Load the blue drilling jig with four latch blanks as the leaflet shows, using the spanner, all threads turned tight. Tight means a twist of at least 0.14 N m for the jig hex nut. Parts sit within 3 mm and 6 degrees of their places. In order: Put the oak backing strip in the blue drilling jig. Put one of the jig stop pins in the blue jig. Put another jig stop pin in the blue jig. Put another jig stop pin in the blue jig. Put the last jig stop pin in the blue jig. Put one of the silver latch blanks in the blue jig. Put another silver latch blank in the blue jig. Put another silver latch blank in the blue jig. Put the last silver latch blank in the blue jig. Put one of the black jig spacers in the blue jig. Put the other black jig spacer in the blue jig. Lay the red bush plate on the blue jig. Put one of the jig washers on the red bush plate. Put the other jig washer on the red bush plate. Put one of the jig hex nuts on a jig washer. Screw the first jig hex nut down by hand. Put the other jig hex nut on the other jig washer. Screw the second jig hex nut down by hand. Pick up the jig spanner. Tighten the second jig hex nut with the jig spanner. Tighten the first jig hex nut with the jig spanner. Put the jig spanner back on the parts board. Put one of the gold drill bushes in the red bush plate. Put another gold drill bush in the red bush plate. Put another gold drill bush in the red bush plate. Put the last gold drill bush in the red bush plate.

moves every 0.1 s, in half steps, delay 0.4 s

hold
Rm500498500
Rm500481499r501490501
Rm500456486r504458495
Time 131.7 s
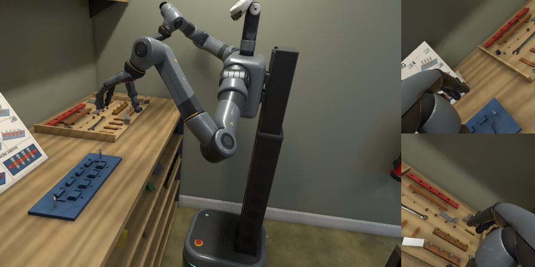C524 R443553583501600500402501522096t517487622i529606624m506607625r482607621e504530655 L439572464500600500597500478096t517513622i529394623m506393625r482393621e521588436

Ri500499500m500444464r505436468
Rm500456457r504447448
Rm500480468r501474453
hold
Rm500498493r500500492
Rm500500495r500500497
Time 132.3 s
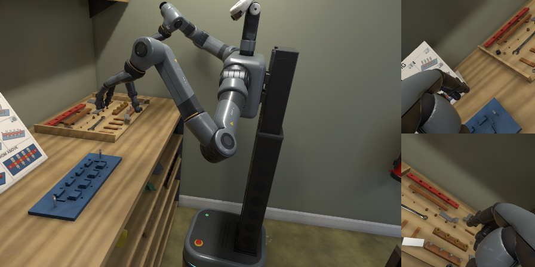C524 R443553583501600500402501522076t517487622i529605624m506555602r487552605e504530655 L439572464500600500597500478096t517513622i529394623m506393625r482393621e521588436

Rm500500496
R502502496496500500500
R505506488492498497500
R507512480486496495500e504502504
R510514471480496495500e506502506
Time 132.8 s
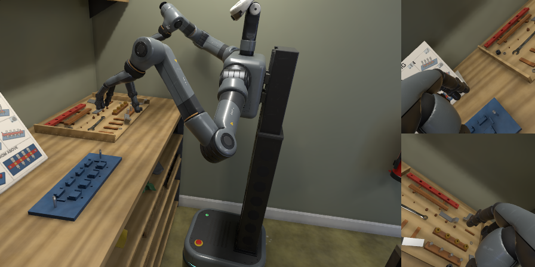C524 R443553583501600500402501522071t517487622i529605624m506544576r487540567e504530655 L439572464500600500597500478096t517513622i529394623m506393625r482393621e521588436

R515516463476496494500e504508506
R519518457471494490500e505510508
R521516449463496487500e509506511
R528512444457498485500e511508513
R532508438449500481500e509518513
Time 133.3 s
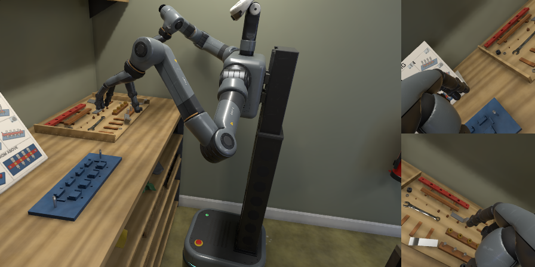C524 R445556577504599488402506519071t517487622i529605624m506544575r487540567e504531656 L439572464500600500597500478096t517513622i529394623m506393625r482393621e521588436

R535500434443502476500e511518515
R537490432438506470500e513516515
R534478436434512465500e515516517
R528464440428518461500e517520519
R519452449425522455500e519520519
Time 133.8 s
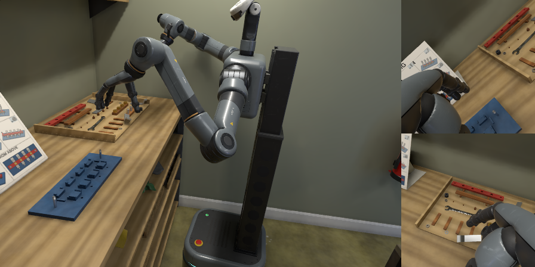C524 R453559561518586452404526511071t517487622i529605624m506544575r487540567e506533659 L439572464500600500597500478096t517513622i529394623m506393625r482393621e521588436

R505442462421528449500e519522517
R483434479420536442500e521522519
R460434499418542436500e521522517
R441438520417548430500e523518518
R421442537413554420500e519516515
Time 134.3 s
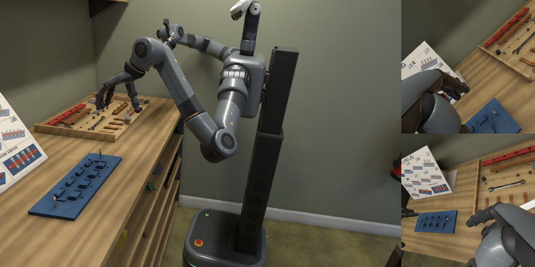C524 R461548543528532409421561497071t517487622i529605624m506544575r487540567e510537663 L439572464500600500597500478096t517513622i529394623m506393625r482393621e521588436

R500500500500500500500
hold
R500498502
hold
hold
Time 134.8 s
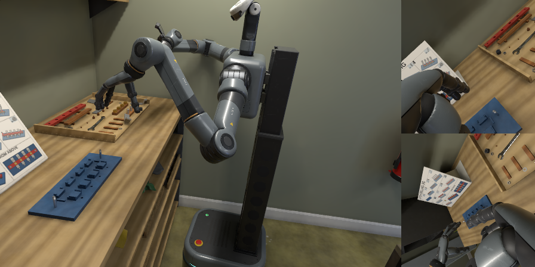C524 R453534542503476403447582478071t517487622i529605624m506544575r487540567e514541666 L439572463500600501597500478096t517513622i529394623m506393625r482393621e521588436

hold
R500498500498500498500
R498490500492504493500
R494476502481508483500
R488462503468512470500
R479450509455516457500
R471442516444520444500
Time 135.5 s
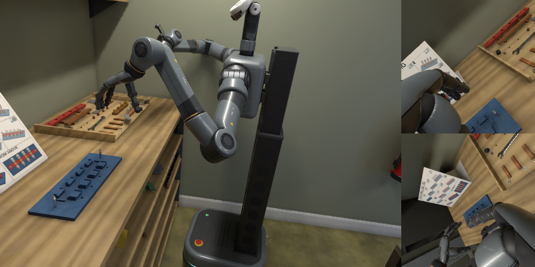C524 R452534542502474403448582477071t517487622i529605624m506544575r487540567e514541666 L439572464500600500597500478096t517513622i529394623m506393625r482393621e521588436

R462444528432524431500
R451450543423526421500
R440466560414526408500
R433490574407526397500
R499500508500500500500
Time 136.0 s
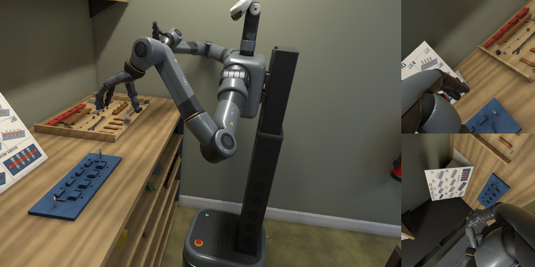C524 R447522544478448418471584454071t517487622i529605624m506544575r487540567e513545666 L439572464500600500597500478096t517513622i529394623m506393625r482393621e521588436

hold
hold
hold
hold
hold
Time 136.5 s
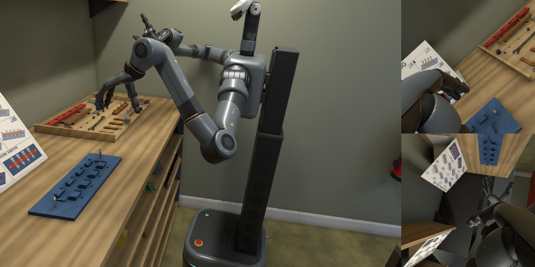C524 R437514552440438449498565424071t517487622i529605624m506544575r487540567e513549666 L439572463500600501597500478096t517513622i529394623m506393625r482393621e521588436

B499500503
B495500511
B489500522
R502500500 B483499534
L507498493 B478499545
B473499554
R505498495 B469498560
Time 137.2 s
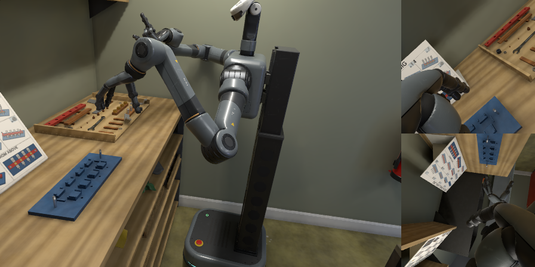C524 R438514551441438449499565424071t517487622i529605624m506544575r487540567e513549666 L441572462500600500598500479096t517513622i529394623m506393625r482393621e523588435

L504498503 B466498566
L503498503 B463498571
B461497575
B459497580
B459497581
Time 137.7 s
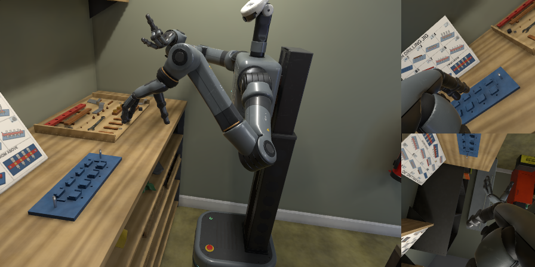C524 R451514527450438439512565425071t517487622i529605624m506544575r487540567e506549653 L470572440501600501600500496096t517513622i529394623m506393625r482393621e556588428

L502498501 B459497578
L501498503 B460497577
B462497573
B465497569
L497500500 B467498562
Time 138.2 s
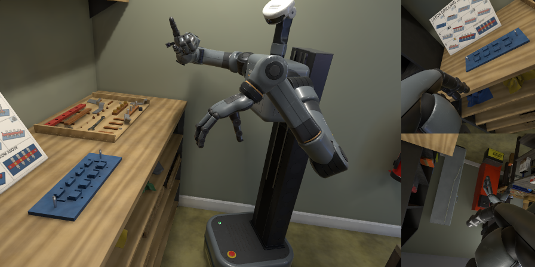C524 R483514494470438428532565431071t517487622i529605624m506544575r487540567e500549631 L525572416500600501597500524096t517513622i529394623m506393625r482393621e611588429

B471498554
B476499545
L494498502 B481499537
B486499526
R496502501 B491499517
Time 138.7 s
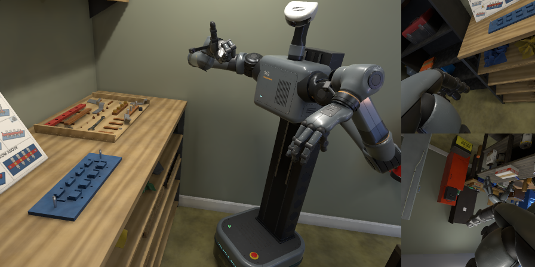C524 R521514473490438422550565442071t517487622i529605624m506544575r487540567e500549608 L583572409500600501587500549096t517513622i529394623m506393625r482393621e661588444

R494502502 L494502499
hold
hold
hold
hold
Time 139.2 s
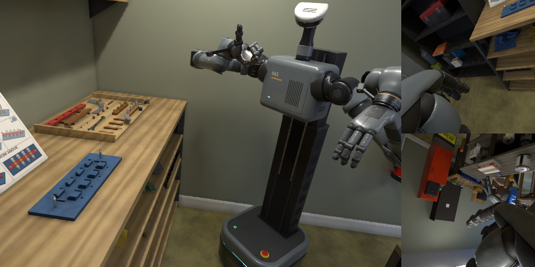C524 R540514467500438422556565449071t517487622i529605624m506544575r487540567e502549599 L609572411500600500580500560096t517513622i529394623m506393625r482393621e683588456

B500500500
R498498501500500497500
R486496501502504486500
R467490499503510468500
R447486499504514445500
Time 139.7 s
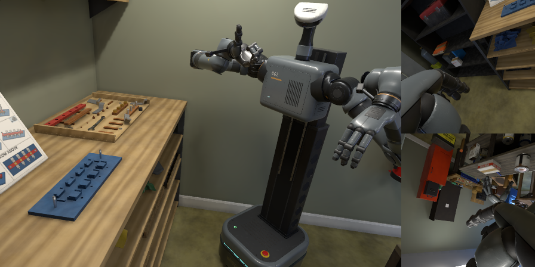C524 R539514467500438422557565449071t517487622i529605624m506544575r487540567e502549599 L608572411500600501580500560096t517513622i529394623m506393625r482393621e683588456

R427490502506520424500
R408502506507524405500
R394522511507528388500
R390544519509532374500
R395570530510536366500
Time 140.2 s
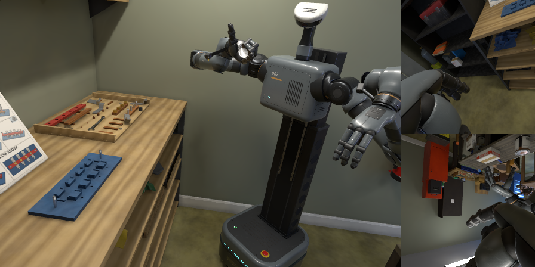C524 R532512467481442421567551446071t517487622i529605624m506544575r487540567e502550600 L608572411500600501580500560096t517513622i529394623m506393625r482393621e683588456

R411596538511540360500
R431616548512546362500
R451626558516550371500
R470630567522552385500
R485626574525552399500
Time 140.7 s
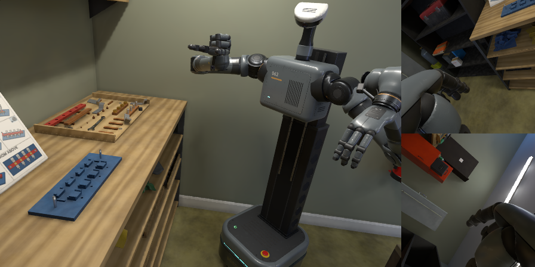C524 R503523471427504432566478428071t517487622i529605624m506544575r487540567e503557602 L608572411500600501580500560096t517513622i529394623m506393625r482393621e683588456

R497616580530552416500e509522518
R505600578532546432500e508522514
R512582570528538447500e508518514
R514560556524530462500e506510511
R511540542520522473500e502504503
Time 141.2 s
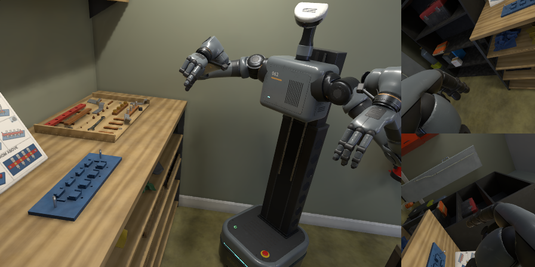C524 R492559489459586469483459410071t517487622i529605624m506544575r487540567e505565607 L608572411500600501580500560096t517513622i529394623m506393625r482393621e683588456

R508522524513512483500
R503508510
hold
hold
hold
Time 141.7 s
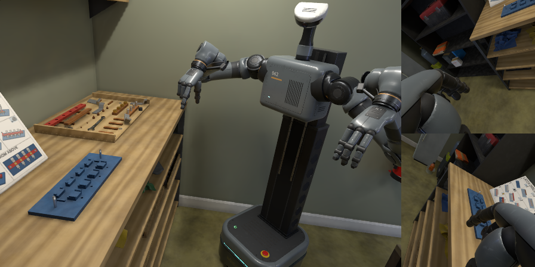C524 R496579506497600498443497418071t517487622i529605624m506544575r487540567e507569611 L608572411500600500580500560096t517513622i529394623m506393625r482393621e683588456

Rt500505502i499490502 L503496510500504500500e508498504
Rt500511502i499484502 L506494525500508500500e516494508
Ri499485501 L511490539500516500500e525492514
Rt500510501i499489500 L514486549500524500500e529490516
Rt500511500i499490500 L515486554500530500500e527488517
Rt500510500i499489500 L514486552500532500500e527488517
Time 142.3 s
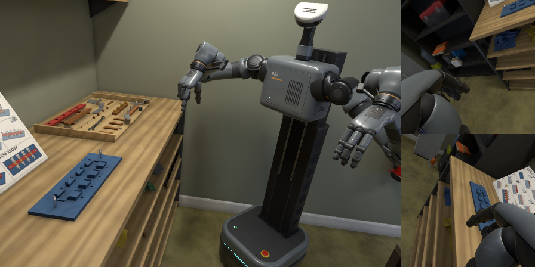C524 R496580508500600500442500419069t517488622i529603624m506544575r487540567e507569611 L609572412500600501581500559096t517513622i529394623m506393625r482393621e683588456

Rt500509500i499489500 L514486552500530500500e527486517
Rt500510500i499489500 L514486552500528500500e526486515
Rt500509500i500494500 L511488542501520502500e520488513
Rt500508500i500494500 L507492530503512500500e514492509
Rt500508500 L505496516502506499500e508494504
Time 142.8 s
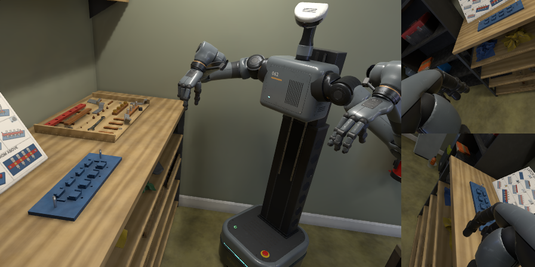C524 R496580508500600500442500419041t517505624i527582625m506544575r487540567e507569611 L612569424500600500592500540096t517513622i529394623m506393625r482393621e690585460

Rt500509500i500497500
Rt500508498i499489497m500500499r500500499
Rt500501500i500499500m500499500
Rt499501500m500499500
Rm500500501 B508500505
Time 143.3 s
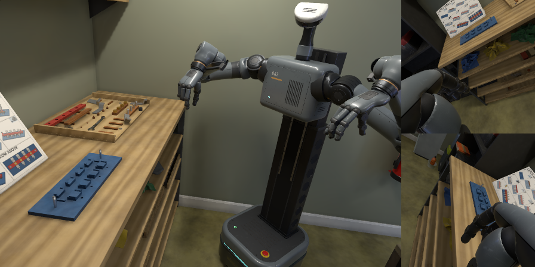C524 R496580508500600500442500419023t517517624i526570625m506544575r487540567e507569611 L615566434500600500597500525096t517513622i529394623m506393625r482393621e695583463

Rt500501500r500500501 B521500514
B535501526
R492508489 B546502536
B555502541
B560502541
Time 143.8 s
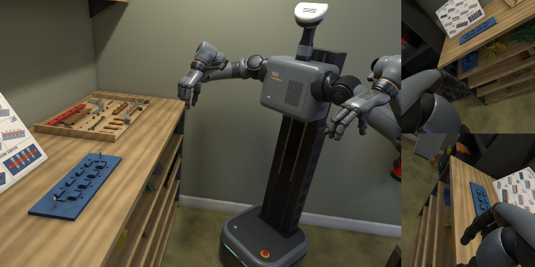C524 R496580507500600500442500419016t517523624i525568625m506543575r487540566e506569610 L615566434500600500597500525096t517513622i529394623m506393625r482393621e695583463

B560503542
L503500501 B557503541
B551502535
B541501525
L502498504 B527501518
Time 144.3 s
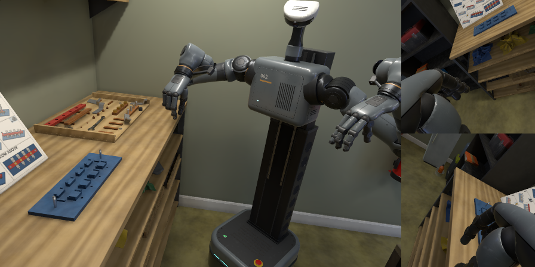C524 R484580475500600500452500412016t517524624i525568625m506544575r487540567e482569578 L610566417500600500593500536096t517513622i529394623m506393625r482393621e687583456

R502496510 L501496508 B513501509
R505494511 B508501496
B516500481
B530500467
R487508490 L486504488 B543499455
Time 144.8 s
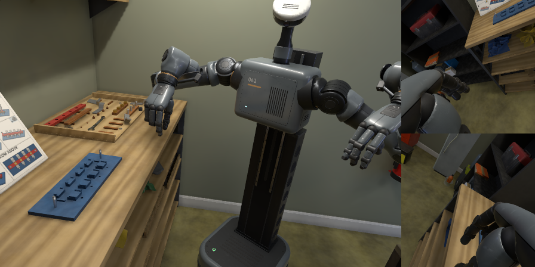C524 R476581442501600501463501407016t517524624i525568625m506544575r487540567e462569545 L609567399500600501588499547096t517513622i529394623m506393625r482393621e681583448

B553498446
R492504497 L491502496 B559497438
R498500505 B561497437
B560497439
B556497444
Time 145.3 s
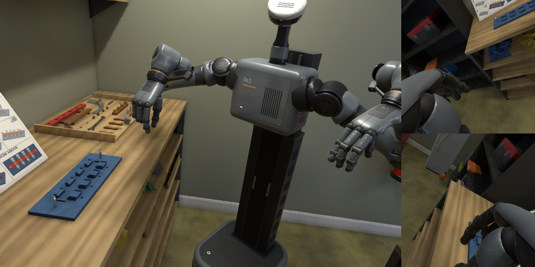C524 R463579442500600500457500410016t517524624i525568625m506544575r487540567e456569545 L593566390499600500591501541096t517513622i529394623m506393625r482393621e666583432

L500500500 B548497451
B537498463
B524499478
R511494503 L511496506 B510499491
R511494500 L514498503 B502499490
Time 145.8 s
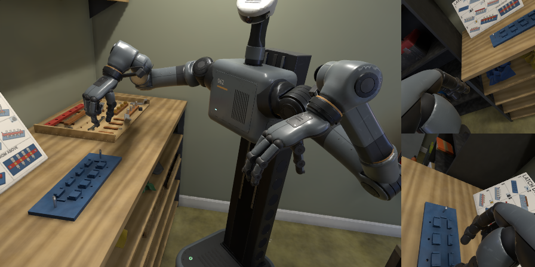C524 R425580449500600500438500422016t517524624i525568625m506544575r487540567e441569552 L539567369500600500598500520096t517513622i529394623m506393625r482393621e622582394

B499499476
L500500500 B500499455
R493502504 B500499440
L490498505 B500499435
B500499439
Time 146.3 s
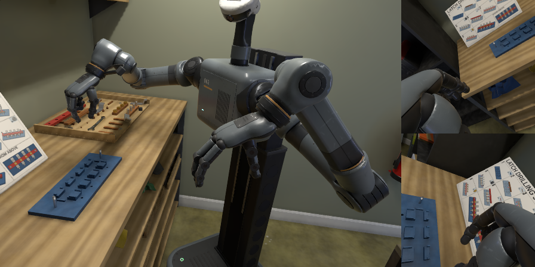C524 R412580455501600500431500427016t517524624i525568625m506544575r487540567e437569555 L519567366500600500599500511096t517513622i529394623m506393625r482393621e603582383

B500499448
B500499463
B500499481
R499502497 L499502497
R500500496 L502500497
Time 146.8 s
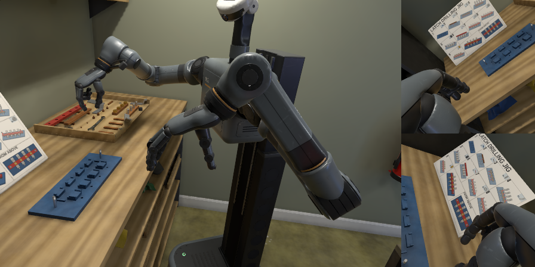C524 R407580483501600500418500443016t517524624i525568625m506544575r487540567e452569576 L494566374500600500600500491096t517513622i529394623m506393625r482393621e580582374

hold
hold
hold
hold
B500500500 E496500
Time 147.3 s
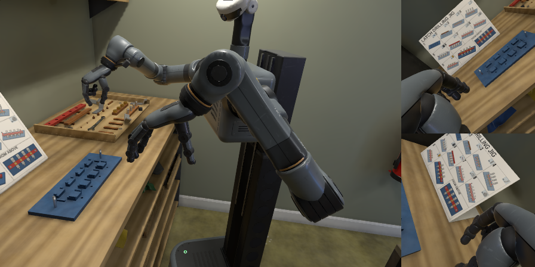C524 R407580493500600500414500449016t517524624i525568625m506544575r487540567e459569583 L486566378500600500599500484096t517513622i529394623m506393625r482393621e572582372

E476502
E445505
E412507
E392509
E392509
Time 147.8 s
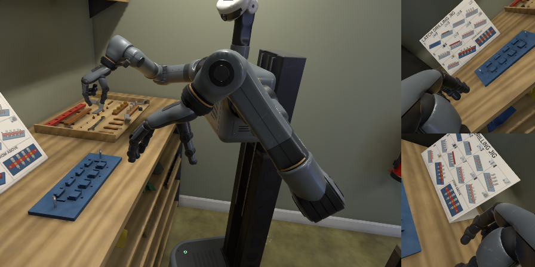C524 R407580492500600500414500449016t517524624i525568625m506544575r487540567e458569582 L487566378500600500599500484096t517513622i529394623m506393625r482393621e572582372

E412507
E445504
hold
hold
hold
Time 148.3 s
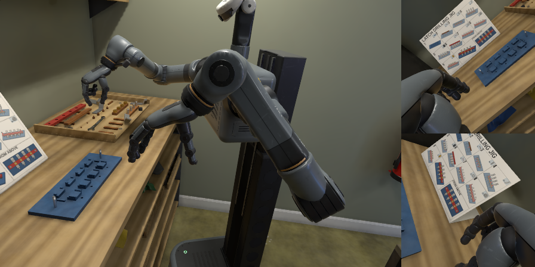C524 R407580492500600500414500449016t517524624i525568625m506544575r487540567e458569582 L487566378500600500599500484096t517513622i529394623m506393625r482393621e572582372

hold
hold
hold
R493504511
R482510526
R470518545500506500500
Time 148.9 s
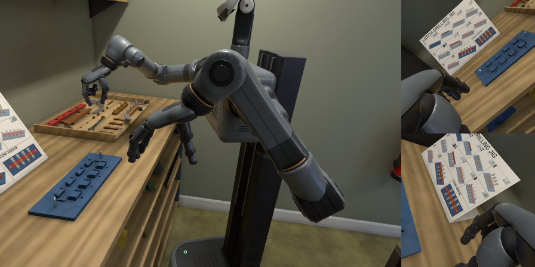C524 R407580492500600500414500449016t517524624i525568625m506544575r487540567e458569582 L487566378500600500599500484096t517513622i529394623m506393625r482393621e572582372

R460526560500512500500
R453530571500520500500
R445534580500528500500
R444534582500534500500
R444534582500538502500
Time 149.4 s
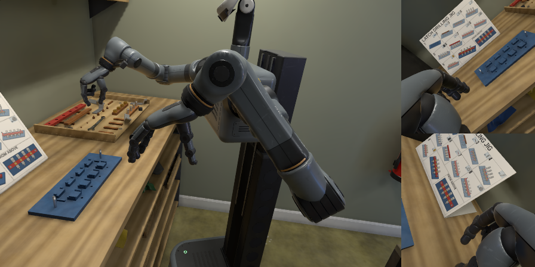C524 R403583499500600500413500451016t517524624i525568625m506544575r487540567e461570585 L487566377500600500599500484096t517513622i529394623m506393625r482393621e572582372

R446534582500540502500
R446536582500540500500
R444536582502540500500
R444534582502540502500
R444534582500540502500
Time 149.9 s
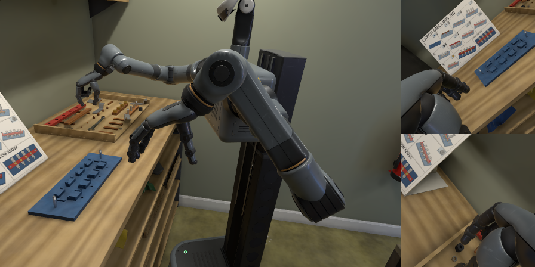C524 R388592520500600499402500478016t517524624i525568625m506544575r487540567e468571592 L487566378500600500599500484096t517513622i529394623m506393625r482393621e572583372

R445536580500536502500
R445536580502532502500e491500493
R447536577502526500500e489498491
R452536569500518500500e491506489
R463540554500508502500
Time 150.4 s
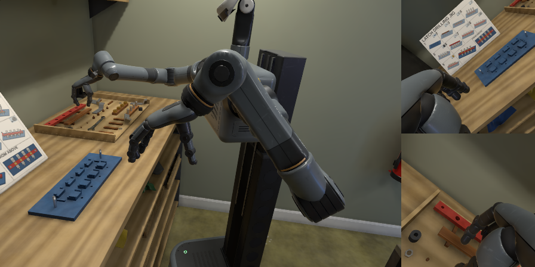C524 R373602543500600499401501515016t517524624i525568625m506544575r487540567e469573592 L487566378500600500599500484096t517513622i529394623m506393625r482393621e572583372

R475536535
R488530517
R496516504
hold
hold
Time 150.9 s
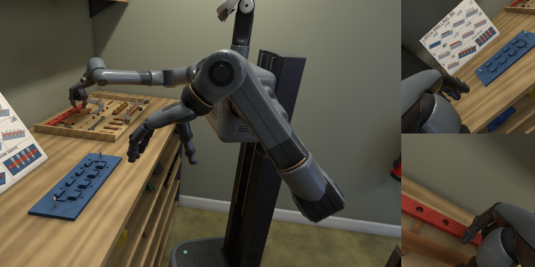C524 R361612561501600500405501532016t517524624i525568625m506544575r487540567e467574590 L487566378500600500599500484096t517513622i529394623m506393625r482393621e572583372

R500500500
R498502500
R496510496
R495520490
R495528490500502500500
R495530494
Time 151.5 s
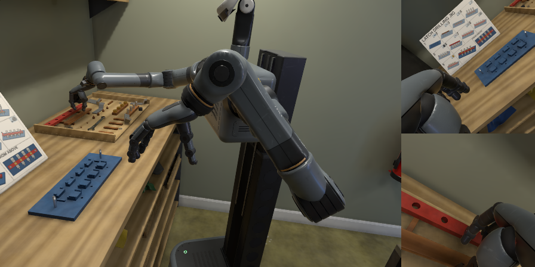C524 R360615562500600500405500532016t517524624i525568625m506544575r487540567e467576589 L487566377500600500599500484096t517513622i529394623m506393625r482393621e572582372

R498528498
R500524500
R500514500
hold
hold
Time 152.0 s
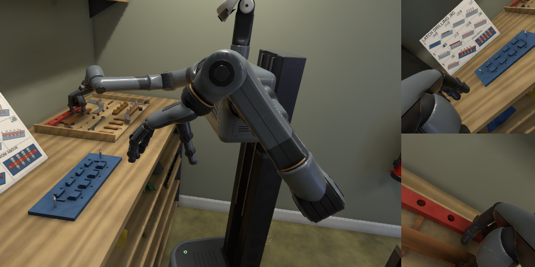C524 R359620561500600500405500533016t517524624i525568625m506544575r487540567e466578587 L487566377500600500599500484096t517513622i529394623m506393625r482393621e572582372

Rt500504500i500496500
Rt500506500i500494500
Ri500494500
Rt500505500i499493500
Rt500504499i499494498m500500499r500500499
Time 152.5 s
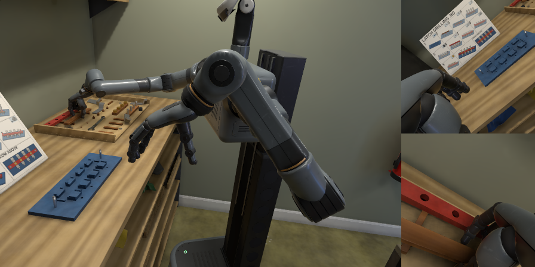C524 R358624561500600500405500533016t517524624i525568625m506544575r487540567e466579586 L487566378500600500599500484096t517513622i529394623m506393625r482393621e572582372

Rt501512496i499487495m500500497r500500497
Rt502519494i498481492
Rt503521493m500500497r500500497
R502498500i499481493m500500497r500500497
R502490500t505520494m500500497r500500497
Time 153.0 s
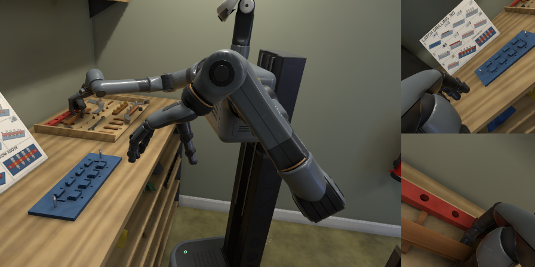C524 R358624561500600500405500533010t516527624i525563626m506544575r487540567e466579586 L487566377500600500599500484096t517513622i529394623m506393625r482393621e572582372

R500480500m500500497r500500497
R498468500i498480492m500500497r500500497
R500462500
R500464500m500500497r500501497
R500470500
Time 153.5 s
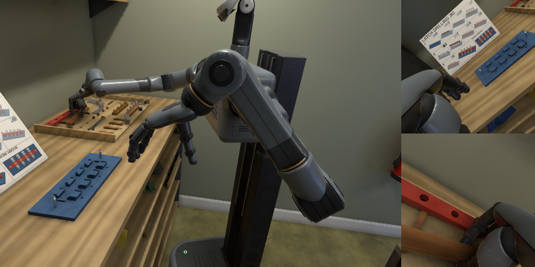C524 R359623561500600500405500533007t514529623i525562625m506544570r487540562e467579587 L487566378500600500599500484096t517513622i529394623m506393625r482393621e572582372

R500482500t506519494m500500497
R500492500r500501499
hold
Rm500501498r500501499
Re500492504
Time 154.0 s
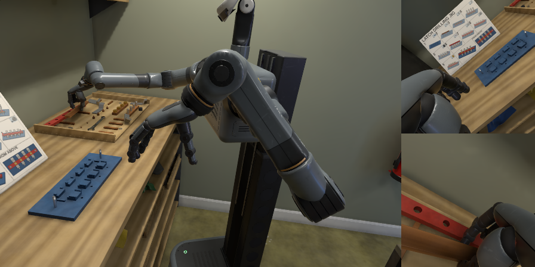C524 R358614561500600500405500533008t515529623i525562625m506544566r487541558e466576587 L487566378500600500599500484096t517513622i529394623m506393625r482393621e572582372

Re499474512
Re498458516
Re498452516
Re499452514
Re497454510
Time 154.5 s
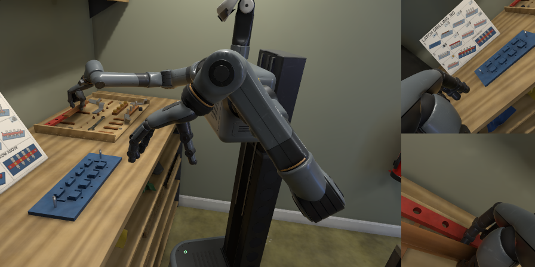C524 R358614561500600500405500533008t516529623i525562625m506545563r487542557e466575588 L487566378500600500599500484096t517513622i529394623m506393625r482393621e572582372

Re499458508
R500498502
hold
hold
R505492491
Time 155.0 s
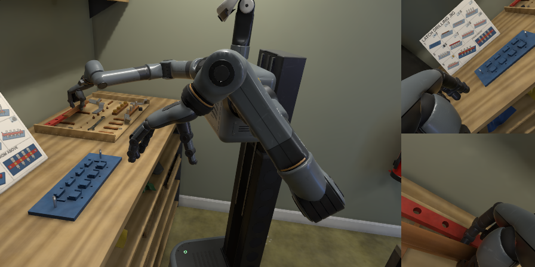C524 R359614561500600500405500533008t516529623i525562625m506545563r487542557e465563591 L487566378500600500599500484096t517513622i529394623m506393625r482393621e572582372

R510482479
R520480454
R531484429
R539492410
R543496401500502500500e484506483
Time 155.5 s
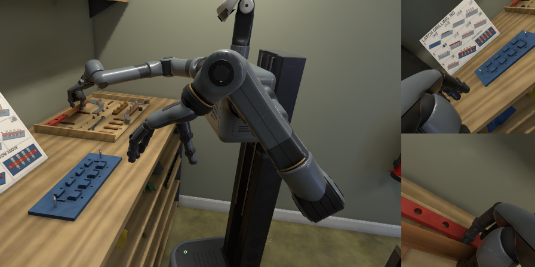C524 R359613559500600500405500533008t516529623i525562625m506545563r487542557e465560592 L487566378500600500599500484096t517513622i529394623m506393625r482393621e572583372

R544500397
R544500397
R544502397498502498500t506519494r500501500
R544500397
R544500397500502500500e469518455
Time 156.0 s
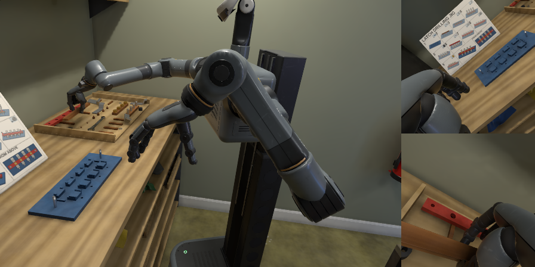C524 R367610541500600500406500533008t516529623i525562625m506545563r487542557e463561590 L487566378500600500599500484096t517513622i529394623m506393625r482393621e572582372

R544500397500502500500e467516447
R544500397e468520441
R545500399500502498500e470518437
R545500399e471516430
R545500399500502500500e473514424
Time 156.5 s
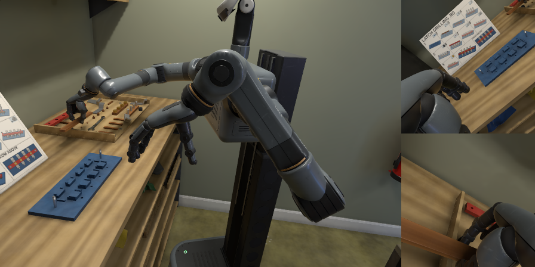C524 R380610510500600499406500535009t517529623i525562625m506545563r486543556e456567580 L487566378500600500599500484096t517513622i529394623m506393625r482393621e572582372

R546500397498502500500
R544498397498502500500
R544500397500502500500
R544500399500502500500e489504409
R546500399e493496408
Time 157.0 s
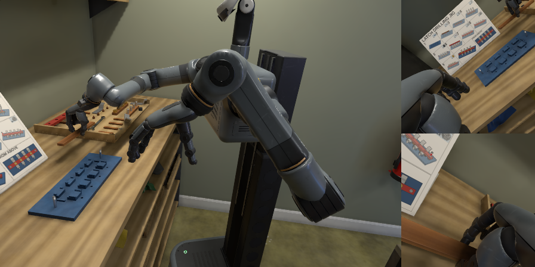C524 R393610483500600499407500537009t517529623i525562625m506545563r486543556e448571562 L487566378500600500599500484096t517513622i529394623m506393625r482393621e572582372

R545500399498502500500
R545502401
R541508406
R535524422
R526536441e513496447
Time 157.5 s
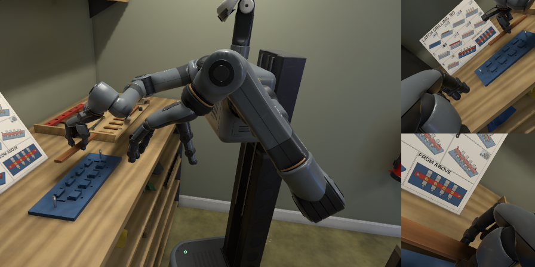C524 R405610455500600498408501539009t517529623i525562625m506545563r486543556e444573538 L487566377500600500599500484096t517513622i529394623m506393625r482393621e572582372

R515540466e501482474
R505534485e497482488
R502520498e496488498
Re498496500
hold
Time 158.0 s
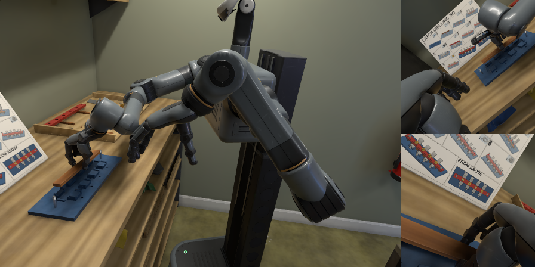C524 R414615435500600498408501539009t517529623i525562625m506545563r486543556e447574517 L487566377500600500599500484096t517513622i529394623m506393625r482393621e572582372

hold
R500496504503494508500
R501496508504488516500
R503506506504490518500
R502518502504496518500
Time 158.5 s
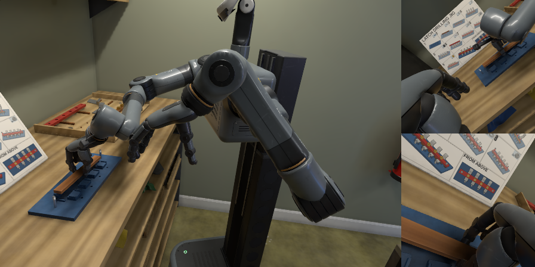C524 R414620433500600498408501539009t517529623i525562625m506545563r486543556e447571515 L487566377500600500599500484096t517513622i529394623m506393625r482393621e572582372

R502520498
R500516498500500504500
R500510500
R500506502
R504504502
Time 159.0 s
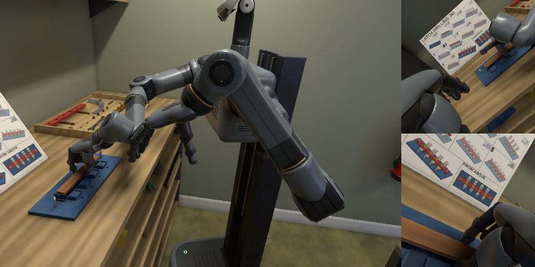C524 R414622434487599501406488533009t517529623i525562625m506545563r486543556e447571517 L487566378500600500599500484096t517513622i529394623m506393625r482393621e572582372

R506502501498500496500
R504504500497500488500t503519495
R498504500494500482500
R498504502494500484500
R498504502495500486500
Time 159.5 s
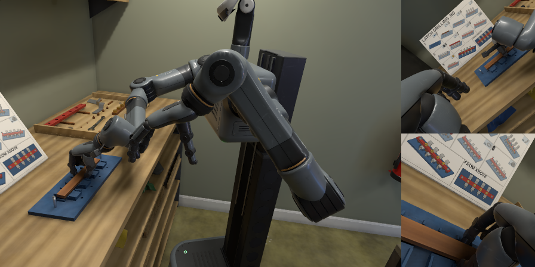C524 R415623434486599500407487533008t518529623i525563625m506545563r486543556e447572516 L487566378500600500599500484096t517513622i529394623m506393625r482393621e572582372

R498504504
R499504506500500496500
R498506504504500498500
R500506502506500497500
hold
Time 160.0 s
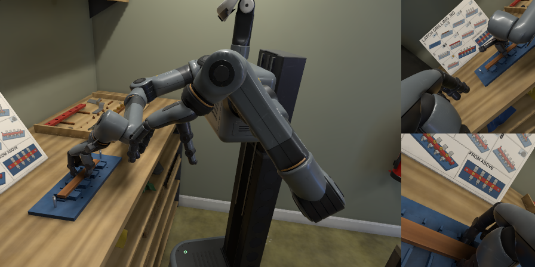C524 R415624434499600495406501534008t517529624i525563625m506545563r486543556e447573519 L487566378500600500599500484096t517513622i529394623m506393625r482393621e572582372

R500508500504500500500
hold
hold
hold
Rt502510498i499490497
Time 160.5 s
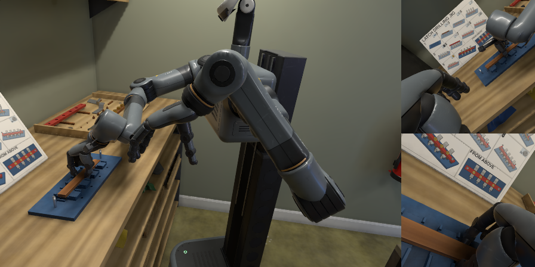C524 R415624434500600498406501534009t517528624i525562625m506545563r486543556e447573518 L487566377500600500599500484096t517513622i529394623m506393625r482393621e572582372

Rt501500500i500499500
Rt500499500i500501500
Rt500498500i500502500
Rt500498500i500502500
R500506500t500497500i500503500
Rt500495500i500505500
Rt500494500i500505500
Rt500494500i500505500
Rt500494500i500505500
Ri500504501
Rt500499501m500499511r500497510
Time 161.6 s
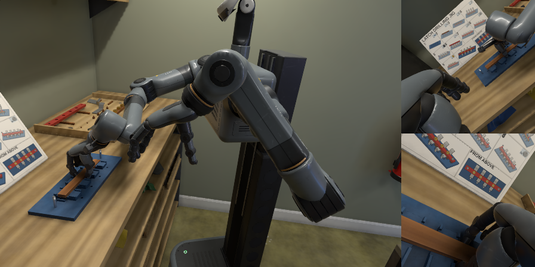C524 R415624434501600498406501534012t517526623i525565625m506545563r486543556e447573518 L487566378500600500599500484096t517513622i529394623m506393625r482393621e572582372

R500500502t501506500i500497500
R498494502t501515498i499489498m500499507r500499506
R498486500t501520496i498483495m500500498r500501498
R500474500t499497501i500503501m500500502r500500501e494484501
R502466500i501508501e492478503
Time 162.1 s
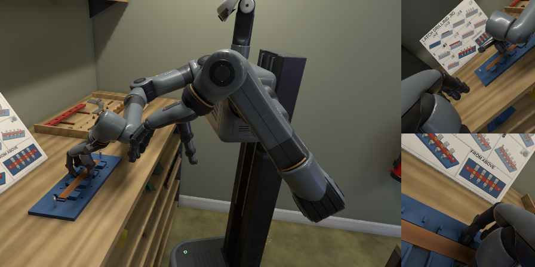C524 R415624434501600498406501534019t517521623i526569624m506545563r486543557e447573518 L487566378500600500599500484096t517513622i529394623m506393625r482393621e572582372

R502462500i501511503e494482501
R500458500t500495500
R498454500i500501500
R498458500i500499500
R500468502
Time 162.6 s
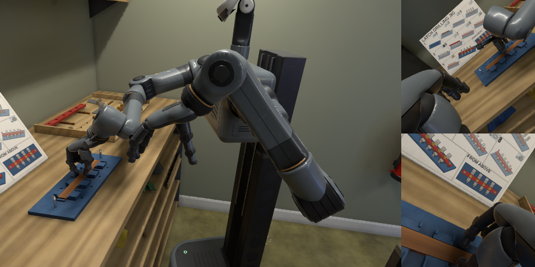C524 R415619434501600499406501534009t517529623i525565624m506543573r487540565e446570518 L487566378500600500599500484096t517513622i529394623m506393625r482393621e572583372

R500480500
R500492500
hold
hold
Rt500499501i500502500m500500501
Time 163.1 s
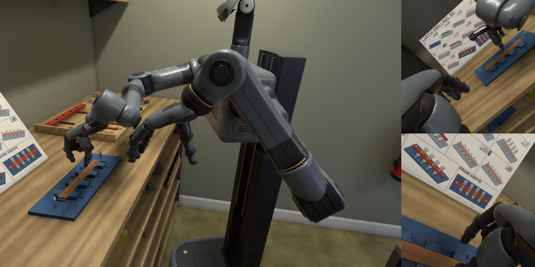C524 R415609435501600499406501534016t517524623i526569625m506544575r487540566e445567518 L487566377500600500599500484096t517513622i529394623m506393625r482393621e572582372

Rt500491502i501511502m500501512
Rt500481502i502524502m500511532
Rt500471499i503529499m500540546
Rt501475498i503526496m500560537
Rt500481497m500553518
Rt500490497
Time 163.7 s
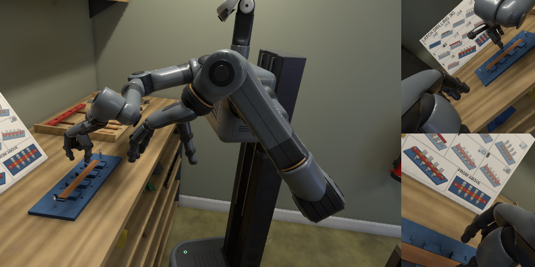C524 R414608435501600499406501534023t517519625i526575627m506543581r487540566e445566518 L487566377500600500599500484096t517513622i529394623m506393625r482393621e572582372

Rm500510499
hold
R500500502t500508502i500498501m500498500
R499500514t500514502i499492501m500492500
R499498532500498500500t500518502i499489501m500488500
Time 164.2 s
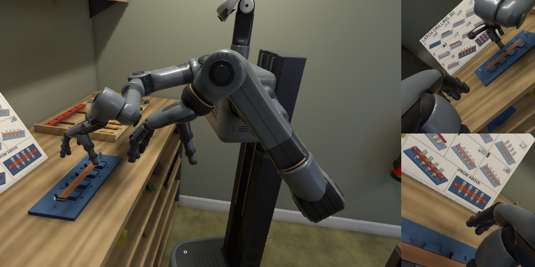C524 R414608434501600499406501534096t517490623i529605624m506604625r487540566e445566518 L487566377500600500599500484096t517513622i529394623m506393625r482393621e572582372

R500498558500494500500t500514500i499488500m500488500
R498498583500486500500t500511500i499489500m500488500e485500592
R496498601500472500500t500512500i499488500m500488500
R496498609500458498500t500515500i499488500m500488500
R497498613500448498500t500513500i499489500m500488500
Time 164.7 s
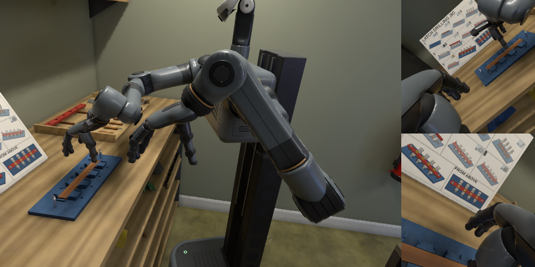C524 R414607439500600499405501533077t517503624i528596625m506597625r487540566e444567521 L487566377500600500599500484096t517513622i529394623m506393625r482393621e572583372

R497498613502442500500t500510500i499488500m500488500e538476663
R498498609502436500500t500508500i499488500m500488500e555462655
R498498605500434500500t500502500i499488500m500488500e572450646
R498498601500432498500t500503500i499494500m500495500
R498498599500432498500t500500499i500498500m500498500
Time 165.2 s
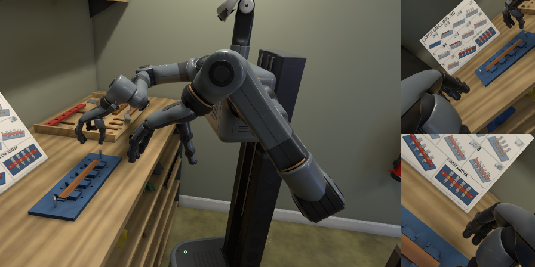C524 R414607464501600498400501503044t517520624i527580625m506581625r487540566e444566555 L487566377500600500599500484096t517513622i529394623m506393625r482393621e572583372

R497498595500432498500t500505499i500498499m500499499
R495498593500432498500t500501500i500499500m500498500
R494496587500436500500t500502500i500497500m500498500
R494496583500440500500t501508498i500494499m500495499r500500498
R492496583500442498500t500499500i500499500m500499500r500500501
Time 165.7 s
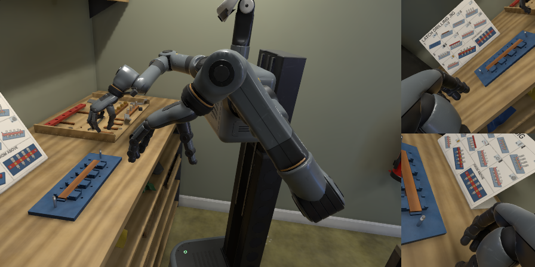C524 R414607494501600500421500439024t517527623i525567625m506568625r487540566e464553592 L487566378500600500599500484096t517513622i529394623m506393625r482393621e572583372

R494496583500440498500t500499500i500502500r500500501
R494496587500436498500
R495496593500434496500
R497496599500432496500
R498496603500432496500
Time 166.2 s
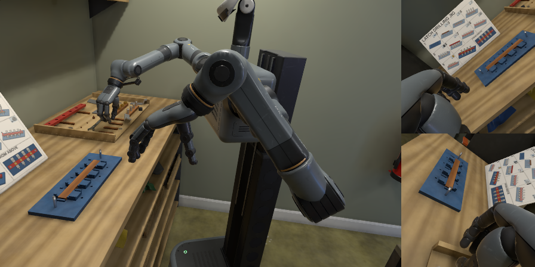C524 R413606518500600501467500406015t517531623i525562624m506564624r487540566e480538602 L487566377500600500599500484096t517513622i529394623m506393625r482393621e572583372

R496498607500434498500
R497498611500438498500
R497498611500446496500e481512492
R497498611502456496500e481508492
R496502605502470498500
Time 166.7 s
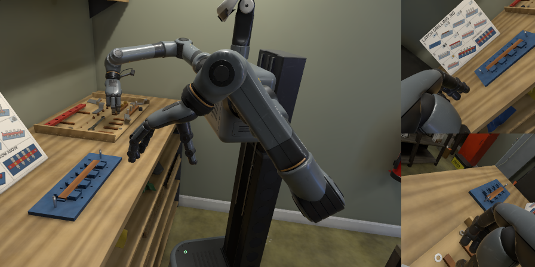C524 R412605544499600500527500404020t517529623i525565625m506565624r487540567e480538602 L487566378500600500599500484096t517513622i529394623m506393625r482393621e572583372

R497510597502486498500
R497518577
R498524546
R500522520
hold
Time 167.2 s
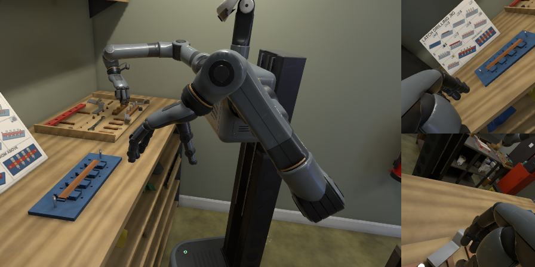C524 R411605573499600499562500422020t517529623i525565625m506565624r487540567e478540601 L487566377500600500599500484096t517513622i529394623m506393625r482393621e572583372

R500502500
hold
hold
R504506502
R510514501
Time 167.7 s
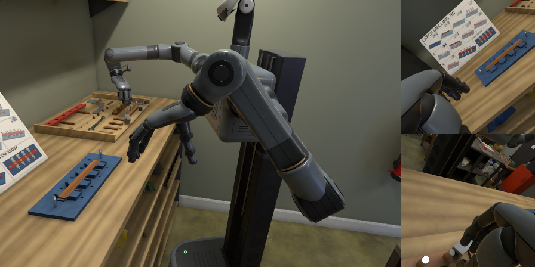C524 R411610582500600500563500422020t517529623i525565625m506565624r487540567e477542601 L487566378500600500599500484096t517513622i529394623m506393625r482393621e572583372

R516522500500498500500
R516528500
R510528499
R504526500
R500524500
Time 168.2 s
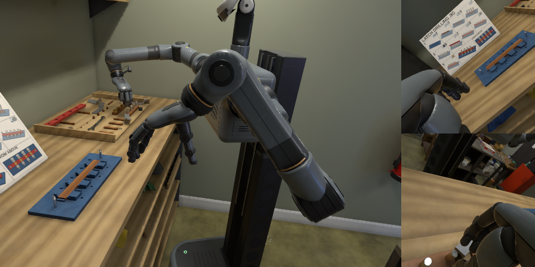C524 R412612582500600500563500422020t517529623i525565625m506565624r487540567e478542602 L487566378500600500599500484096t517513622i529394623m506393625r482393621e572583372

R500518500
R500510500
R500502500500500502500
R500500500
Rt500501500i500498500m500497500
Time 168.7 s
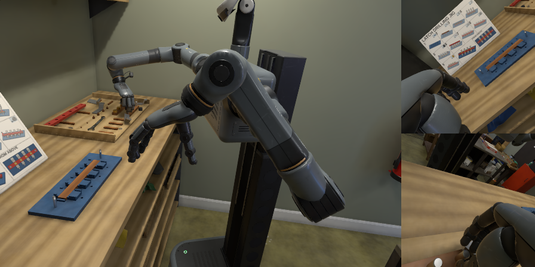C524 R414619582500600500563500423020t517529623i525565625m506565624r487540567e478544602 L487566378500600500599500484096t517513622i529394623m506393625r482393621e572582372

Rt500503500i500495500m500495500
hold
Rt500503501i500495500m500495500
Rt500503501i500495500m500495500
Rt500503500i500495500m500495500
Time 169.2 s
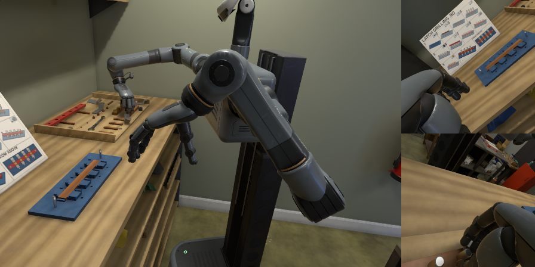C524 R414620582499600500563500423018t517529623i525565625m506564625r487540567e478544602 L487566378500600500599500484096t517513622i529394623m506393625r482393621e572582372

Rt500505500i500495500m500495500
Rt500502500i500498500m500495500
Rt500504499i500498499m500499499
Rt501508497i500496498m500499498r500500498
Rt501510497i500495498m500499498r500500497
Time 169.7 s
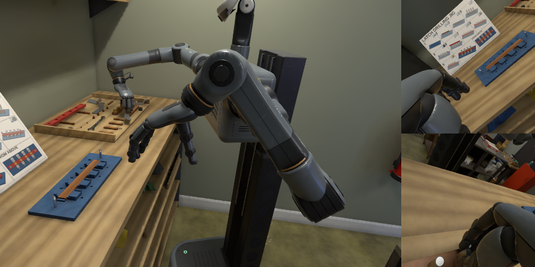C524 R414620582500600500563500423007t517533624i524558625m506556625r487540567e478544602 L487566378500600500599500484096t517513622i529394623m506393625r482393621e572583372

R500494500m500498499
R500486500i499493498m500497499r500500497
R500482500r500500497
R500482500
R500476500r500500497
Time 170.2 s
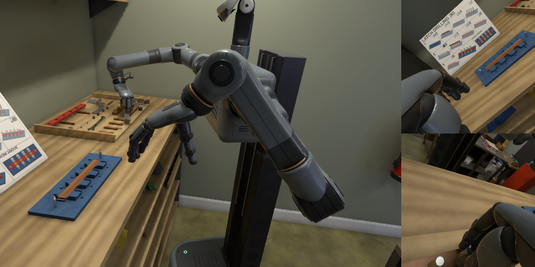C524 R414620582500600500563500423003t517536623i524557625m506554623r487540565e478544602 L487566378500600500599500484096t517513622i529394623m506393625r482393621e572583372

R500470500
R502470500
R502472500m500499500r500501497
R500484498
hold
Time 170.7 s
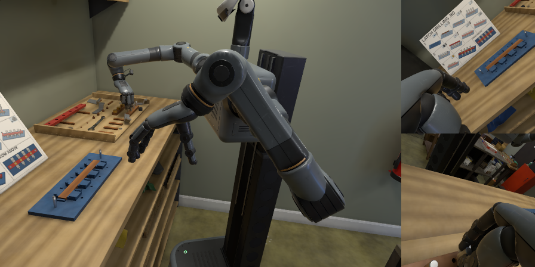C524 R414614582499600500563500423002t516536623i524557625m506553623r487540561e479543602 L487566378500600500599500484096t517513622i529394623m506393625r482393621e572583372

R500500500
Rt502508497r500501499
hold
R501494490
R501488474
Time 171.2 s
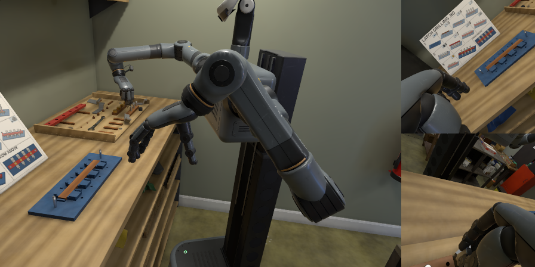C524 R414610582499600500563500423003t516536623i524557625m506553624r487541557e480541603 L487566378500600500599500484096t517513622i529394623m506393625r482393621e572582372

R503488447
R505492425500504500500
R507496405500510500500
R508498395498516500500e496492496
R508498391498520500500t503510498i499492497m500498499r500501500
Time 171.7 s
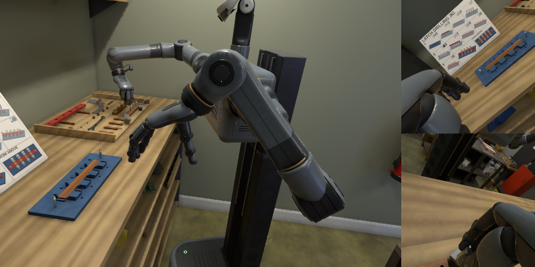C524 R414608578500600500563500423002t517536623i524557625m506553624r487542557e480540603 L487566378500600500599500484096t517513622i529394623m506393625r482393621e572582372

R508498391498522500500t503511497i499491497m500497499
R508500391498526500500t503512497
R507500389498528500500i499490496
R507500389496530502500t502512496m500497499
R508500391496530502500
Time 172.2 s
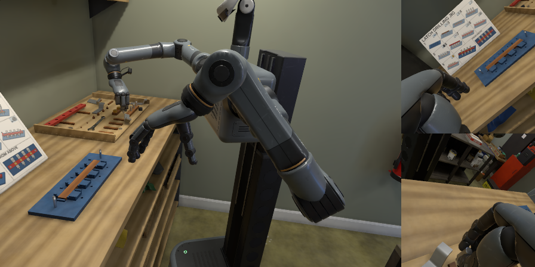C524 R416607552500600500553500415002t517536623i524557625m506553624r486543556e479539602 L487566378500600500599500484096t517513622i529394623m506393625r482393621e572583372

R508500391496532500500e479506488
R505500389496534500500
R505500389498536502500
R508500391498536502500
R508500391496534500500
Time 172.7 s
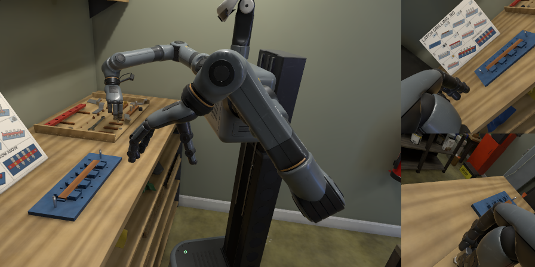C524 R418607522499600499529499404001t517536623i524557625m506552624r486543556e475542600 L487566378500600500599500484096t517513622i529394623m506393625r482393621e572583372

R505500389496534500500
R505500389496536502500
R507500389496536502500e451522447
R507498389496534502500e448528437
R507498389496532502500
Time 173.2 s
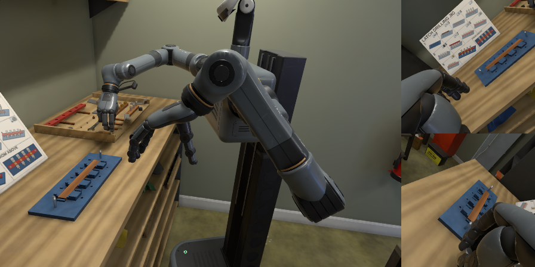C524 R420607492500600498498498400001t517536623i524557625m506552624r486543556e466546594 L487566378500600500599500484096t517513622i529394623m506393625r482393621e572582372

R505500389496532502500
R505502389498530500500
R505500389498528500500
R505500389498526502500
R505500389498524502500
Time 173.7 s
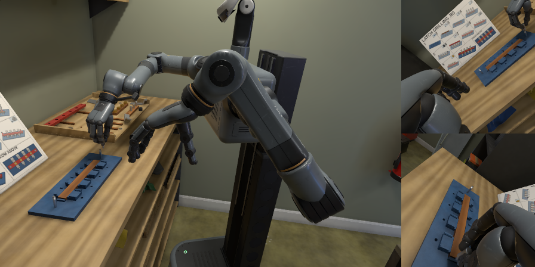C524 R422607463499600496467496406001t517536623i524557625m506552624r486543556e452554578 L487566378500600500599500484096t517513622i529394623m506393625r482393621e572583372

R506502391498520502500
R506508395498514502500e496510394
R505518403498510502500e503506401
R503532423
R501546446
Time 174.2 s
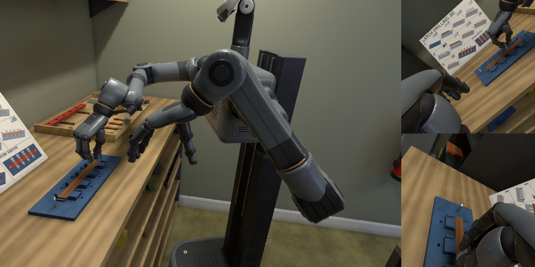C524 R424607433499600495446495416001t517536623i524557625m506552624r486543556e442563550 L487566377500600500599500484096t517513622i529394623m506393625r482393621e572583372

R499546470
R499540490
R498522498t503510497m500499499
Rt503508498i499491497m500500499
R500502502m500500499
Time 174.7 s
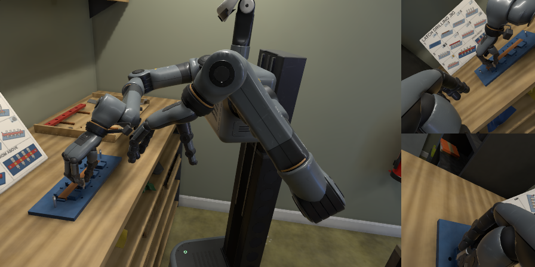C524 R425614412498600495441495419001t517536623i524557625m506552624r486543557e443566527 L487566377500600500599500484096t517513622i529394623m506393625r482393621e572583372

Rm500500501
Rm500500501
R500504500
R500508498500502502500
R500508498t502510497m500499499
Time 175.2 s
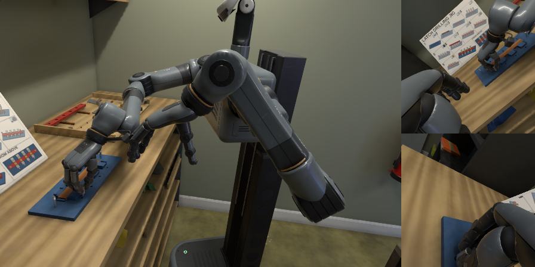C524 R425618411497600495441494419002t517536624i524557625m506552623r486543557e444569525 L487566377500600500599500484096t517513622i529394623m506393625r482393621e572583372

R498506498
R496506498
R496508498t502511497i499490497
R496510498t502512496i499489496m500498499
R496510498
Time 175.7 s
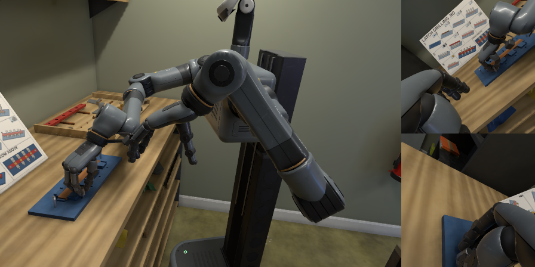C524 R425620411496600495441494420002t517536624i524557625m506552624r486543557e444570525 L487566377500600500599500484096t517513622i529394623m506393625r482393621e572583372

R498512500
R500508500t502510497i499490496m500499500
R502502502t502508498i499492497m500500501
Rt502510497i499491496
Rt502511496m500499499
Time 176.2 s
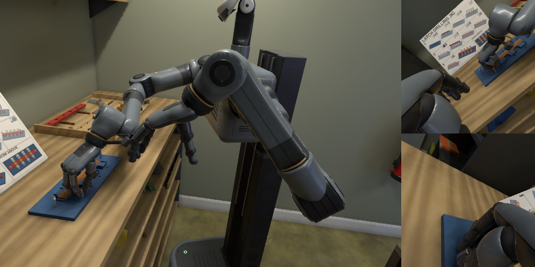C524 R424621411497600495441494420001t517536623i524556625m506552624r486543557e444570524 L487566378500600500599500484096t517513622i529394623m506393625r482393621e572583372

Rt503513496i499490496m500498499
hold
R500504500
R500506500t502509497i499492497m500499500
Rt500503499i500497499
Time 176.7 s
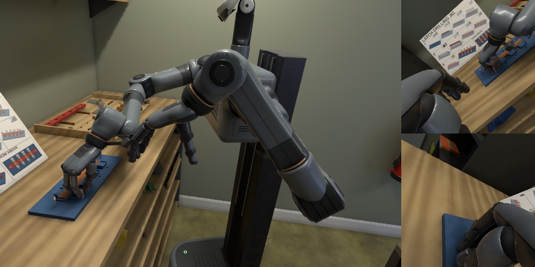C524 R424621411496600495441494420002t517536623i524556625m506553624r486543557e445571524 L487566378500600500599500484096t517513622i529394623m506393625r482393621e572583372

Rt500499500i500501500m500501500
Rt500499500m500502500
Rt500498500i500502500m500503500
Rt500498500i500502500m500504501
Rt500495500i501505500m500509502r500499502
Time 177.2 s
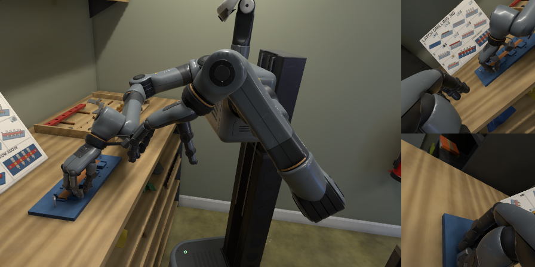C524 R424622411496600495441493420002t517535624i524557625m506552624r486543557e445571524 L487566378500600500599500484096t517513622i529394623m506393625r482393621e572583372

Rm500512502r500499505
Rt500498500m500514503r500499505
Rm500512503r500499505
Rm500510503r500499505
Rr500499504
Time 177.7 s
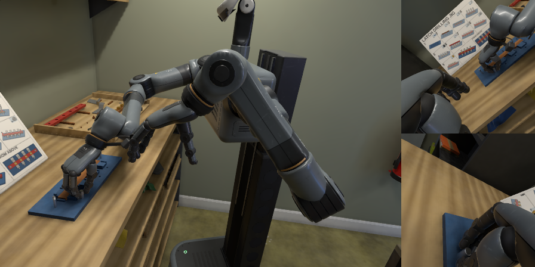C524 R424622411496600495441494420010t517531624i525561625m506555622r486543557e445571524 L487566378500600500599500484096t517513622i529394623m506393625r482393621e572583372

R498502500r500499503
R498496500m500507503
R498488498
R498478498r500500501
R500470500m500501501
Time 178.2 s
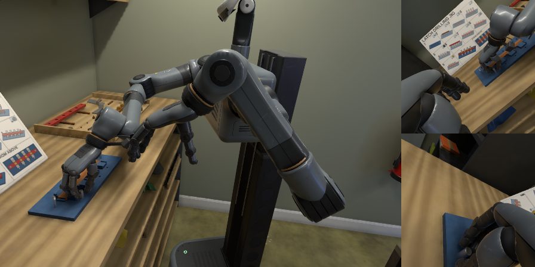C524 R424622411496600495441493420017t517530624i525563625m506564623r487541565e445571524 L487566378500600500599500484096t517513622i529394623m506393625r482393621e572583372

R500464516m500495499
R498462538t500498500i500502500m500496499e488476537
R495470569502496500500m500497499
R495480593502492500500m500499499
R494488607502486500500
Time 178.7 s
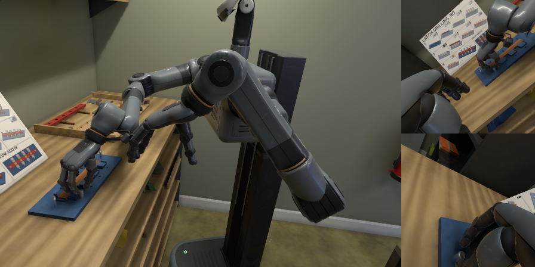C524 R424617411497600495441494420019t517530624i525563625m506569626r487540567e444569524 L487566377500600500599500484096t517513622i529394623m506393625r482393621e572583372

R493494611502482498500
R493496611502478498500e515474613
R493496611502476500500e523462610
R493496613504474500500e533460607
R493496613504472498500e540456599
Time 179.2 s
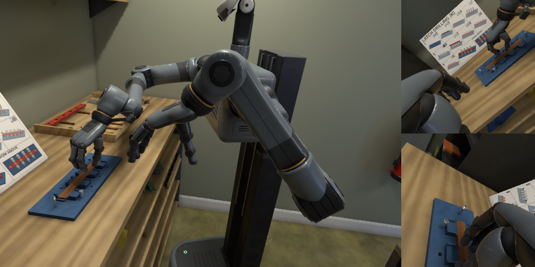C524 R423611433496600495447494416020t517528624i525565625m506565625r487540567e442565544 L487566377500600500599500484096t517513622i529394623m506393625r482393621e572582372

R493496611502470498500
R493494611502470500500
R493496611504468500500
R493496611504468498500
R491494611504466498500
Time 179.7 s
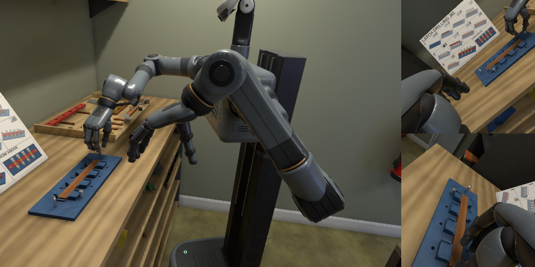C524 R421610463497600496468495405020t517528624i525565625m506565625r487540567e449557573 L487566378500600500599500484096t517513622i529394623m506393625r482393621e572583372

R491494611504466498500
R493496611502466498500
R493494611502466498500
R493494611502466498500
R491494611502466498500
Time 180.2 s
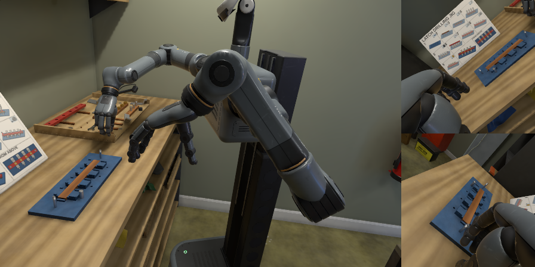C524 R419609490497600497494497400020t517528624i525565625m506565625r487540567e463545592 L487566378500600500599500484096t517513622i529394623m506393625r482393621e572583372

R491496611502466498500e523482512
R491496611504468498500
R491494611504470498500
R493496613502472498500
R493496613502474498500
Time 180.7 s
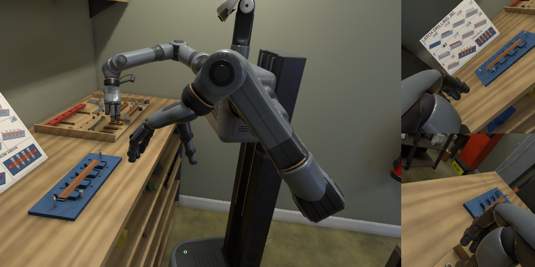C524 R417607523499600498527498404020t517528624i525565625m506565625r487540567e474541599 L487566378500600500599500484096t517513622i529394623m506393625r482393621e572583372

R491496613502476498500
R491496613502478500500
R493496613502480500500
R493496613502484498500
R492498609502490498500
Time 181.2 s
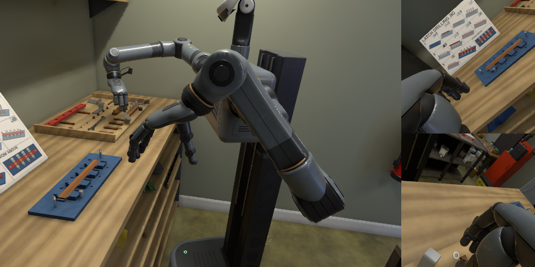C524 R416606550500600499549499413020t517528624i525565625m506565625r487540567e479538602 L487566378500600500599500484096t517513622i529394623m506393625r482393621e572583372

R492506601502494500500
R494512587e492506497
R496520559
R497522532
R499518512
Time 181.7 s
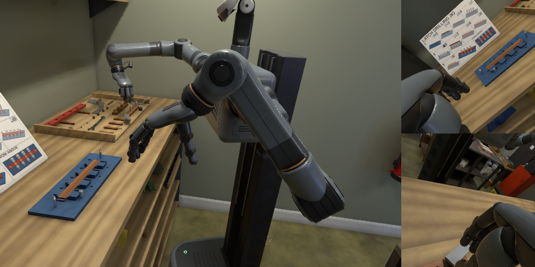C524 R413605582500600499563499422020t517528624i525565625m506565625r487540567e480539602 L487566378500600500599500484096t517513622i529394623m506393625r482393621e572583372

hold
hold
hold
R504506502
R508514503
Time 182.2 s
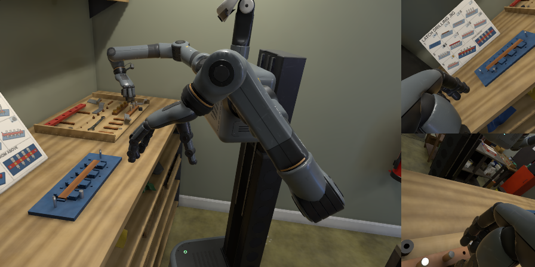C524 R412609593500600500563500423020t517528624i525565625m506565625r487540567e478541601 L487566378500600500599500484096t517513622i529394623m506393625r482393621e572583372

R512522503
R512528503
R508530503500502500500
R504526502
R500522500
R500518498
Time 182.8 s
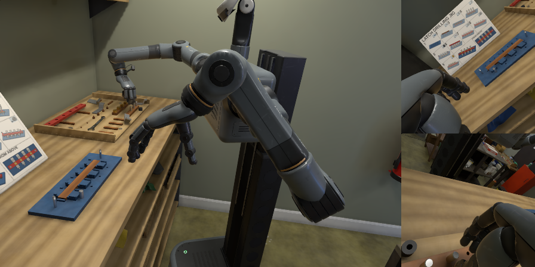C524 R414612594500600500563500423020t517528624i525565625m506565625r487540567e479541602 L487566378500600500599500484096t517513622i529394623m506393625r482393621e572583372

R500510500
hold
hold
Rt500503500i500496500m500497500
Rt500505500i499494500m500495500
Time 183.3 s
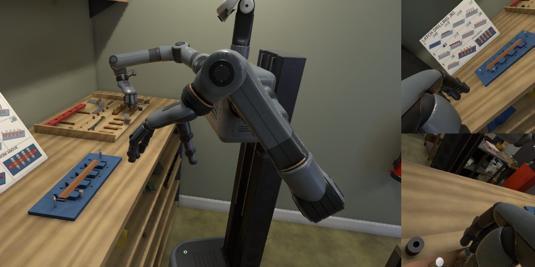C524 R415619594500600500563500422020t517528624i525565625m506565625r487540567e479543602 L487566378500600500599500484096t517513622i529394623m506393625r482393621e572583372

Rt500505500i499493500
Rt500505500i499493499m500495500
Rt500505500i499493499m500495500
Rt500505500i499494500m500495500
Rt500500499i500499500m500495500
Rt500502499i500498499m500499499
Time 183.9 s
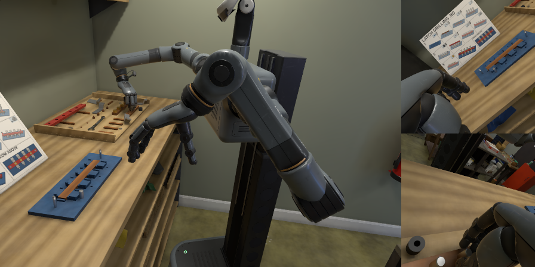C524 R415619594500600500563500422012t517532624i525560625m506561625r487540567e479543602 L487566378500600500599500484096t517513622i529394623m506393625r482393621e572583372

Rt501507498i500496498m500498498r500500499
Rt501513497i500494498m500497498r500500497
Rt501511497i500495498
R500494500r500500497
R500488500m500495498r500500497
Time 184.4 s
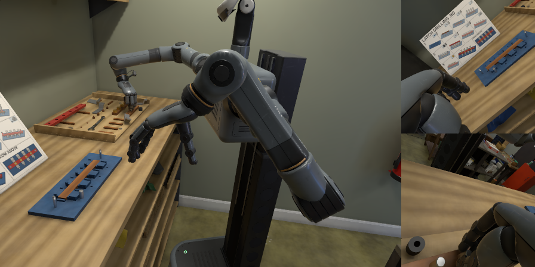C524 R415619594500600500563500422005t517534624i524555625m506556625r487540567e479543602 L487566378500600500599500484096t517513622i529394623m506393625r482393621e572583372

R500484500r500500497
R500482500r500500497
R502476500
R502470500r500500497
R500468498
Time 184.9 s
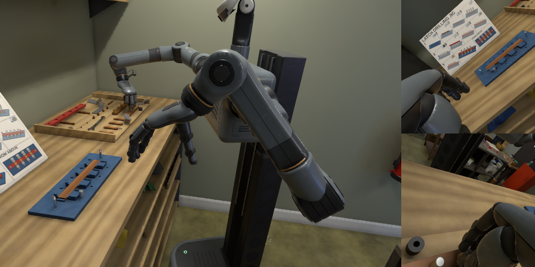C524 R415618594500600500563500422003t517537623i524555625m506557625r487540563e479543602 L487566378500600500599500484096t517513622i529394623m506393625r482393621e572583372

R500472498
R500484500r500501498
hold
hold
R501494490r500502499
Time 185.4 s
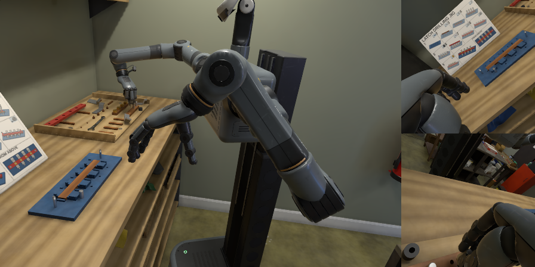C524 R415611594500600500563500422002t517537623i524555624m506556625r487540559e480540603 L487566378500600500599500484096t517513622i529394623m506393625r482393621e572583372

R501488474
R505488449
R507492425500502500500
R507496407500508500500
R508498397500516500500
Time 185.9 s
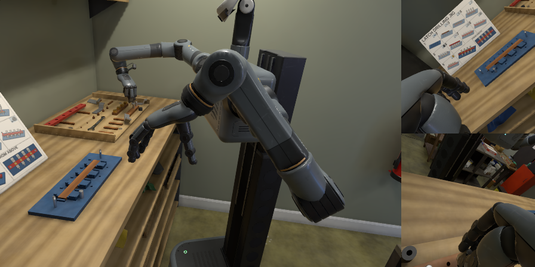C524 R415609593500600500563500422002t517537623i524555624m506556625r487542557e481539603 L487566378500600500599500484096t517513622i529394623m506393625r482393621e572583372

R508500393500520500500t501510497i500494498m500495497
R508498391498522502500t501511497m500494497
R509498391498526502500t502512496i499493498m500493497e502486498
R510500391498528502500
R508500391498530502500
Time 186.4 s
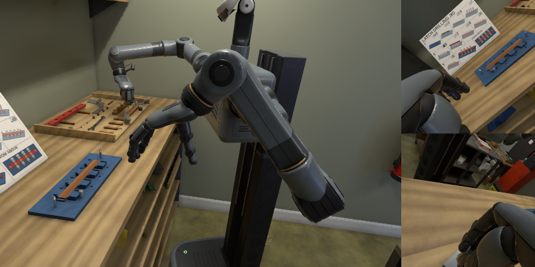C524 R416607575500600501559501420002t517537623i524555624m506556625r486543556e483537603 L487566378500600500599500484096t517513622i529394623m506393625r482393621e572583372

R508500391498532502500m500494497
R508500391498532502500
R508500391498534502500
R508500393498534502500
R508500391498534502500
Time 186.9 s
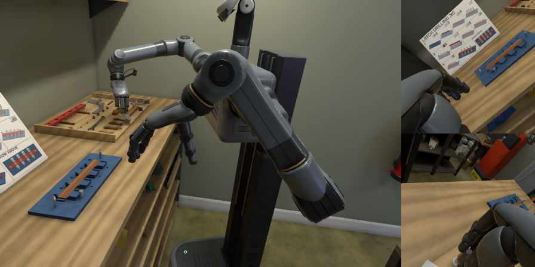C524 R419607543499600501537502407002t517537623i524555625m506556624r486543556e482535603 L487566377500600500599500484096t517513622i529394623m506393625r482393621e572583372

R508500391498536504500
R508500391498536504500
R508500391498534504500e451522469
R507500391498534504500
R507500389496534504500
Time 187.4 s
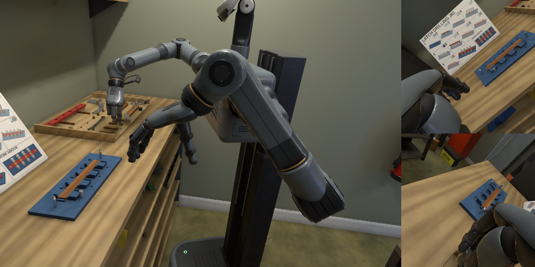C524 R421607514499600502507502400002t517537623i524555625m506556624r486543556e476539600 L487566378500600500599500484096t517513622i529394623m506393625r482393621e572583372

R507500389496534504500
R507500389498532504500
R506500391498530504500
R506500391496528502500
R505500389496526502500
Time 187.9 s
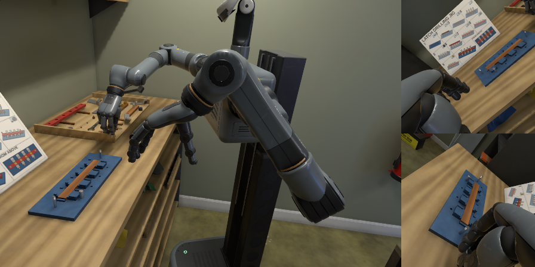C524 R423607485497600502475501403002t517537623i524555625m506556624r486543556e462547590 L487566378500600500599500484096t517513622i529394623m506393625r482393621e572583372

R505500389498524504500e457526388
R508502391500520504500
R506506395500514502500
R507514403498508502500
R505530423498504502500
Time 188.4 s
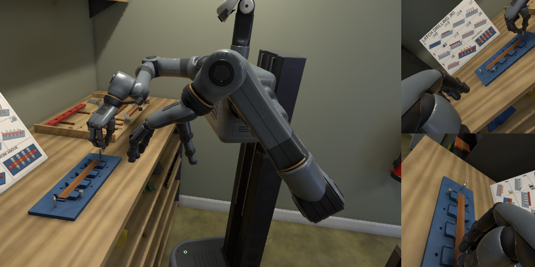C524 R425607455497600501451499413002t517537623i524555625m506556624r486543556e447559567 L487566378500600500599500484096t517513622i529394623m506393625r482393621e572583372

R503544445
R499544470
R499538488
R500522498t500510497m500495498
R498508500t500508498i500495498m500496498
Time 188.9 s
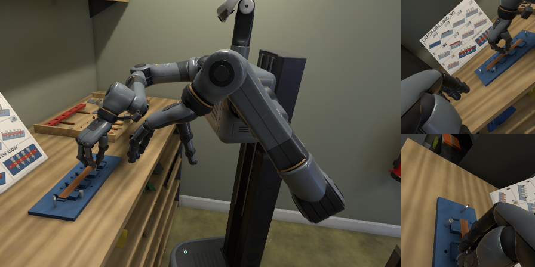C524 R427610429496600501441499419002t517537623i524555625m506556624r486543556e441564540 L487566377500600500599500484096t517513622i529394623m506393625r482393621e572583372

hold
hold
R498504502498502500500t501509497
R496508502494502499500
R496508500
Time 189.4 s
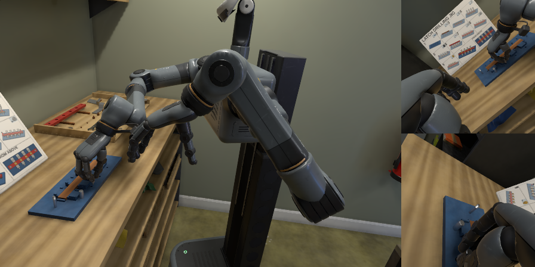C524 R427618425496600501441498419002t516536624i524554625m506556624r486543556e442568536 L487566378500600500599500484096t517513622i529394623m506393625r482393621e572583372

R496506498
R496506498
R496506498e500496498
R496504500e500496498
R496504500e500498498
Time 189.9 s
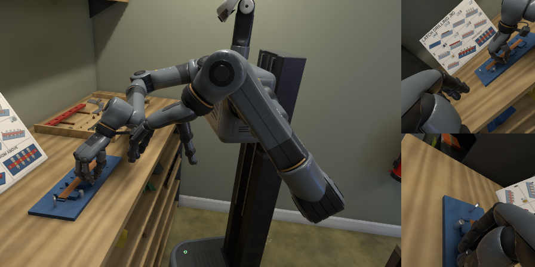C524 R427619425496600499440497420002t516536624i524554625m506556624r486543556e443570537 L487566377500600500599500484096t517513622i529394623m506393625r482393621e572583372

R498506500
R500504500
hold
hold
hold
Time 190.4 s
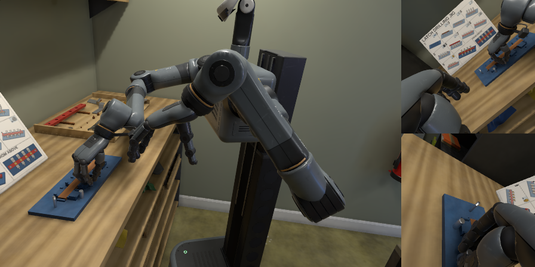C524 R426620425496600499440497420002t516536623i524554625m506556624r486543556e443569536 L487566378500600500599500484096t517513622i529394623m506393625r482393621e572583372

R500504500
R500506500t501507499i500496499m500497499
Rt500502500i500499500m500499500
Rt500499500i500501500m500501500
Rm500502500
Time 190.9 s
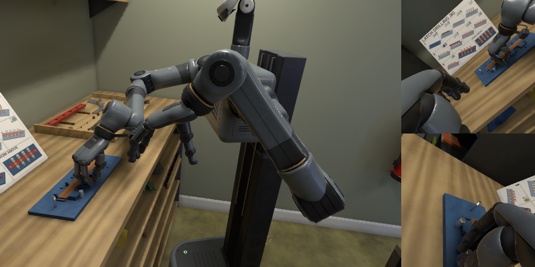C524 R426621424496600498440497420002t516536623i524554625m506556624r486543556e443570536 L487566377500600500599500484096t517513622i529394623m506393625r482393621e572583372

Rt500499499i500502500m500503500
Rt500498499i500503500m500504500
Rt500495500i501508500m500507501r500499502
Rm500507501r500499505
R500500500t500498500m500507501r500499505
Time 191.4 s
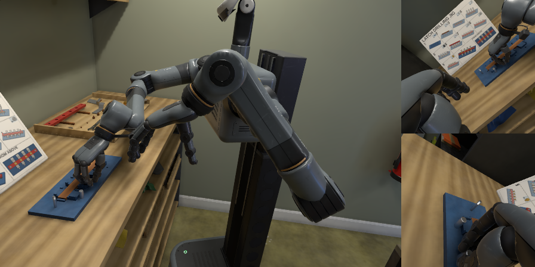C524 R426621425496600498440496420005t516534624i524555625m506556624r486543556e443570536 L487566378500600500599500484096t517513622i529394623m506393625r482393621e572583372

Rm500506501r500499505
Rr500499505
Rm500506502r500499505
R500496498r500499504
R500492498
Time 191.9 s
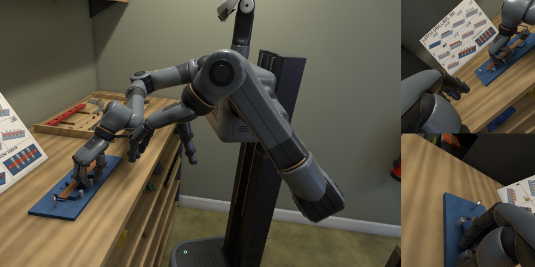C524 R426622425496600499440497420016t516530624i525563625m506561623r487542560e443570536 L487566378500600500599500484096t517513622i529394623m506393625r482393621e572583372

R500484498500500500500m500506503
R500478498
R498470502m500499500
R498466518m500496499
R498466538t500498500i500502500m500497498
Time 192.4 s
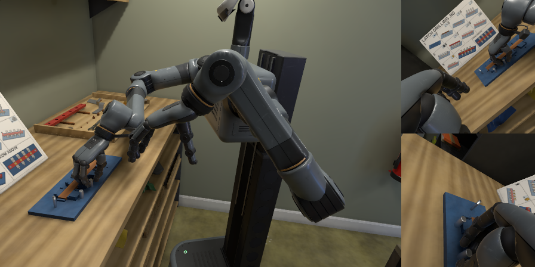C524 R426621425496600499440497420017t516530623i525564625m506564624r487540567e443570536 L487566378500600500599500484096t517513622i529394623m506393625r482393621e572583372

R497472569500498500500m500499499
R495482593500494498500i500501500e507482594
R492490605502488498500e514474605
R492494609502486498500e525472610
R493496611502482500500e535470609
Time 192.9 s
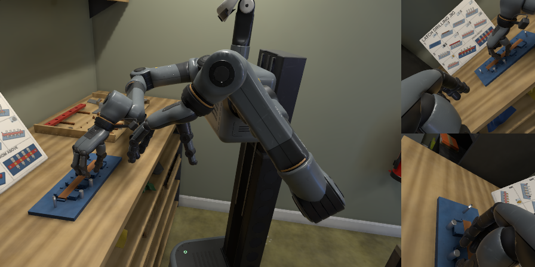C524 R426613428496600499440496420018t516530623i525564625m506565625r487540567e442566540 L487566377500600500599500484096t517513622i529394623m506393625r482393621e572583372

R493496611502480500500e542460602
R492496609502480498500
R493496609502478498500
R493496611502476498500
R493496611502474498500
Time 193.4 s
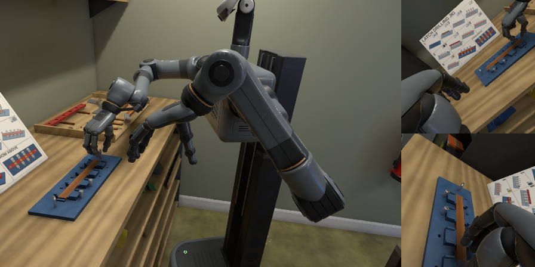C524 R424610453496600498447497415020t516528623i525565625m506565625r487540567e447560568 L487566378500600500599500484096t517513622i529394623m506393625r482393621e572583372

R492494609502474498500
R491494609502474498500
R491496611502474496500
R491496611502472496500
R491494611502472498500
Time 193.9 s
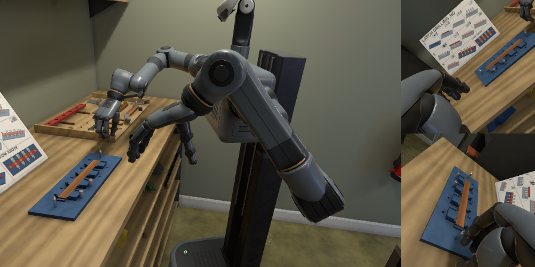C524 R422609485497600499468498405020t516528623i525565625m506565625r487540567e463547592 L487566378500600500599500484096t517513622i529394623m506393625r482393621e572583372

R492494609502472498500
R492494609502472498500
R491494609502472498500
R491496611502474498500
R491496611500476498500
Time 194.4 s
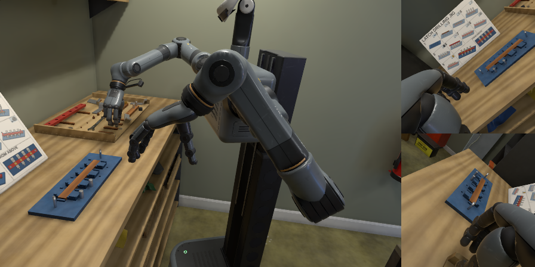C524 R420608515498600499492499400020t516528623i525565625m506565625r487540567e479536601 L487566378500600500599500484096t517513622i529394623m506393625r482393621e572583372

R491496611500476498500
R491494611502476498500
R491496611502478498500
R491496611502480498500
R491496611502482498500
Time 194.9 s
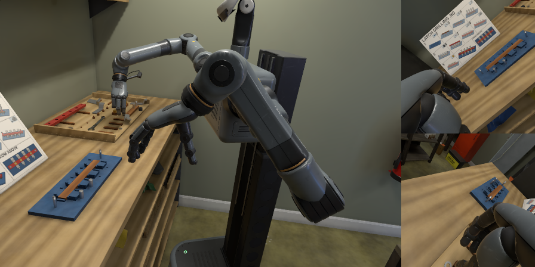C524 R418607544499600499516500401020t516528623i525565625m506565625r487540567e487532604 L487566378500600500599500484096t517513622i529394623m506393625r482393621e572583372

R491496611502484498500e485504495
R491498611502488498500e483510496
R490498607502492500500e482514496
R496506599
R494512585
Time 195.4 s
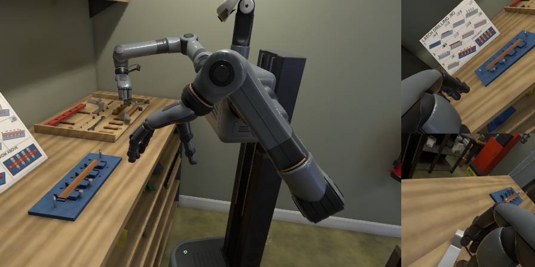C524 R416605574500600500535500406020t516528623i525565625m506565625r487540567e487533604 L487566378500600500599500484096t517513622i529394623m506393625r482393621e572583372

R496520559
R497524530
R499516510
hold
R500500500
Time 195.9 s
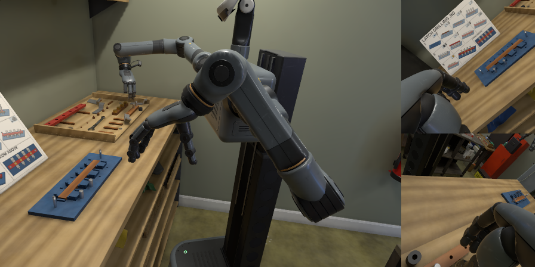C524 R414606601500600500541500409020t516528623i525565625m506565625r487540567e482537603 L487566378500600500599500484096t517513622i529394623m506393625r482393621e572583372

R500500500500500500500
hold
hold
R504506500
R510514499
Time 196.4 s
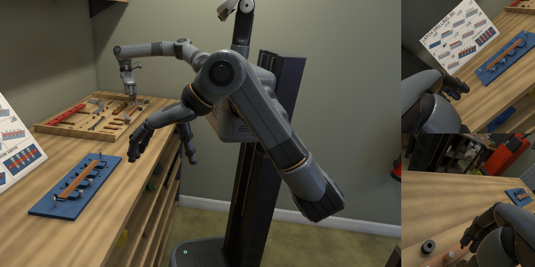C524 R414609605500600501541500409020t516528623i525565625m506565625r487540567e480539602 L487566377500600500599500484096t517513622i529394623m506393625r482393621e572583372

R514522501
R512528501
R508530501
R504528500
R500522500
R500518500
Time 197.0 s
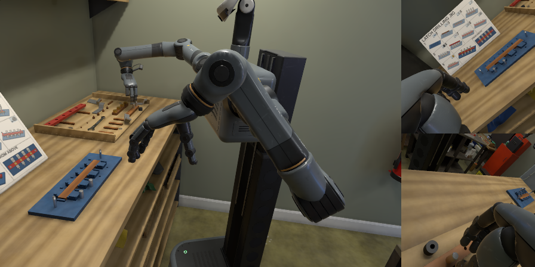C524 R415612605500600500541500409020t516528623i525565625m506565625r487540567e481539603 L487566377500600500599500484096t517513622i529394623m506393625r482393621e572583372

hold
hold
R500500500t500502500i500497500m500497500
Rt500504500i500495500m500495500
Ri500495500m500495500
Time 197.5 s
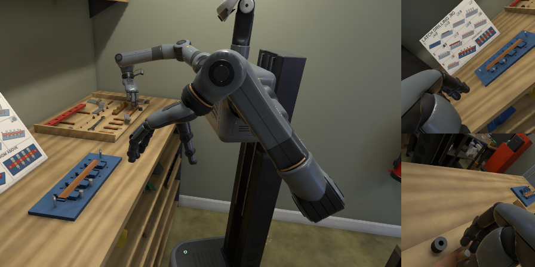C524 R416619605500600500541500409020t516528623i525565625m506565625r487540567e481541603 L487566378500600500599500484096t517513622i529394623m506393625r482393621e572583372

Rt500504500i499494500m500495500
Rt500504500i499494500m500495500
Ri499494500m500495500
Rt500504501i499494500m500495500
Rt501499500i500499499m500495500
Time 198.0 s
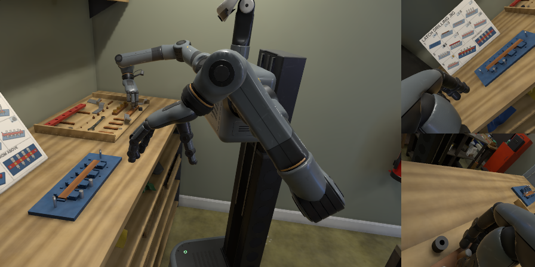C524 R416619605500600500541500409012t516532623i525560625m506561625r487540567e481541603 L487566378500600500599500484096t517513622i529394623m506393625r482393621e572583372

Rt501504499i500497499m500499499
Rt502509497i500495498m500498498r500500498
R500500500t501511496r500500497
R500494500t501509497i500494498m500497498
R500486500t500509497i499493497m500496498r500500497
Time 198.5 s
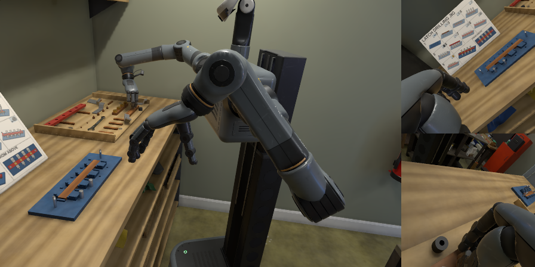C524 R416619605500600500541500409005t516533624i524555625m506554625r487540567e481541603 L487566377500600500599500484096t517513622i529394623m506393625r482393621e572583372

R500484500r500500497
R500482500
R500476500t501509498r500500497
R500468500
R500468500
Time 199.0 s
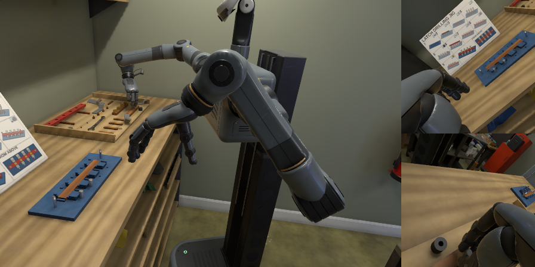C524 R416618605500600500541500409003t516535623i524555625m506555624r487540563e481540603 L487566378500600500599500484096t517513622i529394623m506393625r482393621e572583372

R500472500m500496499r500501497
R500484500
hold
hold
R501494488r500501499
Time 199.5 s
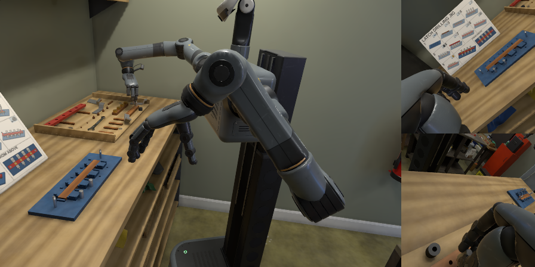C524 R416611605500600500541500409003t516535623i524555625m506555624r487540560e483538603 L487566378500600500599500484096t517513622i529394623m506393625r482393621e572583372

R503488472
R505486445
R506490419498498500500
R506496401498496500500
R506500391498494500500
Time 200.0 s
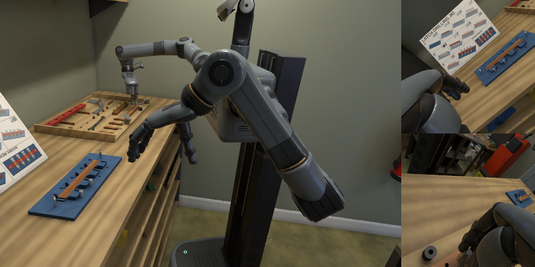C524 R416609603500600500541500409003t516535624i524555625m506554625r487542557e483537603 L487566378500600500599500484096t517513622i529394623m506393625r482393621e572583372

R507500389498492500500t502510497m500496498r500501500
R507498389498490500500t502512496
R507498387498488500500t502513496i499492498m500495497
R507500387498488500500t502511497i499493498
R507500387498488500500t502509497m500496498e471510489
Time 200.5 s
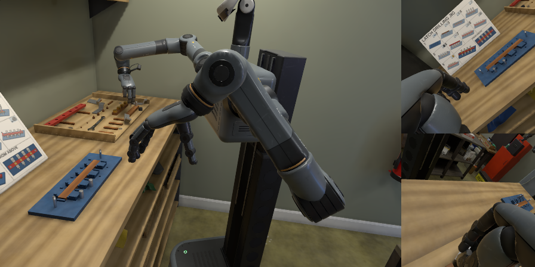C524 R418607579500600500544500410003t516535624i524555625m506554625r486542556e487533604 L487566378500600500599500484096t517513622i529394623m506393625r482393621e572582372

R507500389498488500500t502510497e462512484
R507498387498486502500
R509500387498486500500t501510497i500494498m500497499
R507500389498486500500
R507500389498486502500
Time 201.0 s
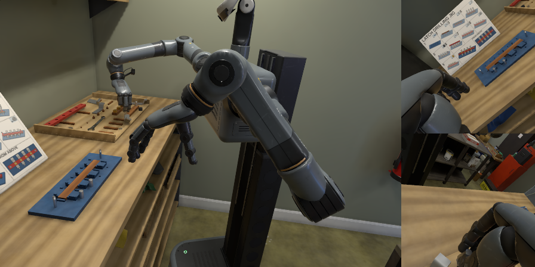C524 R420607549500600499554499416003t516535623i524555625m506554624r486543556e481536602 L487566378500600500599500484096t517513622i529394623m506393625r482393621e572582372

R507500389498486502500e444522457
R507498387498486500500
R507498387498486500500
R507500389498486502500
R507500389498488502500t502511496i499493497m500495497
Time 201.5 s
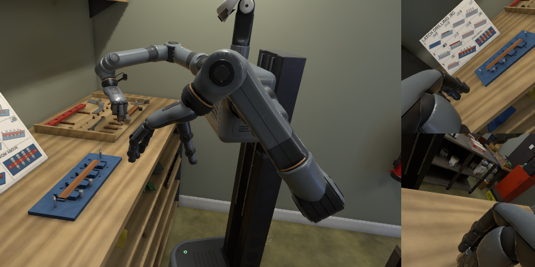C524 R422607518500600498565499424003t516535623i524555625m506555625r486543556e468542595 L487566378500600500599500484096t517513622i529394623m506393625r482393621e572583372

R507500389498488502500t502513496i499492497e448514423
R509498387498488500500
R507498387498490500500
R507500387498492502500
R508502391498492502500e472504402
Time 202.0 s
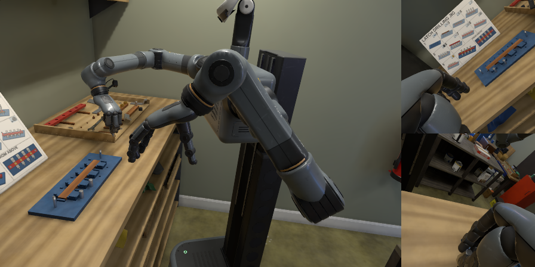C524 R424607488500600497574498433002t516536623i524555625m506554624r486543556e452550578 L487566378500600500599500484096t517513622i529394623m506393625r482393621e572583372

R508506395498494500500
R506512399498496502500
R506530419
R503544443
R499546470
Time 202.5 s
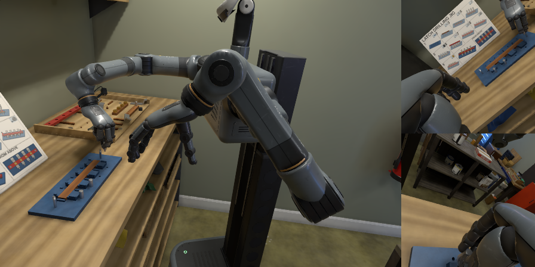C524 R426607457500600497580498440002t516536623i524555625m506554624r486543556e441553553 L487566377500600500599500484096t517513622i529394623m506393625r482393621e572583372

R499538488
R500522498t502511496m500496498
Rt502509497i499493498m500497499
hold
hold
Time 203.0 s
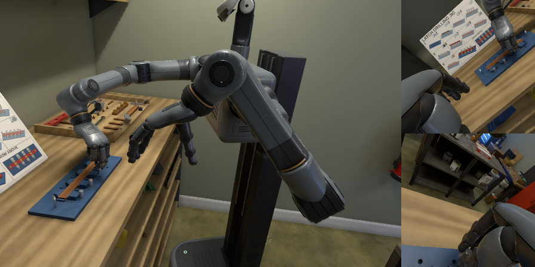C524 R427616441500600497581498441002t516536623i524555625m506554624r486543556e440558534 L487566377500600500599500484096t517513622i529394623m506393625r482393621e572583372

R498504500501500494500
R498508500503500488500
R498508498
R502506496
R502504496e499494494
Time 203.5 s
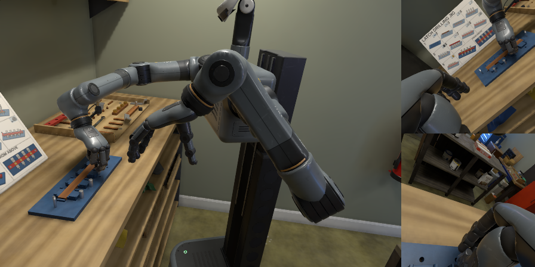C524 R427618441500600496580498441003t516536623i524555626m506555624r486543556e441559534 L487566377500600500599500484096t517513622i529394623m506393625r482393621e572583372

R502504496
R502506496
R502508498
R500510500t501510497i499492497m500496498
R498508500t501509497i499493497
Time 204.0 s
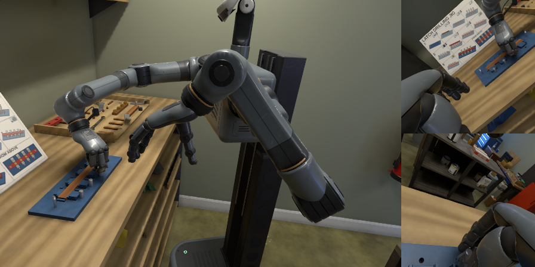C524 R427620440505600497580495440003t516536623i524555626m506555624r486543556e441560531 L487566378500600500599500484096t517513622i529394623m506393625r482393621e572583372

Rt501508498
R500500502t501509497
Rt501508498m500497499
hold
hold
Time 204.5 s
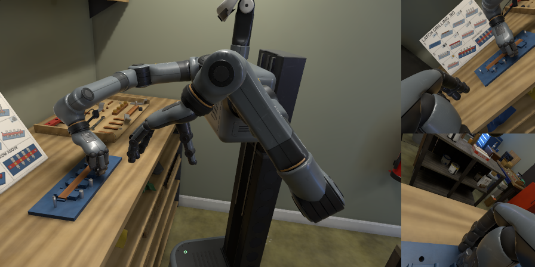C524 R427621439505600497580495440002t516536623i524555625m506555624r486543556e441561530 L487566377500600500599500484096t517513622i529394623m506393625r482393621e572583372

R500504500
R500506500t501506498i500495498m500497499
Rt500502499i500498499m500499499
Rt500499500i500501500m500501500
Rt500498500i500501500m500502500
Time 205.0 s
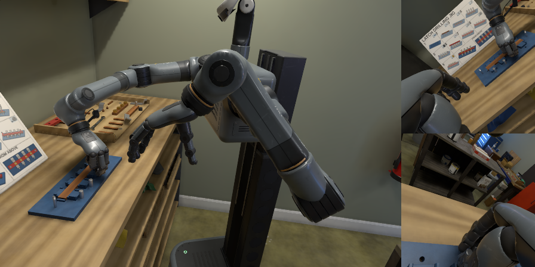C524 R427621439505600497580495440003t516536623i524555625m506555625r486543556e441561530 L487566377500600500599500484096t517513622i529394623m506393625r482393621e572583372

Rt500498500i500502500m500502500
Rt500497501i500502500m500502500
Rt500493501i501506500m500507500r500499502
Rt500491501i501508499m500507500r500499505
Rt500490501i501505499r500499505
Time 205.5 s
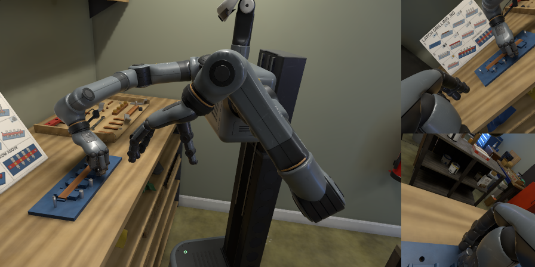C524 R427621439504600497580495440005t516535623i524557625m506557625r486543556e441561530 L487566378500600500599500484096t517513622i529394623m506393625r482393621e572583372

Rt500490501i500502500m500501500r500499505
R498504502t500490501i500499500r500499505
Rr500499504
R498502504t501491502r500499503
R498496504t501491502r500499502
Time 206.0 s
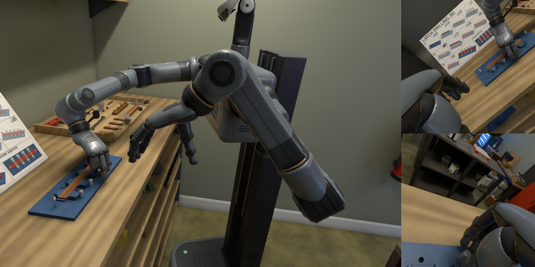C524 R427621439504600497580495441015t517532623i525564625m506564625r487542560e441561530 L487566377500600500599500484096t517513622i529394623m506393625r482393621e572583372

R496490504
R498480504
R499472506t502495501
R500466518t501502500
R498464536t500506500i500502500m500502500
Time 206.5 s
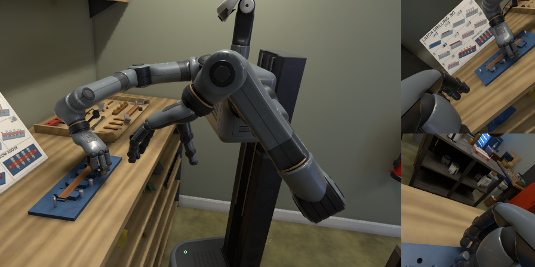C524 R427621439504600497580495441020t516526623i525563625m506563625r487540566e441561530 L487566377500600500599500484096t517513622i529394623m506393625r482393621e572583372

R496472565t500507499e496482563
R495482591502502498500e502486586
R492490605502506498500e509490598
R493494609502506500500e518488601
R493496609502508500500e523486596
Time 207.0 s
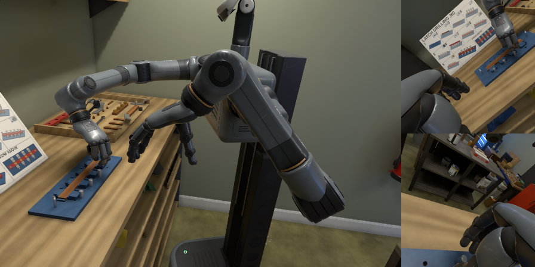C524 R427613445504600497580495441023t517525624i525564625m506564625r487540567e440558535 L487566377500600500599500484096t517513622i529394623m506393625r482393621e572583372

R494496607502508500500e529488590
R494496607502510500500e537488589
R492496607502510500500e540480583
R493494609502510500500e544476578
R492496609502512500500e551478573
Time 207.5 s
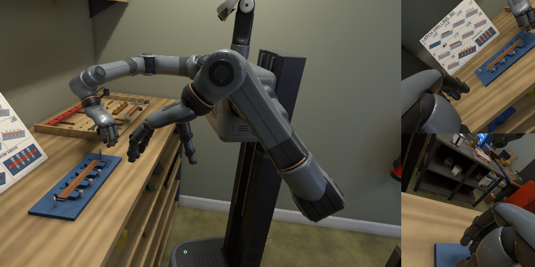C524 R425610470504600498577496436020t517528623i525565625m506565625r487540567e444554561 L487566378500600500599500484096t517513622i529394623m506393625r482393621e572582372

R492494607502512500500e555476567
R492496607502512498500e552476557
R492496607502512500500e553476551
R492496607500512500500e555468545
R492496605500512500500e554472539
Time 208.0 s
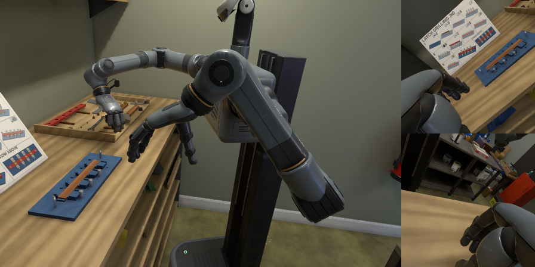C524 R423609502503600499569497428020t517528623i525565625m506565625r487540567e455549583 L487566377500600500599500484096t517513622i529394623m506393625r482393621e572583372

R492494605502514500500
R492496607504514500500
R492496607502512502500
R492496607502512502500
R492494607502512500500
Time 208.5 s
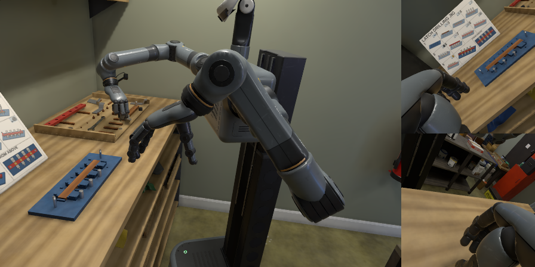C524 R421608531502600498561497421020t517528623i525565625m506565625r487540567e470541597 L487566378500600500599500484096t517513622i529394623m506393625r482393621e572583372

R492496607502510500500
R492496607500510500500
R492496607500510500500
R494496607502510500500
R494496605502508502500
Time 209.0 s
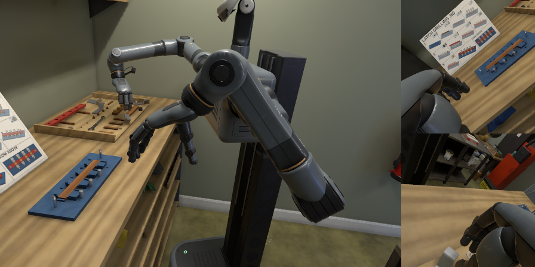C524 R419607560501600500551499414020t517528623i525565625m506565625r487540567e482535603 L487566378500600500599500484096t517513622i529394623m506393625r482393621e572583372

R492494605502506502500
R492496607502506500500
R492500605
R491506595e469522489
R492512579
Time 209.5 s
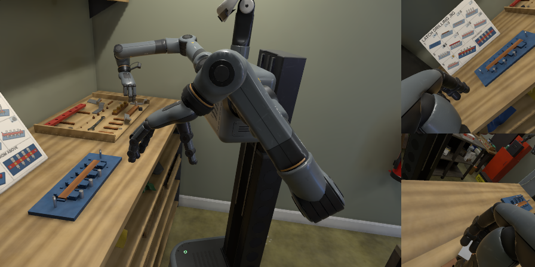C524 R417605589500600499543499410020t517528623i525565625m506565625r487540567e486534604 L487566378500600500599500484096t517513622i529394623m506393625r482393621e572583372

R495518551
R499522526
R499514510
hold
hold
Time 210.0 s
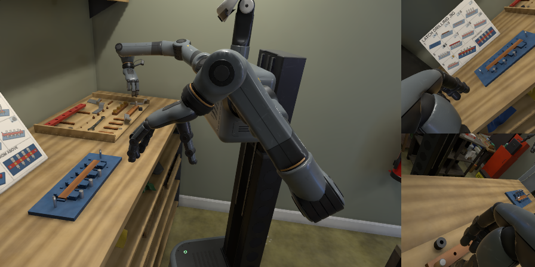C524 R415607614501600499541499409020t517528623i525565625m506565625r487540567e480539602 L487566378500600500599500484096t517513622i529394623m506393625r482393621e572583372

hold
R504508500
R510516499500502500500
R512524499
R512528499500502502500
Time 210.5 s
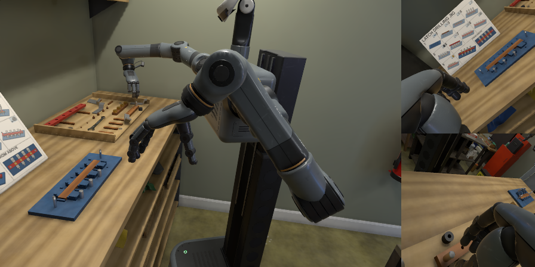C524 R415609616501600500542500409020t517528623i525565625m506565625r487540567e477542601 L487566378500600500599500484096t517513622i529394623m506393625r482393621e572583372

R508530499
R504526500
R502522498
R500518500
R500510500
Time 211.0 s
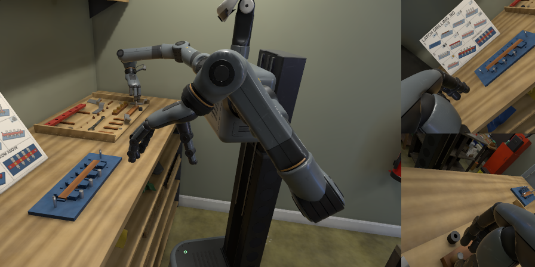C524 R417615616500600501540501408020t517528623i525565625m506565625r487540567e479542602 L487566378500600500599500484096t517513622i529394623m506393625r482393621e572583372

hold
hold
Rt500502500i500497500m500497500
Rt500504500i500495500m500494500
hold
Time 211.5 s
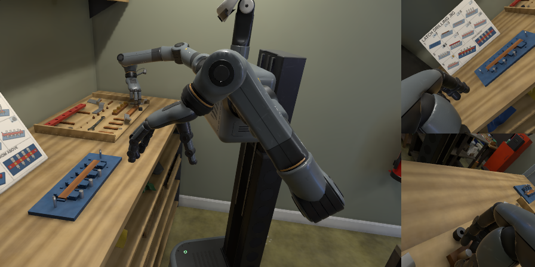C524 R418620616500600500540500408020t517528623i525565625m506565625r487540567e479544602 L487566378500600500599500484096t517513622i529394623m506393625r482393621e572583372

Rt499504500i499495500m500494500
Rt499504500i499495500m500494500
Rt500504500i499495500m500494500
Rt500504500i499494500m500494500
Rt500499500m500499499
Rt501505498i500497498m500497498
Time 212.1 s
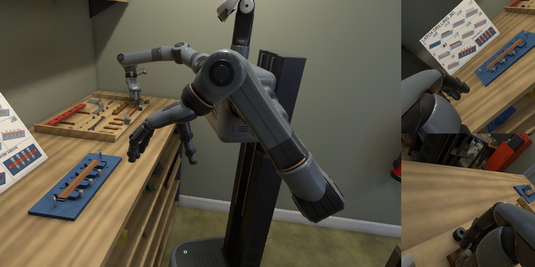C524 R418619616500600500540500408010t517533623i525560625m506558625r487540567e479544602 L487566378500600500599500484096t517513622i529394623m506393625r482393621e572583372

Rt501511497i500496498m500496497r500500497
Rt502514496m500495498
R500494500t501510497m500496498r500500497
R500488500i500495498r500500497
R500484500i500494498r500500497
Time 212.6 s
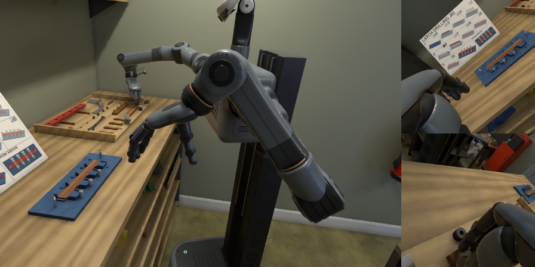C524 R418619616500600500540500408004t517534624i524555625m506554625r487540567e479544602 L487566378500600500599500484096t517513622i529394623m506393625r482393621e572583372

R500482500r500500497
R500474500
R500468500r500500497
R502468500t500509497m500496498
R502474500i500494497r500501498
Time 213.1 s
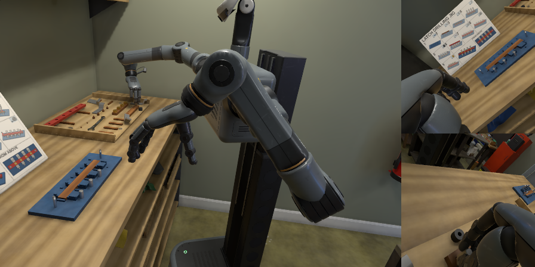C524 R418617616500600501540501408002t517536623i524556625m506554624r487540561e479543602 L487566378500600500599500484096t517513622i529394623m506393625r482393621e572583372

R500484500r500501498
Rt501510497
Rr500501499
Ri499493498m500495498r500502499
R502500498t501511497
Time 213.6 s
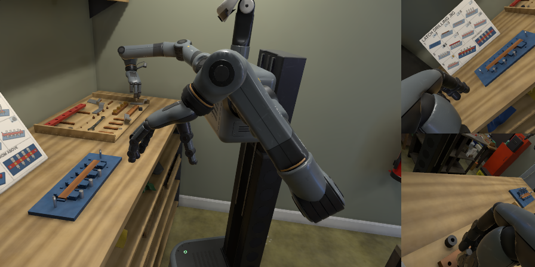C524 R418610616500600501540501408002t517536623i524556625m506554624r487541558e481540603 L487566378500600500599500484096t517513622i529394623m506393625r482393621e572583372

R501494488
R501486474
R503486447500498500500t501511496
R507490423t501512496
R507494405500494500500
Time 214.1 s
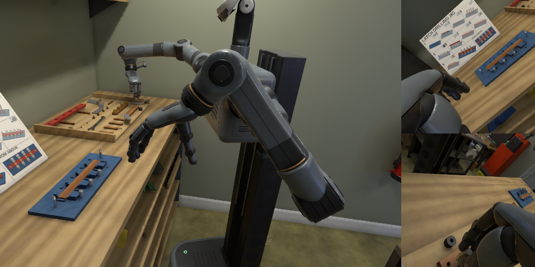C524 R418609616500600501540500408002t517536623i524556625m506554624r486543556e481540603 L487566378500600500599500484096t517513622i529394623m506393625r482393621e572583372

R508496393498490500500
R507500389498486498500
R507500389498484498500
R505500389498484500500
R507500389498482500500
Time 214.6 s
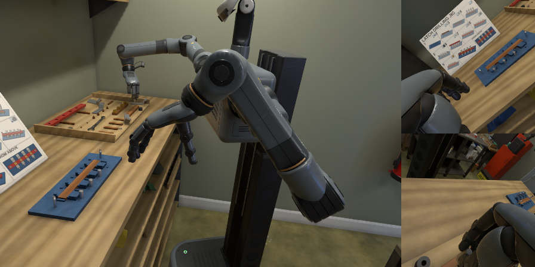C524 R419607597500600501544501410002t517537623i524556625m506554625r486543556e487534604 L487566378500600500599500484096t517513622i529394623m506393625r482393621e572583372

R507500389496482500500e473506491
R507500389498480498500
R505498389498480500500
R507500389498478500500
R508500391498478500500
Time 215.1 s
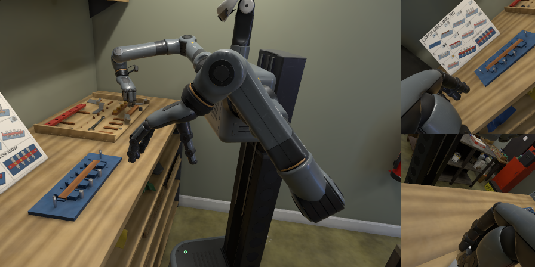C524 R421607567500600500557500418002t517537623i524556625m506554625r486543556e486534604 L487566378500600500599500484096t517513622i529394623m506393625r482393621e572583372

R508500391496478500500
R507500389496480500500
R505498389498480500500
R505498389498478500500e436524446
R507500389498478500500
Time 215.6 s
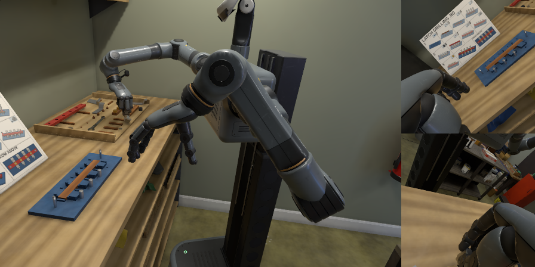C524 R423607537501600499572498431002t517537623i524556625m506554625r486543556e475539599 L487566378500600500599500484096t517513622i529394623m506393625r482393621e572583372

R507500389498480500500
R508500391498482500500
R508500391498484500500e448518419
R508500391496484500500e454512414
R507498389496486502500
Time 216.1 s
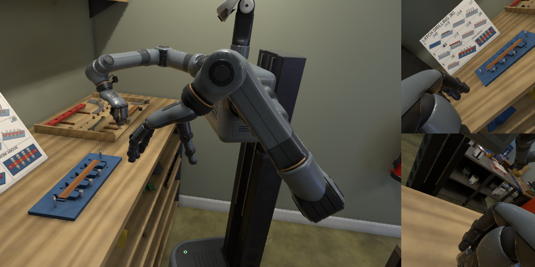C524 R424607507502600497584497447002t517537623i524556625m506554625r486543556e458547586 L487566378500600500599500484096t517513622i529394623m506393625r482393621e572583372

R507500389498488502500
R508506395498490500500
R507514403498494500500
R505530423e491514431
R503544445e497514450
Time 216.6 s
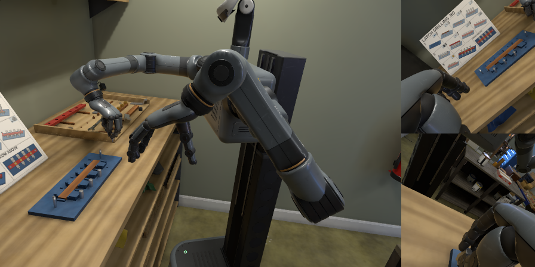C524 R426607477502600496591496460002t517537623i524556625m506554625r486543556e445553564 L487566377500600500599500484096t517513622i529394623m506393625r482393621e572583372

R501546472498500502500
R499538490
R500522498
hold
hold
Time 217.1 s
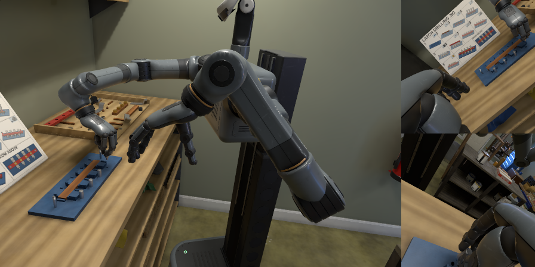C524 R428614455503600496593496464002t517537623i524556625m506554625r486543556e440557542 L487566377500600500599500484096t517513622i529394623m506393625r482393621e572582372

hold
hold
R498504500500500498500
R498506500500500496500
R500508498500500496500
R502506498
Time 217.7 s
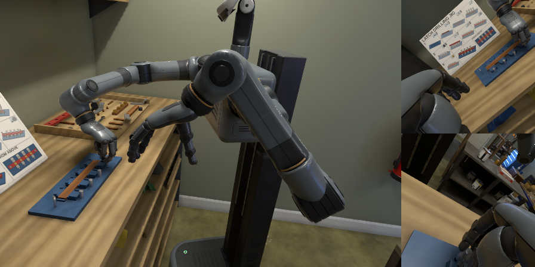C524 R428618455502600495593496464002t517537623i524556625m506554625r486543556e441560541 L487566377500600500599500484096t517513622i529394623m506393625r482393621e572583372

R504506498
R504506496
R504506496
R502506498
R500504500
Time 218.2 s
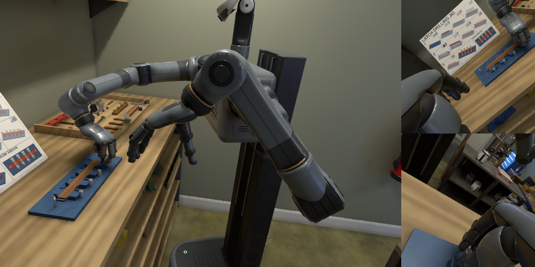C524 R428620454504600495593494464002t517537623i524556625m506554625r486543556e441561540 L487566377500600500599500484096t517513622i529394623m506393625r482393621e572583372

R500504500
R500502500
hold
hold
R500504500
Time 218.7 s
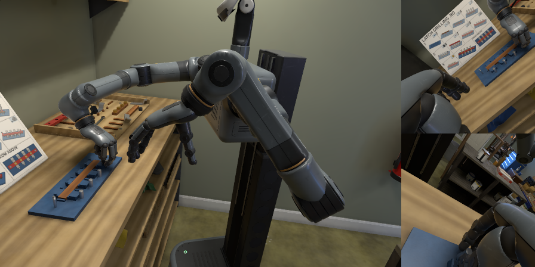C524 R428621454504600495593494464002t517537623i524556625m506554625r486543556e441562539 L487566377500600500599500484096t517513622i529394623m506393625r482393621e572583372

R500506500t501508498i500494498m500496499
Rt500503499i500498499m500499499
Rt500499500i500501500m500501500
Rt500498500i500501500
Rt500497500i500502500m500502500
Rt500497500m500502499
Rt500493500i500505499m500507499r500499502
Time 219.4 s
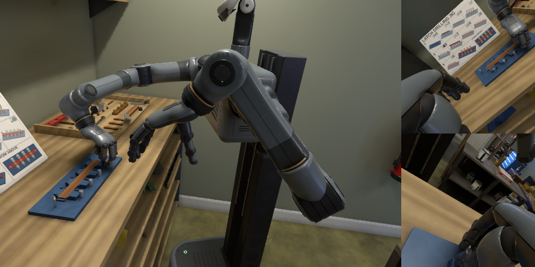C524 R428621454504600495593495464003t517536623i524557625m506555625r486543556e441562539 L487566378500600500599500484096t517513622i529394623m506393625r482393621e572583372

Rt500492501i501505499m500508499r500499505
R498504502t500490502m500507500r500499505
Rt500490502i500501500m500502500r500499505
Rt500490502r500499505
Rr500499505
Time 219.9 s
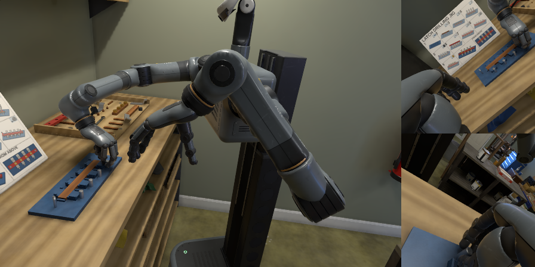C524 R428621454504600495593494464009t517535622i525561624m506560624r486542557e441562539 L487566377500600500599500484096t517513622i529394623m506393625r482393621e572583372

R496504502t500492502
R496498502
R498492502t499493501
R500482500
R500470500t500504499
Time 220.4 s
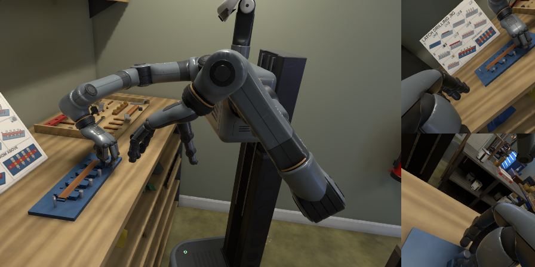C524 R429621454504600495593494464017t517529623i525563624m506563624r487541565e441562539 L487566377500600500599500484096t517513622i529394623m506393625r482393621e572583372

R500456500t500508499
R500448500e496472504
R500452500e496472502
R500462500
R500478500
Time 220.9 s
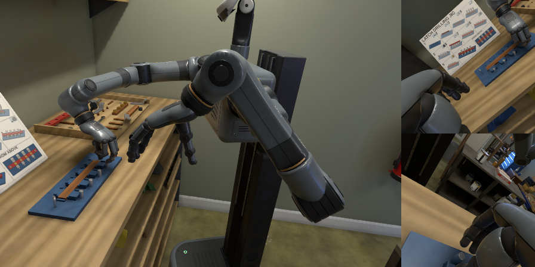C524 R428616454504600495593494463023t517524624i525563624m506563624r487541566e441560540 L487566377500600500599500484096t517513622i529394623m506393625r482393621e572583372

hold
hold
hold
Rt500496501i501506502m500496498
Rt500483502i502520503m500486486
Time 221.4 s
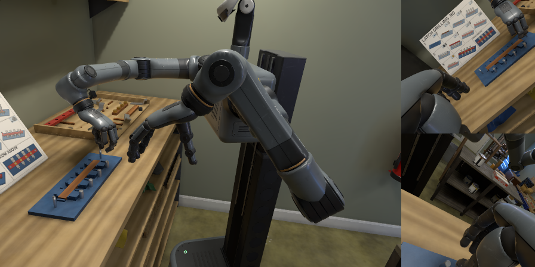C524 R428607454504600495593494463017t517530623i525563624m506563624r487541566e440555540 L487566377500600500599500484096t517513622i529394623m506393625r482393621e572583372

Rt500468501i503533501m500480469
Rt500464498i503535498m500487461
Rt500472496m500496468
Rm500500482
Rm500499492
Rm500499496
Ri500501500
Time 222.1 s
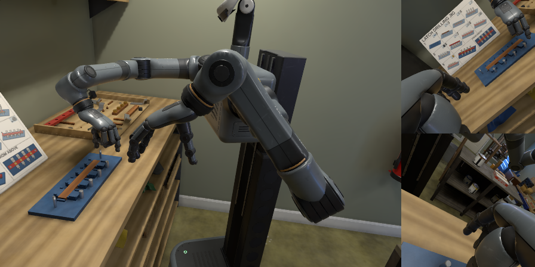C524 R428607454504600495593494464050t517503625i528594626m506544595r487541566e440555540 L487566377500600500599500484096t517513622i529394623m506393625r482393621e572583372

R501500508t500512502i499492501m500500499
R500500520t500517502i498486501
R498502540t500517502i499488501
R496502563502498502500t500513500i499493499
R496502581503494506500t500512500i499494499e508486564
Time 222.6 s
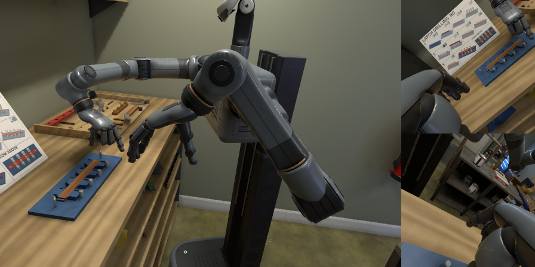C524 R428607454504600495593494464070t516488622i529605624m506544575r487541566e440555540 L487566377500600500599500484096t517513622i529394623m506393625r482393621e572583372

R495502593505492510500t500514500i499490500
R495502599505490512500t500513500i499490500
R496502603507488513500i499489500
R496502603510486515500i499489500
R496504603510484515500t500499500i499495500e530476565
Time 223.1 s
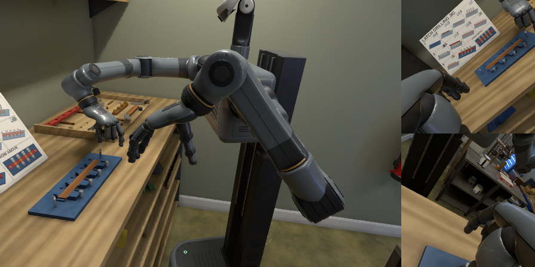C524 R427607467502600496594497465041t517509624i527589625m506544575r487541566e441554552 L487566377500600500599500484096t517513622i529394623m506393625r482393621e572583372

R496504603510484515500t500501500i499495500
R496502601511484515500t501502499i500495499m500500499
R496504601513484515500t500501500i500497500m500499500
R496504601511486515500i500499500m500499500
R496504603511486515500m500500501
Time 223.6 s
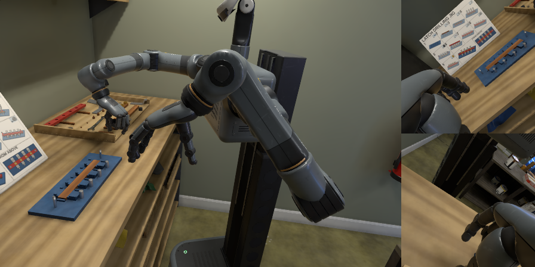C524 R426608494489599501597511477021t517521624i526573625m506544575r487541566e448550572 L487566378500600500599500484096t517513622i529394623m506393625r482393621e572583372

R496504603511488515500e553470551
R496504601511490513500
R494504599509490509500
R495508595509492507500m500500499
R496514585
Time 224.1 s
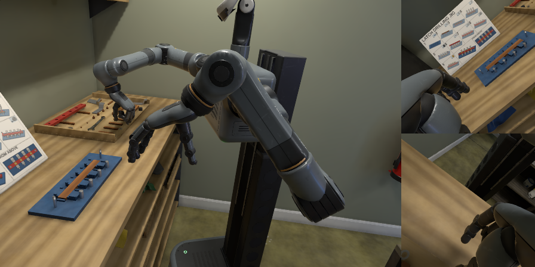C524 R424609522474596508596527492019t517522624i526570625m506543575r487541566e460544588 L487566377500600500599500484096t517513622i529394623m506393625r482393621e572583372

R496520565
R496524539
R498520516
R498510504
hold
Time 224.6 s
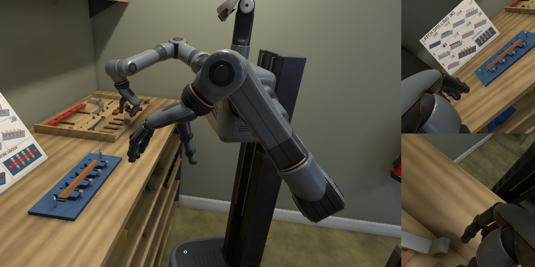C524 R422611548465593513594535502019t517521624i526570625m506544575r487541566e475537599 L487566378500600500599500484096t517513622i529394623m506393625r482393621e572583372

hold
R499506506498498500500
R495512513496496500500
R494520517494494503500
R494524517492492503500
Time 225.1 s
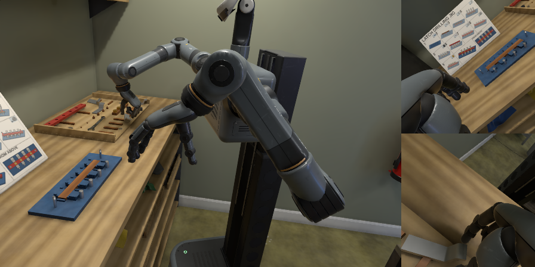C524 R422615554465593513594535502019t517521624i526570625m506544575r487541566e477537600 L487566377500600500599500484096t517513622i529394623m506393625r482393621e572583372

R497526510494494501500
R498526504496496500500
R498522500
R500518500
R500512500
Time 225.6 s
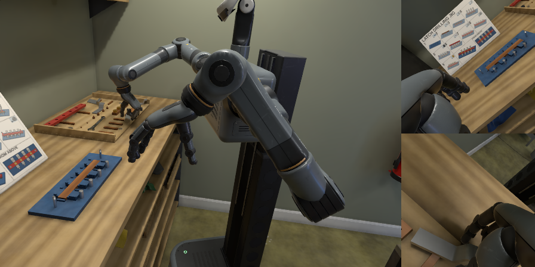C524 R420620557463593507593536505019t517521624i526570625m506544575r487541566e478538601 L487566378500600500599500484096t517513622i529394623m506393625r482393621e572583372

Rt500504500i500498500
Rt500506500i500497501
hold
Rt500505500i500503501
Rt501510497i500494498m500500499r500500499
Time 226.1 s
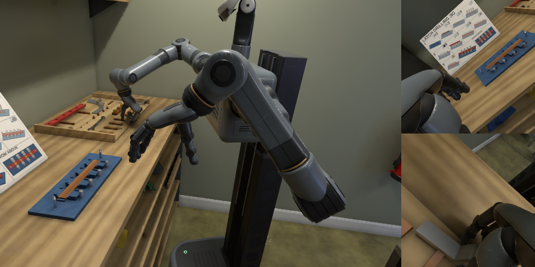C524 R421623557463593506593537505017t517521624i525567624m506544575r487541566e478539601 L487566377500600500599500484096t517513622i529394623m506393625r482393621e572582372

Rt502521494i499484494m500500497r500500497
R498506500t503528490i498475489
R498496500m500500497r500500497
R498484500t503516494i499485494m500500497r500500497
R500468500t502504499i500497500m500500497
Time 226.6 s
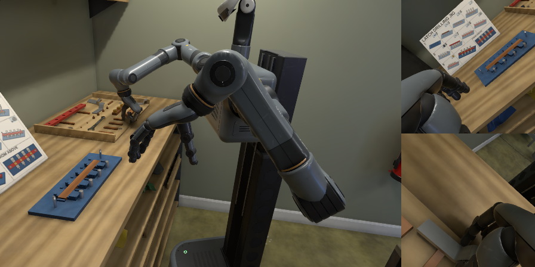C524 R421624557463593506593536505011t516526624i525564624m506544574r487541566e478539601 L487566377500600500599500484096t517513622i529394623m506393625r482393621e572583372

R502462500t502500501i500501501m500500497r500500497
R502462500t502502500i500498500m500500497r500500497
R500468500t502507498i499493498m500500497
R498482500t502510496i499490496m500500497r500501497
Rt500494503i501508503m500500508r500499508
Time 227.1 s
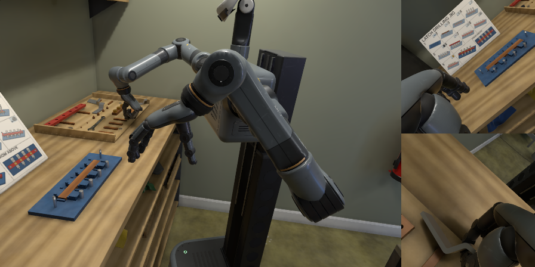C524 R420620557463593505593537505000t516541620i524551621m506544569r487541561e479538601 L487566378500600500599500484096t517513622i529394623m506393625r482393621e572583372

Rt500497503i500505503
Ri500504503
Rt500502501
R500500500t501504500i500497500
Rt500504500i499496500
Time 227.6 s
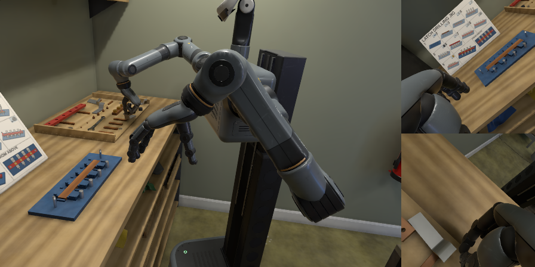C524 R420614557463593505593537505000t516539622i524553622m506543570r487540562e480536602 L487566378500600500599500484096t517513622i529394623m506393625r482393621e572583372

Rt500503500
Rt501505498i500495498
Rt502517494i499484493m500500497r500500498
Rt503520492i499481491r500500497
Rt502511497i499490496m500500497
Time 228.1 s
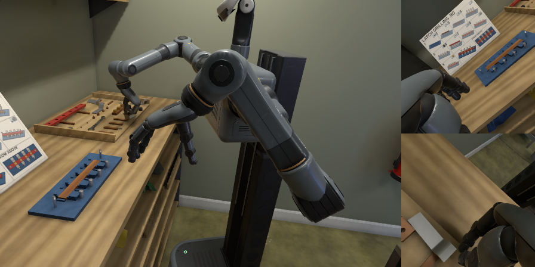C524 R420614557463593505593537505000t517541624i524554625m506544575r487540567e480536602 L487566378500600500599500484096t517513622i529394623m506393625r482393621e572583372

R500498500500502498500t502504498i500495498m500500498r500500498
R496492502495508494500t502497500i500502500m500500499
R493484507489516489500t501486500i501512501m500500502r500500502
R491484511484522483500t501479500i502519501m500500504r500500503
R487488515482526478500i501518501
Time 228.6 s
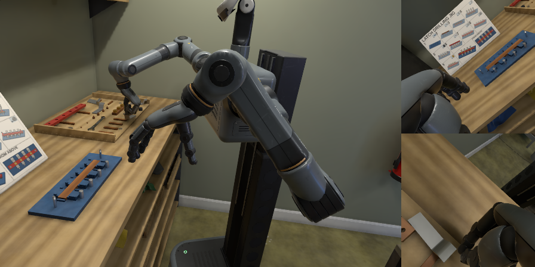C524 R420614557463593505593536505000t515544623i524551624m506544572r487540564e480536602 L487566378500600500599500484096t517513622i529394623m506393625r482393621e572583372

R485492515482528476500
R485496515483530473500i500504500
R487496515485530473500t500499501
R487498515486530475500i500499500
R487502515490524479500
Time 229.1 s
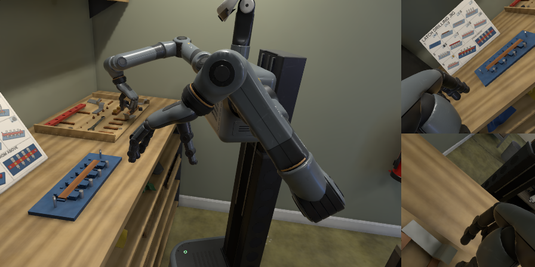C524 R419611559475597500596525487013t516526623i525568625m506544574r487540566e479536601 L487566377500600500599500484096t517513622i529394623m506393625r482393621e572583372

R487508515494516484500
R493508511497508492500
hold
hold
hold
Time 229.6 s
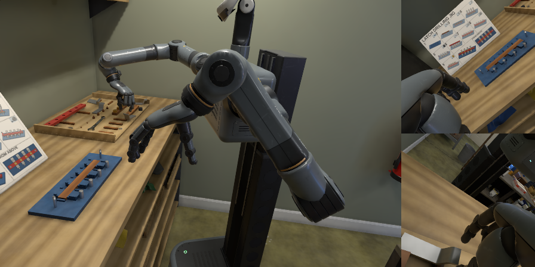C524 R416611563499600490591497459019t516522624i526571625m506544575r487540566e473541599 L487566378500600500599500484096t517513622i529394623m506393625r482393621e572583372

R504506500
R508514501
R510522503
R508526503
R506526501
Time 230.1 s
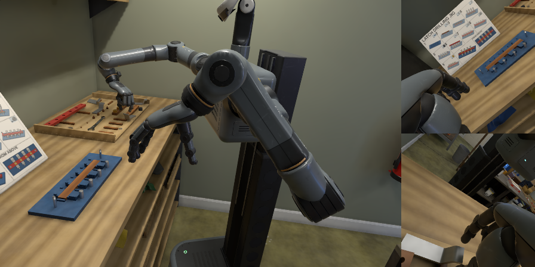C524 R415612564500599490590495457019t516522624i526571625m506544575r487540566e472542598 L487566377500600500599500484096t517513622i529394623m506393625r482393621e572583372

R504524500
R500520500
R500518500
R500510500
hold
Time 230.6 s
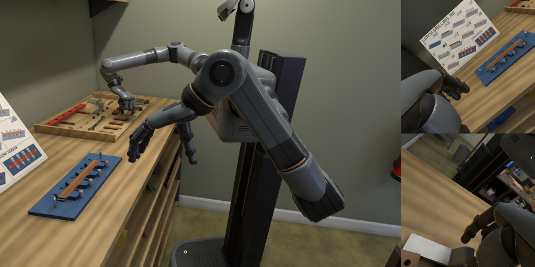C524 R417618565500599490590495457019t516522624i526571625m506544575r487540566e473543599 L487566378500600500599500484096t517513622i529394623m506393625r482393621e572583372

hold
Rt501504500i500495500
Rt500506500i499493500
Rt500506500i499493500
Rt500505500i499493500
Rt501501499i500496499
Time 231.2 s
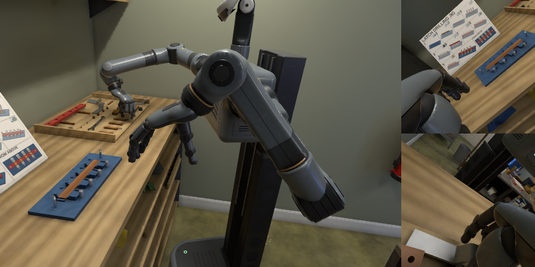C524 R417621564500599490590495457019t516522624i526570625m506544575r487540566e472545598 L487566378500600500599500484096t517513622i529394623m506393625r482393621e572583372

Rt501511497i499487496m500500498r500501499
Rt502522493i498478491m500500497r500500497
Rt503530489i498473487
Rm500500497r500500497
R500490500t505529490i498472487m500500497r500500497
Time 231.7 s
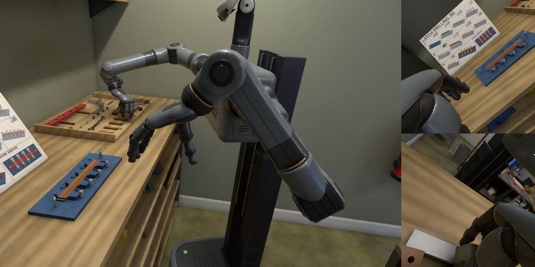C524 R417621564500599490590495457011t517526624i525564626m506544575r487540566e472544598 L487566378500600500599500484096t517513622i529394623m506393625r482393621e572583372

R500480500m500500497r500500497
R498468500t506528490m500500497r500500497
R498462500
R500464498m500500497r500501497
R500468498
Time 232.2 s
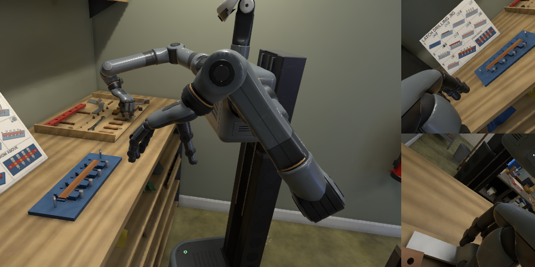C524 R417620565500599490590495457008t515528623i525562625m506544570r487540562e472544598 L487566378500600500599500484096t517513622i529394623m506393625r482393621e572583372

R500480500m500500497
Rm500500497r500501499
hold
hold
R499494488t509528490m500501499r500501499
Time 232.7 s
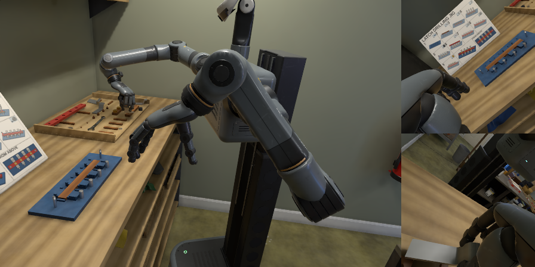C524 R417611564500599489590496457008t513529623i525562625m506544566r487541558e474541599 L487566378500600500599500484096t517513622i529394623m506393625r482393621e572583372

R497490472
R495488448500502500500e485496489
R493492426500506498500
R491496404500514496500
R490498394501522494500
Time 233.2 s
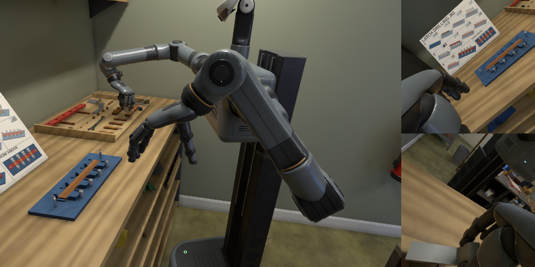C524 R417610563500599489590495457008t513529623i525562625m506545563r486542557e474541599 L487566378500600500599500484096t517513622i529394623m506393625r482393621e572583372

R489498391501528494500
R489498391501534492500
R489498391501538492500e467508471
R489498391503540492500e467504469
R489500391503542490500t510528489i498471486e473508470
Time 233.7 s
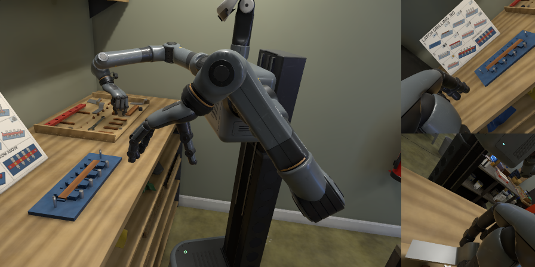C524 R415609540502599490584493446008t514529623i525562625m506545563r486543556e467543594 L487566378500600500599500484096t517513622i529394623m506393625r482393621e572582372

R488500393503544490500e475510470
R488500393505546491500e471506467
R490498393505548491500e473500466
R490498393505548491500
R490498393507548491500
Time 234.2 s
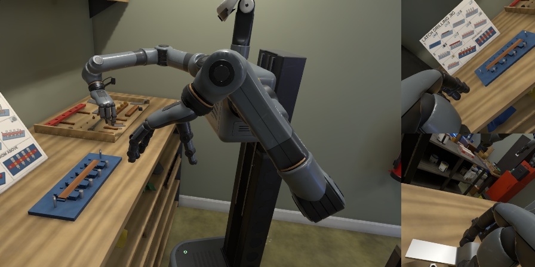C524 R412609513508599492562489422009t514528623i525562625m506545563r486543556e458546586 L487566377500600500599500484096t517513622i529394623m506393625r482393621e572582372

R487500391507546491500
R487498391507546491500e471490445
R487498391507546491500e470480435
R487498391507544493500t506529489e471478426
R489500391510540495500e474480418
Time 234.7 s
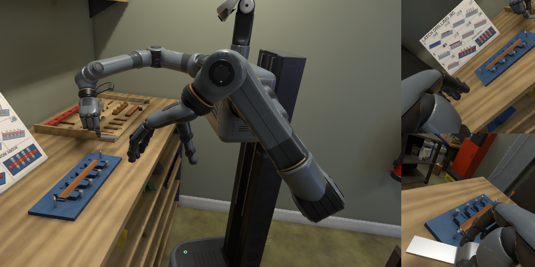C524 R409609481515599494518491402009t517528623i525562625m506545563r486543556e450547576 L487566378500600500599500484096t517513622i529394623m506393625r482393621e572583372

R487498391510538495500e479476412
R487500391508536495500e485480405
R487498391506532495500e490488398
R488498393506526497500e498494394
R488502395504520500500e506504393
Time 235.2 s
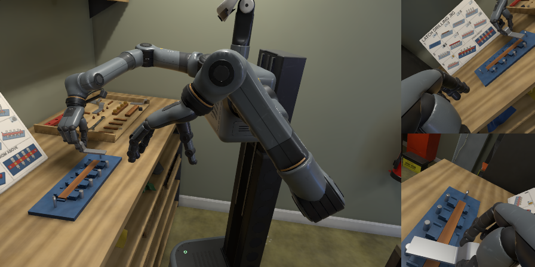C524 R407609452521598495479500402009t516528623i525562625m506545563r486543556e442543557 L487566378500600500599500484096t517513622i529394623m506393625r482393621e572582372

R489508405e510520399
R490516421500504502500e515528410
R491524449e516526438
R496526474
R495516492
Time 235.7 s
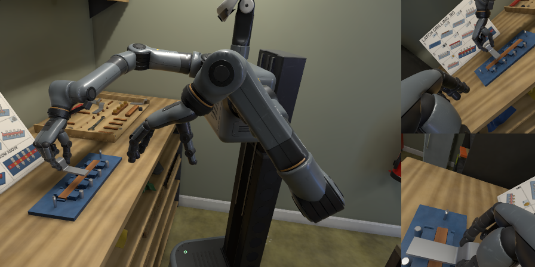C524 R404610423525597496457507410009t516528623i525562625m506545563r486543556e440541529 L487566377500600500599500484096t517513622i529394623m506393625r482393621e572583372

hold
hold
hold
R498506500498492498500
R496512502496484498500
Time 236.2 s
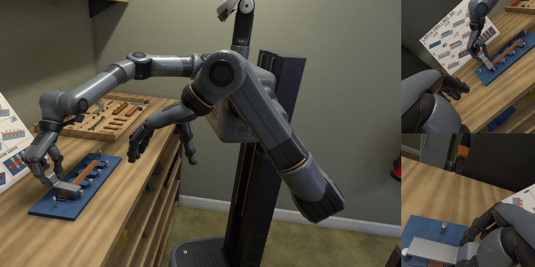C524 R402615413524597496457507410009t516528623i525562625m506545563r486543556e443547514 L487566377500600500599500484096t517513622i529394623m506393625r482393621e572583372

R494516503496486498500
R494514501498492498500
R498512498
R500508498
R502506498
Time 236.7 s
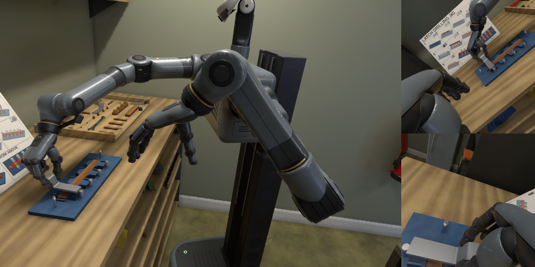C524 R402616413525597495463505407009t516528623i525562625m506545563r486543556e444550513 L487566377500600500599500484096t517513622i529394623m506393625r482393621e572583372

R502506500
R502506502
R502506502
hold
hold
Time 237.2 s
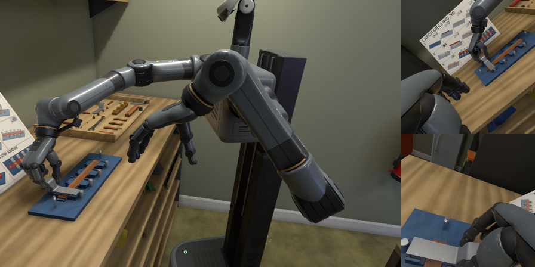C524 R402619412525597495465505406009t516528623i525562625m506545563r486543556e445554511 L487566377500600500599500484096t517513622i529394623m506393625r482393621e572583372

hold
Rt504515496i499485494
R500498500t500499500i500499500
R500496500i500501500
R500494500t500499500i500501500
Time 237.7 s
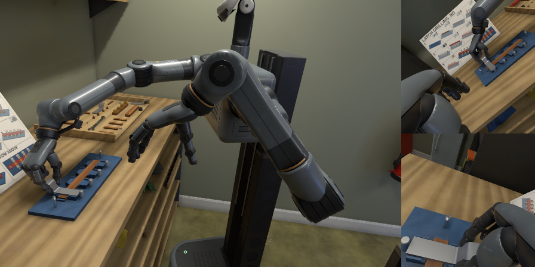C524 R402620413525597495465505406009t516528623i525562625m506545563r486543556e445554511 L487566377500600500599500484096t517513622i529394623m506393625r482393621e572583372

R500490500t500499500i500502500
R500484500t500498500i500502500
R500478500t501495500i501507500m500499504r500499504
R500472502i500505500m500498507r500499505
R501460510t501498500m500499508r500499505
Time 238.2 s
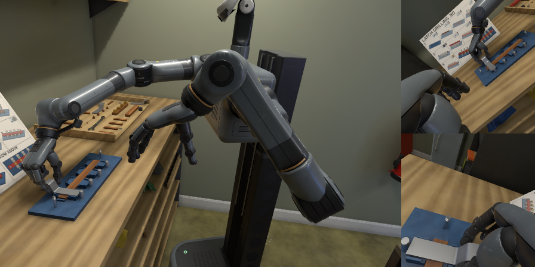C524 R402620413526597495465505406013t515526623i525565625m506545563r486543556e445554511 L487566377500600500599500484096t517513622i529394623m506393625r482393621e572583372

R498450522m500500507r500499505e487464531
R493454553500502500500m500500505r500499505e482460562
R488464584502506502500r500499504e478462588
R486480604504512502500m500500502e484464602
R484494608504518502500r500500501e494462601
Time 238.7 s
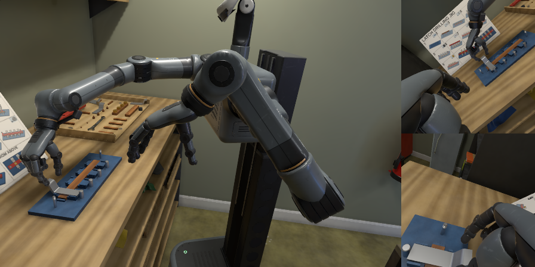C524 R402612414525597495465505406019t516521623i526570625m506543570r487541561e444550513 L487566377500600500599500484096t517513622i529394623m506393625r482393621e572583372

R486500608506522501500r500500501
R486500608506524501500
R487500610506526501500
R485500610508528501500e522466578
R486500608508528503500e527466574
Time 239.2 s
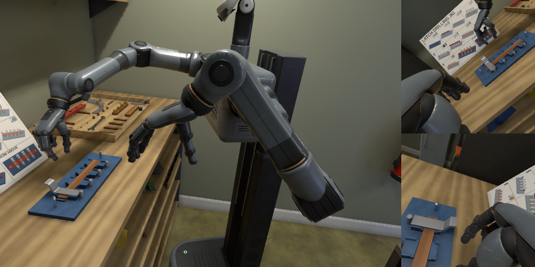C524 R398605438523597495455506411019t516522623i526570625m506544575r487540566e440540536 L487566378500600500599500484096t517513622i529394623m506393625r482393621e572583372

R486500606508530503500e531472571
R488500602508532503500e533480567
R488500600506530503500e534484561
R487500598506530503500
R485500596506532503500
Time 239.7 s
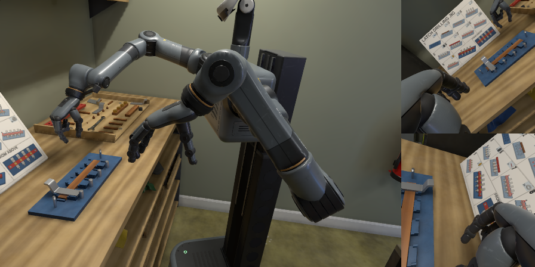C524 R394605467519598496434510426019t516522623i526570625m506544575r487540567e445531560 L487566378500600500599500484096t517513622i529394623m506393625r482393621e572583372

R487500596506532503500
R489500595506532503500
R489500593506532503500
R487502594506530503500e536496539
R487502596504530504500e538496537
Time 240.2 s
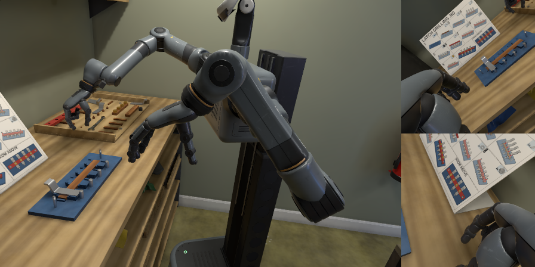C524 R390605494514599497414511449019t516522623i526570625m506544575r487540567e455527577 L487566378500600500599500484096t517513622i529394623m506393625r482393621e572583372

R487498596504532504500e538498535
R487500598504532504500
R486500600505532506500
R486500604505532506500
R486500606502532504500
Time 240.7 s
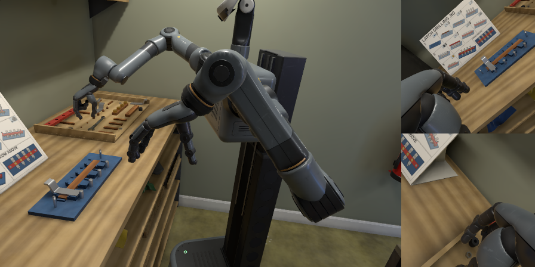C524 R387605519510599497403509477019t516522623i526570625m506544575r487540567e465527589 L487566377500600500599500484096t517513622i529394623m506393625r482393621e572583372

R486500606502530504500
R486500608502528504500
R484500608502528504500
R484500608502526504500
R484500608502522504500
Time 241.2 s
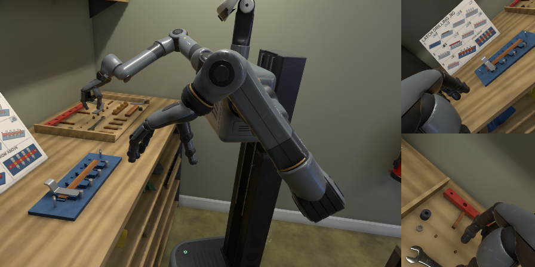C524 R383605547505600498400505507019t516522623i526570625m506544575r487540567e475528597 L487566378500600500599500484096t517513622i529394623m506393625r482393621e572583372

R486500608502520504500
R486502606502514504500
R486508602500508502500
R488522588
R491536569e489502495
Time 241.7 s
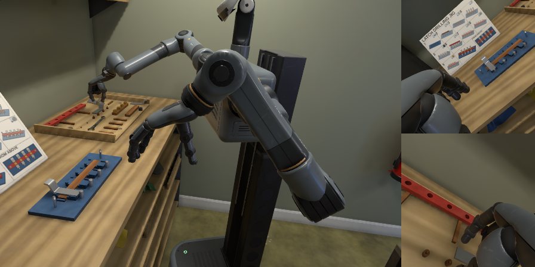C524 R379605576501600499405502530019t516522623i526570625m506544575r487540567e483529601 L487566378500600500599500484096t517513622i529394623m506393625r482393621e572583372

R494540543
R496530517
R500522504
R500506500
hold
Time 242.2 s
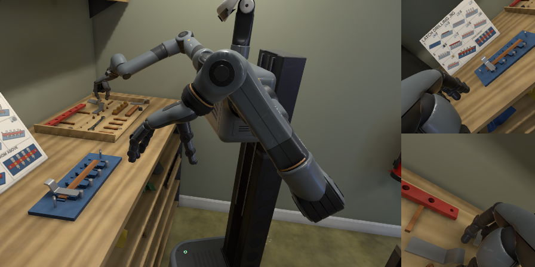C524 R376611600500600499406501535019t516522623i526570625m506544575r487540567e484530602 L487566378500600500599500484096t517513622i529394623m506393625r482393621e572583372

hold
R498506496
R493514493502500502500
R491524491502500504500
R491530493501500506500
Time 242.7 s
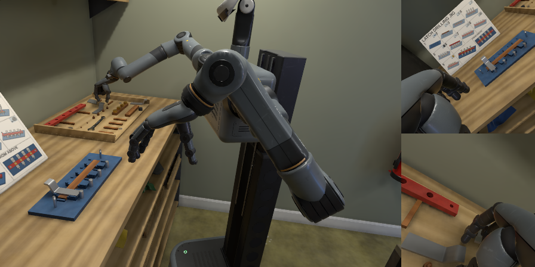C524 R375615601500600499406500535019t516522623i526570625m506544575r487540567e482531601 L487566378500600500599500484096t517513622i529394623m506393625r482393621e572583372

R495530494
R498526498500500502500
R500522500
R500518500
hold
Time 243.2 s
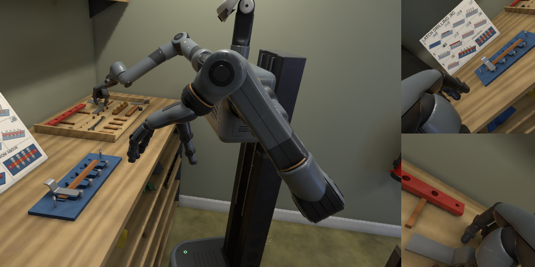C524 R374620599498600500406498535019t516522623i526570625m506544575r487540567e479532600 L487566377500600500599500484096t517513622i529394623m506393625r482393621e572583372

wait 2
Rt500505500i499493499
hold
Ri499493500
Rt500504500i500501500
Rt501504499i500496499
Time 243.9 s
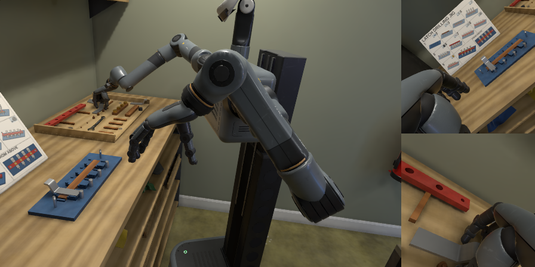C524 R374625599497600500406497535019t516522623i526570625m506544575r487540567e478534600 L487566378500600500599500484096t517513622i529394623m506393625r482393621e572583372

Rt502514496i499486495m500500498r500500498
Rt503523492i498475490m500500497r500500497
Rt503526491i498473488
R500494500t504526491i498473488m500500497r500500497
R500486500t505526491m500500497r500500497
R500474500t507526491m500500497
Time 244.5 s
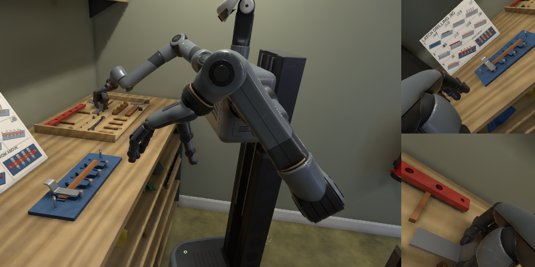C524 R374625599497600500406497535010t517527623i525564625m506544574r487540566e478534600 L487566378500600500599500484096t517513622i529394623m506393625r482393621e572583372

R500464498m500500497r500500497
R500462500
R500464500t508527490m500500497r500500497
R502474500
Rm500500497r500501498
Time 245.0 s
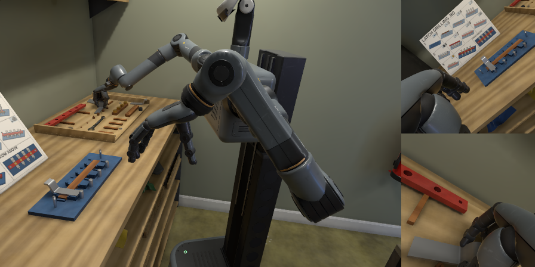C524 R373622599497600500406497535008t513528623i525562624m506544570r487540562e479533600 L487566378500600500599500484096t517513622i529394623m506393625r482393621e572583372

R500496500
hold
Rt509526491m500501498r500501499
R502492498
R503480492
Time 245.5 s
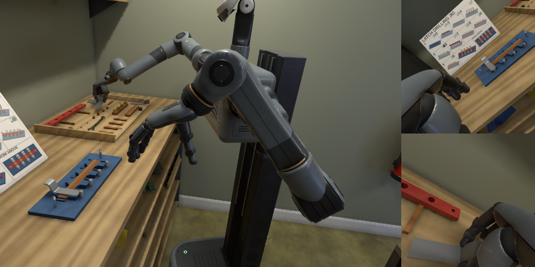C524 R374615599497600500406497535008t513529623i525562624m506544566r487541558e481531601 L487566378500600500599500484096t517513622i529394623m506393625r482393621e572583372

R505470471500498500500
R511466443500492498500
R514468420498486498500
R517474404496478496500
R518482398495474494500
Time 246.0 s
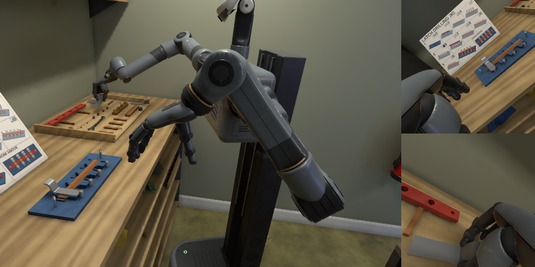C524 R374612598497600500406497535009t515528623i525562624m506545563r487542557e482531601 L487566378500600500599500484096t517513622i529394623m506393625r482393621e572583372

R518484400495470494500
R517484406494470497500e493490495
R517486410494470497500e491488493
R517486410493470495500
R517488410493470495500
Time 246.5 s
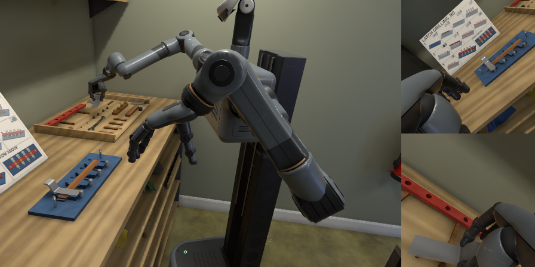C524 R378605574500600498402500518009t515528623i525562624m506545563r487542557e484529602 L487566378500600500599500484096t517513622i529394623m506393625r482393621e572583372

R515484408492468497500
R517484406492470497500
R518484400492472497500
R520484396494474499500t508527490r500501500
R520488398494478499500e467490475
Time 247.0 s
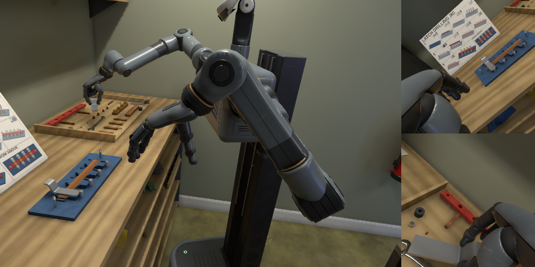C524 R383602549505600493401504489009t515528623i525562624m506545563r487542557e481527600 L487566378500600500599500484096t517513622i529394623m506393625r482393621e572583372

R517496406496488498500e465492473
R513506428498494500500e470498477
R510518457
R504518482
hold
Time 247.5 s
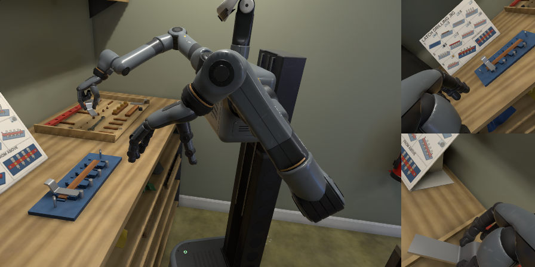C524 R388598522509599489406504466009t516528623i525562624m506545563r486543557e473526595 L487566378500600500599500484096t517513622i529394623m506393625r482393621e572583372

hold
hold
hold
B500500502
B500500508
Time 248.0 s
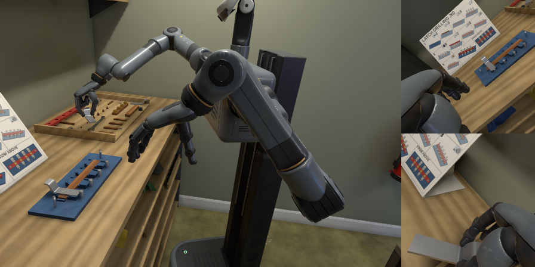C524 R389602514509599488407504465009t516528623i525562624m506545563r486543557e468526591 L487566378500600500599500484096t517513622i529394623m506393625r482393621e572583372

B500500518
B500500528
R502498496 B500500537
L504500498 B500500544
B500500551
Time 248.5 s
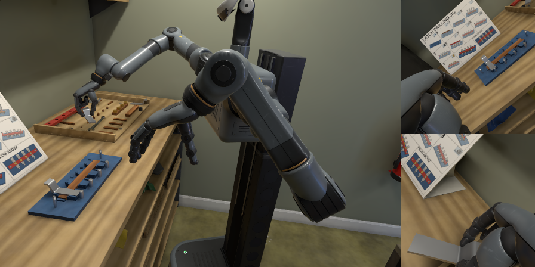C524 R389602512509599488407504463009t516528623i525562624m506545563r486543557e468526591 L488566377500600500599500485096t517513622i529394623m506393625r482393621e573583372

R500500498 L502500500 B500500558
B500500564
L502500498 B500500570
B500500574
R502498498 B500500578
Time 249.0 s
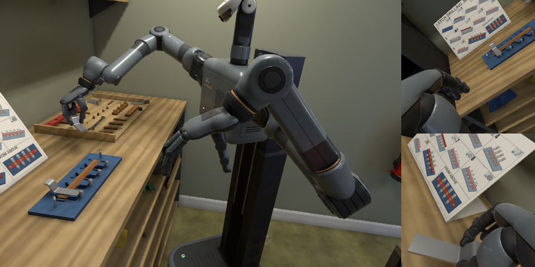C524 R388602487511599490414504449009t516528623i525562624m506545563r486543557e454526579 L507566369500600500600500501096t517513622i529394623m506393625r482393621e589583377

B500500581
B500500583
B500500584
B500500583
B500500582
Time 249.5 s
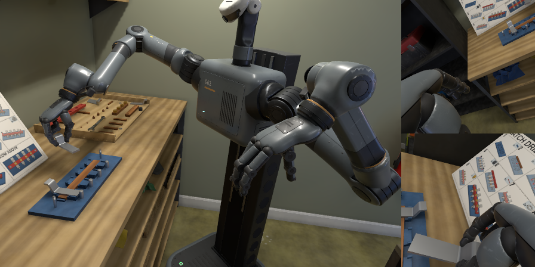C524 R395602443513599493431504428009t516528623i525562624m506545563r486543557e434526551 L541566362500600500596500528096t517513622i529394623m506393625r482393621e617583392

B500500579
B500500576
B500500572
B500500567
B500500560
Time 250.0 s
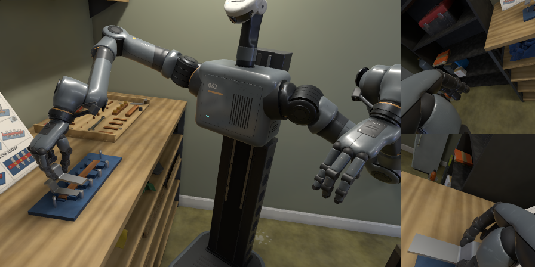C524 R416602399514599498456504410009t516528623i525562624m506545563r486543557e421526514 L580566367500600500583500556096t517513622i529394623m506393625r482393621e644583418

R499498501 B500500552
B500500545
B500500537
L497500500 B500500529
R498500501 B500500520
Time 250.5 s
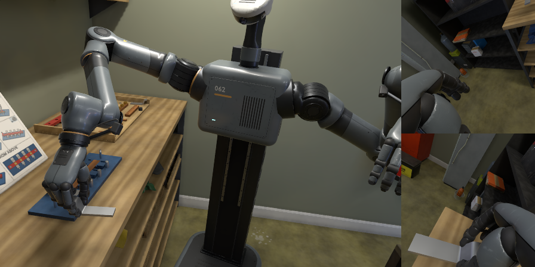C524 R443602370514599501479504402009t516528623i525562624m506545563r486543557e419526480 L610566379500600500567500574096t517513622i529394623m506393625r482393621e659583446

R497500502 B500500511
L497498499 B498500503
B489500500
R499498503 B476500499
B464500499
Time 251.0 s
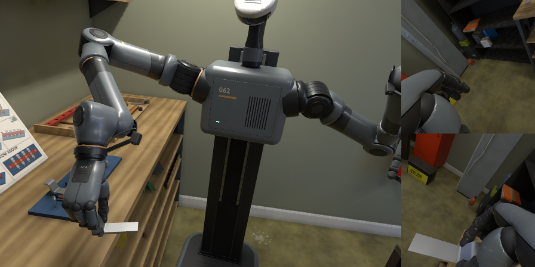C524 R457602359514599503491504401009t516528623i525562624m506545563r486543557e421526464 L622566387500600500558500582096t517513622i529394623m506393625r482393621e664583461

L504496514 B453500499
B445500500
B439500500
B437500500
B437500500
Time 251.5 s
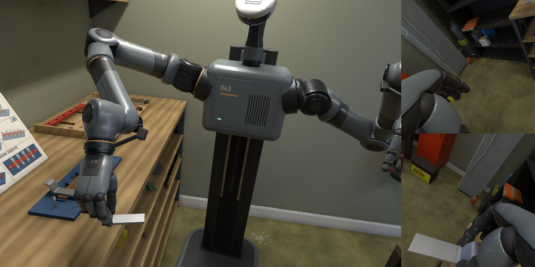C524 R459602369514599503491505401009t516528623i525562624m506545563r486543557e424526472 L624566397500600500558500582096t517513622i529394623m506393625r482393621e666582470

B441500500
B448500500
B457500500
B469500500
R499504494502500499500 B482500500
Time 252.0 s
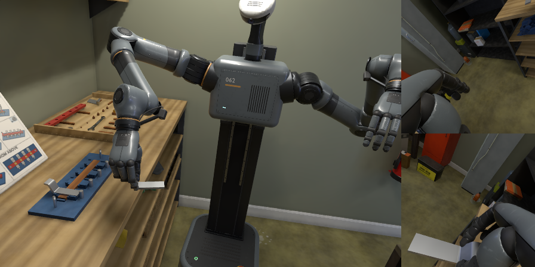C524 R466602399514599503491504400009t516528623i525562624m506545563r486543557e430526504 L631566427500600500558500582096t517513622i529394623m506393625r482393621e673583501

B495500497
B505500487
B513500470
R496500498 B520499453
R494500502 L494500499 B526499440
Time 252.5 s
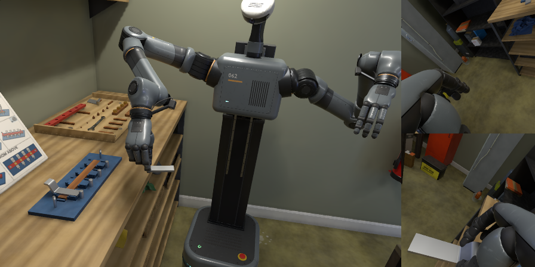C524 R470601420514599503491504400009t516528623i525562624m506545563r486543557e435526524 L635566448500600500558500582096t517513622i529394623m506393625r482393621e677583521

L493500497 B529498434
Rt508527490 B530498433
B528498436
B525499445
B520499456
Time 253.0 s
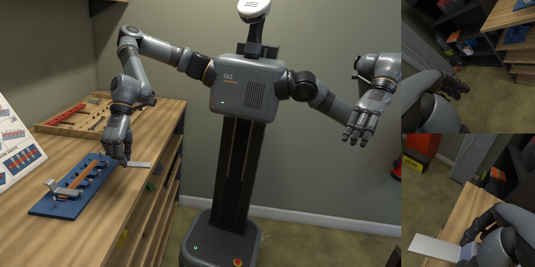C524 R449601425515599501476504403009t516528623i525562624m506545563r486543557e430526533 L616566428500600500569500572096t517513622i529394623m506393625r482393621e670583500

B513499472
L505498504 B505500488
R506496499 L508498503
hold
hold
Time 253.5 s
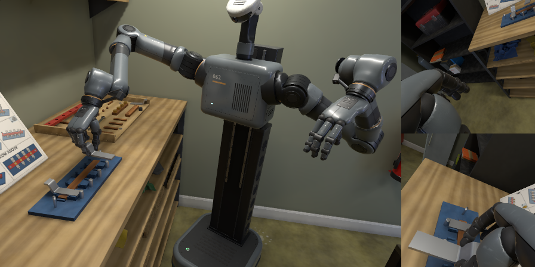C524 R422602438515599498458505410009t518528623i525562624m506545563r486543557e425526548 L586567407500600500582500557096t517513622i529394623m506393625r482393621e652582463

hold
hold
hold
hold
hold
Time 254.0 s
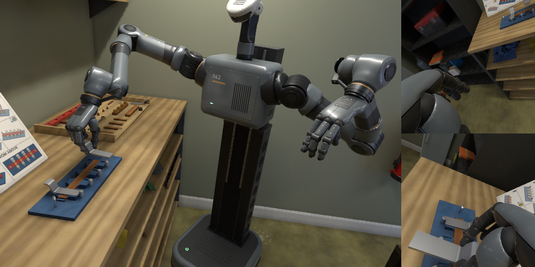C524 R420601439515599498456504410009t518528623i525562624m506545563r486543557e425526550 L584566406500600500583500556096t517513622i529394623m506393625r482393621e650583460

hold
R489506491t505527490
R475512481
R459522468
R448532460
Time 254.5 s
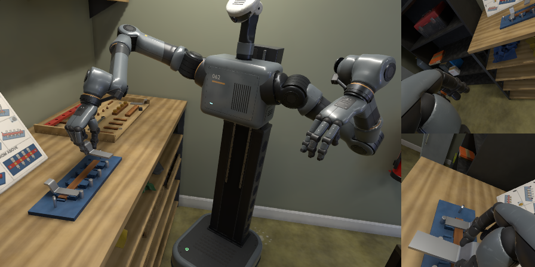C524 R420601439515599498456504410009t518528623i525562624m506545563r486543557e425526550 L584566406500600500583500556096t517513622i529394623m506393625r482393621e650583460

R449542458
R455546463
R471542478
R486532492
R496518499
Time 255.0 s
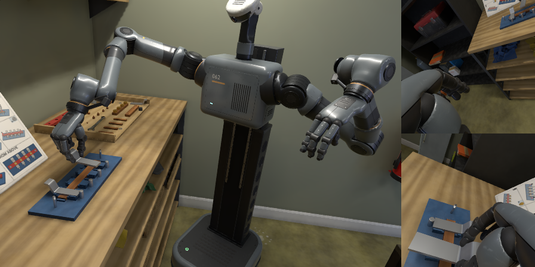C524 R410608432515599498456505410009t517528623i525562624m506545563r486543557e423528542 L584566406500600500583500555096t517513622i529394623m506393625r482393621e650583460

hold
hold
R500498500500498500500
hold
hold
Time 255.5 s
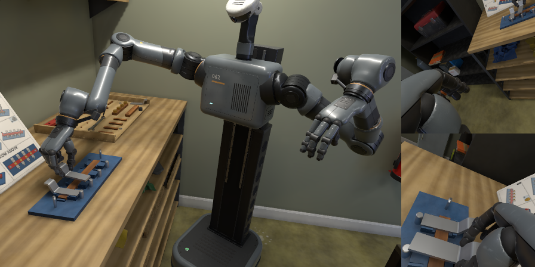C524 R405616428515599498456505410009t517528623i525562624m506545563r486543557e423533534 L584566406500600500583500555096t517513622i529394623m506393625r482393621e650583460

hold
hold
hold
hold
hold
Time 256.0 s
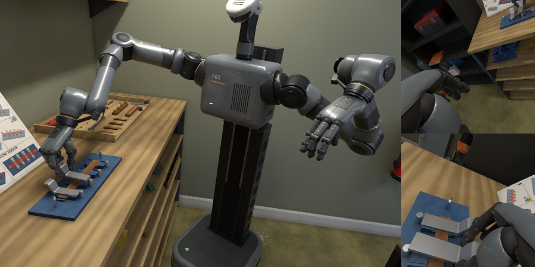C524 R405616427515599498457505410009t517528623i525562624m506545563r486543557e423534534 L584566406500600500583500555096t517513622i529394623m506393625r482393621e650583460

R497504500497492500500e501496496
R494510501497482500500
R494512501497484500500
R496512499497490500500
R498512499
R498510499500498500500
R501506498
R501506498
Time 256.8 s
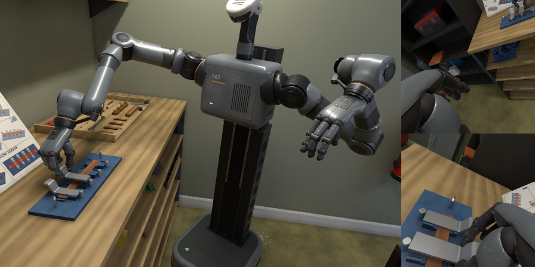C524 R404618427515599497465503406009t517528623i525562624m506545563r486543557e423534533 L584566406500600500583500555096t517513622i529394623m506393625r482393621e650583460

R503506500
R502506501
hold
hold
hold
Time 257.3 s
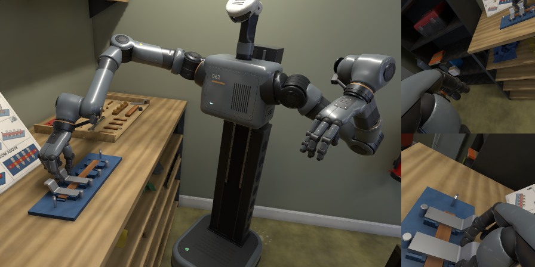C524 R404621427514599497467502406009t517528623i525562624m506545563r486543557e422535532 L584566406500600500583500555096t517513622i529394623m506393625r482393621e650583460

Rt503514496i499486495
R500498500t500499500i500499500
R500496500i500501500
R502494501t500499500i500502500
R502490501t500499500i500502500
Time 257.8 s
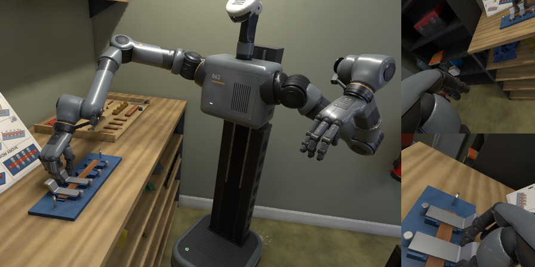C524 R404622427515599497467502406009t517528623i525562624m506545563r486543557e422536532 L584566406500600500583500555096t517513622i529394623m506393625r482393621e650583460

R500486500t500498500i500502500
R500478500t501496500i501505500m500499504r500499504
R501470498t501497500m500498507r500499505
R501460498m500499509r500499505
R500452500m500500507r500499505
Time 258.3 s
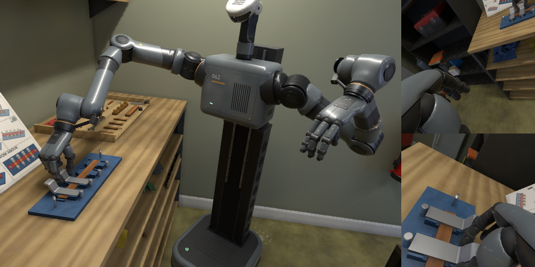C524 R404621427515599497467502406013t516525623i525565625m506545563r486543557e422535532 L584566406500600500583500555096t517513622i529394623m506393625r482393621e650583460

R500454503m500501505r500499504
R502462501r500499504
R500480500t500501500
Rm500500501
hold
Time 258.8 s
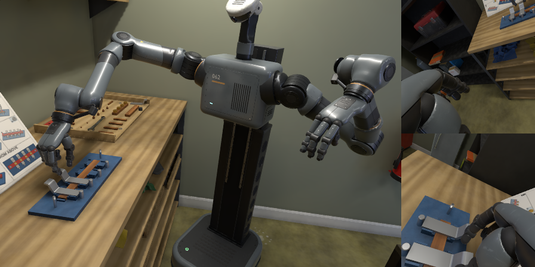C524 R404613427514599497467502406018t517522623i526570625m506543571r487542562e423532534 L584566406500600500583500555096t517513622i529394623m506393625r482393621e650583460

hold
hold
Rt500496501i500506501m500500504
Rt499485502i501516502m500505522
Rt500473500i503529500m500529543
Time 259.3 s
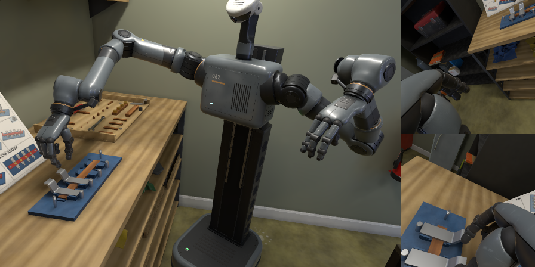C524 R404607427514599497467502406018t517523623i526570625m506544575r487541566e423531536 L584566406500600500583500555096t517513622i529394623m506393625r482393621e650583460

Rt500470498i503529498m500552544
Rt501477496i502518497m500553527
Rt500488497i501509497m500539508
Ri500504499m500519500
hold
hold
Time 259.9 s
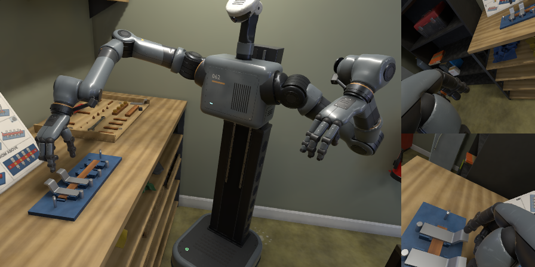C524 R404607427514599497467502406066t517499624i528597626m506567617r487541566e423531536 L584566406500600500583500555096t517513622i529394623m506393625r482393621e650583460

R498500516t500511502i499490502m500495500e501492511
R493500535t500517502i499488501m500489500
R487500560500498500500t500518502i499487501m500488500
R482502582502496501500t500514501i499489500m500488500
R479502597503488502500t500513500i499488500m500488500
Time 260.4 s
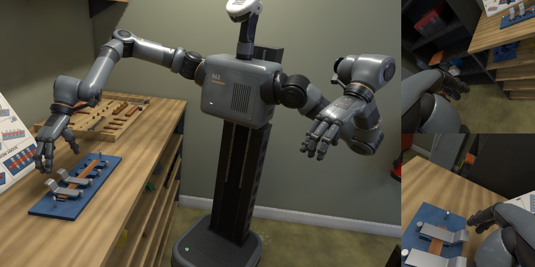C524 R404607427514599497467502406096t517487622i529607623m506607625r487541566e423531536 L584566406500600500583500555096t517513622i529394623m506393625r482393621e650583460

R478502604506480505500t500513500i499489500m500488500
R477500606508474506500t500513500i499489500m500488500
R477502606510472507500t500509500i499488500m500488500
R477502606511468506500t500501500i499494500m500489500
R480502605514464505500t500502500i499494500m500495500
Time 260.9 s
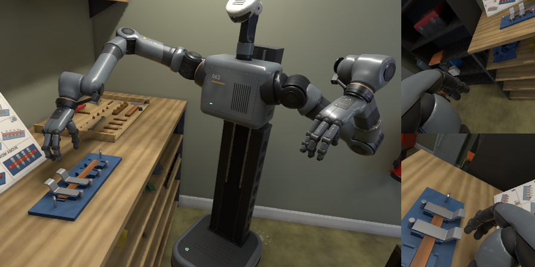C524 R400607444513599499471502404064t517509624i527588625m506590625r487541566e424529550 L584566406500600500583500555096t517513622i529394623m506393625r482393621e650583460

R478500604514462505500t500498500i500499500m500500499
R477502603515462504500t500507498i500495499m500498499r500500499
R478502601515462504500t500502500i500499500m500498500r500499500
R479500597516462502500t500506499i500496499m500497500
R480500595519462502500t501510498i500494499m500495499r500500497
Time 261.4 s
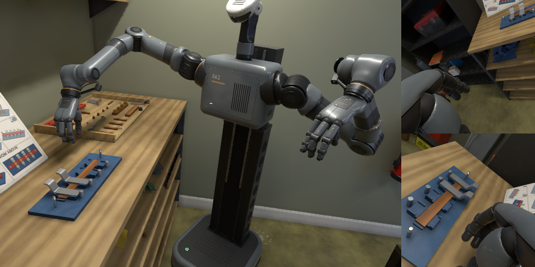C524 R394607473505599509497509400037t517520624i526574625m506574625r487541566e429528568 L584566406500600500583500555096t517513622i529394623m506393625r482393621e650583460

R480502593519464502500t500498500i500501500m500499500r500500501
R480502593518464499500r500500501
R480502593518464499500m500502501
R481502591521464499500
R480502593522464497500
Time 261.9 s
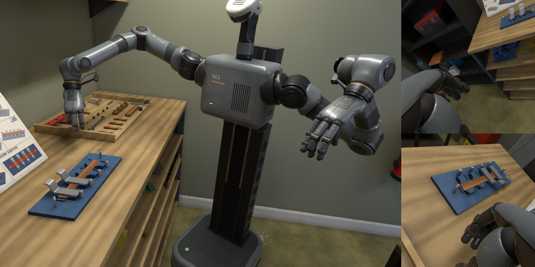C524 R389608498497598521527521406030t517525623i526570624m506572624r487540566e433528576 L584566406500600500583500555096t517513622i529394623m506393625r482393621e650583460

R478502594521464496500
R480502595521464496500
R479502597524466495500
R478504601525466494500
R477504603525468494500
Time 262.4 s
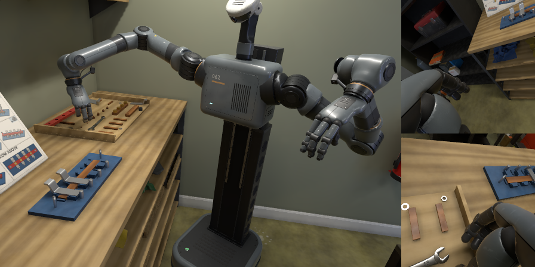C524 R383608526487592536558536427033t517522623i526572624m506571624r487540567e435528579 L584566406500600500583500555096t517513622i529394623m506393625r482393621e650583460

R477502606523470493500
R477502606523472493500
R477504606523474493500
R476502607520476493500
R476502607518478493500
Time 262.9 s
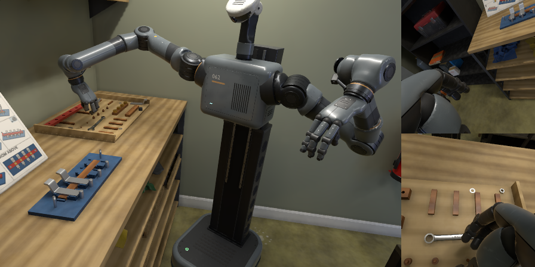C524 R377609550479586546578544454033t517522623i526572624m506571624r487540567e436528580 L584566406500600500583500555096t517513622i529394623m506393625r482393621e650583460

R477502609514484495500
R477504606510490497500
R479510597506496499500
R481516581503498500500
R487522553
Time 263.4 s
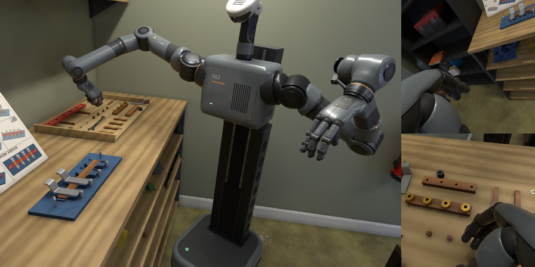C524 R370609582471577556589543485033t517522623i526572624m506571624r487540567e437528581 L584566406500600500583500555096t517513622i529394623m506393625r482393621e650583460

R492524527
R499516512
hold
hold
hold
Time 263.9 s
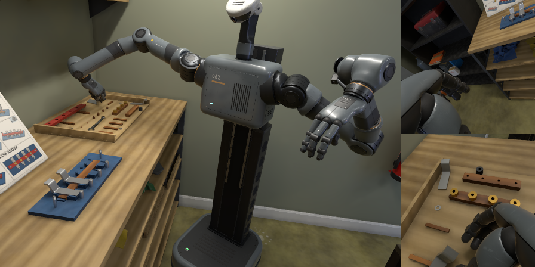C524 R365612606470576558590542491033t517522623i526572624m506571624r487540567e435530580 L584566406500600500583500555096t517513622i529394623m506393625r482393621e650583460

hold
hold
R498500499
R497500498
hold
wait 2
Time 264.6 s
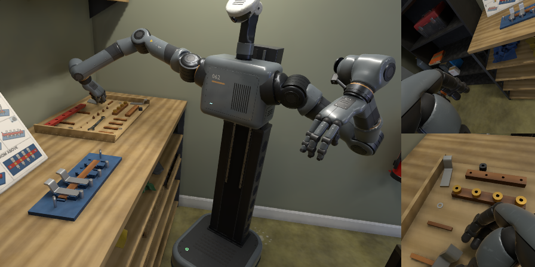C524 R365614607470575559590543492033t517522623i526572624m506571624r487540567e434531579 L584566406500600500583500555096t517513622i529394623m506393625r482393621e650583460

R502502507
R503504515
R503510522498502499500
R502516527
R497518523
R495518516498500499500
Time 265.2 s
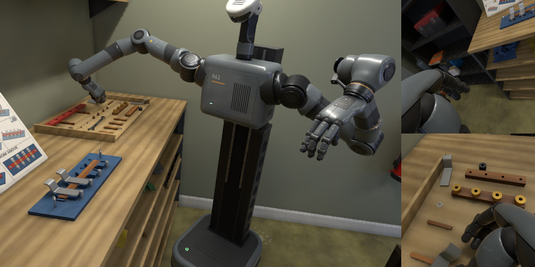C524 R365615607470575559590543492033t517522623i526572624m506571624r487540567e434531579 L584566406500600500583500555096t517513622i529394623m506393625r482393621e650583460

R495516514
R496512509
R498506506
hold
hold
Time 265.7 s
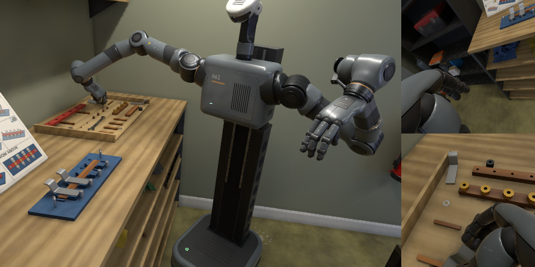C524 R364619613471576558590542490033t517522623i526572624m506571624r487540567e432534577 L584566406500600500583500555096t517513622i529394623m506393625r482393621e650583460

Rt500503500i500498500m500498500
Rt500505500i500496500m500495500
Ri500496500
Rt500504500i500496500m500495500
R500500500t500504500i500496500m500495500
Ri500496500m500495500
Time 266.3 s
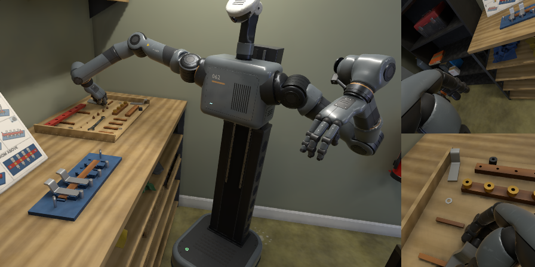C524 R364620614471576558591541490032t517522623i526571625m506571624r487540567e431535576 L584566406500600500583500555096t517513622i529394623m506393625r482393621e650583460

Rt500503500i500495500m500495500
Rt500504500i500495500m500495500
Ri500495500m500495500
Rt500504500i500495500m500495500
Rt500504500i500495500m500495500
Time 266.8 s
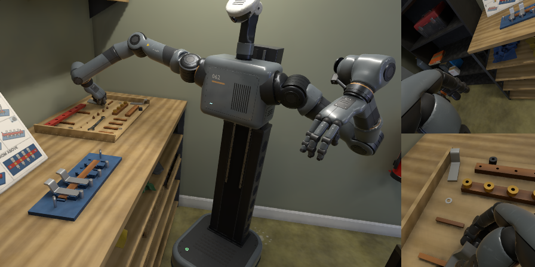C524 R364620614471576558590541490019t517529623i525565625m506563624r487540567e431535576 L584566406500600500583500555096t517513622i529394623m506393625r482393621e650583460

Rt500504500i500495500m500495500
Rt500504500i499495500m500495500
R500500500t500505499i500497499m500498499
Rt502516494i499493496m500494496r500500498
Rt503526488i499488494m500490493r500500497
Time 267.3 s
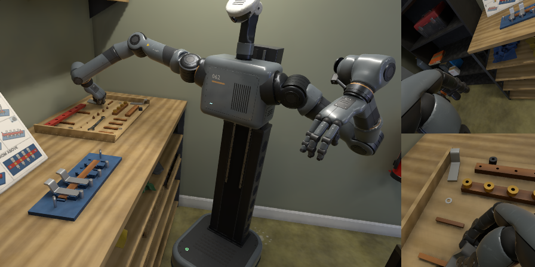C524 R364620614471576558591541490007t517534623i524558625m506556625r487540567e431535576 L584566406500600500583500555096t517513622i529394623m506393625r482393621e650583460

R500498500t503527487i499487494m500489493
R500490500t503526488i499487495m500488493r500500497
R500480500m500488494r500500497
R502470501
R502462501r500500497
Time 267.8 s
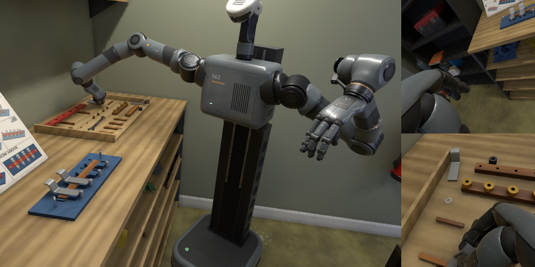C524 R364621614471576558590541490001t517536623i524555624m506553624r487540565e431535576 L584566406500600500583500555096t517513622i529394623m506393625r482393621e650583460

R500462500
R501468498
R500482500r500501498
hold
hold
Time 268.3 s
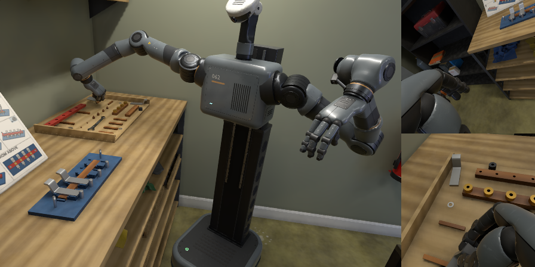C524 R364616615471576558591541490001t517537623i524555624m506553624r487540561e433533578 L584566406500600500583500555096t517513622i529394623m506393625r482393621e650583460

Rr500501498
hold
hold
R503498500
hold
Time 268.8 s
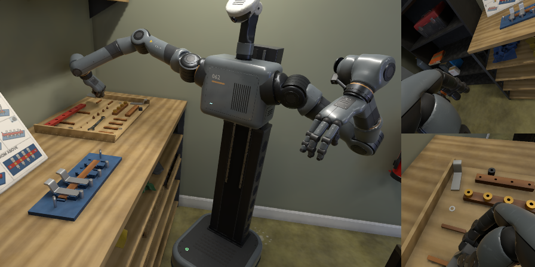C524 R364611614471576558591541490001t517537623i524555624m506553624r487541558e434531579 L584566406500600500583500555096t517513622i529394623m506393625r482393621e650583460

hold
hold
R501484496
R503470487
R510466460500502500500
R517468432498506503500
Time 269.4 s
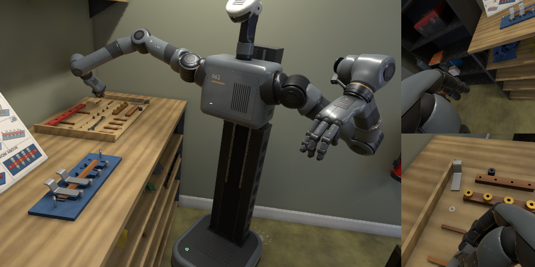C524 R364611614471576558591541490001t517537623i524555624m506553624r487542557e434531579 L584566406500600500583500555096t517513622i529394623m506393625r482393621e650583460

R521478410491516506500
R522490399484528508500
R523496394480536510500
R523498394479542511500
R523498401479544511500
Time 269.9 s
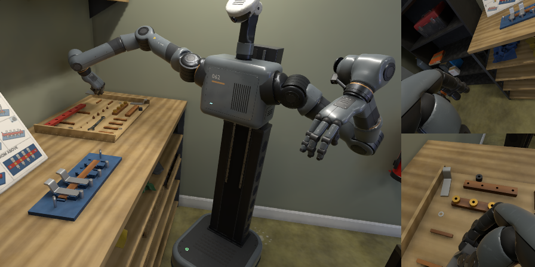C524 R366604604472577557589543487001t517537623i524555624m506553624r487542556e438528582 L584566406500600500583500555096t517513622i529394623m506393625r482393621e650583460

R520498407479546511500
R520500412479546511500
R519500416480546510500
R518498418481548508500
R516498419482548507500e512502514
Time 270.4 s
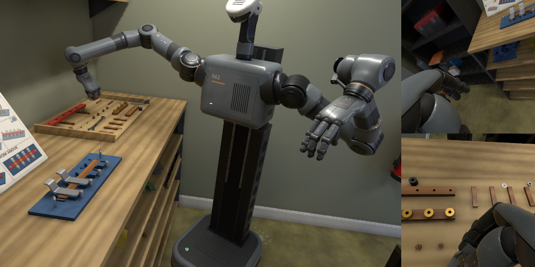C524 R373603576483584551573546450001t517537623i524554624m506553624r487542556e440526584 L584566406500600500583500555096t517513622i529394623m506393625r482393621e650583460

R515498424485550506500
R517500425485550506500
R516500427488550506500
R515498428489550504500t505526488r500501500
R515498428490550503500
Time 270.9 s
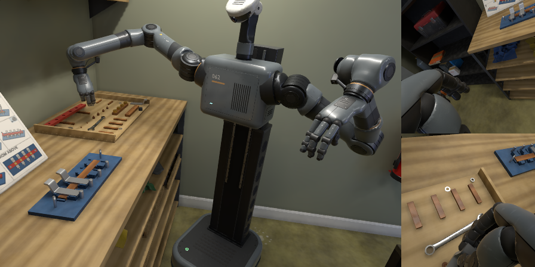C524 R378603554496591542540540417001t517537623i524554624m506553624r487542556e443525587 L584566406500600500583500555096t517513622i529394623m506393625r482393621e650583460

R516498429492548501500
R515500431494548501500
R515500431494550501500
R516500429496552499500
R516498429497550498500
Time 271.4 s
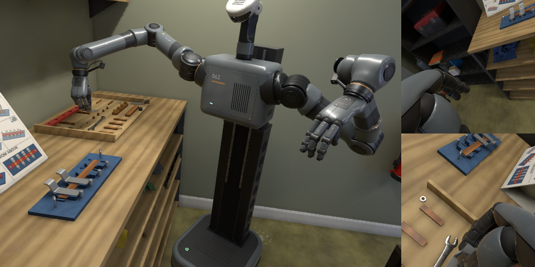C524 R382603536508594533500533406001t517537623i524555624m506553624r486542556e446524589 L584566406500600500583500555096t517513622i529394623m506393625r482393621e650583460

R515498428500550497500
R515500428501550496500
R514500425501550496500
R515500424502550494500
R518500421503550492500
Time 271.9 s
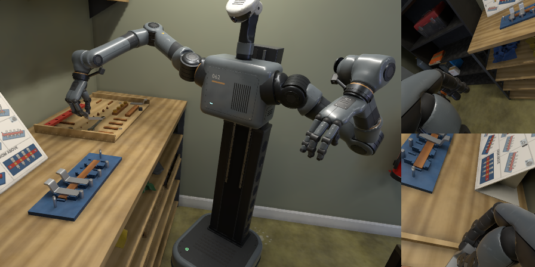C524 R387603516521595522458529414001t517537623i524555624m506553624r486543556e445523588 L584566406500600500583500555096t517513622i529394623m506393625r482393621e650583460

R518500421506550492500
R519500416507550490500
R520500412509550489500
R520498405510548487500
R521498400510546487500e459526406
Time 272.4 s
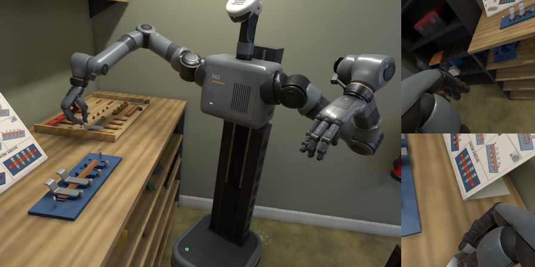C524 R392603494536593510424535446001t517537623i524555624m506553624r486543556e437525581 L584566406500600500583500555096t517513622i529394623m506393625r482393621e650583460

R523500397511542489500
R523500394511538489500
R523506397509528492500
R524512403504516495500
R520526422501506498500
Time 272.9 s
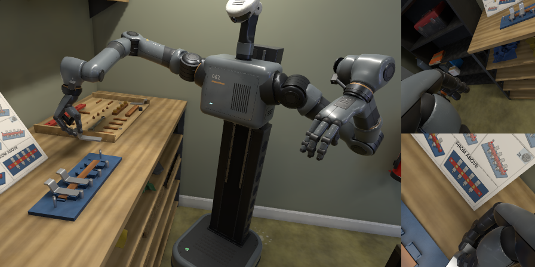C524 R397603471547588501413547483001t517537623i524555624m506553624r486543556e426533561 L584566406500600500583500555096t517513622i529394623m506393625r482393621e650583460

R513540444
R509542469
R504536488
R500520497
hold
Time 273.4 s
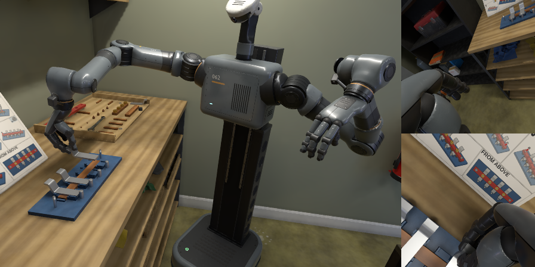C524 R403607443553585496415553506001t517537623i524555624m506553624r486543556e422540535 L584566405500600500583500555096t517513622i529394623m506393625r482393621e650583460

Rt503526488
hold
R500500503
R498506503498498499500
R496510502500496497500
R496512502
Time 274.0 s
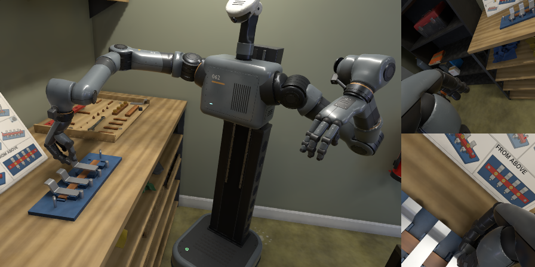C524 R404614440552585496415553505001t517537623i524555624m506553624r486543556e422544530 L584566406500600500583500555096t517513622i529394623m506393625r482393621e650583460

R499512502500498500500
R500510503500498500500
R503508502
R503508502
R502508501
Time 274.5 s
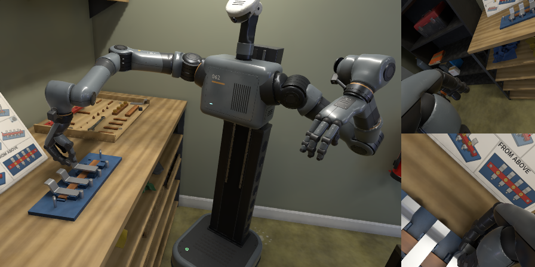C524 R403616441553584496416554504001t517537623i524555624m506553624r486543556e422545530 L584566406500600500583500555096t517513622i529394623m506393625r482393621e650583460

R502506501
R502506501
R502504501
hold
hold
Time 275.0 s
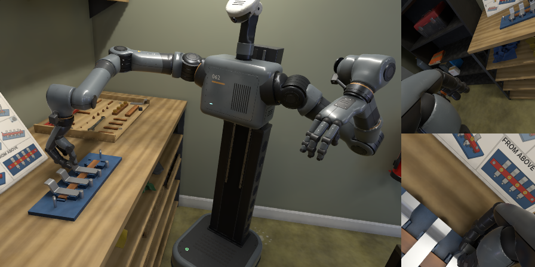C524 R404618441553584497416554503001t517537623i524555624m506553624r486543556e422546530 L584566406500600500583500555096t517513622i529394623m506393625r482393621e650583460

Rt503520492i499491497m500491496
Rt501507498i500497499m500497499
Rt500499500i500501500m500501500
Rt500499500i500501500m500501500
R501504498t500499500i500502500m500502500
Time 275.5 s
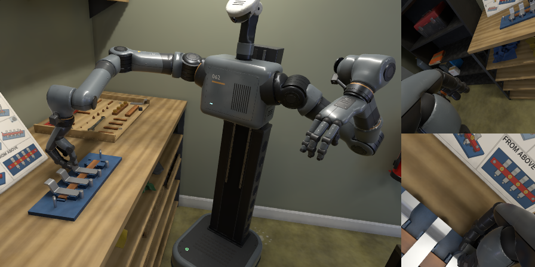C524 R404619441553584497416553503000t517537623i524554624m506553624r486543556e422546530 L584566406500600500583500555096t517513622i529394623m506393625r482393621e650583460

R501502498t500499500i500503500m500503500
R500500500t500495500i501506500m500508500r500499502
Rt500488500i501512501m500514500r500499505
Ri501512500m500513500r500497506
Rt500493500i501509500m500509500r500498506
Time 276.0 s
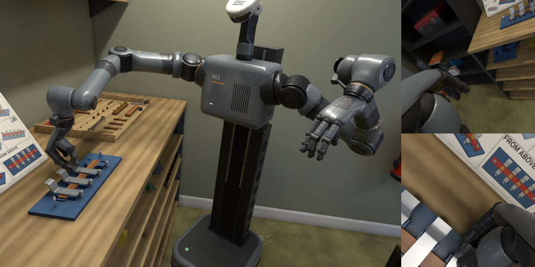C524 R404619441554584497416554503004t517534623i524556624m506554624r486543556e422546530 L584566406500600500583500555096t517513622i529394623m506393625r482393621e650583460

Rr500499505
Rr500500504
R499498502e500494497
R494494501e501488498
R489488501e500494500
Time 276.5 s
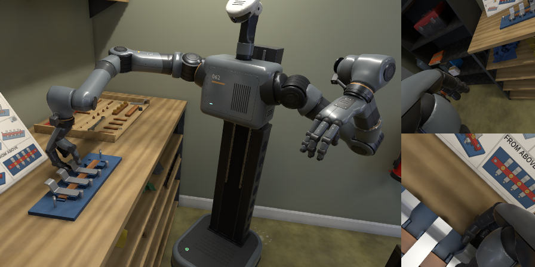C524 R404619441554584497416554503030t516523623i526569624m506569624r487540562e422546530 L584566406500600500583500555096t517513622i529394623m506393625r482393621e650583460

R486482502e500496500
R482476501
R482472501
R484470501
R490470500
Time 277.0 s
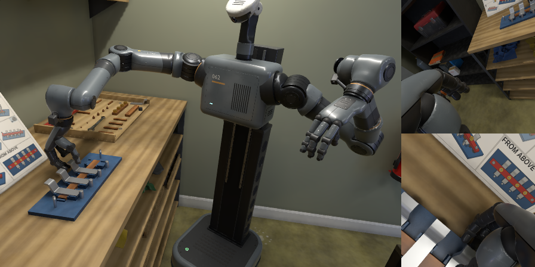C524 R403619441553584497416554503032t516522623i526571624m506571624r487540566e422545530 L584566406500600500583500555096t517513622i529394623m506393625r482393621e650583460

R494472501
R500476500
R502482501
R500490500
R500496500
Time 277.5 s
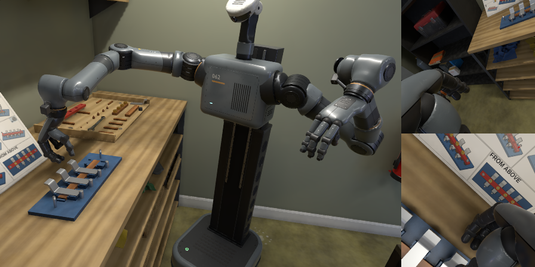C524 R399611441553584497416554503032t516522623i526571624m506571624r487540566e422543529 L584566406500600500583500555096t517513622i529394623m506393625r482393621e650582460

hold
hold
Rt501500500i500501501
Rt515507501i501512501m500505502r500500502
Rt540524494i504537496m500522504r500499515
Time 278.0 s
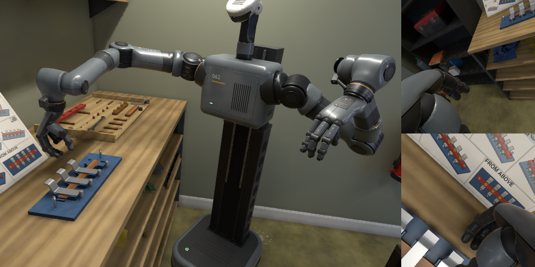C524 R399607441553584497416554503032t516522623i526571624m506571624r487540566e422541530 L584566406500600500583500555096t517513622i529394623m506393625r482393621e650582460

Rt551544478i506556484m500556496r499525546
Rt538559462i506554476m500571480r494576546
Rt504561456i504537476m500557475r492598519
Rm500529480r492583485
Rt487519486i501505496m500505495r497532485
Rt494503500i499496504m500493507r499507494
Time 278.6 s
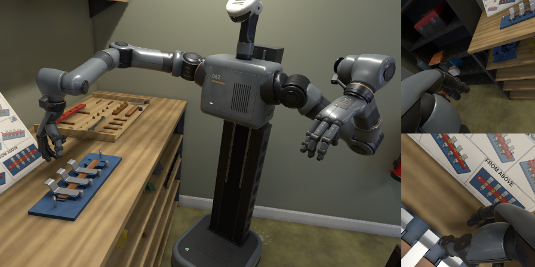C524 R399607441553584497416554503044t564551613i530615618m506608627r487546599e422541530 L584566406500600500583500555096t517513622i529394623m506393625r482393621e650582460

Rt497491511i498488511m500448522r502479513
Rt489485516i498479516m500403499r507427511
Rt479480516i498480514m500403459r508402475
Rt480486509m500441442r506424444
Rt485490504i499492505m500483459
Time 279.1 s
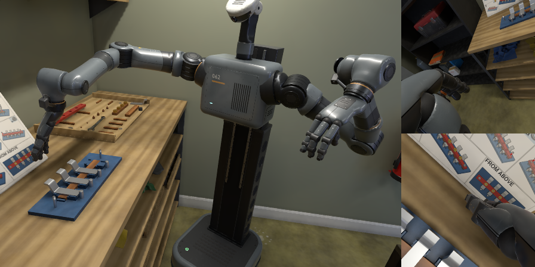C524 R399607441553584497416554503025t560600577i533638602m506645610r479637604e422541530 L584566406500600500583500555096t517513622i529394623m506393625r482393621e650582460

Ri499492504m500498486
Rm500500493r500501492
Rt499499499m500501495
R500496500t499499501i500499500
R500490500t500499500
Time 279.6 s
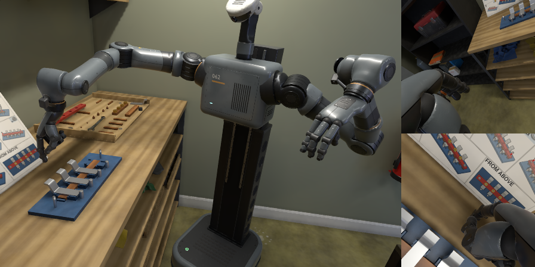C524 R399607441553584497416554503000t537579594i530615618m506540570r487537564e422541530 L584566406500600500583500555096t517513622i529394623m506393625r482393621e650582460

R500488500
R500488500
hold
hold
hold
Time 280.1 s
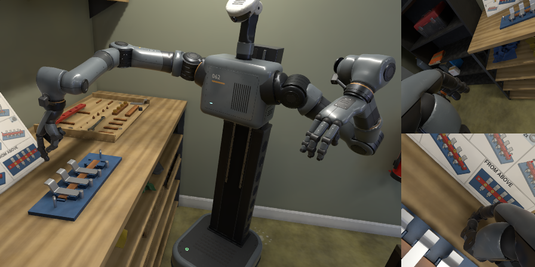C524 R398606441553584497416554503000t535577594i530610621m506540565r487538559e422541530 L584566406500600500583500555096t517513622i529394623m506393625r482393621e650582460

B500500498
B500500490
B500500477
R498500503 B500500463
L496498502 B500500452
L494498501 B500500443
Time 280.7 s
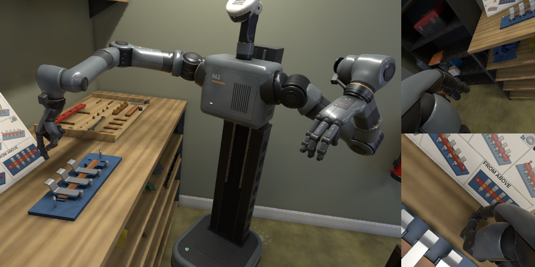C524 R398605442553584497416554503000t536577594i530610620m506540565r487538559e422540530 L584566406500600500583500555096t517513622i529394623m506393625r482393621e650582460

R498500503 B500500435
B500500429
B500500424
L499500502 B500500422
B500500421
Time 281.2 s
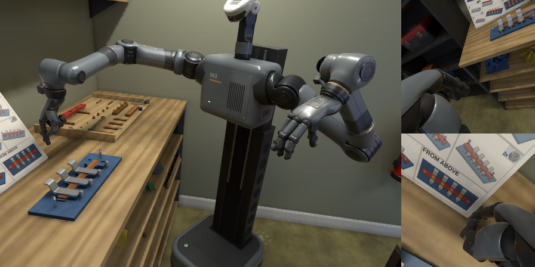C524 R386605468552584488417553517000t536577594i530610620m506540565r487538559e423540548 L563566402500600500591500541096t517513622i529394623m506393625r482393621e639582447

B500500422
B500500424
B500500430
B500500437
B500500446
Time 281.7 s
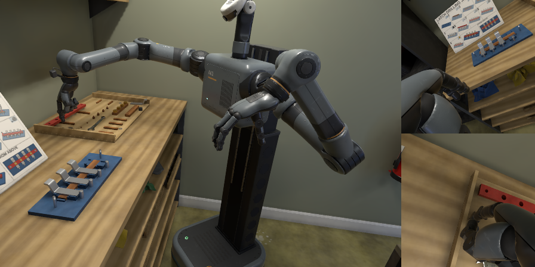C524 R375605517547584474425554539000t536577594i530610620m506540565r487538559e434540583 L526566404500600500599500514096t517513622i529394623m506393625r482393621e613582426

B500500456
L502500498 B500500468
R500498496 B500500480
L504500498 B500500491
R499500494
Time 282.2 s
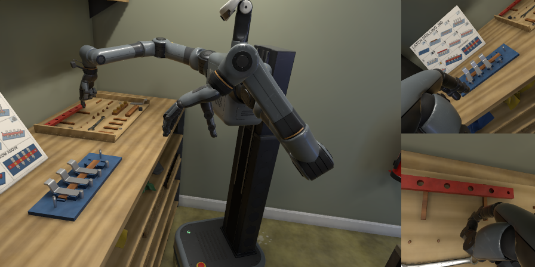C524 R378605559539584463437554556000t536577594i530610620m506540565r487538559e451540611 L497566414500600500599500490096t517513622i529394623m506393625r482393621e585582413

R502500496
hold
hold
hold
R505500516
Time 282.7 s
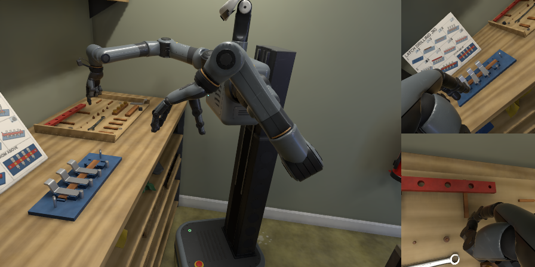C524 R379605568537584461440554559000t536577594i530610620m506540565r487538559e457541617 L492566416500600500599500485096t517513622i529394623m506393625r482393621e577582412

R511502531500498502500
R519502551495484510500
R524504564492468519500
R524502566490458523500
R523502560488454525500
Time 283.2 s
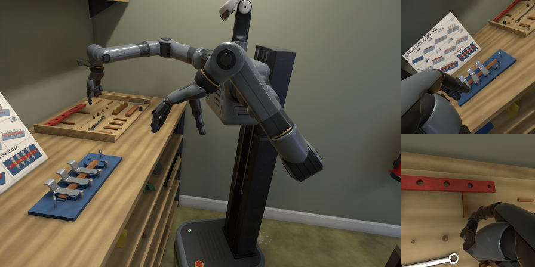C524 R380605569537584462440553559000t536577594i530610620m506540565r487538559e457540618 L492566416500600500599500485096t517513622i529394623m506393625r482393621e577582412

R521502552488452525500
R518502547490450525500
R516502545490450525500
R516502545492450525500
R516502543492450523500
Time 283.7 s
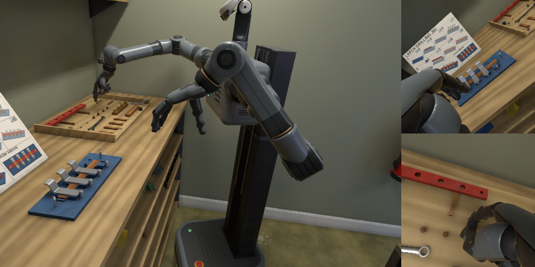C524 R386606586533588467415543530000t536577594i530610620m506540565r487538559e471538633 L492566416500600500599500485096t517513622i529394623m506393625r482393621e577582412

R516502541492448523500
R516502539494448523500
R514502539496446520500
R514502539496446518500
R516502539496446518500
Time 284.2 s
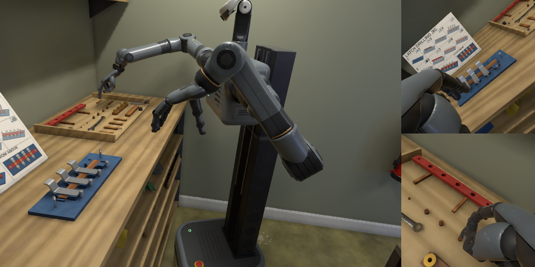C524 R390606598526593473404523484000t536577594i530610620m506540565r487538559e484535640 L492566416500600500599500485096t517513622i529394623m506393625r482393621e577582412

R515502537498446518500
R516502539500444518500
R516502539499444516500
R514502539499444516500e477510490
R514504539501444514500e475514488
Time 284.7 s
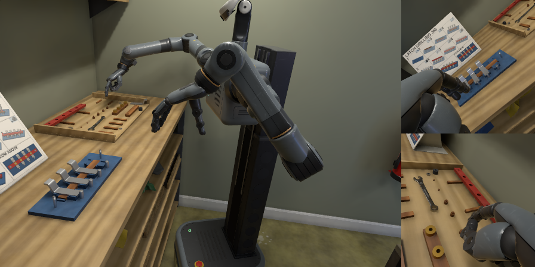C524 R393607607520596480418505443000t536577594i530610620m506540565r487538559e487534642 L492566416500600500599500485096t517513622i529394623m506393625r482393621e577582412

R516502539501444514500
R518504543503444512500
R516502545503444512500
R518504547505444512500
R518504549505444512500
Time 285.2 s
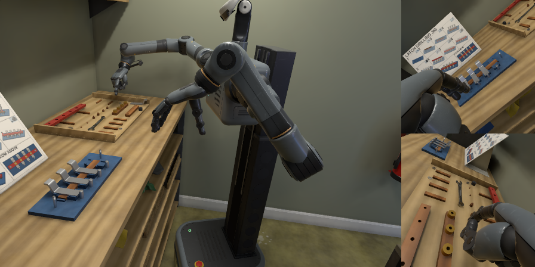C524 R398608619512599488462494408000t536577594i530610620m506540565r487538559e483538640 L492566416500600500599500485096t517513622i529394623m506393625r482393621e577583412

R521504556507444509500
R521506560509446507500
R524512566509458505500
R524520568506474503500
R519526551504488502500
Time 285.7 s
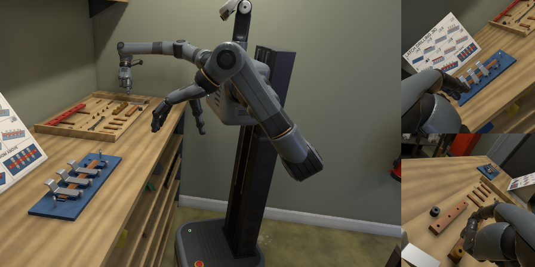C524 R402608631505600495509494401000t536577594i530610620m506540565r487538559e476543637 L492566416500600500599500485096t517513622i529394623m506393625r482393621e577583412

R510526527502496500500
R503516510
hold
hold
hold
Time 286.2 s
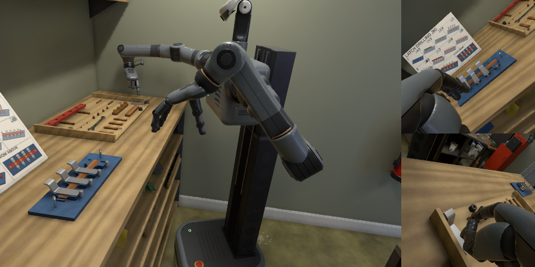C524 R408613647500600500540500408000t536577594i530610620m506540565r487538559e472548635 L492566416500600500599500485096t517513622i529394623m506393625r482393621e577583412

hold
hold
R500500502
hold
hold
hold
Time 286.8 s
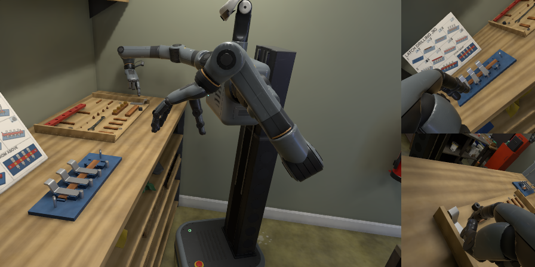C524 R408614648501600500540500408000t536577594i530610620m506540565r487538559e472549634 L492566416500600500599500485096t517513622i529394623m506393625r482393621e577582412

R506510499
R512522499e509496507
R514526501
R512526501
R508526499500498500500
R502522498
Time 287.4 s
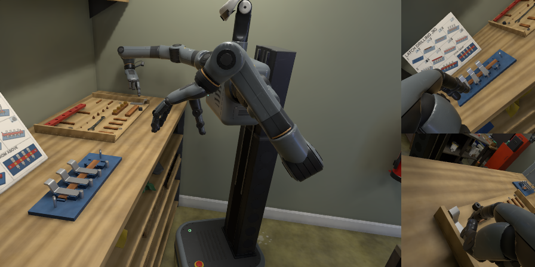C524 R408615648501600500540500408000t536577594i530610620m506540565r487538559e472549634 L492566416500600500599500485096t517513622i529394623m506393625r482393621e577582412

R500520498
R502516500
R506510499
R510504497
R516500495
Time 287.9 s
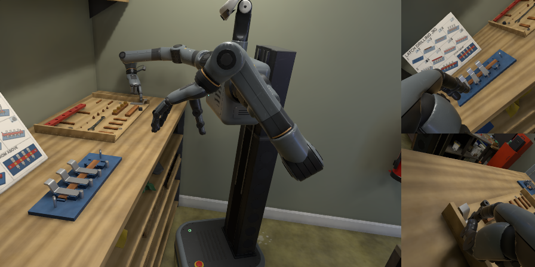C524 R411622648501600500541500409000t536577594i530610620m506540565r487538559e473550635 L492566416500600500599500485096t517513622i529394623m506393625r482393621e577582412

R519498492
R519498492
R519500492
R517500492
R514500495
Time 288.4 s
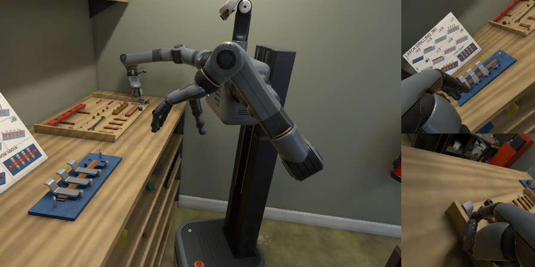C524 R413625647501600500541500409000t536577594i530610620m506540565r487538559e475550637 L492566416500600500599500485096t517513622i529394623m506393625r482393621e577582412

R508500497
hold
hold
R496496500
R494490503
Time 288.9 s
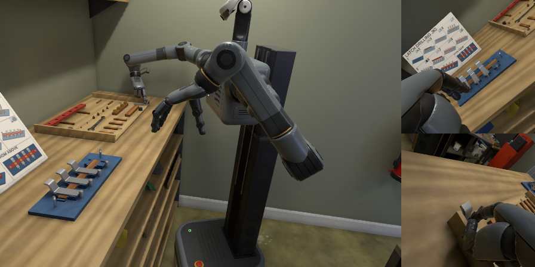C524 R417625645501600501541500409000t536577594i530610620m506540565r487538559e481546640 L492566416500600500599500485096t517513622i529394623m506393625r482393621e577582412

R494478503
R498468500
R500462500
R500458500
R500452500
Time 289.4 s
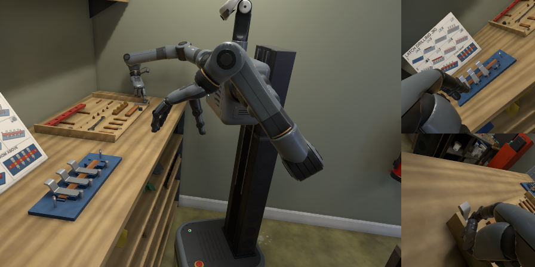C524 R417623646501600500541500409000t536577594i530610620m506540565r487538559e480546640 L492566416500600500599500485096t517513622i529394623m506393625r482393621e577582412

R500452500
R500462500
R500474500
R500486500
hold
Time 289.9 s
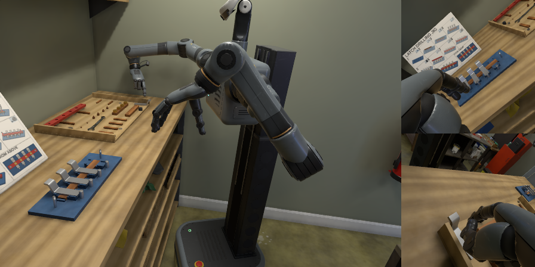C524 R417612646500600500541500409000t536577594i530610620m506540565r487538559e482542641 L492566416500600500599500485096t517513622i529394623m506393625r482393621e577582412

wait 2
Rt500499502
Rt498485515i500499501m500499512r500500501
Rt493456530i500498502m500511540r500500503
Rt487429528i500497503m500542556r500501505
Rt485430515i500497502m500565546
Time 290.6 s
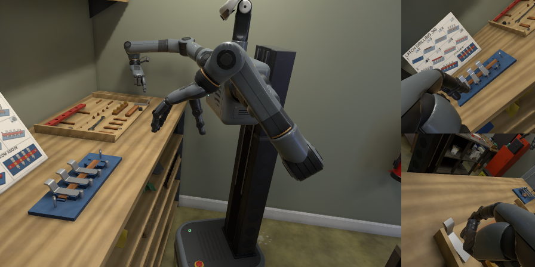C524 R417607646501600500541500409000t536577594i530610620m506540565r487538559e484540641 L492566416500600500599500485096t517513622i529394623m506393625r482393621e577582412

Rt487448500m500557522r500502504
Rt492472495m500530503r500502503
Rm500512499
hold
Rt499505501i500498501m500498500
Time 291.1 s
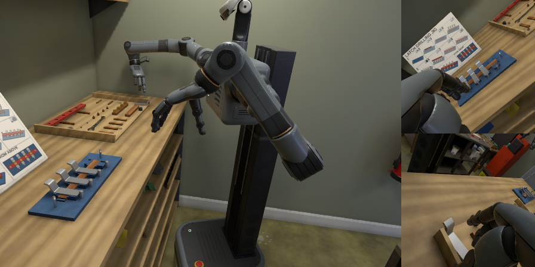C524 R417607646501600500541500409074t523506626i529607623m506586625r487539564e483540641 L492566416500600500599500485096t517513622i529394623m506393625r482393621e577582412

R509500493498494504500t500514502i499492501m500490500
R521500484499484508500t500518502i499488501m500488500
R528500479501472512500t500514501i499488500m500488500
R528500479501462516500t500511500i499490499m500488500
R524500482502456518500t500512499i499490499m500488500
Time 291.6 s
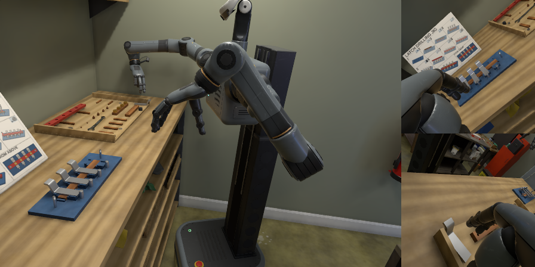C524 R417607646500600500541500409096t517490622i529604624m506605624r487540566e483540641 L492566416500600500599500485096t517513622i529394623m506393625r482393621e577582412

R523502484504454520500t500515500i499488500m500488500
R523502484506454520500t500512500i499487500m500488500
R523500484506454520500t500503500i499488500m500488500
R523500484508454519500t500501500i500495500m500495500
R523502484510454519500t500502500i500496500m500496500
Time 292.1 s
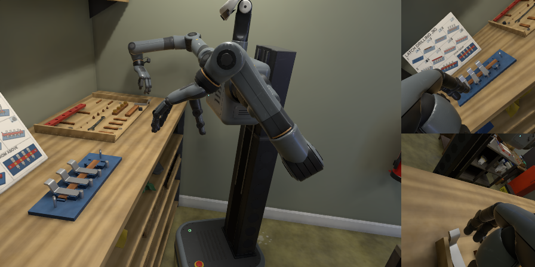C524 R423607641488599499564507424061t517510624i527587624m506587624r487541566e492533643 L492566416500600500599500485096t517513622i529394623m506393625r482393621e577582412

R523504484512456519500t500505499i500499500
R523506484514458521500t500499500m500499500e540474496
R525508484516458521500t500503500i500499500m500498500
R526510482516458521500t501511498i500494499m500494498r500500498
R525516484511470515500t500502500i500499500m500499500r500500501
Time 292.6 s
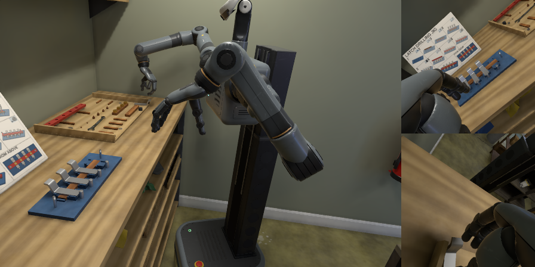C524 R429608636469595497589528463036t517520624i526573624m506573624r487541566e501524643 L492566416500600500599500485096t517513622i529394623m506393625r482393621e577582412

R517520486507484507500t500498500r500500501
R509516493m500503501
R502508498
R500502500500500500500
hold
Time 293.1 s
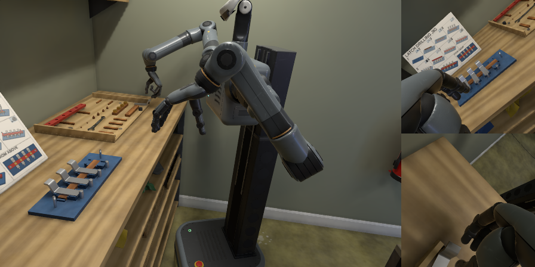C524 R434611631455589495589545498026t517527623i526569624m506569624r487540566e511517642 L492566416500600500599500485096t517513622i529394623m506393625r482393621e577582412

hold
R501504506500498500500
R499510514502494502500
R496520518502488502500
R494526519502484502500
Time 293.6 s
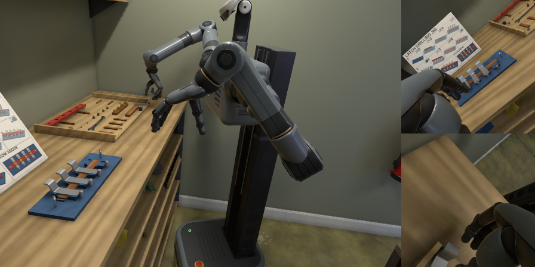C524 R435612631454589495589546500032t517522623i526571624m506571624r487541567e511516641 L492566416500600500599500485096t517513622i529394623m506393625r482393621e577582412

R491528511502488502500
R488524503
R490522497
R492520497
R494512499
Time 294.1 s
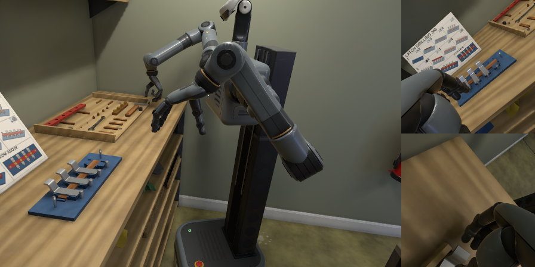C524 R434617634454588492588547508032t517522623i526571624m506571624r487541567e510517642 L492566416500600500599500485096t517513622i529394623m506393625r482393621e577583412

hold
hold
Rt500502500i500499500m500499500
Rt500505500i500496500m500495500
hold
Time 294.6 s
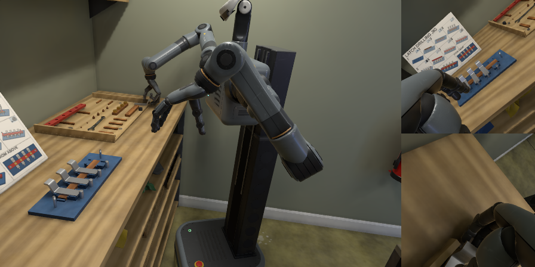C524 R432622634454588492588547509032t517522623i526571624m506571624r487541567e506520643 L492566416500600500599500485096t517513622i529394623m506393625r482393621e577583412

Rt500504500i500496500m500495500
Rt500503500i500496500m500495500
R500500500t500503500i500496500m500495500
Rt500503500i500496500m500495500
Rt500503500i500496500m500495500
Rt500504500i500496500m500495500
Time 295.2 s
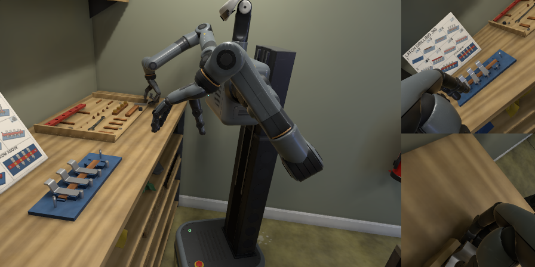C524 R432622634453588492588547509023t517527623i525567624m506566624r487541567e506520643 L492566416500600500599500485096t517513622i529394623m506393625r482393621e577582412

Rt500504500i500496500m500495500
Rt500504500i500496500m500495500
Rt500504500i500496500m500499500
Rt500504500i500495500m500501500
Rt500504500i500495500
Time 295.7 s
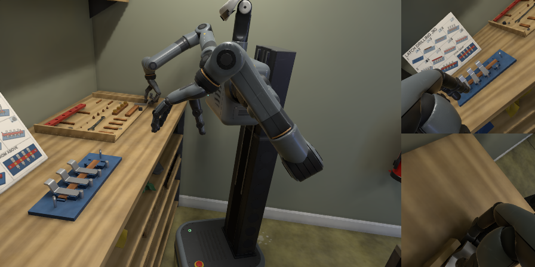C524 R432622634453588492588547509011t517532623i525561624m506558625r487541567e506520643 L492566416500600500599500485096t517513622i529394623m506393625r482393621e577582412

Rt500503499i500499499m500497499
Rt501513495i500494497m500492497r500500498
Rt503523490i499489495m500487494r500500497
Rt503527488i499487494m500487493
Ri499487495r500500497
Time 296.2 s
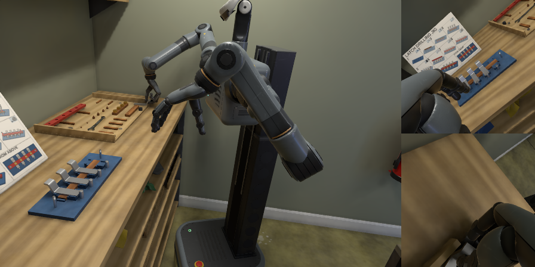C524 R432622634453588492588547509005t517535624i524557625m506557625r487541567e506520643 L492566416500600500599500485096t517513622i529394623m506393625r482393621e577582412

R500492500r500500497
R500482500
R500470500r500500497
R500464500
R502462500
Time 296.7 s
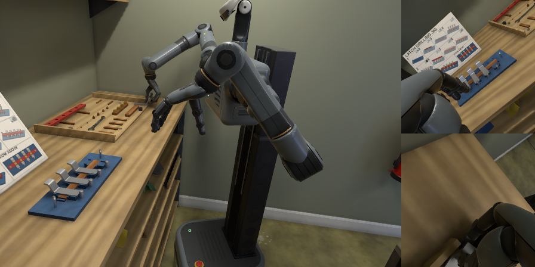C524 R432622634453588492588547509001t517537623i524555624m506554624r487541563e506520643 L492566416500600500599500485096t517513622i529394623m506393625r482393621e577582412

R502466500t504526488r500501497
R500478500
hold
hold
Rr500501499
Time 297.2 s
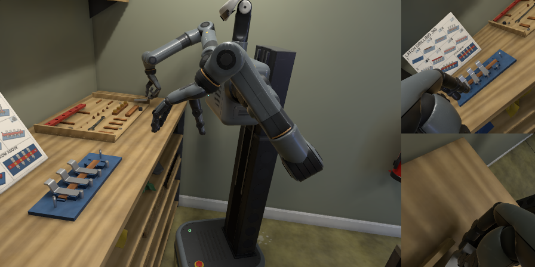C524 R432613634453588492588547509001t517537623i524555624m506554624r487541560e509518642 L492566416500600500599500485096t517513622i529394623m506393625r482393621e577582412

hold
R500492500
R500482500
R500468500
R502460500
R500462498
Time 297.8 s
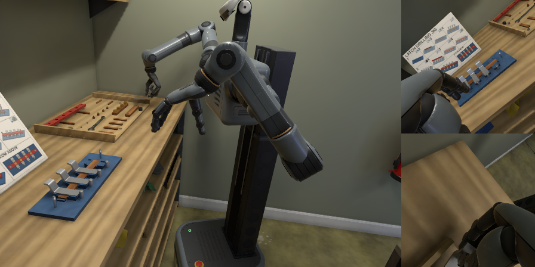C524 R432612634453588492588547509001t517537623i524555624m506554624r486542557e510517642 L492566416500600500599500485096t517513622i529394623m506393625r482393621e577582412

R500472498
R500484500
hold
hold
hold
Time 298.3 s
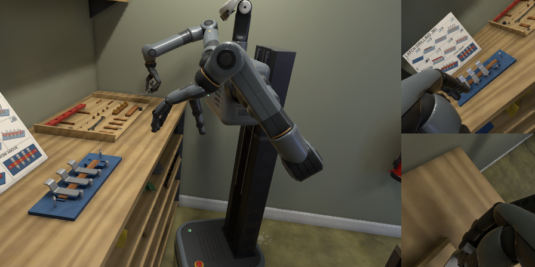C524 R432605634453588492588547509001t517537623i524555624m506554624r486543557e513515641 L492566416500600500599500485096t517513622i529394623m506393625r482393621e577582412

B500500504
B500500514
B500500527
R500498498 L502500498 B500500540
R500498496 B500500550
B500500559
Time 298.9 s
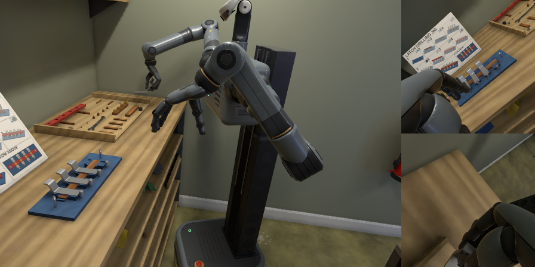C524 R431602634454588492588547510001t517537623i524555624m506554624r486543557e513515641 L492566416500600500599500485096t517513622i529394623m506393625r482393621e578582412

R500498498 L502500498 B500500566
R498498498500498500500 B500500572
L502500500 B500500576
B500500579
B500500579
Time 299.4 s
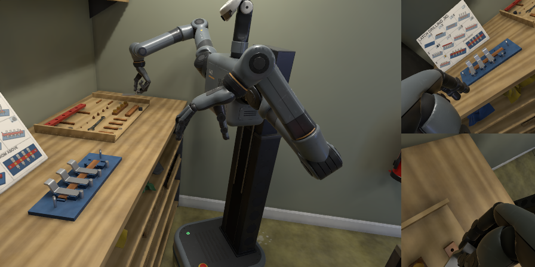C524 R417602614455588485585547523001t517537623i524555624m506554624r486543557e497515634 L510566408500600500600500500096t517513622i529394623m506393625r482393621e595583417

B500500577
L502500501 B500500574
B500500569
B500500561
B500500552
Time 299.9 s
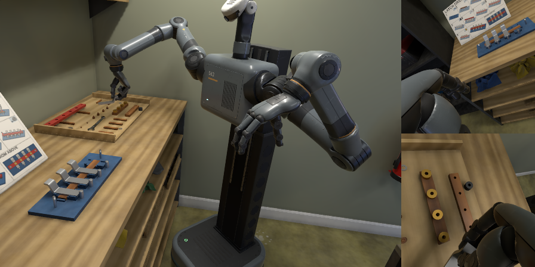C524 R398602573462588473575547546001t517537623i524555624m506554624r486543557e469515614 L546566402500600500596500528096t517513622i529394623m506393625r482393621e625583434

R501500503 B500500542
L497500501 B500500531
B500500519
R500498503 B500500508
R499498504 L497498500
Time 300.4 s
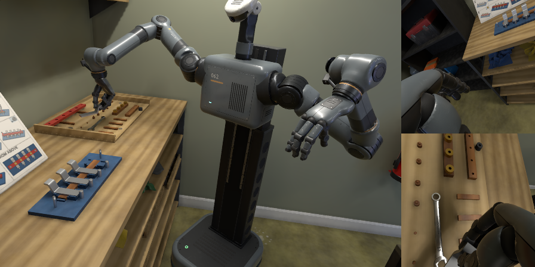C524 R392602534469588465562547563001t517537623i524555624m506554624r486543557e451515592 L577566404500600500586500550096t517513622i529394623m506393625r482393621e646583454

hold
L500500500
hold
hold
hold
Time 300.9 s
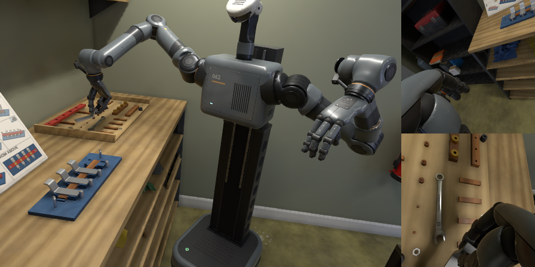C524 R392602524472588463557547567001t517537623i524555624m506554624r486543557e448515585 L585566406500600500583500556096t517513622i529394623m506393625r482393621e650583461

R504500485
R507502468498504499500
R507504458495520486500
R507504455492536474500t505526488m500488494
R506502456490546470500
R505502464492548468500
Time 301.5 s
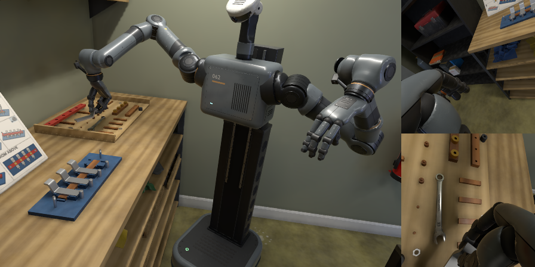C524 R392602524472588462558547567001t517537623i524555624m506554624r486543557e447515585 L584566406500600500583500556096t517513622i529394623m506393625r482393621e650583460

R506502466493548469500
R504502468493550469500
R505500471495550471500
R504500472495550471500
R505502474496550472500
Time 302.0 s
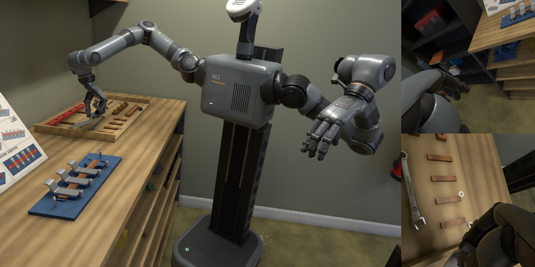C524 R394603513479591465584535541001t518537623i524555624m506554624r486543557e438523580 L584566406500600500583500556096t517513622i529394623m506393625r482393621e650583461

R504502475498552470500
R504502475499552472500
R504500475501550473500
R504500475501550473500
R503502477502552474500
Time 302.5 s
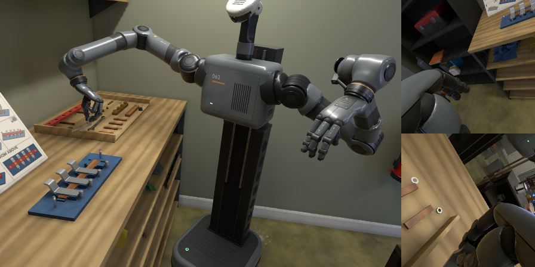C524 R396604505489595469599510495001t518537623i524555624m506554624r486543557e434527576 L584566406500600500583500556096t517513622i529394623m506393625r482393621e650583461

R503502477505552474500
R503500477505550474500
R503500480504546478500
R503500482506542482500
R503500482507542481500
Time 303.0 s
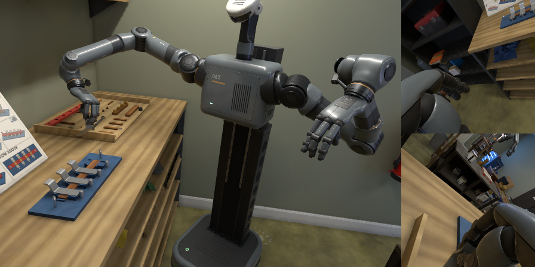C524 R397605498500596473585486449001t518537623i524555624m506554624r486543557e433529576 L584566406500600500583500556096t517513622i529394623m506393625r482393621e650583461

R503500480509546479500
R503500477510550477500
R503502477512552479500
R504502478514552478500
R504500478514552478500
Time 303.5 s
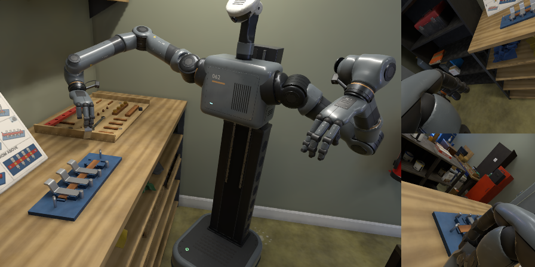C524 R398605493510597477551475418001t518537623i524555624m506554624r486543557e434528577 L584566406500600500583500556096t517513622i529394623m506393625r482393621e650583461

R503500477514552478500e509496512
R503500477516552479500
R504500475519552479500
R504504478520552480500
R504500472520552480500
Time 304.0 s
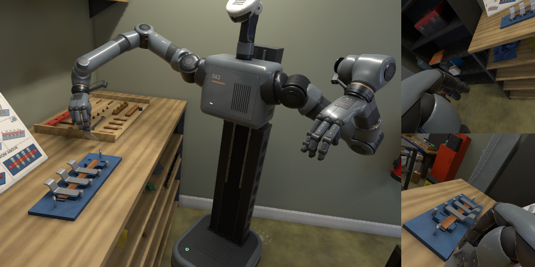C524 R399606487521596482502481402001t518537623i524555624m506554624r486543557e437525579 L584566406500600500583500556096t517513622i529394623m506393625r482393621e650583461

R505500474522550482500
R504502472523550483500
R504504472523552483500
R504502472526552482500
R504502472526550482500
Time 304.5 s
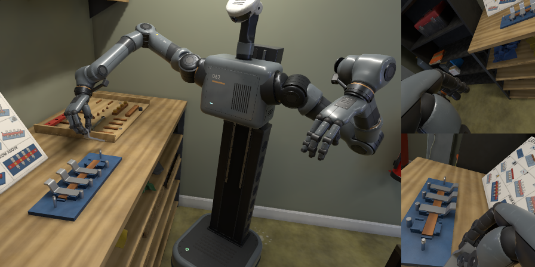C524 R401606480532594486454502411001t518537623i524555624m506554624r486543557e437525579 L584566406500600500583500556096t517513622i529394623m506393625r482393621e650583461

R503502470528550484500
R504504468529550485500t503526488m500490495
R504502465529548485500
R507504462531548483500e468540427
R509508459529544485500e471538417
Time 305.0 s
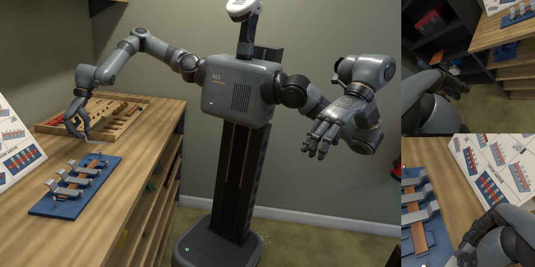C524 R402607473542590490422530444001t518537623i524555624m506554624r486543557e432530574 L584566406500600500583500556096t517513622i529394623m506393625r482393621e650583461

R509514452526534490500e478536417
R508520453518522493500
R508524466508510496500
R505522481
R502512494
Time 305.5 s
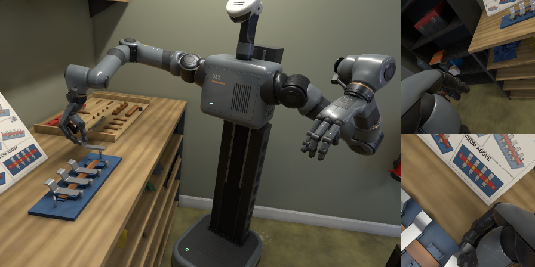C524 R404608463551586494414551493001t517537623i524555624m506554624r486543557e423541557 L584566406500600500583500556096t517513622i529394623m506393625r482393621e650583461

hold
hold
R500500500
hold
hold
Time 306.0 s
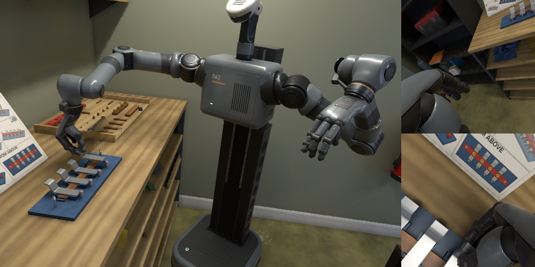C524 R405614456554584495416554506001t517537623i524555624m506554624r486543557e421547546 L584566406500600500583500556096t517513622i529394623m506393625r482393621e650583460

R499504502501498498500
R497510500501496498500
R497512500
R500512500498498499500
R502510501
R503508502
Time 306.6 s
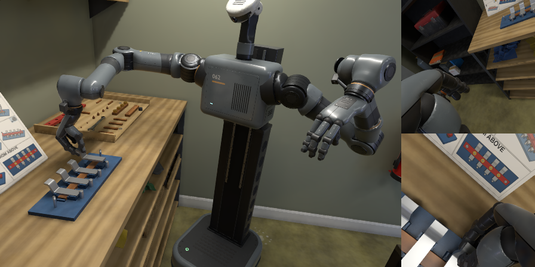C524 R405614456554584496416554506001t517537623i524555624m506554624r486543557e421547546 L584566406500600500583500556096t517513622i529394623m506393625r482393621e650583460

R503506502
R502506501
R500506500
R500506500
R500504500
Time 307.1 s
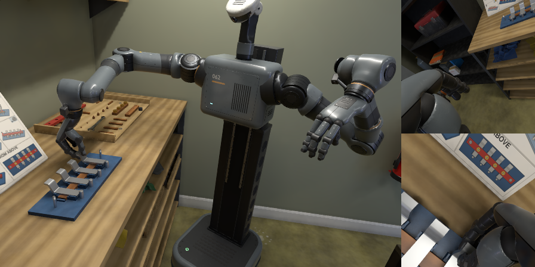C524 R405617456555584496416555504001t517537623i524555624m506554624r486543557e421548546 L584566406500600500583500556096t517513622i529394623m506393625r482393621e650583460

hold
hold
R503502500t502516494i499493497m500493497
Rt500503499i500499499m500499499
Rt500499500i500501500m500501500
Rt500499500i500502500m500502500
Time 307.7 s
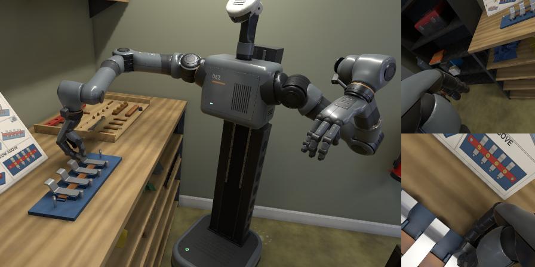C524 R405619456555584496416555504001t517537623i524555624m506554624r486543557e421549546 L585566406500600500583500556096t517513622i529394623m506393625r482393621e650583460

Rt500499500i500502500m500502500
Rt500498500i500503500m500503500
Rt500493500i501508501m500509501r500499503
Rt500487500i501513501m500514501r500498506
Rt500489500r500498507
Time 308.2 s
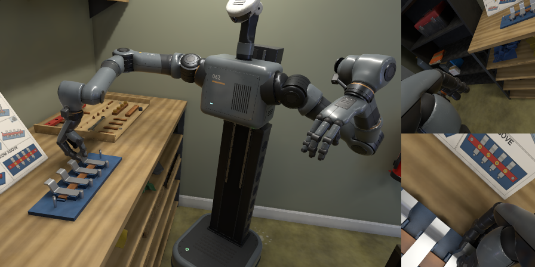C524 R406619456555584496416555504005t517535623i524557624m506556624r486543557e421549546 L585566406500600500583500556096t517513622i529394623m506393625r482393621e650583460

Rr500499506
Rt500498500r500500504
Ri500501500m500501500r500500503
hold
hold
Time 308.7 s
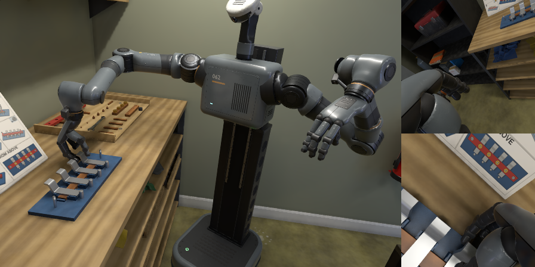C524 R406619456555584496416555504030t517523623i526569625m506569625r487540563e421549546 L585566406500600500583500556096t517513622i529394623m506393625r482393621e650583460

R497498500
R492492501
R487486500
R484480501
R483476502
R480472503
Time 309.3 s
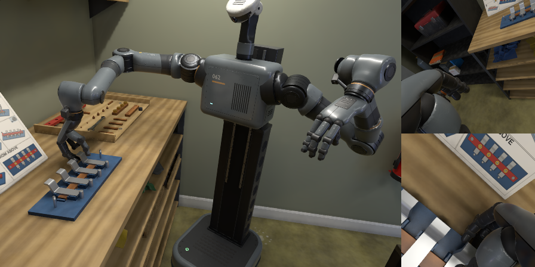C524 R405619456555584496416555504032t517522623i526571625m506571625r487540566e421549546 L585566406500600500583500556096t517513622i529394623m506393625r482393621e650583460

R480474510t500501500i500499500m500499500
R477484530502500501500
R472494556504502505500
R466498577505506514500
R461496586505510519500
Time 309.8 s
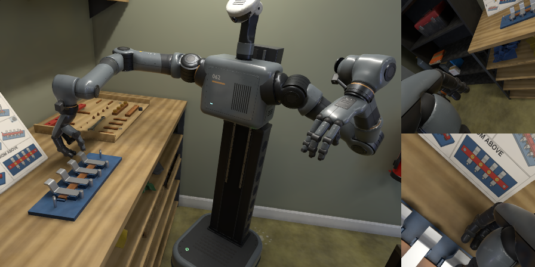C524 R401614456555584496416555504032t517522623i526571625m506571625r487540566e421548545 L585566406500600500583500556096t517513622i529394623m506393625r482393621e650583460

R462496585506512522500
R466496580507512523500
R469496572507512523500
R470496568507512523500
R470498568506512525500
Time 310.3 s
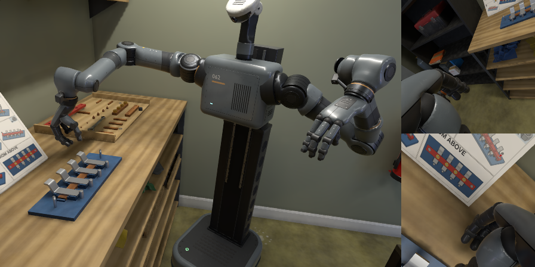C524 R392611472547588497412547509030t517523623i526570625m506570625r487540566e423542557 L584566406500600500583500556096t517513622i529394623m506393625r482393621e650583460

R471498571506512525500
R469498572504512524500
R467498576504512524500
R464498583503512522500
R462500585503512520500
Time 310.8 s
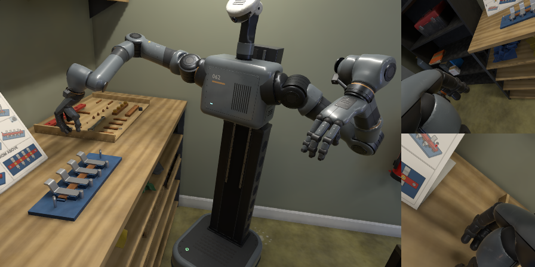C524 R383611492526597498406525522030t517523623i526570625m506570625r487540566e429534570 L584566406500600500583500556096t517513622i529394623m506393625r482393621e650583460

R463508580501508516500
R467516568500504510500
R479522544
R488522521502502501500
hold
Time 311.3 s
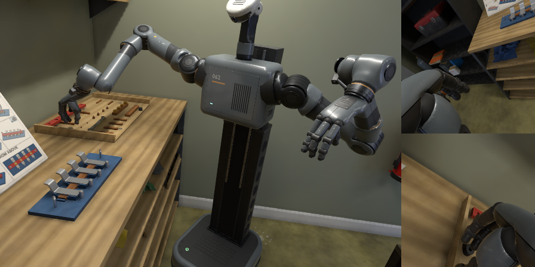C524 R373610513505600500406505533030t517523623i526570625m506570625r487540566e436526579 L585566406500600500583500556096t517513622i529394623m506393625r482393621e650583460

hold
hold
R502500501
hold
R498502499
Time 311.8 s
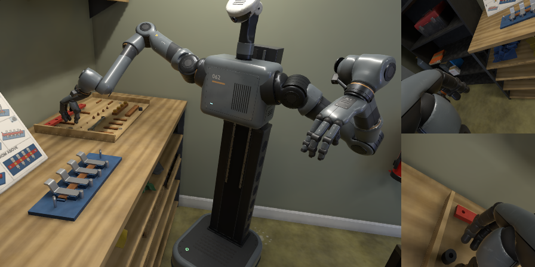C524 R368615523500600500406500535030t517523623i526570625m506570625r487540566e439524581 L584566406500600500583500556096t517513622i529394623m506393625r482393621e650583460

R496508495
R493516492
R493526492
R493530492
R496528495498500499500
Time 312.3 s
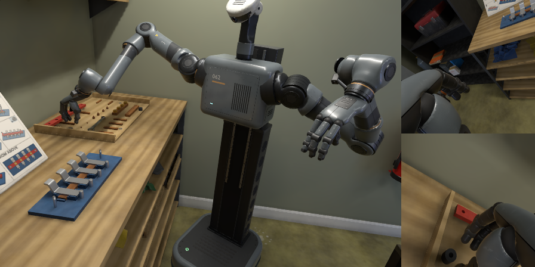C524 R368615523500600500406500535030t517523623i526570625m506570625r487540566e439524581 L585566406500600500583500556096t517513622i529394623m506393625r482393621e650583460

R498522499
R501520498
R501516498
R500508500
hold
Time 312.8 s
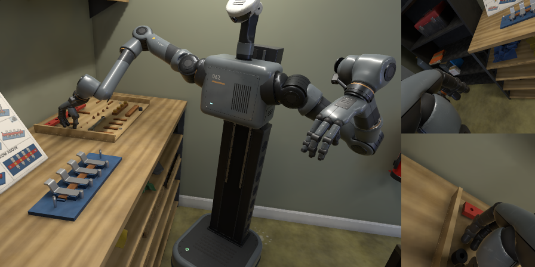C524 R366621521501600500406501535030t517523623i526570625m506570625r487540566e435528579 L584566406500600500583500556096t517513622i529394623m506393625r482393621e650583460

hold
Rt500504500i500495500m500495500
hold
R500500500t500504500i499494500m500494500
Rt500504500i499494500m500494500
Ri499494500m500494500
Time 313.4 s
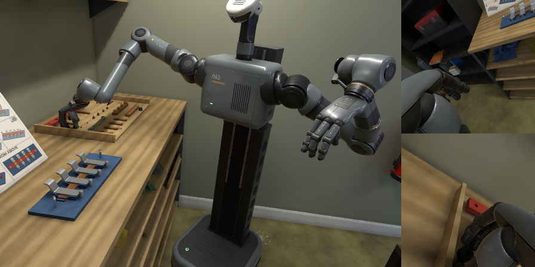C524 R366625521501600500406501535030t517523623i526570625m506570625r487540566e434530578 L584566406500600500583500556096t517513622i529394623m506393625r482393621e650583460

Rt500503501i499494500m500494500
Rt500499500m500494499
Rt500504499i500498499m500498499
Rt501510497i500496498m500498498r500500498
Rt501515496i500495498m500497498r500500497
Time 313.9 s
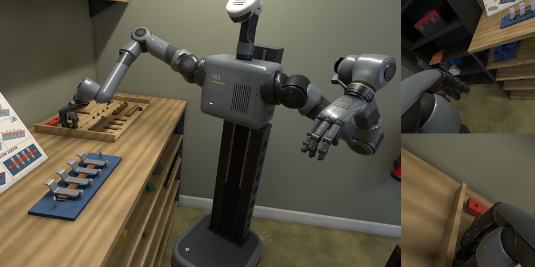C524 R366625521501600500406501535017t517529623i525562625m506562625r487540566e434530578 L584566406500600500583500556096t517513622i529394623m506393625r482393621e650583460

R500496500m500495497
R500488500i499493498m500494498r500500497
R500476500r500500497
R500466500
R500462500r500500497
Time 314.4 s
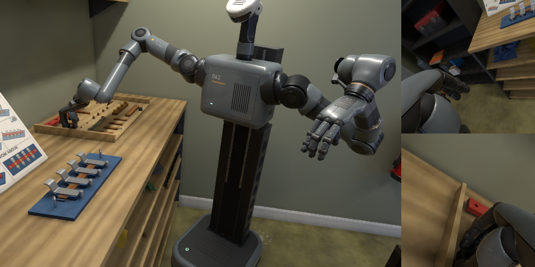C524 R366625521501600500406501535014t517529623i525560625m506559625r487540566e434530578 L584566406500600500583500556096t517513622i529394623m506393625r482393621e650583460

R500466500
R500472500
Rr500501498
R500496500
hold
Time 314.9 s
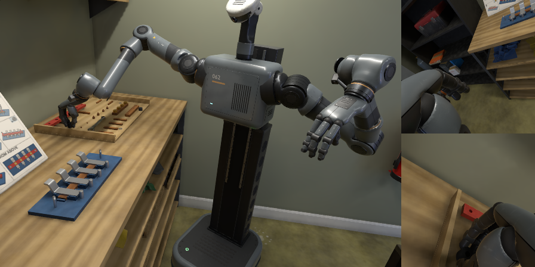C524 R366618521501600500406501535013t517530623i525560625m506559625r487540561e436527579 L585566406500600500583500556096t517513622i529394623m506393625r482393621e650583460

Rr500501498
R501494498
R505484491
R510476475
R519476449
R527482422500498500500
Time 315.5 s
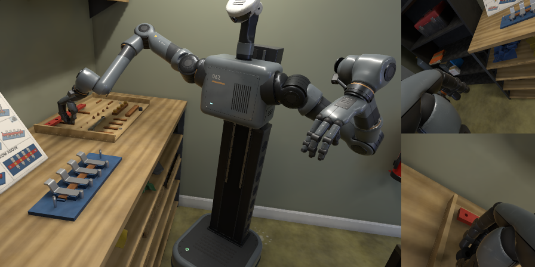C524 R366615521501600500406501535013t517530623i525560625m506559625r487541558e437525580 L584566406500600500583500556096t517513622i529394623m506393625r482393621e650583460

R533490404500496500500
R538496395500494500500
R539498394502492501500e460548447
R539500394502492501500e464542439
R538498393500492500500
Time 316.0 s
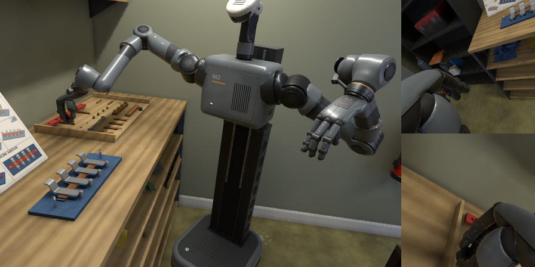C524 R370610511501600500406501535013t517530623i525560625m506559625r486542556e435528578 L585566406500600500583500556096t517513622i529394623m506393625r482393621e650583460

R538498395500492500500
R538498395499492502500
R538500395499490502500
R538500395500490500500
R539500394500492500500
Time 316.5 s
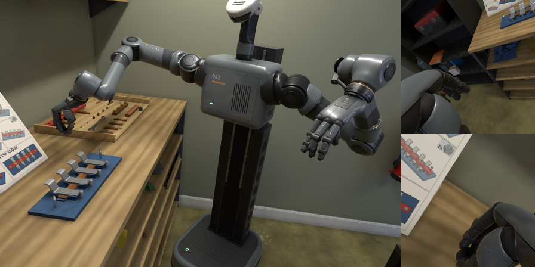C524 R380609482500600500404500529013t517530623i525560625m506559625r486542556e425540563 L584566406500600500583500556096t517513622i529394623m506393625r482393621e650583460

R539498394499492502500t502513497r500501500
R539498394499490502500e509518406
R540498397500492500500
R540498397499492502500
R538500395499492502500
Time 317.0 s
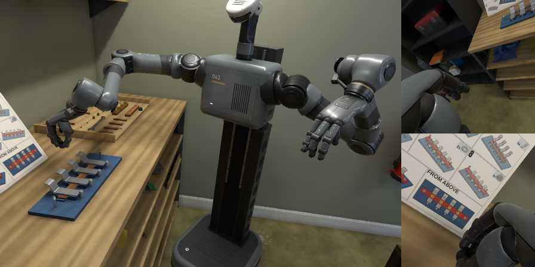C524 R390609454500600500402500521013t517530623i525560625m506559625r486542556e421551540 L584566406500600500583500556096t517513622i529394623m506393625r482393621e650583460

R538498395499494502500
R540498397499494502500
R537502400e559500404
R531508410e564498413
R525514428
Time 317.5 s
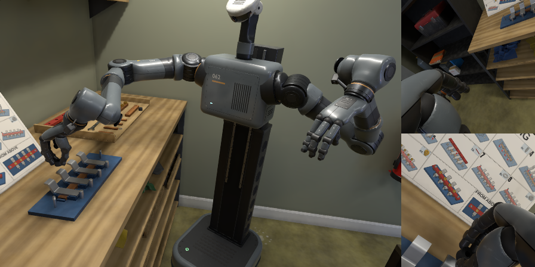C524 R401609425499600500401499513012t517530623i525560625m506559625r486543556e426556514 L584566406500600500583500556096t517513622i529394623m506393625r482393621e650582461

R516522457
R506522479
R499512494
hold
hold
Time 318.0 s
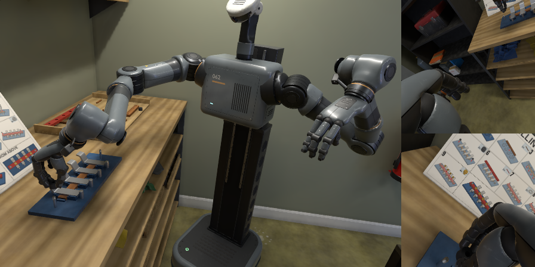C524 R410610400499600501401499511012t517530623i525560625m506559625r486543556e442557489 L585566406500600500583500556096t517513622i529394623m506393625r482393621e650583461

R500500500
R500502500
R499504502
R498506503500500497500
R496506505
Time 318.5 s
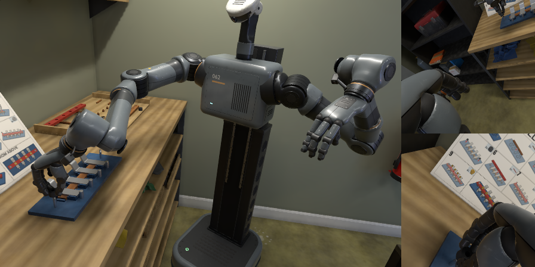C524 R411613398499600500401499511012t517530623i525560625m506559625r486543556e446559487 L584566406500600500583500556096t517513622i529394623m506393625r482393621e650583460

R496506505
R498506503
R499506502
R500508500
R500512500
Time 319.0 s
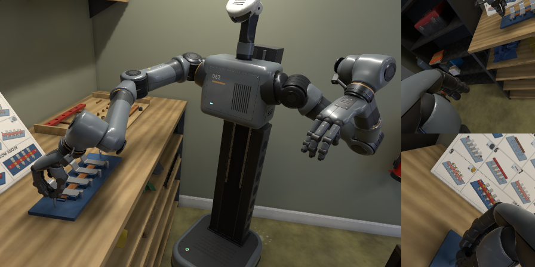C524 R411614398500600500401500511012t517530623i525560625m506559625r486543556e445559487 L584566406500600500583500556096t517513622i529394623m506393625r482393621e650583460

R500518500
R500522500
R500526500
R500526500
R500522500
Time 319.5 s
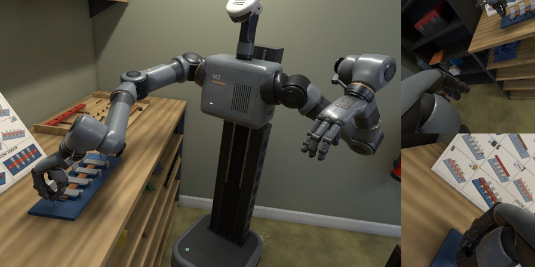C524 R410617399500600500401500511012t517530624i525560625m506559625r486543556e445560487 L585566406500600500583500556096t517513622i529394623m506393625r482393621e650583460

R500516500
hold
hold
hold
Rt502511497i500494498m500495498
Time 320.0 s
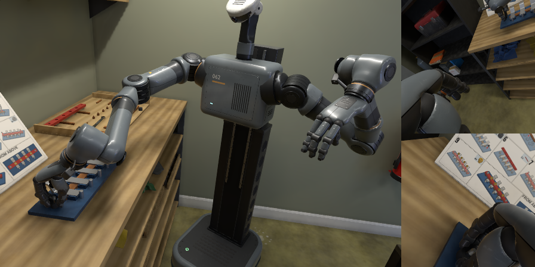C524 R410624398500600500401500511012t517530624i525560625m506559625r486543556e447563486 L585566406500600500583500556096t517513622i529394623m506393625r482393621e650583460

Rt501504499i500497499m500498499
Rt500499500i500501500m500501500
Ri500501500
Rt500498500i500502500m500502500
Rt500498500i500502500m500503500
Rt500496500i500505500m500505500
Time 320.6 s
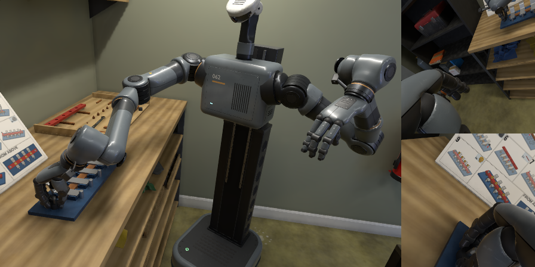C524 R410624398500600500401500511013t517530624i525560625m506559625r486543556e447564486 L585566406500600500583500556096t517513622i529394623m506393625r482393621e650583460

Rt500494500i501508500m500509500r500499504
Rt500497500m500507500r500499505
Rr500499505
Ri500501500r500499505
Rr500499505
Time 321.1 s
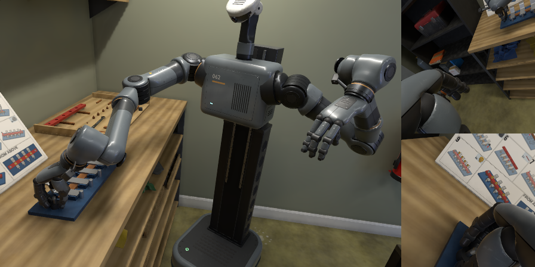C524 R410624398500600500401500511022t517526624i525564625m506564625r486543556e447564486 L585566406500600500583500556096t517513622i529394623m506393625r482393621e650583460

Rr500499504
R500498500r500499503
hold
R499492502
R499486502
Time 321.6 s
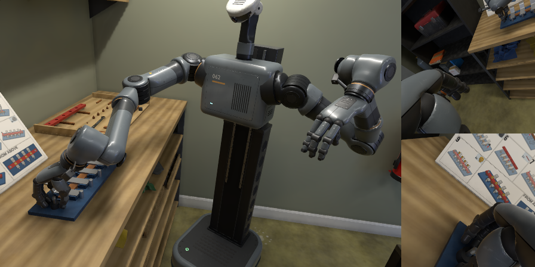C524 R410624398500600500401500511030t517524624i526570625m506570625r487541565e447564486 L585566406500600500583500556096t517513622i529394623m506393625r482393621e650583460

R500480500
R502474501
R501460506
R499446512500498500500e475470513
R496440535500490500500
R494440566500478500500
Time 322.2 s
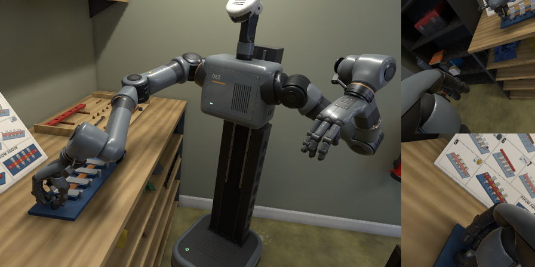C524 R410621399500600500401500511030t517524624i526570625m506570625r487540567e446563487 L584566406500600500583500556096t517513622i529394623m506393625r482393621e650583460

R491456594501466498500
R490478608501456498500
R490492611501448498500e438476655
R492496612501442498500e456464655
R493496614504438498500
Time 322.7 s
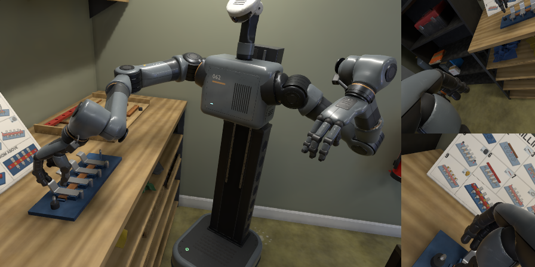C524 R410608406499600499400499502030t517524624i526570625m506570625r487540567e435556498 L585567406500600500583500556096t517513622i529394623m506393625r482393621e650583461

R493496614501434498500
R493498611501430498500
R492496608501430498500
R492496605502430497500
R492496602502430497500
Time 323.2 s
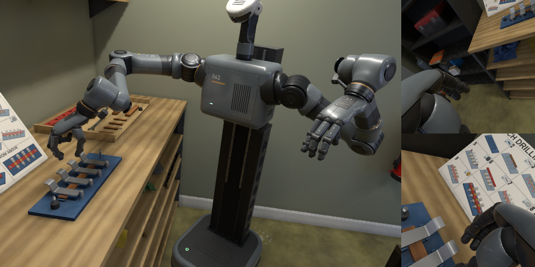C524 R407604435499600500411499455029t517524624i526570625m506570625r487540567e421549538 L584566406500600500583500556096t517513622i529394623m506393625r482393621e650583460

R492494592501436498500
R491494584498444499500
R492496579498448499500
R490496581501450498500
R492496582501448498500
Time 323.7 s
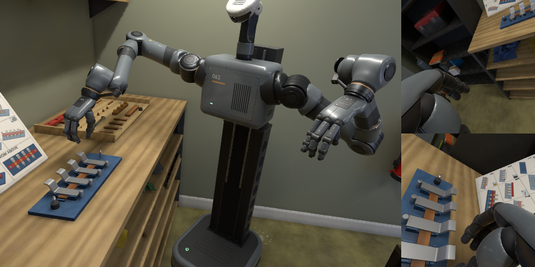C524 R406603464500600501455501411030t517524624i526570625m506570625r487540567e430531572 L585566406500600500583500556096t517513622i529394623m506393625r482393621e650583460

R491496589501444498500
R490496601501440498500
R490494608500440497500
R490494611500444497500
R492494612500452497500
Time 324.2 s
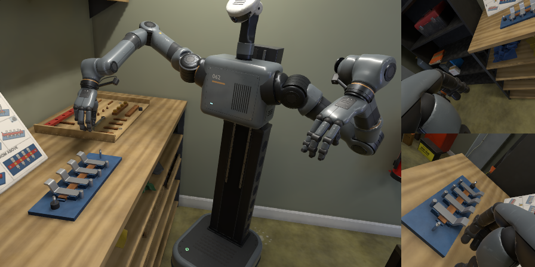C524 R404602486499600500503500400030t517524624i526570625m506570625r487540567e441522583 L585566406500600500583500556096t517513622i529394623m506393625r482393621e650583460

R490496614501460498500
R490500608501472498500e521498519
R490506598501486498500e521500519
R493516575
R495524546
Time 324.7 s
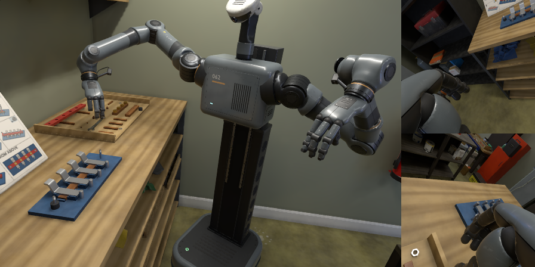C524 R402600511500600500548500412030t517524624i526570625m506570625r487540567e447520589 L584566406500600500583500556096t517513622i529394623m506393625r482393621e650583460

R498520522
R499510507
hold
hold
hold
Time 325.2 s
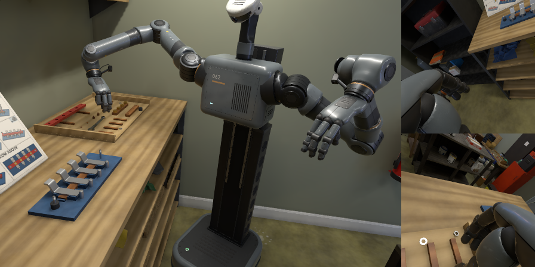C524 R400603537500600499562499421030t517524624i526570625m506570625r487540567e452520592 L585566406500600500583500556096t517513622i529394623m506393625r482393621e650583460

B500500492
B500500479
R499500502 B500500462
L497498500 B500500448
R499500504 L496498502 B500500438
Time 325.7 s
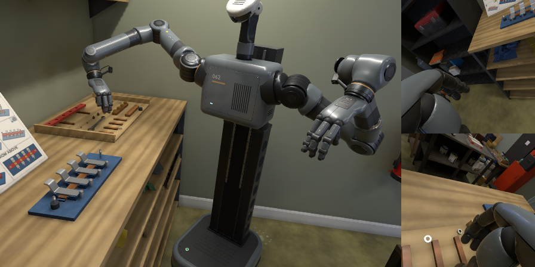C524 R400604538501600500562500421030t517524624i526570625m506570625r487540567e451520592 L584566406500600500583500556096t517513622i529394623m506393625r482393621e650583460

B500500431
B500500428
R502500501 B500500427
L500500500 B500500429
R500500500 B500500435
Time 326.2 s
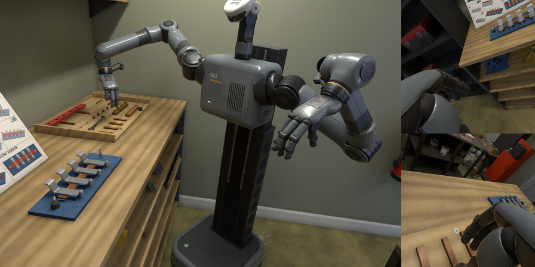C524 R403604560501600500550500413030t517524624i526570625m506570625r487540567e462520606 L566566402500600500590500543096t517513622i529394623m506393625r482393621e639582447

B500500444
B500500457
B500500471
R499500496 L503502496 B500500486
L505502497
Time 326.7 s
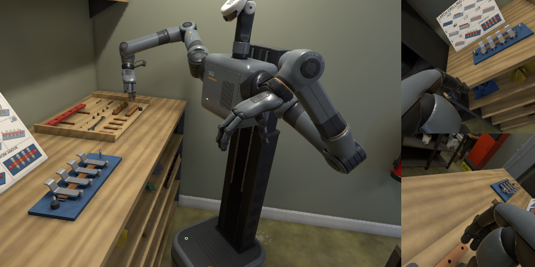C524 R417604601501600500523500403030t517524624i526570625m506570625r487540567e485520627 L530566404500600500599500516096t517513622i529394623m506393625r482393621e615582427

L502500498
R500498498
hold
hold
R500508500
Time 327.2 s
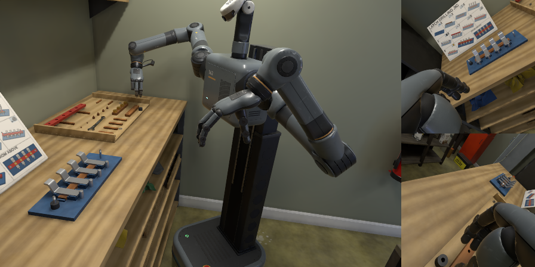C524 R423604610500600500516500401030t517524624i526570625m506570625r487540567e494520633 L521566405500600500600500509096t517513622i529394623m506393625r482393621e605583421

R500518498
R500532498
R500542500
R500540502
R498530500
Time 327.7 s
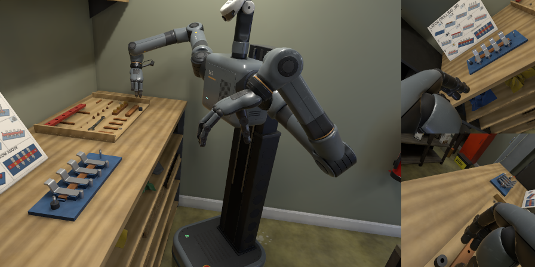C524 R423605610501600500516500401030t517524624i526570625m506570625r487540567e494520633 L521566405500600500600500509096t517513622i529394623m506393625r482393621e605583421

R500516500
hold
hold
hold
R504506499
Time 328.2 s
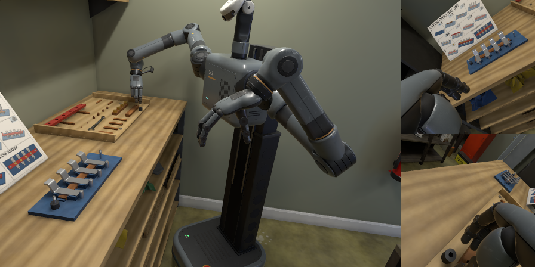C524 R423614609501600500516499401030t517524624i526570625m506570625r487540567e490521632 L521566405500600500600500509096t517513622i529394623m506393625r482393621e605583421

R509514495
R511522496
R513528496
R509528497
R504526499502500500500
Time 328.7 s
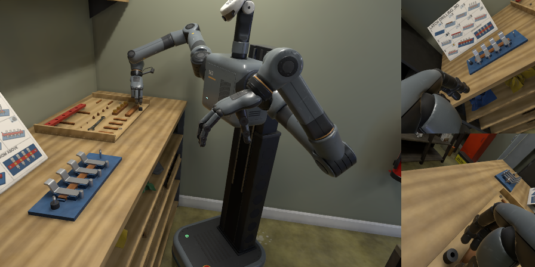C524 R423615609501600500516500401030t517524624i526570625m506570625r487540567e490522632 L521566405500600500600500509096t517513622i529394623m506393625r482393621e605583421

R500522500
R500518500
R500510500
hold
hold
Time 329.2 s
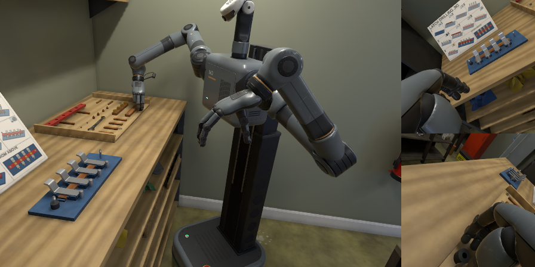C524 R426622609501600500516500401030t517524624i526570625m506570625r487540567e488522632 L521566405500600500600500509096t517513622i529394623m506393625r482393621e605583421

Rt500503500i500496500m500496500
Rt500505500i499494500m500494500
Rt500505500i499494500
Rt500505500i499493500m500494500
Rt500504500i499493500m500494500
Rt500504500i499493500m500494500
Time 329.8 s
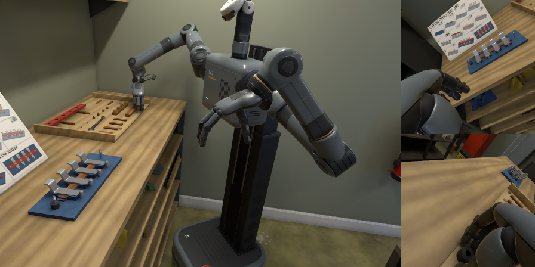C524 R426624609501600501516500401028t517524624i526569625m506569625r487540567e487523632 L521566405500600500600500509096t517513622i529394623m506393625r482393621e605583421

Rt500501499i500497499m500499499
Rt500507498i500497498m500498498r500500499
Rt501513496i500495497m500496497r500500497
Rt501515496i500494498m500494498
R500498500m500494498r500500497
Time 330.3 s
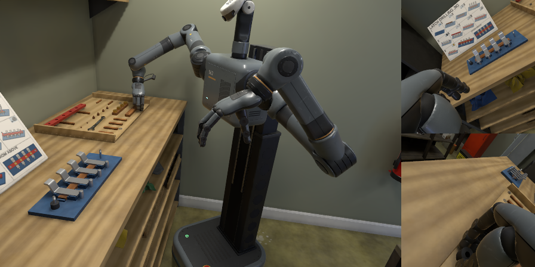C524 R426624608501600501516500401015t517529624i525560626m506561626r487540567e487523632 L521566405500600500600500509096t517513622i529394623m506393625r482393621e605583421

R500490500i499493498r500500497
R500480500r500500497
R500470500r500500497
R500464500
R500464498r500500497
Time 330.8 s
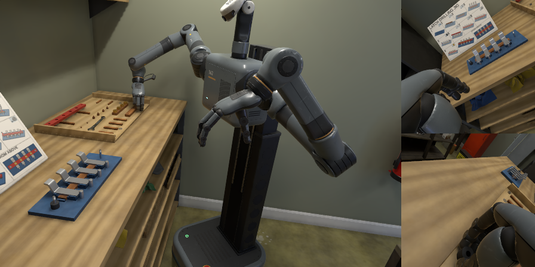C524 R426624609501600501516500401013t516531623i525560625m506561625r487540563e487523632 L521566405500600500600500509096t517513622i529394623m506393625r482393621e605583421

R500468498
R500482500
Rt502512496r500501499
hold
hold
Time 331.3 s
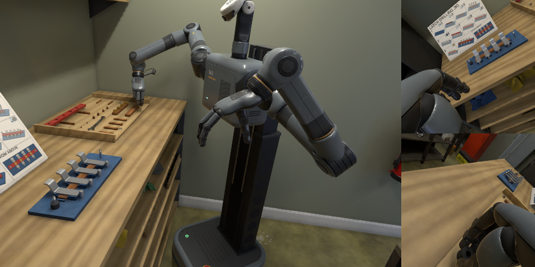C524 R425616608500600501516501401013t516531623i525560625m506561625r487540559e491521632 L521566405500600500600500509096t517513622i529394623m506393625r482393621e605583421

R499488492t502512497r500501499
R499476482
R499474455500498500500
R497480429498494500500
R494488408500486500500
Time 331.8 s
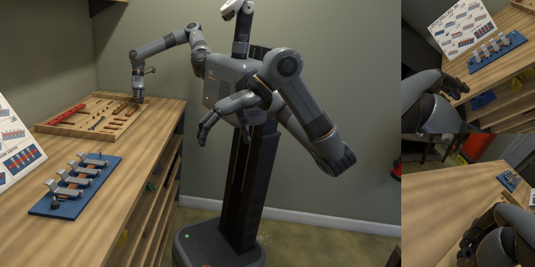C524 R425614609501600501516501401013t517531623i525560625m506561625r487541558e492520632 L521566405500600500600500509096t517513622i529394623m506393625r482393621e605583421

R494494396500478500500
R493498390498472500500
R493498390498468500500
R493498392500466500500
R493498392500464500500
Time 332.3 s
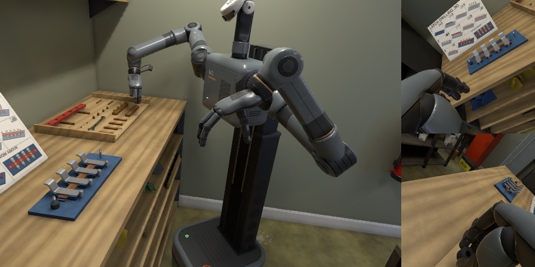C524 R424609591501600501523500403013t517531623i525560625m506561625r487542557e491520632 L521566405500600500600500509096t517513622i529394623m506393625r482393621e605583421

R493498390498462500500
R495498390498460500500
R495500392498458500500
R493500392498458502500e417530436
R493498392498458502500
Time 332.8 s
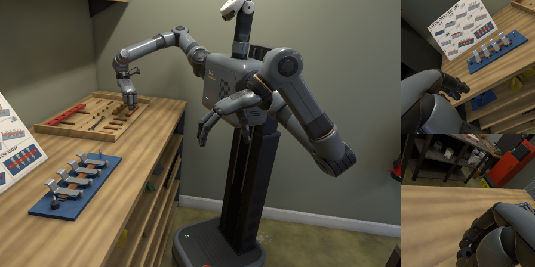C524 R423609562501600500553500415013t517531623i525560625m506561625r487542557e474526628 L521566405500600500600500509096t517513622i529394623m506393625r482393621e605583421

R495498392500460502500
R495498390500460500500
R493498390498462500500
R493498392498464502500e448524391
R495500392500464502500e458518380
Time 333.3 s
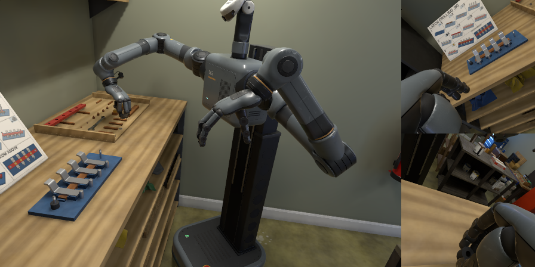C524 R421608532501600499581499441013t517531623i525560625m506561625r487542557e451535613 L521566405500600500600500509096t517513622i529394623m506393625r482393621e605583421

R495500392500468502500e470520380
R495498392498472502500e482516380
R495498392498476502500
R496500396500482502500
R495508404500490502500
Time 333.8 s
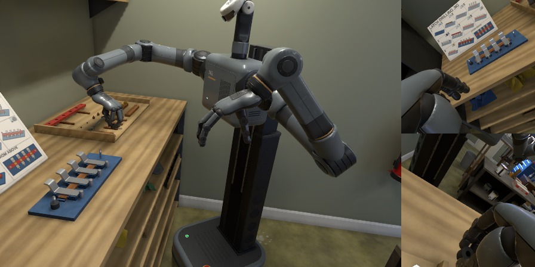C524 R419608503502600500596498473013t517531623i525560625m506561625r487542557e436543584 L521566405500600500600500509096t517513622i529394623m506393625r482393621e605583421

R495514418
R496520447
R498522473
R497516493
hold
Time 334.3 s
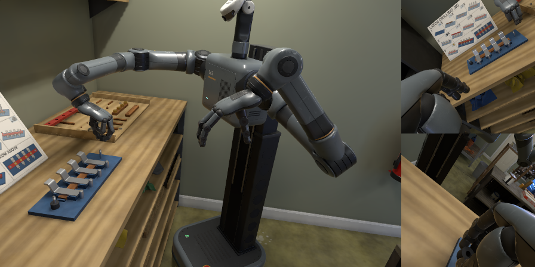C524 R417609475502600499599498490013t517531623i525560625m506561625r487542557e435548551 L521566405500600500600500509096t517513622i529394623m506393625r482393621e605583421

hold
hold
R500502498
R503504496
R503504496500500498500
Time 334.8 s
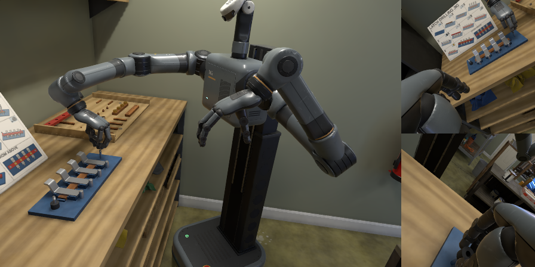C524 R417613470501600499599499489013t517531623i525560625m506561625r487542557e438551541 L521566405500600500600500509096t517513622i529394623m506393625r482393621e605583421

R503504496
R505506497
R502506498
R500506500
R500508500e502496500
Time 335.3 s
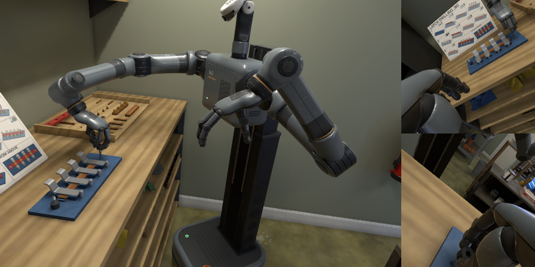C524 R417614469502600499599498489013t517531623i525560625m506561625r487542557e438551541 L521566405500600500600500509096t517513622i529394623m506393625r482393621e605583421

R500516502
R500522502
R500528500
R500528500
R500524500t503512496m500494497r500501500
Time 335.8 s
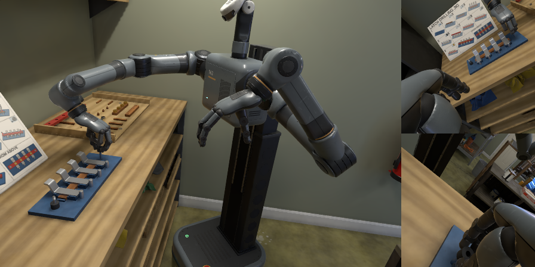C524 R418616468502600499599498489013t517531623i525560625m506561625r487542557e439552540 L521566405500600500600500509096t517513622i529394623m506393625r482393621e605582421

R500516500
R500508500
hold
hold
Rt501509498i500494498m500496498
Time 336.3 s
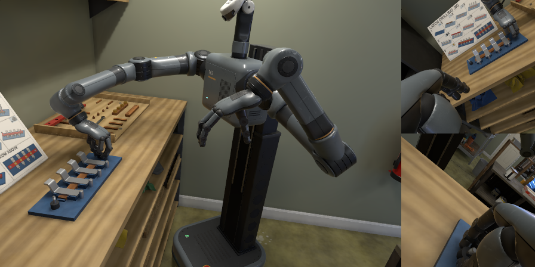C524 R418623469502600499599498489013t518531623i525560625m506561625r486542557e439555538 L521566405500600500600500509096t517513622i529394623m506393625r482393621e605582421

Rt500503499i500498499m500499499
Rt500499500i500501500m500501500
Rt500499500i500501500m500501500
Rt500498500i500502500m500502500
Rt500498500i500502500m500502500
Rt500494500i501507500m500507500r500499501
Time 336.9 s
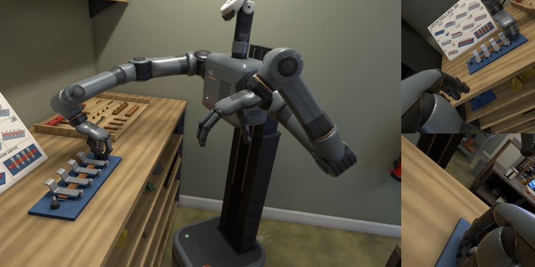C524 R418624469502600499599498489013t518531623i525560625m506561624r486543557e440556538 L521566405500600500600500509096t517513622i529394623m506393625r482393621e605582421

Ri501508500r500499505
Rt499497500i501506500r500497507
Rr500498507
Rr500499505
R502498500r500500503
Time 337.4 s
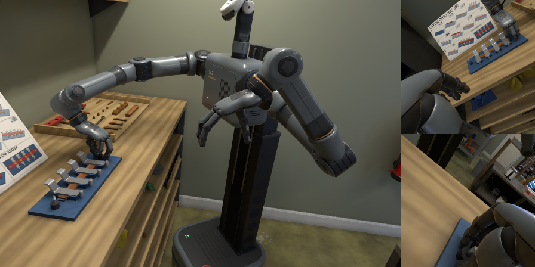C524 R418624469502600499599498489023t518526623i525566625m506566624r487542557e440556538 L521566405500600500600500509096t517513622i529394623m506393625r482393621e605582421

R502496500
R500492500r500500501
R500486500
R500478500
R498472502
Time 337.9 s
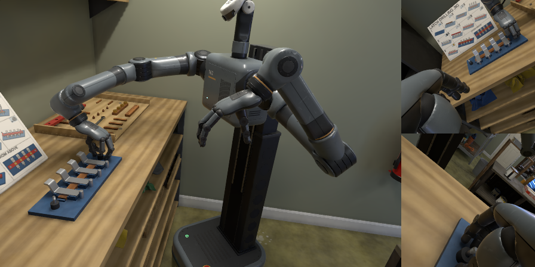C524 R418623469502600499599498489029t517524623i526570625m506570624r487540566e440556538 L521566405500600500600500509096t517513622i529394623m506393625r482393621e605582421

R492464511
R482458526500504500500t500497500i500503500m500503500e487474528
R464464549500522500500t500494500i500505500m500506500e479472559
R449476569502542500500m500505500e474478587
R444488576500556498500e476486602
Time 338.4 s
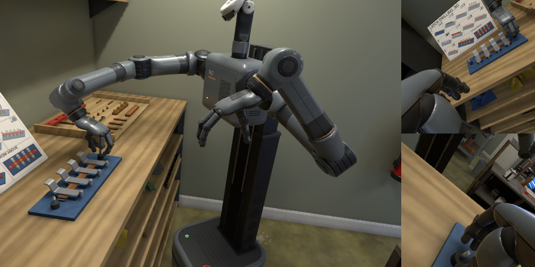C524 R417618469502600499599498489029t517524623i526570625m506570624r487540566e439554539 L521566405500600500600500509096t517513622i529394623m506393625r482393621e605582421

R444496574500562498500
R449496567500564500500
R454496560500566500500
R459496556500566500500e509478588
R459498554500566500500
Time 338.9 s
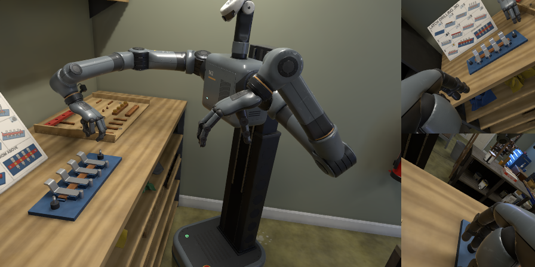C524 R406611484502600499590498457040t517519623i526575625m506575624r487540566e434548557 L521566405500600500600500509096t517513622i529394623m506393625r482393621e605583421

R459496552500566500500
R462498551500564500500
R464498551500564500500
R464498549500566500500e526470557
R464498549500566500500e527470551
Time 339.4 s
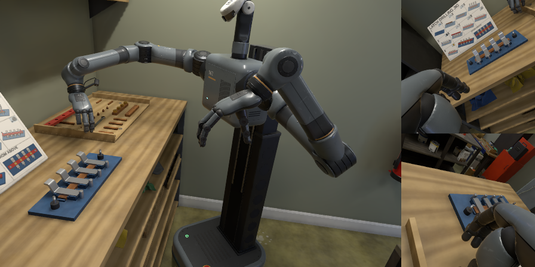C524 R394610500501600499549499413040t517518623i526575625m506575624r487540566e435544582 L521566405500600500600500509096t517513622i529394623m506393625r482393621e605583421

R464496547500564500500e526470542
R464498549500564500500
R462498549500566502500
R462498549500566500500
R464498549500566500500
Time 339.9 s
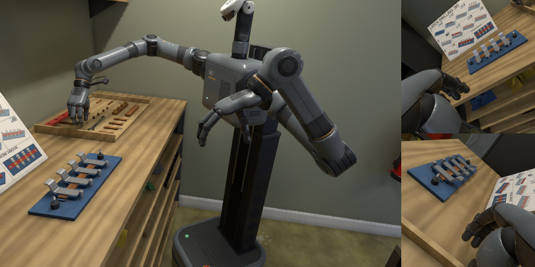C524 R384610513501600499490500401040t517518623i526575625m506575624r487540566e441537598 L521566405500600500600500509096t517513622i529394623m506393625r482393621e605583421

R462498551500566500500
R460498550500566502500
R457498554502566502500
R457498558502566500500
R452498561500566500500e498500498
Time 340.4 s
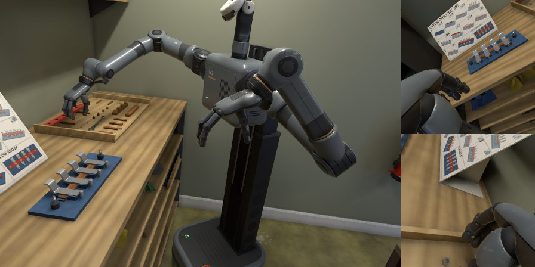C524 R374609527501600499434500425040t517518623i526575625m506575624r487540566e447532606 L521566405500600500600500509096t517513622i529394623m506393625r482393621e605583421

R447498567500566500500
R442496574500564502500
R441500580500558502500
R444506576502536500500
R451512565
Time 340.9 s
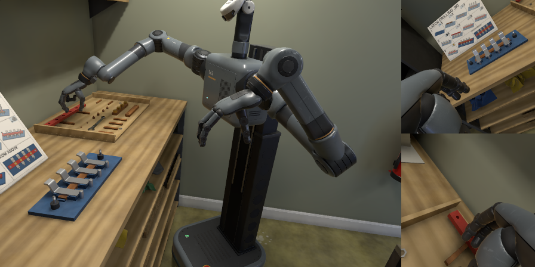C524 R362609542500600499403500476040t517518623i526575625m506575624r487540566e449532609 L521566405500600500600500509096t517513622i529394623m506393625r482393621e605582421

R467520543500502500500
R482522522
R493514507
hold
hold
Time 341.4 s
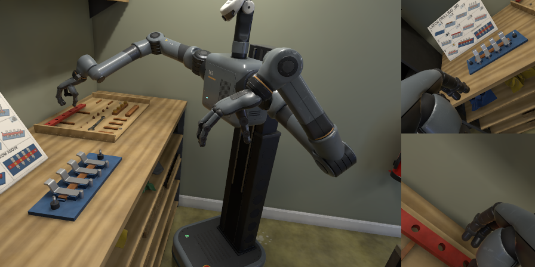C524 R347610561500600500400500509040t517518623i526575625m506575624r487540566e446535606 L521566405500600500600500509096t517513622i529394623m506393625r482393621e605583421

hold
R499506496
R497514491e492498487
R496524489e487504482
R494528489502502500500
R497528491
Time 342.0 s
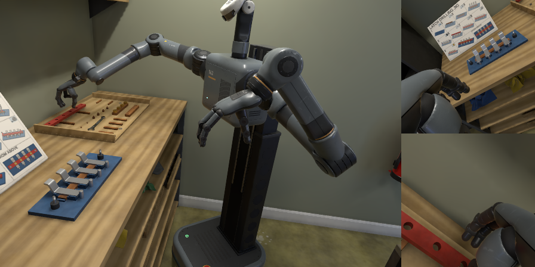C524 R346613563500600500400500510040t517518623i526575625m506575624r487540566e445537605 L521566405500600500600500509096t517513622i529394623m506393625r482393621e605582421

R498526498
R500522500
R500518500
R500510500
hold
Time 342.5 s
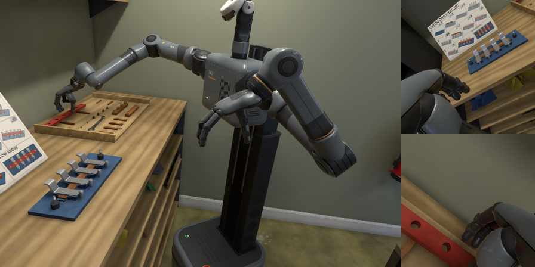C524 R345619560500600500401500510040t517518623i526575625m506575624r487540566e443538602 L521566405500600500600500509096t517513622i529394623m506393625r482393621e605583421

hold
Rt500503500i500496499m500497500
Rt500505500i499494499m500495500
Ri499495500
Rt500504500i500496500m500495500
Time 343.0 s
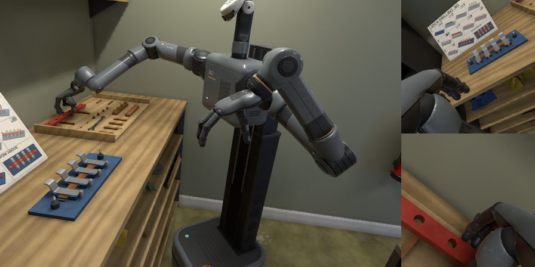C524 R345623560500600500401500510040t517518623i526575625m506575624r487540566e442540601 L521566405500600500600500509096t517513622i529394623m506393625r482393621e605583421

Rt500503500i500496500m500495500
Rt500503500i500495500m500495500
Rt500503500i500501500m500501500
R502500500t500506499i500498499m500497498
Rt502519495i499491497m500490496r500500498
Rt503531489i499483495m500483493r500500497
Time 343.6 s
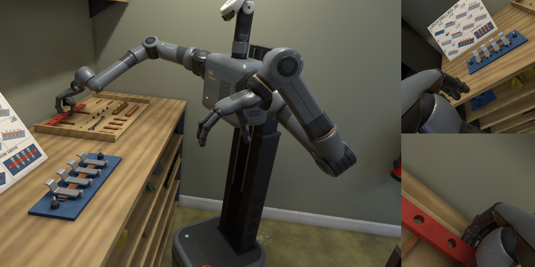C524 R345623560500600500401500510028t517524623i525569625m506569625r487540566e442540601 L521566405500600500600500509096t517513622i529394623m506393625r482393621e605583421

R500498500t504532488i499482495m500482493
R500490500t504533487i499482494m500482493r500500497
R502480500r500500497
R500464500
R500452498r500500497
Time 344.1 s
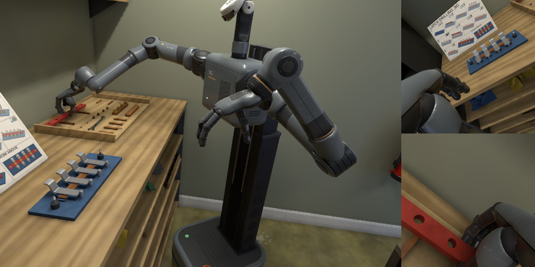C524 R345623560500600500401500510024t517527623i525567624m506567624r487540564e442540601 L521566405500600500600500509096t517513622i529394623m506393625r482393621e605583421

R502448498
R502456498
R500470498r500501498
hold
R502494500
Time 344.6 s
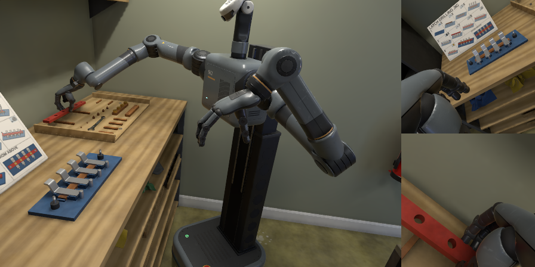C524 R345617560500600500401500510024t517526623i525567624m506567625r487540560e443538602 L520566405500600500600500509096t517513622i529394623m506393625r482393621e605582421

Rr500501498
hold
hold
R504490499
R504490499
hold
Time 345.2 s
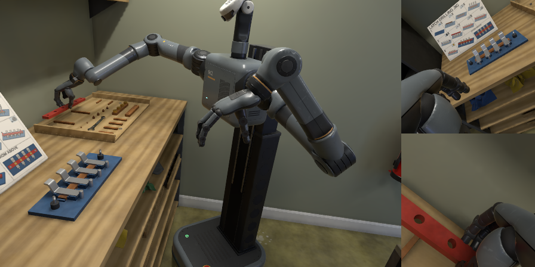C524 R344613560500600500401500510024t517526623i525567624m506567625r487541558e444537603 L520566405500600500600500509096t517513622i529394623m506393625r482393621e605583421

hold
R507484491
R517476482
R530474462
R545480444
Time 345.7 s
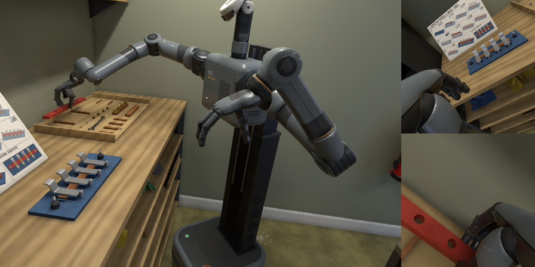C524 R345613560500600500401500510024t517526623i525567624m506567625r487542556e444536603 L521566405500600500600500509096t517513622i529394623m506393625r482393621e605583421

R558486426e499486494
R566490417e497490491
R566492413e492494485
R566494415e489494478
R566494415e486494472
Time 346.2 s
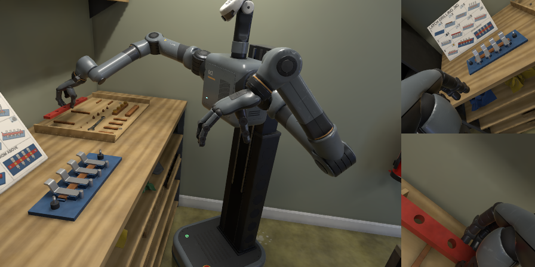C524 R352609551500600500401500510024t517527623i525567624m506567625r487542556e445535604 L521566405500600500600500509096t517513622i529394623m506393625r482393621e605583421

R568494415e485498469
R566492415e482498461
R564494415e481500454
R560494412502498498500e478502444
R559492410e479502440
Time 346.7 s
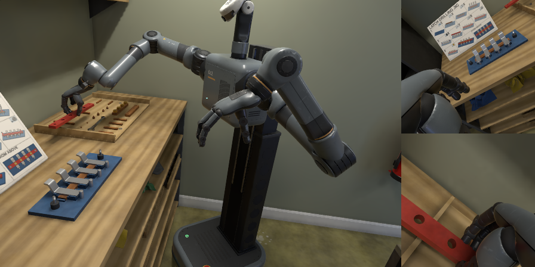C524 R369609528500600501401500510024t517526623i525567624m506567625r487542556e443533599 L521566405500600500600500509096t517513622i529394623m506393625r482393621e605583421

R559492408e480502432
R557494410500500500500e483502427
R553494407e486506421
R551492405e491506418
R549492404e495506414
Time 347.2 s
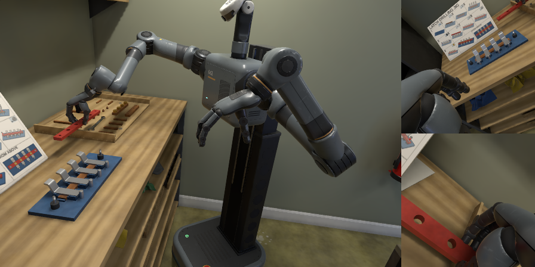C524 R386609504500600501400500510024t517526623i525567624m506567625r487542556e438533587 L521566405500600500600500509096t517513622i529394623m506393625r482393621e605582421

R545492404e500508409
R541492403500500500500e507508406
R540492401e514508407
R536492400e521512404
R536492400e527518403
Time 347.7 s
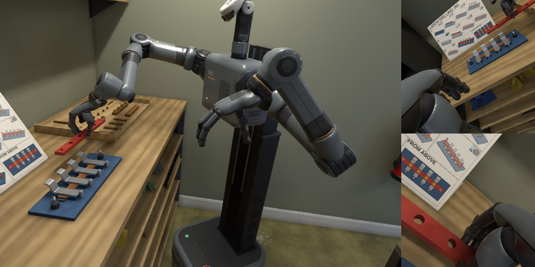C524 R399609479501600502401500510024t517526623i525567624m506567625r487542556e434535566 L521566405500600500600500509096t517513622i529394623m506393625r482393621e605583421

R534490400e535518404
R533496406e543520405
R529500416500498502500e548518414
R526508427e548522426
R516514452e536520451
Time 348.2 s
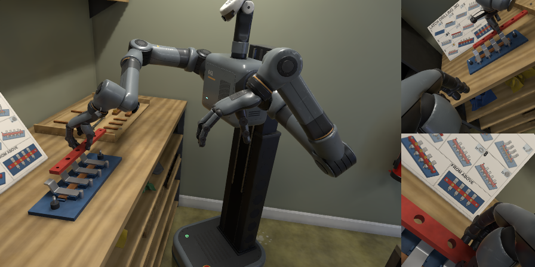C524 R409609451501600502401501510024t517526623i525567624m506567625r487542556e439539540 L521566405500600500600500509096t517513622i529394623m506393625r482393621e605582421

R508516477
R501508496
R500498502
hold
hold
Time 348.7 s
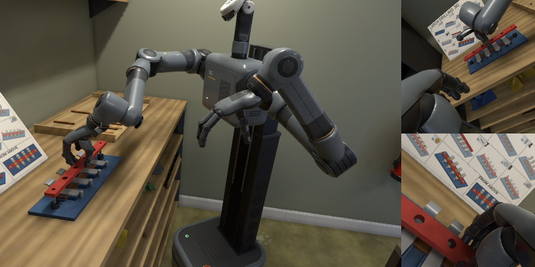C524 R415612432501600503400500510024t517526623i525567624m506567625r487542556e451545519 L521567405500600500600500509096t517513622i529394623m506393625r482393621e605582421

hold
hold
R499494504
hold
R500494502t505534486r500501500
hold
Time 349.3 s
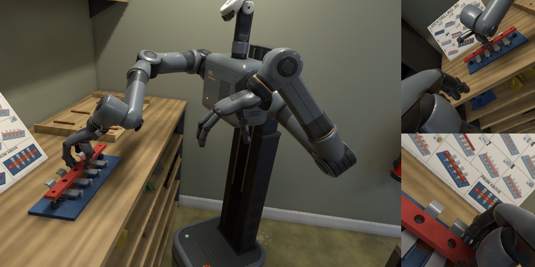C524 R415613432500600502400500510024t517526623i525567624m506567625r487542556e452546518 L521566405500600500600500509096t517513622i529394623m506393625r482393621e605583421

hold
hold
R502498502500502498500
R499500504
R499502504
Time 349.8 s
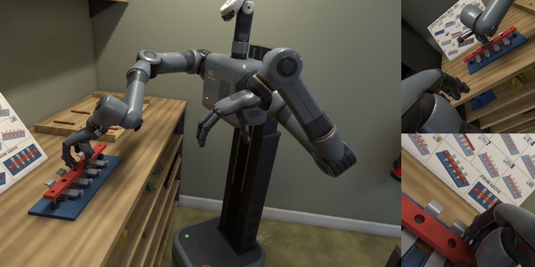C524 R415614432500600502400500510024t517527623i525567624m506567625r486543556e451546519 L521566405500600500600500509096t517513622i529394623m506393625r482393621e605583421

R497500504
R499498504
R499498504
R500502502
R500502502
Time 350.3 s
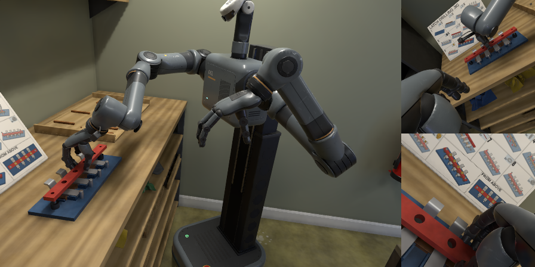C524 R415615432501600503401501510024t517527623i525567624m506567625r486543556e451547518 L521566405500600500600500509096t517513622i529394623m506393625r482393621e605583421

R502504500
R502506502
R502508502
R502508500
R502506500
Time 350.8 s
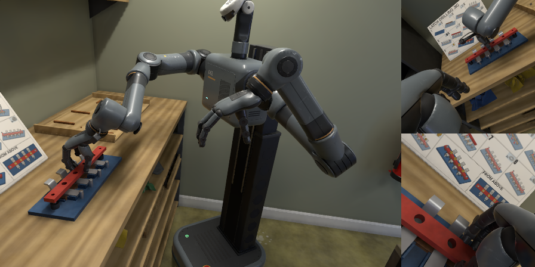C524 R414617433501600503401501510024t517527623i525567624m506567625r486543556e451548519 L521566405500600500600500509096t517513622i529394623m506393625r482393621e605583421

R502502500
hold
R502496502
hold
hold
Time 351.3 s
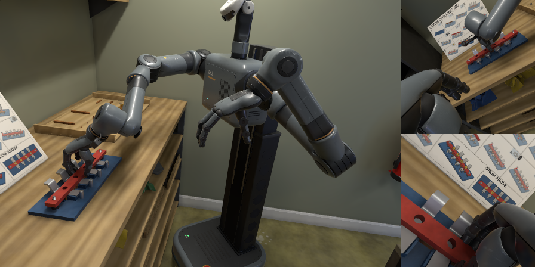C524 R414620433501600503401501510024t517527623i525567624m506567625r486543556e452550518 L521566405500600500600500509096t517513622i529394623m506393625r482393621e605583421

R502500502t502518495i499491498m500491497
Rt500499500i500499500m500499500
Ri500501500m500501500
Rt500499500i500501500m500502500
Rt500499500i500502500m500502500
R502500500t500498500i500503500m500503500
Rt500496500i500504500m500504500
Rt500497500i500504500
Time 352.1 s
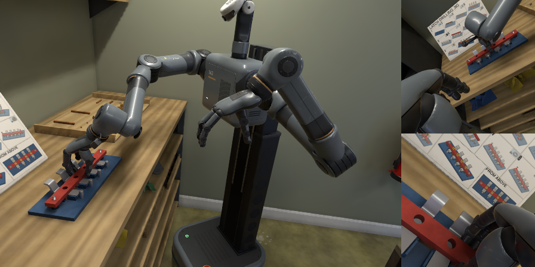C524 R414620433501600502401501510027t517524623i525568625m506568625r486543556e452550518 L521566405500600500600500509096t517513622i529394623m506393625r482393621e605583421

Ri500504500m500503500
Rm500502500
Ri500504499m500502499
R498498502i500504500
R500494502
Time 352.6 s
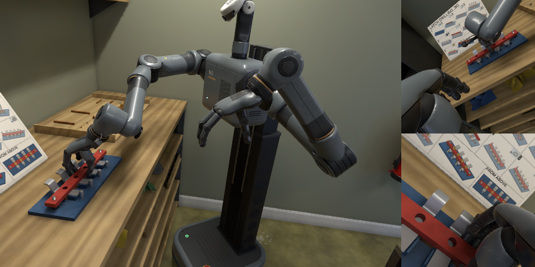C524 R415620433501600503401501510034t517521623i526571624m506572625r486543556e452550518 L521566405500600500600500509096t517513622i529394623m506393625r482393621e605583421

R498488502
R498482500m500499500
R500474500
R502466502i500499500
R500458502i500497500m500499501r500498504
R500456500r500499505e500470502
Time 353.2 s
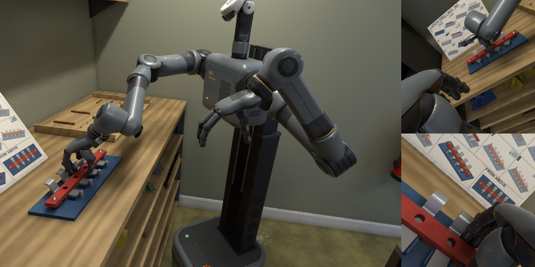C524 R415619433501600503401501510037t517521623i526574624m506574624r486543556e452550518 L521566405500600500600500509096t517513622i529394623m506393625r482393621e605583421

R500462500r500500506
R500474500t500501500m500499500r500499506
Rr500499505
hold
Rr500499502
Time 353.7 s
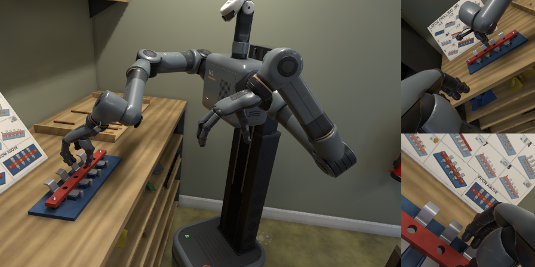C524 R415610433501600502401501510036t517521623i526573624m506573625r487541559e451544519 L521566405500600500600500509096t517513622i529394623m506393625r482393621e605583421

hold
Rr500500501
hold
R500500500
hold
hold
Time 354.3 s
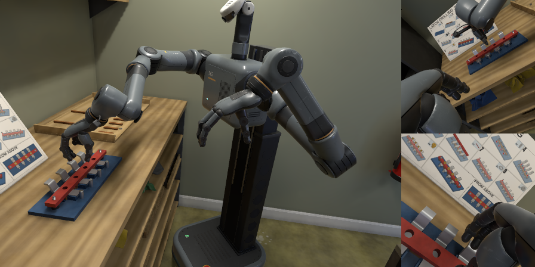C524 R415607433501600503401501510034t517521623i526572624m506572625r487540567e451542519 L521566405500600500600500509096t517513622i529394623m506393625r482393621e605583421

R500500500t500499500i500502501
Rt500492501i501510502m500491495
Rt500480501i502521502m500476477
Rt500472500i502525500m500475463
Rt500473497i502523497m500483462
Rt500483497m500494476
Rm500498486
Rm500499493
hold
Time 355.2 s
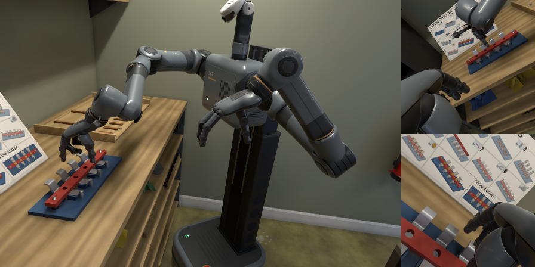C524 R415607433501600503401501510056t517499625i528596626m506547596r487540567e451543519 L521566405500600500600500509096t517513622i529394623m506393625r482393621e605583421

Rt500501500i500497501
R500500512t500507502i499489502
R500502528t500511502i498484500
R498502552500492500500t500514501i499487498
R497502574500478500500t500513496i499490492
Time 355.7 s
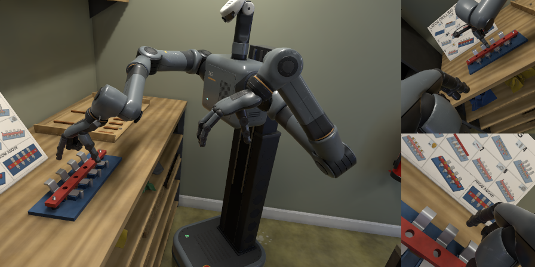C524 R415607433501600503401501510071t517487622i529605624m506544576r487540567e451543519 L521566405500600500600500509096t517513622i529394623m506393625r482393621e605583421

R496504592500462498500t500510493i499489486
R496506603500446498500t500510487i499489487e448470640
R499506599498436498500t500511487i499489492
R502506593499434496500t500510490i499490497
R501506585501434496500t500510495i499493499
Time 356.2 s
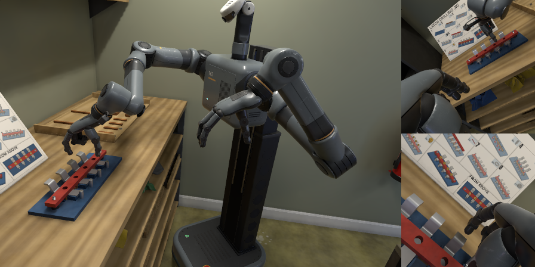C524 R414607445500600502400500499043t517505622i527585620m506544575r487540567e443539531 L521566405500600500600500509096t517513622i529394623m506393625r482393621e605583421

R500504581500432498500t500508498i499494499
R498504577498432498500t500504500e517484612
R499504575498432498500
R499502575500432498500t500501500i500499500
R497504574500434498500t500502500
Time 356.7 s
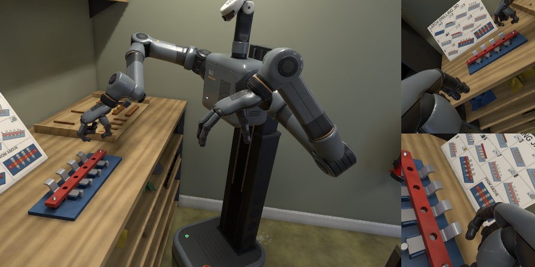C524 R414609470501600502417501444020t517520608i526570609m506544575r487540567e434535568 L521566405500600500600500509096t517513622i529394623m506393625r482393621e605583421

R495502568498438498500t500503500
R496504562498442498500t500501499i500497499m500500499r500500499
R497502560500444500500t500499500i500500501r500499500
R496502564500442500500t500501500i500501500r500499500e514526539
R497502572500440498500r500500501e512536538
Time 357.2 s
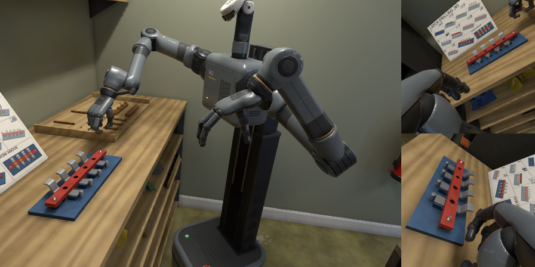C524 R414610490501600501465501406015t517524608i526567609m506544575r487540567e441530594 L521566405500600500600500509096t517513622i529394623m506393625r482393621e605583421

R497504583500436498500
R498502589500434498500r500501500
R499504595500436498500
R499508599498442498500i500499500
R498520593500462498500
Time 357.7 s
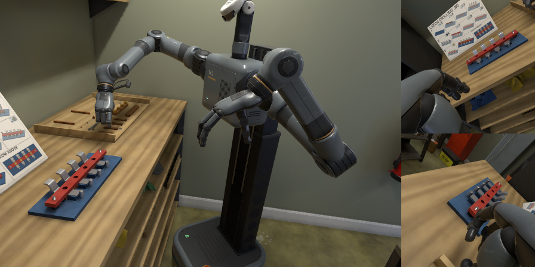C524 R414610506500600500512500401013t517525608i526567609m506544575r487540567e446532604 L521566405500600500600500509096t517513622i529394623m506393625r482393621e605583421

R496530578500482498500
R498534550
R498532524502498498500
R499518508
R500506500
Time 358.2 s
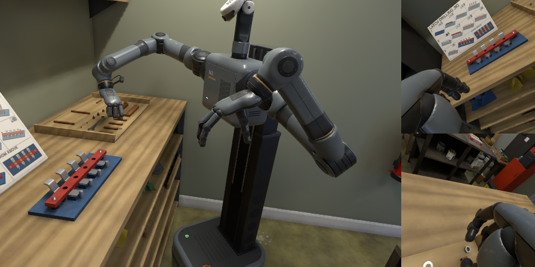C524 R413614533500600499560499420013t517526608i526566609m506544575r487541567e450535612 L521566405500600500600500509096t517513622i529394623m506393625r482393621e605583421

hold
hold
R504506501
R508516501
R510526502500500502500
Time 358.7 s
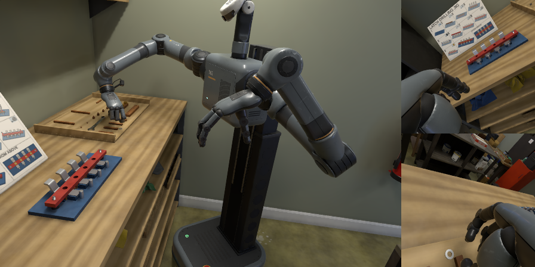C524 R413619538501600500561499421013t517526608i526566609m506544575r487541567e451537613 L521566405500600500600500509096t517513622i529394623m506393625r482393621e605583421

R510530502
R508530503
R504526503e497500495
R502524500
R500518498
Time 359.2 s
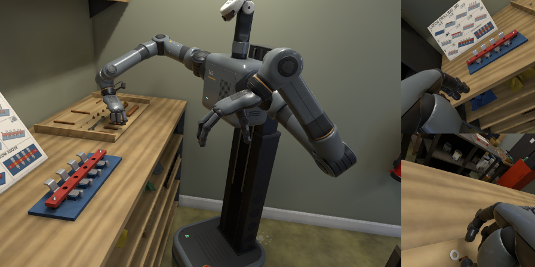C524 R415623538500600500561500421013t517526608i526566609m506544575r487541567e451537613 L521566405500600500600500509096t517513622i529394623m506393625r482393621e605583421

R500512500
hold
hold
Rt500502500i500498500
Rt500504500i500496500
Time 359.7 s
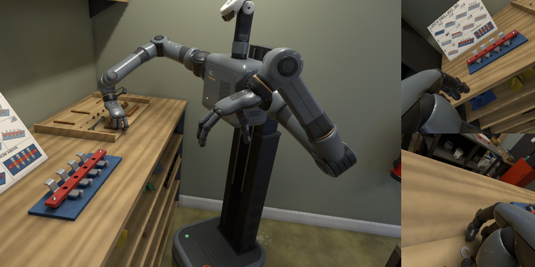C524 R416629538500600500561500421012t517526607i526566609m506544575r487541567e450539612 L521566405500600500600500509096t517513622i529394623m506393625r482393621e605583421

hold
Rt500504500i500496500
Ri500496501
Ri500496501
Rt500502501i500496501
R500502502i500495500
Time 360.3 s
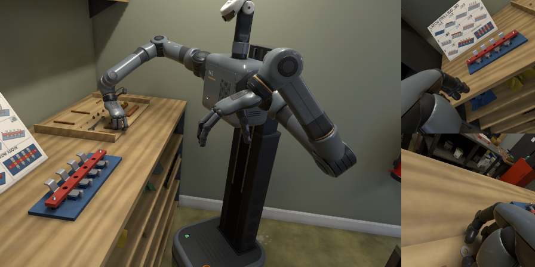C524 R416629538500600500561500421007t517530607i525562608m506544575r487541567e450539612 L521566405500600500600500509096t517513622i529394623m506393625r482393621e605583421

Rt500503500i500495500
Rt500500499i500499499
Rt500502499i500497498m500500498r500500498
Rt501503498m500500497r500500497
R500502502t501504499i500496498m500500497
R500496502m500500497r500500497
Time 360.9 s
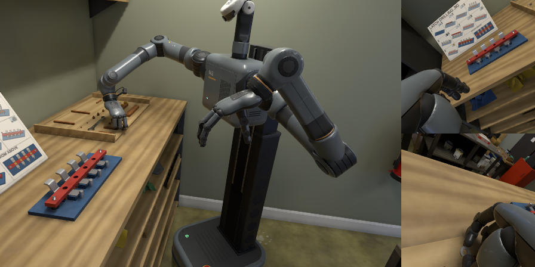C524 R416629538500600500561500421002t517532608i525558610m506544575r487541567e450539612 L521566405500600500600500509096t517513622i529394623m506393625r482393621e605583421

R500490502m500500497r500500497
R500486500
R500482500m500500497r500500497
R500474500
R500468500m500500497r500501497
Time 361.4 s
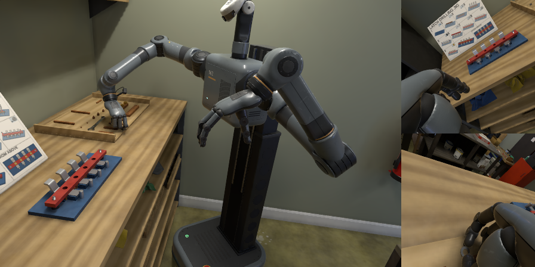C524 R416628538500600500561500421003t517532608i525557609m506544571r487541563e450539612 L521566405500600500600500509096t517513622i529394623m506393625r482393621e605583421

R500468500
R500474500
R500484500
hold
R500500500
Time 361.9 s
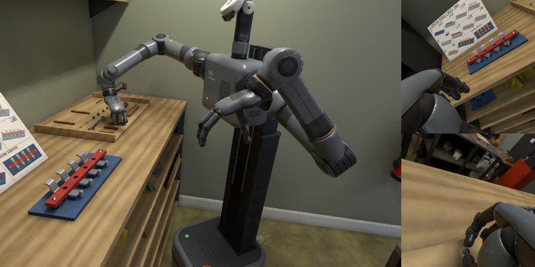C524 R416622538500600500561500421003t517532608i525557609m506544567r487541559e452537614 L521566405500600500600500509096t517513622i529394623m506393625r482393621e605583421

hold
R500500500
R500490500
R500478500
R500460500
R500448500
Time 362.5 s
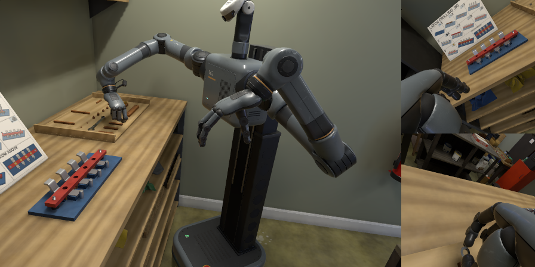C524 R416619538500600500561500421003t517532608i525557609m506544566r487542558e453536614 L521566405500600500600500509096t517513622i529394623m506393625r482393621e605583421

R502444500
R502446500
R500456500
R498470500
R500486500
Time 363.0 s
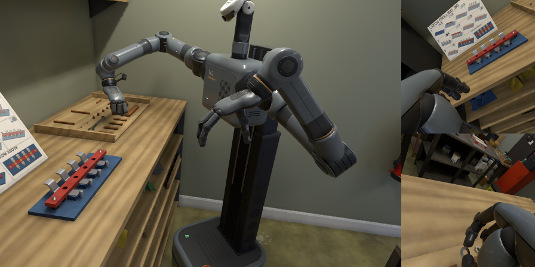C524 R416610538500600500561500421003t517532608i525557609m506544566r487542558e454533616 L521566405500600500600500509096t517513622i529394623m506393625r482393621e605583421

hold
R500500500
hold
B500500501
B500500510
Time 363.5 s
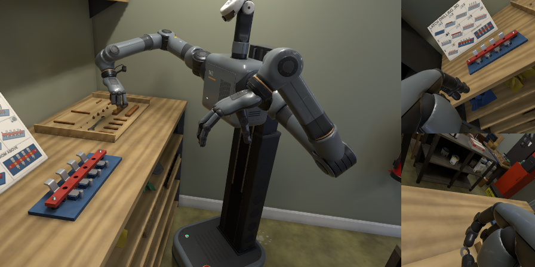C524 R416602538500600500561500421003t517532608i525557609m506544566r487542558e456531617 L521566405500600500600500509096t517513622i529394623m506393625r482393621e605583421

B500500528
R500500498 L502500498 B500500547
R501498494 B500500560
L505502497 B500500563
B500500558
B500500546
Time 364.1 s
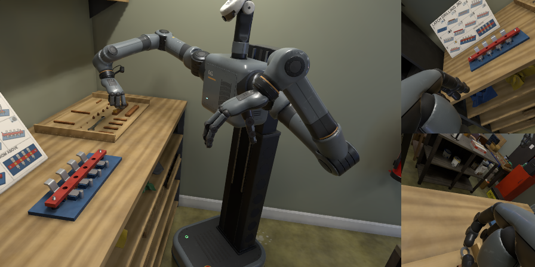C524 R415602532500600500565500424003t517532608i525557609m506544566r487542558e454531614 L527566404500600500599500514096t517513622i529394623m506393625r482393621e608583423

B500500529
L497498503
R498500504 L496498500
hold
hold
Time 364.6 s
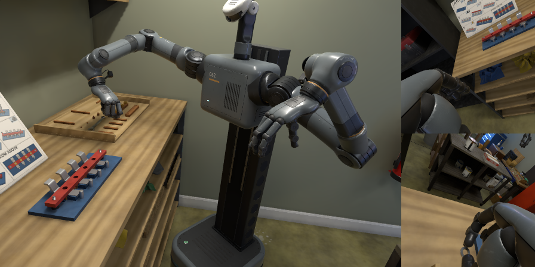C524 R418601503500600500579500439002t517532608i525557609m506544566r487542558e438531591 L554566401500600500594500534096t517513622i529394623m506393625r482393621e629583437

hold
hold
R500500485
R497502466500502500500
R495504441500508500500
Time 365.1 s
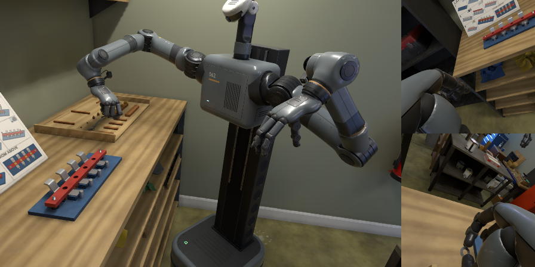C524 R418602503500600500580500439003t517532608i525557609m506544566r487542558e437531590 L554566402500600500594500534096t517513622i529394623m506393625r482393621e631583438

R493506421500516500500
R492508403500530500500
R494508395500540500500
R493508396500548500500e481504444
R493506401500552500500e487496446
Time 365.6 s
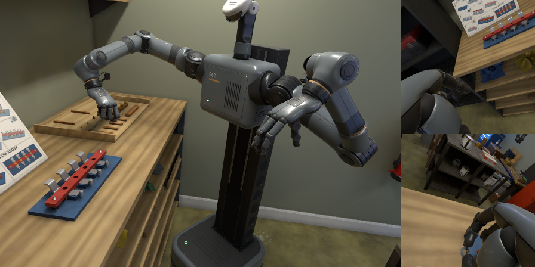C524 R417602494500600500577500436003t517532608i525557609m506544566r487542558e434533585 L554566402500600500594500534096t517513622i529394623m506393625r482393621e631583438

R494506405500554500500
R494506410501552503500
R493506412501552503500
R494506414499554502500
R494506414499554502500
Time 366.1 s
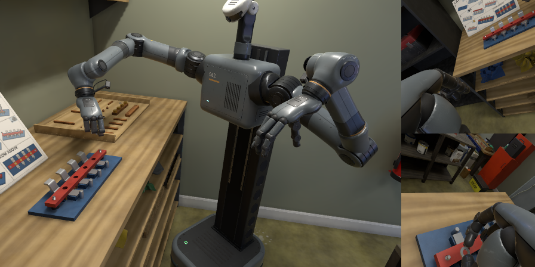C524 R415604467502600502546501411003t517532608i525557609m506544566r487542558e428535569 L554566402500600500594500534096t517513622i529394623m506393625r482393621e631583438

R495504412499552502500t501505497i500497499m500501499e504484425
R494506410501552503500e510486417
R493506407501554503500e514496408
R493508401501554503500e522506400
R491506396500550504500
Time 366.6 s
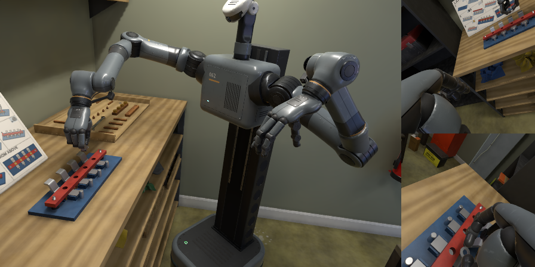C524 R414606443503600503499503400003t517532608i525557609m506544566r487542558e427533553 L554566402500600500594500534096t517513622i529394623m506393625r482393621e631583438

R491510396500544504500
R492514398501538503500
R494526414499524502500
R494536434499510502500
R495538461
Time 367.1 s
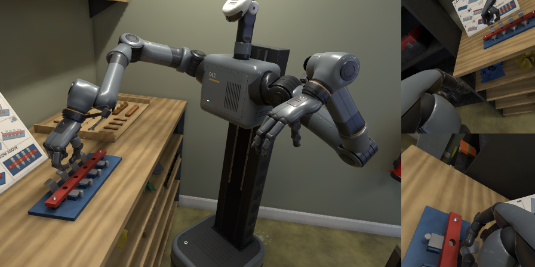C524 R412608417503600504454505411003t517532607i525558610m506545565r487542558e432533527 L554566402500600500594500534096t517513622i529394623m506393625r482393621e631583438

R496534483
R495520496t501503499i500495497
hold
hold
hold
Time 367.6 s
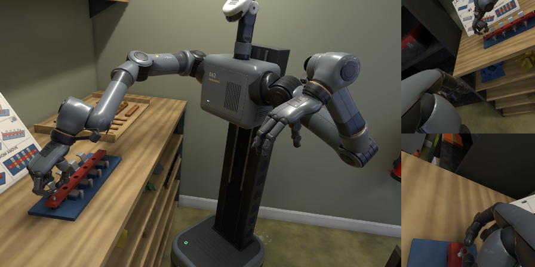C524 R411616399504600505442506419003t517532607i525558610m506545565r487542558e445546504 L554566401500600500594500534096t517513622i529394623m506393625r482393621e631583438

R498504504489502495500
R496508505479504489500e469496535
R493510506480502485500e477500527
R492508503487500481500
R493508501492500483500
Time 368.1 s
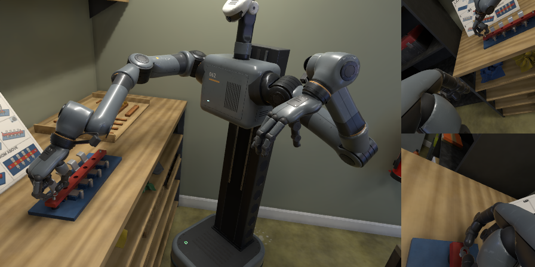C524 R411618399503600503442505419003t517532607i525558609m506545565r487542558e446548503 L554566401500600500594500534096t517513622i529394623m506393625r482393621e631583438

R496506498497500488500
R498506499499500493500
R500506500
R502504501500500504500
R504502500504500511500
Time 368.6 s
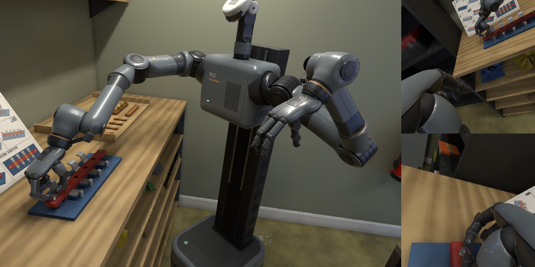C524 R409620399517598490441502420003t517532607i525558609m506545565r487542558e441549508 L554566402500600500594500534096t517513622i529394623m506393625r482393621e631583438

R504500500507500518500
R504500500508500526500
R503502499508500526500
R503502499508500521500
R502502501505500513500
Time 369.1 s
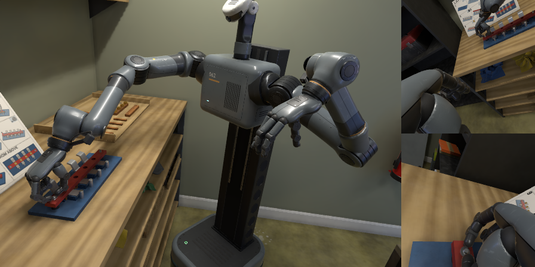C524 R410621399514599492441502420003t517532607i525558609m506545565r487542558e442550508 L554566402500600500594500534096t517513622i529394623m506393625r482393621e631583438

R500500500
hold
hold
Rt501503499i500497499
Rt500501500i500499500
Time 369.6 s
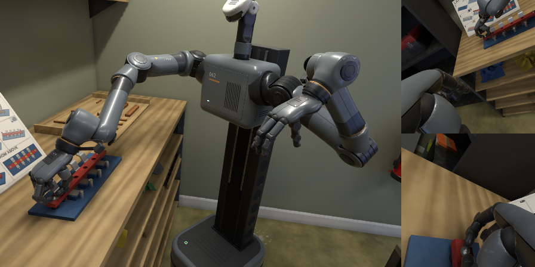C524 R410622399496600498441496419003t517532607i525558609m506545565r487542558e443548506 L554566401500600500594500534096t517513622i529394623m506393625r482393621e631583438

Rt500499500i500501500
Rt500498500i500502500
Rt500497500i500503500
Rt500495500i501507500m500499504r500499503
Rt500497500m500499507r500499505
Rm500499507r500499506
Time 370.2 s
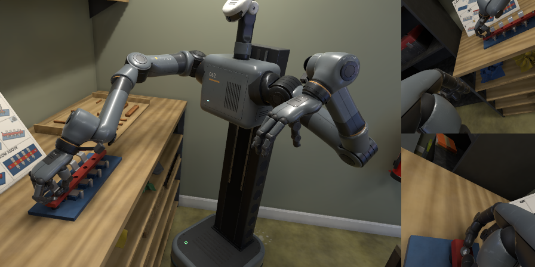C524 R410622399496600498441496419003t517532607i525558609m506545565r487542558e443548505 L554566401500600500594500534096t517513622i529394623m506393625r482393621e631583438

Rm500500506r500500505
R500498500
R500496500r500500502
R500492500m500500501
R499486502
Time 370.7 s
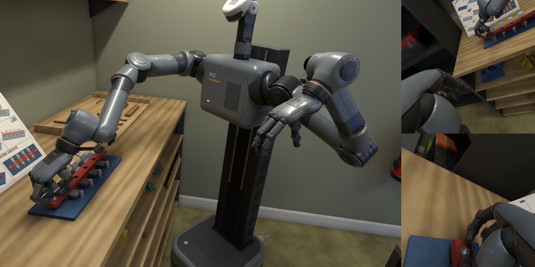C524 R410622399496600498441496419010t517527607i526565609m506544571r487540563e443548505 L554566402500600500594500534096t517513622i529394623m506393625r482393621e631583438

R499478502
R500474500
R502482501
hold
R500500500
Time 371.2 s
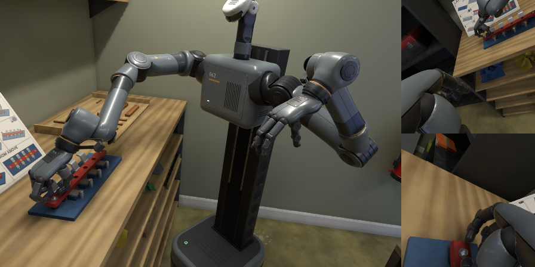C524 R410620399496600498441496419011t517527607i526565609m506544575r487540566e443547506 L554566401500600500594500534096t517513622i529394623m506393625r482393621e631583438

hold
hold
Re496512505
Re493524506
Re492534508
Re493540506
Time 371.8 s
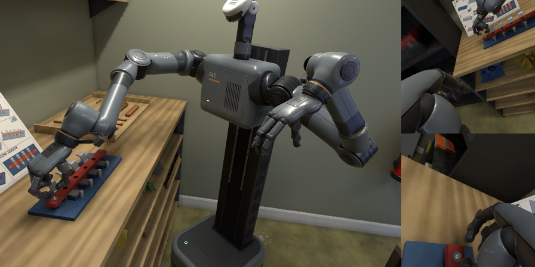C524 R410616399496600498441496419011t517527607i526565609m506544575r487540566e443545506 L554566401500600500594500534096t517513622i529394623m506393625r482393621e631583438

R500502500e497542507
Re499538506
R499500502
hold
hold
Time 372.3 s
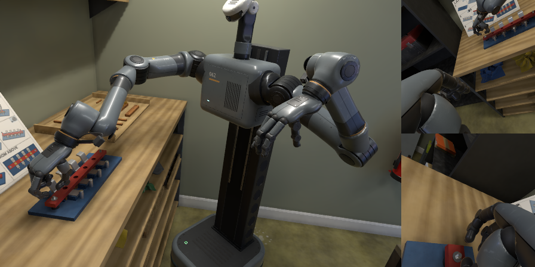C524 R410616399496600498441496419011t517527607i526565609m506544575r487540566e441551508 L554566402500600500594500534096t517513622i529394623m506393625r482393621e631583439

R501498503
R497486516
R492472538t500499500i500501500
R487474569501500498500
R483484593i500501500
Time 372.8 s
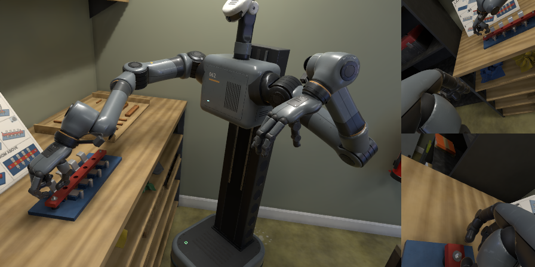C524 R409616399496600498441496419011t517527607i526565609m506544575r487540566e441556509 L554566402500600500594500534096t517513622i529394623m506393625r482393621e631583438

R479492607
R478496609501502498500
R475496607502502496500e473482602
R469494605e483478599
R463492604502502496500e489476595
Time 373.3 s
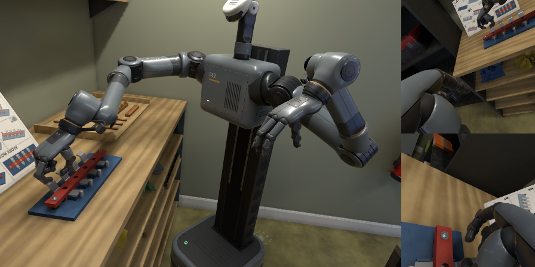C524 R407611412496600498441496420012t517527607i526566609m506544575r487540566e432553524 L554566401500600500594500534096t517513622i529394623m506393625r482393621e631583438

R457490603
R452488599
R448488597503502497500
R443482591
R439484589
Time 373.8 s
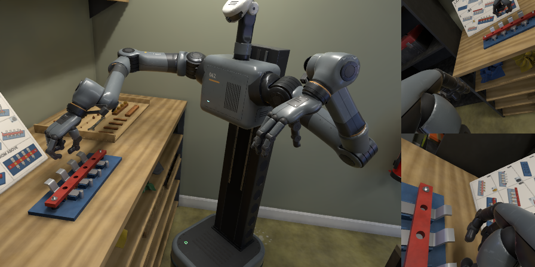C524 R401610438497600498440497420012t517526607i526566609m506544575r487540566e425549551 L554566401500600500594500534096t517513622i529394623m506393625r482393621e631583438

R438482586501502498500
R435482587
R434482587501502498500e517476540
R434482585e515476531
R440488576501500498500
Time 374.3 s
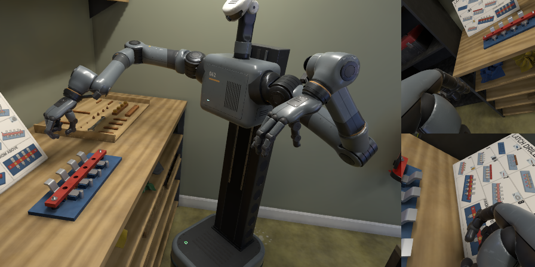C524 R385605466499600499438498421012t517526607i526566609m506544575r487540566e428543572 L554566401500600500594500534096t517513622i529394623m506393625r482393621e631582439

R449500567
R465514546
R480518526
R492514508
R497504501
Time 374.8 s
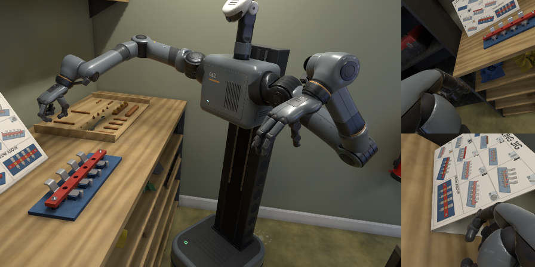C524 R368601489500600499438499422012t517526607i526566609m506544575r487540566e432537583 L554566402500600500594500534096t517513622i529394623m506393625r482393621e631583438

hold
hold
B500500499
B500500494
B500500483
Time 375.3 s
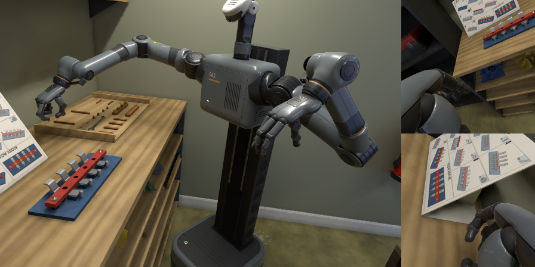C524 R362604495500600499438499422012t517526607i526566609m506544575r487540566e432538584 L554566402500600500594500534096t517513622i529394623m506393625r482393621e631583438

B500500470
R498500504 L497498501 B500500458
B500500448
R501500504 L497500503 B500500440
R501500504 B500500433
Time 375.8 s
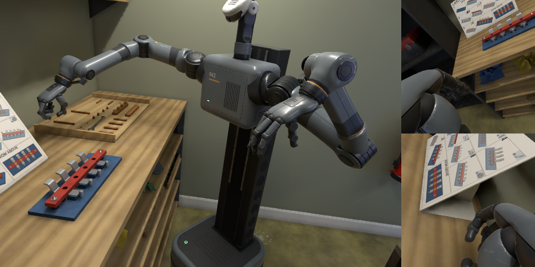C524 R362604501500600499435500424012t517526607i526566609m506544575r487540566e433538586 L550566401500600500595500531096t517513622i529394623m506393625r482393621e629583437

L500500500 B500500428
B500500423
B500500421
B500500421
B500500423
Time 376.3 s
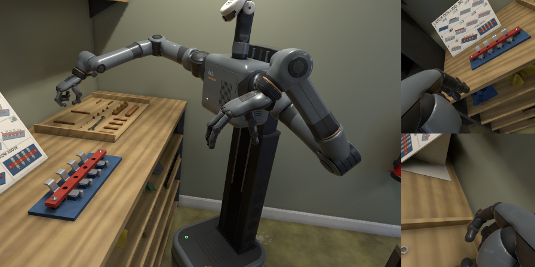C524 R360604543500600499420500439012t517526607i526566609m506544575r487540566e447538609 L523566405500600500599500511096t517513622i529394623m506393625r482393621e609583423

B500500427
B500500432
B500500440
B500500449
R500500498 B500500459
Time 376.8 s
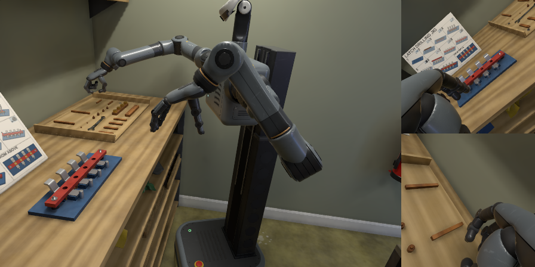C524 R372604597500600499406500465012t517526607i526566609m506544575r487540566e474538635 L488566418500600500598500482096t517513622i529394623m506393625r482393621e577582411

B500500470
R499500496 L501500497 B500500482
B500500493
R499498496 L503500497
hold
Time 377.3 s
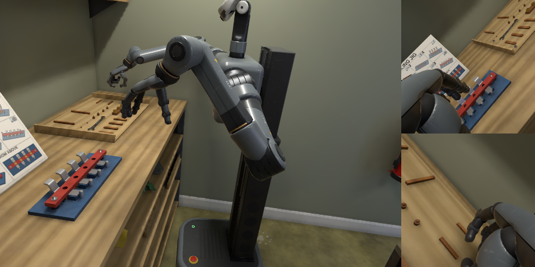C524 R389604631500600499401499484012t517526607i526566609m506544575r487540566e499538649 L468566433500600500593500463096t517513622i529394623m506393625r482393621e551582408

hold
hold
R500502500
R500512500
R499526503
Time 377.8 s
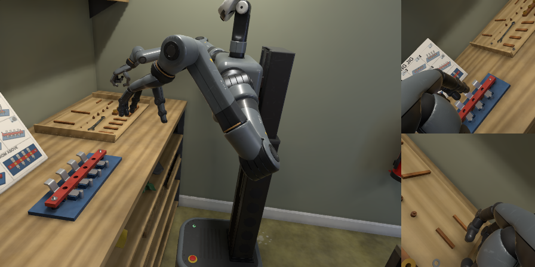C524 R391604634500600499401500486012t517526607i526566609m506544575r487540566e502538651 L466566434500600500592500461096t517513622i529394623m506393625r482393621e547583409

R499546503
R501560502
R501556502
R501542502
R500522500
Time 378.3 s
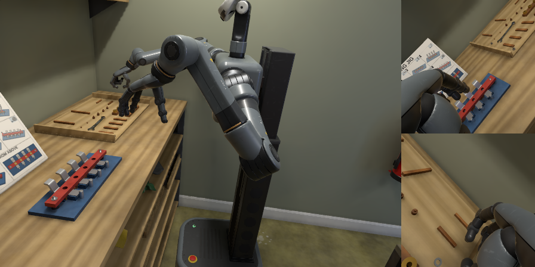C524 R390608634500600499401500486012t517526607i526566609m506544575r487540566e502539650 L466566434500600500592500461096t517513622i529394623m506393625r482393621e547583409

R501508497
hold
hold
R499508496
R497516492
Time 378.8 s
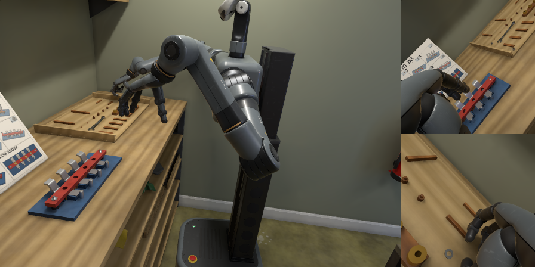C524 R390619634500600499401500486012t517526607i526566609m506544575r487540566e500543650 L466566434500600500592500461096t517513622i529394623m506393625r482393621e547583409

R496524489
R496530489
R497532492
R499528496
R500524500
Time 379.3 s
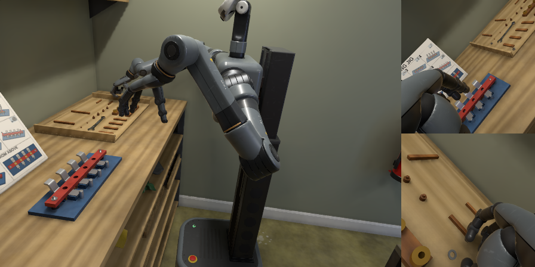C524 R390621633500600499401499486012t517526607i526566609m506544575r487540566e499544650 L466566434500600500592500461096t517513622i529394623m506393625r482393621e547583409

R502520499
R500510500
hold
Ri500501500
Rt500502500i500497500
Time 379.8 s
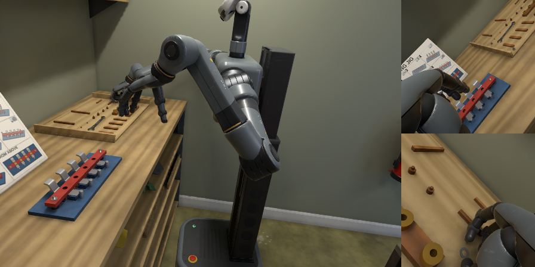C524 R390629631500600499401500486012t517526607i526566609m506544575r487540566e497548649 L466566434500600500592500461096t517513622i529394623m506393625r482393621e547583409

Rt500505500i500495500
hold
Ri500495500
Ri500495500
hold
Rt500502500i500496500
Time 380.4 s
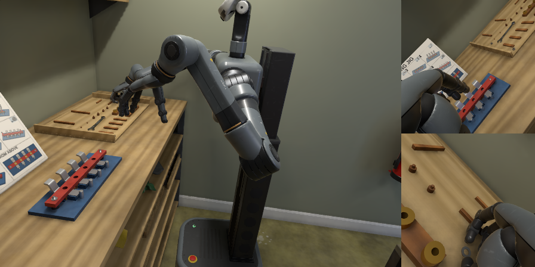C524 R390629631500600499401499486008t517529607i525563609m506544575r487540566e497548649 L466566434500600500592500461096t517513622i529394623m506393625r482393621e547583409

Rt500503501i500496501
Rt500499500i500500501
Rt500501499i500498498m500500499
Rt501502498i500497497m500500497r500500497
R501498502
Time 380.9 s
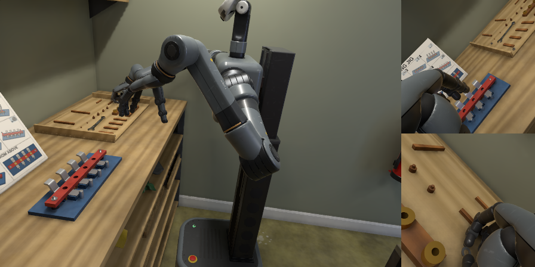C524 R390629631500600499401499486002t517532607i525557609m506544575r487540566e497548649 L466566434500600500592500461096t517513622i529394623m506393625r482393621e547583409

R501490502t501504499i500496499m500500497r500500497
R500484500m500500497r500500497
R499482498m500500497r500500497
R499474498
R500466500m500500497r500500497
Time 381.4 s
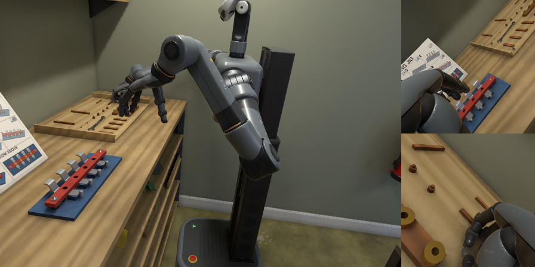C524 R390629632500600499401500486002t517531607i525557608m506544572r487540564e497548649 L466566434500600500592500461096t517513622i529394623m506393625r482393621e547583409

R500468500
R500474500e502482499
R500484500m500501498r500501499
hold
R500500500501500497500
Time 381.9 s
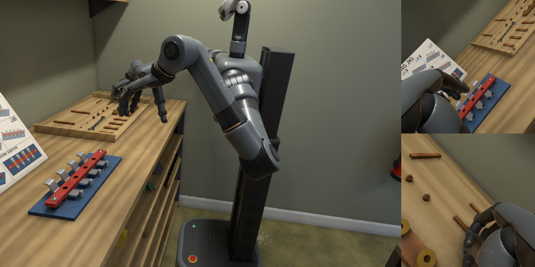C524 R390622631500600499401499486002t517531607i525556609m506544568r487541560e498546650 L466566434500600500592500461096t517513622i529394623m506393625r482393621e547583409

hold
R500500500500500500500
hold
hold
hold
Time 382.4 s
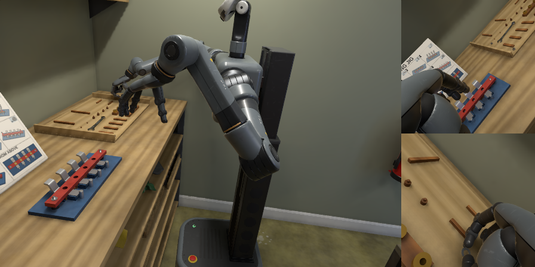C524 R390620632500600500401500486003t517531607i525556609m506545565r487541558e498543649 L466566434500600500592500461096t517513622i529394623m506393625r482393621e547583409

Re503514503
Re508524506
Re506534506
Re506534506
R500500500e508534504 Le496502499
Re507538502
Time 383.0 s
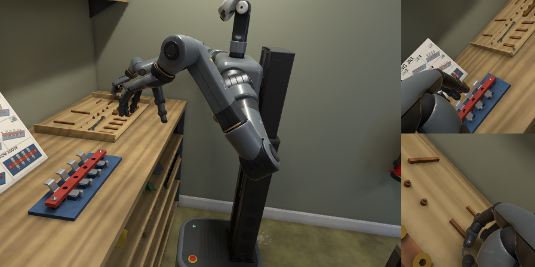C524 R390620631500600500401500486003t517531607i525556609m506545565r487541558e498545650 L466566434500600500592500461096t517513622i529394623m506393625r482393621e547583409

Re504538501
Re508542499
hold
hold
hold
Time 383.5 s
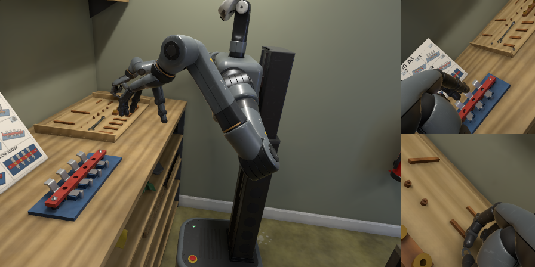C524 R389619631500600499401500486003t517531607i525556609m506545565r487541558e501554651 L466566434500600500592500461096t517513622i529394623m506393625r482393621e547583409

R501486497
R501470491
R505456471
R509452446500498500500
R514464421500494500500
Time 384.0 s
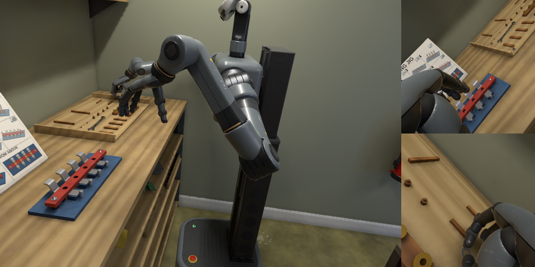C524 R390619631500600500401500486003t517531607i525556609m506545565r487541558e501559651 L466566434500600500592500461096t517513622i529394623m506393625r482393621e547583409

R517482403500490500500
R518494396499488498500
R518500394499486498500
R517502392498484501500
R519500392498484501500
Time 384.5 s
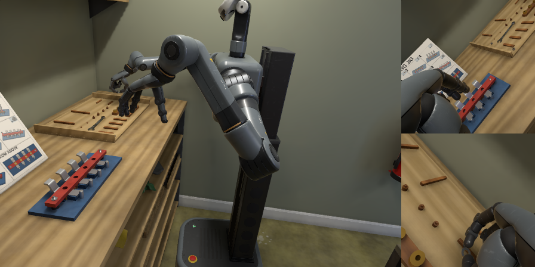C524 R392609618500600500401500483003t517531607i525556609m506545565r487541558e502556651 L466566434500600500592500461096t517513622i529394623m506393625r482393621e547583409

R520500393500482500500
R518500396500480500500
R518500394497480499500t500504499i499495497r500501500
R518500394497480499500e460516470
R520498393498480501500
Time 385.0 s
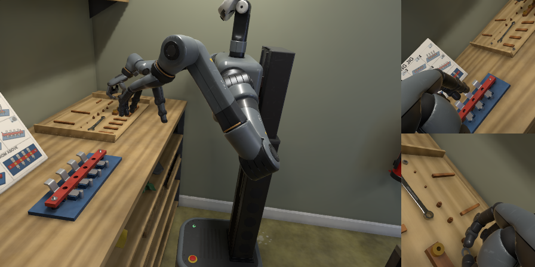C524 R397609589500600499405500470003t517531607i525556609m506545565r487541558e496561648 L466566434500600500592500461096t517513622i529394623m506393625r482393621e547583409

R520500393500480500500
R518500394500478500500
R518500394498478501500
R518500394498480501500
R518500396498480501500
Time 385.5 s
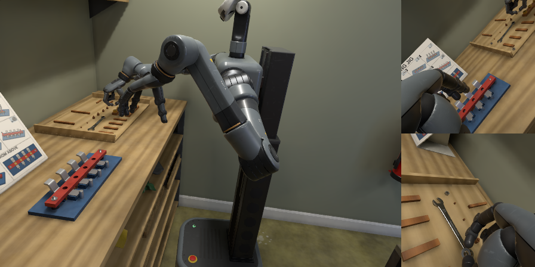C524 R402609560500600498412500453003t516531608i525556609m506545565r487542558e486566640 L466566434500600500592500461096t517513622i529394623m506393625r482393621e547583409

R518500396498480501500e458506441
R518498394498480501500e458502436
R520498393499482503500e460502429
R520500395501482502500
R518500396498484501500
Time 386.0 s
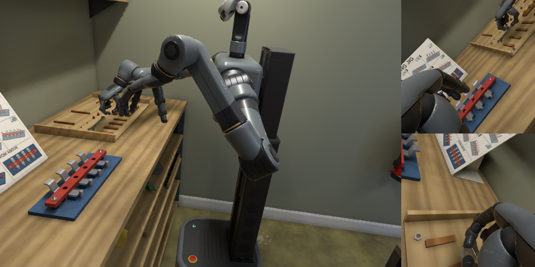C524 R407609532501600498423499436003t516531608i525556609m506545565r487542558e474571626 L466566434500600500592500461096t517513622i529394623m506393625r482393621e547583409

R518500394498486501500
R520500393498486501500
R520500393498488501500
R519502398498492501500
R517506403501494502500
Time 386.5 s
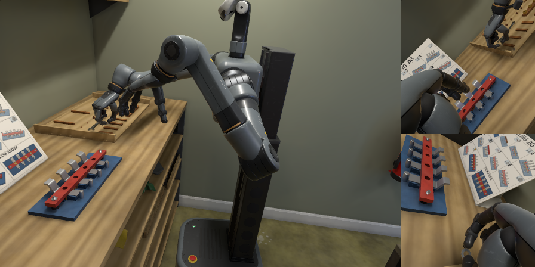C524 R412609503501600497434498424003t516531608i525556609m506545565r487542558e464572607 L466566434500600500592500461096t517513622i529394623m506393625r482393621e547583409

R515518416
R511530435e505502441
R506534462t502505498i500497498e505506466
R503532484
R501520497
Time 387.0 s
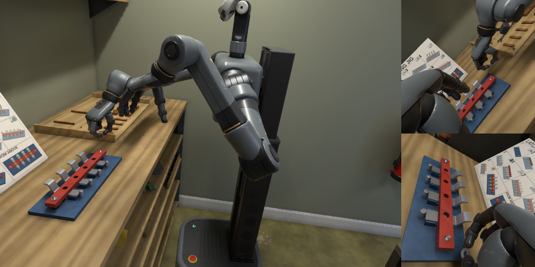C524 R417610475501600498442499419003t516531608i525556609m506545565r487542558e460571584 L466566434500600500592500461096t517513622i529394623m506393625r482393621e547583409

R499508503498500501500
hold
R500500500
R500500500501500496500
R494502500502502480500
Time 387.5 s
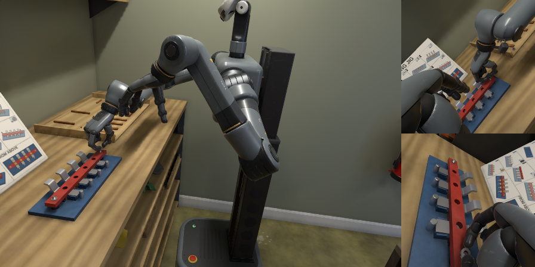C524 R418617468500600498441498419003t517531608i525556609m506545565r487542558e461573575 L466566434500600500592500461096t517513622i529394623m506393625r482393621e547583409

R489506500501502468500
R490506497498500469500
R493506498494500477500
R496506499494500483500
R496506501496500489500
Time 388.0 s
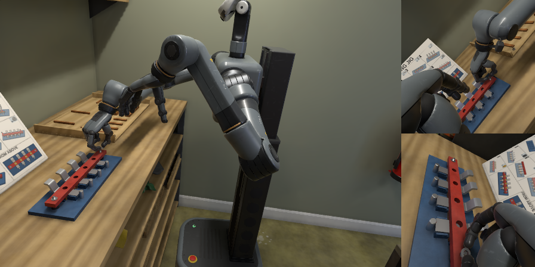C524 R417618468510599498441504419003t517531608i525556609m506545565r487542558e461572573 L466566434500600500592500461096t517513622i529394623m506393625r482393621e547583409

R498504501498500494500
R498506501
R502506499501500504500
R506504500503500509500
R506502498507500519500
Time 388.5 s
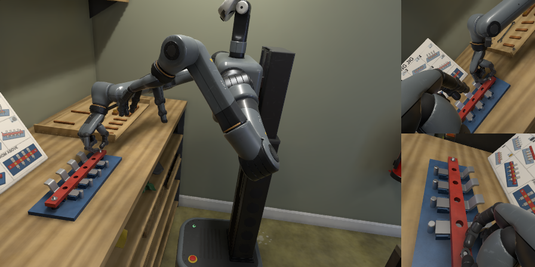C524 R417619467527596494443511419003t517531608i525556609m506545565r487542558e462572568 L466566434500600500592500461096t517513622i529394623m506393625r482393621e547583409

R504500499509500526500
R504500499509500526500
R502502499507500521500
R500502500504500511500
R500500500
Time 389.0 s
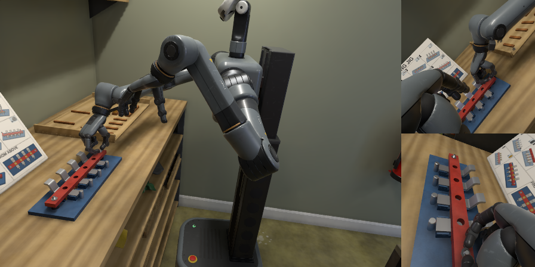C524 R417620467518598498442509419003t517531608i525556608m506545565r487542558e462572569 L466566434500600500592500461096t517513622i529394623m506393625r482393621e547583409

hold
hold
Rt501503499i500499500
Rt501500500i500499500
Rt500499500i500501500
Rt500498500i500502500
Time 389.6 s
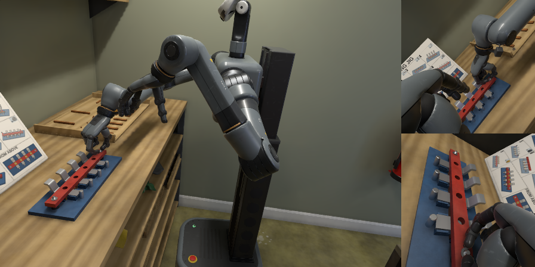C524 R417621467506600502441505420003t517531608i525556608m506545565r487542558e462572570 L466566434500600500592500461096t517513622i529394623m506393625r482393621e547583409

Rt499497500i500503500
Rt500495500i501508500m500499504r500499503
Rt500497500m500500505r500499505
Rt500499500m500500506r500498506
Rm500500505r500499505
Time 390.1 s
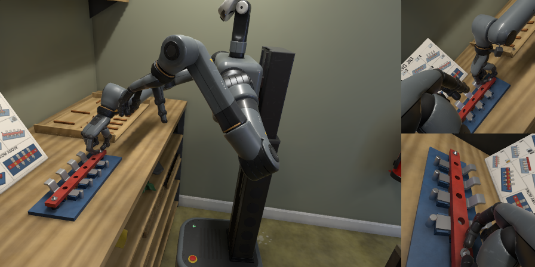C524 R417621467506600502441505420004t518530608i525557609m506545565r487542558e462572570 L466566434500600500592500461096t517513622i529394623m506393625r482393621e547583409

Ri500501500m500499504r500499504
Rm500499503
R500498500
R500494500m500500501
R500488500
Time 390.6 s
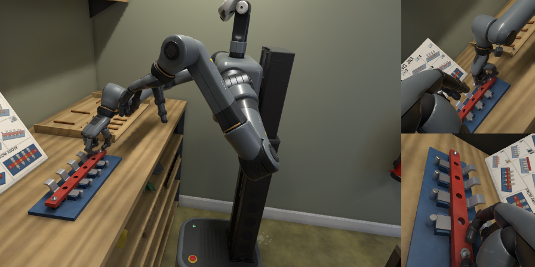C524 R417621467506600502441505420011t517527608i526564609m506544572r487540564e462572570 L466566434500600500592500461096t517513622i529394623m506393625r482393621e547583409

R501482502
R501474502
R499470509t500502499i500499500e491478510
R498470524502502499500t501505499i500496499m500500498r500500499e492482524
R498474547501508502500t500502499i500499499m500501500r500501500
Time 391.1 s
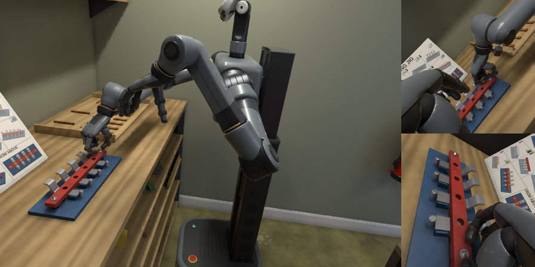C524 R417620467506600502441505420011t517527608i526565609m506544575r487540566e462572570 L466566434500600500592500461096t517513622i529394623m506393625r482393621e547583409

R498482573499514503500t500504499i500496499m500500498r500500498
R496492592499522503500t499499501i500501501m500500501r500500501
R497498599499528503500
R497500599499532503500t500498501
R495500599499534503500e516508581
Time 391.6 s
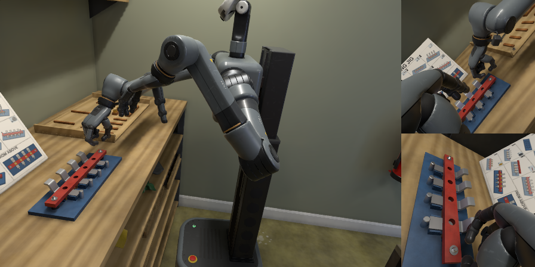C524 R416612473505600502439505421006t518530607i525563608m506544574r487540566e460569576 L466566434500600500592500461096t517513622i529394623m506393625r482393621e547583409

R497502599501534502500
R497506599501530502500
R495514589499524503500
R497524575501516502500
R498530554500508500500
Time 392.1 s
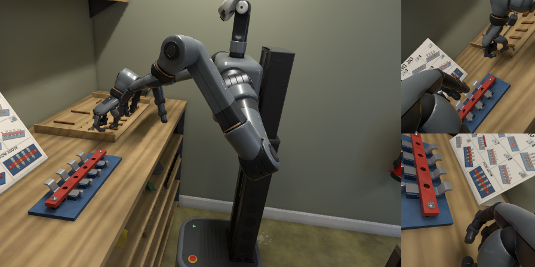C524 R415611498502600499420501440008t517529608i525563609m506544575r487540567e462573600 L466566434500600500592500461096t517513622i529394623m506393625r482393621e547583409

R499530528
R499524509
hold
hold
R501500502
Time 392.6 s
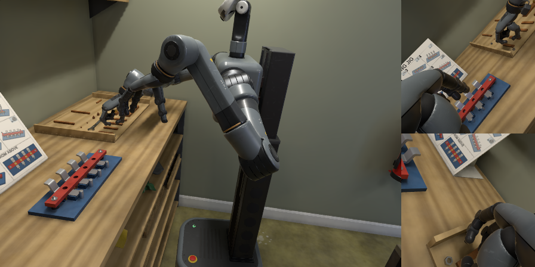C524 R414615520500600498410499456008t517529608i525563609m506544575r487540567e470576616 L466566435500600500592500461096t517513622i529394623m506393625r482393621e547583409

hold
R501504497
R502512493502500499500
R501522491
R500528489
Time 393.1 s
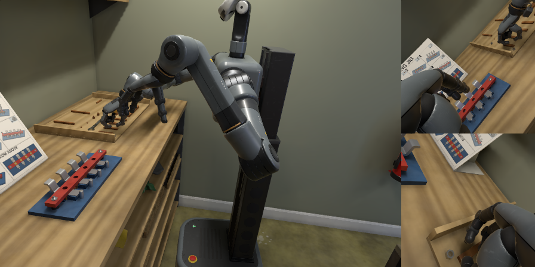C524 R414618521500600498410499456008t517529608i525563609m506544575r487540567e471578617 L466566434500600500592500461096t517513622i529394623m506393625r482393621e547583409

R500532489
R501530496
R500526500
R501522497
R503520497
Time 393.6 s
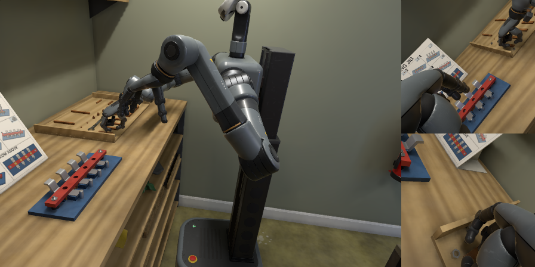C524 R414623519500600499410500456008t517529608i525563609m506544575r487540567e471580615 L466566434500600500592500461096t517513622i529394623m506393625r482393621e547583409

R502514495t500504500i500498500
Rt500506500i500495500
hold
Ri500495500
Rt500498500i500499500
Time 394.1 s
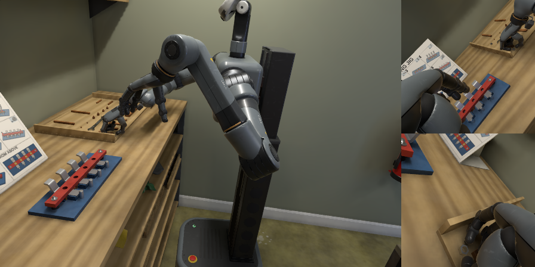C524 R414628519499600498410499457008t517529608i525563609m506544575r487540567e472583615 L466566435500600500592500461096t517513622i529394623m506393625r482393621e547583409

Rt500500499i500498499m500500499r500500499
Rt501503498i500496497m500500497r500500497
Rt501505497i500496497
R502504493504496499500m500500497r500500497
R502498493t501506498i500495498m500500497r500500497e492488496
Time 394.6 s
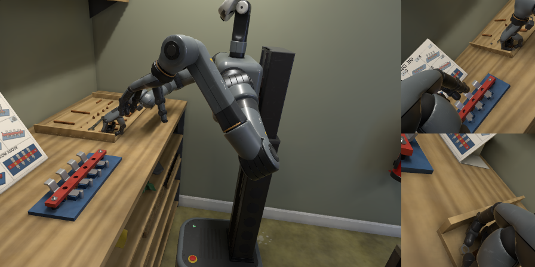C524 R414629519500600498410499457001t517534608i525558609m506544575r487540567e472583615 L466566435500600500592500461096t517513622i529394623m506393625r482393621e547583409

R504492492m500500497r500500497
R502484493502498499500m500500497r500500497
R502478493
R501472497m500500497r500500497
R501466502t501504499i500497499m500500497
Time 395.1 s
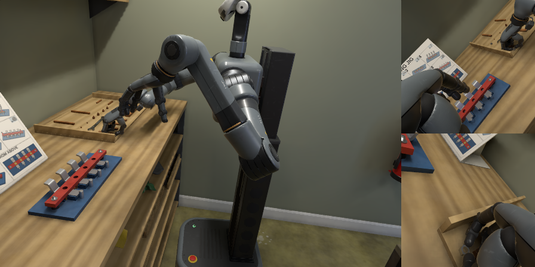C524 R414629519500600499410500457001t517533607i525557608m506544571r487540563e472582614 L466566435500600500592500461096t517513622i529394623m506393625r482393621e547583409

R499466503t501503499i500499499r500501498 L499500503
R501474502r500502500
R501486502m500500501r500501501
R500494500t501503499i500497499m500500502
hold
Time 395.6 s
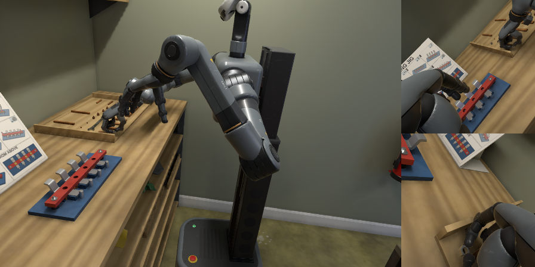C524 R414623518500600499410500456000t517533607i525557609m506544566r487540559e470579614 L466566434500600500592500461096t517513622i529394623m506393625r482393621e547583409

hold
R500490500
R501478497 L502500499
R501460497
R500448500
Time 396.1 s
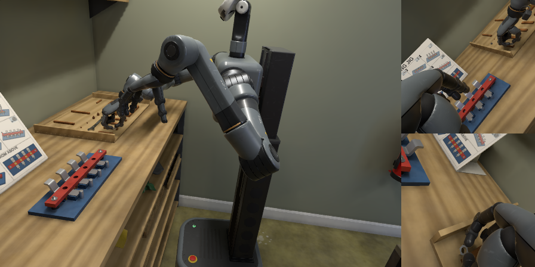C524 R414619519500600500410500456000t517534608i525557609m506544567r487542559e470578615 L466566435500600500592500461096t517513622i529394623m506393625r482393621e547583409

R498442501e488470502
R500444500
R500456500
R501470502
R500484500
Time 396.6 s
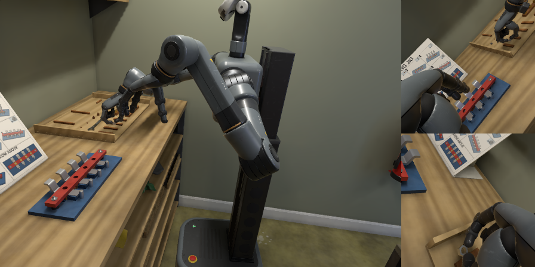C524 R414611518500600500410500456000t517534608i525557609m506544567r487542559e469575614 L466566434500600500592500461096t517513622i529394623m506393625r482393621e547583409

R500494500
hold
hold
B500500502
B500500507
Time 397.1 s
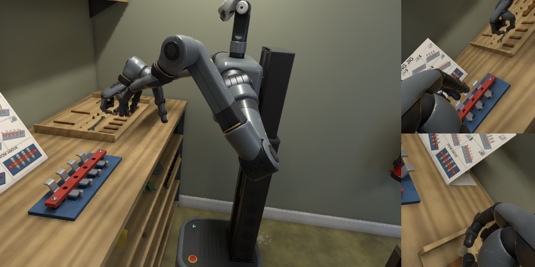C524 R414601519500600500410500456000t517534608i525557609m506544567r487542559e467570614 L466566434500600500592500461096t517513622i529394623m506393625r482393621e547583409

B500500516
B500500525
R501500497 L501500497 B500500533
B500500540
B500500548
L502500500 B500500554
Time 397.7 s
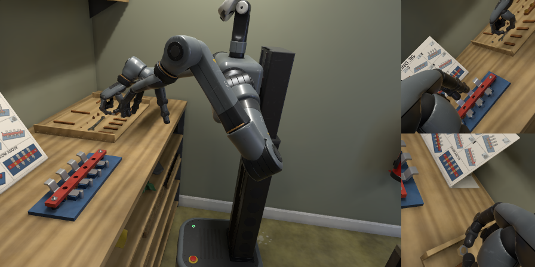C524 R415601515500600500412500453000t517534608i525557609m506544567r487542559e465570613 L469566432500600500593500463096t517513622i529394623m506393625r482393621e549583409

R502500498 B500500560
B500500565
B500500571
L502498500 B500500575
B500500578
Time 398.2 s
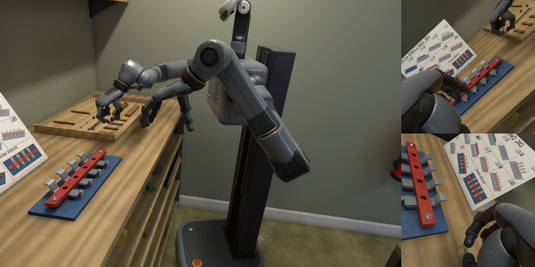C524 R419601491500600500421500439000t517534608i525557609m506544567r487542559e453570598 L487566419500600500598500480096t517513622i529394623m506393625r482393621e568583410

L502500500 B500500581
B500500583
B500500584
B500500585
B500500585
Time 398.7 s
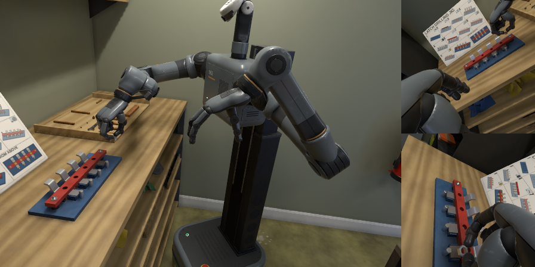C524 R434601457500600500440500420000t517534608i525557609m506544567r487542559e438570569 L519566406500600500600500507096t517513622i529394623m506393625r482393621e599583419

R500498500 B500500583
B500500581
B500500577
B500500573
B500500568
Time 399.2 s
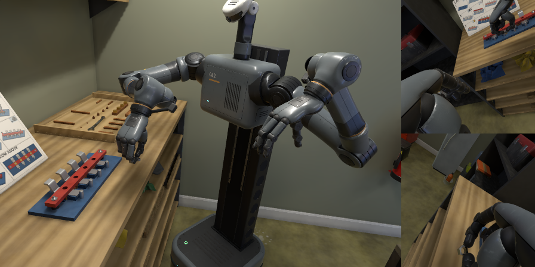C524 R463601424500600500468500405000t517534608i525557609m506544567r487542559e431570533 L559566402500600500593500537096t517513622i529394623m506393625r482393621e631583439

B500500564
B500500558
R499500501 B500500551
B500500543
L497498500 B500500536
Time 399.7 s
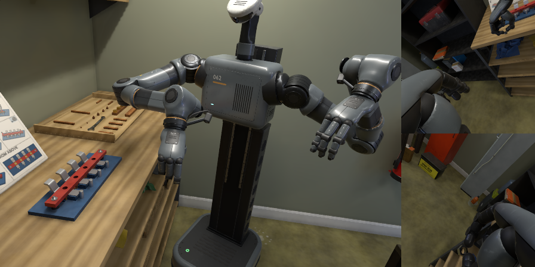C524 R495601404500600500495500400000t517534608i525557609m506544567r487542559e435570499 L593566409500600500579500561096t517513622i529394623m506393625r482393621e653583465

B500500529
R497500500 B500500521
L499500498 B500500512
R496500501 L497500500
hold
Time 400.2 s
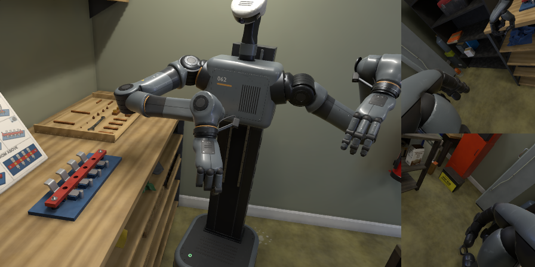C524 R517601396500600500512500401000t517534608i525557609m506544567r487542559e443570478 L613566417500600500567500574096t517513622i529394623m506393625r482393621e663583484

R498500501
hold
hold
hold
E490500
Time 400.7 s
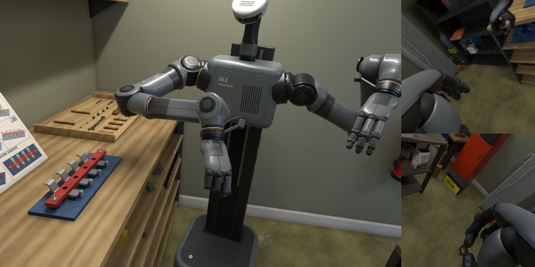C524 R520601395500600500515500401000t517534608i525557609m506544567r487542559e445570474 L616566419500600500565500576096t517513622i529394623m506393625r482393621e665583489

E466500
E433500
E401500
E381500
E378500
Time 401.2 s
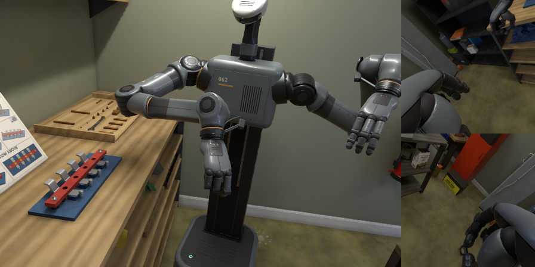C524 R520601395500600500515500401000t517534608i525557609m506544567r487542559e445570474 L616566419500600500565500576096t517513622i529394623m506393625r482393621e665583489

E392500
E421500
hold
hold
hold
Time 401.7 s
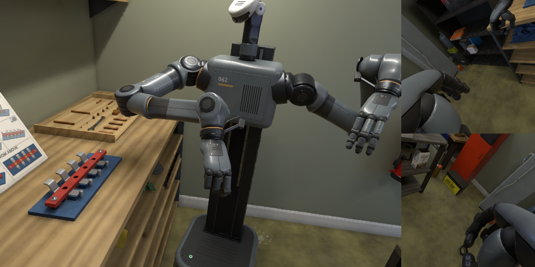C524 R520601395500600500515500401000t517534608i525557609m506544567r487542559e445570474 L616566419500600500565500576096t517513622i529394623m506393625r482393621e665583489

hold
hold
hold
hold
R484500500
R465502501
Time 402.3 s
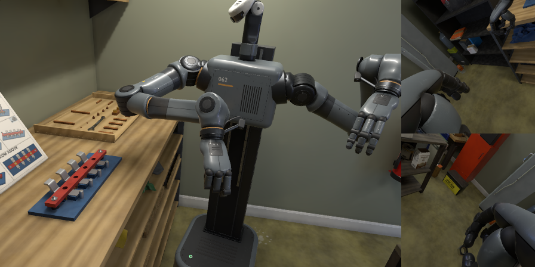C524 R520601395500600500515500401000t517534608i525557609m506544567r487542559e445570474 L616566419500600500565500576096t517513622i529394623m506393625r482393621e665583489

R443504501500496500500
R423504502500492502500
R407506502502488502500
R398506503504482503500
R394506502503478505500t501504498
R392508502503476507500t501505498i500497499m500500499e462470553
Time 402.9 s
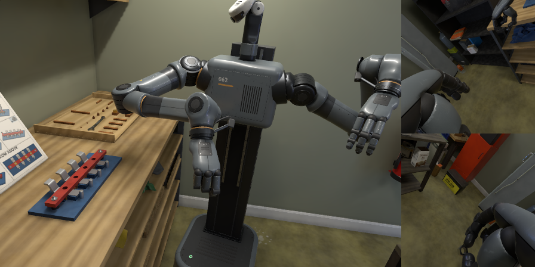C524 R511602395500600500517500402000t517534608i525557609m506544567r487542559e441570478 L616566419500600500565500576096t517513622i529394623m506393625r482393621e665583489

R395506500503472505500i500496498m500501498r500501499
R397506500505470505500t501506498r500501498
R399506501505472507500t501506497i499495497m500501498
R399508501505472507500i500494497m500500498
R399506501505470505500t502507497r500500499
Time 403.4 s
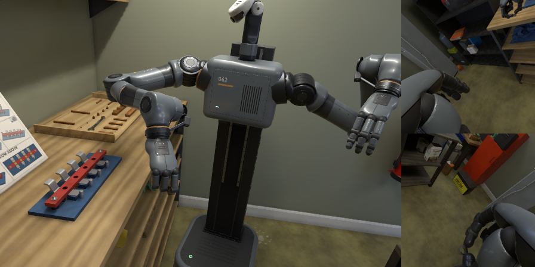C524 R483604396495600502535503407000t517534608i525557609m506544567r487542559e429565492 L616566419500600500565500576096t517513622i529394623m506393625r482393621e665583489

R398506503505470505500
R396506502505472505500
R394506502507472507500
R395506500507474507500
R397508500505476505500
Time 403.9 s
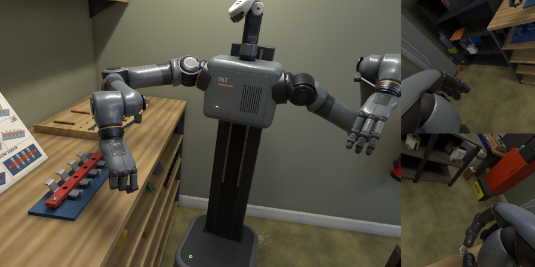C524 R458606396490599504557509418000t517534608i525557609m506545564r486542557e425560499 L616566419500600500565500576096t517513622i529394623m506393625r482393621e665583489

R399510501506480503500
R403514501504484503500
R415524501502490502500
R435534502
R459536502
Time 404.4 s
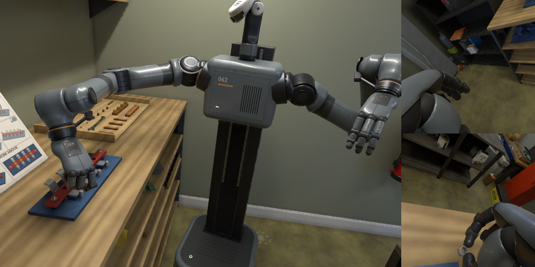C524 R427608397485599506576516437000t517534608i525557609m506545564r486542557e427559495 L616566419500600500565500576096t517513622i529394623m506393625r482393621e665583489

R482530499
R494518499t502506497
Rt502504498i500496499
R500500500500500502500i500497499m500500502r500500501
Rt501504498r500499502
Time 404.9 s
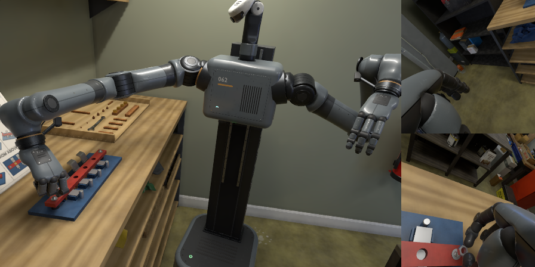C524 R410616397484598507579517442000t517534608i525557609m506545564r486542557e432560486 L616566419500600500565500576096t517513622i529394623m506393625r482393621e665583489

Rm500500503r500499503
R500504500e498494498
R502506498502502502500
R500506498
R500506498
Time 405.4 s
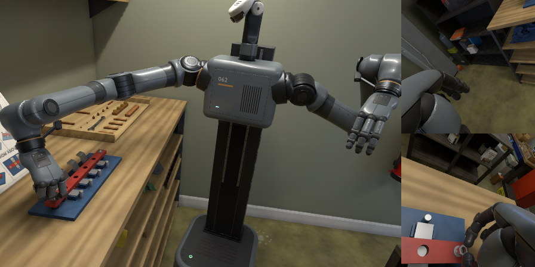C524 R409617397483598507579518442000t518534608i525557609m506545565r487542558e433561485 L616566419500600500565500576096t517513622i529394623m506393625r482393621e665583489

R500506498
R500506498
hold
R500504500m500499501
hold
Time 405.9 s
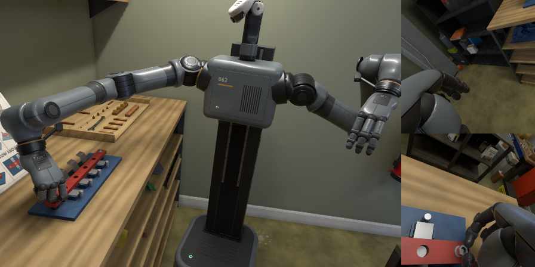C524 R409619396482598507579519441000t517534608i525557609m506545567r487541560e433561485 L616566419500600500565500576096t517513622i529394623m506393625r482393621e665583488

R500504500500504500500
R498504500500528500500t501505498i500496498m500500499
R494504501500558500500m500501498r500501499
R491502505498582500500t502506498i500495498r500501498
R491502507498594502500t502507497i500495497m500501498
R493502509498598502500i499494496m500500498r500500498
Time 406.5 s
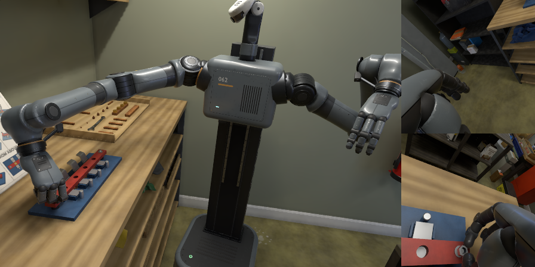C524 R409619396482598508576519438000t517534608i525556609m506544568r487541560e433561484 L616566419500600500565500576096t517513622i529394623m506393625r482393621e665583488

R497502510498600500500e481490544
R498502510498600500500i499494497
R500502512498600502500m500500499r500501499
R502502512498600502500
R504502511498602500500
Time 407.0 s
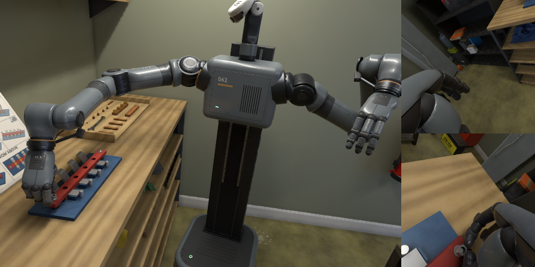C524 R408620398492598518509519402000t516537606i525556608m506545565r487542557e426562498 L616566419500600500565500576096t517513622i529394623m506393625r482393621e665583488

R506502511498602500500
R509502509500600502500e517512466
R509502507500600502500e523512455
R512502504500602502500e530514446
R514500502500602500500e536512439 L502500500
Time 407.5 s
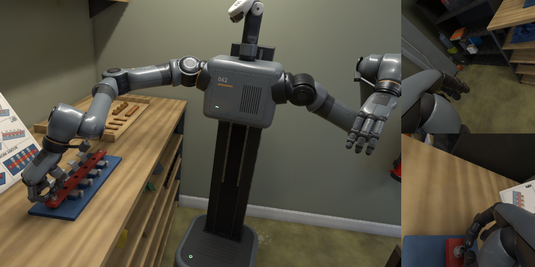C524 R408620400510598516427518434000t516538606i525555608m506545563r486543556e425562501 L616566419500600500565500576096t517513622i529394623m506393625r482393621e665583488

R516502500500598500500
R514502498500588502500t501502500i500495498
R515502496500572502500
R511502496502542500500
Rt501501501i500495498
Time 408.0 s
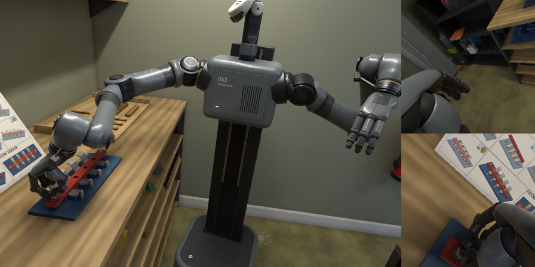C524 R409620402518598503402518511000t517540605i525554608m506545563r486543556e431565489 L616566419500600500565500576096t517513622i529394623m506393625r482393621e665583488

R505502495500502500500
hold
hold
Rt501501500i500494497
Rt501498501i500498499m500500502r500499502
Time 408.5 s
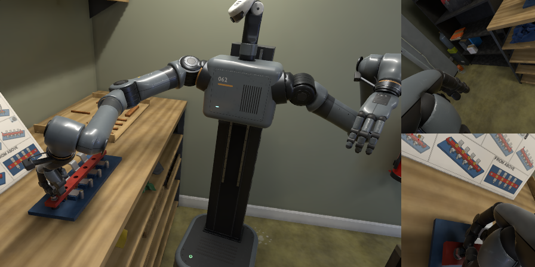C524 R411620402516599494421517559000t517542605i525553608m506545563r486543556e438567480 L616566420500600500565500576096t517513622i529394623m506393625r482393621e665583488

Rt500493502i500504500m500500506r500499505
Rt500489503i501508501m500499510r500497508
Rt500488503i501509500r500499506
R500502498t501489502m500500506r500499505 L498502498
Rt501495501r500500504
Rt500499500i500500501
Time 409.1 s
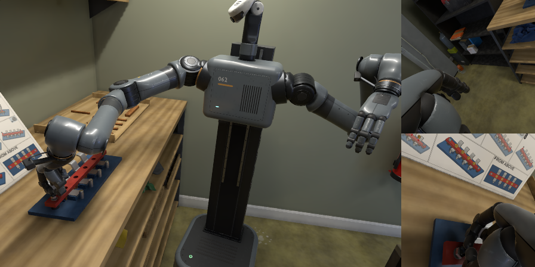C524 R411620402516599494421517559000t517540605i525555608m506544567r487542559e438567480 L616566420500600500565500576096t517513622i529394623m506393625r482393621e665583489

R498500502502496502500t500499500i500502501
R497498495505474521500 L500500500
R496496489509444536500
R496498489506418529500e460488550
R497500495500400510500e441476578
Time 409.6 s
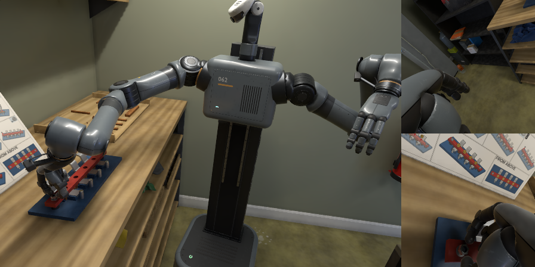C524 R411620401516599494420516558008t517529608i525563609m506544575r487541567e438567479 L616566419500600500565500576096t517513622i529394623m506393625r482393621e665583489

R496500501500392500500
R496500501500390498500
R497498495500390498500
R499498494500390498500 L502500498
R501498494500390498500e481466558
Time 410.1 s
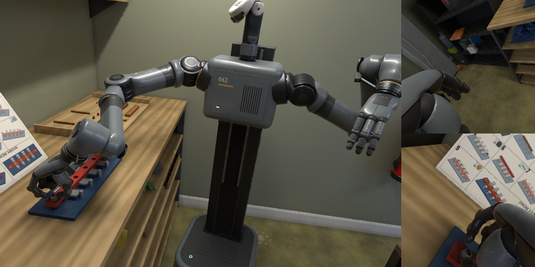C524 R410620400498600501400498495010t517528608i526565609m506544575r487541567e431565489 L616566419500600500565500576096t517513622i529394623m506393625r482393621e665583488

R501498494501394496500e489460533
R499494494498406498500
R499496496498418498500 L500500500
R499496496500424498500
R499496496500426498500t500501500i500499500
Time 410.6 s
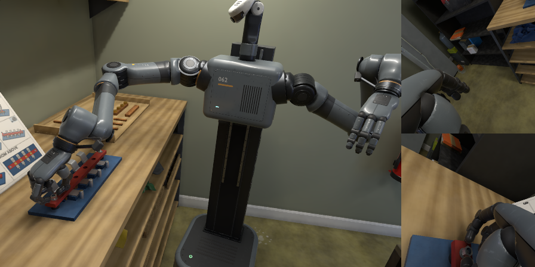C524 R410620399498600501452500412010t517528608i526565609m506544575r487541567e422558509 L616566419500600500565500576096t517513622i529394623m506393625r482393621e665583488

R501496496500430498500t500505500i499494500
R504498499500436498500
R504498499500454498500i499494500
R502500500500478498500t500497500i499494500
Ri499494500 L500500500
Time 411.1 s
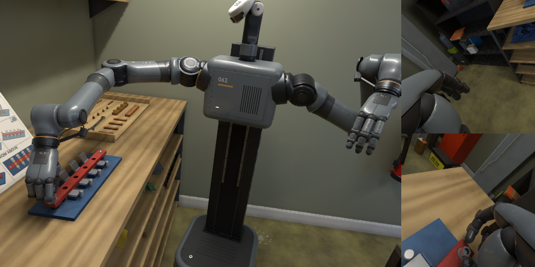C524 R409620398499600500524501403009t517528608i526564609m506544575r487541567e422555507 L616566419500600500565500576096t517513622i529394623m506393625r482393621e665583488

R500500500t500498499i500499499
Rt500502499i500498498m500500499r500500499
Rt501505498i500497497m500500497r500500497
hold
R498500500500504502500i500496498m500500497r500500497
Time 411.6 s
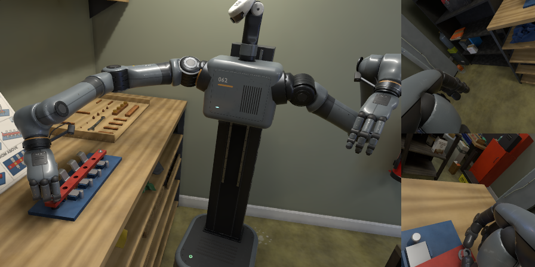C524 R410619398500600500549500413004t517529608i525555610m506544575r487541567e425559500 L616566419500600500565500576096t517513622i529394623m506393625r482393621e665583488

R496500501500524502500m500500497r500500497
R494500501500546500500t500503500m500500497r500500497e487480534
R495502503500560500500i500497499m500500497r500500497
R495502505498568500500i500496498m500500497r500500497
R497504506498570500500t500504499m500500497
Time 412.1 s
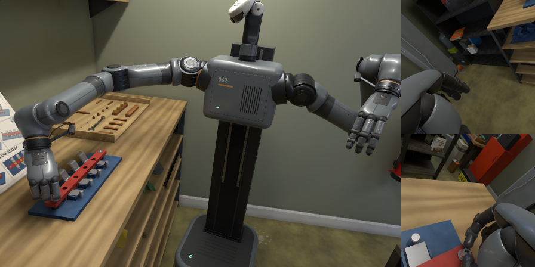C524 R410619397499600500546500411002t518531607i525555609m506544571r487541564e425558500 L616566419500600500565500576096t517513622i529394623m506393625r482393621e665583488

R499504504498568500500i499495497m500500497r500501498
R499504504498574502500t500504498i499494497m500500497r500501498
R499504504500582502500t501505498r500501498
R501504506500588500500m500501498r500501498
R501504504498594500500e510518463
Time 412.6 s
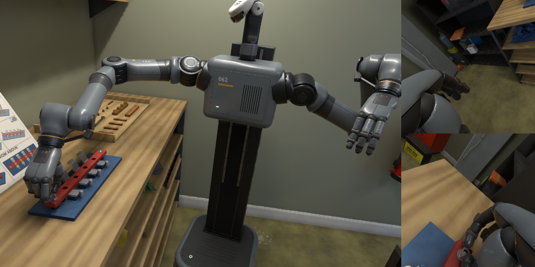C524 R409619398500600500490500401001t517532607i525555609m506544567r487541559e421553509 L616566419500600500565500576096t517513622i529394623m506393625r482393621e665583489

R503504505498596502500
R503504505500594502500
R504504503500584500500
R504504501500568500500t501504498i500495497 L500500500
R504502501502538500500t500501499i500498499
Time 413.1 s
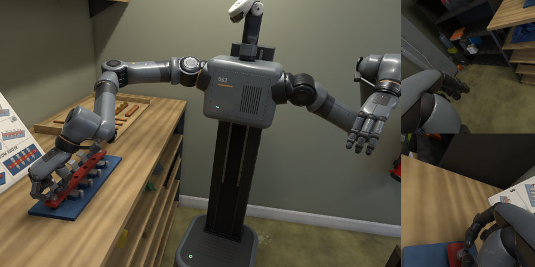C524 R409619399499600500422499437002t517532607i525555609m506545563r486542557e422556507 L616566419500600500565500576096t517513622i529394623m506393625r482393621e665583488

R504502501502514500500t500499500i500501500 L500500500
Ri500502500
R502502498t500497500i500503500
Rt500497500i500503500
R500500500t500497500i500503500
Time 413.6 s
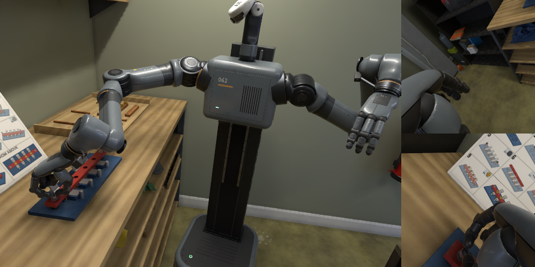C524 R409619400499600500400499490002t517532607i525555609m506545563r486543557e428561494 L616566419500600500565500576096t517513622i529394623m506393625r482393621e665583488

Rt500500501i500504500m500499502r500499502
R498500502500496500500t500499501i500505500m500499505r500499505 L498500500
R498500502500472500500m500500506r500499505
R496500499500444500500i500503500m500500506r500499506e477478545
R496500497500416500500m500500506r500499505
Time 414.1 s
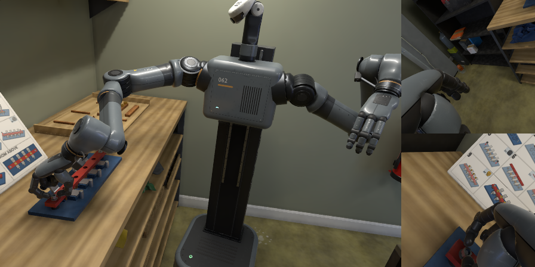C524 R410620400499600500400499491007t517529607i525559609m506545563r486543557e428562493 L616566419500600500565500576096t517513622i529394623m506393625r482393621e665583488

R498498498500398498500m500499505r500499504
R498500498502392498500
R499498496500394498500m500500502r500500501
R501498496498406498500r500500501e493474521
R501498496498418498500
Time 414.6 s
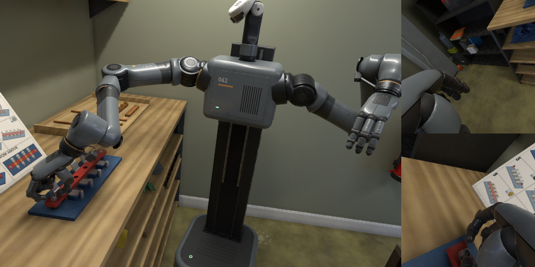C524 R409620399499600500416499446010t517528608i526564609m506544572r487540565e424558501 L616566419500600500565500576096t517513622i529394623m506393625r482393621e665583488

R501498496500424500500
R501500496500426500500
R501498496500430498500t501505500i500495500
R503498496500436498500
R504498499500454498500i499495500
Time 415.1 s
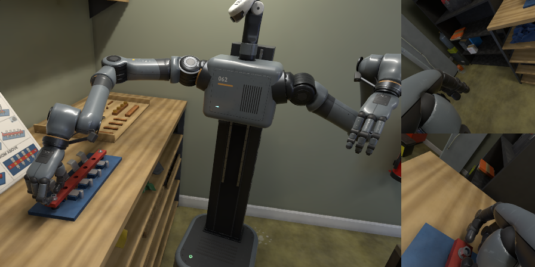C524 R409620399499600501488500401010t517528608i526565609m506544575r487540567e421552510 L616566419500600500565500576096t517513622i529394623m506393625r482393621e665583489

R502500500500478500500i500495500
Rt500497500i500495500
Ri500495500
Rt500500499i500499499
R498500500500512500500t500504498i500498497m500500498r500500499
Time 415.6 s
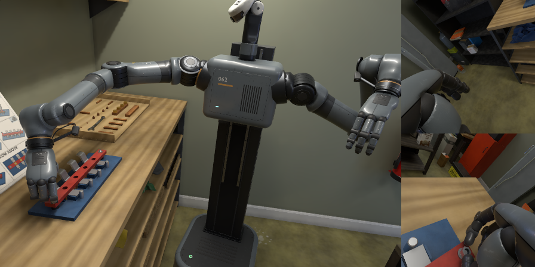C524 R410620398500600500539500408003t517532608i525559609m506544575r487540567e423556503 L616566419500600500565500576096t517513622i529394623m506393625r482393621e665583489

R498500502500534500500t501506498i500496497m500500497r500500497
R497498504500554500500t501504499i500498499
R499500504500564500500t501503499m500500497r500500497
R499500504500570502500i500497498m500500497r500500497
R501502504498574502500t501503499i500496498m500500497r500500497
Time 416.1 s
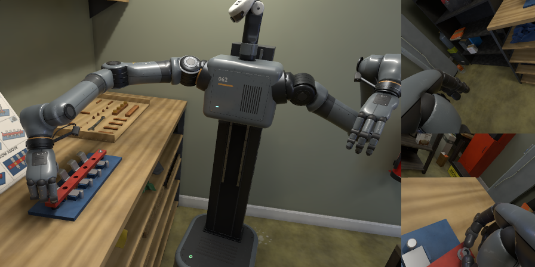C524 R410620397500600500534500406003t517531607i525556608m506544574r487540566e423556503 L616566419500600500565500576096t517513622i529394623m506393625r482393621e665583489

R501502504498580500500t501504498i500495497m500500497r500500497
R501502504498590500500t501505498m500500497r500500497e503526492
R503502505498598502500m500500497
R503500505498602502500t501506498i499493497m500500497r500501498
R504500503498602502500m500500497r500501498
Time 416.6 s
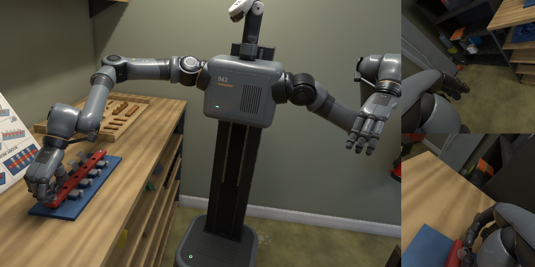C524 R409619398499600500472500404002t517532607i525557609m506544569r487540561e421552510 L616566419500600500565500576096t517513622i529394623m506393625r482393621e665583489

R504500503500602502500
R506502501500604502500e540518413 L502500500
R506502501500604502500m500501499r500501499
R506502499502602500500
R506502499502604500500e575512404
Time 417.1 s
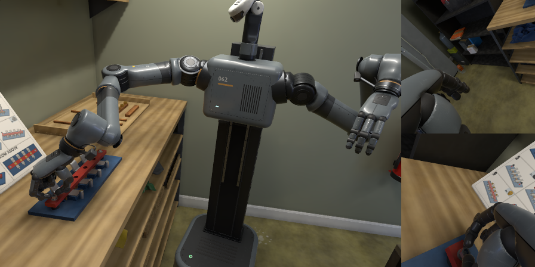C524 R409619400499600499407499463002t517532608i525556609m506544565r487541558e424559502 L616566419500600500565500576096t517513622i529394623m506393625r482393621e665583489

R506502499500596500500
R505502497500580502500
R504502499502556500500t502503499i500497498
R502500498502526500500t501500500i500499500
Rt500499500i500501500
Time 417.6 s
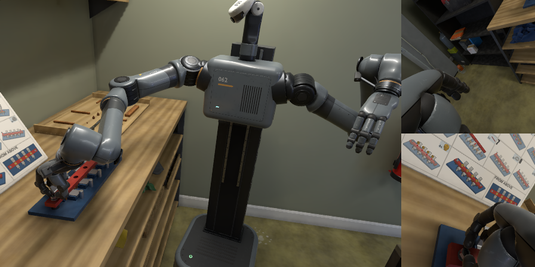C524 R410620400499600500416499555002t516532608i525556609m506545563r487542557e438564479 L616566419500600500565500576096t517513622i529394623m506393625r482393621e665583488

R500502500500500500500t500498500i500502500
Rt499497500i500503500
Rt500496500i500503500
Rt500499500i500504500m500499504r500499503
Rt501501500m500500506r500498506
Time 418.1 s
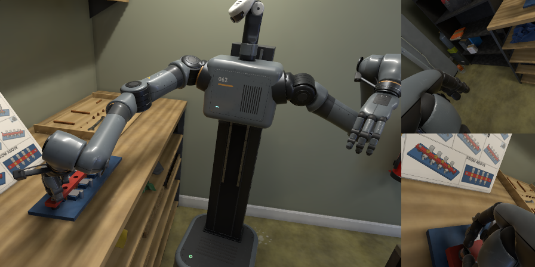C524 R411620400498600501439498579003t516532608i525557609m506545563r487542557e451564467 L616566419500600500565500576096t517513622i529394623m506393625r482393621e665583489

R500500500500486500500t501500500i500504500m500500506r500498507
R498500502500460500500m500500506r500499506
R496500501500432498500t501499500m500499505r500500504
R493498503500410498500m500499505r500500503e417488582 L498498502
R496498501502398500500
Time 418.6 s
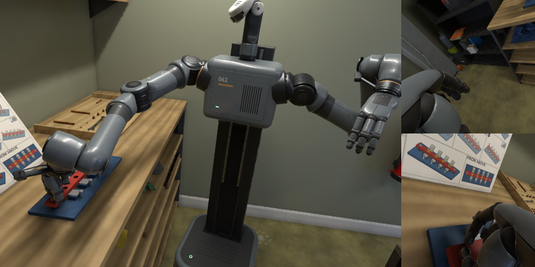C524 R411620400498600501438498578007t516529608i525562609m506545568r487541561e451564467 L616566419500600500565500576096t517513622i529394623m506393625r482393621e665583489

R498500500502394498500
R496502497500392498500
R496500497500394498500e454470588
R496500497500394498500
R497500495500392498500
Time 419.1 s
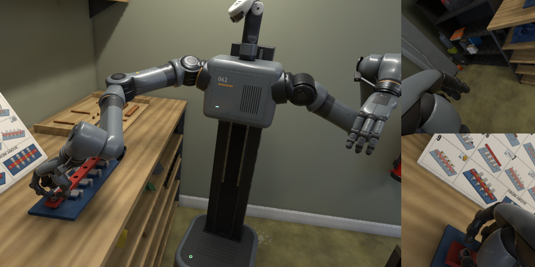C524 R410620400498600501403498525009t517529608i525564609m506544575r487540566e433563484 L616566419500600500565500576096t517513622i529394623m506393625r482393621e665583488

R499500496500394498500
R499498494500398498500e491466535
R497496493498406498500
R497496495498418498500
R499498496500426498500
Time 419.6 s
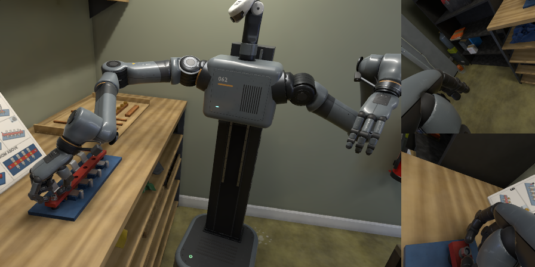C524 R410620399498600501434500425009t517528608i525564609m506544575r487540566e422556506 L616566419500600500565500576096t517513622i529394623m506393625r482393621e665583488

R499498494500430498500
R501498494500426498500
R503498496502416498500
R503498496502412498500t500504500i499496500
R505500497500420498500t500505500i499494500
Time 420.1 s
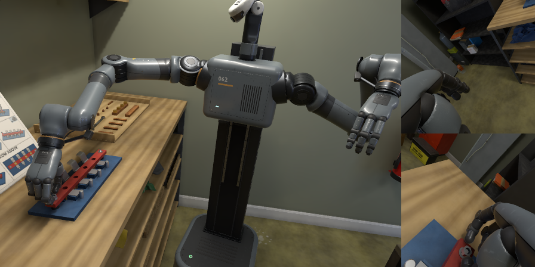C524 R410620399499600501501501400009t517528608i525564609m506544575r487540566e422551509 L616566419500600500565500576096t517513622i529394623m506393625r482393621e665583489

R504500499500438500500
R504500501502464500500i499494499
Rt500497500i499494500
hold
Rt501500500i500499500
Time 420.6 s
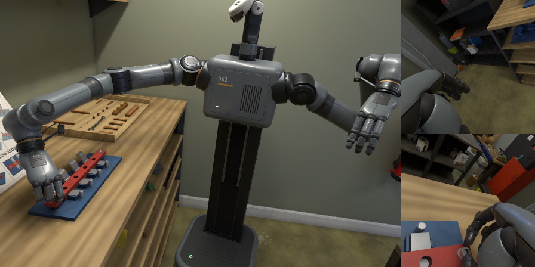C524 R410620397500600500567500426005t517531608i525561609m506544575r487540566e428558492 L616566419500600500565500576096t517513622i529394623m506393625r482393621e665583489

Rt501503499i500498498m500500499r500500499
R498502502500502500500t501505498m500500497r500500497
R496500501500520500500t501503499
R496500501500548502500t501504499i500496498m500500497r500500497
R493500503500570502500t500504499m500500497r500500497
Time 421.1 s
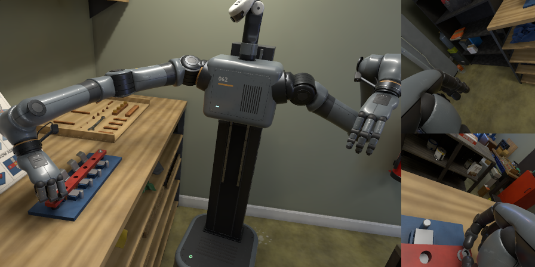C524 R411620397500600500578500438002t517530608i525555610m506544575r487540566e432559485 L616566419500600500565500576096t517513622i529394623m506393625r482393621e665583489

R495502505498584500500t500505499i500495498m500500497r500500497e460470589
R495502505498584500500t500505498i499494497m500500497r500500497
R497502506498580500500m500500497r500500497
R497504506498574500500t501506498i499493496m500500497
R499504504498572500500m500500497r500501498
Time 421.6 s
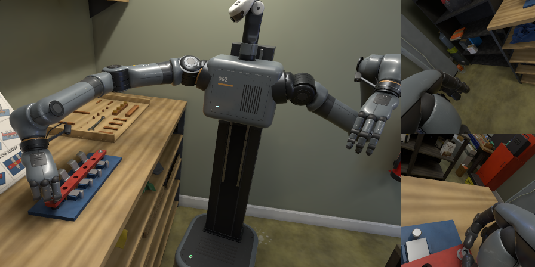C524 R410619397499600501549501413001t517532608i525555609m506544570r487540562e426558497 L616566419500600500565500576096t517513622i529394623m506393625r482393621e665583489

R501504504498576502500m500500497e498510516 Le500500498
R501504506498586502500r500501499
R501504506498594500500m500501498r500501499
R501504504498600502500
R503504505498602502500
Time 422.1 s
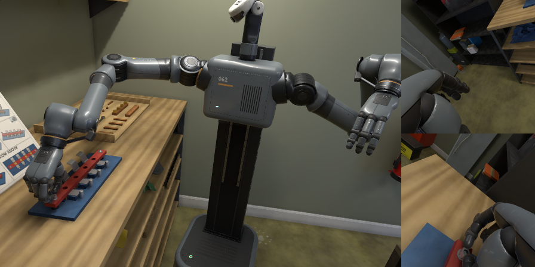C524 R409619398499600501480501402001t516532608i525556610m506544566r487541558e421551509 L616566419500600500565500576096t517513622i529394623m506393625r482393621e665583489

R503504505500604502500r500501499
R504504503500604502500
R506504501500604500500e545520414
R506502501500604500500
R506502499502602502500 L500502500
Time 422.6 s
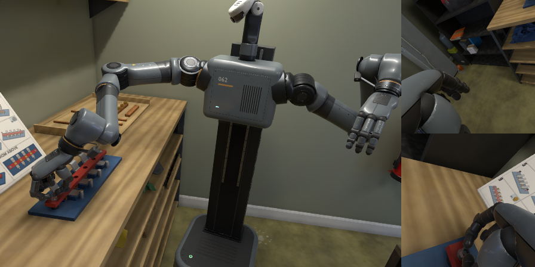C524 R409619400499600499411499454001t517533608i525556610m506545564r487542557e423557504 L616566419500600500565500576096t517513622i529394623m506393625r482393621e665583488

R506502499502594502500e572512412
R506502499500580502500t503506498
R504502499500554500500t501503499i500497498
R502502498500524500500t500499500i500499500
Ri500501500
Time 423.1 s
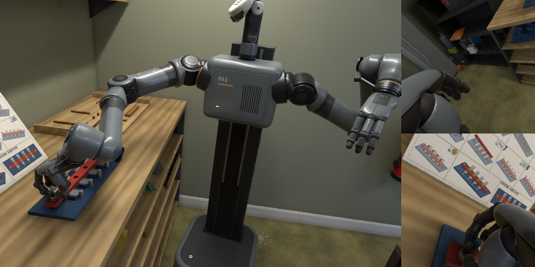C524 R410620400499600500411499546001t516532608i525556610m506545564r486543556e436564482 L616566419500600500565500576096t517513622i529394623m506393625r482393621e665583489

Rt500497500i500502500
Rt500497500i500503500
R500500500t500496500i501504500
Rt500498500
Rt500501500m500500502r500499502 L498498500
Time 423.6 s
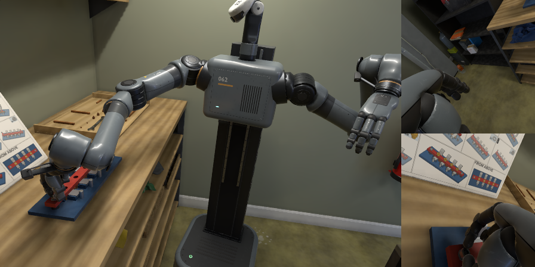C524 R411620400498600500430499572002t516532608i525556610m506545564r486543556e446564471 L616566419500600500565500576096t517513622i529394623m506393625r482393621e665583489

R498500502502482500500t501499500i501505499m500499505r500499505
R498500500502454500500t501499500m500498507r500497506 L500500500
R496500499500424500500t501499500m500499507r500498506e431490570
R494500501500400498500i500501500m500500506r500499505
R493500503502388498500m500501504r500500504
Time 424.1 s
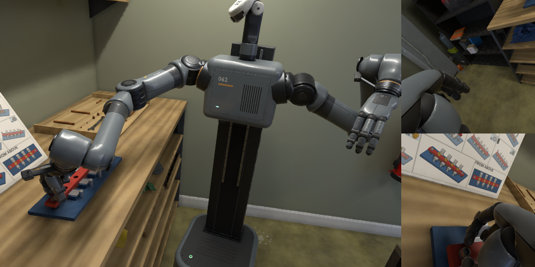C524 R411620400498600501429498570007t516529608i525561610m506545564r487542557e446564471 L616566419500600500565500576096t517513622i529394623m506393625r482393621e665583489

R496500499502384498500
R499500496500382498500e451466594
R499500496500382498500m500500501
R499498496500386498500
R499498496500388498500e484470552
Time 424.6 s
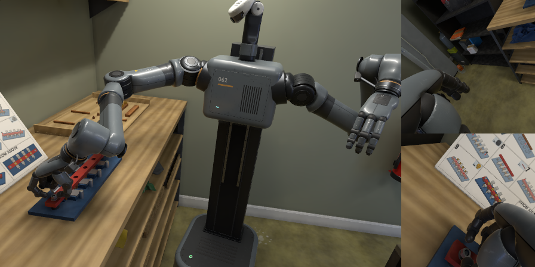C524 R410620400498600501400498495010t517528608i526565609m506544574r487540566e430562489 L616566419500600500565500576096t517513622i529394623m506393625r482393621e665583488

R497498495498398498500e492464527 Le500500500
R497496495498414498500
R497496493498426498500
R499498496500428498500
R501498496500426498500
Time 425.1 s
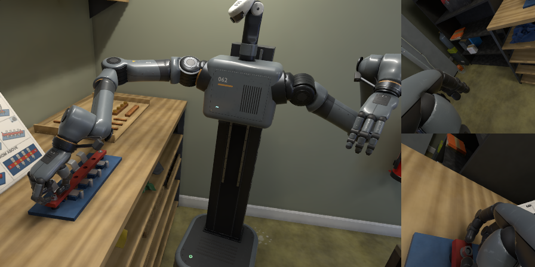C524 R410620399498600501456501410010t517528608i526565609m506544575r487540566e422554509 L616566419500600500565500576096t517513622i529394623m506393625r482393621e665583488

R501496494500420498500e515542456
R503500496502414500500
R504502499502416498500t500505500i499495500
R504500499502422498500
R504500501502444498500
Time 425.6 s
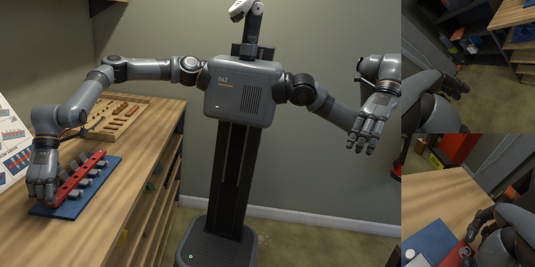C524 R409620398499600500524500403010t517528608i526565609m506544575r487540566e422551507 L616566419500600500565500576096t517513622i529394623m506393625r482393621e665583488

R504500501502474500500i499495500
Rt500496500i499495500
Ri499495500
Ri499495500
R498500500500518500500t501502499i500499499
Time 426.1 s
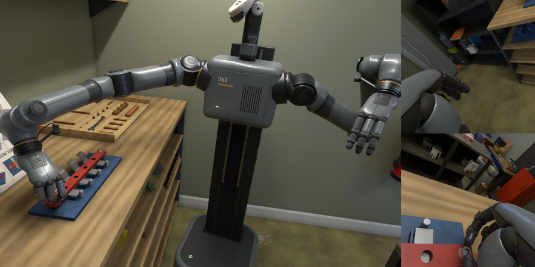C524 R410620397500600500577500437003t517532608i525560609m506544575r487540566e431559487 L616566419500600500565500576096t517513622i529394623m506393625r482393621e665583489

R496500501500546502500t501506498i500497497m500500498r500501498
R493500505500570502500t501507498i500497497m500500497r500500497
R495500505498582500500
R495500505496584499500t501506499i500493497m500500497r500500497
R497500506498580500500t501505498m500500497r500500497
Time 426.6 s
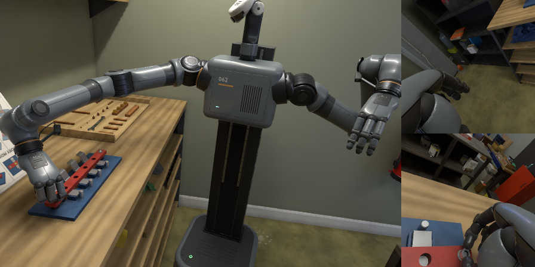C524 R410620397500600501572501430003t517529607i525555609m506544575r487540566e431559488 L616566419500600500565500576096t517513622i529394623m506393625r482393621e665583489

R499502506498576500500m500500497
R499502504498574500500m500500497r500500497
R501502506498576500500m500500497
R501502506498586502500m500500497r500501497
R501502506498598502500
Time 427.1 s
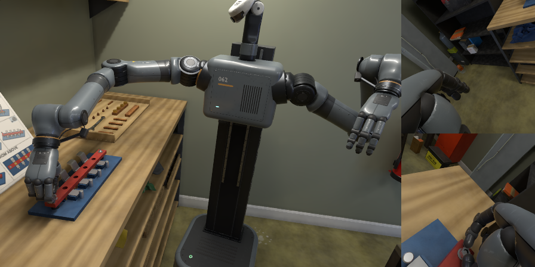C524 R409620398499600501507501400001t517532607i525556609m506544570r487540562e422555507 L616566419500600500565500576096t517513622i529394623m506393625r482393621e665583489

R503502507498604502500m500500497r500501498
R503502505498606502500
R503502505498608502500
R505502505500604502500m500501499r500501499
R506502501500590502500e540518423
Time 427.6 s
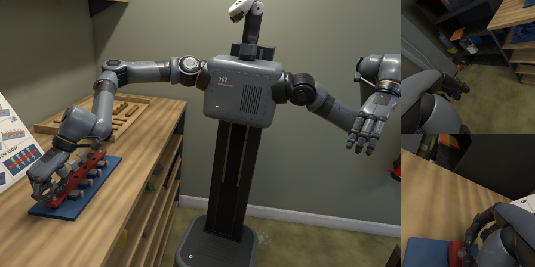C524 R409620399499600500434500425001t517532607i525556610m506544566r487541558e422556509 L616566419500600500565500576096t517513622i529394623m506393625r482393621e665583488

R506502501500568502500t501503499i500496497
R504500501500536500500t501501500i500499500m500499500r500499500
Rt500499500i500501500r500499501
R502500498t500498500i500502500
Rt500497500i500502500
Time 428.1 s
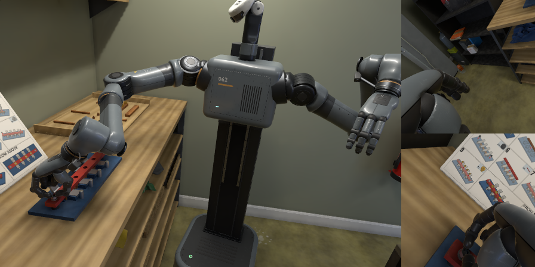C524 R410620400499600500400499506002t517532607i525556609m506545564r486542556e429564492 L616566419500600500565500576096t517513622i529394623m506393625r482393621e665583488

Rt500496500i500503500
Rt500498500i500503500
R498500502500502500500t500501500
R498500502500494500500t500500501i500506500m500500504r500499503
R498500500500468500500m500500506r500499505
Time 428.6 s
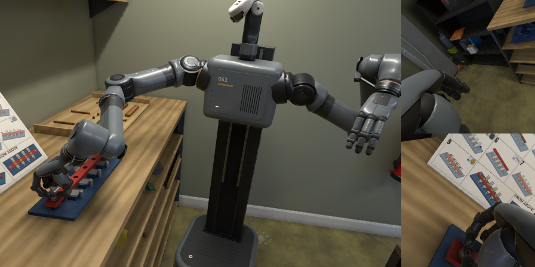C524 R410620400499600500401499515004t517530607i525558609m506544564r487541557e432564488 L616566419500600500565500576096t517513622i529394623m506393625r482393621e665583489

R496500499500442500500i500503499m500500506r500498506
R496500499502418500500m500500506r500500506e463476567
R496498499500402500500m500500505
R496498497500396498500m500500504r500501503
R498500498500396498500e476468561
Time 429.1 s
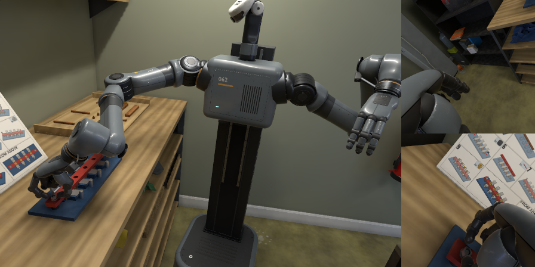C524 R410620400499600500400499499009t517529608i526564609m506544568r487540561e430564490 L616566419500600500565500576096t517513622i529394623m506393625r482393621e665583489

R499500496500396498500r500500501
R501498496500400498500m500500501
R499496496498412498500
R499496496498420498500
R499498496500424500500
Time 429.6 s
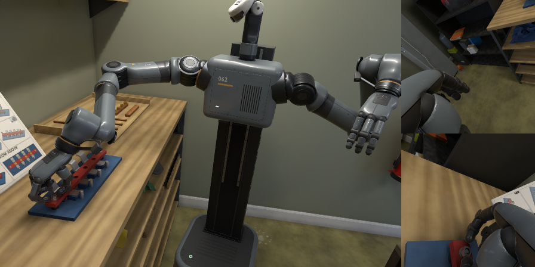C524 R410620399499600501439500421009t517528608i526564608m506544574r487541566e422557507 L616566419500600500565500576096t517513622i529394623m506393625r482393621e665583489

R501498496500430500500t500504500i499497501
R503498496500438498500t500505500i499496501
R504498499500450498500i499495500
R502498500500472500500i499494500
Rt500497500i499494500
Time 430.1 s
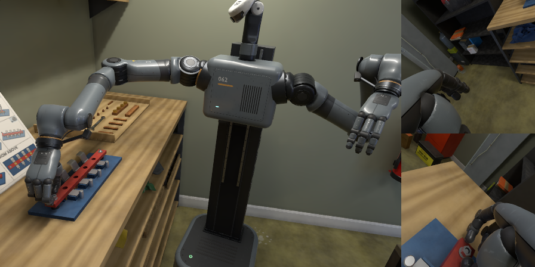C524 R409620398499600500512501401009t517528608i526564608m506544575r487540567e422554509 L616566419500600500565500576096t517513622i529394623m506393625r482393621e665583488

Ri499495500
R500500500t501499499i500499499
Rt501503498i500498497m500500499r500500499
Rt501506498i500496497m500500497r500500497
hold
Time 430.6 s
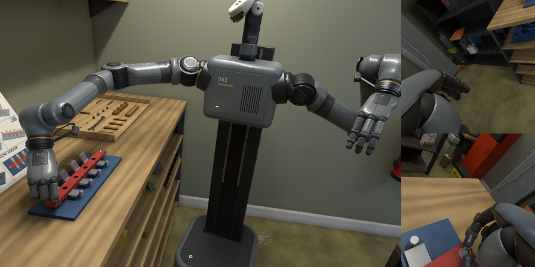C524 R410620398499600500540500408002t517531608i525557610m506544575r487540566e424557503 L616566419500600500565500576096t517513622i529394623m506393625r482393621e665583489

Rt500505499i499495498m500500497r500500497
R498500500500516500500m500500497r500500497
R498502502500540500500i499494497m500500497
R495502503500558500500t501506498m500500497r500500497
R495502503498568500500m500500497r500500497
R497502504498574500500i500493496m500500497
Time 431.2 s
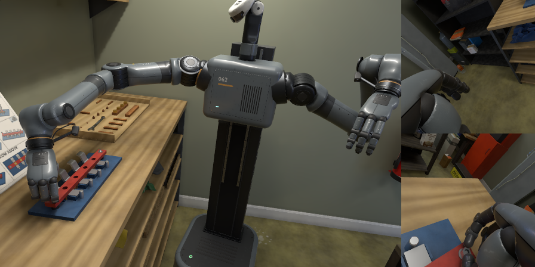C524 R410620398499600500540500408001t518532607i525556609m506544572r487540564e424557503 L616566419500600500565500576096t517513622i529394623m506393625r482393621e665583489

R499502504498576500500m500500497r500501497e497508520
R499502504498586502500m500500497
R499502504498596502500
R501502504498602502500m500501498r500501499
R501502504500606500500
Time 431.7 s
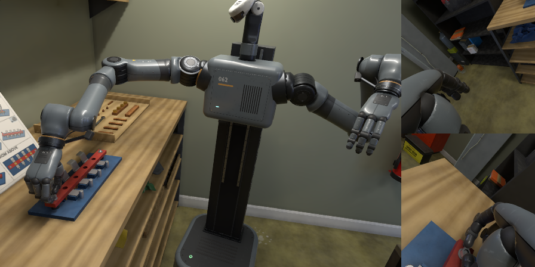C524 R410620398499600500489500401001t518533607i525556609m506544567r487541559e421553510 L616566419500600500565500576096t517513622i529394623m506393625r482393621e665583489

R501502504500606500500e527526427
R501502504500606502500
R503502505500596502500e540518421
R503502505502580500500i500495497r500501500
R504502503502552500500t500503499i500497499
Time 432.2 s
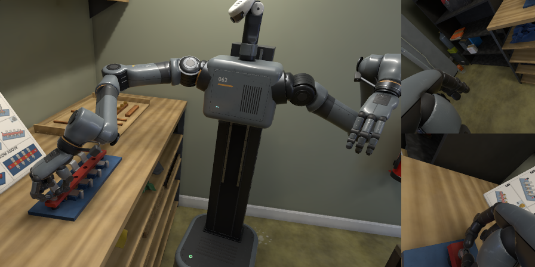C524 R409620399499600500416499445001t518533607i525556609m506545564r487542557e423560504 L616566419500600500565500576096t517513622i529394623m506393625r482393621e665583488

Rt500499500i500501500r500499500
Rr500499500
Rt500497500i500502500
Rt500497500i500503500
Rt500497500i500504500
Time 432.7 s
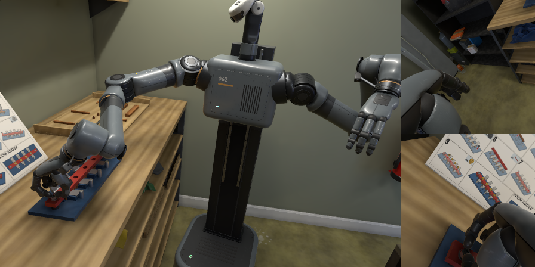C524 R410620400499600500402499520001t517532607i525556609m506545564r486543557e432564487 L616566419500600500565500576096t517513622i529394623m506393625r482393621e665583489

Rt500499500i500505500m500499504r500499503
Rt500501500m500500506r500499505
R498500500500482500500t500499500i500504500m500501507r500498506
R498500500500454500500t500499500m500500506r500499506e472484538
R496500499500426500500m500500505r500500505
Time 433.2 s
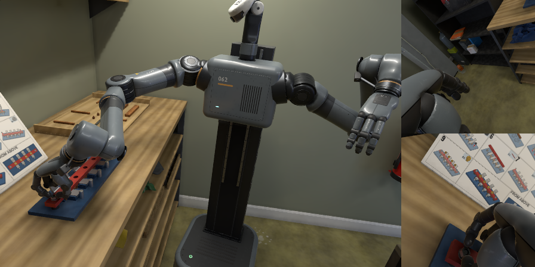C524 R410620400499600501402498521006t517529607i525559609m506545564r487542557e433565486 L616566419500600500565500576096t517513622i529394623m506393625r482393621e665583489

R496498499500406498500m500499504
R496498499502396498500r500500502
R496500497500394498500e471468568
R499500496500396498500
R501498496500398498500
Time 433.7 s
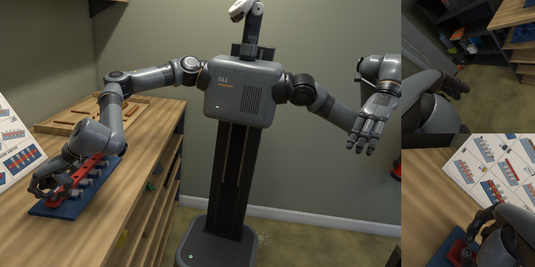C524 R410620400498600500401498490009t517528607i526564609m506544572r487540564e428562493 L616566419500600500565500576096t517513622i529394623m506393625r482393621e665583488

R501498496498406498500
R499498496498416498500
R499498496500422500500
R501498496500424500500
R503498496500430498500t500505500i500495500
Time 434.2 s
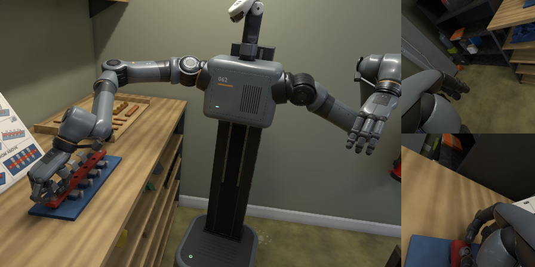C524 R410620399499600501451501413009t517528607i526564609m506544575r487540566e422555510 L616566419500600500565500576096t517513622i529394623m506393625r482393621e665583488

R503498496500438498500
R502498498500456498500i500495500
R502500500500480500500i500495499
Rt500497500i500495500
R500500500500500500500t500496500i500495500
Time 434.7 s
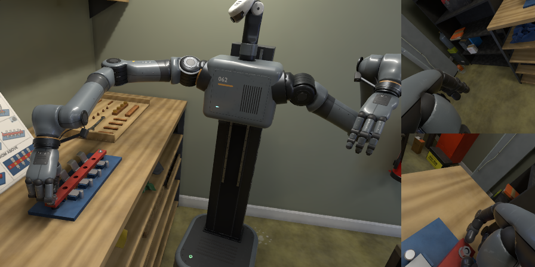C524 R409620398499600500521500402008t517529607i525563609m506544575r487540566e422555506 L616566419500600500565500576096t517513622i529394623m506393625r482393621e665583488

Rt500499500i500499500
Rt500503499i500498498m500500499r500500499
Rt501505499m500500497r500500497
Rt501505498i500497498
R500500500500504500500m500500497r500500497
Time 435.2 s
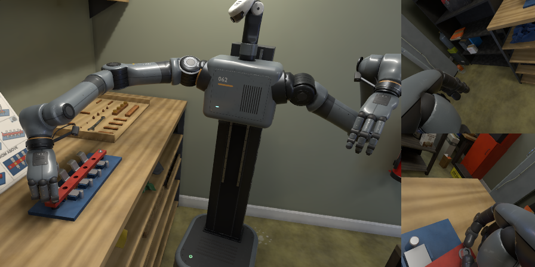C524 R410620398500600500540500408003t517530607i525556609m506544575r487540566e424557503 L616566419500600500565500576096t517513622i529394623m506393625r482393621e665583488

R498502500500522500500t500503499m500500497r500500497e494484511
R498502502500542500500t500504499i499496498m500500497
R495502503500556502500m500500497r500501498
R495502503500562500500t501505499i500495498m500500497r500501498
R497502504498566500500t501506498i499494497m500500497r500501498
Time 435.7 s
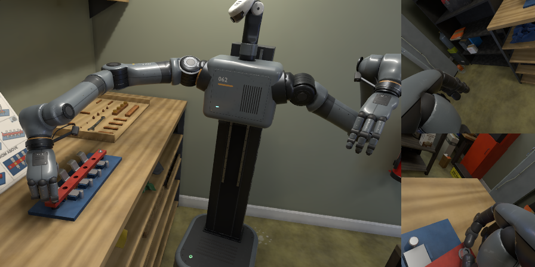C524 R410620398500600500539500408001t517532607i525556608m506544572r487540563e424557503 L616566419500600500565500576096t517513622i529394623m506393625r482393621e665583488

R497502504498570500500
R499504504498576502500i500493496m500500497r500501498
R499504504498584502500
R499504504498592500500
R501504504500594500500m500501499r500501498
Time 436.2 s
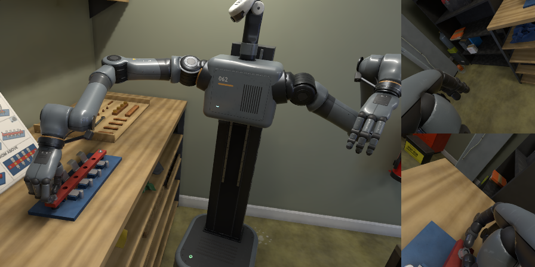C524 R409620398499600500490500400001t517533607i525556609m506544567r487541560e421551509 L616566419500600500565500576096t517513622i529394623m506393625r482393621e665583489

R501502504500596502500e519522442
R501502504500594502500
R501502504500582502500
R502502502500566500500t501505498i500495497
R502502502500538500500t500502499i500498499
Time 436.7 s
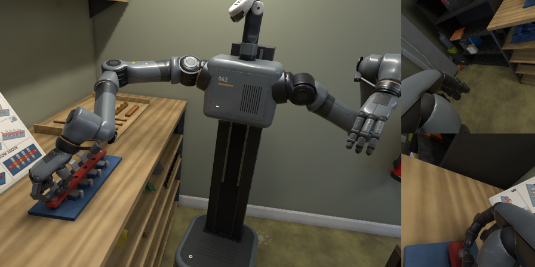C524 R409620399500600500423499437001t517533607i525556609m506544564r487542558e423556505 L616566419500600500565500576096t517513622i529394623m506393625r482393621e665583489

R502502502502514500500t500499500i500501500
Rt500498500i500502500
Rt500497500i500503500
Rt500497500i500503500
Ri500504500m500500501r500500501
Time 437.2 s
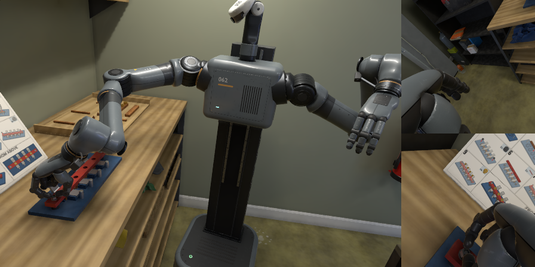C524 R410620400499600499400499497001t517532607i525556609m506545564r486543556e429561492 L616566419500600500565500576096t517513622i529394623m506393625r482393621e665583488

Rt500500501i500504500m500499505r500499505
R498500500500496500500t500499501i500505500m500500506r500497507
R498500500500470500500m500500506r500498507
R498500498500440500500m500500506r500499505
R496498497500414498500m500499505r500500503e469474568
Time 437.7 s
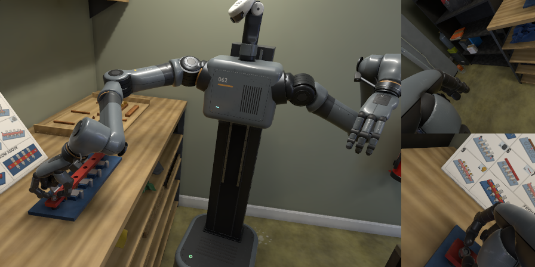C524 R410620400498600500400498498006t517530607i525559609m506545564r486543556e429561491 L616566419500600500565500576096t517513622i529394623m506393625r482393621e665583488

R496500497500396498500r500500502
R498500498500388498500m500500502
R501500496500390498500t501500500r500500501e485468546
R499496496500402500500
R499496496498418500500
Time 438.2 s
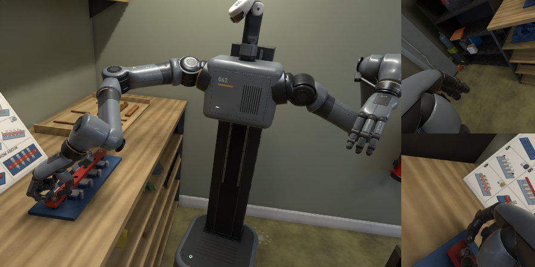C524 R410620399499600501408499460009t517529608i526564609m506544573r487540565e425559500 L616566419500600500565500576096t517513622i529394623m506393625r482393621e665583488

R501498496500426498500
R499498496500428498500
R503498496500430498500t500504500i500496500
R505500497500434498500t500505500i500495500
R504498499500446500500
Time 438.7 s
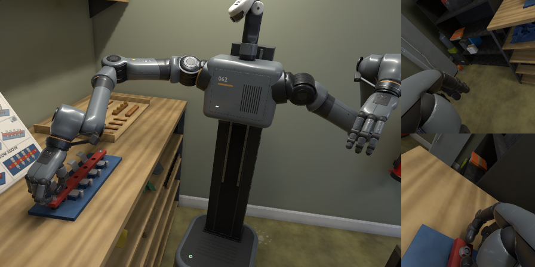C524 R409620399499600501477500403009t517528608i526564609m506544575r487540566e421552510 L616566419500600500565500576096t517513622i529394623m506393625r482393621e665583489

R502500500500470500500i500495500
Rt500497500i500495500
R500500500i500495500
R500500500500500500500
Rt500503499i500498499
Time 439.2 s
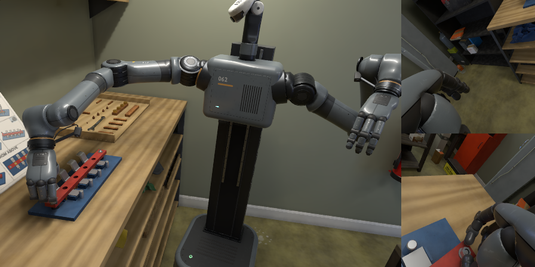C524 R410620398499600500536500407004t517532608i525560609m506544575r487540567e423555503 L616566419500600500565500576096t517513622i529394623m506393625r482393621e665583489

Rt501506498i500497497m500500497r500500498
Rt501507498i500496497r500500497
Ri500496498m500500497
Rt500503499m500500497r500500497
R498500502m500500497r500500497
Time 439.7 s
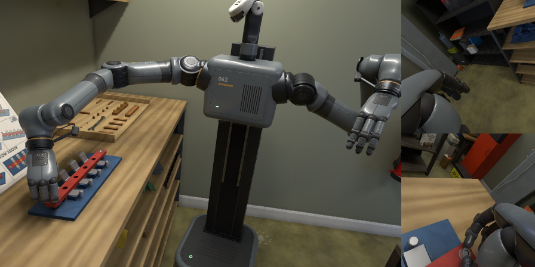C524 R410620398500600500540500408003t517530608i525556609m506544575r487540567e424555502 L616566419500600500565500576096t517513622i529394623m506393625r482393621e665583489

Rt500503499m500500497
Rm500500497r500500497
Rt501504499i500494497m500500497
Rt501505498m500500497r500501497
R498502502500516500500t501506498i500493496m500500497
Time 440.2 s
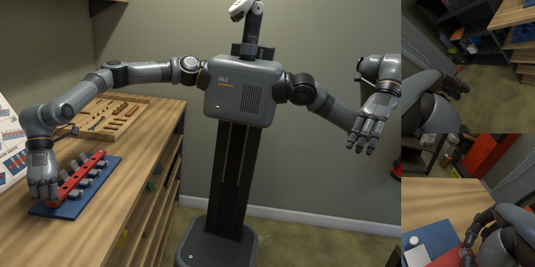C524 R410620398500600500540500408001t517532607i525556609m506544570r487540562e424555502 L616566419500600500565500576096t517513622i529394623m506393625r482393621e665583489

R496502501500538500500r500501498
R495502503500554500500m500501498r500501498
R495502503500564500500
R497502504498568500500r500501499
R497502504498570502500
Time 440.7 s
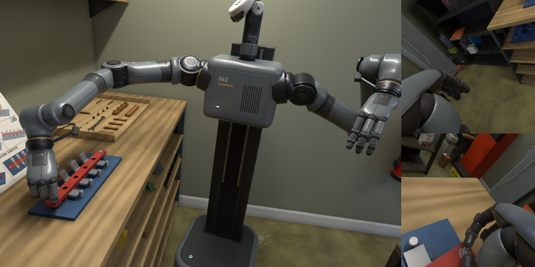C524 R410620398499600500536500407001t518532608i525556609m506544566r487541558e423555503 L616566419500600500565500576096t517513622i529394623m506393625r482393621e665583489

R499502504498576502500
R499502504498584500500e502506490
R499504504498592500500
R499504504498596502500
R499502504498600502500
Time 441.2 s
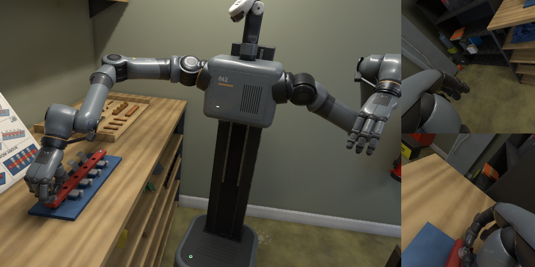C524 R409620398499600500480500402001t518533607i525556610m506545564r486543556e421551510 L616566419500600500565500576096t517513622i529394623m506393625r482393621e665583489

R499502504498602500500
R501504504500600500500e534522420
R502504502500600502500
R504502503500600502500
R504504503500600500500
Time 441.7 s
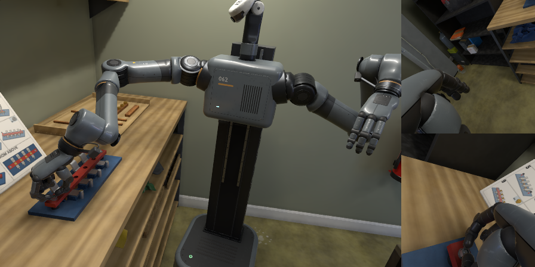C524 R409620400499600500413499450001t517533608i525556609m506545564r486543556e424556502 L616566419500600500565500576096t517513622i529394623m506393625r482393621e665583489

R504504501500592500500
R504504501502578500500
R502504500502552500500t501503499i500497498
R502504500500522500500t500499500i500501500
hold
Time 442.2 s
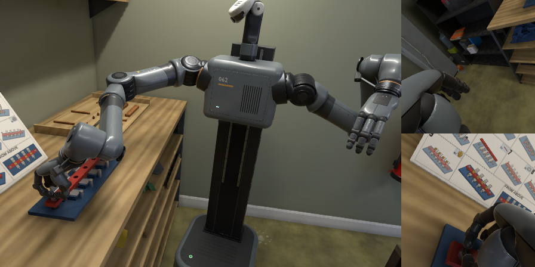C524 R410620400499600500405499531002t517532608i525555609m506545564r486543556e436562481 L616566419500600500565500576096t517513622i529394623m506393625r482393621e665583488

R500502502500500500500t500498500i500502500
Rt500497500i500503500
Rt500496500i500504500
hold
R500500498t500499500i500504500m500499504r500499503
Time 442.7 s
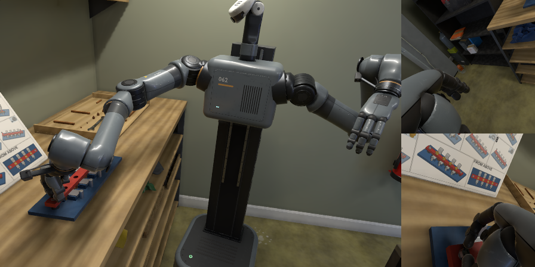C524 R411620400498600501431498573003t517531607i525556609m506545564r486543556e446564470 L616566419500600500565500576096t517513622i529394623m506393625r482393621e665583488

R498500498500482500500i500505500m500499507r500498506e481492515
R498500498500452500500m500498507r500498508
R494500501500422498500m500500506
R493500503502400498500t500501500m500500505r500500504
R494498501502388500500r500500503e429472594
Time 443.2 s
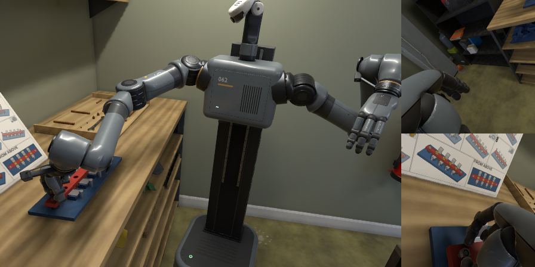C524 R410621400498600501431498573009t517527607i525560609m506545564r486542557e446564470 L616566419500600500565500576096t517513622i529394623m506393625r482393621e665583488

R496500499500384498500
R498500498500384498500
R499500496500384498500
R497498493500386498500e476468567
R497498495500388498500
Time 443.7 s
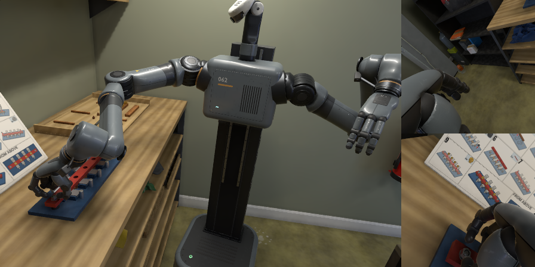C524 R409620400498600501400498507009t517528607i526564609m506544574r487540566e430560489 L616566419500600500565500576096t517513622i529394623m506393625r482393621e665583488

R499498496498398498500e492466529 Le500500502
R499498496498414498500
R497496493498426498500
R499498494500428498500
R501498496500428498500
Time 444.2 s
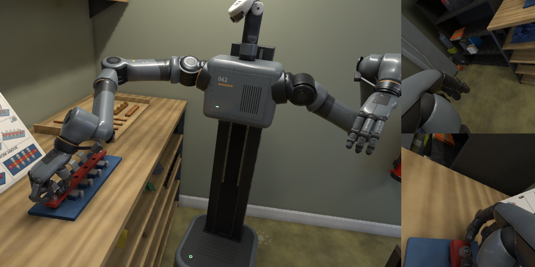C524 R409621399498600501445500416009t517528607i526564609m506544575r487540567e422552508 L616566419500600500565500576096t517513622i529394623m506393625r482393621e665583488

R503496496500422500500e512540463
R503498496502416500500i500499500
R502502498502416498500t500504500i499495500
R505500497502422498500
R506500499502444498500i499495500
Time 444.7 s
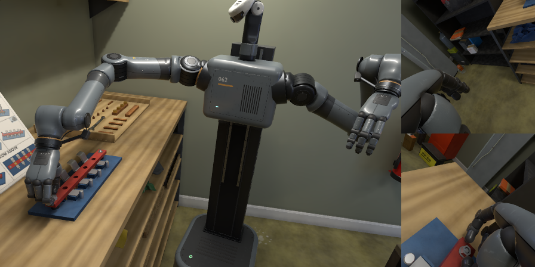C524 R409621398499600500515500401009t517528607i526564609m506544575r487540567e422550506 L616566419500600500565500576096t517513622i529394623m506393625r482393621e665583488

R504500501502474500500t500502500i499495500
Rt500497500i499495500
Ri499495500
R500500502t501500500i500499499
R498500502500520500500t501504499i500497498m500500499r500500498
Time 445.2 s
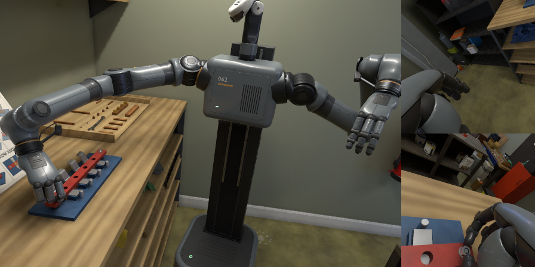C524 R410621397500600500574500433003t517532607i525560609m506544575r487540567e431559488 L616566419500600500565500576096t517513622i529394623m506393625r482393621e665583489

R495500503500548500500t501507498i500496496m500500497r500500497
R495500505498568500500t501504498i500497498
R495500505498578500500t501505498i500494497m500500497r500500497
R495500505498580502500m500500497r500500497
R497502504498578502500i499492496m500500497
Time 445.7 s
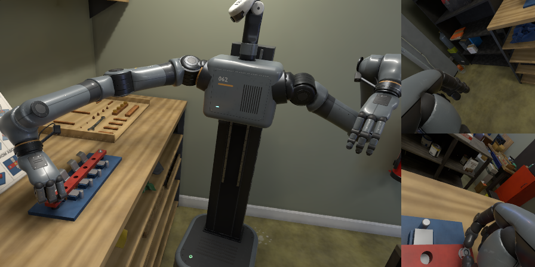C524 R410620397499600501573501431002t517531608i525556609m506544574r487540566e430559489 L616566419500600500565500576096t517513622i529394623m506393625r482393621e665583489

R499502504498576500500m500500497r500500497e489472533
R499502504498574500500m500500497
R499502504498576500500m500500497r500500497
R501502506498586500500m500500497r500501497e501528506
R501502506498596502500
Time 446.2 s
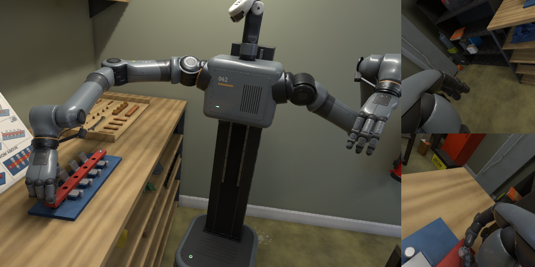C524 R409620398499600501513501401001t518533607i525557609m506544570r487540562e422553507 L616566419500600500565500576096t517513622i529394623m506393625r482393621e665583489

R501502506498604502500m500501498
R501502506498608502500m500501498r500501499
R501502504498608502500
R503502505498608502500e537524417
R504502503500608502500e548514408
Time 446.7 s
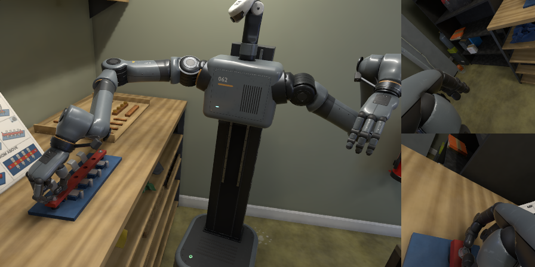C524 R409620399500600501441500420001t518533607i525556609m506544565r487541557e422555509 L616566419500600500565500576096t517513622i529394623m506393625r482393621e665583488

R504502503500604502500
R504502501500590502500
R504502501502568502500t501504499i500496498
R502502500502536500500t500501500i500499500
R500502500500512500500t500499500i500501500
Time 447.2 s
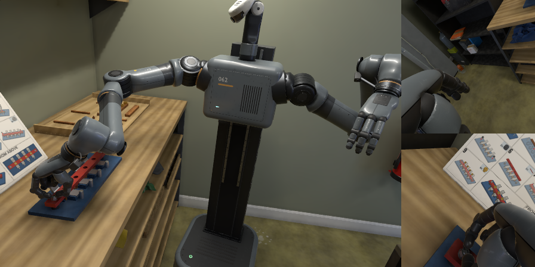C524 R410620400499600500400499506002t517531607i525555609m506545563r486542557e430562490 L616566419500600500565500576096t517513622i529394623m506393625r482393621e665583488

R500502500t500498500i500502500
R502502500t500497500i500503500
Rt500497500i500503500
Ri500505500m500499503r500499502
Rt500501500m500499507r500499505
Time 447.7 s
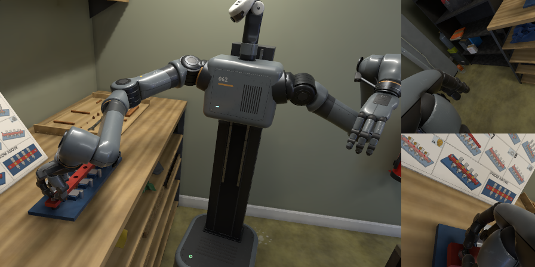C524 R410620400499600501416499554002t517531607i525555609m506545563r486542557e440565477 L616566419500600500565500576096t517513622i529394623m506393625r482393621e665583489

R498498500500492500500t500500501i500506500m500498507r500498506
R496500499500468500500m500500507r500498506e474490526
R494500499500440500500m500500505r500499505
R494500501500414500500m500501504r500500504
R496500501502400498500e443474584
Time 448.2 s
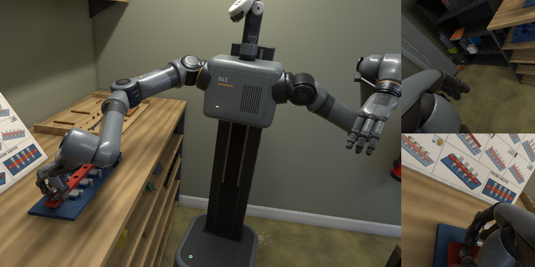C524 R411621400499600501416498553007t517528607i525561609m506544566r487541558e440565477 L616566419500600500565500576096t517513622i529394623m506393625r482393621e665583489

R498498500502394498500
R499498496500392498500
R499500496500390498500
R499500496500392498500e478470561
R499498496498396498500
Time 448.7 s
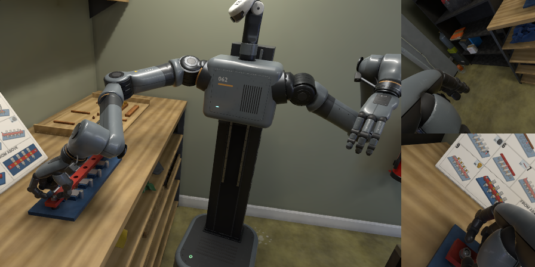C524 R409621400498600501400498496009t517528608i526565609m506544574r487540566e429561492 L616566419500600500565500576096t517513622i529394623m506393625r482393621e665583488

R499498496498400498500e492468525
R499498496498412498500
R499496494500424498500
R499496496500428498500
R501496496500428498500
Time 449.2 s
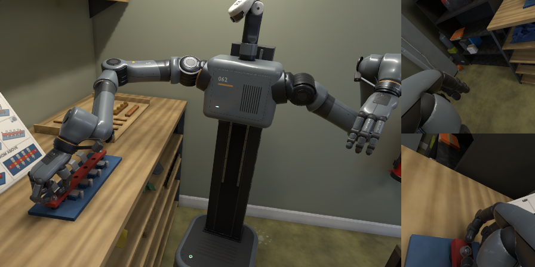C524 R410621399499600501441500419010t517528608i526565609m506544575r487540566e422554509 L616566419500600500565500576096t517513622i529394623m506393625r482393621e665583488

R503498496500420498500
R505500497500414500500t501502500i500498500
R505500497500418500500t501505500i500495500
R505500497502430498500
R504500501502456498500t500503500i500495500
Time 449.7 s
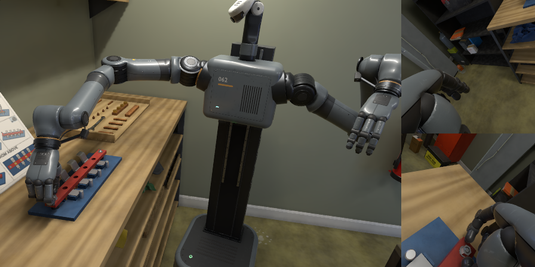C524 R409621398499600500513501401010t517528608i526565609m506544575r487540566e422553506 L616566419500600500565500576096t517513622i529394623m506393625r482393621e665583488

Ri500495500
Rt500497500i500495500
Ri500495500
Rt500500499i500499499
Rt500504498i500497497m500500499r500500499
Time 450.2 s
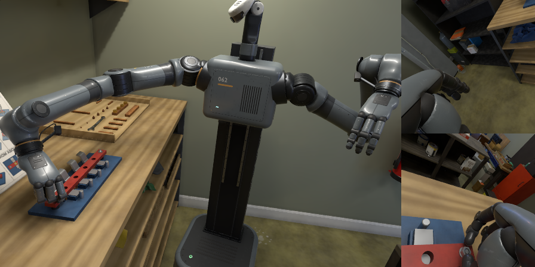C524 R410621398500600500575500434003t518532608i525560609m506544575r487540566e430559488 L616566419500600500565500576096t517513622i529394623m506393625r482393621e665583488

Rt501507498i500496497m500500497r500500497
R498500502500502500500t501504499i500497498
R496500499500526502500t501502500i500497499m500500497r500500497
R496500499500554502500m500500497r500500497
R496500501500574500500t500502499i500497498m500500497
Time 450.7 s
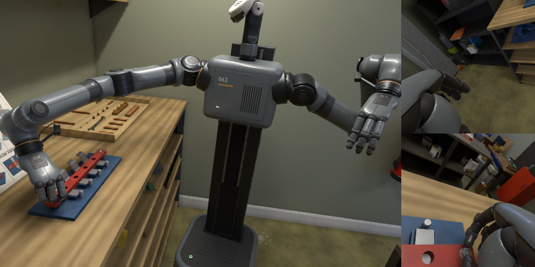C524 R410620398500600500576500434003t517531607i525556609m506544575r487540566e431559487 L616566419500600500565500576096t517513622i529394623m506393625r482393621e665583488

R495502503498582500500t500503499i500496498m500500497r500500497e468466576
R495502503498582500500t500504498i500495497m500500497
R497502504498578500500m500500497r500501497
R497502504498574500500t500505498i499494496m500500497
R499502504496574501500m500500497r500501498
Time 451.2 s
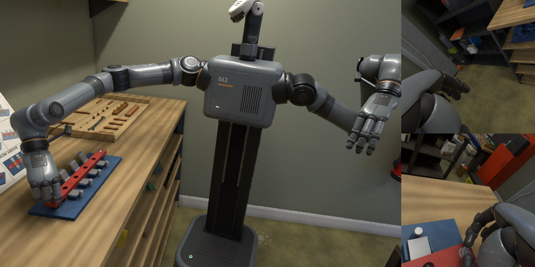C524 R410620398499600501549501413002t518532607i525557609m506544570r487540562e425557499 L616566419500600500565500576096t517513622i529394623m506393625r482393621e665583488

R499502504498580502500m500501498r500501498e498522510
R499502504498590500500m500501498
R499502504498600502500
R501502504498604502500
R501502504500606502500
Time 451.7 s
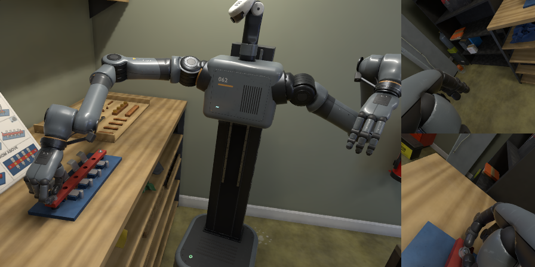C524 R409620398499600500480500402001t517533607i525557609m506544565r487541558e421551510 L616566419500600500565500576096t517513622i529394623m506393625r482393621e665583488

R501500504500606502500e532524420
R502500502500606502500
R504500503500606502500e550514409
R504500501500606500500
R504500501502604500500
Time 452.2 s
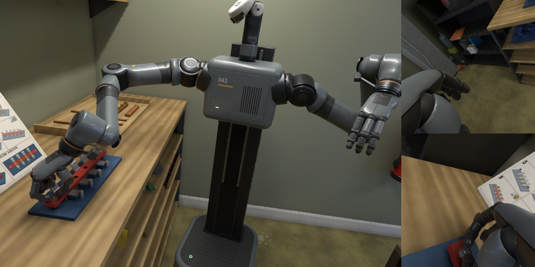C524 R409621400499600500410499456002t517533607i525557609m506545563r487542557e424559502 L616566419500600500565500576096t517513622i529394623m506393625r482393621e665583488

R504500499502594500500
R502500498502578502500t503505498i500496498r500501500
R502500498500548502500t502502499i500498499
R502500500500520500500t501500500i500501500r500499500
R500500500t500498500r500499500
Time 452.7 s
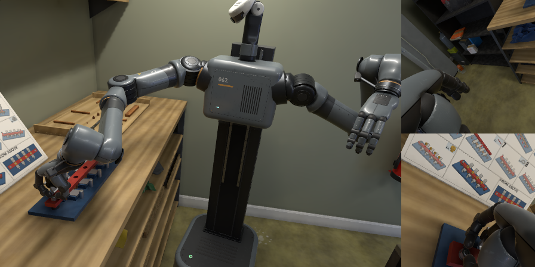C524 R410621400499600500413499549002t515532607i525556608m506545563r487542557e438564479 L616566419500600500565500576096t517513622i529394623m506393625r482393621e665583488

Rt500497500i500502500
Rt500497500i500503500
Rt500495500i500506500m500500501r500500501
Rt501498500i500506500m500499505r500499505
Rm500500506r500499507
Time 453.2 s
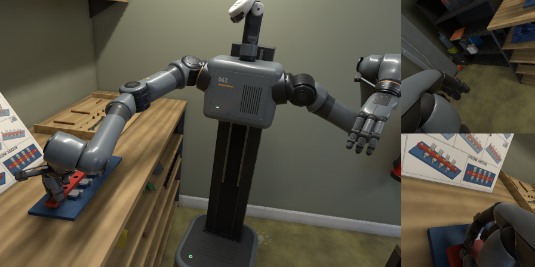C524 R411621400498600501438499578003t515531607i525556608m506545563r487542557e450565468 L616566419500600500565500576096t517513622i529394623m506393625r482393621e665583488

Rt502501501i500503501m500500506r500499507
Rm500500506r500500505
Rt501501500m500499505r500500503
Rm500499504r500500502
hold
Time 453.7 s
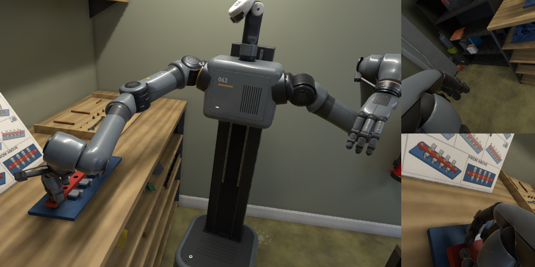C524 R411621400499600501438498578010t516527607i525563608m506544567r487541561e450565467 L616566419500600500565500576096t517513622i529394623m506393625r482393621e665583488

hold
hold
hold
R502500498
hold
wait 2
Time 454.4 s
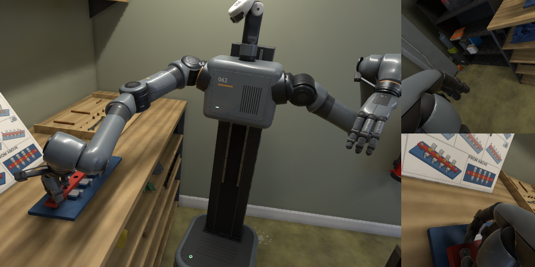C524 R411621400499600501438498578009t517528607i526564609m506544574r487540566e450565467 L616566419500600500565500576096t517513622i529394623m506393625r482393621e665583488

R500494500
R500486500
R500476500
R502470500500498500500t500499500i500501500
R506466503500484500500e466484523
R513466506500466500500e445484542
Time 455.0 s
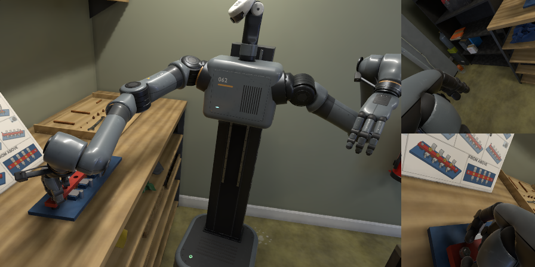C524 R411620400499600501438498578009t517528607i526564609m506544574r487540566e451564467 L616566419500600500565500576096t517513622i529394623m506393625r482393621e665583488

R519472509500452498500
R521478509500444498500
R519480507500440498500
R519482507502440498500
R521484507502440500500
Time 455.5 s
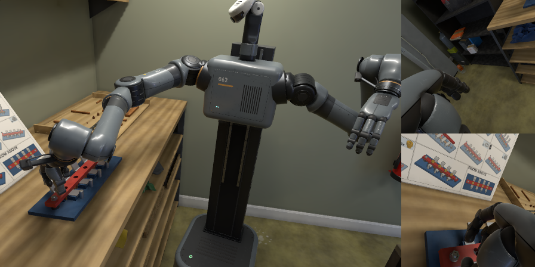C524 R412612400498600501428498570010t517528607i526565609m506544574r487540566e443561472 L616566419500600500565500576096t517513622i529394623m506393625r482393621e665583488

R521486505500440500500e466480553
R521488507500440498500e467474556
R521486507500438498500e471480556
R527484508500438498500e475484557
R529486510498444498500e478480549
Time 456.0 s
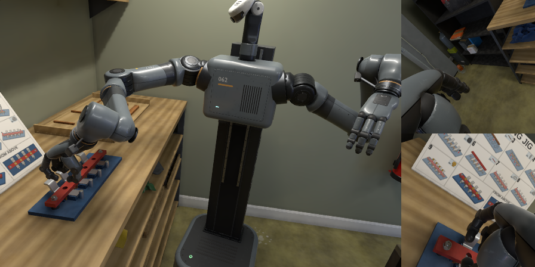C524 R418607402498600500402498522010t517528607i526565609m506544574r487540566e431558487 L616566419500600500565500576096t517513622i529394623m506393625r482393621e665583488

R527498510498462498500
R521506507500482498500
R512506502
hold
hold
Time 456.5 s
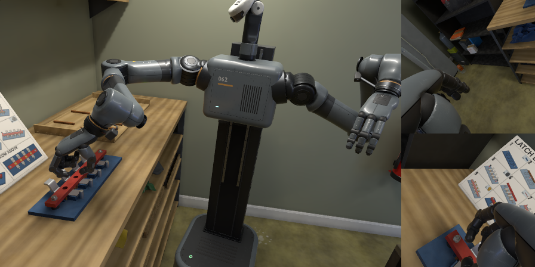C524 R425603404499600500406499466010t517528607i526565609m506544574r487540566e424553502 L616566419500600500565500576096t517513622i529394623m506393625r482393621e665583488

hold
hold
B500500494
B500500484
B500500470
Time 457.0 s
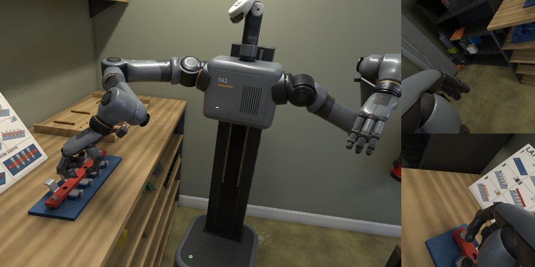C524 R428604405500600500409500459010t517528607i526565609m506544574r487540566e423553504 L616566419500600500565500576096t517513622i529394623m506393625r482393621e665583488

R495500503 L496498499 B500500458
B500500448
B500500440
R500500502 L498500500 B500500433
R500500502 B500500427
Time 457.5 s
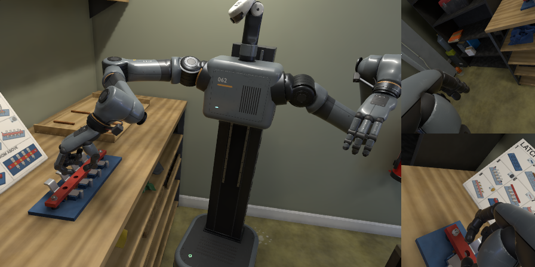C524 R423604410500600500407500463010t517528607i526565609m506544574r487540566e422553509 L612566417500600500568500573096t517513622i529394623m506393625r482393621e663584483

B500500423
B500500421
B500500420
B500500422
B500500425
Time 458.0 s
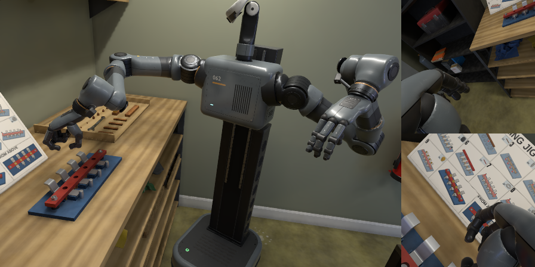C524 R399604443500600500401500485010t517528607i526565609m506544574r487540566e421552539 L584566406500600500583500556096t517513622i529394623m506393625r482393621e650583459

B500500431
B500500438
B500500447
B500500457
R501498497 L503500501 B500500468
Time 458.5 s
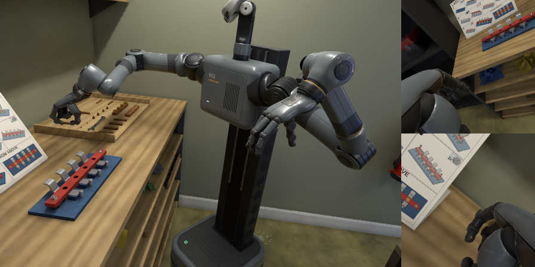C524 R381604491500600500401500514010t517528607i526565609m506544574r487540566e429552577 L547566402500600500596500530096t517513622i529394623m506393625r482393621e625583434

B500500480
L503500498 B500500492
R502500496
hold
hold
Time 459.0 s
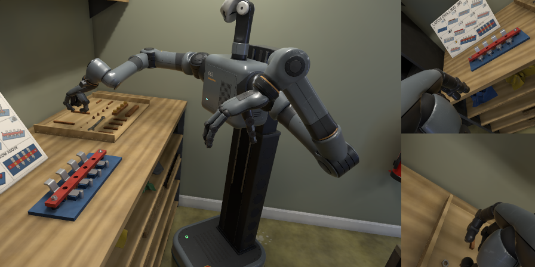C524 R376604523500600500405500532010t517528607i526565609m506544574r487540566e440552598 L523566405500600500599500511096t517513622i529394623m506393625r482393621e606583421

R498500501 L501500502
hold
hold
hold
E501500
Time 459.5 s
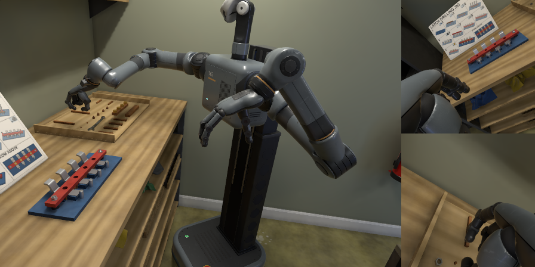C524 R377604525500600500406500533010t517528607i526565609m506544574r487540566e441553600 L522566405500600500600500510096t517513622i529394623m506393625r482393621e605583421

E516500
E544500
E579500
E607500
E622500
E619500
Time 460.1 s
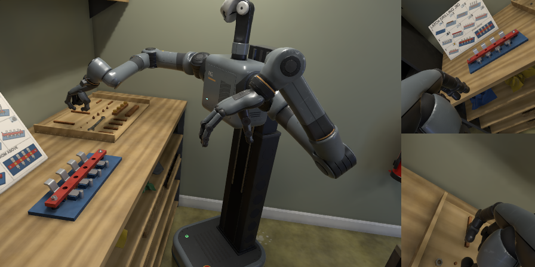C524 R376604525500600500406500533010t517528607i526565609m506544574r487540566e441553600 L522566405500600500600500510096t517513622i529394623m506393625r482393621e605583421

E599500
E565500
hold
hold
hold
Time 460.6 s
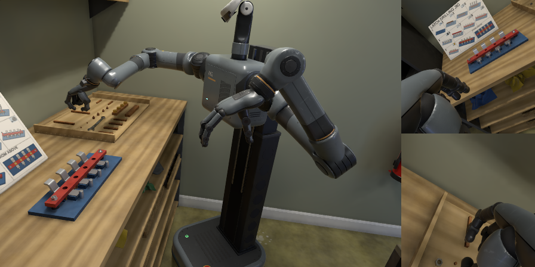C524 R376604525500600500406500533010t517528607i526565609m506544574r487540566e441553600 L522566405500600500600500510096t517513622i529394623m506393625r482393621e605583421

hold
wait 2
R499512504
R499526506
R499546508
R499560504
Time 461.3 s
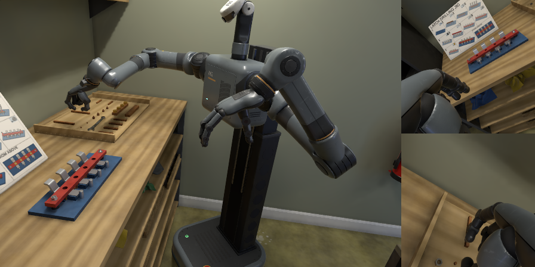C524 R376604525500600500406500533010t517528607i526565609m506544574r487540566e441553600 L522566405500600500600500510096t517513622i529394623m506393625r482393621e605583421

R498556502
R500542500
R500522500
hold
R500500500
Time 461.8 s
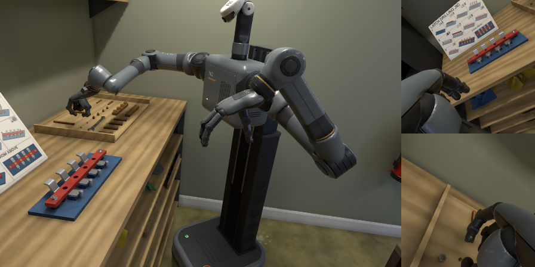C524 R376613526500600500406500533010t517528607i526565609m506544574r487540566e441556600 L522566405500600500600500510096t517513622i529394623m506393625r482393621e605583421

hold
hold
R498506498
R495516495
R491526493500498500500
R491532493500496500500
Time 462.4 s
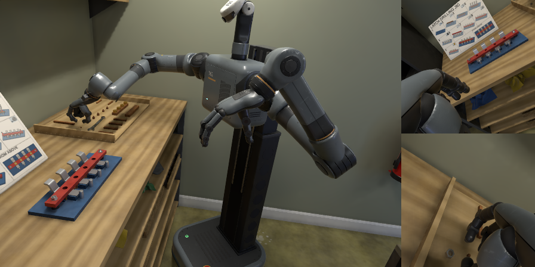C524 R376619526500600500406500533010t517528607i526565609m506544574r487540566e441559599 L522566405500600500600500510096t517513622i529394623m506393625r482393621e605583421

R495530495
R498528498
R500524500e499504496
R500520502
hold
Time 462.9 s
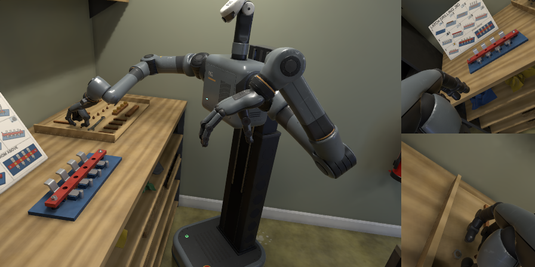C524 R375623525500600500405500532010t517528607i526565609m506544574r487540566e441561598 L522566405500600500600500510096t517513622i529394623m506393625r482393621e605583421

R500504500
Rt500502500i500497500
Rt500505500i499495500
hold
Ri499495500
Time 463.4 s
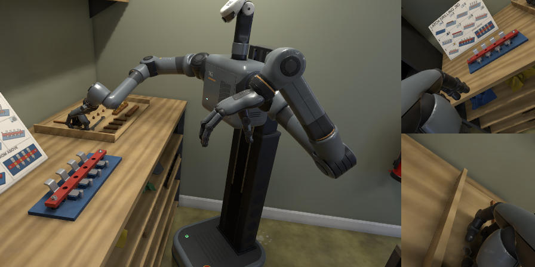C524 R374629525500600500405500532010t517527607i526565609m506544574r487540566e441563597 L522566405500600500600500510096t517513622i529394623m506393625r482393621e605583421

Ri499496500
Ri499496500
Rt500499500i500498500
R502502500500500498500
Rt501502499i500497498m500500498r500500498
Rt501504498i500496497m500500497r500500497
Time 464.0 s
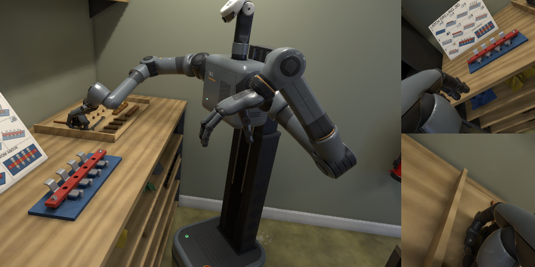C524 R374629525500600500405500532002t517532607i525559609m506544574r487540566e441563596 L522566405500600500600500510096t517513622i529394623m506393625r482393621e605583421

Ri500496498
R500496500t501506498i500495498m500500497r500500497
R500490500m500500497r500500497
R498484500m500500497
R500482500i500494498m500500497r500500497
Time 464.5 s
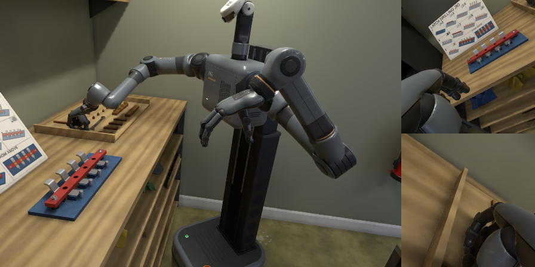C524 R374629525500600500405501532002t517532607i525557608m506544573r487540565e441563596 L522566405500600500600500510096t517513622i529394623m506393625r482393621e605584421

R500474500m500500497
R500466500
R500466500m500500497r500501498
R500474500
R500486500
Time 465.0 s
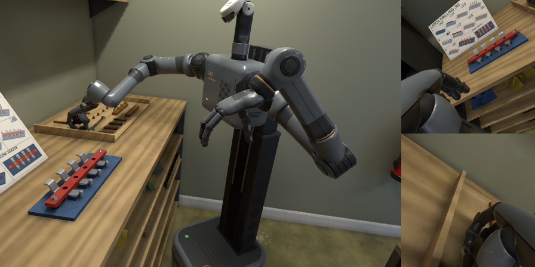C524 R374627525501600500405501532001t517533607i525557609m506544568r487540561e441562597 L522566405500600500600500510096t517513622i529394623m506393625r482393621e605583421

Rm500501498r500501499
hold
hold
R500484498
R505468493500496500500
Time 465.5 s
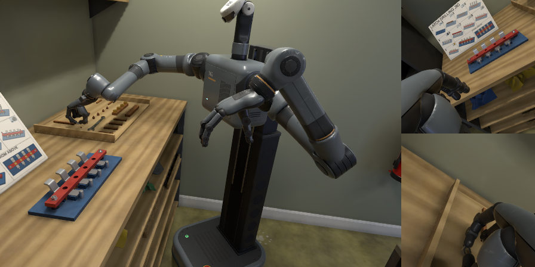C524 R374620525500600500405501532001t517533607i525557609m506544565r487541558e441559598 L522566405500600500600500510096t517513622i529394623m506393625r482393621e605583421

R518456478500478500500
R530454460498458500500e505470517
R538466451498442500500
R540482450498434500500
R538494451498434500500
R535500455498434502500
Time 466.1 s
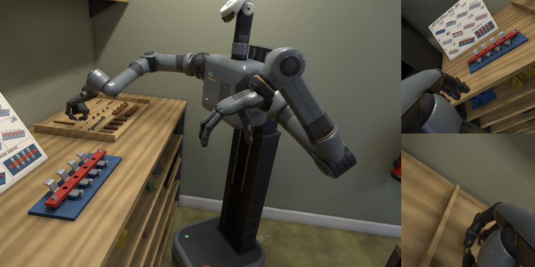C524 R376614522500600500403500525001t517533607i525557609m506545563r487542557e441557599 L522566405500600500600500510096t517513622i529394623m506393625r482393621e605583421

R533502457498432502500
R531500458498432500500
R530500460498432500500e498488500
R530500460498434502500e495486495
R530500460498434502500
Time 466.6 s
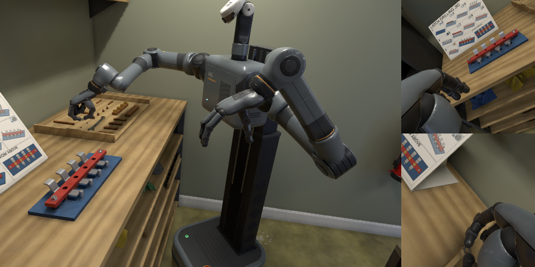C524 R386609509500600499405500468001t517533607i525557609m506545563r487542557e443553603 L522566405500600500600500510096t517513622i529394623m506393625r482393621e605584421

R530502460498432500500
R529500460498432500500
R529500460498432502500
R531498458498432502500t500505499i499494496r500501499
R533498459498432502500
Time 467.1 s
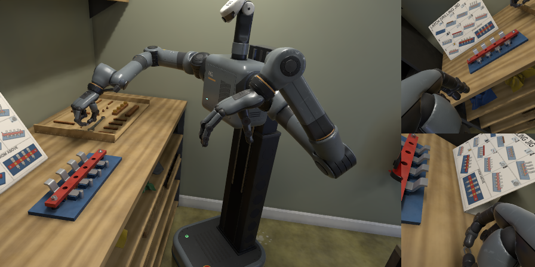C524 R394609498500600498443498418001t517533607i525557609m506545563r487542557e443551603 L522566405500600500600500510096t517513622i529394623m506393625r482393621e605584421

R535500455498434502500
R536500453500434502500
R539502447500432502500
R543504444499434504500t501507498i499494497e485516417
R545518442499448504500e490514422
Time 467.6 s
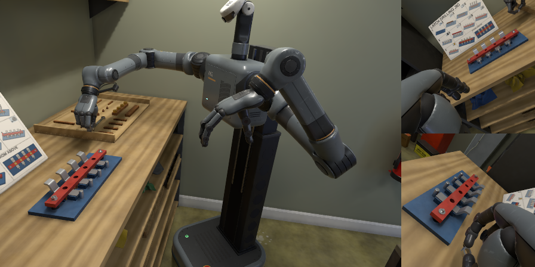C524 R402609487500600496502496400001t517533607i525556609m506545563r486543556e438553593 L522566405500600500600500510096t517513622i529394623m506393625r482393621e605583421

R541528446500466502500e496516435
R528536466500484500500
R511532483
R503520496
hold
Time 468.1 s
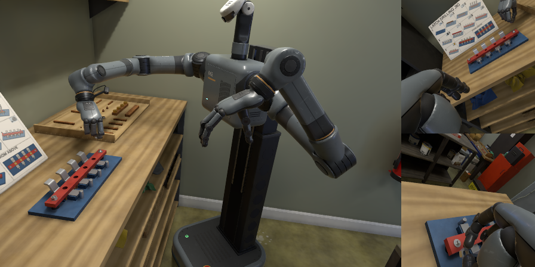C524 R413611473500600495557495418001t516533608i525555608m506545563r486543556e434559573 L522566405500600500600500510096t517513622i529394623m506393625r482393621e605583421

hold
hold
R503504494506500511500
R505506491511500520500
R505506491508500515500t502507496
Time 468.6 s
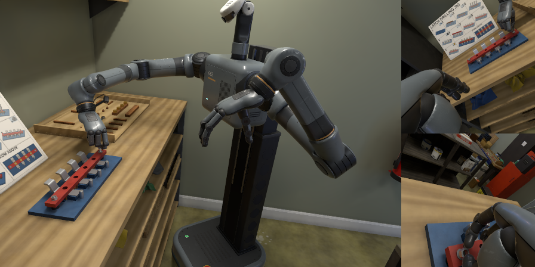C524 R417617468501600495562495422001t516533608i525555608m506545563r486543556e434562568 L522566405500600500600500510096t517513622i529394623m506393625r482393621e605583421

R503506494
R501504496
R501504496
R501506496
R500508498
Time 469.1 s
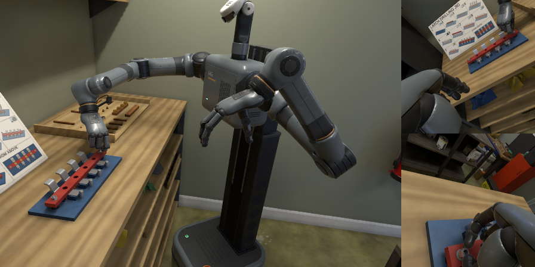C524 R418618467492600500562505422001t516533608i525555608m506545563r486543556e434560566 L522566405500600500600500510096t517513622i529394623m506393625r482393621e605583421

hold
R500508498500504498500t502508497i500496499
R498506498500528498500
R496506499500552500500
R496506501500570500500
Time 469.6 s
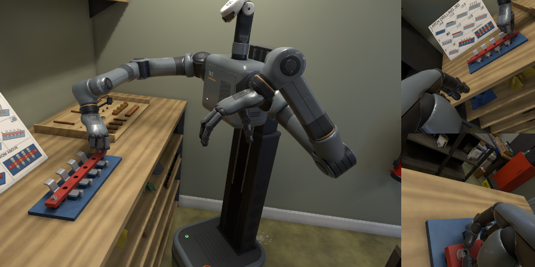C524 R418619466491600500562506422001t516532608i525555608m506545563r486543556e434561566 L522566405500600500600500510096t517513622i529394623m506393625r482393621e605583421

R496506501498578500500e501484543
R496506501498580500500
R495506503498580500500
R497506504498584500500
R497506504500588500500
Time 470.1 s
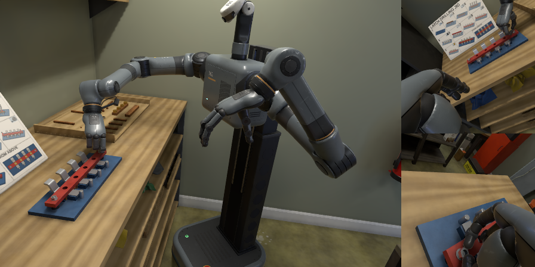C524 R417619466491600503533506406001t516532608i525555609m506545563r486543556e434559572 L522566405500600500600500510096t517513622i529394623m506393625r482393621e605583421

R497506504500590500500
R499506506498592502500
R499506506498592502500
R501506506500592500500e502524446
R501506504500582500500
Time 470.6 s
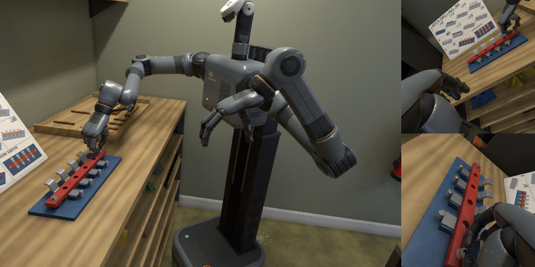C524 R416619468496600508460506409001t516532608i525555609m506545563r486543556e434560576 L522566405500600500600500510096t517513622i529394623m506393625r482393621e605583421

R501506504502568500500
R500506502502540500500
R500506500502516500500
hold
hold
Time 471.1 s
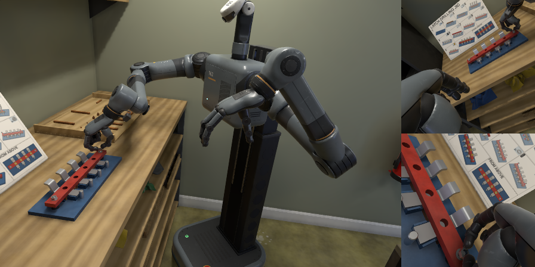C524 R416619469503600507406505467001t516532608i525555609m506545563r486543556e435567566 L522566405500600500600500510096t517513622i529394623m506393625r482393621e605583421

Rt503506498i500496498
Rt501502499i500499499
Rt500499500i500501500
Rt500498500
Rt500497500i500502500
Rt500497500i500503500
Rt500496500i500504500
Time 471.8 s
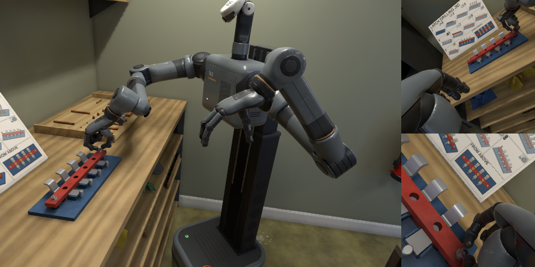C524 R417619469504600507401505485001t516532608i525555609m506545563r486543556e435568562 L522566405500600500600500510096t517513622i529394623m506393625r482393621e605583421

hold
R500500502498496502500t501498500i501505500m500499504r500499503
R502498500491474505500t501500500i500505500m500499507r500499505
R504498499485448506500t501501500m500498508r500499505e496488562
R502498498488424502500t501501500m500500506r500499505
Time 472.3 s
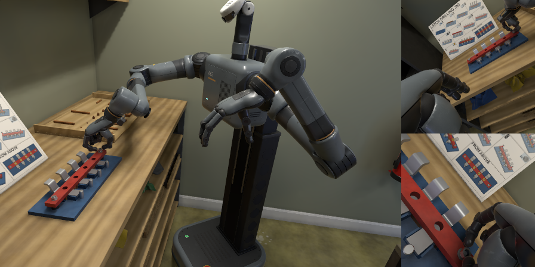C524 R417620469504600508401505485006t515529607i525559609m506545563r486543556e436568561 L522566405500600500600500510096t517513622i529394623m506393625r482393621e605583421

R500500498496406499500m500501505r500499505
R499500496498398500500r500499504e500466555
R499500496498400500500r500499503
R499498496498406498500m500500501
R501498496500414498500
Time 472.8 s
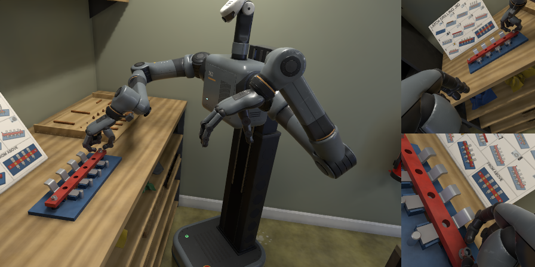C524 R417619469500600501412500452009t516528607i526564609m506543571r487542562e435566572 L522566405500600500600500510096t517513622i529394623m506393625r482393621e605583421

R501498496500420498500
R501498496500420498500
R503498496500416498500
R505498497500414498500t500501500i500498500
R505498497498420498500t500505500i499495500
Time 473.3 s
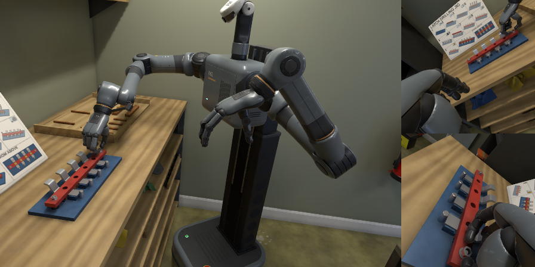C524 R417620468500600500481500402010t517528607i526565609m506544574r487540566e434557580 L522566405500600500600500510096t517513622i529394623m506393625r482393621e605583421

R507498497500430498500
R504500499500456498500i499495500
R502498498500482498500t500499500i499495500
R502500500t500497500i499495500
Ri499495500
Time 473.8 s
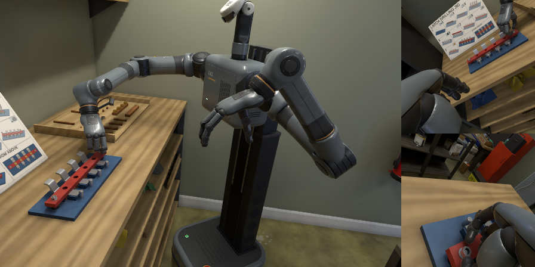C524 R417619467499600499554500416008t517529607i525563609m506544575r487540566e434559568 L522566405500600500600500510096t517513622i529394623m506393625r482393621e605583421

R500500500502502500500i499495500
R498500500502522500500t501503499i500498498
R498500502500548500500t501506499i500497497m500500498r500500498e497484546
R495500505500570502500t501507498i500496496m500500497r500500497
R495500505500584502500
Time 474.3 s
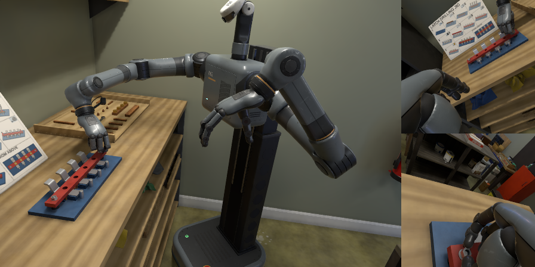C524 R418619467500600499570499428004t517529607i525555609m506544575r487540566e434561562 L522566405500600500600500510096t517513622i529394623m506393625r482393621e605583421

R497502506498584500500t501506498i499493496m500500497r500500497
R499502506498578500500i499493497m500500497r500500497
R499500504498576500500m500500497
R501502504498578502500m500500497r500500497
R501502506498584502500
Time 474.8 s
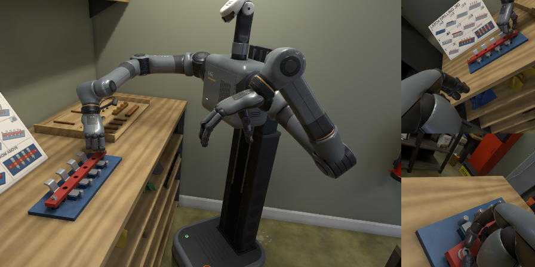C524 R417619467500600501529501404002t517531607i525556609m506544572r487540564e433556573 L522566405500600500600500510096t517513622i529394623m506393625r482393621e605583421

R503502507498592502500m500500497r500501497
R503502505500596502500
R503502505500598500500m500500497r500501498e499534453
R505502505498598500500
R506502503500598502500e502524423
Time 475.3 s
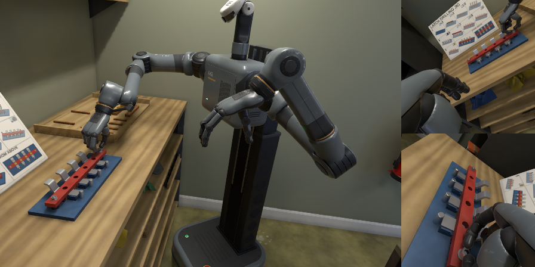C524 R417619468500600500457500410001t517532608i525556610m506544568r487540560e434557580 L522566405500600500600500510096t517513622i529394623m506393625r482393621e605583421

R506502503502588502500m500501499r500501499
R506502501502572500500t501504498i499494496
R504502501500544500500t501502499i500497498
R504502501500518500500t500499500i500501500m500499501r500499501
R504500501502504500500
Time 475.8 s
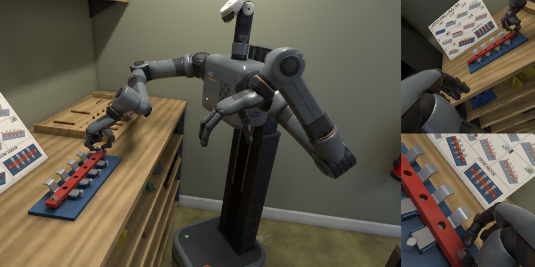C524 R417619469500600499402500478001t517532607i525556610m506544564r487541557e435565567 L522566405500600500600500510096t517513622i529394623m506393625r482393621e605583421

Rt500497500i500502500
Rt500497500i500502500
R500500500t500496500i500504500
Rt500499500
R500500500500498500500i500503500
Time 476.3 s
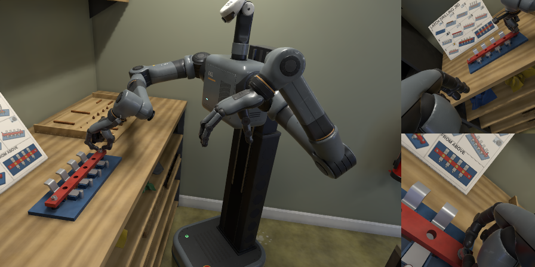C524 R418619469499600500401499513002t517532607i525557610m506544564r487541557e436569558 L522566405500600500600500510096t517513622i529394623m506393625r482393621e605584421

R498500500500476500500t501500500i500505499m500500505r500499504
R496500499500450500500i500504499m500500506r500499505
R496500499500422500500m500499507r500500507e491476569
R498500500500400498500m500500506r500500505
R498500498500390498500r500500504e498466581
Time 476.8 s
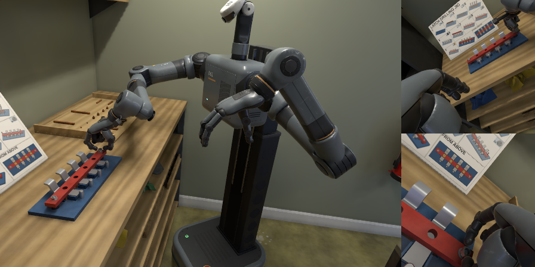C524 R418619469499600500401499513007t517528607i525561610m506544565r487541557e436569557 L522566405500600500600500510096t517513622i529394623m506393625r482393621e605584421

R498500498500390498500i500499500
R499498496498396500500
R499498496498404498500r500500501e499452522
R498498498500412498500
R498498498498420498500
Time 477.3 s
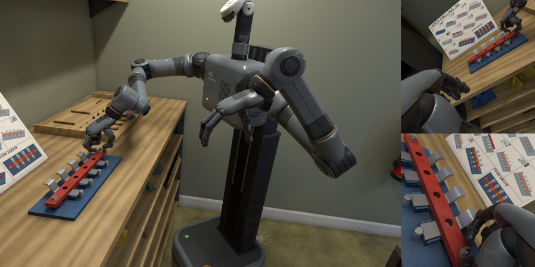C524 R417620468500600501419500442009t518528607i526565609m506543574r487540565e434563574 L522566405500600500600500510096t517513622i529394623m506393625r482393621e605584421

R498500498498424498500
R501498496500422500500
R503498496502418498500
R505498497502406498500
R507498497500394498500e503528405
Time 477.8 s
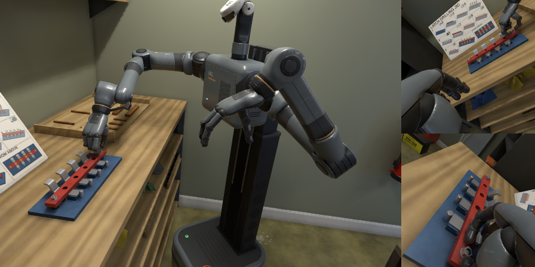C524 R417620468500600501492501400009t517528607i526564609m506544574r487540567e434552578 L522566405500600500600500510096t517513622i529394623m506393625r482393621e605583421

R507500497501388496500
R506498499502390498500t500502500i500497500
R508500501502406498500t500505500i500495500e526496387
R506498501504428501500
R504498503504458501500i500495500
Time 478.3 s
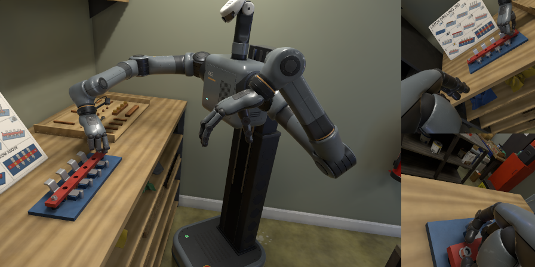C524 R418620467499600500567500426009t517528607i526564609m506544574r487540567e433558563 L522566405500600500600500510096t517513622i529394623m506393625r482393621e605583421

Rt500497500i500495500
R499500504502498500500i499495500
Ri499495500
Ri500495500
Rt500502500i500498499r500500499
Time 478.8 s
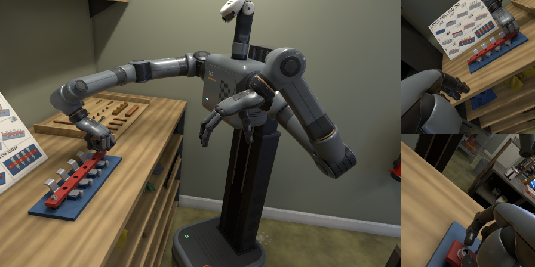C524 R419619467501600500600499492004t517531608i525559609m506544574r487540567e439558538 L522566405500600500600500510096t517513622i529394623m506393625r482393621e605583421

Rt501504499i500497497m500500498r500500497
Rt501506498i500496496m500500497
Rr500500497
R498500500500516500500t500505498i499493496m500500497r500500497
R496502499500542500500t500506498i499492496m500500497r500500497
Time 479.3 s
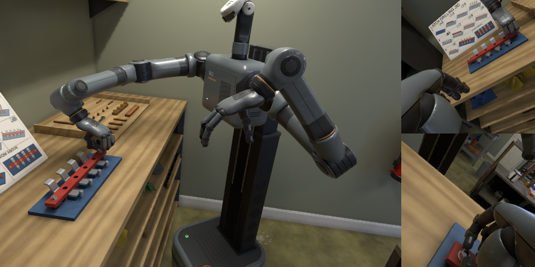C524 R419619467501600500600500493003t517529607i525554610m506544574r487540567e439558538 L522566405500600500600500510096t517513622i529394623m506393625r482393621e605583421

R494502499500570502500m500500497r500500497
R492502501498592502500m500500497r500500497e471496605
R491502503498604500500m500500497e478490614
R491502503498606500500m500500497r500501497e489480612
R493504505498602500500e495468594
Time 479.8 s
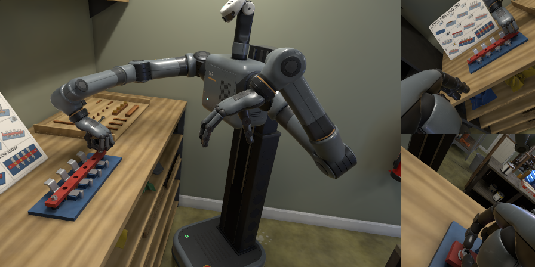C524 R419619467500600501599500484002t518531607i525555609m506544571r487540562e438558542 L522566405500600500600500510096t517513622i529394623m506393625r482393621e605583421

R493504505498592500500m500500497
R495504505498584500500m500501498r500501499
R495504505498578500500
R499504506498576500500e503504531 Le500500502
R499504506498580500500e506538527
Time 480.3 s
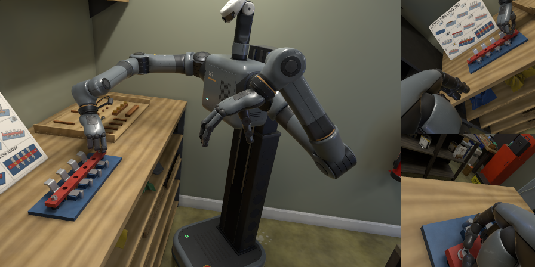C524 R417619467499600501543501410001t517531607i525555610m506544566r487541558e433554569 L522566405500600500600500510096t517513622i529394623m506393625r482393621e605584421

R501504506498586502500
R501504506500596502500
R501504506500604502500
R503504505498606502500
R503504505498606502500e501532429
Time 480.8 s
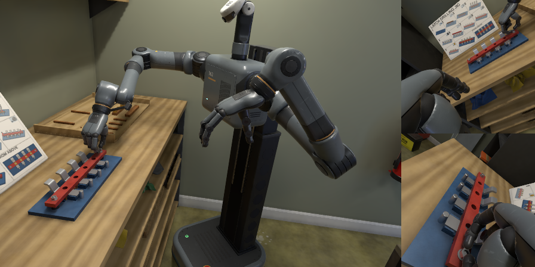C524 R417619467500600500470500404002t517532607i525555610m506545564r487542557e434552579 L522566405500600500600500510096t517513622i529394623m506393625r482393621e605584421

R505504505500608500500e502514409
R506504503502602500500
R506504501502586502500e513518419
R506502501502564502500t502503499i500495497
R504502501502534500500t501501500i500499500
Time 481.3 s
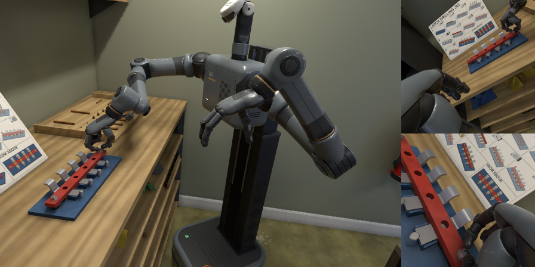C524 R417619469500600499405500467002t516531607i525555610m506545564r487542557e434563569 L522566405500600500600500510096t517513622i529394623m506393625r482393621e605584421

Rt500499500i500501500
Rt500498500i500502500
Rt500497500i500503500
Rt500497500i500503500
Ri500504500
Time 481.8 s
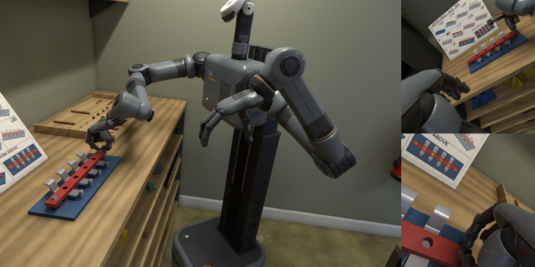C524 R417619470499600500406499533002t516531607i525555610m506545564r487542557e436566552 L522566405500600500600500510096t517513622i529394623m506393625r482393621e605584421

Rt500499500
R500500500500490500500i501507500m500499505r500499504
R498500498500462500500t501500501m500499507r500498506
R496500499500434500500i501504499m500499509r500498507
R496500499500408498500i500501499m500500506r500499506e485470581
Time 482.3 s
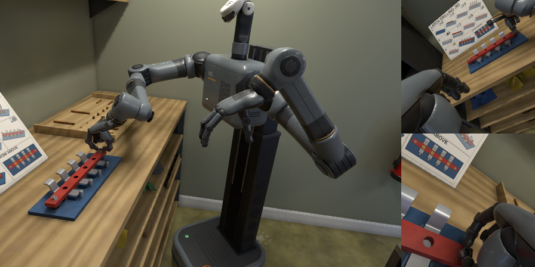C524 R418620469499600501406499534007t516528607i525558610m506545564r487542557e436566552 L522566405500600500600500510096t517513622i529394623m506393625r482393621e605584421

R496500499500392498500m500500504r500500504
R498500500500386498500e496468588
R498500498500384498500t500501500
R499500496498386498500r500500501e503464557
R499498496498392498500e502446529 Le500498500
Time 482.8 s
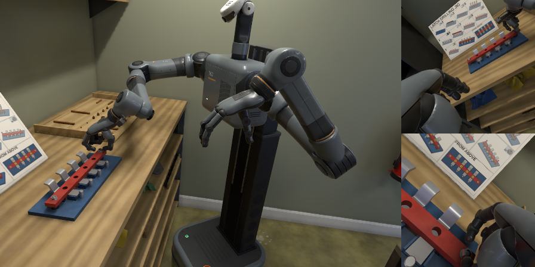C524 R417620469500600501401500490010t517528608i526565609m506543573r487540564e434563562 L522566405500600500600500510096t517513622i529394623m506393625r482393621e605584421

R498496498498408498500
R498496498498420498500m500500501
R501498496498426498500
R501498496498430500500
R503498496500422500500e497546465
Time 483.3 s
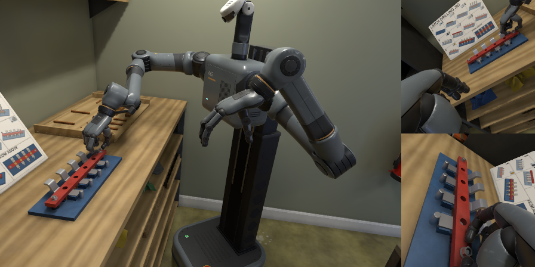C524 R417620468500600501459501409009t517528608i526565609m506543574r487540567e434552578 L522566405500600500600500510096t517513622i529394623m506393625r482393621e605584421

R505498497502410498500
R506500499503400496500
R504500499500390498500
R506500499500396498500t500504500i500495500
R506498499502412498500
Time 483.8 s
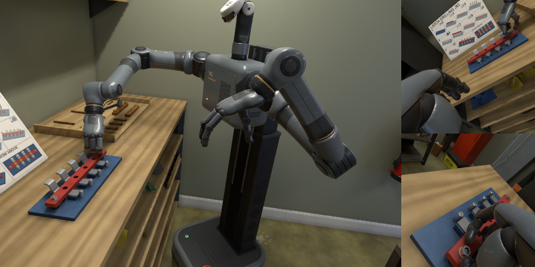C524 R417620467499600500528500404009t517529608i526565609m506543575r487540567e433552573 L522566405500600500600500510096t517513622i529394623m506393625r482393621e605584421

R504498501504440499500
R502498502504472501500t500502500i500495500
Rt500497500i500495500
Ri500495500
Ri499495500
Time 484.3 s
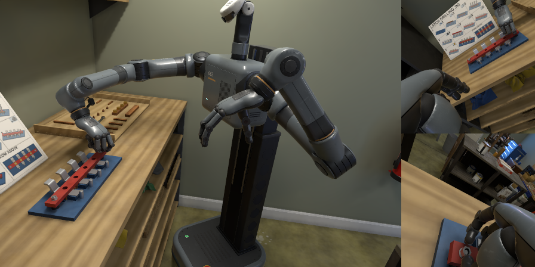C524 R418620467501600499593499464005t517531608i525561609m506543575r487540567e436560549 L522566405500600500600500510096t517513622i529394623m506393625r482393621e605584421

Rt500502499i500499499m500500499
Rt501505498i500498497m500500498r500500498
Ri500498498m500500497r500500497
Rt501505499i500497499m500500497
R498502500500514500500t500503500m500500497r500500497
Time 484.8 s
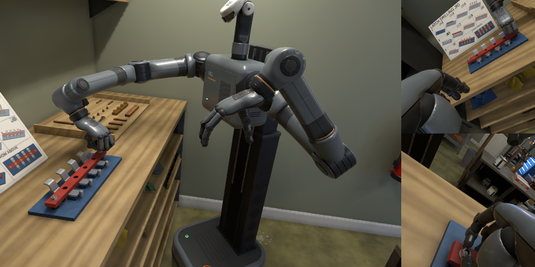C524 R418620467500600500597500475004t517529608i525556609m506543575r487540567e437559544 L522566405500600500600500510096t517513622i529394623m506393625r482393621e605584421

R496502499500542500500m500500497r500500497e487498546
R496504499498568500500i500496498m500500497
R494504501498586500500t500503499i500495497r500501498
R493504503498598500500t500504499m500500497r500501498e488484605
R493504503498602502500
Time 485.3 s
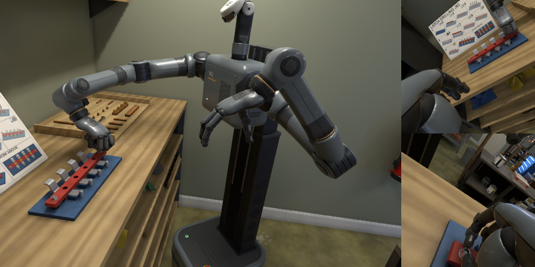C524 R418619467500600501596500471001t518532607i525556609m506543571r487540564e437559545 L522566405500600500600500510096t517513622i529394623m506393625r482393621e605584421

R495504503498596502500t501505498i500493496m500500497r500501497
R495504503498586500500
R495504503498578498500
R497504504498574500500i500494497m500501498r500501498
R499504504498576500500e505516523
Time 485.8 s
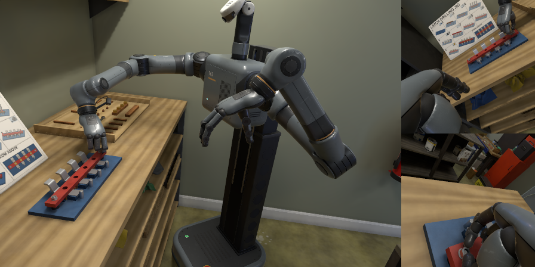C524 R417619467500600500555501417001t517533607i525556609m506544568r487541560e433556568 L522566405500600500600500510096t517513622i529394623m506393625r482393621e605584421

R499504504498584500500
R501504504498592502500
R501504504498596502500
R501504504498600502500
R502504502500602502500
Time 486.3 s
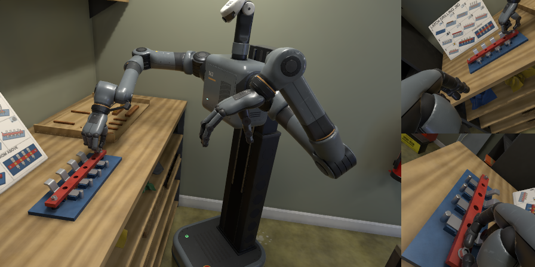C524 R417619468500600501476500403001t517532607i525556609m506544564r486543557e434552579 L522566405500600500600500510096t517513622i529394623m506393625r482393621e605584421

R504504503500596500500e501528427
R504504503500582500500
R504502501502560502500t501503499i500496498
R502502500502530502500t500501500i500499500
Rt500499500i500501500
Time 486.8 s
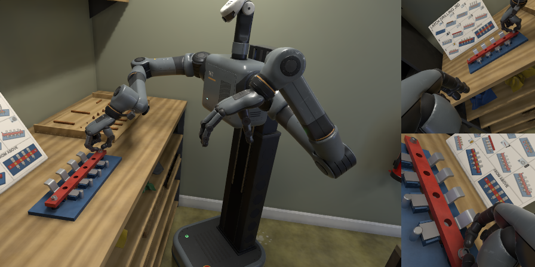C524 R417619469500600500409500458001t517532607i525556609m506545564r486543556e434563571 L522566405500600500600500510096t517513622i529394623m506393625r482393621e605583421

Rt500498500i500502500
Rt500497500i500503500
Rt500496500i500503500
Rt500499500i500505500m500499503r500499502
Rt500501501m500500506r500498506
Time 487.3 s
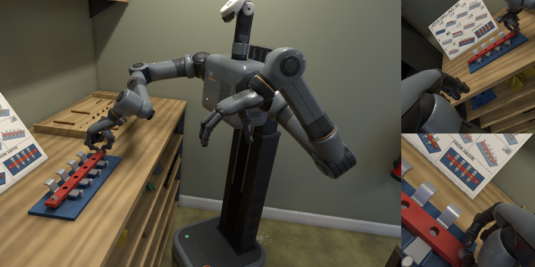C524 R417619469499600500400499501002t517532607i525556609m506545564r486543556e435566561 L522566405500600500600500510096t517513622i529394623m506393625r482393621e605584421

R500500500500488500500t500499501i500505500m500499507r500498508
R498500500500462498500m500500506r500498506e495486532
R496500499500436498500m500500505r500500505
R496500497500414500500m500500504r500500503e495470570
R498500498500400500500
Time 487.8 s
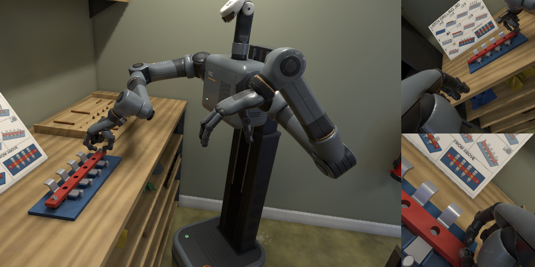C524 R417620469499600500400499500007t517529607i525561609m506544566r487542558e435566560 L522566405500600500600500510096t517513622i529394623m506393625r482393621e605584421

R498498498500394498500
R501498496498396498500
R501498496498400498500e499454520
R499498496500408498500e495442493
R497496495498418498500
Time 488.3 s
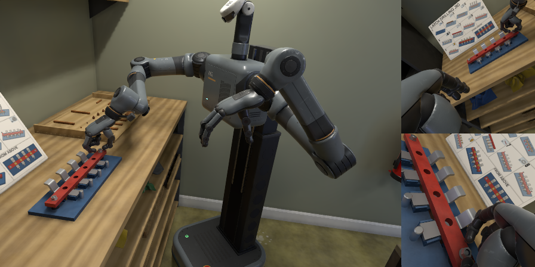C524 R417620468499600501419500442009t517528608i526565609m506543574r487540566e434561574 L522566405500600500600500510096t517513622i529394623m506393625r482393621e605584421

R499496496498422498500
R503498496500422498500
R505498497500418498500
R505498497500408498500
R507498497500398498500
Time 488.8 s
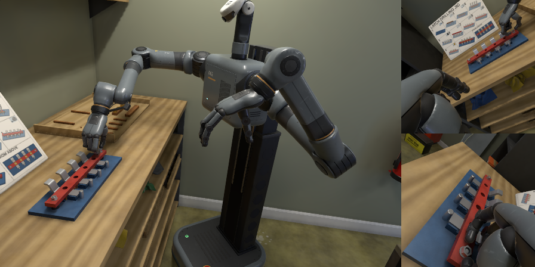C524 R417620468500600501493501400009t517528608i526565609m506543575r487540567e434550577 L522566405500600500600500510096t517513622i529394623m506393625r482393621e605583421

R507500497500394498500
R506498499502398498500t501504500i500496500e520506388
R506498499502414498500t501505500i500495500
R504498501502436500500
R502498502504466501500i500495500
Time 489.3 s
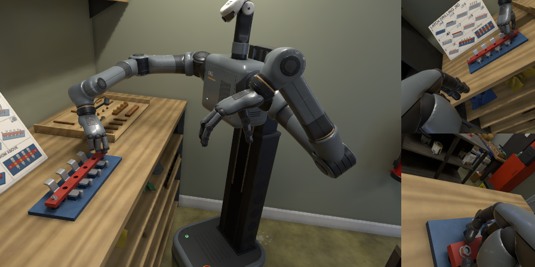C524 R417620467499600500568500426009t517528608i526565609m506543575r487540567e433557562 L522566405500600500600500510096t517513622i529394623m506393625r482393621e605583421

R502498502t500497500i500495500
Ri500495500
Ri500495500
R498500500500500500500t500501499i500499499
Rt500505499i500497498m500500498r500500499
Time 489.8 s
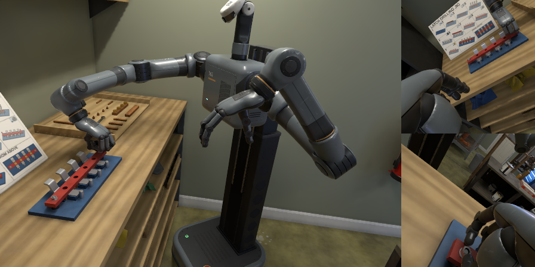C524 R418620467501600500599499485003t518532608i525559609m506543575r487540567e438558541 L522566405500600500600500510096t517513622i529394623m506393625r482393621e605584421

Rt501507498i500495496m500500497r500500497
hold
R498500500500510500500t501506498i500493496m500500497r500500497
R498500500500534500500m500500497r500500497
R496500499500562500500m500500497e478494574
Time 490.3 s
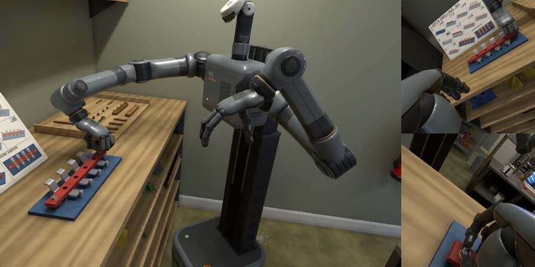C524 R419620467500600500599500485003t517531607i525556609m506543574r487540566e438558540 L522566405500600500600500510096t517513622i529394623m506393625r482393621e605584421

R494502501500586502500t500505498m500500497r500500497
R494502501498598502500t500506498m500500497r500500497
R495502503498604500500m500500497e489476610
R495502503498602500500m500500497r500501497
R495502503498592500500m500500497
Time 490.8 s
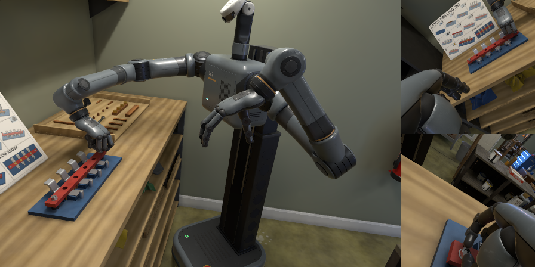C524 R418620467500600501592500462001t518532607i525556609m506544570r487540562e436558548 L522566405500600500600500510096t517513622i529394623m506393625r482393621e605584421

R495502503498582500500
R497502504498576500500m500501498r500501499
R499502504498572502500
R501504504498576502500e505532523 Le498500500
R501502504498586500500
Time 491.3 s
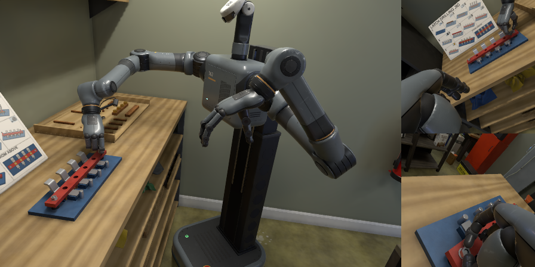C524 R417620467500600501527501404001t517532607i525556609m506544565r487541558e433551572 L522566405500600500600500510096t517513622i529394623m506393625r482393621e605584421

R501502504498596500500
R501502504500602502500
R501502504500604502500
R504502503500604502500e499530427
R504502503500606502500e502520411
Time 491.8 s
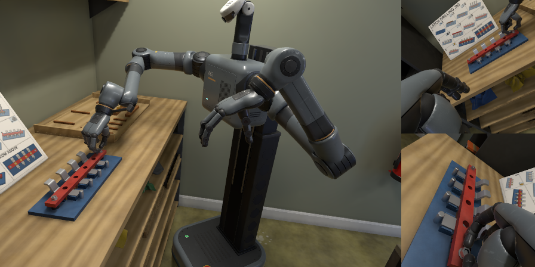C524 R417620468500600500456500410001t516533607i525556609m506545563r487542557e434553579 L522566405500600500600500510096t517513622i529394623m506393625r482393621e605584421

R504502503502604500500e507514406
R504502501502592500500
R504502501502572500500t502504498i499495497
R504502501502542500500t501502499i500498499
Rt500499500i500501500
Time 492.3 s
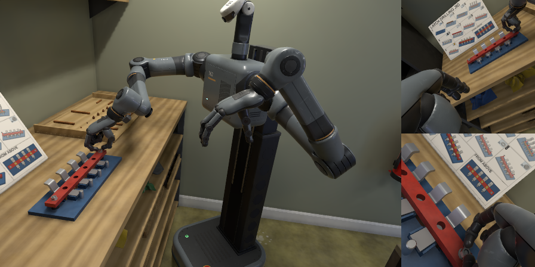C524 R417620469500600499401500484001t516532607i525556609m506545563r487542557e434561564 L522566405500600500600500510096t517513622i529394623m506393625r482393621e604584421

Ri500502500
Rt500498500i500503500
Rt500497500i500503500
Rt500497500i500503500
Rt501499500i501504500m500499505r500499504
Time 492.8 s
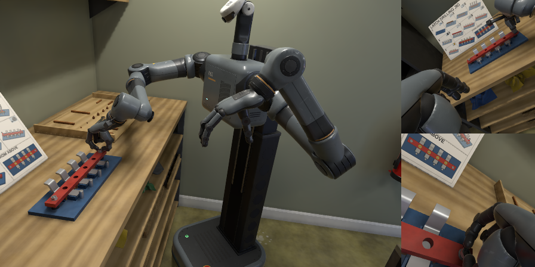C524 R418620469499600500407499537002t516532607i525556609m506545563r487542557e436565551 L522566405500600500600500510096t517513622i529394623m506393625r482393621e604584421

R500500500500496500500i500504500m500498507r500498506
R498500500500472500500t501499501i500504500m500498508r500498507
R496500499500442500500m500500506r500499506e486474548
R496500501500414500500m500501505r500500504
R496498499500394498500
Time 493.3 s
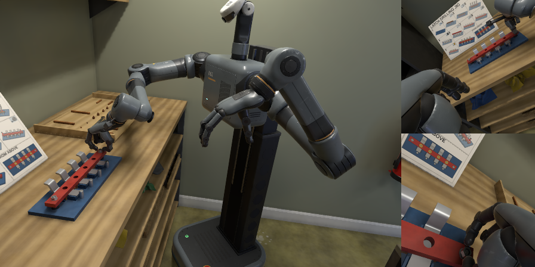C524 R418620469499600500407499537007t516529607i525561609m506544564r487542557e436565551 L522566405500600500600500510096t517513622i529394623m506393625r482393621e605584421

R498500498500384498500e495474594
R498500498500384498500r500500501
R498500498500388498500e503466561
R499498496498392498500e500446536
R499498496498404498500
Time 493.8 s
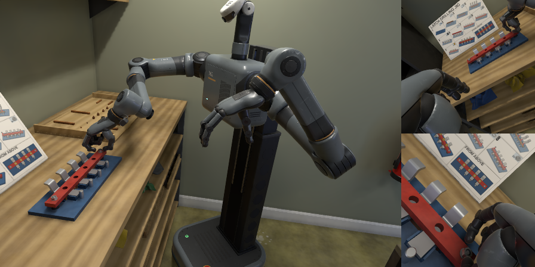C524 R417620469500600501402500478009t517528608i526564609m506543574r487540566e434560565 L522566405500600500600500510096t517513622i529394623m506393625r482393621e605584421

R496496497498418498500
R496496497498428498500
R499498496498430500500
R503498494500428500500
R505498497502418498500e498562461
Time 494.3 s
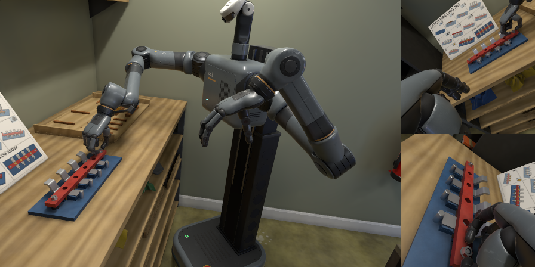C524 R417620468500600501466501406009t517528608i526564609m506544574r487540567e434549578 L522566405500600500600500510096t517513622i529394623m506393625r482393621e604584421

R504498499502408498500
R504502501500398498500
R504500499500390498500t501502500i500497500
R506500499502400498500t500505500i499495500
R506500499502420498500i499495500
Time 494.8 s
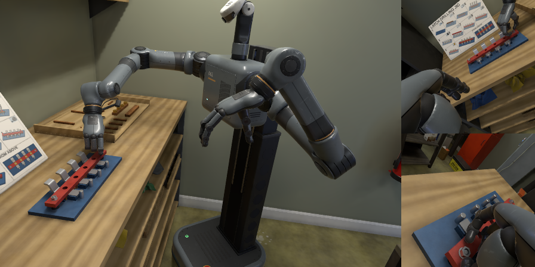C524 R417620467499600500534501406009t517528608i526564609m506544574r487540567e433552571 L522566405500600500600500510096t517513622i529394623m506393625r482393621e604584421

R502500500504454501500i499495500
R500498502504482503500t500497499i499494499
R499500504502496502500
R500500502i500495499
Rt501502499i500499499
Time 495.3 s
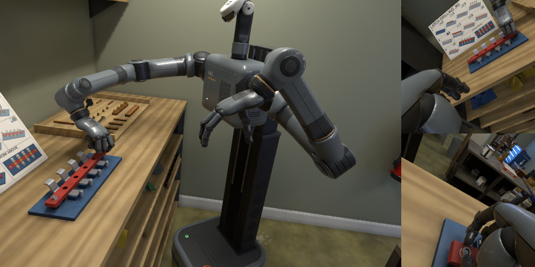C524 R418620467501600499594499467004t517531608i525560609m506544574r487540567e436560547 L522566405500600500600500510096t517513622i529394623m506393625r482393621e605584421

Rt501505499i500497498m500500498r500500498
Rt501507498i500495497m500500497r500500497
Rt501504499i500496498
R498500502500514500500t501504499i500495497m500500497r500500497e492492511
R496500499500540500500m500500497r500500497
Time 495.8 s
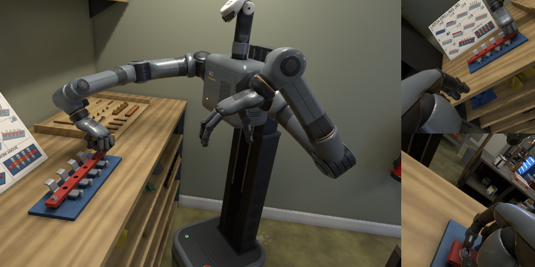C524 R419620467500600500597500475004t517529607i525555609m506544574r487540567e437559544 L522566405500600500600500510096t517513622i529394623m506393625r482393621e605584421

R496502501500568500500t500506498i499493496m500500497
R494502501498590500500m500500497r500500497
R493502503498602500500m500500497e487480607
R493502503498604500500m500500497r500500497
R495502503500598500500e499450573
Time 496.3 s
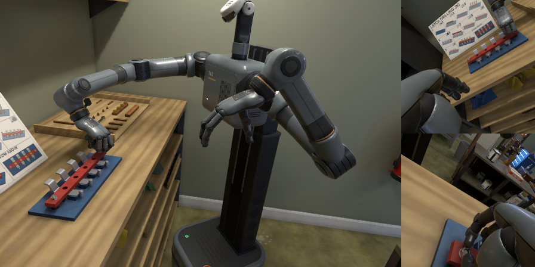C524 R418620467500600501593500462001t518532607i525556609m506544570r487540562e436558548 L522566405500600500600500510096t517513622i529394623m506393625r482393621e605584421

R495502503498586500500m500500497r500501498
R497502504498576500500e503454531
R497502504498570500500
R499502504498568500500m500501499r500501499
R499502504498576502500
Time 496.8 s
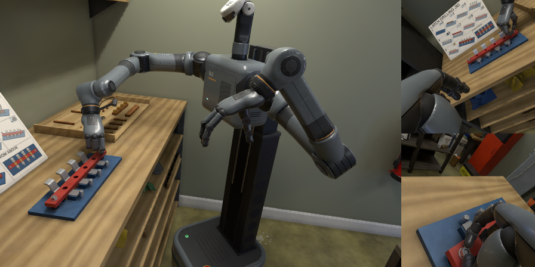C524 R417620467500600501529501404001t517532607i525556609m506544566r487540559e433552572 L522566405500600500600500510096t517513622i529394623m506393625r482393621e605584421

R501502504498586502500
R501502504498594502500
R501502504498600500500
R503502505500604500500e497530439
R504502503500606502500
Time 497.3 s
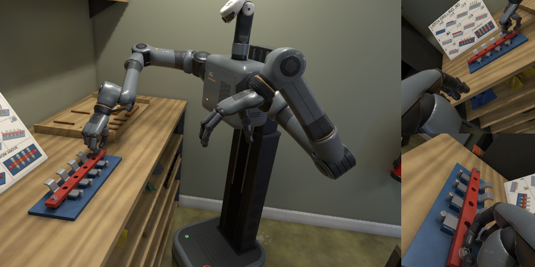C524 R417620468500600501462500407001t517532607i525556609m506545563r487542557e434548578 L522566405500600500600500510096t517513622i529394623m506393625r482393621e604584421

R504502503500596502500e503518417
R504502503500580500500t502505498r500501500
R504502501502552500500t501502499i500497498
Rt500499500i500501500r500499500
R502502500502504500500r500499500
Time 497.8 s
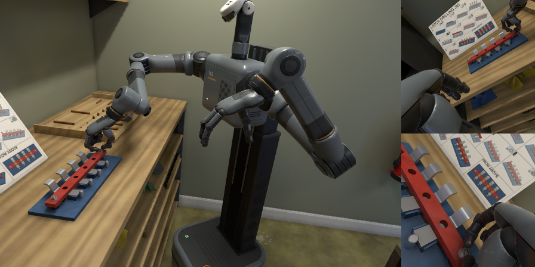C524 R417620469500600499403500475001t516532607i525555609m506545563r487542557e433557566 L522566405500600500600500510096t517513622i529394623m506393625r482393621e605584421

Rt500498500i500502500
Rt500497500i500503500
Rt500497500i500504500
Rt500499500i500505500m500499502r500500502
Rt501501501m500500506r500499505
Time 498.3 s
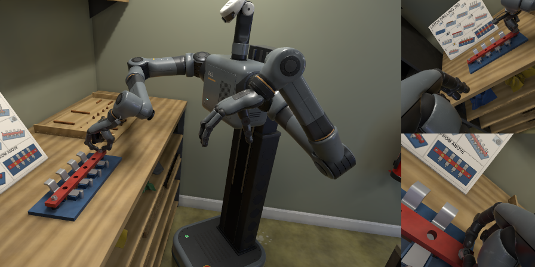C524 R417620469499600500401499514002t516532607i525556609m506545563r487542557e434559556 L522566405500600500600500510096t517513622i529394623m506393625r482393621e604584421

R500500500500480500500t501499501i500504500m500500506r500499505
R498500498500452500500i500503500m500500506r500499506
R496500499500424498500m500500506r500499505
R496500499500404498500r500500504e496476578
R496500499500392500500m500500504
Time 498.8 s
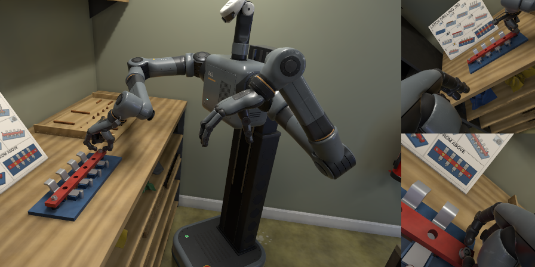C524 R417620469499600500401499514007t516529607i525561609m506544565r487541559e434559556 L522566405500600500600500510096t517513622i529394623m506393625r482393621e604584421

R498498498500390500500r500500501e502466565
R501500496500396498500r500500501
R501498494498406498500e503454523
R499498496498416498500
R496496497498426498500
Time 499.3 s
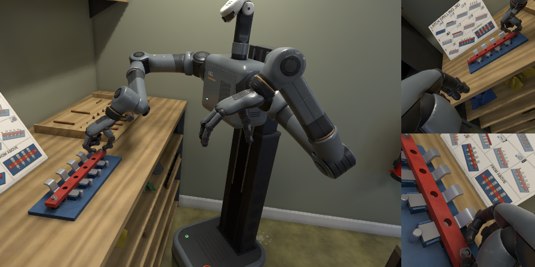C524 R417620468500600501416500446010t517528608i526564609m506544574r487540566e433555572 L522566405500600500600500510096t517513622i529394623m506393625r482393621e605584421

R498498498500432500500
R501498496500434500500e497514479
R503500496500432498500
R504500499502422498500e497560465
R504498499500406498500
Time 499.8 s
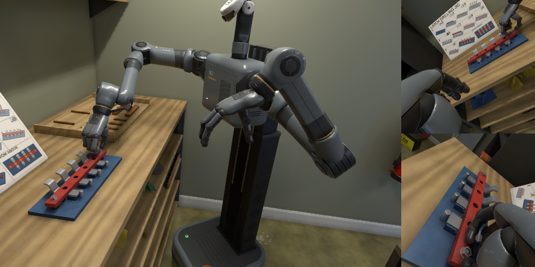C524 R417620468500600500484500401010t517528608i526564609m506544575r487540567e434544576 L522566405500600500600500510096t517513622i529394623m506393625r482393621e605584421

R506500499500394498500
R506500499502390498500
R506500499502398498500t501505500i500495500
R504500499502414500500e525500395
R504500503504440501500i499495500
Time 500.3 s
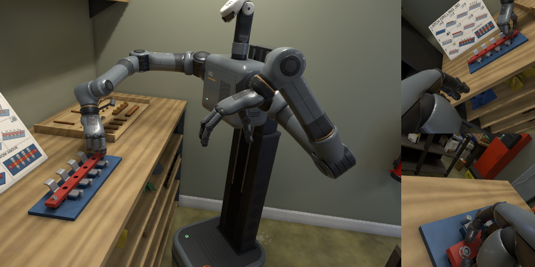C524 R417620467500600500552500415010t517528608i526564609m506544575r487540567e433554567 L522566405500600500600500510096t517513622i529394623m506393625r482393621e604584421

R501498504504470501500t500502500i500495500
Rt500497500i500495500
Ri500495500
Rt500499500i500499500
Rt500503499i500498499m500500499r500500499
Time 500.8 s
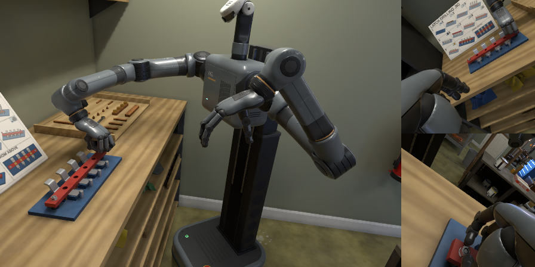C524 R418620467501600499598499481004t517532608i525560609m506544575r487540567e438558542 L522566405500600500600500510096t517513622i529394623m506393625r482393621e605584421

R498500500t501506498i500496497m500500497r500500497
Rt501506498
R498500500500510500500t501504498m500500497r500500497
R496500499500536502500m500500497r500500497
R496500499498564502500t500503499m500500497r500500497
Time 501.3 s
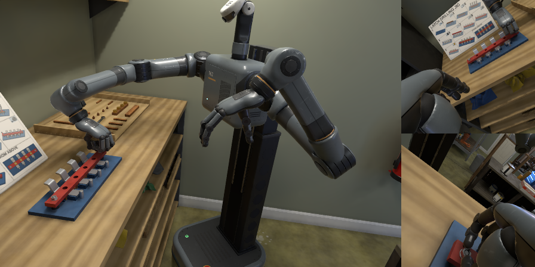C524 R419620467501600501599499484003t517530608i525556609m506544575r487540567e438558540 L522566405500600500600500510096t517513622i529394623m506393625r482393621e605584421

R494500501498586502500t500503499i500495497m500500497r500500497e474490599
R494500501498598500500t500504499m500500497r500500497
R493500503498602500500i500494497m500500497
R495502503498600500500i500494496m500500497r500501497e496464588
R495502503498590500500m500500497
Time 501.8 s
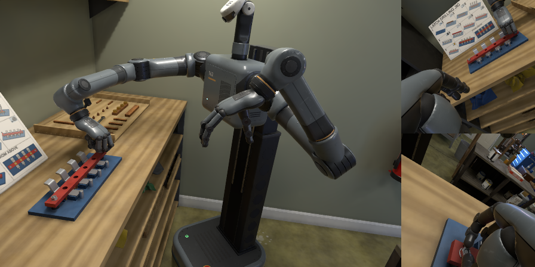C524 R418620467500600501592501460001t518532607i525556609m506544570r487540562e436558549 L522566405500600500600500510096t517513622i529394623m506393625r482393621e604584421

R497502504498582500500m500500497
R497502504498574500500t501505498i500492496m500501498r500501499
R499502504498570500500
R499502504498572502500e504530525 Le500500498
R501502504498580502500
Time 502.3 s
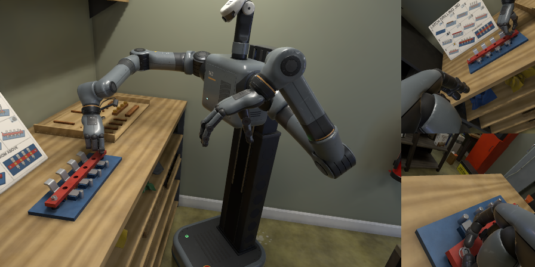C524 R417620467500600501527501404001t517532607i525556609m506544566r487541558e433550572 L522566405500600500600500510096t517513622i529394623m506393625r482393621e605584421

R501502504498592502500
R503502505498598502500
R503502505498602502500
R504502503498602500500e498528435
R506502503500602500500
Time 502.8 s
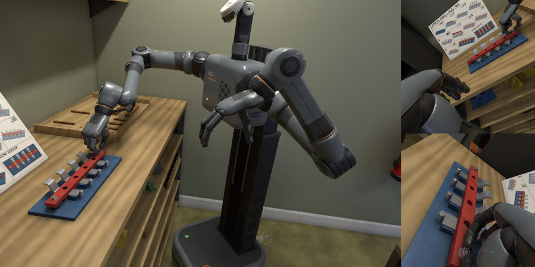C524 R417620468500600501459500409002t517532607i525556609m506545563r487542557e434551578 L522566405500600500600500510096t517513622i529394623m506393625r482393621e605584421

R506502503502598502500e504510412
R506502501502586502500
R506502501502566502500t501504499i500495497
R504502499500536500500t501501500i500499500
Rt500499500i500501500
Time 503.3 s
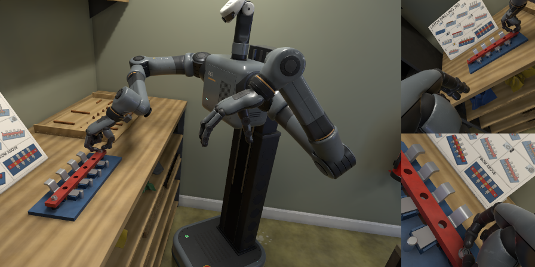C524 R417620469500600499402500478002t517532607i525556609m506545563r487542557e434560566 L522566405500600500600500510096t517513622i529394623m506393625r482393621e605584421

Rt500498500i500502500
Rt500497500i500502500
R500500500t500496500i500503500
Rt500498500i500503500
Rt500501500
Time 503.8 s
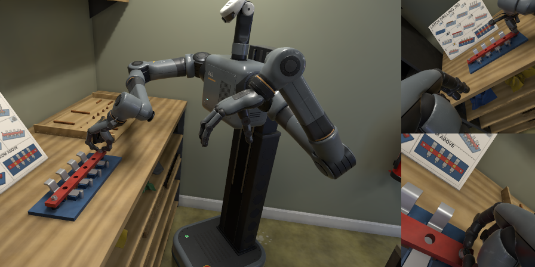C524 R418620469499600499404499527002t517532607i525556610m506545563r487542557e435563554 L522566405500600500600500510096t517513622i529394623m506393625r482393621e604584421

R500500500500492500500t501500501i501506500m500499505r500499504
R498500500502466500500m500500506r500499505e494484527
R498500500502438500500i500503499m500500506r500500506
R496500499500410498500m500500506r500499506
R496502499500394498500m500499505r500499505e494474590
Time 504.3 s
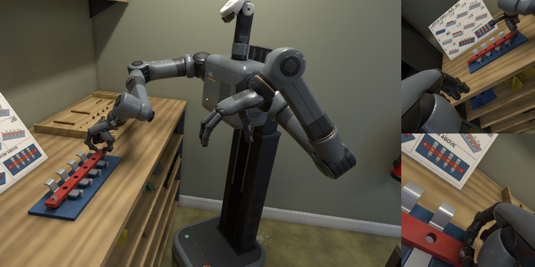C524 R418620469499600500404499526007t516529607i525560609m506545563r487542557e435563553 L522566405500600500600500510096t517513622i529394623m506393625r482393621e605584421

R496500497500388498500m500499504
R499498496498388498500e502468567
R501500496498392498500m500500501r500500501
R501498496498398498500e501448520 Le500500498
R498498498498412498500
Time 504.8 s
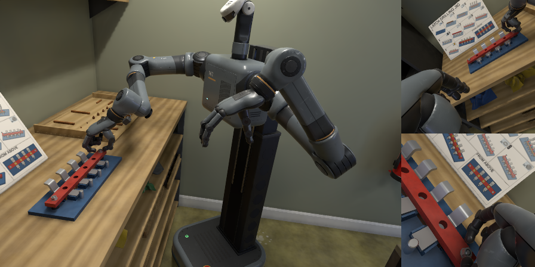C524 R417621469500600501406500465009t517528608i526564609m506544573r487540565e433558568 L522566405500600500600500510096t517513622i529394623m506393625r482393621e605584421

R496496497498426500500
R498498498500432500500
R501498496500432498500
R503498494500426498500e496546471
R505498497500414498500e499572457
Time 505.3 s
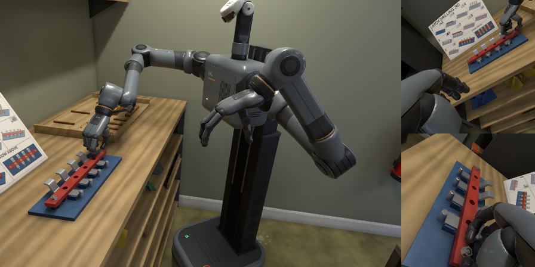C524 R417621468500600501475501403009t517528608i526564608m506544575r487540567e434547577 L522566405500600500600500510096t517513622i529394623m506393625r482393621e605584421

R504500499500404498500
R504500499502394498500
R506502499502396498500t500504500i500496501
R506500499502410498500t500505500
R506500501502434500500i500495500e517496418
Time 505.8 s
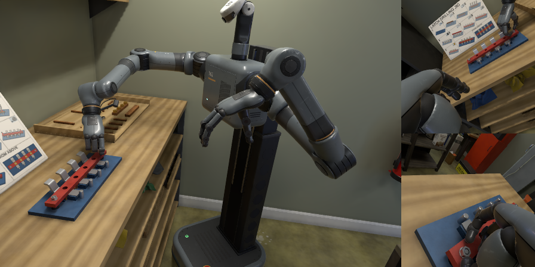C524 R417620467499600500542500409009t517528608i526564608m506544575r487540567e433553570 L522566405500600500600500510096t517513622i529394623m506393625r482393621e605584421

R502498502502466500500i500494500
Rt500497500i500494500
Ri500495500
Rt500500499i500499499
Rt501504498i500498497m500500499r500500498
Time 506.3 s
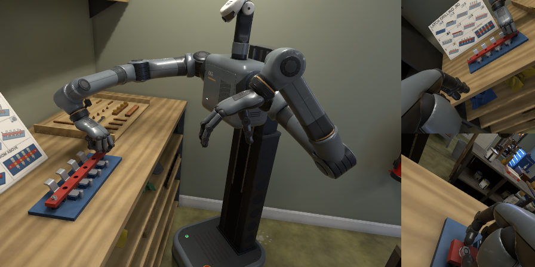C524 R418621466501600499595499470004t517532608i525560609m506544575r487540567e437559546 L522566405500600500600500510096t517513622i529394623m506393625r482393621e605584421

Rt501507497i500496496m500500497r500500497
Rt501505498i500496497
R500500502500508500500t500504499i500495498m500500497r500500497
R498500502500532500500m500500497r500500497
R498500502500558500500m500500497
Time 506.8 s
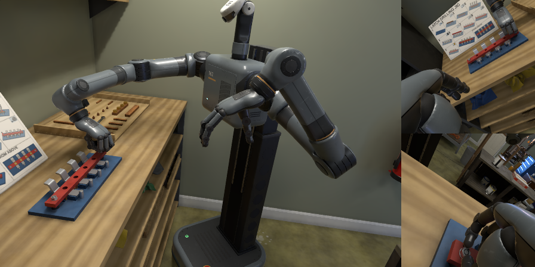C524 R418620467501600500597499474002t517531607i525556609m506544574r487540567e437558544 L522566405500600500600500510096t517513622i529394623m506393625r482393621e605584421

R496502501500582502500i500494497m500500497r500500497e480492588
R494502501500594502500t501505498m500500497
R495502503498598500500m500500497r500500497
R495502503498596500500m500500497r500501497e498468581
R495502503498588500500m500500497
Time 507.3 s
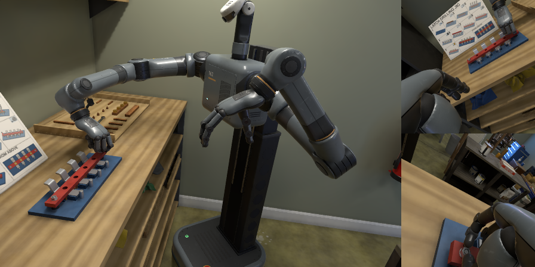C524 R418620467500600500588500453001t517532607i525556609m506544570r487540562e435558551 L522566405500600500600500510096t517513622i529394623m506393625r482393621e605584421

R497502504498580500500m500501498
R499502504498572500500m500501498r500501499
R501502504498568502500
R501502504498572502500e505538521
R501502504498582500500
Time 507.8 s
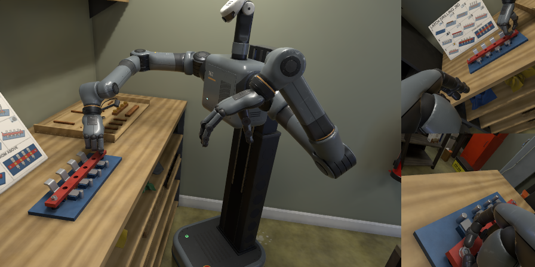C524 R417620467500600501522501402001t517532607i525556609m506544565r487541558e433551573 L522566405500600500600500510096t517513622i529394623m506393625r482393621e605584421

R501502504498592500500
R503502505500596502500
R504502503500600502500e498532447
R504502503500600502500
R504502503500600502500e502522419
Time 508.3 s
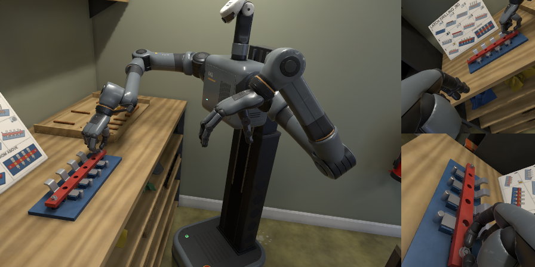C524 R417620468500600500454500411002t517533607i525556609m506545563r487542557e434554579 L522566405500600500600500510096t517513622i529394623m506393625r482393621e605584421

R506502501500596502500e505510416
R504502501502582502500
R504500501502564500500t502503499i500496498
R504500499502534500500t501501500i500499500
Rt500499500i500501500
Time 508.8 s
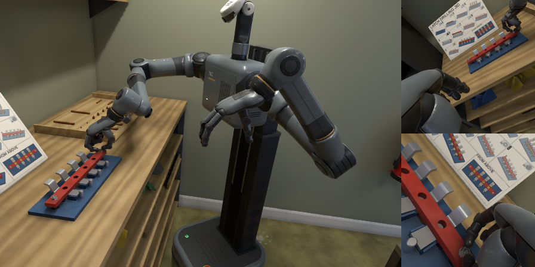C524 R417620469500600499402500482002t517532607i525556609m506545563r487542557e434563565 L522566405500600500600500510096t517513622i529394623m506393625r482393621e605584421

Rt500498500i500502500
Rt500497500i500503500
R500500500t500497500i500503500
Rt500499500
R500500502500502500500i500503499m500499503r500499503
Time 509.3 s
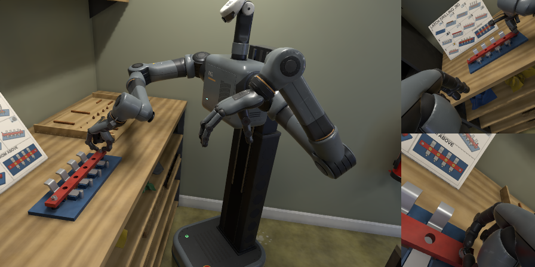C524 R418620469499600500404499528002t517532607i525557609m506545563r487542557e436565553 L522566405500600500600500510096t517513622i529394623m506393625r482393621e605584421

R500500500500492500500t500499501i500505500m500500506r500499505
R498500500500466500500m500500506r500498507
R496500499500436498500m500500506r500499506e488476553
R496500499500410498500t501499500m500500505r500500505
R496500499500394498500m500499505r500500503
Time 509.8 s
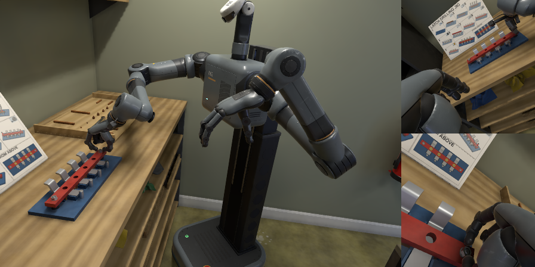C524 R418620469499600500404499528006t517530607i525560609m506545564r487542557e436565553 L522566405500600500600500510096t517513622i529394623m506393625r482393621e605584421

R498502500500388498500e498470589
R499498496498386498500
R499498494498390498500
R499498496498396500500e499444522
R498498498498410500500
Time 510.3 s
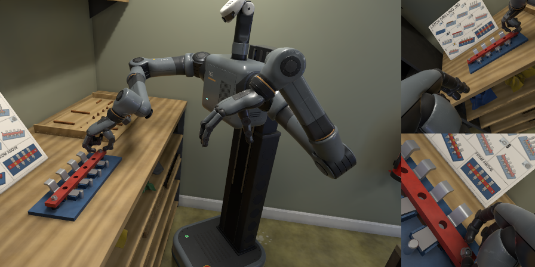C524 R417621469500600501406500466009t517528608i526565609m506544573r487540566e434560568 L522566405500600500600500510096t517513622i529394623m506393625r482393621e605584421

R498496498498424498500
R498500498500430498500
R501498496500430498500
R503498496500424498500e497548467
R505498497500412498500e499568453
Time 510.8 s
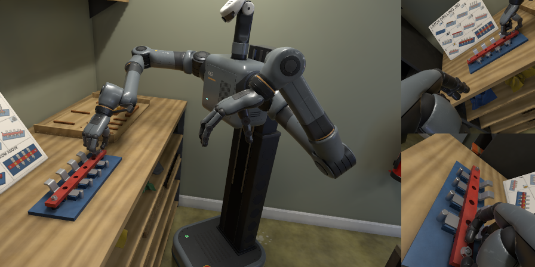C524 R417621468499600501475500403009t517528607i526565609m506543574r487540566e434548578 L522566405500600500600500510096t517513622i529394623m506393625r482393621e605584421

R504500499500402498500
R504500499502394498500
R506500499502394498500t500504500i500495500
R506498499502408498500t500505500
R504500501502434500500i500495500
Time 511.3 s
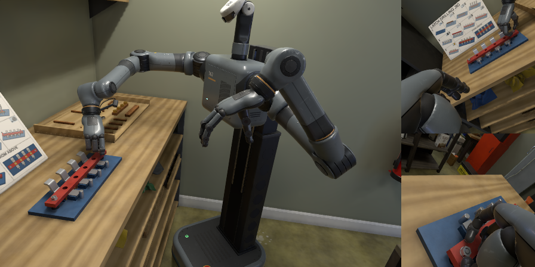C524 R417621467500600500535500406009t517528607i526565609m506543574r487540566e433554570 L522566405500600500600500510096t517513622i529394623m506393625r482393621e605584421

R502500502502466500500i500495500
Rt500497500i500495500
R500500502i500494500
Ri500497500
Rt500502499i500498498
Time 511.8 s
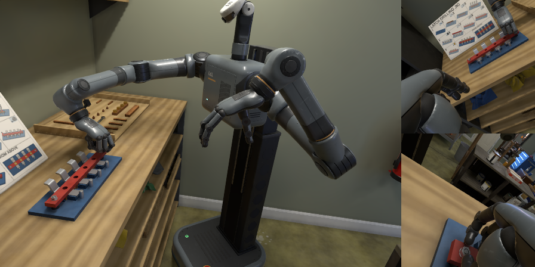C524 R418621467501600499596499472004t517532608i525560609m506543574r487540566e437560545 L522566405500600500600500510096t517513622i529394623m506393625r482393621e605584421

Rt501506498i500497497m500500498r500500498
Rt501507498i500495496m500500497r500500497
R498500502500510500500t500503499i500498498e496492512
R496500499500538502500i500497498m500500497r500500497e485490542
R496500499500566502500m500500497r500500497
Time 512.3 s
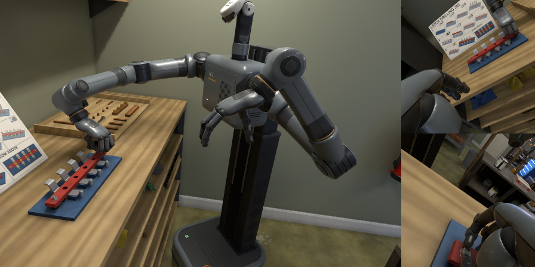C524 R419621467501600500597499477003t517529607i525555610m506543574r487540566e438560543 L522566405500600500600500510096t517513622i529394623m506393625r482393621e605584421

R496500501500588500500i500495498m500500497
R493500503498602500500t501503499m500500497r500500497
R493500503498606502500t501504499i499495497m500500497e492472602
R495502505498600502500i499494497m500500497r500501497e498450581
R497502506498590500500m500500497
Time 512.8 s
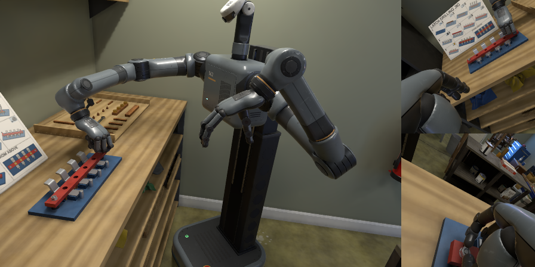C524 R418620467500600501588501452001t517532607i525556609m506544570r487540562e435559552 L522566405500600500600500510096t517513622i529394623m506393625r482393621e605584421

R499502504496578499500t501505498i499492496
R499502504496574499500m500501498r500501499e505506535 Le498500500
R501502504498576500500e506540529
R501502504498586500500t502506498i500493496m500501499r500501499
R503502505498596502500r500501499
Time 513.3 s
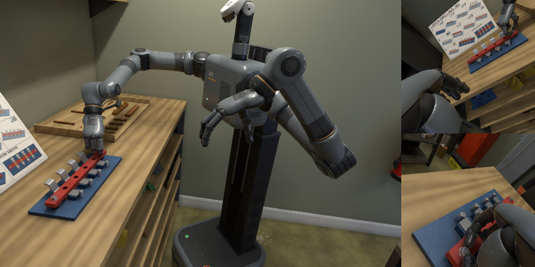C524 R417620467499600501517501401001t517532607i525556609m506544566r487541558e433550574 L522566405500600500600500510096t517513622i529394623m506393625r482393621e605584421

R503502505498602502500
R505502505498604502500
R506502503500592502500
R506502503500574502500t502504499i500495497
R504502501500544500500t501501500i500498499e502508464
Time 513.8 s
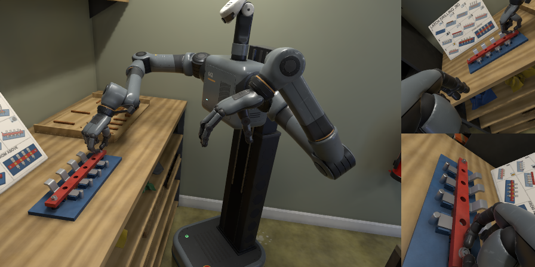C524 R417620468500600500444500417002t516532607i525556609m506545564r487542557e434557578 L522566405500600500600500510096t517513622i529394623m506393625r482393621e604584420

R504502499500516500500t501499500i500501500
Rt501499500
R502502500t501498500i500502500
Rt500497500i500503500
Rt500494500i501507500m500500502r500499502
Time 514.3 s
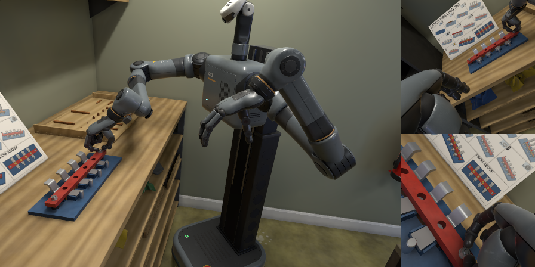C524 R417620469500600500403499475002t515532607i525556609m506545564r486543556e434564567 L522566405500600500600500510096t517513622i529394623m506393625r482393621e604584421

Rt501497500i501507500m500499505r500499505
Rt501499500m500500506r500497506
Rt501501500m500500506r500498506
Ri500500499m500500506r500499505
Rm500499505r500500504
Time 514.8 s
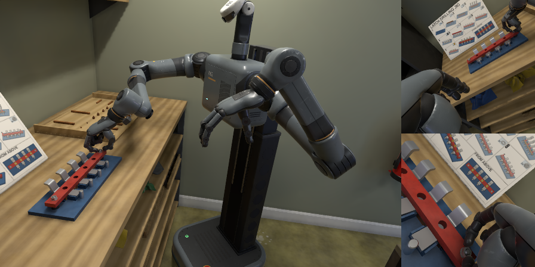C524 R417620469499600500403499476007t516529607i525560609m506545564r486542557e434564566 L522566405500600500600500510096t517513622i529394623m506393625r482393621e605584421

hold
hold
R500492500
R500484500
R500478500
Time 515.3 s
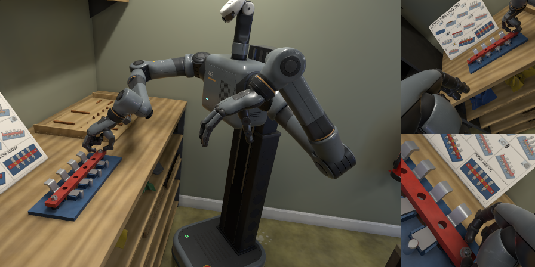C524 R417620469499600500403499476010t517528607i526565609m506544573r487540565e434564566 L522566405500600500600500510096t517513622i529394623m506393625r482393621e605584421

R499472504
R493470519
R486472540500502500500t500499500i500502500
R475480567500508500500
R468490590500514500500e506478576
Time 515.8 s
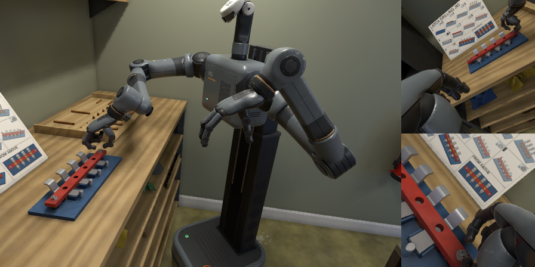C524 R417617469499600500403499476010t517528607i526564608m506543574r487540566e434563566 L522566405500600500600500510096t517513622i529394623m506393625r482393621e605584421

R464496600500520498500
R462498603500522498500
R462500603500526500500
R462500603500528500500
R464500604502528500500e528472567
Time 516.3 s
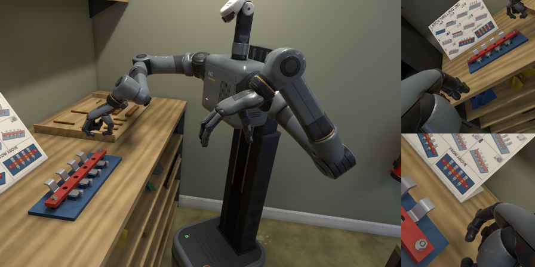C524 R411612485499600500401499483011t517527607i526566608m506543574r487540566e435559579 L522566405500600500600500510096t517513622i529394623m506393625r482393621e605584421

R464500602502528500500
R462500601500528498500
R462500603500526498500
R464502604500522500500
R464504600500520500500
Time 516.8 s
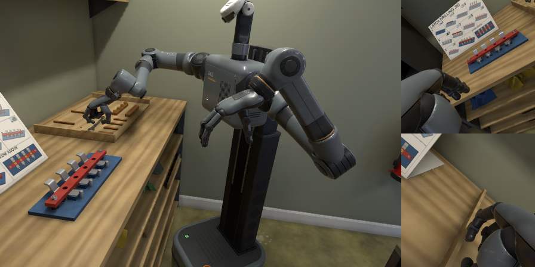C524 R401612513499600500400499508011t517527607i526566609m506543574r487540566e441554600 L522566405500600500600500510096t517513622i529394623m506393625r482393621e604584421

R468514588502514500500
R472524573502508500500
R483532546
R492530523500500500500
R497520508
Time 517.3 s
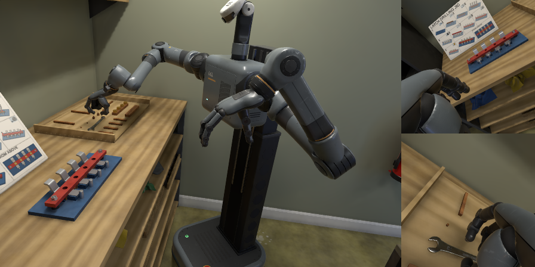C524 R391612540500600499404500529011t517527607i526566609m506543574r487540566e451546615 L522566405500600500600500510096t517513622i529394623m506393625r482393621e604584421

R500506502
hold
hold
R497506495e493498493
R493516493
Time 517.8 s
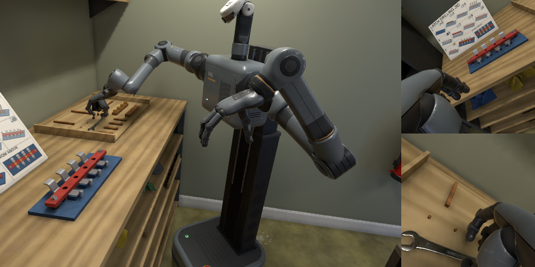C524 R388619549500600500405500531011t517527607i526566609m506543574r487540566e455545619 L522566405500600500600500510096t517513622i529394623m506393625r482393621e604584421

R491524491
R493532491
R495532493500498500500
R498528498
R500522500
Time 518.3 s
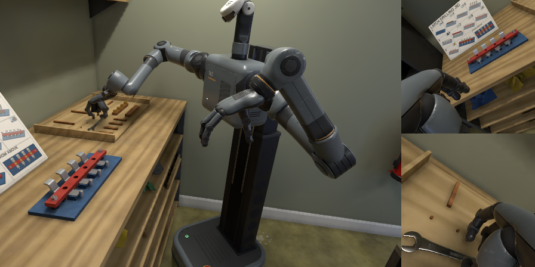C524 R387620548500600500405500531011t517527607i526566609m506543574r487540566e454545618 L522566405500600500600500510096t517513622i529394623m506393625r482393621e605584421

R500518500
R500512500
hold
Ri500500501
Rt500502501i500498501
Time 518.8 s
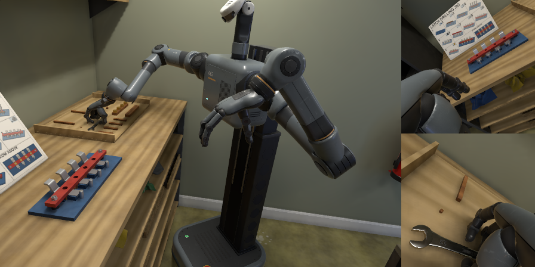C524 R386628547500600500405500530011t517527607i526566609m506543574r487540566e452550616 L522566405500600500600500510096t517513622i529394623m506393625r482393621e605584421

Rt500504501i500496501
Ri500495500
Rt500503500i500495500
Ri500495500
Ri500495500
Rt500502500i500495500
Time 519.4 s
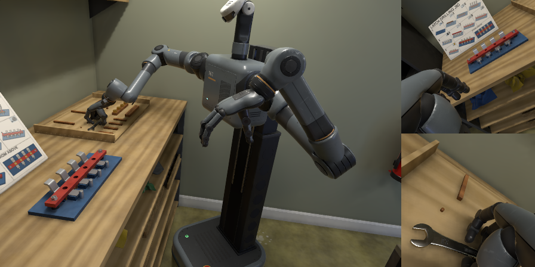C524 R386629547500600500405500530008t517529608i525564609m506543574r487540566e452551616 L522566405500600500600500510096t517513622i529394623m506393625r482393621e605584421

Rt500503500i500495500
Rt500499500i500499500
Rt500501499i500498498
Rt501502499i500497498m500500498r500500498
R502496500m500500497r500500497
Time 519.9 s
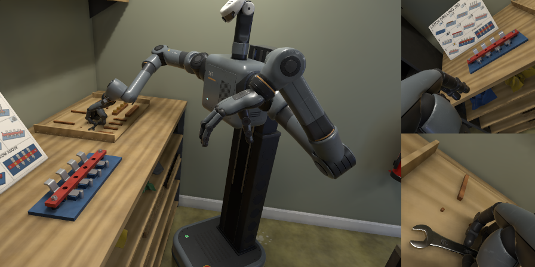C524 R386629547500600500405500530002t517532607i525557609m506543574r487540566e452551616 L522566405500600500600500510096t517513622i529394623m506393625r482393621e605584421

R502490500t501504499i500496499
R500484500t500504499m500500497r500500497
R498480500t500505499m500500497
R500474500m500500497r500501498
R500468500i500496498r500501498
R500466500t501505498i499495498m500501498
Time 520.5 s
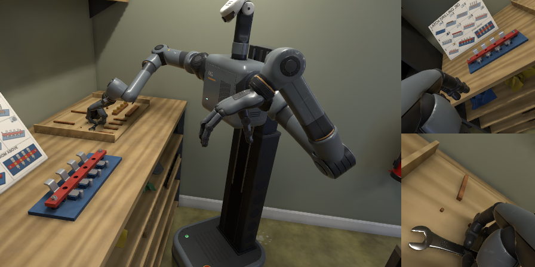C524 R387628547500600500405500530001t518532607i525556609m506543572r487540564e452550616 L522566405500600500600500510096t517513622i529394623m506393625r482393621e605584421

R500472500
R500484500t502507497i500493497m500500498r500501498
Rm500500497r500501498
hold
Rr500501498
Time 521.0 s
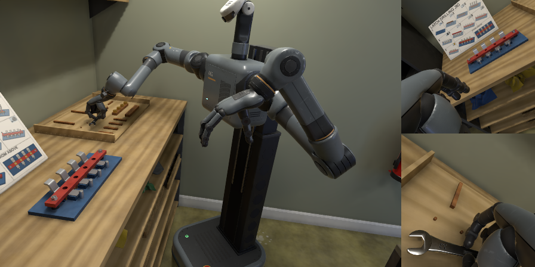C524 R386621547500600500405500530001t517533608i525556609m506544568r487541560e453547617 L522566405500600500600500510096t517513622i529394623m506393625r482393621e605584421

R502496500
R504484501500498500500m500501499r500501498
R508472503500490500500
R515468506500468500500
R523468508498446502500
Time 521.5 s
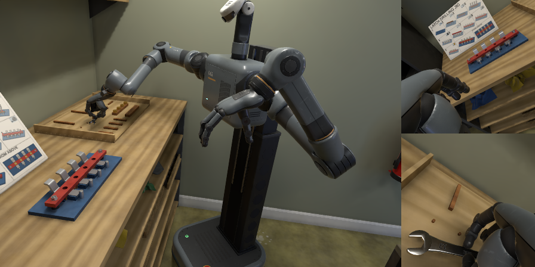C524 R386619547500600500405500530001t517533608i525555610m506544565r487542558e453546617 L522566405500600500600500510096t517513622i529394623m506393625r482393621e605584421

R527474508498436502500
R527480508500434502500
R525486508500432502500
R523488508500432502500
R525490508500432500500
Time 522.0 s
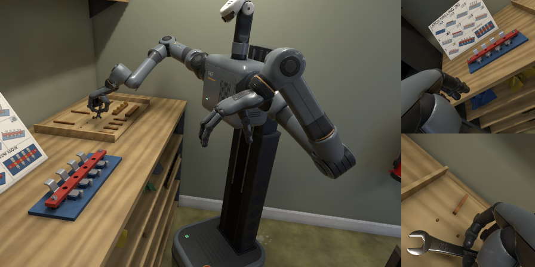C524 R390612548499600499400499502001t517533608i525555610m506545564r486543556e460539622 L522566405500600500600500510096t517513622i529394623m506393625r482393621e605584421

R525490510500432500500
R521490507500436502500
R517492507500440502500
R517494505502442502500
R517494505502440500500
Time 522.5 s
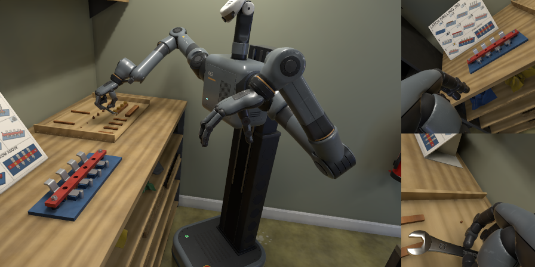C524 R397609550498600499418498443001t517533608i525555610m506545564r486543556e472528627 L522566405500600500600500510096t517513622i529394623m506393625r482393621e605584421

R519494505502438500500
R521494505502434500500
R521494505502432500500
R521494505502432500500
R521494505502432500500
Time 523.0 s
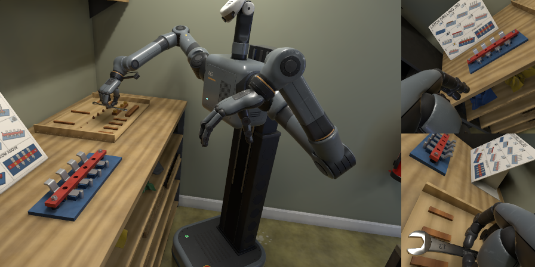C524 R402607552496600499461497408001t517533608i525555610m506545564r486543556e475525628 L522566405500600500600500510096t517513622i529394623m506393625r482393621e605584421

R521494505504432501500
R521494505504432501500
R521494507504432501500
R521494507506432501500
R521494507506434503500
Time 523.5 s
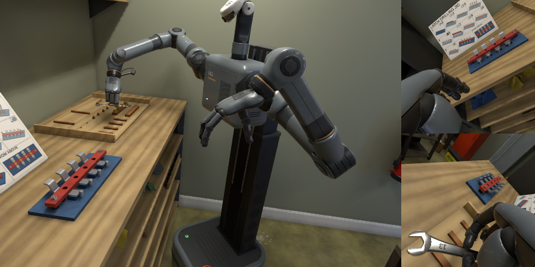C524 R407606554495600497522499402001t517532608i525555610m506545564r486543556e470528626 L522566405500600500600500510096t517513622i529394623m506393625r482393621e605584421

R521494507506434503500e474508482
R521494507506432501500e476506482
R523494506508432501500
R523494508508434503500
R523494508508434503500
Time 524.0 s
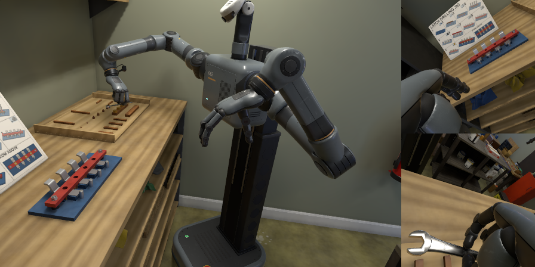C524 R413604555493600497575503434001t517532608i525555610m506545564r486543556e463533623 L522566405500600500600500510096t517513622i529394623m506393625r482393621e605584421

R527494508508434503500
R529492509508434503500
R531492509508434503500
R535496511506438503500
R541498512506444503500
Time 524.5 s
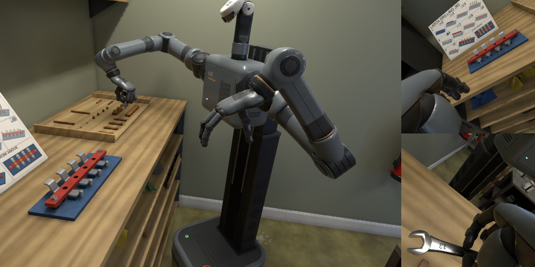C524 R419603557492600497599508491001t517532608i525555610m506545564r486543556e457534619 L522566405500600500600500510096t517513622i529394623m506393625r482393621e605584421

R541504512506460501500
R531514511
R519518507
R508510503500500500500
hold
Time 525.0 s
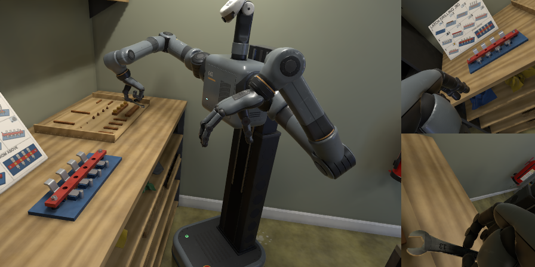C524 R428601560490600497588510546001t517532608i525555610m506545564r486543556e458534619 L522566405500600500600500510096t517513622i529394623m506393625r482393621e605584421

hold
hold
B500500503
B500500511
B500500523
R500498498 L502500498 B500500536
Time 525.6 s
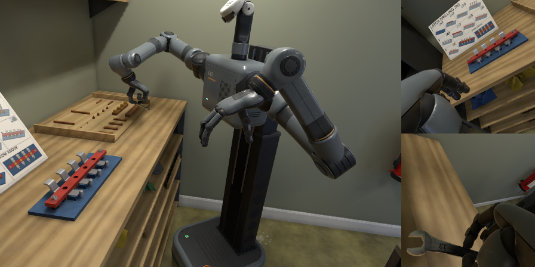C524 R432604561491600498586509550001t517532608i525555610m506545564r486543556e459533620 L522566405500600500600500510096t517513622i529394623m506393625r482393621e604584421

R501498496 B500500548
B500500557
L502500499 B500500564
R501500498 L502500501 B500500570
B500500575
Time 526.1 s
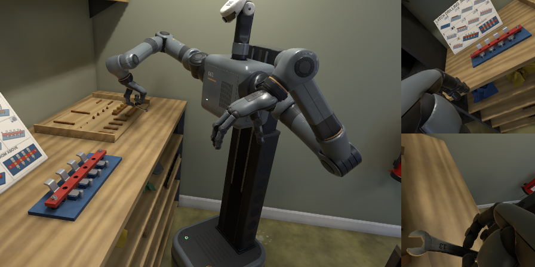C524 R430604552491600497582509556001t517532608i525555610m506545564r486543556e454533615 L532566403500600500598500517096t517513622i529394623m506393625r482393621e611584424

L502500501 B500500578
B500500579
B500500579
R500498500 B500500575
B500500570
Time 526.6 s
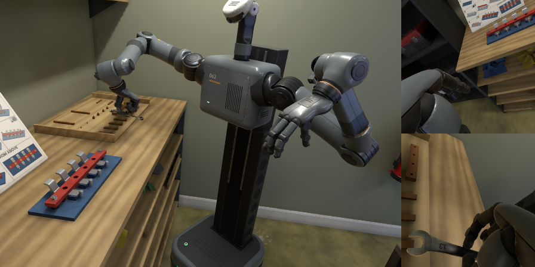C524 R428604520492600495566509575001t517532608i525555610m506545564r486543556e436534588 L564566402500600500591500542096t517513622i529394623m506393625r482393621e634584442

B500500563
B500500555
R500500503 B500500544
B500500533
L497500500 B500500522
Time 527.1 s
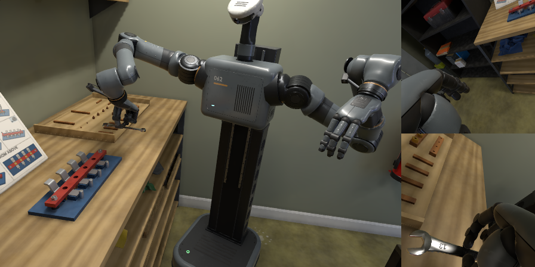C524 R435604486494600493542509590001t517532608i525555610m506545564r486543556e424534553 L599566411500600500576500565096t517513622i529394623m506393625r482393621e655584468

B500500510
R497500502 L497498500
L497498500
hold
hold
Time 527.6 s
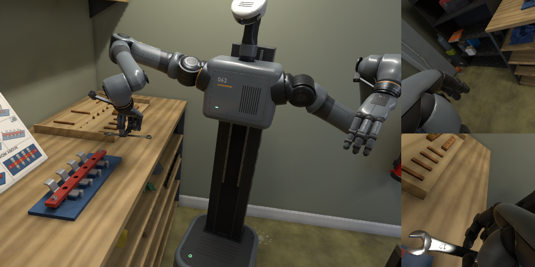C524 R442604471495600492530509595001t517532608i525555610m506545564r486543556e422534533 L614566418500600500566500575096t517513622i529394623m506393625r482393621e664584485

hold
E499500
E486500
E459500
E425500
E395500
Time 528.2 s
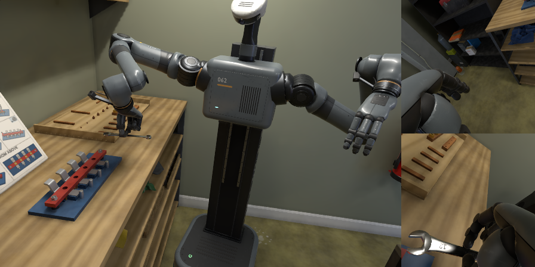C524 R442604472495600492530509595001t517532608i525555610m506545564r486543556e422534533 L614566418500600500567500575096t517513622i529394623m506393625r482393621e664584485

E379500
E381500
E401500
E435500
hold
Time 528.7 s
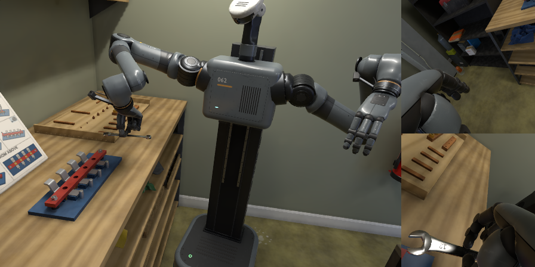C524 R442604472495600492530509595001t517532608i525555610m506545564r486543556e422533534 L614566418500600500567500575096t517513622i529394623m506393625r482393621e664584485

hold
hold
hold
Rt503508497
hold
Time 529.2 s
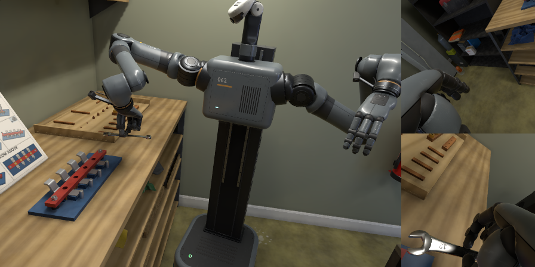C524 R442604472495600492530509595001t517532608i525555610m506545564r486543556e422533534 L614566418500600500567500575096t517513622i529394623m506393625r482393621e664584485

R500500500
R500510500
R500524500
R500542500
R500556498
R500556500
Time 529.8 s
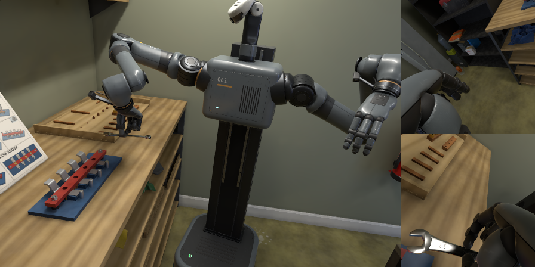C524 R442604472495600492530509595001t517533608i525555610m506545564r486543556e422534533 L614566418500600500567500575096t517513622i529394623m506393625r482393621e664584485

R500546500
R500526500
hold
hold
R496502501502492500500
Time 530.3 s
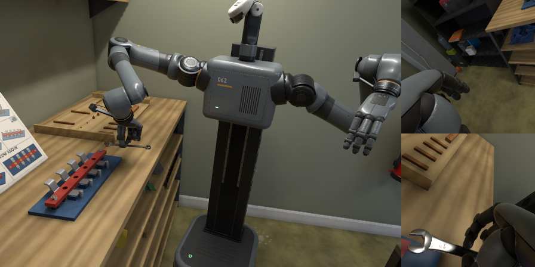C524 R442616472495600493530509595001t517533608i525555610m506545564r486543556e421538531 L614566418500600500567500575096t517513622i529394623m506393625r482393621e664584485

R492506503504486501500
R492504503
R492500501500496500500
R492498499500498502500
R494500499
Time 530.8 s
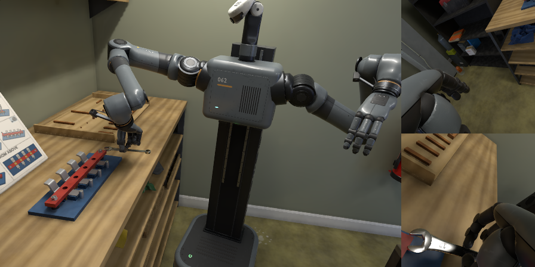C524 R441619472495600493528509596001t517532608i525555610m506545564r486543556e421539530 L614566418500600500567500575096t517513622i529394623m506393625r482393621e664584485

R499500496500502500500
R499500492500504500500
R499498490500506500500
R499498492
R500500498500502500500
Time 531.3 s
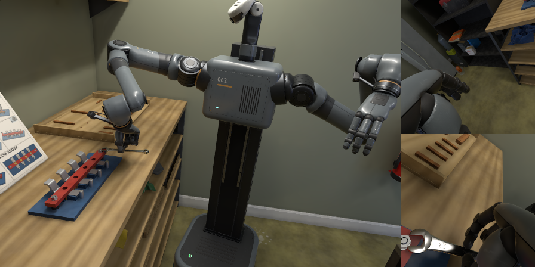C524 R439620472494600494523508597001t517533608i525555610m506545564r486543556e420540530 L614566418500600500567500575096t517513622i529394623m506393625r482393621e664584485

R499500504
R497500508
hold
hold
R498498498
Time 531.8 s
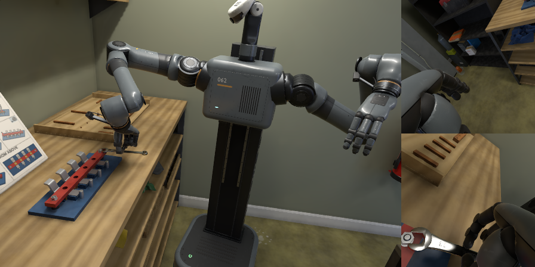C524 R439620470494600494527507596001t518532609i525555610m506545564r486543556e420541528 L614566418500600500567500575096t517513622i529394623m506393625r482393621e664584485

hold
hold
hold
R496498499496502497500t503510495i500492495
R492498499494502497500
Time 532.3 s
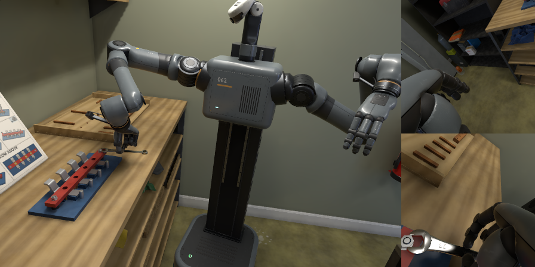C524 R438620471494600494526507596001t517533609i525555610m506545564r486543556e420540529 L614566418500600500567500575096t517513622i529394623m506393625r482393621e664584485

R490498499i499491495
R492500499
R492500499
R494500497
R497498493500508500500
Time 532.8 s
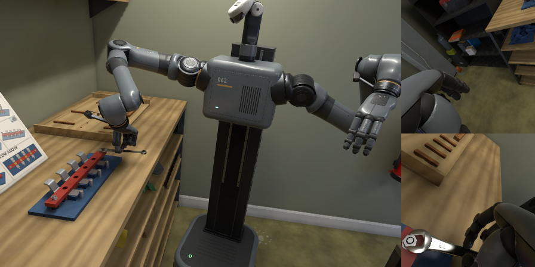C524 R438620471495600492527509596001t517533609i525555610m506545564r486543556e421540530 L614566418500600500567500575096t517513622i529394623m506393625r482393621e664584485

R500498488498518500500
R499500482498528500500
R497500477500534500500
R496498475500536500500
R496498475500536500500
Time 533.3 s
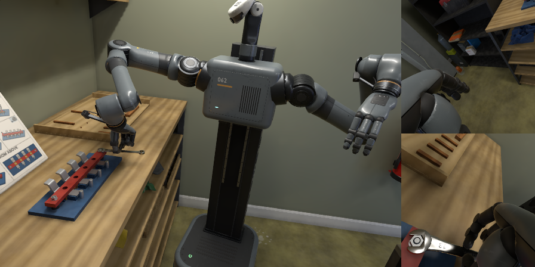C524 R436620470496600492529509595001t517533609i525555610m506545564r486543556e420540530 L614566418500600500567500575096t517513622i529394623m506393625r482393621e664584485

R493500477500538500500
R491500476498538500500
R489498478498536500500
R489498478500536500500
R487500478500536500500
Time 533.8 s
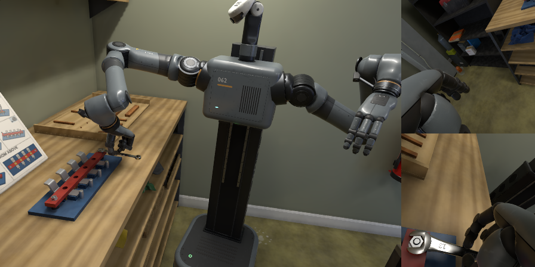C524 R436620464493600494556509582001t517533609i525555610m506545564r486543556e420541527 L614566418500600500567500575096t517513622i529394623m506393625r482393621e664584485

R485500480500538500500e501494496
R485500482500538500500
R483498481498536500500
R484500486498532500500
R484500487500528500500
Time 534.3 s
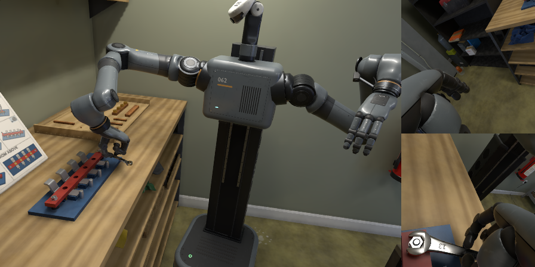C524 R433620459492600496581509558001t517533609i525555610m506545564r486543556e420542526 L614566418500600500567500575096t517513622i529394623m506393625r482393621e664584485

R487500490500522500500
R489500492500516500500
R492500497500510500500
hold
R498500500
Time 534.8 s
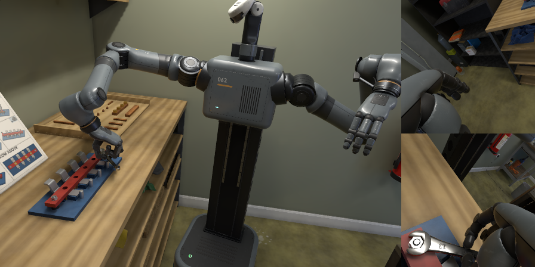C524 R429620454491600499595509531001t517533609i525555610m506545564r486543556e420542526 L614566418500600500567500575096t517513622i529394623m506393625r482393621e664584485

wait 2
R500500500500496500500i499492496
R504500501502494498500
R506500499t503509495i499493496
R509500495
R514498490
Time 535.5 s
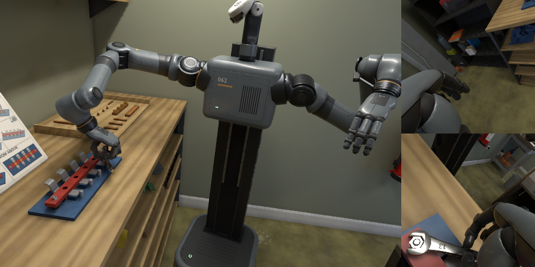C524 R428620454491600500597509523001t517533609i525555610m506545564r486543556e420542526 L614566418500600500567500575096t517513622i529394623m506393625r482393621e664584485

R518498486t503508495
R520498487
R518494486i499494496
R514486490
R511478496
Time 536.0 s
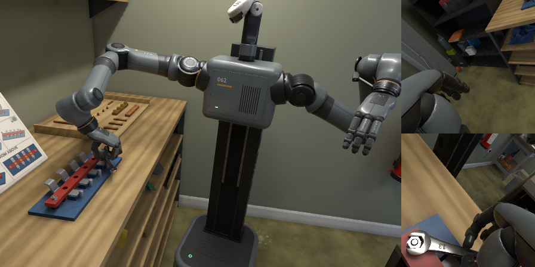C524 R430620453492600500597508525001t517533609i525555610m506545564r486543556e420542525 L613566418500600500567500575096t517513622i529394623m506393625r482393621e664584485

R514466504
R522454513
R543446526
R561446539
R568456546
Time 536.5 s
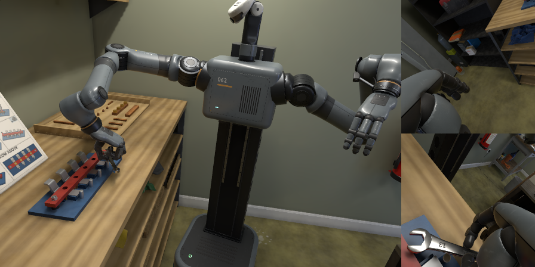C524 R434617450492600500596508525001t518532608i525555609m506545564r486543556e420542524 L614566418500600500567500575096t517513622i529394623m506393625r482393621e664584485

R562468544
R544490531
R526506516
R509510505
R502504502
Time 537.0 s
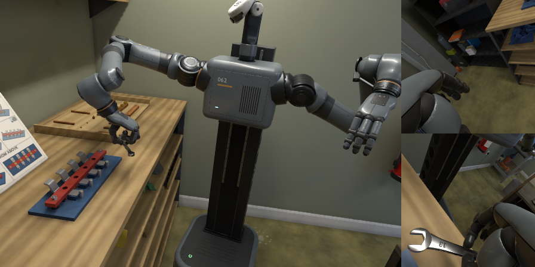C524 R446604458491600500596508525001t518532608i525555609m506545564r486543556e422535533 L614566418500600500567500575096t517513622i529394623m506393625r482393621e664584485

hold
hold
B501500501
B506500511
B516500528
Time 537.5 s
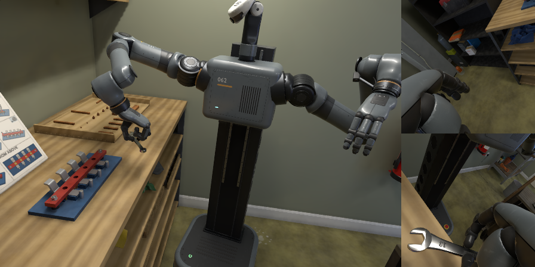C524 R452604462492600500596508525001t518532608i525555609m506545564r486543556e423533536 L614566418500600500567500575096t517513622i529394623m506393625r482393621e664584485

R501502494 L501502496 B527501547
B535502559
R502502490 L504504493 B537502562
B534502555
B526501542
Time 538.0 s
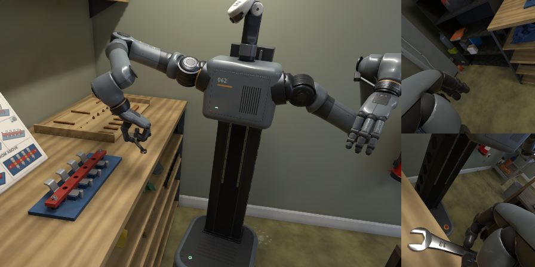C524 R454604457492600500596508528001t518532608i525555609m506545564r486543556e421532529 L616565418500600500564500577096t517513622i529394623m506393625r482393621e664584486

L499496508 B516501525
B508500507
R497498507 L496498505 B514500498
B528500497
L498502488 B543500499
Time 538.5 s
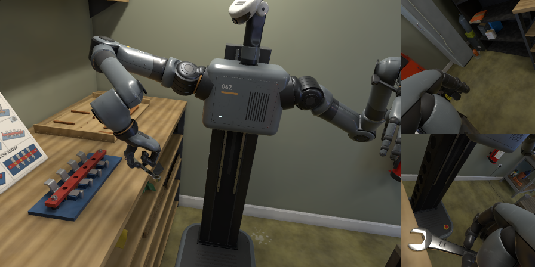C524 R467604420492600499588507547001t518532608i525555609m506545564r486543556e420533485 L634566415500600500547500588096t517513622i529394623m506393625r482393621e666584493

B552500500
L501504487 B556500500
B553500500
B544500500
B530500500
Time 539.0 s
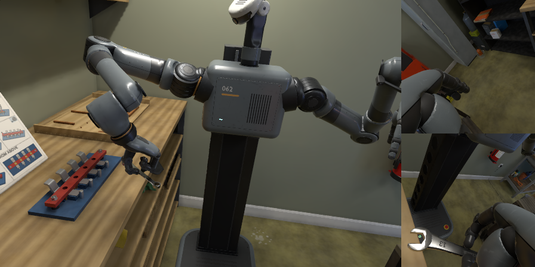C524 R467603409492600498587508548001t518532608i525555609m506545564r486543556e419533472 L634565406500600499546501589096t517513622i529394623m506393625r482393621e666584482

B515500500
B504500494
B499500482
R498496506 B499500466
R496500500 L496500499 B500500451
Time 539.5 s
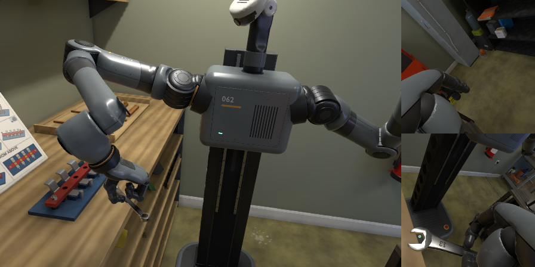C524 R465604382492600499587507548001t518532608i525555609m506545564r486543556e417533447 L632566379500600500546500589096t517513622i529394623m506393625r482393621e664584457

B500500440
L495500494 B500500433
B500500429
R501498504 B500500426
B500500428
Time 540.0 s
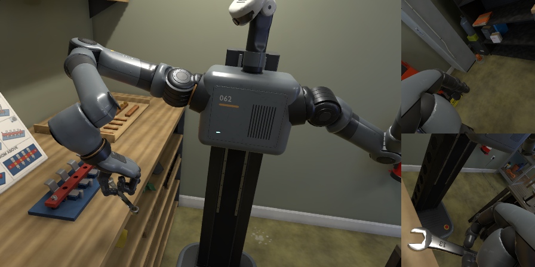C524 R457604389492600499591508541001t518532608i525555609m506545564r486543556e416533457 L624566372500600500554500584096t517513622i529394623m506393625r482393621e662584446

B500500434
B500500443
B500500454
R502498500 L504500502 B500500467
B500500483
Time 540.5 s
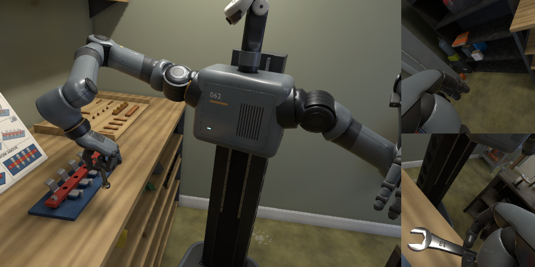C524 R439604415492600501599508515001t518532608i525555609m506545564r486543556e417532491 L595566354500600500574500568096t517513622i529394623m506393625r482393621e652583416

R502498498
R502500496 L504502500
hold
hold
Rt501508496i499494497
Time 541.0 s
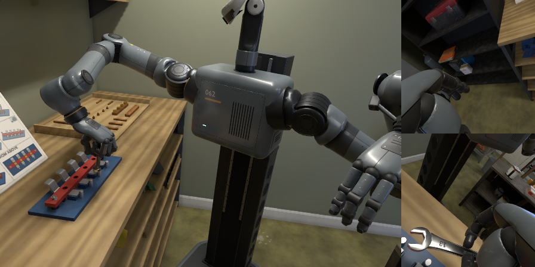C524 R431604432492600502600508500001t518532608i525555609m506545564r486543556e421532511 L576566348500600500583500555096t517513622i529394623m506393625r482393621e642584400

hold
hold
R493502487
R483504472500502500500t502506497i500496498m500499501r500499501
R469506453500512500500m500499502r500499502
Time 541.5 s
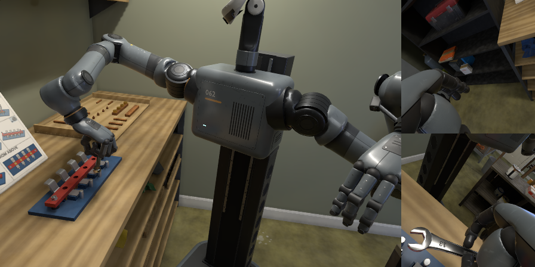C524 R432604431492600502600508500001t518532608i525555609m506545564r486543556e421533510 L577566348500600500583500556096t517513622i529394623m506393625r482393621e642584401

R457508436500526498500
R449510423498542498500m500500502r500499503
R447512415498552500500
R447510417500558500500
R449510419500560500500e492516463
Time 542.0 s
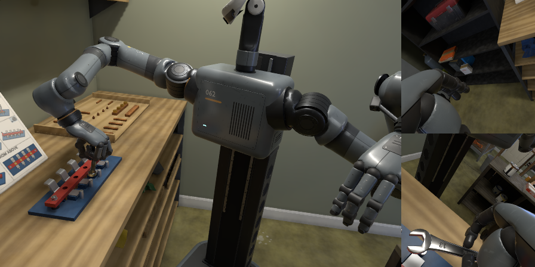C524 R428605425493600503600508497001t517533608i525556610m506544565r487542557e418536505 L577566348500600500583500556096t517513622i529394623m506393625r482393621e642584401

R449510421498562500500e494510464
R447510419498560502500
R447512417500556502500
R447516419500550502500
R454526431500536502500
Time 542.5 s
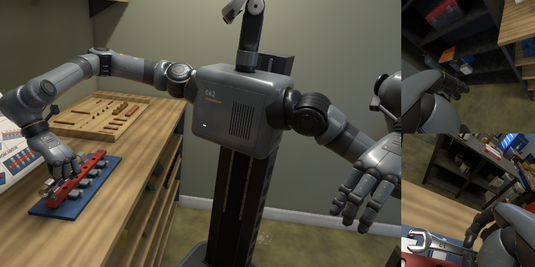C524 R414608404496600506587506452001t517532608i525556610m506544567r487541560e414543493 L577566348500600500583500556096t517513622i529394623m506393625r482393621e642584400

R464534444498522502500
R478536464498512502500
R488530483e502508482
R495516494
R500504500
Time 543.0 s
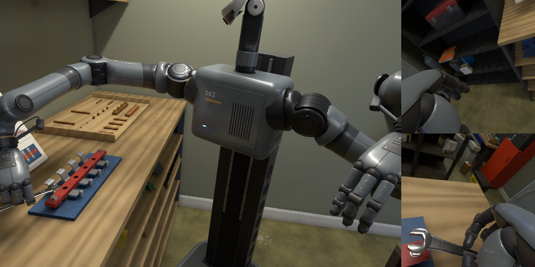C524 R401612385499600509558508419001t517532608i525556610m506544567r487541560e413549479 L577566348500600500583500556096t517513622i529394623m506393625r482393621e642584400

hold
hold
R502500502498494498500
R505502506495490494500
R507504507495488494500
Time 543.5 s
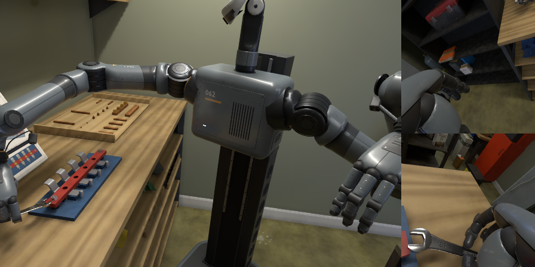C524 R397620378499600509552508415001t517532608i525556610m506544567r487541560e414552474 L577566348500600500583500556096t517513622i529394623m506393625r482393621e642584400

R507504507497488494500
R507502505500490496500
R507500505
R505498506
R503498506
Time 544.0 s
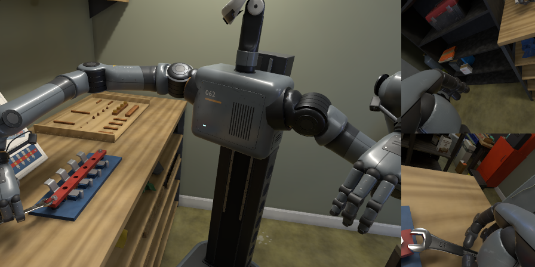C524 R398620379501600506557504418001t517532608i525556610m506544567r487541560e414553474 L577566348500600500583500556096t517513622i529394623m506393625r482393621e642584400

R499500506500502500500
R495500507500504500500
R493498507500506500500
R494498505
R498500502500502500500
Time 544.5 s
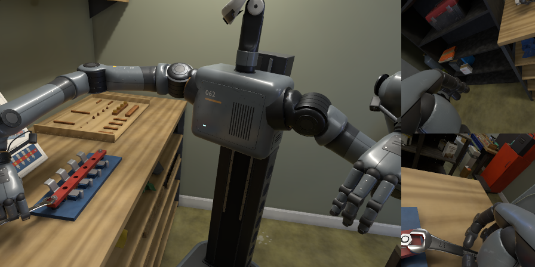C524 R400620380503600506561503421001t517532608i525556610m506544567r487541560e414553475 L577566348500600500583500556096t517513622i529394623m506393625r482393621e642584400

R504500500
R506500499
R506500499
hold
R500500502
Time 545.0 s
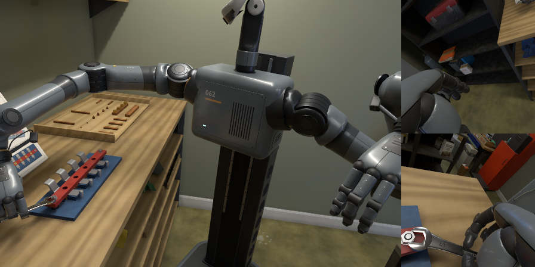C524 R398620381503600506558503419001t518532608i525556610m506544567r487541560e414553476 L577566348500600500583500556096t517513622i529394623m506393625r482393621e642584400

R498498502
hold
hold
R500500500
Rt501506497m500500501
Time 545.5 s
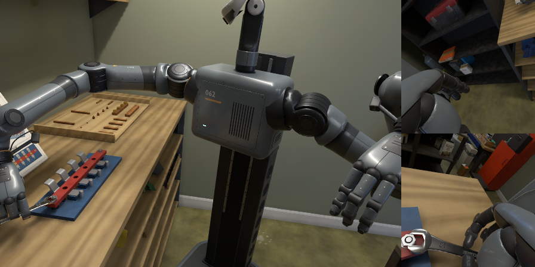C524 R399621381503600506558503419001t517533608i525556610m506544567r487541560e414553477 L577566348500600500583500556096t517513622i529394623m506393625r482393621e642584400

R500500504500502502500m500500502r500500501
R503498508
R503498510
R503498508
R503498506
R501498506502502500500
R497500508502510500500
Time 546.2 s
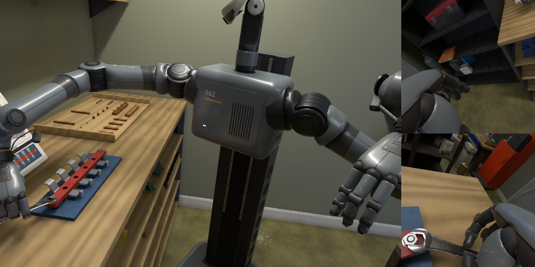C524 R399620382502600506557504418001t517533608i525556610m506544568r487541561e413552478 L577566348500600500583500556096t517513622i529394623m506393625r482393621e642584400

R493500509500518500500
R487498513498528500500
R484498518500534500500
R482498520500536500500
R484500522500538502500
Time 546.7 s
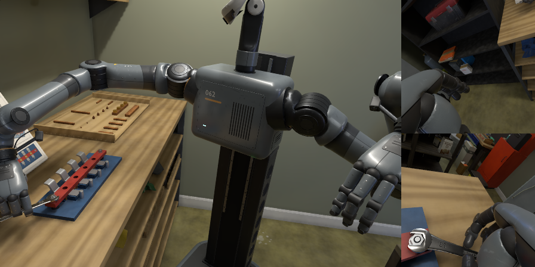C524 R399620384502600507554504416001t517533608i525556610m506544568r487541561e413552480 L577566348500600500583500556096t517513622i529394623m506393625r482393621e642584400

R484500524500538502500e504472534
R486500524500536500500
R490498521500534500500
R492500519500530500500
R494500517500522500500
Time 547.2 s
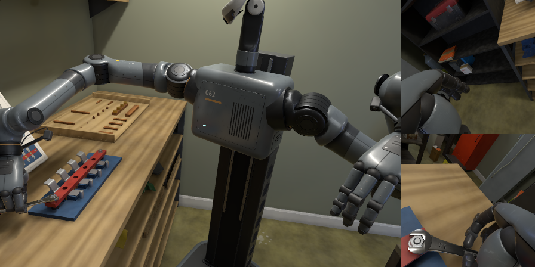C524 R396620388504600505527504404001t517533608i525556610m506544568r487541561e414548489 L577566348500600500583500556096t517513622i529394623m506393625r482393621e642584400

R496500515500516500500
R497498510500510500500
hold
hold
hold
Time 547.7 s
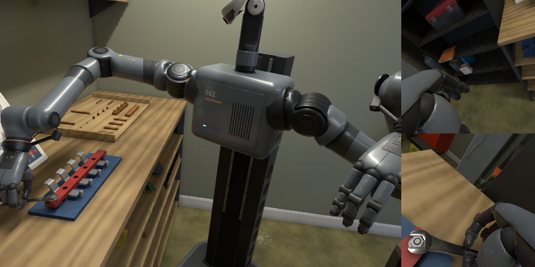C524 R394620392505600504499504400001t517533608i525556610m506544568r487541561e415543496 L577566348500600500583500556096t517513622i529394623m506393625r482393621e642584400

R500500500502498502500
R502500496502496504500
R497500494500496502500
R493500493
R487498491
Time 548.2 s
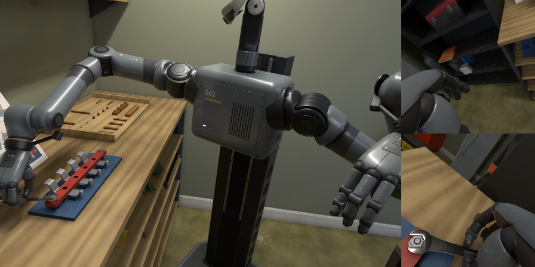C524 R393620393505600504495504400001t517533608i525556610m506544568r487541561e415543497 L577566348500600500583500556096t517513622i529394623m506393625r482393621e642584400

R483498490
R483498488
R485494488
R487486491
R491476495500502502500
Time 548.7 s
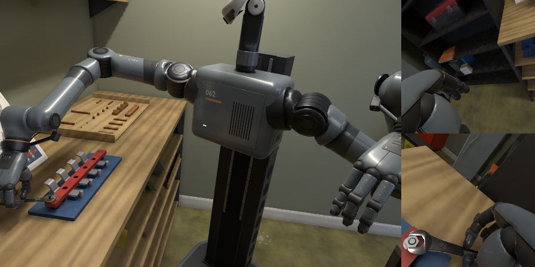C524 R392620391504600505497505400001t517533608i525556610m506544568r487541561e415544495 L577566348500600500583500556096t517513622i529394623m506393625r482393621e642584400

R504468496500512502500
R514460498500524500500
R522462500500538500500
R530468501500550500500
R534472498498554500500
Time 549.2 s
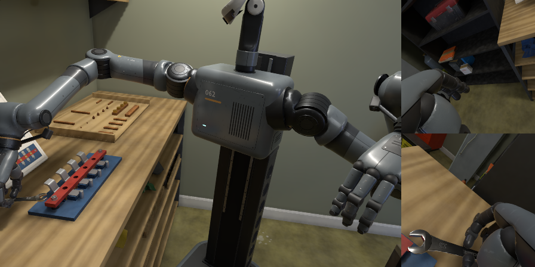C524 R388617389503600504495505400001t517533608i525556610m506544568r487541561e414544492 L577566348500600500583500556096t517513622i529394623m506393625r482393621e642584400

R532476499498556500500
R534480498498556500500
R536480496498556500500
R540480496500554498500e496498480
R544482497500548498500e495500476
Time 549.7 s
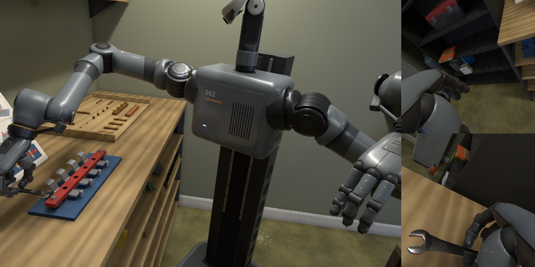C524 R395608388505600502456504410001t517533608i525556610m506544568r487541561e416540497 L577566348500600500583500556096t517513622i529394623m506393625r482393621e642584400

R536494498500530500500e496504482
R524508497500512500500e497506488
R510508499e499502492
hold
hold
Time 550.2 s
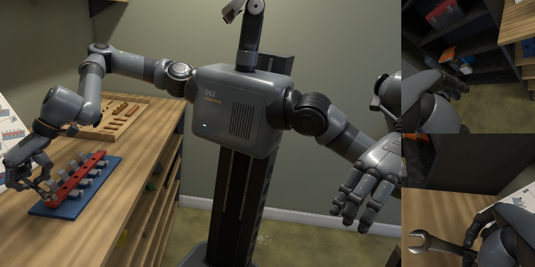C524 R406603388506600499420504440001t517533608i525556610m506544568r487541561e415540495 L577566348500600500583500556096t517513622i529394623m506393625r482393621e642584401

hold
hold
B500500497
B500500493
B500500493
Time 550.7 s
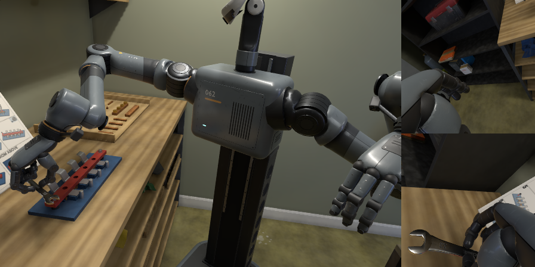C524 R408604388506600499419504442001t517533608i525556610m506544568r487541561e415541493 L577566348500600500583500556096t517513622i529394623m506393625r482393621e642584400

B500500495
hold
R502500500 B500500497
B500500495
B500500493
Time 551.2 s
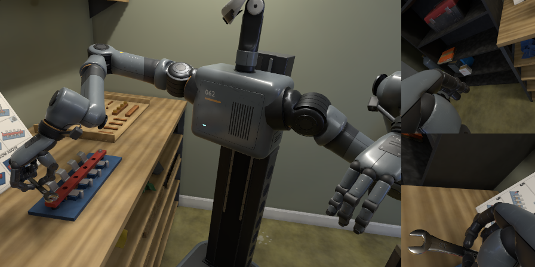C524 R406604390506600499418504443001t517533608i525556610m506544568r487541561e415541495 L575566347500600500584500554096t517513622i529394623m506393625r482393621e641584399

B500500492
B500500491
B500500489
B500500488
B500500487
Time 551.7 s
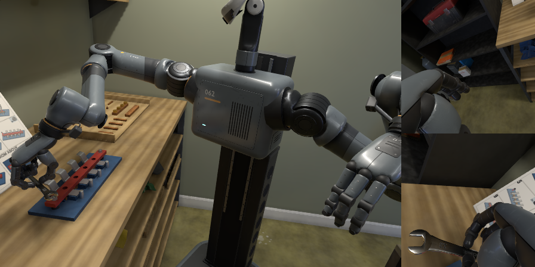C524 R405604392506600499417504445001t517533608i525556610m506544568r487541561e415541497 L573566347500600500585500553096t517513622i529394623m506393625r482393621e640584398

B500500486
B500500485
B500500484
B500500484
B500500483
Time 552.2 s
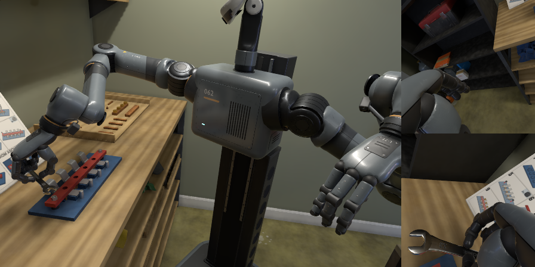C524 R402604398506600499415504448001t517533608i525556610m506544568r487541561e416541502 L568566346500600500587500549096t517513622i529394623m506393625r482393621e637584394

B500500483
B500500482
B500500482
Rt502505498m500500499r500500499 B500500482
B500500483
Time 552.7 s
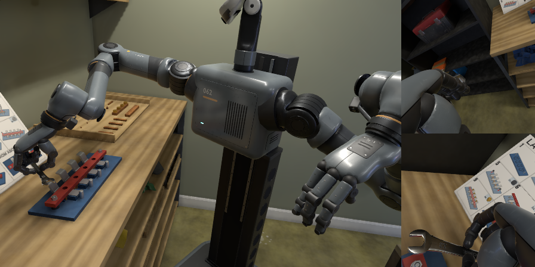C524 R398604407505600498412504454001t517533608i525556610m506544568r487541561e419541509 L560566344500600500590500544096t517513622i529394623m506393625r482393621e632584389

B500500483
B500500483
B500500483
B500500484
B500500485
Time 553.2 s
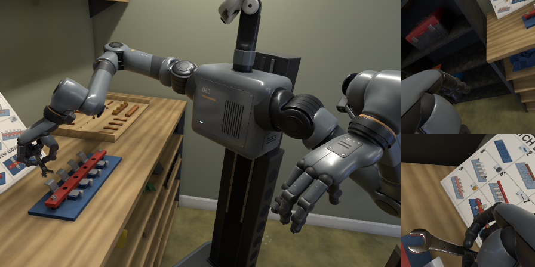C524 R394604416505600498409504459001t517533608i525556610m506544568r487541560e421541518 L551566344500600500593500538096t517513622i529394623m506393625r482393621e626584383

B500500486
B500500486
B500500488
B500500489
B500500491
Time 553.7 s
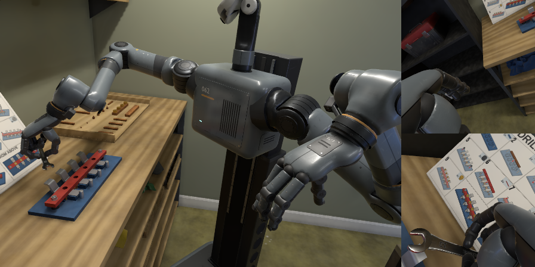C524 R391604426505600498406504465001t517533608i525556610m506544568r487541560e425541525 L544566343500600500595500532096t517513622i529394623m506393625r482393621e621584378

B500500491
B500500493
B500500494
B500500496
hold
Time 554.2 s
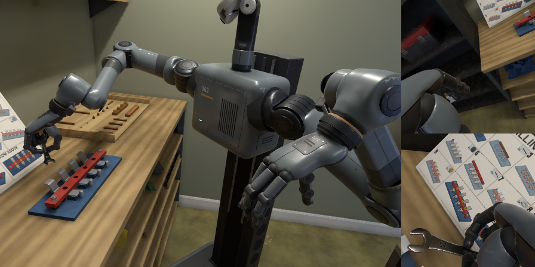C524 R389604432505600497405504469001t517533608i525556610m506544568r487541560e427541530 L538566344500600500596500528096t517513622i529394623m506393625r482393621e617584375

hold
hold
hold
hold
hold
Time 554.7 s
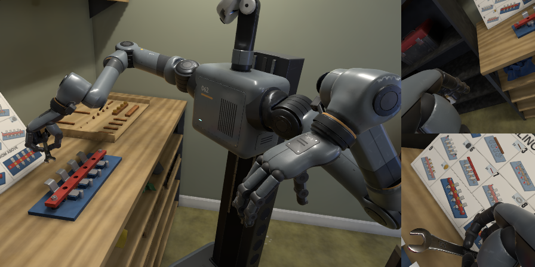C524 R388604435505600497404504471001t517533608i525556610m506544568r487541560e428541533 L536566344500600500596500527096t517513622i529394623m506393625r482393621e615584373

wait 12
R500500515
R499502536
R498502563500504500500
R498504582500506500500
R499506599500510500500
R499506608500516500500
R498506611500520500500
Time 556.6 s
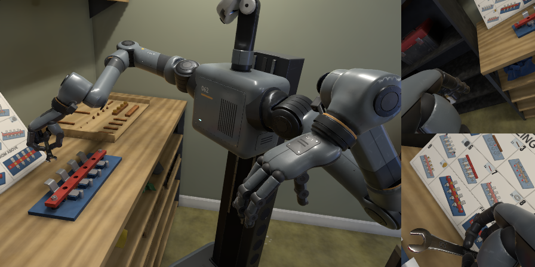C524 R388605438505600497405504471001t517533608i525556610m506544568r487541560e430540535 L536566343500600500596500527096t517513622i529394623m506393625r482393621e615584373

R497506609501522497500
R497506609501524497500
R498506611502526499500
R498506611500526500500
R498506611500526500500e563472522
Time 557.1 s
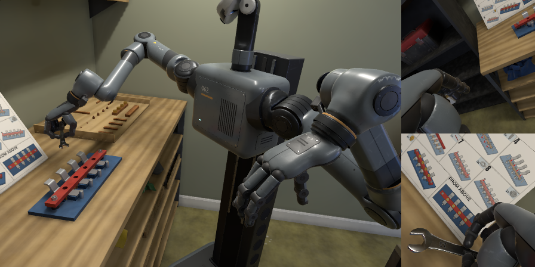C524 R388606464504600496402503482001t517533608i525556610m506544568r487541560e445531551 L536566344500600500596500527096t517513622i529394623m506393625r482393621e615584373

R497506609502526499500
R497506609502526499500
R498508611501526497500i500494497
R498508611500524500500
R498506611500522500500
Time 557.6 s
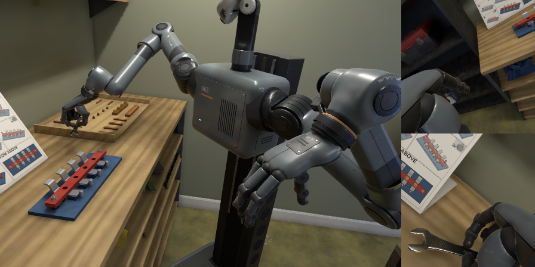C524 R387608494504600496400504505001t517533608i525556610m506544568r487541560e463521559 L536566344500600500596500527096t517513622i529394623m506393625r482393621e615584373

R499508608502520499500
R496514603502516499500
R497522594500512500500
R498536573
R499548551
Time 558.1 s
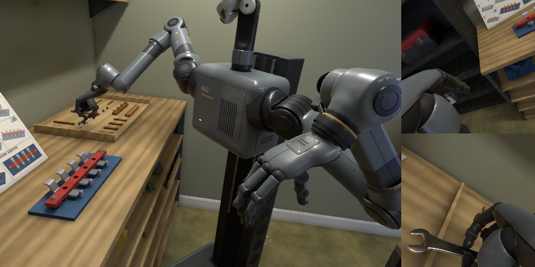C524 R386610523504600495404505528001t517533608i525556610m506544568r487541560e475515561 L536566344500600500596500527096t517513622i529394623m506393625r482393621e615584373

R499546527
R500536511
R502520504
hold
hold
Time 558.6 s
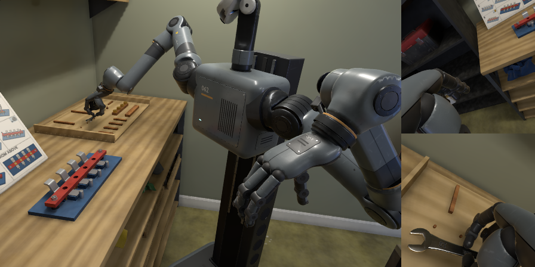C524 R386618546504600494407506536001t517533608i525556610m506544568r487541560e477514561 L536566344500600500596500527096t517513622i529394623m506393625r482393621e615584373

hold
R499500498
R499504498
R498510501499496503500
R498514501498494505500
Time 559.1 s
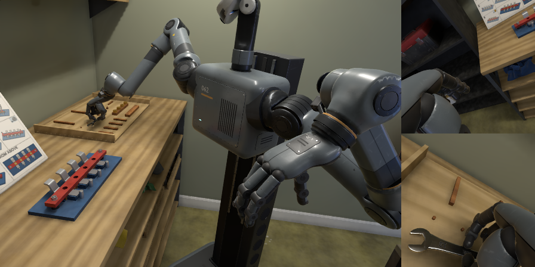C524 R386623547504600495407505536001t517533608i525556610m506544568r487541560e474516562 L536566344500600500596500527096t517513622i529394623m506393625r482393621e615584373

R500516500500494504500
R499514498
R499512498
R500508500
R501506502
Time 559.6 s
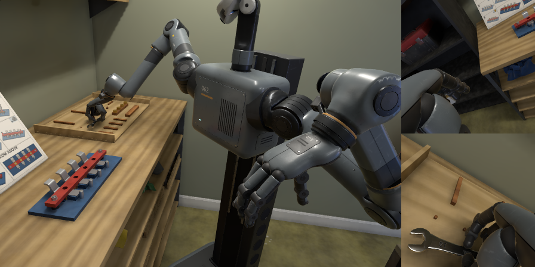C524 R386625547502600494406504534001t517533608i525556610m506544568r487541560e474518562 L536566344500600500596500527096t517513622i529394623m506393625r482393621e615584373

R500504500498500501500
hold
hold
hold
Rt501502499i500497498
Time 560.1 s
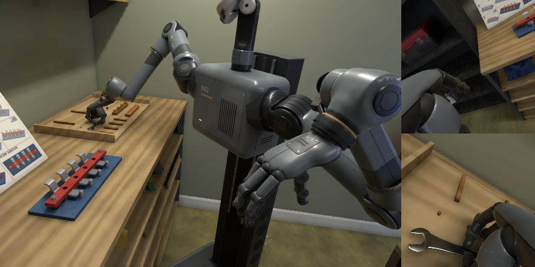C524 R385628547501600494406503533001t517533608i525556610m506544568r487541560e472519563 L536566344500600500596500527096t517513622i529394623m506393625r482393621e615584373

Rt500501500i500499500
Rt500499500i500501500
Rt500498500i500502500
Rt500497500i500503500
Rt500496500i500504500
Rt500492500i501510500m500499504r500499503
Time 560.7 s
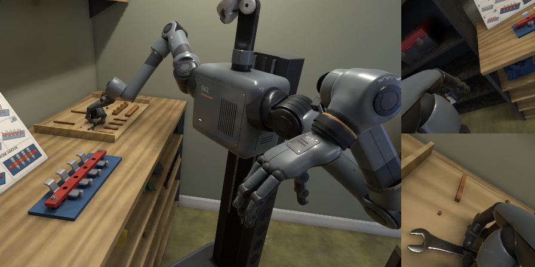C524 R385628547501600494406503533001t517532608i525556610m506544568r487541560e472520563 L536566344500600500596500527096t517513622i529394623m506393625r482393621e615584373

Rt500495499i501509499m500499505r500499505
Rm500500505r500499505
Rm500500504r500500504
Rt500501500
R500498500
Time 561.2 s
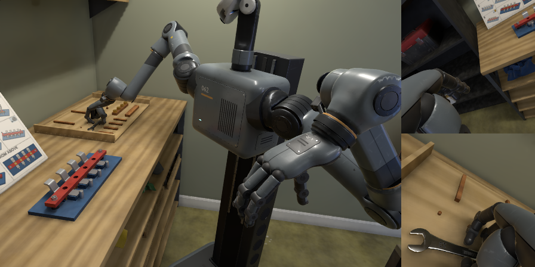C524 R385628547501600494406503533011t517526608i525563610m506544569r487541561e472519563 L536566344500600500596500527096t517513622i529394623m506393625r482393621e615584373

R500494500
R500490500
R500482500
R500474500
R501466502e522486499
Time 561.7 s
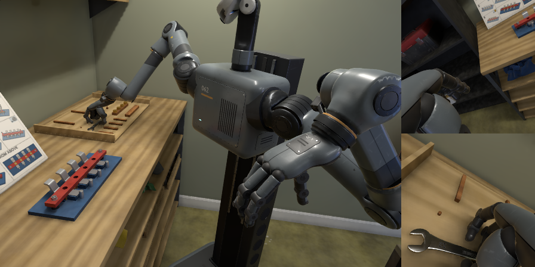C524 R385628547501600494406503533014t517525607i526568609m506543574r487540566e473519563 L536566344500600500596500527096t517513622i529394623m506393625r482393621e615584373

R502456499
R500444500
R500436500
R500440500
R500454500
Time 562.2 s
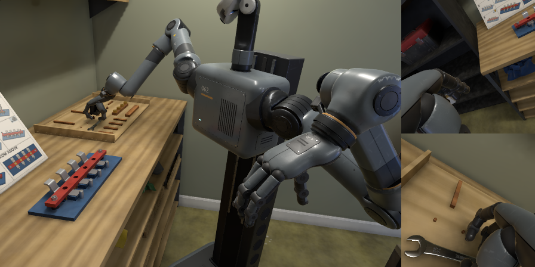C524 R385621547501600494406503533013t517526607i526568609m506543575r487540566e476517562 L536566344500600500596500527096t517513622i529394623m506393625r482393621e615584373

R499472498
hold
hold
R501500502
hold
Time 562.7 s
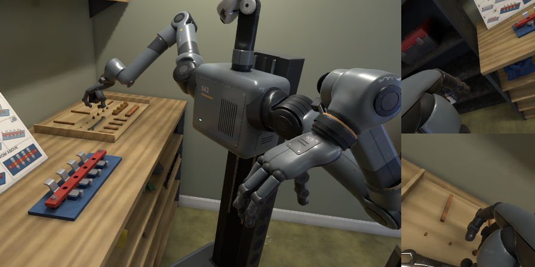C524 R385607547501600494406503533013t517526607i526568609m506543575r487540566e482509559 L537566344500600500596500527096t517513622i529394623m506393625r482393621e615584373

Rt500499501i500501502m500500501
Rt500494508i501509510m500501512
Rt499480515i502523516m500515534
Rt500470514i503531512m500545546
Rt500469507i502526505m500558537
Rm500547517
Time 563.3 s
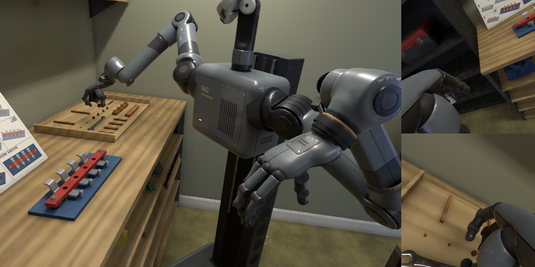C524 R386606547501600494406503533014t517525608i526568609m506543575r487540566e483508559 L536566344500600500596500527096t517513622i529394623m506393625r482393621e615584373

Ri501507498m500526502
Rt500496499i500503499m500511499
hold
Rt500501500i500496501m500498500
R500496500t500507502i499488501m500491500
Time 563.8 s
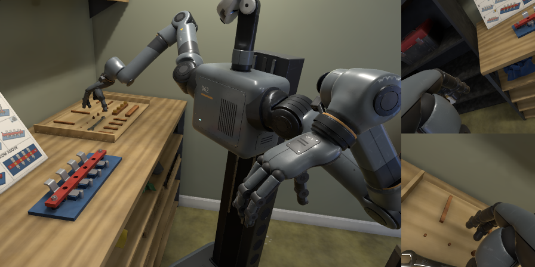C524 R385606547501600494406503533093t517491623i529603624m506596625r487540566e483508559 L536566344500600500596500527096t517513622i529394623m506393625r482393621e615584373

R500492500t500513502i498484501m500488500
R500488500t500514501i499487500m500488500
R500488500i499488500m500488500
R500492500i499488500m500488500
Ri499488500m500488500
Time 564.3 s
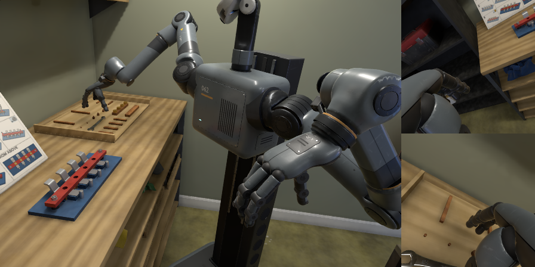C524 R385606547501600494406503533096t517489622i529601625m506603624r487540566e483508559 L536566344500600500596500527096t517513622i529394623m506393625r482393621e615584373

Rt500502498i499488500m500488500
Rt500508499i499493500m500488500
Rt500512500i500495500m500490500
Rt500512500i500497500m500495500 B499500500
Rt500512500m500497500 B493500500
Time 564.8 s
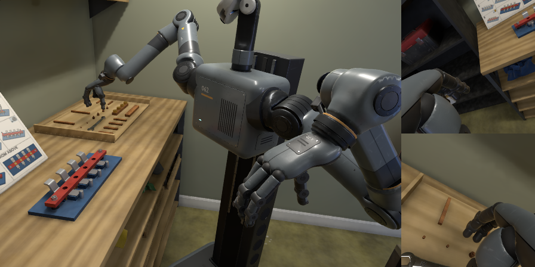C524 R385604547501600494406503533061t517504624i527580625m506584624r487540566e484507558 L536566344500600500596500527096t517513622i529394623m506393625r482393621e615584373

Rt500501500 B488500500
Rt500503499i500496499m500496499r500500499 B489500500
Rt500503500i500499500m500499500r500500501 B496500497
Rt500505500 B500500489
Rt500504501r500500501 B500500476
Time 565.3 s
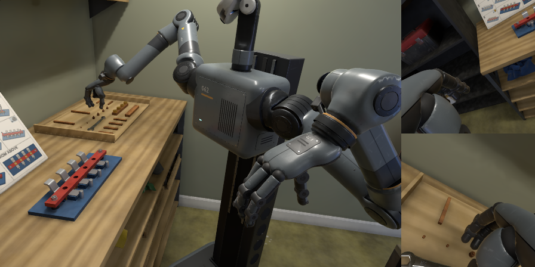C524 R386604547501600494406503533038t517517624i526571625m506571625r487540566e485507559 L537566344500600500596500527096t517513622i529394623m506393625r482393621e616584374

Rt500503500i500499500m500499500r500500499 L494502496 B500500462
R504500507i500501500m500501500r500500499 B500500450
L503496505 B500500440
R502500503i500501500m500501500 B500500433
R500500500 B500500428
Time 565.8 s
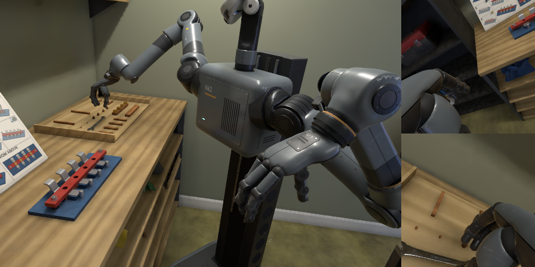C524 R390604553501600494407503536031t517522624i526569625m506570624r487540567e490507562 L535566346500600500597500524096t517513622i529394623m506393625r482393621e615584374

L497502500 B500500424
B500500422
B500500422
B500500426
L498500499 B500500431
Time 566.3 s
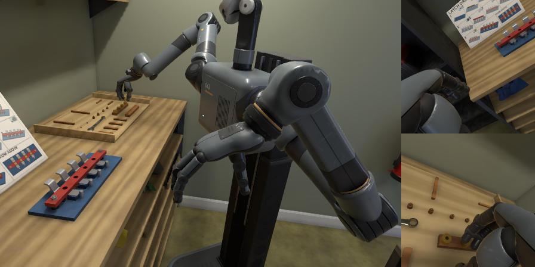C524 R413604587499600494417503555030t517524623i526570625m506570624r487540566e511507573 L507566352500600500600500502096t517513622i529394623m506393625r482393621e591584361

B500500438
B500500446
L503500499 B500500457
R498500499 B500500469
B500500483
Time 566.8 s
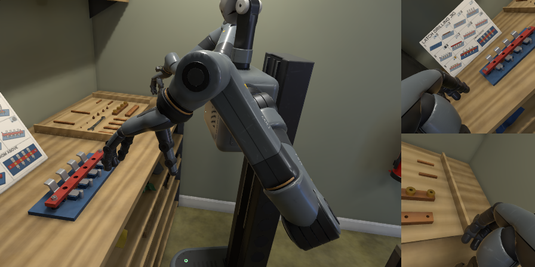C524 R450604620498600494435503576030t517524623i526570625m506570624r487540566e540507579 L475566368500600500597500474096t517513622i529394623m506393625r482393621e558584353

R496498498 L501500498
R496498498 L502500496
hold
hold
R500500500
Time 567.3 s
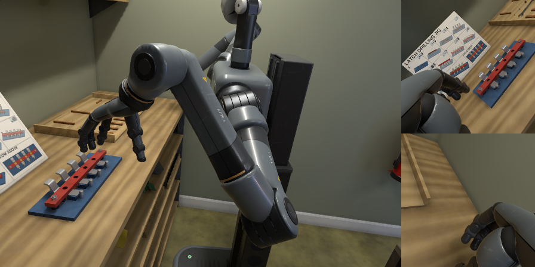C524 R472604632497600494447503585030t517524623i526570625m506570624r487540566e555507579 L461566380500600500592500460096t517513622i529394623m506393625r482393621e540584353

hold
hold
E504500
E522500
E552500
E587500
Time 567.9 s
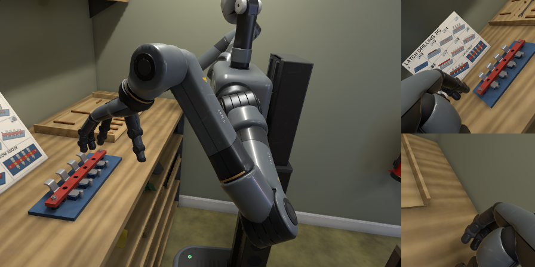C524 R471604632497600495447503585030t517524623i526570625m506570624r487540566e555507579 L461566379500600500592500460096t517513622i529394623m506393625r482393621e541584353

E615500
E630500
E630500
E614500
E585500
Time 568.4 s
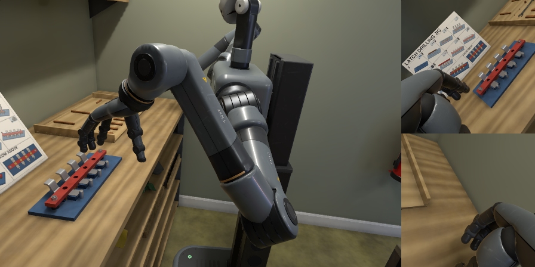C524 R471604632497600495447503585030t517524623i526570625m506570624r487540566e555507579 L461566379500600500592500460096t517513622i529394623m506393625r482393621e541584353

E550500
hold
hold
hold
hold
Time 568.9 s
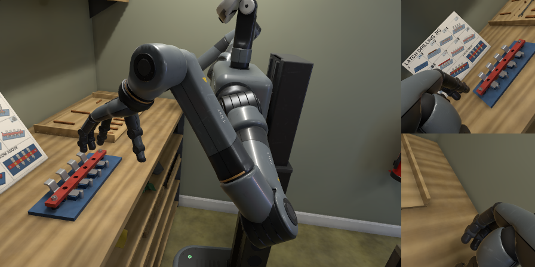C524 R471604632497600495447503585030t517524623i526570625m506570624r487540566e555507579 L461566379500600500592500460096t517513622i529394623m506393625r482393621e541584353

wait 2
R486500491
R469500480
R448502466500496500500
R431502453502492500500
R415504445502488500500
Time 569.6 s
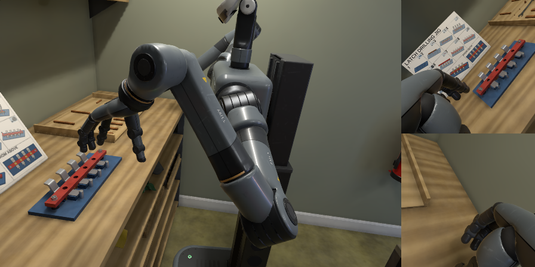C524 R471604632497600495447503585030t517524623i526570625m506570624r487540566e555507579 L461566379500600500592500460096t517513622i529394623m506393625r482393621e541584353

R407502440502486500500
R405502438502482500500
R405502436504480499500
R407504438504480499500
R405502438502478500500
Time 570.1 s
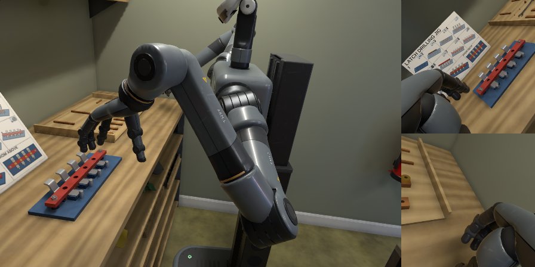C524 R456604622497600495443502582030t517524623i526570625m506570624r487540566e549511585 L461566379500600500592500460096t517513622i529394623m506393625r482393621e541584353

R405502438502478500500
R407502438504480499500
R407504438504484499500
R407504438502486500500
R415510445500490502500
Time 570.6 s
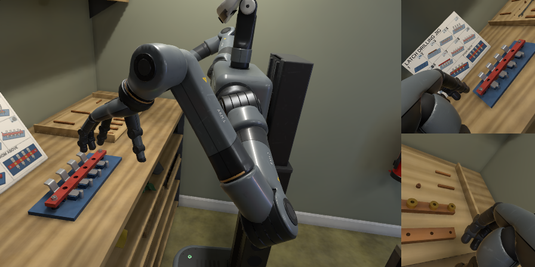C524 R431605605499600497429501570030t517524623i526570625m506570624r487540566e534522595 L461566379500600500592500460096t517513622i529394623m506393625r482393621e541584353

R428516452500494502500e429544495
R452522467
R476524483
R493518495
hold
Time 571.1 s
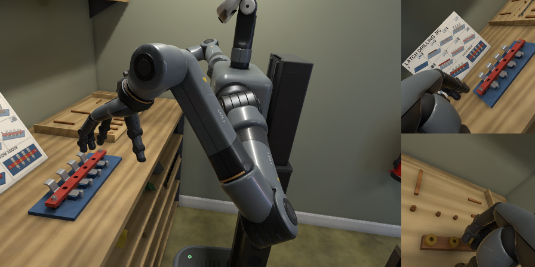C524 R406607589500600499420501559030t517524623i526570625m506570624r487540566e513538599 L461566379500600500592500460096t517513622i529394623m506393625r482393621e541584353

hold
hold
R497506497
R492514493
R489524494
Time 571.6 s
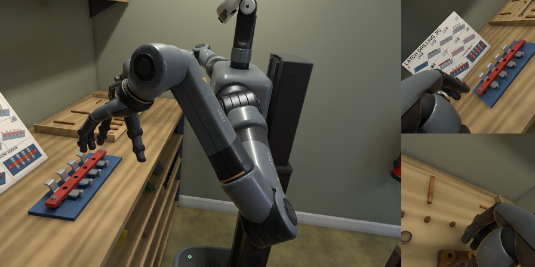C524 R399611585500600499419500558030t517524623i526570625m506570624r487540566e505543598 L461566379500600500592500460096t517513622i529394623m506393625r482393621e541584353

R489530494
R493530495502500500500
R498526498
R500520500
R500518498
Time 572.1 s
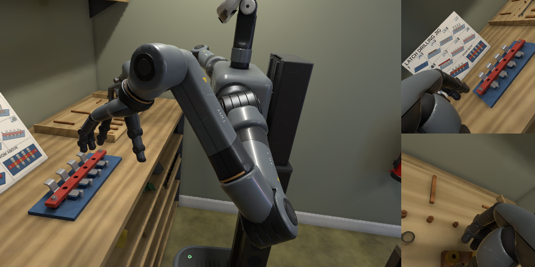C524 R398614584500600499419500558030t517524623i526570625m506570624r487540566e503544597 L461566379500600500592500460096t517513622i529394623m506393625r482393621e541584353

hold
R500504500
hold
Rt500504500i500495500m500495500
hold
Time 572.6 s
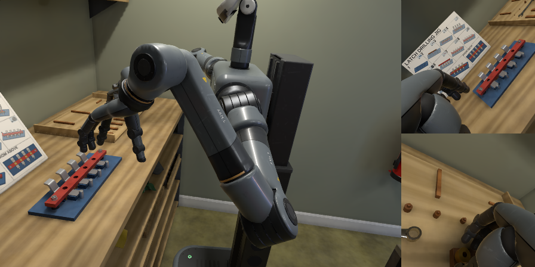C524 R397621583500600500419500558030t517524623i526570625m506570624r487540566e501548597 L461566379500600500592500460096t517513622i529394623m506393625r482393621e541584353

Rm500495500
Rt500503500i500495500m500495500
Rt500503500i500495500m500495500
Ri500495500m500495500
Rt500501500i500499500m500495500
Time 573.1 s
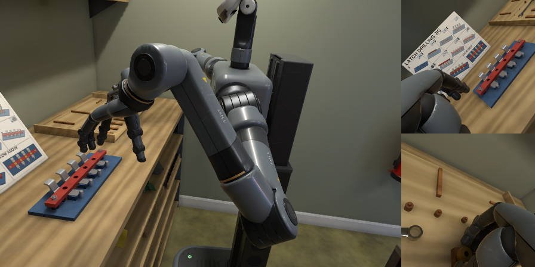C524 R397621583500600500419500558022t517527623i525566625m506566624r487540566e501548597 L461566379500600500592500460096t517513622i529394623m506393625r482393621e541584353

Rt500499500m500495500
Rt500503499i500497499m500499499
Rt500508498i500495498m500498498r500500498
Ri500495499r500500497
Rt501509498m500497499
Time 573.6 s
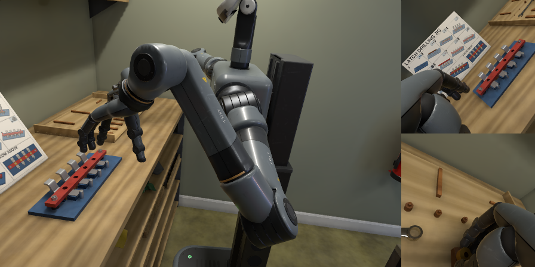C524 R397621583500600500419500558016t517529624i525562625m506560625r487540566e501548597 L461566379500600500592500460096t517513622i529394623m506393625r482393621e541584353

R500496500t501509498i500495499r500500497
R500490500m500496499r500500497
R500484500t501509498i500494498m500495498
R500482500r500500497
R502478500
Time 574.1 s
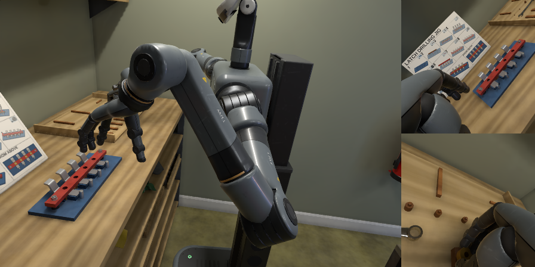C524 R397621583500600500419500558014t517530623i525561625m506560624r487540564e501548597 L461566379500600500592500460096t517513622i529394623m506393625r482393621e541584353

R502472500t501510497r500501497
R500468500
R498468500r500501498
R500478500t501510497i499494498r500501499
Rt501511497r500501499
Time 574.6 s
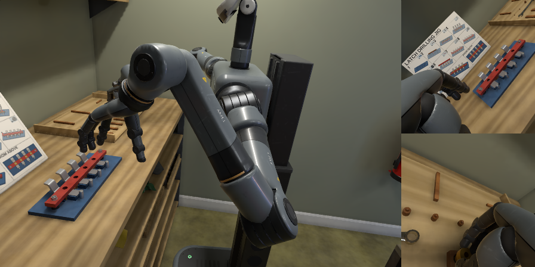C524 R397617583500600500419500558013t517530623i525561625m506559624r487541559e502547597 L461566379500600500592500460096t517513622i529394623m506393625r482393621e541584353

Rr500501499
R500500500
Ri499493498m500495498
R500492498t501512497
R501478494
R503464475500498500500
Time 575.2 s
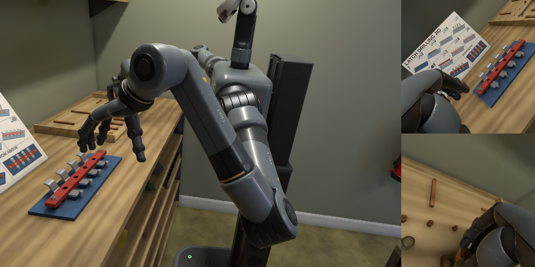C524 R397611583500600500419500558013t517531623i525561625m506559624r486543556e503544597 L461566379500600500592500460096t517513622i529394623m506393625r482393621e541584353

R505460448500496500500
R508468423500490500500e489488494
R510482402500480498500
R510494392500472498500
R509500388498466500500
R509500390498462500500
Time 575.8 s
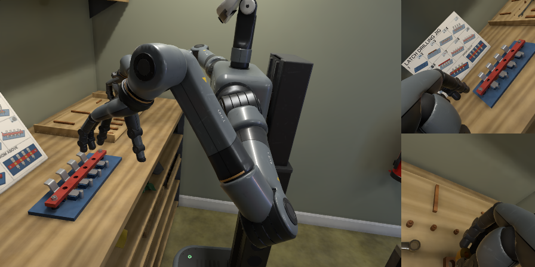C524 R397605578500600500418500557013t517531623i525561625m506559624r486543556e502543597 L461566379500600500592500460096t517513622i529394623m506393625r482393621e541584353

R511500389498458500500
R511498389498454500500
R511498389500452500500e471508488
R511500389500450500500e466510485
R511500389498450500500e463514481
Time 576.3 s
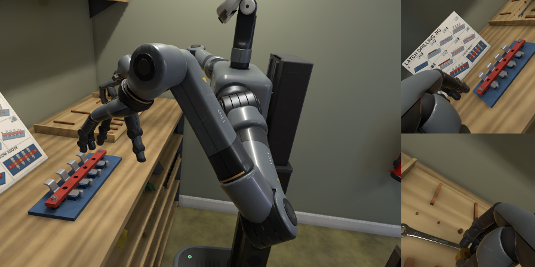C524 R400603549500600500406500534013t517531623i525561625m506559624r486543556e497544595 L461566379500600500592500460096t517513622i529394623m506393625r482393621e541584353

R511502389498448500500e460512476 Le502500500
R509500390498446500500
R510498392498446500500
R509498390498446500500
R511500389498448500500
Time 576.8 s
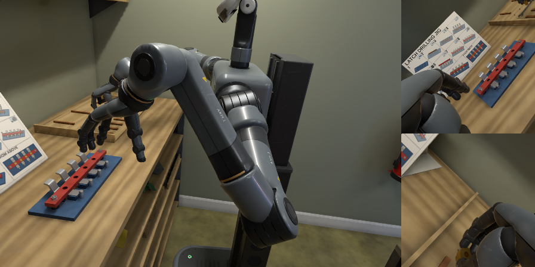C524 R403602519500600499401500489013t517531623i525561625m506559624r486543556e488547591 L461566379500600500592500460096t517513622i529394623m506393625r482393621e541584353

R511498389498448500500e448504450
R512500391498448502500
R509500390498448502500
R511498389498450500500
R512498391500454500500
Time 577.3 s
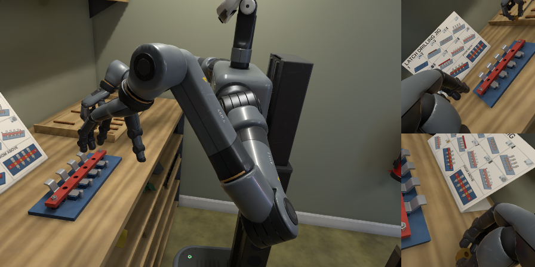C524 R406603489500600498418499442013t517531623i525561625m506559624r486543556e475551581 L461566379500600500592500460096t517513622i529394623m506393625r482393621e541584353

R512498391500456502500
R511498389498460502500e462500410
R509500390498464502500
R509500390498466502500
R512502391498474500500
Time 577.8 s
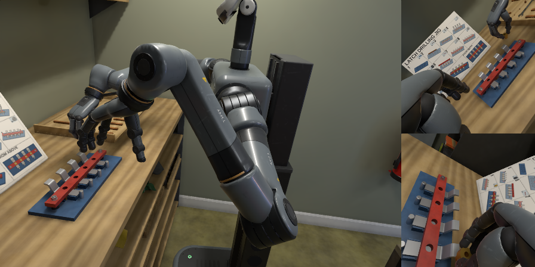C524 R409603459501600498453498412013t517531623i525561625m506559624r486543556e461553562 L461566379500600500592500460096t517513622i529394623m506393625r482393621e541584353

R510504396498482500500
R509516408500490502500
R507534429e506508431
R505542454e507514456
R502540479e506518480
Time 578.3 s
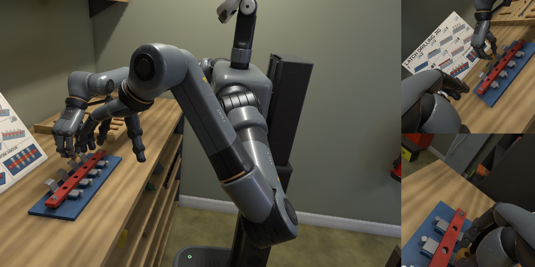C524 R411603429501600497485497401013t517531623i525561625m506559624r486543556e453555535 L461566379500600500592500460096t517513622i529394623m506393625r482393621e541584353

R499530494e502512491
R498514500
hold
hold
hold
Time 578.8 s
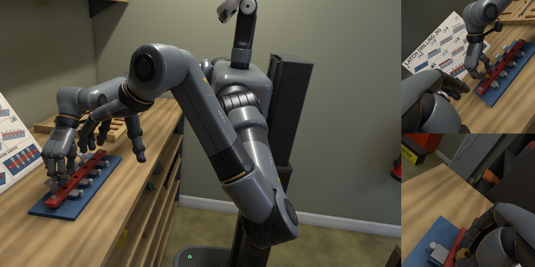C524 R413610412500600498490498401013t517531623i525561625m506559624r486543556e454558517 L461566379500600500592500460096t517513622i529394623m506393625r482393621e541584353

hold
R497502497501500512500
R496504493501500522500
R500506492500500520500
R503508497501500514500
R506506499500500508500
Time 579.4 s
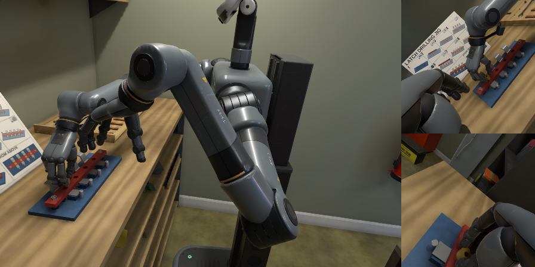C524 R413613412500600497489497401013t517531623i525561625m506559624r486543556e454558517 L461566379500600500592500460096t517513622i529394623m506393625r482393621e541584353

R506504501
R504502501499500496500
R502504500500500490500
R496506499499500484500
R492506500498500482500
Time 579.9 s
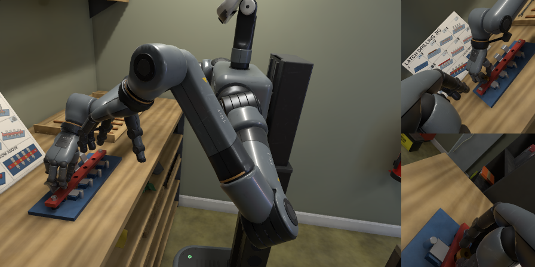C524 R413614411485599498489496401013t517531623i525561625m506559624r486543556e453558519 L461566379500600500592500460096t517513622i529394623m506393625r482393621e541584353

R494508501499500484500
R496510501498500490500
R498506500499500494500
R500502500
hold
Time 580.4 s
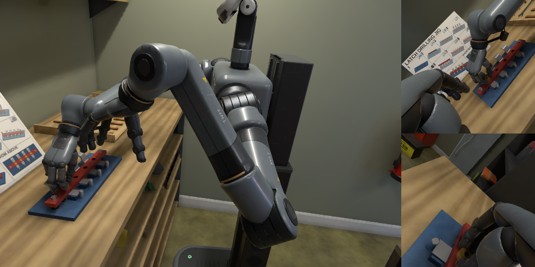C524 R413616411495600497489497401013t517531623i525561625m506559624r486543556e454559517 L461566379500600500592500460096t517513622i529394623m506393625r482393621e541584353

hold
Rt501506499i500496499m500497499
Rt499500500i500499500m500499500
Rt500499500i500501500m500501500
Rt500498500i500502500m500502500
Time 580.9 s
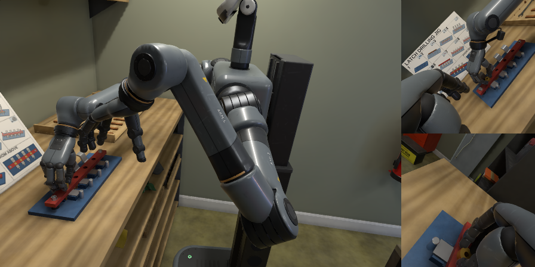C524 R412617411500600497489497401013t517531623i525561625m506559624r486543556e454561515 L461566379500600500592500460096t517513622i529394623m506393625r482393621e541584353

Rt500498500i500502500m500503500
Rt500497500i500503500m500503500
Rt500494500i501506500m500507500r500499504
Rt500493500r500499505
Rt500493501r500499505
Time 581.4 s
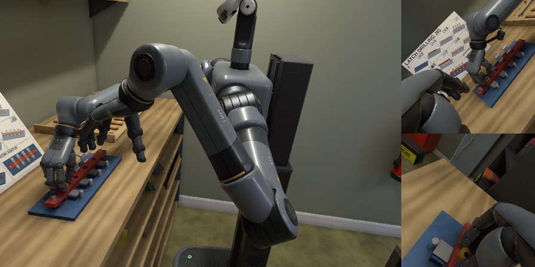C524 R412617411500600497489497401016t517529623i525563625m506561625r486543556e454561515 L461566379500600500592500460096t517513622i529394623m506393625r482393621e541584353

Rt500494501r500499505
Rt500495501r500499505
Rr500499504
R498498502r500499503
R498492502
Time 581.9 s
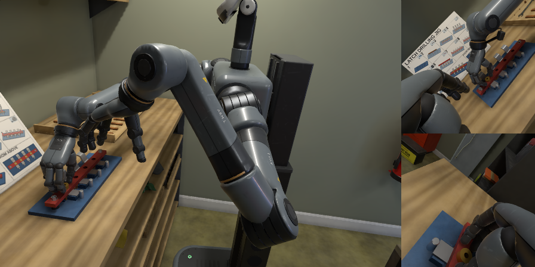C524 R412617411500600497489497401028t517524623i525569625m506568625r487542561e454561515 L461566379500600500592500460096t517513622i529394623m506393625r482393621e541584353

R500482500t500499500r500500501
R502474500t500504500
R500466508
R498458521t500504500e492472522
R495460546500504500500t500501500i500501500m500501500e493474553
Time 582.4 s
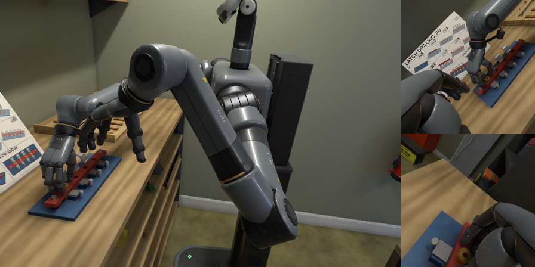C524 R412616411500600497489497401032t517520624i526569625m506569625r487540567e454560516 L461566379500600500592500460096t517513622i529394623m506393625r482393621e541584353

R494472579500512500500e493484583
R493484602500524500500m500501500
R493494610500534498500
R493500612502544498500
R495502610502552498500
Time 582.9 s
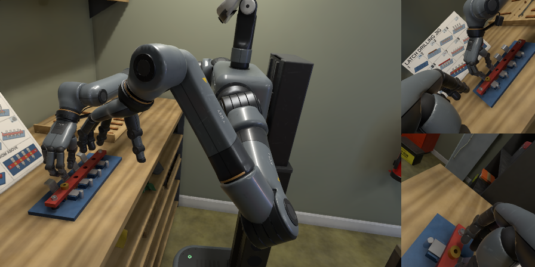C524 R412606418500600497486497401028t517524624i526569625m506569625r487540567e453555522 L461566379500600500592500460096t517513622i529394623m506393625r482393621e541584353

R494500608500556498500
R493500610500560498500e537496588
R493502610502564498500e539494578
R494502606501566496500
R493500602502568498500
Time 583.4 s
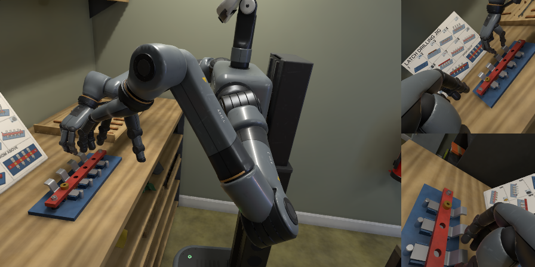C524 R410605447499600497450497413029t517524624i526570625m506570625r487540567e456553551 L461566379500600500592500460096t517513622i529394623m506393625r482393621e541584353

R493500600502568498500
R492500598502566498500
R492500598502568498500
R492500596502568498500e521494524
R492502596502568498500e519488521
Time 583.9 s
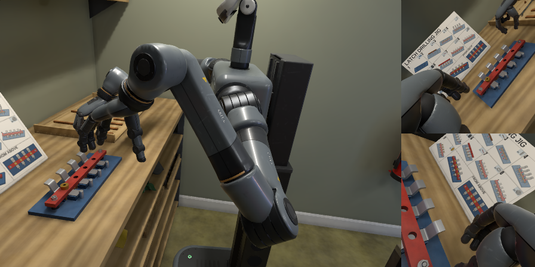C524 R408605476499600497410498457029t517524624i526570625m506570625r487540567e467553571 L461566379500600500592500460096t517513622i529394623m506393625r482393621e541584353

R493502593502566498500
R494500595503568497500
R492500596503568497500
R490502598502568498500
R493502600502568498500e508494509
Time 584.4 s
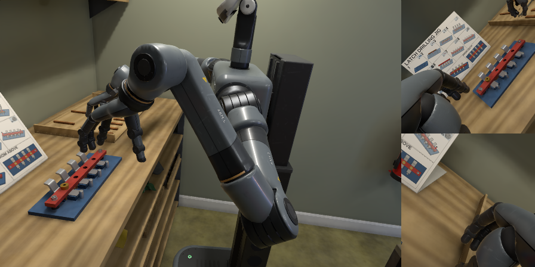C524 R406605502499600497402500519029t517524624i526570625m506570625r487540567e474552580 L461566379500600500592500460096t517513622i529394623m506393625r482393621e541584353

R493500604502568498500e508490509
R492498606502566498500
R491500610502566498500
R493502610502562498500
R493502610502558498500
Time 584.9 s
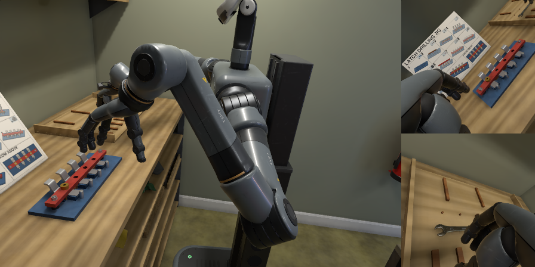C524 R404605529499600498432501573029t517524624i526570625m506570625r487540567e478552583 L461566379500600500592500460096t517513622i529394623m506393625r482393621e541584353

R493498610502554500500e506496507
R493498610502548500500e506494507
R493500610502538500500e510494508
R493502610502528500500e513494512
R493506604502516500500
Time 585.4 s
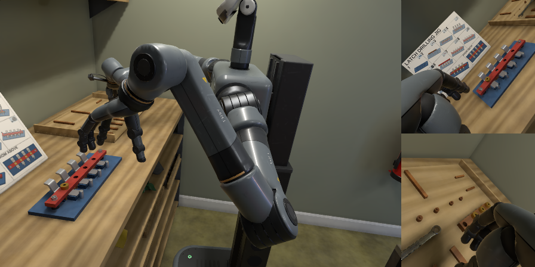C524 R402605558500600499483501599029t517524624i526570625m506570625r487540567e481551586 L461566379500600500592500460096t517513622i529394623m506393625r482393621e541584353

R495514591
R496522568500500502500
R498528537
R499524515
hold
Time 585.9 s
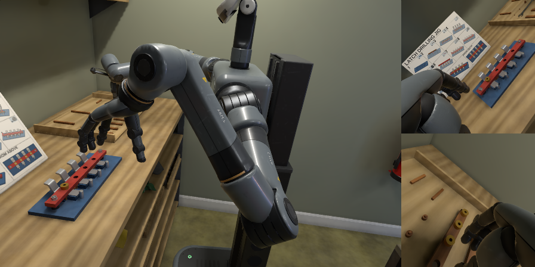C524 R400606587501600500510500599029t517524624i526570625m506570625r487540567e484550588 L461566379500600500592500460096t517513622i529394623m506393625r482393621e541584353

R500502500
hold
hold
R496506501
R493514504
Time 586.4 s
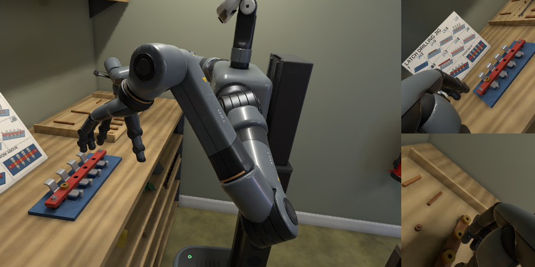C524 R400611595500600500510500600029t517524624i526570625m506570625r487540567e486551590 L461566379500600500592500460096t517513622i529394623m506393625r482393621e541584353

R489524504
R489530506
R493530504500500500500
R498526502
R500522500
R500518500
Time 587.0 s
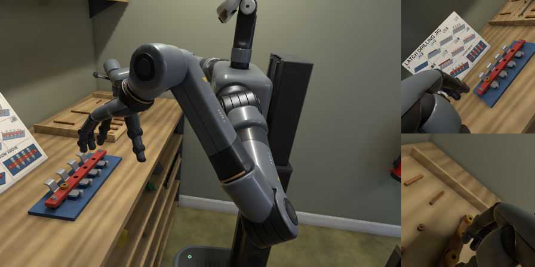C524 R398614595500600500510500600029t517524624i526570625m506570625r487540567e485553589 L461566379500600500592500460096t517513622i529394623m506393625r482393621e541584353

R500510500
hold
hold
Rt500506500i499494500m500494500
hold
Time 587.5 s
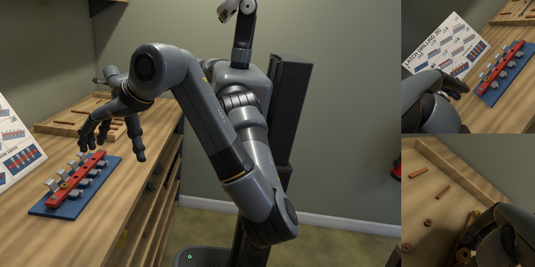C524 R398621596500600500510500600029t517524624i526570625m506570625r487540567e484556588 L461566379500600500592500460096t517513622i529394623m506393625r482393621e541584353

Rt500506500i499494500m500494500
Rt500506500i499493500m500494500
Rt500505500i499494500m500494500
Rt500501499i500498499m500494499
R500502500t500506498i500497498m500498498r500500499
Rt501512497i500495498m500497498r500500497
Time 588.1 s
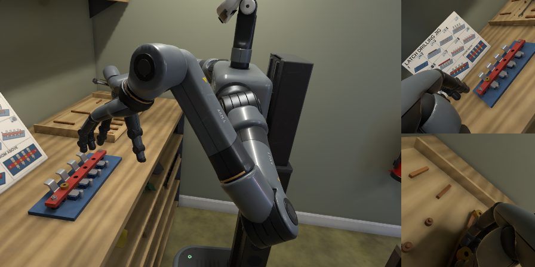C524 R398621596500600500510500600019t517529624i525564625m506564625r487540567e484556588 L461566379500600500592500460096t517513622i529394623m506393625r482393621e541584353

Rt502517495i499493498m500496497
Rm500494497r500500497
R500498500t502514496i499492498r500500497
R500490500m500493497r500500497
R500484500t501513496r500500497
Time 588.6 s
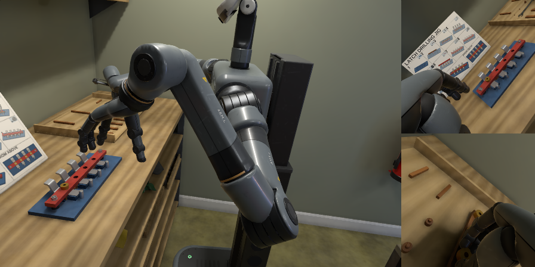C524 R398621596500600500510500600015t516530624i525561624m506561625r487540566e484556588 L461566379500600500592500460096t517513622i529394623m506393625r482393621e541584353

R500484500t501511497i499493498m500494498r500500497
R500480500t501509497i500494498m500495498
R500472500r500501497e500482502
R500468500
R500468500i500495498
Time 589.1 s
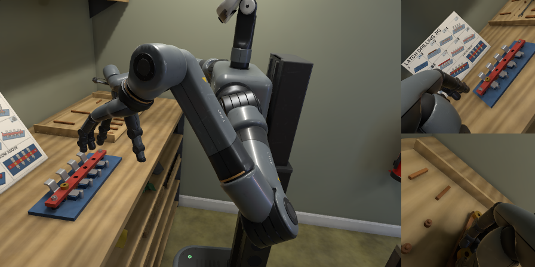C524 R397620596500600500510500600013t517532624i525561625m506562624r487540561e484556588 L461566379500600500592500460096t517513622i529394623m506393625r482393621e541584353

R502476500r500501499
hold
R500498500
hold
hold
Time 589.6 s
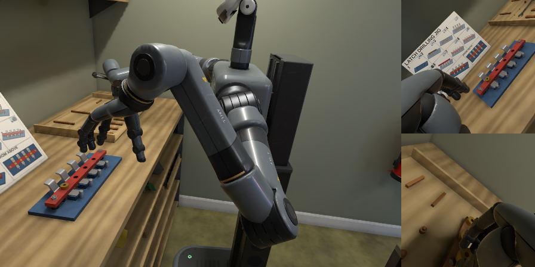C524 R397613596500600500510500600014t516531623i525561625m506562624r487541557e484552588 L461566379500600500592500460096t517513622i529394623m506393625r482393621e541584353

R502494489
R503488475
R504488452
R507492429500496498500
R509494408500488498500
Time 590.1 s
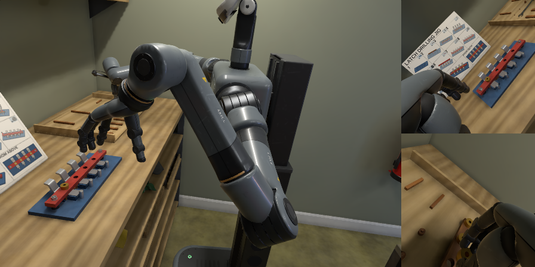C524 R398611596500600500510500600014t516531623i525561624m506562624r487542557e485552588 L461566379500600500592500460096t517513622i529394623m506393625r482393621e541584353

R509496398500480500500e488498492
R510498396500472500500t502510498r500501499e488496492
R512500393500468500500t502511497m500494498
R512500393500466500500t502510498m500495498
R510500396500464500500
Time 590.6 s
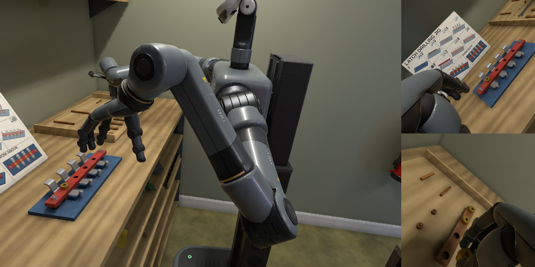C524 R399609581500600500506500600014t516531623i525561624m506562624r487542557e483552587 L461566379500600500592500460096t517513622i529394623m506393625r482393621e541584353

R510500394498460500500
R510500394498458500500e477502480
R510498394500456500500e475500477
R510498394500454500500e474506475
R512500395500454500500e477506476
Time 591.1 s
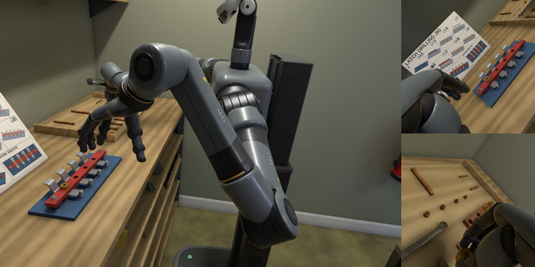C524 R402609549499600500473500596014t517531624i525561624m506561624r486543556e479553584 L461566379500600500592500460096t517513622i529394623m506393625r482393621e541584353

R510498396500454500500e473504471
R510498394500452500500e473506469
R512500393498452500500e472506465
R512500395498454500500e471506461
R510500396500454500500t501512496m500495498e470506457
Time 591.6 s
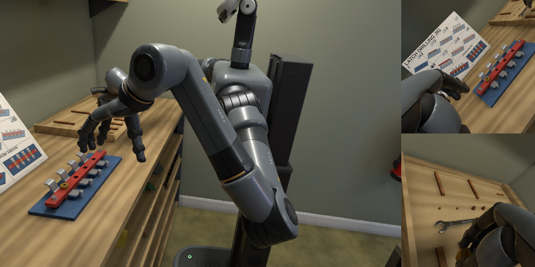C524 R405608520499600500436499577014t517531624i525561624m506561624r486543556e473554578 L461566379500600500592500460096t517513622i529394623m506393625r482393621e541584353

R510498394500454500500t501514496i500493498m500494498e472506457
R510498394500456500500e471504451
R510500394498458500500e473502449
R512500395498460502500m500493497e474500446
R510496396500462502500e475498442
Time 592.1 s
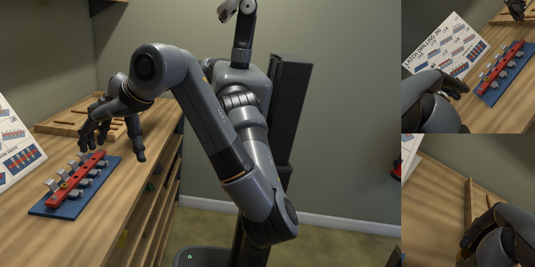C524 R408608492499600500409499542013t517531624i525561624m506561624r486543556e465556568 L461566379500600500592500460096t517513622i529394623m506393625r482393621e541584353

R510498396500464500500e476498434
R510498394498468500500
R510498394498472500500
R510500396500480500500
R511500399498488500500e490496416
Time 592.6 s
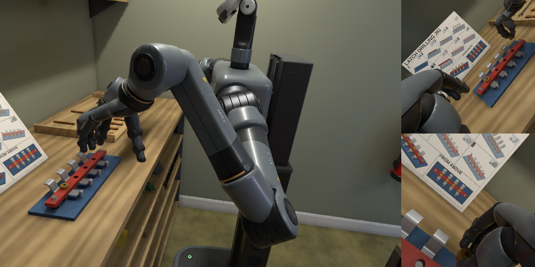C524 R411608463499600501400499505013t516531623i525561625m506562625r486543556e457556553 L461566379500600500592500460096t517513622i529394623m506393625r482393621e541584353

R509508408498494500500
R508514423
R506520450
R501522475
R500516492
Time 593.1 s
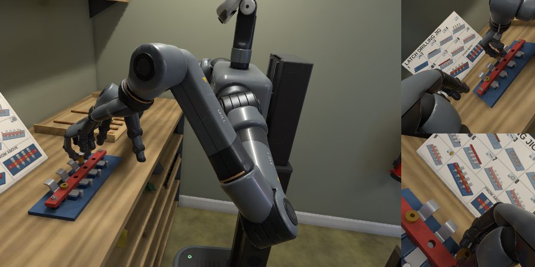C524 R414608435499600500401499485013t516531623i525561625m506562625r486543556e453556532 L461566379500600500592500460096t517513622i529394623m506393625r482393621e541584353

hold
hold
hold
R496502501513500501500
R492506500523500503500
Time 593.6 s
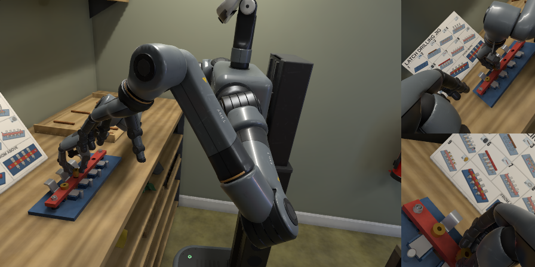C524 R415613425499600500401499485013t516531623i525561625m506562625r486543556e453559520 L461566379500600500592500460096t517513622i529394623m506393625r482393621e541584353

R495508497521500504500
R499508496515500503500
R502506498509500502500
R500502498
R500502498496500499500
R500504500489500498500
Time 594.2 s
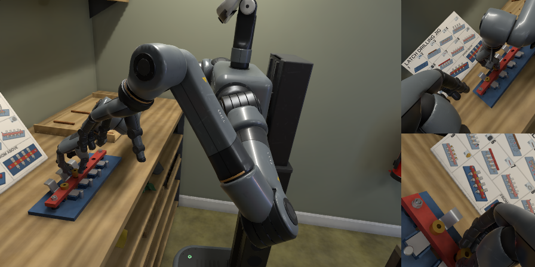C524 R414614425497599512401499484013t516531623i525561625m506562625r486543556e454557514 L461566379500600500592500460096t517513622i529394623m506393625r482393621e541584353

R499506504485500497500
R500506508483500497500
R500508508485500499500
R499510504489500498500e498504521
R498506502
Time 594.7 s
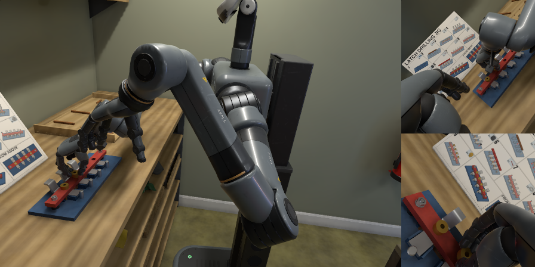C524 R414615424497599512401499484013t516531623i525561625m506561624r486543556e454558513 L461566379500600500592500460096t517513622i529394623m506393625r482393621e541584353

R500502500498500500500
hold
hold
Rt502511497i500495499m500495498
Rt501504499i500498499m500498499
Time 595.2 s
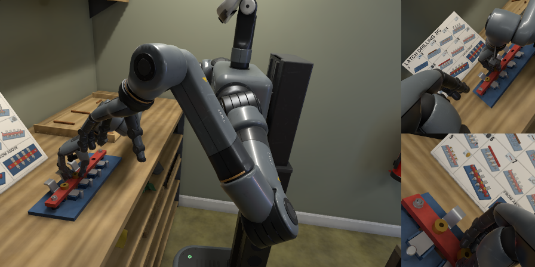C524 R414617425499600501401499485013t516531624i525560624m506561624r486543556e454560519 L461566379500600500592500460096t517513622i529394623m506393625r482393621e541584353

Rt500499500i500501500m500501500
Rt500499500i500501500m500501500
Rt500498500i500502500m500502500
Rt500498500i500503500m500503500
Rt500495500i501507500m500506500r500499502
Ri501508500m500505500r500499505
Rt500497500i501509501m500503500r500499505
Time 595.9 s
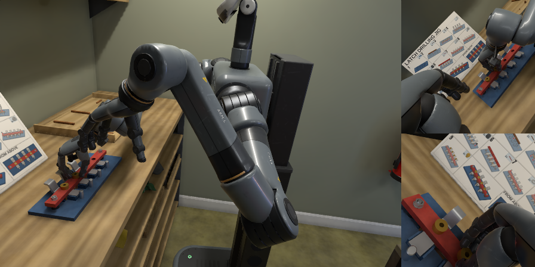C524 R414617425498600501401498485016t516529624i525561624m506563625r486543556e454560519 L461566379500600500592500460096t517513622i529394623m506393625r482393621e541584353

Rr500499505
Ri500501500m500502500r500499505
R498500500i500498500r500499505
R498498502i500497500m500503501r500499504
R498492502
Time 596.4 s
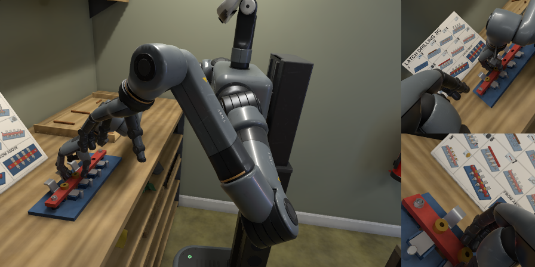C524 R414617425498600501401498485027t516525624i526569624m506567624r487542560e454560519 L461566379500600500592500460096t517513622i529394623m506393625r482393621e541584353

R498486500m500503501
R500478500m500501500
R500470502m500499500
R501462512
R498458531t501499500i500502500m500500499
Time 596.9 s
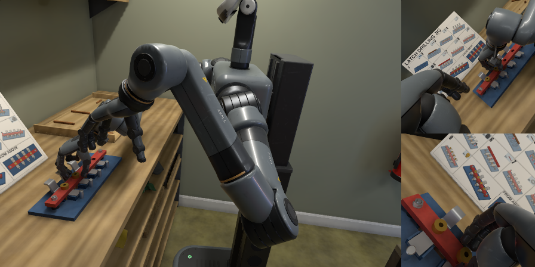C524 R414616425498600501401498485028t516524624i526569625m506569625r487540566e454560520 L461566379500600500592500460096t517513622i529394623m506393625r482393621e541584353

R495466564500506498500m500501500
R493478593500512498500i500501500m500501500e498486578
R492490608500518500500
R493496610500524500500
R493500612500530500500
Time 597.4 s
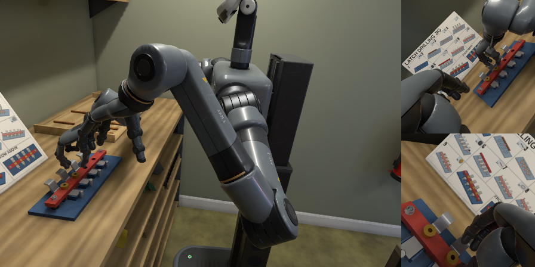C524 R413608428498600501401498485028t516524624i525569625m506569625r487540567e453556523 L461566379500600500592500460096t517513622i529394623m506393625r482393621e541584353

R493500612500532500500e521500577
R493502612500536498500e524496573
R493502612500538498500e524494564
R493502612502540500500
R491500612502542500500
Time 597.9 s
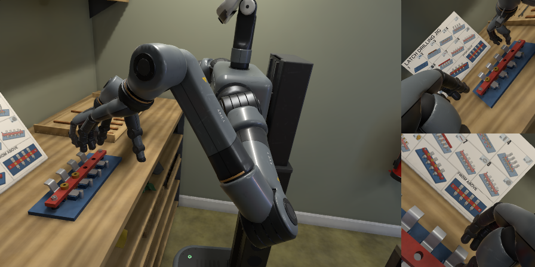C524 R411605456498600500400498503030t517523624i526570625m506570625r487540567e455556546 L461566379500600500592500460096t517513622i529394623m506393625r482393621e541584353

R491500612500544500500
R491500612500546500500e531496549
R493500612500546498500e532492546
R493500612500546498500e534488546
R493502610500546500500
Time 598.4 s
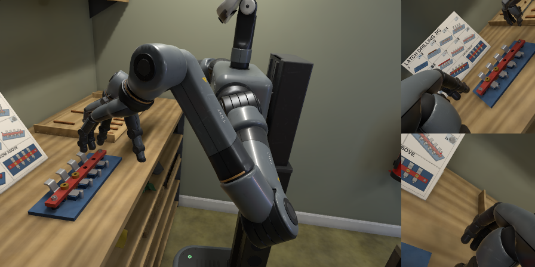C524 R410605486499600500407499537030t517523624i526570625m506570625r487540567e462555564 L461566379500600500592500460096t517513622i529394623m506393625r482393621e541584353

R491502612500548500500
R491500612500546500500
R493500612502544500500
R493498610502544500500e526486525
R493500610500542498500e525484523
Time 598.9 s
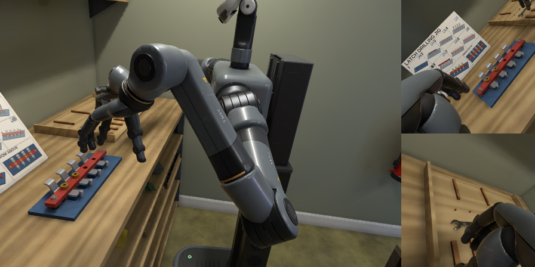C524 R407605516499600499431500573030t517523624i526570625m506570625r487540567e472554577 L461566379500600500592500460096t517513622i529394623m506393625r482393621e541584353

R491498610500540500500e525490521
R493500612500538500500e525492521
R493500612500536500500e524494515
R493500612500534500500e519494514
R492500608500530500500e519492512
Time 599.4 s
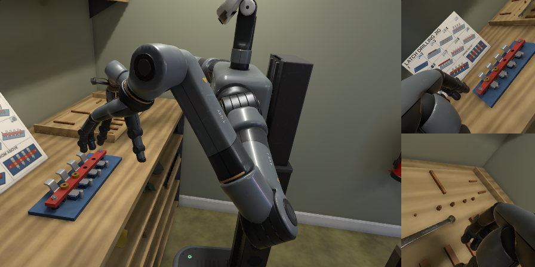C524 R405605546499600500467500594030t517523624i526570625m506570625r487540567e480551585 L461566379500600500592500460096t517513622i529394623m506393625r482393621e541584353

R493500610502526500500e514490509
R493500610502520500500
R492500608500514500500
R495512599
R495520583
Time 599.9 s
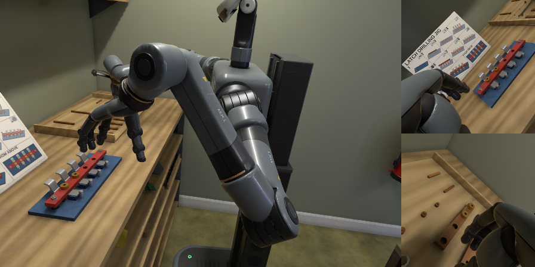C524 R403605576500600499499501600030t517523624i526570625m506570625r487540567e486549590 L461566379500600500592500460096t517513622i529394623m506393625r482393621e541584353

R497526554
R498526527
R498518509
R500506500
hold
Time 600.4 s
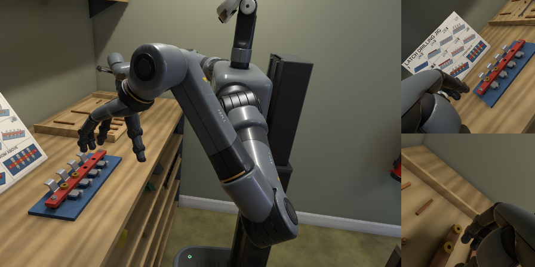C524 R401608604500600499510501599030t517523624i526570625m506570625r487540567e489549591 L461566379500600500592500460096t517513622i529394623m506393625r482393621e541584353

hold
R496508501
R493516504
R491524504
R491528504502500500500
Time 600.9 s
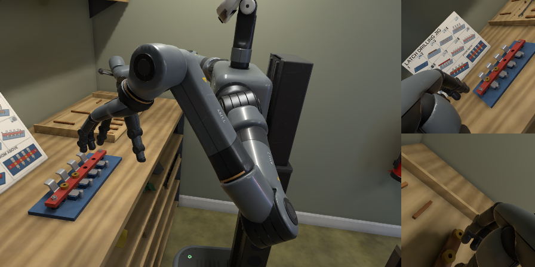C524 R401611607500600499510501600030t517523624i526570625m506570625r487540567e489551591 L461566379500600500592500460096t517513622i529394623m506393625r482393621e541584353

R495528503
R496526501
R500522502
R500518500
R500512500
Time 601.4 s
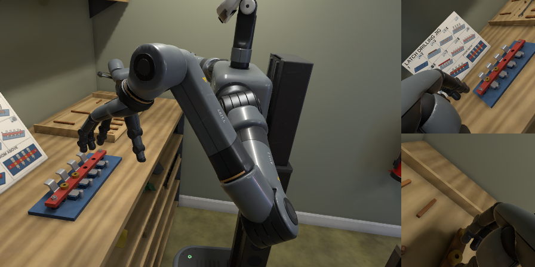C524 R399616608500600500510500600030t517523624i526570625m506570625r487540567e487553590 L461566379500600500592500460096t517513622i529394623m506393625r482393621e541584353

R500504500
hold
Rt500504500i500496500m500497500
Rt500506500i499494500m500495500
Rm500495500
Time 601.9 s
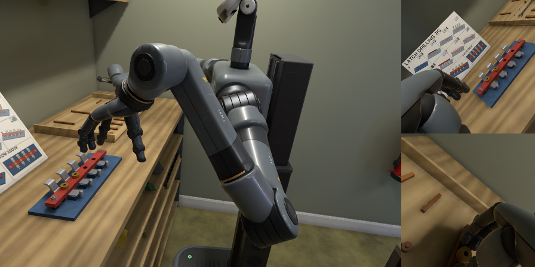C524 R399621608500600500510500600030t517523624i526570625m506570625r487540567e486556589 L461566379500600500592500460096t517513622i529394623m506393625r482393621e541584353

Rt500505500i499494500m500495500
Rt500505500i499494500m500495500
Rt500505500i499494500m500495500
Rt500501500i500498500m500494500
Rt500502499i500497499m500499499
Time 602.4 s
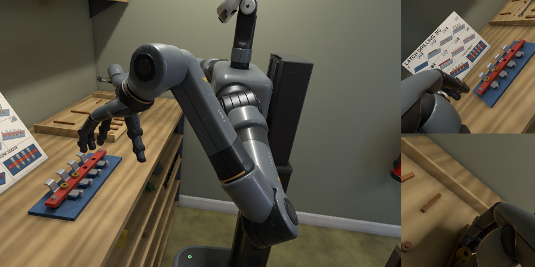C524 R399621608500600500510500600020t517528624i525564625m506565625r487540567e486556589 L461566379500600500592500460096t517513622i529394623m506393625r482393621e541584353

Rt500508498i500494498m500498498
Rt501513497i499492498m500496498r500500497
Rt501517495i499491497m500494497
R500496500m500494498r500500497
R500488500t502515496r500500497
R500482500t502514496r500500497
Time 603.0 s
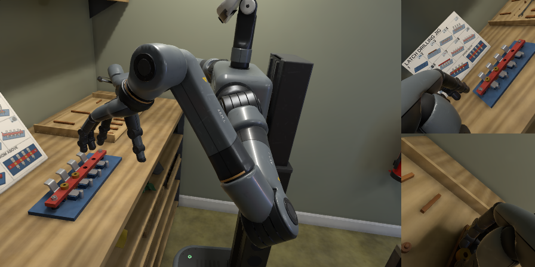C524 R399621608500600500510500600015t517529624i525561625m506561625r487540567e486556589 L461566379500600500592500460096t517513622i529394623m506393625r482393621e541584353

R502480500r500500497
R502476500e500482502
R500468500t503514496r500500497
R498466500
R500472500
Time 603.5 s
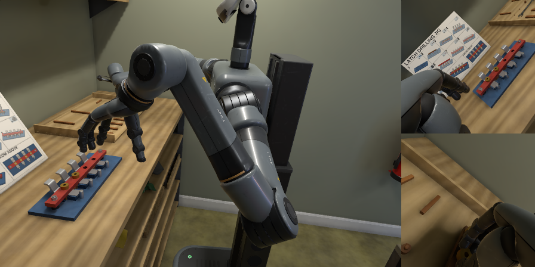C524 R399620608500600500510500600013t516531624i525560625m506561625r487540562e487555590 L461566379500600500592500460096t517513622i529394623m506393625r482393621e541584353

R500484500r500501499
hold
hold
R501494487r500501499
R502486473
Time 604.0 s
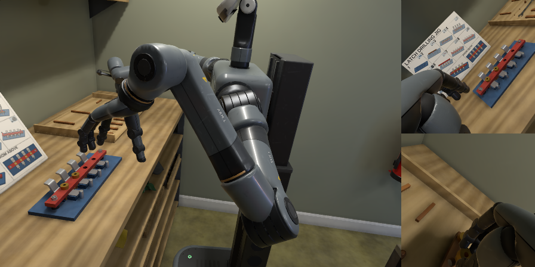C524 R399612608500600500510500600013t517531624i525560625m506561625r487540558e487551590 L461566379500600500592500460096t517513622i529394623m506393625r482393621e541584353

R505486448
R508490423500496500500
R510496402500488500500
R512498391500480500500
R511500387500474500500e495496497
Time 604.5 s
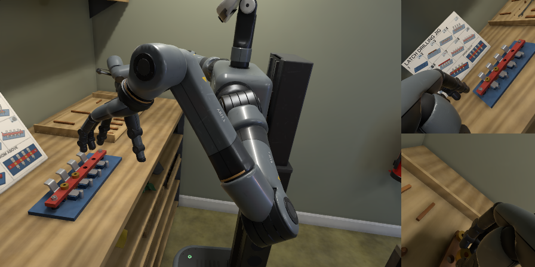C524 R399610606500600500510500600013t517531624i525560625m506561625r487542557e487551590 L461566379500600500592500460096t517513622i529394623m506393625r482393621e541584353

R511498389500470500500
R511498389500466498500
R511498387498464498500
R511500387500462500500
R511500389500462500500e478504484
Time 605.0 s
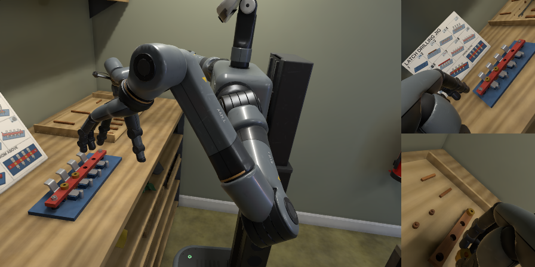C524 R402609580499600501496499600013t517531624i525560625m506561625r487542557e487550590 L461566379500600500592500460096t517513622i529394623m506393625r482393621e541584353

R511500389500460500500e471502480
R511498387500458498500
R511498387500456498500
R511498389500456500500
R511500389500458500500e466508466
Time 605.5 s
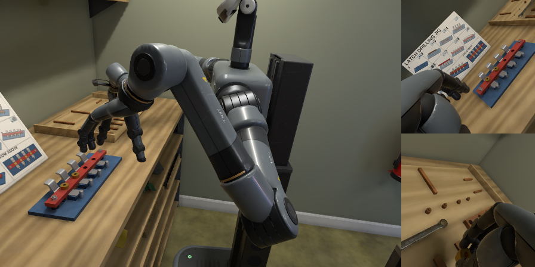C524 R405609549499600501463499593013t517531624i525560625m506561625r487542557e482552587 L461566379500600500592500460096t517513622i529394623m506393625r482393621e541584353

R511500389500458500500e463504461
R511500387500458500500e465504460
R513500389500458500500
R511498389500460500500
R511500389500462500500
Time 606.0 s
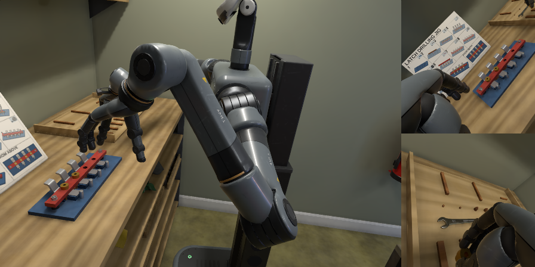C524 R408608519499600501430499571013t517531624i525560625m506561625r487542557e473555579 L461566379500600500592500460096t517513622i529394623m506393625r482393621e541584353

R511498387498464500500e465502440
R511498387498466498500e465498432
R511498389500470500500e468500429
R511498389500474500500e471500422
R511498389500480500500
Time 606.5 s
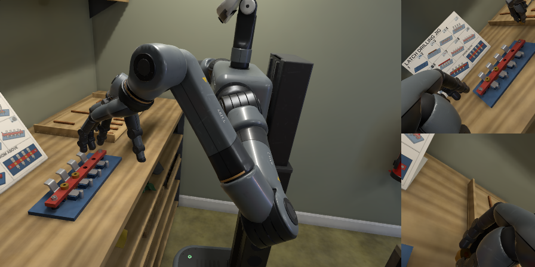C524 R411608489499600502408498540013t517531624i525560625m506561625r487542557e463557565 L461566379500600500592500460096t517513622i529394623m506393625r482393621e541584353

R512500393500484500500
R512506401
R509514416498498500500
R506520443
R504524471e501504475
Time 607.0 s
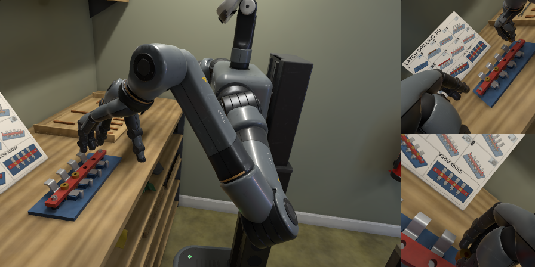C524 R414608459499600502401499515013t517531624i525560625m506561625r487542557e455557545 L461566379500600500592500460096t517513622i529394623m506393625r482393621e541584353

R502516491e500500492
R500504500
hold
hold
R496502499510500500500
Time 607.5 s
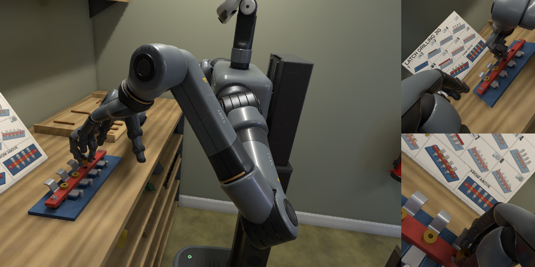C524 R416612439499600502401499511013t517531624i525560625m506561625r487542557e453559527 L461566379500600500592500460096t517513622i529394623m506393625r482393621e541584353

R494504499520500500500
R495506497522500497500
R499508496516500499500
R501506496
R499504496
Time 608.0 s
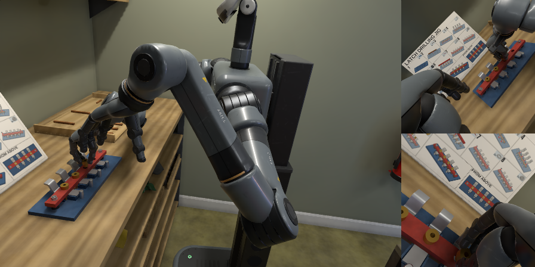C524 R416613439499600504401499511013t517531624i525560625m506561625r487542557e453559526 L461566379500600500592500460096t517513622i529394623m506393625r482393621e541584353

R500502498496500501500
R500502500492498500500
R501504504486500501500
R502506508482500502500
R502508508484500501500
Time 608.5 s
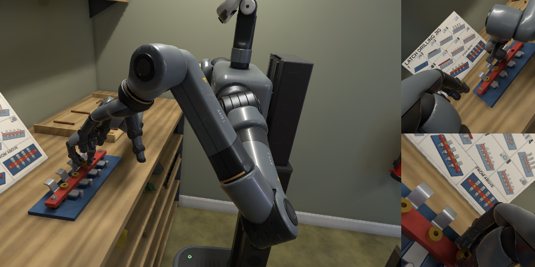C524 R415614439500599516401498511013t517531624i525560625m506561625r487542557e453558519 L461566379500600500592500460096t517513622i529394623m506393625r482393621e541584353

R501510506488500501500t504514496m500493497r500501500
hold
hold
hold
hold
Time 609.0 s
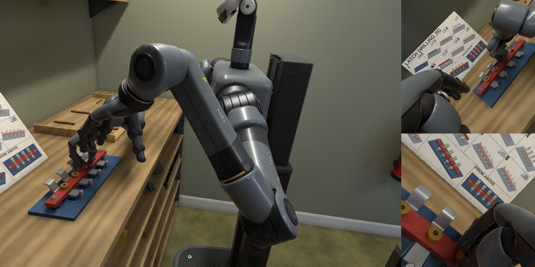C524 R415616439499600504401499511013t517531624i525560625m506561625r487542557e453561526 L461566379500600500592500460096t517513622i529394623m506393625r482393621e541584353

Rt501515496m500495498
Rt500507498i500496499m500497499
Rt500499500i500499500m500499500
Ri500501500m500501500
Rt501499500i500502500m500502500
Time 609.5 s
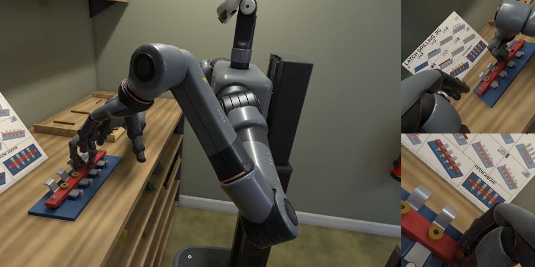C524 R415617439499600501401499511013t519531624i525560625m506560624r486543557e453562527 L461566379500600500592500460096t517513622i529394623m506393625r482393621e541584353

R500500500t500499500i500503500m500503500
Rt500498500i500503500m500503500
Rt499495500i501507500m500506500r500499504
Rt499496500r500499505
Rt499498500r500499505
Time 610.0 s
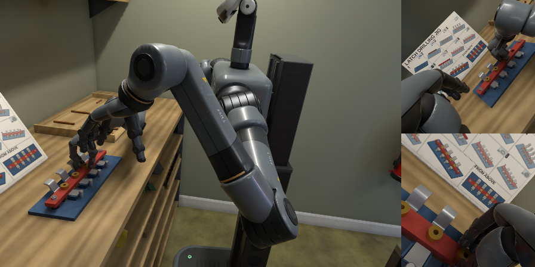C524 R415617440499600501401499511016t518528624i525562625m506561625r486543557e453562527 L461566379500600500592500460096t517513622i529394623m506393625r482393621e541584353

Rr500499505
Ri500500499r500499505
Rr500499504
hold
R500498500
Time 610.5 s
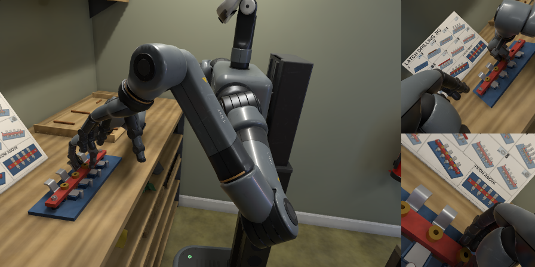C524 R415617439499600501401499511028t518524624i525569625m506568625r487542561e453562527 L461566379500600500592500460096t517513622i529394623m506393625r482393621e541584353

R500494500
R500488500
R500482500
R500476502
R500468510e498482509
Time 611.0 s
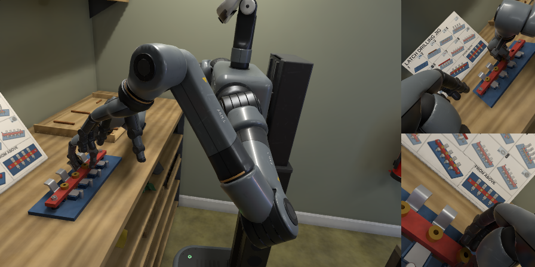C524 R415617439499600501401499511027t517524624i526569624m506568625r487540566e453562527 L461566379500600500592500460096t517513622i529394623m506393625r482393621e541584353

R499460523e497476523
R496462548500502500500t499499499i500501500m500502500e499482543
R495474581500506500500e506492574
R493486604500512500500e513496589
R493496612500520500500e519498588
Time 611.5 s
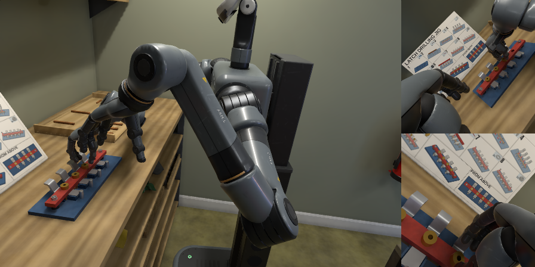C524 R415611440499600501401499511027t517524624i526569624m506568625r487540566e453559528 L461566379500600500592500460096t517513622i529394623m506393625r482393621e541584353

R493500612500524500500e521496579
R493500610500528500500e527500580
R493500610500530498500e530500571
R491500612500532498500e533496567
R491502612500534500500e537494566
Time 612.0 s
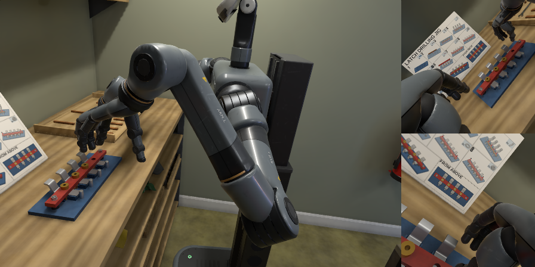C524 R413605462498600501402498519030t517524623i526570624m506570625r487540566e455556547 L461566379500600500592500460096t517513622i529394623m506393625r482393621e541584353

R493500612500536500500e537496558
R493500610500538500500e538496553
R492500608500538500500e537488547
R492500606502538500500
R492498604500536500500
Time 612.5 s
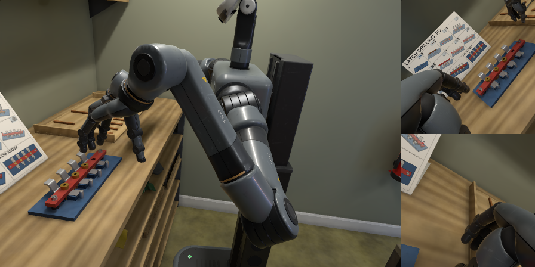C524 R412605489499600500410499543030t517523623i526570624m506570625r487540566e464556567 L461566379500600500592500460096t517513622i529394623m506393625r482393621e541584353

R493500604500536498500
R493500604500538498500
R492500604500538500500
R492500606500538500500e530482526
R492500608500538500500
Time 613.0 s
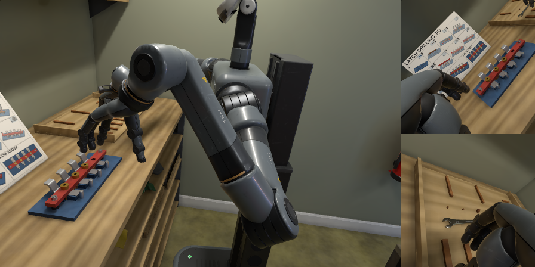C524 R409605518499600500430499571030t517523623i526570624m506570625r487540566e475554580 L461566379500600500592500460096t517513622i529394623m506393625r482393621e541584353

R492498608500536500500
R493500610502536500500
R493500612502534500500
R493500612500532500500
R493500610500530500500e516488509
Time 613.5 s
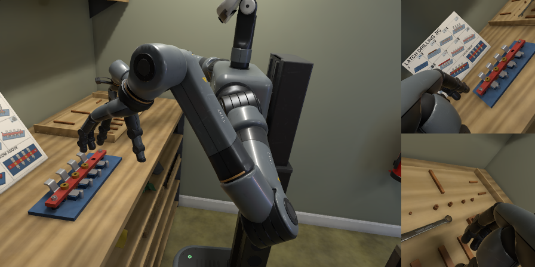C524 R407605550499600500462500593030t517523623i526570624m506570625r487540566e484550588 L461566379500600500592500460096t517513622i529394623m506393625r482393621e541584353

R493500612500528500500
R493498610500526500500
R493500612500520500500
R493500610502514502500
R493506604502508502500
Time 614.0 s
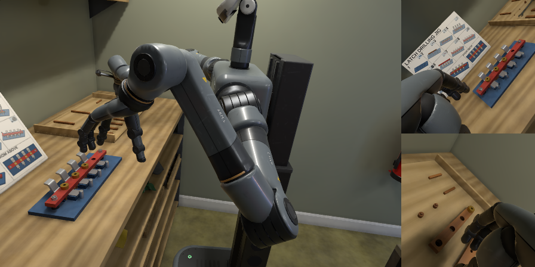C524 R405605580500600500493500600030t517523623i526570624m506570625r487540566e490548592 L461566379500600500592500460096t517513622i529394623m506393625r482393621e541584353

R493516591
R494524569
R496528540e495506497 Le500502500
R499524515
hold
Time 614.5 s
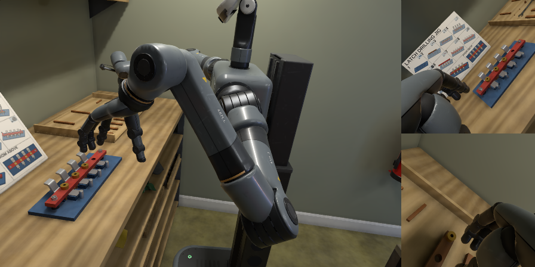C524 R403606609500600500510500600030t517523623i526570624m506570625r487540566e492549593 L461566379500600500592500460096t517513622i529394623m506393625r482393621e541584353

R500502500
R500500500500502500500
hold
R500500500500500500500
R498502500
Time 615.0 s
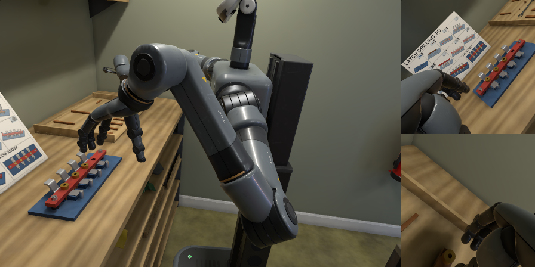C524 R402611620500600500510500600030t517523623i526570624m506570625r487540566e491550593 L461566379500600500592500460096t517513622i529394623m506393625r482393621e541584353

R495508503
R491518504
R489528504
R491530504
R496528501
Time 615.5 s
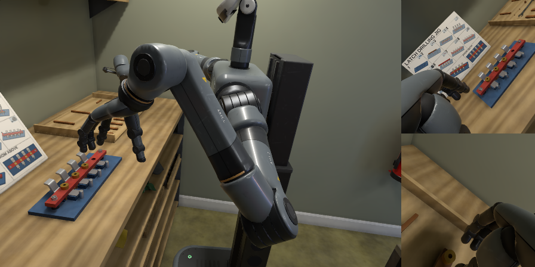C524 R402612620500600500510500599030t517523623i526570624m506570625r487540566e491550592 L461566379500600500592500460096t517513622i529394623m506393625r482393621e541584353

R500524502500500500500
R500520500
R500514500
hold
R500502500
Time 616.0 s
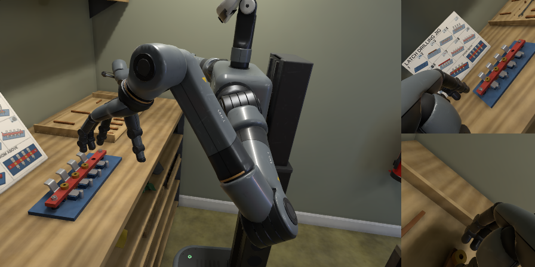C524 R400618621500600500510500599030t517523623i526570624m506570625r487540566e488554591 L461566379500600500592500460096t517513622i529394623m506393625r482393621e541584353

Rt500502500i500498500m500497500
Rt500504500i500496500m500495500
Rm500495500
Rt500504500i500496500m500495500
Ri500496500m500495500
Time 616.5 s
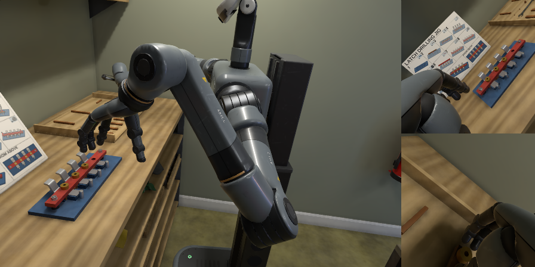C524 R400622621500600500510500600030t517523623i526570624m506570625r487540566e488555590 L461566379500600500592500460096t517513622i529394623m506393625r482393621e541584353

Rt500503500i500496500m500495500
Rt500503500i500496500m500494499
Rt500503500i500496500m500499499
Rt500499500i500501500m500499499
Rt501505499i500499499m500497499
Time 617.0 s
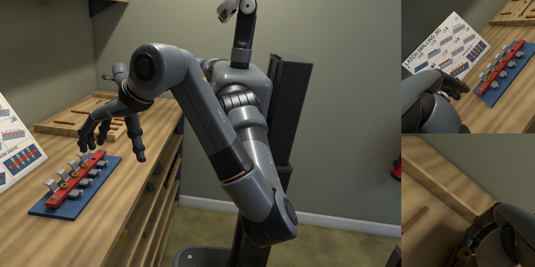C524 R400622621500600500510500600020t517528623i525565624m506564625r487540566e488555590 L461566379500600500592500460096t517513622i529394623m506393625r482393621e541584353

Rt501509497i500497498m500494498r500500497
Rt501509498i500496499
R500498500i500496499r500500497
R500492500t500508498r500500497
R500486500r500500497
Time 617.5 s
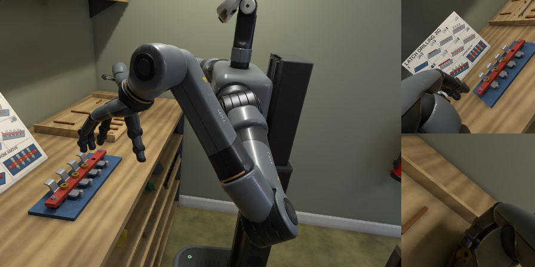C524 R400621621500600500510500600017t517529623i525563624m506561624r487540566e488555590 L461566379500600500592500460096t517513622i529394623m506393625r482393621e541584353

R500484500t500509498
R500482500i500495499r500500497
R500476500
R500470500r500501497
R500468500t501510497
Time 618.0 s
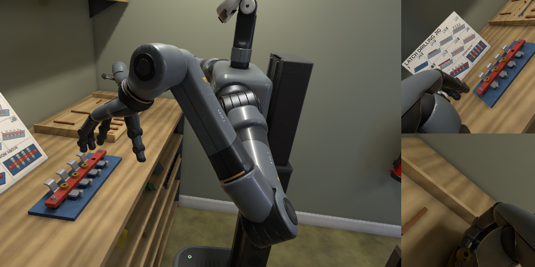C524 R400620621500600500510500600014t517530623i525562624m506560624r487540562e488555590 L461566379500600500592500460096t517513622i529394623m506393625r482393621e541584353

R502472500
R500484500m500494498r500501499
R500494500
Rt501510497r500501499
Rt501511497i500495498
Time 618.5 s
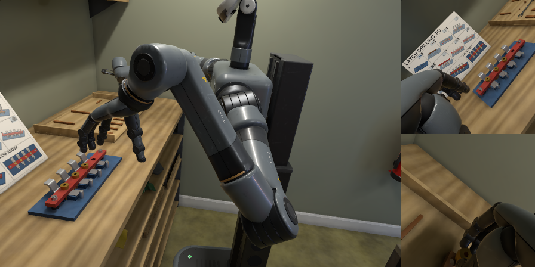C524 R400614621500600500510500600014t517530623i525562624m506560624r487541558e489553591 L461566379500600500592500460096t517513622i529394623m506393625r482393621e541584353

R500498498i500494498
R502494489
R502488473
R505488448500498500500e507486505
R508490423500494500500e507486503
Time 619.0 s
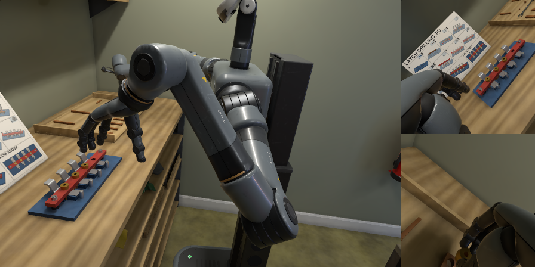C524 R400611621500600500510500600014t517530623i525562624m506560625r486542557e489552591 L461566379500600500592500460096t517513622i529394623m506393625r482393621e541584353

R511494406500486500500e511488506
R512498393500476500500
R511500389500470498500
R511500389500466498500
R511500389498462500500
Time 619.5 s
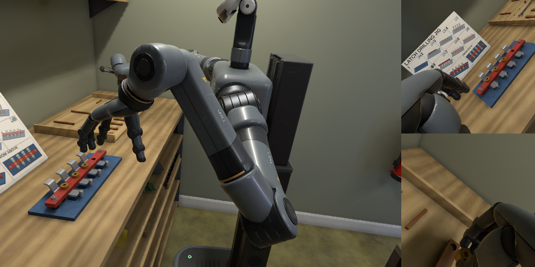C524 R401609610500600500508500600014t517530623i525562624m506560625r486543556e490550592 L461566379500600500592500460096t517513622i529394623m506393625r482393621e541584353

R513500389498458500500
R513498389500456500500e498494498
R511498389500454500500
R511500389498452500500
R511500389498450500500
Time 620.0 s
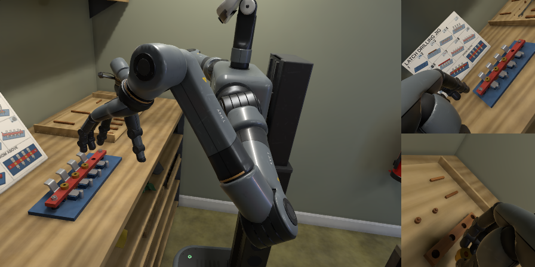C524 R404609581499600500480500598014t517531623i525562624m506560625r486543556e493549593 L461566379500600500592500460096t517513622i529394623m506393625r482393621e541584353

R512500391500450500500
R512498391500450500500
R511498389500450500500e472508483
R511498389500450500500e469508480
R512500391500450500500e466512477
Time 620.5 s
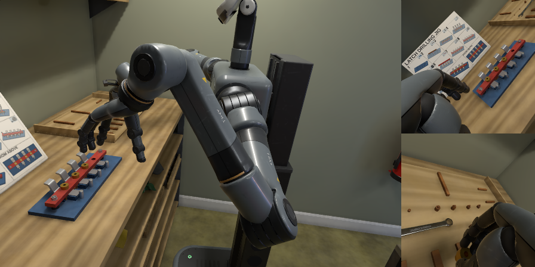C524 R407609551499600500440499580014t517531623i525562624m506560625r486543556e491549592 L461566379500600500592500460096t517513622i529394623m506393625r482393621e541584353

R512500391500452500500e466514475
R512500391500454500500e460514468
R511500389500456500500e457514462
R511498389498458500500e456516456
R511498389498462500500e455514450
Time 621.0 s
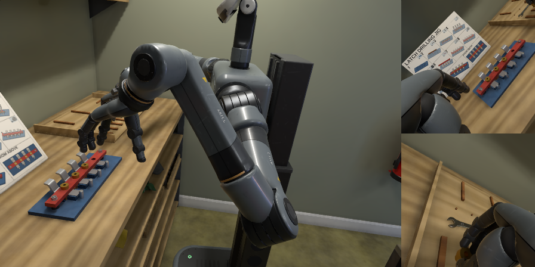C524 R411608521499600500410499544014t517531623i525562624m506560625r486543556e483553587 L461566379500600500592500460096t517513622i529394623m506393625r482393621e541584353

R512500391500464500500e453514443
R512498391500468502500e454510438
R514500391500476500500e454510430
R512500393498484500500e457510423
R510506402498490500500e463512424
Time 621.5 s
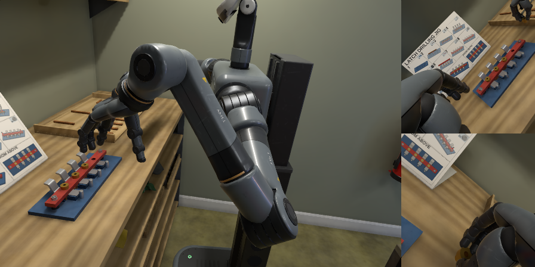C524 R414608491499600500400499505014t517531623i525562624m506560625r486543556e471557576 L461566379500600500592500460096t517513622i529394623m506393625r482393621e541584353

R509514416e472516428
R507520445e483514450
R504522472
R502516491
hold
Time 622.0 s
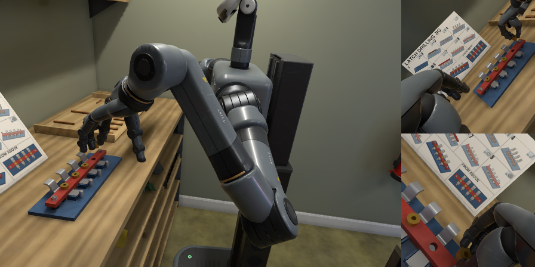C524 R417608462499600500401499485014t517531623i525562624m506560625r486543556e459559557 L461566379500600500592500460096t517513622i529394623m506393625r482393621e541584353

hold
hold
R498502498513500503500
R493504497526500505500
R495506495526500505500
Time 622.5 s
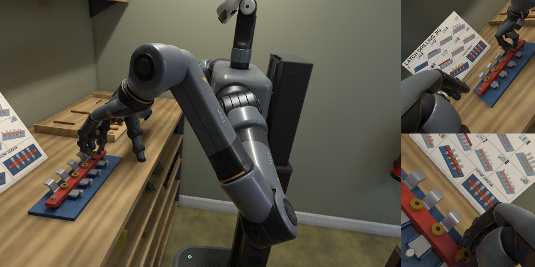C524 R418613454498600500401498485014t517531623i525562624m506560625r486543556e457562549 L461566379500600500592500460096t517513622i529394623m506393625r482393621e541584353

R499508496517500503500
R502506498509500502500
R502504498
R502502498496500499500
R500502498491500498500
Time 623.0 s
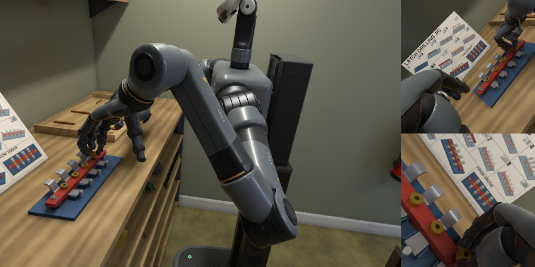C524 R417614454496599513401498484014t517531623i525562624m506560625r486543556e455560543 L461566379500600500592500460096t517513622i529394623m506393625r482393621e541584353

R498504502485500497500
R500506508481500498500
R500508508483500497500
R499510506489500498500
R498506502
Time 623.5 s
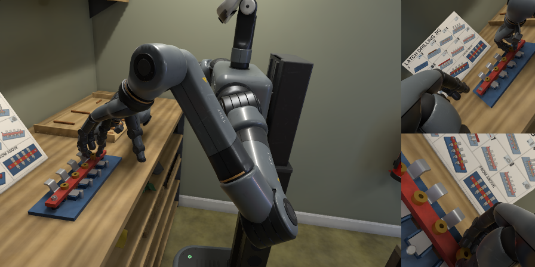C524 R417615453496599514401498484014t517530623i525562624m506560625r486543556e455561542 L461566379500600500592500460096t517513622i529394623m506393625r482393621e541584353

hold
hold
hold
Rt500508498i500496499m500496498
R500500500t500503499i500499499m500498499
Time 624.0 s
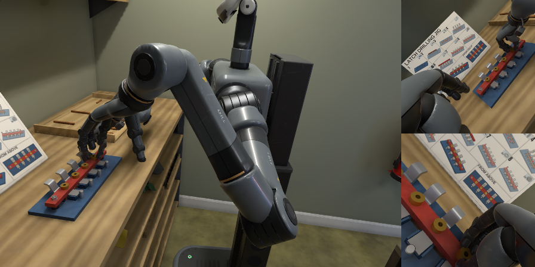C524 R417617454497600502401498485014t517530623i525562624m506560625r486543556e457564548 L461566379500600500592500460096t517513622i529394623m506393625r482393621e541584353

Rt500499500i500501500m500501500
Rt500499500i500501500m500501500
Rt500498500i500502500m500502500
Rt500498500i500503500m500502500
Rt500496500i500504500m500504500
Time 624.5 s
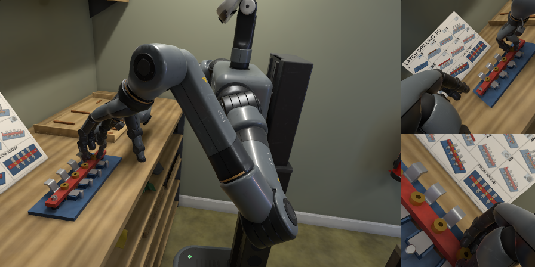C524 R417617454497600503401498485014t517530623i525562624m506560625r486543556e457564548 L461566379500600500592500460096t517513622i529394623m506393625r482393621e541584353

Rt500497500m500506500r500499502
Rt500499500i500503500r500499505
Rr500497506
Rr500498506
R500498500m500501500r500499505
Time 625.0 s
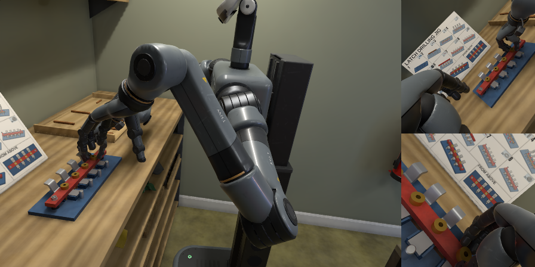C524 R417617454497600503401498485021t517527623i525565624m506563625r486543556e457564548 L461566379500600500592500460096t517513622i529394623m506393625r482393621e541584353

R500496500t500499500
R500492500
R500486500
R500478500r500500501e498486502
R501474504e500482508
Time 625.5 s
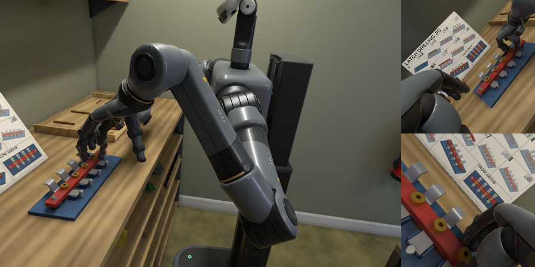C524 R417617454497600503401498485026t517526623i525568624m506568625r487540564e457564548 L461566379500600500592500460096t517513622i529394623m506393625r482393621e541584353

R504468520500498500500e503478522
R509466541500492500500
R515464568500474498500
R517468588499456496500
R518470596499444496500
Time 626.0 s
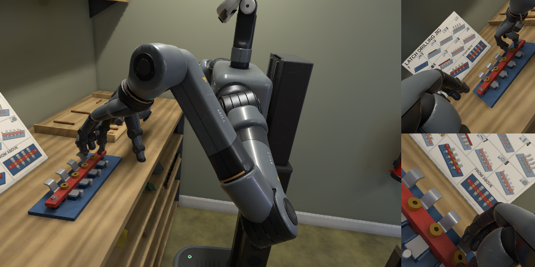C524 R417612454497600503401498485027t516525623i525568624m506569625r487540566e456561548 L461566379500600500592500460096t517513622i529394623m506393625r482393621e541584353

R520474594501438496500e581452610 Le500498500
R518476586501434496500e583444591 Le500496500
R515476581501434496500
R513476579499434496500
R513476579499434496500
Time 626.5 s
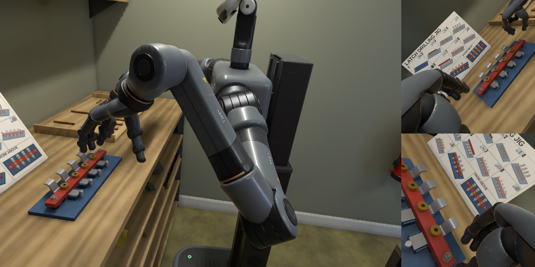C524 R420603473498600501410499457027t516525623i525568624m506569625r487540566e467554572 L461566379500600500592500460096t517513622i529394623m506393625r482393621e541584353

R514476583499434496500
R516474585499434496500
R517472590499434496500
R518472596497440497500
R520480592497456497500
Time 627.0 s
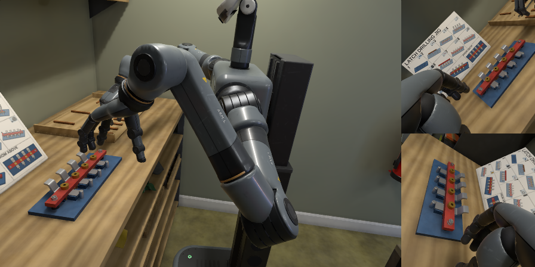C524 R425597495499600501451501413027t516525623i525568624m506569625r487540566e487541590 L461566379500600500592500460096t517513622i529394623m506393625r482393621e541584353

R518488582500472498500
R511504559502486498500
R505516534
R501514514
hold
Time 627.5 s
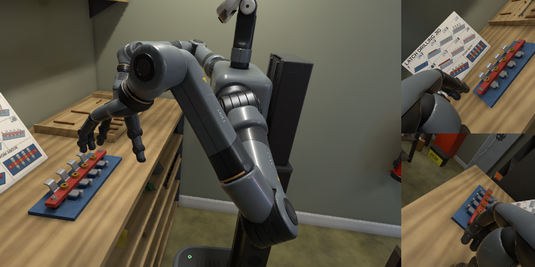C524 R429591519499600499502499400027t516525623i525568624m506569625r487540566e498537594 L461566379500600500592500460096t517513622i529394623m506393625r482393621e541584353

hold
hold
hold
hold
hold
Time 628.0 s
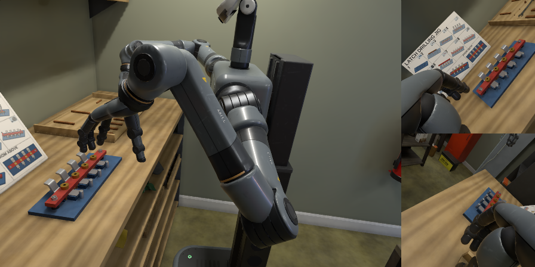C524 R431593528500600500508500400027t516525623i525568624m506569625r487540566e502537596 L461566379500600500592500460096t517513622i529394623m506393625r482393621e541584353

hold
hold
hold
hold
hold
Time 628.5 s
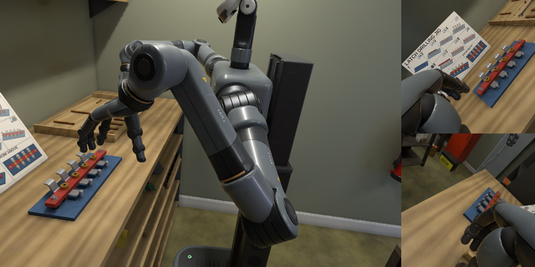C524 R431593528501600500508500400027t516525623i525568624m506569625r487540566e501537596 L461566379500600500592500460096t517513622i529394623m506393625r482393621e541584353

hold
hold
hold
hold
hold
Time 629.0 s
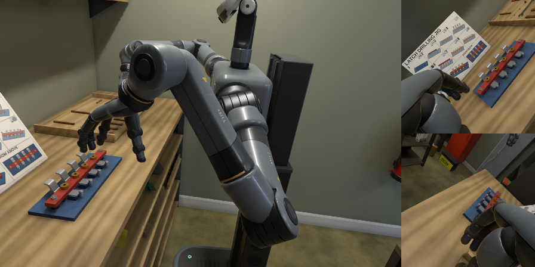C524 R431593528501600500508500400027t516525623i525568624m506569625r487540566e501537596 L461566379500600500592500460096t517513622i529394623m506393625r482393621e541584353

done
